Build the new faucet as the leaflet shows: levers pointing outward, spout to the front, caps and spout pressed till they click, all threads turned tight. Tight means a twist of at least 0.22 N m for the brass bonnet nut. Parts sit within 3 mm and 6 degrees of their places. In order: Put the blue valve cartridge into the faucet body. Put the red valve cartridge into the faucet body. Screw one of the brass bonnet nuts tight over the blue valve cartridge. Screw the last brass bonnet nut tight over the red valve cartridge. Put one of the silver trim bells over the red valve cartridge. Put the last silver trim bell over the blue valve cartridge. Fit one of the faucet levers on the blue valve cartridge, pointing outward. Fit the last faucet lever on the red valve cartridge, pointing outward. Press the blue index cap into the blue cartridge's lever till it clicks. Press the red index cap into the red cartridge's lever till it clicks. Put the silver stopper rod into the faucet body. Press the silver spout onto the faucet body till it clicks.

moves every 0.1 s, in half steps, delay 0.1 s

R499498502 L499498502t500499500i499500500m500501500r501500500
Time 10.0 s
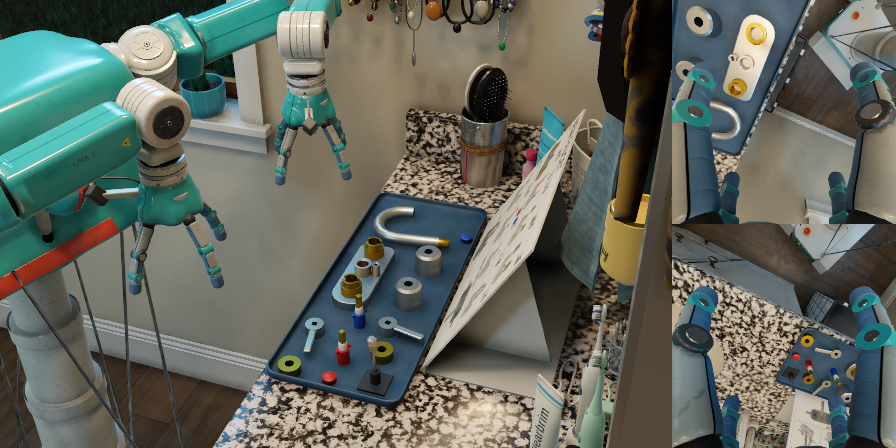C534 R439674492500600500566500575126t500427623i572500623m500572623r428500623e379631453 L480684571500600500435500424126t500573623i573500623m500427623r427500623e481641642

R491498495 Lt500491500i491500500m500509500r509500500
R480498487 L499496502500502500500t500488500i488500500m500512500r512500500
R462496471 Lt500489500i489500500m500511500r511500500
R442496455 Lt500492500i489500500m500511500r511500500
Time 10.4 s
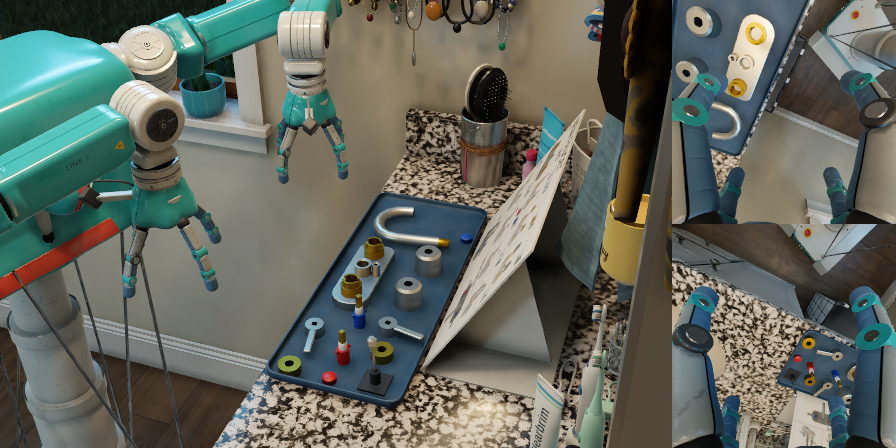C534 R436674490500600500566500575126t500427623i572500623m500572623r428500623e378632451 L480684571500600500434500425112t500563623i563500624m500437624r437500624e481641642

R429498445 Lt500494500i489500500m500511500r511500500
R424498441 Lt500495500i489500500m500511500r511500500
R437498454 Lt500495500i489500500m500511500r511500500
R458496470 Lt500494500i489500500m500511500r511500500
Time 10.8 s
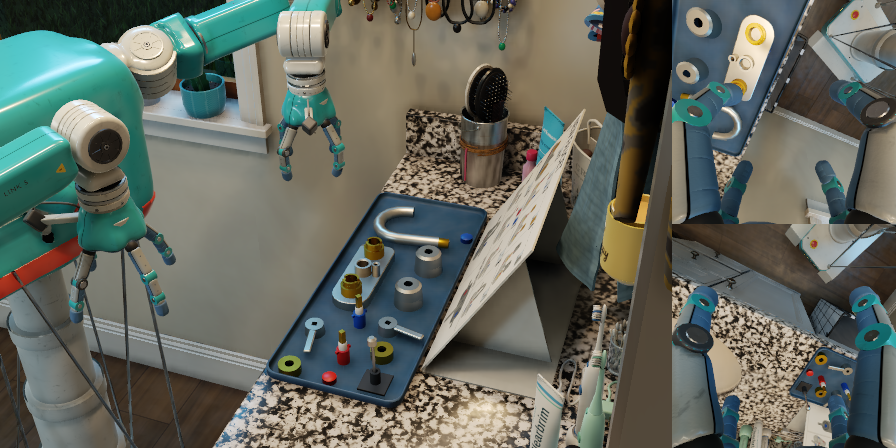C534 R421674478500600500566500575126t500427623i572500623m500572623r428500623e365633439 L480683571500600500434500425092t500555624i550500623m500450623r450500623e481641642

R478496486 Lt500492500i489500500m500511500r511500500
R491498495 Lt500491500i488500500m500512500r512500500
Lt500491500i488500500m500512500r512500500
Lt500491500i488500500m500513500r512500500
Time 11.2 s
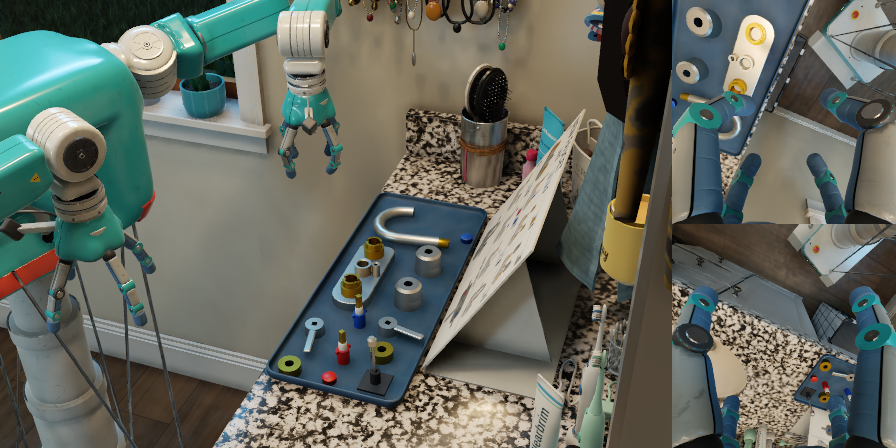C534 R417674475500600500566500575126t500427623i572500623m500572623r428500623e359634435 L480683571500600500434500425070t500545624i538500624m500462624r462500624e481641642

Lt500488500i487500500m500513500r513500500
Lt500488500i488500500m500511500r512500500
Lt500487499i494500499m500506499r506500499
R499494502 L497496500t500487499i496500499m500504499r504500499
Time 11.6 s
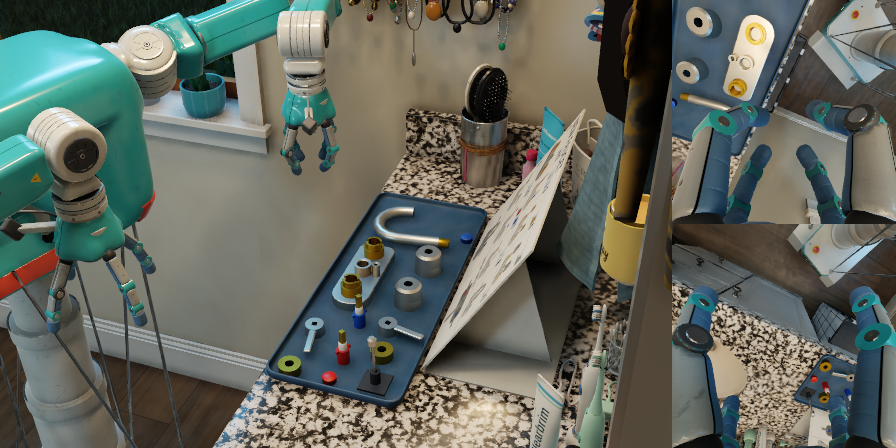C534 R417674475500600500566500575126t500427623i572500623m500572623r428500623e359634435 L480683571500600500434500425042t500532624i524500624m500476624r476500624e481641642

Lt500488496i482500492m500518492r518500492
Lt500497500i498500500m500502500r502500500
L499496502t500493498i490500496m500510496r510500496
Lt500482491i479500487m500521487r521500487
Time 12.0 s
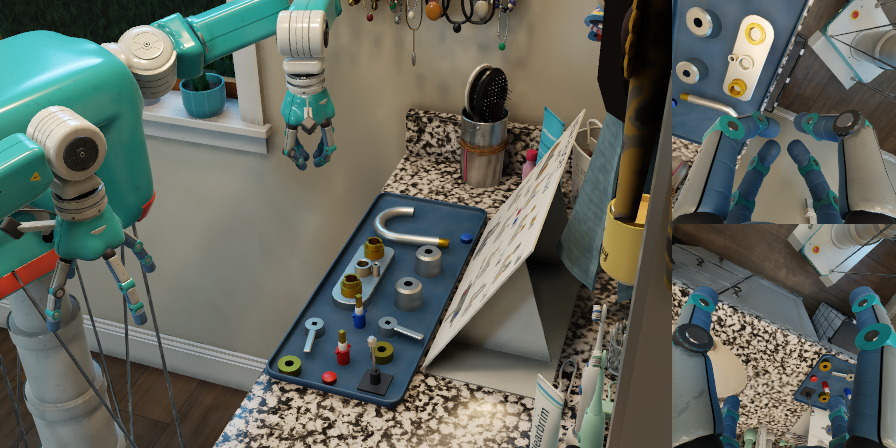C534 R417674475500600500566500575126t500427623i572500623m500572623r428500623e359633435 L479683571500600500434500425022t500521622i515500621m500485621r485500621e481641642

L500500500t500498500i499500500m500501500r501500500
L505510491t500507503i512500505m500488505r488500505
L510524477500496500500
L520544458500494500500t500505503
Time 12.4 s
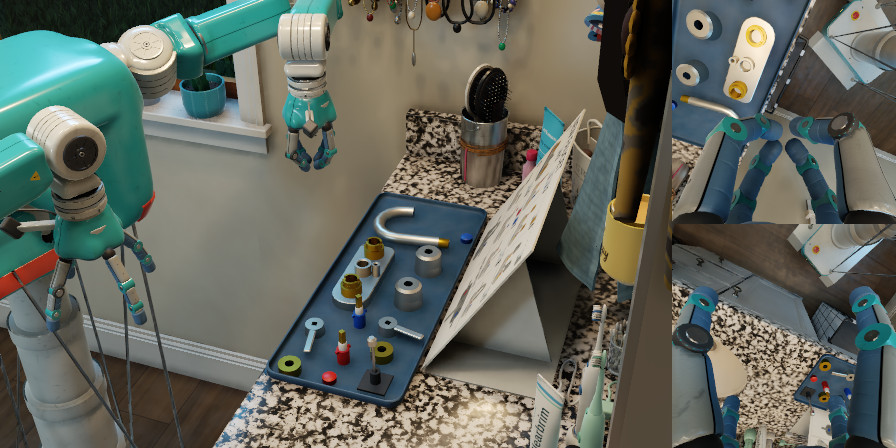C534 R417674475500600500566500575126t500427623i572500623m500572623r428500623e359633435 L480685570500600500434500425019t500518621i514500621m500486621r486500621e481642641

L530562442500492500500
L534572433501490498500i502500501r498500501
L534576430501490498500
L534576430498490499500
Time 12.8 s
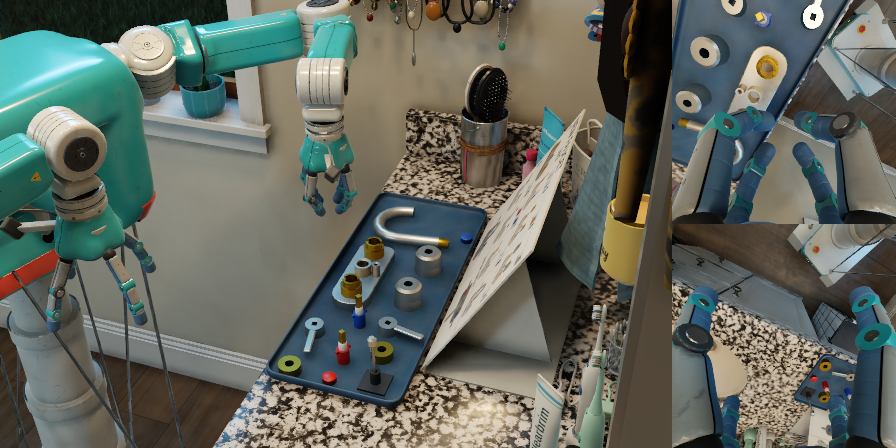C534 R417674475500600500566500575126t500427623i572500623m500572623r428500623e359633435 L487699557500600501439500421027t500521623i520500623m500480623r480500623e487652630

L534572433498490499500
L533570435501490498500
L531566438500490500500
L523548454498494499500
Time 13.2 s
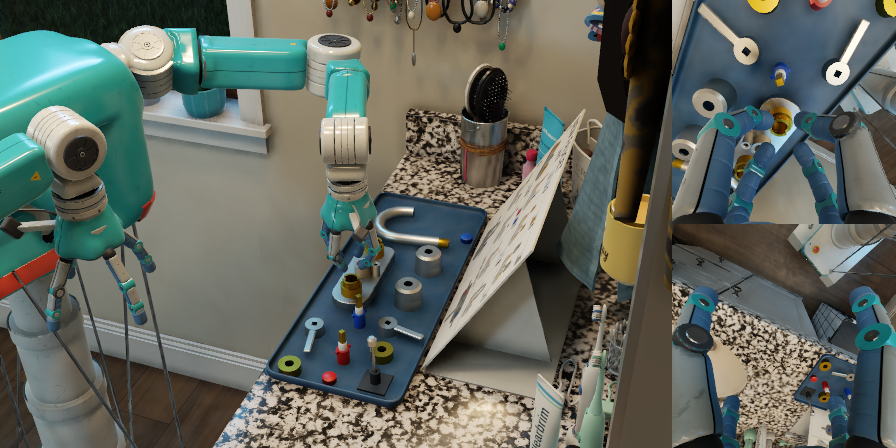C534 R417674475500600500566500575126t500427623i572500623m500572623r428500623e359633435 L495715542499600501446500416028t500520623i521500623m500480623r479500623e490663614

L512528474498496499500
L503510490
hold
hold
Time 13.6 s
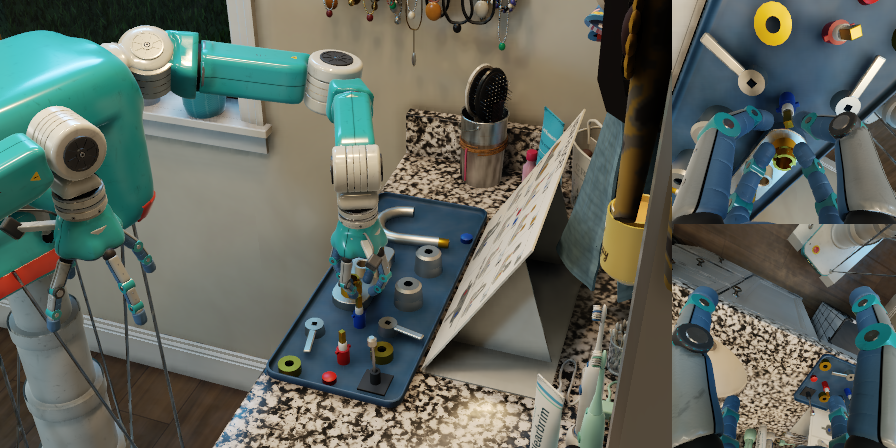C534 R417674475500600500566500575126t500427623i572500623m500572623r428500623e359633435 L498721536499600500448500415028t500520623i521500623m500480623r479500623e490668607

L499496502
L499498502
L499506502
L497516500
L497532498
L497542498
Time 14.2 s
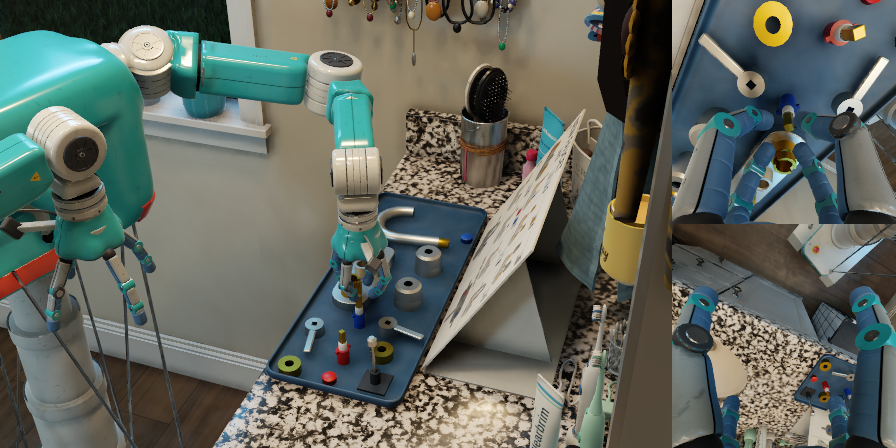C534 R417674475500600500566500575126t500427623i572500623m500572623r428500623e359633435 L498723536500600500448500415028t500520623i521500623m500480623r479500623e489668607

L497536500
L497520500
L497508500
hold
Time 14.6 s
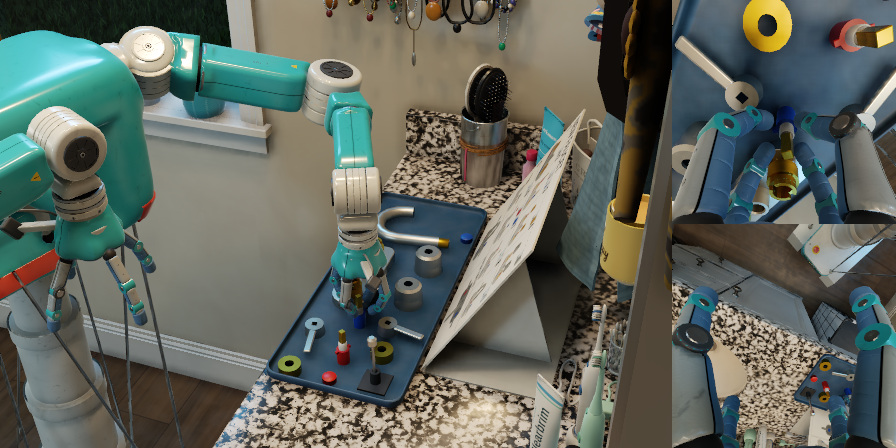C534 R417674475500600500566500575126t500427623i572500623m500572623r428500623e359633435 L497730536499600500448500415028t500520623i521500623m500480623r479500623e489672607

hold
Lt500498500i499500500r501500500
Lt500494500i495500500m500504501r505500500
hold
Lt500494500i495500500m500505500r505500500
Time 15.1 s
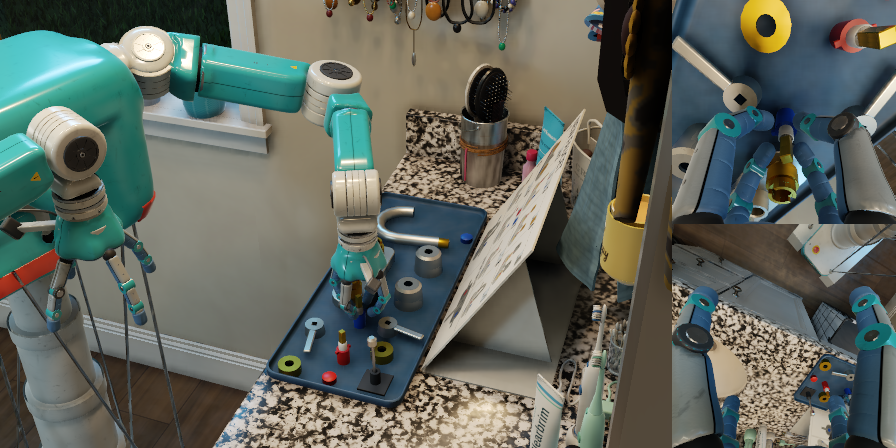C534 R417674475500600500566500575126t500427623i572500623m500572623r428500623e359633435 L497731536499600500448500415025t500518624i520500623m500480623r480500623e489672607

Lt500494500i494500500m500506500r506500500
Lt500494500i494500500m500506500r506500500
Lt500494500i494500500m500506500r506500500
Lt500497499i494500499r506500499
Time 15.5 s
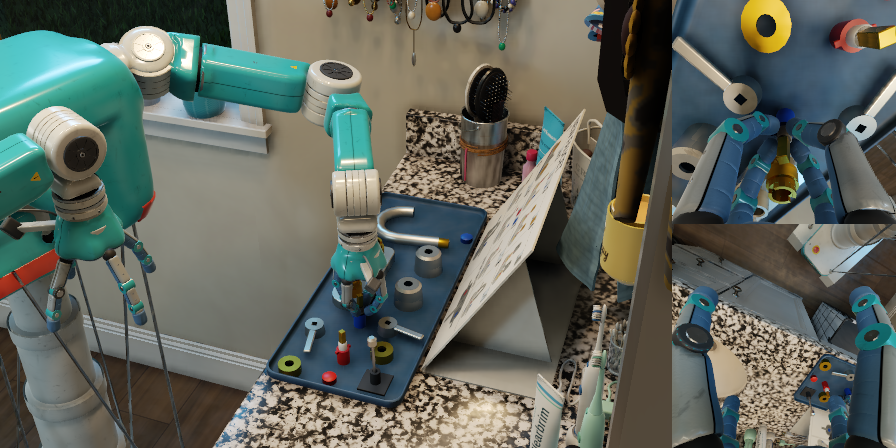C534 R417674475500600500566500575126t500427623i572500623m500572623r428500623e359633435 L497731536500600500448500415012t500511624i513500624m500486624r486500624e489672607

Lt500500499i494500499m500501499r501500499
Lt500493496i493500496m500510495r509500495
Lt500487493i485500491m500519490r518500490
Lt500483490i479500486m500524485r524500485
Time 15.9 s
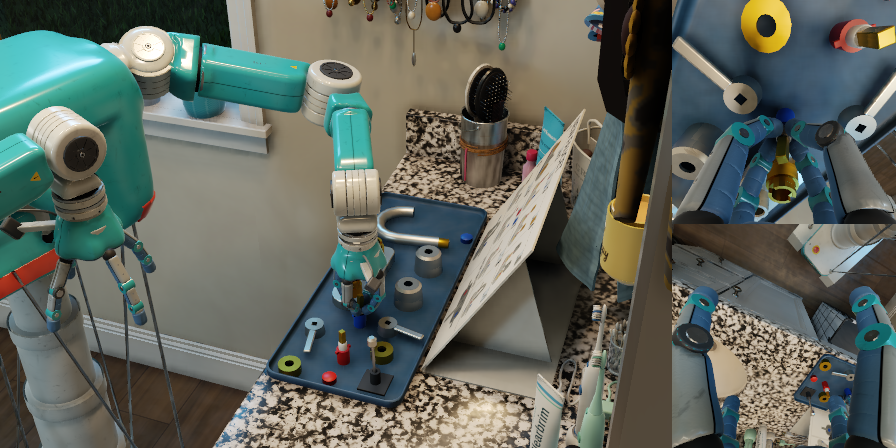C534 R417674475500600500566500575126t500427623i572500623m500572623r428500623e359633435 L497731536500600500448500415010t500510624i510500624m500487624r488500624e489672607

Lt500487493i484500490m500520489r520500489
L499488502m500520488r519500489
L499476502500502500500
L497456510500516500500
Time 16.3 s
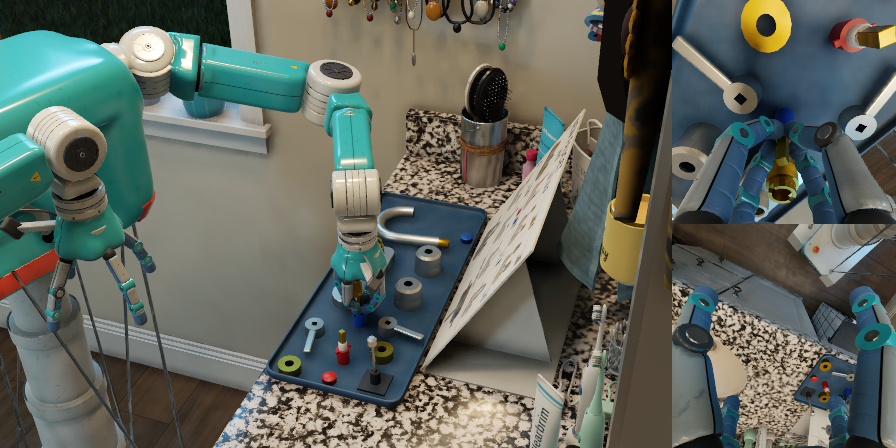C534 R417674475500600500566500575126t500427623i572500623m500572623r428500623e359633435 L497730536499600500448500415007t500508623i509500623m500488624r489500624e489672607

L494438524500536500500
L493436538500558500500
L491446551500580500500
L488466554500586500500
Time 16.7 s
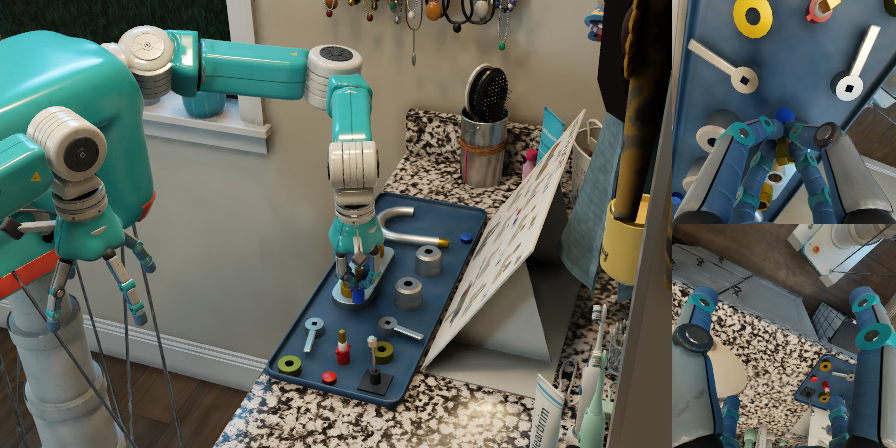C534 R417674475500600500566500575126t500427623i572500623m500572623r428500623e359633435 L497719540500600500428500431007t500508623i509500623m500488624r488500624e490666612

L490488553500580500500t500487492i483500489m499521487r521500487
L492504539500562503500t500485491i481500487m499523485r523500485
L494510524502538501500t500487492i483500489m499521487r521500487
L496508512500518500500t500488493i485500490m499520488r519500488
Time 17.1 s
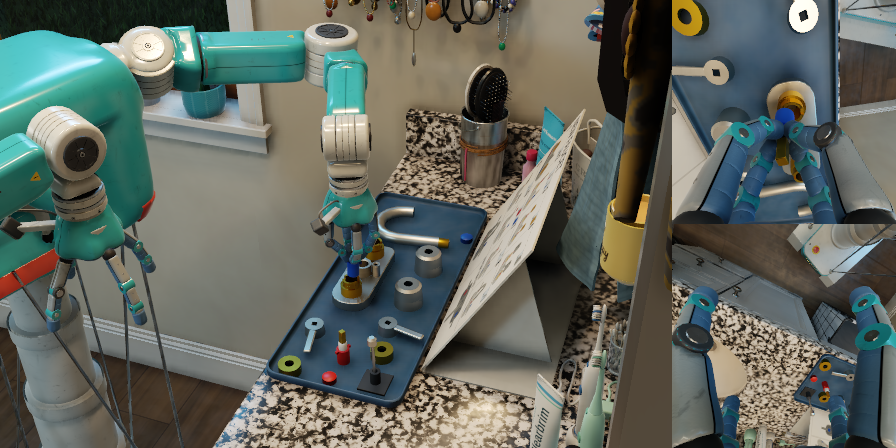C534 R417674475500600500566500575126t500427623i572500623m500572623r428500623e359633435 L495716551500600500402500481007t500508623i509500623m500488624r489500624e489661622

Li485500491m499520488
Lm499520488
hold
Lm499520488
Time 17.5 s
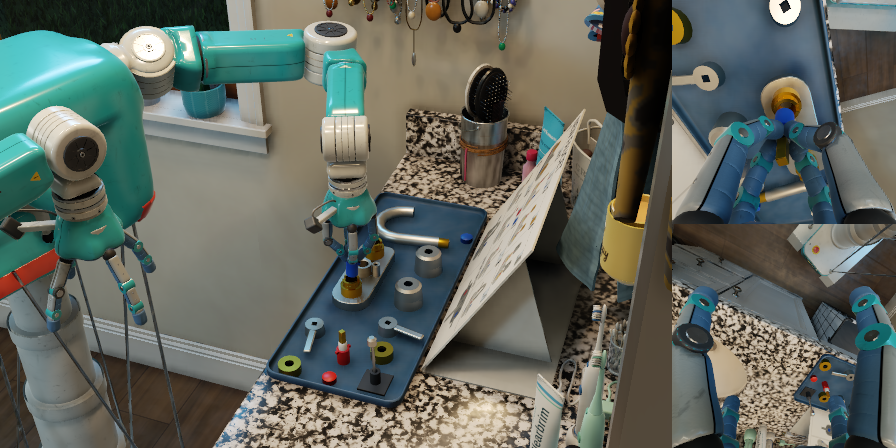C534 R417674475500600500566500575126t500427623i572500623m500572623r428500623e359633435 L494717552500600500401500489007t500508623i509500623m500488624r489500623e488661624

L497500500501500498500m499520488
L494502501501500496500m499520488
L493504502501500493500m498520488
L493506502501500493500m498520488
L494506501499500494500m498520488
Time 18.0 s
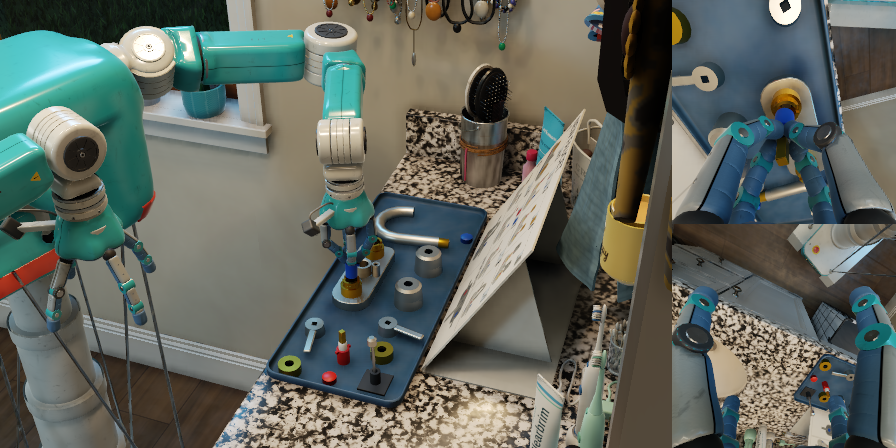C534 R417674475500600500566500575126t500427623i572500623m500572623r428500623e359633435 L494718552503600500401503489007t500508623i509500623m500488624r489500623e488662623

L497508500500500497500m498520488
L499508502m498520488
L499508502m498520488
L499508502t499488493m498520488
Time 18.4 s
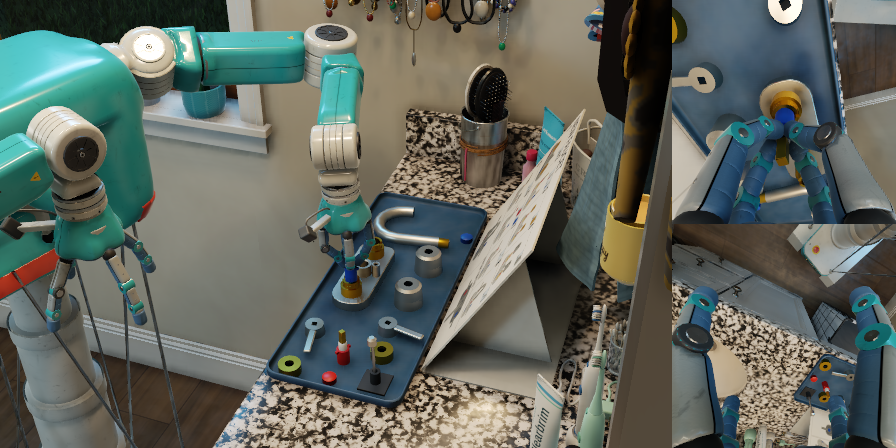C534 R417674475500600500566500575126t500427623i572500623m500572623r428500623e359633435 L493720552506600501401506489007t500508623i509500623m500488624r489500623e488663623

L499508502t499488493m498520488
L499506502t499488493m498520488r520499488
L499506502t499488493i485499491m498520488r520499488
L499508502t499490494m498517490r516499490
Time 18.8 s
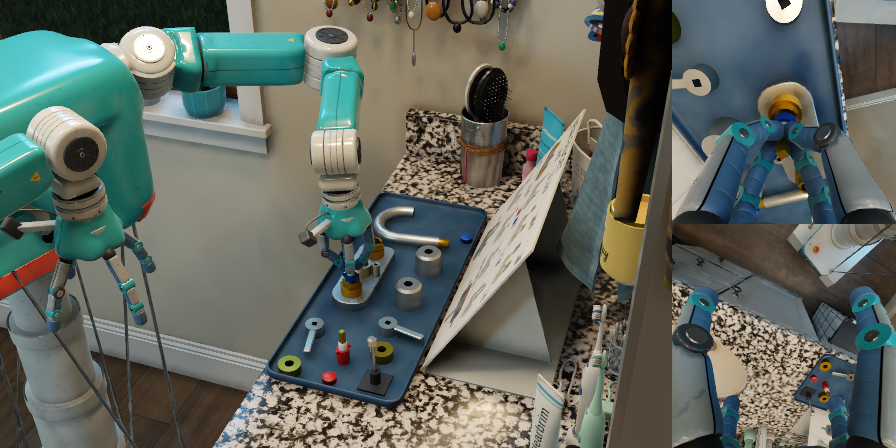C534 R417674475500600500566500575126t500427623i572500623m500572623r428500623e359633435 L493723552505600501401505489003t500507622i508500622m500490623r491500622e488664623

L499508502m498517490
L497508500m498517490r515500491
L499498502t499487492i482499488m498520487r518500488
L499496502i483500489m498520487
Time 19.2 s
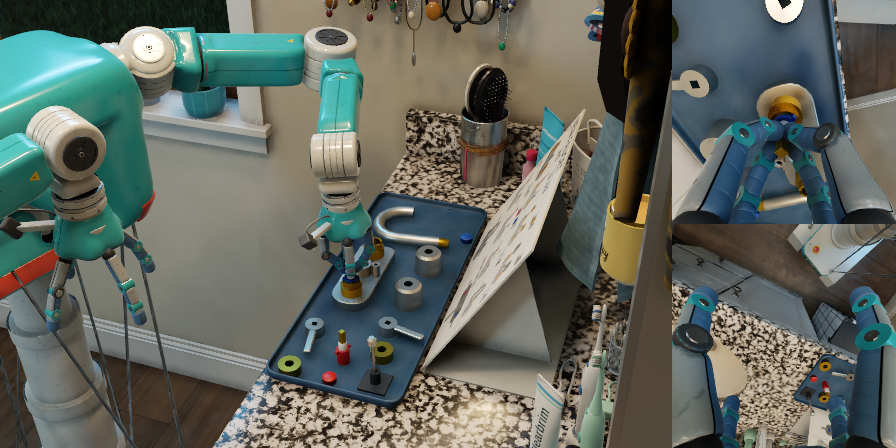C534 R417674475500600500566500575126t500427623i572500623m500572623r428500623e359633435 L493724552506600500401506489003t500507622i508500622m500491622r492500622e488664623

Lt499488493m498520487
Lt499488493m498520488
Lt499488493m498520488
Lm498519488
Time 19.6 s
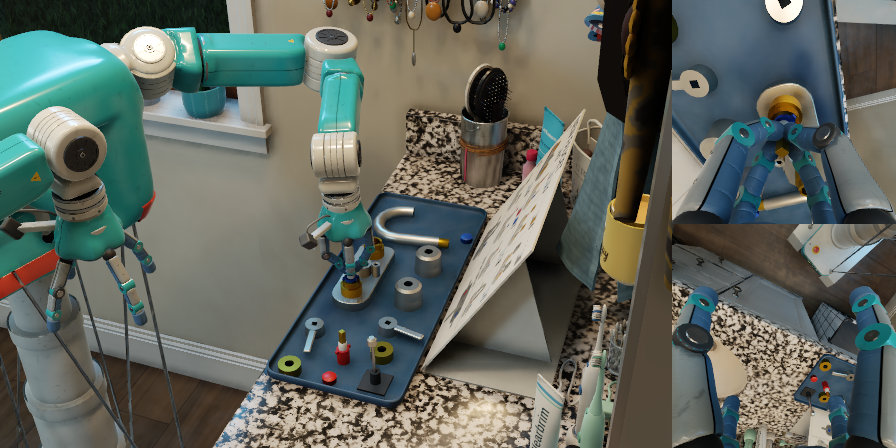C534 R417674475500600500566500575126t500427623i572500623m500572623r428500623e359633435 L493724552505600501401505489003t500507622i508500622m500491622r492500622e488664623

L500498500500502500500t499487492m498519487r518500489
L499500502500510500500t499487492m498519487
L497500500500522500500t499487492m498519487
L499500502503528500500t499486491i480500487m498521485r520500487
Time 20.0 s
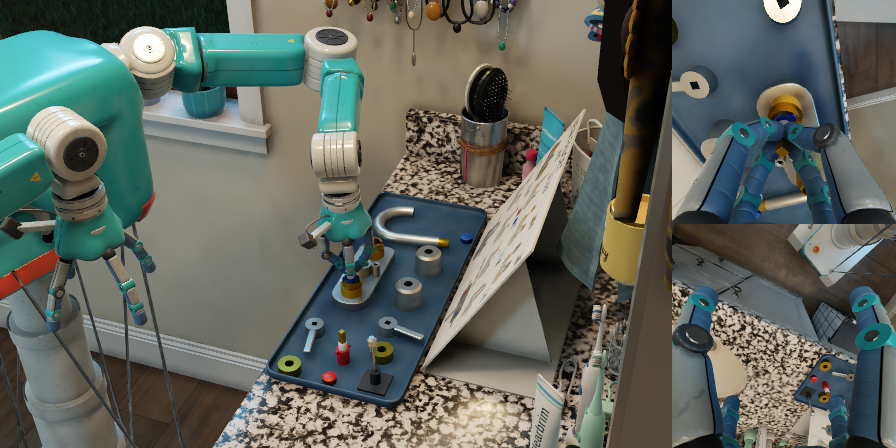C534 R417674475500600500566500575126t500427623i572500623m500572623r428500623e359633435 L493724552505600500400505492003t500507623i508500622m500491622r492500622e488664623

L499500502503528500500t499485490i479500486m498522484r521500486
L499502502502522501500t499485490m498522484
L499500502500514500500m498522485
L499500502500510500500m498522485
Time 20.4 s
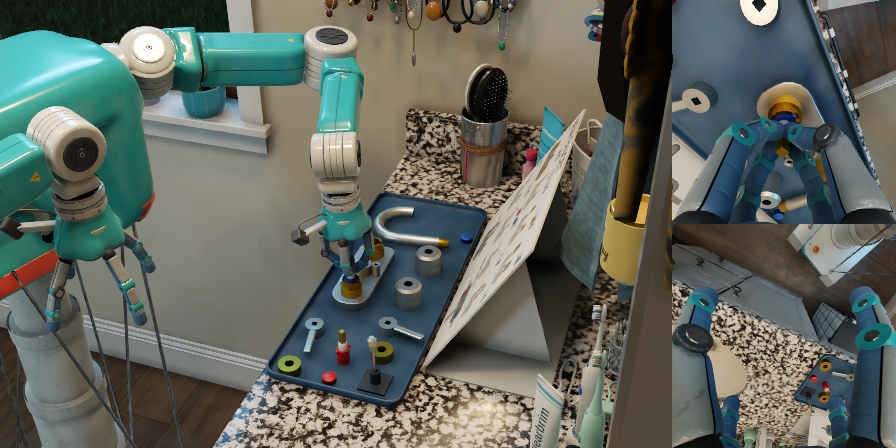C534 R417674475500600500566500575126t500427623i572500623m500572623r428500623e359633435 L493724552505600501401505510002t500507622i508500622m500491622r492500622e488664623

L499502502500510500500m498522485
L499500502500510500500m498522485
L499500502500510500500m498522485
L500502500500510500500m498522485
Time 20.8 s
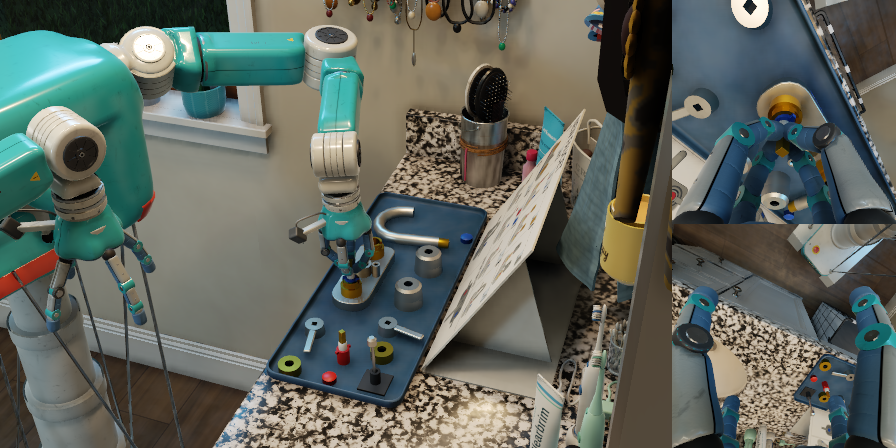C534 R417674475500600500566500575126t500427623i572500623m500572623r428500623e359633435 L493724552506600500402505517002t500507622i508500622m500491622r492500622e488663623

L499500502502510501500m498522485
L497500500503510500500m498522485
L499500502501510498500m498522485
L499500502500510500500m499522485
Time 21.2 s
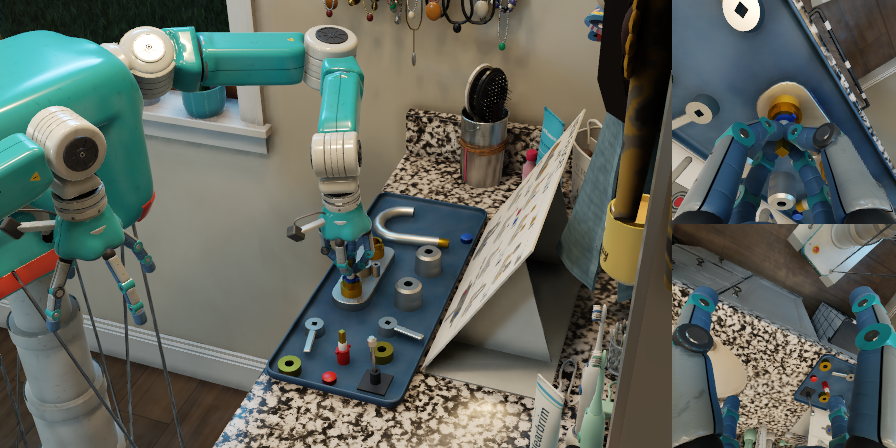C534 R417674475500600500566500575126t500427623i572500623m500572623r428500623e359633435 L493724552505600501403505524002t500507622i508500622m500491622r492500622e488663623

L499502502500510500500m499522485
L499500502500518500500m499522485
L499500502502524501500m499523484
L499502502502528501500m499522485r521501487
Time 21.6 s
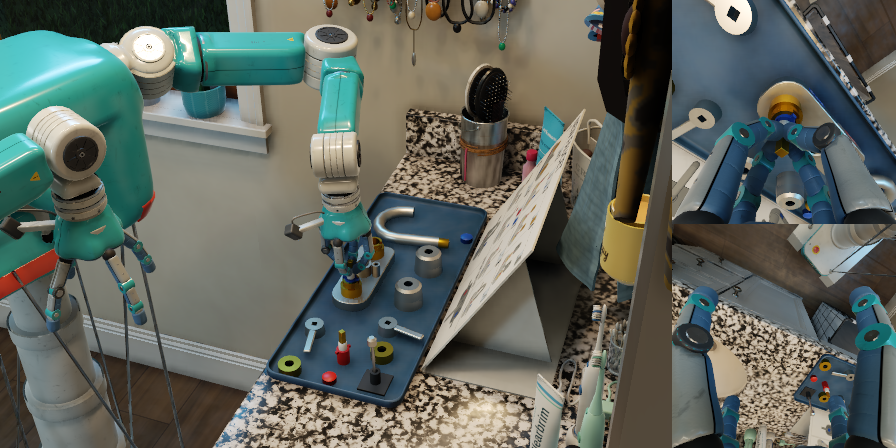C534 R417674475500600500566500575126t500427623i572500623m500572623r428500623e359633435 L493724552506600500406505534002t500507622i508500622m500491622r492500622e488663623

L500498500501530498500m499522485r520501487
L500496500501528498500i479501485m499522484r520501486
L498498499500526500500i479501485m499522484r521501486
L498500499500518500500i479501485m499522484r520501486
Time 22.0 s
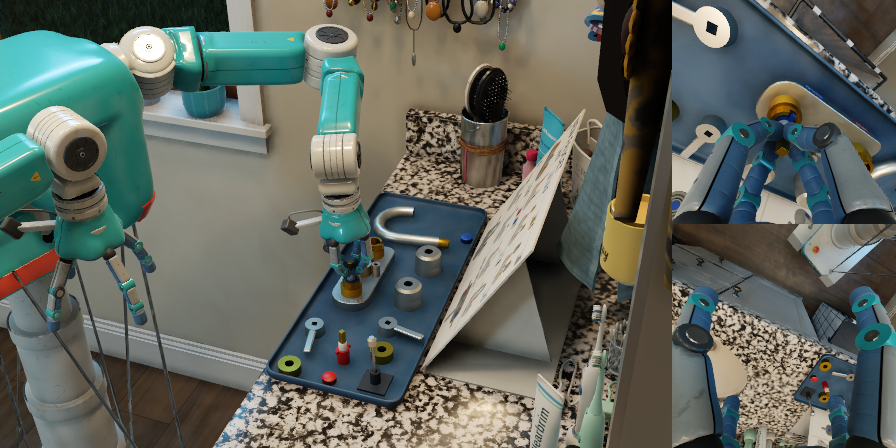C534 R417674475500600500566500575126t500427623i572500623m500572623r428500623e359633435 L493724552506600501415505553002t500507622i508500622m500491622r492500622e488663623

L499496502500494500500i479501485m499522484r521501486
Li479501485m499522484r521501486
Li479501485m499522484r520501486
Li479501485m499522484r520501486
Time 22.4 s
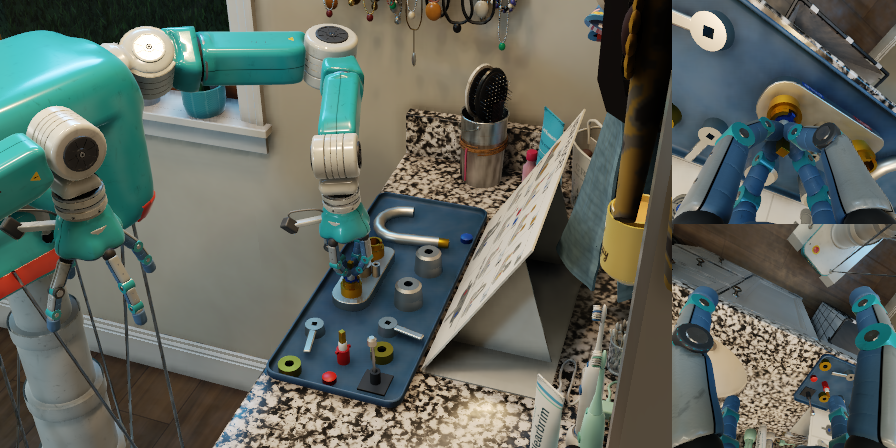C534 R417674475500600500566500575126t500427623i572500623m500572623r428500623e359633435 L493724552506600501416504554002t500507622i508500622m500491622r492500622e488663623

Li479501485m499522484r520501486
L500498500500498500500i479501486m499522485r520501487
L500500500498488499500i479501486m499522485r520501487
L499504502498480499500i479501485m499522484r520501486
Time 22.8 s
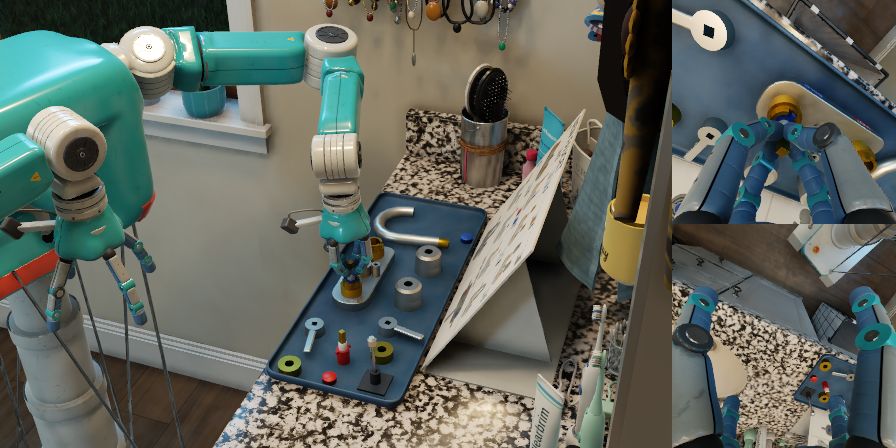C534 R417674475500600500566500575126t500427623i572500623m500572623r428500623e359633435 L493724552505600501416504554002t500507622i508500622m500491622r492500622e488663623

L499506502i479501485m499522484r520501486
L499506502500494500500i479501485m499522484r520501486
Li479501486m499522485r520501487
L499504502i479501486m499522485r520501487
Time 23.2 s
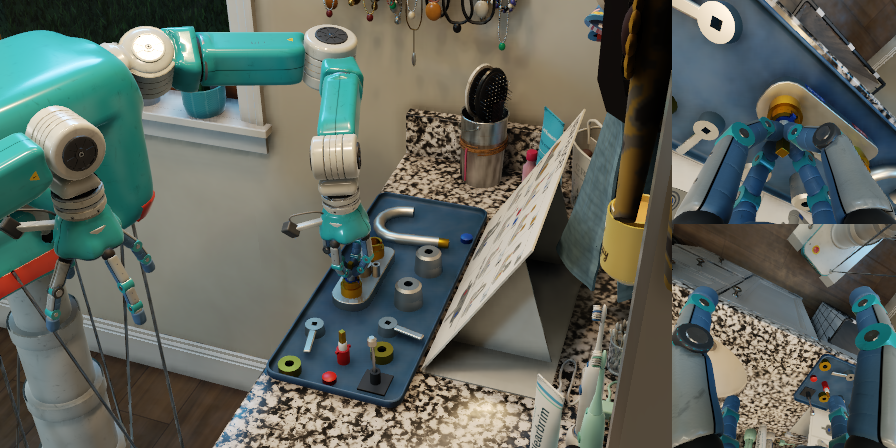C534 R417674475500600500566500575126t500427623i572500623m500572623r428500623e359633435 L493725552506600500411505545002t500507622i508500622m500491622r492500622e488663623

Li479501486m499522485r520502487
Li479502486m499522485r520502487
Li479502486m499522485r520502487
Li479502486m499522485r520502487
L500498500t500489494i485501491m499516490r515501492
L500498500500502500500t500497499i495500498m500505498r505500498
L499498502t500501500i501500500m500499500r499500500
Lt500502500i502500500m500498500r498500500
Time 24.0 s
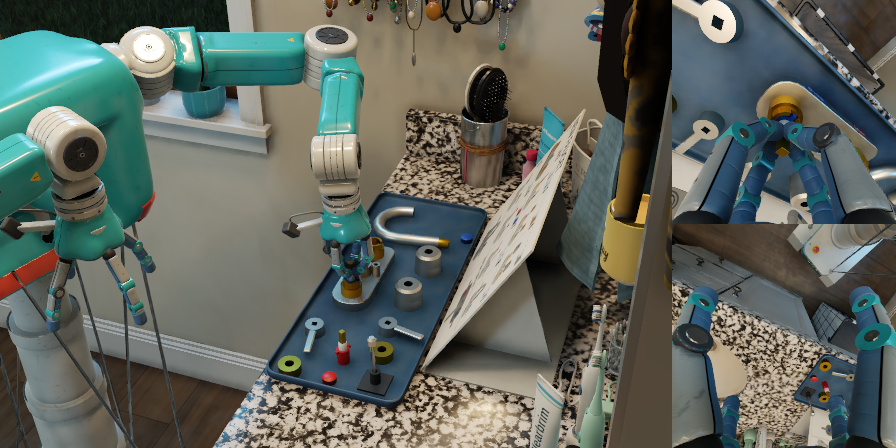C534 R417674475500600500566500575126t500427623i572500623m500572623r428500623e359633435 L493725552506600500411505545003t500507623i508500622m500491623r491500622e488663623

L499494502t500503499i503500499m500497499r497500499
L500478500t500505499i504500499m500496499r496500499
L500458497500496500500t500511500i511500500m500490500r490500500
L497442488500482500500i509500501m500492501
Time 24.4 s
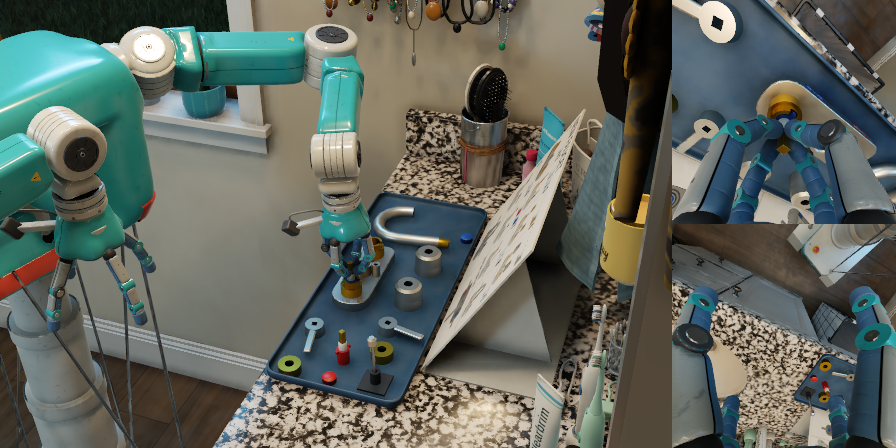C534 R417674475500600500566500575126t500427623i572500623m500572623r428500623e359633435 L493723552506600500411505546010t500511622i511500622m500488622r488500622e488663623

L494442472500464503500
L492460448500436503500i503500501r497500501
L493486431499414502500
L490502421499400502500
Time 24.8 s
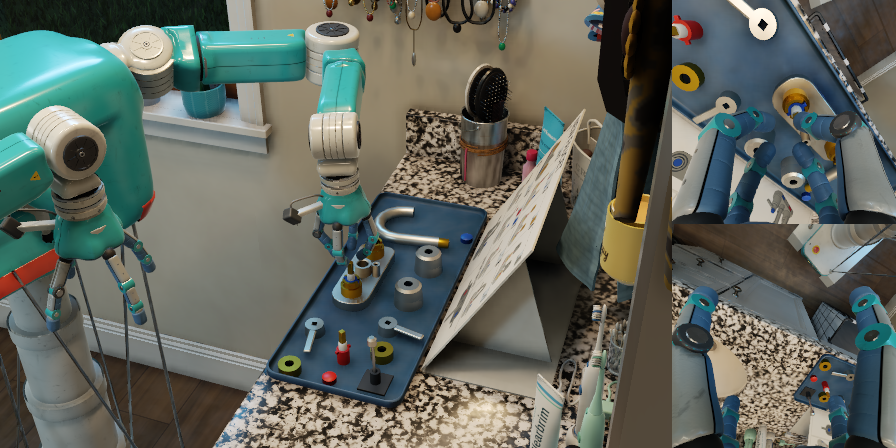C534 R417674475500600500566500575126t500427623i572500623m500572623r428500623e359633435 L493713546504600502402504520027t500520623i519500623m500480623r480500622e490660617

L490510421497398500500
L490512421497396500500
L492512423496398499500
L491518427496404499500
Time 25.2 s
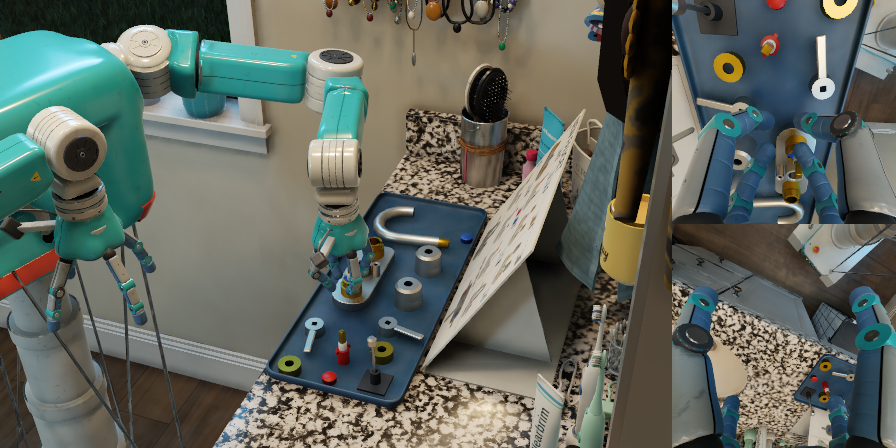C534 R417674475500600500566500575126t500427623i572500623m500572623r428500623e359633435 L491715529501600502415502447027t500520623i520500623m500480623r479500623e490665599

L491522437496418499500i501500500
L493524459497446498500
L496522482498472499500
L498512496498488499500
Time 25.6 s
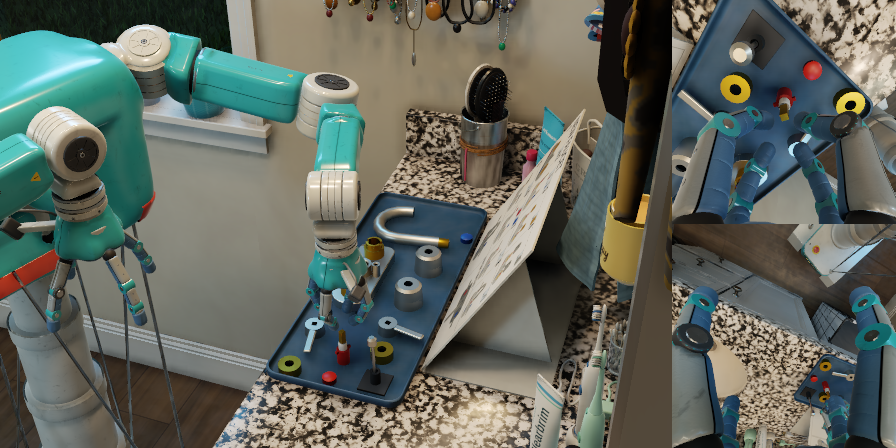C534 R417674475500600500566500575126t500427623i572500623m500572623r428500623e359633435 L490720515500600501458501409027t500520623i520500623m500480623r479500623e487669587

hold
L499498502
hold
hold
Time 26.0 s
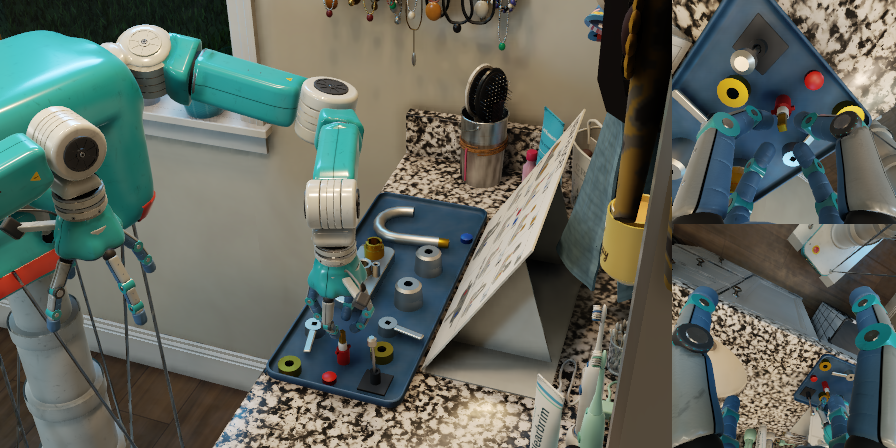C534 R417674475500600500566500575126t500427623i572500623m500572623r428500623e359633435 L490722515501600500463500407027t500520623i521500623m500480623r479500623e486670586

L499504502
L500516503
L502530501
L503536500
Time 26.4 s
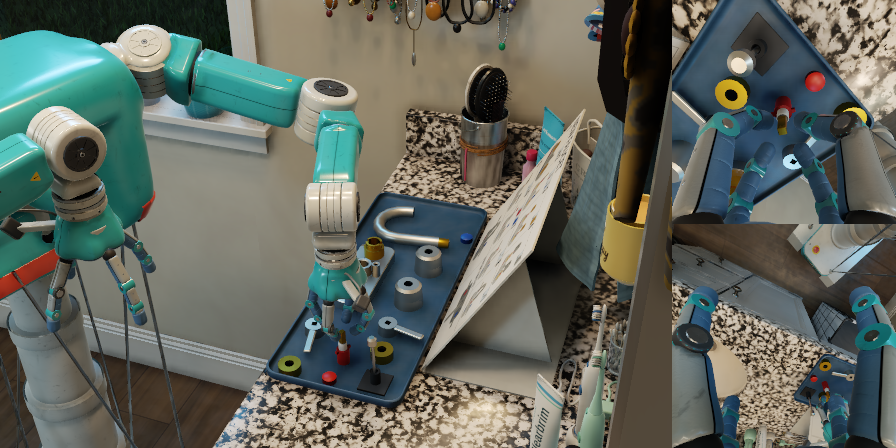C534 R417674475500600500566500575126t500427623i572500623m500572623r428500623e359633435 L490724515501600500463500407027t500520623i521500623m500480623r479500623e486671586

L502532501
L499520502
L499508502
hold
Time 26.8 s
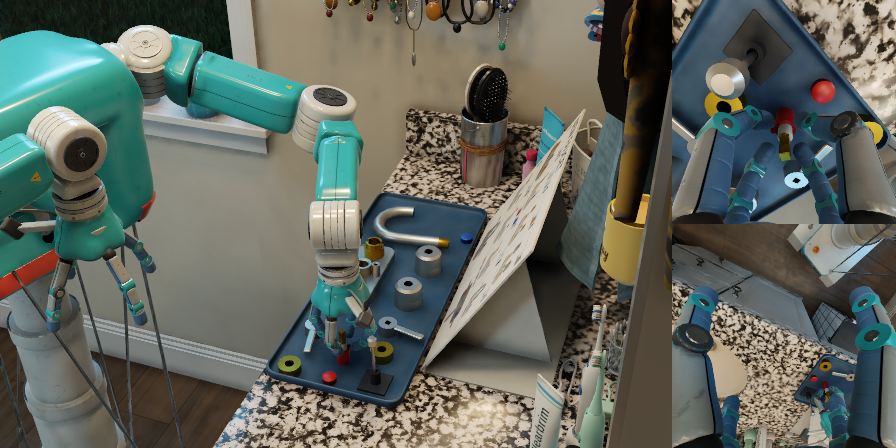C534 R417674475500600500566500575126t500427623i572500623m500572623r428500623e359633435 L490731515500600500463500407027t500520623i521500623m500480623r479500623e485674586

hold
Lm500501500
Lt500496500i496500500m500505500r505500500
hold
Lt500496500i496500500m500505500r505500500
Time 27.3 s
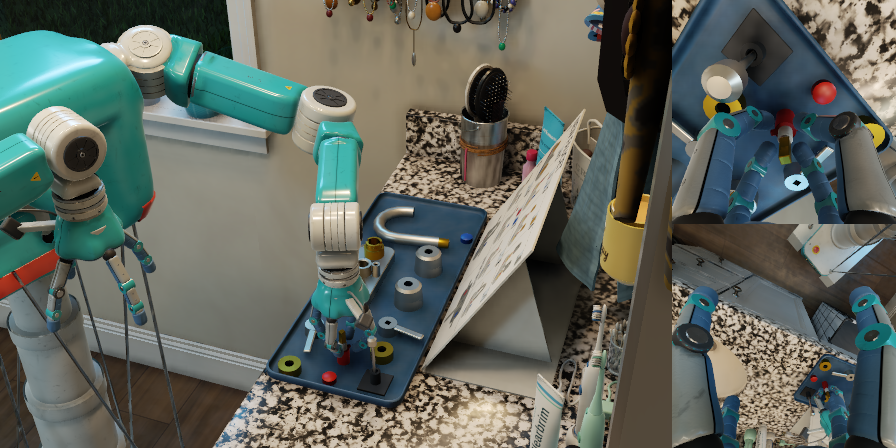C534 R417674475500600500566500575126t500427623i572500623m500572623r428500623e359633435 L491731515500600500463500407023t500519623i519500623m500482623r481500623e485674586

Lt500496500i495500500m500505500r505500500
Lt500496500i495500500m500505500r505500500
Lt500496500i495500500m500505500r505500500
Lt500496500i495500500m500506500r505500500
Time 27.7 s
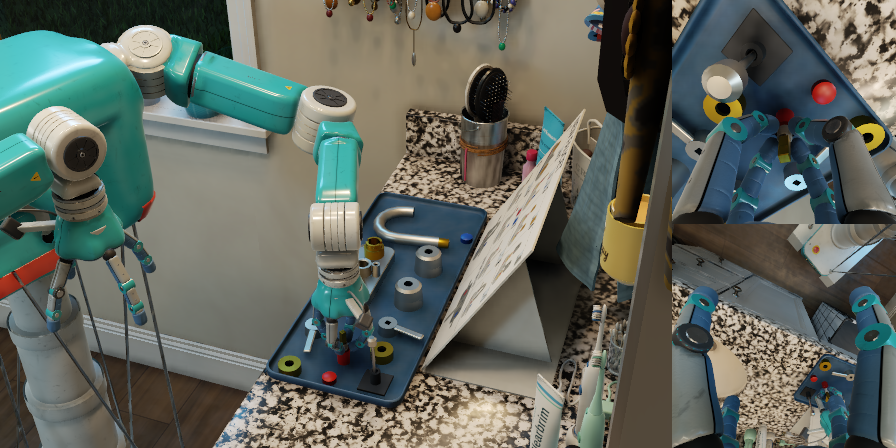C534 R417674475500600500566500575126t500427623i572500623m500572623r428500623e359633435 L491731515500600500463500407013t500514623i514500623m500487623r487500623e485674586

Lt500495500i495500500m500506500r506500500
Lt500501500i497500500m500501499r501500499
Lt500494496i490500494m500511493r511500493
Lt500487492i482500488m500520486r520500487
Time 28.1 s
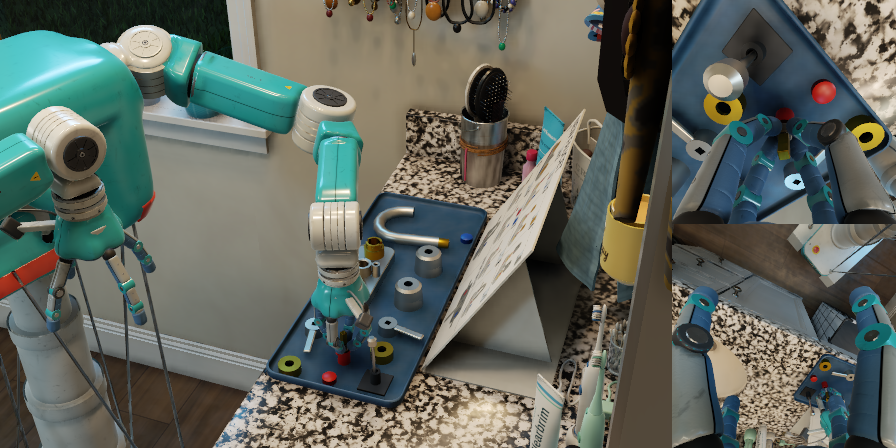C534 R417674475500600500566500575126t500427623i572500623m500572623r428500623e359633435 L490731515501600500463500407011t500513624i512500624m500489624r488500624e485674586

Lt500483489i477500483m500525482r525500483
L499486502t500489494i484500491m500517490r517500490
L499468502t500489494i485500491
L504448518500508500500
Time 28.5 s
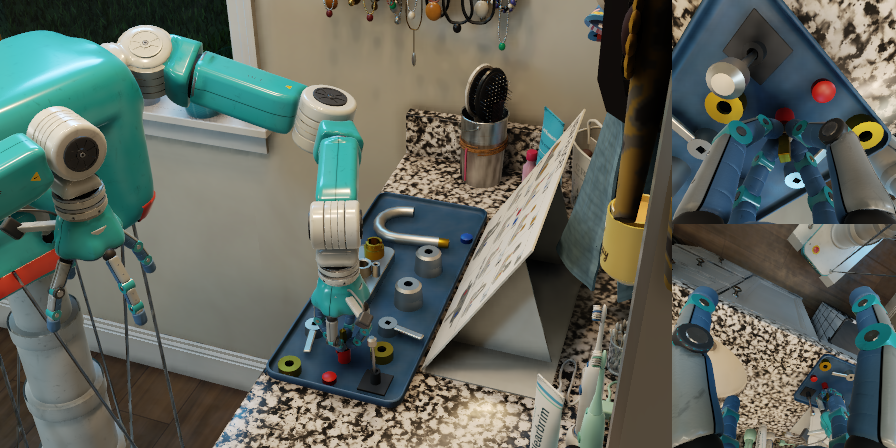C534 R417674475500600500566500575126t500427623i572500623m500572623r428500623e359633435 L491729515500600500463500407007t500511622i510500623m500490623r490500623e485674586

L507436543500520500500
L514436569499530502500
L520444589500538503500
L521450600502542501500
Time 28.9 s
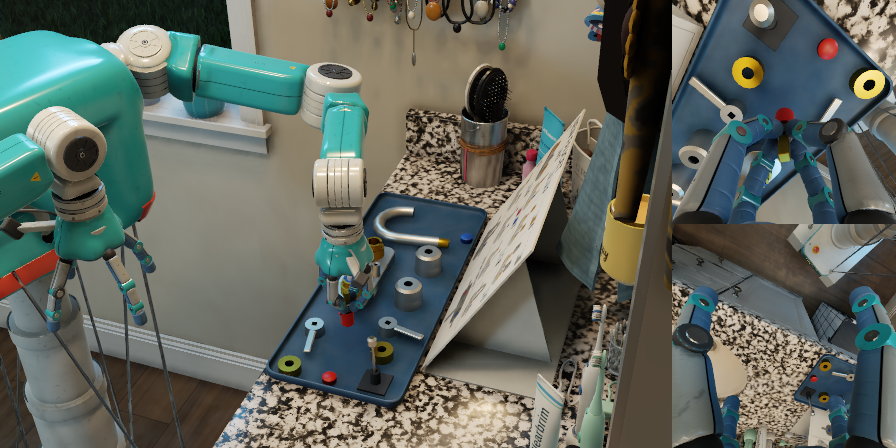C534 R417674475500600500566500575126t500427623i572500623m500572623r428500623e359633435 L493717525500600499448500415008t500511622i510500623m500490623r490500623e489668594

L521454600500544500500
L521460600500544500500
L522472603502546501500
L522490603502546501500
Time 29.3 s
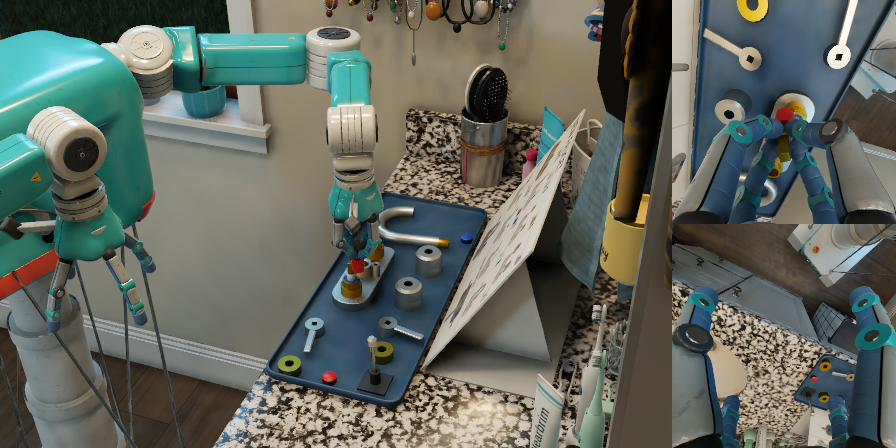C534 R417674475500600500566500575126t500427623i572500623m500572623r428500623e359633435 L498708547501600500423500436008t500511622i510500623m500490623r490500623e490660616

L522512603499546502500
L522528603499544502500
L520534599500542500500
L516532578501534498500
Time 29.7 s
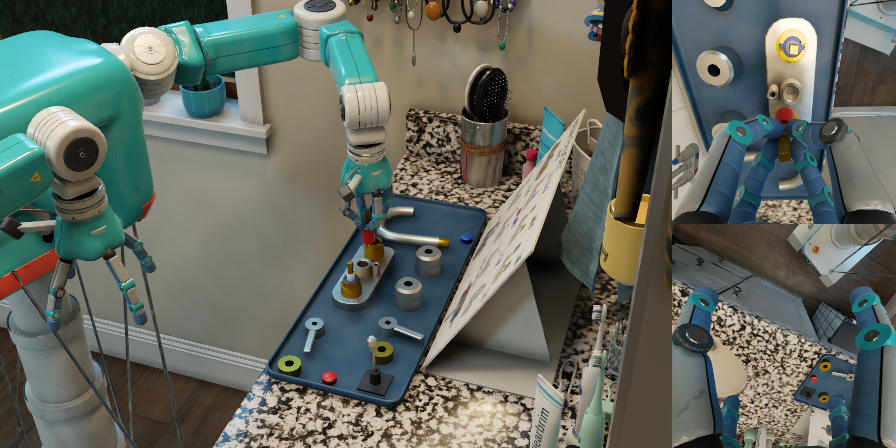C534 R417674475500600500566500575126t500427623i572500623m500572623r428500623e359633435 L502712569500600500406500465008t500511622i510500623m500490623r490500623e485655636

L509528547502522501500
L504520524502512501500
hold
L500500503
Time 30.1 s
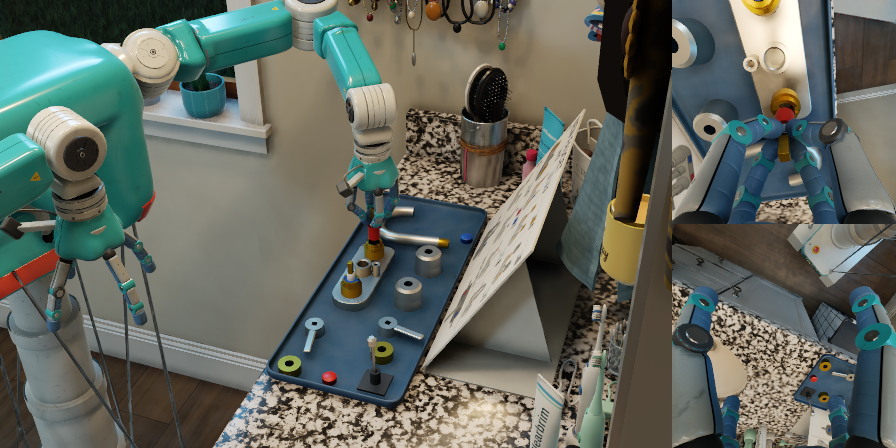C534 R417674475500600500566500575126t500427623i572500623m500572623r428500623e359633435 L504718578500600500402500480008t500511622i510500623m500490623r490500623e481653644

hold
hold
L499498502497502500500
L499502502494504501500
L500504503494506501500
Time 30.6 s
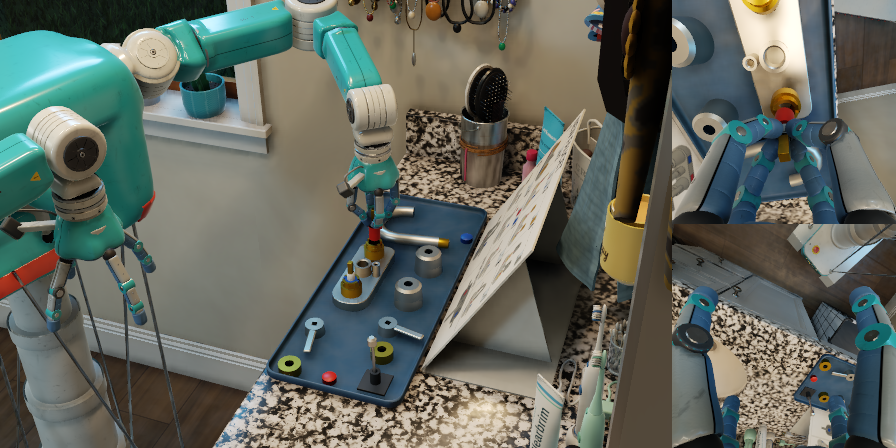C534 R417674475500600500566500575126t500427623i572500623m500572623r428500623e359633435 L504718578500600500402500480008t500511622i510500623m500490623r490500623e480653645

L500504503493506502500
L500506503
L499508502497502500500
L497508500
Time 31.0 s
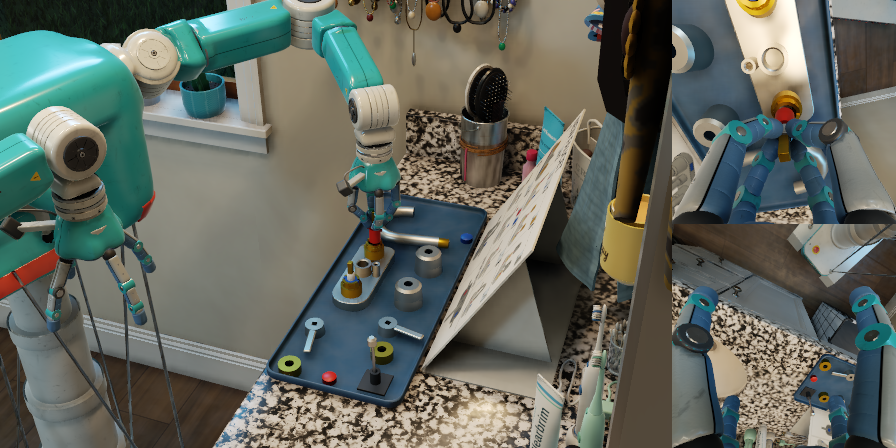C534 R417674475500600500566500575126t500427623i572500623m500572623r428500623e359633435 L505720578498600496401498484008t500511622i510500623m500490623r490500623e479653646

L497508500
L499508502
L499508502
L499508502
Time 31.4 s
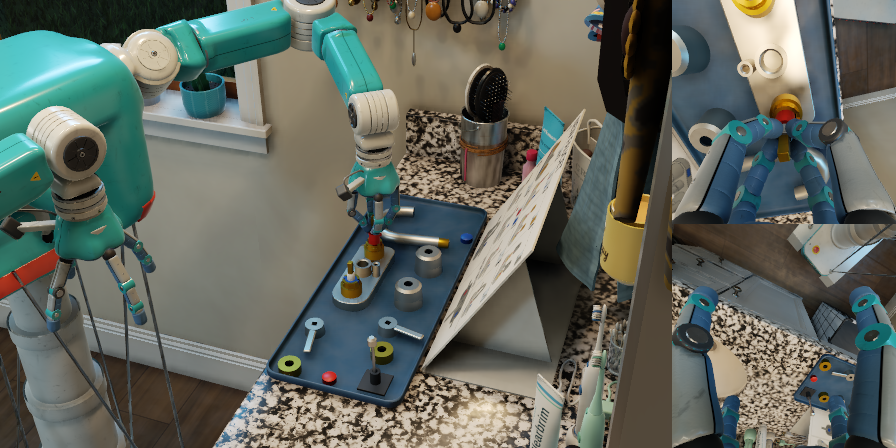C534 R417674475500600500566500575126t500427623i572500623m500572623r428500623e359633435 L504722578498600495401498484008t500511622i510500623m500490623r490500623e479654646

L499508502
L499508502
L500508500
L500506500
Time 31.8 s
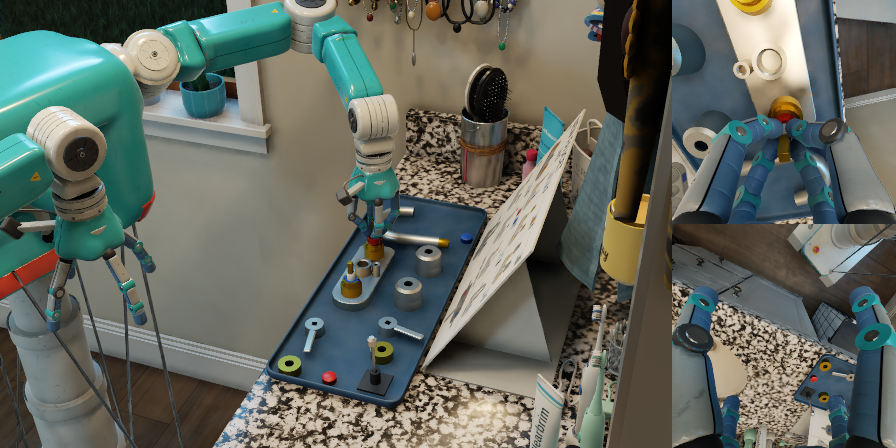C534 R417674475500600500566500575126t500427623i572500623m500572623r428500623e359633435 L504724579498600495401498484008t500511622i510500623m500490623r490500623e480655646

L499506502
L499508502
L500510500
L500508500
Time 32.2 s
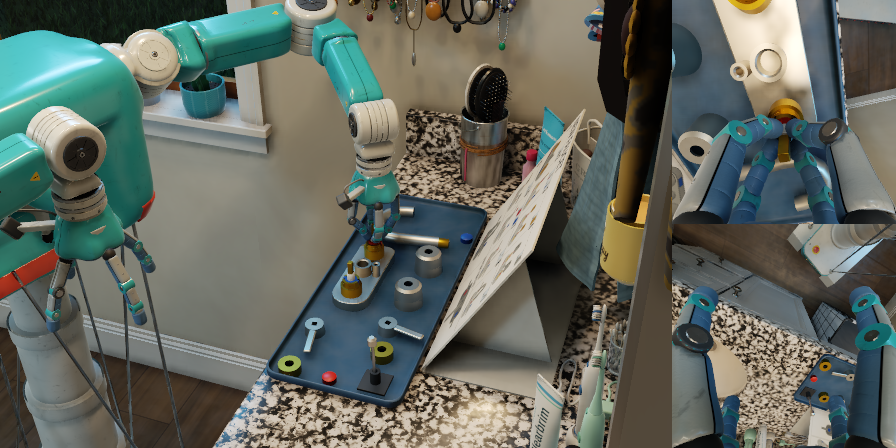C534 R417674475500600500566500575126t500427623i572500623m500572623r428500623e359633435 L504726578498600495401498484008t500511622i510500623m500490623r490500623e480656646

L499498502t500487493i482501489m499518489r519501489
Lt500486492i481501488m499520488r520501487
Li481501488m499520488r520501487
Li481501488m499520488r520501487
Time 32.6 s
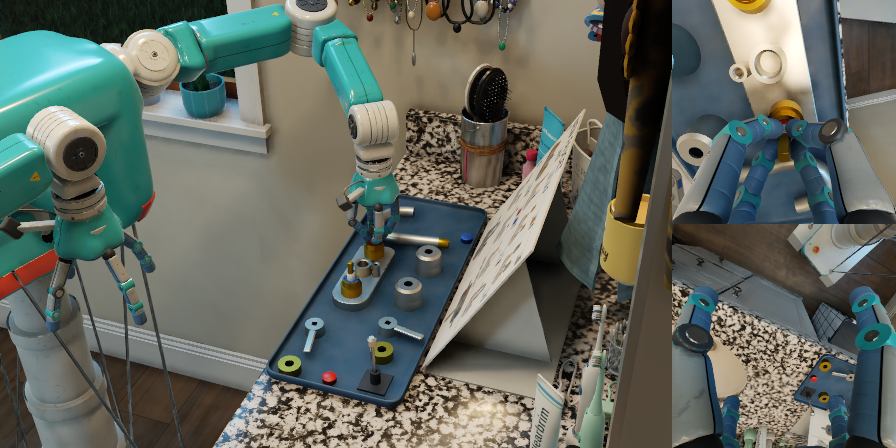C534 R417674475500600500566500575126t500427623i572500623m500572623r428500623e359633435 L504727578498600495401498484007t500511622i510500622m500490623r490500623e480656646

Li481501488m499520488r520501488
hold
Lt500485491i480501486m499521486r522501486
L499498502500492500500t500484490i478501485m499523485r523501485
L499500502502478501500t500487492i482501488m499519488r519501488
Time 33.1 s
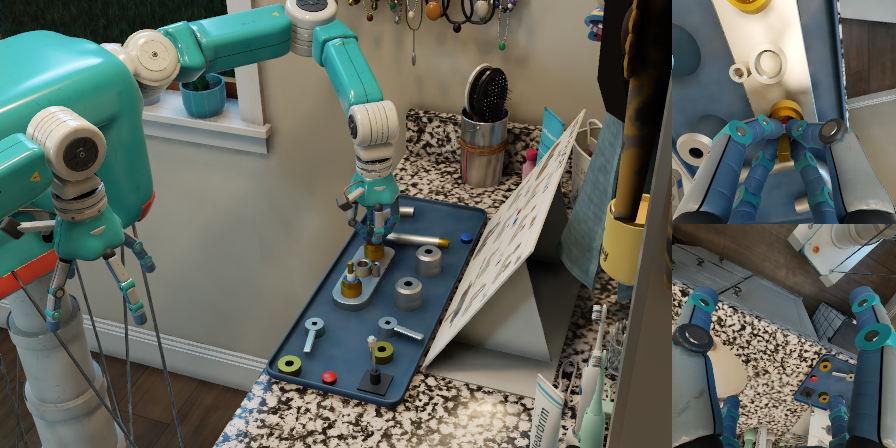C534 R417674475500600500566500575126t500427623i572500623m500572623r428500623e359633435 L504727578499600495401498484007t500511622i510500622m500491623r490500623e480656646

L499500502502470501500t500489494i485501491m499516491r517501491
L500500500500470503500i484501491m499517490r517501490
L499502502499470502500t500487492i481501488m499519488r520501488
L499502502500468500500t500485491i479501486m499522486r522501485
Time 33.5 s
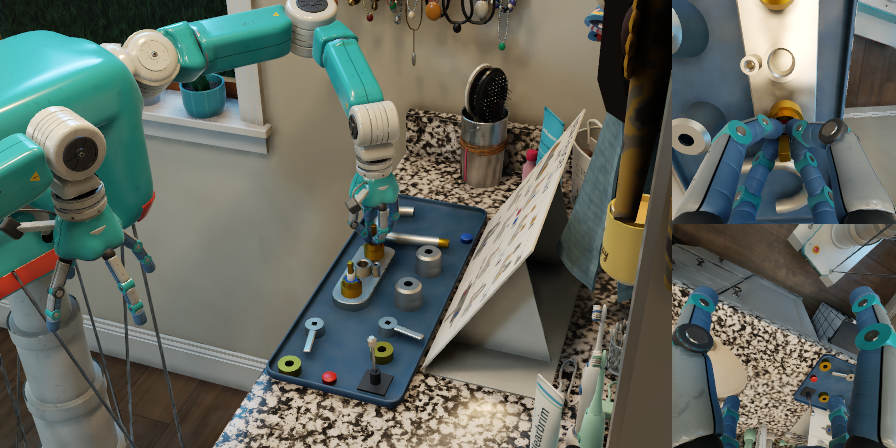C534 R417674475500600500566500575126t500427623i572500623m500572623r428500623e359633435 L504727578498600495407496464007t500511623i510500622m500490623r490500623e480656646

L500498500500504500500t500484490i478501485m499523485r523501484
Li478501485m499523485r523501484
Li478501485m499522485r523501485
Li478501485m499522485r523501485
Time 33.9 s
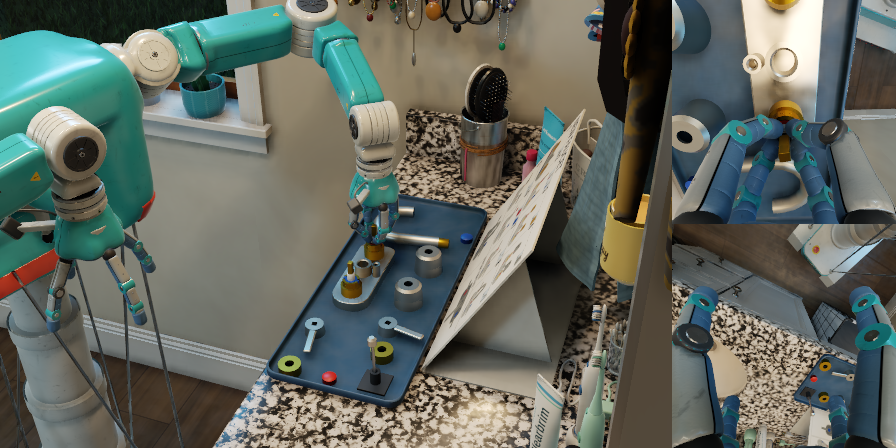C534 R417674475500600500566500575126t500427623i572500623m500572623r428500623e359633435 L504727578498600495407496463007t500511622i510500622m500491623r490500623e480656646

Li478501485m499523485r523501485
Lt500487493i482501489m499519489r519501489
Lt500495497i493500496m500507496r508500496
L499496502500502500500t500501500i501500500m500499500r499500500
Lt500502500i502500500m500498500r498500500
L500494500500498500500t500503500i503500500m500497500r497500500
L500478500t500504500i503500500m500496500r496500500
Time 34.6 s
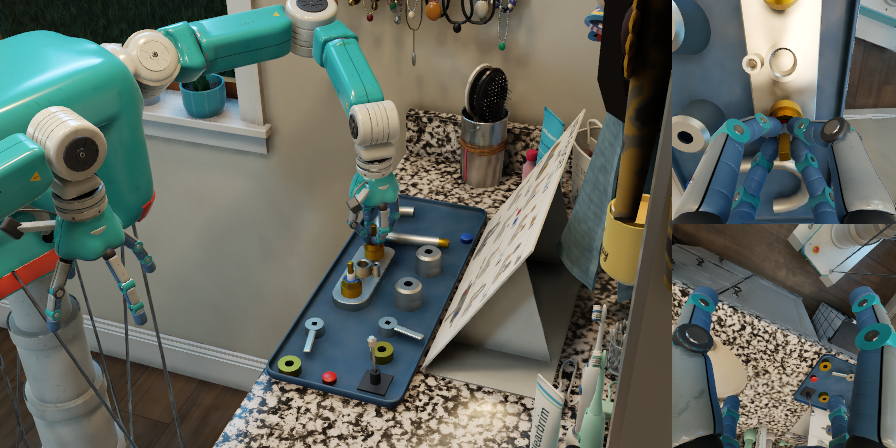C534 R417674475500600500566500575126t500427623i572500623m500572623r428500623e359633435 L504726578498600495407496464012t500513623i513500623m500488623r488500623e480656646

L498456499500498500500t500511500i511500500m500487500r488500500
L489436484500488500500t500512500i513500500m500485500r486500500
L480426464500476500500i512500500
L468444437501460498500t500505500
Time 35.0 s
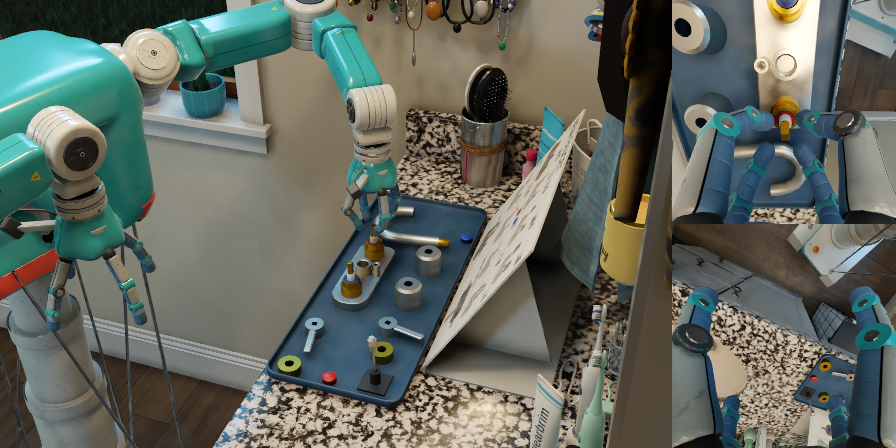C534 R417674475500600500566500575126t500427623i572500623m500572623r428500623e359633435 L503716576498600495410497457034t500524623i522500623m500477623r477500623e480653646

L457472416503444500500
L451490404503436500500
L449496402503434500500
L448500401502434501500
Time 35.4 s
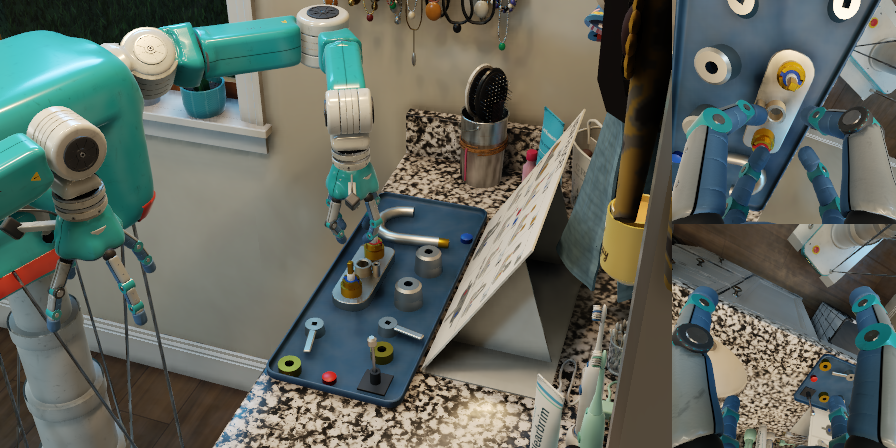C534 R417674475500600500566500575126t500427623i572500623m500572623r428500623e359633435 L494711558500600497434498425042t500528623i528500623m500472623r473500623e486657633

L448506404502434501500
L450520405501434498500
L451532409501436498500
L451538409500438500500
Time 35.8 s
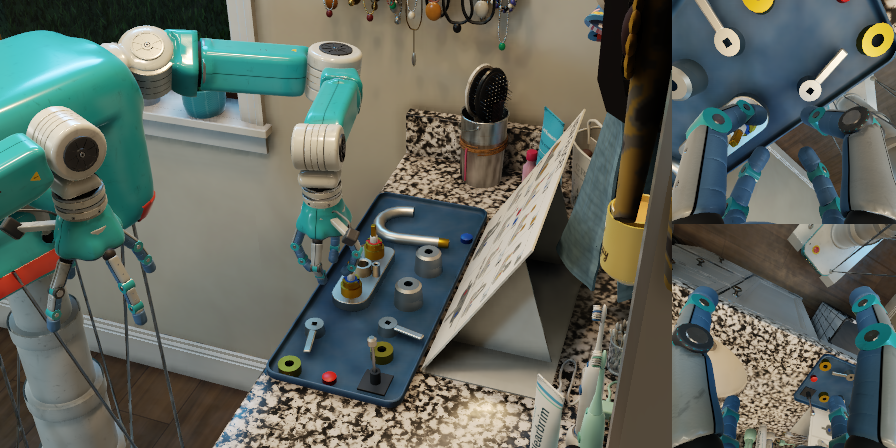C534 R417674475500600500566500575126t500427623i572500623m500572623r428500623e359633435 L484715537501600499477499403042t500528623i528500623m500472623r472500623e490665611

L453540410500438500500
L452542412502438501500
L455542417500442500500
L467536439500456500500
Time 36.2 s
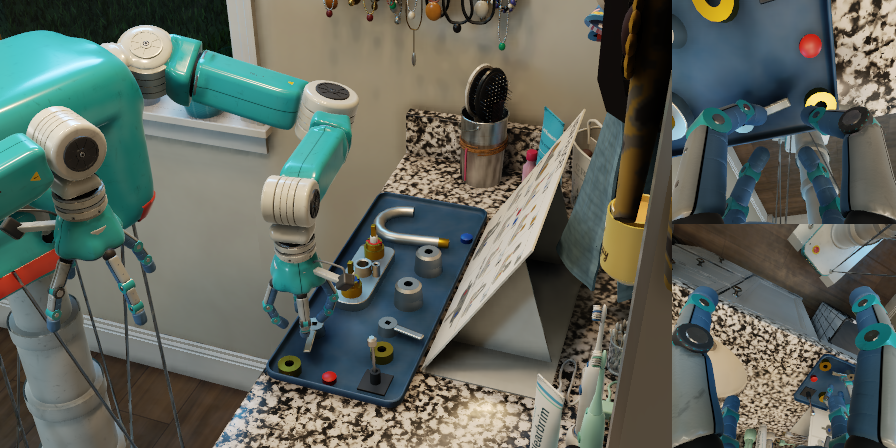C534 R417674475500600500566500575126t500427623i572500623m500572623r428500623e359633435 L474724517500600500523500403042t500528623i528500623m500472623r472500623e486674590

L477530464500474500500
L489516484498488499500
hold
L499498502
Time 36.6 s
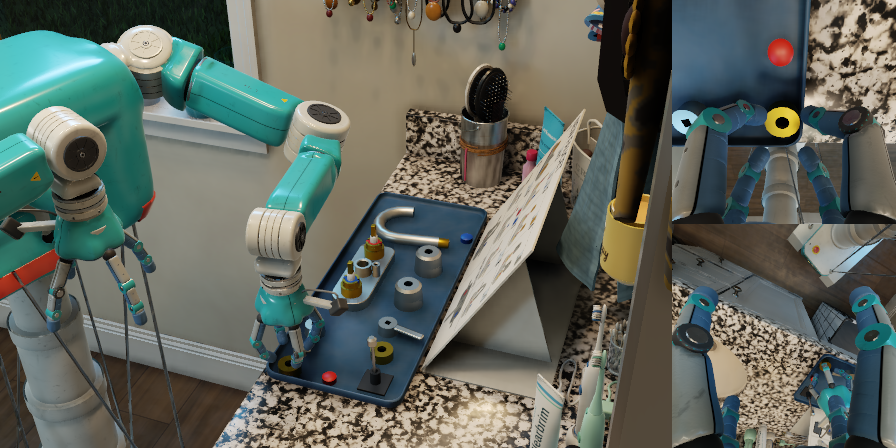C534 R417674475500600500566500575126t500427623i572500623m500572623r428500623e359633435 L470730510500600500540500408042t500528623i528500623m500472623r472500623e482678580

hold
hold
L500506503
L499516504
L499522504
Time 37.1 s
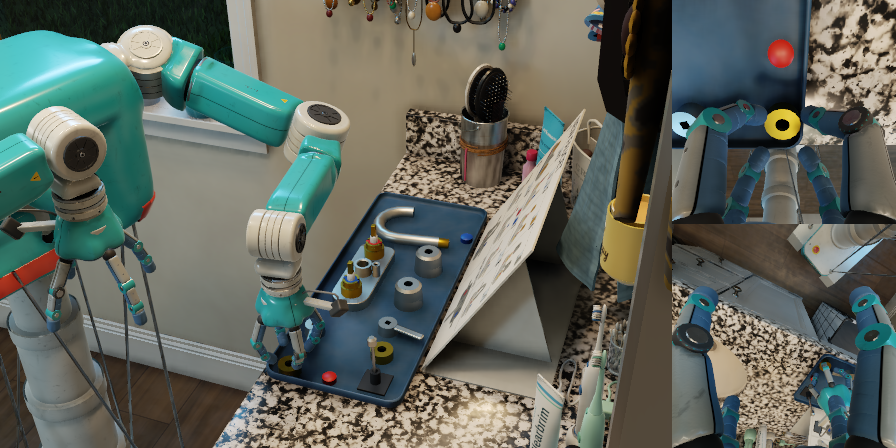C534 R417674475500600500566500575126t500427623i572500623m500572623r428500623e359633435 L470731510500600500539500408042t500528623i528500623m500472623r472500623e482679580

L501520506
L509512507
L518504509
L523498510
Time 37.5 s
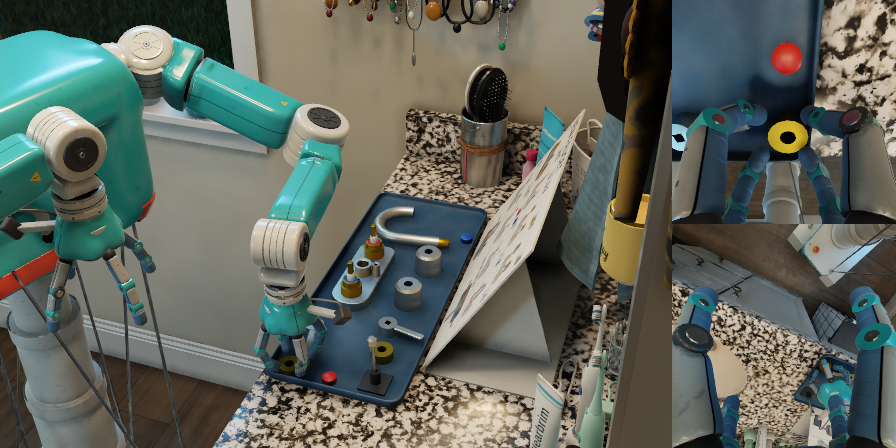C534 R417674475500600500566500575126t500427623i572500623m500572623r428500623e359633435 L472735511500600500539500408042t500528623i528500623m500472623r472500623e482681582

L523498510
L517500508
Lr505500499
Lr506500499
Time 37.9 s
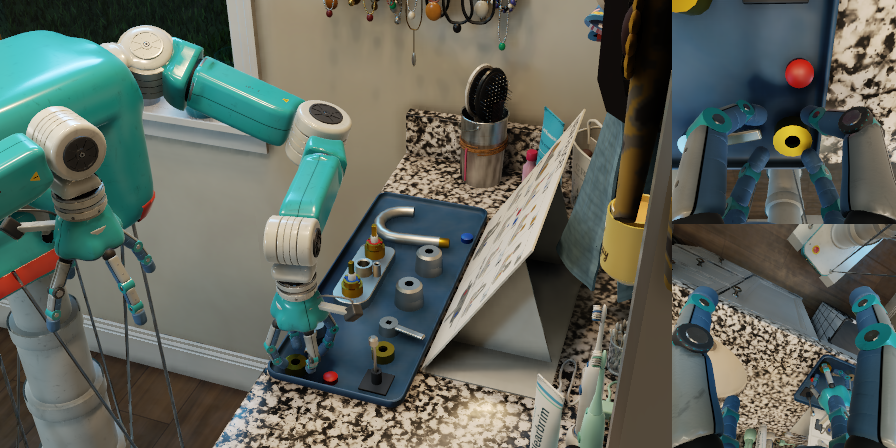C534 R417674475500600500566500575126t500427623i572500623m500572623r428500623e359633435 L475735512500600500539500408042t500528623i528500623m500472623r468500624e483680584

Lr507500499
hold
L499500502r506500498
L494500501r506500498
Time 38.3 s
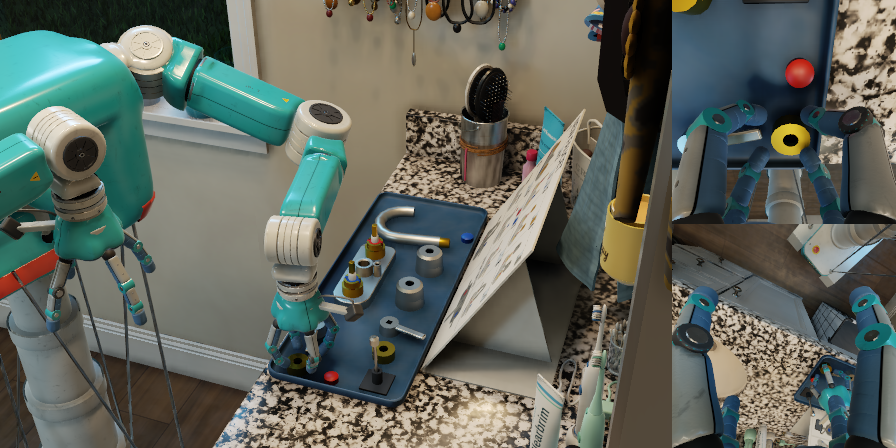C534 R417674475500600500566500575126t500427623i572500623m500572623r428500623e359633435 L475735512500600500539500408042t500528623i528500623m500472623r471500624e483680584

L488500499500500500500
L485498496
L488496499r499500501
L496496505r497500501
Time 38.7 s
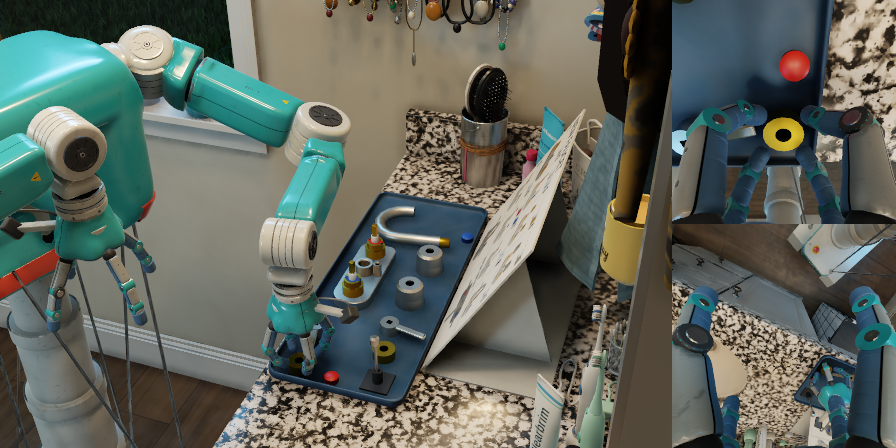C534 R417674475500600500566500575126t500427623i572500623m500572623r428500623e359633435 L473735512500600500539500408042t500528623i528500623m500472623r476500622e482681583

L501496511
L502498514r497500501
L501498511
hold
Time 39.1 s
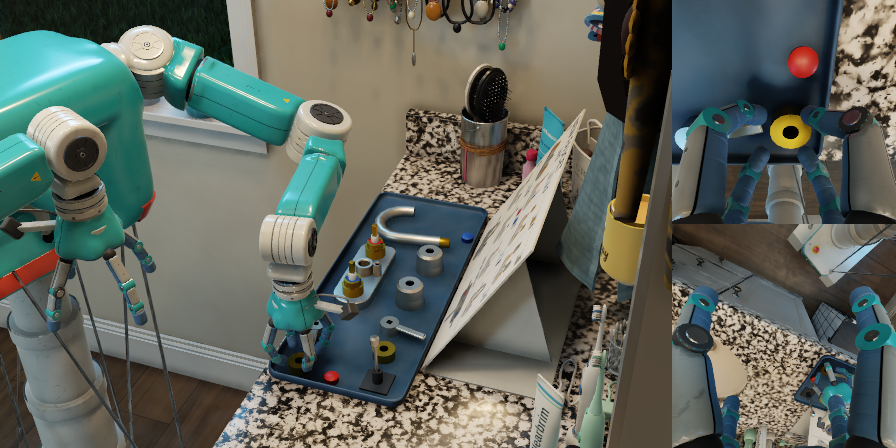C534 R417674475500600500566500575126t500427623i572500623m500572623r428500623e359633435 L474735514500600500539500408042t500528623i528500623m500472623r473500623e483681585

L499496502
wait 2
L498500499t500502500i502500500m500498500r498500500
L501504496
L501504496
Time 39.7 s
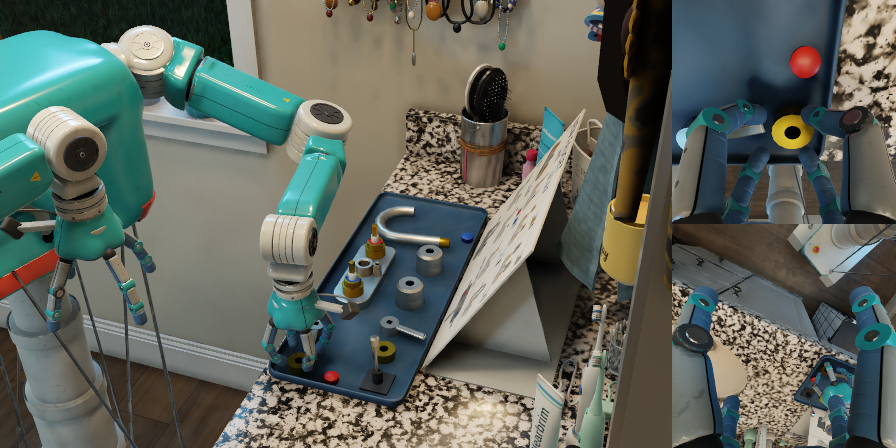C534 R417674475500600500566500575126t500427623i572500623m500572623r428500623e359633435 L474736514500600500539500408044t500529623i529500623m500472623r472500623e483681585

L501502496
L500500497
hold
L499498502
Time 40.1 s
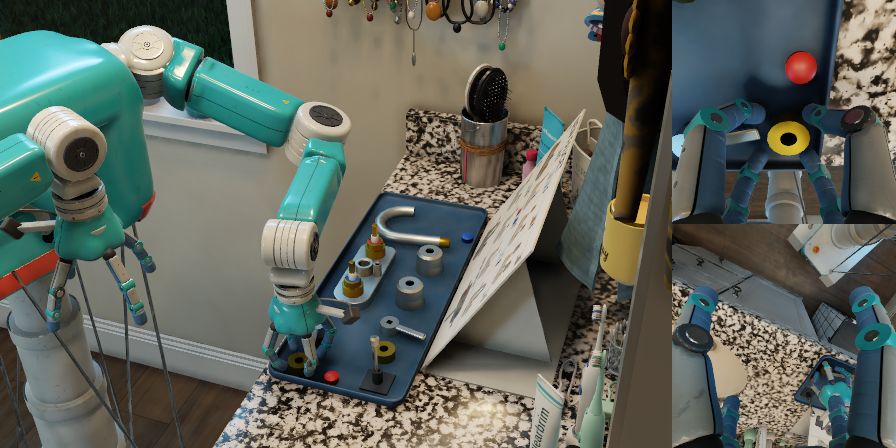C534 R417674475500600500566500575126t500427623i572500623m500572623r428500623e359633435 L474737513500600500539500408046t500530623i530500623m500470623r470500623e483681584

hold
Lt500496500i497500500m500505500r505500500
Lt500495500i496500500
Li496500500m500505500r506500500
Lt500495500i496500500m500506499r506500499
Lt500495500i496500500r501500499
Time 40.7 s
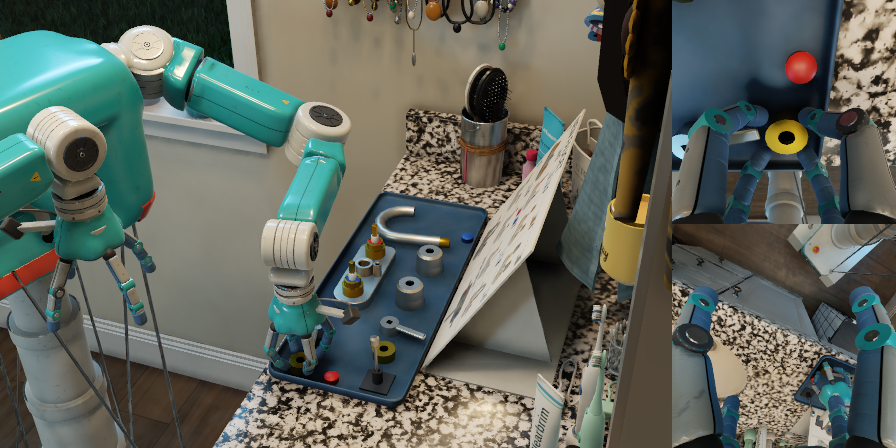C534 R417674475500600500566500575126t500427623i572500623m500572623r428500623e359633435 L474737513500600500539500408037t500525623i526500623m500475623r475500624e483681584

Lt500497500i496500500m500505500
Lt500501500i496500500m500500501r499500500
Li496500500m500500499
Lt500493498i494500498m500508497r507500498
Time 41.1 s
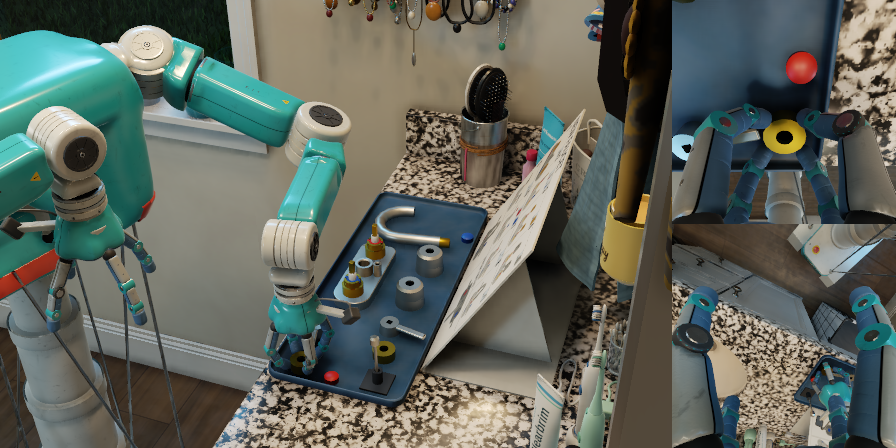C534 R417674475500600500566500575126t500427623i572500623m500572623r428500623e359633435 L474737513500600500539500408034t500524624i523500623m500477624r475500623e483681584

Lt500484493i482500491m500521490r519500491
Lt500477488i472500483m500530482r530500483
Lt500480489i474500484m500528483r527500485
L499494502t500484492i480500489m500523488r521500490
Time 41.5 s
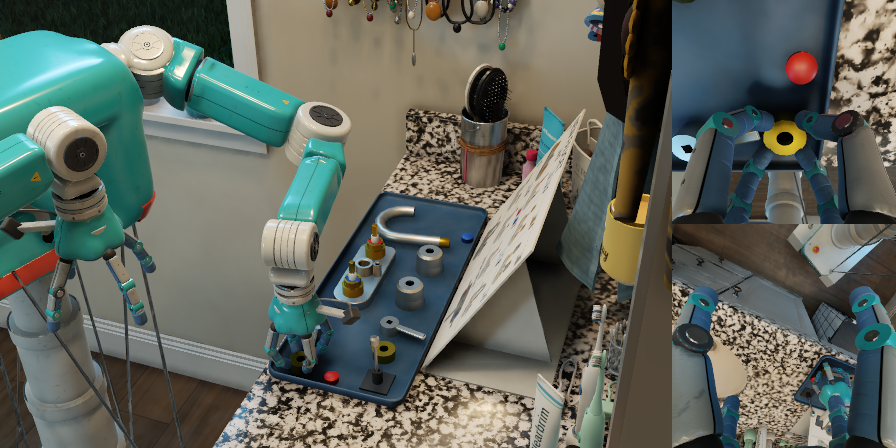C534 R417674475500600500566500575126t500427623i572500623m500572623r428500623e359633435 L474737513500600500539500408029t500521623i520500622m500479622r477500622e483681584

L499480502t500484493i480500490
L500458500500498500500
L500432503500494500500
L503416510500484500500
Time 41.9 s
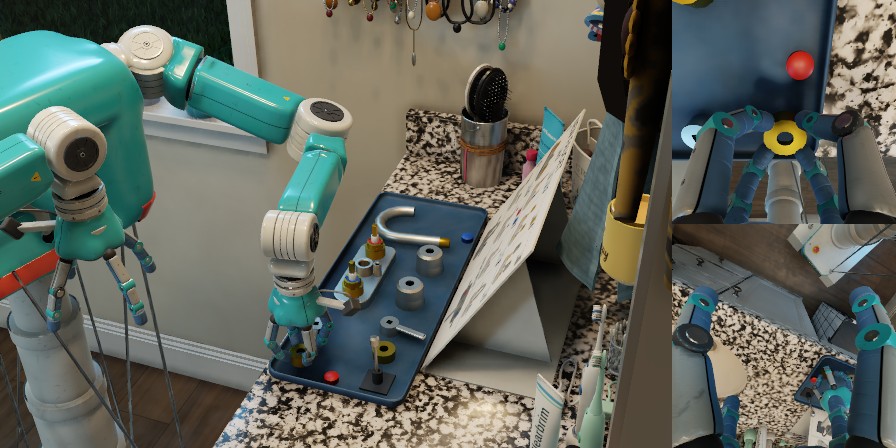C534 R417674475500600500566500575126t500427623i572500623m500572623r428500623e359633435 L474731513500600500541500409030t500522623i520500622m500479622r477500622e483679584

L512426527500456500500t500483491i479500489m500524488r522500489
L520446543500428500500t500480490i476500487m500526486r525500487
L525462552500412500500t500478488i473500484m500529483r528500485
L529468558500402500500i472500483m500531481r529500483
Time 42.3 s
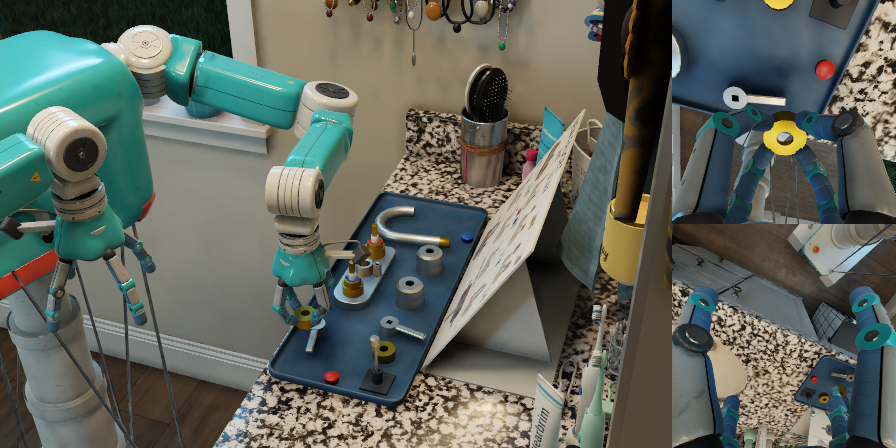C534 R417674475500600500566500575126t500427623i572500623m500572623r428500623e359633435 L478717520500600500572500431029t500521623i520500622m500479622r477500622e486673589

L530472559500398500500e513478558
L530472559500396500500e513466558
L529470558500396500500
L527472559500396500500
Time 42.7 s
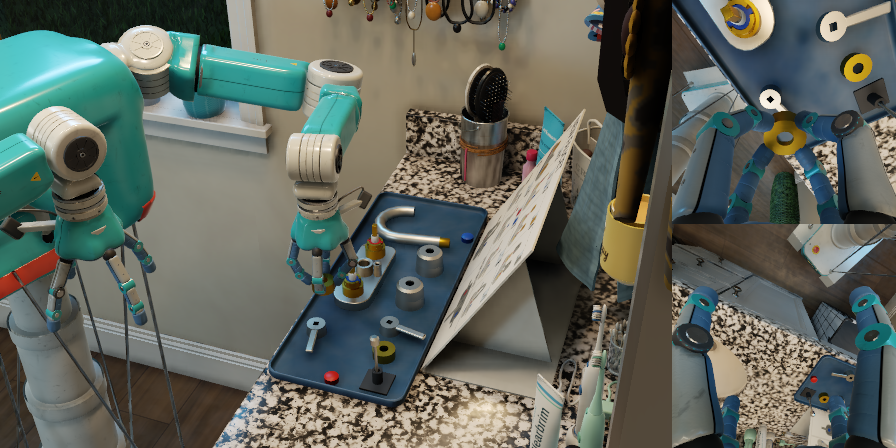C534 R417674475500600500566500575126t500427623i572500623m500572623r428500623e359633435 L484712532500600499600500499029t500521623i520500622m500479622r478500622e489669601

L529472560500398500500
L530472559500398500500
L529476558502398501500
L527486556502402501500
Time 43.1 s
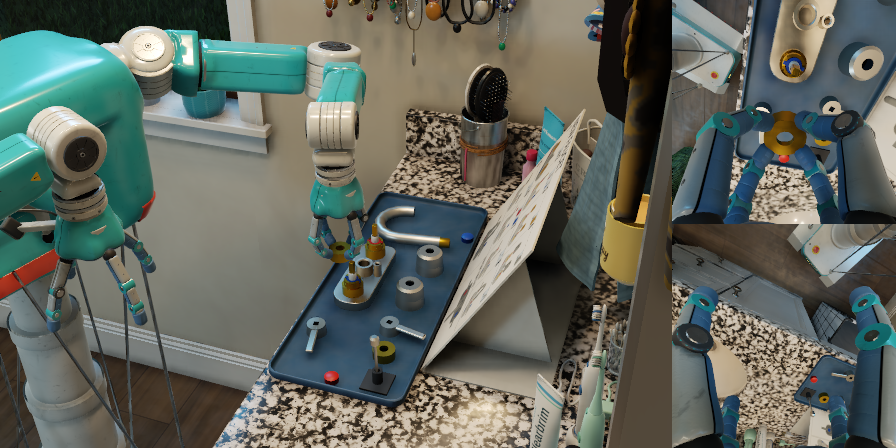C534 R417674475500600500566500575126t500427623i572500623m500572623r428500623e359633435 L491706545500600499573500569029t500521623i520500622m500479622r478500622e489666614

L523512546500422500500
L514538531500446500500
L505546516500470500500t500480489i476499486m501527484r525499486
L502540507t500484492i481499490m501522488r520499490
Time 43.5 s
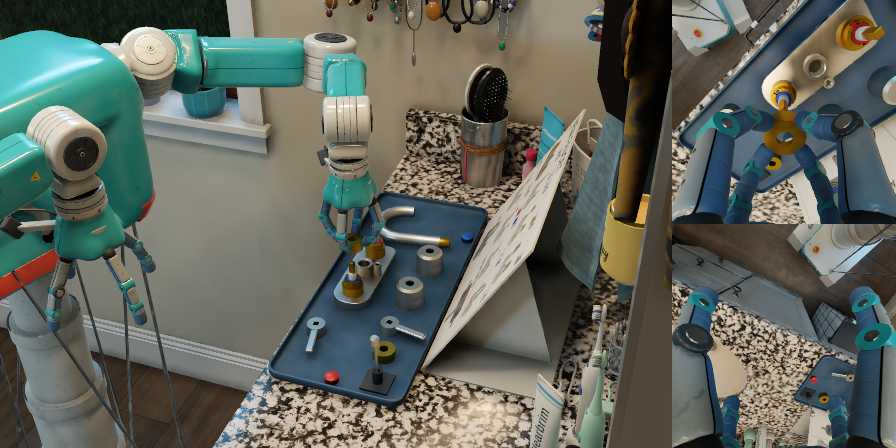C534 R417674475500600500566500575126t500427623i572500623m500572623r428500623e359633435 L495711553500600500529500596029t500521623i520500622m500479622r478500622e488666623

L499522502i481499490m501523488r520499490
Li481499490m501523488r520499490
Li481499490m501523488r521499490
hold
L497498500501500498500
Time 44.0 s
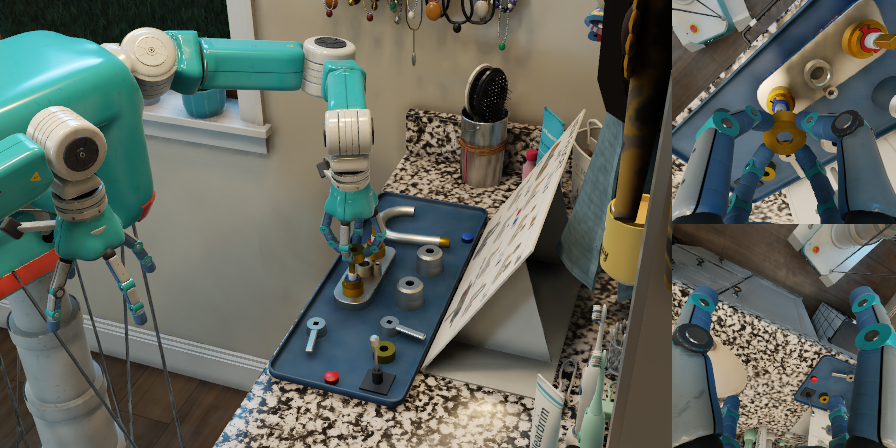C534 R417674475500600500566500575126t500427623i572500623m500572623r428500623e359633435 L495715553500600500527500596030t500521623i520500622m500479622r477500622e487668624

L496500499505500494500
L494500498510500490500i481499490m501523488r521499490
L492502497511500489500i481499490m501523488r520499490
L491502498510500487500i481499490m501523488r521499490
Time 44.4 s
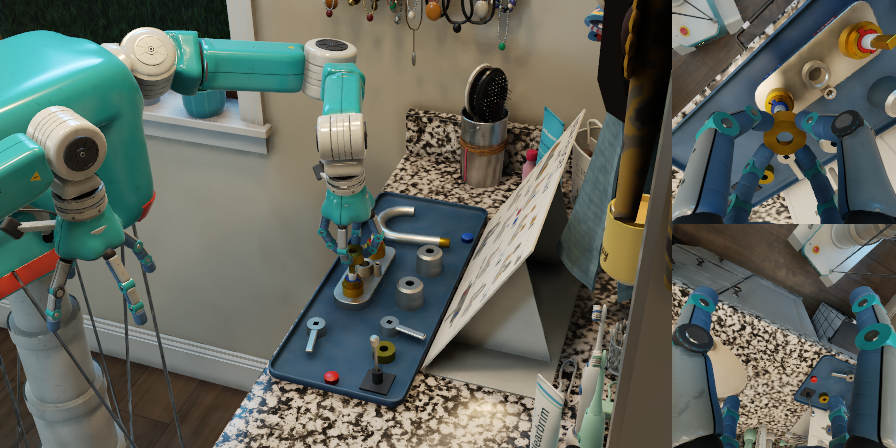C534 R417674475500600500566500575126t500427623i572500623m500572623r428500623e359633435 L495716553505600505527494596030t500521623i520500622m500479622r477500622e488668622

L494504501506500492500i481499490m501523488r521499490
L497506500i481499490m501523488r521499490
L499508502i481499490m501523488r520499490
L499508502i481499490m501523488r520499490
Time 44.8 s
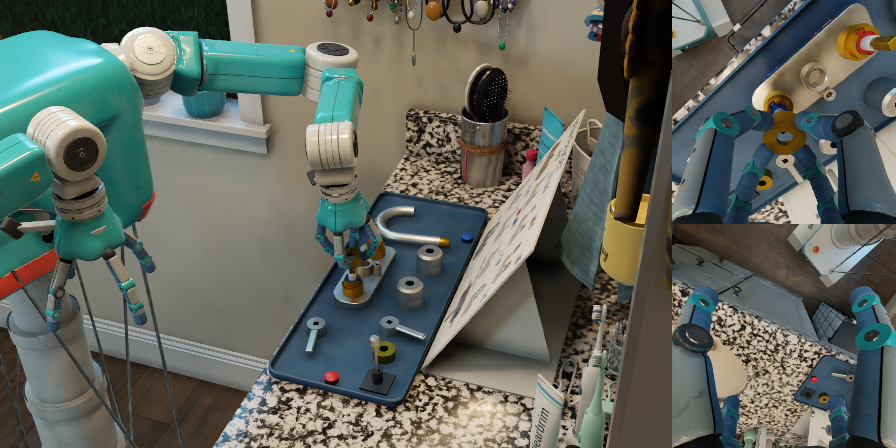C534 R417674475500600500566500575126t500427623i572500623m500572623r428500623e359633435 L494718553509599508527489596030t500521623i520500622m500479622r477500622e488669620

L499508502i481499490m501523488r521499490
L499508502i481499490m502523488r521499490
L499508502i481498490m502523488r520498490
L499508502i481498491m502523489r520498491
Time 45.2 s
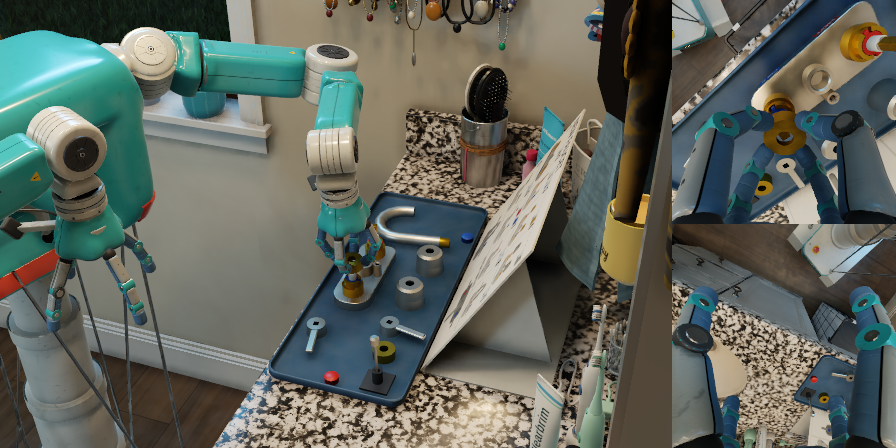C534 R417674475500600500566500575126t500427623i572500623m500572623r428500623e359633435 L494720553509599508527490596030t500521623i520500622m500479622r477500622e488670620

L497508500i481498491m502523489r520498491
L497508500i481498491m502523488r521498491
L499508502i481498491m502523488r521498490
L499508502i481498491m502523488r521498490
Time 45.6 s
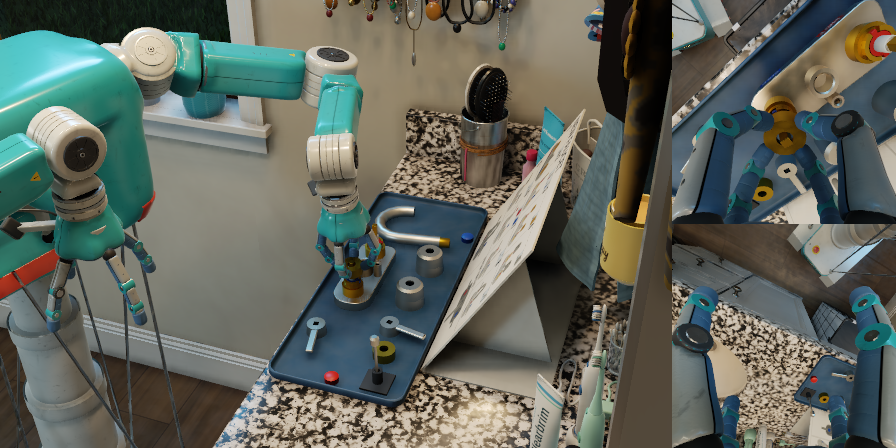C534 R417674475500600500566500575126t500427623i572500623m500572623r428500623e359633435 L494722553509599508527489596030t500521623i520500622m500478623r477500622e487671620

L499508502i481498491m502523488r521498490
L497508500i481498491m502523488r521498490
L497508500i481498491m502523488r521498490
L499508502i481498491m502523488r521498490
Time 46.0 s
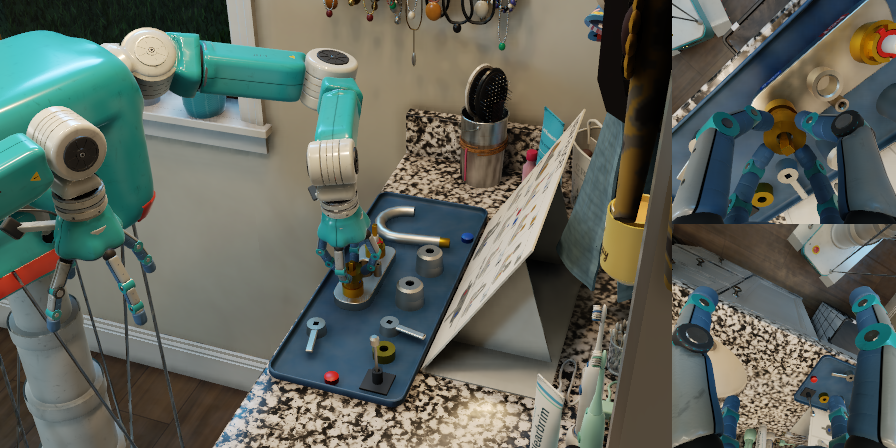C534 R417674475500600500566500575126t500427623i572500623m500572623r428500623e359633435 L494725553509599508527490596030t500521623i521500622m500478623r477500622e487672620

L499508502i481498491m502523488r521498490
L500510503i481498491m502524488r521498490
L500510503i481498491m502524488r521498490
L499510502t500482491i480498490m502524487r523498489
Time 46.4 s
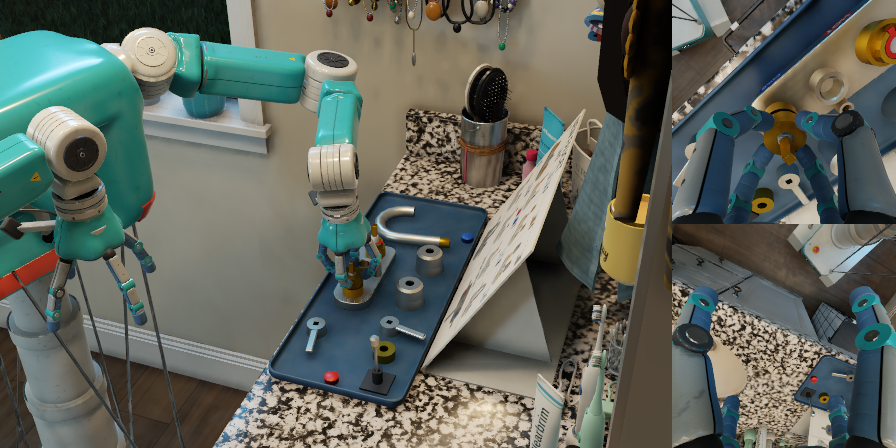C534 R417674475500600500566500575126t500427623i572500623m500572623r428500623e359633435 L494727553509599508527490596030t500522623i520500622m500479623r477500623e487674620

L499496502t500479488i476498486m502528483r527498485
Lt500478488i475498486m502529483r528498484
Li475498486m502529483r528498484
Li475498486m502529483r528498484
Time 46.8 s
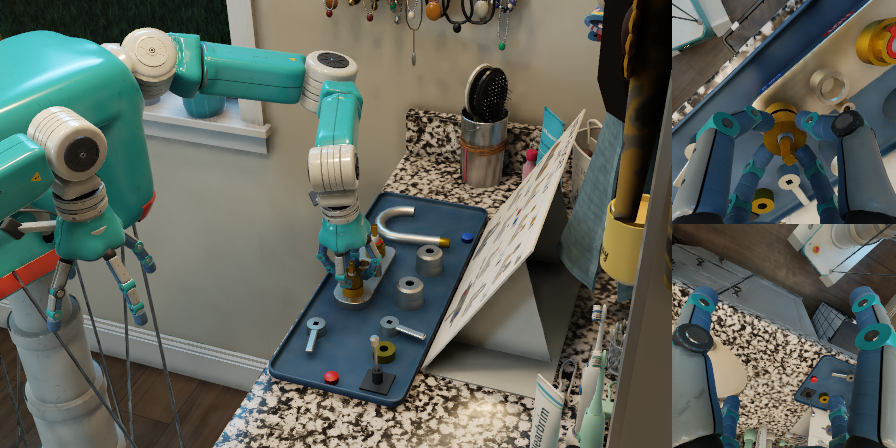C534 R417674475499600500566500575126t500427623i572500623m500572623r428500623e359633435 L494727553509599508527490596029t500522623i520500622m500479622r477500622e487674620

Li475498486m502529483r528498484
Li475498486m502529483r528498484
L499498502500502500500t500480489i478498488m502527485r526498486
L499498502503536502500t500483492i482498492m502522489r521498490
L499500502508580506500i482497492m502522489r521498490
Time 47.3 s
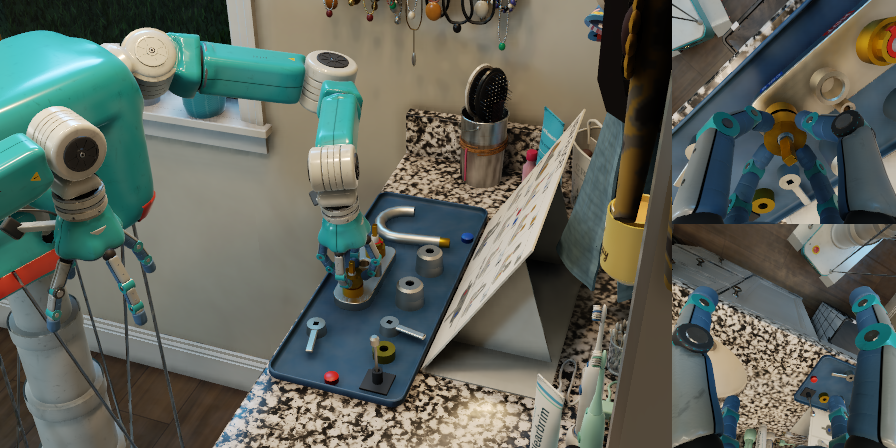C534 R417674475500600500566500575126t500427623i572500623m500572623r428500623e359633435 L494727553509599508530490595029t500522623i520500622m500479622r477500622e487674620

L499500502511606509500i482497492m502523489r521498490
L499502502511610509500t500482490i480497490m502524487r522497488
L500502503511610509500t500479489i477498488m502526485r525498487
L500502503511612509500t500477487i474498485m502529483r527498485
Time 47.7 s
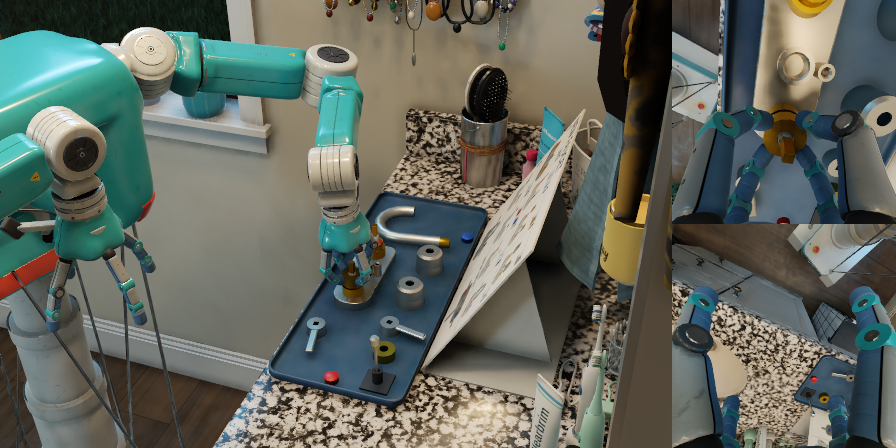C534 R417674475500600500566500575126t500427623i572500623m500572623r428500623e359633435 L494727553509599508587488547030t500522623i521500622m500479622r478500622e488671620

L499502502513612510500i473498484m502530482r528498484
L499502502513610510500i473498484m502530482r528498485
L500502500510612510500i472498484m502530482r528498485
L499500502510612510500i472498483m502530482r527498485
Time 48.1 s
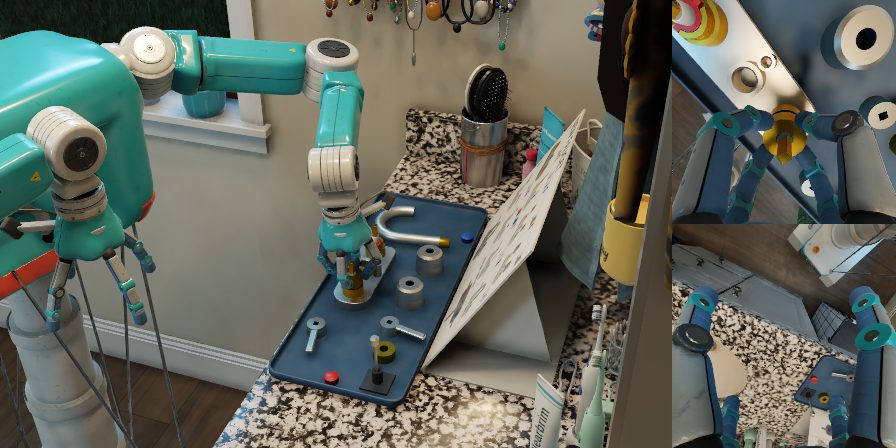C534 R417674475500600500566500575126t500427623i572500623m500572623r428500623e359633435 L494727553509599508594494467029t500521623i521500623m500479622r478500621e488668620

L499500502511612509500i472498483m503530482r527498485
L500502500513610510500i472498483m503531481r527498485
L499500502513612510500i472498483m503531481r527498486
L499500502511612509500i471498483m503532480r527498486
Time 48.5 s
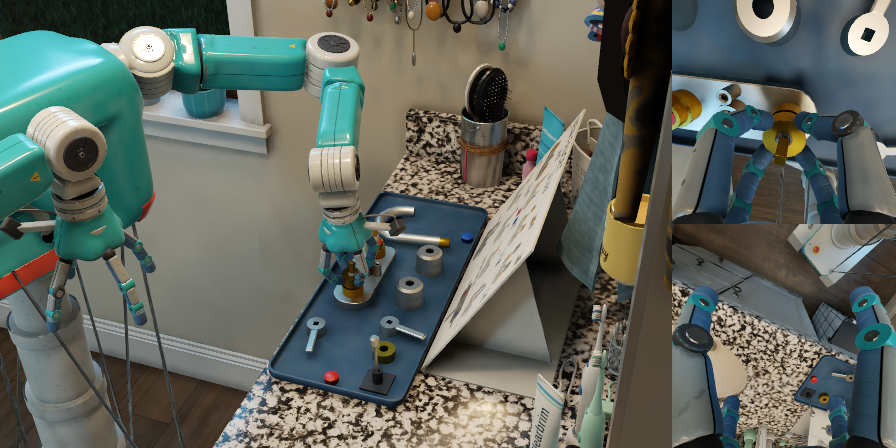C534 R417674475500600500566500575126t500427623i572500623m500572623r428500623e359633435 L494727553509599508539504408029t500521622i521500623m500478623r478500621e489665619

L499500502511612509500i471497483m503532480r527497486
L499500502513610510500i471497483m503532480r527497486
L499500502513610510500i472497482m503532479r527497485
L499500502511612509500i472497482m503533478r527497485
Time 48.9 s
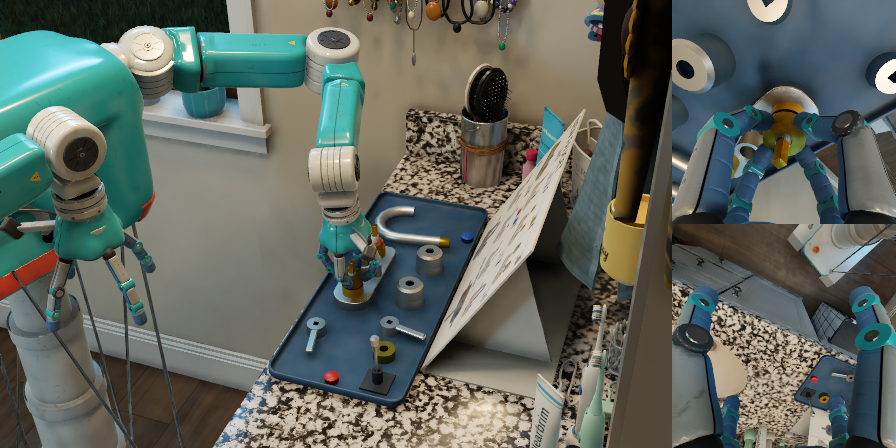C534 R417674475500600500566500575126t500427623i572500623m500572623r428500623e359633435 L494728553509599508458511410029t500520622i521500623m500478623r478500622e489663619

L500500503511610509500i472497482m503533478r527497485
L500500503512610507500i472497483m503533478r527497485
L500500503514612508500i472497483m503533478r527497485
L500500503513612510500i473497484m503533478r528497485
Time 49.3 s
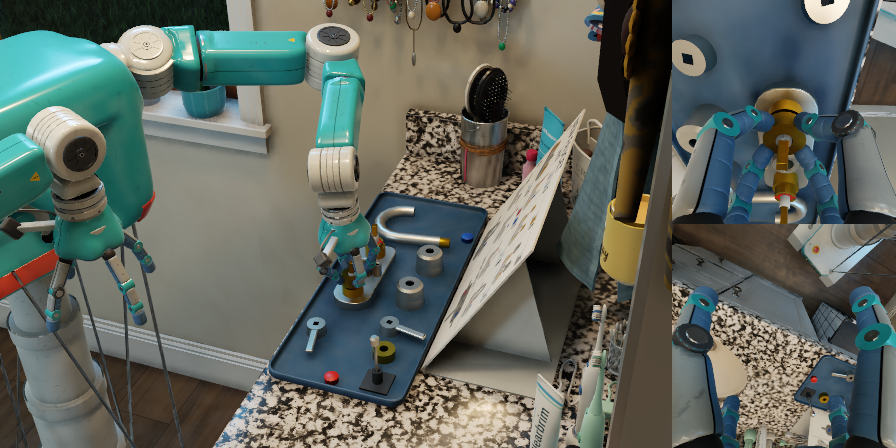C534 R417674475500600500566500575126t500427623i572500623m500572623r428500623e359633435 L494728552509599508405511471029t500520622i520500622m500478623r477500622e489661619

L500500503511610509500i473497484m503533478r528497484
L500500503511612509500i473497485m503533478r529497484
L500500503512610507500t501479489i474497486m503533478r529497484
L500500503511610509500i474497486m503533479r529497484
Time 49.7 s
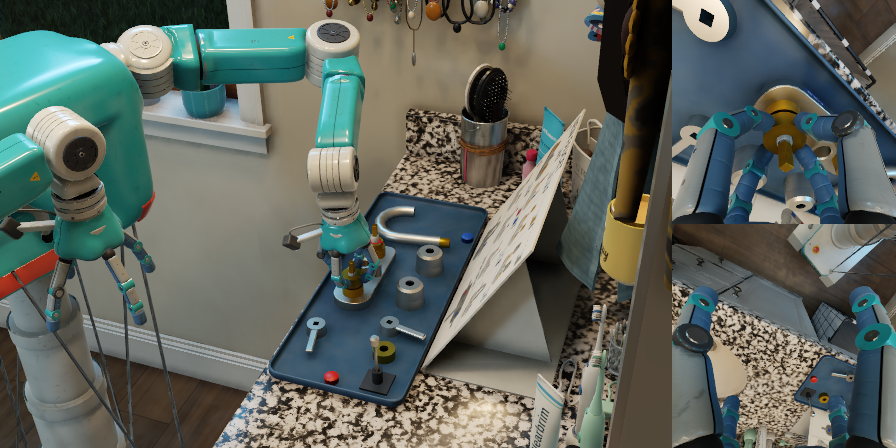C534 R417674475500600500566500575126t500427623i572500623m500572623r428500623e359633435 L494728553509599508414503551029t500521622i520500622m500478623r477500623e490659618

L500500503511612509500i474497485m503532479r529497483
L500500503511610509500i474497485m503532479r529497483
L502500501509574505500i474497486m503531480r529497483
Li474497485m503531480r529497483
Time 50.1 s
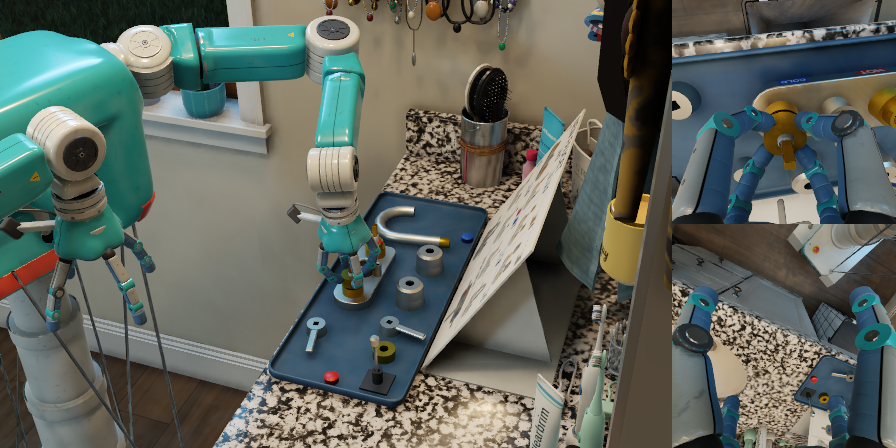C534 R417674475500600500566500575126t500427623i572500623m500572623r428500623e359633435 L494728553509599508475495597029t500521623i520500622m500479622r477500623e490658618

L502500501503506500500i475497486m503531481r529497483
Li475497486m503531481r529497483e501496496
Li474497486m503531481r529497483
Li474497485m503530481r528497483
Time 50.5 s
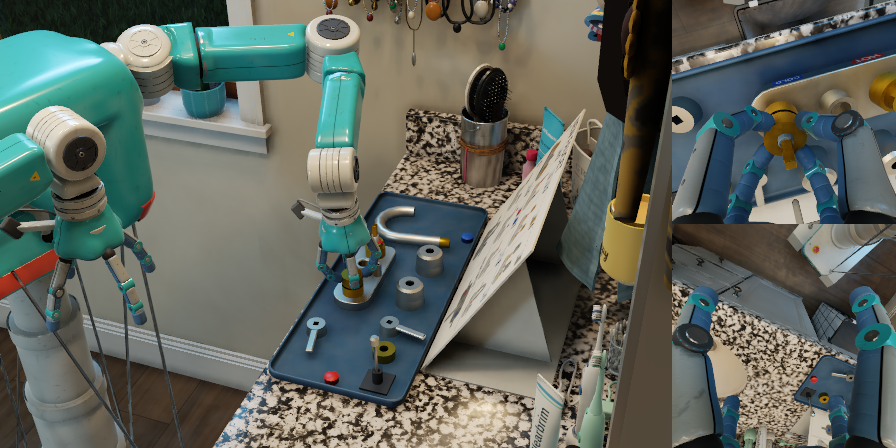C534 R417674475500600500566500575126t500427623i572500623m500572623r428500623e359633435 L494728553509599508482493598029t500521623i520500622m500479622r477500623e490657617

Lt500481490i477498488m502527485r525498487
L500498503t500492496i490499496m501512495r511499495
L500496503500500500500t500501500i500500501m500500501r499500500
L500498503492500507500t500502500i501500500m500499500r498500500
L502498504483496515500t500503500i502500500m500498500r497500500
L502496504483458512500t500503500i503500500m500497500r497500500
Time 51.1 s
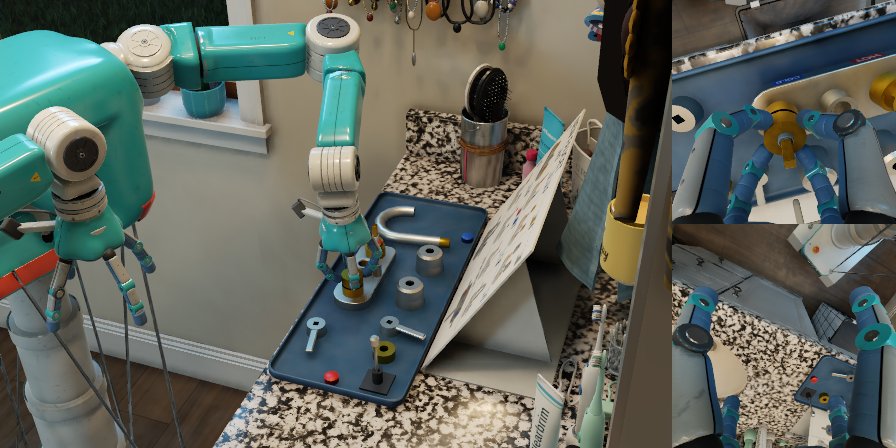C534 R417674475500600500566500575126t500427623i572500623m500572623r428500623e359633435 L494728553506600506483495598033t500524623i522500623m500477623r475500623e490657619

L500496503491412505500t500505500i506500500m500495500r496500500
L500496500497388500500i506500500m500495500
L498498499500384500500i504500500
L497498500500382500500m500498500e501500496
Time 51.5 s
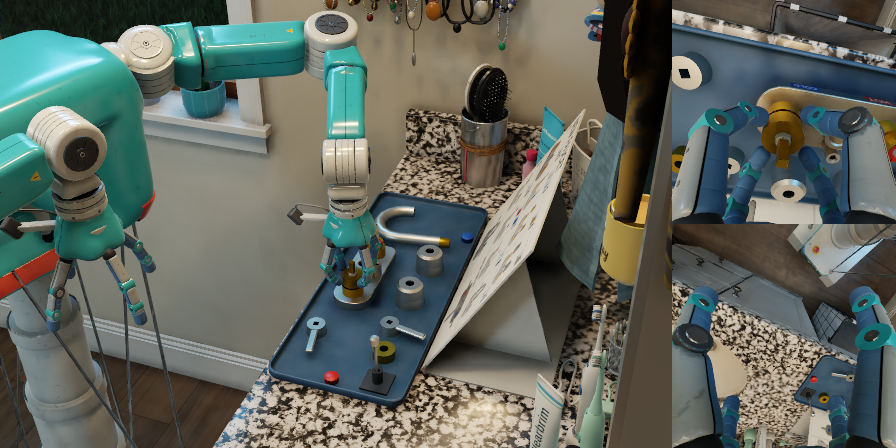C534 R417674475500600500566500575126t500427623i572500623m500572623r428500623e359633435 L494728553500600499435501576042t500528623i527500623m500473623r472500623e489657623

L499498502500382500500
L499496502498384499500
L499496502498382499500
L499498502500380500500
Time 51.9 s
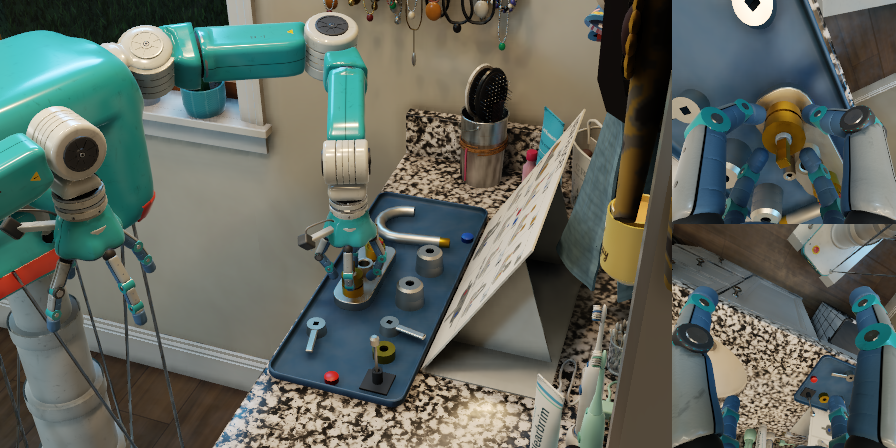C534 R417674475500600500566500575126t500427623i572500623m500572623r428500623e359633435 L494728553500600500400500499045t500529623i529500623m500471623r471500623e489658622

L497498500500380500500
L497496500498382499500
L499496502498384499500e500498500
L499498502500382500500
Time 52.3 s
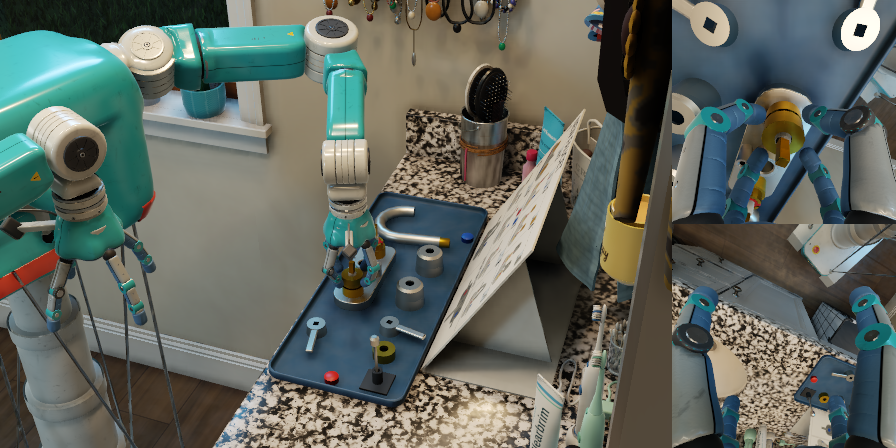C534 R417674475500600500566500575126t500427623i572500623m500572623r428500623e359633435 L494727553500600500438500422045t500529623i529500623m500471623r471500623e489659623

L500498500500382500500
L497498500498382499500
L499498502498382499500
L499498502500382500500
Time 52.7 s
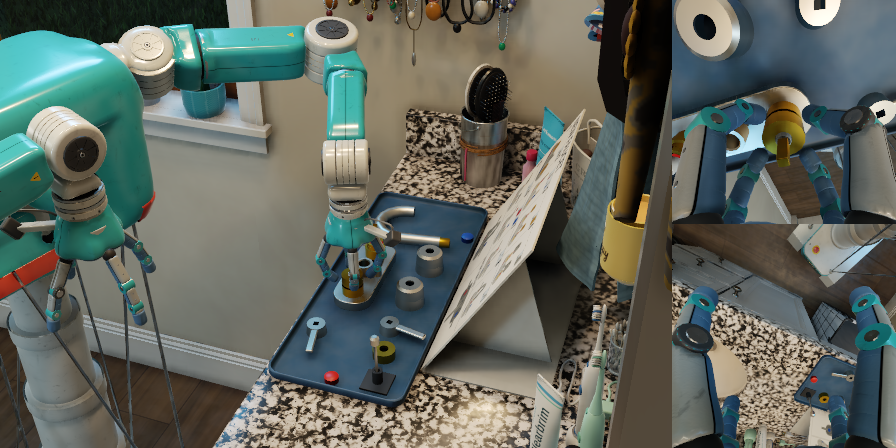C534 R417674475500600500566500575126t500427623i572500623m500572623r428500623e359633435 L494728553500600500521500402045t500529623i529500623m500471623r471500623e489660623

L499498502500380500500
L497498500498380499500
L497496500498382499500e500500500
L499496502500382500500
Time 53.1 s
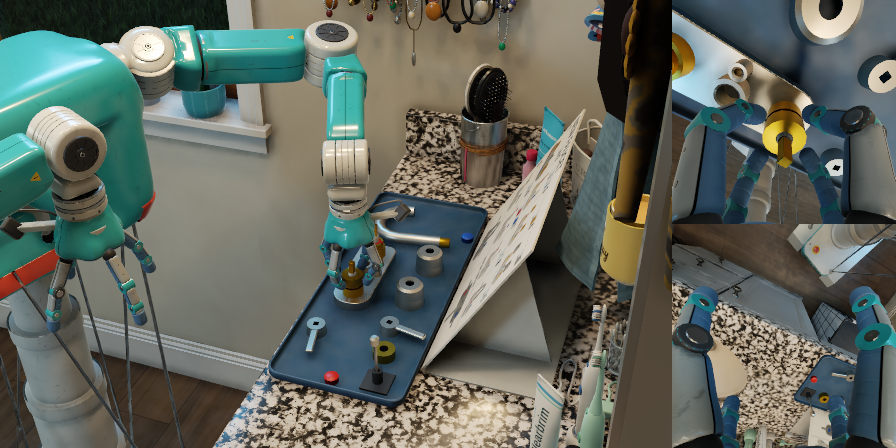C534 R417674475500600500566500575126t500427623i572500623m500572623r428500623e359633435 L494728553500600500589499453045t500529623i529500623m500471623r471500623e488662623

L500496500500382500500
L499498502500382500500
L499498502498380499500
L497498500498382499500
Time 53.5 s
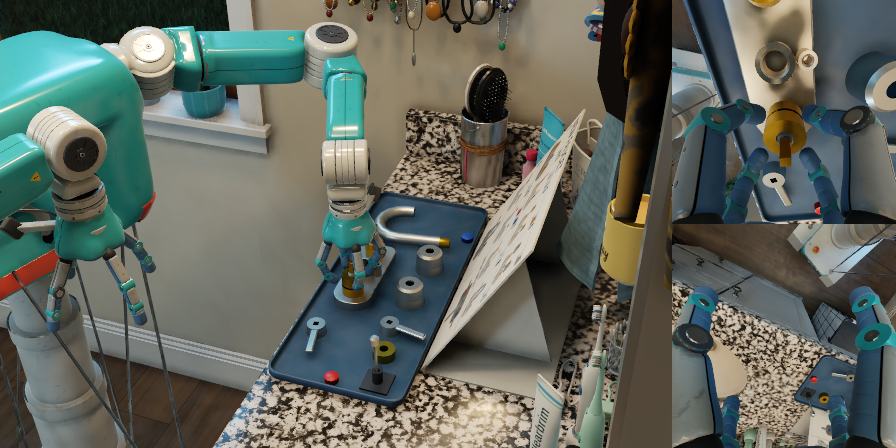C534 R417674475500600500566500575126t500427623i572500623m500572623r428500623e359633435 L494728553500600500592500538045t500529623i529500623m500471623r471500623e488663623

L497498500499386502500
L500496500500420500500
L499498502500468500500
L499498502
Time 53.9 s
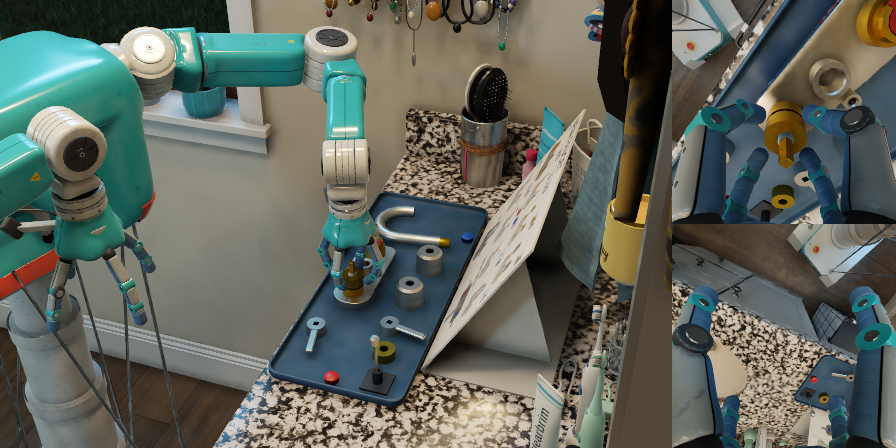C534 R417674475500600500566500575126t500427623i572500623m500572623r428500623e359633435 L494728553500600500540500592045t500529623i529500623m500471623r471500623e488664624

hold
Lt500498500i499500500m500502500r502500500
Lt500495500i496500500m500505500r505500500
L499496502500502500500
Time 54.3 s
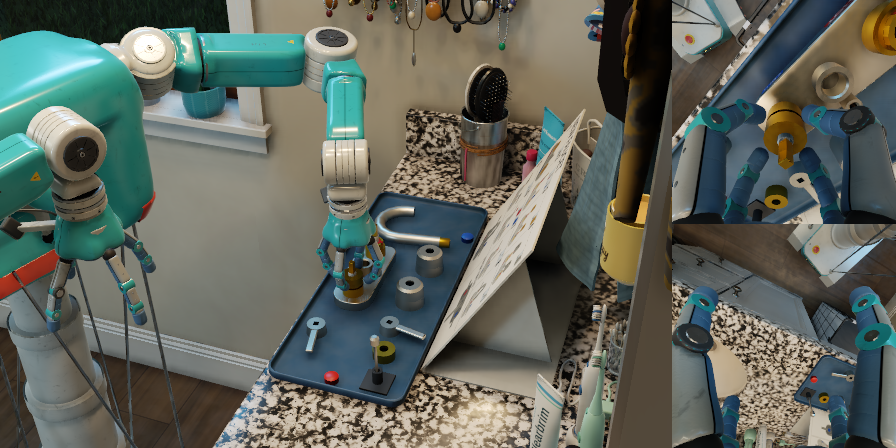C534 R417674475500600500566500575126t500427623i572500623m500572623r428500623e359633435 L494728553500600499537501593043t500528623i528500623m500471623r472500623e488665624

L499496502500504500500t500495500i496500500m500505500r505500500
L499498502500506500500t500495500i496500500m500505500r505500500
L499498502500542500500t500495500i496500501m500505500r503500500e501492498
L497498500500586500500t500501500i496500501m500500499r500500499
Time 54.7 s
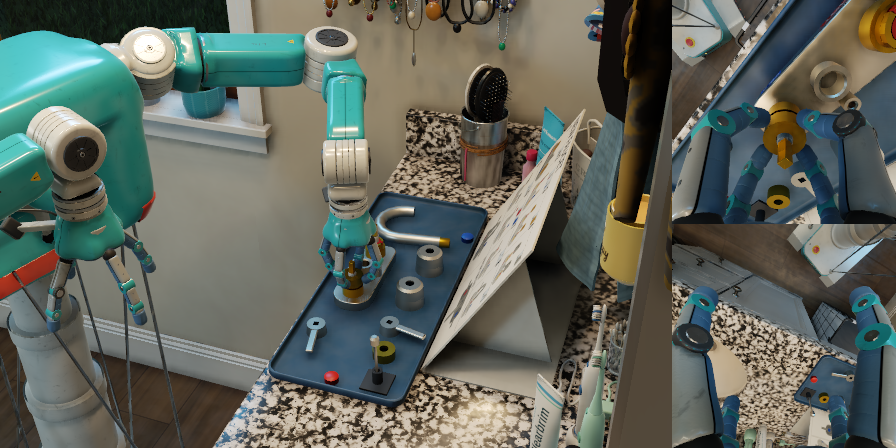C534 R417674475500600500566500575126t500427623i572500623m500572623r428500623e359633435 L494728553500600499543500590033t500523623i524500623m500476623r476500624e488664624

L497500500500610500500i495500500m500500499r500500499
L498500499500618500500t500496499i496500499m500504499r505500499
L500498500500618500500t500485494i485500492m500517493r518500493
L500498500500618500500t500478490i475500485m500527486r528500486
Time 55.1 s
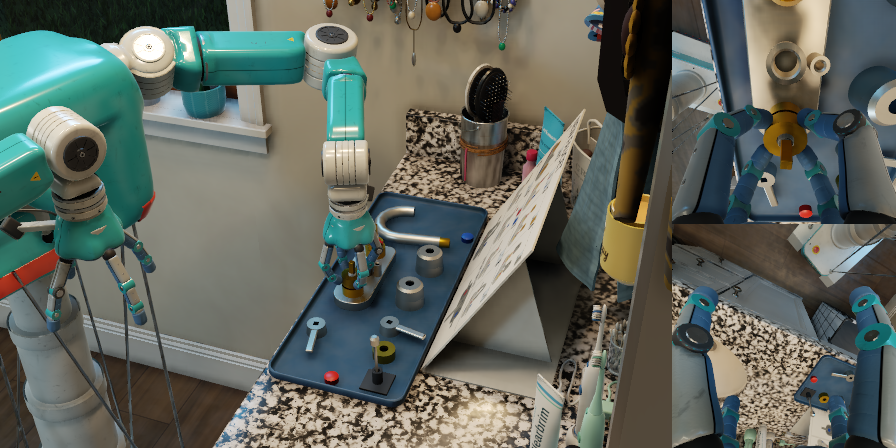C534 R417674475500600500566500575126t500427623i572500623m500572623r428500623e359633435 L494728553500600500595500531033t500523624i522500624m500477623r476500623e488663623

L497498500500616500500t500481491i477500487m500523488r523500488
L497496500500616500500i478500489r522500489
L497496500500618500500i477500488m500524488r524500488
L497496500500620500500t500479489i474500485m500526485r526500486e502488494
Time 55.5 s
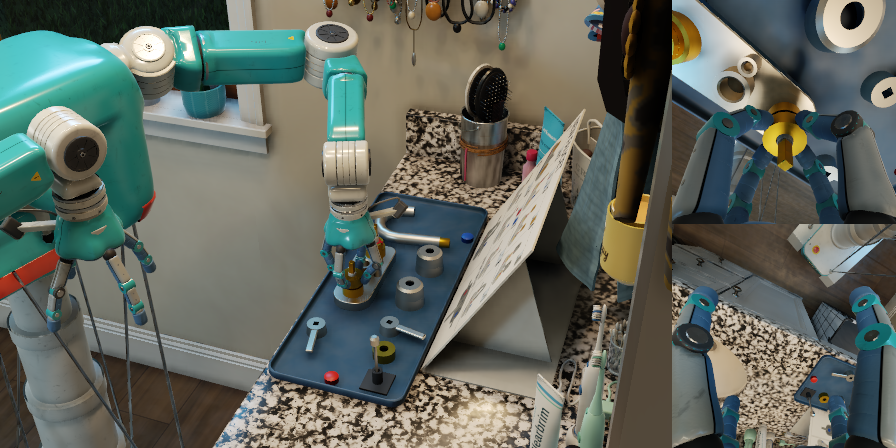C534 R417674475500600500566500575126t500427623i572500623m500572623r428500623e359633435 L494728553500600500585500447030t500522623i521500623m500479622r478500623e488662623

L497496500500618500500
L497496500500616500500
L497496500500618500500t500477488i471500483m500529483r529500484
L497496500500620500500t500476487i470500481m500530481r530500482
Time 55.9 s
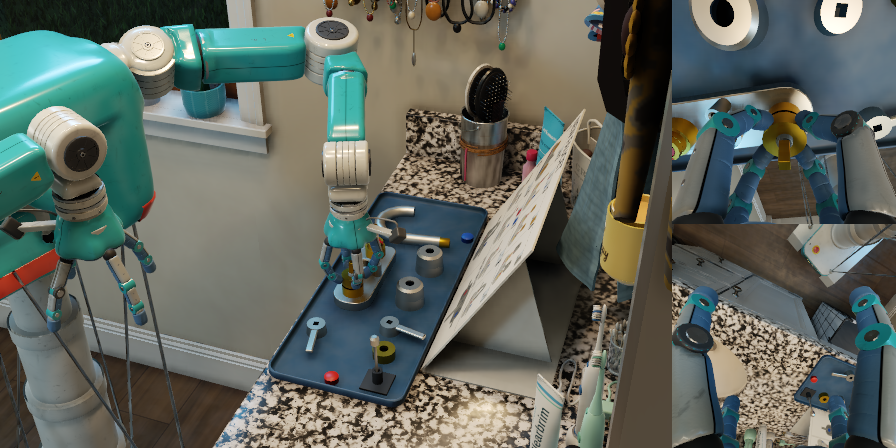C534 R417674475500600500566500575126t500427623i572500623m500572623r428500623e359633435 L494728553500600500514500401029t500522623i521500623m500479622r478500623e489660623

L497496500500618500500
L497496500500616500500t500477487
L497496500500618500500
L497496500500618500500
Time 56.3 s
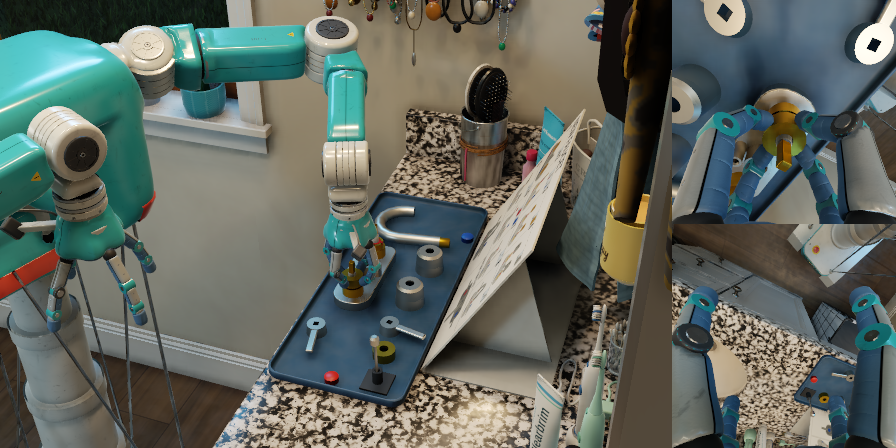C534 R417674475499600500566500575126t500427623i572500623m500572623r428500623e359633435 L494728553500600499433500425029t500521623i521500623m500479622r478500623e489659623

L497496500500618500500
L497496500500618500500
L499496502501618498500e501488498
L499496502501618498500
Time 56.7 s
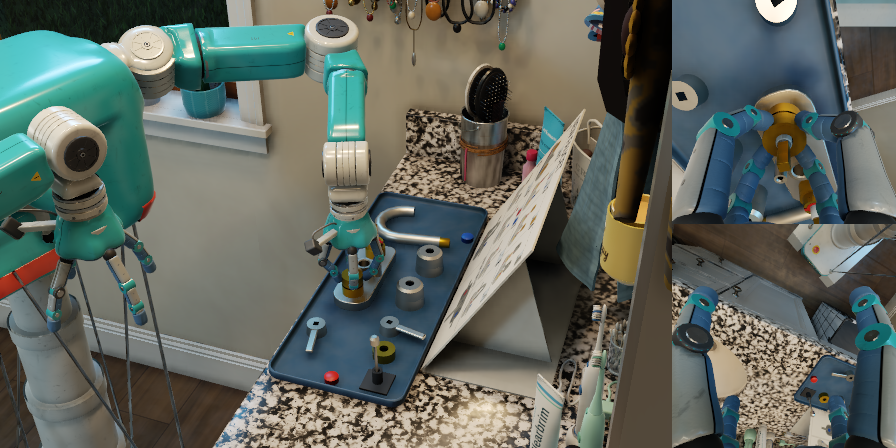C534 R417674475500600500566500575126t500427623i572500623m500572623r428500623e359633435 L494728553500600499400500503029t500521623i521500623m500479622r478500623e489659623

L499496502500618500500t500481491i476500487m500525487r524500488
L499496502502618501500t500483492i478500489m500523489r521500490
L499496502500618500500
L499496502500616500500m500523488
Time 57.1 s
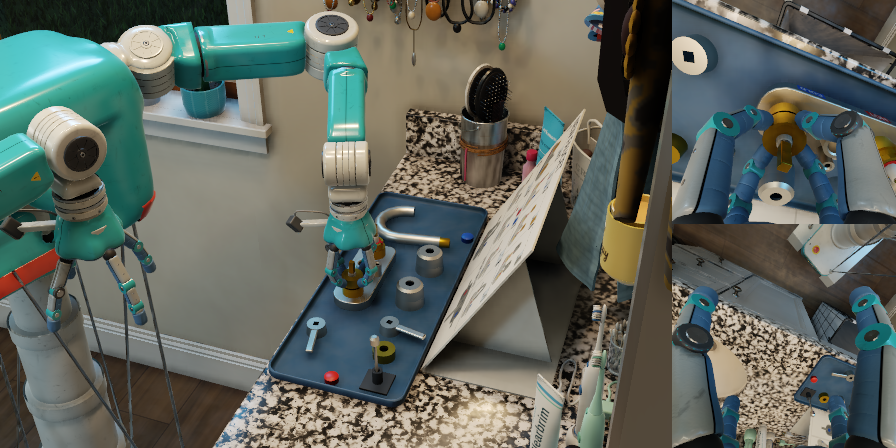C534 R417674475500600500566500575126t500427623i572500623m500572623r428500623e359633435 L494728553500600500438500579030t500522623i521500623m500479623r478500623e489657622

L499496502500580500500
L499496502501534498500
hold
hold
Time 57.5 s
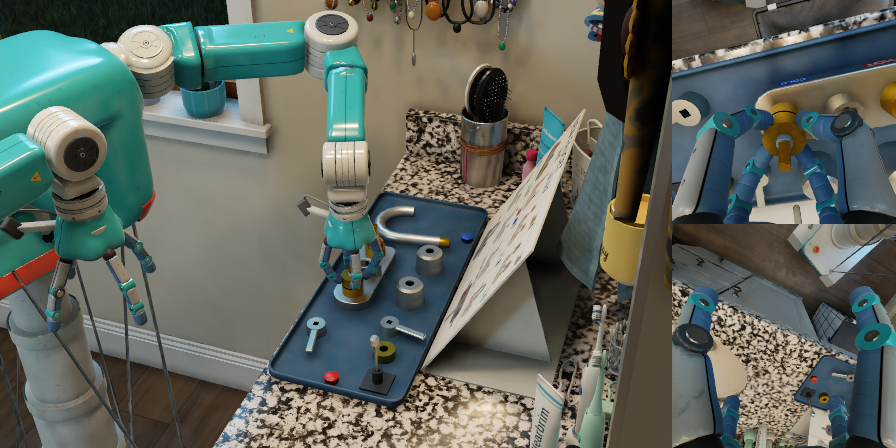C534 R417674475500600500566500575126t500427623i572500623m500572623r428500623e359633435 L494728553500600500481500598030t500522623i521500623m500479623r478500623e489657622

L499494502500500500500t500489495i486500494m500515493r514500494
L499494502500502500500t500498499i497500499m500503499r502500499
L500494503500500500500t500501500i501500500m500499500r499500500
L500494503500490500500t500502500i502500500m500498500r498500500
L500494503500448500500t500503500i503500500m500497500r497500500
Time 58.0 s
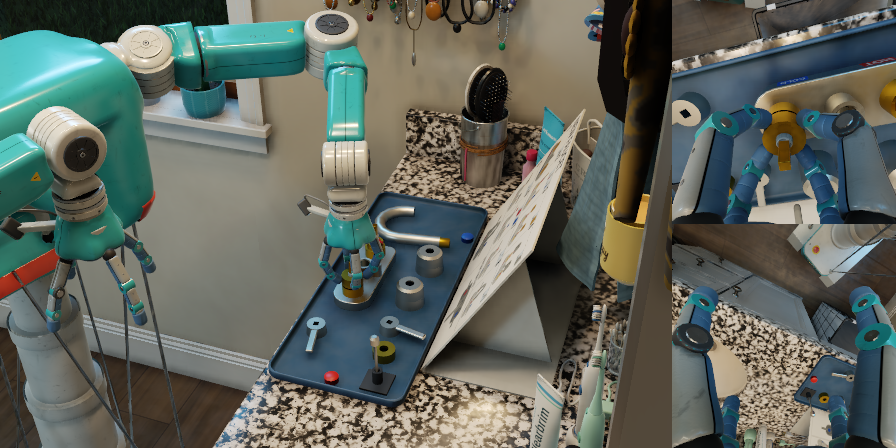C534 R417674475500600500566500575126t500427623i572500623m500572623r428500623e359633435 L494728553500600500480500598033t500523624i523500623m500477623r476500623e489657622

L499496502498406499500t500505500i505500500m500495500r495500500
L499498502498386499500i505500500m500495500
L498498503500382500500m500497500e500502500
L497498500499380502500i501500500
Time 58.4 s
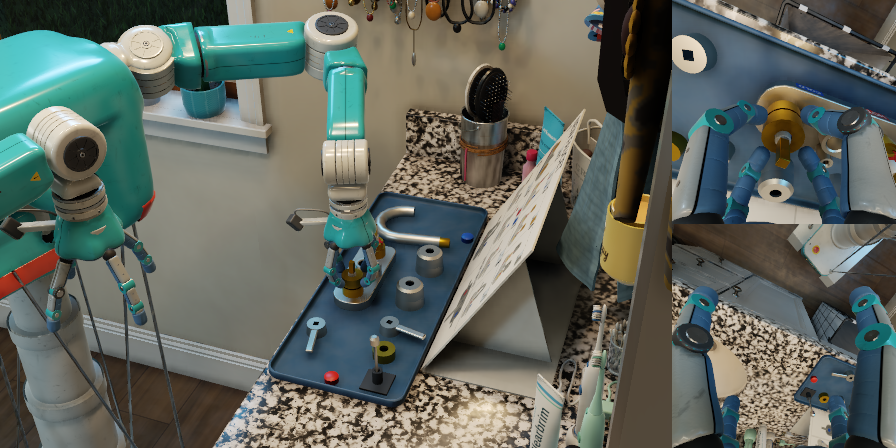C534 R417674475500600500566500575126t500427623i572500623m500572623r428500623e359633435 L494728553500600500423501563043t500528624i528500624m500472623r472500623e489658623

L497498500498380499500
L499498502498380499500
L499498502500378500500e500500500
L499498502500380500500
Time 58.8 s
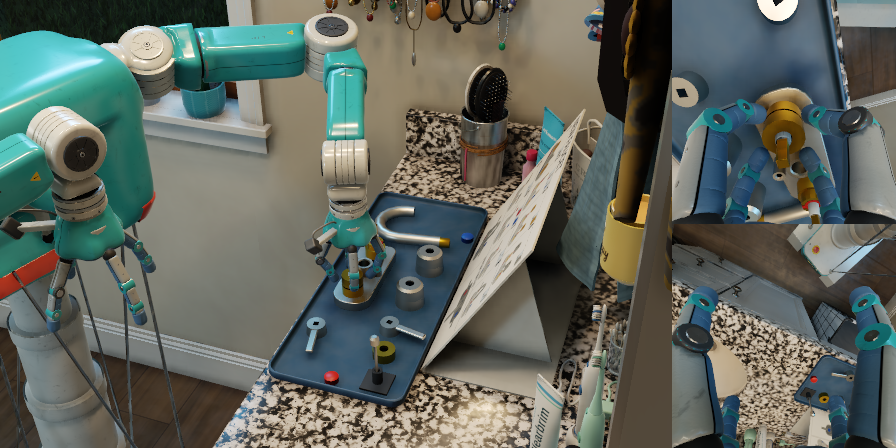C534 R417674475500600500566500575126t500427623i572500623m500572623r428500623e359633435 L494728553500600500402500479044t500529624i529500624m500472623r471500623e489658623

L497496500498382499500
L499498502498380499500
L499496502500380500500
L497496500500380500500
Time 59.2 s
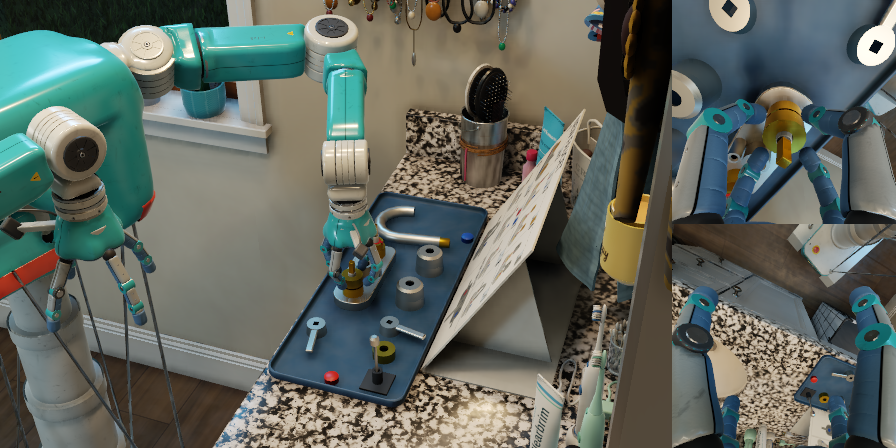C534 R417674475500600500566500575126t500427623i572500623m500572623r428500623e359633435 L494728553500600500454500411044t500529624i529500624m500472623r471500623e489659623

L497498500498380499500
L499498502498380499500e500500500
L499498502498380499500
L500496500500380500500
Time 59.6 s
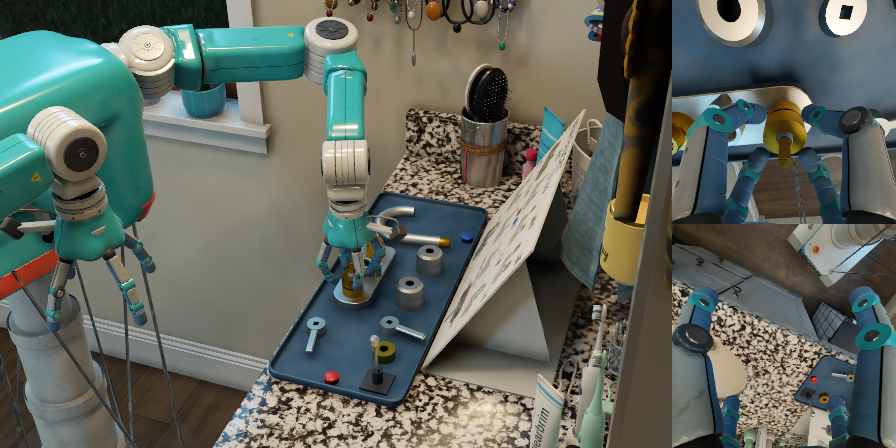C534 R417674475500600500566500575126t500427623i572500623m500572623r428500623e359633435 L494728553500600500541500409044t500529624i529500624m500472623r471500623e489660623

L499496502500382500500
L499498502500380500500
L497498500498380499500
L497498500498380499500
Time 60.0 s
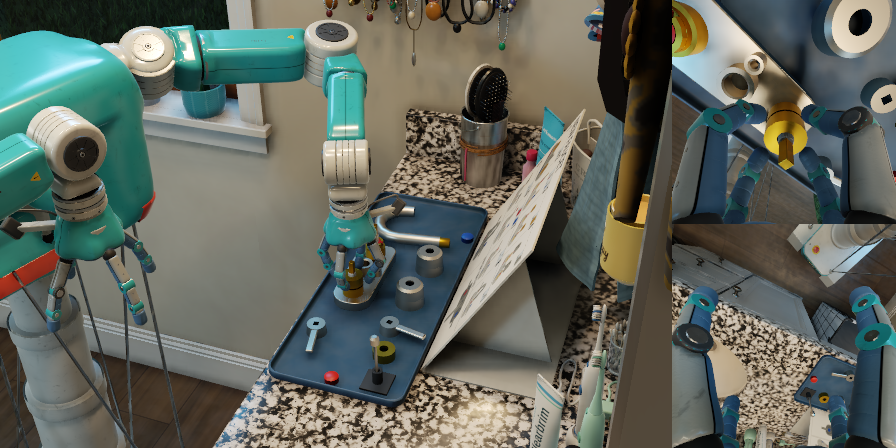C534 R417674475500600500566500575126t500427623i572500623m500572623r428500623e359633435 L494728553500600500597500474044t500529624i529500624m500472623r471500623e488661623

L499498502500380500500e500500500
L499498502500382500500
L500496500500380500500
L497498500500380500500
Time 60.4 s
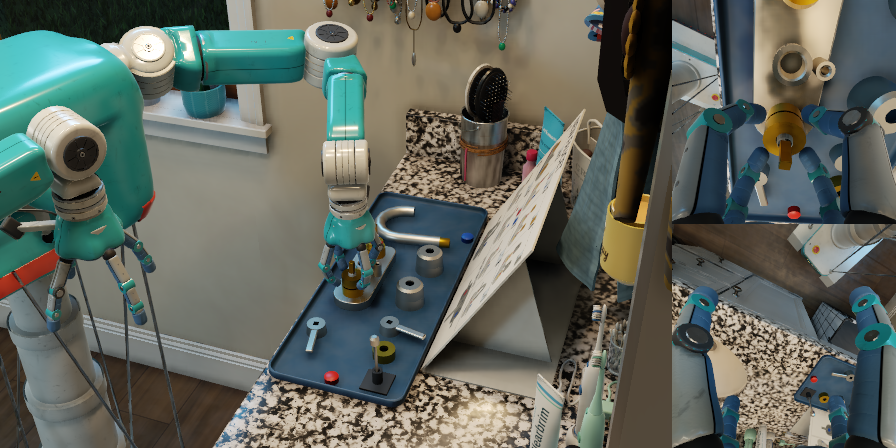C534 R417674475500600500566500575126t500427623i572500623m500572623r428500623e359633435 L494728553500600500581500559044t500529624i529500624m500472623r471500623e488662623

L499498502498388499500
L499498502498430499500
hold
L499496502500496500500
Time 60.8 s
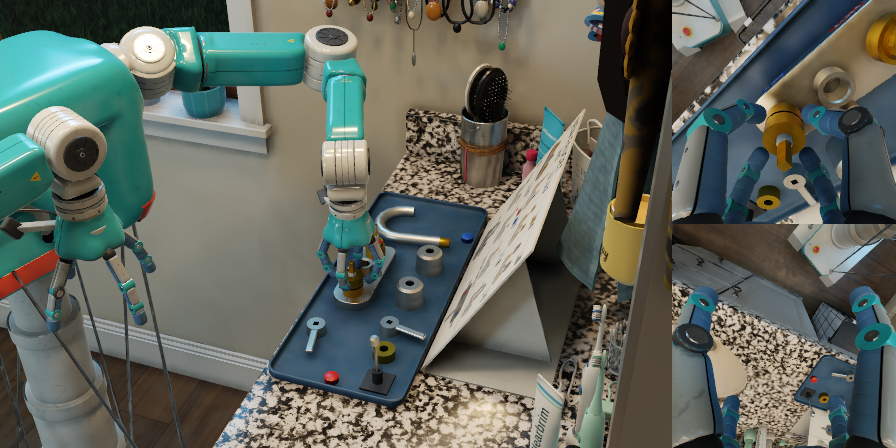C534 R417674475500600500566500575126t500427623i572500623m500572623r428500623e359633435 L494728553500600499529500596044t500529624i529500624m500472623r471500623e488664624

hold
Lt500495500i495500500m500504500r505500500
L499498502500502500500t500494500i494500500m500505500r506500500
Lt500494500i494500500m500505500
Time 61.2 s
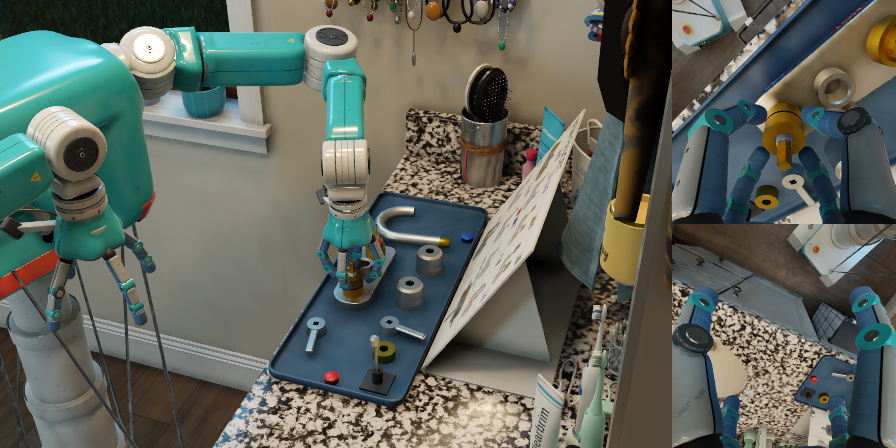C534 R417674475500600500566500575126t500427623i572500623m500572623r428500623e359633435 L494728553500600500529500596040t500526624i527500624m500473623r473500623e488664624

L500498500500504500500t500494500i494500500m500505500r506500500
L499498502500512500500t500494500i494500500m500501500r501500500
L497498500500552500500t500495497i492500497m500507497r507500497
L497498500500594500500t500487493i481500490m500520491r520500490
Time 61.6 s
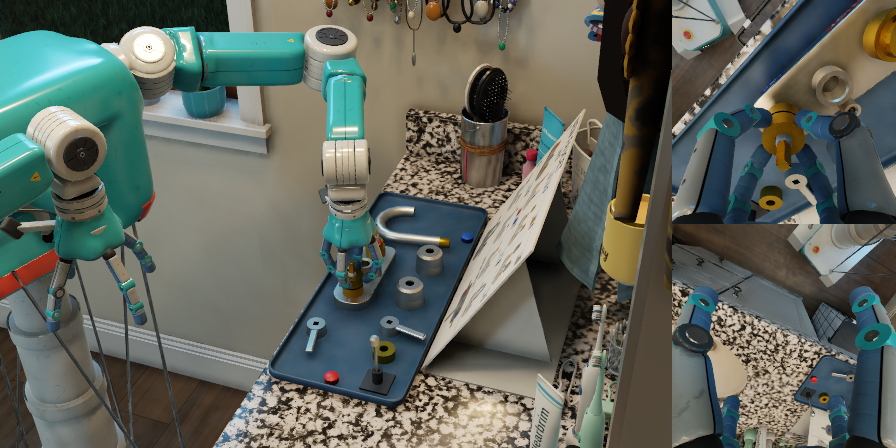C534 R417674475500600500566500575126t500427623i572500623m500572623r428500623e359633435 L494728553500600500538500593033t500521624i522500624m500475624r476500624e488664624

L498498499500614500500t500480488i472500482m500530483r531500482
L498498499500618500500t500478487i470500481m500531481r533500480
L498498499500620500500m500530482
L497498500500620500500i471500482
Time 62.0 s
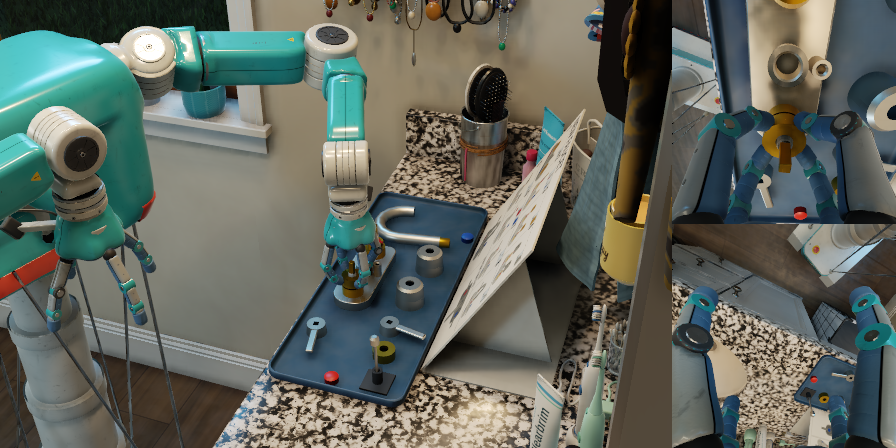C534 R417674475500600500566500575126t500427623i572500623m500572623r428500623e359633435 L494728553500600500594500534029t500520623i520500623m500478622r478500623e488663624

L497496500500620500500t500479488r531500481e502488494
L497496500502620501500
L496496502500620500500
L496498502500620500500
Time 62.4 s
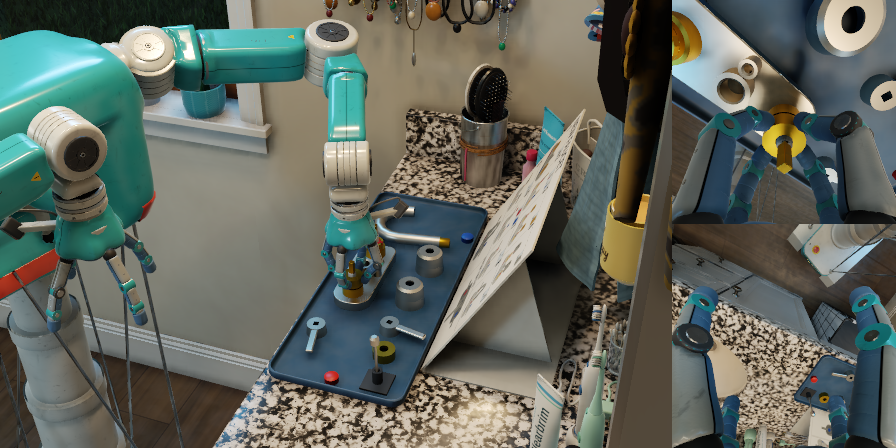C534 R417674475500600500566500575126t500427623i572500623m500572623r428500623e359633435 L494728553500600500586500449029t500520623i520500623m500478622r478500623e488661623

L496498502500620500500
L496496502503622500500
L495496504501618498500
L496496505500620500500
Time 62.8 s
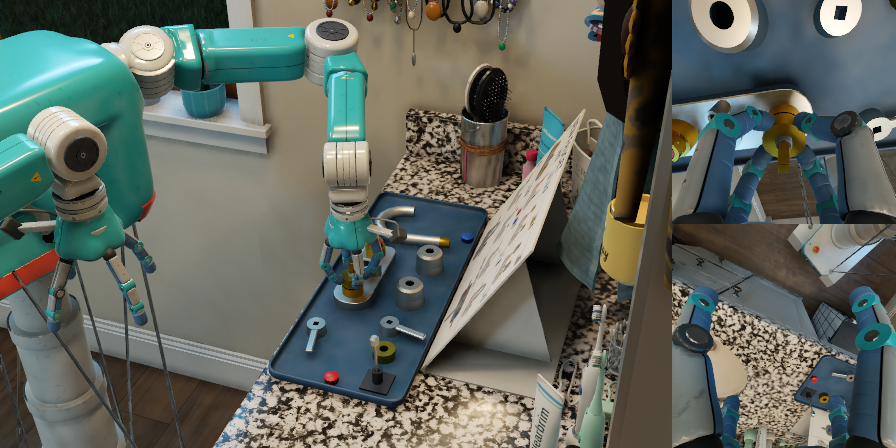C534 R417674475499600500566500575126t500427623i572500623m500572623r428500623e359633435 L494729553500600500514500401029t500520623i520500623m500478622r478500623e489660623

L496496505502620501500
L496496505503620500500
L498498506500620500500
L498496506500620500500e500488503
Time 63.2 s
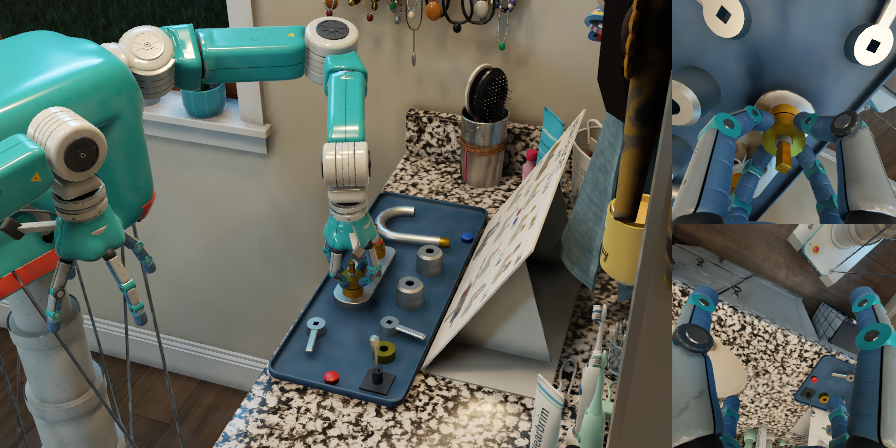C534 R417674475500600500566500575126t500427623i572500623m500572623r428500623e359633435 L494729552500600499432500426029t500520623i520500623m500478622r478500623e489660623

L499496504501620498500
L499496504503620500500
L501496506503620500500
L501496506500620500500
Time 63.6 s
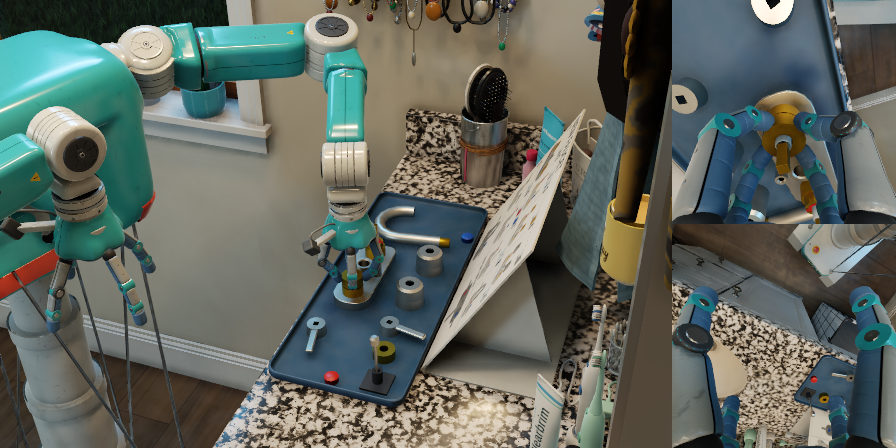C534 R417674475500600500566500575126t500427623i572500623m500572623r428500623e359633435 L494729553500600500400500506029t500520623i520500623m500478622r478500623e489658622

L502496504500620500500i471500481m499530482
L502496504501618498500m499530482
L502496504501618498500m499530482
L502496501500612500500m499530482
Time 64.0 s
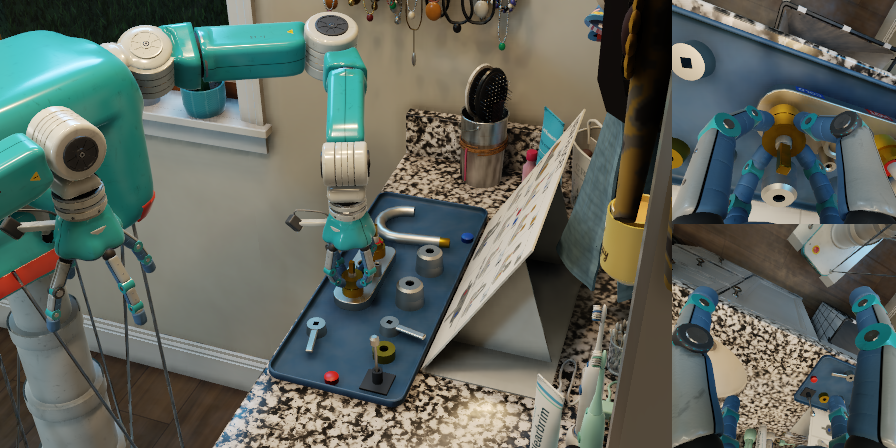C534 R417674475500600500566500575126t500427623i572500623m500572623r428500623e359633435 L494729553500600499442501581029t500520623i520500623m500478622r478500623e489658622

L502496501500570500500m498530482
L502496501501526498500m498530482
Lm498530482
Lm498530482
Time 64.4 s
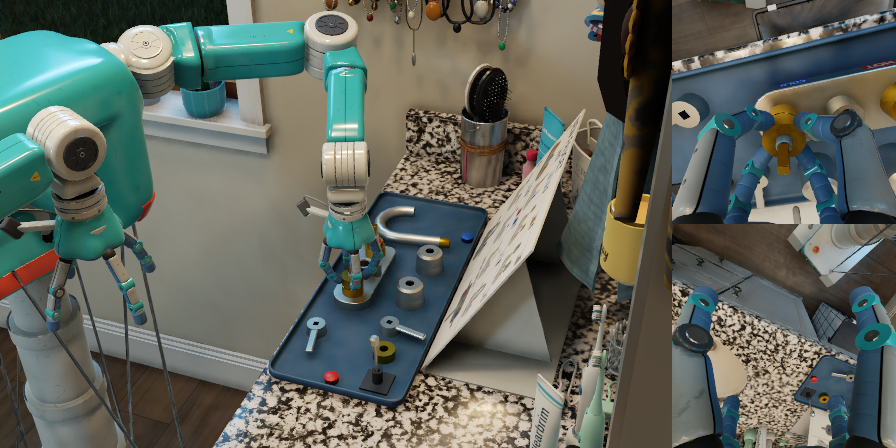C534 R417674475500600500566500575126t500427623i572500623m500572623r428500623e359633435 L494729553500600500480500598029t500520623i520500623m500478622r478500623e489657622

Lt500484492i477500487m499523488r525500487
L502494501498500499500t500494498i491500497m499509497r509500497
L502494501500502500500t500501500i501500500m500499500r499500500
L500494500500500500500t500502500i502500500m500498500r498500500
L500494500500490500500t500503500i502500500m500497500r497500500
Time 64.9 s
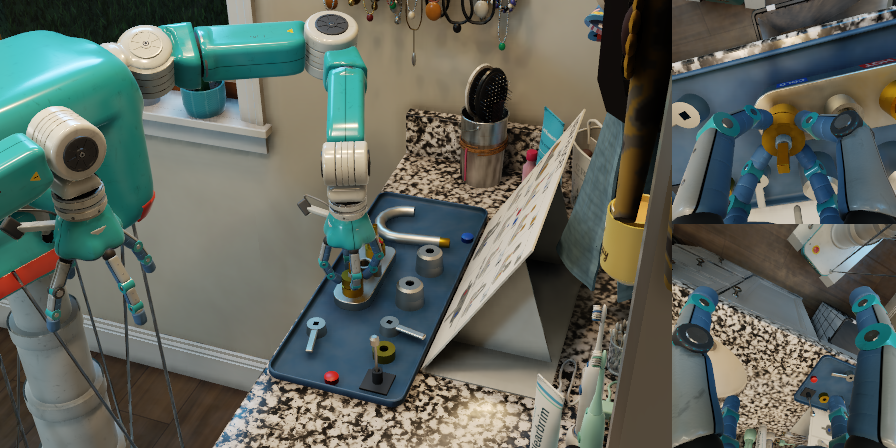C534 R417674475500600500566500575126t500427623i572500623m500572623r428500623e359633435 L494728553500600500482500598033t500522623i522500623m500476623r476500623e489657622

L500496500498448499500t500504500i503500500m500497500r496500500e500496500
L499498502498406499500t500505500i506500500m500495500r496500500
L499498502500386500500i506500499m500497500
L499498502500382500500i504500500
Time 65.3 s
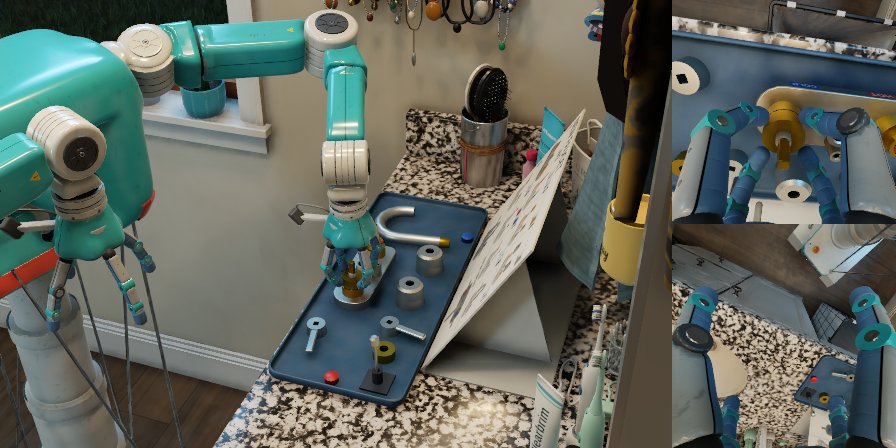C534 R417674475500600500566500575126t500427623i572500623m500572623r428500623e359633435 L494728553500600500439501579042t500527623i527500623m500472623r472500623e489657622

L499498502498382499500t500501500i501500500
L496498502498382499500t500501500e500502500
L497496500499382502500
L499496502499382502500
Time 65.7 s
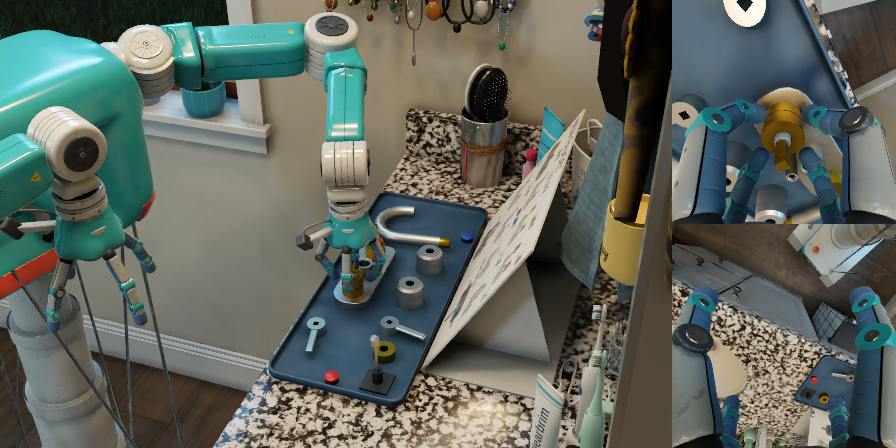C534 R417674475500600500566500575126t500427623i572500623m500572623r428500623e359633435 L494728553501600500400501504044t500529623i529500623m500471623r471500623e489658622

L499498502500382500500
L499498502500382500500
L499498502498382499500
L499498502498382499500e500498500
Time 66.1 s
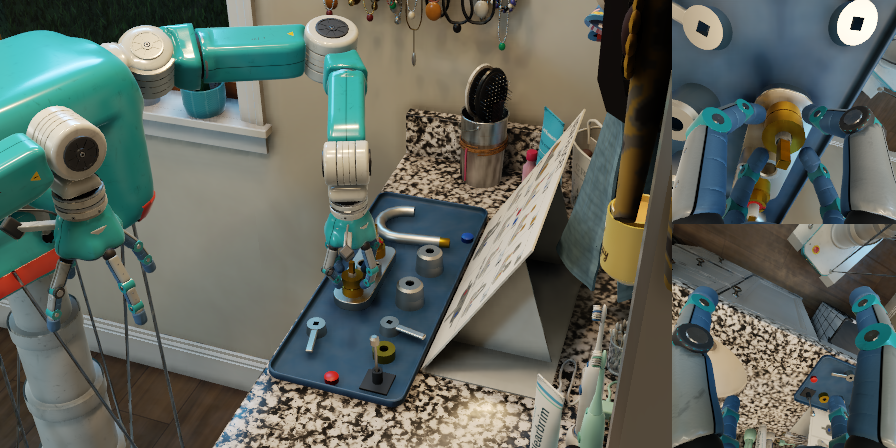C534 R417674475500600500566500575126t500427623i572500623m500572623r428500623e359633435 L494728553500600500433500426044t500529623i529500623m500471623r471500623e489659623

L499498502500380500500
L498496499500384500500
L497496500500384500500
L499498502498384499500
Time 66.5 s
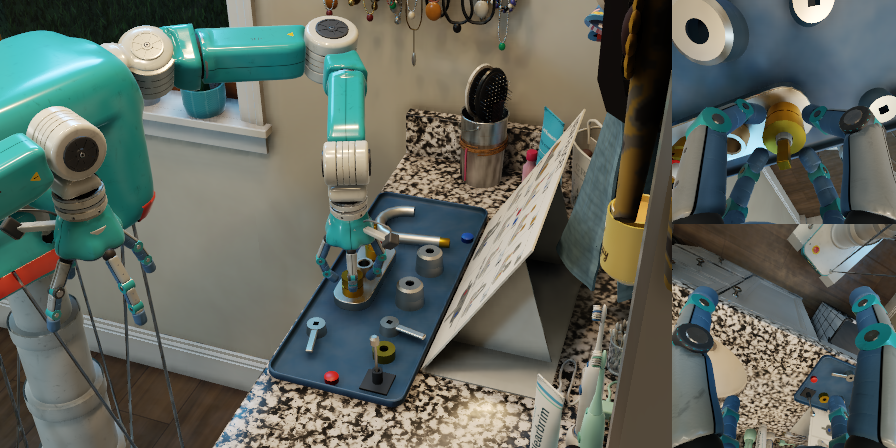C534 R417674475500600500566500575126t500427623i572500623m500572623r428500623e359633435 L494728553500600500515500401044t500529623i529500623m500471623r471500623e489659623

L499498502500382500500
L497496500500380500500
L499496502500382500500
L499498502500382500500
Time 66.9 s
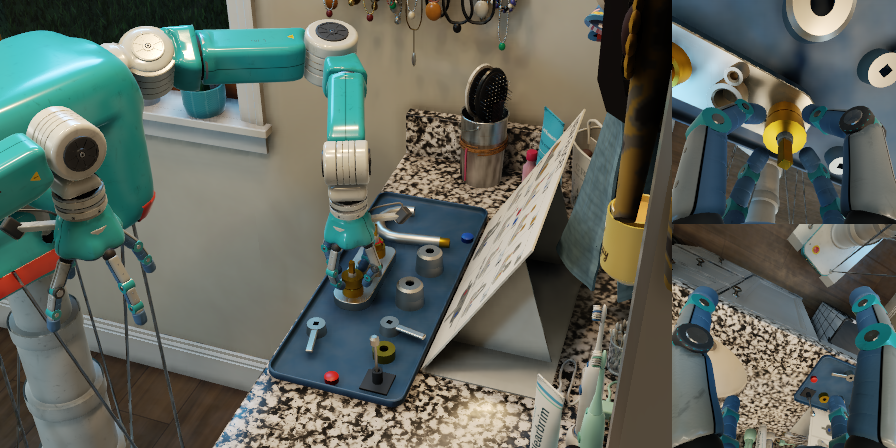C534 R417674475500600500566500575126t500427623i572500623m500572623r428500623e359633435 L494728553500600500585500448044t500529623i529500623m500471623r471500623e488661623

L499498502500380500500e500500500
L497498500500382500500
L498496499498382499500
L500498500500390500500
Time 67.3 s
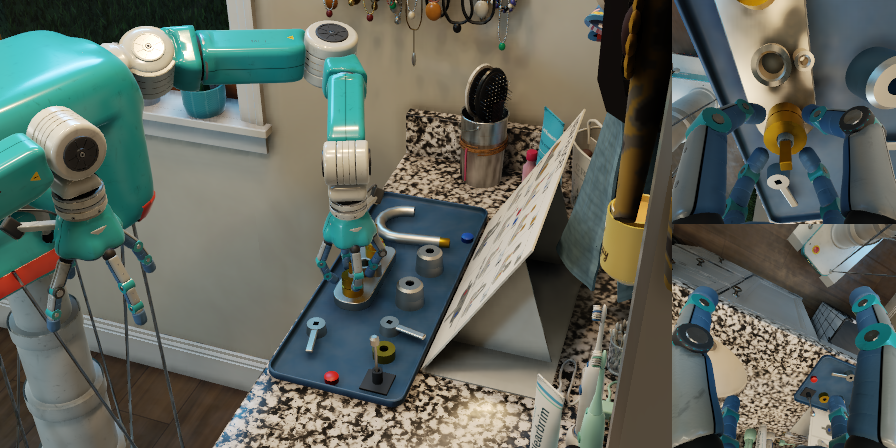C534 R417674475500600500566500575126t500427623i572500623m500572623r428500623e359633435 L494728553500600499595500532044t500529623i529500623m500471623r471500623e488662623

L499498502500430500500
L499498502500474500500
hold
hold
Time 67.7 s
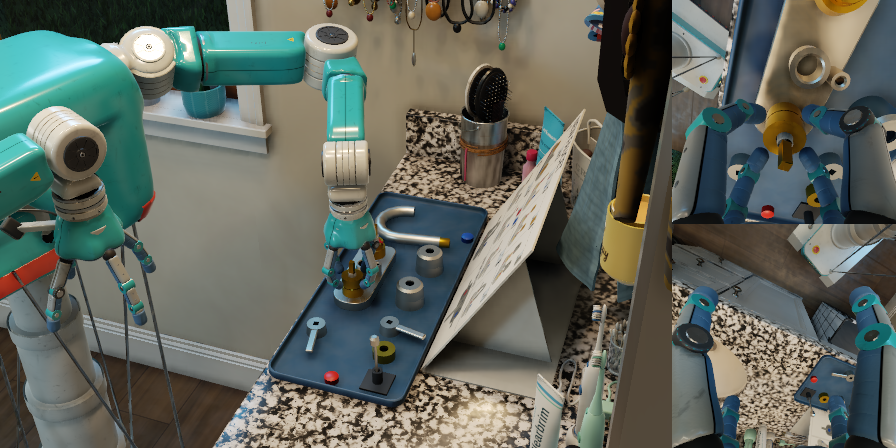C534 R417674475500600500566500575126t500427623i572500623m500572623r428500623e359633435 L494728553500600499573501568044t500529623i529500623m500471623r471500623e488663624

L499496502500502500500t500496500i496500500m500504500r504500500
L499496502500504500500t500495500i495500500m500505500r505500500
Lt500495500i495500500r505500500
L499498502500512500500t500495500i495500500m500505500r505500500
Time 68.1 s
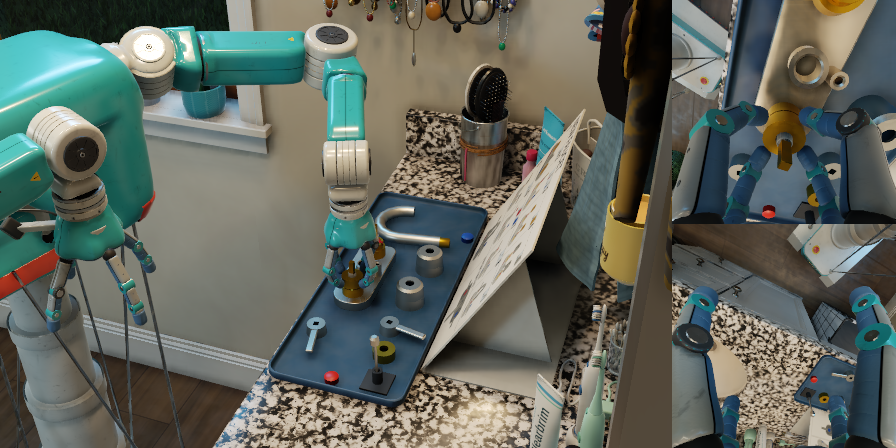C534 R417674475500600500566500575126t500427623i572500623m500572623r428500623e359633435 L494728553500600499574501567037t500525623i526500623m500475623r475500623e488663624

L499498502500552500500t500495500i495500500m500505500r505500500
L497498500500594500500t500499500i495500500m500502500r501500500
L497498500501614498500t500493497i490500496m500510496r511500496
L497498500500620500500t500479489i472500483m500528484r530500483
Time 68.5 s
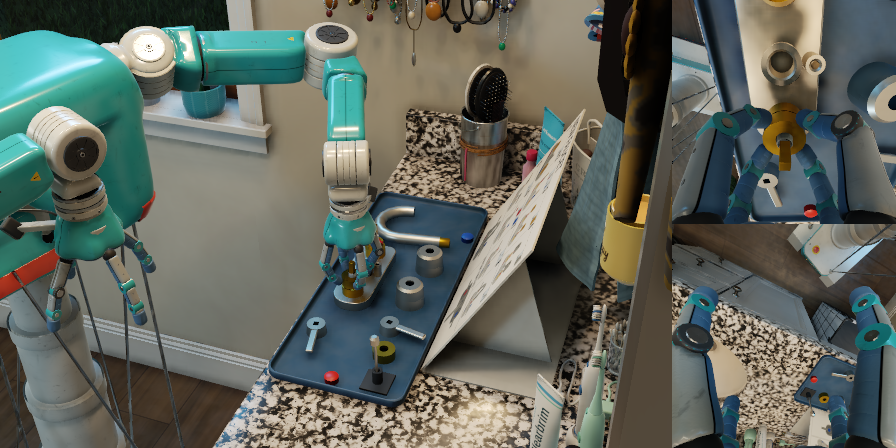C534 R417674475500600500566500575126t500427623i572500623m500572623r428500623e359633435 L494728553500600500597500526033t500523624i522500624m500477624r476500624e488663623

L499498502500620500500t500473484i466500476m500534477r536500475
L499496502500622500500m500533478r535500476
L497496500500620500500t500475485i468500478e502488494
L497496500500620500500t500474484i466500476m500534477r536500475
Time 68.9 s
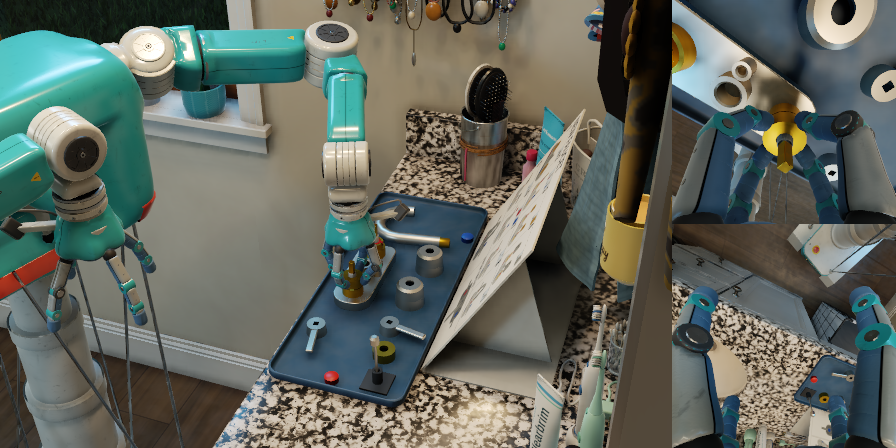C534 R417674475500600500566500575126t500427623i572500623m500572623r428500623e359633435 L494729553500600500581500441029t500521623i521500622m500479622r478500623e488662623

L497498500500622500500t500471481i462500471m500537472r539500470
L497500500500620500500t500469478i460500466m500540467r542500465
L496504502500620500500t500468477i458500464m500542465r543500463
L498506503500616500500t500468477
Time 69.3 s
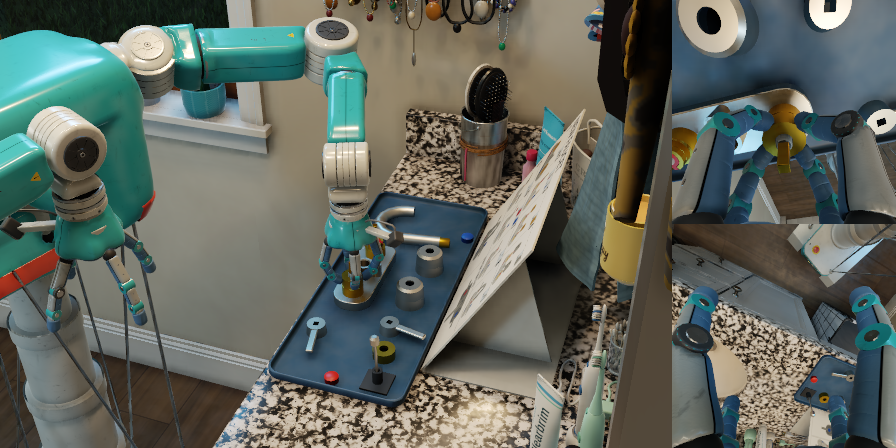C534 R417674475500600500566500575126t500427623i572500623m500572623r428500623e359633435 L494729553500600499506499400028t500521622i521500622m500479622r479500622e489660623

L498504503500594500500
L498504503502570501500
L498504503503558500500
L498504503501556498500
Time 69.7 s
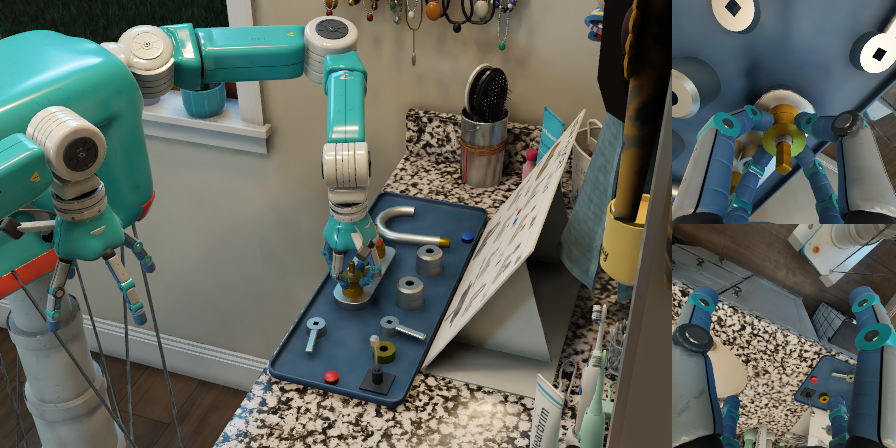C534 R417674475500600500566500575126t500427623i572500623m500572623r428500623e359633435 L494729553500600499444499417028t500520622i520500622m500479622r479500622e489660623

L498504503500556500500
L499504504502554501500
L500504503502556501500
L499504502500554500500
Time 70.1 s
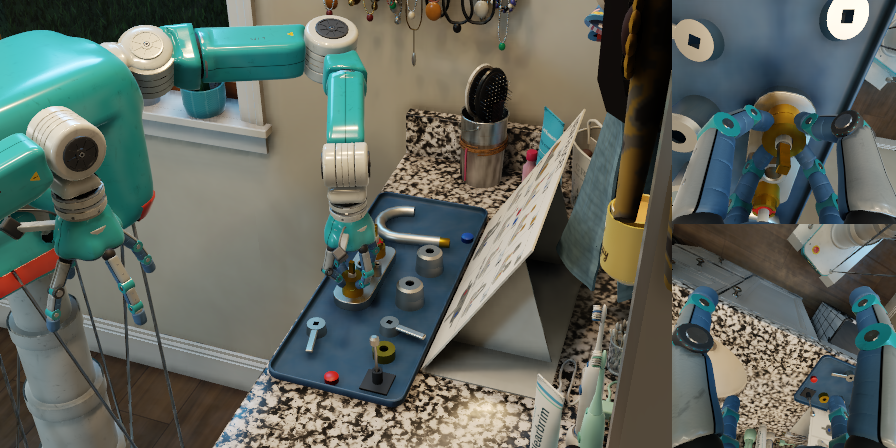C534 R417674475500600500566500575126t500427623i572500623m500572623r428500623e359633435 L494729553500600499416500446028t500520622i520500622m500479622r479500622e489659623

L499498502500490500500
hold
hold
hold
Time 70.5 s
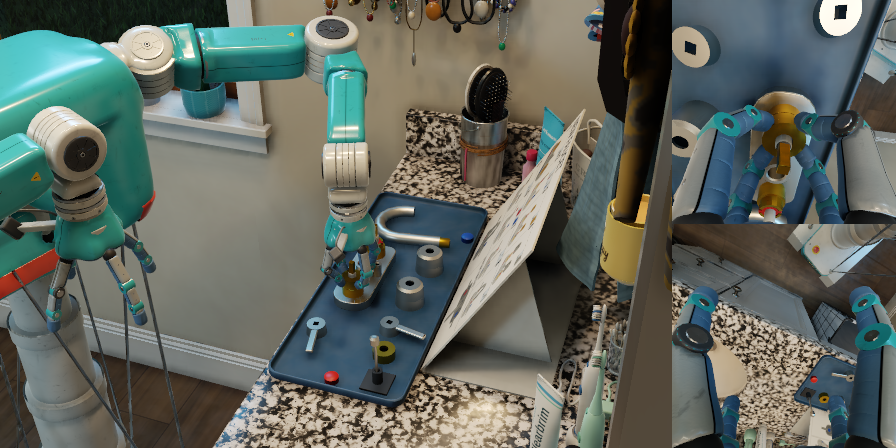C534 R417674475500600500566500575126t500427623i572500623m500572623r428500623e359633435 L494729553500600499415500447028t500520622i520500622m500479622r479500622e489659622

hold
L499500502500516500500
L499502502500532500500
L499504502500540500500
L499506502500540500500
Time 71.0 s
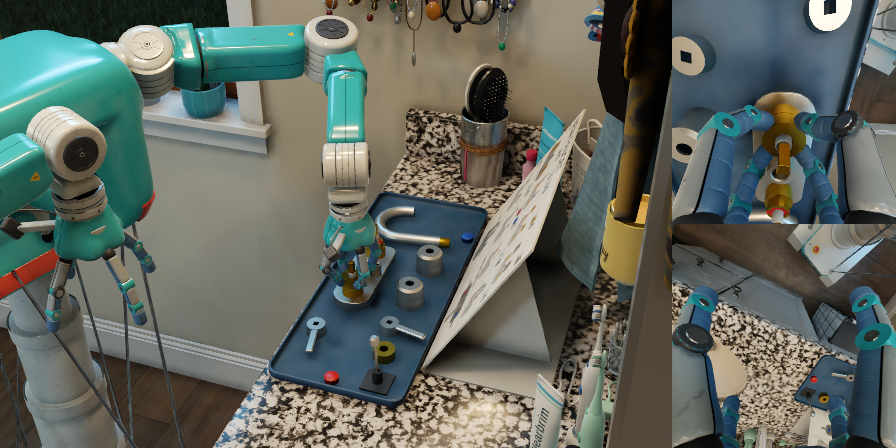C534 R417674475500600500566500575126t500427623i572500623m500572623r428500623e359633435 L494729553500600499409500458028t500520622i520500622m500479622r479500622e489659623

L499506502500526500500
hold
hold
L499502502500506500500t500475484i465500475m500535476r536500475
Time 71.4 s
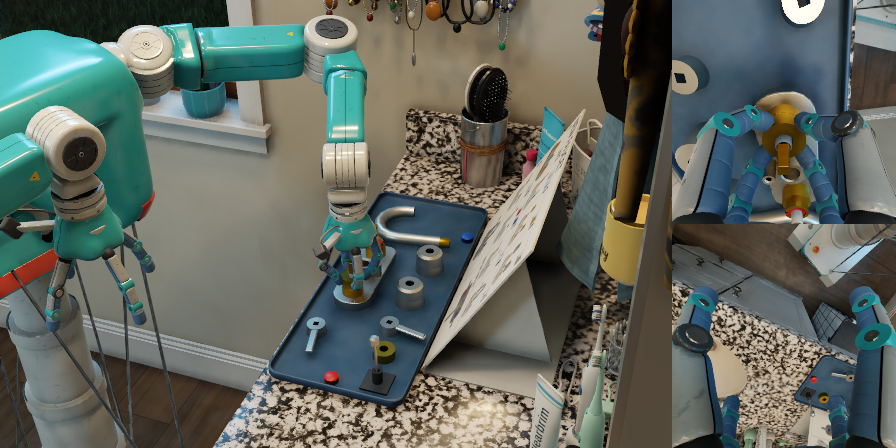C534 R417674475500600500566500575126t500427623i572500623m500572623r428500623e359633435 L494729553500600499404500473028t500520622i520500622m500479622r479500622e489659623

L499498502t500491496i486500494m500514494r514500494
Lt500501500i501500500m500499500r499500500
L499494502t500502500i502500500m500498500r498500500
L500478500500500500500t500503500i502500500m500498500r498500500
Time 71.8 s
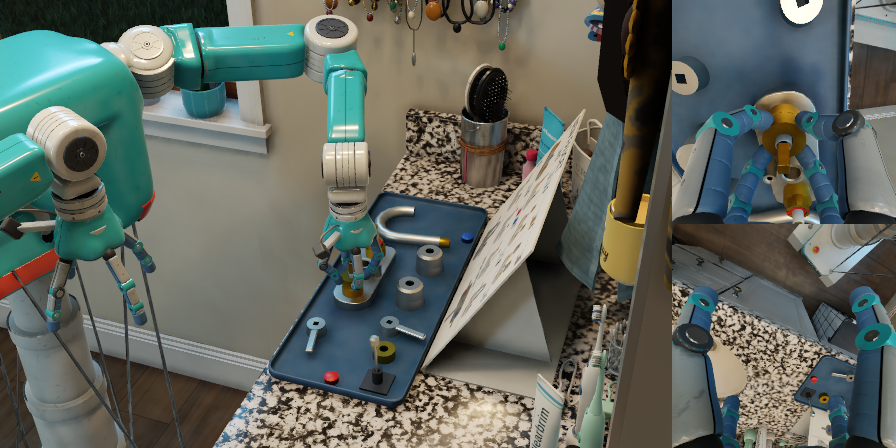C534 R417674475500600500566500575126t500427623i572500623m500572623r428500623e359633435 L494729553500600499403500474031t500522622i522500623m500477623r477500623e489659623

L500458497500496500500t500503500i503500500m500497500r497500500
L504434485500478500500t500507500i507500500m500494500r493500500
L508424473500458500500t500506500r494500500
L514446455501434498500
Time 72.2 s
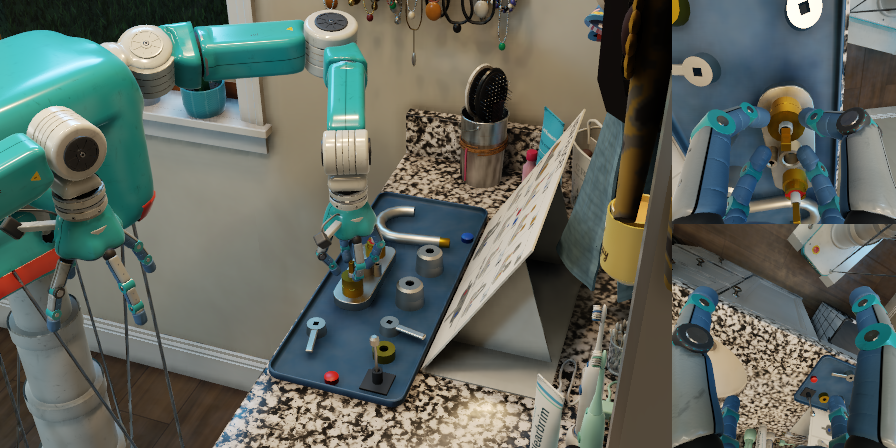C534 R417674475500600500566500575126t500427623i572500623m500572623r428500623e359633435 L494721551500600499405500468040t500527623i526500623m500474623r473500623e489656622

L518474441501412498500
L519496436500402500500
L520504435498398499500e504508432
L520508435498396499500
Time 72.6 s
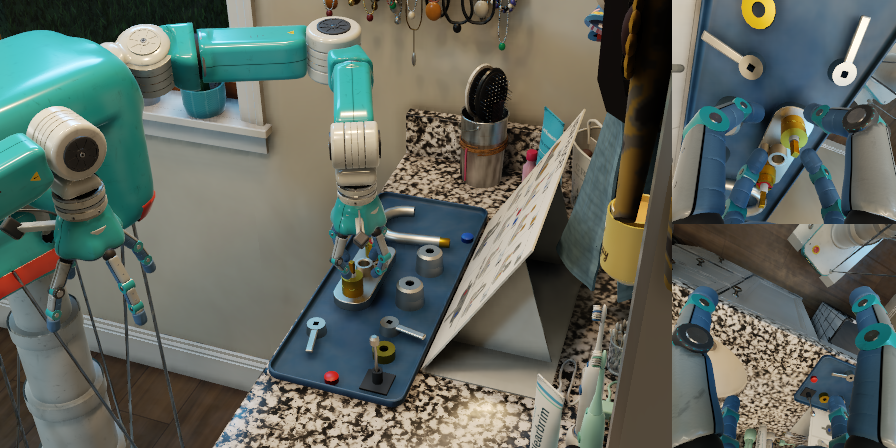C534 R417674475500600500566500575126t500427623i572500623m500572623r428500623e359633435 L498714540500600500440500420047t500531623i531500623m500470623r469500623e491656611

L520508435498398499500
L520508435501398498500
L519514439501402498500
L514534453498424499500
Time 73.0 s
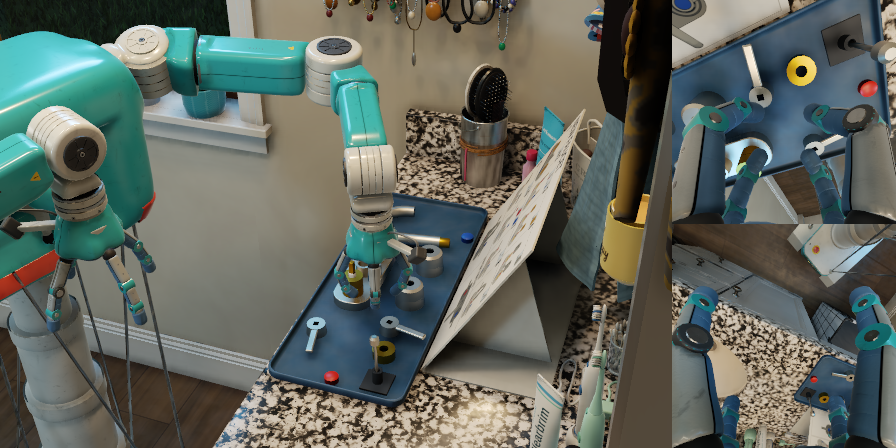C534 R417674475500600500566500575126t500427623i572500623m500572623r428500623e359634435 L503717525500600500512500401048t500531623i531500623m500470623r469500623e490658595

L509554469498450499500
L503556487498474499500
L500542497
L499524502
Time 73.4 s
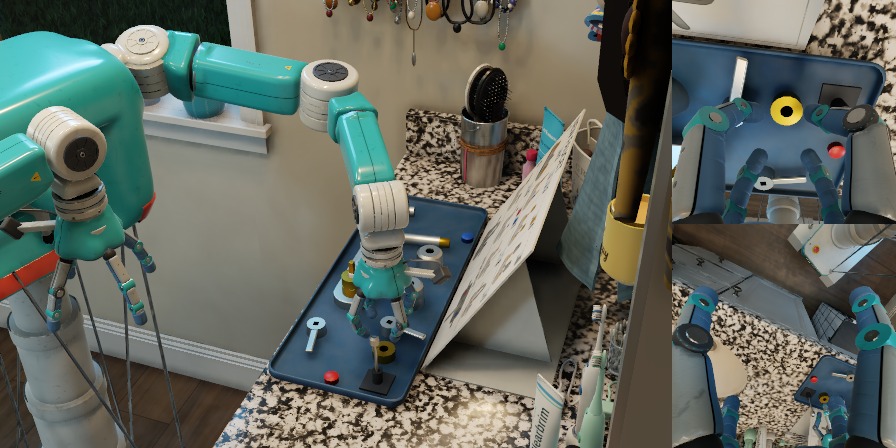C534 R417674475500600500566500575126t500427623i572500623m500572623r428500623e359634435 L506727518500600500551500414048t500531623i531500623m500470623r469500623e488664586

hold
hold
hold
L500510500
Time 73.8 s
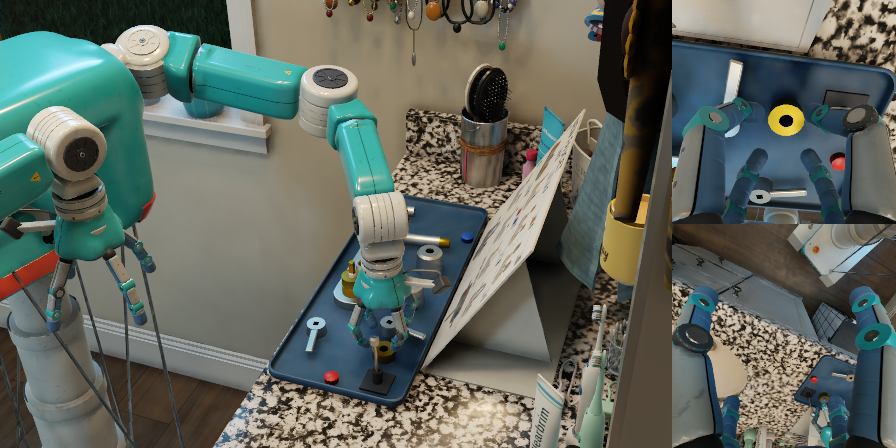C534 R417674475500600500566500575126t500427623i572500623m500572623r428500623e359634435 L506730518500600500551500414048t500531623i531500623m500470623r469500623e487666586

L500524500
L500532500
L503528500501498498500
L500516500
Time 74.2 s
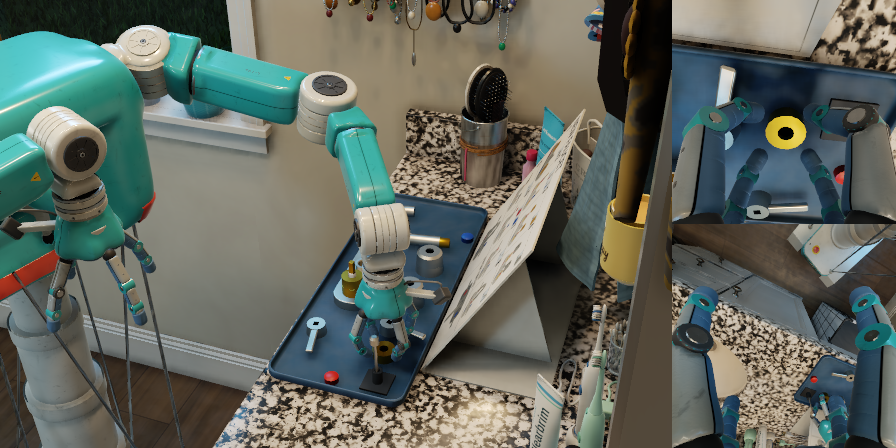C534 R417674475500600500566500575126t500427623i572500623m500572623r428500623e359634435 L506736517500600500551500414048t500531623i531500623m500470623r469500623e487668585

L499504502500500500500
L499498502
hold
Lt500497500i496500500m500503500r504500500
Li495500500m500504500r505500500
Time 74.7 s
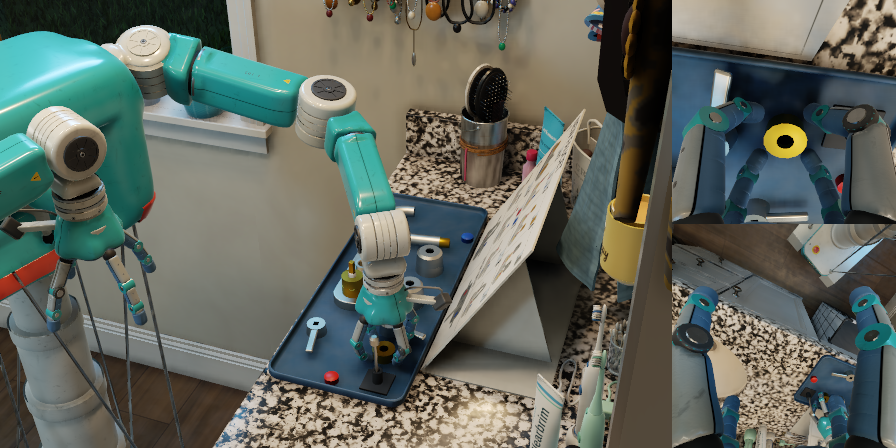C534 R417674475500600500566500575126t500427623i572500623m500572623r428500623e359634435 L506738517500600500552500414048t500531623i531500623m500470623r469500623e486669584

Lt500496500
Lt500496500i495500500m500504500r505500500
Li495500500m500504500r505500500
Lt500496500i495500500m500504500r505500500
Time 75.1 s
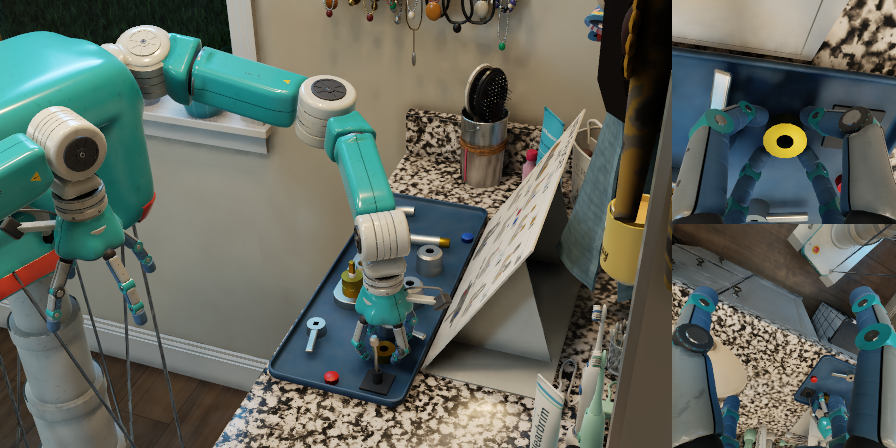C534 R417674475500600500566500575126t500427623i572500623m500572623r428500623e359634435 L506738517500600500552500414039t500526623i526500623m500474623r474500623e486669584

Li495500500m500504500r505500500
Lt500496501i499500500m500499500r500500499
Lt500496501m500499500
Lt500497499i491500497m500508498r509500497
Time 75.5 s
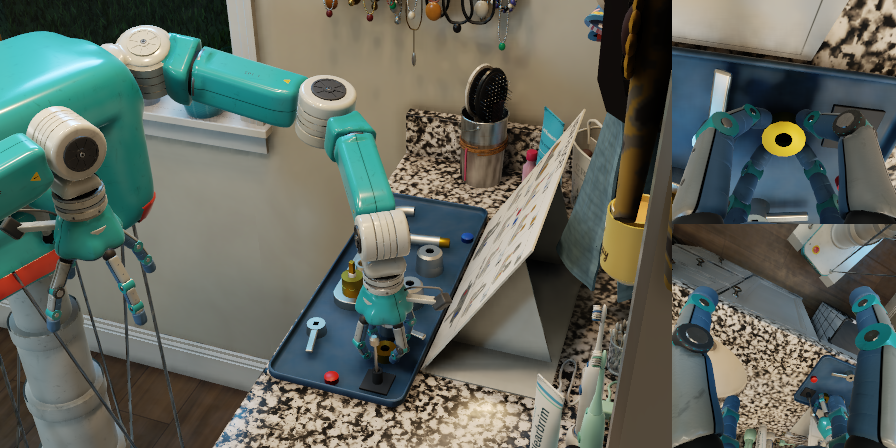C534 R417674475500600500566500575126t500427623i572500623m500572623r428500623e359634435 L506737517500600500552500414034t500522623i523500624m500475623r476500623e486669584

Lt500489494i479500490m500522491r522500491
Lt500482489i469500482m500531482r531500483
L499494502t500480488i468500480m500531481r532500481
L499482502
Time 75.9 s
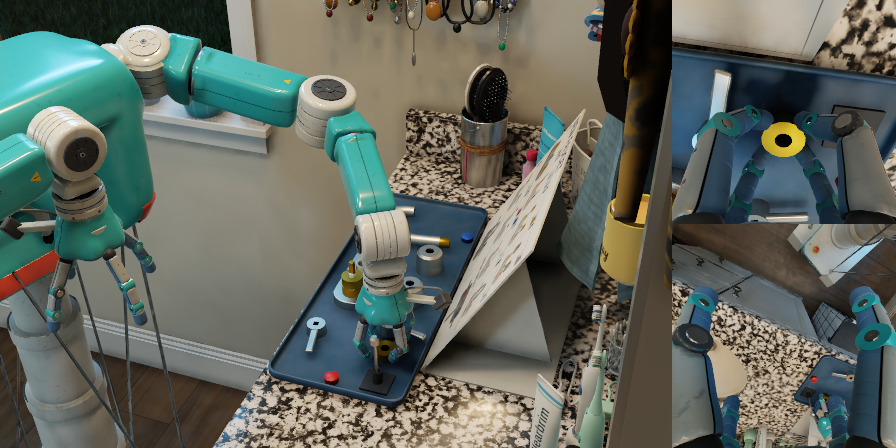C534 R417674475500600500566500575126t500427623i572500623m500572623r428500623e359634435 L506738517500600500552500414029t500520622i521500623m500478623r478500623e486669584

L499464502
L499438502500498500500
L498418506500492500500
L499426524500470500500
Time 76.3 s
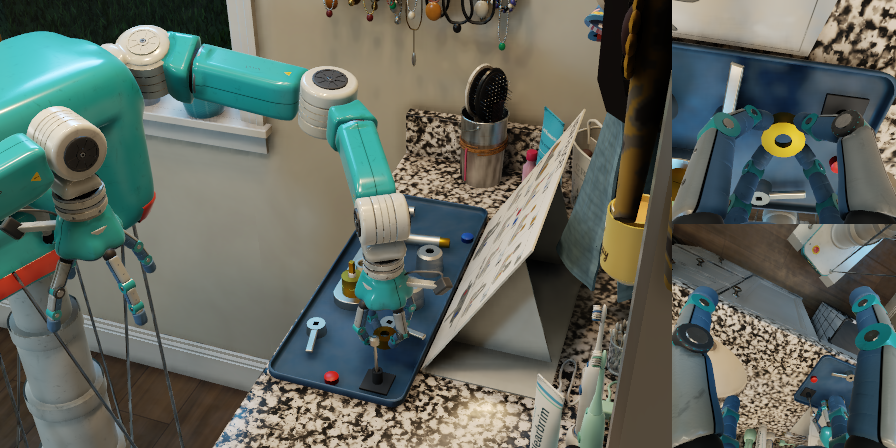C534 R417674475500600500566500575126t500427623i572500623m500572623r428500623e359634435 L506728517500600500553500415029t500520622i521500623m500478623r478500623e487666585

L498442544500448500500
L497468566500426500500
L497484579498410499500
L497490586498400499500
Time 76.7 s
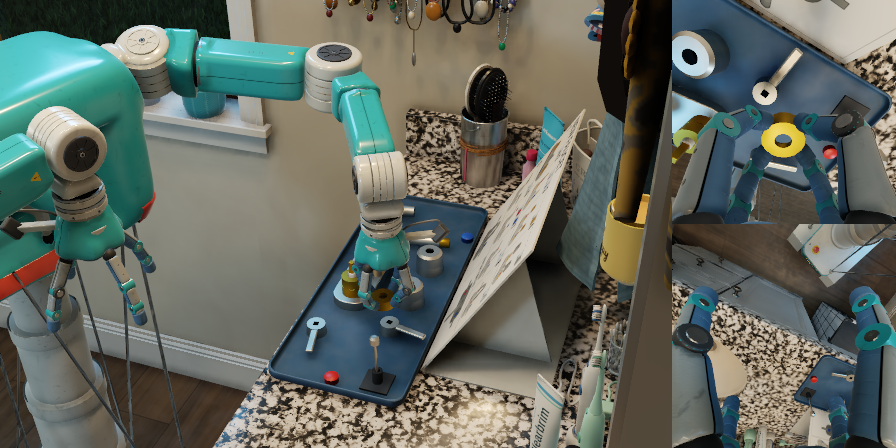C534 R417674475500600500566500575126t500427623i572500623m500572623r428500623e359634435 L506718528500600500584500445029t500520622i521500623m500478623r478500623e490660595

L497490586500398500500
L497490586499400502500
L496492583499400502500
L498492584500398500500
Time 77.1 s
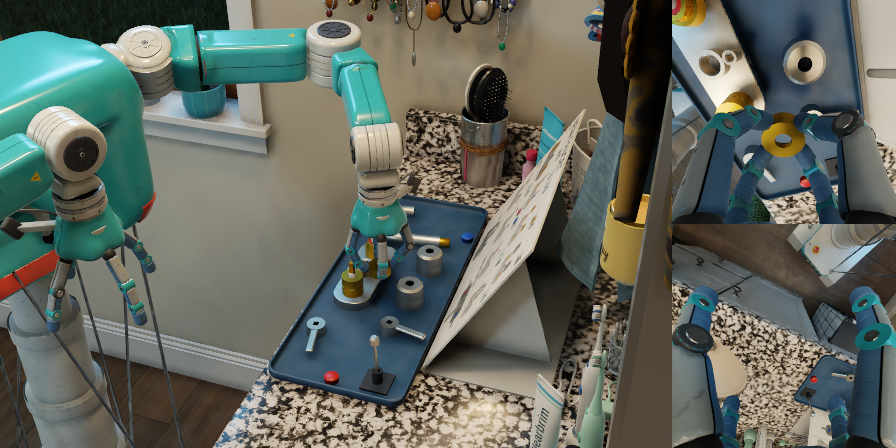C534 R417674475500600500566500575126t500427623i572500623m500572623r428500623e359634435 L506717547500600499599500516029t500520622i521500623m500478623r478500623e490657614

L497492586500400500500
L497490586500400500500t500482490i469499481r531499482
L498490584500400500500i469499481r531499482
L497494582500404500500i469499481r531499482
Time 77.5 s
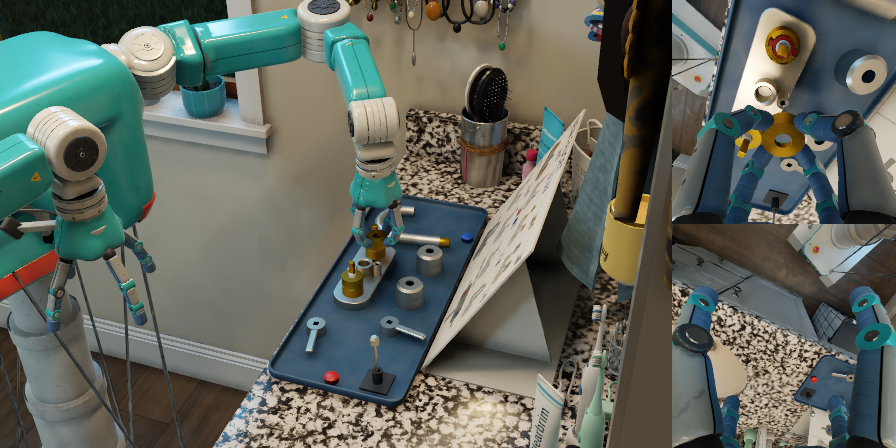C534 R417674475500600500566500575126t500427623i572500623m500572623r428500623e359634435 L505716565500600500561500580029t500520622i521500623m500478623r478500623e487653631

L496498570500416500500i469499481r531499482e473468555
L498500552500440500500i469499481r531499482
L498502532500464500500i469499481r531499482
L498502516500482503500i469498481r531498482
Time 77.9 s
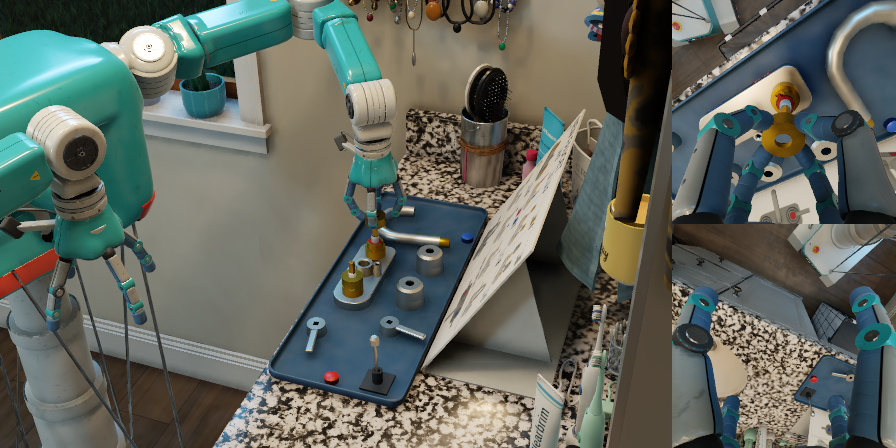C534 R417674475500600500566500575126t500427623i572500623m500572623r428500623e359633435 L505716578501600500511500599029t500520622i521500623m500478623r478500623e481647643

Li469498481r531498482
L500498500500500500500i469498480r531498482
Li469498480r531498482
Li469498480r531498482
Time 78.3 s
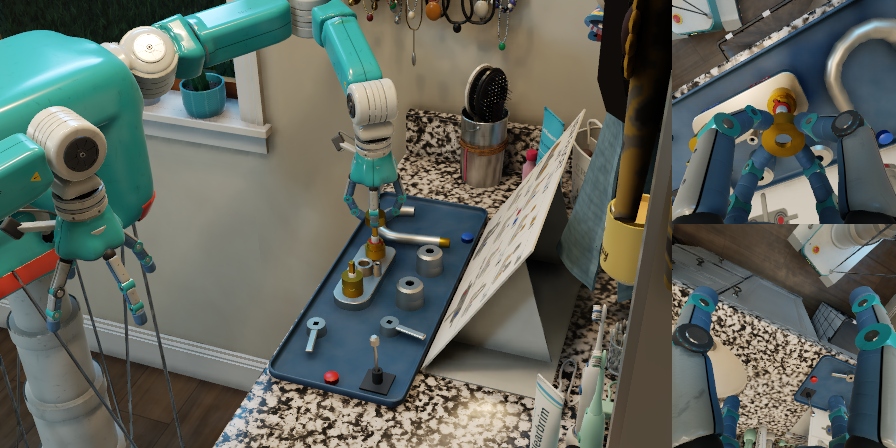C534 R417674475500600500566500575126t500427623i572500623m500572623r428500623e359633435 L505716579500600500506500600029t500520622i521500623m500478623r478500623e480646644

L496500499i469498481r531498482
L496504499500498500500i469498481r531498482
L496508499i469498481r531498482
L497508500i469498481r531498482
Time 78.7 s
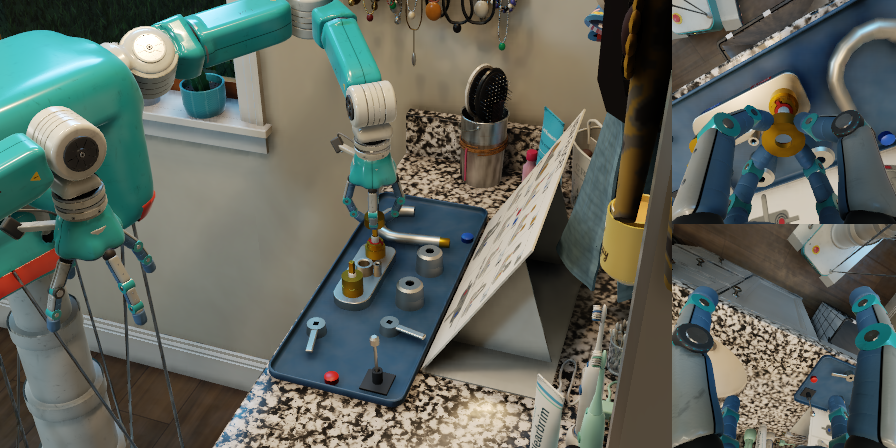C534 R417674475500600500566500575126t500427623i572500623m500572623r428500623e359633435 L504717579500600500505500600029t500520622i521500623m500478623r478500623e480647644

L499508502i469498481r531498482
L499508502i469498481r531498482
L500508500i469498481r531498482
L500508500i469498481r531498482
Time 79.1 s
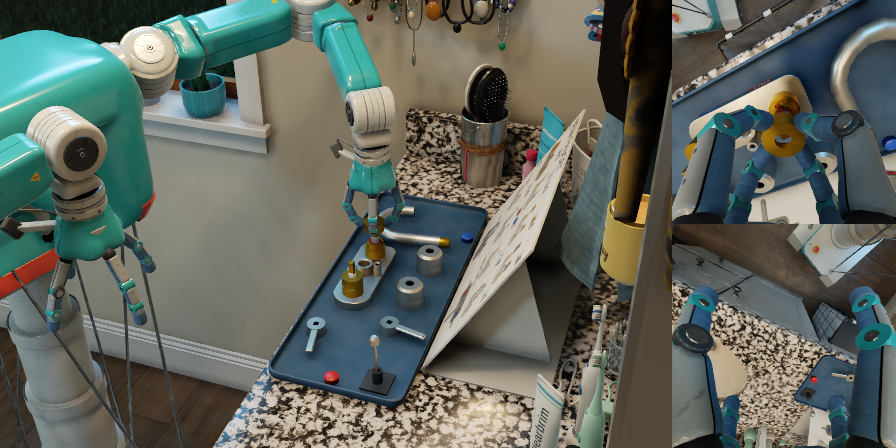C534 R417674475500600500566500575126t500427623i572500623m500572623r428500623e359633435 L504720579500600500505500600029t500520622i521500623m500478623r478500623e481648644

L499508502i469498481r531498482
L499508502i469498481r531498482
L499508502i469498481r531498482
L497508500i469498481r531498482
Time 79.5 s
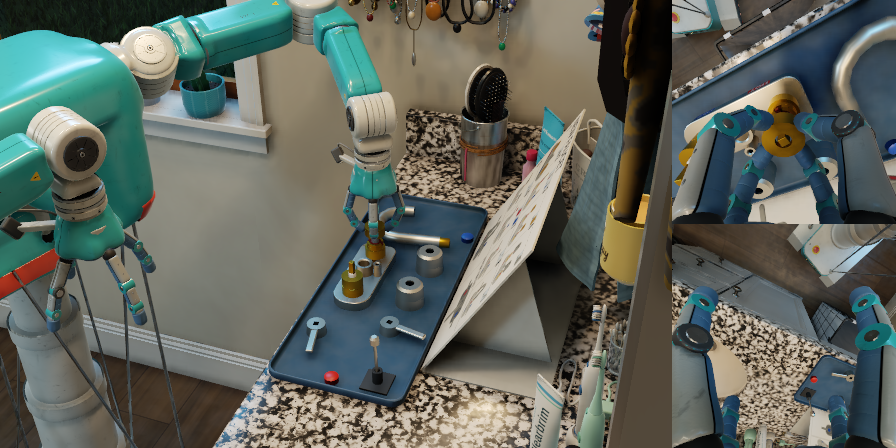C534 R417674475500600500566500575126t500427623i572500623m500572623r428500623e359633435 L504722579500600500505500600029t500520622i521500623m500478623r478500623e481649644

L497508500i469498481r531497482
L499508502i469497481r531497482
L499508502i469497481r531497482
L499508502i469497481r531497482
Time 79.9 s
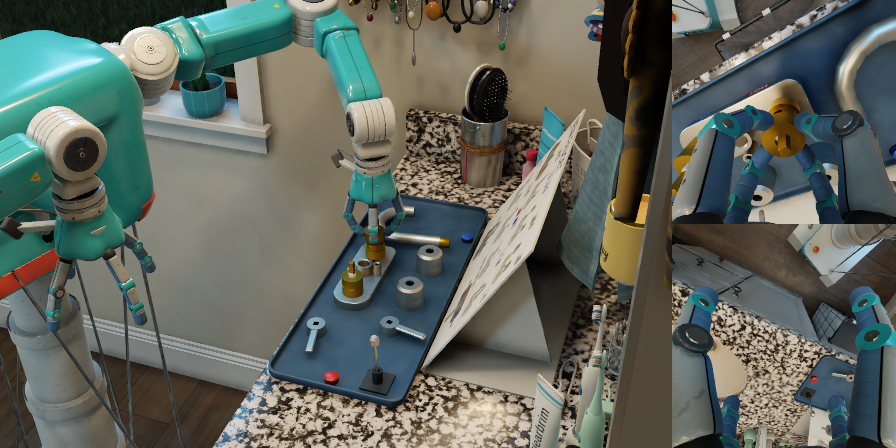C534 R417674475500600500566500575126t500427623i572500623m500572623r428500623e359633435 L504724579500600500505500600029t500520622i521500623m500478623r478500623e481650643

L500508500i469497481r531497482
L500508500i469497481r531497482
L499508502i469497481r531497482
L499508502i469497481r531497482
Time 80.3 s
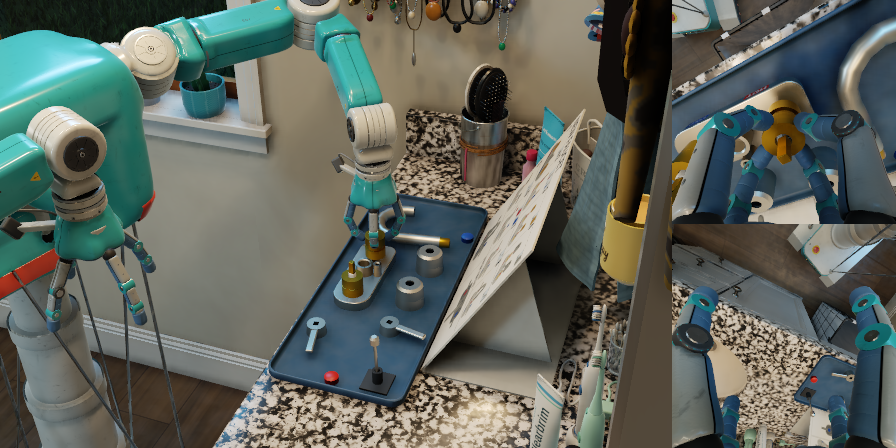C534 R417674475500600500566500575126t500427623i572500623m500572623r428500623e359633435 L504727579500600500505500600029t500520622i521500623m500478623r478500623e481651643

L497508500i469497480r531497482
L497510500i469497480r530497482
L499496502i470497481r531497482
Lt500481489i470497481r530497482
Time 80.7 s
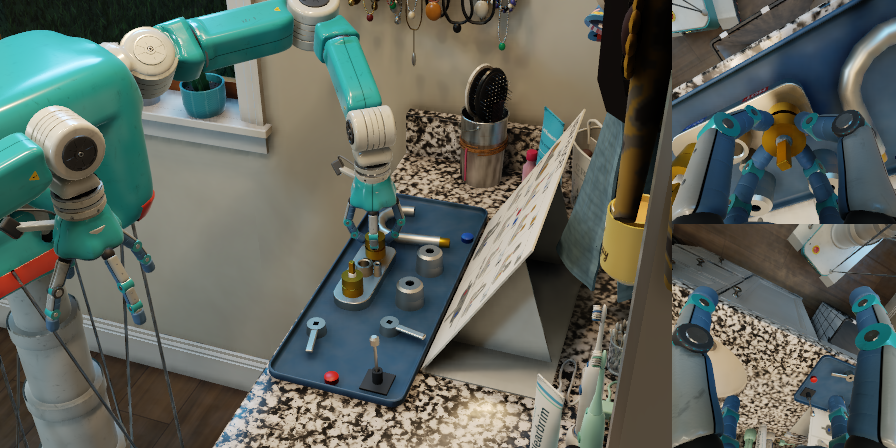C534 R417674475500600500566500575126t500427623i572500623m500572623r428500623e359633435 L504728579500600500505500600029t500521622i520500622m500478622r478500623e481652643

Li470497481r531497482
Li470497481r531497482
Li470497481r531497482
Li470497481r531497482
L499498502500514500500i470497481r531497482
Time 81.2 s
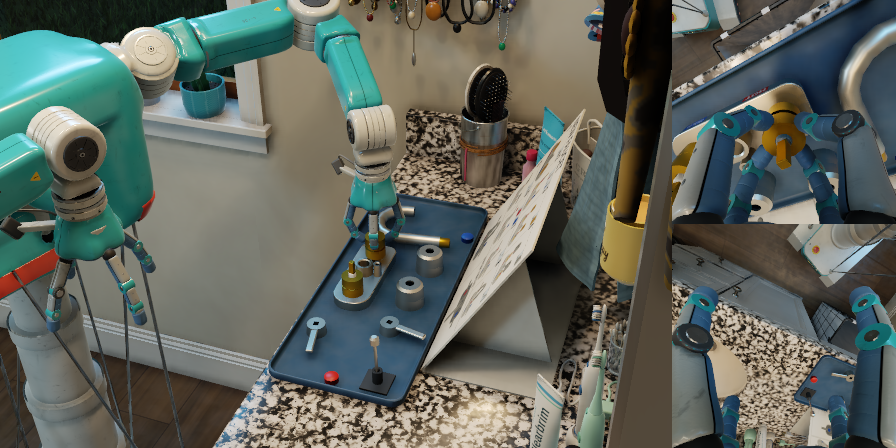C534 R417674475500600500566500575126t500427623i572500623m500572623r428500623e359633435 L504727579500600500505500600029t500521622i521500622m500478622r478500623e481652643

L499500502500558500500i470497481r531497482
L500502500500600500500i470497481r531497482
L500502500500618500500i470497481r531497482
L500504500500618500500i470497481m499530482r531497482
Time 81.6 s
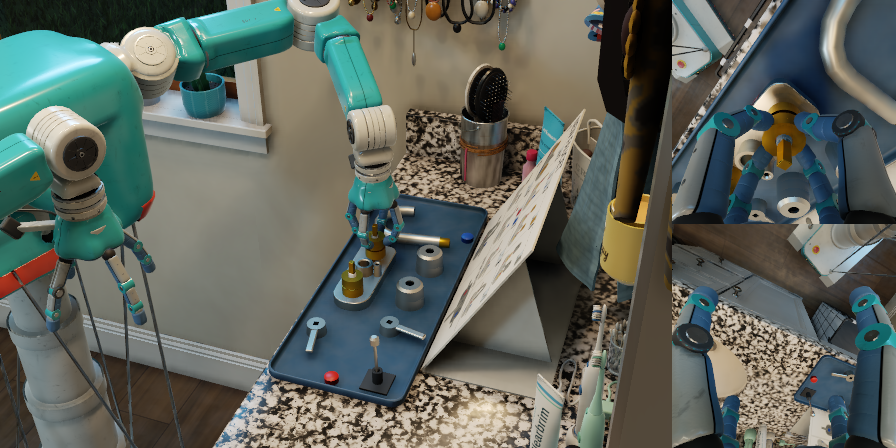C534 R417674475500600500566500575126t500427623i572500623m500572623r428500623e359633435 L504728579500600500553500585029t500521622i521500622m500478622r478500623e481652643

L500504500500618500500i470497481m499530482r531497482
L500502500500620500500i470497481m499530482r531497482
L500502500500620500500i470497481m499530482r531497482
L501504498500620500500i470497481m499530482r531497482e502498494
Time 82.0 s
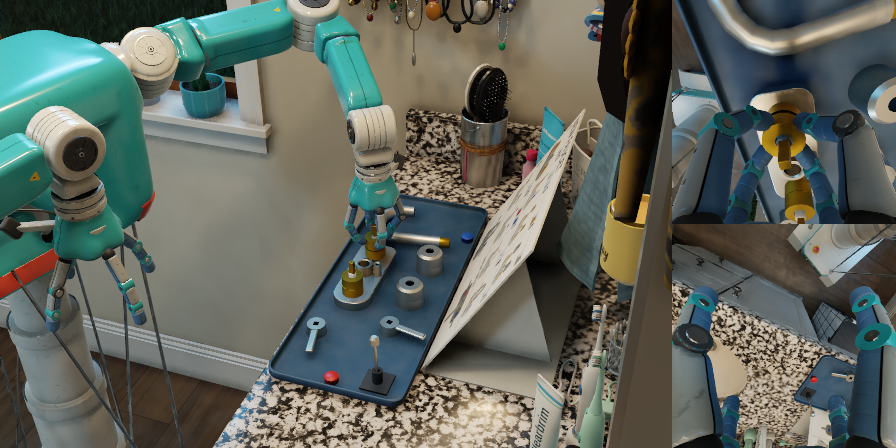C534 R417674475500600500566500575126t500427623i572500623m500572623r428500623e359633435 L505728579500600499599500513029t500520622i521500622m500478622r478500623e481652643

L500502497501620498500i470497481m499530482r531497482
L500502497501618498500i470497481m499530482r531497482
L500504497500620500500i470497481m499530482r531497482
L498502499500620500500i470497481m499530482r531497482
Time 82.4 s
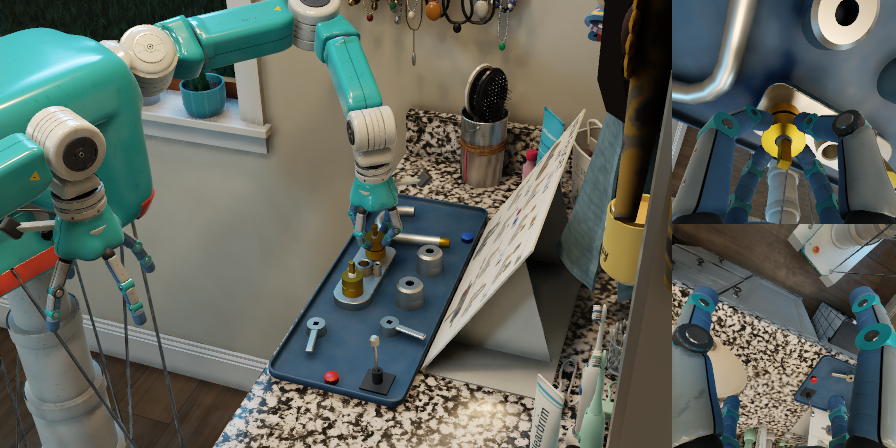C534 R417674475500600500566500575126t500427623i572500623m500572623r428500623e359633435 L505728578501600500573500432029t500520622i521500622m500478622r478500623e482652642

L498502499500620500500i470497481m499530482r531497482
L498502499502620501500i470497481m499530482r531497482
L498502499500620500500i470497481m499530482r531497482
L497502498500620500500i470497482m499530482r531497482
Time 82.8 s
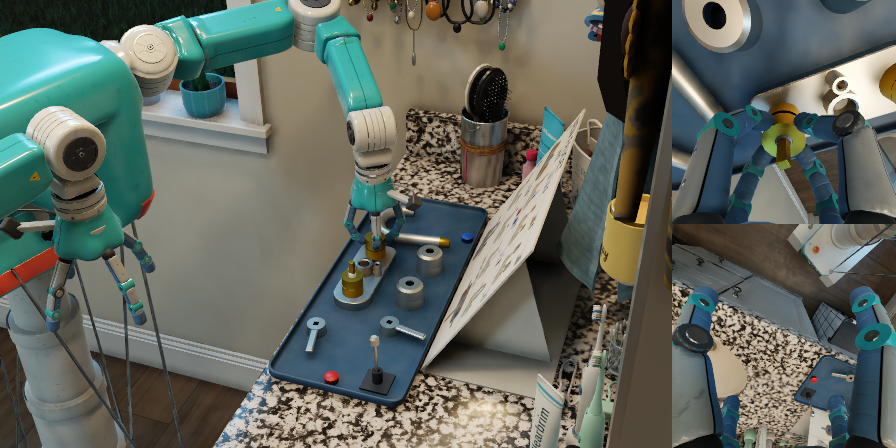C534 R417674475500600500566500575126t500427623i572500623m500572623r428500623e359633435 L505728578500600500493500400029t500520622i520500622m500478622r478500623e482652642

L497502498500618500500t500482490i470497481m499530482r530496482
L498502499500620500500i470497481m499530482r531497482
Re499500502 L497502500499620502500i470497481m499530482r531496482e501494498
L497502500500620500500i470497482m499530482r531496482
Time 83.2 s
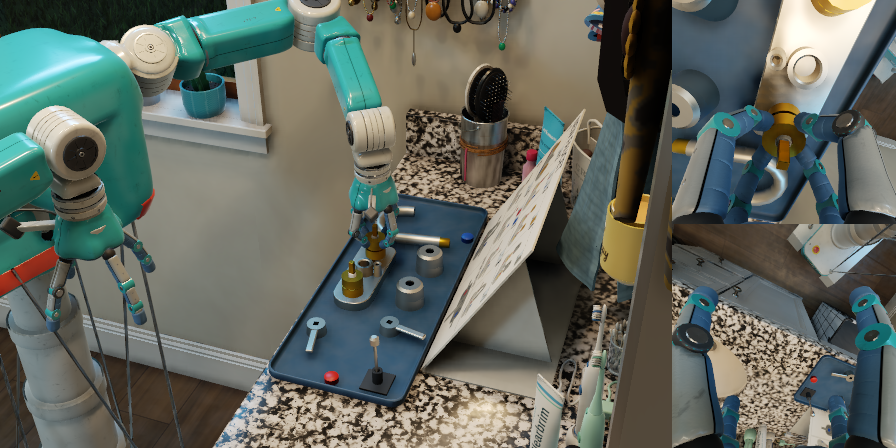C534 R417674475500600500566500575126t500427623i572500623m500572623r428500623e359633435 L504728578501600500418500442029t500520622i520500622m500478622r478500623e482652642

L497502500500618500500i470496482m499530482r531496482
L497502500502618501500i470496482m499530482r531496482
L497502500502620501500i470496482m499530482r531496482
L497502500500620500500i470496482m499530482r531496482
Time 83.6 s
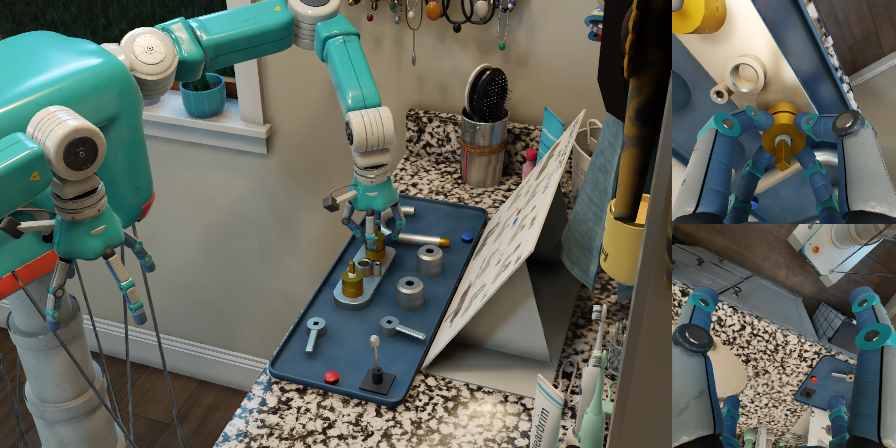C534 R417674475500600500566500575126t500427623i572500623m500572623r428500623e359633435 L504728578501600500403501526029t500520622i520500622m500478622r478500623e482651642

L499502502499620502500i470496482m499530482r531496482
L499502502500604503500i470496482m499530482r531496482
L497502500502562501500i470496481m499530481r531496481
Li470496481m499530481r531496481
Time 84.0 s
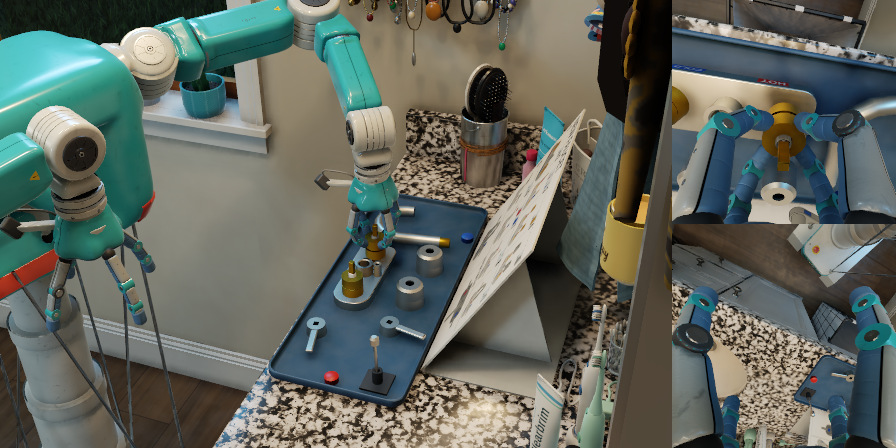C534 R417674475500600500566500575126t500427623i572500623m500572623r428500623e359633435 L504728579500600500450500587029t500520622i520500622m500478622r478500623e482651643

L497502500500504500500i470496482m499530482r531496482
Li470496482m499530482r531496482
Li470496482m499530482r531496482
Lt500488494i479498490m499521490r521498490
L500500500t500497499i495499498m500505498r506499498
L500496500500500500500t500501500i501500500m500499500r499500500
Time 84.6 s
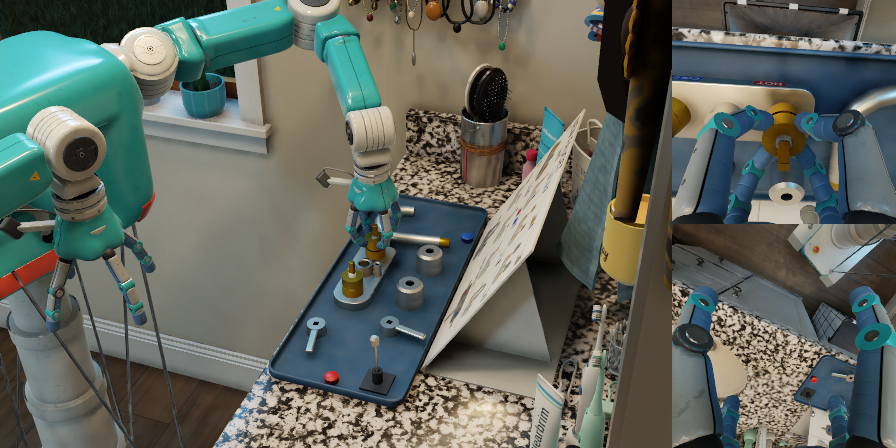C534 R417674475500600500566500575126t500427623i572500623m500572623r428500623e359633435 L504728579501600500454500589030t500521622i521500623m500478622r478500623e482651643

L500496500t500502500i502500500m500498500r498500500
L501496498500484500500t500503500i503500500m500497500r497500500
L501496498500438500500t500504500i505500500m500496500r495500500
L500496500498400499500t500506500i506500500m500496500r495500500e500496500
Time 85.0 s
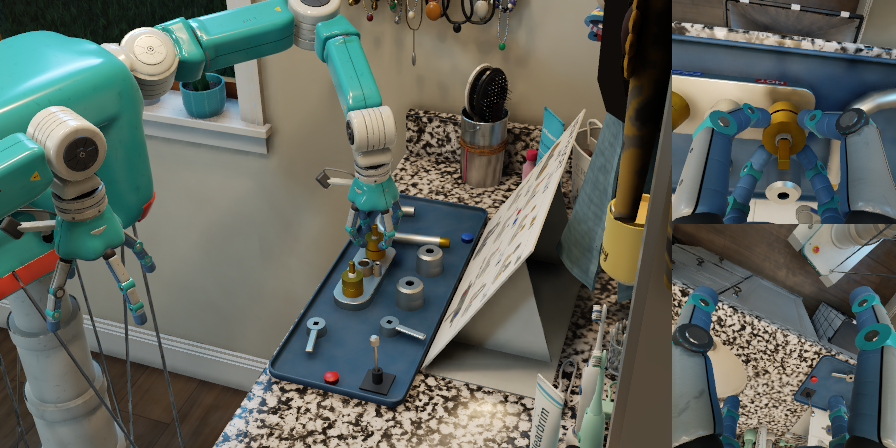C534 R417674475500600500566500575126t500427623i572500623m500572623r428500623e359633435 L504728578500600500446500584036t500525622i524500623m500475622r475500623e482651642

L499496502498384499500t500506501
L499496502498382499500t500503501m500498501
L497498500499380502500
L497498500499380502500t500499500
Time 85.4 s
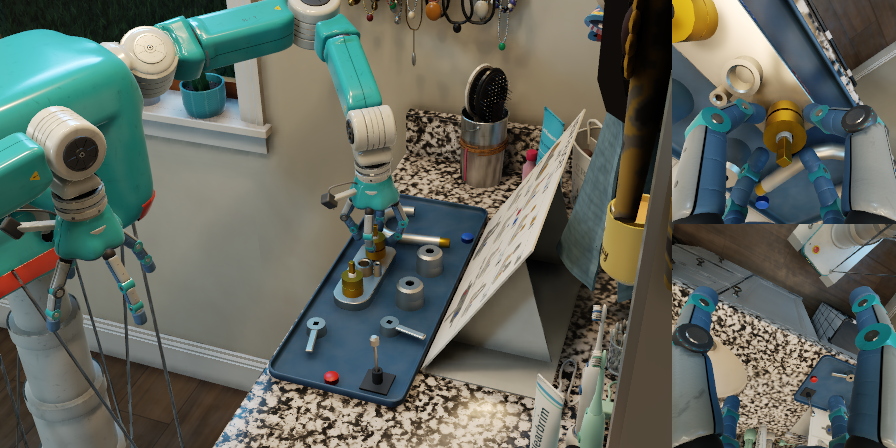C534 R417674475500600500566500575126t500427623i572500623m500572623r428500623e359632435 L505727578501600500401501513046t500530623i529500623m500471623r471500623e482651642

L499498502500382500500m500499500e500498500
L499498502500380500500
L500496500498380499500
L499498502498380499500
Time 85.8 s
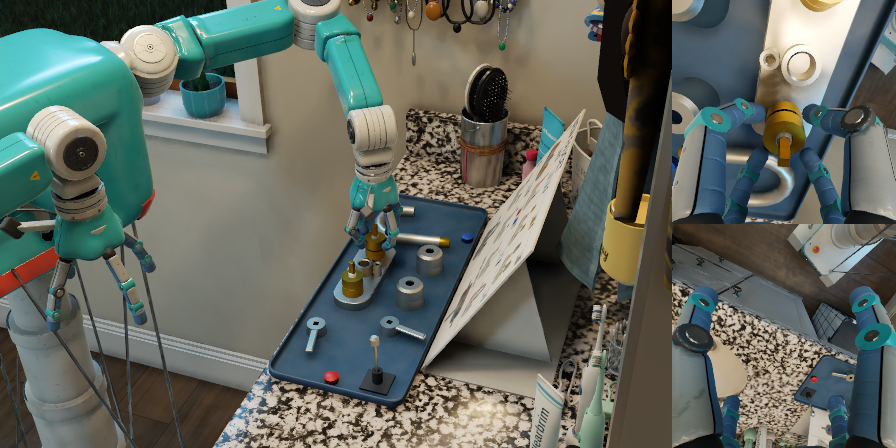C534 R417674475500600500566500575126t500427623i572500623m500572623r428500623e359632435 L504727578500600500427500432046t500529623i530500623m500470623r471500623e482651642

L499498502500380500500
L499498502500382500500e501498496
L499496502500382500500
L499496502500380500500
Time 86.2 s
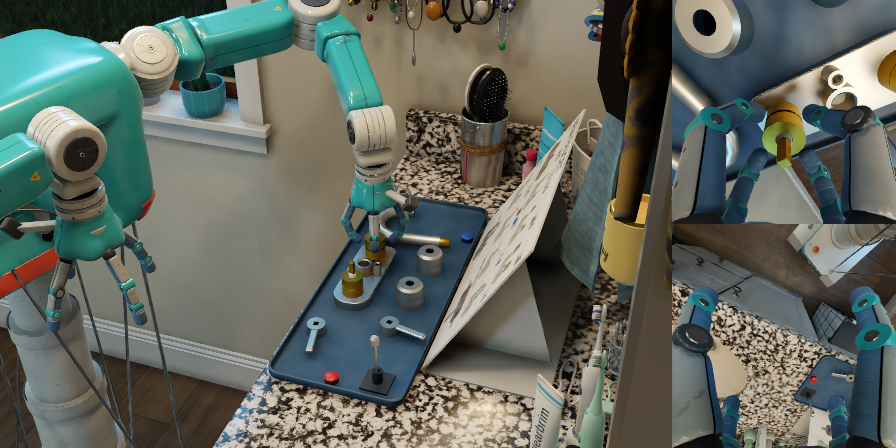C534 R417674475499600500566500575126t500427623i572500623m500572623r428500623e359633435 L505728578500600500507500400046t500529623i530500623m500470623r471500623e482651643

L499498502500380500500
L498498499500380500500
L498496499500380500500
L499498502501382498500
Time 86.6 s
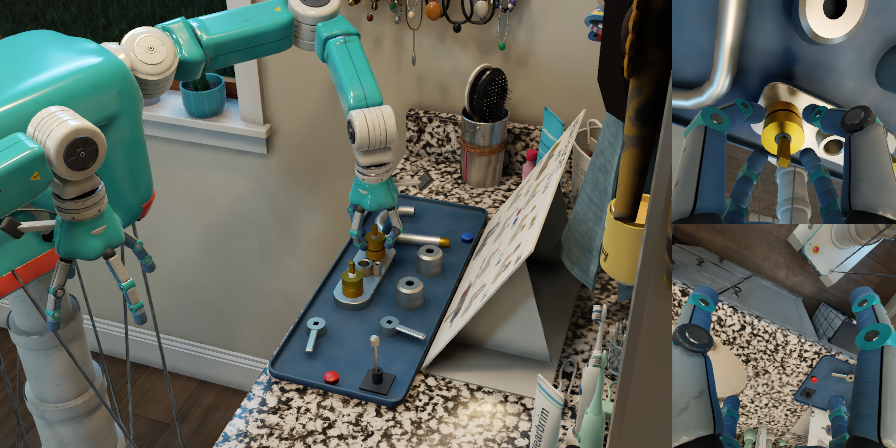C534 R417674475500600500566500575126t500427623i572500623m500572623r428500623e359633435 L504727578500600499582500443046t500529623i530500623m500470623r471500623e482652643

L499498502501380498500e500496500
L499498502498380499500
L500496500498380499500
L499498502500382500500
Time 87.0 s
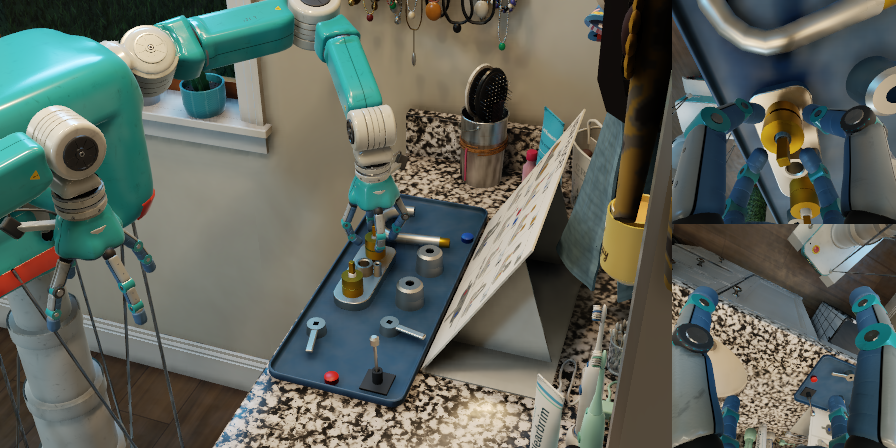C534 R417674475500600500566500575126t500427623i572500623m500572623r428500623e359632435 L505728578501600500596500527046t500529623i530500623m500470623r471500623e482651643

L497498500500380500500
L497498500500380500500
L499496502498380499500e498498499
L499498502498394499500
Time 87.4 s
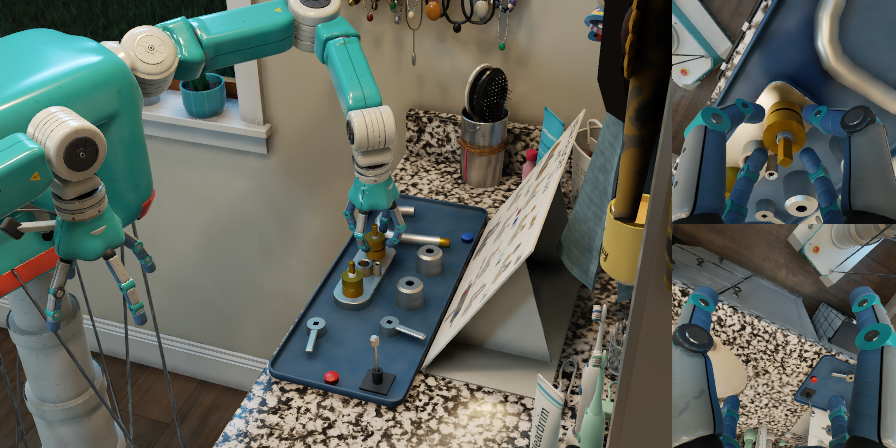C534 R417674475500600500566500575126t500427623i572500623m500572623r428500623e359632435 L504727578500600500540500592046t500529623i530500623m500470623r471500623e482652643

L499498502500438500500
hold
L500496500
hold
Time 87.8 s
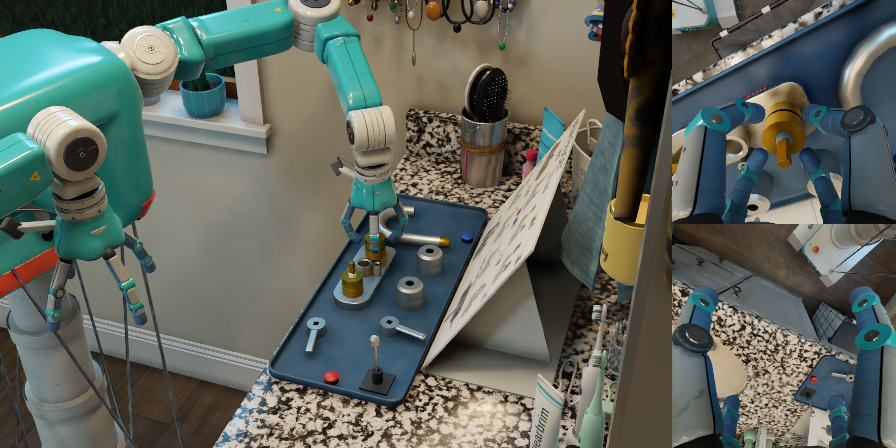C534 R417674475500600500566500575126t500427623i572500623m500572623r428500623e359632435 L504728578500600500503500600046t500529623i530500623m500470623r471500623e482652643

hold
Lt500499500i498500500m500502500r502500500
L499498502500502500500t500495500i495500500m500505500r505500500
L499498502500504500500m500505500
L499498502500512500500t500495500i495500500m500505500r505500500
L499498502500550500500t500495500i495500500m500505500r505500500
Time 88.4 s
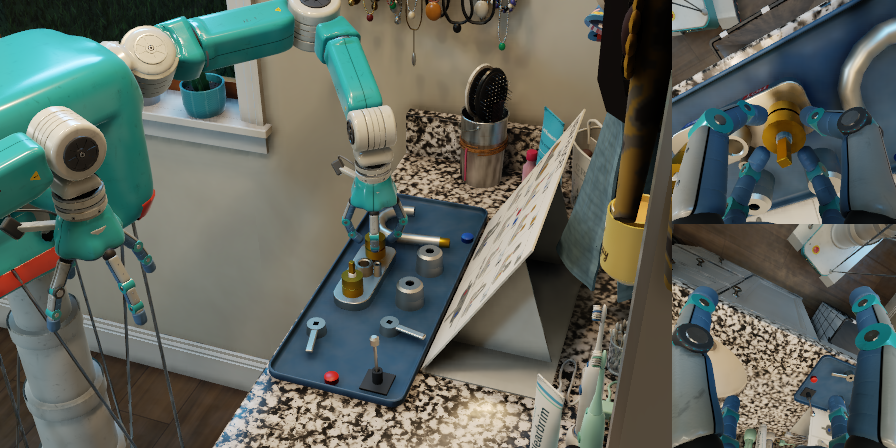C534 R417674475500600500566500575126t500427623i572500623m500572623r428500623e359632435 L505727578500600500505500600039t500526623i526500623m500474623r474500623e482652643

L499498502500594500500t500495500i495500500m500505500r505500500
L498498499500614500500t500501500i497500500m500506500r505500500
L498500499500620500500t500495498i492500497m500508497r508500497
Re500502500 L499500502500620500500t500486493i480500490m500519490r519500490e501494498
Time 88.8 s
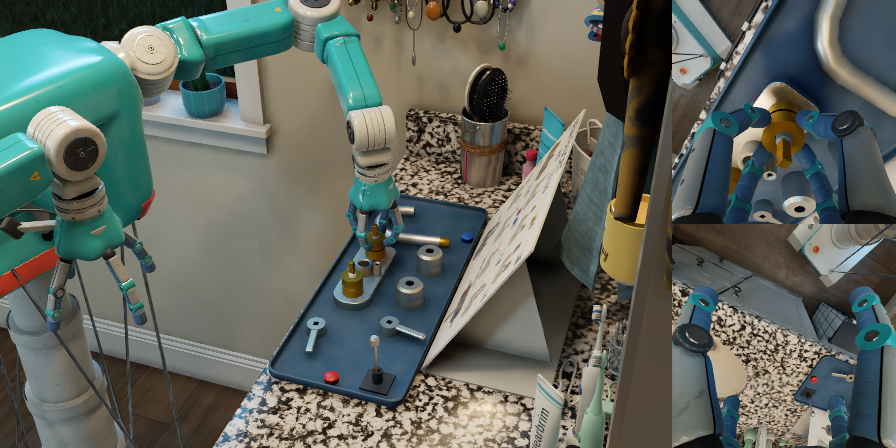C534 R417674475500600500566500575126t500427623i572500623m500572623r428500623e359632435 L505728578501600500558500581033t500523624i524500624m500477624r477500624e482652643

L499500502500620500500t500478488i470500482m500528482r529500482
L499498502500620500500t500477488i469500481m500530481r530500481
L499498502500620500500t500478488
L500496500500620500500m500529482
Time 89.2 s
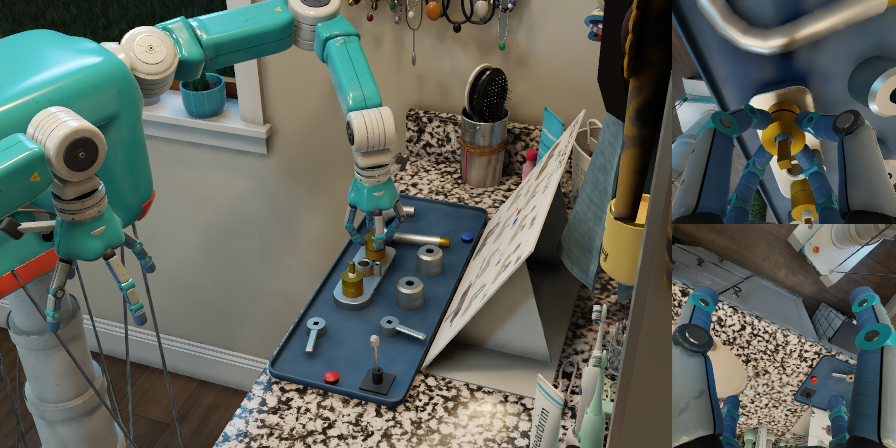C534 R417674475500600500566500575126t500427623i572500623m500572623r428500623e359633435 L504728578500600500600500506029t500522622i522500623m500479623r479500622e482652643

L500496500500620500500
L500496500500620500500
L500496500500620500500
L500496500500620500500
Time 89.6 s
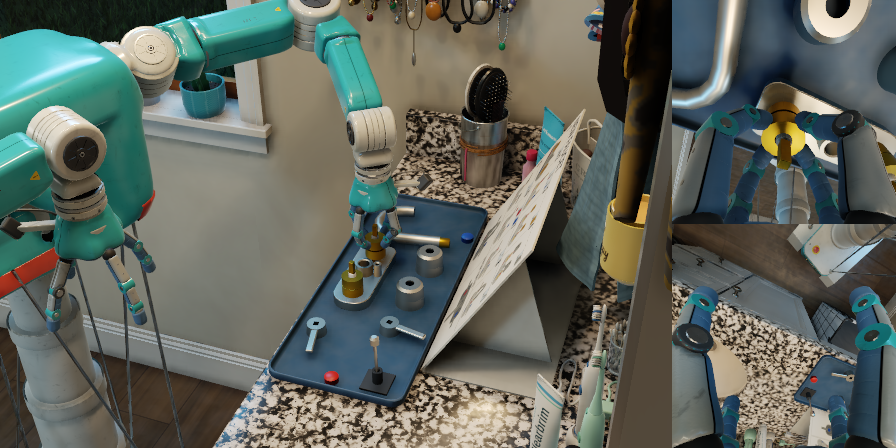C534 R417674475500600500566500575126t500427623i572500623m500572623r428500623e359633435 L504728578500600499568500426029t500521622i522500623m500479623r479500623e482652643

L500496500500620500500e501494496
L500496500500620500500
L500496500500620500500
L500496500500620500500
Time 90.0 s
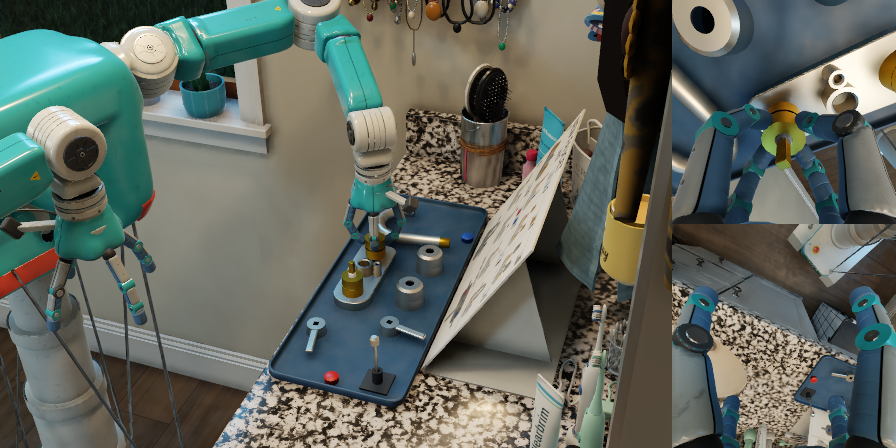C534 R417674475500600500566500575126t500427623i572500623m500572623r428500623e359633435 L504728579500600500485500401029t500521622i522500623m500479623r479500623e482651642

L500496500500620500500
L500496500500620500500
L500496500500620500500
L498496499500620500500
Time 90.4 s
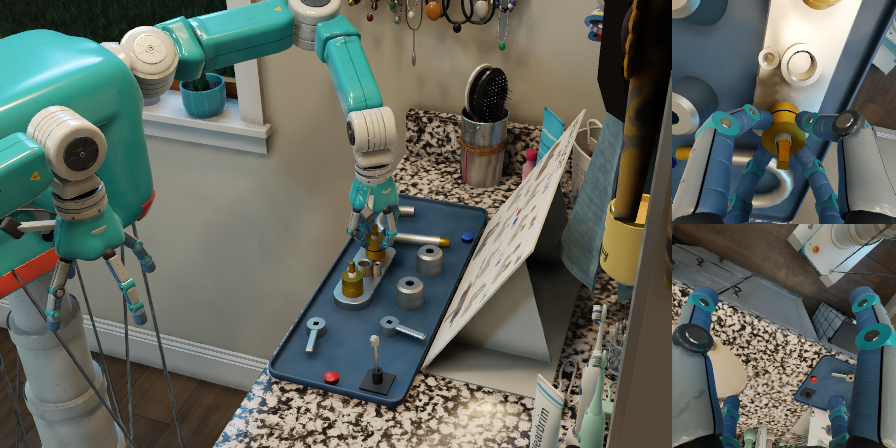C534 R417674475500600500566500575126t500427623i572500623m500572623r428500623e359633435 L504728579500600500414500449029t500521622i522500623m500479623r479500623e482651642

L498496499500620500500
L498496499500622500500e501492496
L498496499500618500500
L498496499500620500500
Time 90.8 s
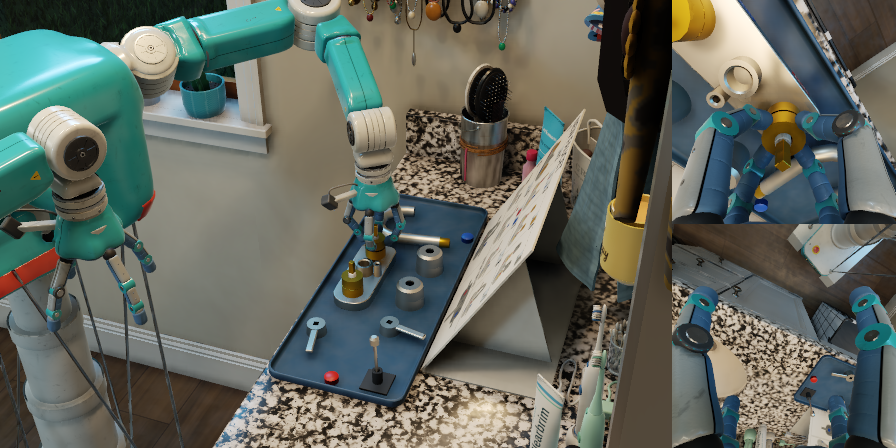C534 R417674476500600500566500575126t500427623i572500623m500572623r428500623e359633435 L504728579500600500406500535029t500521622i522500623m500479623r479500623e482651642

L498496499500612500500
L498496499500570500500
L498496499500526500500
hold
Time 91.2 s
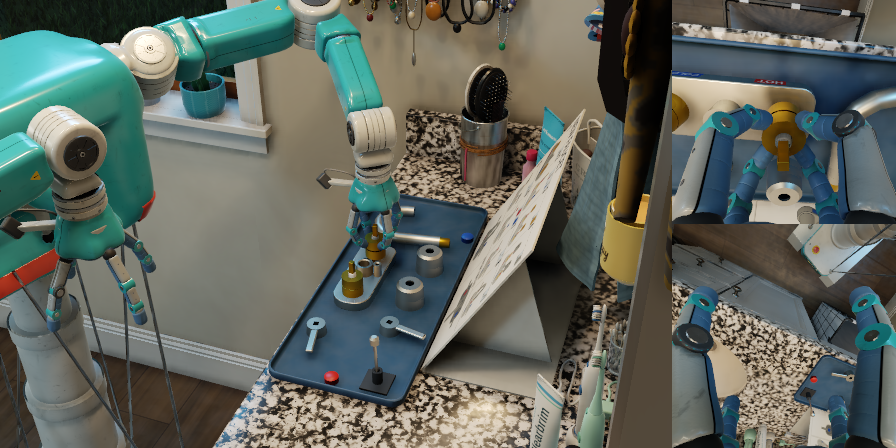C534 R417674475500600500566500575126t500427623i572500623m500572623r428500623e359633435 L505728578500600500454501589029t500521622i522500623m500479623r479500623e482651642

L498496499500500500500
Lt500484492i476501488m501523488r523501488
L498494499500500500500t500494498i491500497m500508497r508500497
L498494499500502500500t500501500i501500500m500499500r499500500
L497494500500500500500t500502500i502500500m500498500r498500500
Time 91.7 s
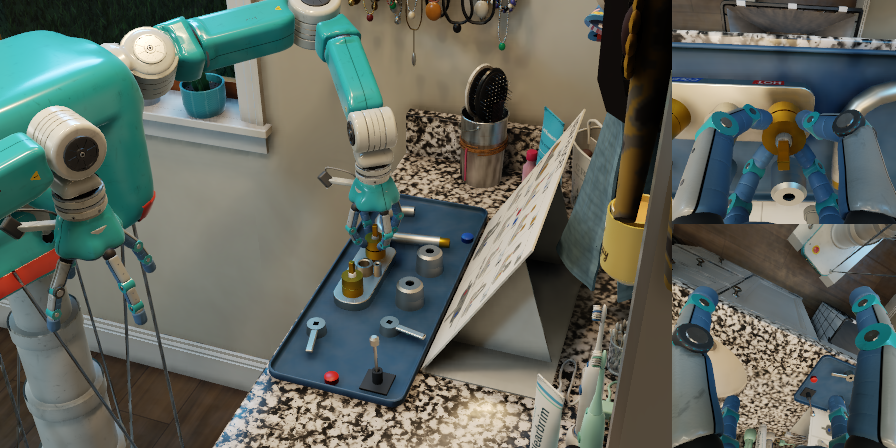C534 R417674475500600500566500575126t500427623i572500623m500572623r428500623e359633435 L505728578500600500457500590031t500523623i522500623m500478623r478500623e482651642

L497496500500490500500t500503500i503500500m500497500r498500500
L499496502500448500500t500503500i504500500m500496500r497500500
L499498502500404500500t500504500i504500500m500495500r495500500
L499498502500384500500
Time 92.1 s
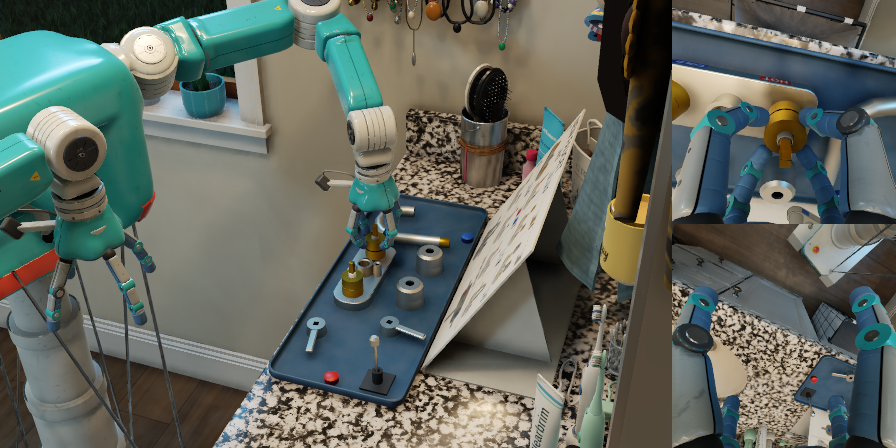C534 R417674475500600500566500575126t500427623i572500623m500572623r428500623e359633435 L504728578500600500435500576038t500526623i526500623m500475623r475500623e482651642

L499498502498382499500i502500500m500497500
L499498502498380499500
L499498502500380500500i501500500e500498500
L499498502500380500500
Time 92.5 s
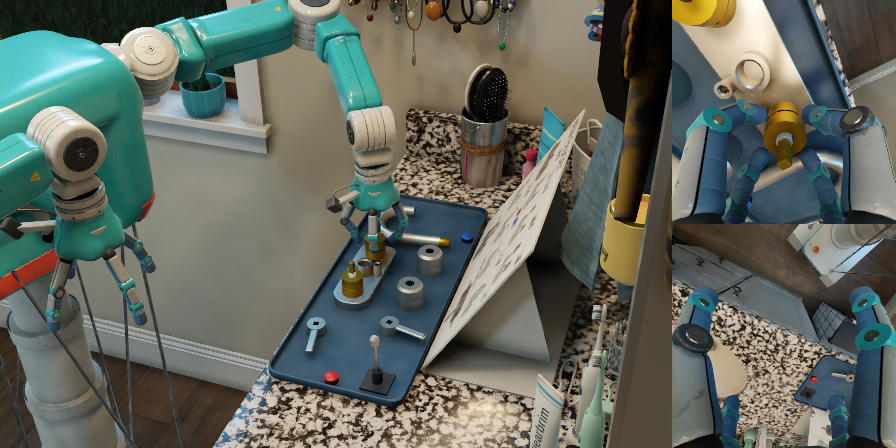C534 R417674475500600500566500575126t500427623i572500623m500572623r428500623e359633435 L504728578500600499400500498044t500529623i528500623m500471623r471500623e482651643

L500496500500378500500
L497498500500380500500
L499498502500380500500
L499498502498382499500
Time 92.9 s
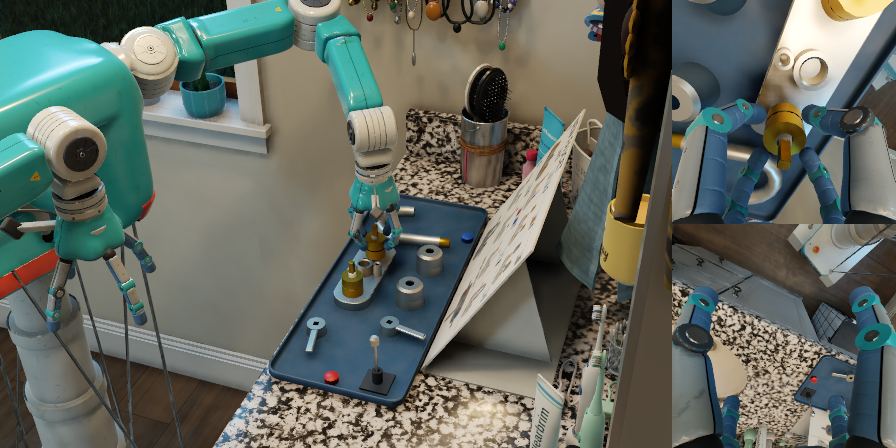C534 R417674475500600500566500575126t500427623i572500623m500572623r428500623e359633435 L504728578500600500439500421044t500529623i529500623m500471623r471500623e482652642

Re500500500 L499496502498380499500e500494500
L499496502500380500500
L497496500500380500500
L497498500500380500500
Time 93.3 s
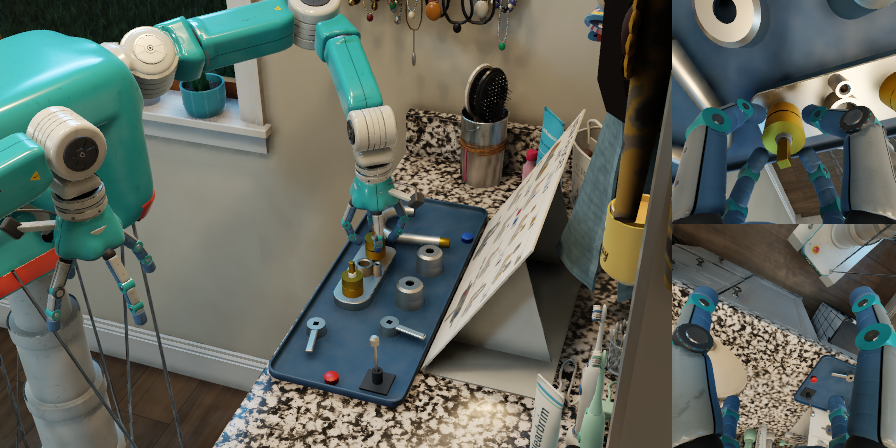C534 R417674475500600500566500575126t500427623i572500623m500572623r428500623e359633435 L505728578500600500523500403044t500529623i529500623m500471623r471500623e482651642

L499498502500378500500
L500498500500380500500
L500498500500380500500
L499498502500380500500e500498500
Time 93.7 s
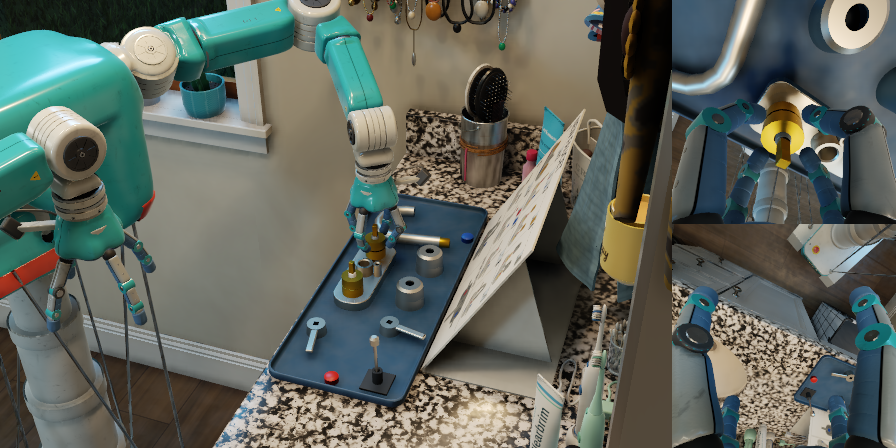C534 R417674475500600500566500575126t500427623i572500623m500572623r428500623e359633435 L504728578500600500590500457044t500529623i529500623m500471623r471500623e482652642

L499498502501380498500
L499496502500380497500
L497498500498380499500
L499496502500380500500
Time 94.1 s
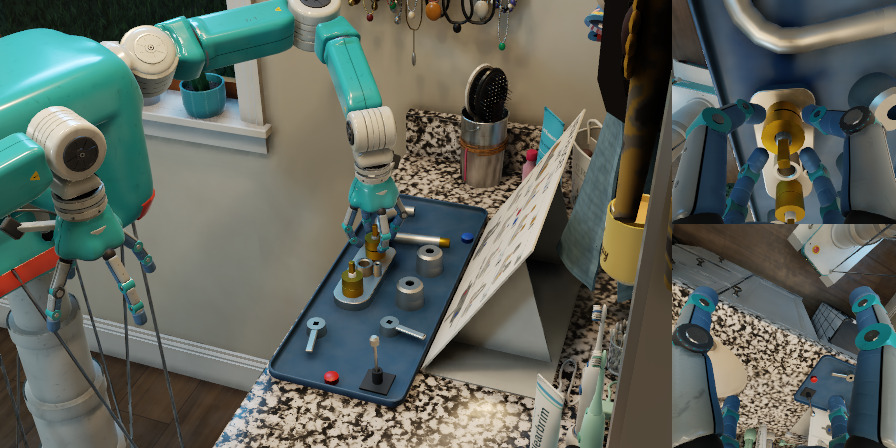C534 R417674475500600500566500575126t500427623i572500623m500572623r428500623e359632435 L504728578501600500590499543044t500529623i529500623m500471623r471500623e482652642

Re500502500 L499498502500378500500e501496498
L499498502500378500500
L500496500498388499500
L499496502498430499500
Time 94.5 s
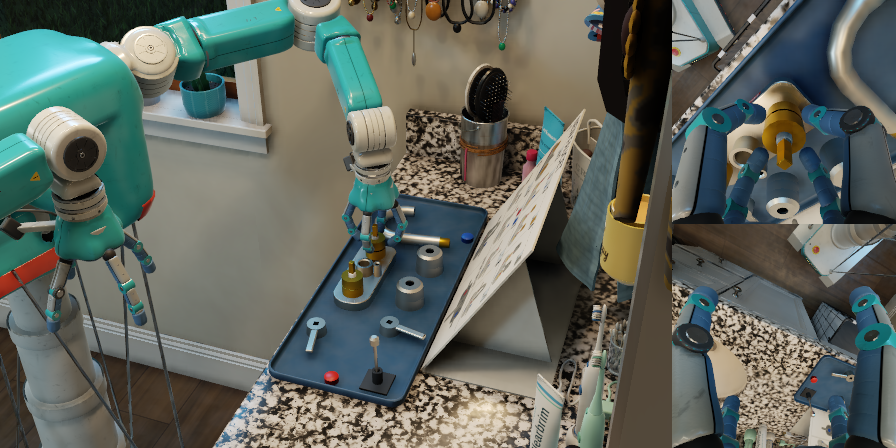C534 R417674475500600500566500575126t500427623i572500623m500572623r428500623e359633435 L505728578500600500523500597044t500529623i529500623m500471623r471500623e482652642

hold
hold
L498498499500500500500
hold
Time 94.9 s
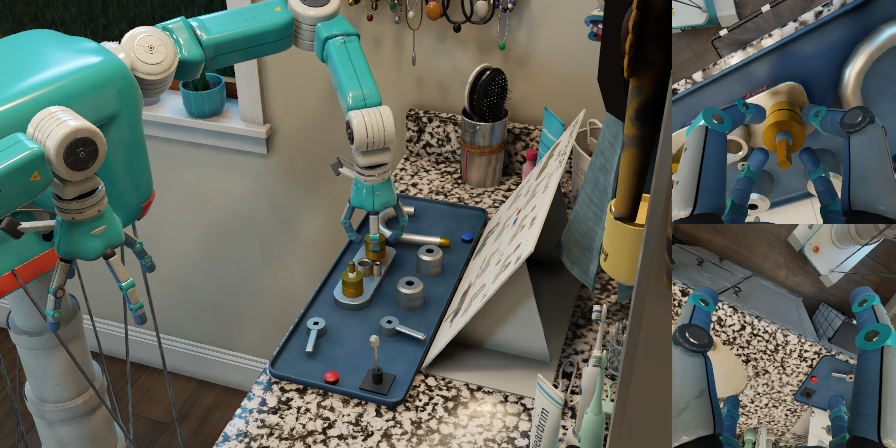C534 R417674475500600500566500575126t500427623i572500623m500572623r428500623e359633435 L504728578501600500503500600044t500529623i529500623m500471623r471500623e481652643

hold
L499498502500502500500t500496500i496500500m500504500r505500500
Lt500495500i495500500m500505500r506500500
L499498502500504500500i495500500m500505500
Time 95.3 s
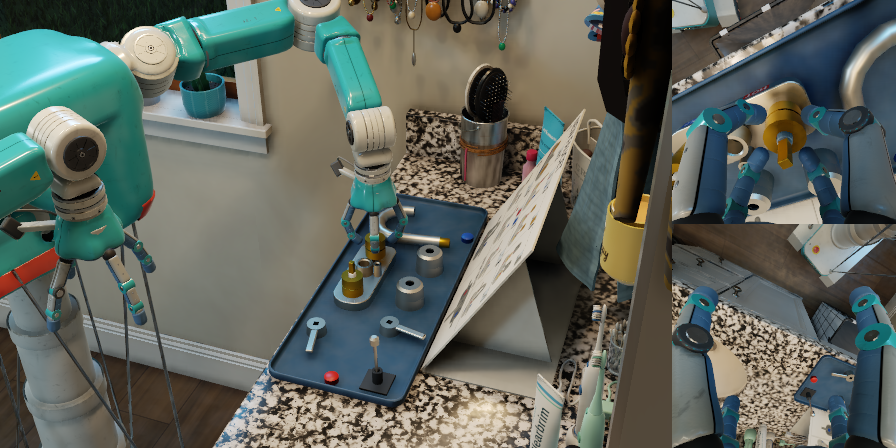C534 R417674475500600500566500575126t500427623i572500623m500572623r428500623e359633435 L504728578501600500503500600041t500527623i527500623m500473623r473500623e482652643

L499498502500512500500t500495500i495500500m500505500r506500500
L499498502500552500500t500501500i495500500m500505500r506500500
L500498500500594500500t500501500i499500500m500505500r501500500
L500498500502614501500t500495498i493500497m500507497r508500496
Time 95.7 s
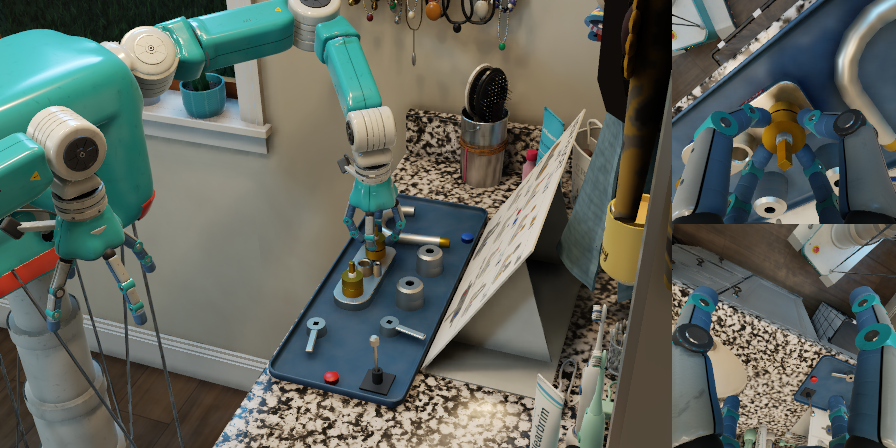C534 R417674475500600500566500575126t500427623i572500623m500572623r428500623e359633435 L504728578501600500530500595034t500525623i523500624m500477624r477500624e482652643

L499500502502618501500t500485494i480500490m500518491r520500490
L499498502500620500500t500482492i475500487m500522487r524500487
L499498502500622500500t500482492i474500486m500523487r524500487
Re500502500 L500498503500620500500t500481490i472500484m500525486r525500485e500492500
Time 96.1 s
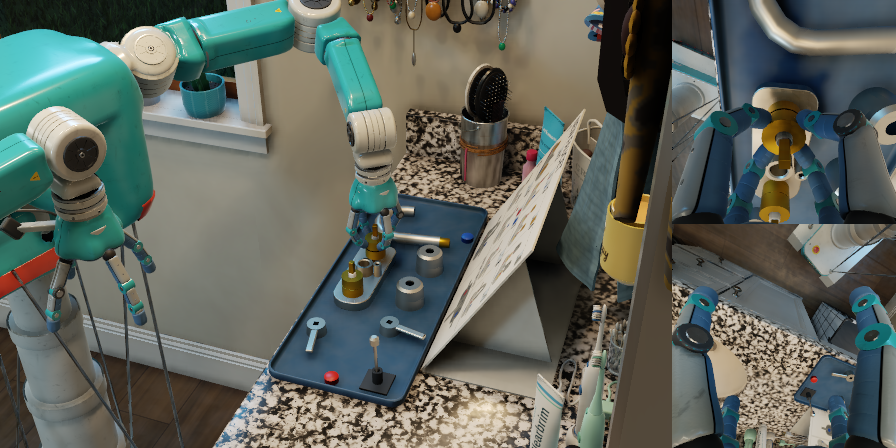C534 R417674475500600500566500575126t500427623i572500623m500572623r428500623e359633435 L504728578500600500592500538030t500523623i523500623m500480622r480500623e482653642

L500496503500620500500t500479489i469500482m500527484r528500483
L500496503500620500500t500478488i468500480m500528482r529500482
L503496502500620500500
L502496501500620500500m500528483
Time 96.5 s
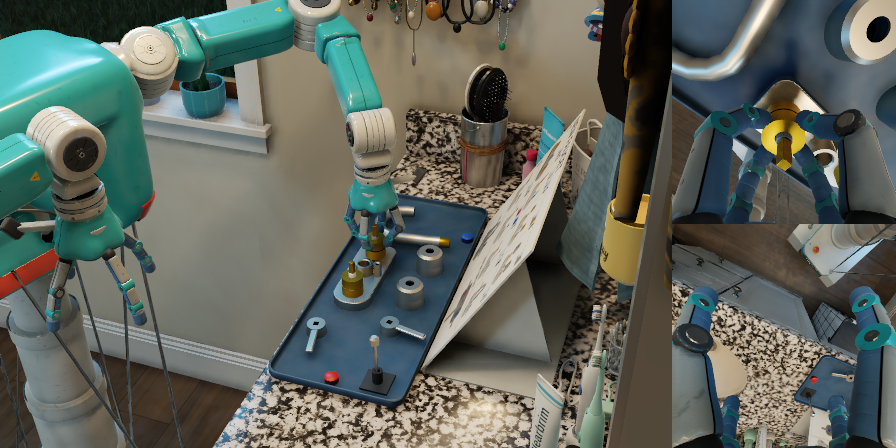C534 R417674475500600500566500575126t500427623i572500623m500572623r428500623e359633435 L504728578500600500588500452029t500522623i523500623m500480622r480500622e482652642

L503496500498618499500
L503496500498620499500
L503496500500620500500
L502496497500622500500
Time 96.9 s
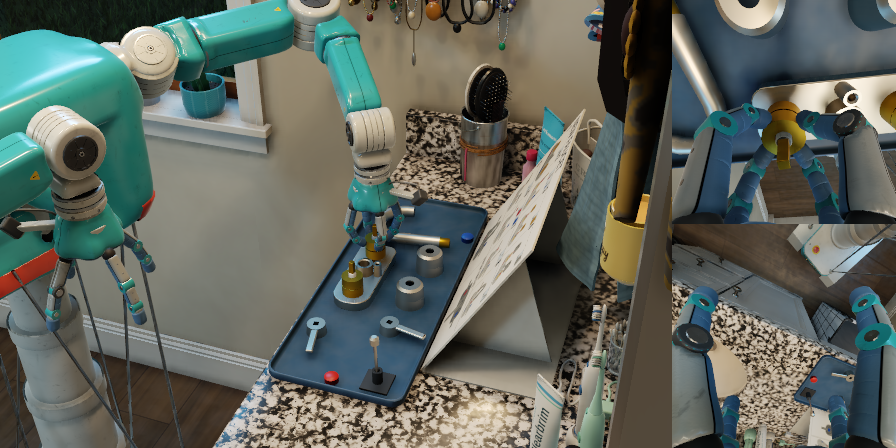C534 R417674476500600500566500575126t500427623i572500623m500572623r428500623e359633435 L504728579500600500518500402029t500522622i523500623m500480622r480500622e482652643

L502496497500620500500
L502496497500620500500e501492496
L501496496500620500500
L501496496500620500500
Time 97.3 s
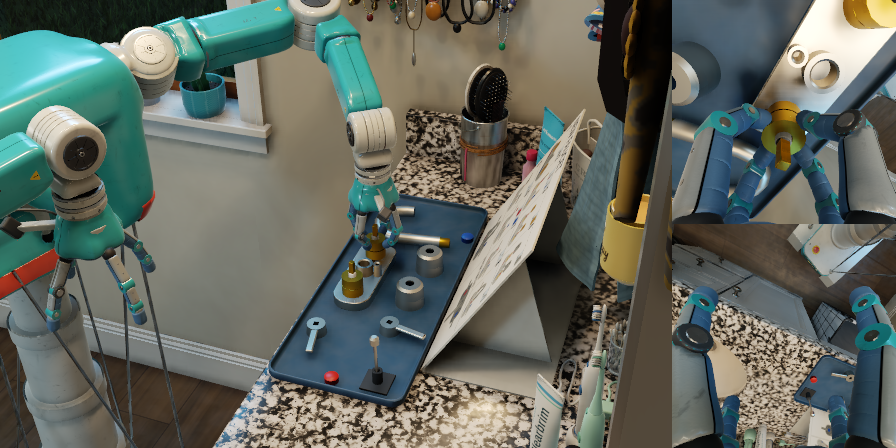C534 R417674476500600500566500575126t500427623i572500623m500572623r428500623e359633435 L504729579500600500435500424029t500522622i523500623m500480622r480500622e482651642

L499496494499622502500
L498496496499620502500
L498496496500620500500
L498496496500620500500t500478488i469499481m501528483r528499483
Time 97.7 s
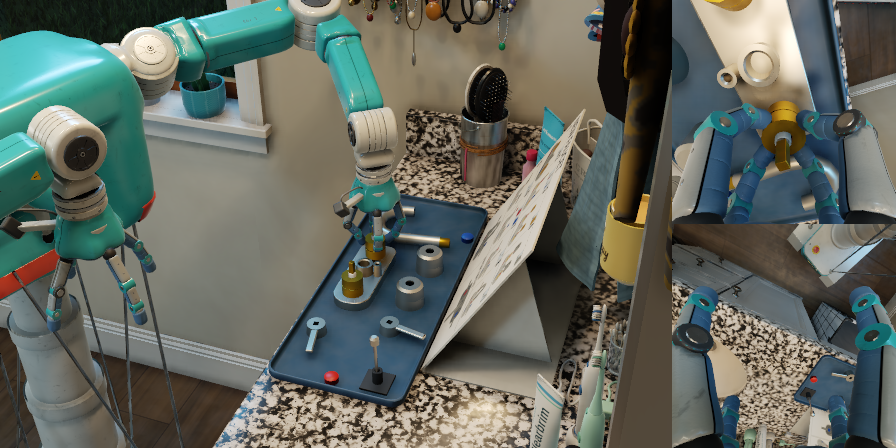C534 R417674475500600500566500575126t500427623i572500623m500572623r428500623e359633435 L505729579500600500400500503029t500522622i523500623m500480622r480500622e482651642

L495496496500620500500i469499481m501528483r528499483
L495496496499620502500i468499481m501528483r528499483
L496496499499612502500i468499481m501528483r528499483
L496496499500572500500i468499481m502528483r528499483
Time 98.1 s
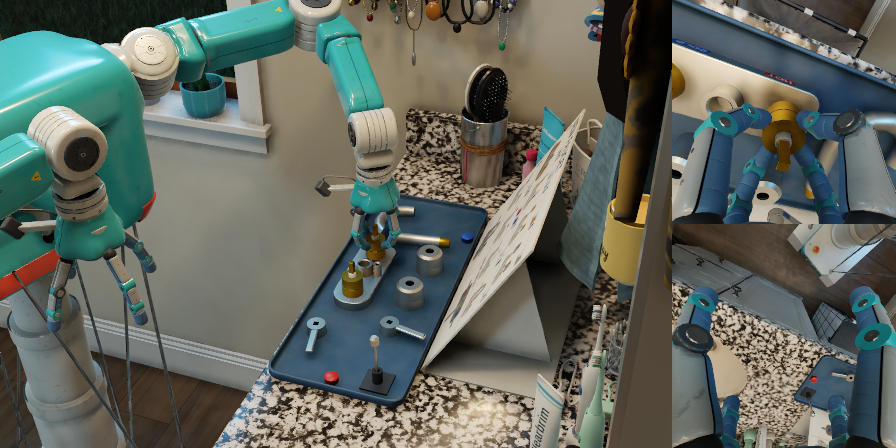C534 R417674475499600500566500575126t500427623i572500623m500572623r428500623e359633435 L505729578500600500439500579029t500522622i523500623m500480622r480500622e482652642

Li469499481m502528483r528499483
Li469499481m502528483r528499483
Li469499481m502528483r528499483
L494496501500502500500t500483491i475499487m501522488r522499488
L494494501t500494498i491500497m501508497r508500497
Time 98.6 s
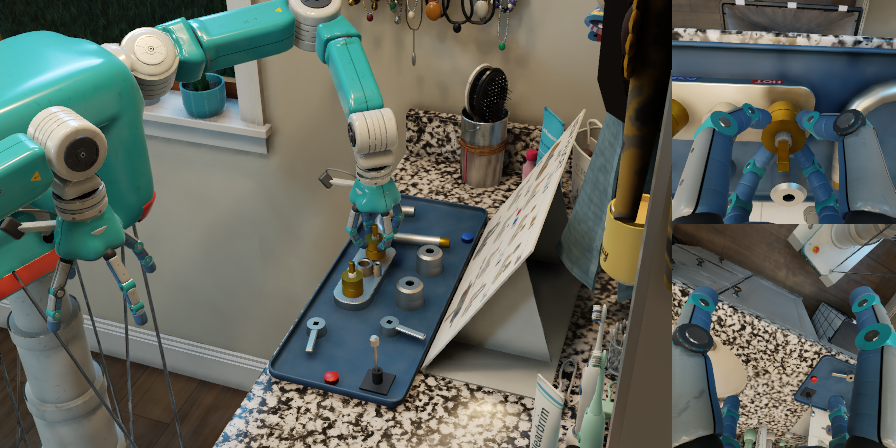C534 R417674475500600500566500575126t500427623i572500623m500572623r428500623e359633435 L505729578500600500457500590029t500522622i523500623m500480622r480500622e482652642

Lt500501500i501500500m500499500r499500500
Lt500502500i502500500m500498500r498500500
L496494499498490499500t500503500i503500500m500497500r498500500
L496496499498450499500t500504500i504500500m500497500r497500500e500494500
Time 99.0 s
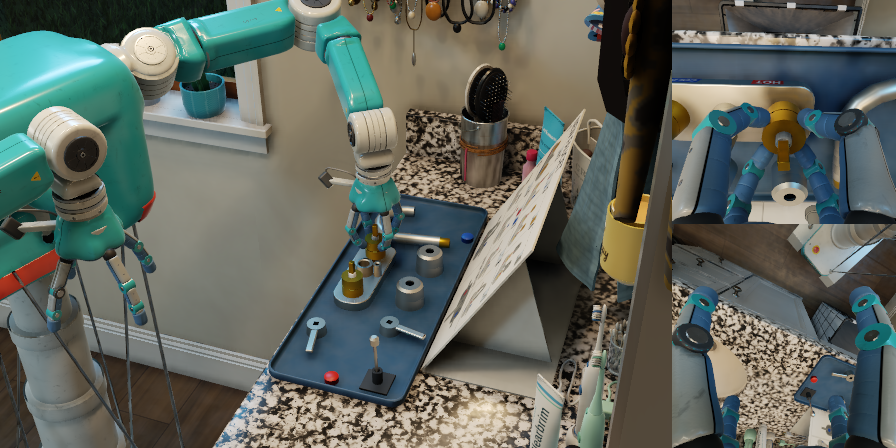C534 R417674475500600500566500575126t500427623i572500623m500572623r428500623e359633435 L505728578500600500458500591034t500525623i525500623m500477623r477500623e482652642

L497496500500410500500t500504500i504500500m500495500r494500499
L500496500500390500500m500495500r494500499
L499500502500384500500r496500500
L499498502498384499500
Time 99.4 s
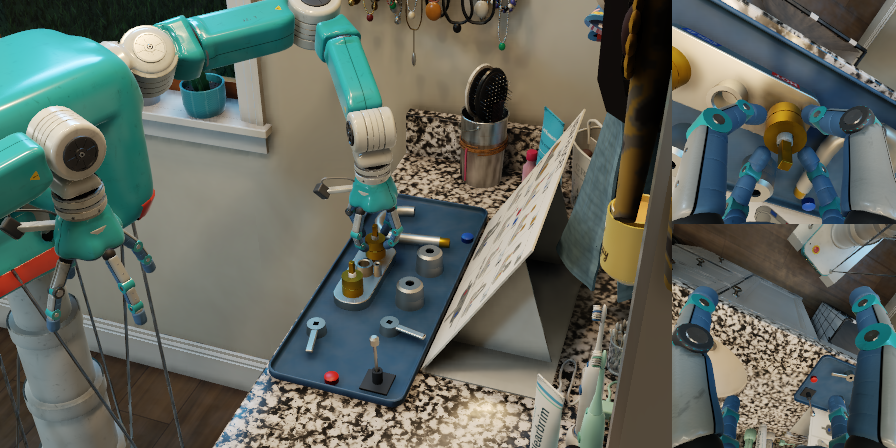C534 R417674475500600500566500575126t500427623i572500623m500572623r428500623e359633435 L504728578500600500416500554043t500529623i529500623m500473623r472500623e482651642

L499496502498386499500
L499496502498384499500e500494497
L499498502500384500500
L498496499498384499500
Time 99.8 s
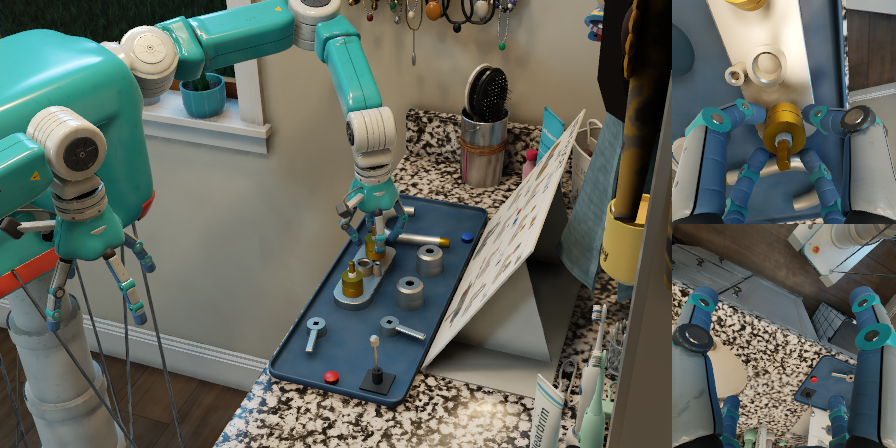C534 R417674475500600500566500575126t500427623i572500623m500572623r428500623e359633435 L504728578500600500404500472045t500529623i529500623m500471623r470500623e482651642

L500496500498386499500
L499498502498386499500
L499498502500384500500
L499498502500384500500
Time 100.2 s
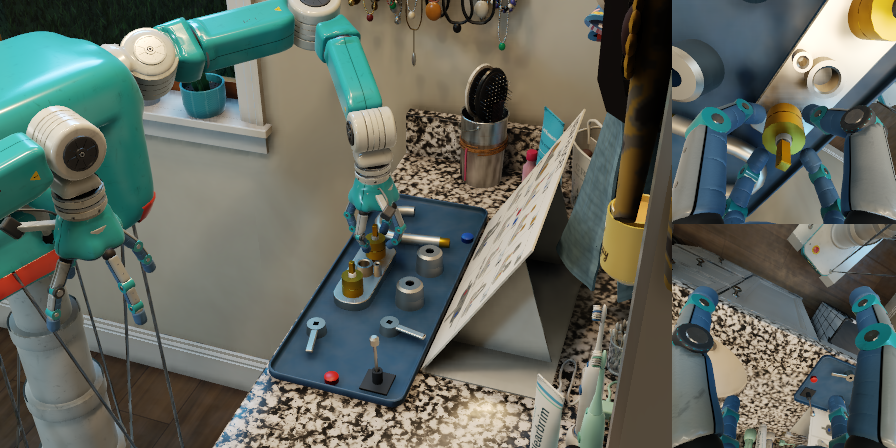C534 R417674475500600500566500575126t500427623i572500623m500572623r428500623e359633435 L504728578501600500458500409045t500529623i529500623m500471623r470500623e482651642

L499498502500384500500
L499498502498386499500
L497498500498386499500e500498500
L497496500500384500500
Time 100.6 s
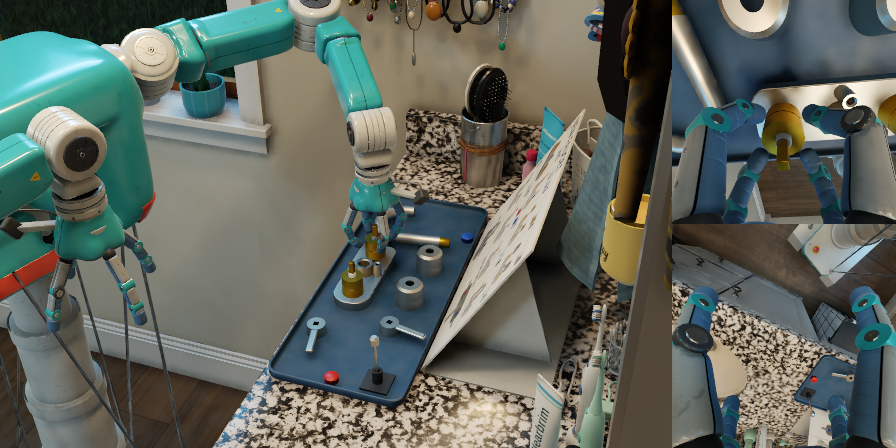C534 R417674475500600500566500575126t500427623i572500623m500572623r428500623e359633435 L504728578500600500541500409045t500529623i529500623m500471623r470500623e482652642

L500496500500384500500
L500498500500384500500
L499498502498386499500
L499498502498386499500e500494497
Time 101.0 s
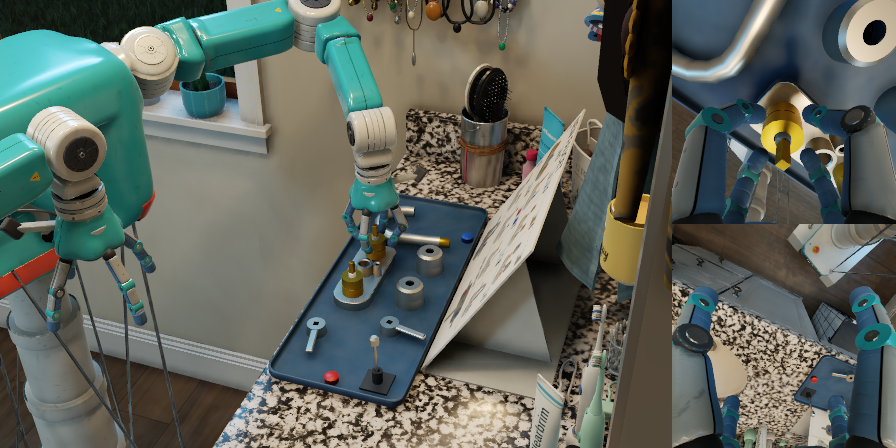C534 R417674475500600500566500575126t500427623i572500623m500572623r428500623e359633435 L505728578500600500596500472045t500529623i529500623m500471623r470500623e482652642

L499496502500386500500
L498496499500384500500
L497498500500392500500
L499498502500432500500
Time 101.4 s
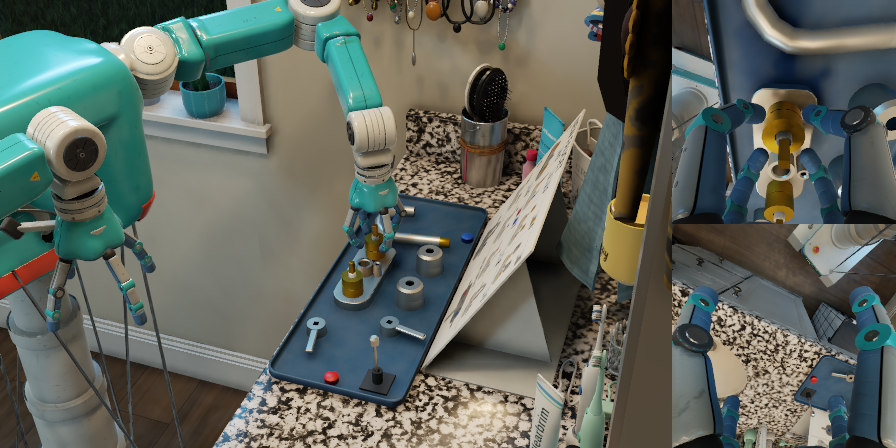C534 R417674475500600500566500575126t500427623i572500623m500572623r428500623e359633435 L504728578500600500585500553045t500529623i529500623m500471623r470500623e482652642

L499498502500474500500
hold
hold
L499496502500502500500t500496500i496500500m500503500r504500500
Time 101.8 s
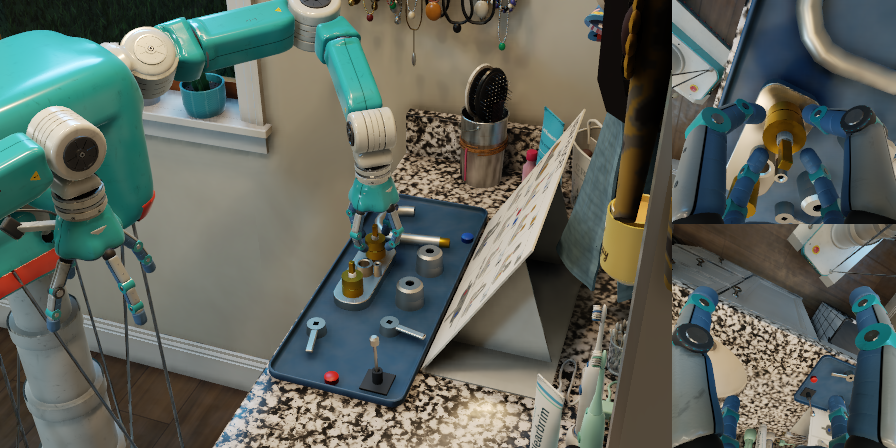C534 R417674475500600500566500575126t500427623i572500623m500572623r428500623e359633435 L504728578500600500564500577045t500529623i529500623m500471623r470500623e482652642

L499496502500504500500i495500500m500504500r505500500
Lt500496500i495500500
L500498500500512500500t500496500i495500500m500504500r505500500
L500498500500552500500t500496500i495500500m500504500r505500500
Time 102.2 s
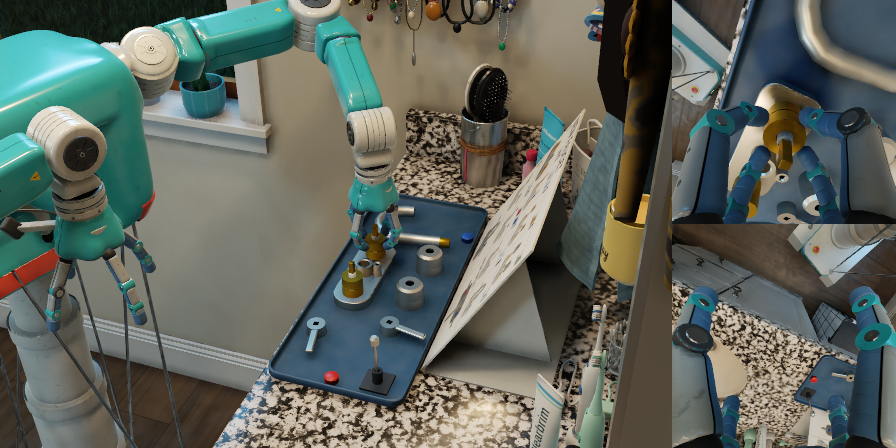C534 R417674475500600500566500575126t500427623i572500623m500572623r428500623e359633435 L504728578500600500566500576038t500526623i525500623m500474623r474500623e482652642

L499498502500594500500t500500501i499500500m500504500r505500500
L497498500500616500500t500501500i500500499m500504500r505500500
L497498500500620500500t500493497i490500496m500508497r509500496
L499498502500620500500t500479490i470500484m500526485r527500484
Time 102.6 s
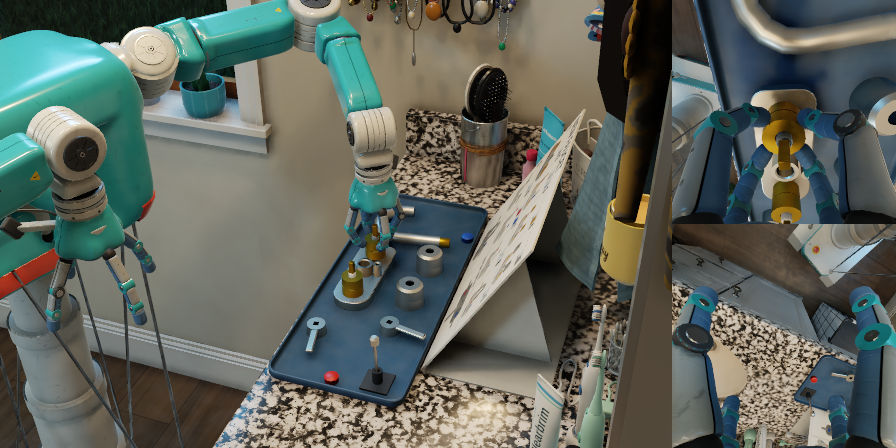C534 R417674475500600500566500575126t500427623i572500623m500572623r428500623e359633435 L504728578500600500596500527034t500525624i525500624m500477623r478500624e482652642

L500496503500620500500t500469481i458500469m500538471r539500469
L500496500500620500500t500475486i464500476m500533478r533500477e501494496
L500496500500620500500i465500477m500532479
L500498500500620500500
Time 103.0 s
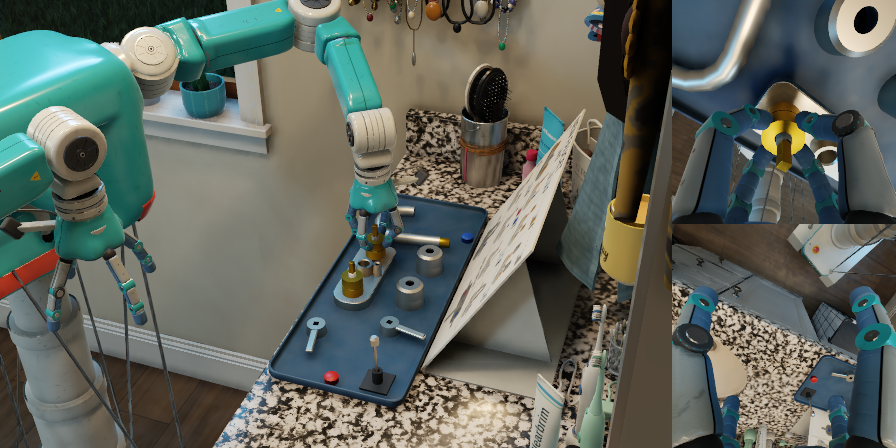C534 R417674475500600500566500575126t500427623i572500623m500572623r428500623e359633435 L504729578500600500582500442029t500521622i522500623m500479622r480500622e482652642

L500500500500622500500t500474483i462500472m500536474r536500473
L500504500500620500500t500471480i459500467m500539469r539500468
L500506500500616500500t500469477i456500462m500541464r542500463
L500504500500592500500t500469478
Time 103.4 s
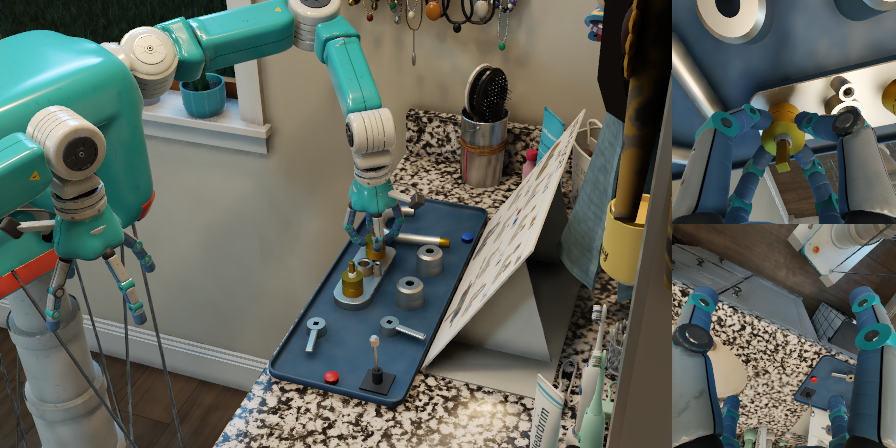C534 R417674475500600500566500575126t500427623i572500623m500572623r428500623e359633435 L504729578501600500506500400029t500521622i522500622m500479622r480500622e482652642

L500504500502570501500i457500463r542500464
L500504500502560501500
L498504499499556502500
L498504499499554502500
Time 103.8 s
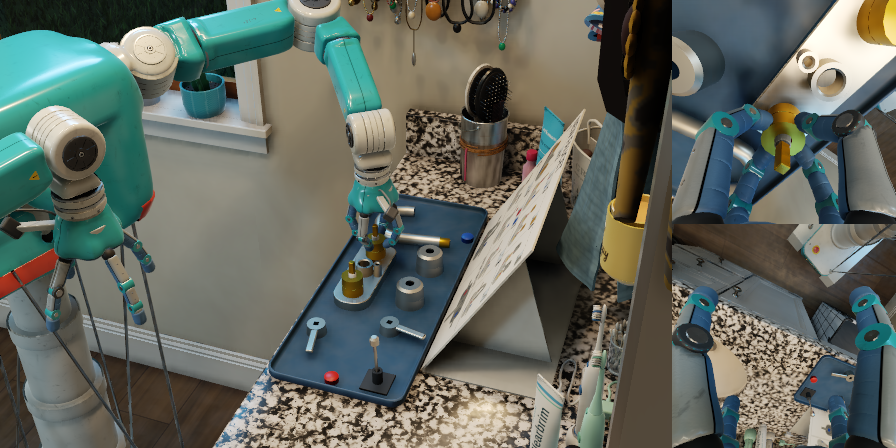C534 R417674475500600500566500575126t500427623i572500623m500572623r428500623e359633435 L504729578501600500450500413028t500521622i522500622m500479622r480500622e482652642

L498504499500554500500
L500504497500556500500
L498504499500556500500e501496496
L498504499502556501500
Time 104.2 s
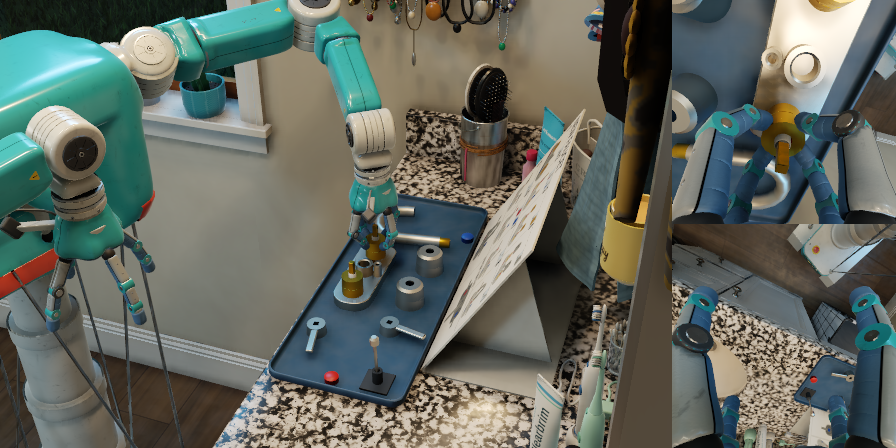C534 R417674475500600500566500575126t500427623i572500623m500572623r428500623e359633435 L504729579501600499420500441028t500521622i521500622m500479622r480500622e482652642

L500504497502554501500
R500498500 L500498500500498500500
Li457499464m499541465r542499464
Li457499463m499541465r542499464
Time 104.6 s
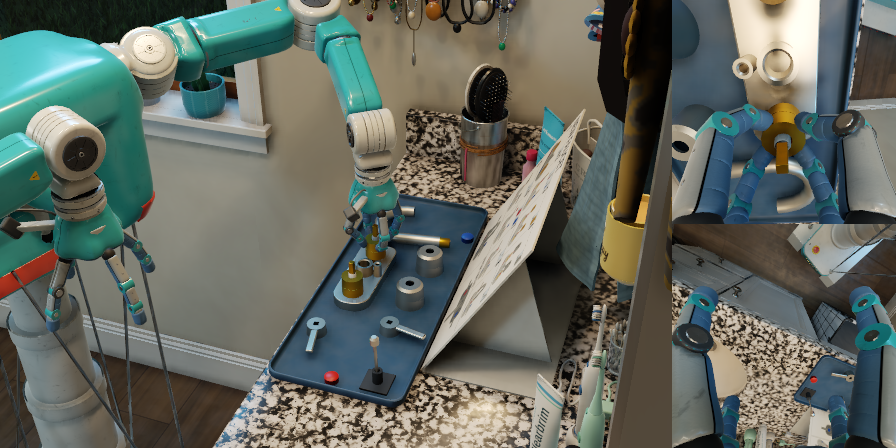C534 R417674475500600500566500575126t500427623i572500623m500572623r428500623e359633435 L504729579501600500408500462028t500521622i521500622m500479622r480500622e482651642

Li457499463m499541465r542499464
Li457499463m499541465r542499464
Li457498463m499541465r542498464
L500500500500508500500i457498463m499541465r542498464
L500502500500522500500i457498463m499541465r542498464
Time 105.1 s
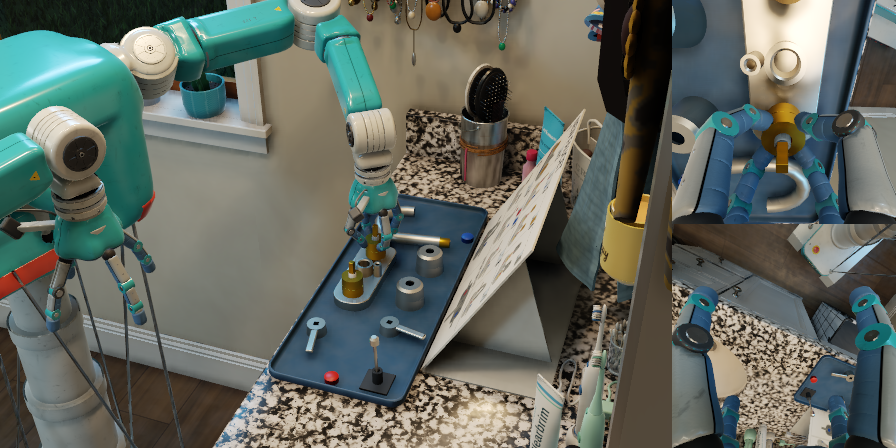C534 R417674475500600500566500575126t500427623i572500623m500572623r428500623e359633435 L504729579501600500409500459028t500521622i521500622m500479622r480500622e482651642

L500504500500530500500i457498463m499541465r542498464
L500506500500532500500i457498463m499541465r542498464
L500508500500524500500i457498463m499541465r542498464
Li457498463m499541465r542498464
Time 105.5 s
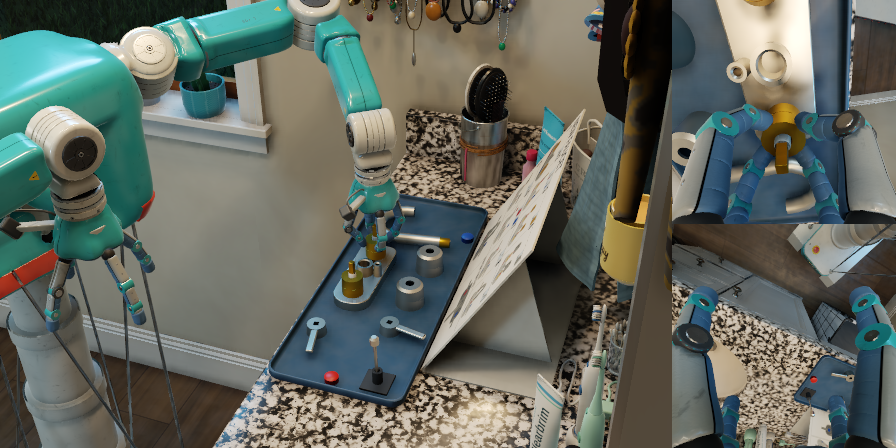C534 R417674475500600500566500575126t500427623i572500623m500572623r428500623e359633435 L504729579501600499403501477028t500521622i521500622m500479622r480500622e482651642

Lt500469479i457498463m499541465r542498464
Li457498463m499541465r542498464
Lt500472482i459498468m499539470r539498469
L499504502502504501500t500486493i478499489m499521489r521499489
L499500502502506501500t500501500i500500501m500500501r500500501
L498498499t500501500i501500500m500499500r499500500
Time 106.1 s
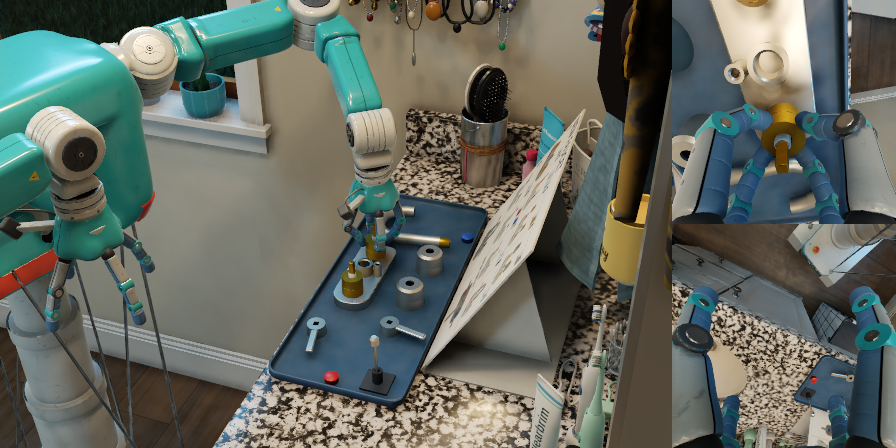C534 R417674475500600500566500575126t500427623i572500623m500572623r428500623e359633435 L505729579501600500402500480030t500522622i522500622m500479622r479500622e482651642

L497498500500502500500t500502500i502500500m500497500r498500500
L500484500500498500500t500503499i503500499m500497499r498500499
L506464499500492500500t500510500i510500500m500490500r490500500
L526450492500472500500t500513501i513500500m500487501r484500500
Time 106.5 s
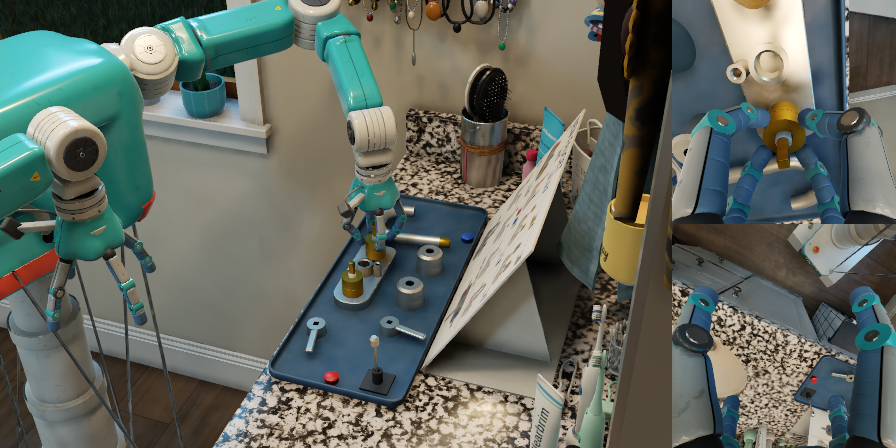C534 R417674475500600500566500575126t500427623i572500623m500572623r428500623e359633435 L505727578500600500402500479037t500526622i525500623m500475622r475500623e482651642

L550448488500448500500t500510501r488500500
L570478481500428500500r494500500
L584516477500416500500
L574534479500424500500
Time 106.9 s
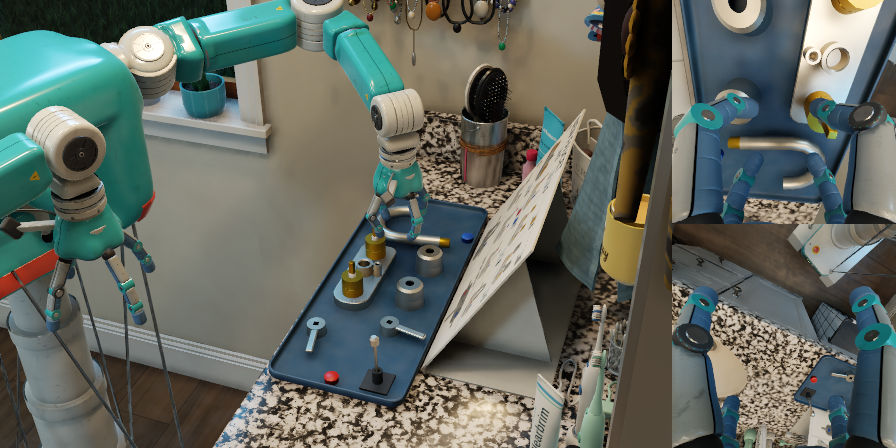C534 R417674475500600500566500575126t500427623i572500623m500572623r428500623e359633435 L517721575500600500419500441060t500537623i537500623m500464623r463500623e484650638

L555528484501442498500
L529516492501466498500
L508504499
hold
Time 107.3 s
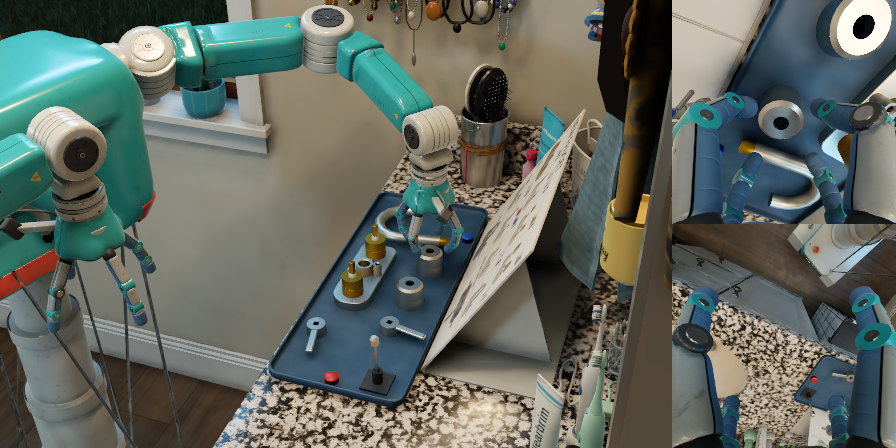C534 R417674475500600500566500575126t500427623i572500623m500572623r428500623e359633435 L527726572500600500446500416061t500537623i537500623m500463623r463500623e487657629

L499498502
hold
L499502502
L500510500
L501522498
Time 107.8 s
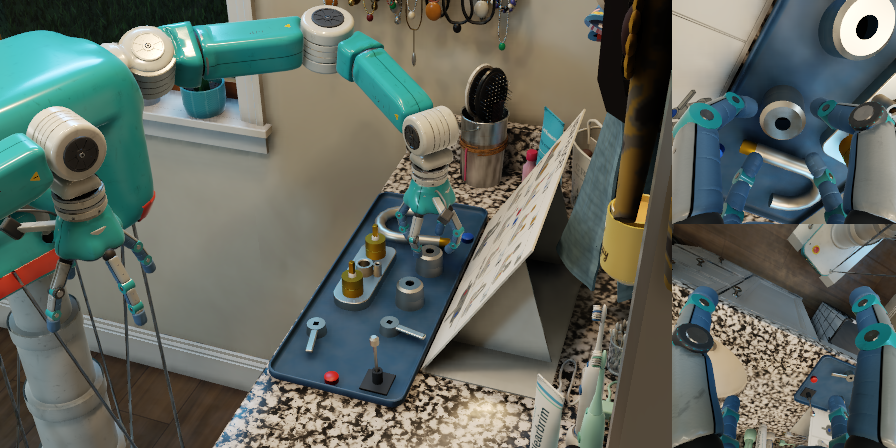C534 R417674475500600500566500575126t500427623i572500623m500572623r428500623e359633435 L528726572500600500446500416061t500537623i537500623m500463623r463500623e487657629

L503532500500498500500
L503530500
L501520498
L502510501
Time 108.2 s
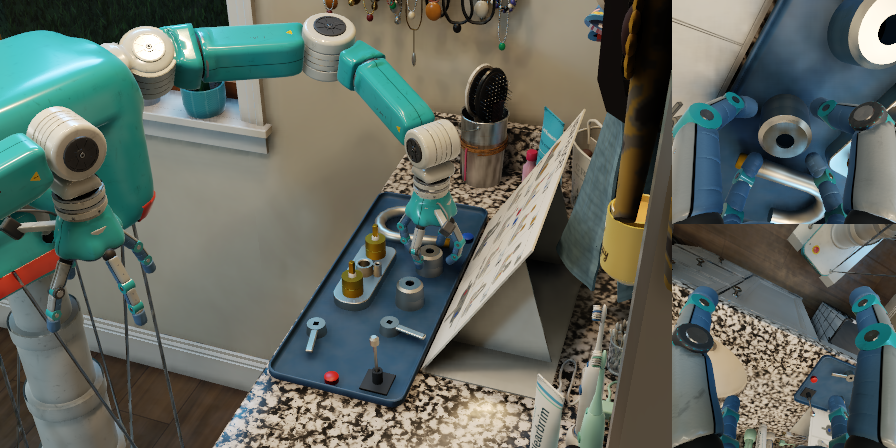C534 R417674475500600500566500575126t500427623i572500623m500572623r428500623e359633435 L528733572500600500447500415061t500537623i537500623m500463623r463500623e488660627

hold
hold
hold
Lt500495500i496500500m500505500r505500500
hold
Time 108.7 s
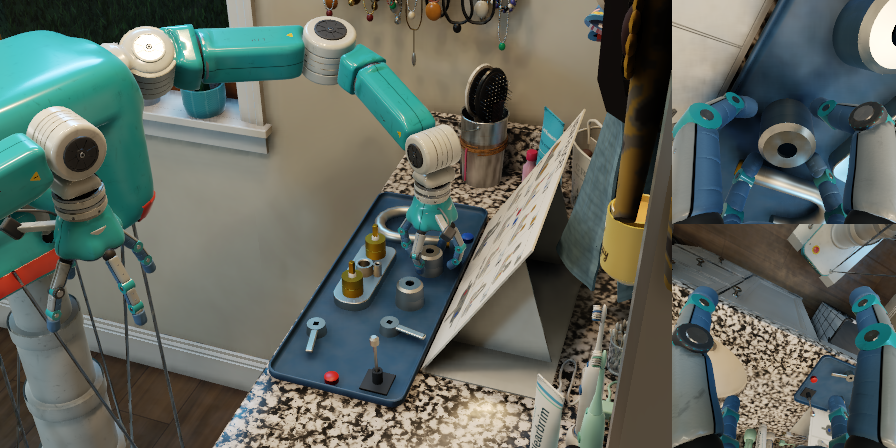C534 R417674475500600500566500575126t500427623i572500623m500572623r428500623e359633435 L529734572500600500447500415061t500537623i537500623m500463623r463500623e488661627

Li495500500m500505500
Lt500496500i496500500m500505500r505500500
Lt500496500i496500500m500505500r505500500
Lt500496500i496500500m500505500
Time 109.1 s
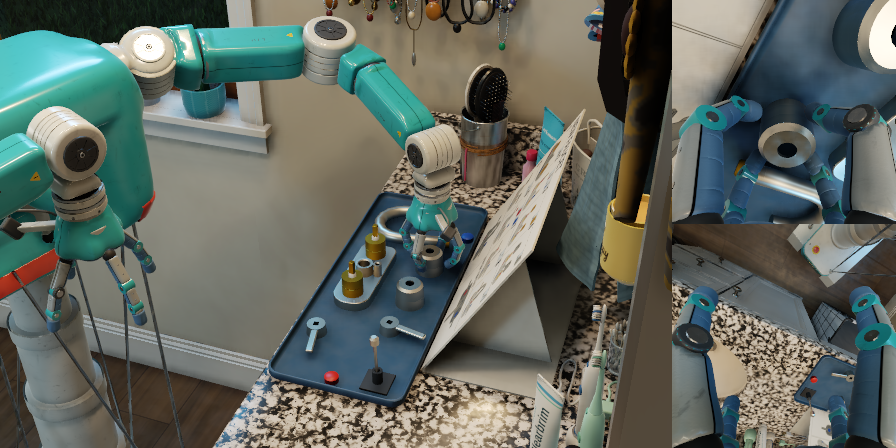C534 R417674475500600500566500575126t500427623i572500623m500572623r428500623e359633435 L529734572500600500447500415049t500531623i532500623m500469623r469500623e488661627

Lt500496500i496500500m500505500r500500501
Lt500501500i496500500m500505500r499500500
Lt500501500i496500500m500501500
Li496500501
Li498500500m500500499
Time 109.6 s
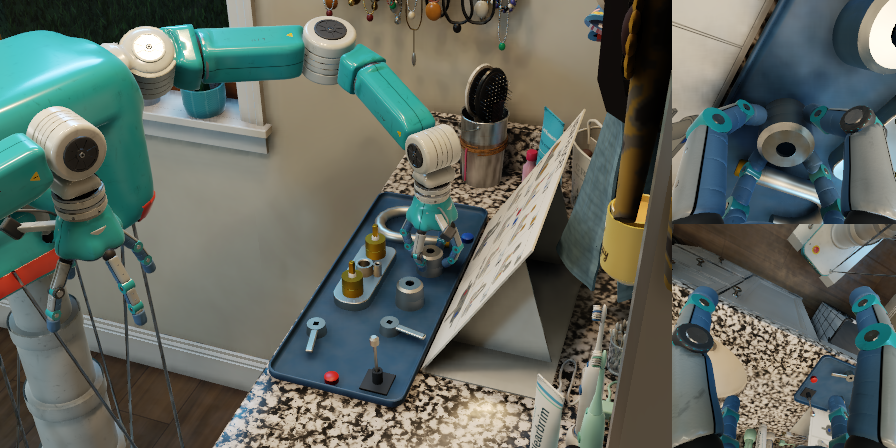C534 R417674475500600500566500575126t500427623i572500623m500572623r428500623e359633435 L529734572500600500447500415044t500530623i527500623m500473624r469500623e488661627

Lt500494499i493500498m500510497r509500498
L497498500t500487496i484500493m500519493r518500494
Lt500482493i476500488m500526488r526500489
L497492500
L499472502
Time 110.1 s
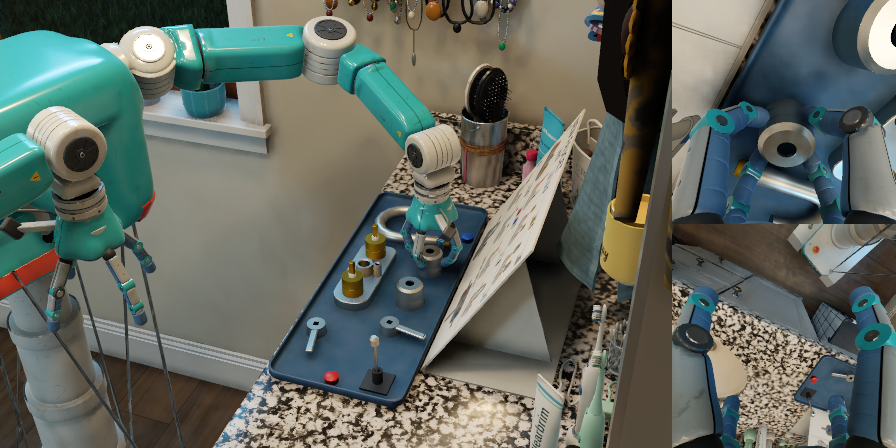C534 R417674475500600500566500575126t500427623i572500623m500572623r428500623e359633435 L529734572500600500447500415040t500528623i525500622m500475623r472500623e488661627

L493448502498492499500e500468510
L475424506498472499500
L455410513500452500500
L438414518500436500500
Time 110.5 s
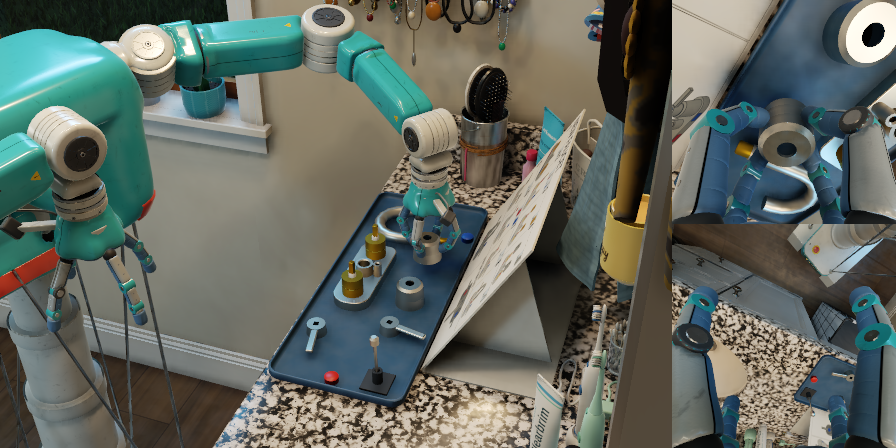C534 R417674475500600500566500575126t500427623i572500623m500572623r428500623e359632435 L526725572500600500455500411039t500528623i525500622m500475623r472500623e487655630

L430424519500424500500
L424450520500416500500
L430478519500422500500
L452508513499450502500
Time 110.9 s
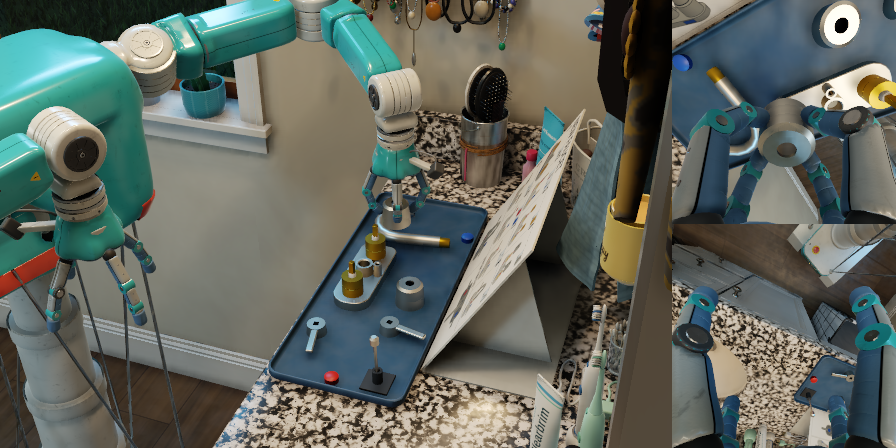C534 R417674475499600500566500575126t500427623i572500623m500572623r428500623e359633435 L512710576501600500507500400039t500528623i525500622m500475623r472500623e482645640

L478520506499474502500
L492514501
hold
hold
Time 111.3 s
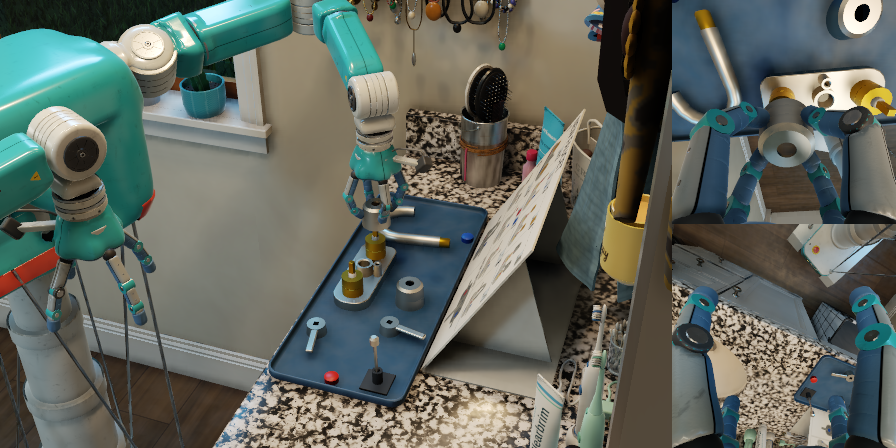C534 R417674475499600500566500575126t500427623i572500623m500572623r428500623e359633435 L505713577500600500531500405039t500528623i525500622m500475623r472500623e481644643

Li478500490m501524488
L500500503
L499508504500500503500
L498520509
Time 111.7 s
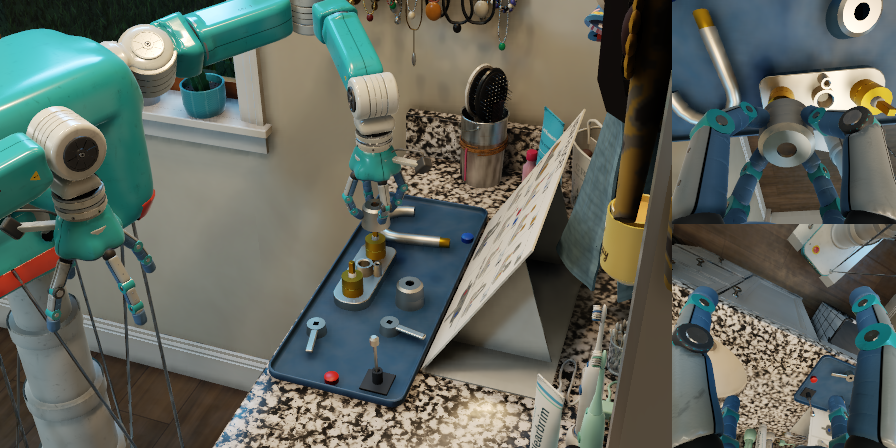C534 R417674475500600500566500575126t500427623i572500623m500572623r428500623e359633435 L505713577500600500531500405039t500528623i525500622m500475623r472500623e481645643

L498534509500498503500
L498540506
L499534502499500502500
L499522502
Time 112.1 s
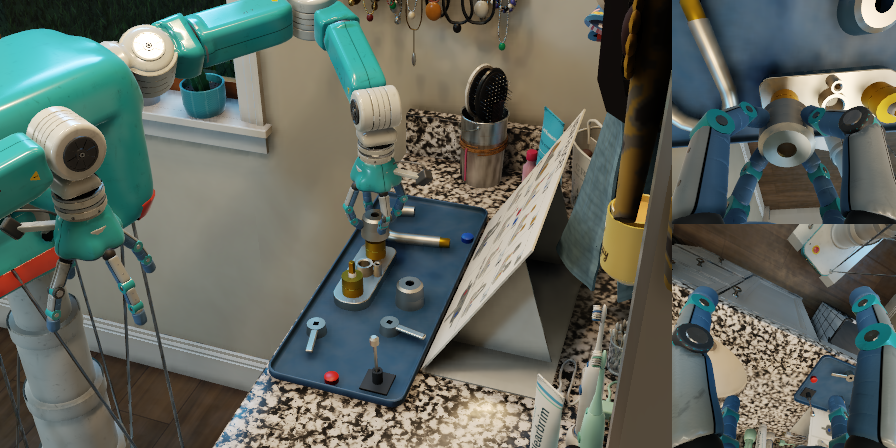C534 R417674475500600500566500575126t500427623i572500623m500572623r428500623e359633435 L505720579498600500532501405039t500528623i525500622m500475623r472500623e481647643

L499510502
hold
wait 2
L499498502
L499502502i479500490m501524488
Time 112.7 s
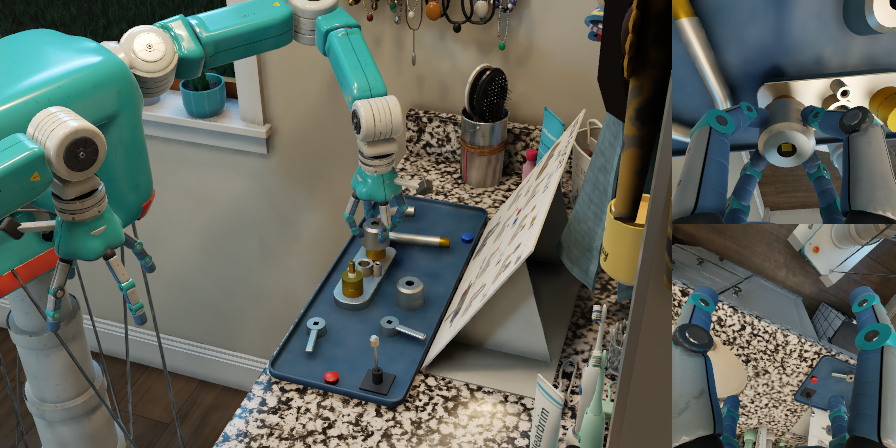C534 R417674475500600500566500575126t500427623i572500623m500572623r428500623e359633435 L505723579497600500532500405039t500528623i525500622m500475623r472500623e481649643

L499506502m501524488
L500506500m501524488
L500508500m501524488
L499508502m501524488
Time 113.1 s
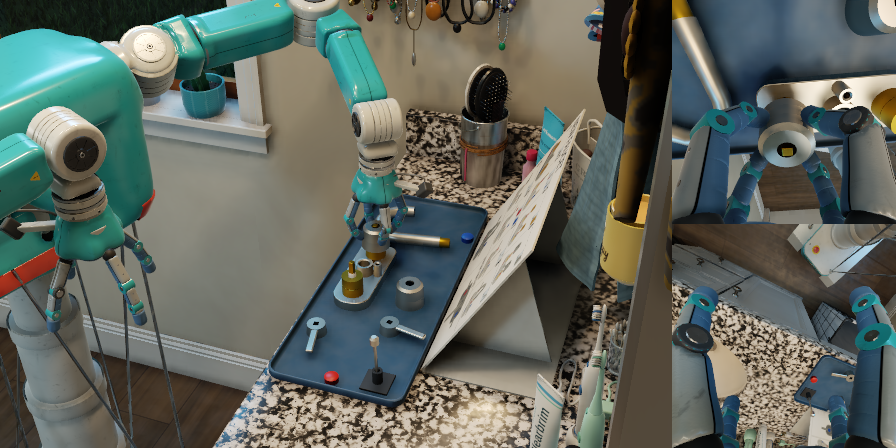C534 R417674475500600500566500575126t500427623i572500623m500572623r428500623e359633435 L505725579497600499532500405039t500528623i525500622m500475623r472500623e482650642

L499508502500498500500m501524488
L499508502i479500491m502524488
L499508502m502524488
L497508500t500483493m502524488
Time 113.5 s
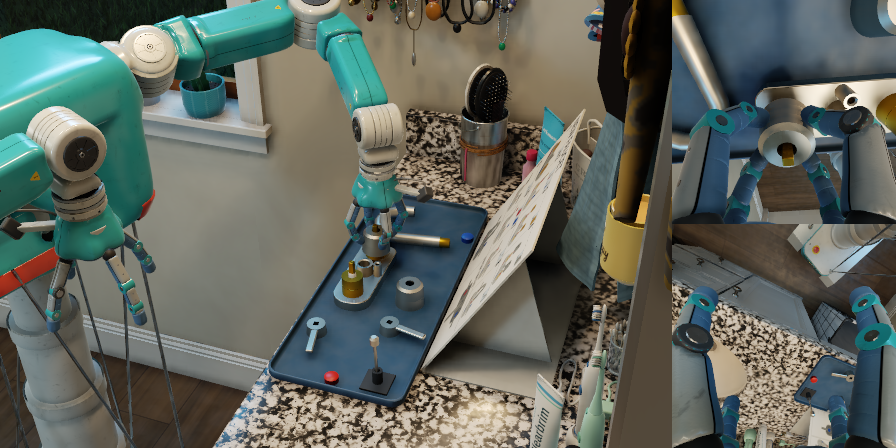C534 R417674475500600500566500575126t500427623i572500623m500572623r428500623e359633435 L505727579497600500532501405039t500528623i525500622m500475623r472500623e482651642

L497508500m502524488
L500508500m502524488
L500508500m502524488
L499508502m502524488
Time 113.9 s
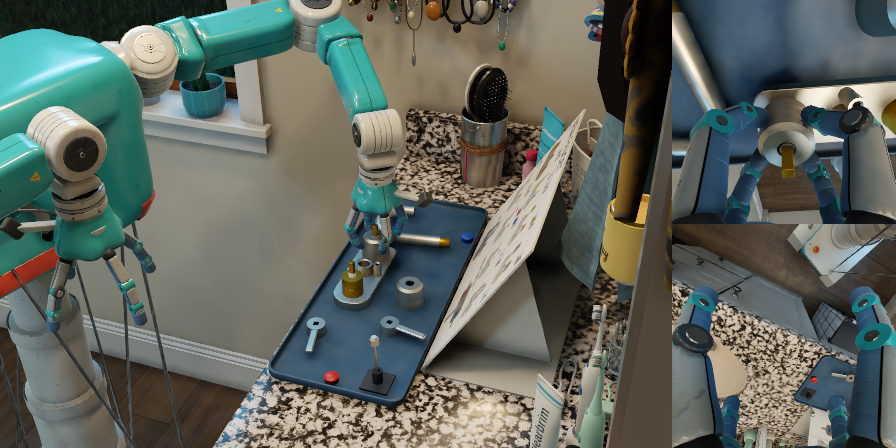C534 R417674475500600500566500575126t500427623i572500623m500572623r428500623e359633435 L505730579497600500532501405039t500528623i525500622m500475623r472500623e482652642

L499508502m502525488
L499496502m502525488
Lm502525488
Lm502524488
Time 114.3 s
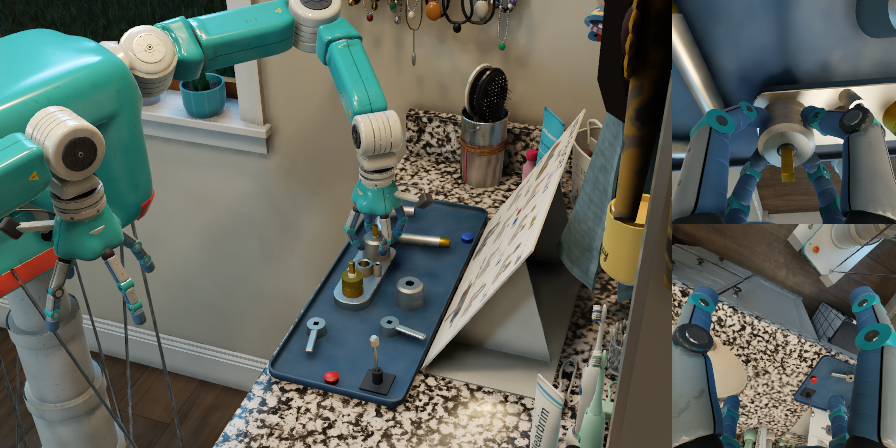C534 R417674475500600500566500575126t500427623i572500623m500572623r428500623e359633435 L505730579497600499532500405039t500528623i525500622m500475623r472500623e482652642

Lm502524488
Lm502524488
Lm502524488
Lt500491497i489500496m501513495r513500496
L499498502500502500500t500501500i499500500m500501500r501500500
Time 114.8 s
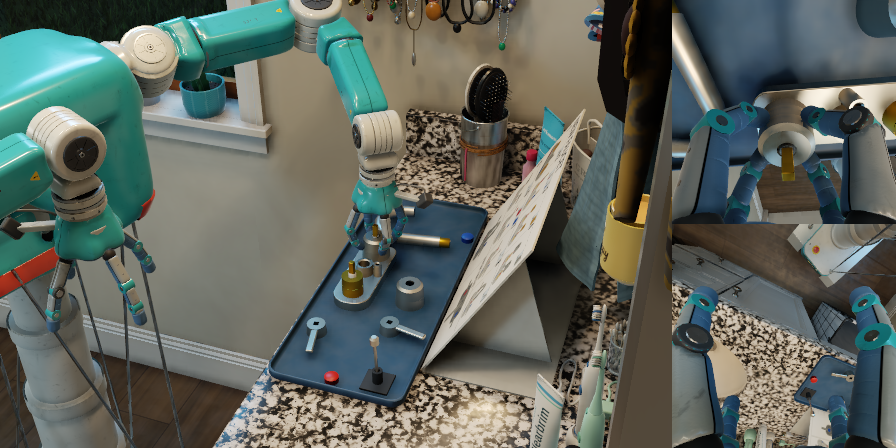C534 R417674475500600500566500575126t500427623i572500623m500572623r428500623e359633435 L505730579497600499532500405039t500528623i525500622m500475623r472500623e482652642

Lt500502500i501500500m500499500r499500500
L499496502t500502500i503500500m500498500r498500500
L499488502t500503500i503500500m500497500r497500500
L500474500500498500500t500508500i510500500m500490500r492500500
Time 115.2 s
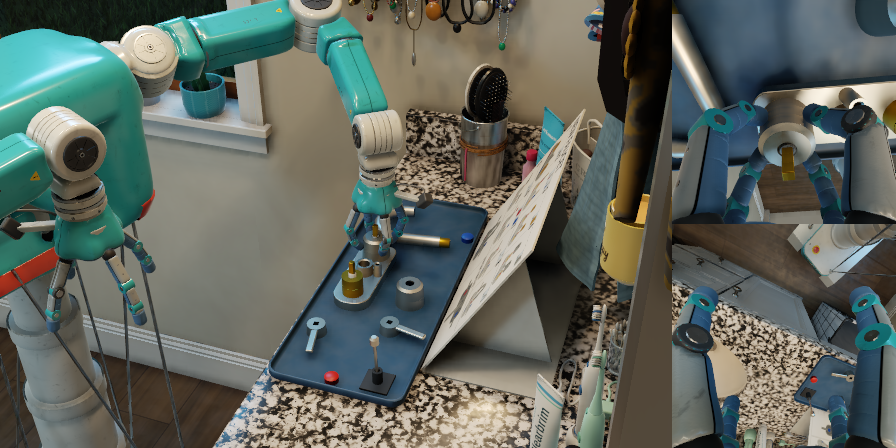C534 R417674475500600500566500575126t500427623i572500623m500572623r428500623e359633435 L505730579497600500532501405044t500530623i527500623m500473623r470500623e482652642

L501452496t500506500r494500500
L505428486
L515426468
L526444444r499500500
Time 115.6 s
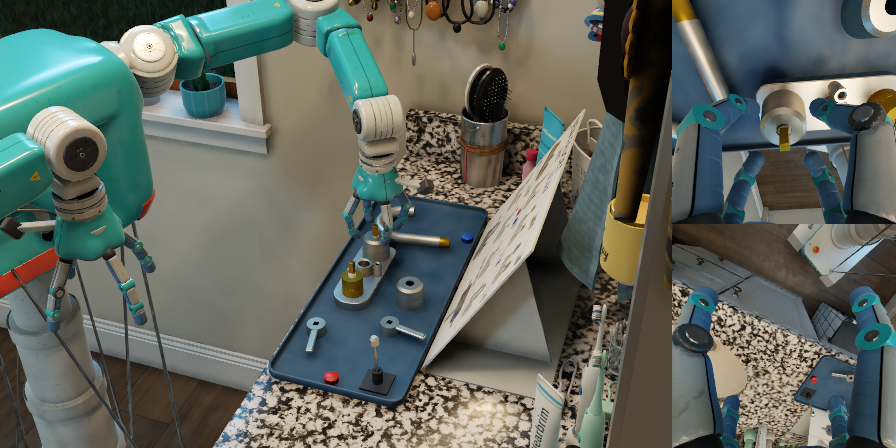C534 R417674475500600500566500575126t500427623i572500623m500572623r428500623e359633435 L506721578497600500532501405059t500537623i536500623m500464623r464500623e482649642

L534478427501500498500
L538512418501500496500
L538536418
L534546427500500497500
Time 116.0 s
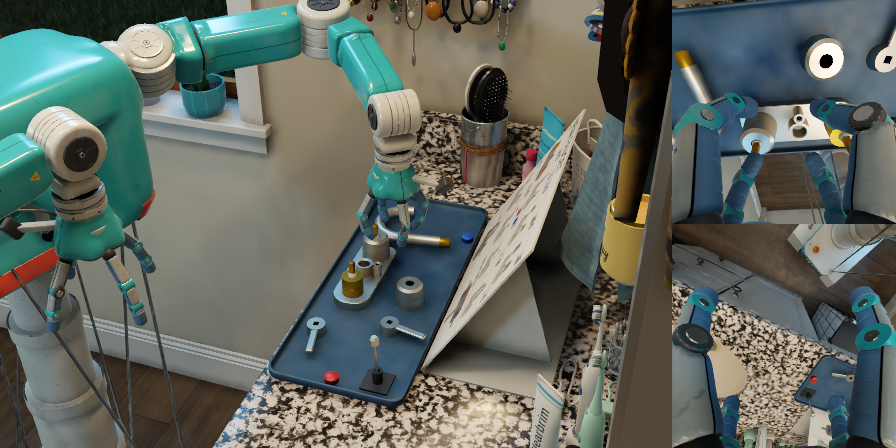C534 R417674475500600500566500575126t500427623i572500623m500572623r428500623e359633435 L513715563498600500532500405061t500537623i537500623m500463623r463500623e487652629

L524544446500498497500
L515532468
L507518485500500497500
hold
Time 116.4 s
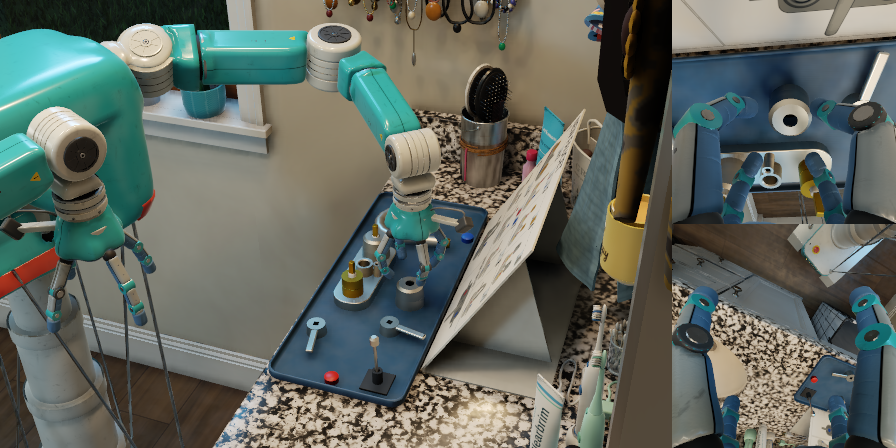C534 R417674475500600500566500575126t500427623i572500623m500572623r428500623e359633435 L519725551499600500533500406061t500537623i537500623m500463623r463500623e490660615

hold
hold
hold
L499504502
L496514502
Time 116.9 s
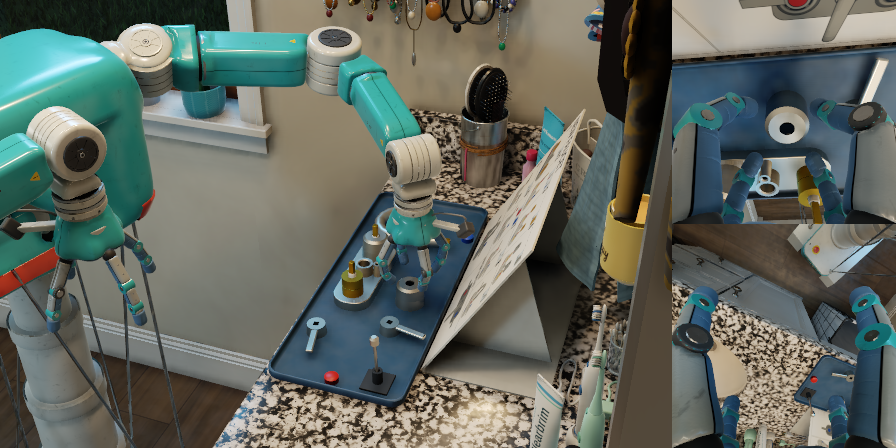C534 R417674475500600500566500575126t500427623i572500623m500572623r428500623e359633435 L519726550500600500533500406061t500537623i537500623m500463623r463500623e490661614

L494526501
L496534499
L497530500
L496520502
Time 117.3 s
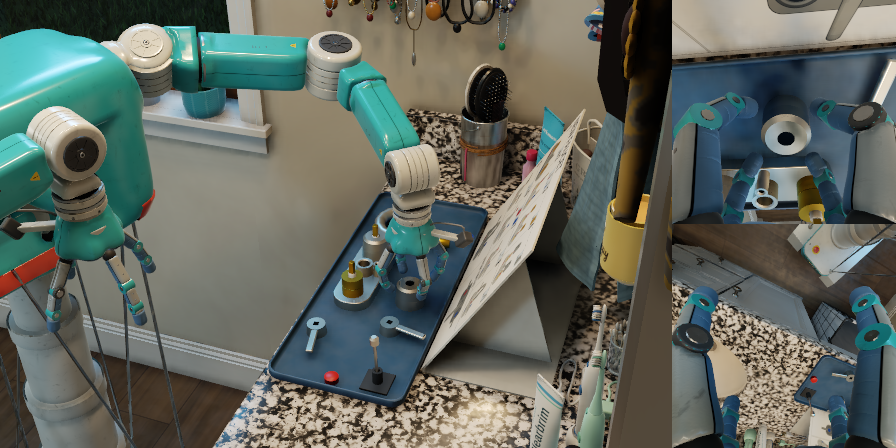C534 R417674475500600500566500575126t500427623i572500623m500572623r428500623e359633435 L519731550500600500533500406061t500537623i537500623m500463623r463500623e490663614

hold
L497500500
hold
hold
L499496502500498500500t500496500i496500500m500504500r505500500
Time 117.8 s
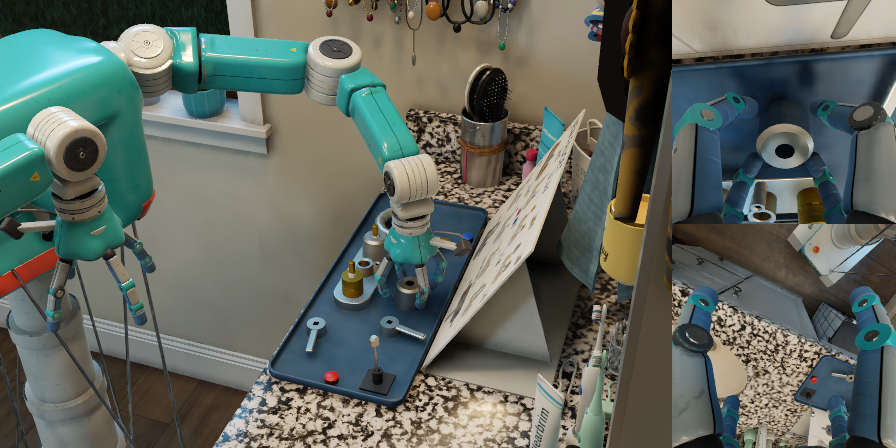C534 R417674475500600500566500575126t500427623i572500623m500572623r428500623e359633435 L518734550500600500533500406061t500537623i537500623m500463623r463500623e490665613

Lt500495500m500505500
Lt500495500i495500500m500505500r505500500
Lt500495500i495500500m500505500r505500500
Lt500495500i496500500m500505500r505500500
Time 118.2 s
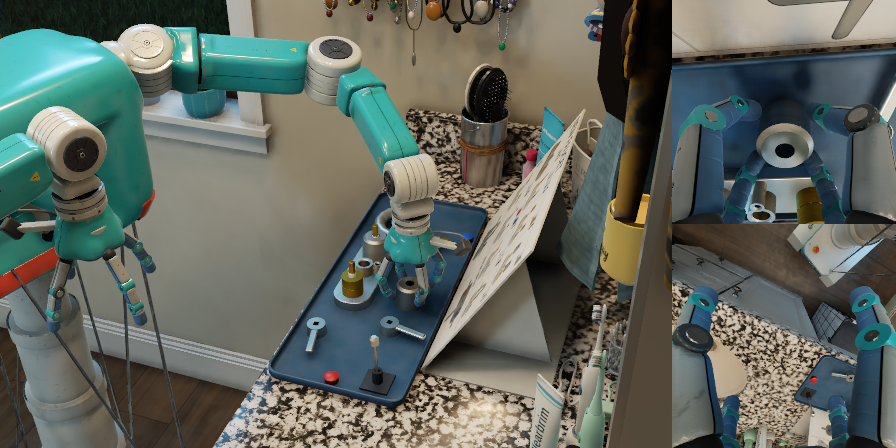C534 R417674475500600500566500575126t500427623i572500623m500572623r428500623e359633435 L518734550500600500534500406051t500532623i533500623m500468623r468500623e490665613

Lt500495500i496500500m500505500r505500500
Lt500495500i496500500m500505500r501500500
Lt500498500i496500500m500502500
Lt500501500i496500501m500500499
Li496500501
Lt500495498i495500498m500507498r507500498
Lt500488496i486500494m500517495r517500494
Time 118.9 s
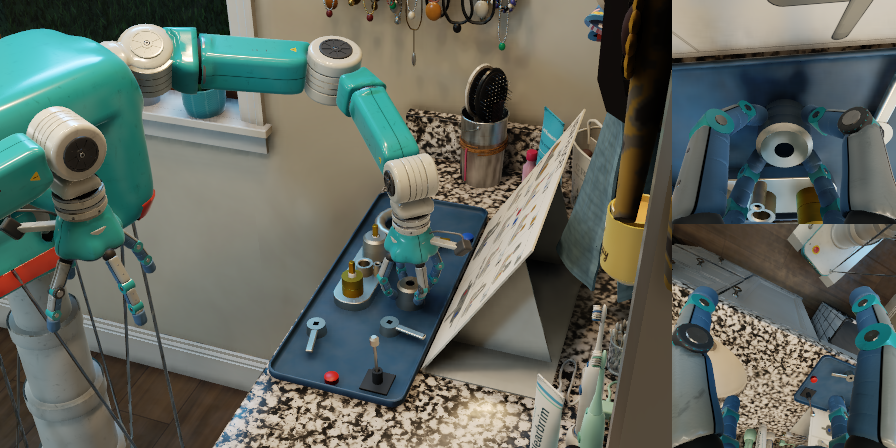C534 R417674475500600500566500575126t500427623i572500623m500572623r428500623e359633435 L518734550500600500534500406042t500527623i526500623m500472623r471500623e490665613

Lt500482493i478500489m500525490r525500489
Lt500482492i476500488m500525488r526500488
L499494502m500525489r525500489
L499478502i477500489
L494456501
L479430501
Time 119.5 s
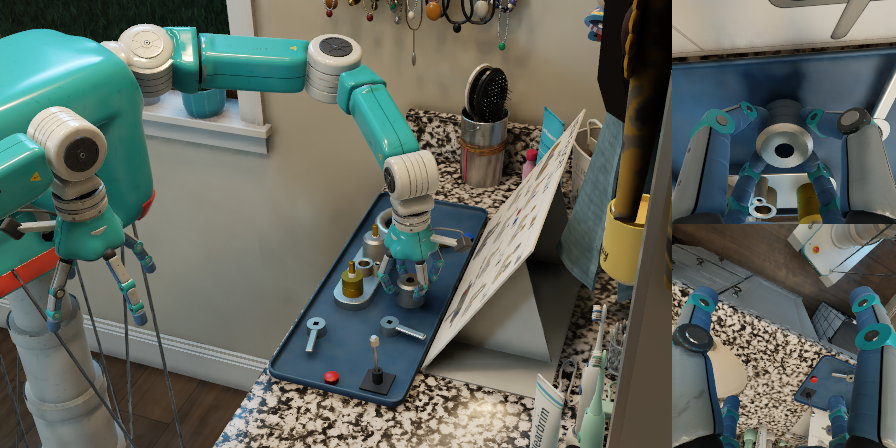C534 R417674475500600500566500575126t500427623i572500623m500572623r428500623e359633435 L518732550500600500534500406039t500526623i525500623m500473623r473500623e490664614

L461412505
L441410507
L428420508
L420446509
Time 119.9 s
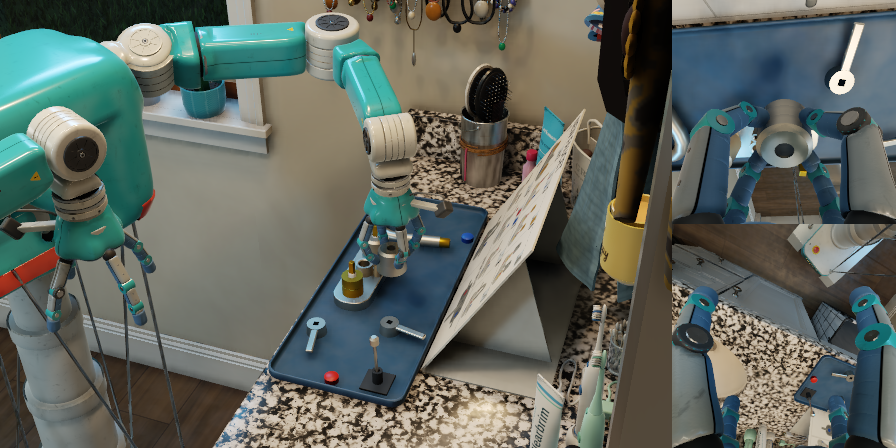C534 R417674475500600500566500575126t500427623i572500623m500572623r428500623e359633435 L509715551500600500534500406039t500526623i525500623m500473623r473500623e490656619

L421472507e497478520
L444500507
L472518504
L489516501
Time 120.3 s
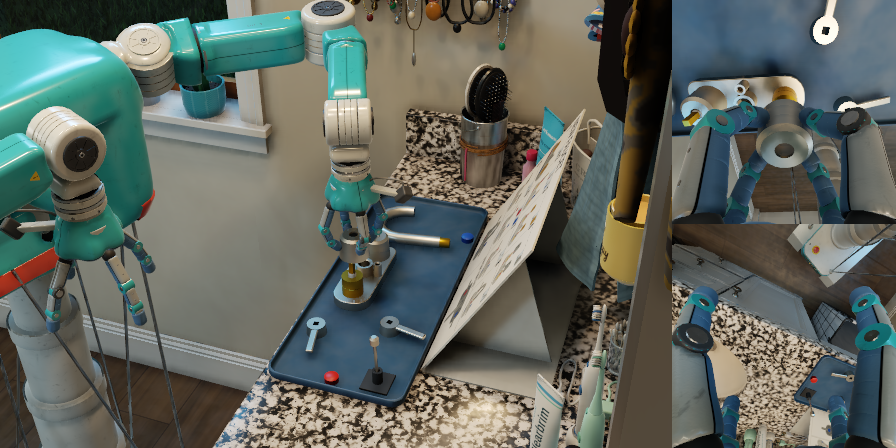C534 R417674475500600500566500575126t500427623i572500623m500572623r428500623e359633435 L495711552500600500534500406039t500526623i525500623m500473623r473500623e489651623

hold
hold
hold
L500508503
L499520504500500503500
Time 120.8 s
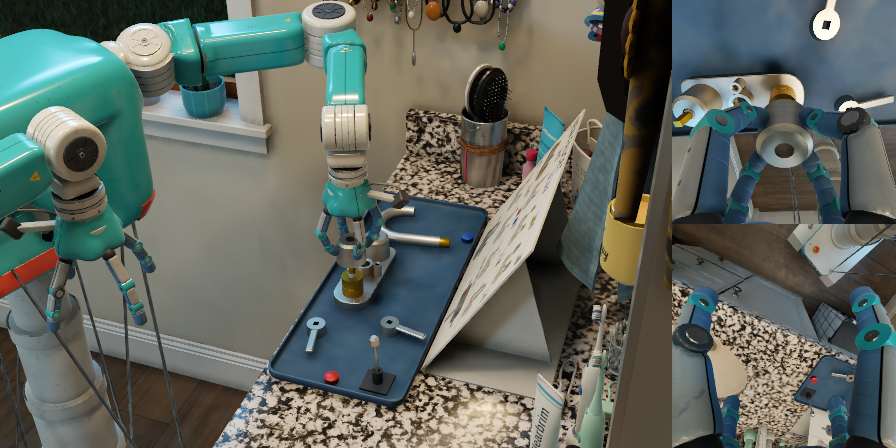C534 R417674475500600500566500575126t500427623i572500623m500572623r428500623e359633435 L494713552500600500534500406039t500526623i525500623m500473623r473500623e489652623

L499532504
L499540502
L499536502500498500500i478500490m501525488
L499524502
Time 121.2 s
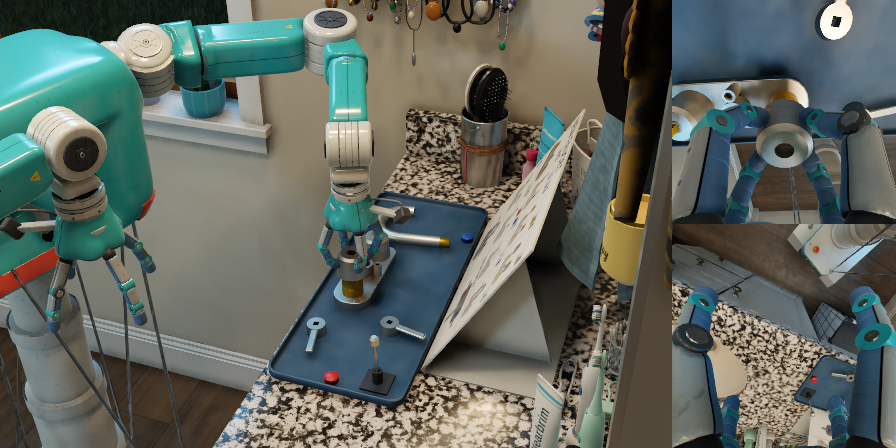C534 R417674475500600500566500575126t500427623i572500623m500572623r428500623e359633435 L494721553498600501534501406039t500526623i525500623m500473623r473500623e489656623

L499510502500500500500
L499502502
hold
hold
hold
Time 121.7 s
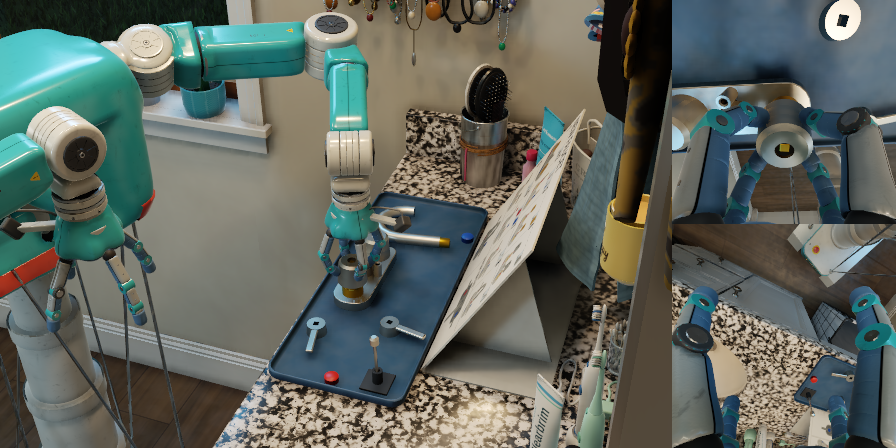C534 R417674475500600500566500575126t500427623i572500623m500572623r428500623e359633435 L494724553498600501534501406039t500526623i525500623m500473622r473500623e489658622

L499500502
L499504502500498500500m501525488
L499508502m501525488
L497508500m501525488
L497508500m501525488
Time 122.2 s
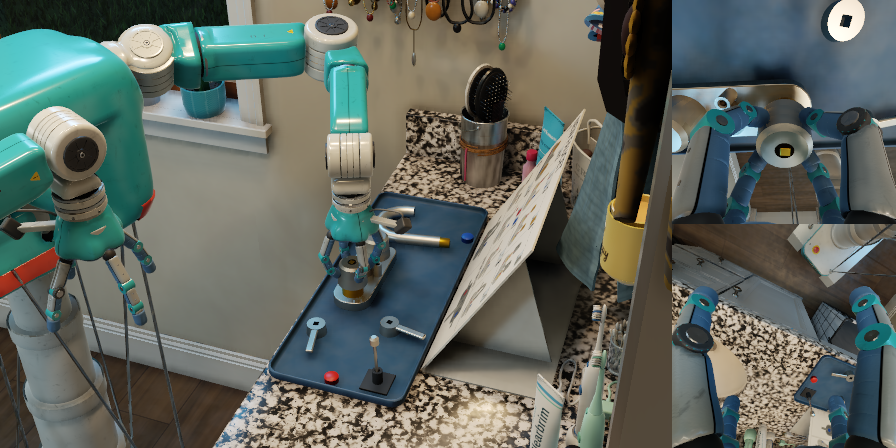C534 R417674475500600500566500575126t500427623i572500623m500572623r428500623e359633435 L495725553498600501535501406039t500526623i525500623m500473622r473500623e489658622

L497508500m502525488
L499508502m502525488
L499508502m502525488
L499508502m502526488
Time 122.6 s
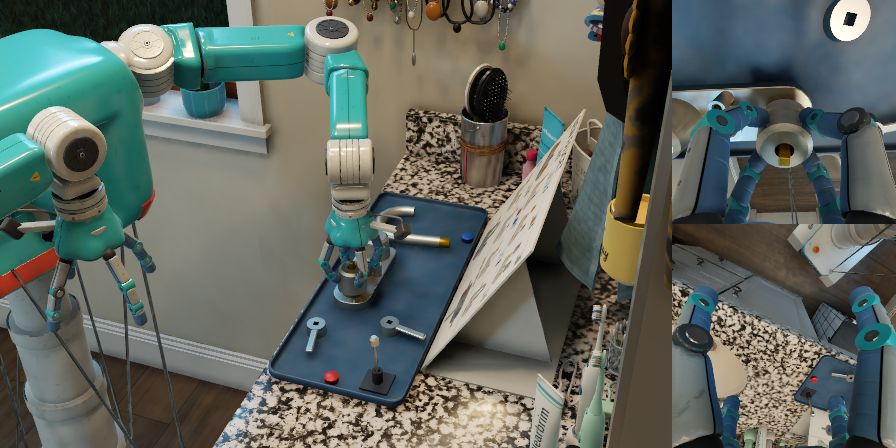C534 R417674475500600500566500575126t500427623i572500623m500572623r428500623e359633435 L494727553498600501535501406039t500526623i525500623m500473622r473500623e489659622

L499508502m502526488
L500508500m502526488
L500508500i479499491m502526488
L499508502m502526488
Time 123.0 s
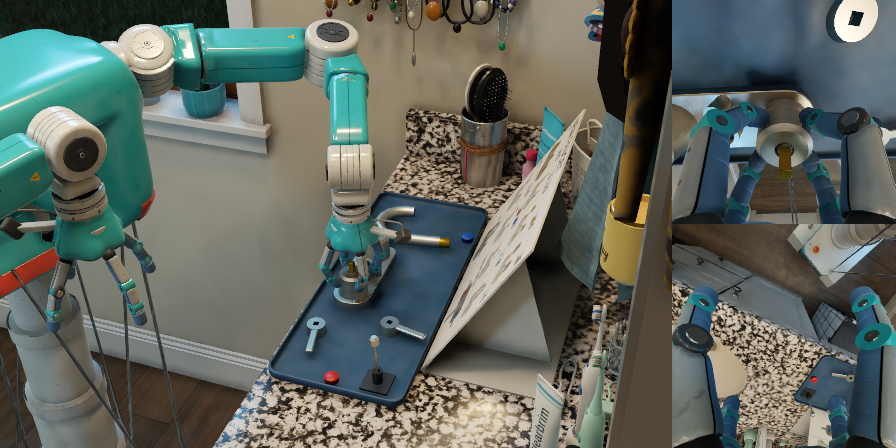C534 R417674475500600500566500575126t500427623i572500623m500572623r428500623e359633435 L495730553498600501535501406039t500526623i525500623m500473622r473500623e489661622

L498510503m502526488
L499496502m502526488
L499496502m502526488
Li479499491m502526488
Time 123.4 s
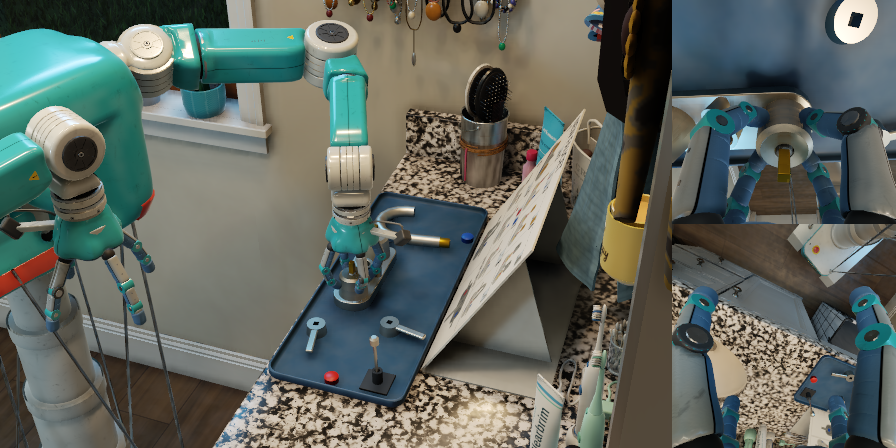C534 R417674475500600500566500575126t500427623i572500623m500572623r428500623e359633435 L495730553498600501535501406039t500526623i525500623m500473622r473500623e489661622

Li479499491m502526487
Li479499491m502526487r524499489
Li479499491m502526487r524499489
L499498502t500489496i487500495m501516493r515500494
L499498502500502500500t500498499i498500499m500503499r503500499
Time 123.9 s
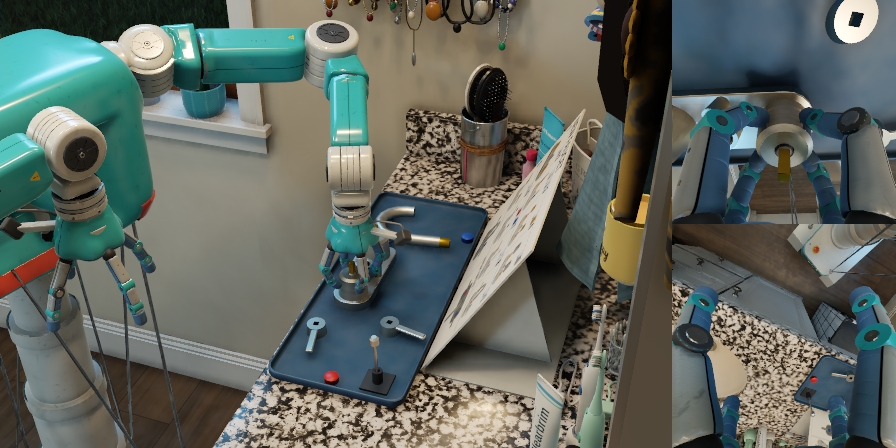C534 R417674475500600500566500575126t500427623i572500623m500572623r428500623e359633435 L495730553498600501535501406039t500526623i525500623m500473622r473500623e489661622

Lt500501500i501500500m500499500r499500500
L499496502t500502500i502500500m500498500r498500500
L499488502500498500500t500503500i503500500m500497500r497500500
L499470502t500506500i507500500m500494500r494500500
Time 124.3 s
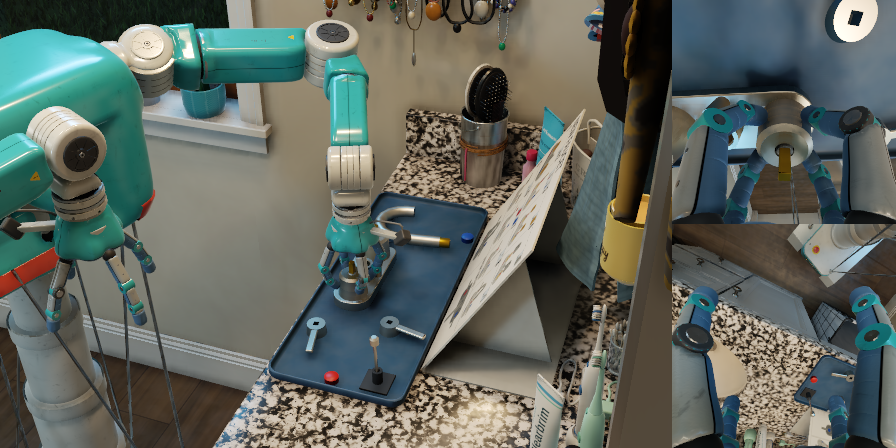C534 R417674475500600500566500575126t500427623i572500623m500572623r428500623e359633435 L494730553498600501534501406044t500528623i528500623m500471623r470500623e489661622

L495448496t500506500i507500500
L486426482500498500500t500505500
L474430465500496500500
L462468448500494497500
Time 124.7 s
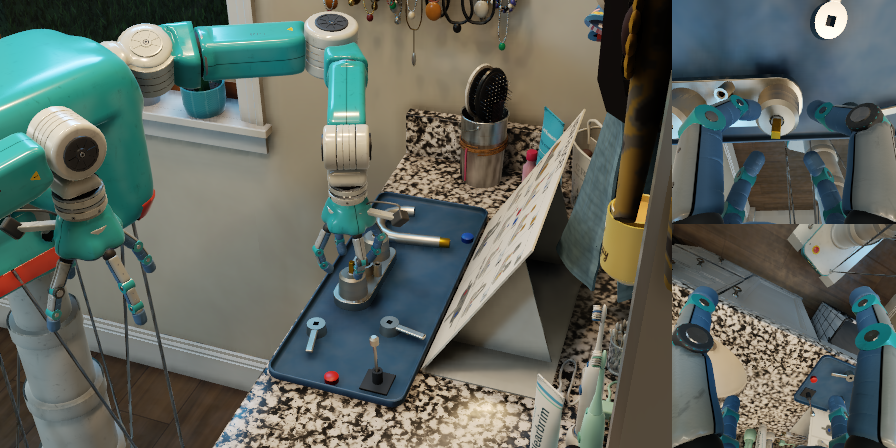C534 R417674475500600500566500575126t500427623i572500623m500572623r428500623e359633435 L493718550498600501536501407056t500534623i534500623m500466623r465500623e489657621

L455514437500492497500
L452552435498492499500
L459566445498494499500
L471556465498496499500
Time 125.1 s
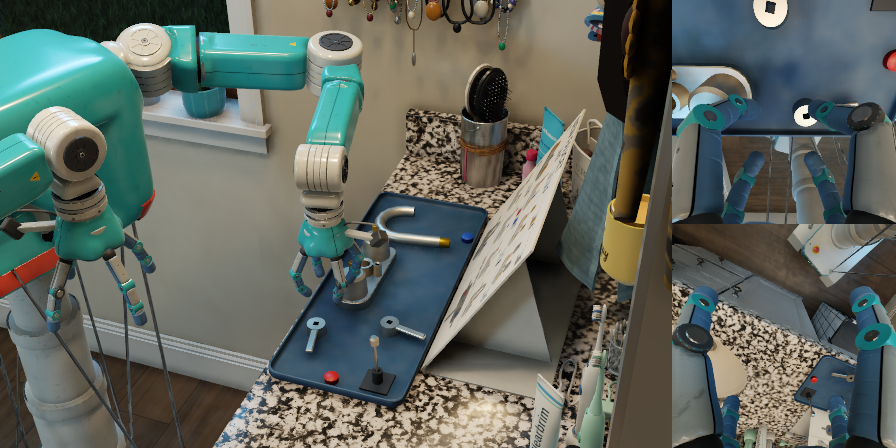C534 R417674475500600500566500575126t500427623i572500623m500572623r428500623e359633435 L484723537499600500541500409057t500535623i535500623m500465623r464500623e490660609

L483536482
L492516494
L498502499
hold
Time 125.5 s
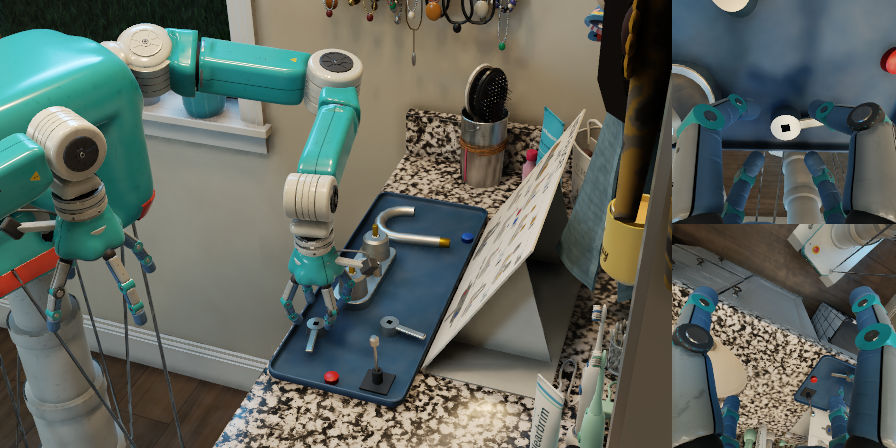C534 R417674475500600500566500575126t500427623i572500623m500572623r428500623e359633435 L481730533500600500542500409057t500535623i535500623m500465623r464500623e490666603

hold
L496510502t500496500i495500500m500504500r505500500
L493524502501498498500
L493532502t500496500m500504500r505500500
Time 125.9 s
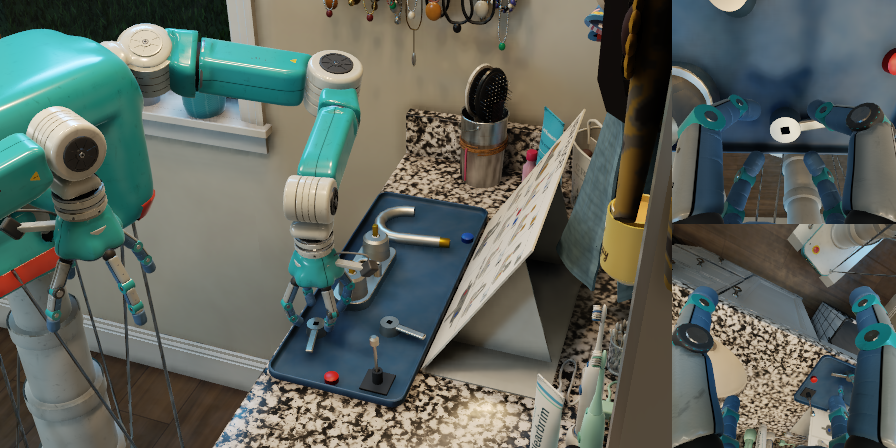C534 R417674475500600500566500575126t500427623i572500623m500572623r428500623e359633435 L481732533500600500542500409053t500533623i533500623m500467623r466500623e489667603

L493528502i496500499m500504499r505500499
L494516501t500492498i488500497m500512497r512500497
L497504500t500498499i496500499m500504499r505500499
Lt500492498i489500497m500511497r512500497
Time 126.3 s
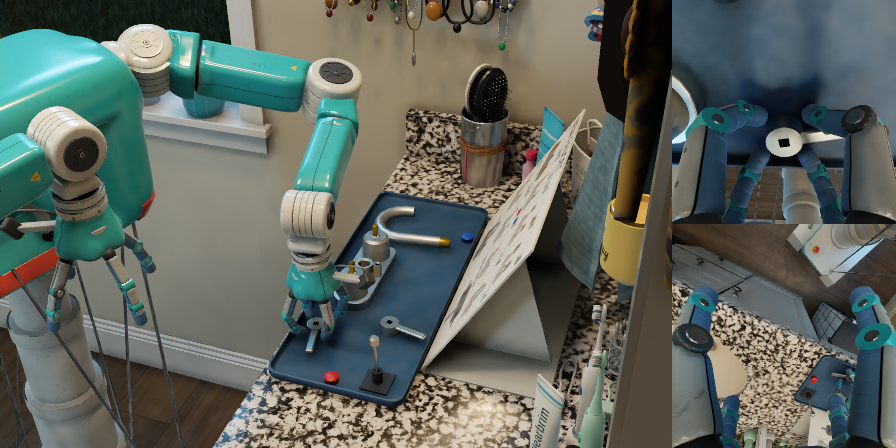C534 R417674475500600500566500575126t500427623i572500623m500572623r428500623e359633435 L480737533500600500543500410039t500527622i525500622m500474621r475500622e489670603

Lt500503502i506500502m500495502r494500502
hold
Lt500500501i501500502m500495502r495500502
Lt500495500
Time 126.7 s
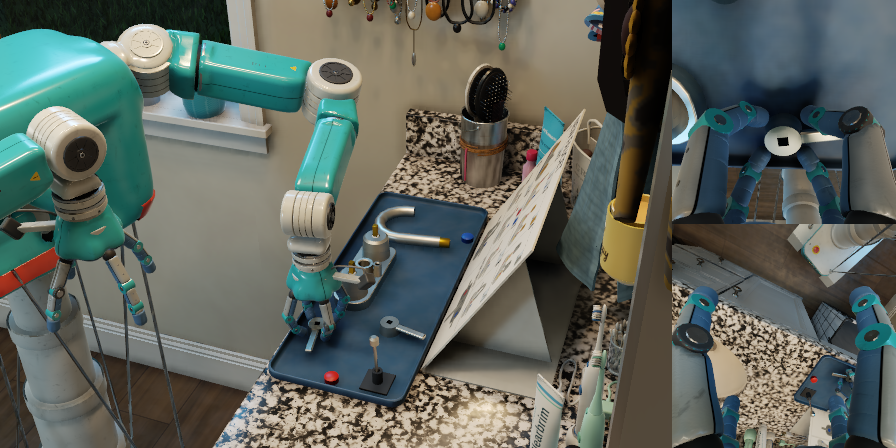C534 R417674475500600500566500575126t500427623i572500623m500572623r428500623e359633435 L480737533500600500543500410042t500528623i527500623m500473623r473500623e489670602

Lm500499500
Lt500495500i495500500
Lt500496500i495500500
Lt500495500i495500500
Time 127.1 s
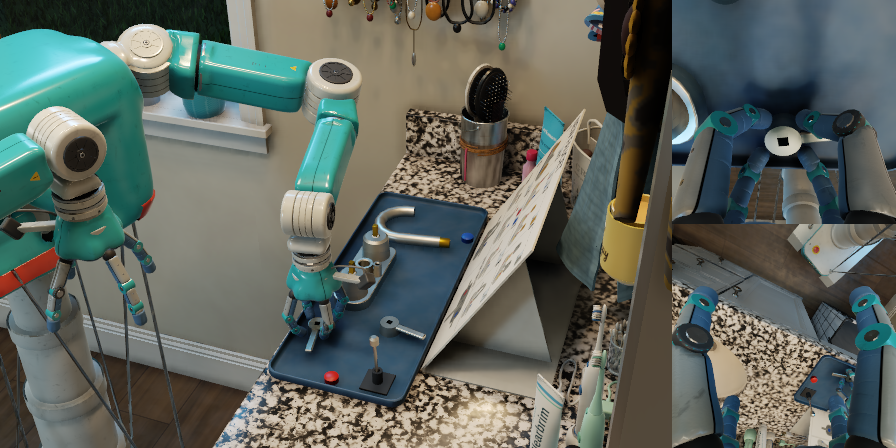C534 R417674475500600500566500575126t500427623i572500623m500572623r428500623e359633435 L480737533500600500543500410037t500522623i522500623m500472623r473500623e489670602

Lt500495500i495500500
Lt500497500i501500500
Lt500496498i492500496m500508498r509500497
Lt500493495i487500493m500514495r515500494
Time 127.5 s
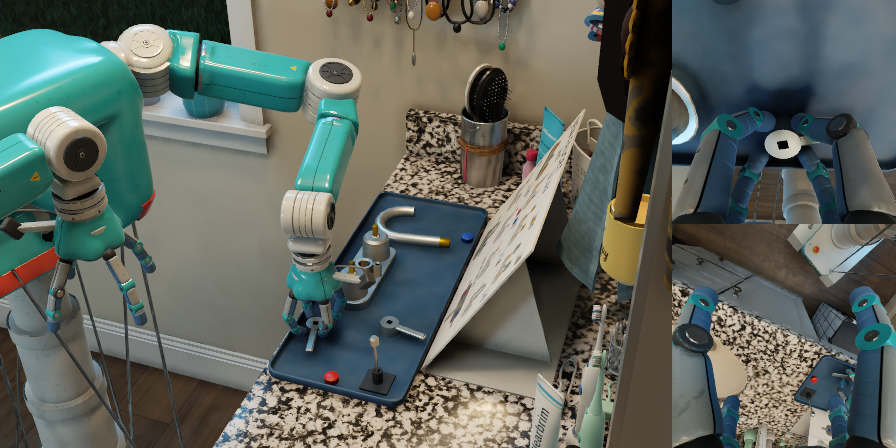C534 R417674475500600500566500575126t500427623i572500623m500572623r428500623e359633435 L480737533500600500543500410033t500518623i519500623m500472623r473500623e489670602

L499494502t500492496i486500494m500514496r515500495
L500482503t500493497i487500495m500513496r514500495
L502466507500502500500t500491496i485500493m500515494r516500493
L511444519499506502500t500490495i482500491m500518492r519500491
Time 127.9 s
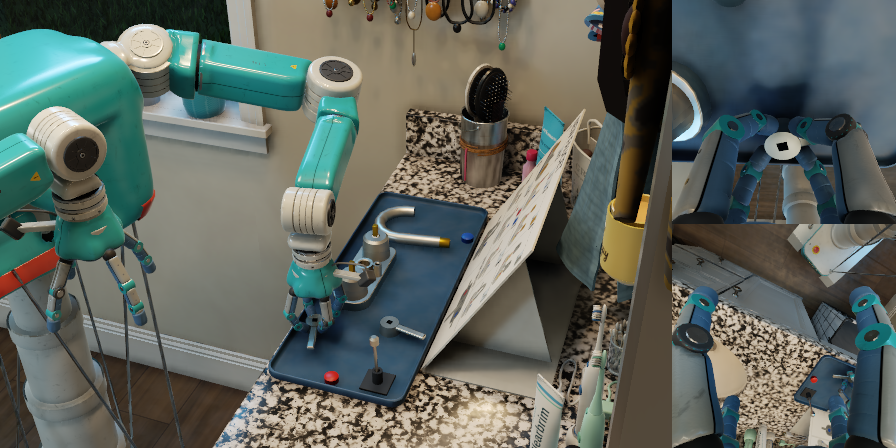C534 R417674475500600500566500575126t500427623i572500623m500572623r428500623e359633435 L480735533500600500543500410026t500515621i516500622m500476622r477500622e489670603

L521426534499510502500t500489494i481500489m500520491r521500490
L534418551500516500500t500487493i479500487m500523489r524500488
L541424562500520500500t500486492i476500485m500525487r526500486
L544444564500520500500t500485491i476500484m500526486r527500485
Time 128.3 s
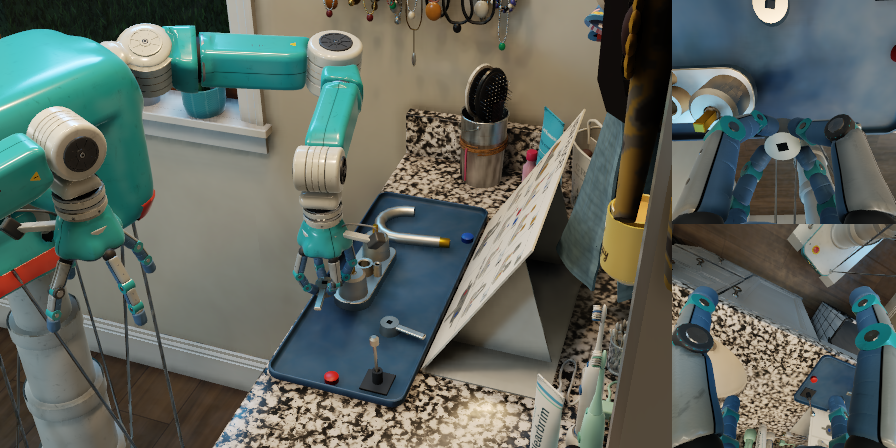C534 R417674475500600500566500575126t500427623i572500623m500572623r428500623e359633435 L486721542500600500534500406025t500514621i515500622m500476622r478500622e490661611

L540466559500518500500
L528488542502514501500t500486492
L516504525502508501500
L506506512
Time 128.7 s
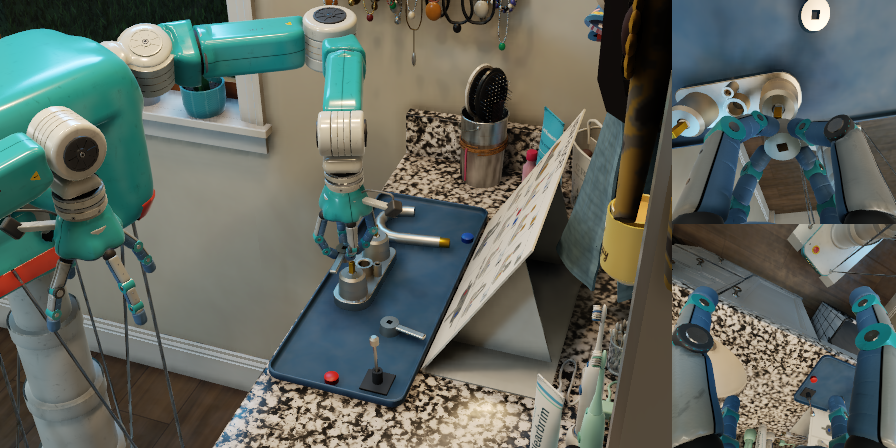C534 R417674475500600500566500575126t500427623i572500623m500572623r428500623e359633435 L493715552500600500523500403024t500513621i514500621m500476622r478500622e489654623

hold
hold
hold
L500500497
L502502497504502501500
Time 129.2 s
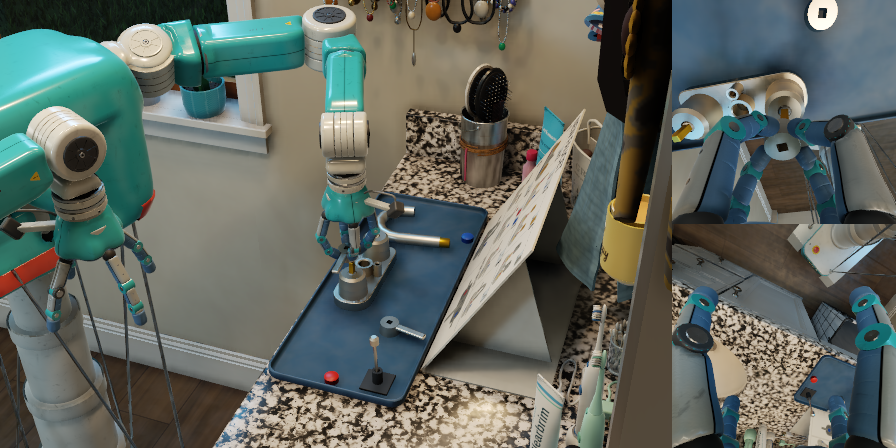C534 R417674475500600500566500575126t500427623i572500623m500572623r428500623e359633435 L494716553500600500522500402024t500513621i514500621m500476622r478500622e489654624

L504502495509502502500
L505502494510500503500
L504506495508500503500
L501508498
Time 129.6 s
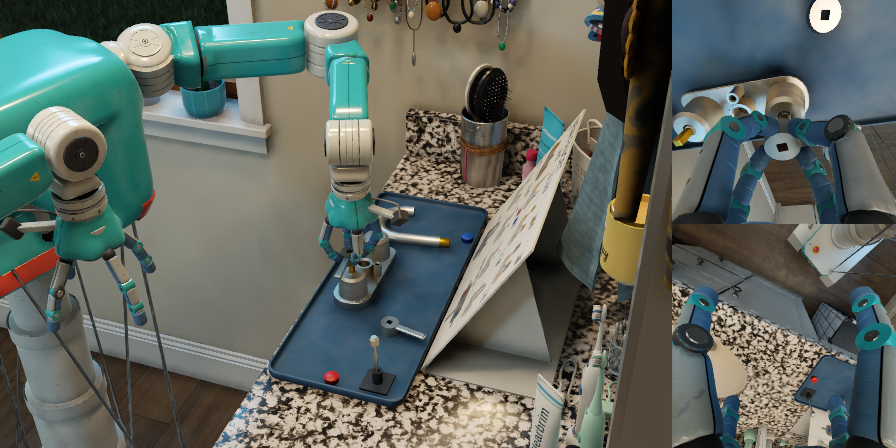C534 R417674475500600500566500575126t500427623i572500623m500572623r428500623e359633435 L495717552498600506521506403024t500513621i514500621m500476622r478500622e489656620

L499508502i476499485r527499485
L498510503t500487492i476499485m499527485r527499484
L498514503
L498496503
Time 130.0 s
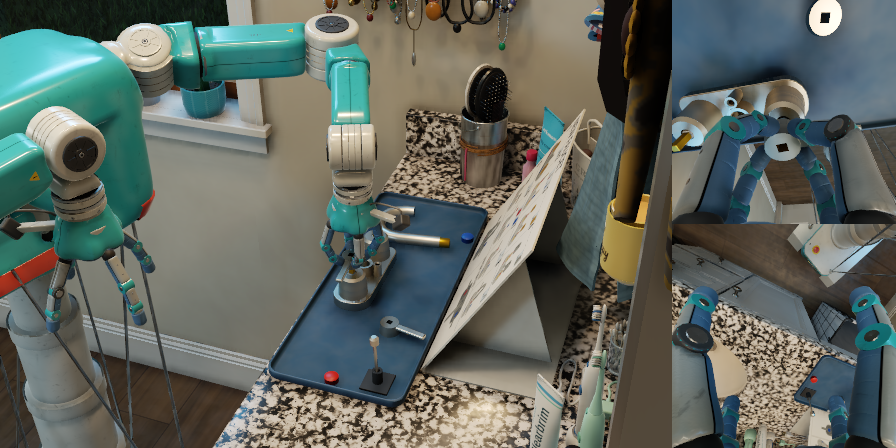C534 R417674475500600500566500575126t500427623i572500623m500572623r428500623e359633435 L495718551498600506521507402024t500513621i514500621m500476622r478500622e490657619

Lt500487493i476499485m499526486r526499485
Li476499485m499526486r527499485
hold
hold
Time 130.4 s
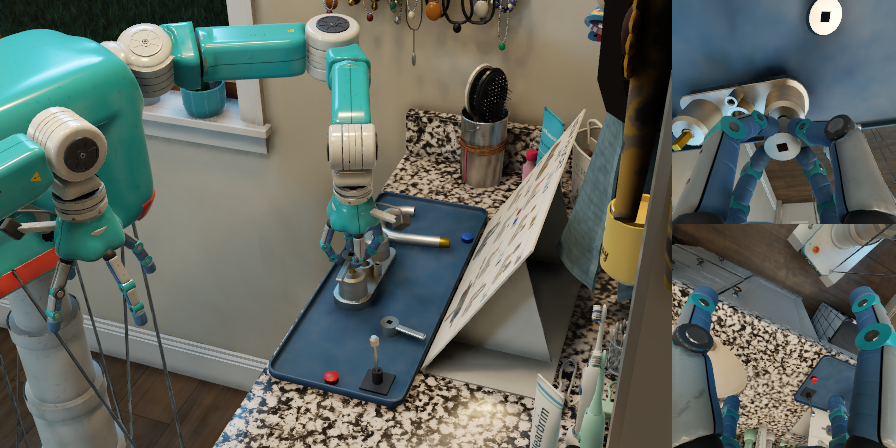C534 R417674475500600500566500575126t500427623i572500623m500572623r428500623e359633435 L495718551498600507521507403024t500514621i514500621m500476622r478500622e490656619

Li476499485m499526486r527499485
Li476499485m499526486r527499485
L498494503i476499485m499527486r527499485
L498492503500504500500i476499485m499527486r527499485
L496494502498514499500i476499485m499526486r527499485
L496498502498518499500i476499485m499527486r527499485
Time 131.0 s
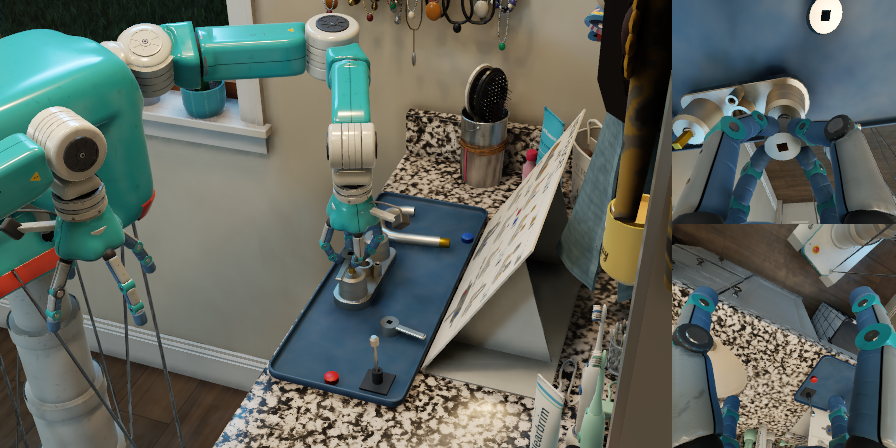C534 R417674475500600500566500575126t500427623i572500623m500572623r428500623e359633435 L495718552498600507520507402024t500514621i514500621m500476622r478500622e490656619

L497502500i476498485m499527486r527498485
L499506502i476498485m499527486r527498485
L499508502i476498485m499527486r527498485
L498512503i476498485m499527485r527498484
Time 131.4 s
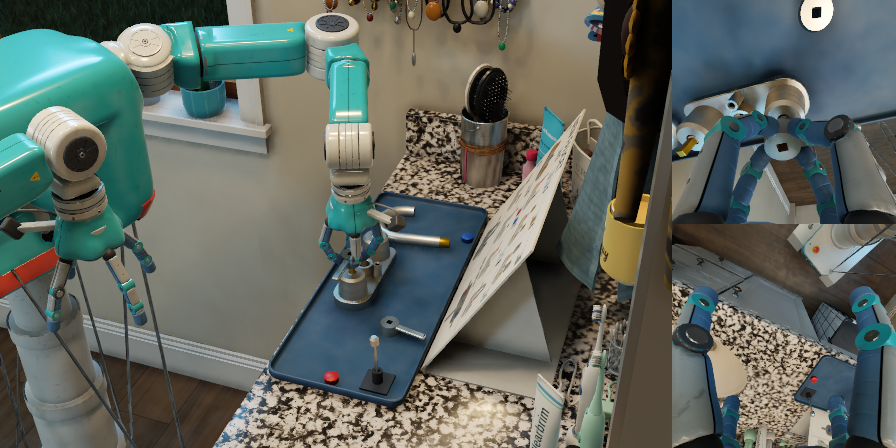C534 R417674475500600500566500575126t500427623i572500623m500572623r428500623e359633435 L495718552499600506512506401024t500513621i514500621m500476622r478500622e490656619

L496514505i476498485m499527485r527498484
L496510505i476498485m498527486r527498485
L496508505i476498485m498527485r527498484
L496510505i476498485m498527485r527498484
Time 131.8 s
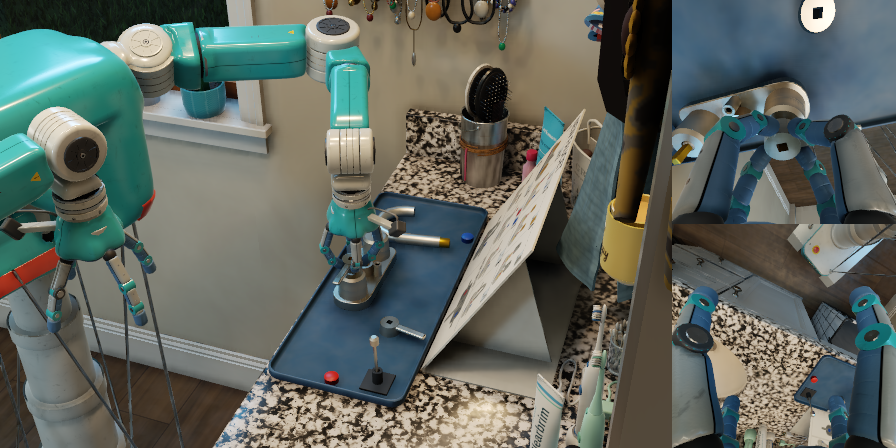C534 R417674475500600500566500575126t500427623i572500623m500572623r428500623e359633435 L495721551499600506512506401024t500514621i515500621m500476622r478500622e490657619

L498512503t500487493i476498485m498527485r527498484
L498512503i476498485m498527485r527498484
L496510505i476498485m498527485r527498485
L496512505i476498485m498527485r527498485
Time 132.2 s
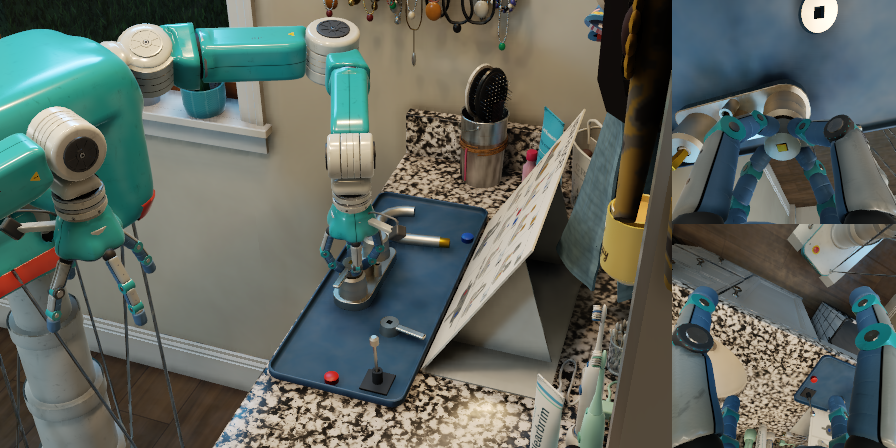C534 R417674475500600500566500575126t500427623i572500623m500572623r428500623e359633435 L495722551499600506512506401024t500513621i514500621m500476622r478500622e489658619

L498512503i476498485m498527485r527498485
L499496502500500500500i476498485m498527485r527498485
L498496503t500488493i476498485m498527485r527498484
Li476498485m498527485r527498484
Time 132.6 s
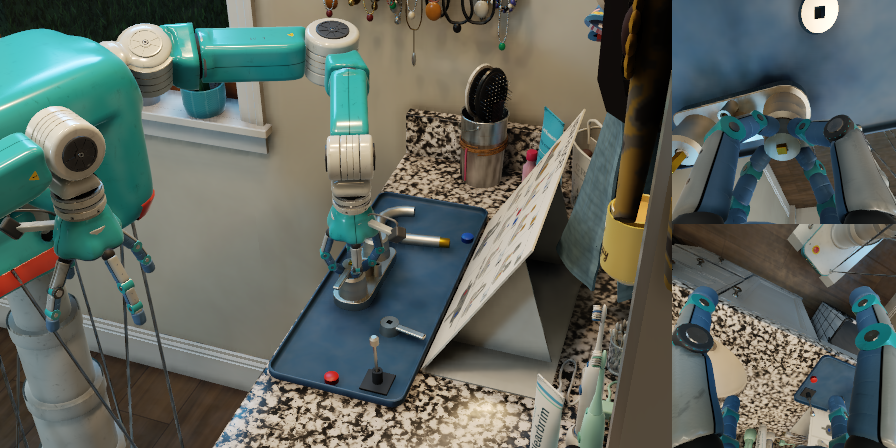C534 R417674475500600500566500575126t500427623i572500623m500572623r428500623e359633435 L495723552499600506512506401024t500514621i515500621m500476622r478500622e489659619

Li476498485m498527485r527498484
Li476498485m498527485r527498484
Li476498485m498527485r527498484
L498498503502500501500i476498485m498527485r527498484
L495498504i476498485m498527485r527498484
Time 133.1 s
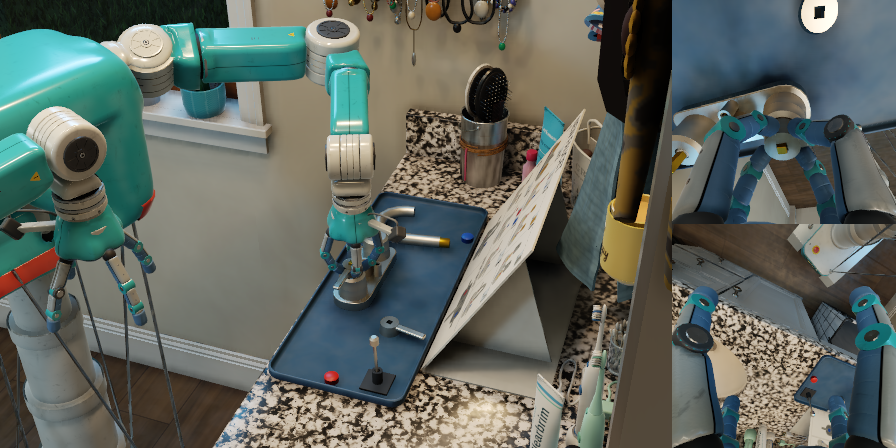C534 R417674475500600500566500575126t500427623i572500623m500572623r428500623e359633435 L495723552499600505512505401024t500514621i515500621m500476622r478500622e489659619

L495500504i476498485m498527485r527498484
L495504504i476498484m498527484r527498484
L495506504i476498485m498527485r527498485
L495510504i476497485m498527485r527497485
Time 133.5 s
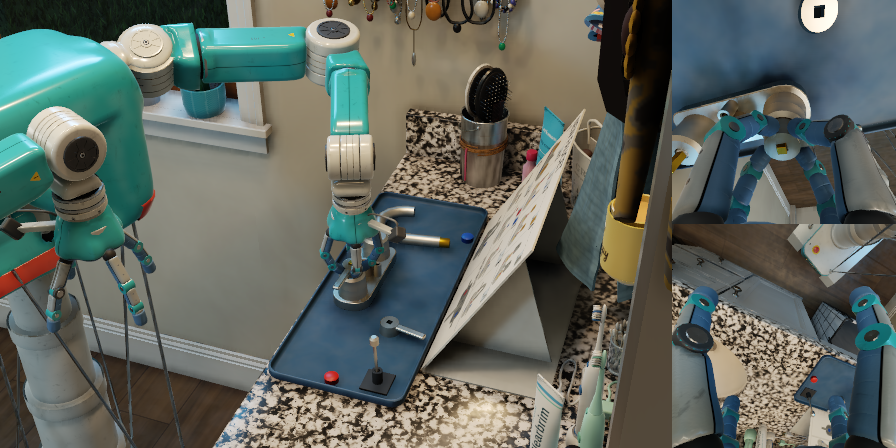C534 R417674475500600500566500575126t500427623i572500623m500572623r428500623e359633435 L495723552499600506512506401024t500513621i515500621m500476622r478500622e489659619

L496512505i476497485m498527485r527497485
L496514505i476497485m498527485r527497485
L498498503i476497485m498527485r527497485
Lt499489494i476497485m498527485r527497485
Li476497485m498527484r527497484
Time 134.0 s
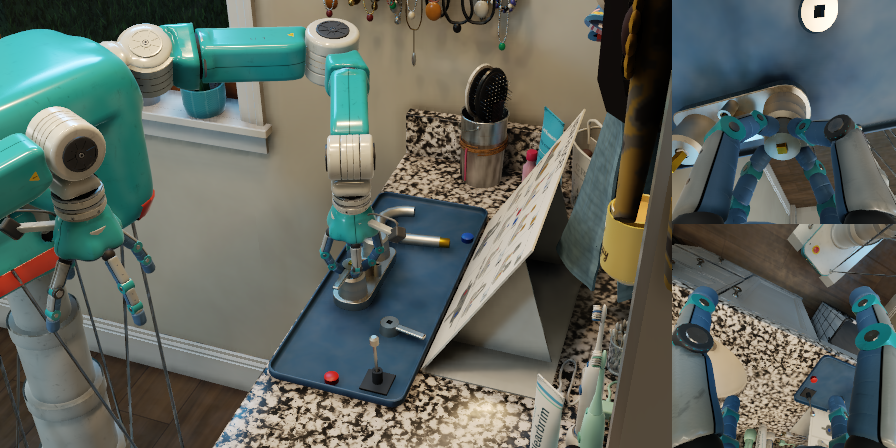C534 R417674475500600500566500575126t500427623i572500623m500572623r428500623e359633435 L495723552499600506512506401024t500514621i514500621m500476622r478500622e489659619

L496498502i476497485m498527484r527497484
Li476497485m498527484r527497484
Li476497485m498527484r527497484
L495498504i476497485m498527484r527497484
L495494504i476497485m498527484r527497484
L496492502500494500500i476497485m498527484r527497484
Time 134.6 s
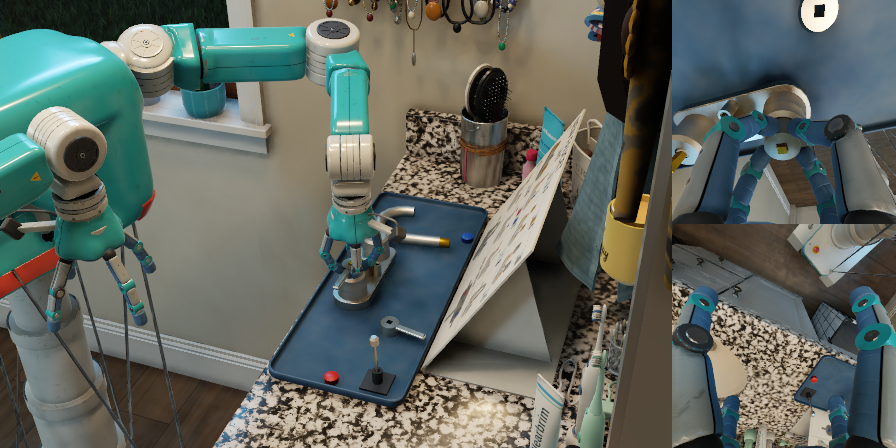C534 R417674475500600500566500575126t500427623i572500623m500572623r428500623e359633435 L495723552499600506512506401024t500514621i515500621m500476622r478500622e489659619

L498494503500486500500i476497485m498527484r527497484
L496494505500480500500i476497485m498528484r527497484
L495494504502476501500i476497485m498528484r527497484
L495496504502480501500i476497485m498528484r527497484
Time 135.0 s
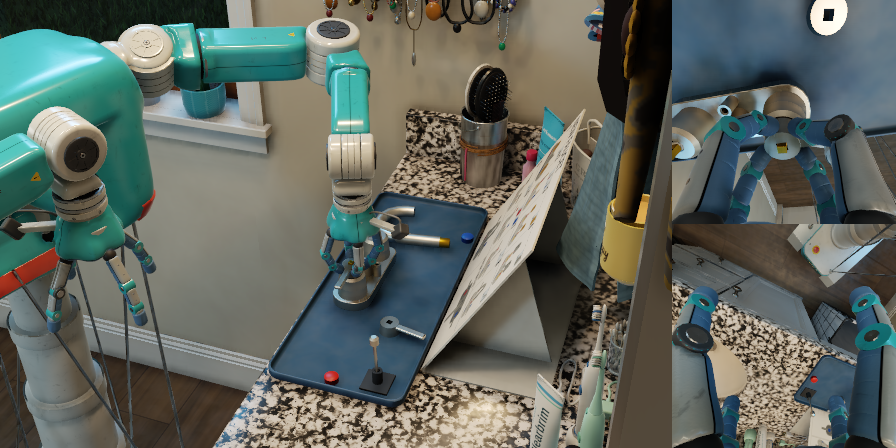C534 R417674475499600500566500575126t500427623i572500623m500572623r428500623e359633435 L495723552498600505522506403024t500514621i515500622m500476622r478500622e489659619

L495500504i476497484m498528484r527497484
L495502504i476497484m498528484r527497484
L495506504i476497485m498528484r527497484
L495510504i476497485m498528484r527497484
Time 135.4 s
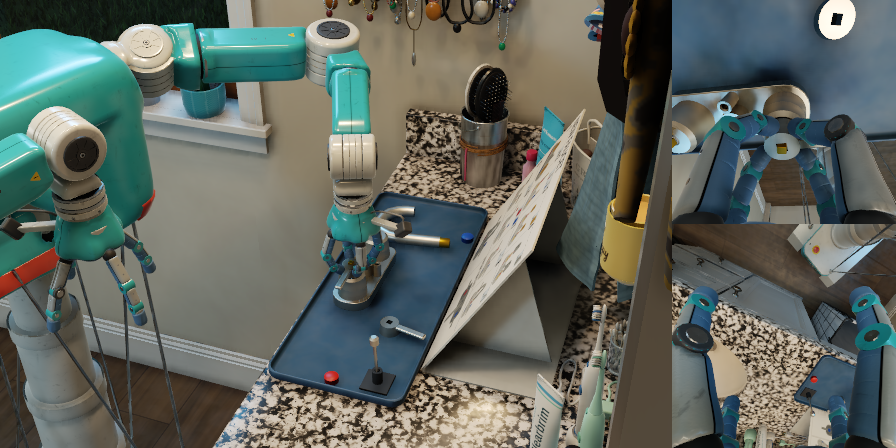C534 R417674475500600500566500575126t500427623i572500623m500572623r428500623e359633435 L495723552498600505528506404024t500514621i515500621m500476622r479500622e489659619

L499496502500500500500i476497485m498527484r527497484
L496496502500498500500i476497485m498527485r527497485
Li476497485m498528484r527497485
Lt499489495i476497485m498528484r527497485
Li476497485m498528484r527497484
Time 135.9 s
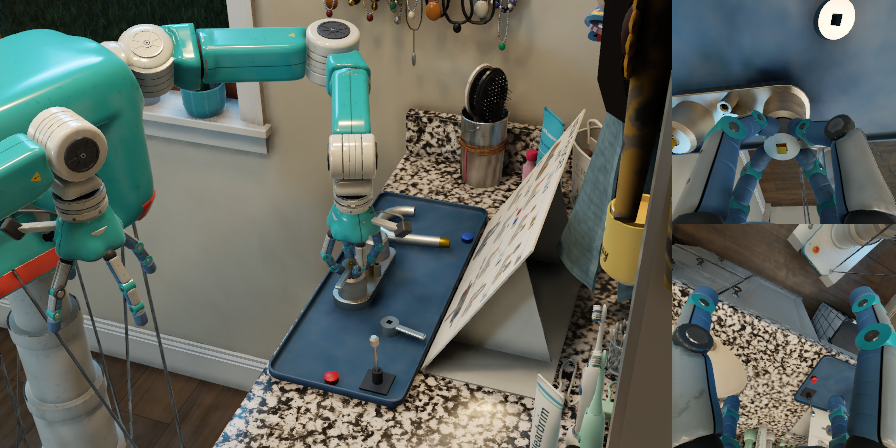C534 R417674475499600500566500575126t500427623i572500623m500572623r428500623e359633435 L495723552498600505528506404024t500514621i515500621m500476622r479500622e489659619

Li476497485m498528483r527497484
Li476497485m498528484r527497484
L495496504502498501500i477497485m498528484r527497484
L495492504i477497485m498528484r527497484
L495492504502504501500i476497485m498528483r527497484
L495492504500514500500i476497485m498528483r527497484
L496496502500514500500i477497485m498528483r527497484
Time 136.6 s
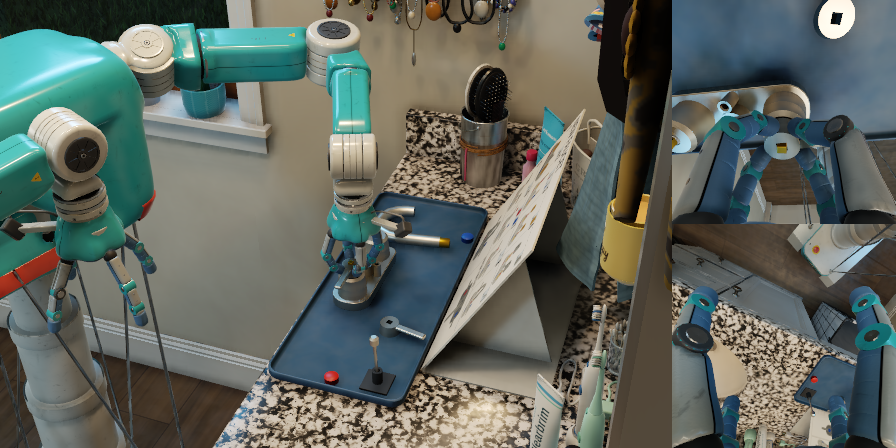C534 R417674475499600500566500575126t500427623i572500623m500572623r428500623e359633435 L495723552497600506527506404024t500514622i515500621m500476622r479500622e489659619

L498500503i476497485m498529483r527497484
L498502503i476497485m498528484r527497485
L498506503i476497485m498528484r527497484
L498508503i476497485m498528484r527497484
L499496502500500500500i476497485m498528484r527497484
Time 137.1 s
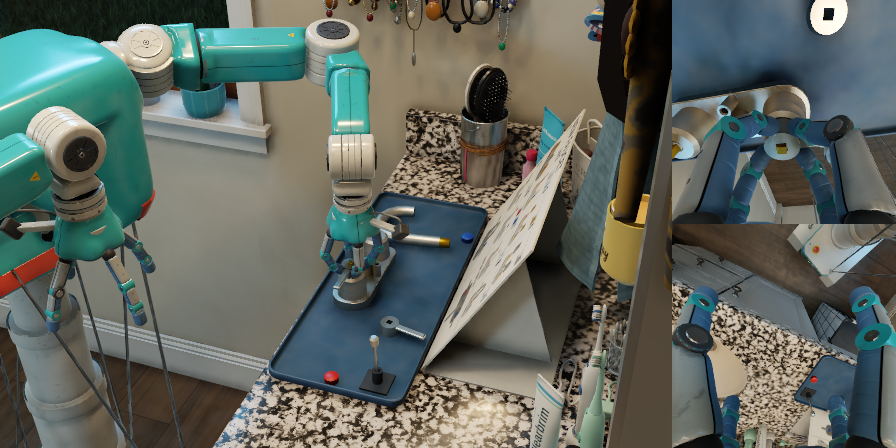C534 R417674475500600500566500575126t500427623i572500623m500572623r428500623e359633435 L495723552498600505521506402024t500514622i515500621m500476622r479500622e489659619

L498496503i476497485m498528484r527497484
Li476497485m498528484r527497484
Li477496485m498528484r527496484
Li476496485m498528484r527496484
Li476496485m498528483r527496484
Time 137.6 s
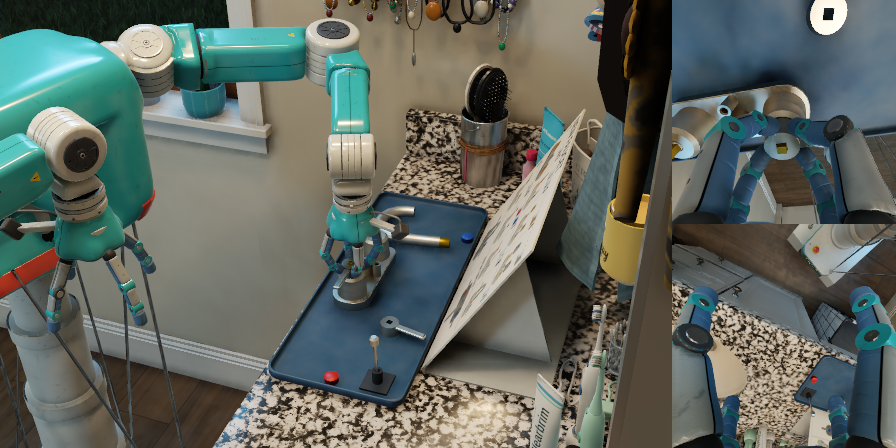C534 R417674475500600500566500575126t500427623i572500623m500572623r428500623e359633435 L495723552498600505521506402024t500514622i515500622m500476622r479500622e489659619

Li476496485m498528484r527496484
L498496503i477496485m498528484r527496484
L498494503t499490494i477496485m498528484r527496484
L495492504i476496485m498528483r527496484
L494494505i476496485m498529483r527496484
L494496505i476496485m498529483r527496485
L494500505502500501500i476496485m498529483r527496485
L494502505i476496485m498529483r527496485
L494506505i476496485m498529483r527496485
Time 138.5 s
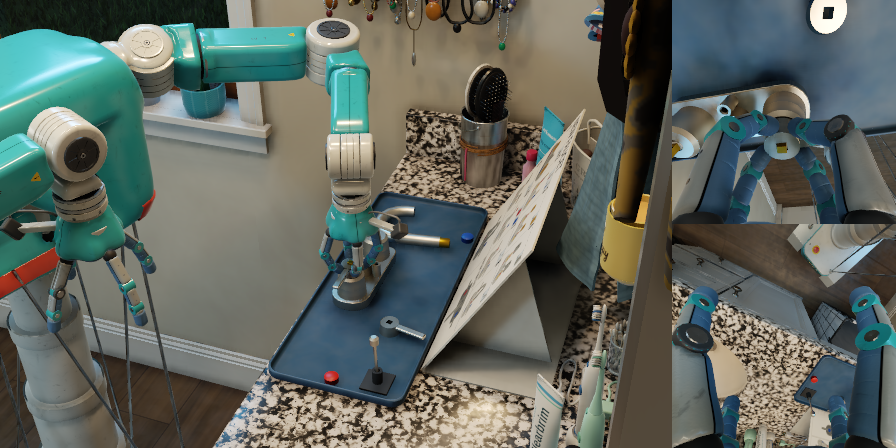C534 R417674475499600500566500575126t500427623i572500623m500572623r428500623e359633435 L495723552498600505521506402025t500514621i515500622m500476622r479500622e489659620

L494510505i476496485m498529483r526496485
L498496503500500500500i476496485m498528484r526496485
L495496504i476496485m498528484r526496485
Li476496484m498529482r527496484
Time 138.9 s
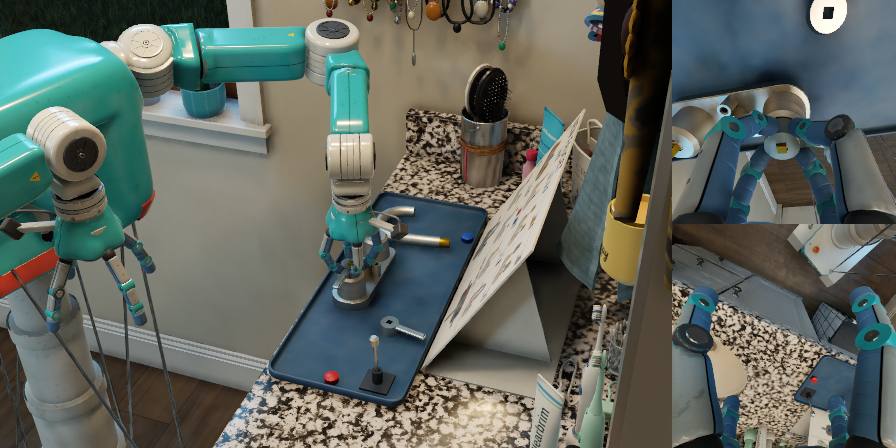C534 R417674475500600500566500575126t500427623i572500623m500572623r428500623e359633435 L495723552498600505520506402025t500514621i515500622m500476622r479500622e489659619

Lt499490495i476496484m498528483r527496484
Li476496484m498528483r526496484
Li476496485m498529483r526496485
L495496504502500501500i476496485m498529483r526496485
L494494505i476496485m498529483r526496485
L494492505i476496484m498529482r526496484
L494492505502502501500i476496484m498529482r526496484
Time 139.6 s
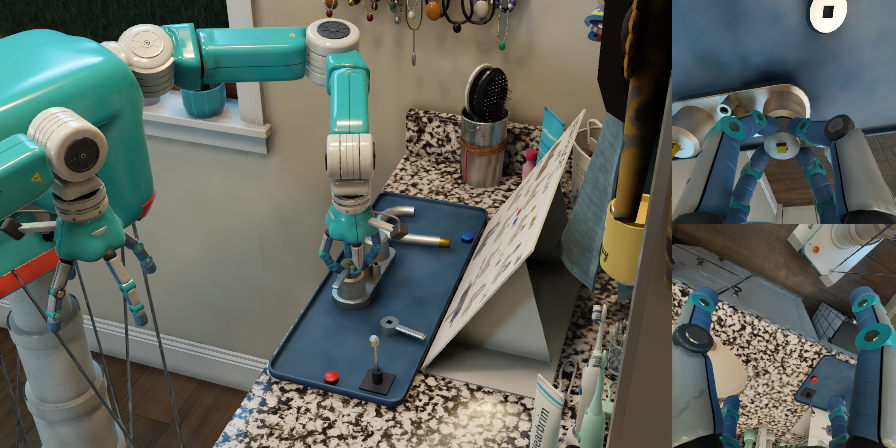C534 R417674475499600500566500575126t500427623i572500623m500572623r428500623e359633435 L494723552498600506520506402025t500514621i515500622m500476622r479500622e489659620

L495494506i476496485m498529482r527496485
L495496506i476496485m498529482r527496485
L498500506i476496484m498529482r526496485
L498504506i476496484m498529482r527496484
L498506506i476496484m498529482r526496485
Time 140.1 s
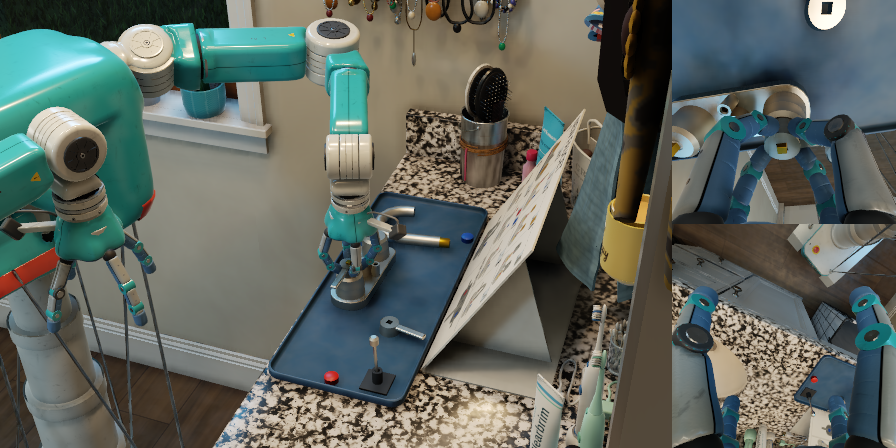C534 R417674475500600500566500575126t500427623i572500623m500572623r428500623e359633435 L494723552498600506519506402025t500514621i515500621m500476622r478500622e489659620

L498510506i476496485m498528483r526496485
L498512506i477496485m498528483r526496485
L498496503500500500500i477496485m498528483r526496485
Li477496485m498528483r526496485
Li477496485m498529483r527496485
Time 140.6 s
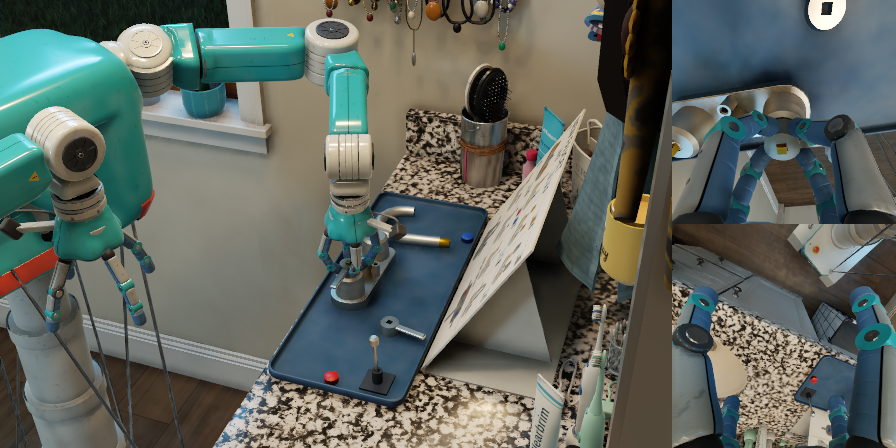C534 R417674475500600500566500575126t500427623i572500623m500572623r428500623e359633435 L494723552498600505519506402025t500514621i515500621m500476622r479500622e489659620

Li477496485m498528483r526496485
Li477496485m498528483r526496485
Li477496485m498528483r526496485
L498496506502500501500i477496485m498528483r526496485
L498494506i477496485m498528483r526496485
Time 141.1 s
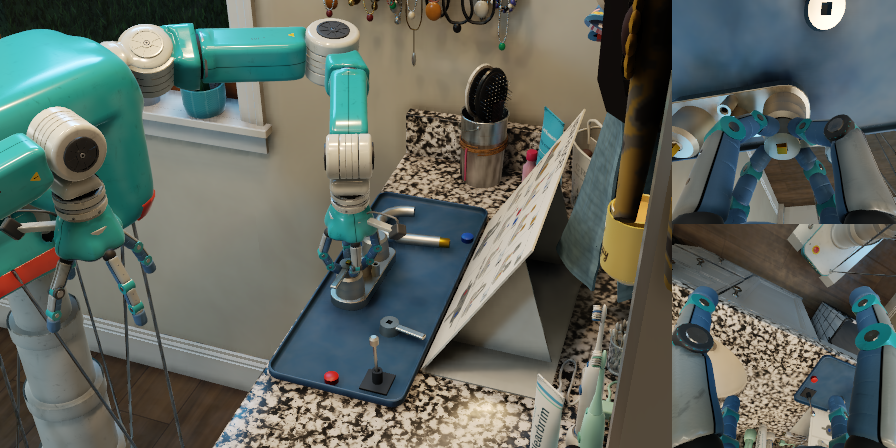C534 R417674475500600500566500575126t500427623i572500623m500572623r428500623e359633435 L494723552498600505519506402025t500514621i514500621m500476622r478500622e489659620

L496492505t499491495i477496485m498529482r526496485
L494494505501504498500i477496485m498529482r526496485
L492496504i477496485m498529482r527496484
L492498504i477496485m498529482r527496484
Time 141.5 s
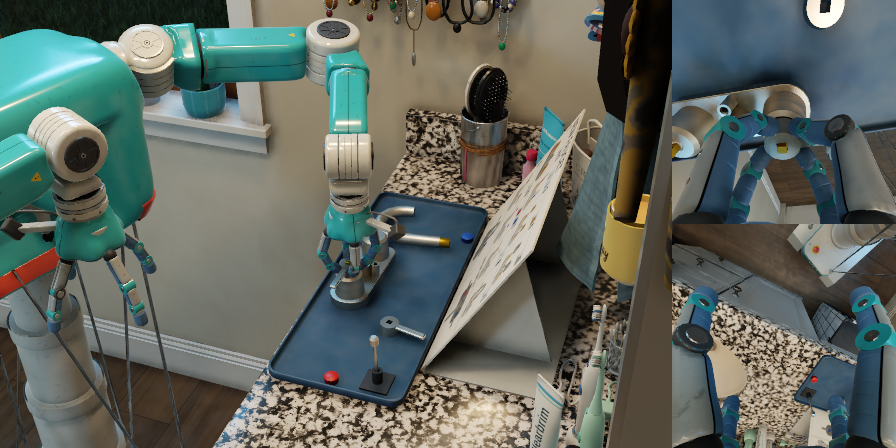C534 R417674475499600500566500575126t500427623i572500623m500572623r428500623e359633435 L494723552498600506517506402025t500514621i515500621m500476622r479500622e489659620

L495502504i476496485m498529483r527496485
L495504504i476496485m498529483r527496485
L494508505t499491496i476496485m498528484r527496485
L494512505i476496485m498528484r527496485
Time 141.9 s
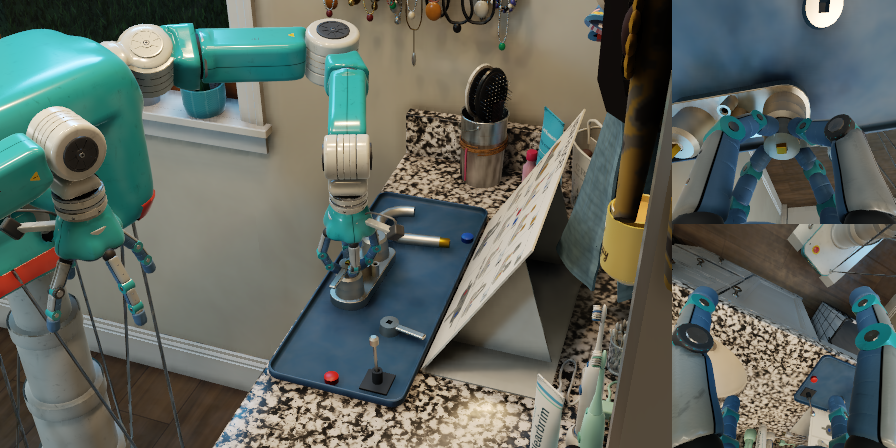C534 R417674475500600500566500575126t500427623i572500623m500572623r428500623e359633435 L494723552499600506517506402025t500514621i515500621m500476622r479500621e489659620

L498496503500500500500i476496485m498528483r526496485
L496496502502500501500i476496485m498528483r526496485
Li476496485m498530482r527496485
Li476496484m498528483r527496484
Li476496484m498528483r527496484
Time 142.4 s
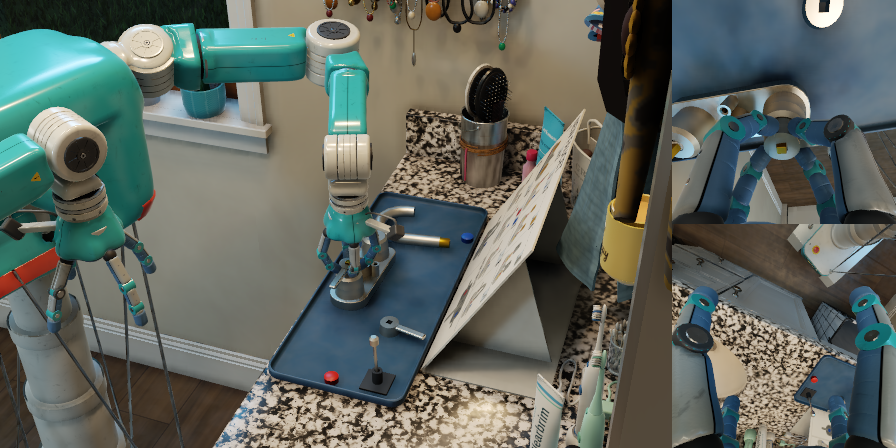C534 R417674475499600500566500575126t500427623i572500623m500572623r428500623e359633435 L494723552498600506517506402025t500514622i515500621m500476622r479500622e489659619

Li476496484m498528483r526496484
L495496504i476496485m498528483r526496485
L494494505i476496485m498528483r526496485
L495492504i476496484m498529482r526496484
Li476496484m498530481r526496484
L498494503502502501500i476496484m498530481r526496484
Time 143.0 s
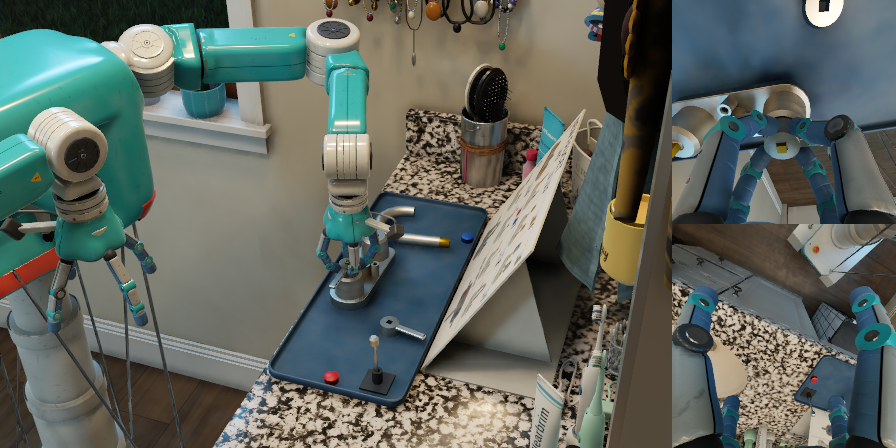C534 R417674475499600500566500575126t500427623i572500623m500572623r428500623e359633435 L494723552498600506517506402025t500514622i515500621m500476622r479500622e489659620

L498498503i476496485m498529482r526496485
L498500503i476496484m498529482r526496484
L498504503i476496485m498528483r526496485
L498506503i476496484m498528483r526496485
L498510503i476496484m498528483r526495485
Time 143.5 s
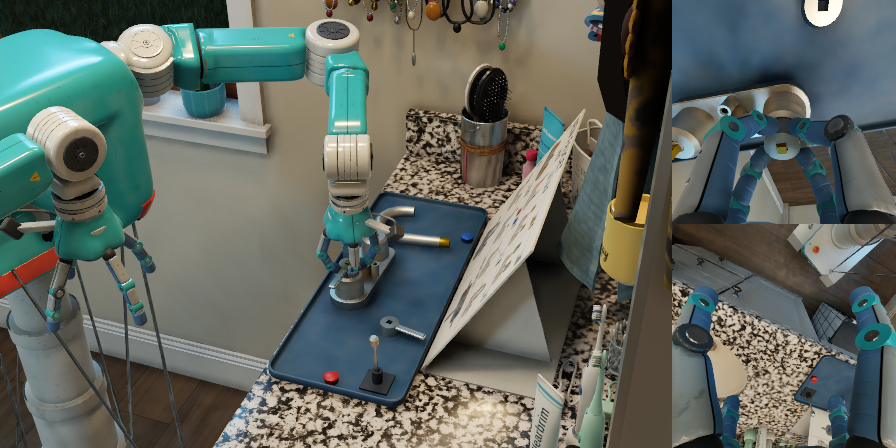C534 R417674475500600500566500575126t500427623i572500623m500572623r428500623e359633435 L494723552498600506516506402025t500514622i515500621m500476622r479500621e489659619

L498512503i476495484m498528483r526495485
L499496502500500500500i476495485m498528483r526495485
L498496503i477495485m498528483r526495485
Li477495485m498529482r526495485
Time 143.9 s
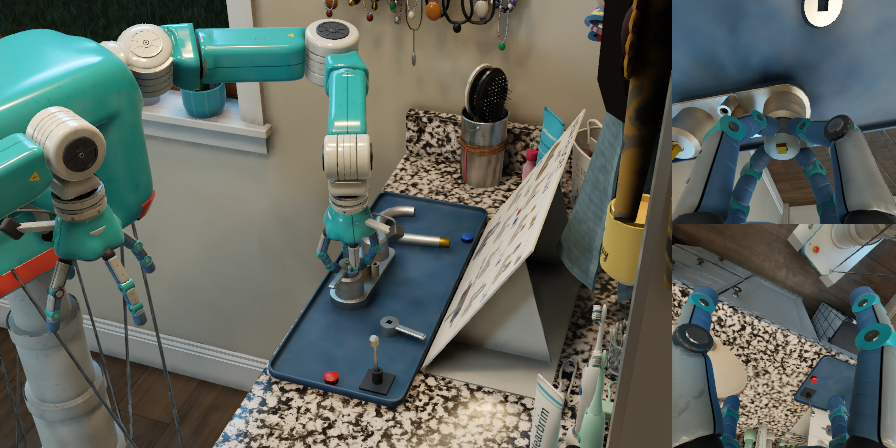C534 R417674475500600500566500575126t500427623i572500623m500572623r428500623e359633435 L494723552498600506516506402025t500514622i515500621m500476621r479500621e489659619

Li477495485m498528483r526495485
Li476495485m498529483r526495485
Li476495485m498529482r526495485
L498498503t500495497i485498492m499519491r517498492
Lt500499500i497499499m500504499r503499499
L498498503502502501500t500501500i501500500m500499500r499500500
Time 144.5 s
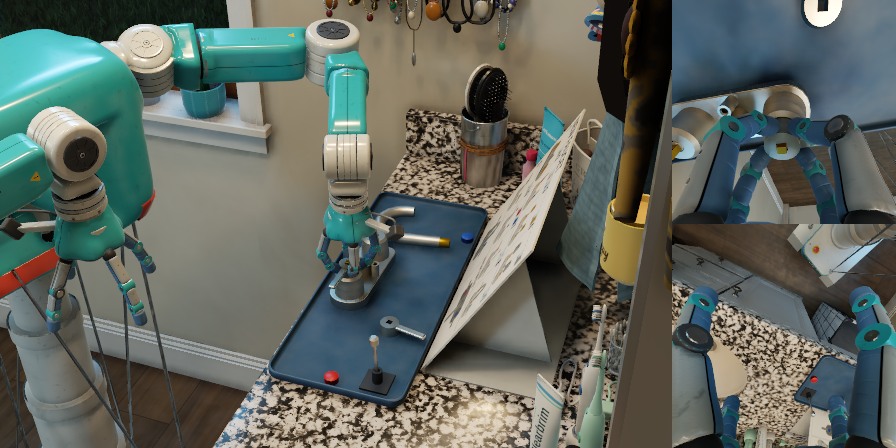C534 R417674475500600500566500575126t500427623i572500623m500572623r428500623e359633435 L494723552498600506516506402025t500514622i515500621m500476621r479500622e489659620

L498496503502500501500t500502500i502500500m500498500r498500500
L498490503t500504500i503500500m500497500r497500500
L499476502500500500500t500509500i508500500m500494500r494500500
L504462495498512499500t500514501i512500501m500493501r491500501
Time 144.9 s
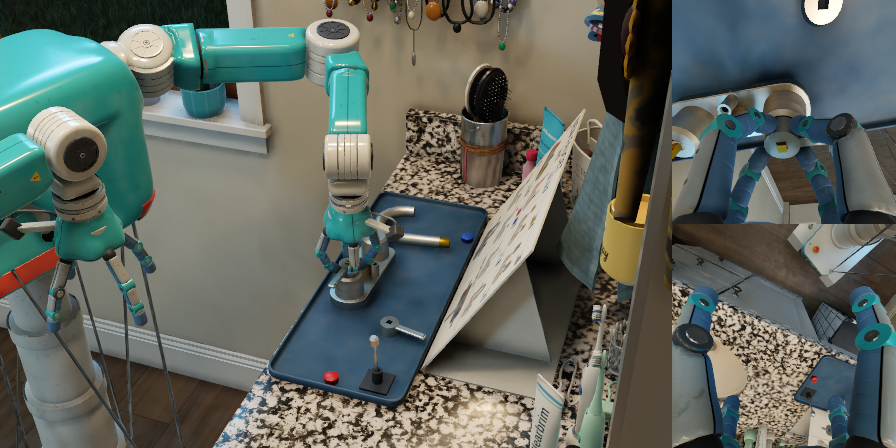C534 R417674475500600500566500575126t500427623i572500623m500572623r428500623e359633435 L493722552498600507516507402031t500517622i518500622m500473622r476500622e489659619

L512456484498536499500t500510501i510500501m500496501r495500501
L521464473497562500500m500500501r499500501
L528482464496584502500m500503500
L535502459496598502500
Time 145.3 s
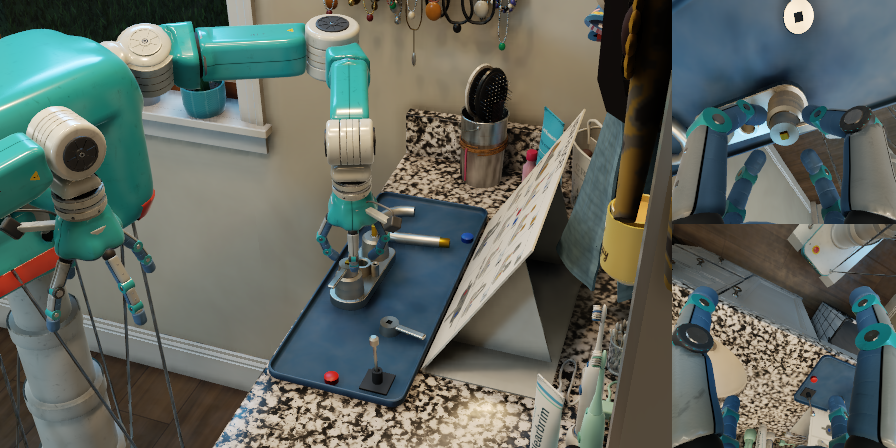C534 R417674475500600500566500575126t500427623i572500623m500572623r428500623e359633435 L496715549499600506491506401048t500529623i528500623m500468623r469500623e490656617

L536524457496602502500
L534540456496602502500
L535554459496602502500
L530556465496590502500
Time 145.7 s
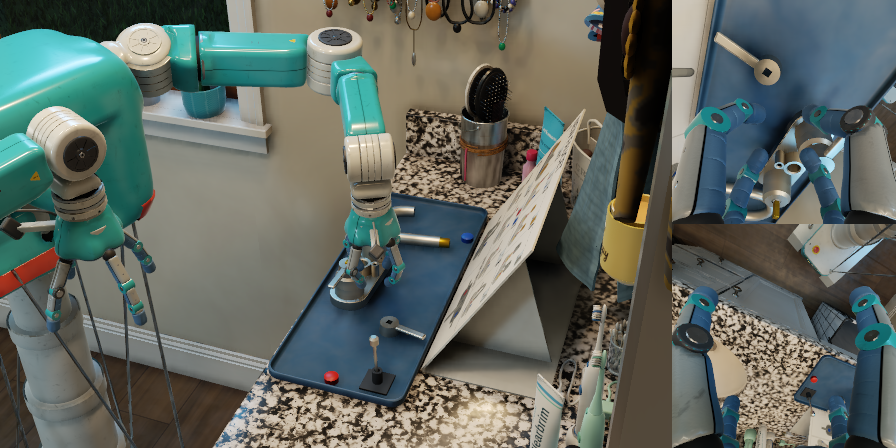C534 R417674475500600500566500575126t500427623i572500623m500572623r428500623e359633435 L504720539501600502426502432046t500529623i529500623m500470623r471500623e490660608

L518546476499562502500
L510528487499538502500
L504510495
hold
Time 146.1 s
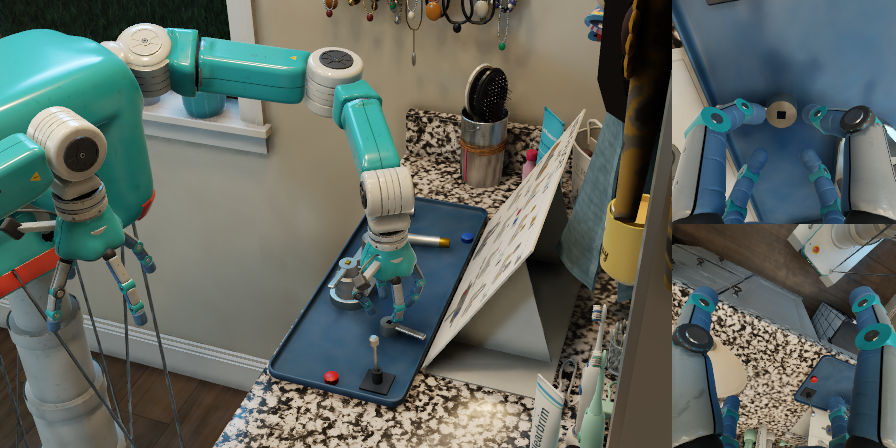C534 R417674475500600500566500575126t500427623i572500623m500572623r428500623e359633435 L509730533500600500403500475046t500529623i529500623m500470623r471500623e490665601

hold
L497504500
L497512500
L496524499
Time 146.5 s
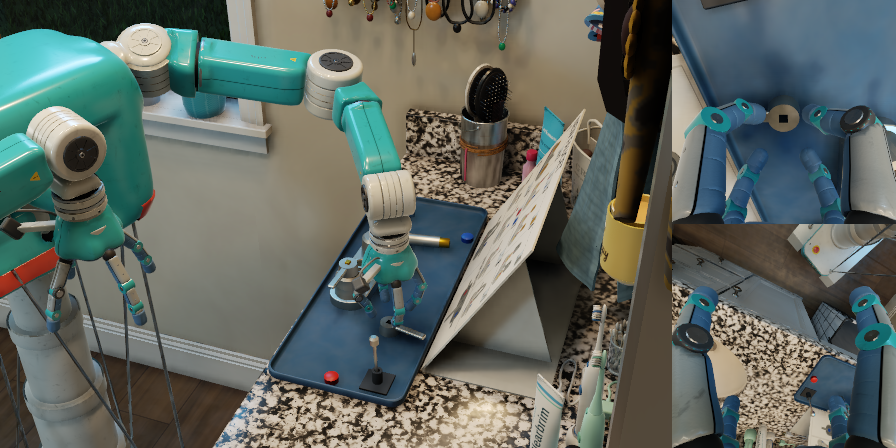C534 R417674475500600500566500575126t500427623i572500623m500572623r428500623e359633435 L509731533500600500403500477046t500529623i529500623m500470623r471500623e490665601

L497528498
L497526498
L498516499
L499506502
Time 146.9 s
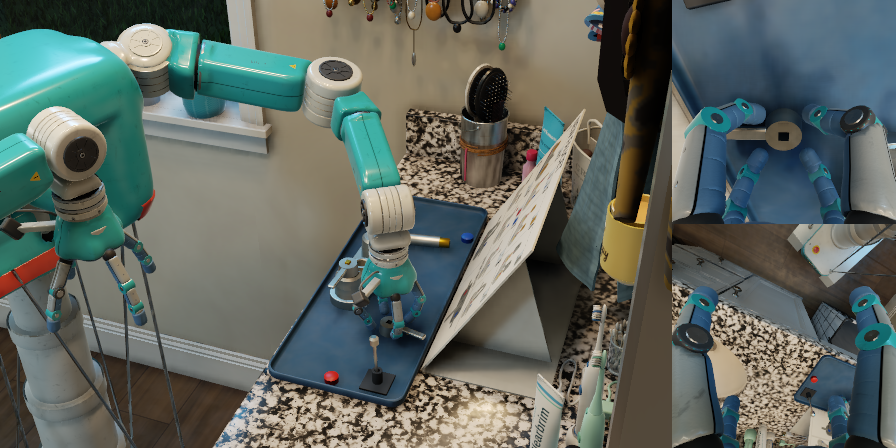C534 R417674475500600500566500575126t500427623i572500623m500572623r428500623e359633435 L509737533500600500403500477046t500529623i529500623m500470623r471500623e489668600

L499500502
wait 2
Lt500495500i496500500m500504500r505500500
hold
Lt500495500i496500500m500504500r505500500
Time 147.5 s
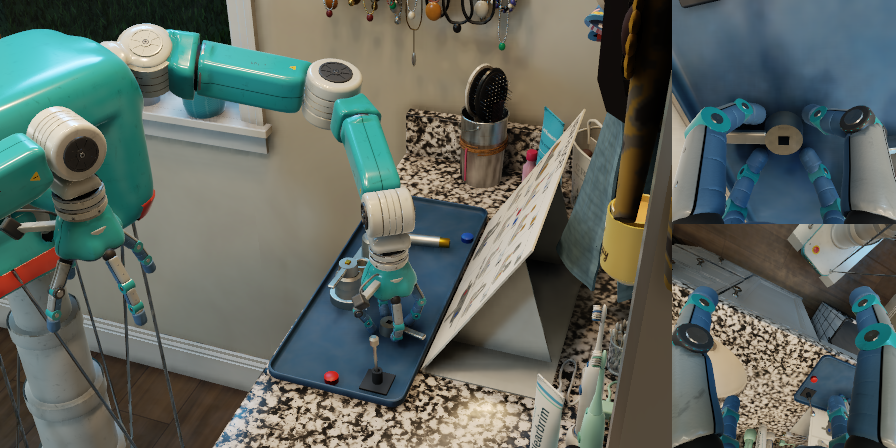C534 R417674475500600500566500575126t500427623i572500623m500572623r428500623e359633435 L509738533500600500403500477044t500528623i529500623m500471623r471500623e489669600

Lt500495500i496500500m500504500r505500500
Lt500495500i496500500m500504500r505500500
Lt500495500i496500500m500504500r505500500
Lt500501500i495500500m500504500r505500500
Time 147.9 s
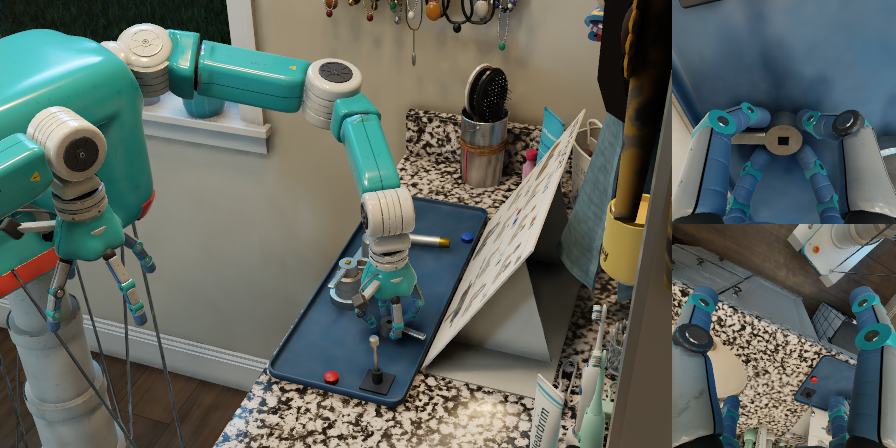C534 R417674475500600500566500575126t500427623i572500623m500572623r428500623e359633435 L509738533500600500403500477033t500522623i524500623m500476623r478500623e489669600

Li500500501m500504500r505500500
Lt500496498i495500498m500504498r505500498
Lt500487495i484500492m500515493r516500492
Lt500481491i475500486m500523487r524500485
Lt500486494i479500490m500519491r520500489
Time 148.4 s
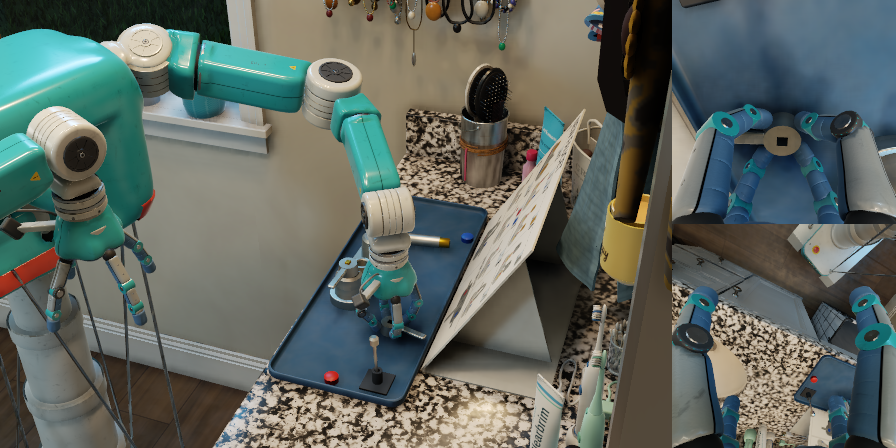C534 R417674475500600500566500575126t500427623i572500623m500572623r428500623e359633435 L509738533500600500403500477027t500520623i522500623m500479622r481500623e489669600

L498490503500498500500m500519491
L498478506500494500500
L498458516500482500500i479500490
L496438535498464499500
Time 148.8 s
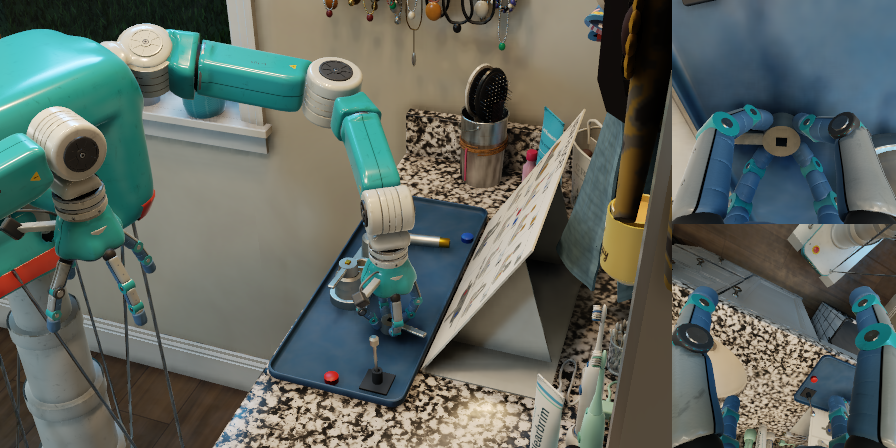C534 R417674475500600500566500575126t500427623i572500623m500572623r428500623e359633435 L509736533500600500403500475026t500519623i522500623m500480622r482500622e489668600

L494430554498442499500t500486493i478500489m500520490
L490434571500424500500t500484491i475499486m500523487r522499487
L491446584500412500500t500482490i473499484m500525485r525499485
L491460589500406500500t500481489i472499483m500526484r526499484
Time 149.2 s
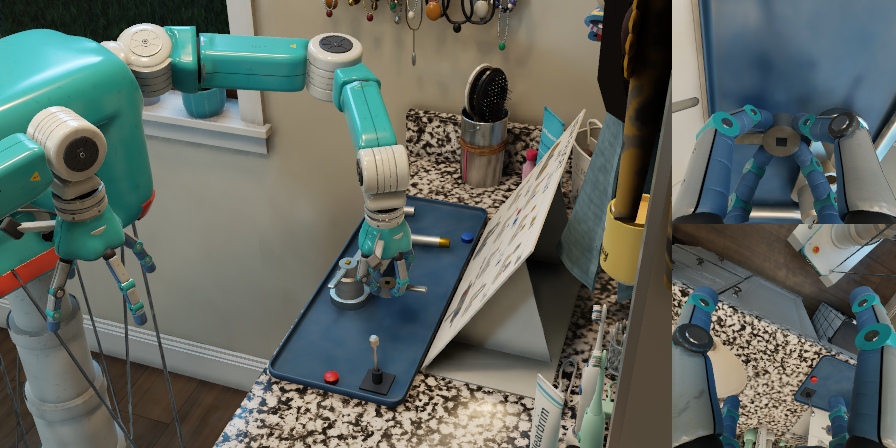C534 R417674475500600500566500575126t500427623i572500623m500572623r428500623e359633435 L507723543500600500421500439025t500518622i521500623m500480622r482500622e490661612

L490472588500404500500
L490480588500402500500i472499484m500526485r525499485
L491484587500406500500
L492488582500412500500e471460566
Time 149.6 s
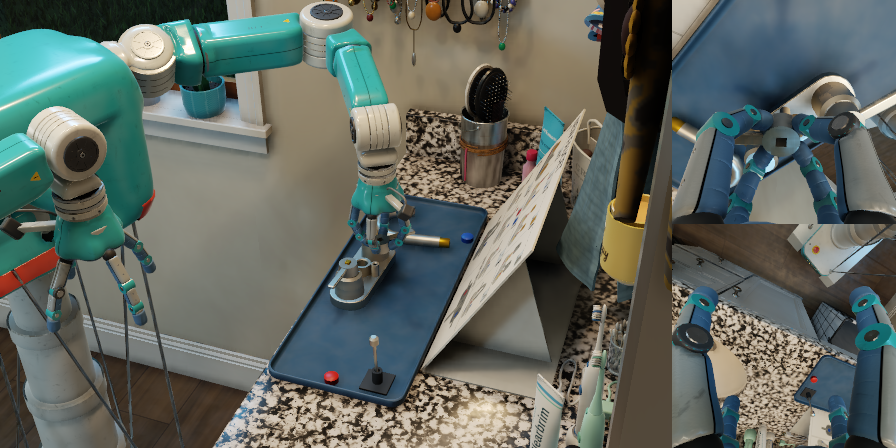C534 R417674475499600500566500575126t500427623i572500623m500572623r428500623e359633435 L506717563500600500480500402025t500518622i521500623m500480622r483500622e486654631

L491494567500428500500i472499484r525499485
L493500542500452500500i472499484r525499485
L497502520500476500500i472499484r525499485
L499500507502492501500i472499484r525499485
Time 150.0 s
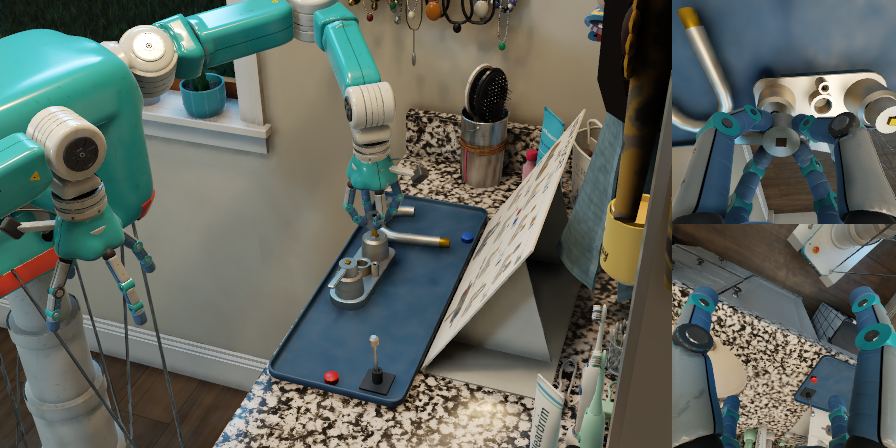C534 R417674475500600500566500575126t500427623i572500623m500572623r428500623e359633435 L504716577500600500532500405025t500518622i521500623m500480622r483500622e481647643

Li472498484r525498485
L499496502500500500500i472498484r525498485
Li472498484r525498485
Li472498484r525498485
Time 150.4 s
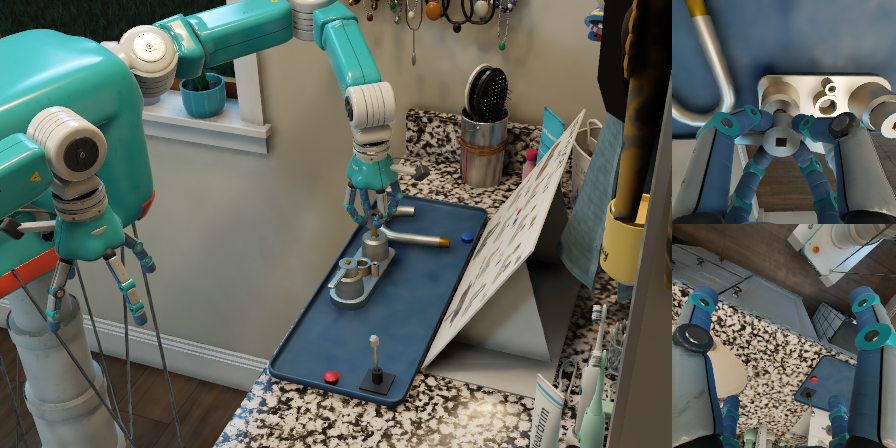C534 R417674475500600500566500575126t500427623i572500623m500572623r428500623e359633435 L504717578500600500536500407025t500518622i521500623m500480622r483500622e481647643

L499498502501500498500i472498484r525498485
L501502506502500497500i472498484r525498485
L501504506i472498484m501526485r525498485
L499506504501500498500i472498483m501526485r525498485
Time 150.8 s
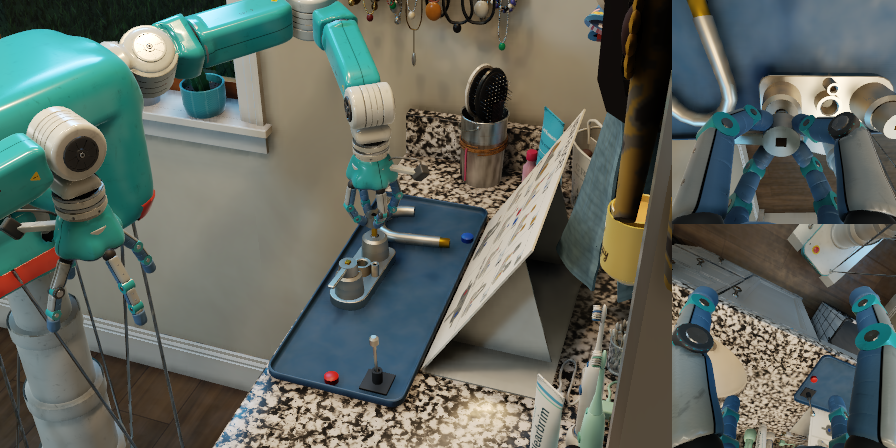C534 R417674475500600500566500575126t500427623i572500623m500572623r428500623e359633435 L504717578501600501536501407025t500518622i521500623m500480622r483500622e481647643

L499508502i472498483m501526485r525498485
L497510500i472498483m501526485r525497485
L499510502i472497484m501526485r525497485
L500512503i472497484m501526485r525497485
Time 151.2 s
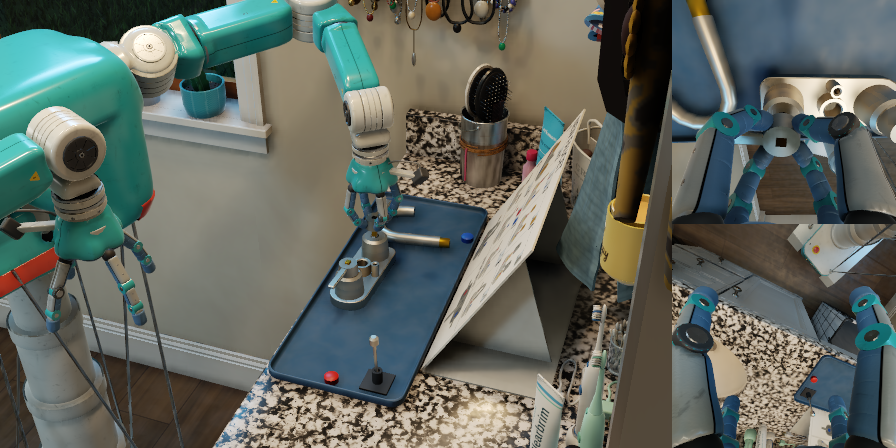C534 R417674475500600500566500575126t500427623i572500623m500572623r428500623e359633435 L504719578501600501536501407025t500518622i521500623m500480622r483500622e481648643

L500510503i472497483m501526485r525497485
L500510503i472497483m501526485r525497485
L500510503i472497483m501526485r525497485
L500510503i472497483m501526485r525497485
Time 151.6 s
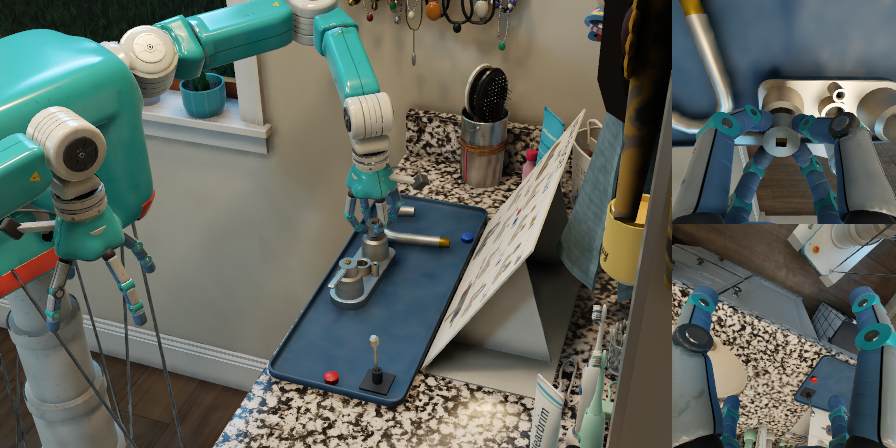C534 R417674475500600500566500575126t500427623i572500623m500572623r428500623e359633435 L504722578501600501536501407025t500518622i521500623m500480622r483500622e481649643

L500510503i472497483m501526485r525497485
L500508503i472497483m501526485r525497485
L500508503i472497483m501527484r525497485
Li472496484m501527485r525496486
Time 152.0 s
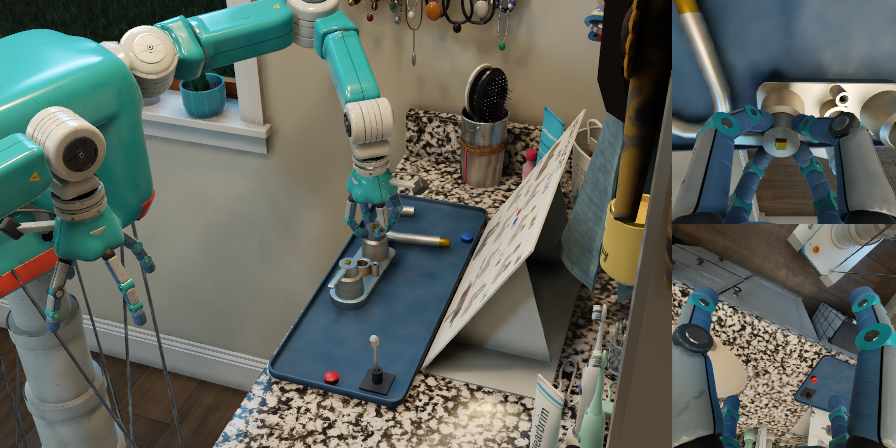C534 R417674475500600500566500575126t500427623i572500623m500572623r428500623e359633435 L504723578501600501536501407025t500518622i521500622m500480622r483500622e481650643

L500498503i472496484m501526486r525496486
Li472496484m501526486r525496486
Li472496483m501527484r525496485
Li472496483m501527484r525496485
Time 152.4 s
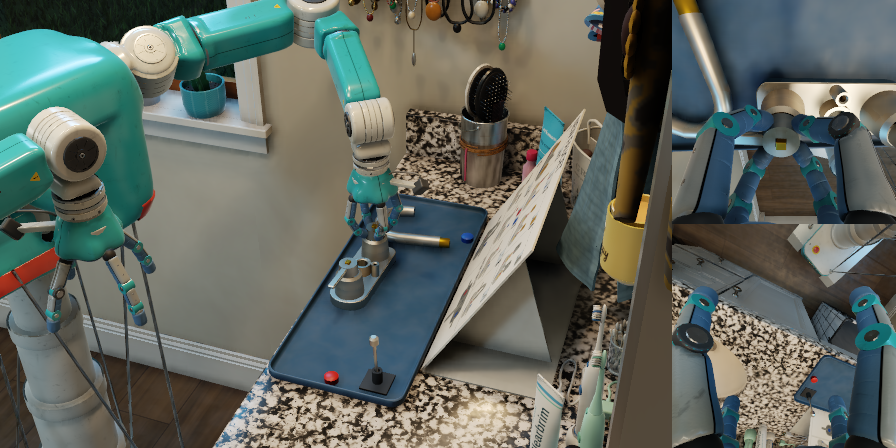C534 R417674475500600500566500575126t500427623i572500623m500572623r428500623e359633435 L504723578501600501536501407025t500518622i521500622m500480622r482500622e481650643

Li472496483m501527484r525496485
Li472496483m501527484r525496485
L499498502i472496483m501527484r525496485
Li472496483m501527484r525496485
Li472496484m501528484r525496486
Li472496483m501528483r525496485
Lt500489494i482498491m501518491r516498492
L500498503500502500500t500498499i497499499m500503499r503499499
Lt500501500i501500500m500499500r499500500
Lt500502500i502500500m500498500r498500500
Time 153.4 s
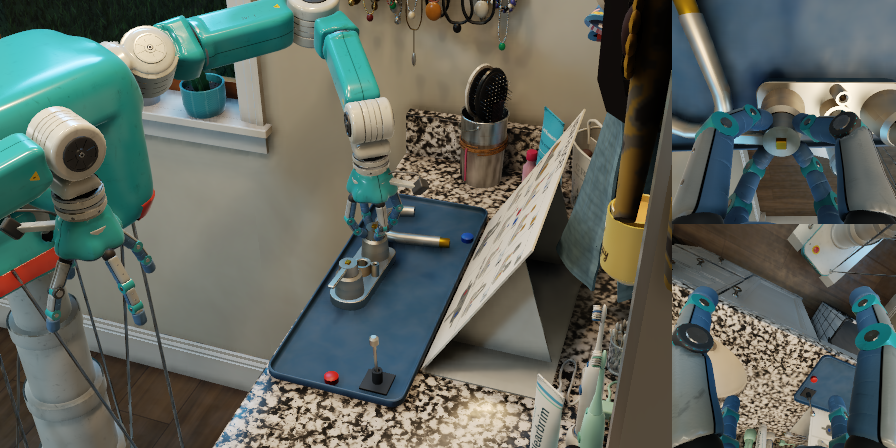C534 R417674475500600500566500575126t500427623i572500623m500572623r428500623e359633435 L504723578501600501535501406027t500519622i522500623m500479622r481500623e481650643

L500490503t500503500i503500500m500497500r497500500
L500470503t500505500i505500500m500495500r493500500
L512454507498514499500t500506500i504500500r492500500
L538454517500542500500r494500500
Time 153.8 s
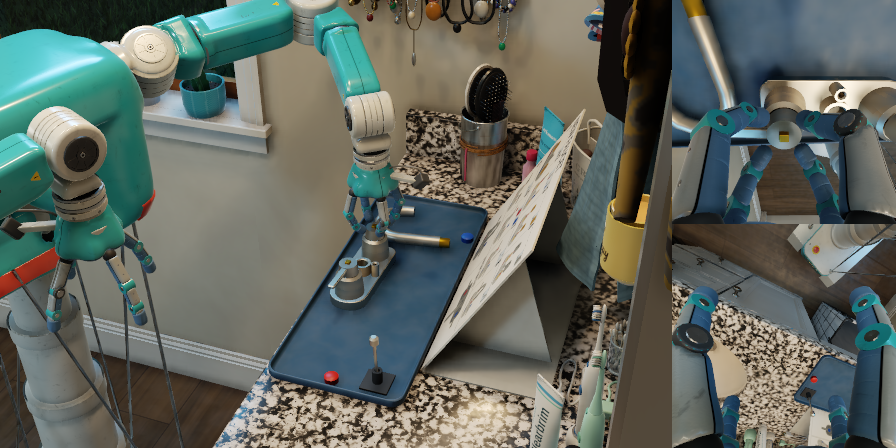C534 R417674475500600500566500575126t500427623i572500623m500572623r428500623e359633435 L505720579502600501534501406036t500524622i526500623m500475622r476500623e481649643

L566470526499568502500r497500500
L581498533500584503500
L587520535500592503500
L587534535499594502500
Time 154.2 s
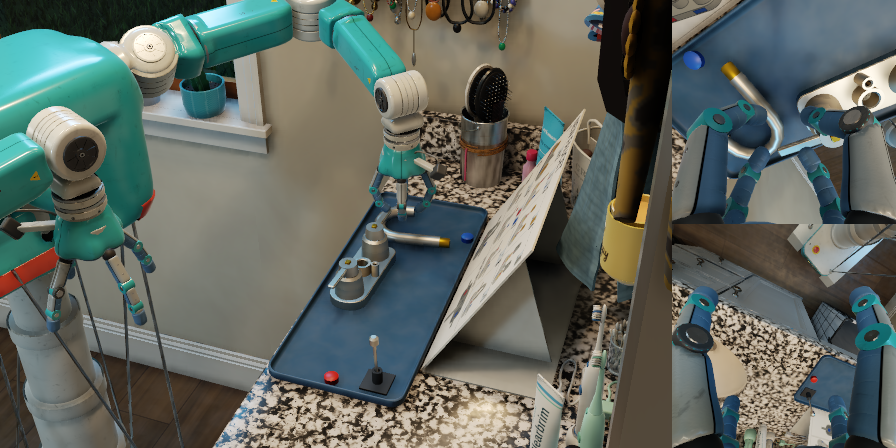C534 R417674475500600500566500575126t500427623i572500623m500572623r428500623e359633435 L519716584501600500483501402041t500527622i528500623m500473623r472500623e481648643

L586542536499594502500
L584546535500594500500
L580544534500588500500
L560538527503568500500
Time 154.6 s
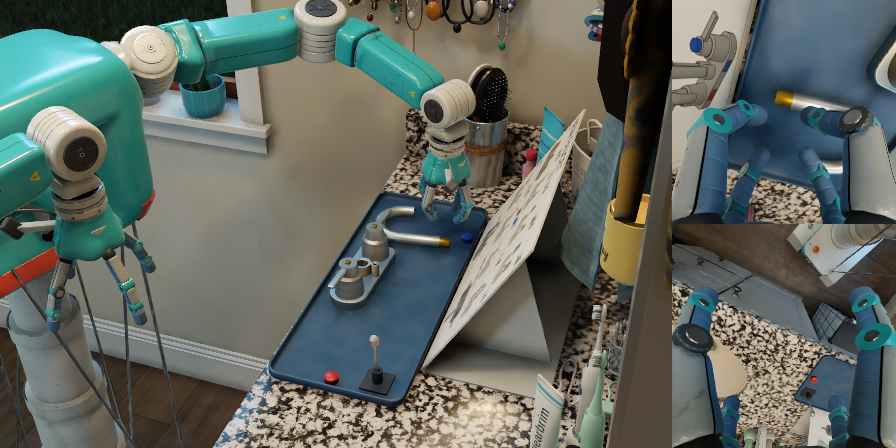C534 R417674475500600500566500575126t500427623i572500623m500572623r428500623e359633435 L539726591500600499424499435041t500527622i528500623m500473623r472500623e484655637

L538528517501544498500
L517514508501522498500
hold
hold
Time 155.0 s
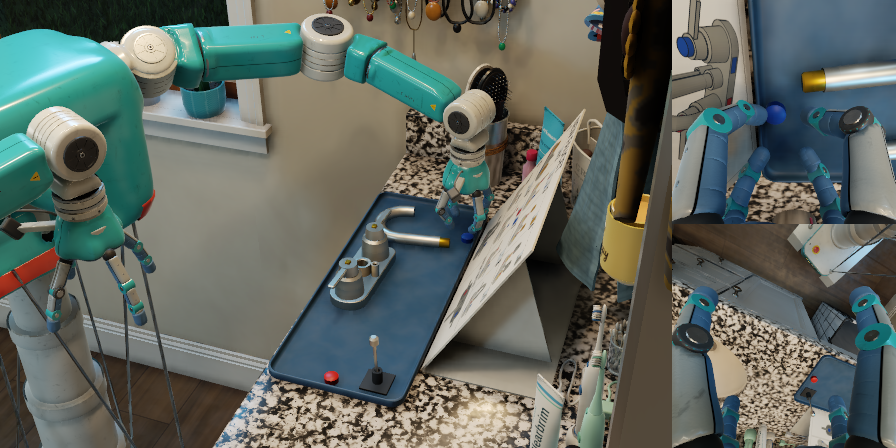C534 R417674475500600500566500575126t500427623i572500623m500572623r428500623e359633435 L546731594500600500409500459041t500527622i528500623m500473623r472500623e486661631

hold
L499498502
Lt500497500i496500500m500503500r504500500
L499496502
L500496500500502500500t500497500i496500500m500504500r504500500
L500494500t500497501i495500500m500504501r505500500
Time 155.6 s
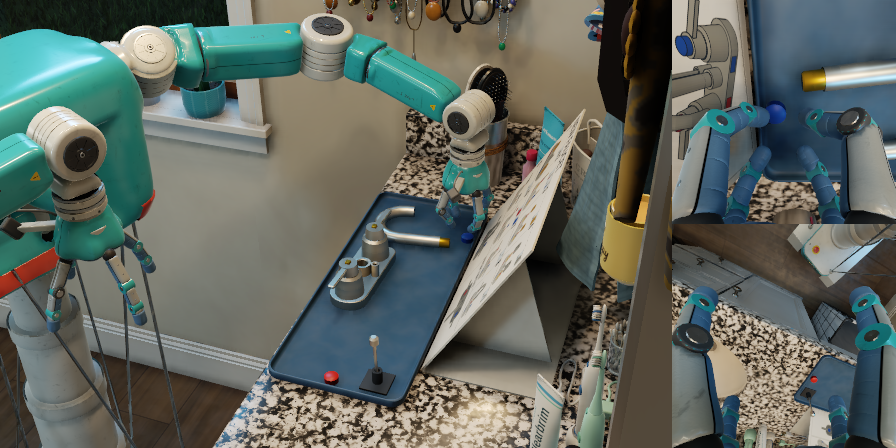C534 R417674475500600500566500575126t500427623i572500623m500572623r428500623e359633435 L546731594500600501409500459037t500525622i525500623m500475623r475500623e486661631

L497496500500500500500t500497500
L499496502t500496500i495500500m500504500r505500500
L499496502t500495500i495500500m500505500r505500500
Li495500500m500506500r505500500
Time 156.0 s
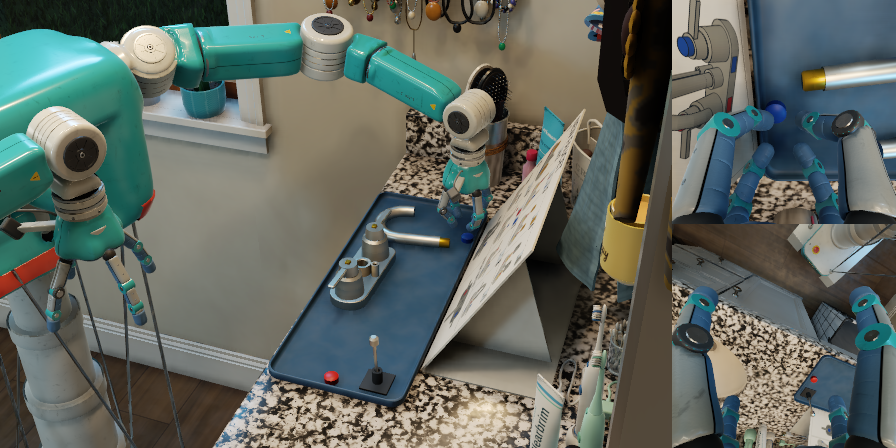C534 R417674475500600500566500575126t500427623i572500623m500572623r428500623e359633435 L546731594500600501409500459029t500521623i520500623m500479623r480500623e486661631

Lt500496500i495500500m500505500r505500500
L499494502t500496500i495500500m500506500r505500500
L500496500t500496500i495500500m500506500r505500500
L502506497t500496500i495500500m500506500r505500500
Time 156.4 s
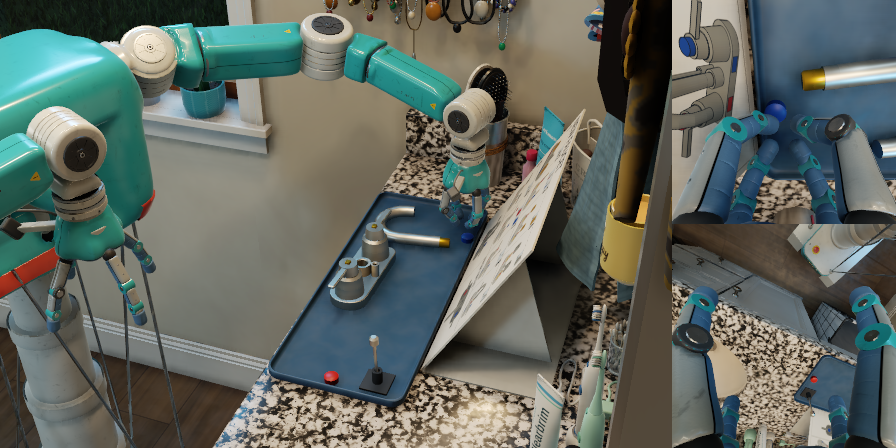C534 R417674475500600500566500575126t500427623i572500623m500572623r428500623e359633435 L546730594500600501409500459017t500516623i515500623m500485624r485500623e486661631

L504516495t500496500i495500500m500506500r505500500
L506518492t500496500i495500500m500506499r505500500
L506514492t500496501i494500500m500506500r506500500
L504506495t500496501i494500500m500506500r506500500
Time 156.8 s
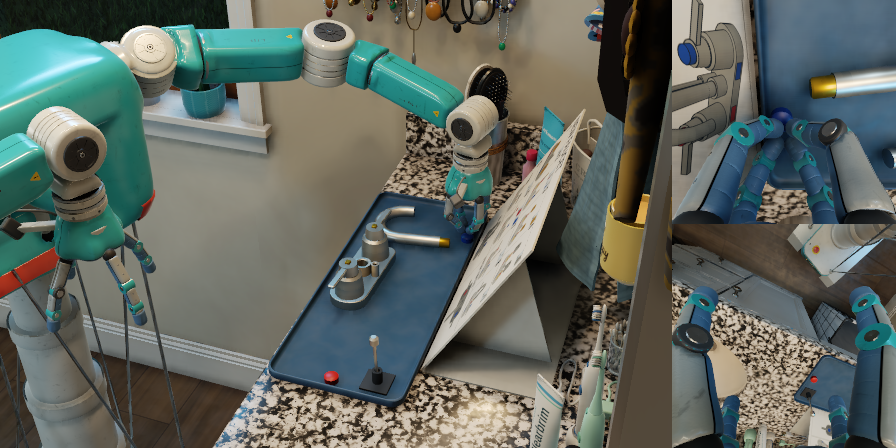C534 R417674475500600500566500575126t500427623i572500623m500572623r428500623e359633435 L547734593500600501409500459006t500511623i509500624m500491623r491500624e487663628

L500500500t500495500i494500499r506500499
Lt500494499m500505499
Lt500495497i492500496m500509495r508500496
Lt500494496i490500495m500510494r510500495
Lt500494497m500510495
hold
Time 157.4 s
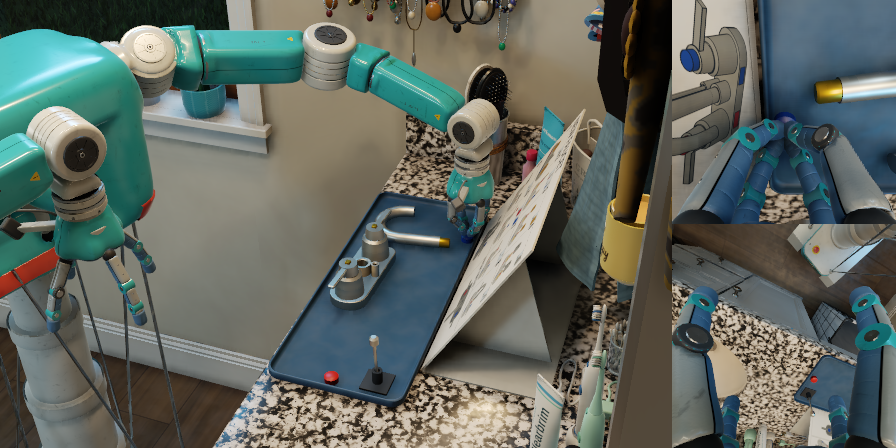C534 R417674475500600500566500575126t500427623i572500623m500572623r428500623e359633435 L548735592500600501409500459001t500507624i507500625m500493625r493500624e487664627

L499498502
L499500502
L499502502
L497502500t500495497m500509495r509500496
L497502500i491500496r508500496
Li492500496m500510496
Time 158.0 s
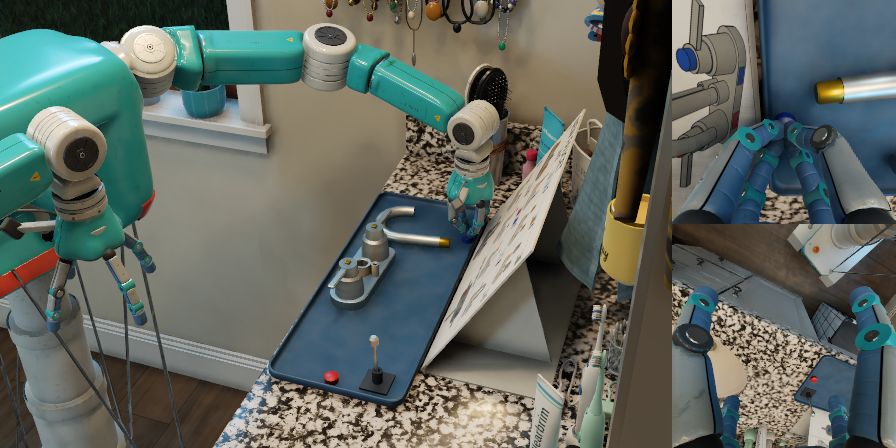C534 R417674475500600500566500575126t500427623i572500623m500572623r428500623e359633435 L548735592500600501409500459001t500507624i507500625m500493625r493500625e487664627

L496502505m500509495
L493502509m500509495
L488502516499498502500t500495497m500509495
L488502519m500508495
L487502520500500500500
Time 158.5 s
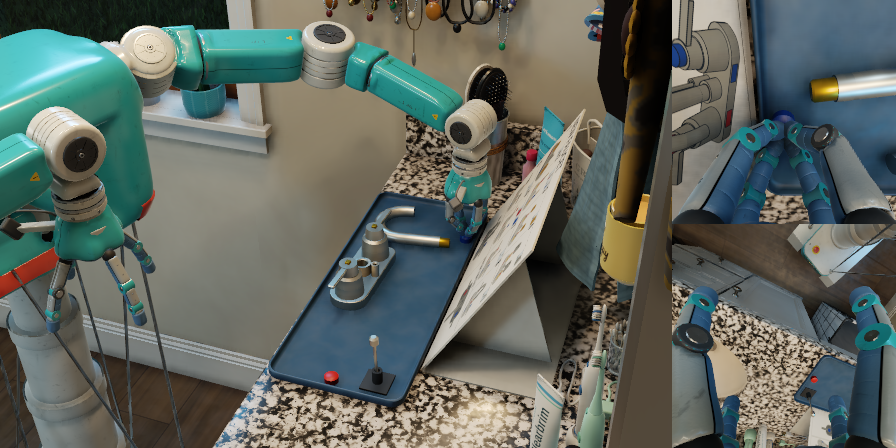C534 R417674475500600500566500575126t500427623i572500623m500572623r428500623e359633435 L547735594500600500409500459001t500507624i506500624m500493625r493500625e487664629

L487502520
L488502516i493500496
L491498511r507500496
L495496506
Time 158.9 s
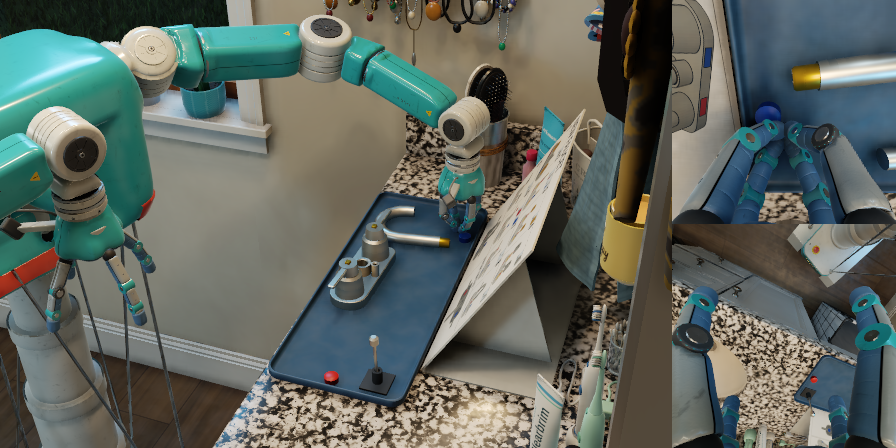C534 R417674475500600500566500575126t500427623i572500623m500572623r428500623e359633435 L544736597500600500409500459001t500507624i507500624m500493624r493500625e485663633

Lt500496498m500508496
Li493500496r507500496
hold
Li494500496m500507496r506500496
L499492502t500501499i500500498m500501498r500500498
L499486502t500511499i511500499m500489499r489500499
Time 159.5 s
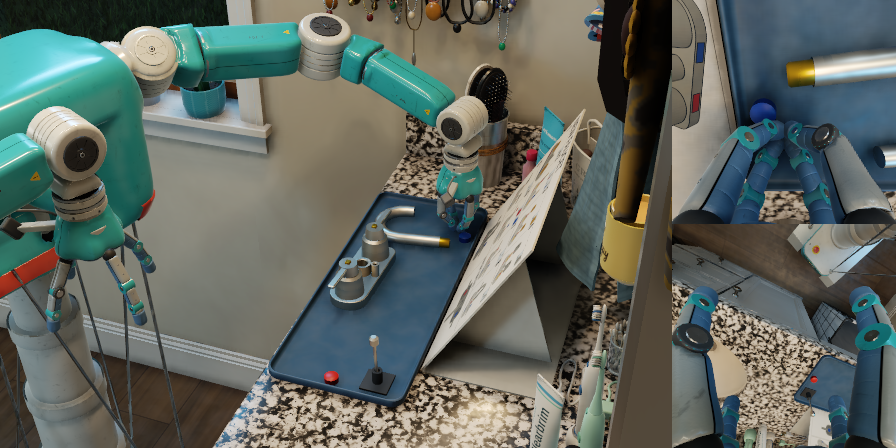C534 R417674475500600500566500575126t500427623i572500623m500572623r428500623e359633435 L544736598500600500409500459001t500507624i507500624m500493624r493500624e485662634

L500482500t500517499i519500499m500481499r482500499
L500480500t500515500r483500500
L500482500
L499484502i505500500m500495500r495500500
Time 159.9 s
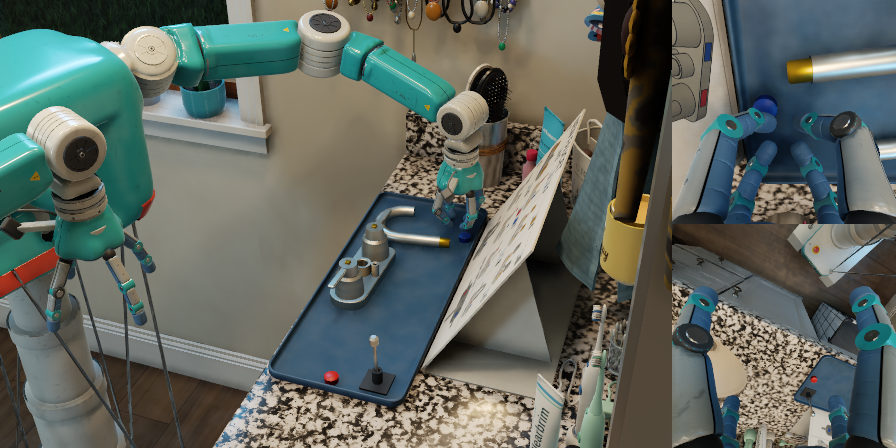C534 R417674475500600500566500575126t500427623i572500623m500572623r428500623e359633435 L544733598500600500409500459030t500522623i521500623m500479623r480500623e485661634

L499488502
Li500500501
Lt500499500i499500500m500501500
Li499500500
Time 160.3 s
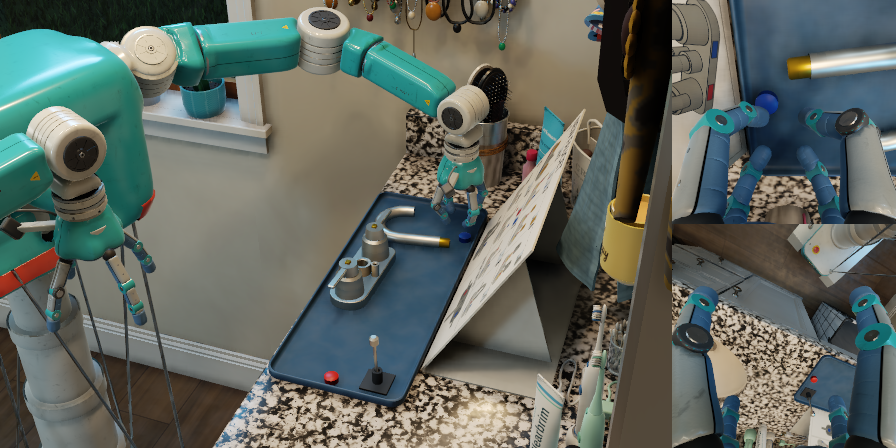C534 R417674475500600500566500575126t500427623i572500623m500572623r428500623e359633435 L544731598500600500409500459037t500525623i526500623m500475623r475500623e485660635

L498500499t500496500i496500500m500504500r503500500
L503506490t500489500i489500500m500511500r511500500
L508514481t500493500i493500500m500507500r507500500
L510516477t500495498i492500497m500508497r507500497
L512516479t500497500i497500500m500503500r503500500
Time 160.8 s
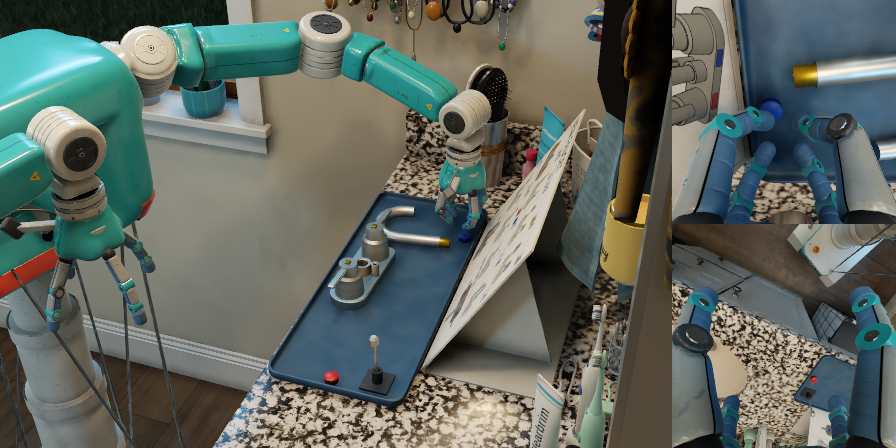C534 R417674475500600500566500575126t500427623i572500623m500572623r428500623e359633435 L545733596500600500409500459022t500517623i518500623m500482623r481500623e486662632

L507508488t500497499i495500498m500505498r504500499
Lt500492497i489500495m500512495r511500496
Lt500499501i499500501m500501501r501500501
Lt500499500i498500500m500501500r502500500
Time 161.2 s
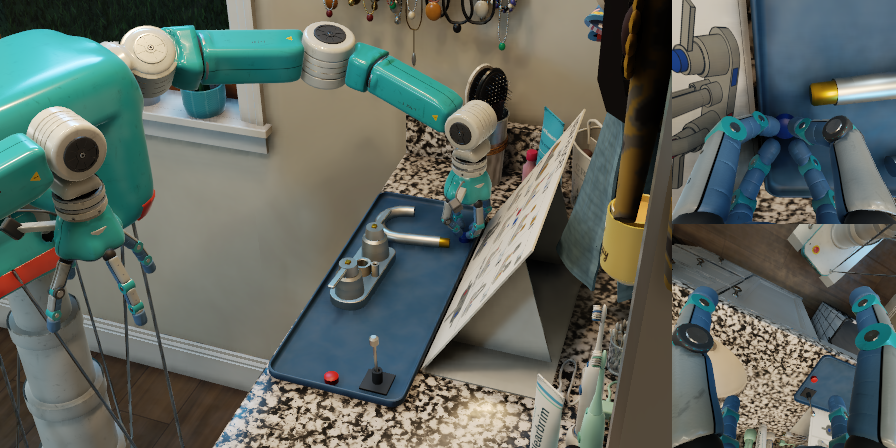C534 R417674475500600500566500575126t500427623i572500623m500572623r428500623e359633435 L547735593500600500409500459011t500512622i512500621m500488621r487500621e487664628

Lt500494497i492500496m500508496r508500496
Lt500502501i502500502m500497502r498500502
hold
Lr495500503
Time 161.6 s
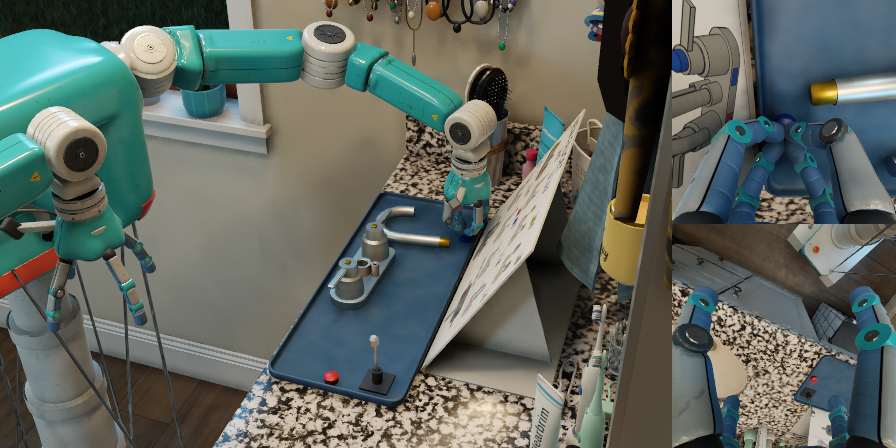C534 R417674475500600500566500575126t500427623i572500623m500572623r428500623e359633435 L547735593500600500409500459004t500509621i508500620m500492620r491500620e487664628

Li503500501
Lm500499500
hold
L497500500
hold
L499502502
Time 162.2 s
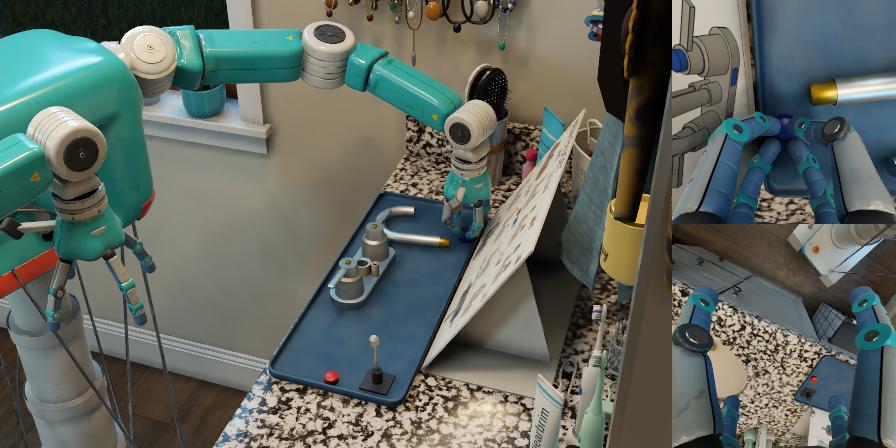C534 R417674475500600500566500575126t500427623i572500623m500572623r428500623e359633435 L547735593500600500409500459014t500514623i514500623m500487623r486500623e487664628

L500502500
L500502500
L499500502
L496500505
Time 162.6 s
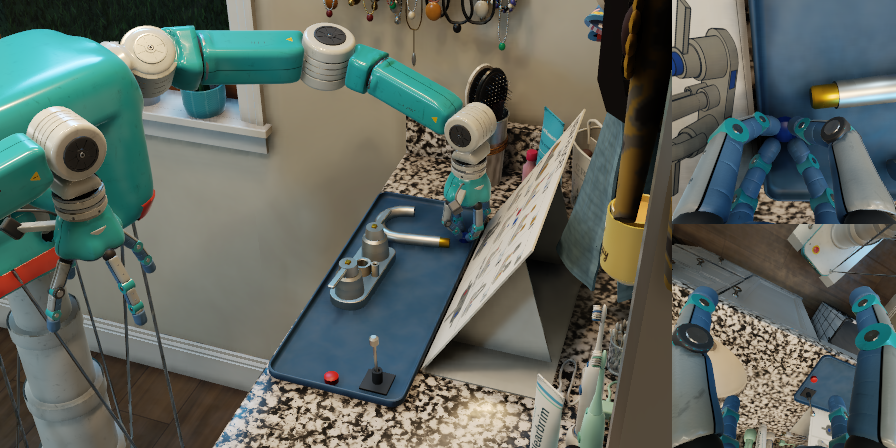C534 R417674475500600500566500575126t500427623i572500623m500572623r428500623e359633435 L547736593500600500409500459014t500514623i514500623m500486623r486500623e487665628

L494502508
L492502514
L491502518
L490502520
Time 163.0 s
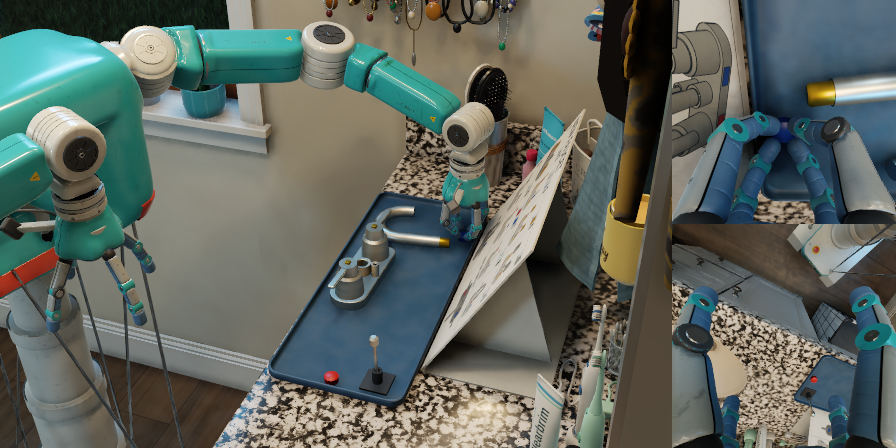C534 R417674475500600500566500575126t500427623i572500623m500572623r428500623e359633435 L546737594500600500409500459014t500514623i514500623m500486623r486500623e486664630

L488502519
L491502515
L493502512
hold
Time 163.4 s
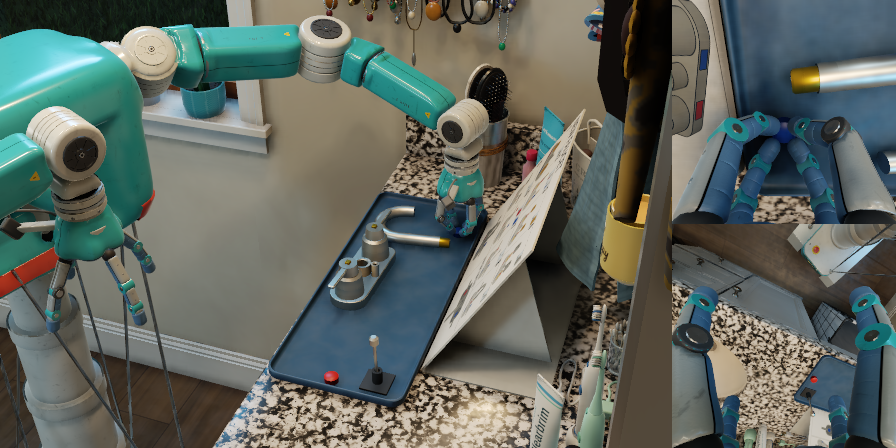C534 R417674475500600500566500575126t500427623i572500623m500572623r428500623e359633435 L544737597500600500409500459014t500514623i514500623m500486623r486500623e485663633

hold
hold
L499494502t500506500i505500500m500494500r494500500
L499490502t500513499i512500500m500487500r487500499
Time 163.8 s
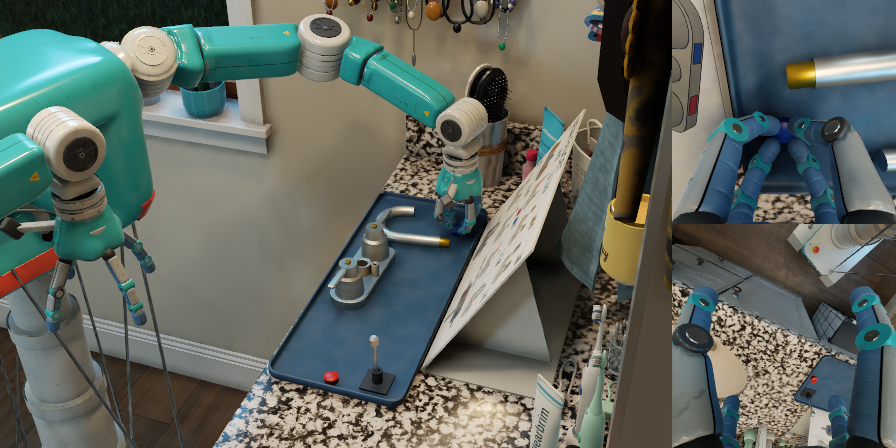C534 R417674475500600500566500575126t500427623i572500623m500572623r428500623e359633435 L544737598500600500409500458014t500514623i514500623m500486623r486500623e485663634

L500486500t500511500i512500500m500489500r489500500
L498482499t500506500i507500500m500493500r493500500
L498482499t500501500m500498500r498500500
L499482502t500499500
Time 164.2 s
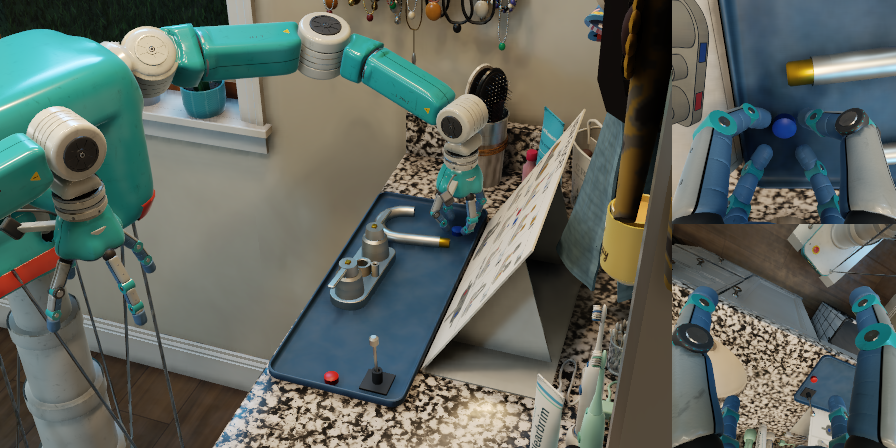C534 R417674475500600500566500575126t500427623i572500623m500572623r428500623e359633435 L544735598500600500409500459036t500525623i524500623m500476623r476500623e485662634

L499482502
L500482500
hold
hold
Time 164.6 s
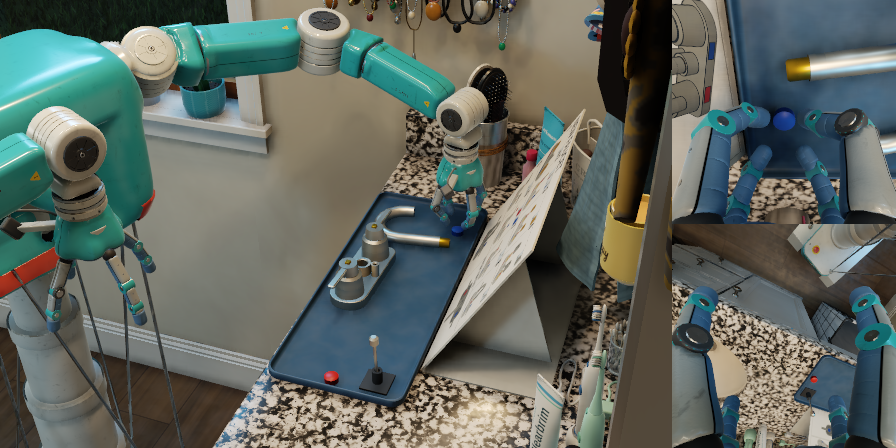C534 R417674475500600500566500575126t500427623i572500623m500572623r428500623e359633435 L544731598500600500409500459036t500524623i525500623m500475623r476500623e485660635

hold
L499512502
L498526503
L498532503
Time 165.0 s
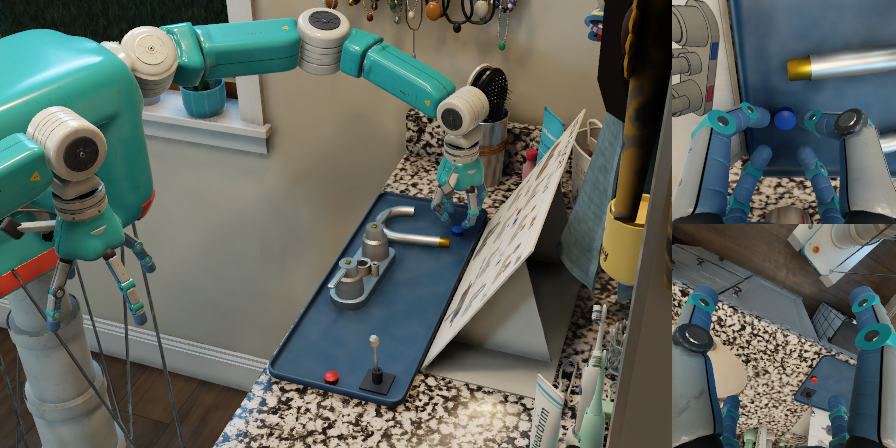C534 R417674475500600500566500575126t500427623i572500623m500572623r428500623e359633435 L544732598500600500409500459035t500524623i525500623m500475623r476500623e485661635

L499528502
L499516502
L499504502
hold
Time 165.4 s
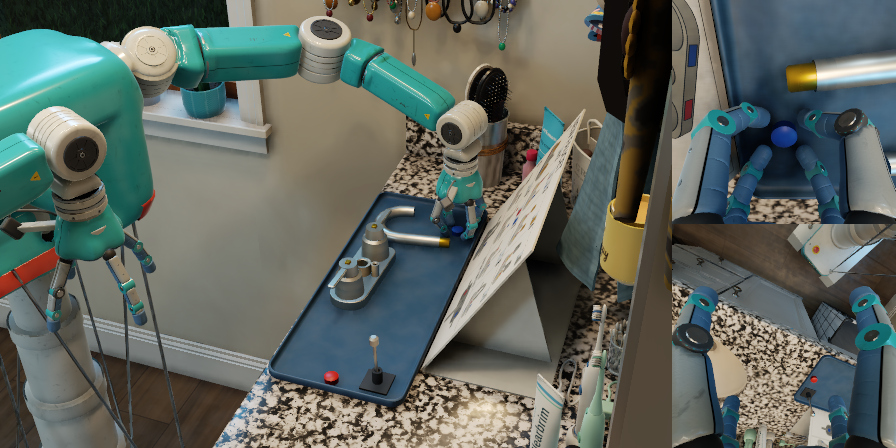C534 R417674475500600500566500575126t500427623i572500623m500572623r428500623e359633435 L544738598500600500409500459035t500524623i525500623m500475623r476500623e485664634

hold
Lt500496500i495500500m500504500r504500500
hold
Lt500496500m500504500
Lt500496500i495500500m500505500r504500500
Lt500496500i495500500r504500500
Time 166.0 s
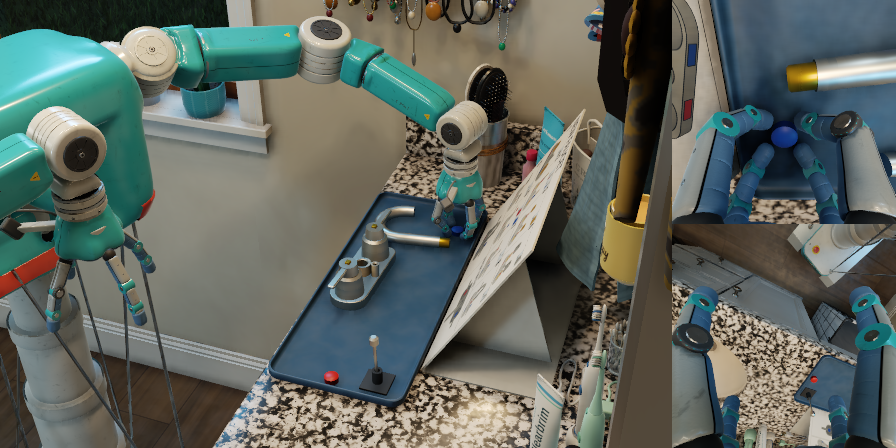C534 R417674475500600500566500575126t500427623i572500623m500572623r428500623e359633435 L544738598500600500409500459028t500520623i521500623m500479623r479500623e485664634

Lt500496500i495500500m500505500r504500500
Lt500496500i495500500m500505500r504500500
Lt500496500i495500500m500505500r504500500
Lt500501500i494500500m500500499r504500500
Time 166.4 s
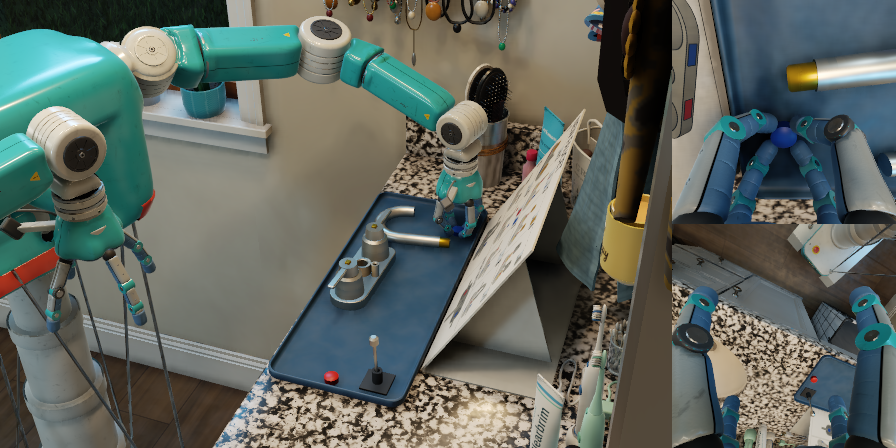C534 R417674475500600500566500575126t500427623i572500623m500572623r428500623e359633435 L544738598500600500409500459019t500516623i517500624m500483624r483500623e485664634

Lt500497499i495500498m500505498r503500499
Lt500493496i490500494m500511494r509500495
Lt500489494i485500491m500516492r514500492
L496492499r514500492
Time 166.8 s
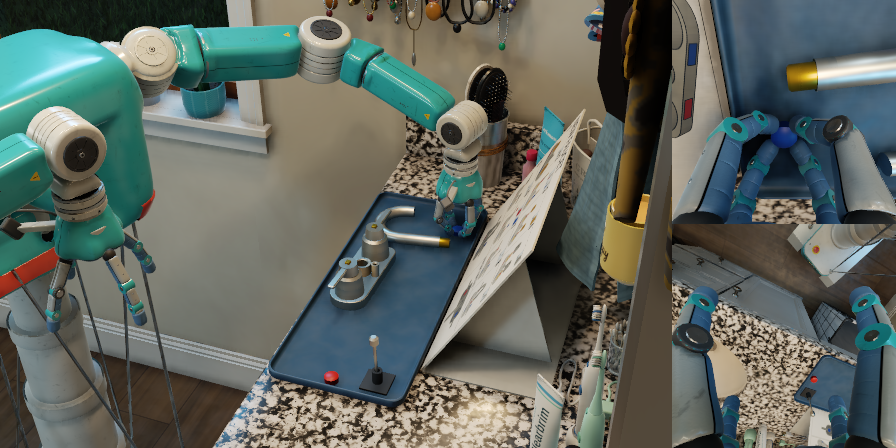C534 R417674475500600500566500575126t500427623i572500623m500572623r428500623e359633435 L544738598500600500409500459017t500515623i515500623m500484623r484500623e485664634

L494478495500496500500
L482462484500486500500r513500493
L463450466500470500500
L445446450500454500500
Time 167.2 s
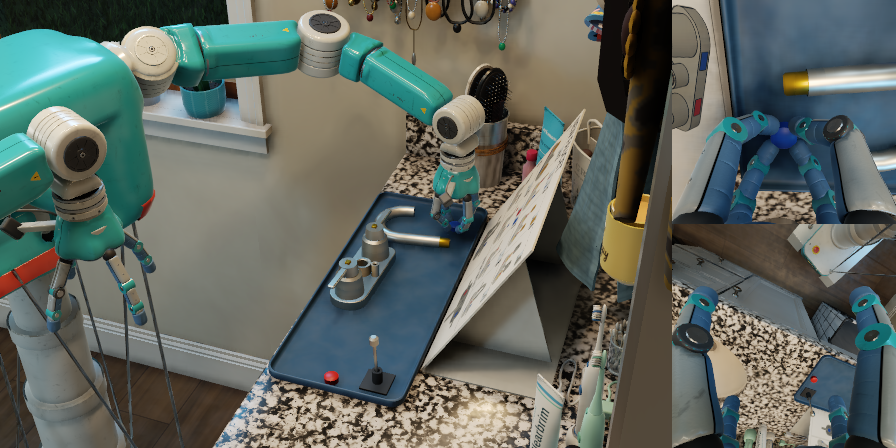C534 R417674475500600500566500575126t500427623i572500623m500572623r428500623e359633435 L541733596500600500412500452017t500514622i515500623m500485623r485500622e485662635

L431448439498442499500
L426454435498436499500
L424454431500434500500
L424456431500434500500
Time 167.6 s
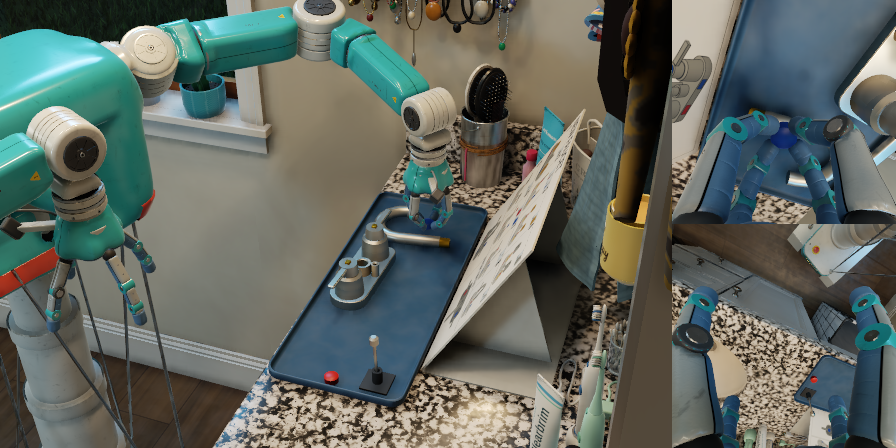C534 R417674475500600500566500575126t500427623i572500623m500572623r428500623e359633435 L526723582500600500440500420017t500514622i515500623m500485623r485500622e484655638

L423462430500432500500
L420472430500432500500
L418482429500432500500
L418488429500432500500
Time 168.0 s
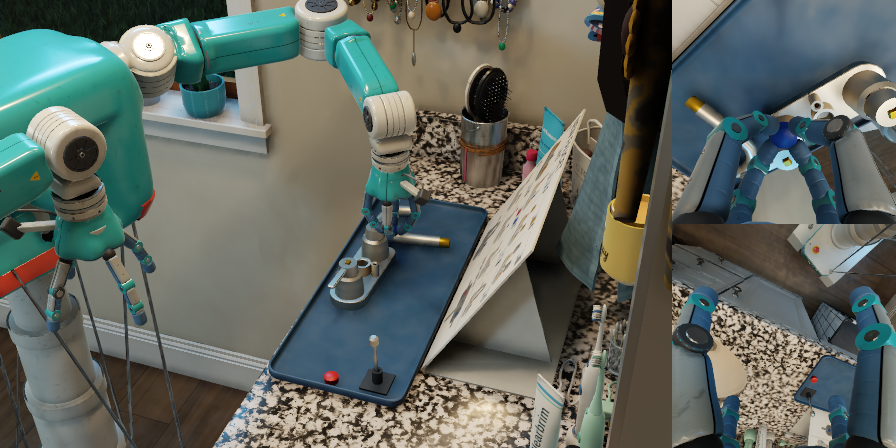C534 R417674475500600500566500575126t500427623i572500623m500572623r428500623e359633435 L509716567500600500485500401017t500514622i515500623m500485623r485500622e485654635

L423494430499434502500
L437500444500446500500
L459506465500464500500
L479506484500480500500
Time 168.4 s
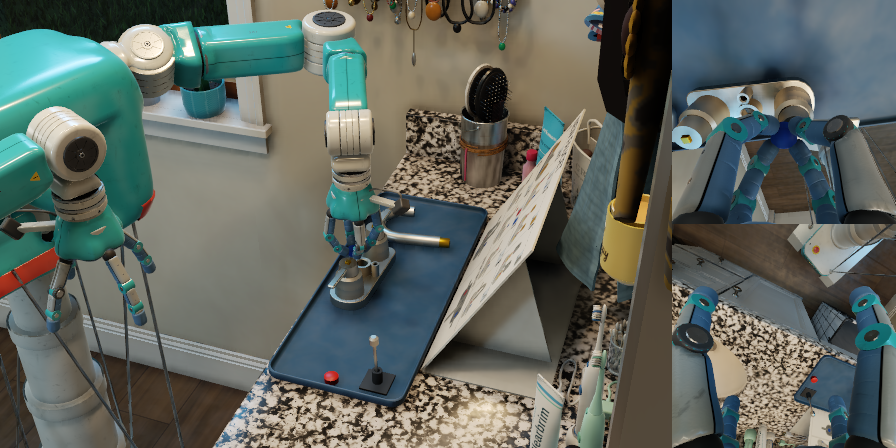C534 R417674475500600500566500575126t500427623i572500623m500572623r428500623e359633435 L494716554500600501527501404017t500514622i515500623m500485623r485500622e488657626

L491502495
L497498500
hold
hold
Lt500483490i475500484m500525484r524500485
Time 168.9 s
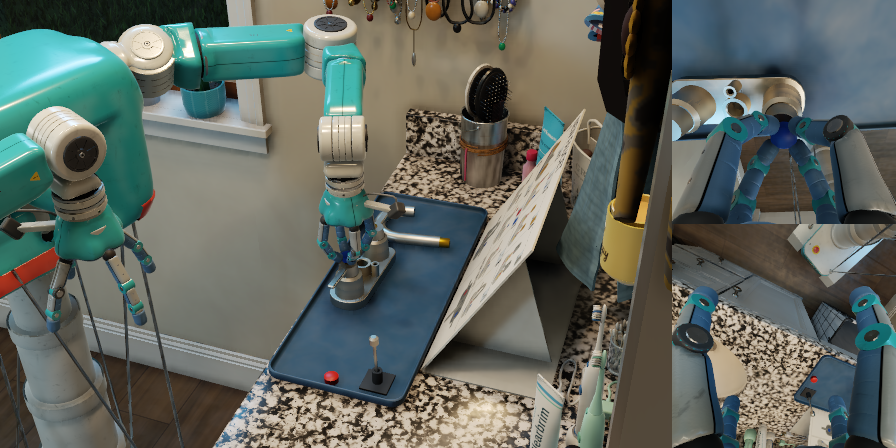C534 R417674475500600500566500575126t500427623i572500623m500572623r428500623e359633435 L493717553500600500533501406017t500514622i515500623m500485623r485500622e489658623

L498500503t500474482i464500470m500536471r535500472
L497502508498500499500t500471478i461500464m500539465r538500466
L497504508
L496504505
L498504503
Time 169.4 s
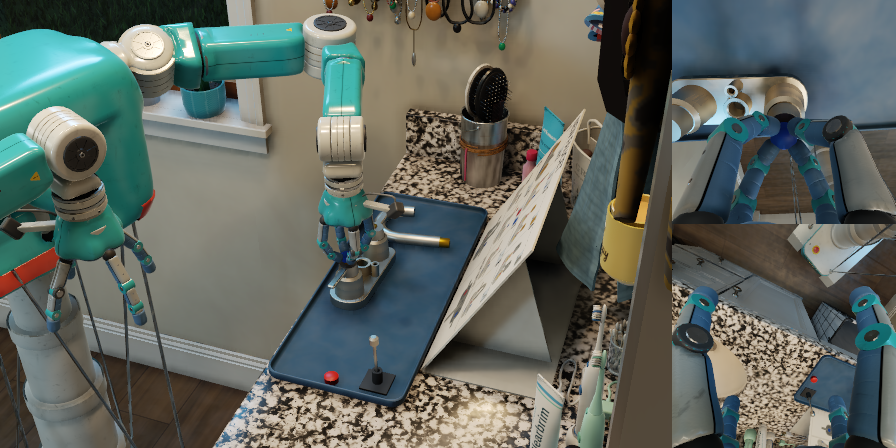C534 R417674475500600500566500575126t500427623i572500623m500572623r428500623e359633435 L493718554500600500533500406015t500513622i514500622m500485622r486500622e488659625

L499506502e500498500
L499506502e501496496
L498506503
L498506503
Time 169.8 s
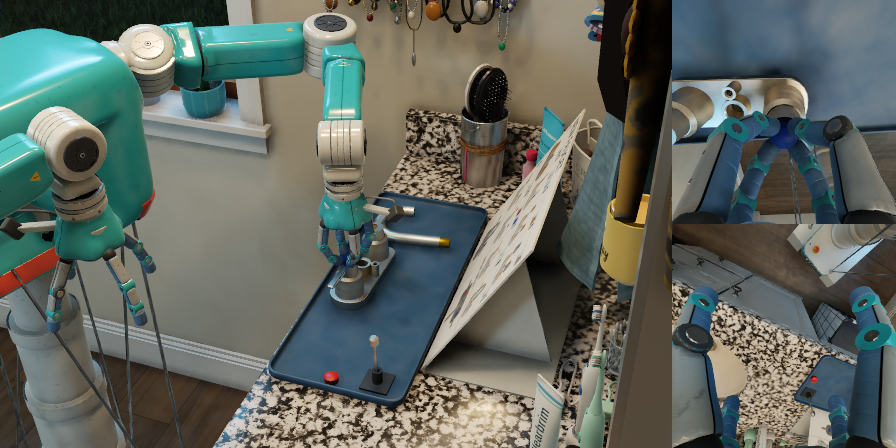C534 R417674475500600500566500575126t500427623i572500623m500572623r428500623e359632435 L493720553500600500533500406015t500513622i514500622m500485622r486500622e488658625

L498510503
L498512503
L498514503
L498518503
L498520503
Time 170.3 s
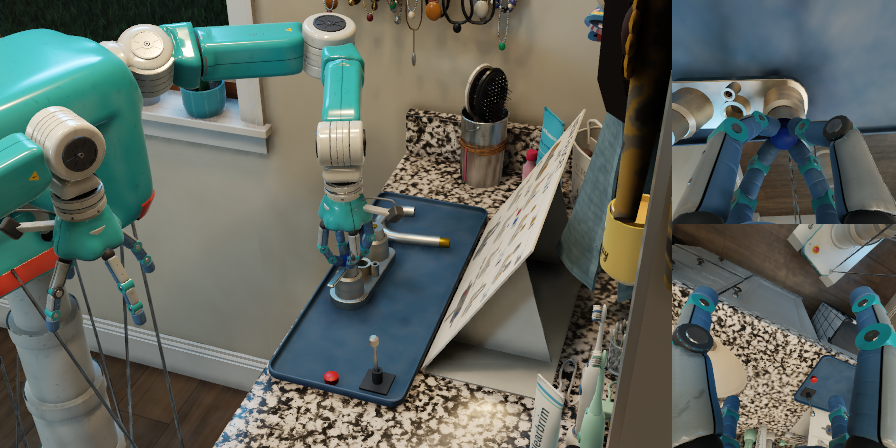C534 R417674475500600500566500575126t500427623i572500623m500572623r428500623e359633435 L493720553501600499533499406015t500513622i514500622m500486622r486500621e488658625

L498522503
L498526503
L498530503
L498532503
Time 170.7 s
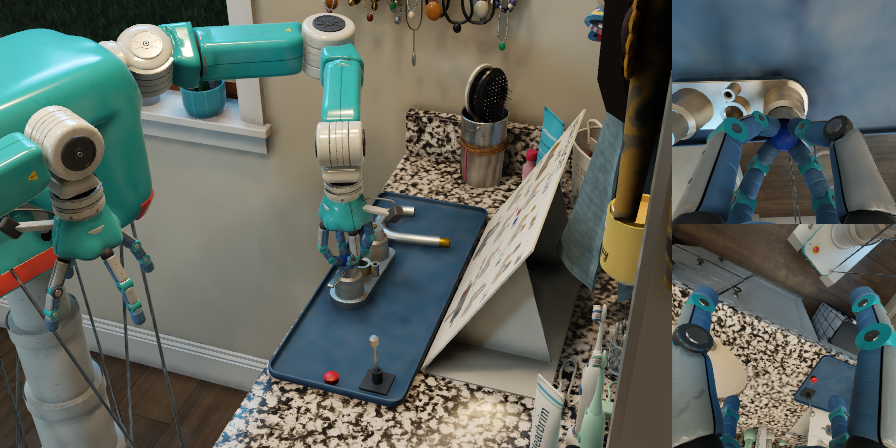C534 R416674476500600500566500575126t500427623i572500623m500572623r428500623e359633435 L493720553501600499533499406015t500513622i514500622m500486622r486500621e488659624

L503500500500500500500
hold
hold
hold
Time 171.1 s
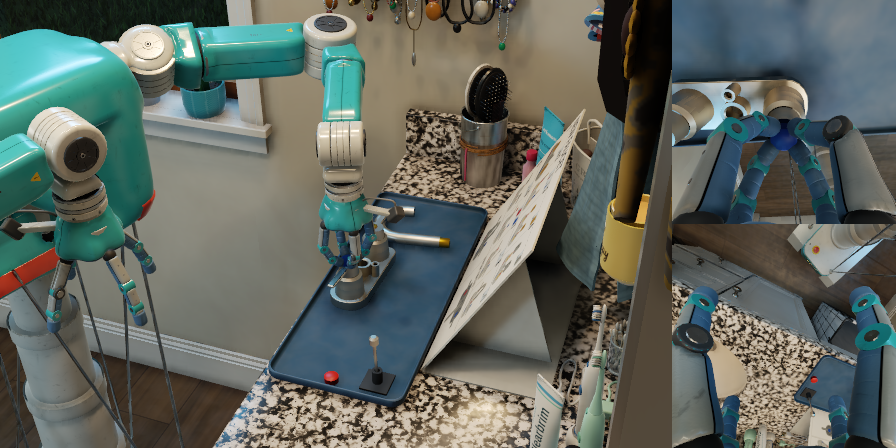C534 R417674475499600500566500575126t500427623i572500623m500572623r428500623e359633435 L493720553501600499533499406015t500513622i513500622m500485622r486500621e488659625

hold
hold
L500498500
hold
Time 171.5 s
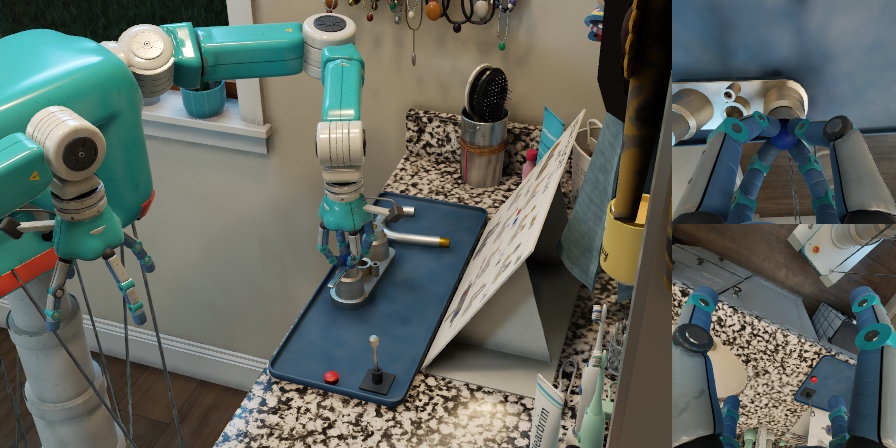C534 R417674475500600500566500575126t500427623i572500623m500572623r428500623e359633435 L493720553501600499533499406015t500513622i514500622m500485622r486500621e488659625

hold
hold
L499498502
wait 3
L500498500t500478485i468500476m500532476r531500477
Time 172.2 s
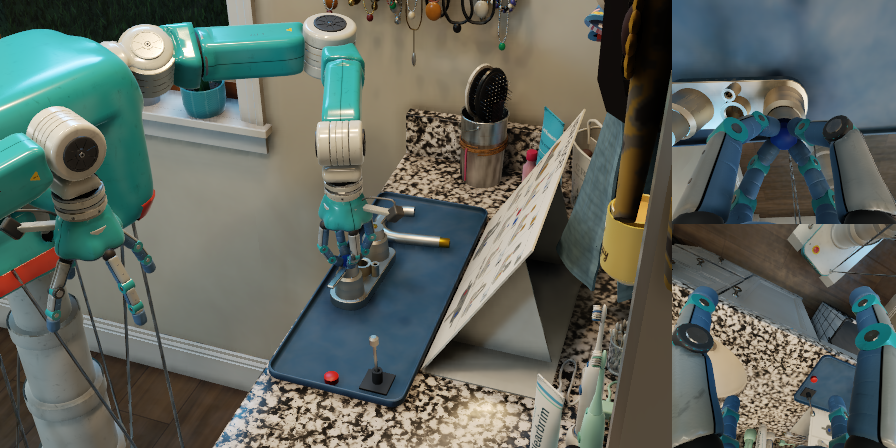C534 R417674475500600500566500575126t500427623i572500623m500572623r428500623e359633435 L493720553501600499533499406015t500513622i514500622m500486622r486500621e488658625

L502500501500502500500t500492496i488500494m500513494r512500494
Lt500501500i501500500m500499500r499500500
L501496498500498500500t500502500i502500500m500498500r499500500
L501484496t500503500i503500500m500498500r498500500
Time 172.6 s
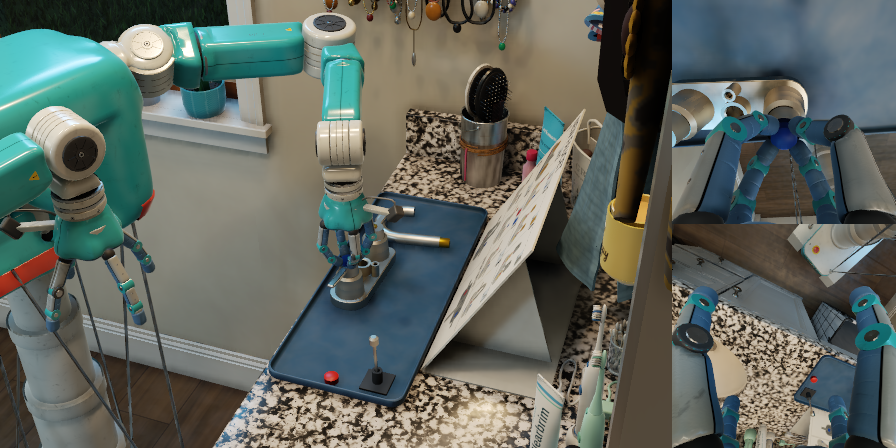C534 R417674475500600500566500575126t500427623i572500623m500572623r428500623e359633435 L493720553501600499532499405018t500515622i515500623m500484623r484500622e488658625

L498470486t500504500i503500500m500497500r497500500
L492468455500498500500t500505501i505500500m500497500r495500500
L486482423500496500500i505500500m500496500
L485502405500496500500t500503500
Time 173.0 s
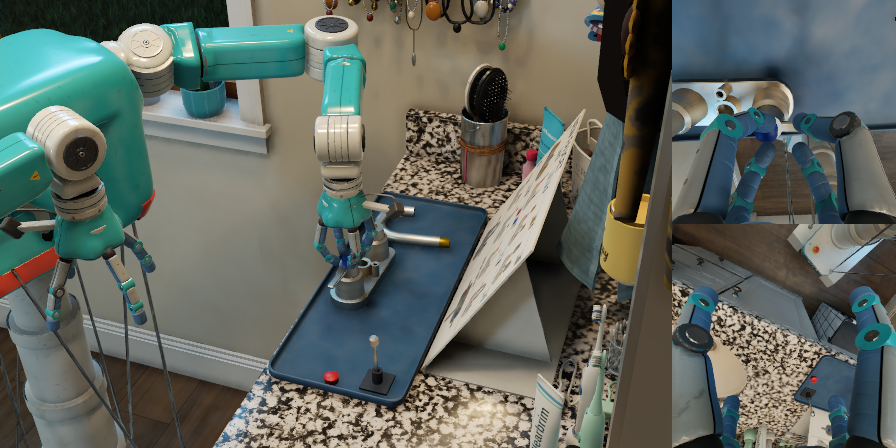C534 R417674476500600500566500575126t500427623i572500623m500572623r428500623e359633435 L492715547501600499534499406027t500520623i519500623m500480623r480500622e489658620

L486518398500494500500t500502500
L484532399501494498500
L482542402501494498500
L485546405
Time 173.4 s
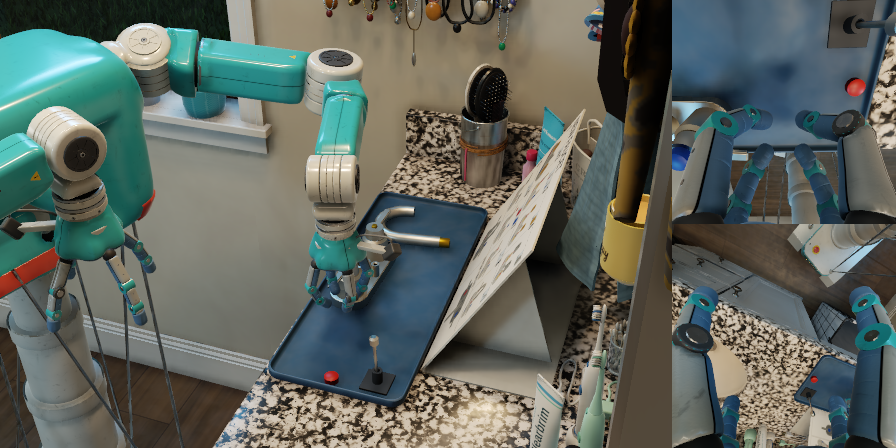C534 R417674475500600500566500575126t500427623i572500623m500572623r428500623e359633435 L489721525501600500538500408031t500522623i522500623m500478623r478500622e490663599

L486548411498496499500
L488538427498496499500
L491526453
L496510476498498499500
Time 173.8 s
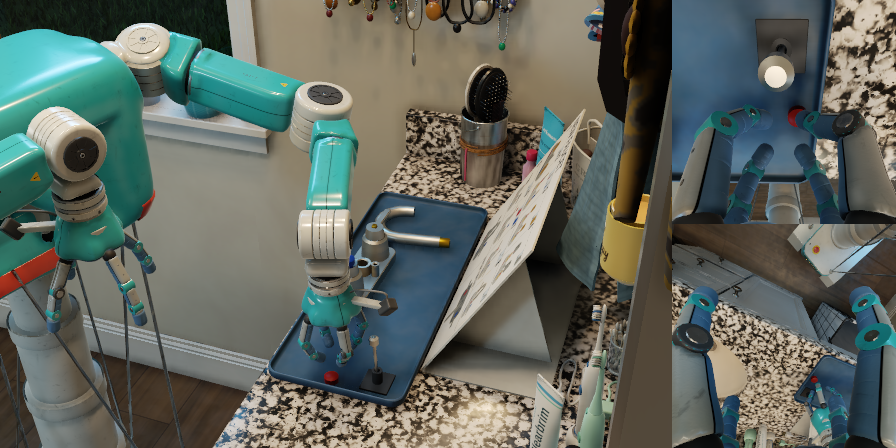C534 R417674475500600500566500575126t500427623i572500623m500572623r428500623e359633435 L487730507501600500541500409031t500522623i522500623m500478623r478500622e484670579

hold
hold
hold
hold
L496506502t500496500i497500500m500503500r503500500
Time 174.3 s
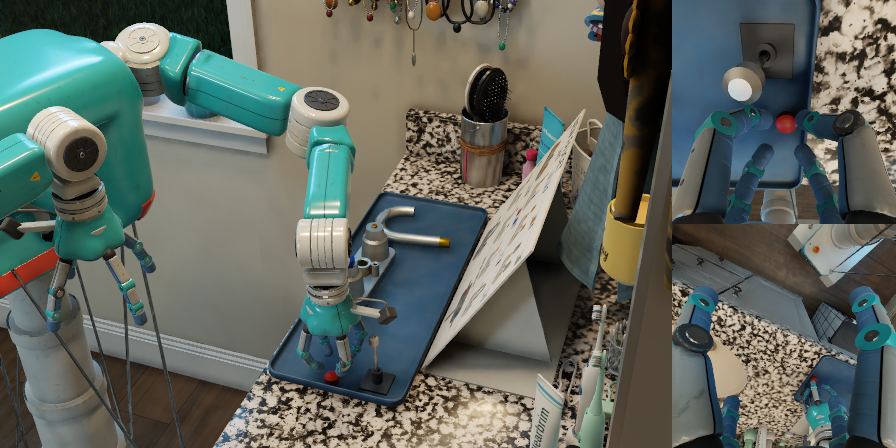C534 R417674475500600500566500575126t500427623i572500623m500572623r428500623e359633435 L487731505501600500542499409031t500522623i522500623m500478623r478500622e483670576

L494514501i496500500m500504500r509500500
L494518501t500496500m500504500r504500500
L494516501t500496500i496500500m500504500r504500500
L496510502t500496500i496500500m500504500r503500500
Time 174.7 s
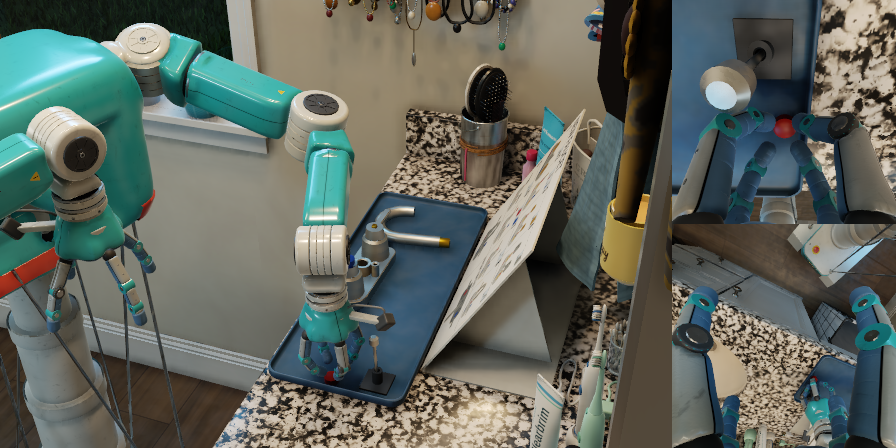C534 R417674475500600500566500575126t500427623i572500623m500572623r428500623e359633435 L486735505501600499542499409024t500518623i519500623m500481623r483500623e482672576

Lt500496500i496500500m500504500
Lt500498499i497500499m500503499r503500499
Lt500493497i490500495m500511495r510500495
Lt500498499i497500499m500504499r503500499
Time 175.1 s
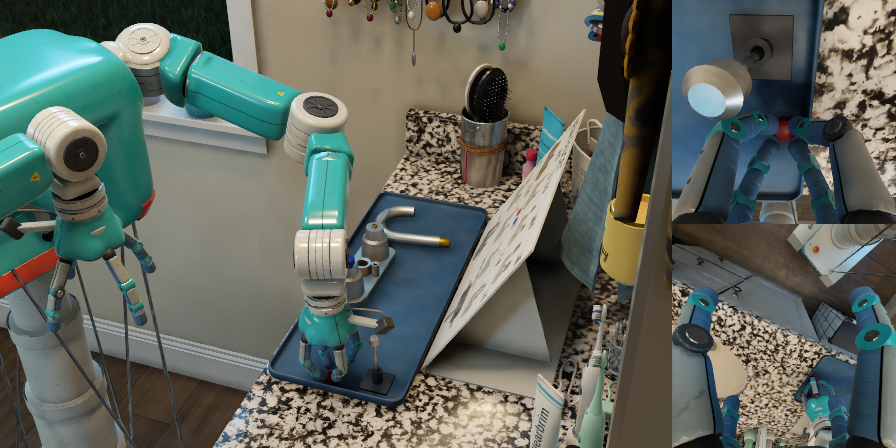C534 R417674475500600500566500575126t500427623i572500623m500572623r428500623e359633435 L486736505501600500542499409015t500514622i515500622m500485622r486500622e482673576

Lt500494497i490500495m500510495r509500495
Lt500490495i486500492m500514492r514500492
Lt500502501i502500501m500499501r498500501
Lt500503502i503500502m500498502r497500502
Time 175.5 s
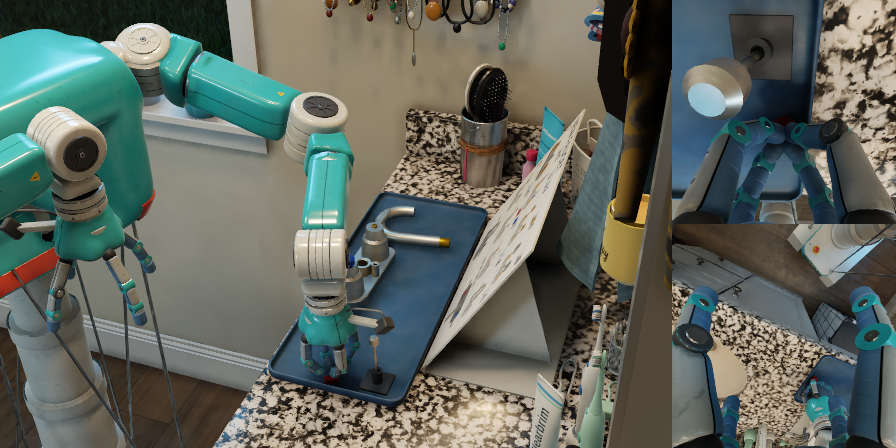C534 R417674475500600500566500575126t500427623i572500623m500572623r428500623e359633435 L486736505501600500542499409001t500508620i507500619m500493619r494500619e482673576

L499498502t500506503i507500504m500494504r493500504
L499500502
L499502502
hold
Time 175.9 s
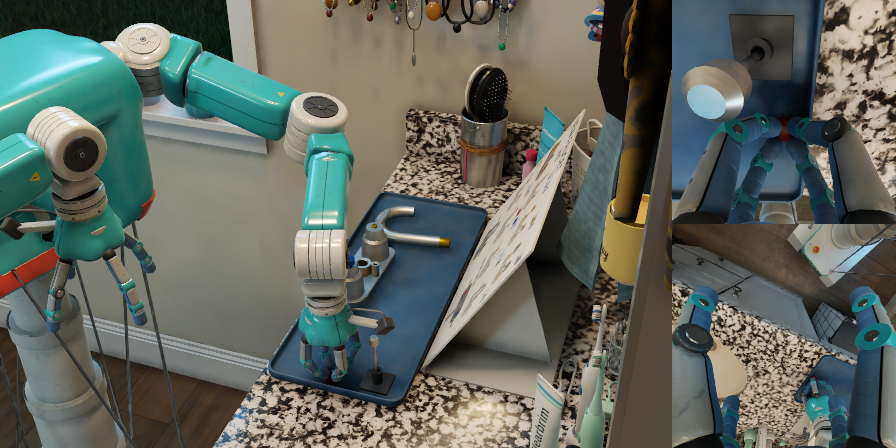C534 R417674475500600500566500575126t500427623i572500623m500572623r428500623e359633435 L486736505501600500542499409012t500513623i513500623m500488623r487500622e482673576

L499500502m500499500
L499502502
L500502503
L502500507
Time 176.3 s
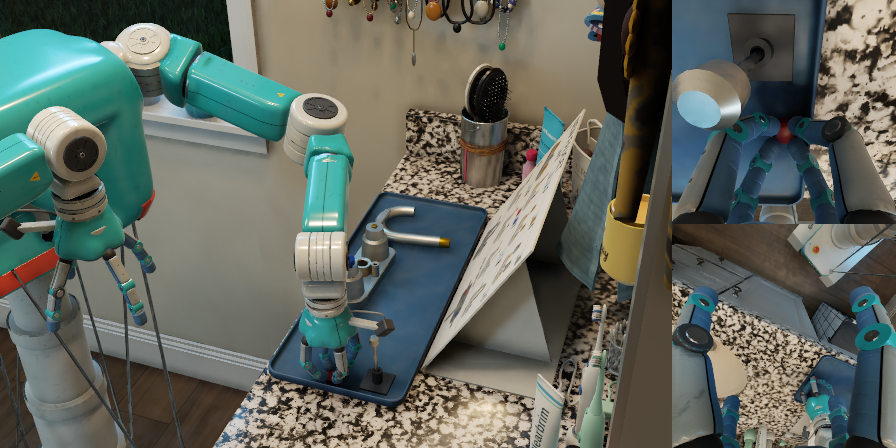C534 R417674475500600500566500575126t500427623i572500623m500572623r428500623e359633435 L486737505501600500542499409014t500514623i514500623m500487623r486500623e482673576

L506502515
L508502519
L507500518
L503502512502500501500m500499500
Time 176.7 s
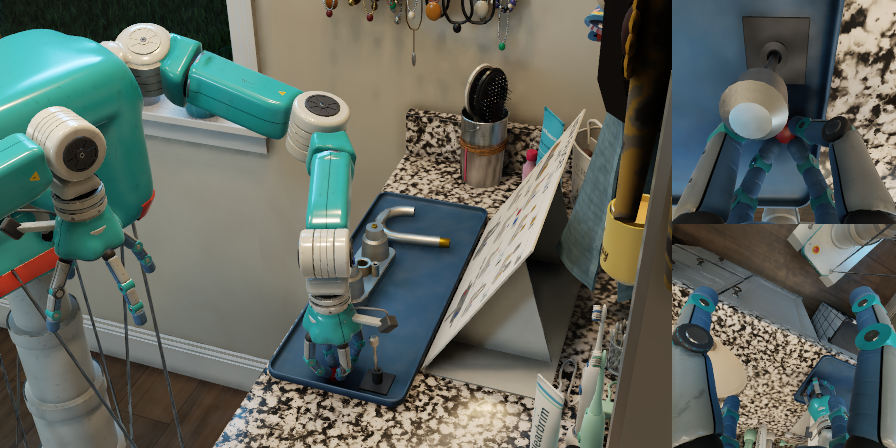C534 R417674475500600500566500575126t500427623i572500623m500572623r428500623e359633435 L487737508501600499542499409014t500514623i514500623m500487623r486500623e483673578

L501502508t500499500r500500501
hold
hold
hold
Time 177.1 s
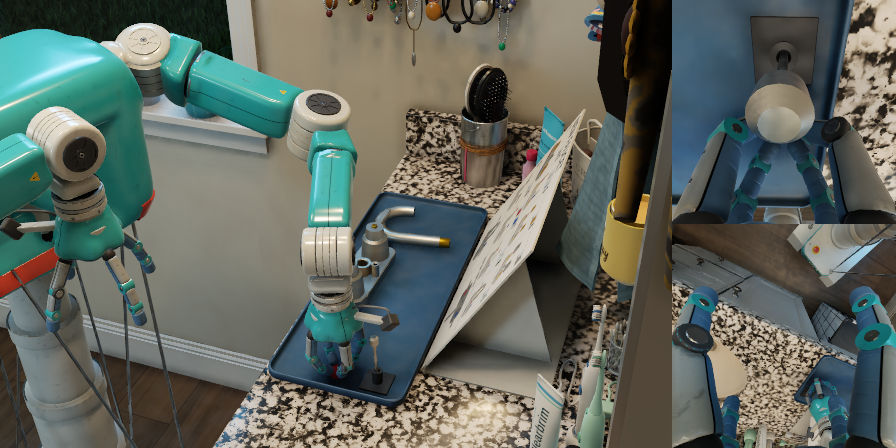C534 R417674475500600500566500575126t500427623i572500623m500572623r428500623e359633435 L488737508501600500542499409015t500514623i514500623m500486623r486500623e483673579

L499494502t500504500i504500500m500496500r495500500
L500490503t500512500i510500500m500490500r487500500
L500486503t500512500r486500500
L499482502t500507500r492500500
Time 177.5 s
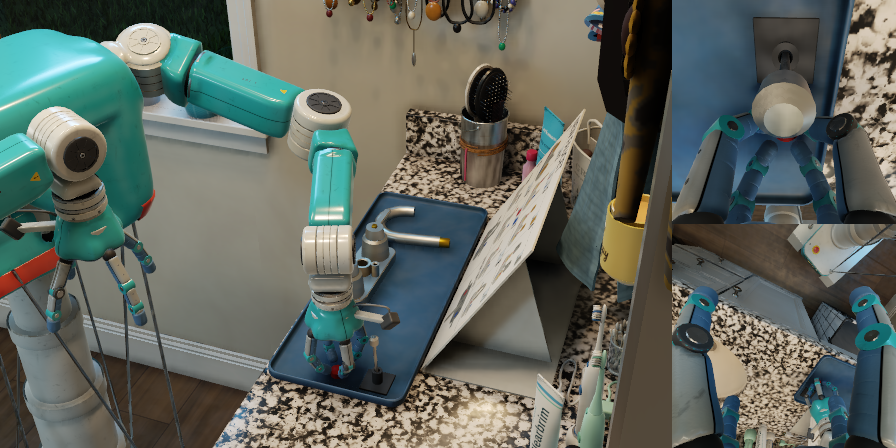C534 R417674475500600500566500575126t500427623i572500623m500572623r428500623e359633435 L488736509501600500542500409027t500521623i519500623m500481623r480500623e483673579

L497480500t500501500r498500500
L497480500
L497482500
L497482500r501500500
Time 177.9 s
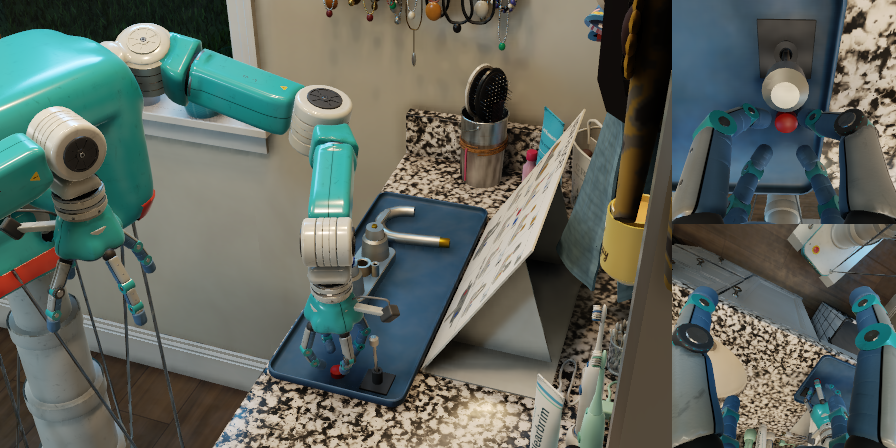C534 R417674475500600500566500575126t500427623i572500623m500572623r428500623e359633435 L488733509501600500542500409035t500524623i524500623m500476623r475500623e484671580

hold
hold
hold
L500512500500514500500
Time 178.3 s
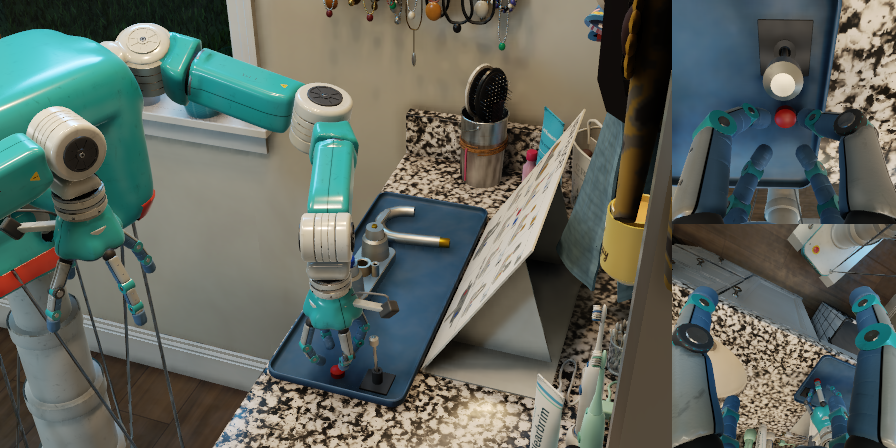C534 R417674475500600500566500575126t500427623i572500623m500572623r428500623e359633435 L488731509501600500542500409035t500524623i524500623m500476623r476500623e484670580

L500526500500530500500
L502532501500536500500
L502528501500532500500
L500516500500520500500
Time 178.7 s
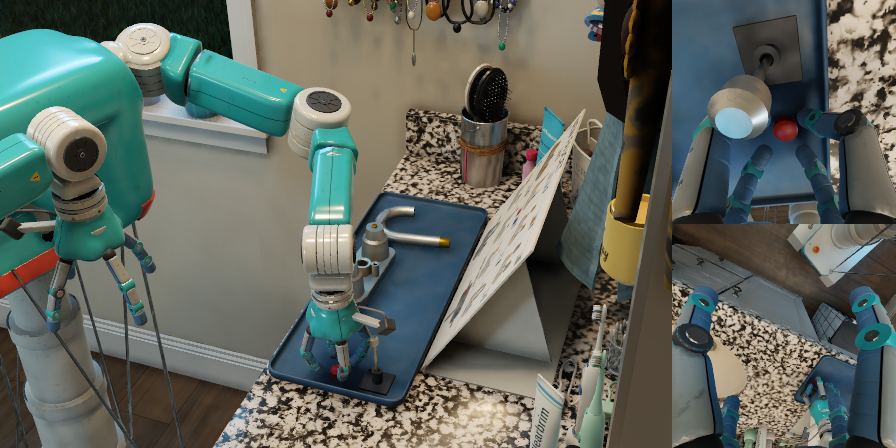C534 R417674475500600500566500575126t500427623i572500623m500572623r428500623e359633435 L488737508501600500522500403035t500524623i524500623m500476623r476500623e484672579

L499504502
hold
hold
Lt500495500i496500500m500504500r504500500
Lt500494500m500505500r505500500
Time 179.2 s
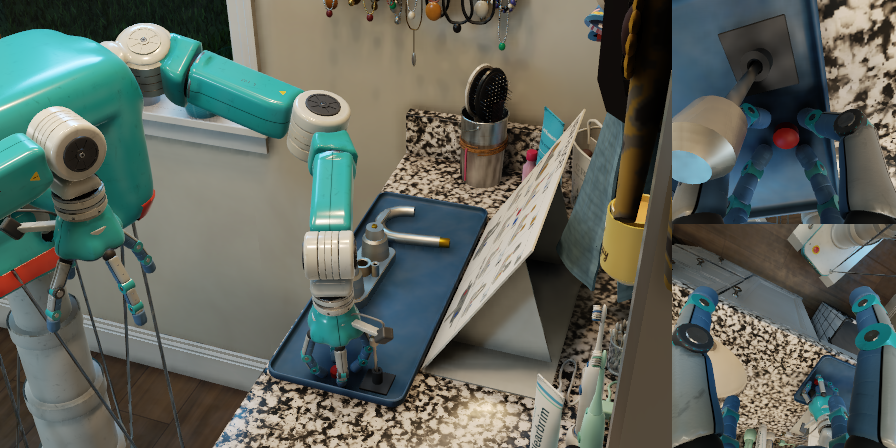C534 R417674475500600500566500575126t500427623i572500623m500572623r428500623e359633435 L488739508501600500517500401035t500524623i524500623m500476623r476500623e483673579

Lt500494500i495500500r505500500
Lt500494500i495500500m500505500r506500500
Lt500494500i495500500m500505500r505500500
Lt500494500i495500500m500505500r506500500
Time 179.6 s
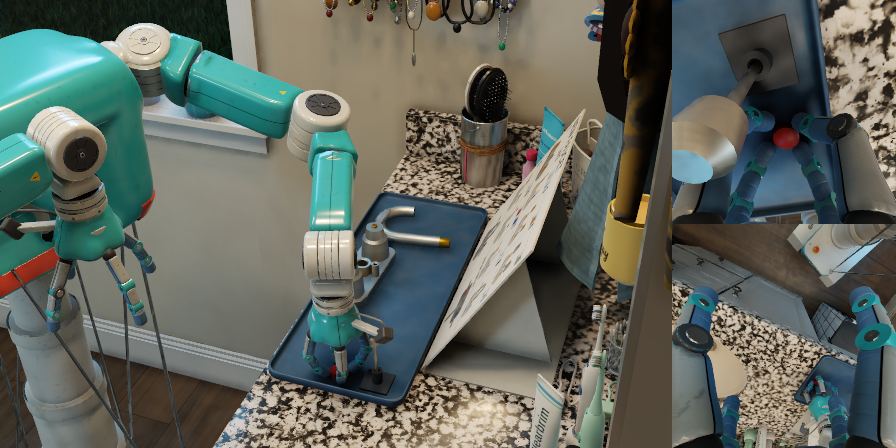C534 R417674475500600500566500575126t500427623i572500623m500572623r428500623e359633435 L488739508500600500517500401023t500517623i519500623m500481623r481500623e483673579

Lt500499500i495500500m500501500r506500500
Lt500500499i495500500r501500499
Lt500495497i496500498m500506497r506500497
Lt500490496i491500495m500512495r512500494
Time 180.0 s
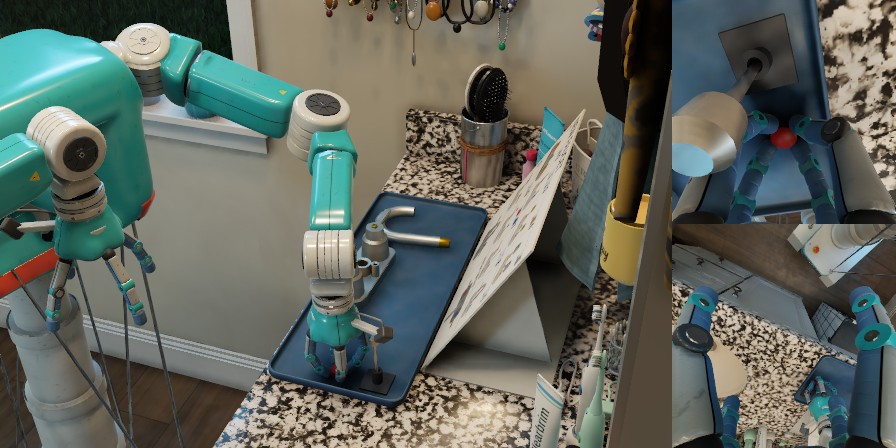C534 R417674475500600500566500575126t500427623i572500623m500572623r428500623e359633435 L488738508500600500517500401020t500515624i515500624m500482624r483500625e483673579

Lt500487494i486500492m500517492r517500491
Li486500492r517500491
L497494500m500517491
L499484502m500517492
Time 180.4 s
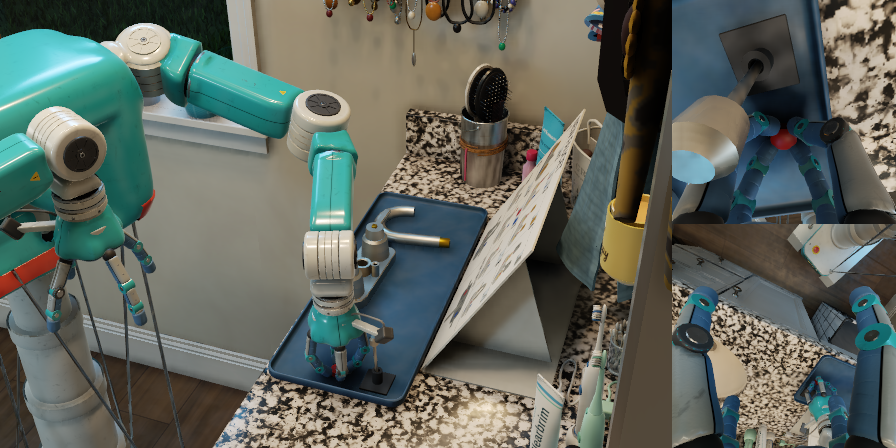C534 R417674475500600500566500575126t500427623i572500623m500572623r428500623e359633435 L488739508501600500517500401017t500513623i514500623m500483623r484500623e483673579

L499468507i487500493
L505448526500498500500
L510436546500496500500
L514438569500496500500
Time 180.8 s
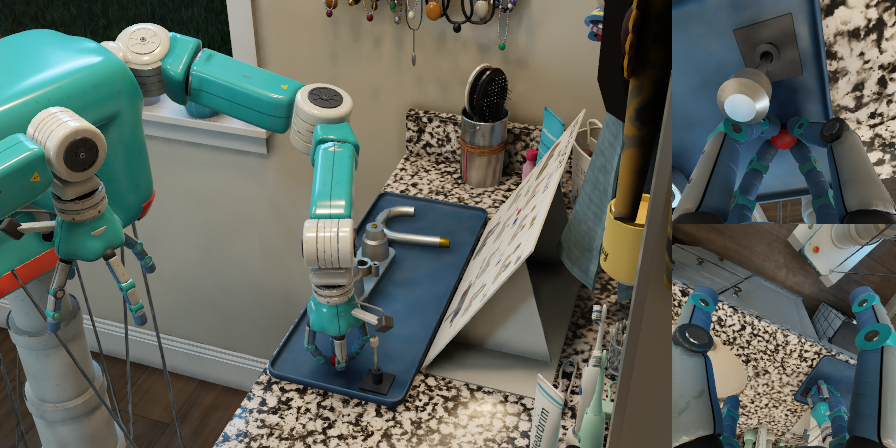C534 R417674475500600500566500575126t500427623i572500623m500572623r428500623e359633435 L489733511501600500517500402017t500513623i514500622m500483623r484500623e485670582

L518442588500494500500
L520446594500492500500
L522448596500492500500
L521452597499494502500
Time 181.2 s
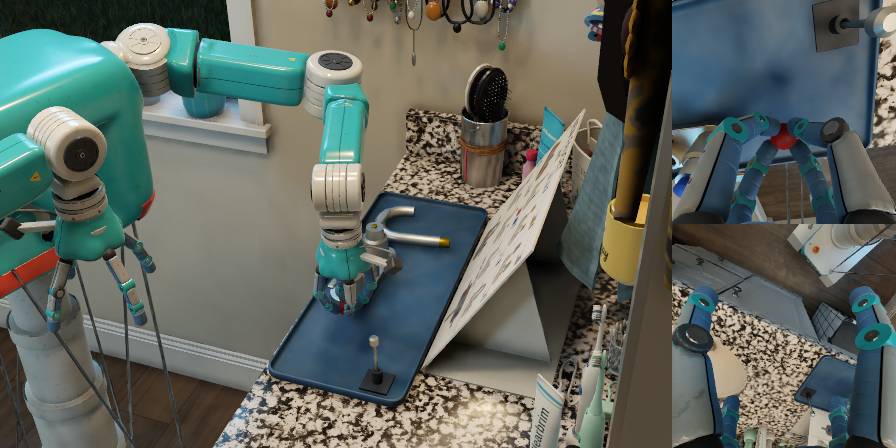C534 R417674475500600500566500575126t500427623i572500623m500572623r428500623e359633435 L493720528501600500522499402017t500513623i514500622m500483623r484500623e490663599

L522460598500494503500
L524470602502492501500
L523484604500492500500
L523496604500494500500
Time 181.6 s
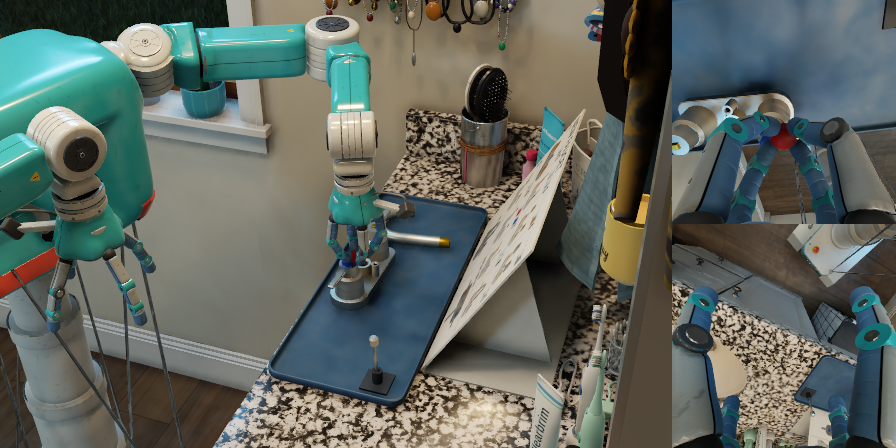C534 R417674475500600500566500575126t500427623i572500623m500572623r428500623e359633435 L498712549501600500527500404017t500513623i514500622m500483623r484500623e489656620

L525504605500494500500
L521512597500492500500
L518518585500494500500
L511520554502496501500m499517492r517499492
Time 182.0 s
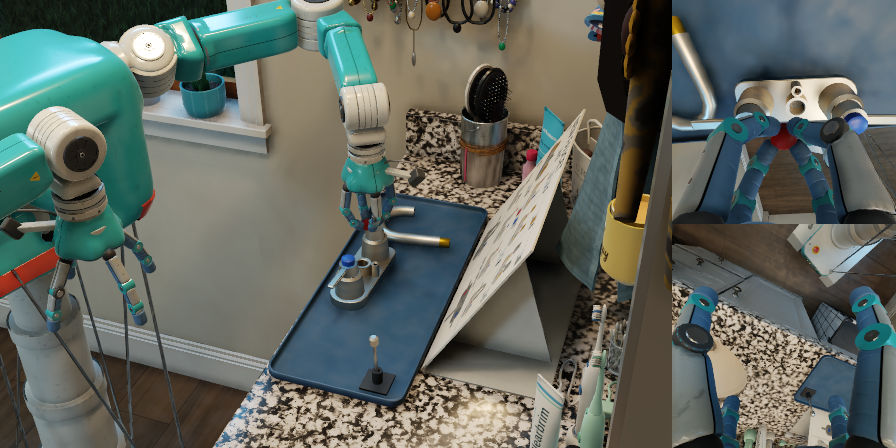C534 R417674475500600500566500575126t500427623i572500623m500572623r428500623e359633435 L503713571501600500532499405016t500513623i514500622m500483623r484500623e483650640

L506518528m499517492r517499492
L503510510i487499494m499517492r517499492
Li487499493m499517491r517499491
Li487499493m498517491r517499491
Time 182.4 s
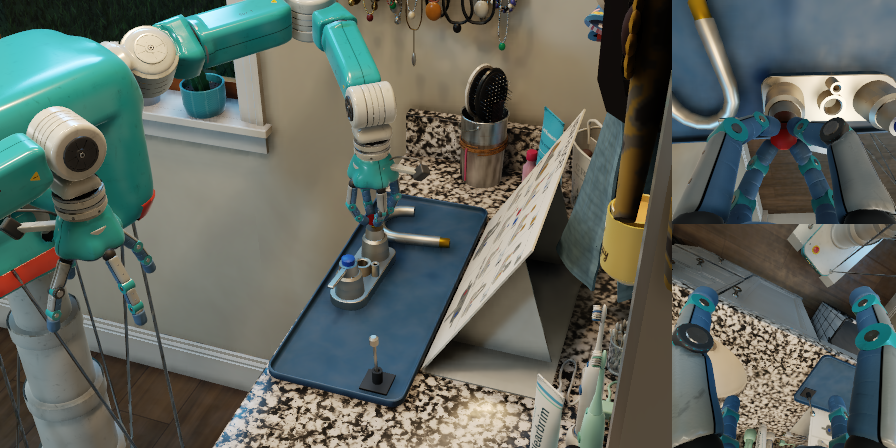C534 R417674475500600500566500575126t500427623i572500623m500572623r428500623e359633435 L504717579501600500533500406017t500513623i514500622m500483623r484500624e480648644

L499498502i487499493m498517491r517499491
L499498502498500499500t500486493i483499490m498522488r521499488
L498500499t500477485i471499479m499533476r533499476
L498502499t500470477i463499466m499541463r541499463
L498506499m499542462r541499462
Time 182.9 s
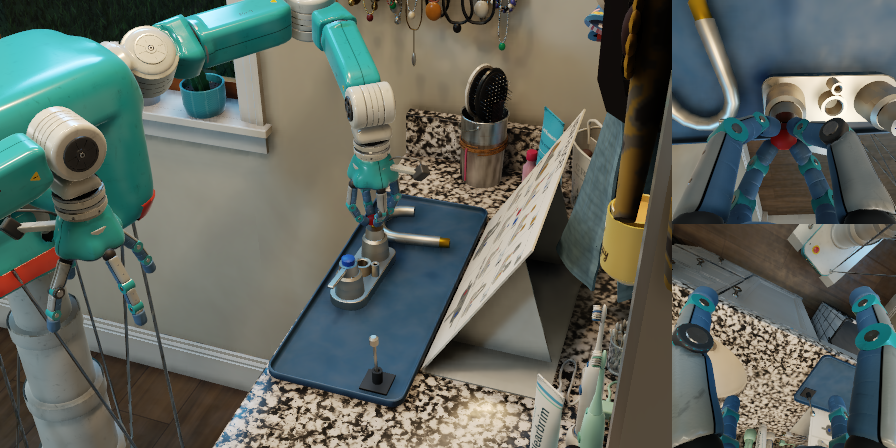C534 R417674475500600500566500575126t500427623i572500623m500572623r428500623e359633435 L504717579501600500533499406016t500512623i513500622m500483623r484500623e480648645

L499506502i464499467m499542461
L499506502i465499469m499542462r542499462
L499506502i465499469m499542462r542499462
L499508502t499472478i465499469m499542461r542499461
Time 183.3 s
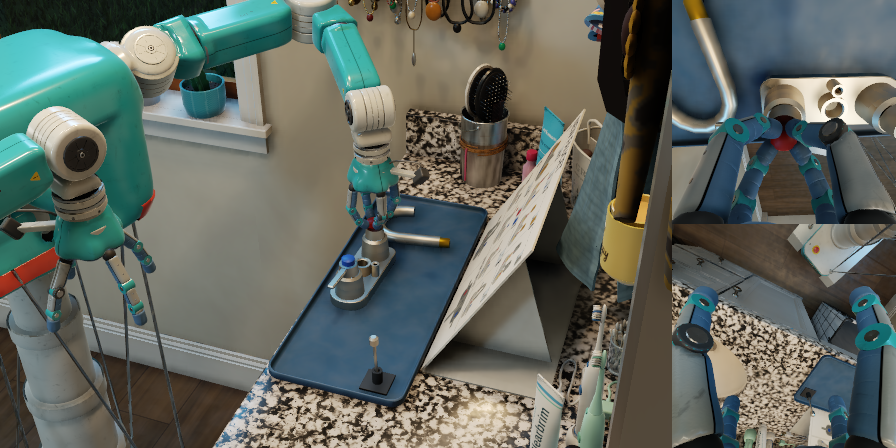C534 R417674475500600500566500575126t500427623i572500623m500572623r428500623e359633435 L504719579501600500533499406014t500511622i511500621m500484623r484500623e480649645

L499510502500500500500t499472478i465499469m499542461r542499461
L499512502t499472478i465499469m498542461r542499461
L498516503t499472478i465499469m498541462r542499461
L496518505t499472478i465499469m498541463r541499462
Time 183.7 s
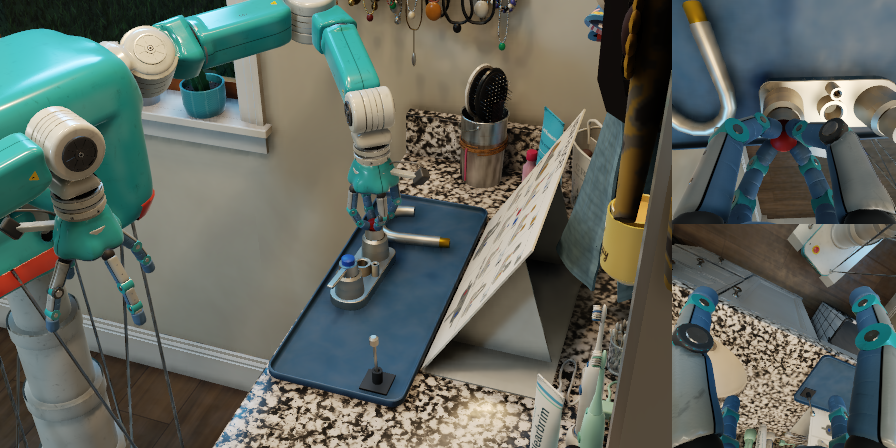C534 R417674475500600500566500575126t500427623i572500623m500572623r428500623e359633435 L505719578502600499533498406014t500511622i512500621m500484623r484500623e481649644

L496520505t499472478i465499469m498541463r541499463
L496524505t500471477i464500467m500541464
L496526505
L496530505
L496534505
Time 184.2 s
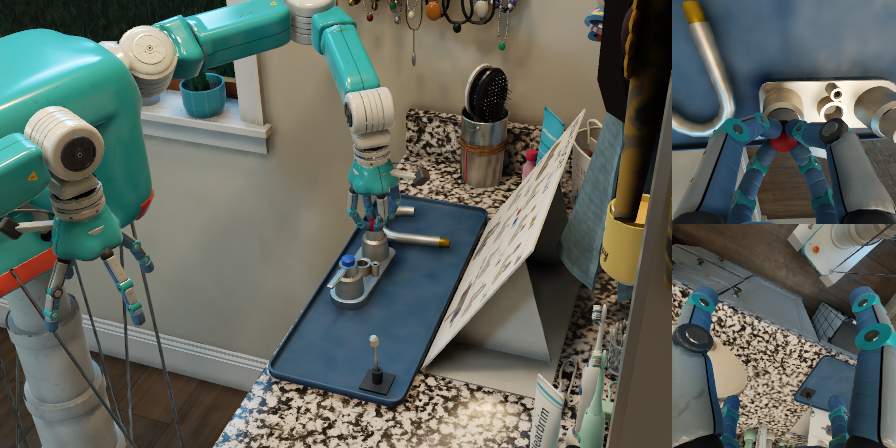C534 R416674475500600500566500575126t500427623i572500623m500572623r428500623e359633435 L505720578502600499533498406014t500511622i512500621m500484623r484500623e481650644

L502500501500500500500
hold
hold
hold
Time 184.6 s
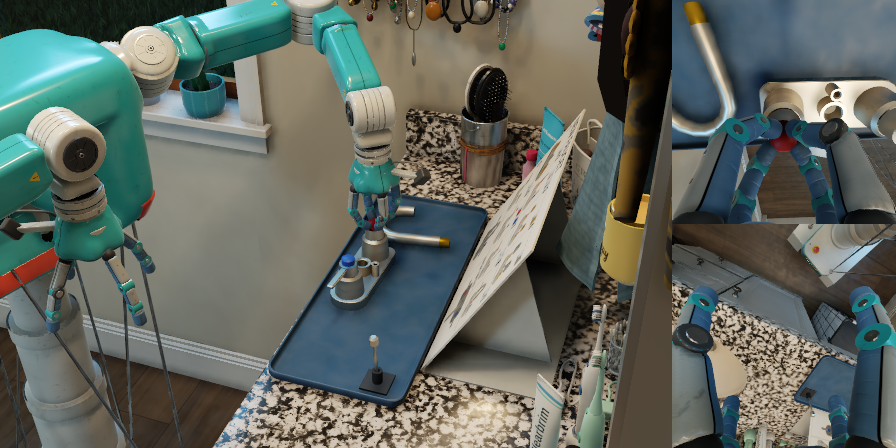C534 R417674475499600500566500575126t500427623i572500623m500572623r428500623e359633435 L505719578502600499533498406014t500511622i511500621m500483623r484500623e481650644

hold
L502504501
Lt500480486i474500481m500531479r531500479
L502502501500502500500t500495498i493500497m500509497r509500497
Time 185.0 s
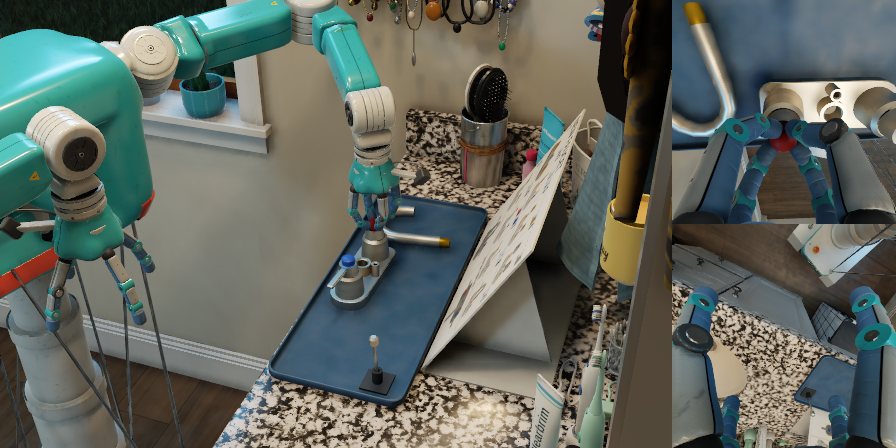C534 R417674475500600500566500575126t500427623i572500623m500572623r428500623e359633435 L505719578502600499533498406014t500511622i512500621m500484623r484500623e481650644

L502500501t500501500i501500500m500499500r499500500
L500500500500500500500t500502500i502500500m500498500r498500500
L499496502t500503499i503500499m500497499r498500499
L499482502t500506500i505500500m500496500r496500500
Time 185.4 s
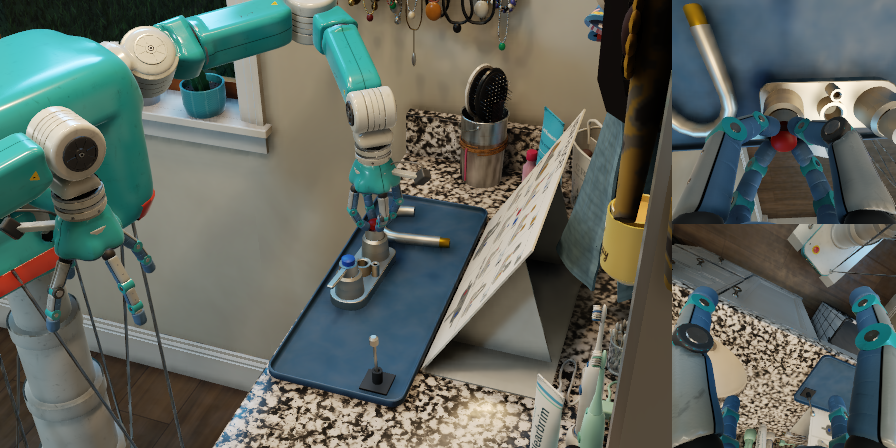C534 R417674475500600500566500575126t500427623i572500623m500572623r428500623e359633435 L505719578502600499533498406020t500514623i514500622m500481623r481500624e481650644

L499470502t500508500i507500501m500495500r495500499
L498468503m500497500
L495476506m500499500r499500500
L496486505i502500501m500501500
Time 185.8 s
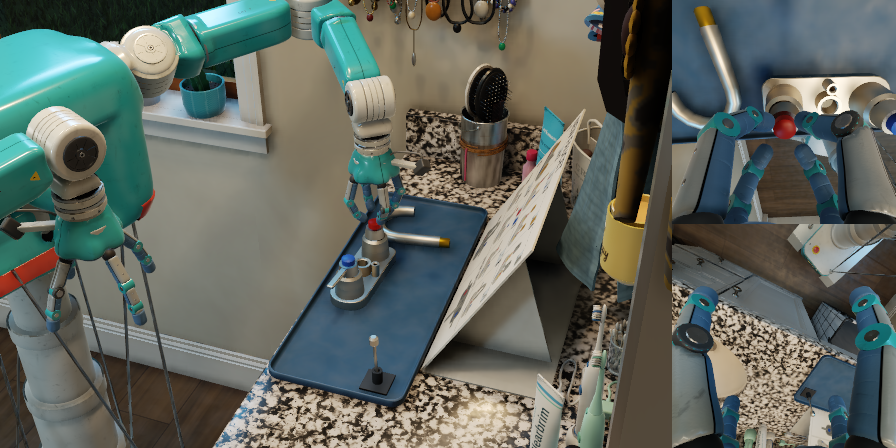C534 R417674475500600500566500575126t500427623i572500623m500572623r428500623e359633435 L505714578502600499533498406031t500522623i520500622m500477623r477500623e480648645

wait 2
Lt500499500i499500500m500502500r502500500
Lt500496501i495500500m500505500r505500500
L498500499m500505500r505500500
L498502499t500495500i495500500m500505500r506500500
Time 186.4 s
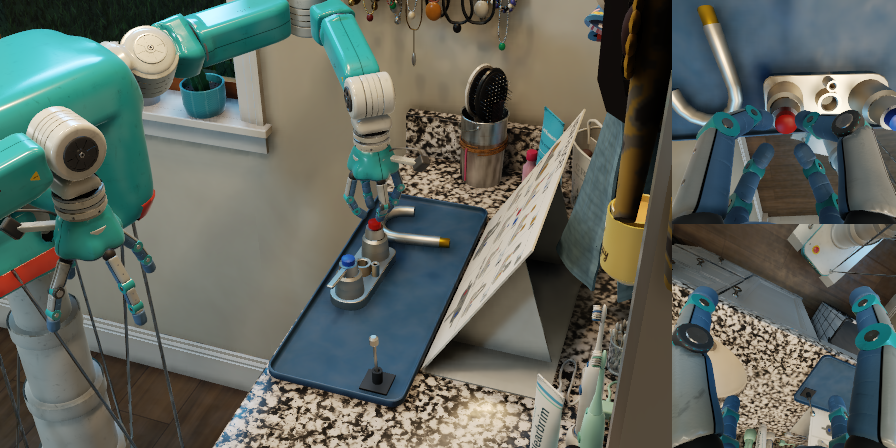C534 R417674475500600500566500575126t500427623i572500623m500572623r428500623e359633435 L505713579502600499533498406029t500521623i521500623m500479623r479500623e480647646

Lt500494500i495500500m500505500r506500500
L499502502t500494500i495500500m500505500r506500500
L499502502t500495500i495500500m500505500r506500500
L499504502t500494500i494500500m500506500r506500500
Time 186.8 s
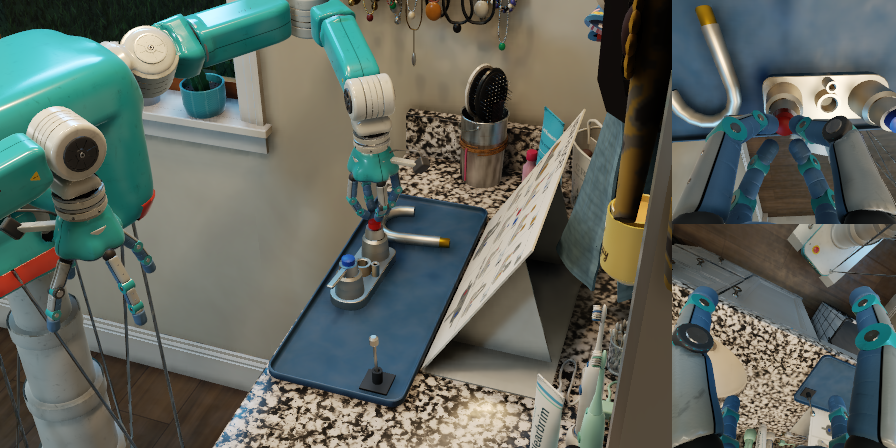C534 R417674475500600500566500575126t500427623i572500623m500572623r428500623e359633435 L505714578502600499533498406016t500514623i515500623m500485623r485500624e480647645

L499506502t500494500i494500500m500506500r506500500
L497506500502498501500t500494500i494500500m500506500r506500500
L497506500t500494499i494500499m500506499r507500499
L500506500500500500500t500495499i494500499m500506499
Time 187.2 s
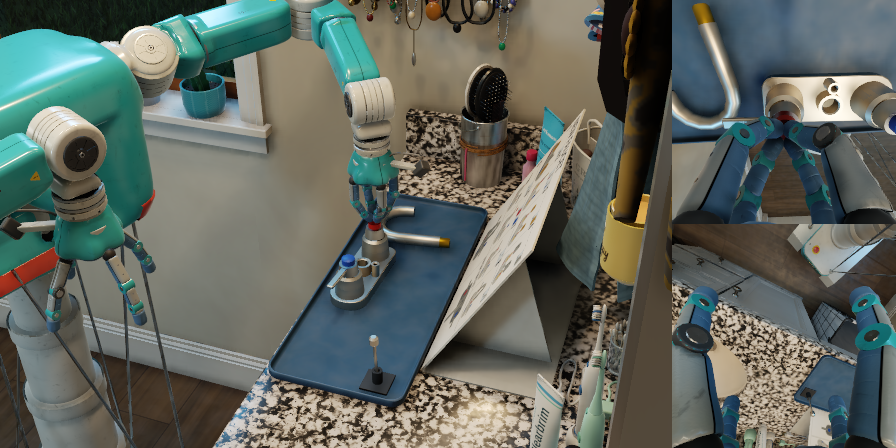C534 R417674475500600500566500575126t500427623i572500623m500572623r428500623e359633435 L505716579502600499533499406004t500508624i509500624m500491624r491500624e480648645

L500508503t500495497i493500496m500507496r507500496
L500512503t500494497i492500496m500507496r508500496
L502516501i492500496m500508496r509500496
L502518501
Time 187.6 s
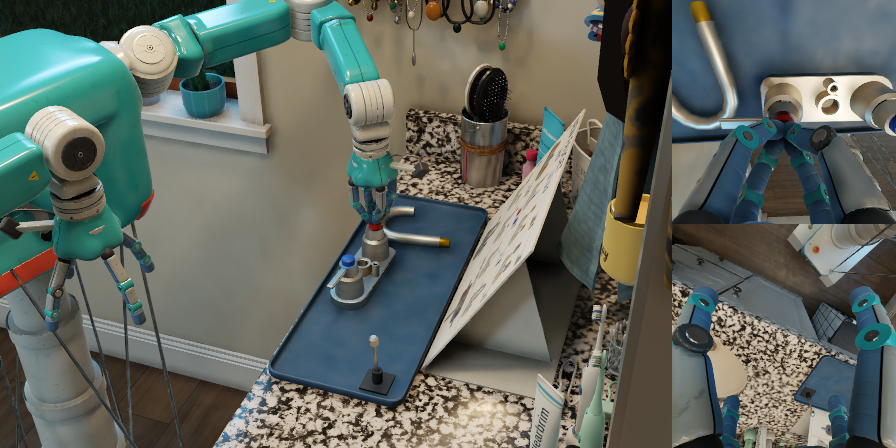C534 R417674475500600500566500575126t500427623i572500623m500572623r428500623e359633435 L504716578502600499533498406000t500506624i508500624m500493624r493500624e480648645

L502522501
L503526502
L503530502r508500496
L503532502t500495497m500507496
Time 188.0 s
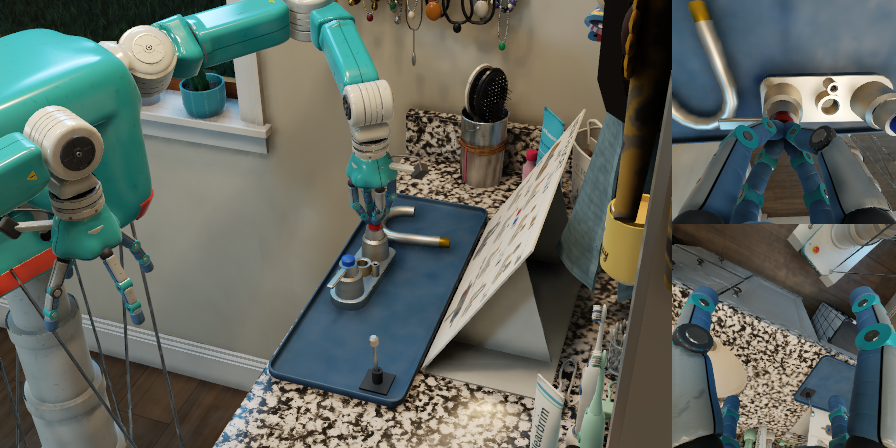C534 R416674476500600500566500575126t500427623i572500623m500572623r428500623e359633435 L504716578502600499533498406000t500506624i508500624m500493624r493500624e480649645

L503536502
L503538502
L504502501t500492496i489500495m500510495r511500495
Lt500484490i478500485m500521486r523500485
Li476500484m500523485r524500484
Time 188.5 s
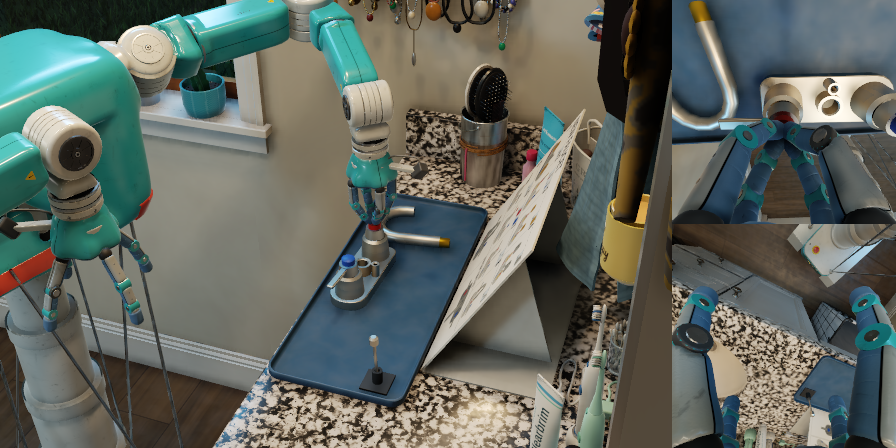C534 R416674475500600500566500575126t500427623i572500623m500572623r428500623e359633435 L504716578502600499533499406000t500506624i507500624m500493623r493500624e480649645

Lt500483489i476500483m500523484r525500483
Lt500487492i481500488m500518489r519500488
Lt500491495i487500493m500511493r513500493
L497496500t500494496i491500495m500508495r510500495
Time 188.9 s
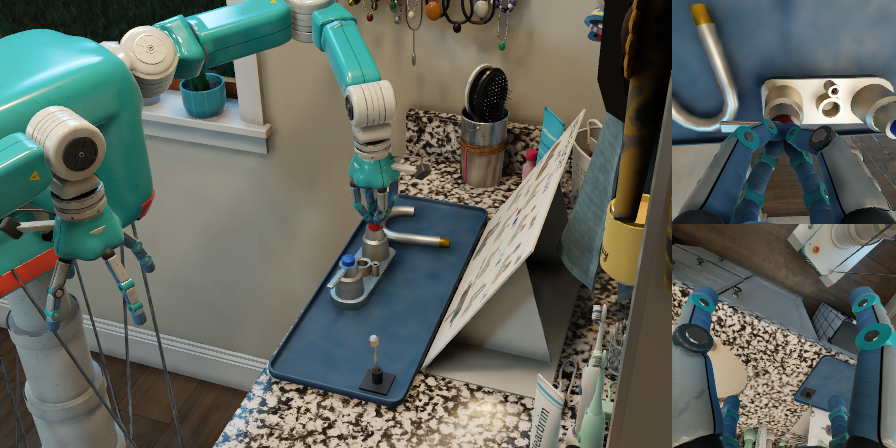C534 R417674475500600500566500575126t500427623i572500623m500572623r428500623e359633435 L505717578502600499533499406000t500506623i506500624m500494623r494500623e480649645

L495484496t500502498i500500497m500500497r500500497
L496474479t500513499i512500499m500488499r488500499
L498472448t500518500i517500500m500483500r482500500
L497478419r484500501
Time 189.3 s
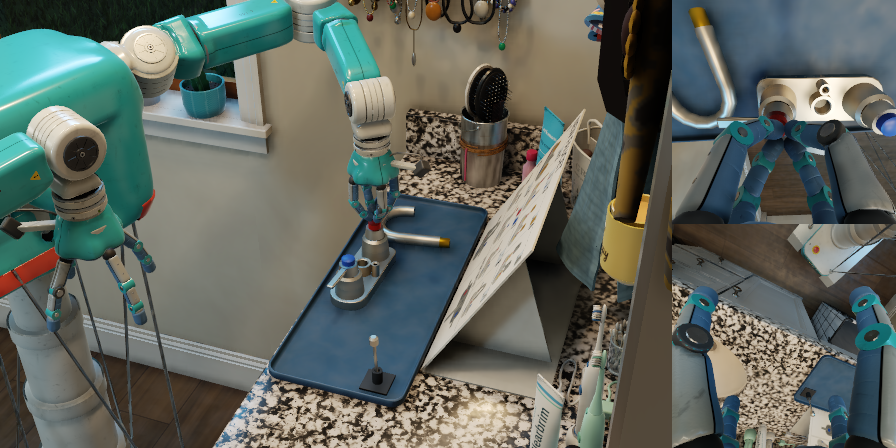C534 R417674476500600500566500575126t500427623i572500623m500572623r428500623e359633435 L505713575501600499533499406011t500513623i512500622m500489622r489500622e481648643

L497488399t500508500
L498494392r496500500
L496496391
L495498389t500499500
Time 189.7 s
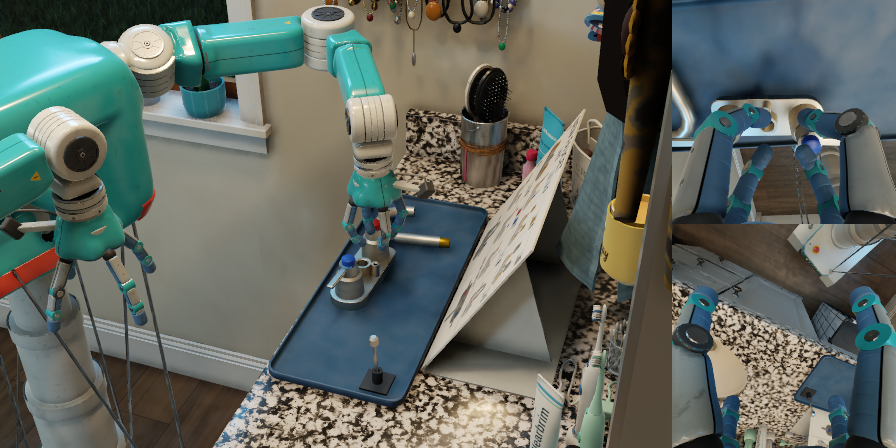C534 R417674475500600500566500575126t500427623i572500623m500572623r428500623e359633435 L504712553501600499533499406035t500524623i524500624m500476623r476500623e488655626

L496498391
L496498391
L495498389500500500500
L495496392
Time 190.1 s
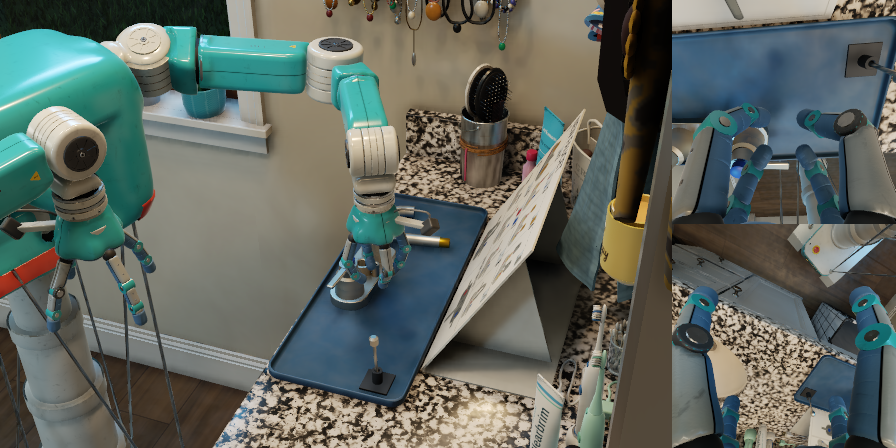C534 R417674475500600500566500575126t500427623i572500623m500572623r428500623e359633435 L504712529501600499534499406034t500523623i524500624m500476623r476500623e490660603

L495496395501500498500
L497496406
L497496429
L498498460
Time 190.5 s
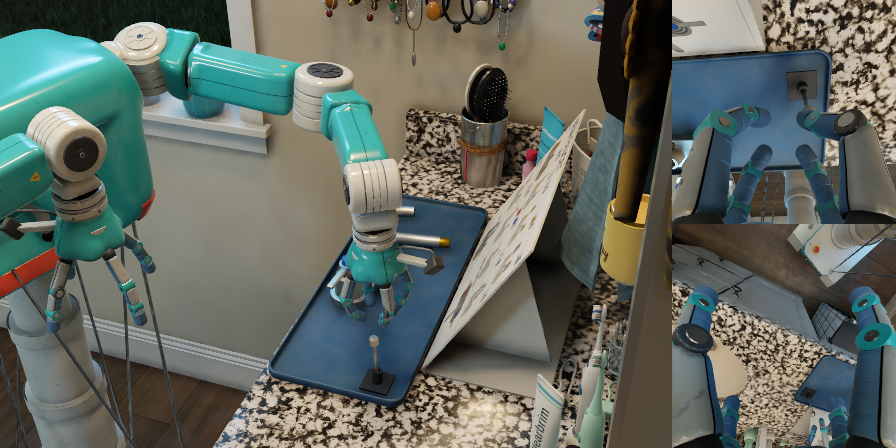C534 R417674475500600500566500575126t500427623i572500623m500572623r428500623e359633435 L504712507500600500534500406034t500523623i524500624m500476623r476500623e486660579

L499498484
hold
hold
L497512500
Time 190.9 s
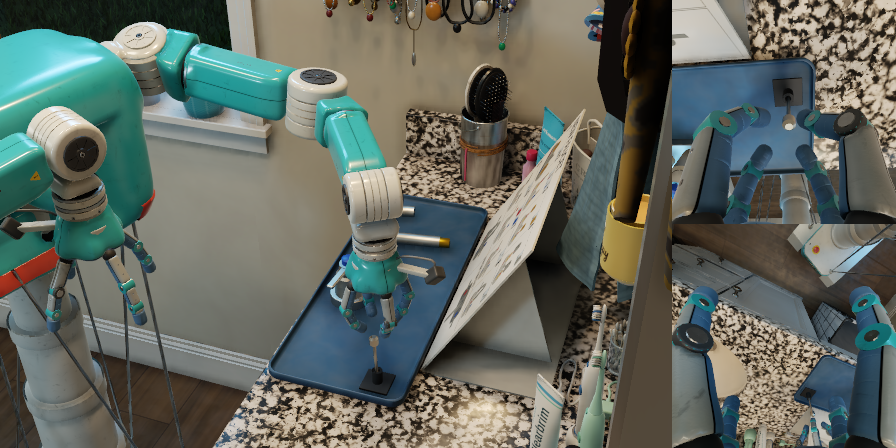C534 R417674475500600500566500575126t500427623i572500623m500572623r428500623e359633435 L504712503501600500534499406034t500523623i524500624m500476623r476500623e483659572

L497526498
L495532496
L498528496
L498516499
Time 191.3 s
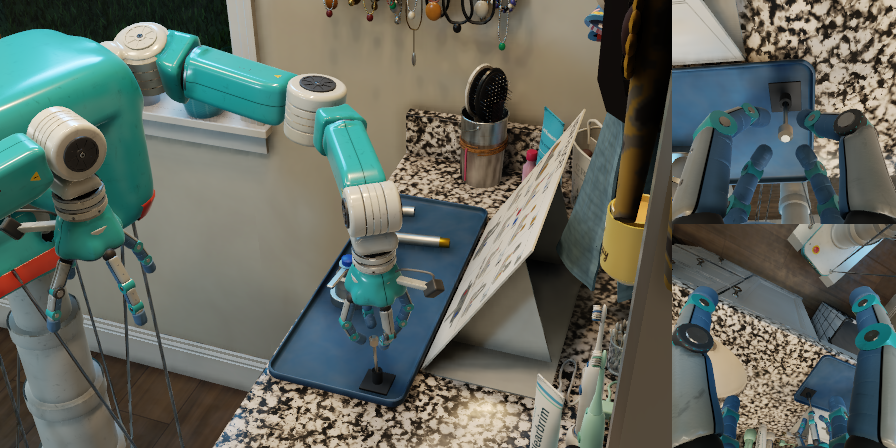C534 R417674475500600500566500575126t500427623i572500623m500572623r428500623e359633435 L503717502501600500534499406034t500523623i524500624m500476623r476500623e483662572

hold
hold
Lt500496500i495500499m500504500r504500500
Li494500499m500505500r505500500
Lt500496500i494500500r505500500
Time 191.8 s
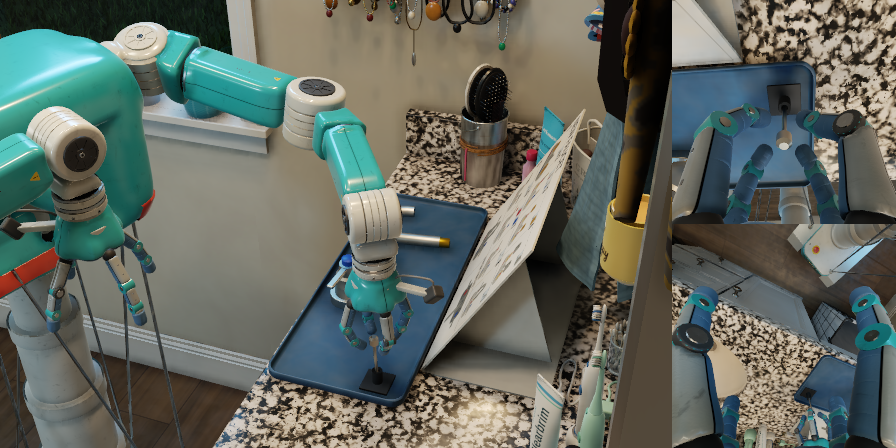C534 R417674475500600500566500575126t500427623i572500623m500572623r428500623e359633435 L503719502501600500534499406031t500522623i522500623m500477623r477500623e482663571

Lt500496500i495500500m500505500r505500500
Lt500496500i495500500m500505500r505500500
Lt500496500i495500500m500505500r505500500
Lt500496500i495500500m500505500r505500500
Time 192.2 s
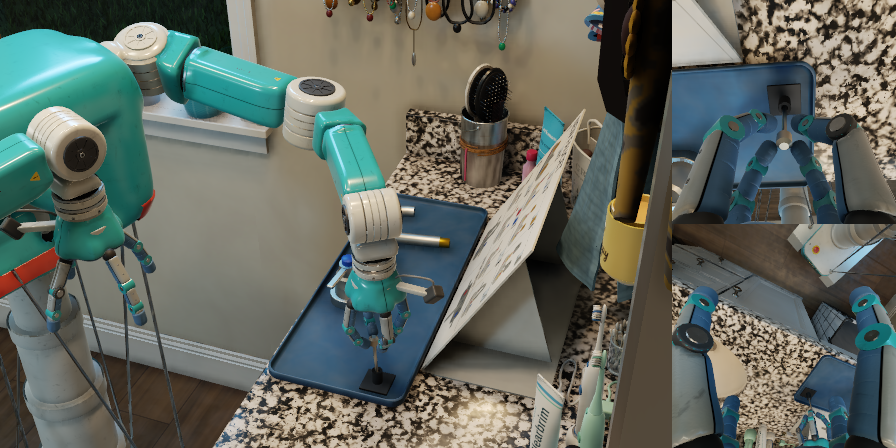C534 R417674475500600500566500575126t500427623i572500623m500572623r428500623e359633435 L503719502501600500534499406020t500517623i516500623m500483623r483500623e482663571

Lt500496500i495500500m500505500r505500500
Lt500496500i495500500m500505500r506500500
Lt500496500i494500500m500505500r506500500
Lt500499500i497500499m500502499r503500499
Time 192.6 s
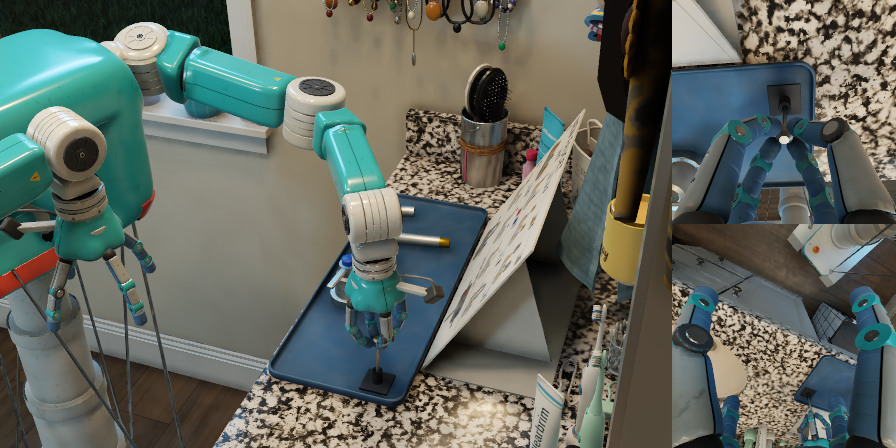C534 R417674475500600500566500575126t500427623i572500623m500572623r428500623e359633435 L503719502501600500534499406012t500513623i512500624m500487624r487500624e482663571

Lt500495497i490500494m500510495r510500494
Lt500490494i483500489m500517490r517500489
Lt500487491i480500486m500520487r521500486
Lt500488493i480500488m500519488r520500488
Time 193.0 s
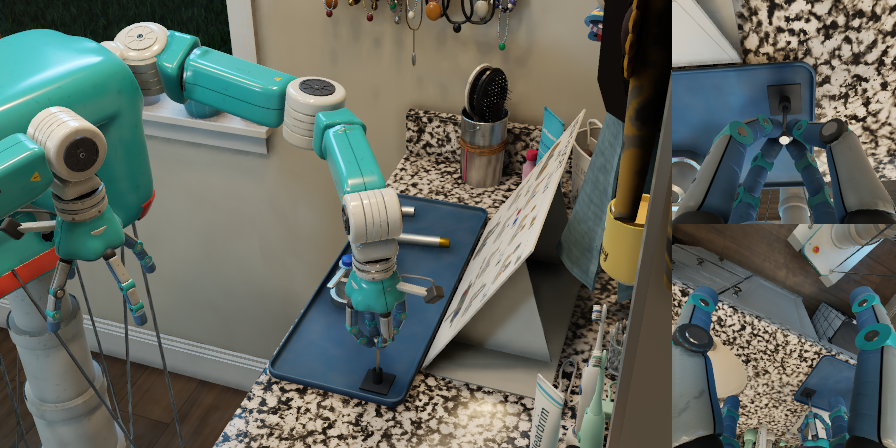C534 R417674475500600500566500575126t500427623i572500623m500572623r428500623e359633435 L503719502501600500534499406009t500511623i511500623m500489623r489500623e482663571

L497486500i481500488
L497472500
L499458502
L498452503
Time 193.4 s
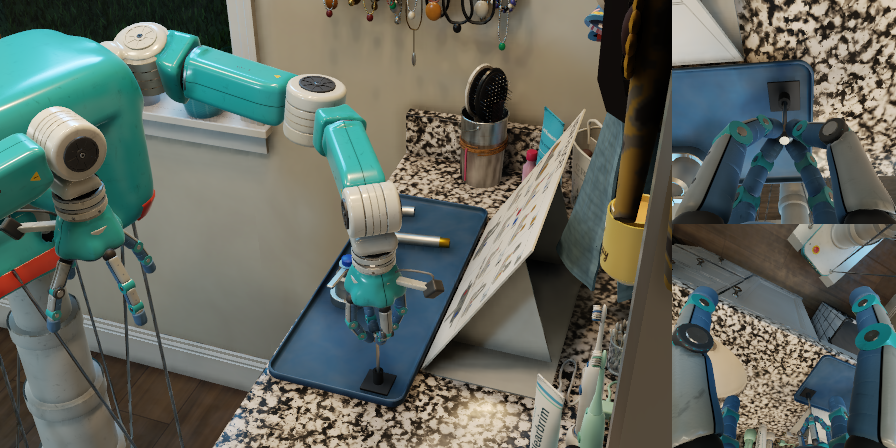C534 R417674475500600500566500575126t500427623i572500623m500572623r428500623e359633435 L503716502501600500534499406009t500511622i510500623m500489623r489500623e482662571

L498456506
L498466516
L499472540
L503476568
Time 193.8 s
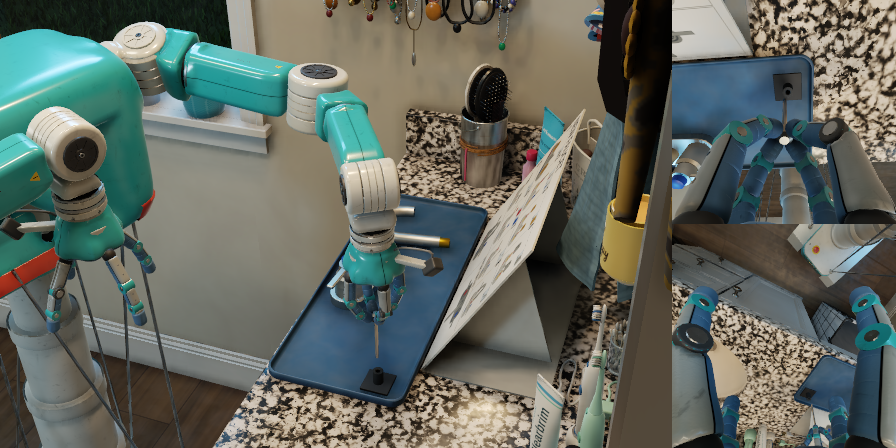C534 R417674475500600500566500575126t500427623i572500623m500572623r428500623e359633435 L503708504501600500533499406009t500511622i510500623m500489623r489500623e484658573

L502486592
L501496607
L501500612
L501502612
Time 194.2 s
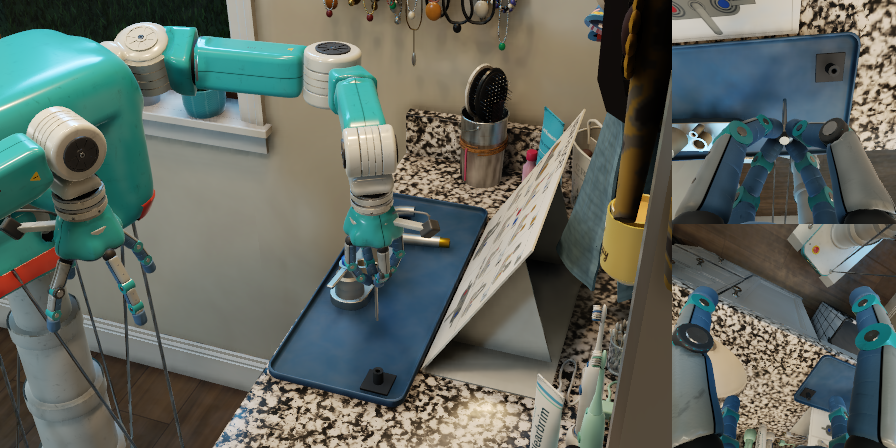C534 R417674475500600500566500575126t500427623i572500623m500572623r428500623e359633435 L504706525502600500534499406008t500511622i510500623m500489623r489500623e490657592

L503502611499500502500
L503500611
L501502607
L501502600
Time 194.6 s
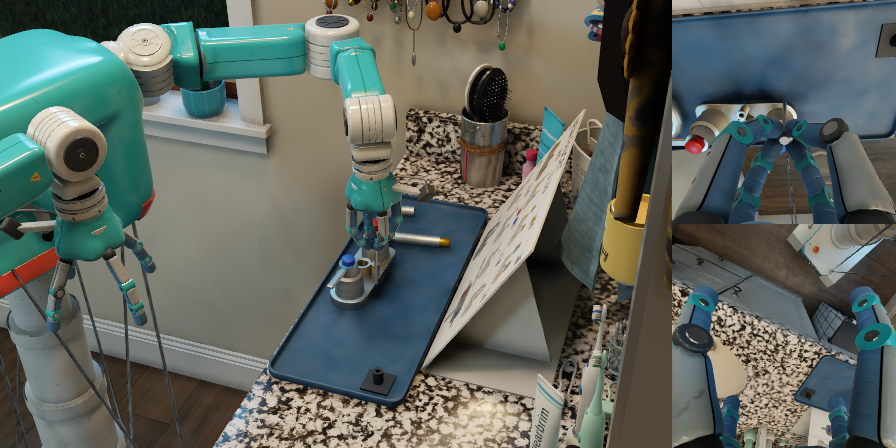C534 R417674475500600500566500575126t500427623i572500623m500572623r428500623e359633435 L504706549501600499534499406008t500511622i510500623m500489623r489500623e490655616

L499502573
L500502543
L500500520502500501500
L499498507
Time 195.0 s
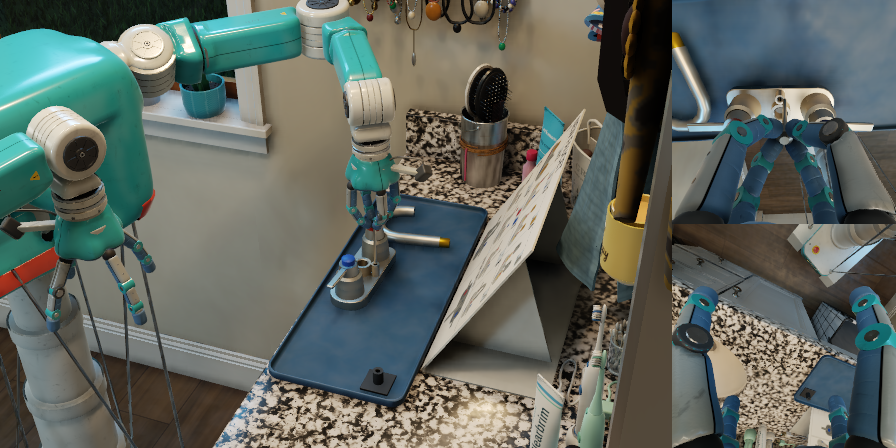C534 R417674475500600500566500575126t500427623i572500623m500572623r428500623e359633435 L504708562501600499534499406008t500511622i510500623m500489623r489500623e486652632

hold
hold
L499500502
L498502503500500497500
L496504505498500496500
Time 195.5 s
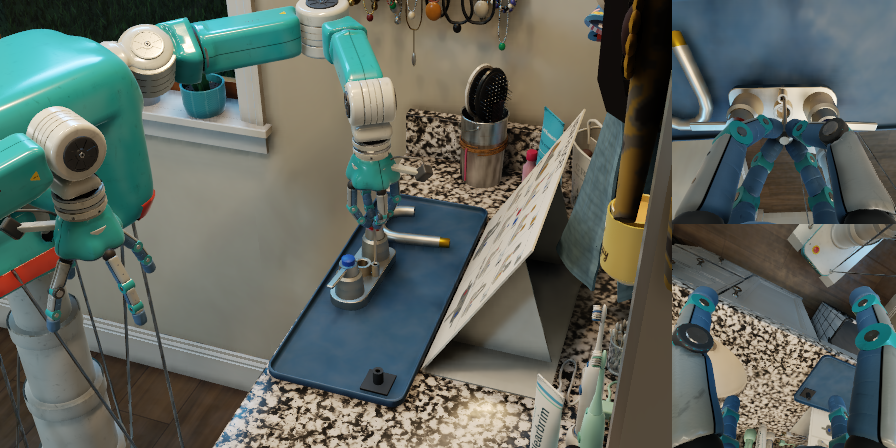C534 R417674475500600500566500575126t500427623i572500623m500572623r428500623e359633435 L504708563501600500534499406008t500511622i510500623m500489623r489500623e486652632

L495504504499500494500
L496504505
L496504505501500496500
L496504505
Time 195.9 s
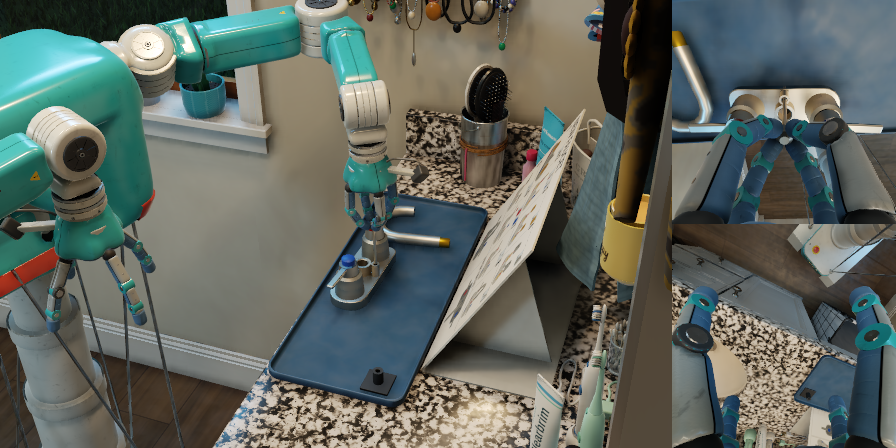C534 R417674475500600500566500575126t500427623i572500623m500572623r428500623e359633435 L504709563504600500533498406008t500511622i510500623m500489623r489500623e486652633

L498506503
L499508502498500499500
L499508502
L499508502
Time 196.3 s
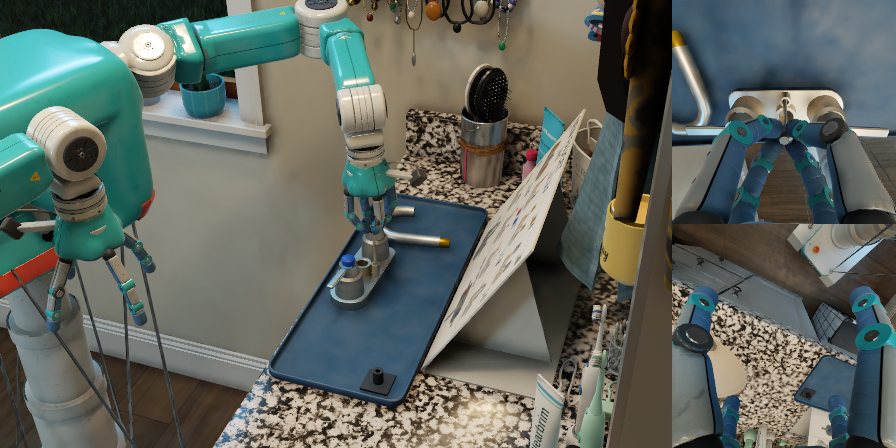C534 R417674475500600500566500575126t500427623i572500623m500572623r428500623e359633435 L503711564506600499533497406008t500511622i510500623m500489623r489500623e486653634

L499508502
L499508502
L500508500
L498508499
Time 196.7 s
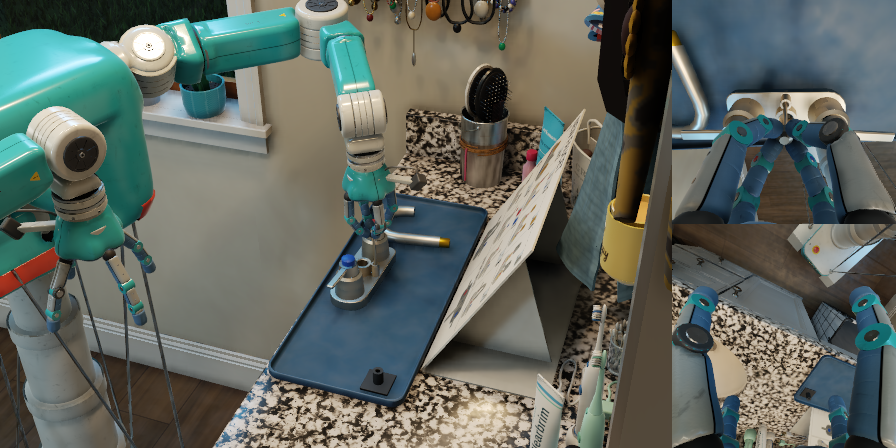C534 R417674475500600500566500575126t500427623i572500623m500572623r428500623e359633435 L503714564506600499534497406008t500511622i510500623m500489623r489500623e485653634

L497508500
L499506502i481501488r520501487
L499508502i481501488r520501487
L499508502i481501489r519501488
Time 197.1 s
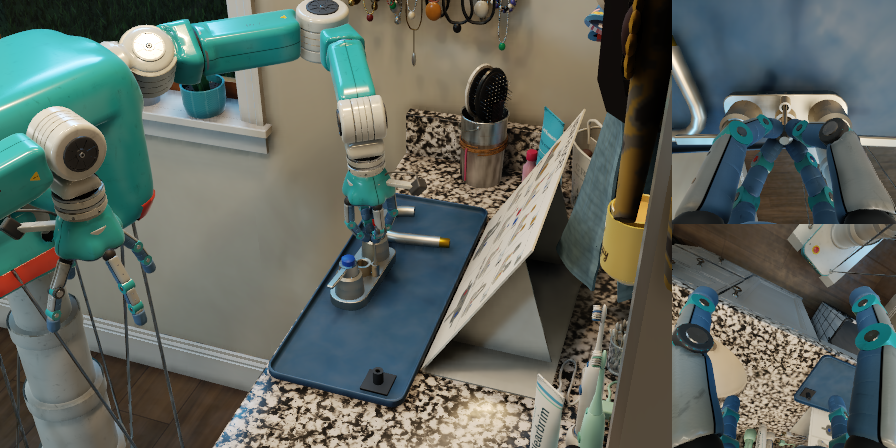C534 R417674475500600500566500575126t500427623i572500623m500572623r428500623e359633435 L503716564506600499533497406008t500511622i510500623m500489623r489500623e486654634

L499496502i481501488m500518489r519501488
hold
hold
Li481501488r519501488
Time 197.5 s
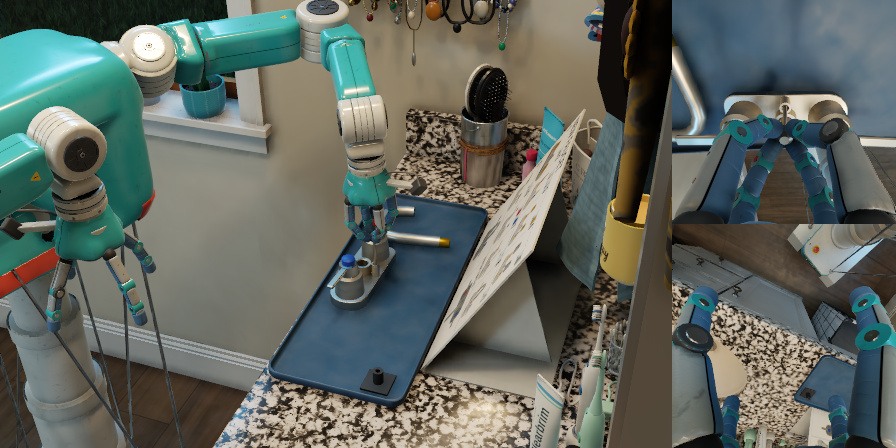C534 R417674475499600500566500575126t500427623i572500623m500572623r428500623e359633435 L504716564506600499533497406008t500511622i510500623m500490623r489500623e486654634

Li481501488r519501488
L499498502i481501488r519501488
Lt500491495i485501491m500514492r515501491
Lt500497499i495500498m500505498r505500498
L499496502500502500500t500501500i501500500m500499500r499500500
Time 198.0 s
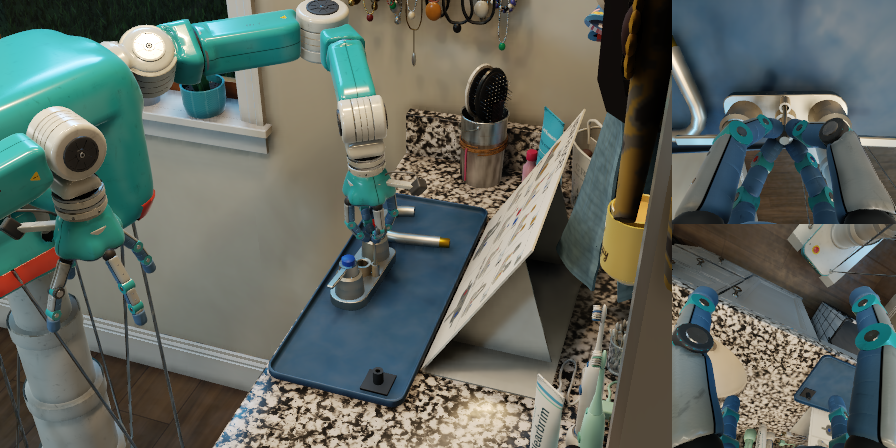C534 R417674475500600500566500575126t500427623i572500623m500572623r428500623e359633435 L503716564506600499533497406009t500511622i511500623m500489623r489500623e486655634

Lt500502500i502500500m500498500r498500500
L497494500500498500500t500503500i503500500m500497500r497500500
L497484500t500504500i504500500m500496500r496500500
L495474496t500507500i508500500m500493500r493500500
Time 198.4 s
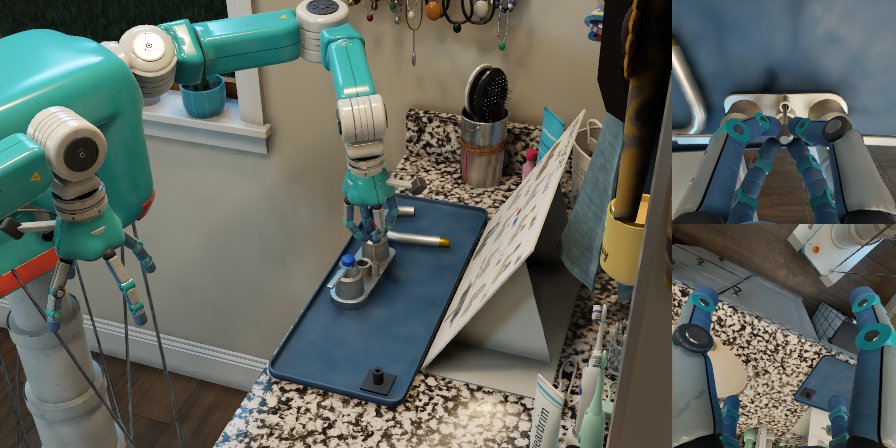C534 R417674475500600500566500575126t500427623i572500623m500572623r428500623e359633435 L503715564506600499534497406015t500514623i513500623m500486623r486500623e486654634

L485466483t500505500
L472466468500500503500
L458482447t500501500i502500500
L446504433499498504500
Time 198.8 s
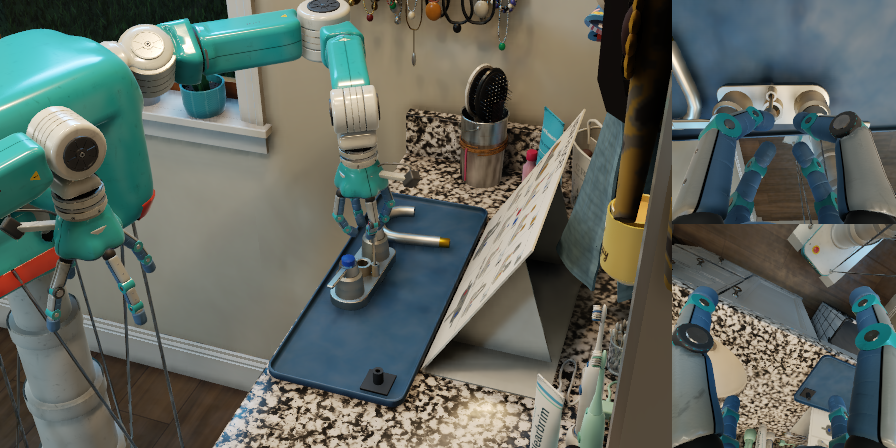C534 R417674475500600500566500575126t500427623i572500623m500572623r428500623e359633435 L499709559505600499534498406026t500520623i520500623m500480623r480500623e487653631

L444522431501498506500m500499500
L451528439
L466522459
L477516477499500502500
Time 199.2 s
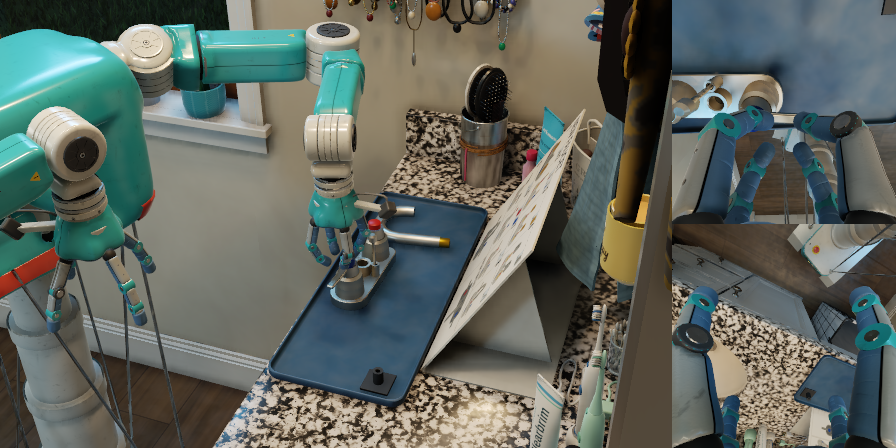C534 R417674475500600500566500575126t500427623i572500623m500572623r428500623e359633435 L489714545502600500535499406027t500520623i520500623m500480623r479500623e490659618

L489508491
hold
hold
L500502503
L500510503
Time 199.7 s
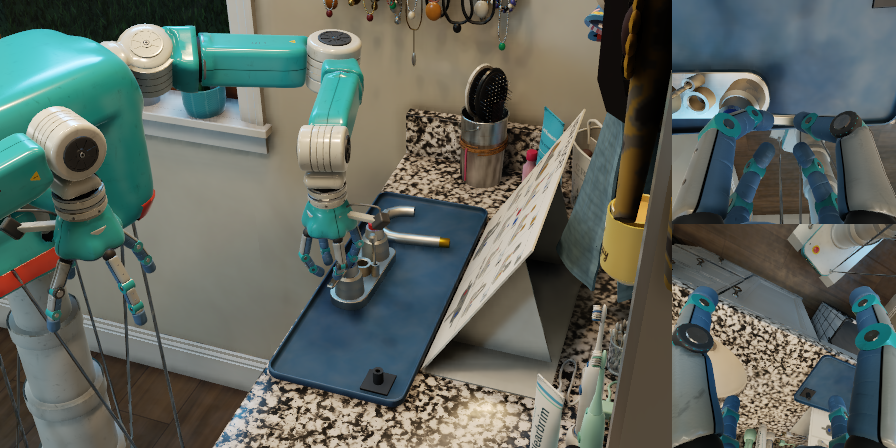C534 R417674475500600500566500575126t500427623i572500623m500572623r428500623e359633435 L487716543501600499535499406027t500520623i520500623m500479623r479500623e490661614

L500520503
L499526502
L499524502
L499514502502500501500
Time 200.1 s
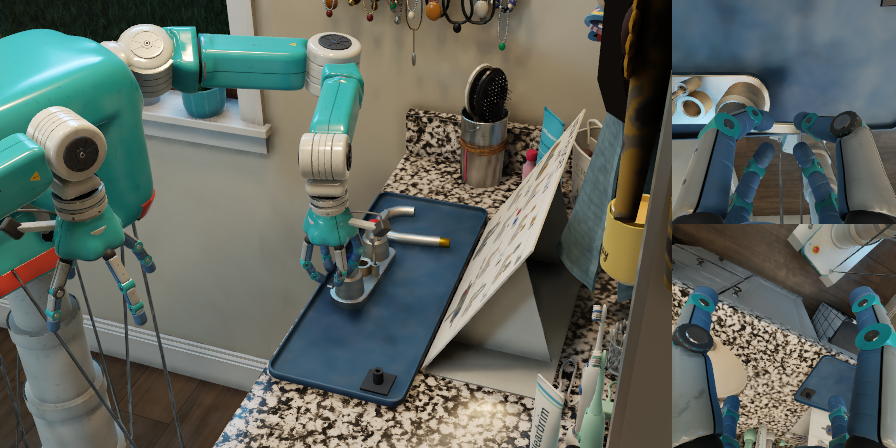C534 R417674475500600500566500575126t500427623i572500623m500572623r428500623e359633435 L487720543501600499535499406027t500520623i520500623m500479623r479500623e490664615

L499504502
hold
hold
L499498502t500496501i495500500m500505500r506500500
hold
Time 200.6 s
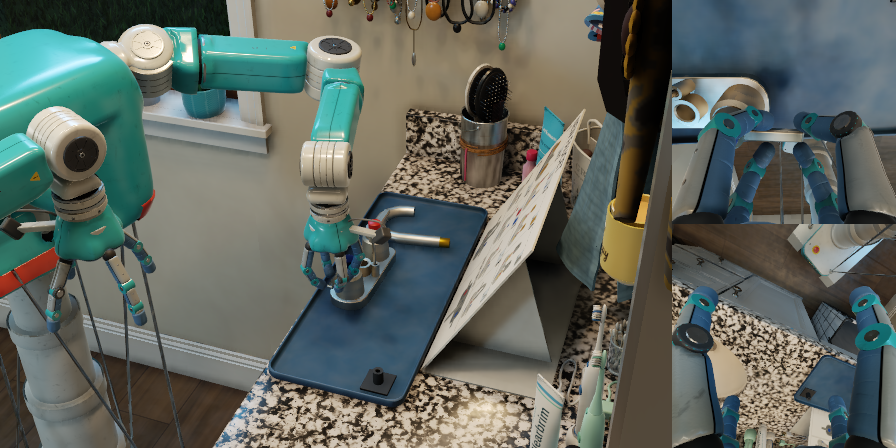C534 R417674475500600500566500575126t500427623i572500623m500572623r428500623e359633435 L487722543500600500535500406027t500520623i520500623m500479623r479500623e489665614

Lt500495500i495500500m500505500r506500500
Lt500494500i500500499m500506500r501500500
Lt500496500i500500499m500505500r501500499
Lt500498499i497500499m500502499r503500499
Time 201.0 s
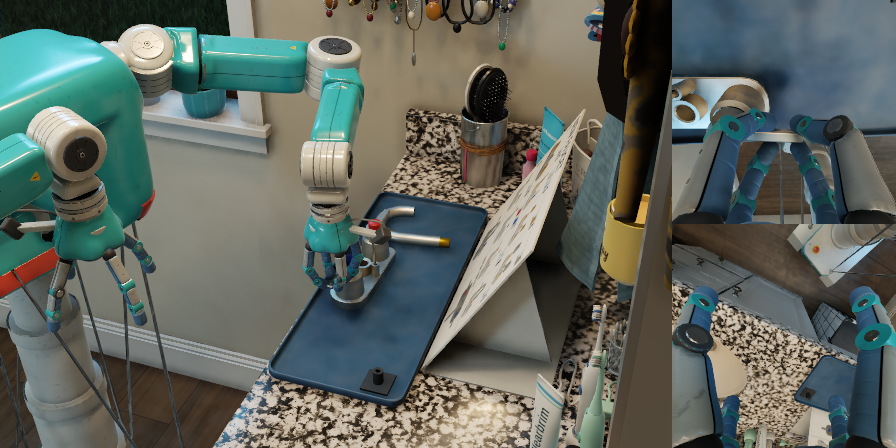C534 R417674475500600500566500575126t500427623i572500623m500572623r428500623e359633435 L487723543500600500535500406017t500515624i518500624m500485624r483500624e489665614

Lt500496497i491500497m500506496r509500496
Lt500492495i487500495m500511494r514500494
Lt500490495i485500493m500514493r516500492
hold
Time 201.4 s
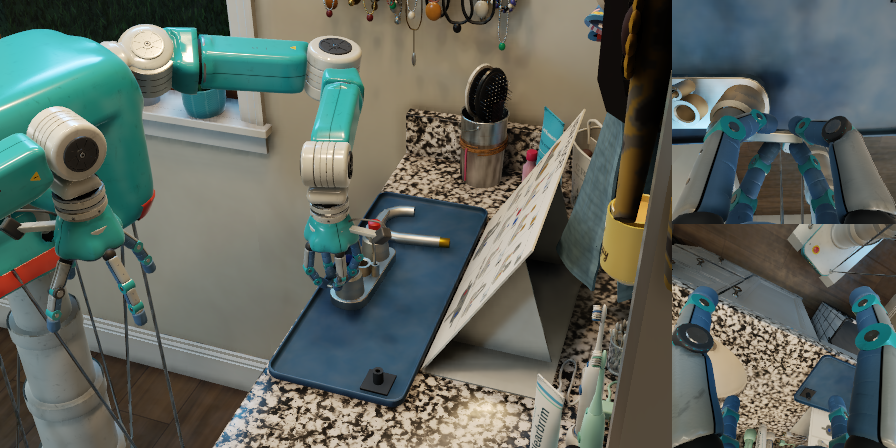C534 R417674475500600500566500575126t500427623i572500623m500572623r428500623e359633435 L487723543500600500535500406015t500514623i516500623m500486623r485500623e489665614

L500496500500496500500m500512494r514500493
L504496498500488500500
L504496498498488499500
L501498498498492499500
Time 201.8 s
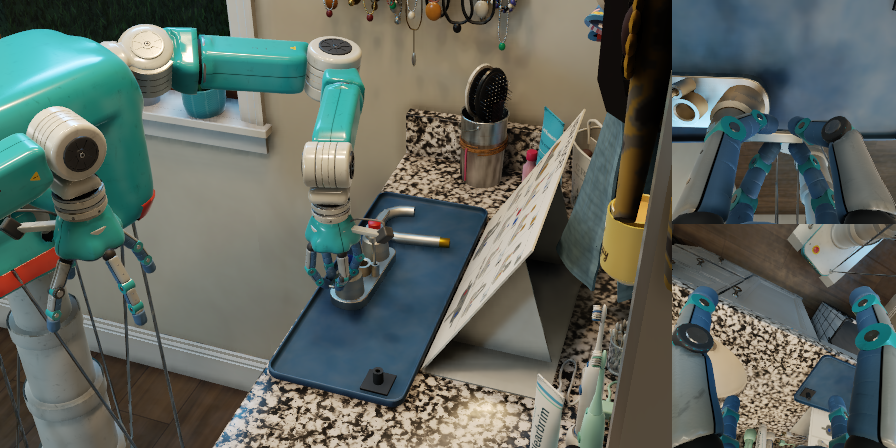C534 R417674475500600500566500575126t500427623i572500623m500572623r428500623e359633435 L488723543500600500540500408014t500514623i516500623m500487623r485500623e489665614

hold
hold
L499496502500502500500t500493496i490500495m500509495r511500495
Lt500498499i496500499m500503499r504500499
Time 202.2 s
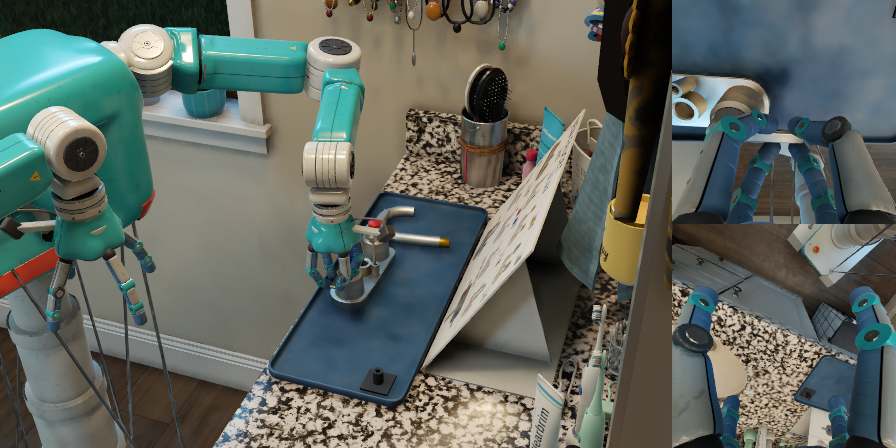C534 R417674475500600500566500575126t500427623i572500623m500572623r428500623e359633435 L488723543501600499541499409014t500514623i516500623m500487623r485500623e489665614

Lt500501500i501500500m500499500r499500500
L499494502t500502500i502500500m500498500r498500500
L499482502500498500500t500503500i503500500m500497500r497500500
L500468503500494500500t500504500i504500500m500496500r496500500
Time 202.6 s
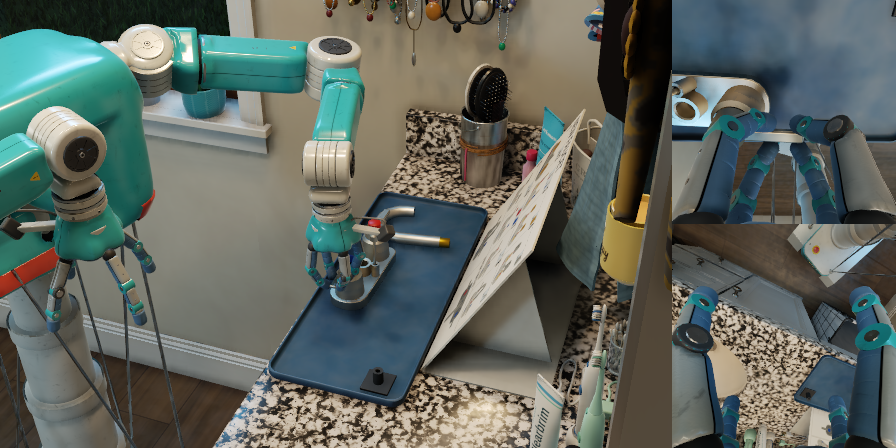C534 R417674475500600500566500575126t500427623i572500623m500572623r428500623e359633435 L488722543500600500541499409019t500516623i518500623m500484623r483500624e489665614

L506456515500476500500t500512500i512500500m500488500r488500500
L511452531500454500500t500517500i516500500m500482500r484500500
L520458549500430500500i513500500m500485500
L527470559500412500500
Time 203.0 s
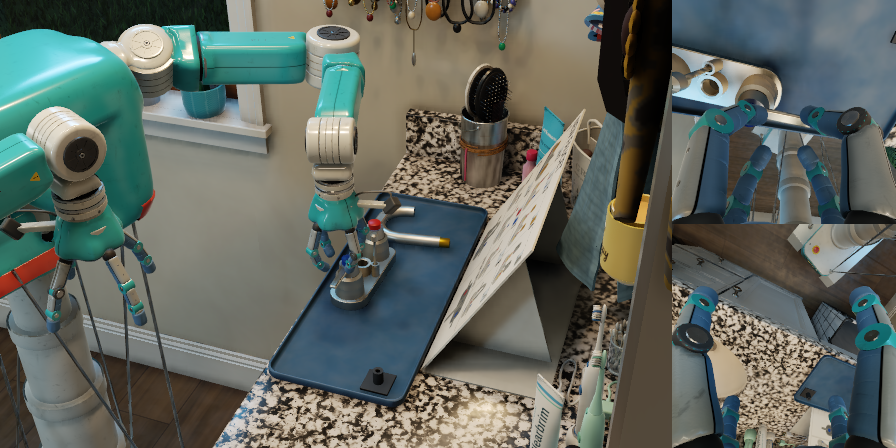C534 R417674475500600500566500575126t500427623i572500623m500572623r428500623e359633435 L490713547501600499562499421045t500530623i530500624m500472623r471500624e489661618

L529482563500404500500
L528488565500402500500e485470559
L530492566500400500500
L530494566500398500500
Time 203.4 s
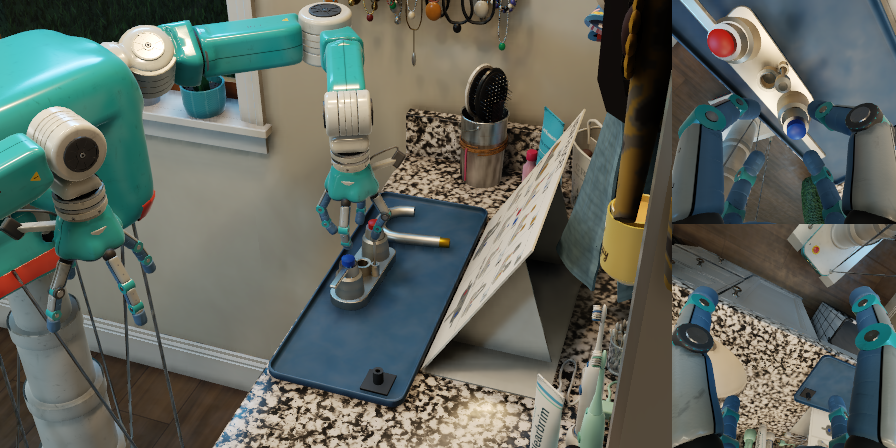C534 R417674475499600500566500575126t500427623i572500623m500572623r428500623e359633435 L496710561501600500598499481056t500535623i535500624m500466623r466500624e487655630

L530498566500400500500
L530502566500400500500
L530504566498400499500
L530508566498400499500
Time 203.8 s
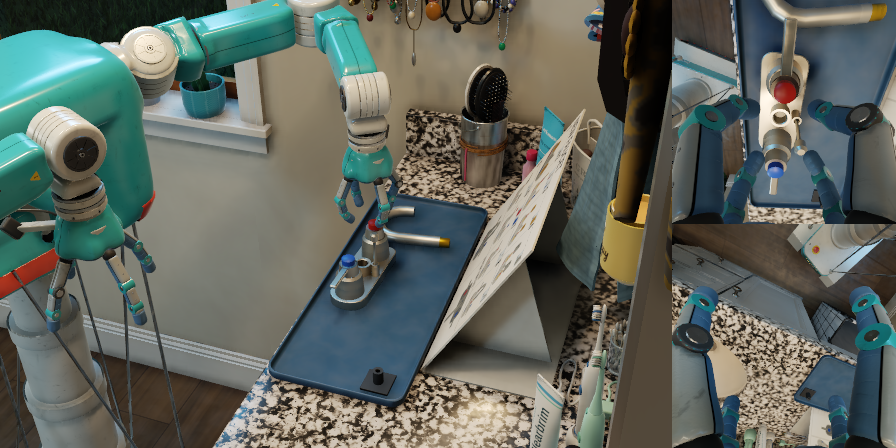C534 R417674475500600500566500575126t500427623i572500623m500572623r428500623e359633435 L503710574500600500585500553056t500535623i535500624m500466623r466500624e482650641

L530512566500400500500
L531516565500402500500
L529522563500404500500
L525528560500410500500
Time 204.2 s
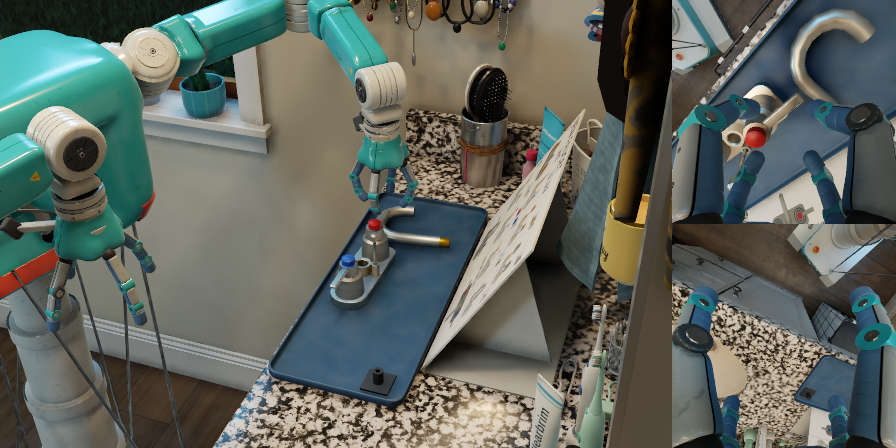C534 R417674475500600500566500575126t500427623i572500623m500572623r428500623e359633435 L510713588501600500527500596056t500535623i535500624m500466623r466500624e477646650

L518544545500430500500
L512558530500456500500
L506554515500478500500
L500538503
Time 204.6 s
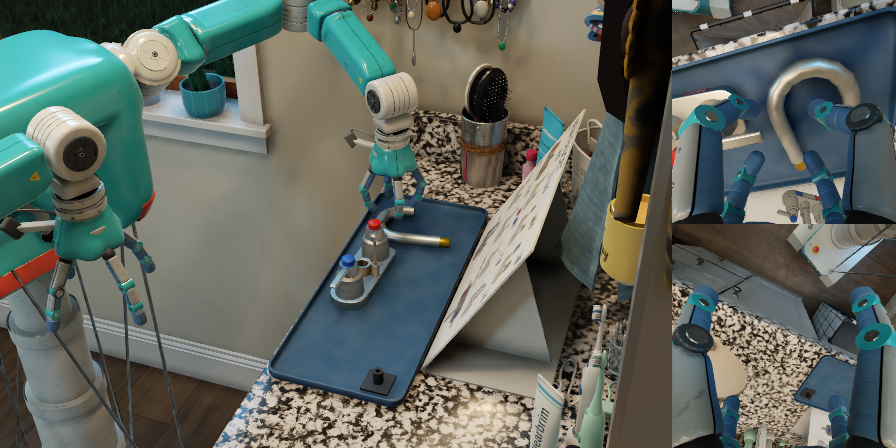C534 R417674475500600500566500575126t500427623i572500623m500572623r428500623e359633435 L514724597500600500482500598056t500535623i535500624m500466623r466500624e475646653

L497518500
L497504500
hold
hold
L498504499
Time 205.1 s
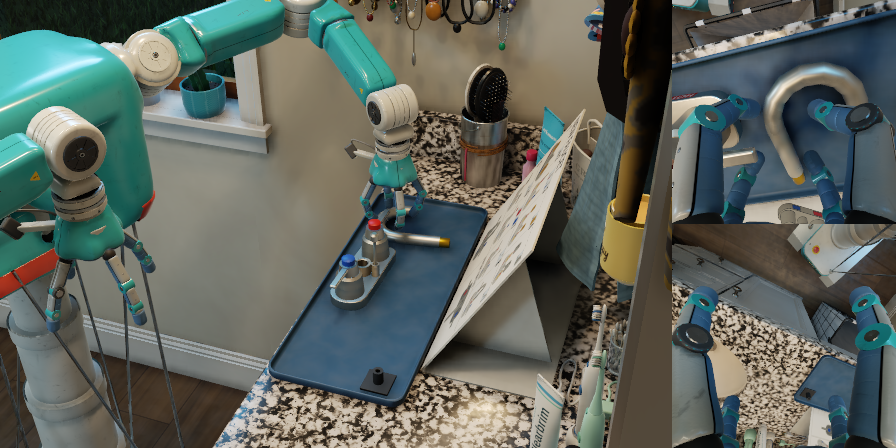C534 R417674475500600500566500575126t500427623i572500623m500572623r428500623e359633435 L514728597500600500481500598056t500535623i535500624m500466623r466500624e476649652

L500514497
L501528496
L502536497
L501532498
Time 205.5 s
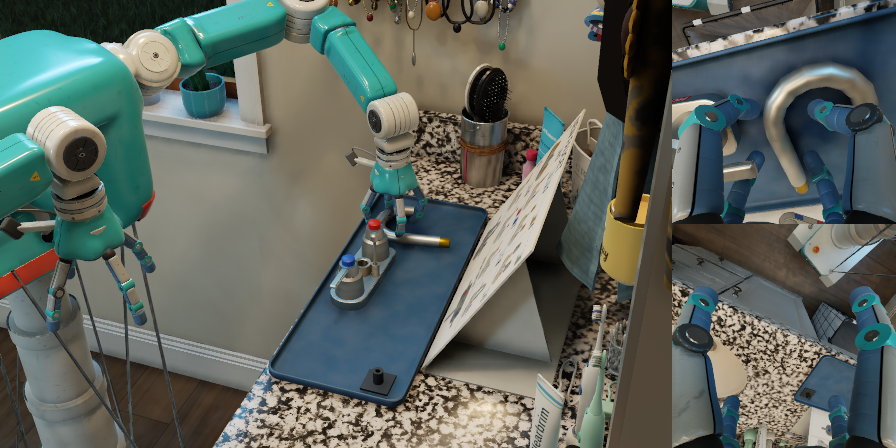C534 R417674475500600500566500575126t500427623i572500623m500572623r428500623e359633435 L514733596500600500481500598056t500535623i535500624m500466623r466500624e476651651

L500520500
L497508500
hold
L499498502
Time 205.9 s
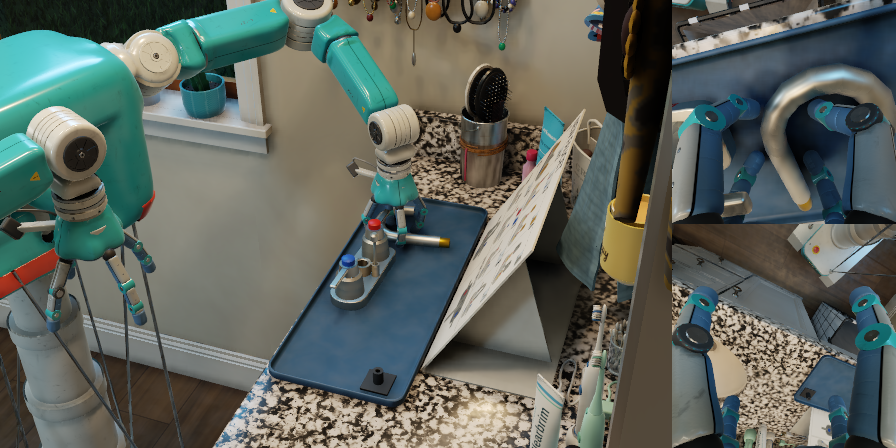C534 R417674475500600500566500575126t500427623i572500623m500572623r428500623e359633435 L514737595500600500481500598056t500535623i535500624m500466623r466500624e477655650

hold
Lt500495500i495500500m500504500r506500500
Li494500500m500505500
Lt500495500m500505500r506500500
Lt500495500i494500500m500505500r507500500
Lt500495500i499500499m500505500r507500499
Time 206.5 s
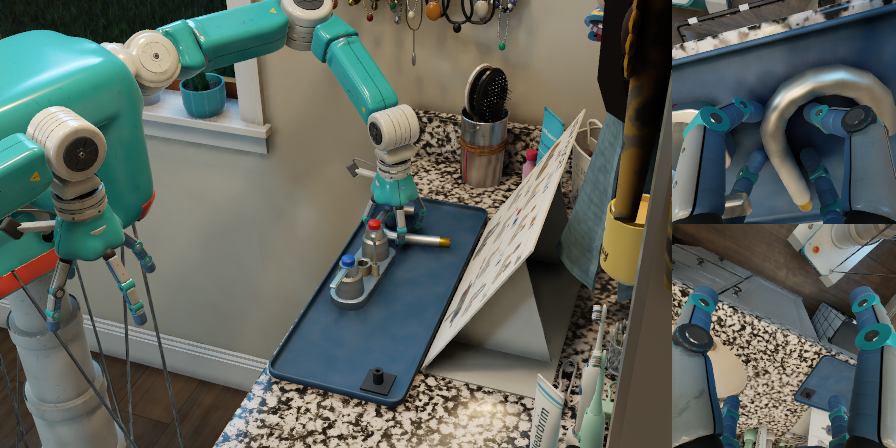C534 R417674475500600500566500575126t500427623i572500623m500572623r428500623e359633435 L514737596500600500481500598047t500530623i531500624m500470623r471500624e477655650

Lt500495500m500505500r507500499
Lt500495500m500505500r506500500
Lt500495500i501500500m500500499r505500500
Lt500495500m500499500r505500500
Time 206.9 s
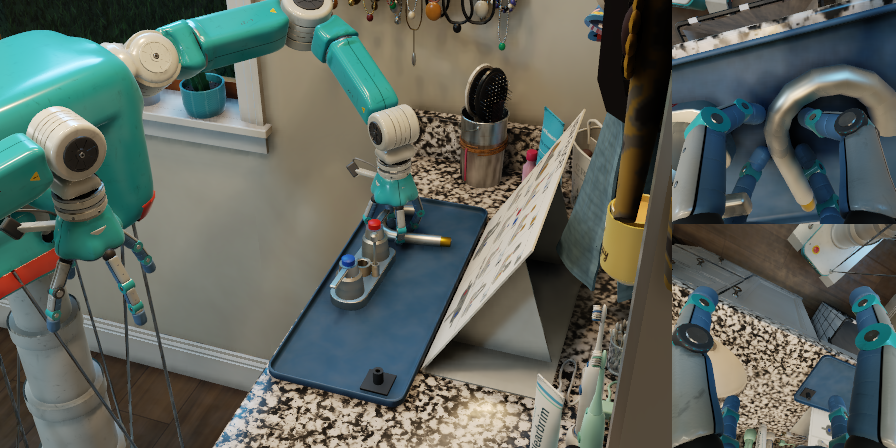C534 R417674475500600500566500575126t500427623i572500623m500572623r428500623e359633435 L514737596500600500481500598037t500524623i529500623m500474623r478500623e477655650

Lt500495500r506500500
Lt500495500r506500499
Lt500495500r507500499
Lt500495500r507500499
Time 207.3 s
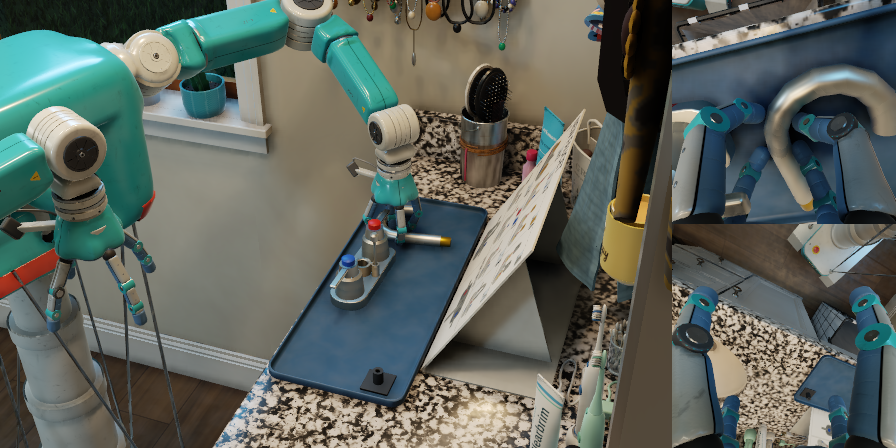C534 R417674475500600500566500575126t500427623i572500623m500572623r428500623e359633435 L514737596500600500481500598032t500518623i530500623m500473623r482500624e477655650

Lt500495500r506500499
Lt500495500r507500499
Lt500494500r507500499
Lt500500499r507500499
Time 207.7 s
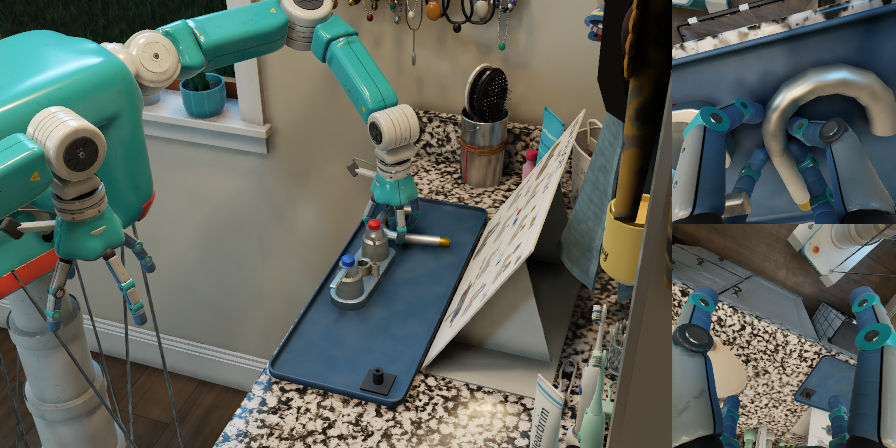C534 R417674475500600500566500575126t500427623i572500623m500572623r428500623e359633435 L514737596500600500481500598027t500512624i530500623m500472624r486500624e477655650

Lt500501499r508500499
Lt500493496i490500497m500511496r511500494
Lt500482490i475500490m500526488r525500482
Lt500474483i462500479m500538477r535500468
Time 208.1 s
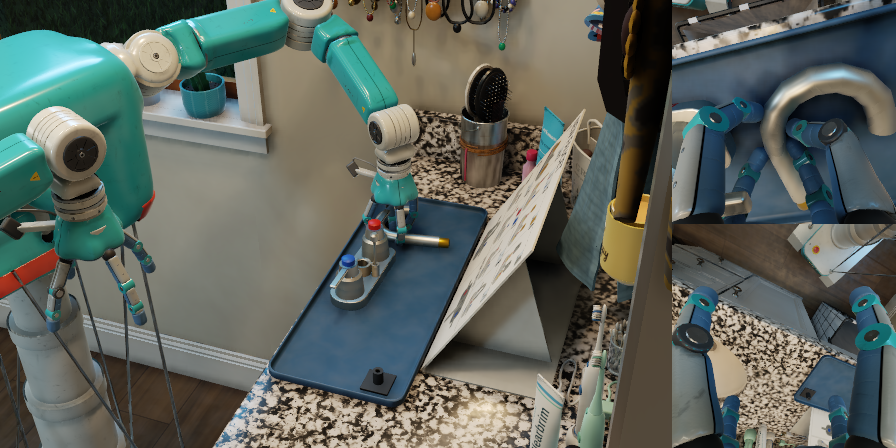C534 R417674475500600500566500575126t500427623i572500623m500572623r428500623e359633435 L514737596500600500481501598025t500510622i531500623m500472624r490500625e477655650

Lt500477482i461500476m500540474r536500465
Lt500480485i465500480m500537477r533500471
Lt500481486i467500482m500535479r531500473
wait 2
L499490502
L500482503
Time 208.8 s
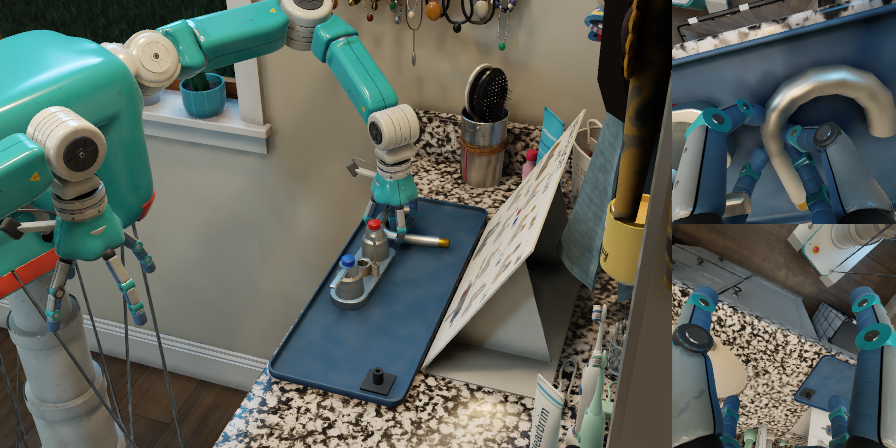C534 R417674475500600500566500575126t500427623i572500623m500572623r428500623e359633435 L514737596500600500481500598019t500505621i528500622m500473623r492500623e477655650

L507476508
L512478514
L515484519t500480485i465499480m500537478r532499472
L512490517t500478483i462499477m500540474r534499468
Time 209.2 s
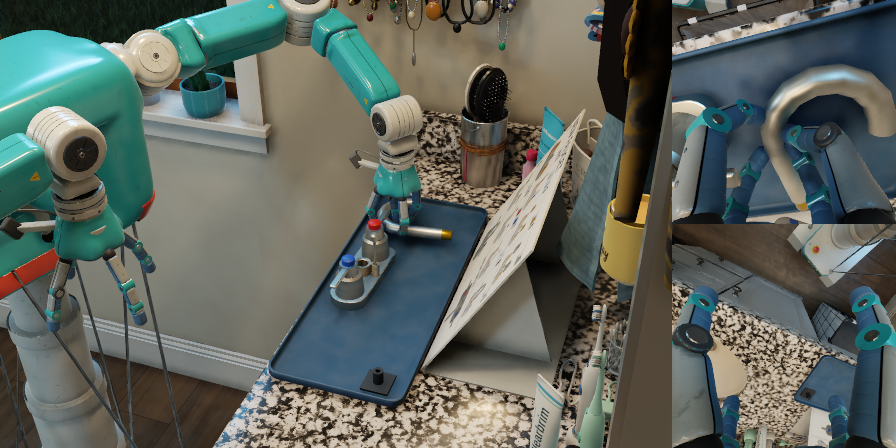C534 R417674475500600500566500575126t500427623i572500623m500572623r428500623e359633435 L516733598500600500481500598019t500505621i528500622m500473623r492500623e477652651

L505480509i462499477r534499468
L500462503i463499477r534499468
L498430499497498500500t500478482i463499477r534499468
L494408498495492504500
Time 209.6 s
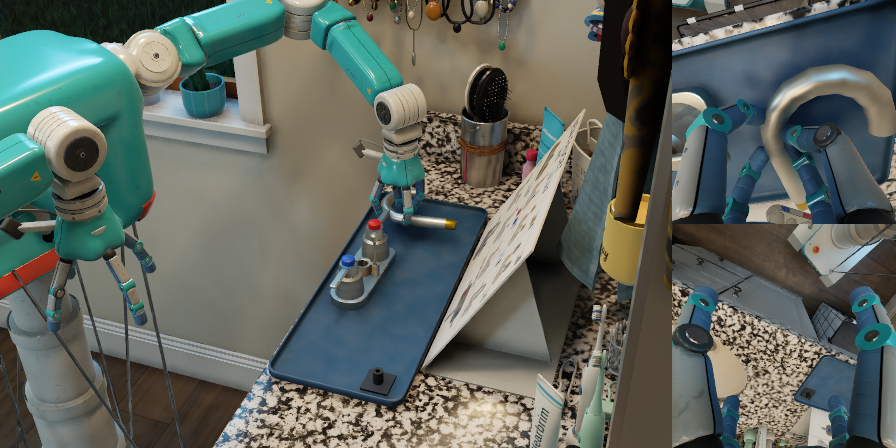C534 R417674475500600500566500575126t500427623i572500623m500572623r428500623e359633435 L517728599500600499481501598019t500505621i528500622m500473623r492500623e476650652

L486404492480478512500
L477414484467462523500
L470428480459448534500
L464442475454442543500i463499477r534499469
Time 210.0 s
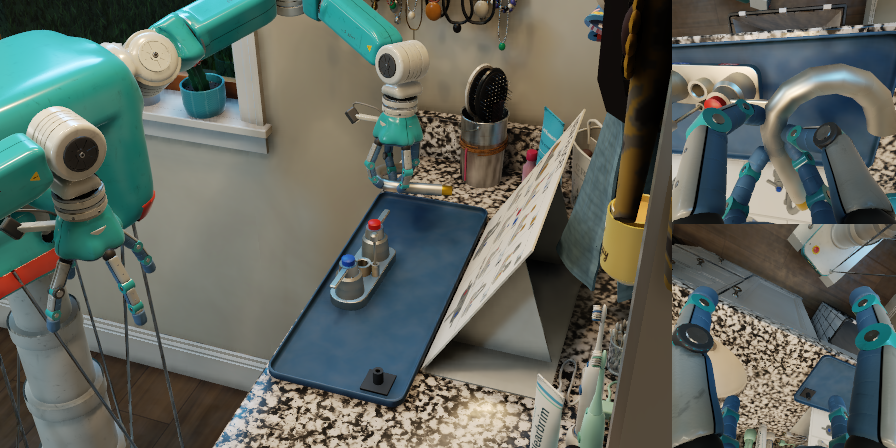C534 R417674475500600500566500575126t500427623i572500623m500572623r428500623e359633435 L513709596490598481460514591019t500505621i528500622m500473623r492500623e471640656

L464448472454440550500i463499477r534499469
L464450472456444557500i463499477r534499469
L462450471458448564500i462499477r534499469
L462452471462454569500i462499477r534499469
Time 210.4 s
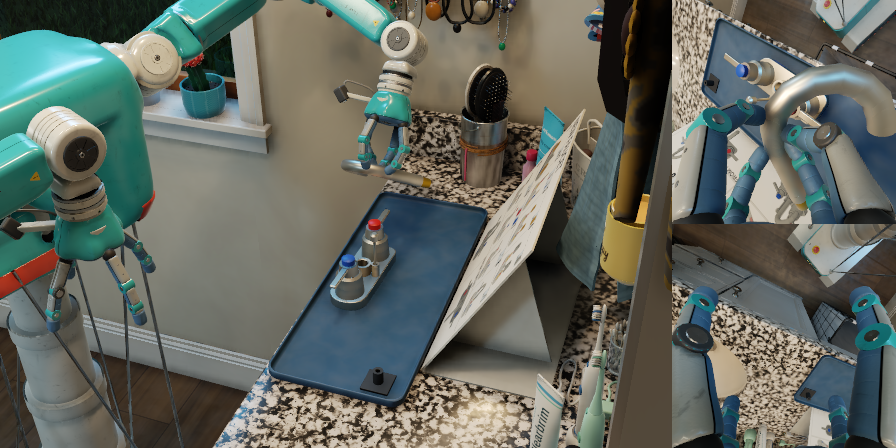C534 R417674475500600500566500575126t500427623i572500623m500572623r428500623e359633435 L505697589472577443420514559019t500505621i528500622m500473623r492500623e466633659

L462454471464460573500i462499477r534499469
L462462471466466577500i462498477r534499469
L460484469465476574500i462498476r534499469
L462510471464484566500i462498476r534499469
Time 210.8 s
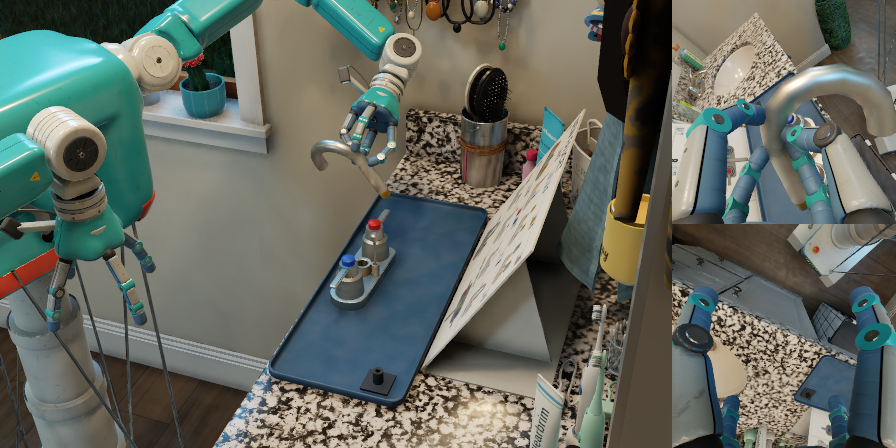C534 R417674475500600500566500575126t500427623i572500623m500572623r428500623e359633435 L497688582459539417409478534019t500505621i528500622m500473623r492500623e465633660

L468544475466492550500i462498476m500539474r534498469e527566491
L476568482474498530500i462498476r534498469
L485562486482500517500i462498476r534498469
L489544494489500507500i462498476r534498469
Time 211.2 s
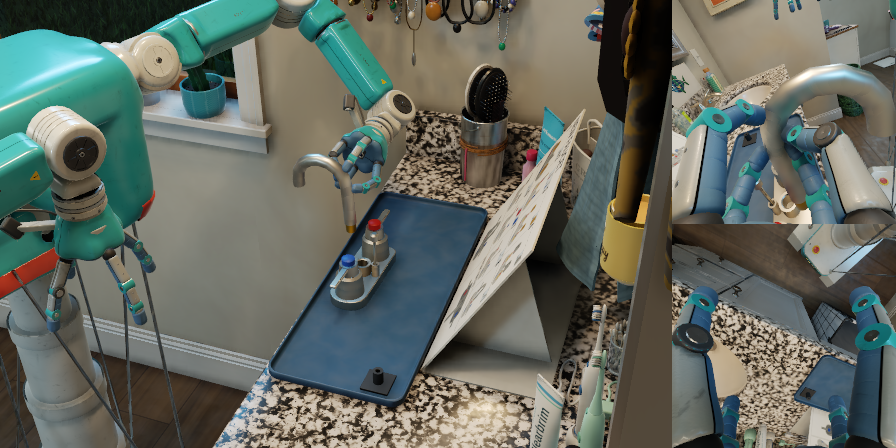C534 R417674475500600500566500575126t500427623i572500623m500572623r428500623e359633435 L491698577457505410418456537019t500505621i528500622m500473623r492500623e470647658

L493520499i462498476r534498469
L497504500i462498476r534498469
Li462498476r534498470
Li462498476r534498470
L500496500i462498476r533498470
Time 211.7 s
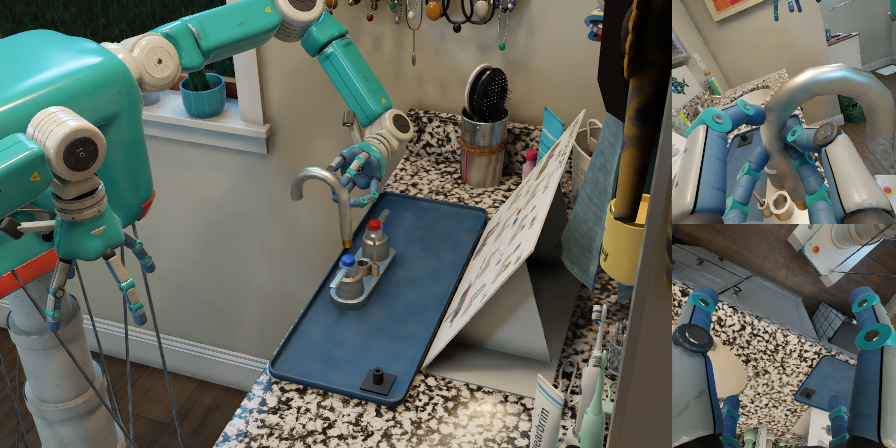C534 R417674475500600500566500575126t500427623i572500623m500572623r428500623e359633435 L491703576457502410419456538019t500505621i528500622m500473623r492500623e472654657

L506498492i462498476r533498470
L514500485i462498476r533498470
L520502478i462498476r533498470
L524502476i462498476r533498470
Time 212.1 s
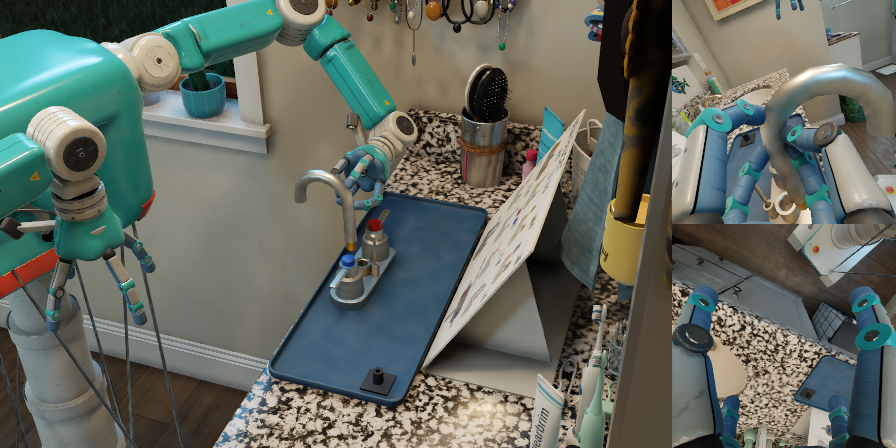C534 R417674475500600500566500575126t500427623i572500623m500572623r428500623e359633435 L493703574456502410419457538019t500505621i528500622m500473623r492500623e473655656

L519506479i462497476r533498470
L511510486i462497476r533498470
L505506491i462497476r533498470
Li462497476m499539474r533498470
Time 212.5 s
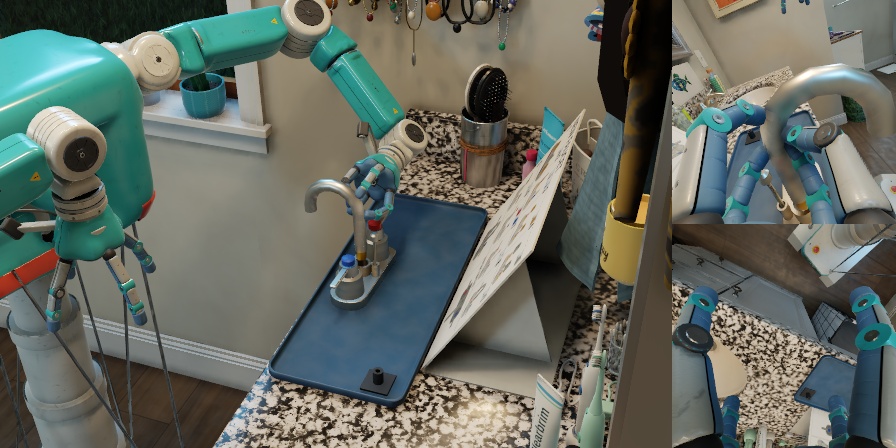C534 R417674475500600500566500575126t500427623i572500623m500572623r428500623e359633435 L497705570456502410419457539019t500505621i528500622m500473623r492500623e475660653

L499496502i462497476m499539474r533497470
Li462497476r533497470
Li462497476r533497470
Li462497476m499539474r533497471
L498498499i462497476m499539474r533497471
L498500499i462497476m499539474r533497471
L500502497i462497476r533497471
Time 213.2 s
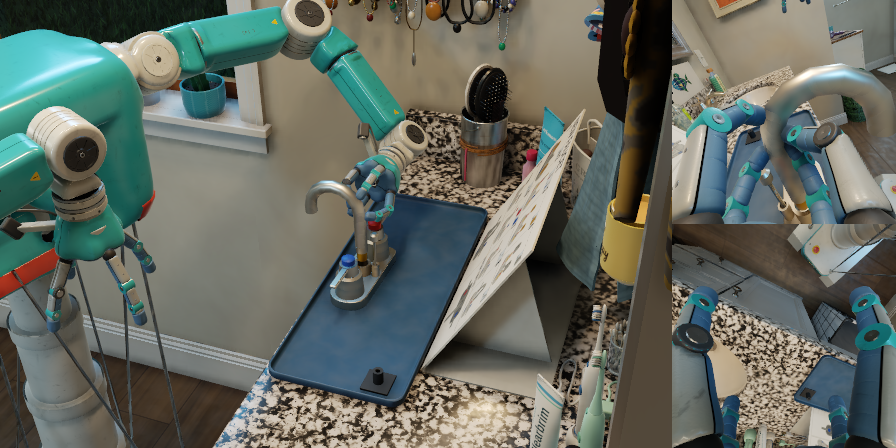C534 R417674475500600500566500575126t500427623i572500623m500572623r428500623e359633435 L497705569457502410418457538019t500505621i528500622m500473623r492500623e475660652

L498504496i462497476r533497471
L498506496i462497476r533497471
L498508499i462497476m499540473r533497471
L499508502i462497476m499540473r533497471
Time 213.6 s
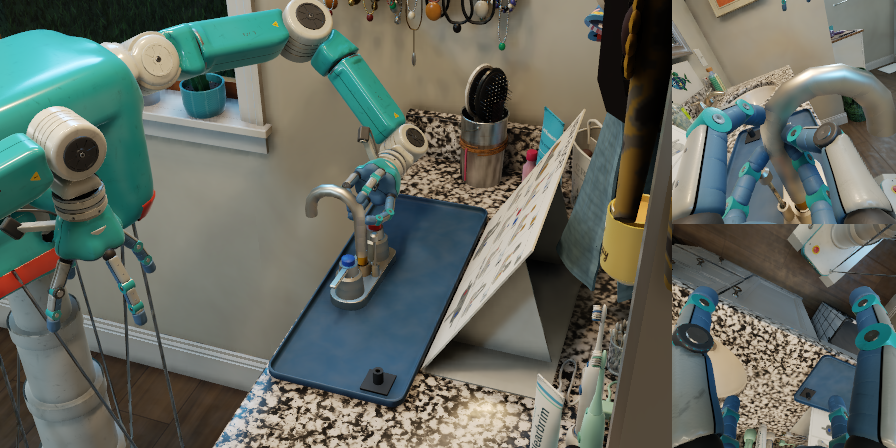C534 R417674475500600500566500575126t500427623i572500623m500572623r428500623e359633435 L497707569457502410418457538019t500505621i528500622m500473623r492500623e476662652

L498508503i462497476m499539474r533497471
L498508503i462497476m499539474r533497471
L499510502i462497476m499539474r533497471
L500510500i462497476m499539473r533497471
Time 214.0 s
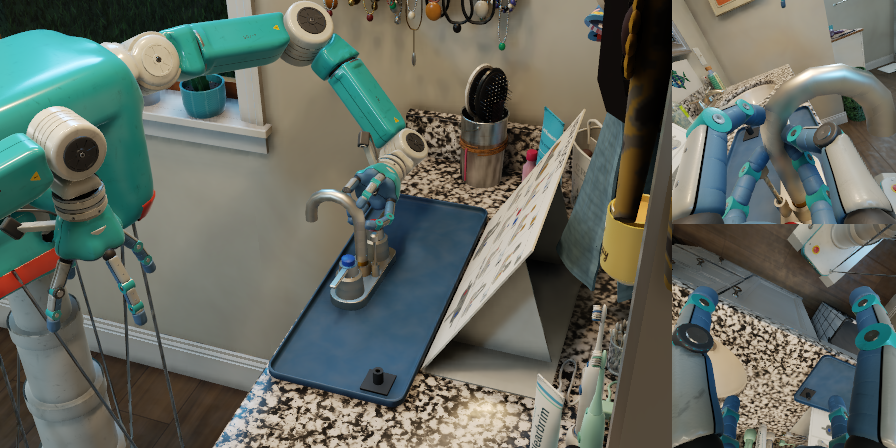C534 R417674475500600500566500575126t500427623i572500623m500572623r428500623e359633435 L497709569457502410418457538019t500505621i528500622m500473623r492500623e476663651

L499508502i462497476m499540473r533497471
L499508502i462497476m499539474r533497472
L499496502i462497476m499539474r533497472
Li462497476m499539474r532497472
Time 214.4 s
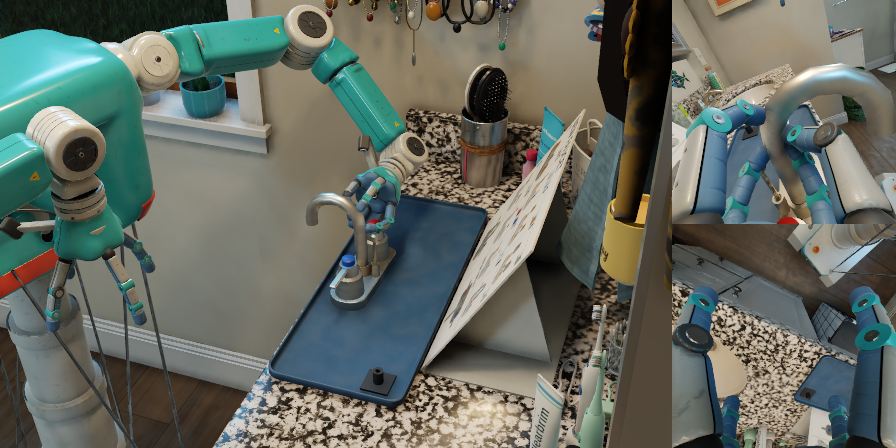C534 R417674475500600500566500575126t500427623i572500623m500572623r428500623e359633435 L497711569457501410418457539018t500505621i528500622m500474623r492500623e476665651

Li462497476m499539474r533497472
Li462496476m499539474r533497472
Li462496476m499539474r533497472
Li462496476m499539474r533497472
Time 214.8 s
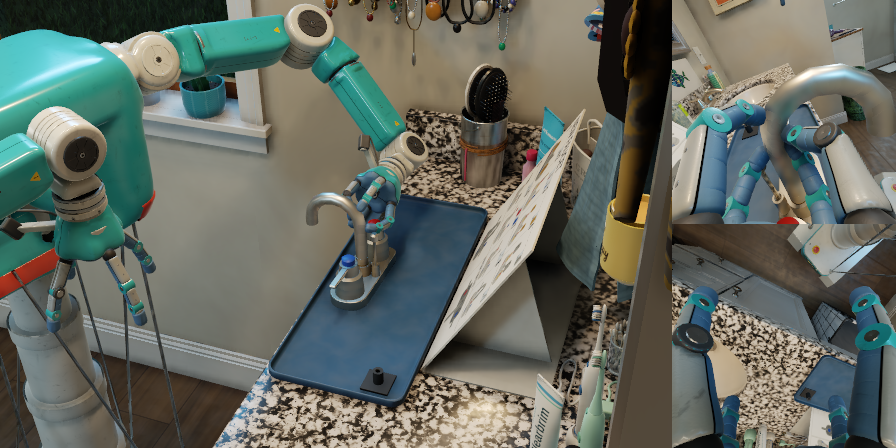C534 R417674475500600500566500575126t500427623i572500623m500572623r428500623e359633435 L497710569457502410418457538018t500505621i528500622m500474623r492500623e476664651

L499498502i462496476m499539474r533497472
L499502502t500478483i462496476m499539474r533497472
L499504502i462496476m499539474r533497472
L499506502i462496476m499539474r532497472
L499510502i462496476m499539474r532496472
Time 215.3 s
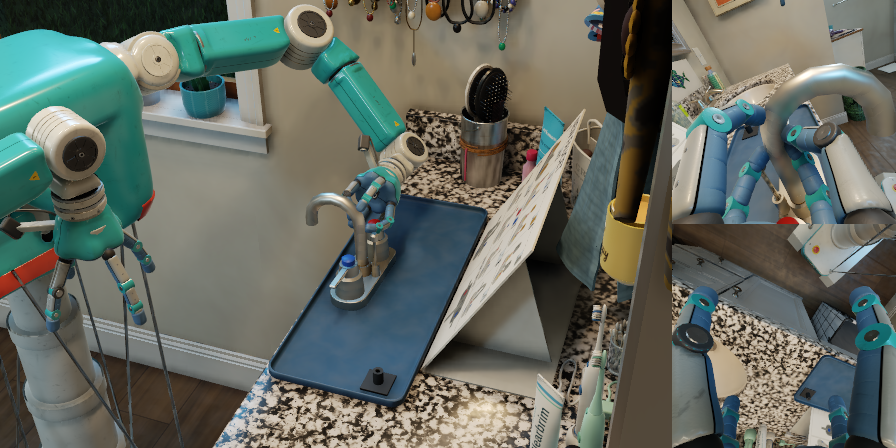C534 R417674475500600500566500575126t500427623i572500623m500572623r428500623e359633435 L497711569457501410418457539018t500505621i528500622m500474623r492500623e476665651

L499512502i462496476m499539474r532496472
L500514503i462496476m499539474r532496473
L500516503i462496476m499539474r532496473
L499518502i462496475m499539474r532496472
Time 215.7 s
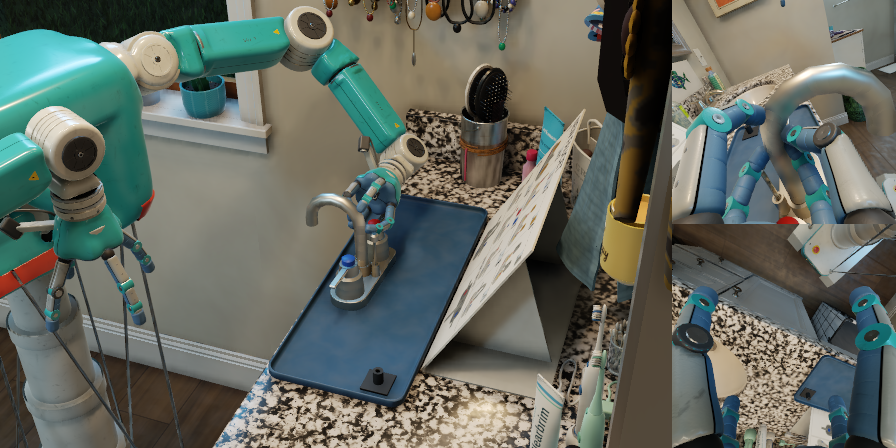C534 R417674475500600500566500575126t500427623i572500623m500572623r428500623e359633435 L497711569456501410419457539018t500505621i528500622m500474623r492500623e476665650

L499522502t500478482i462500477m500539475r534500467
L499524502
L499526504
L499530504
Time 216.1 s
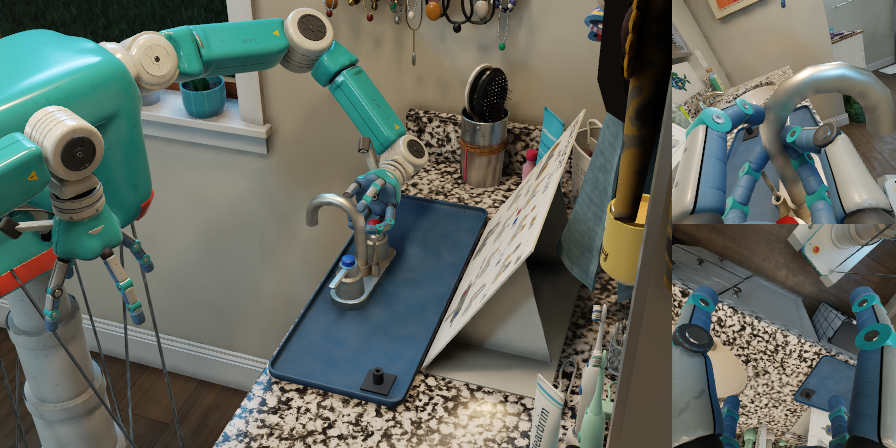C534 R416674476500600500566500575126t500427623i572500623m500572623r428500623e359633435 L497711569456500410419458540018t500504620i528500623m500473623r493500623e476666650

L503500500500500500500
L502498501504500501500
hold
hold
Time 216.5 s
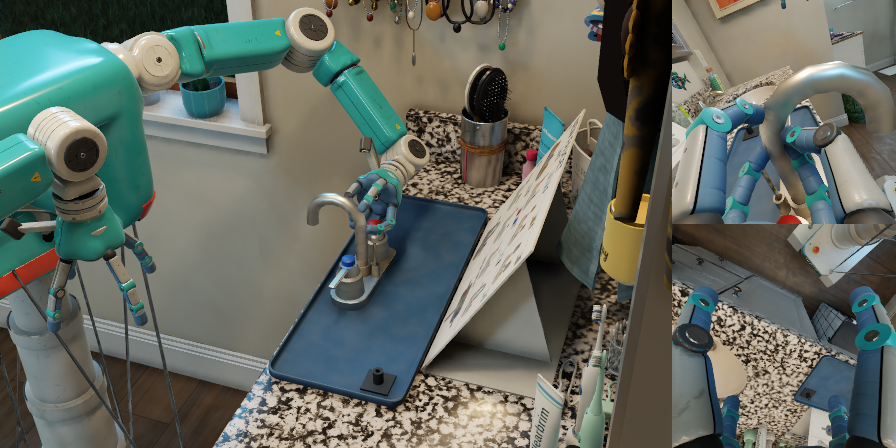C534 R417674475499600500566500575126t500427623i572500623m500572623r428500623e359633435 L497711569456500410419456539017t500504620i529500623m500474623r492500623e476666650

hold
hold
hold
L495500504504500498500t500499497i488500495m500514494r512500490
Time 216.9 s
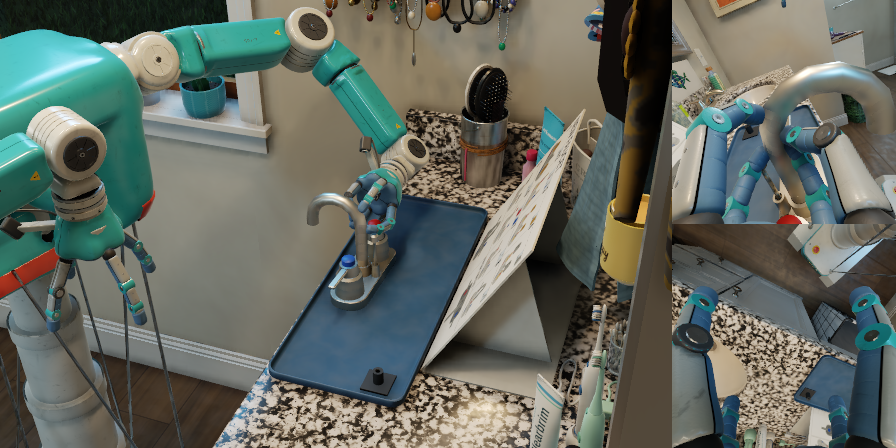C534 R417674475500600500566500575126t500427623i572500623m500572623r428500623e359633435 L497711569456500410419456539017t500504620i529500623m500474623r492500623e476666650

Lt500511500i510500500m500491500r493500500
Lt500510498m500491499
L496500502501500498500t500511499i511500500m500491499r493500500
L499498502t500500501i511500500m500493500r493500501
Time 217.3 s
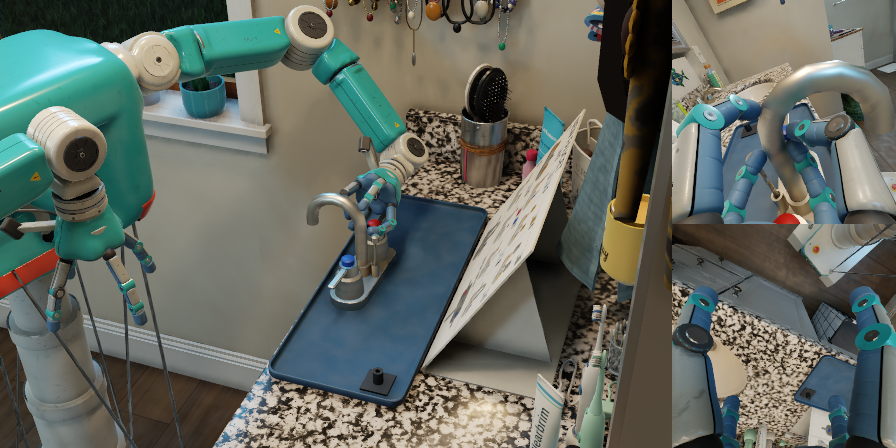C534 R417674475500600500566500575126t500427623i572500623m500572623r428500623e359633435 L497711569457502410419456538032t500513619i536500622m500467622r488500622e476665651

Lt500496502i502500500m500499501r498500501
Lt500494501i498500500m500502502
Lt500496500i495500500m500506502r502500500
Lt500498500m500507502
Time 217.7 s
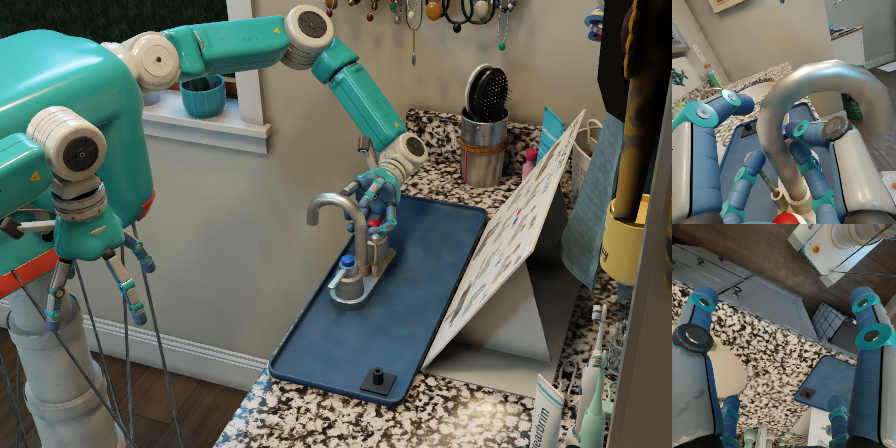C534 R417674475500600500566500575126t500427623i572500623m500572623r428500623e359633435 L497711569457502410418456538030t500510620i540500622m500467623r484500623e476665651

Lm500505501
Lm500502499
Lm500500497
L498496503t500513503i488500501m500505499r490500500
L505494516t500523503i495500501m500499500r483500500
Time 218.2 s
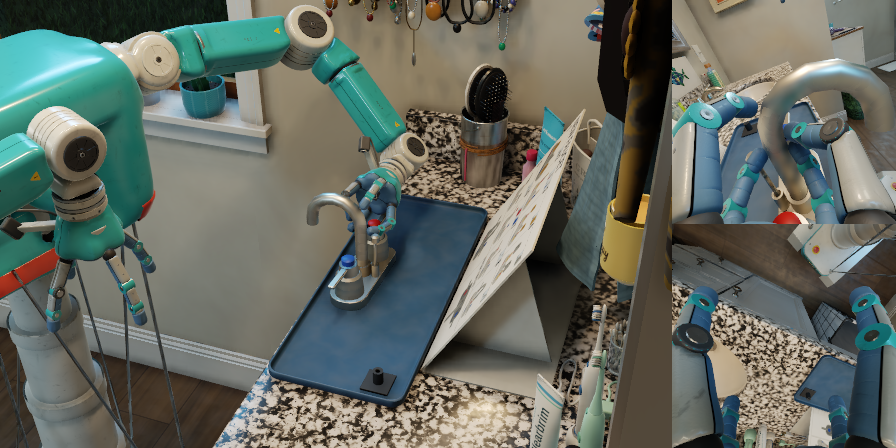C534 R417674475500600500566500575126t500427623i572500623m500572623r428500623e359633435 L497711569457502410418456538026t500509620i537500623m500470623r485500623e476665651

L512490530t500520502m500499500
L511490531
L510488526m500498500
L512476530
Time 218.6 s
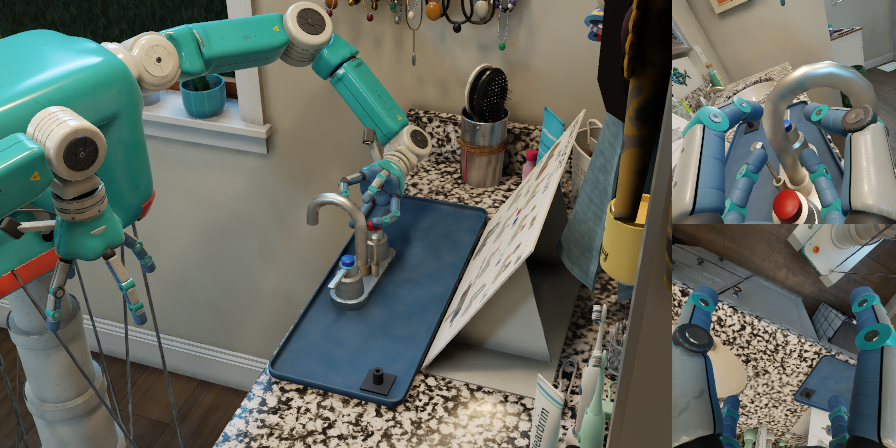C534 R417674475500600500566500575126t500427623i572500623m500572623r428500623e359633435 L499710574457502410418457538049t500531623i532500624m500469623r470500623e475664652

L514462534
L514446534
L511434529
L510430523
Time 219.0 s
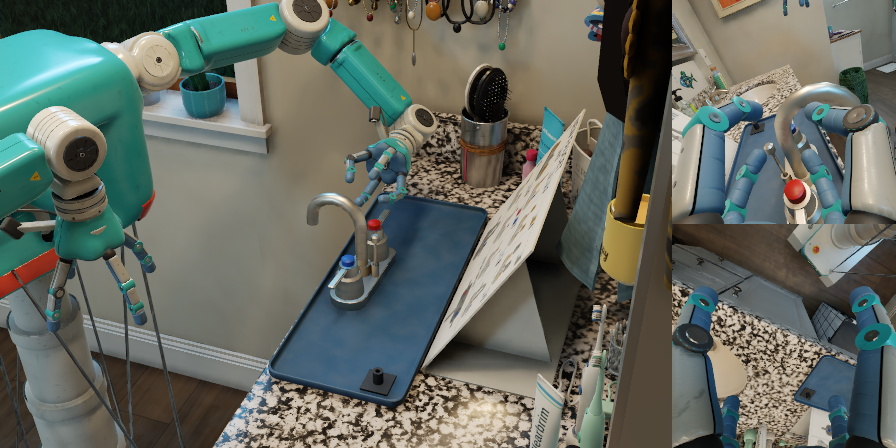C534 R417674475500600500566500575126t500427623i572500623m500572623r428500623e359633435 L503701581457502410418457538050t500532623i532500624m500468623r469500623e474658654

L508436519
L506452515
L504468511
L501484506
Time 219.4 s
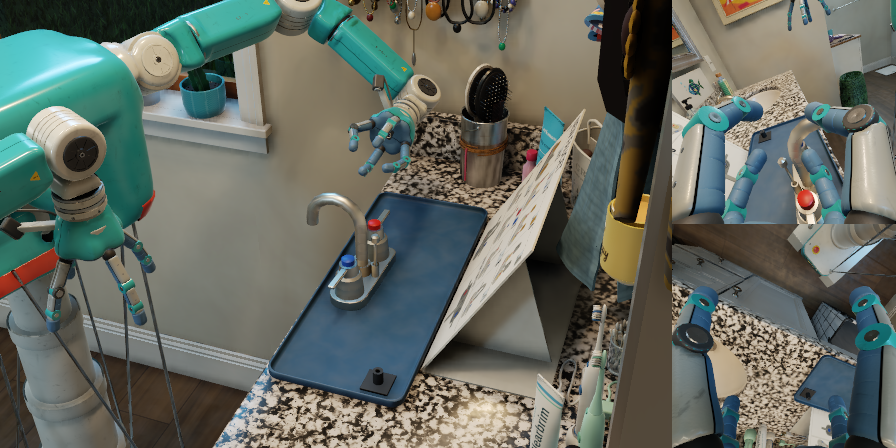C534 R417674475500600500566500575126t500427623i572500623m500572623r428500623e359633435 L504690584457503410418456538050t500532623i532500624m500468623r469500623e472650657

hold
hold
hold
hold
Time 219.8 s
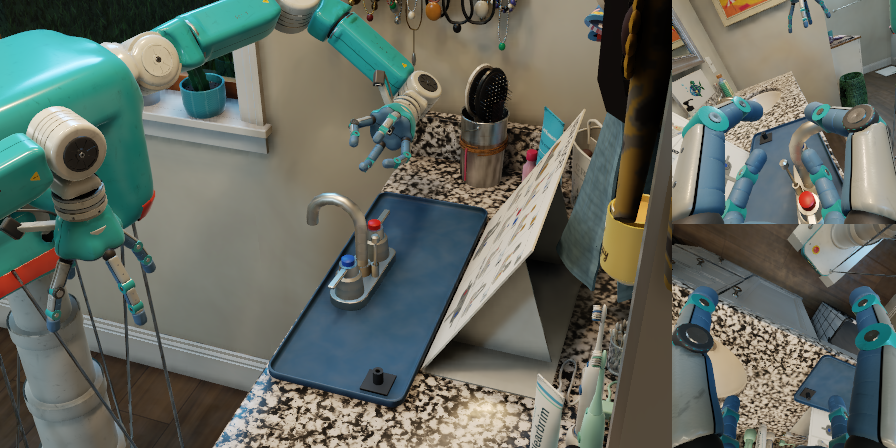C534 R417674475500600500566500575126t500427623i572500623m500572623r428500623e359633435 L504688585457502410418457538050t500532623i532500624m500468623r469500623e472649657

hold
hold
hold
hold
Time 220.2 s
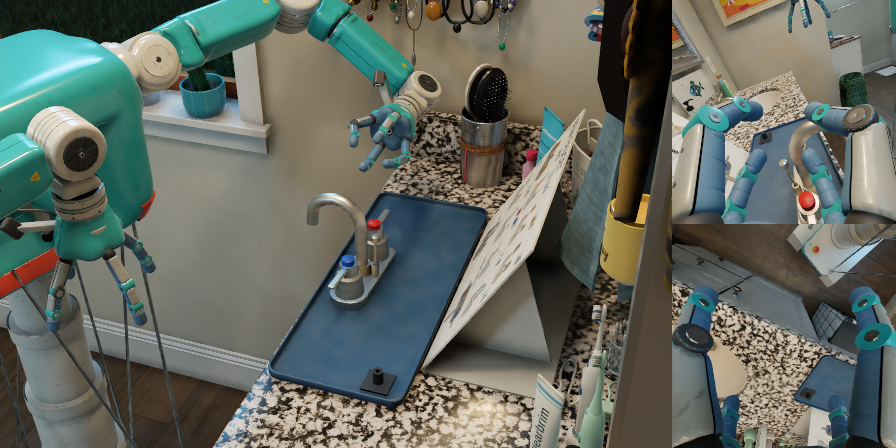C534 R417674475500600500566500575126t500427623i572500623m500572623r428500623e359633435 L504689585457502410418457538050t500532623i532500624m500468623r469500623e472649657

done
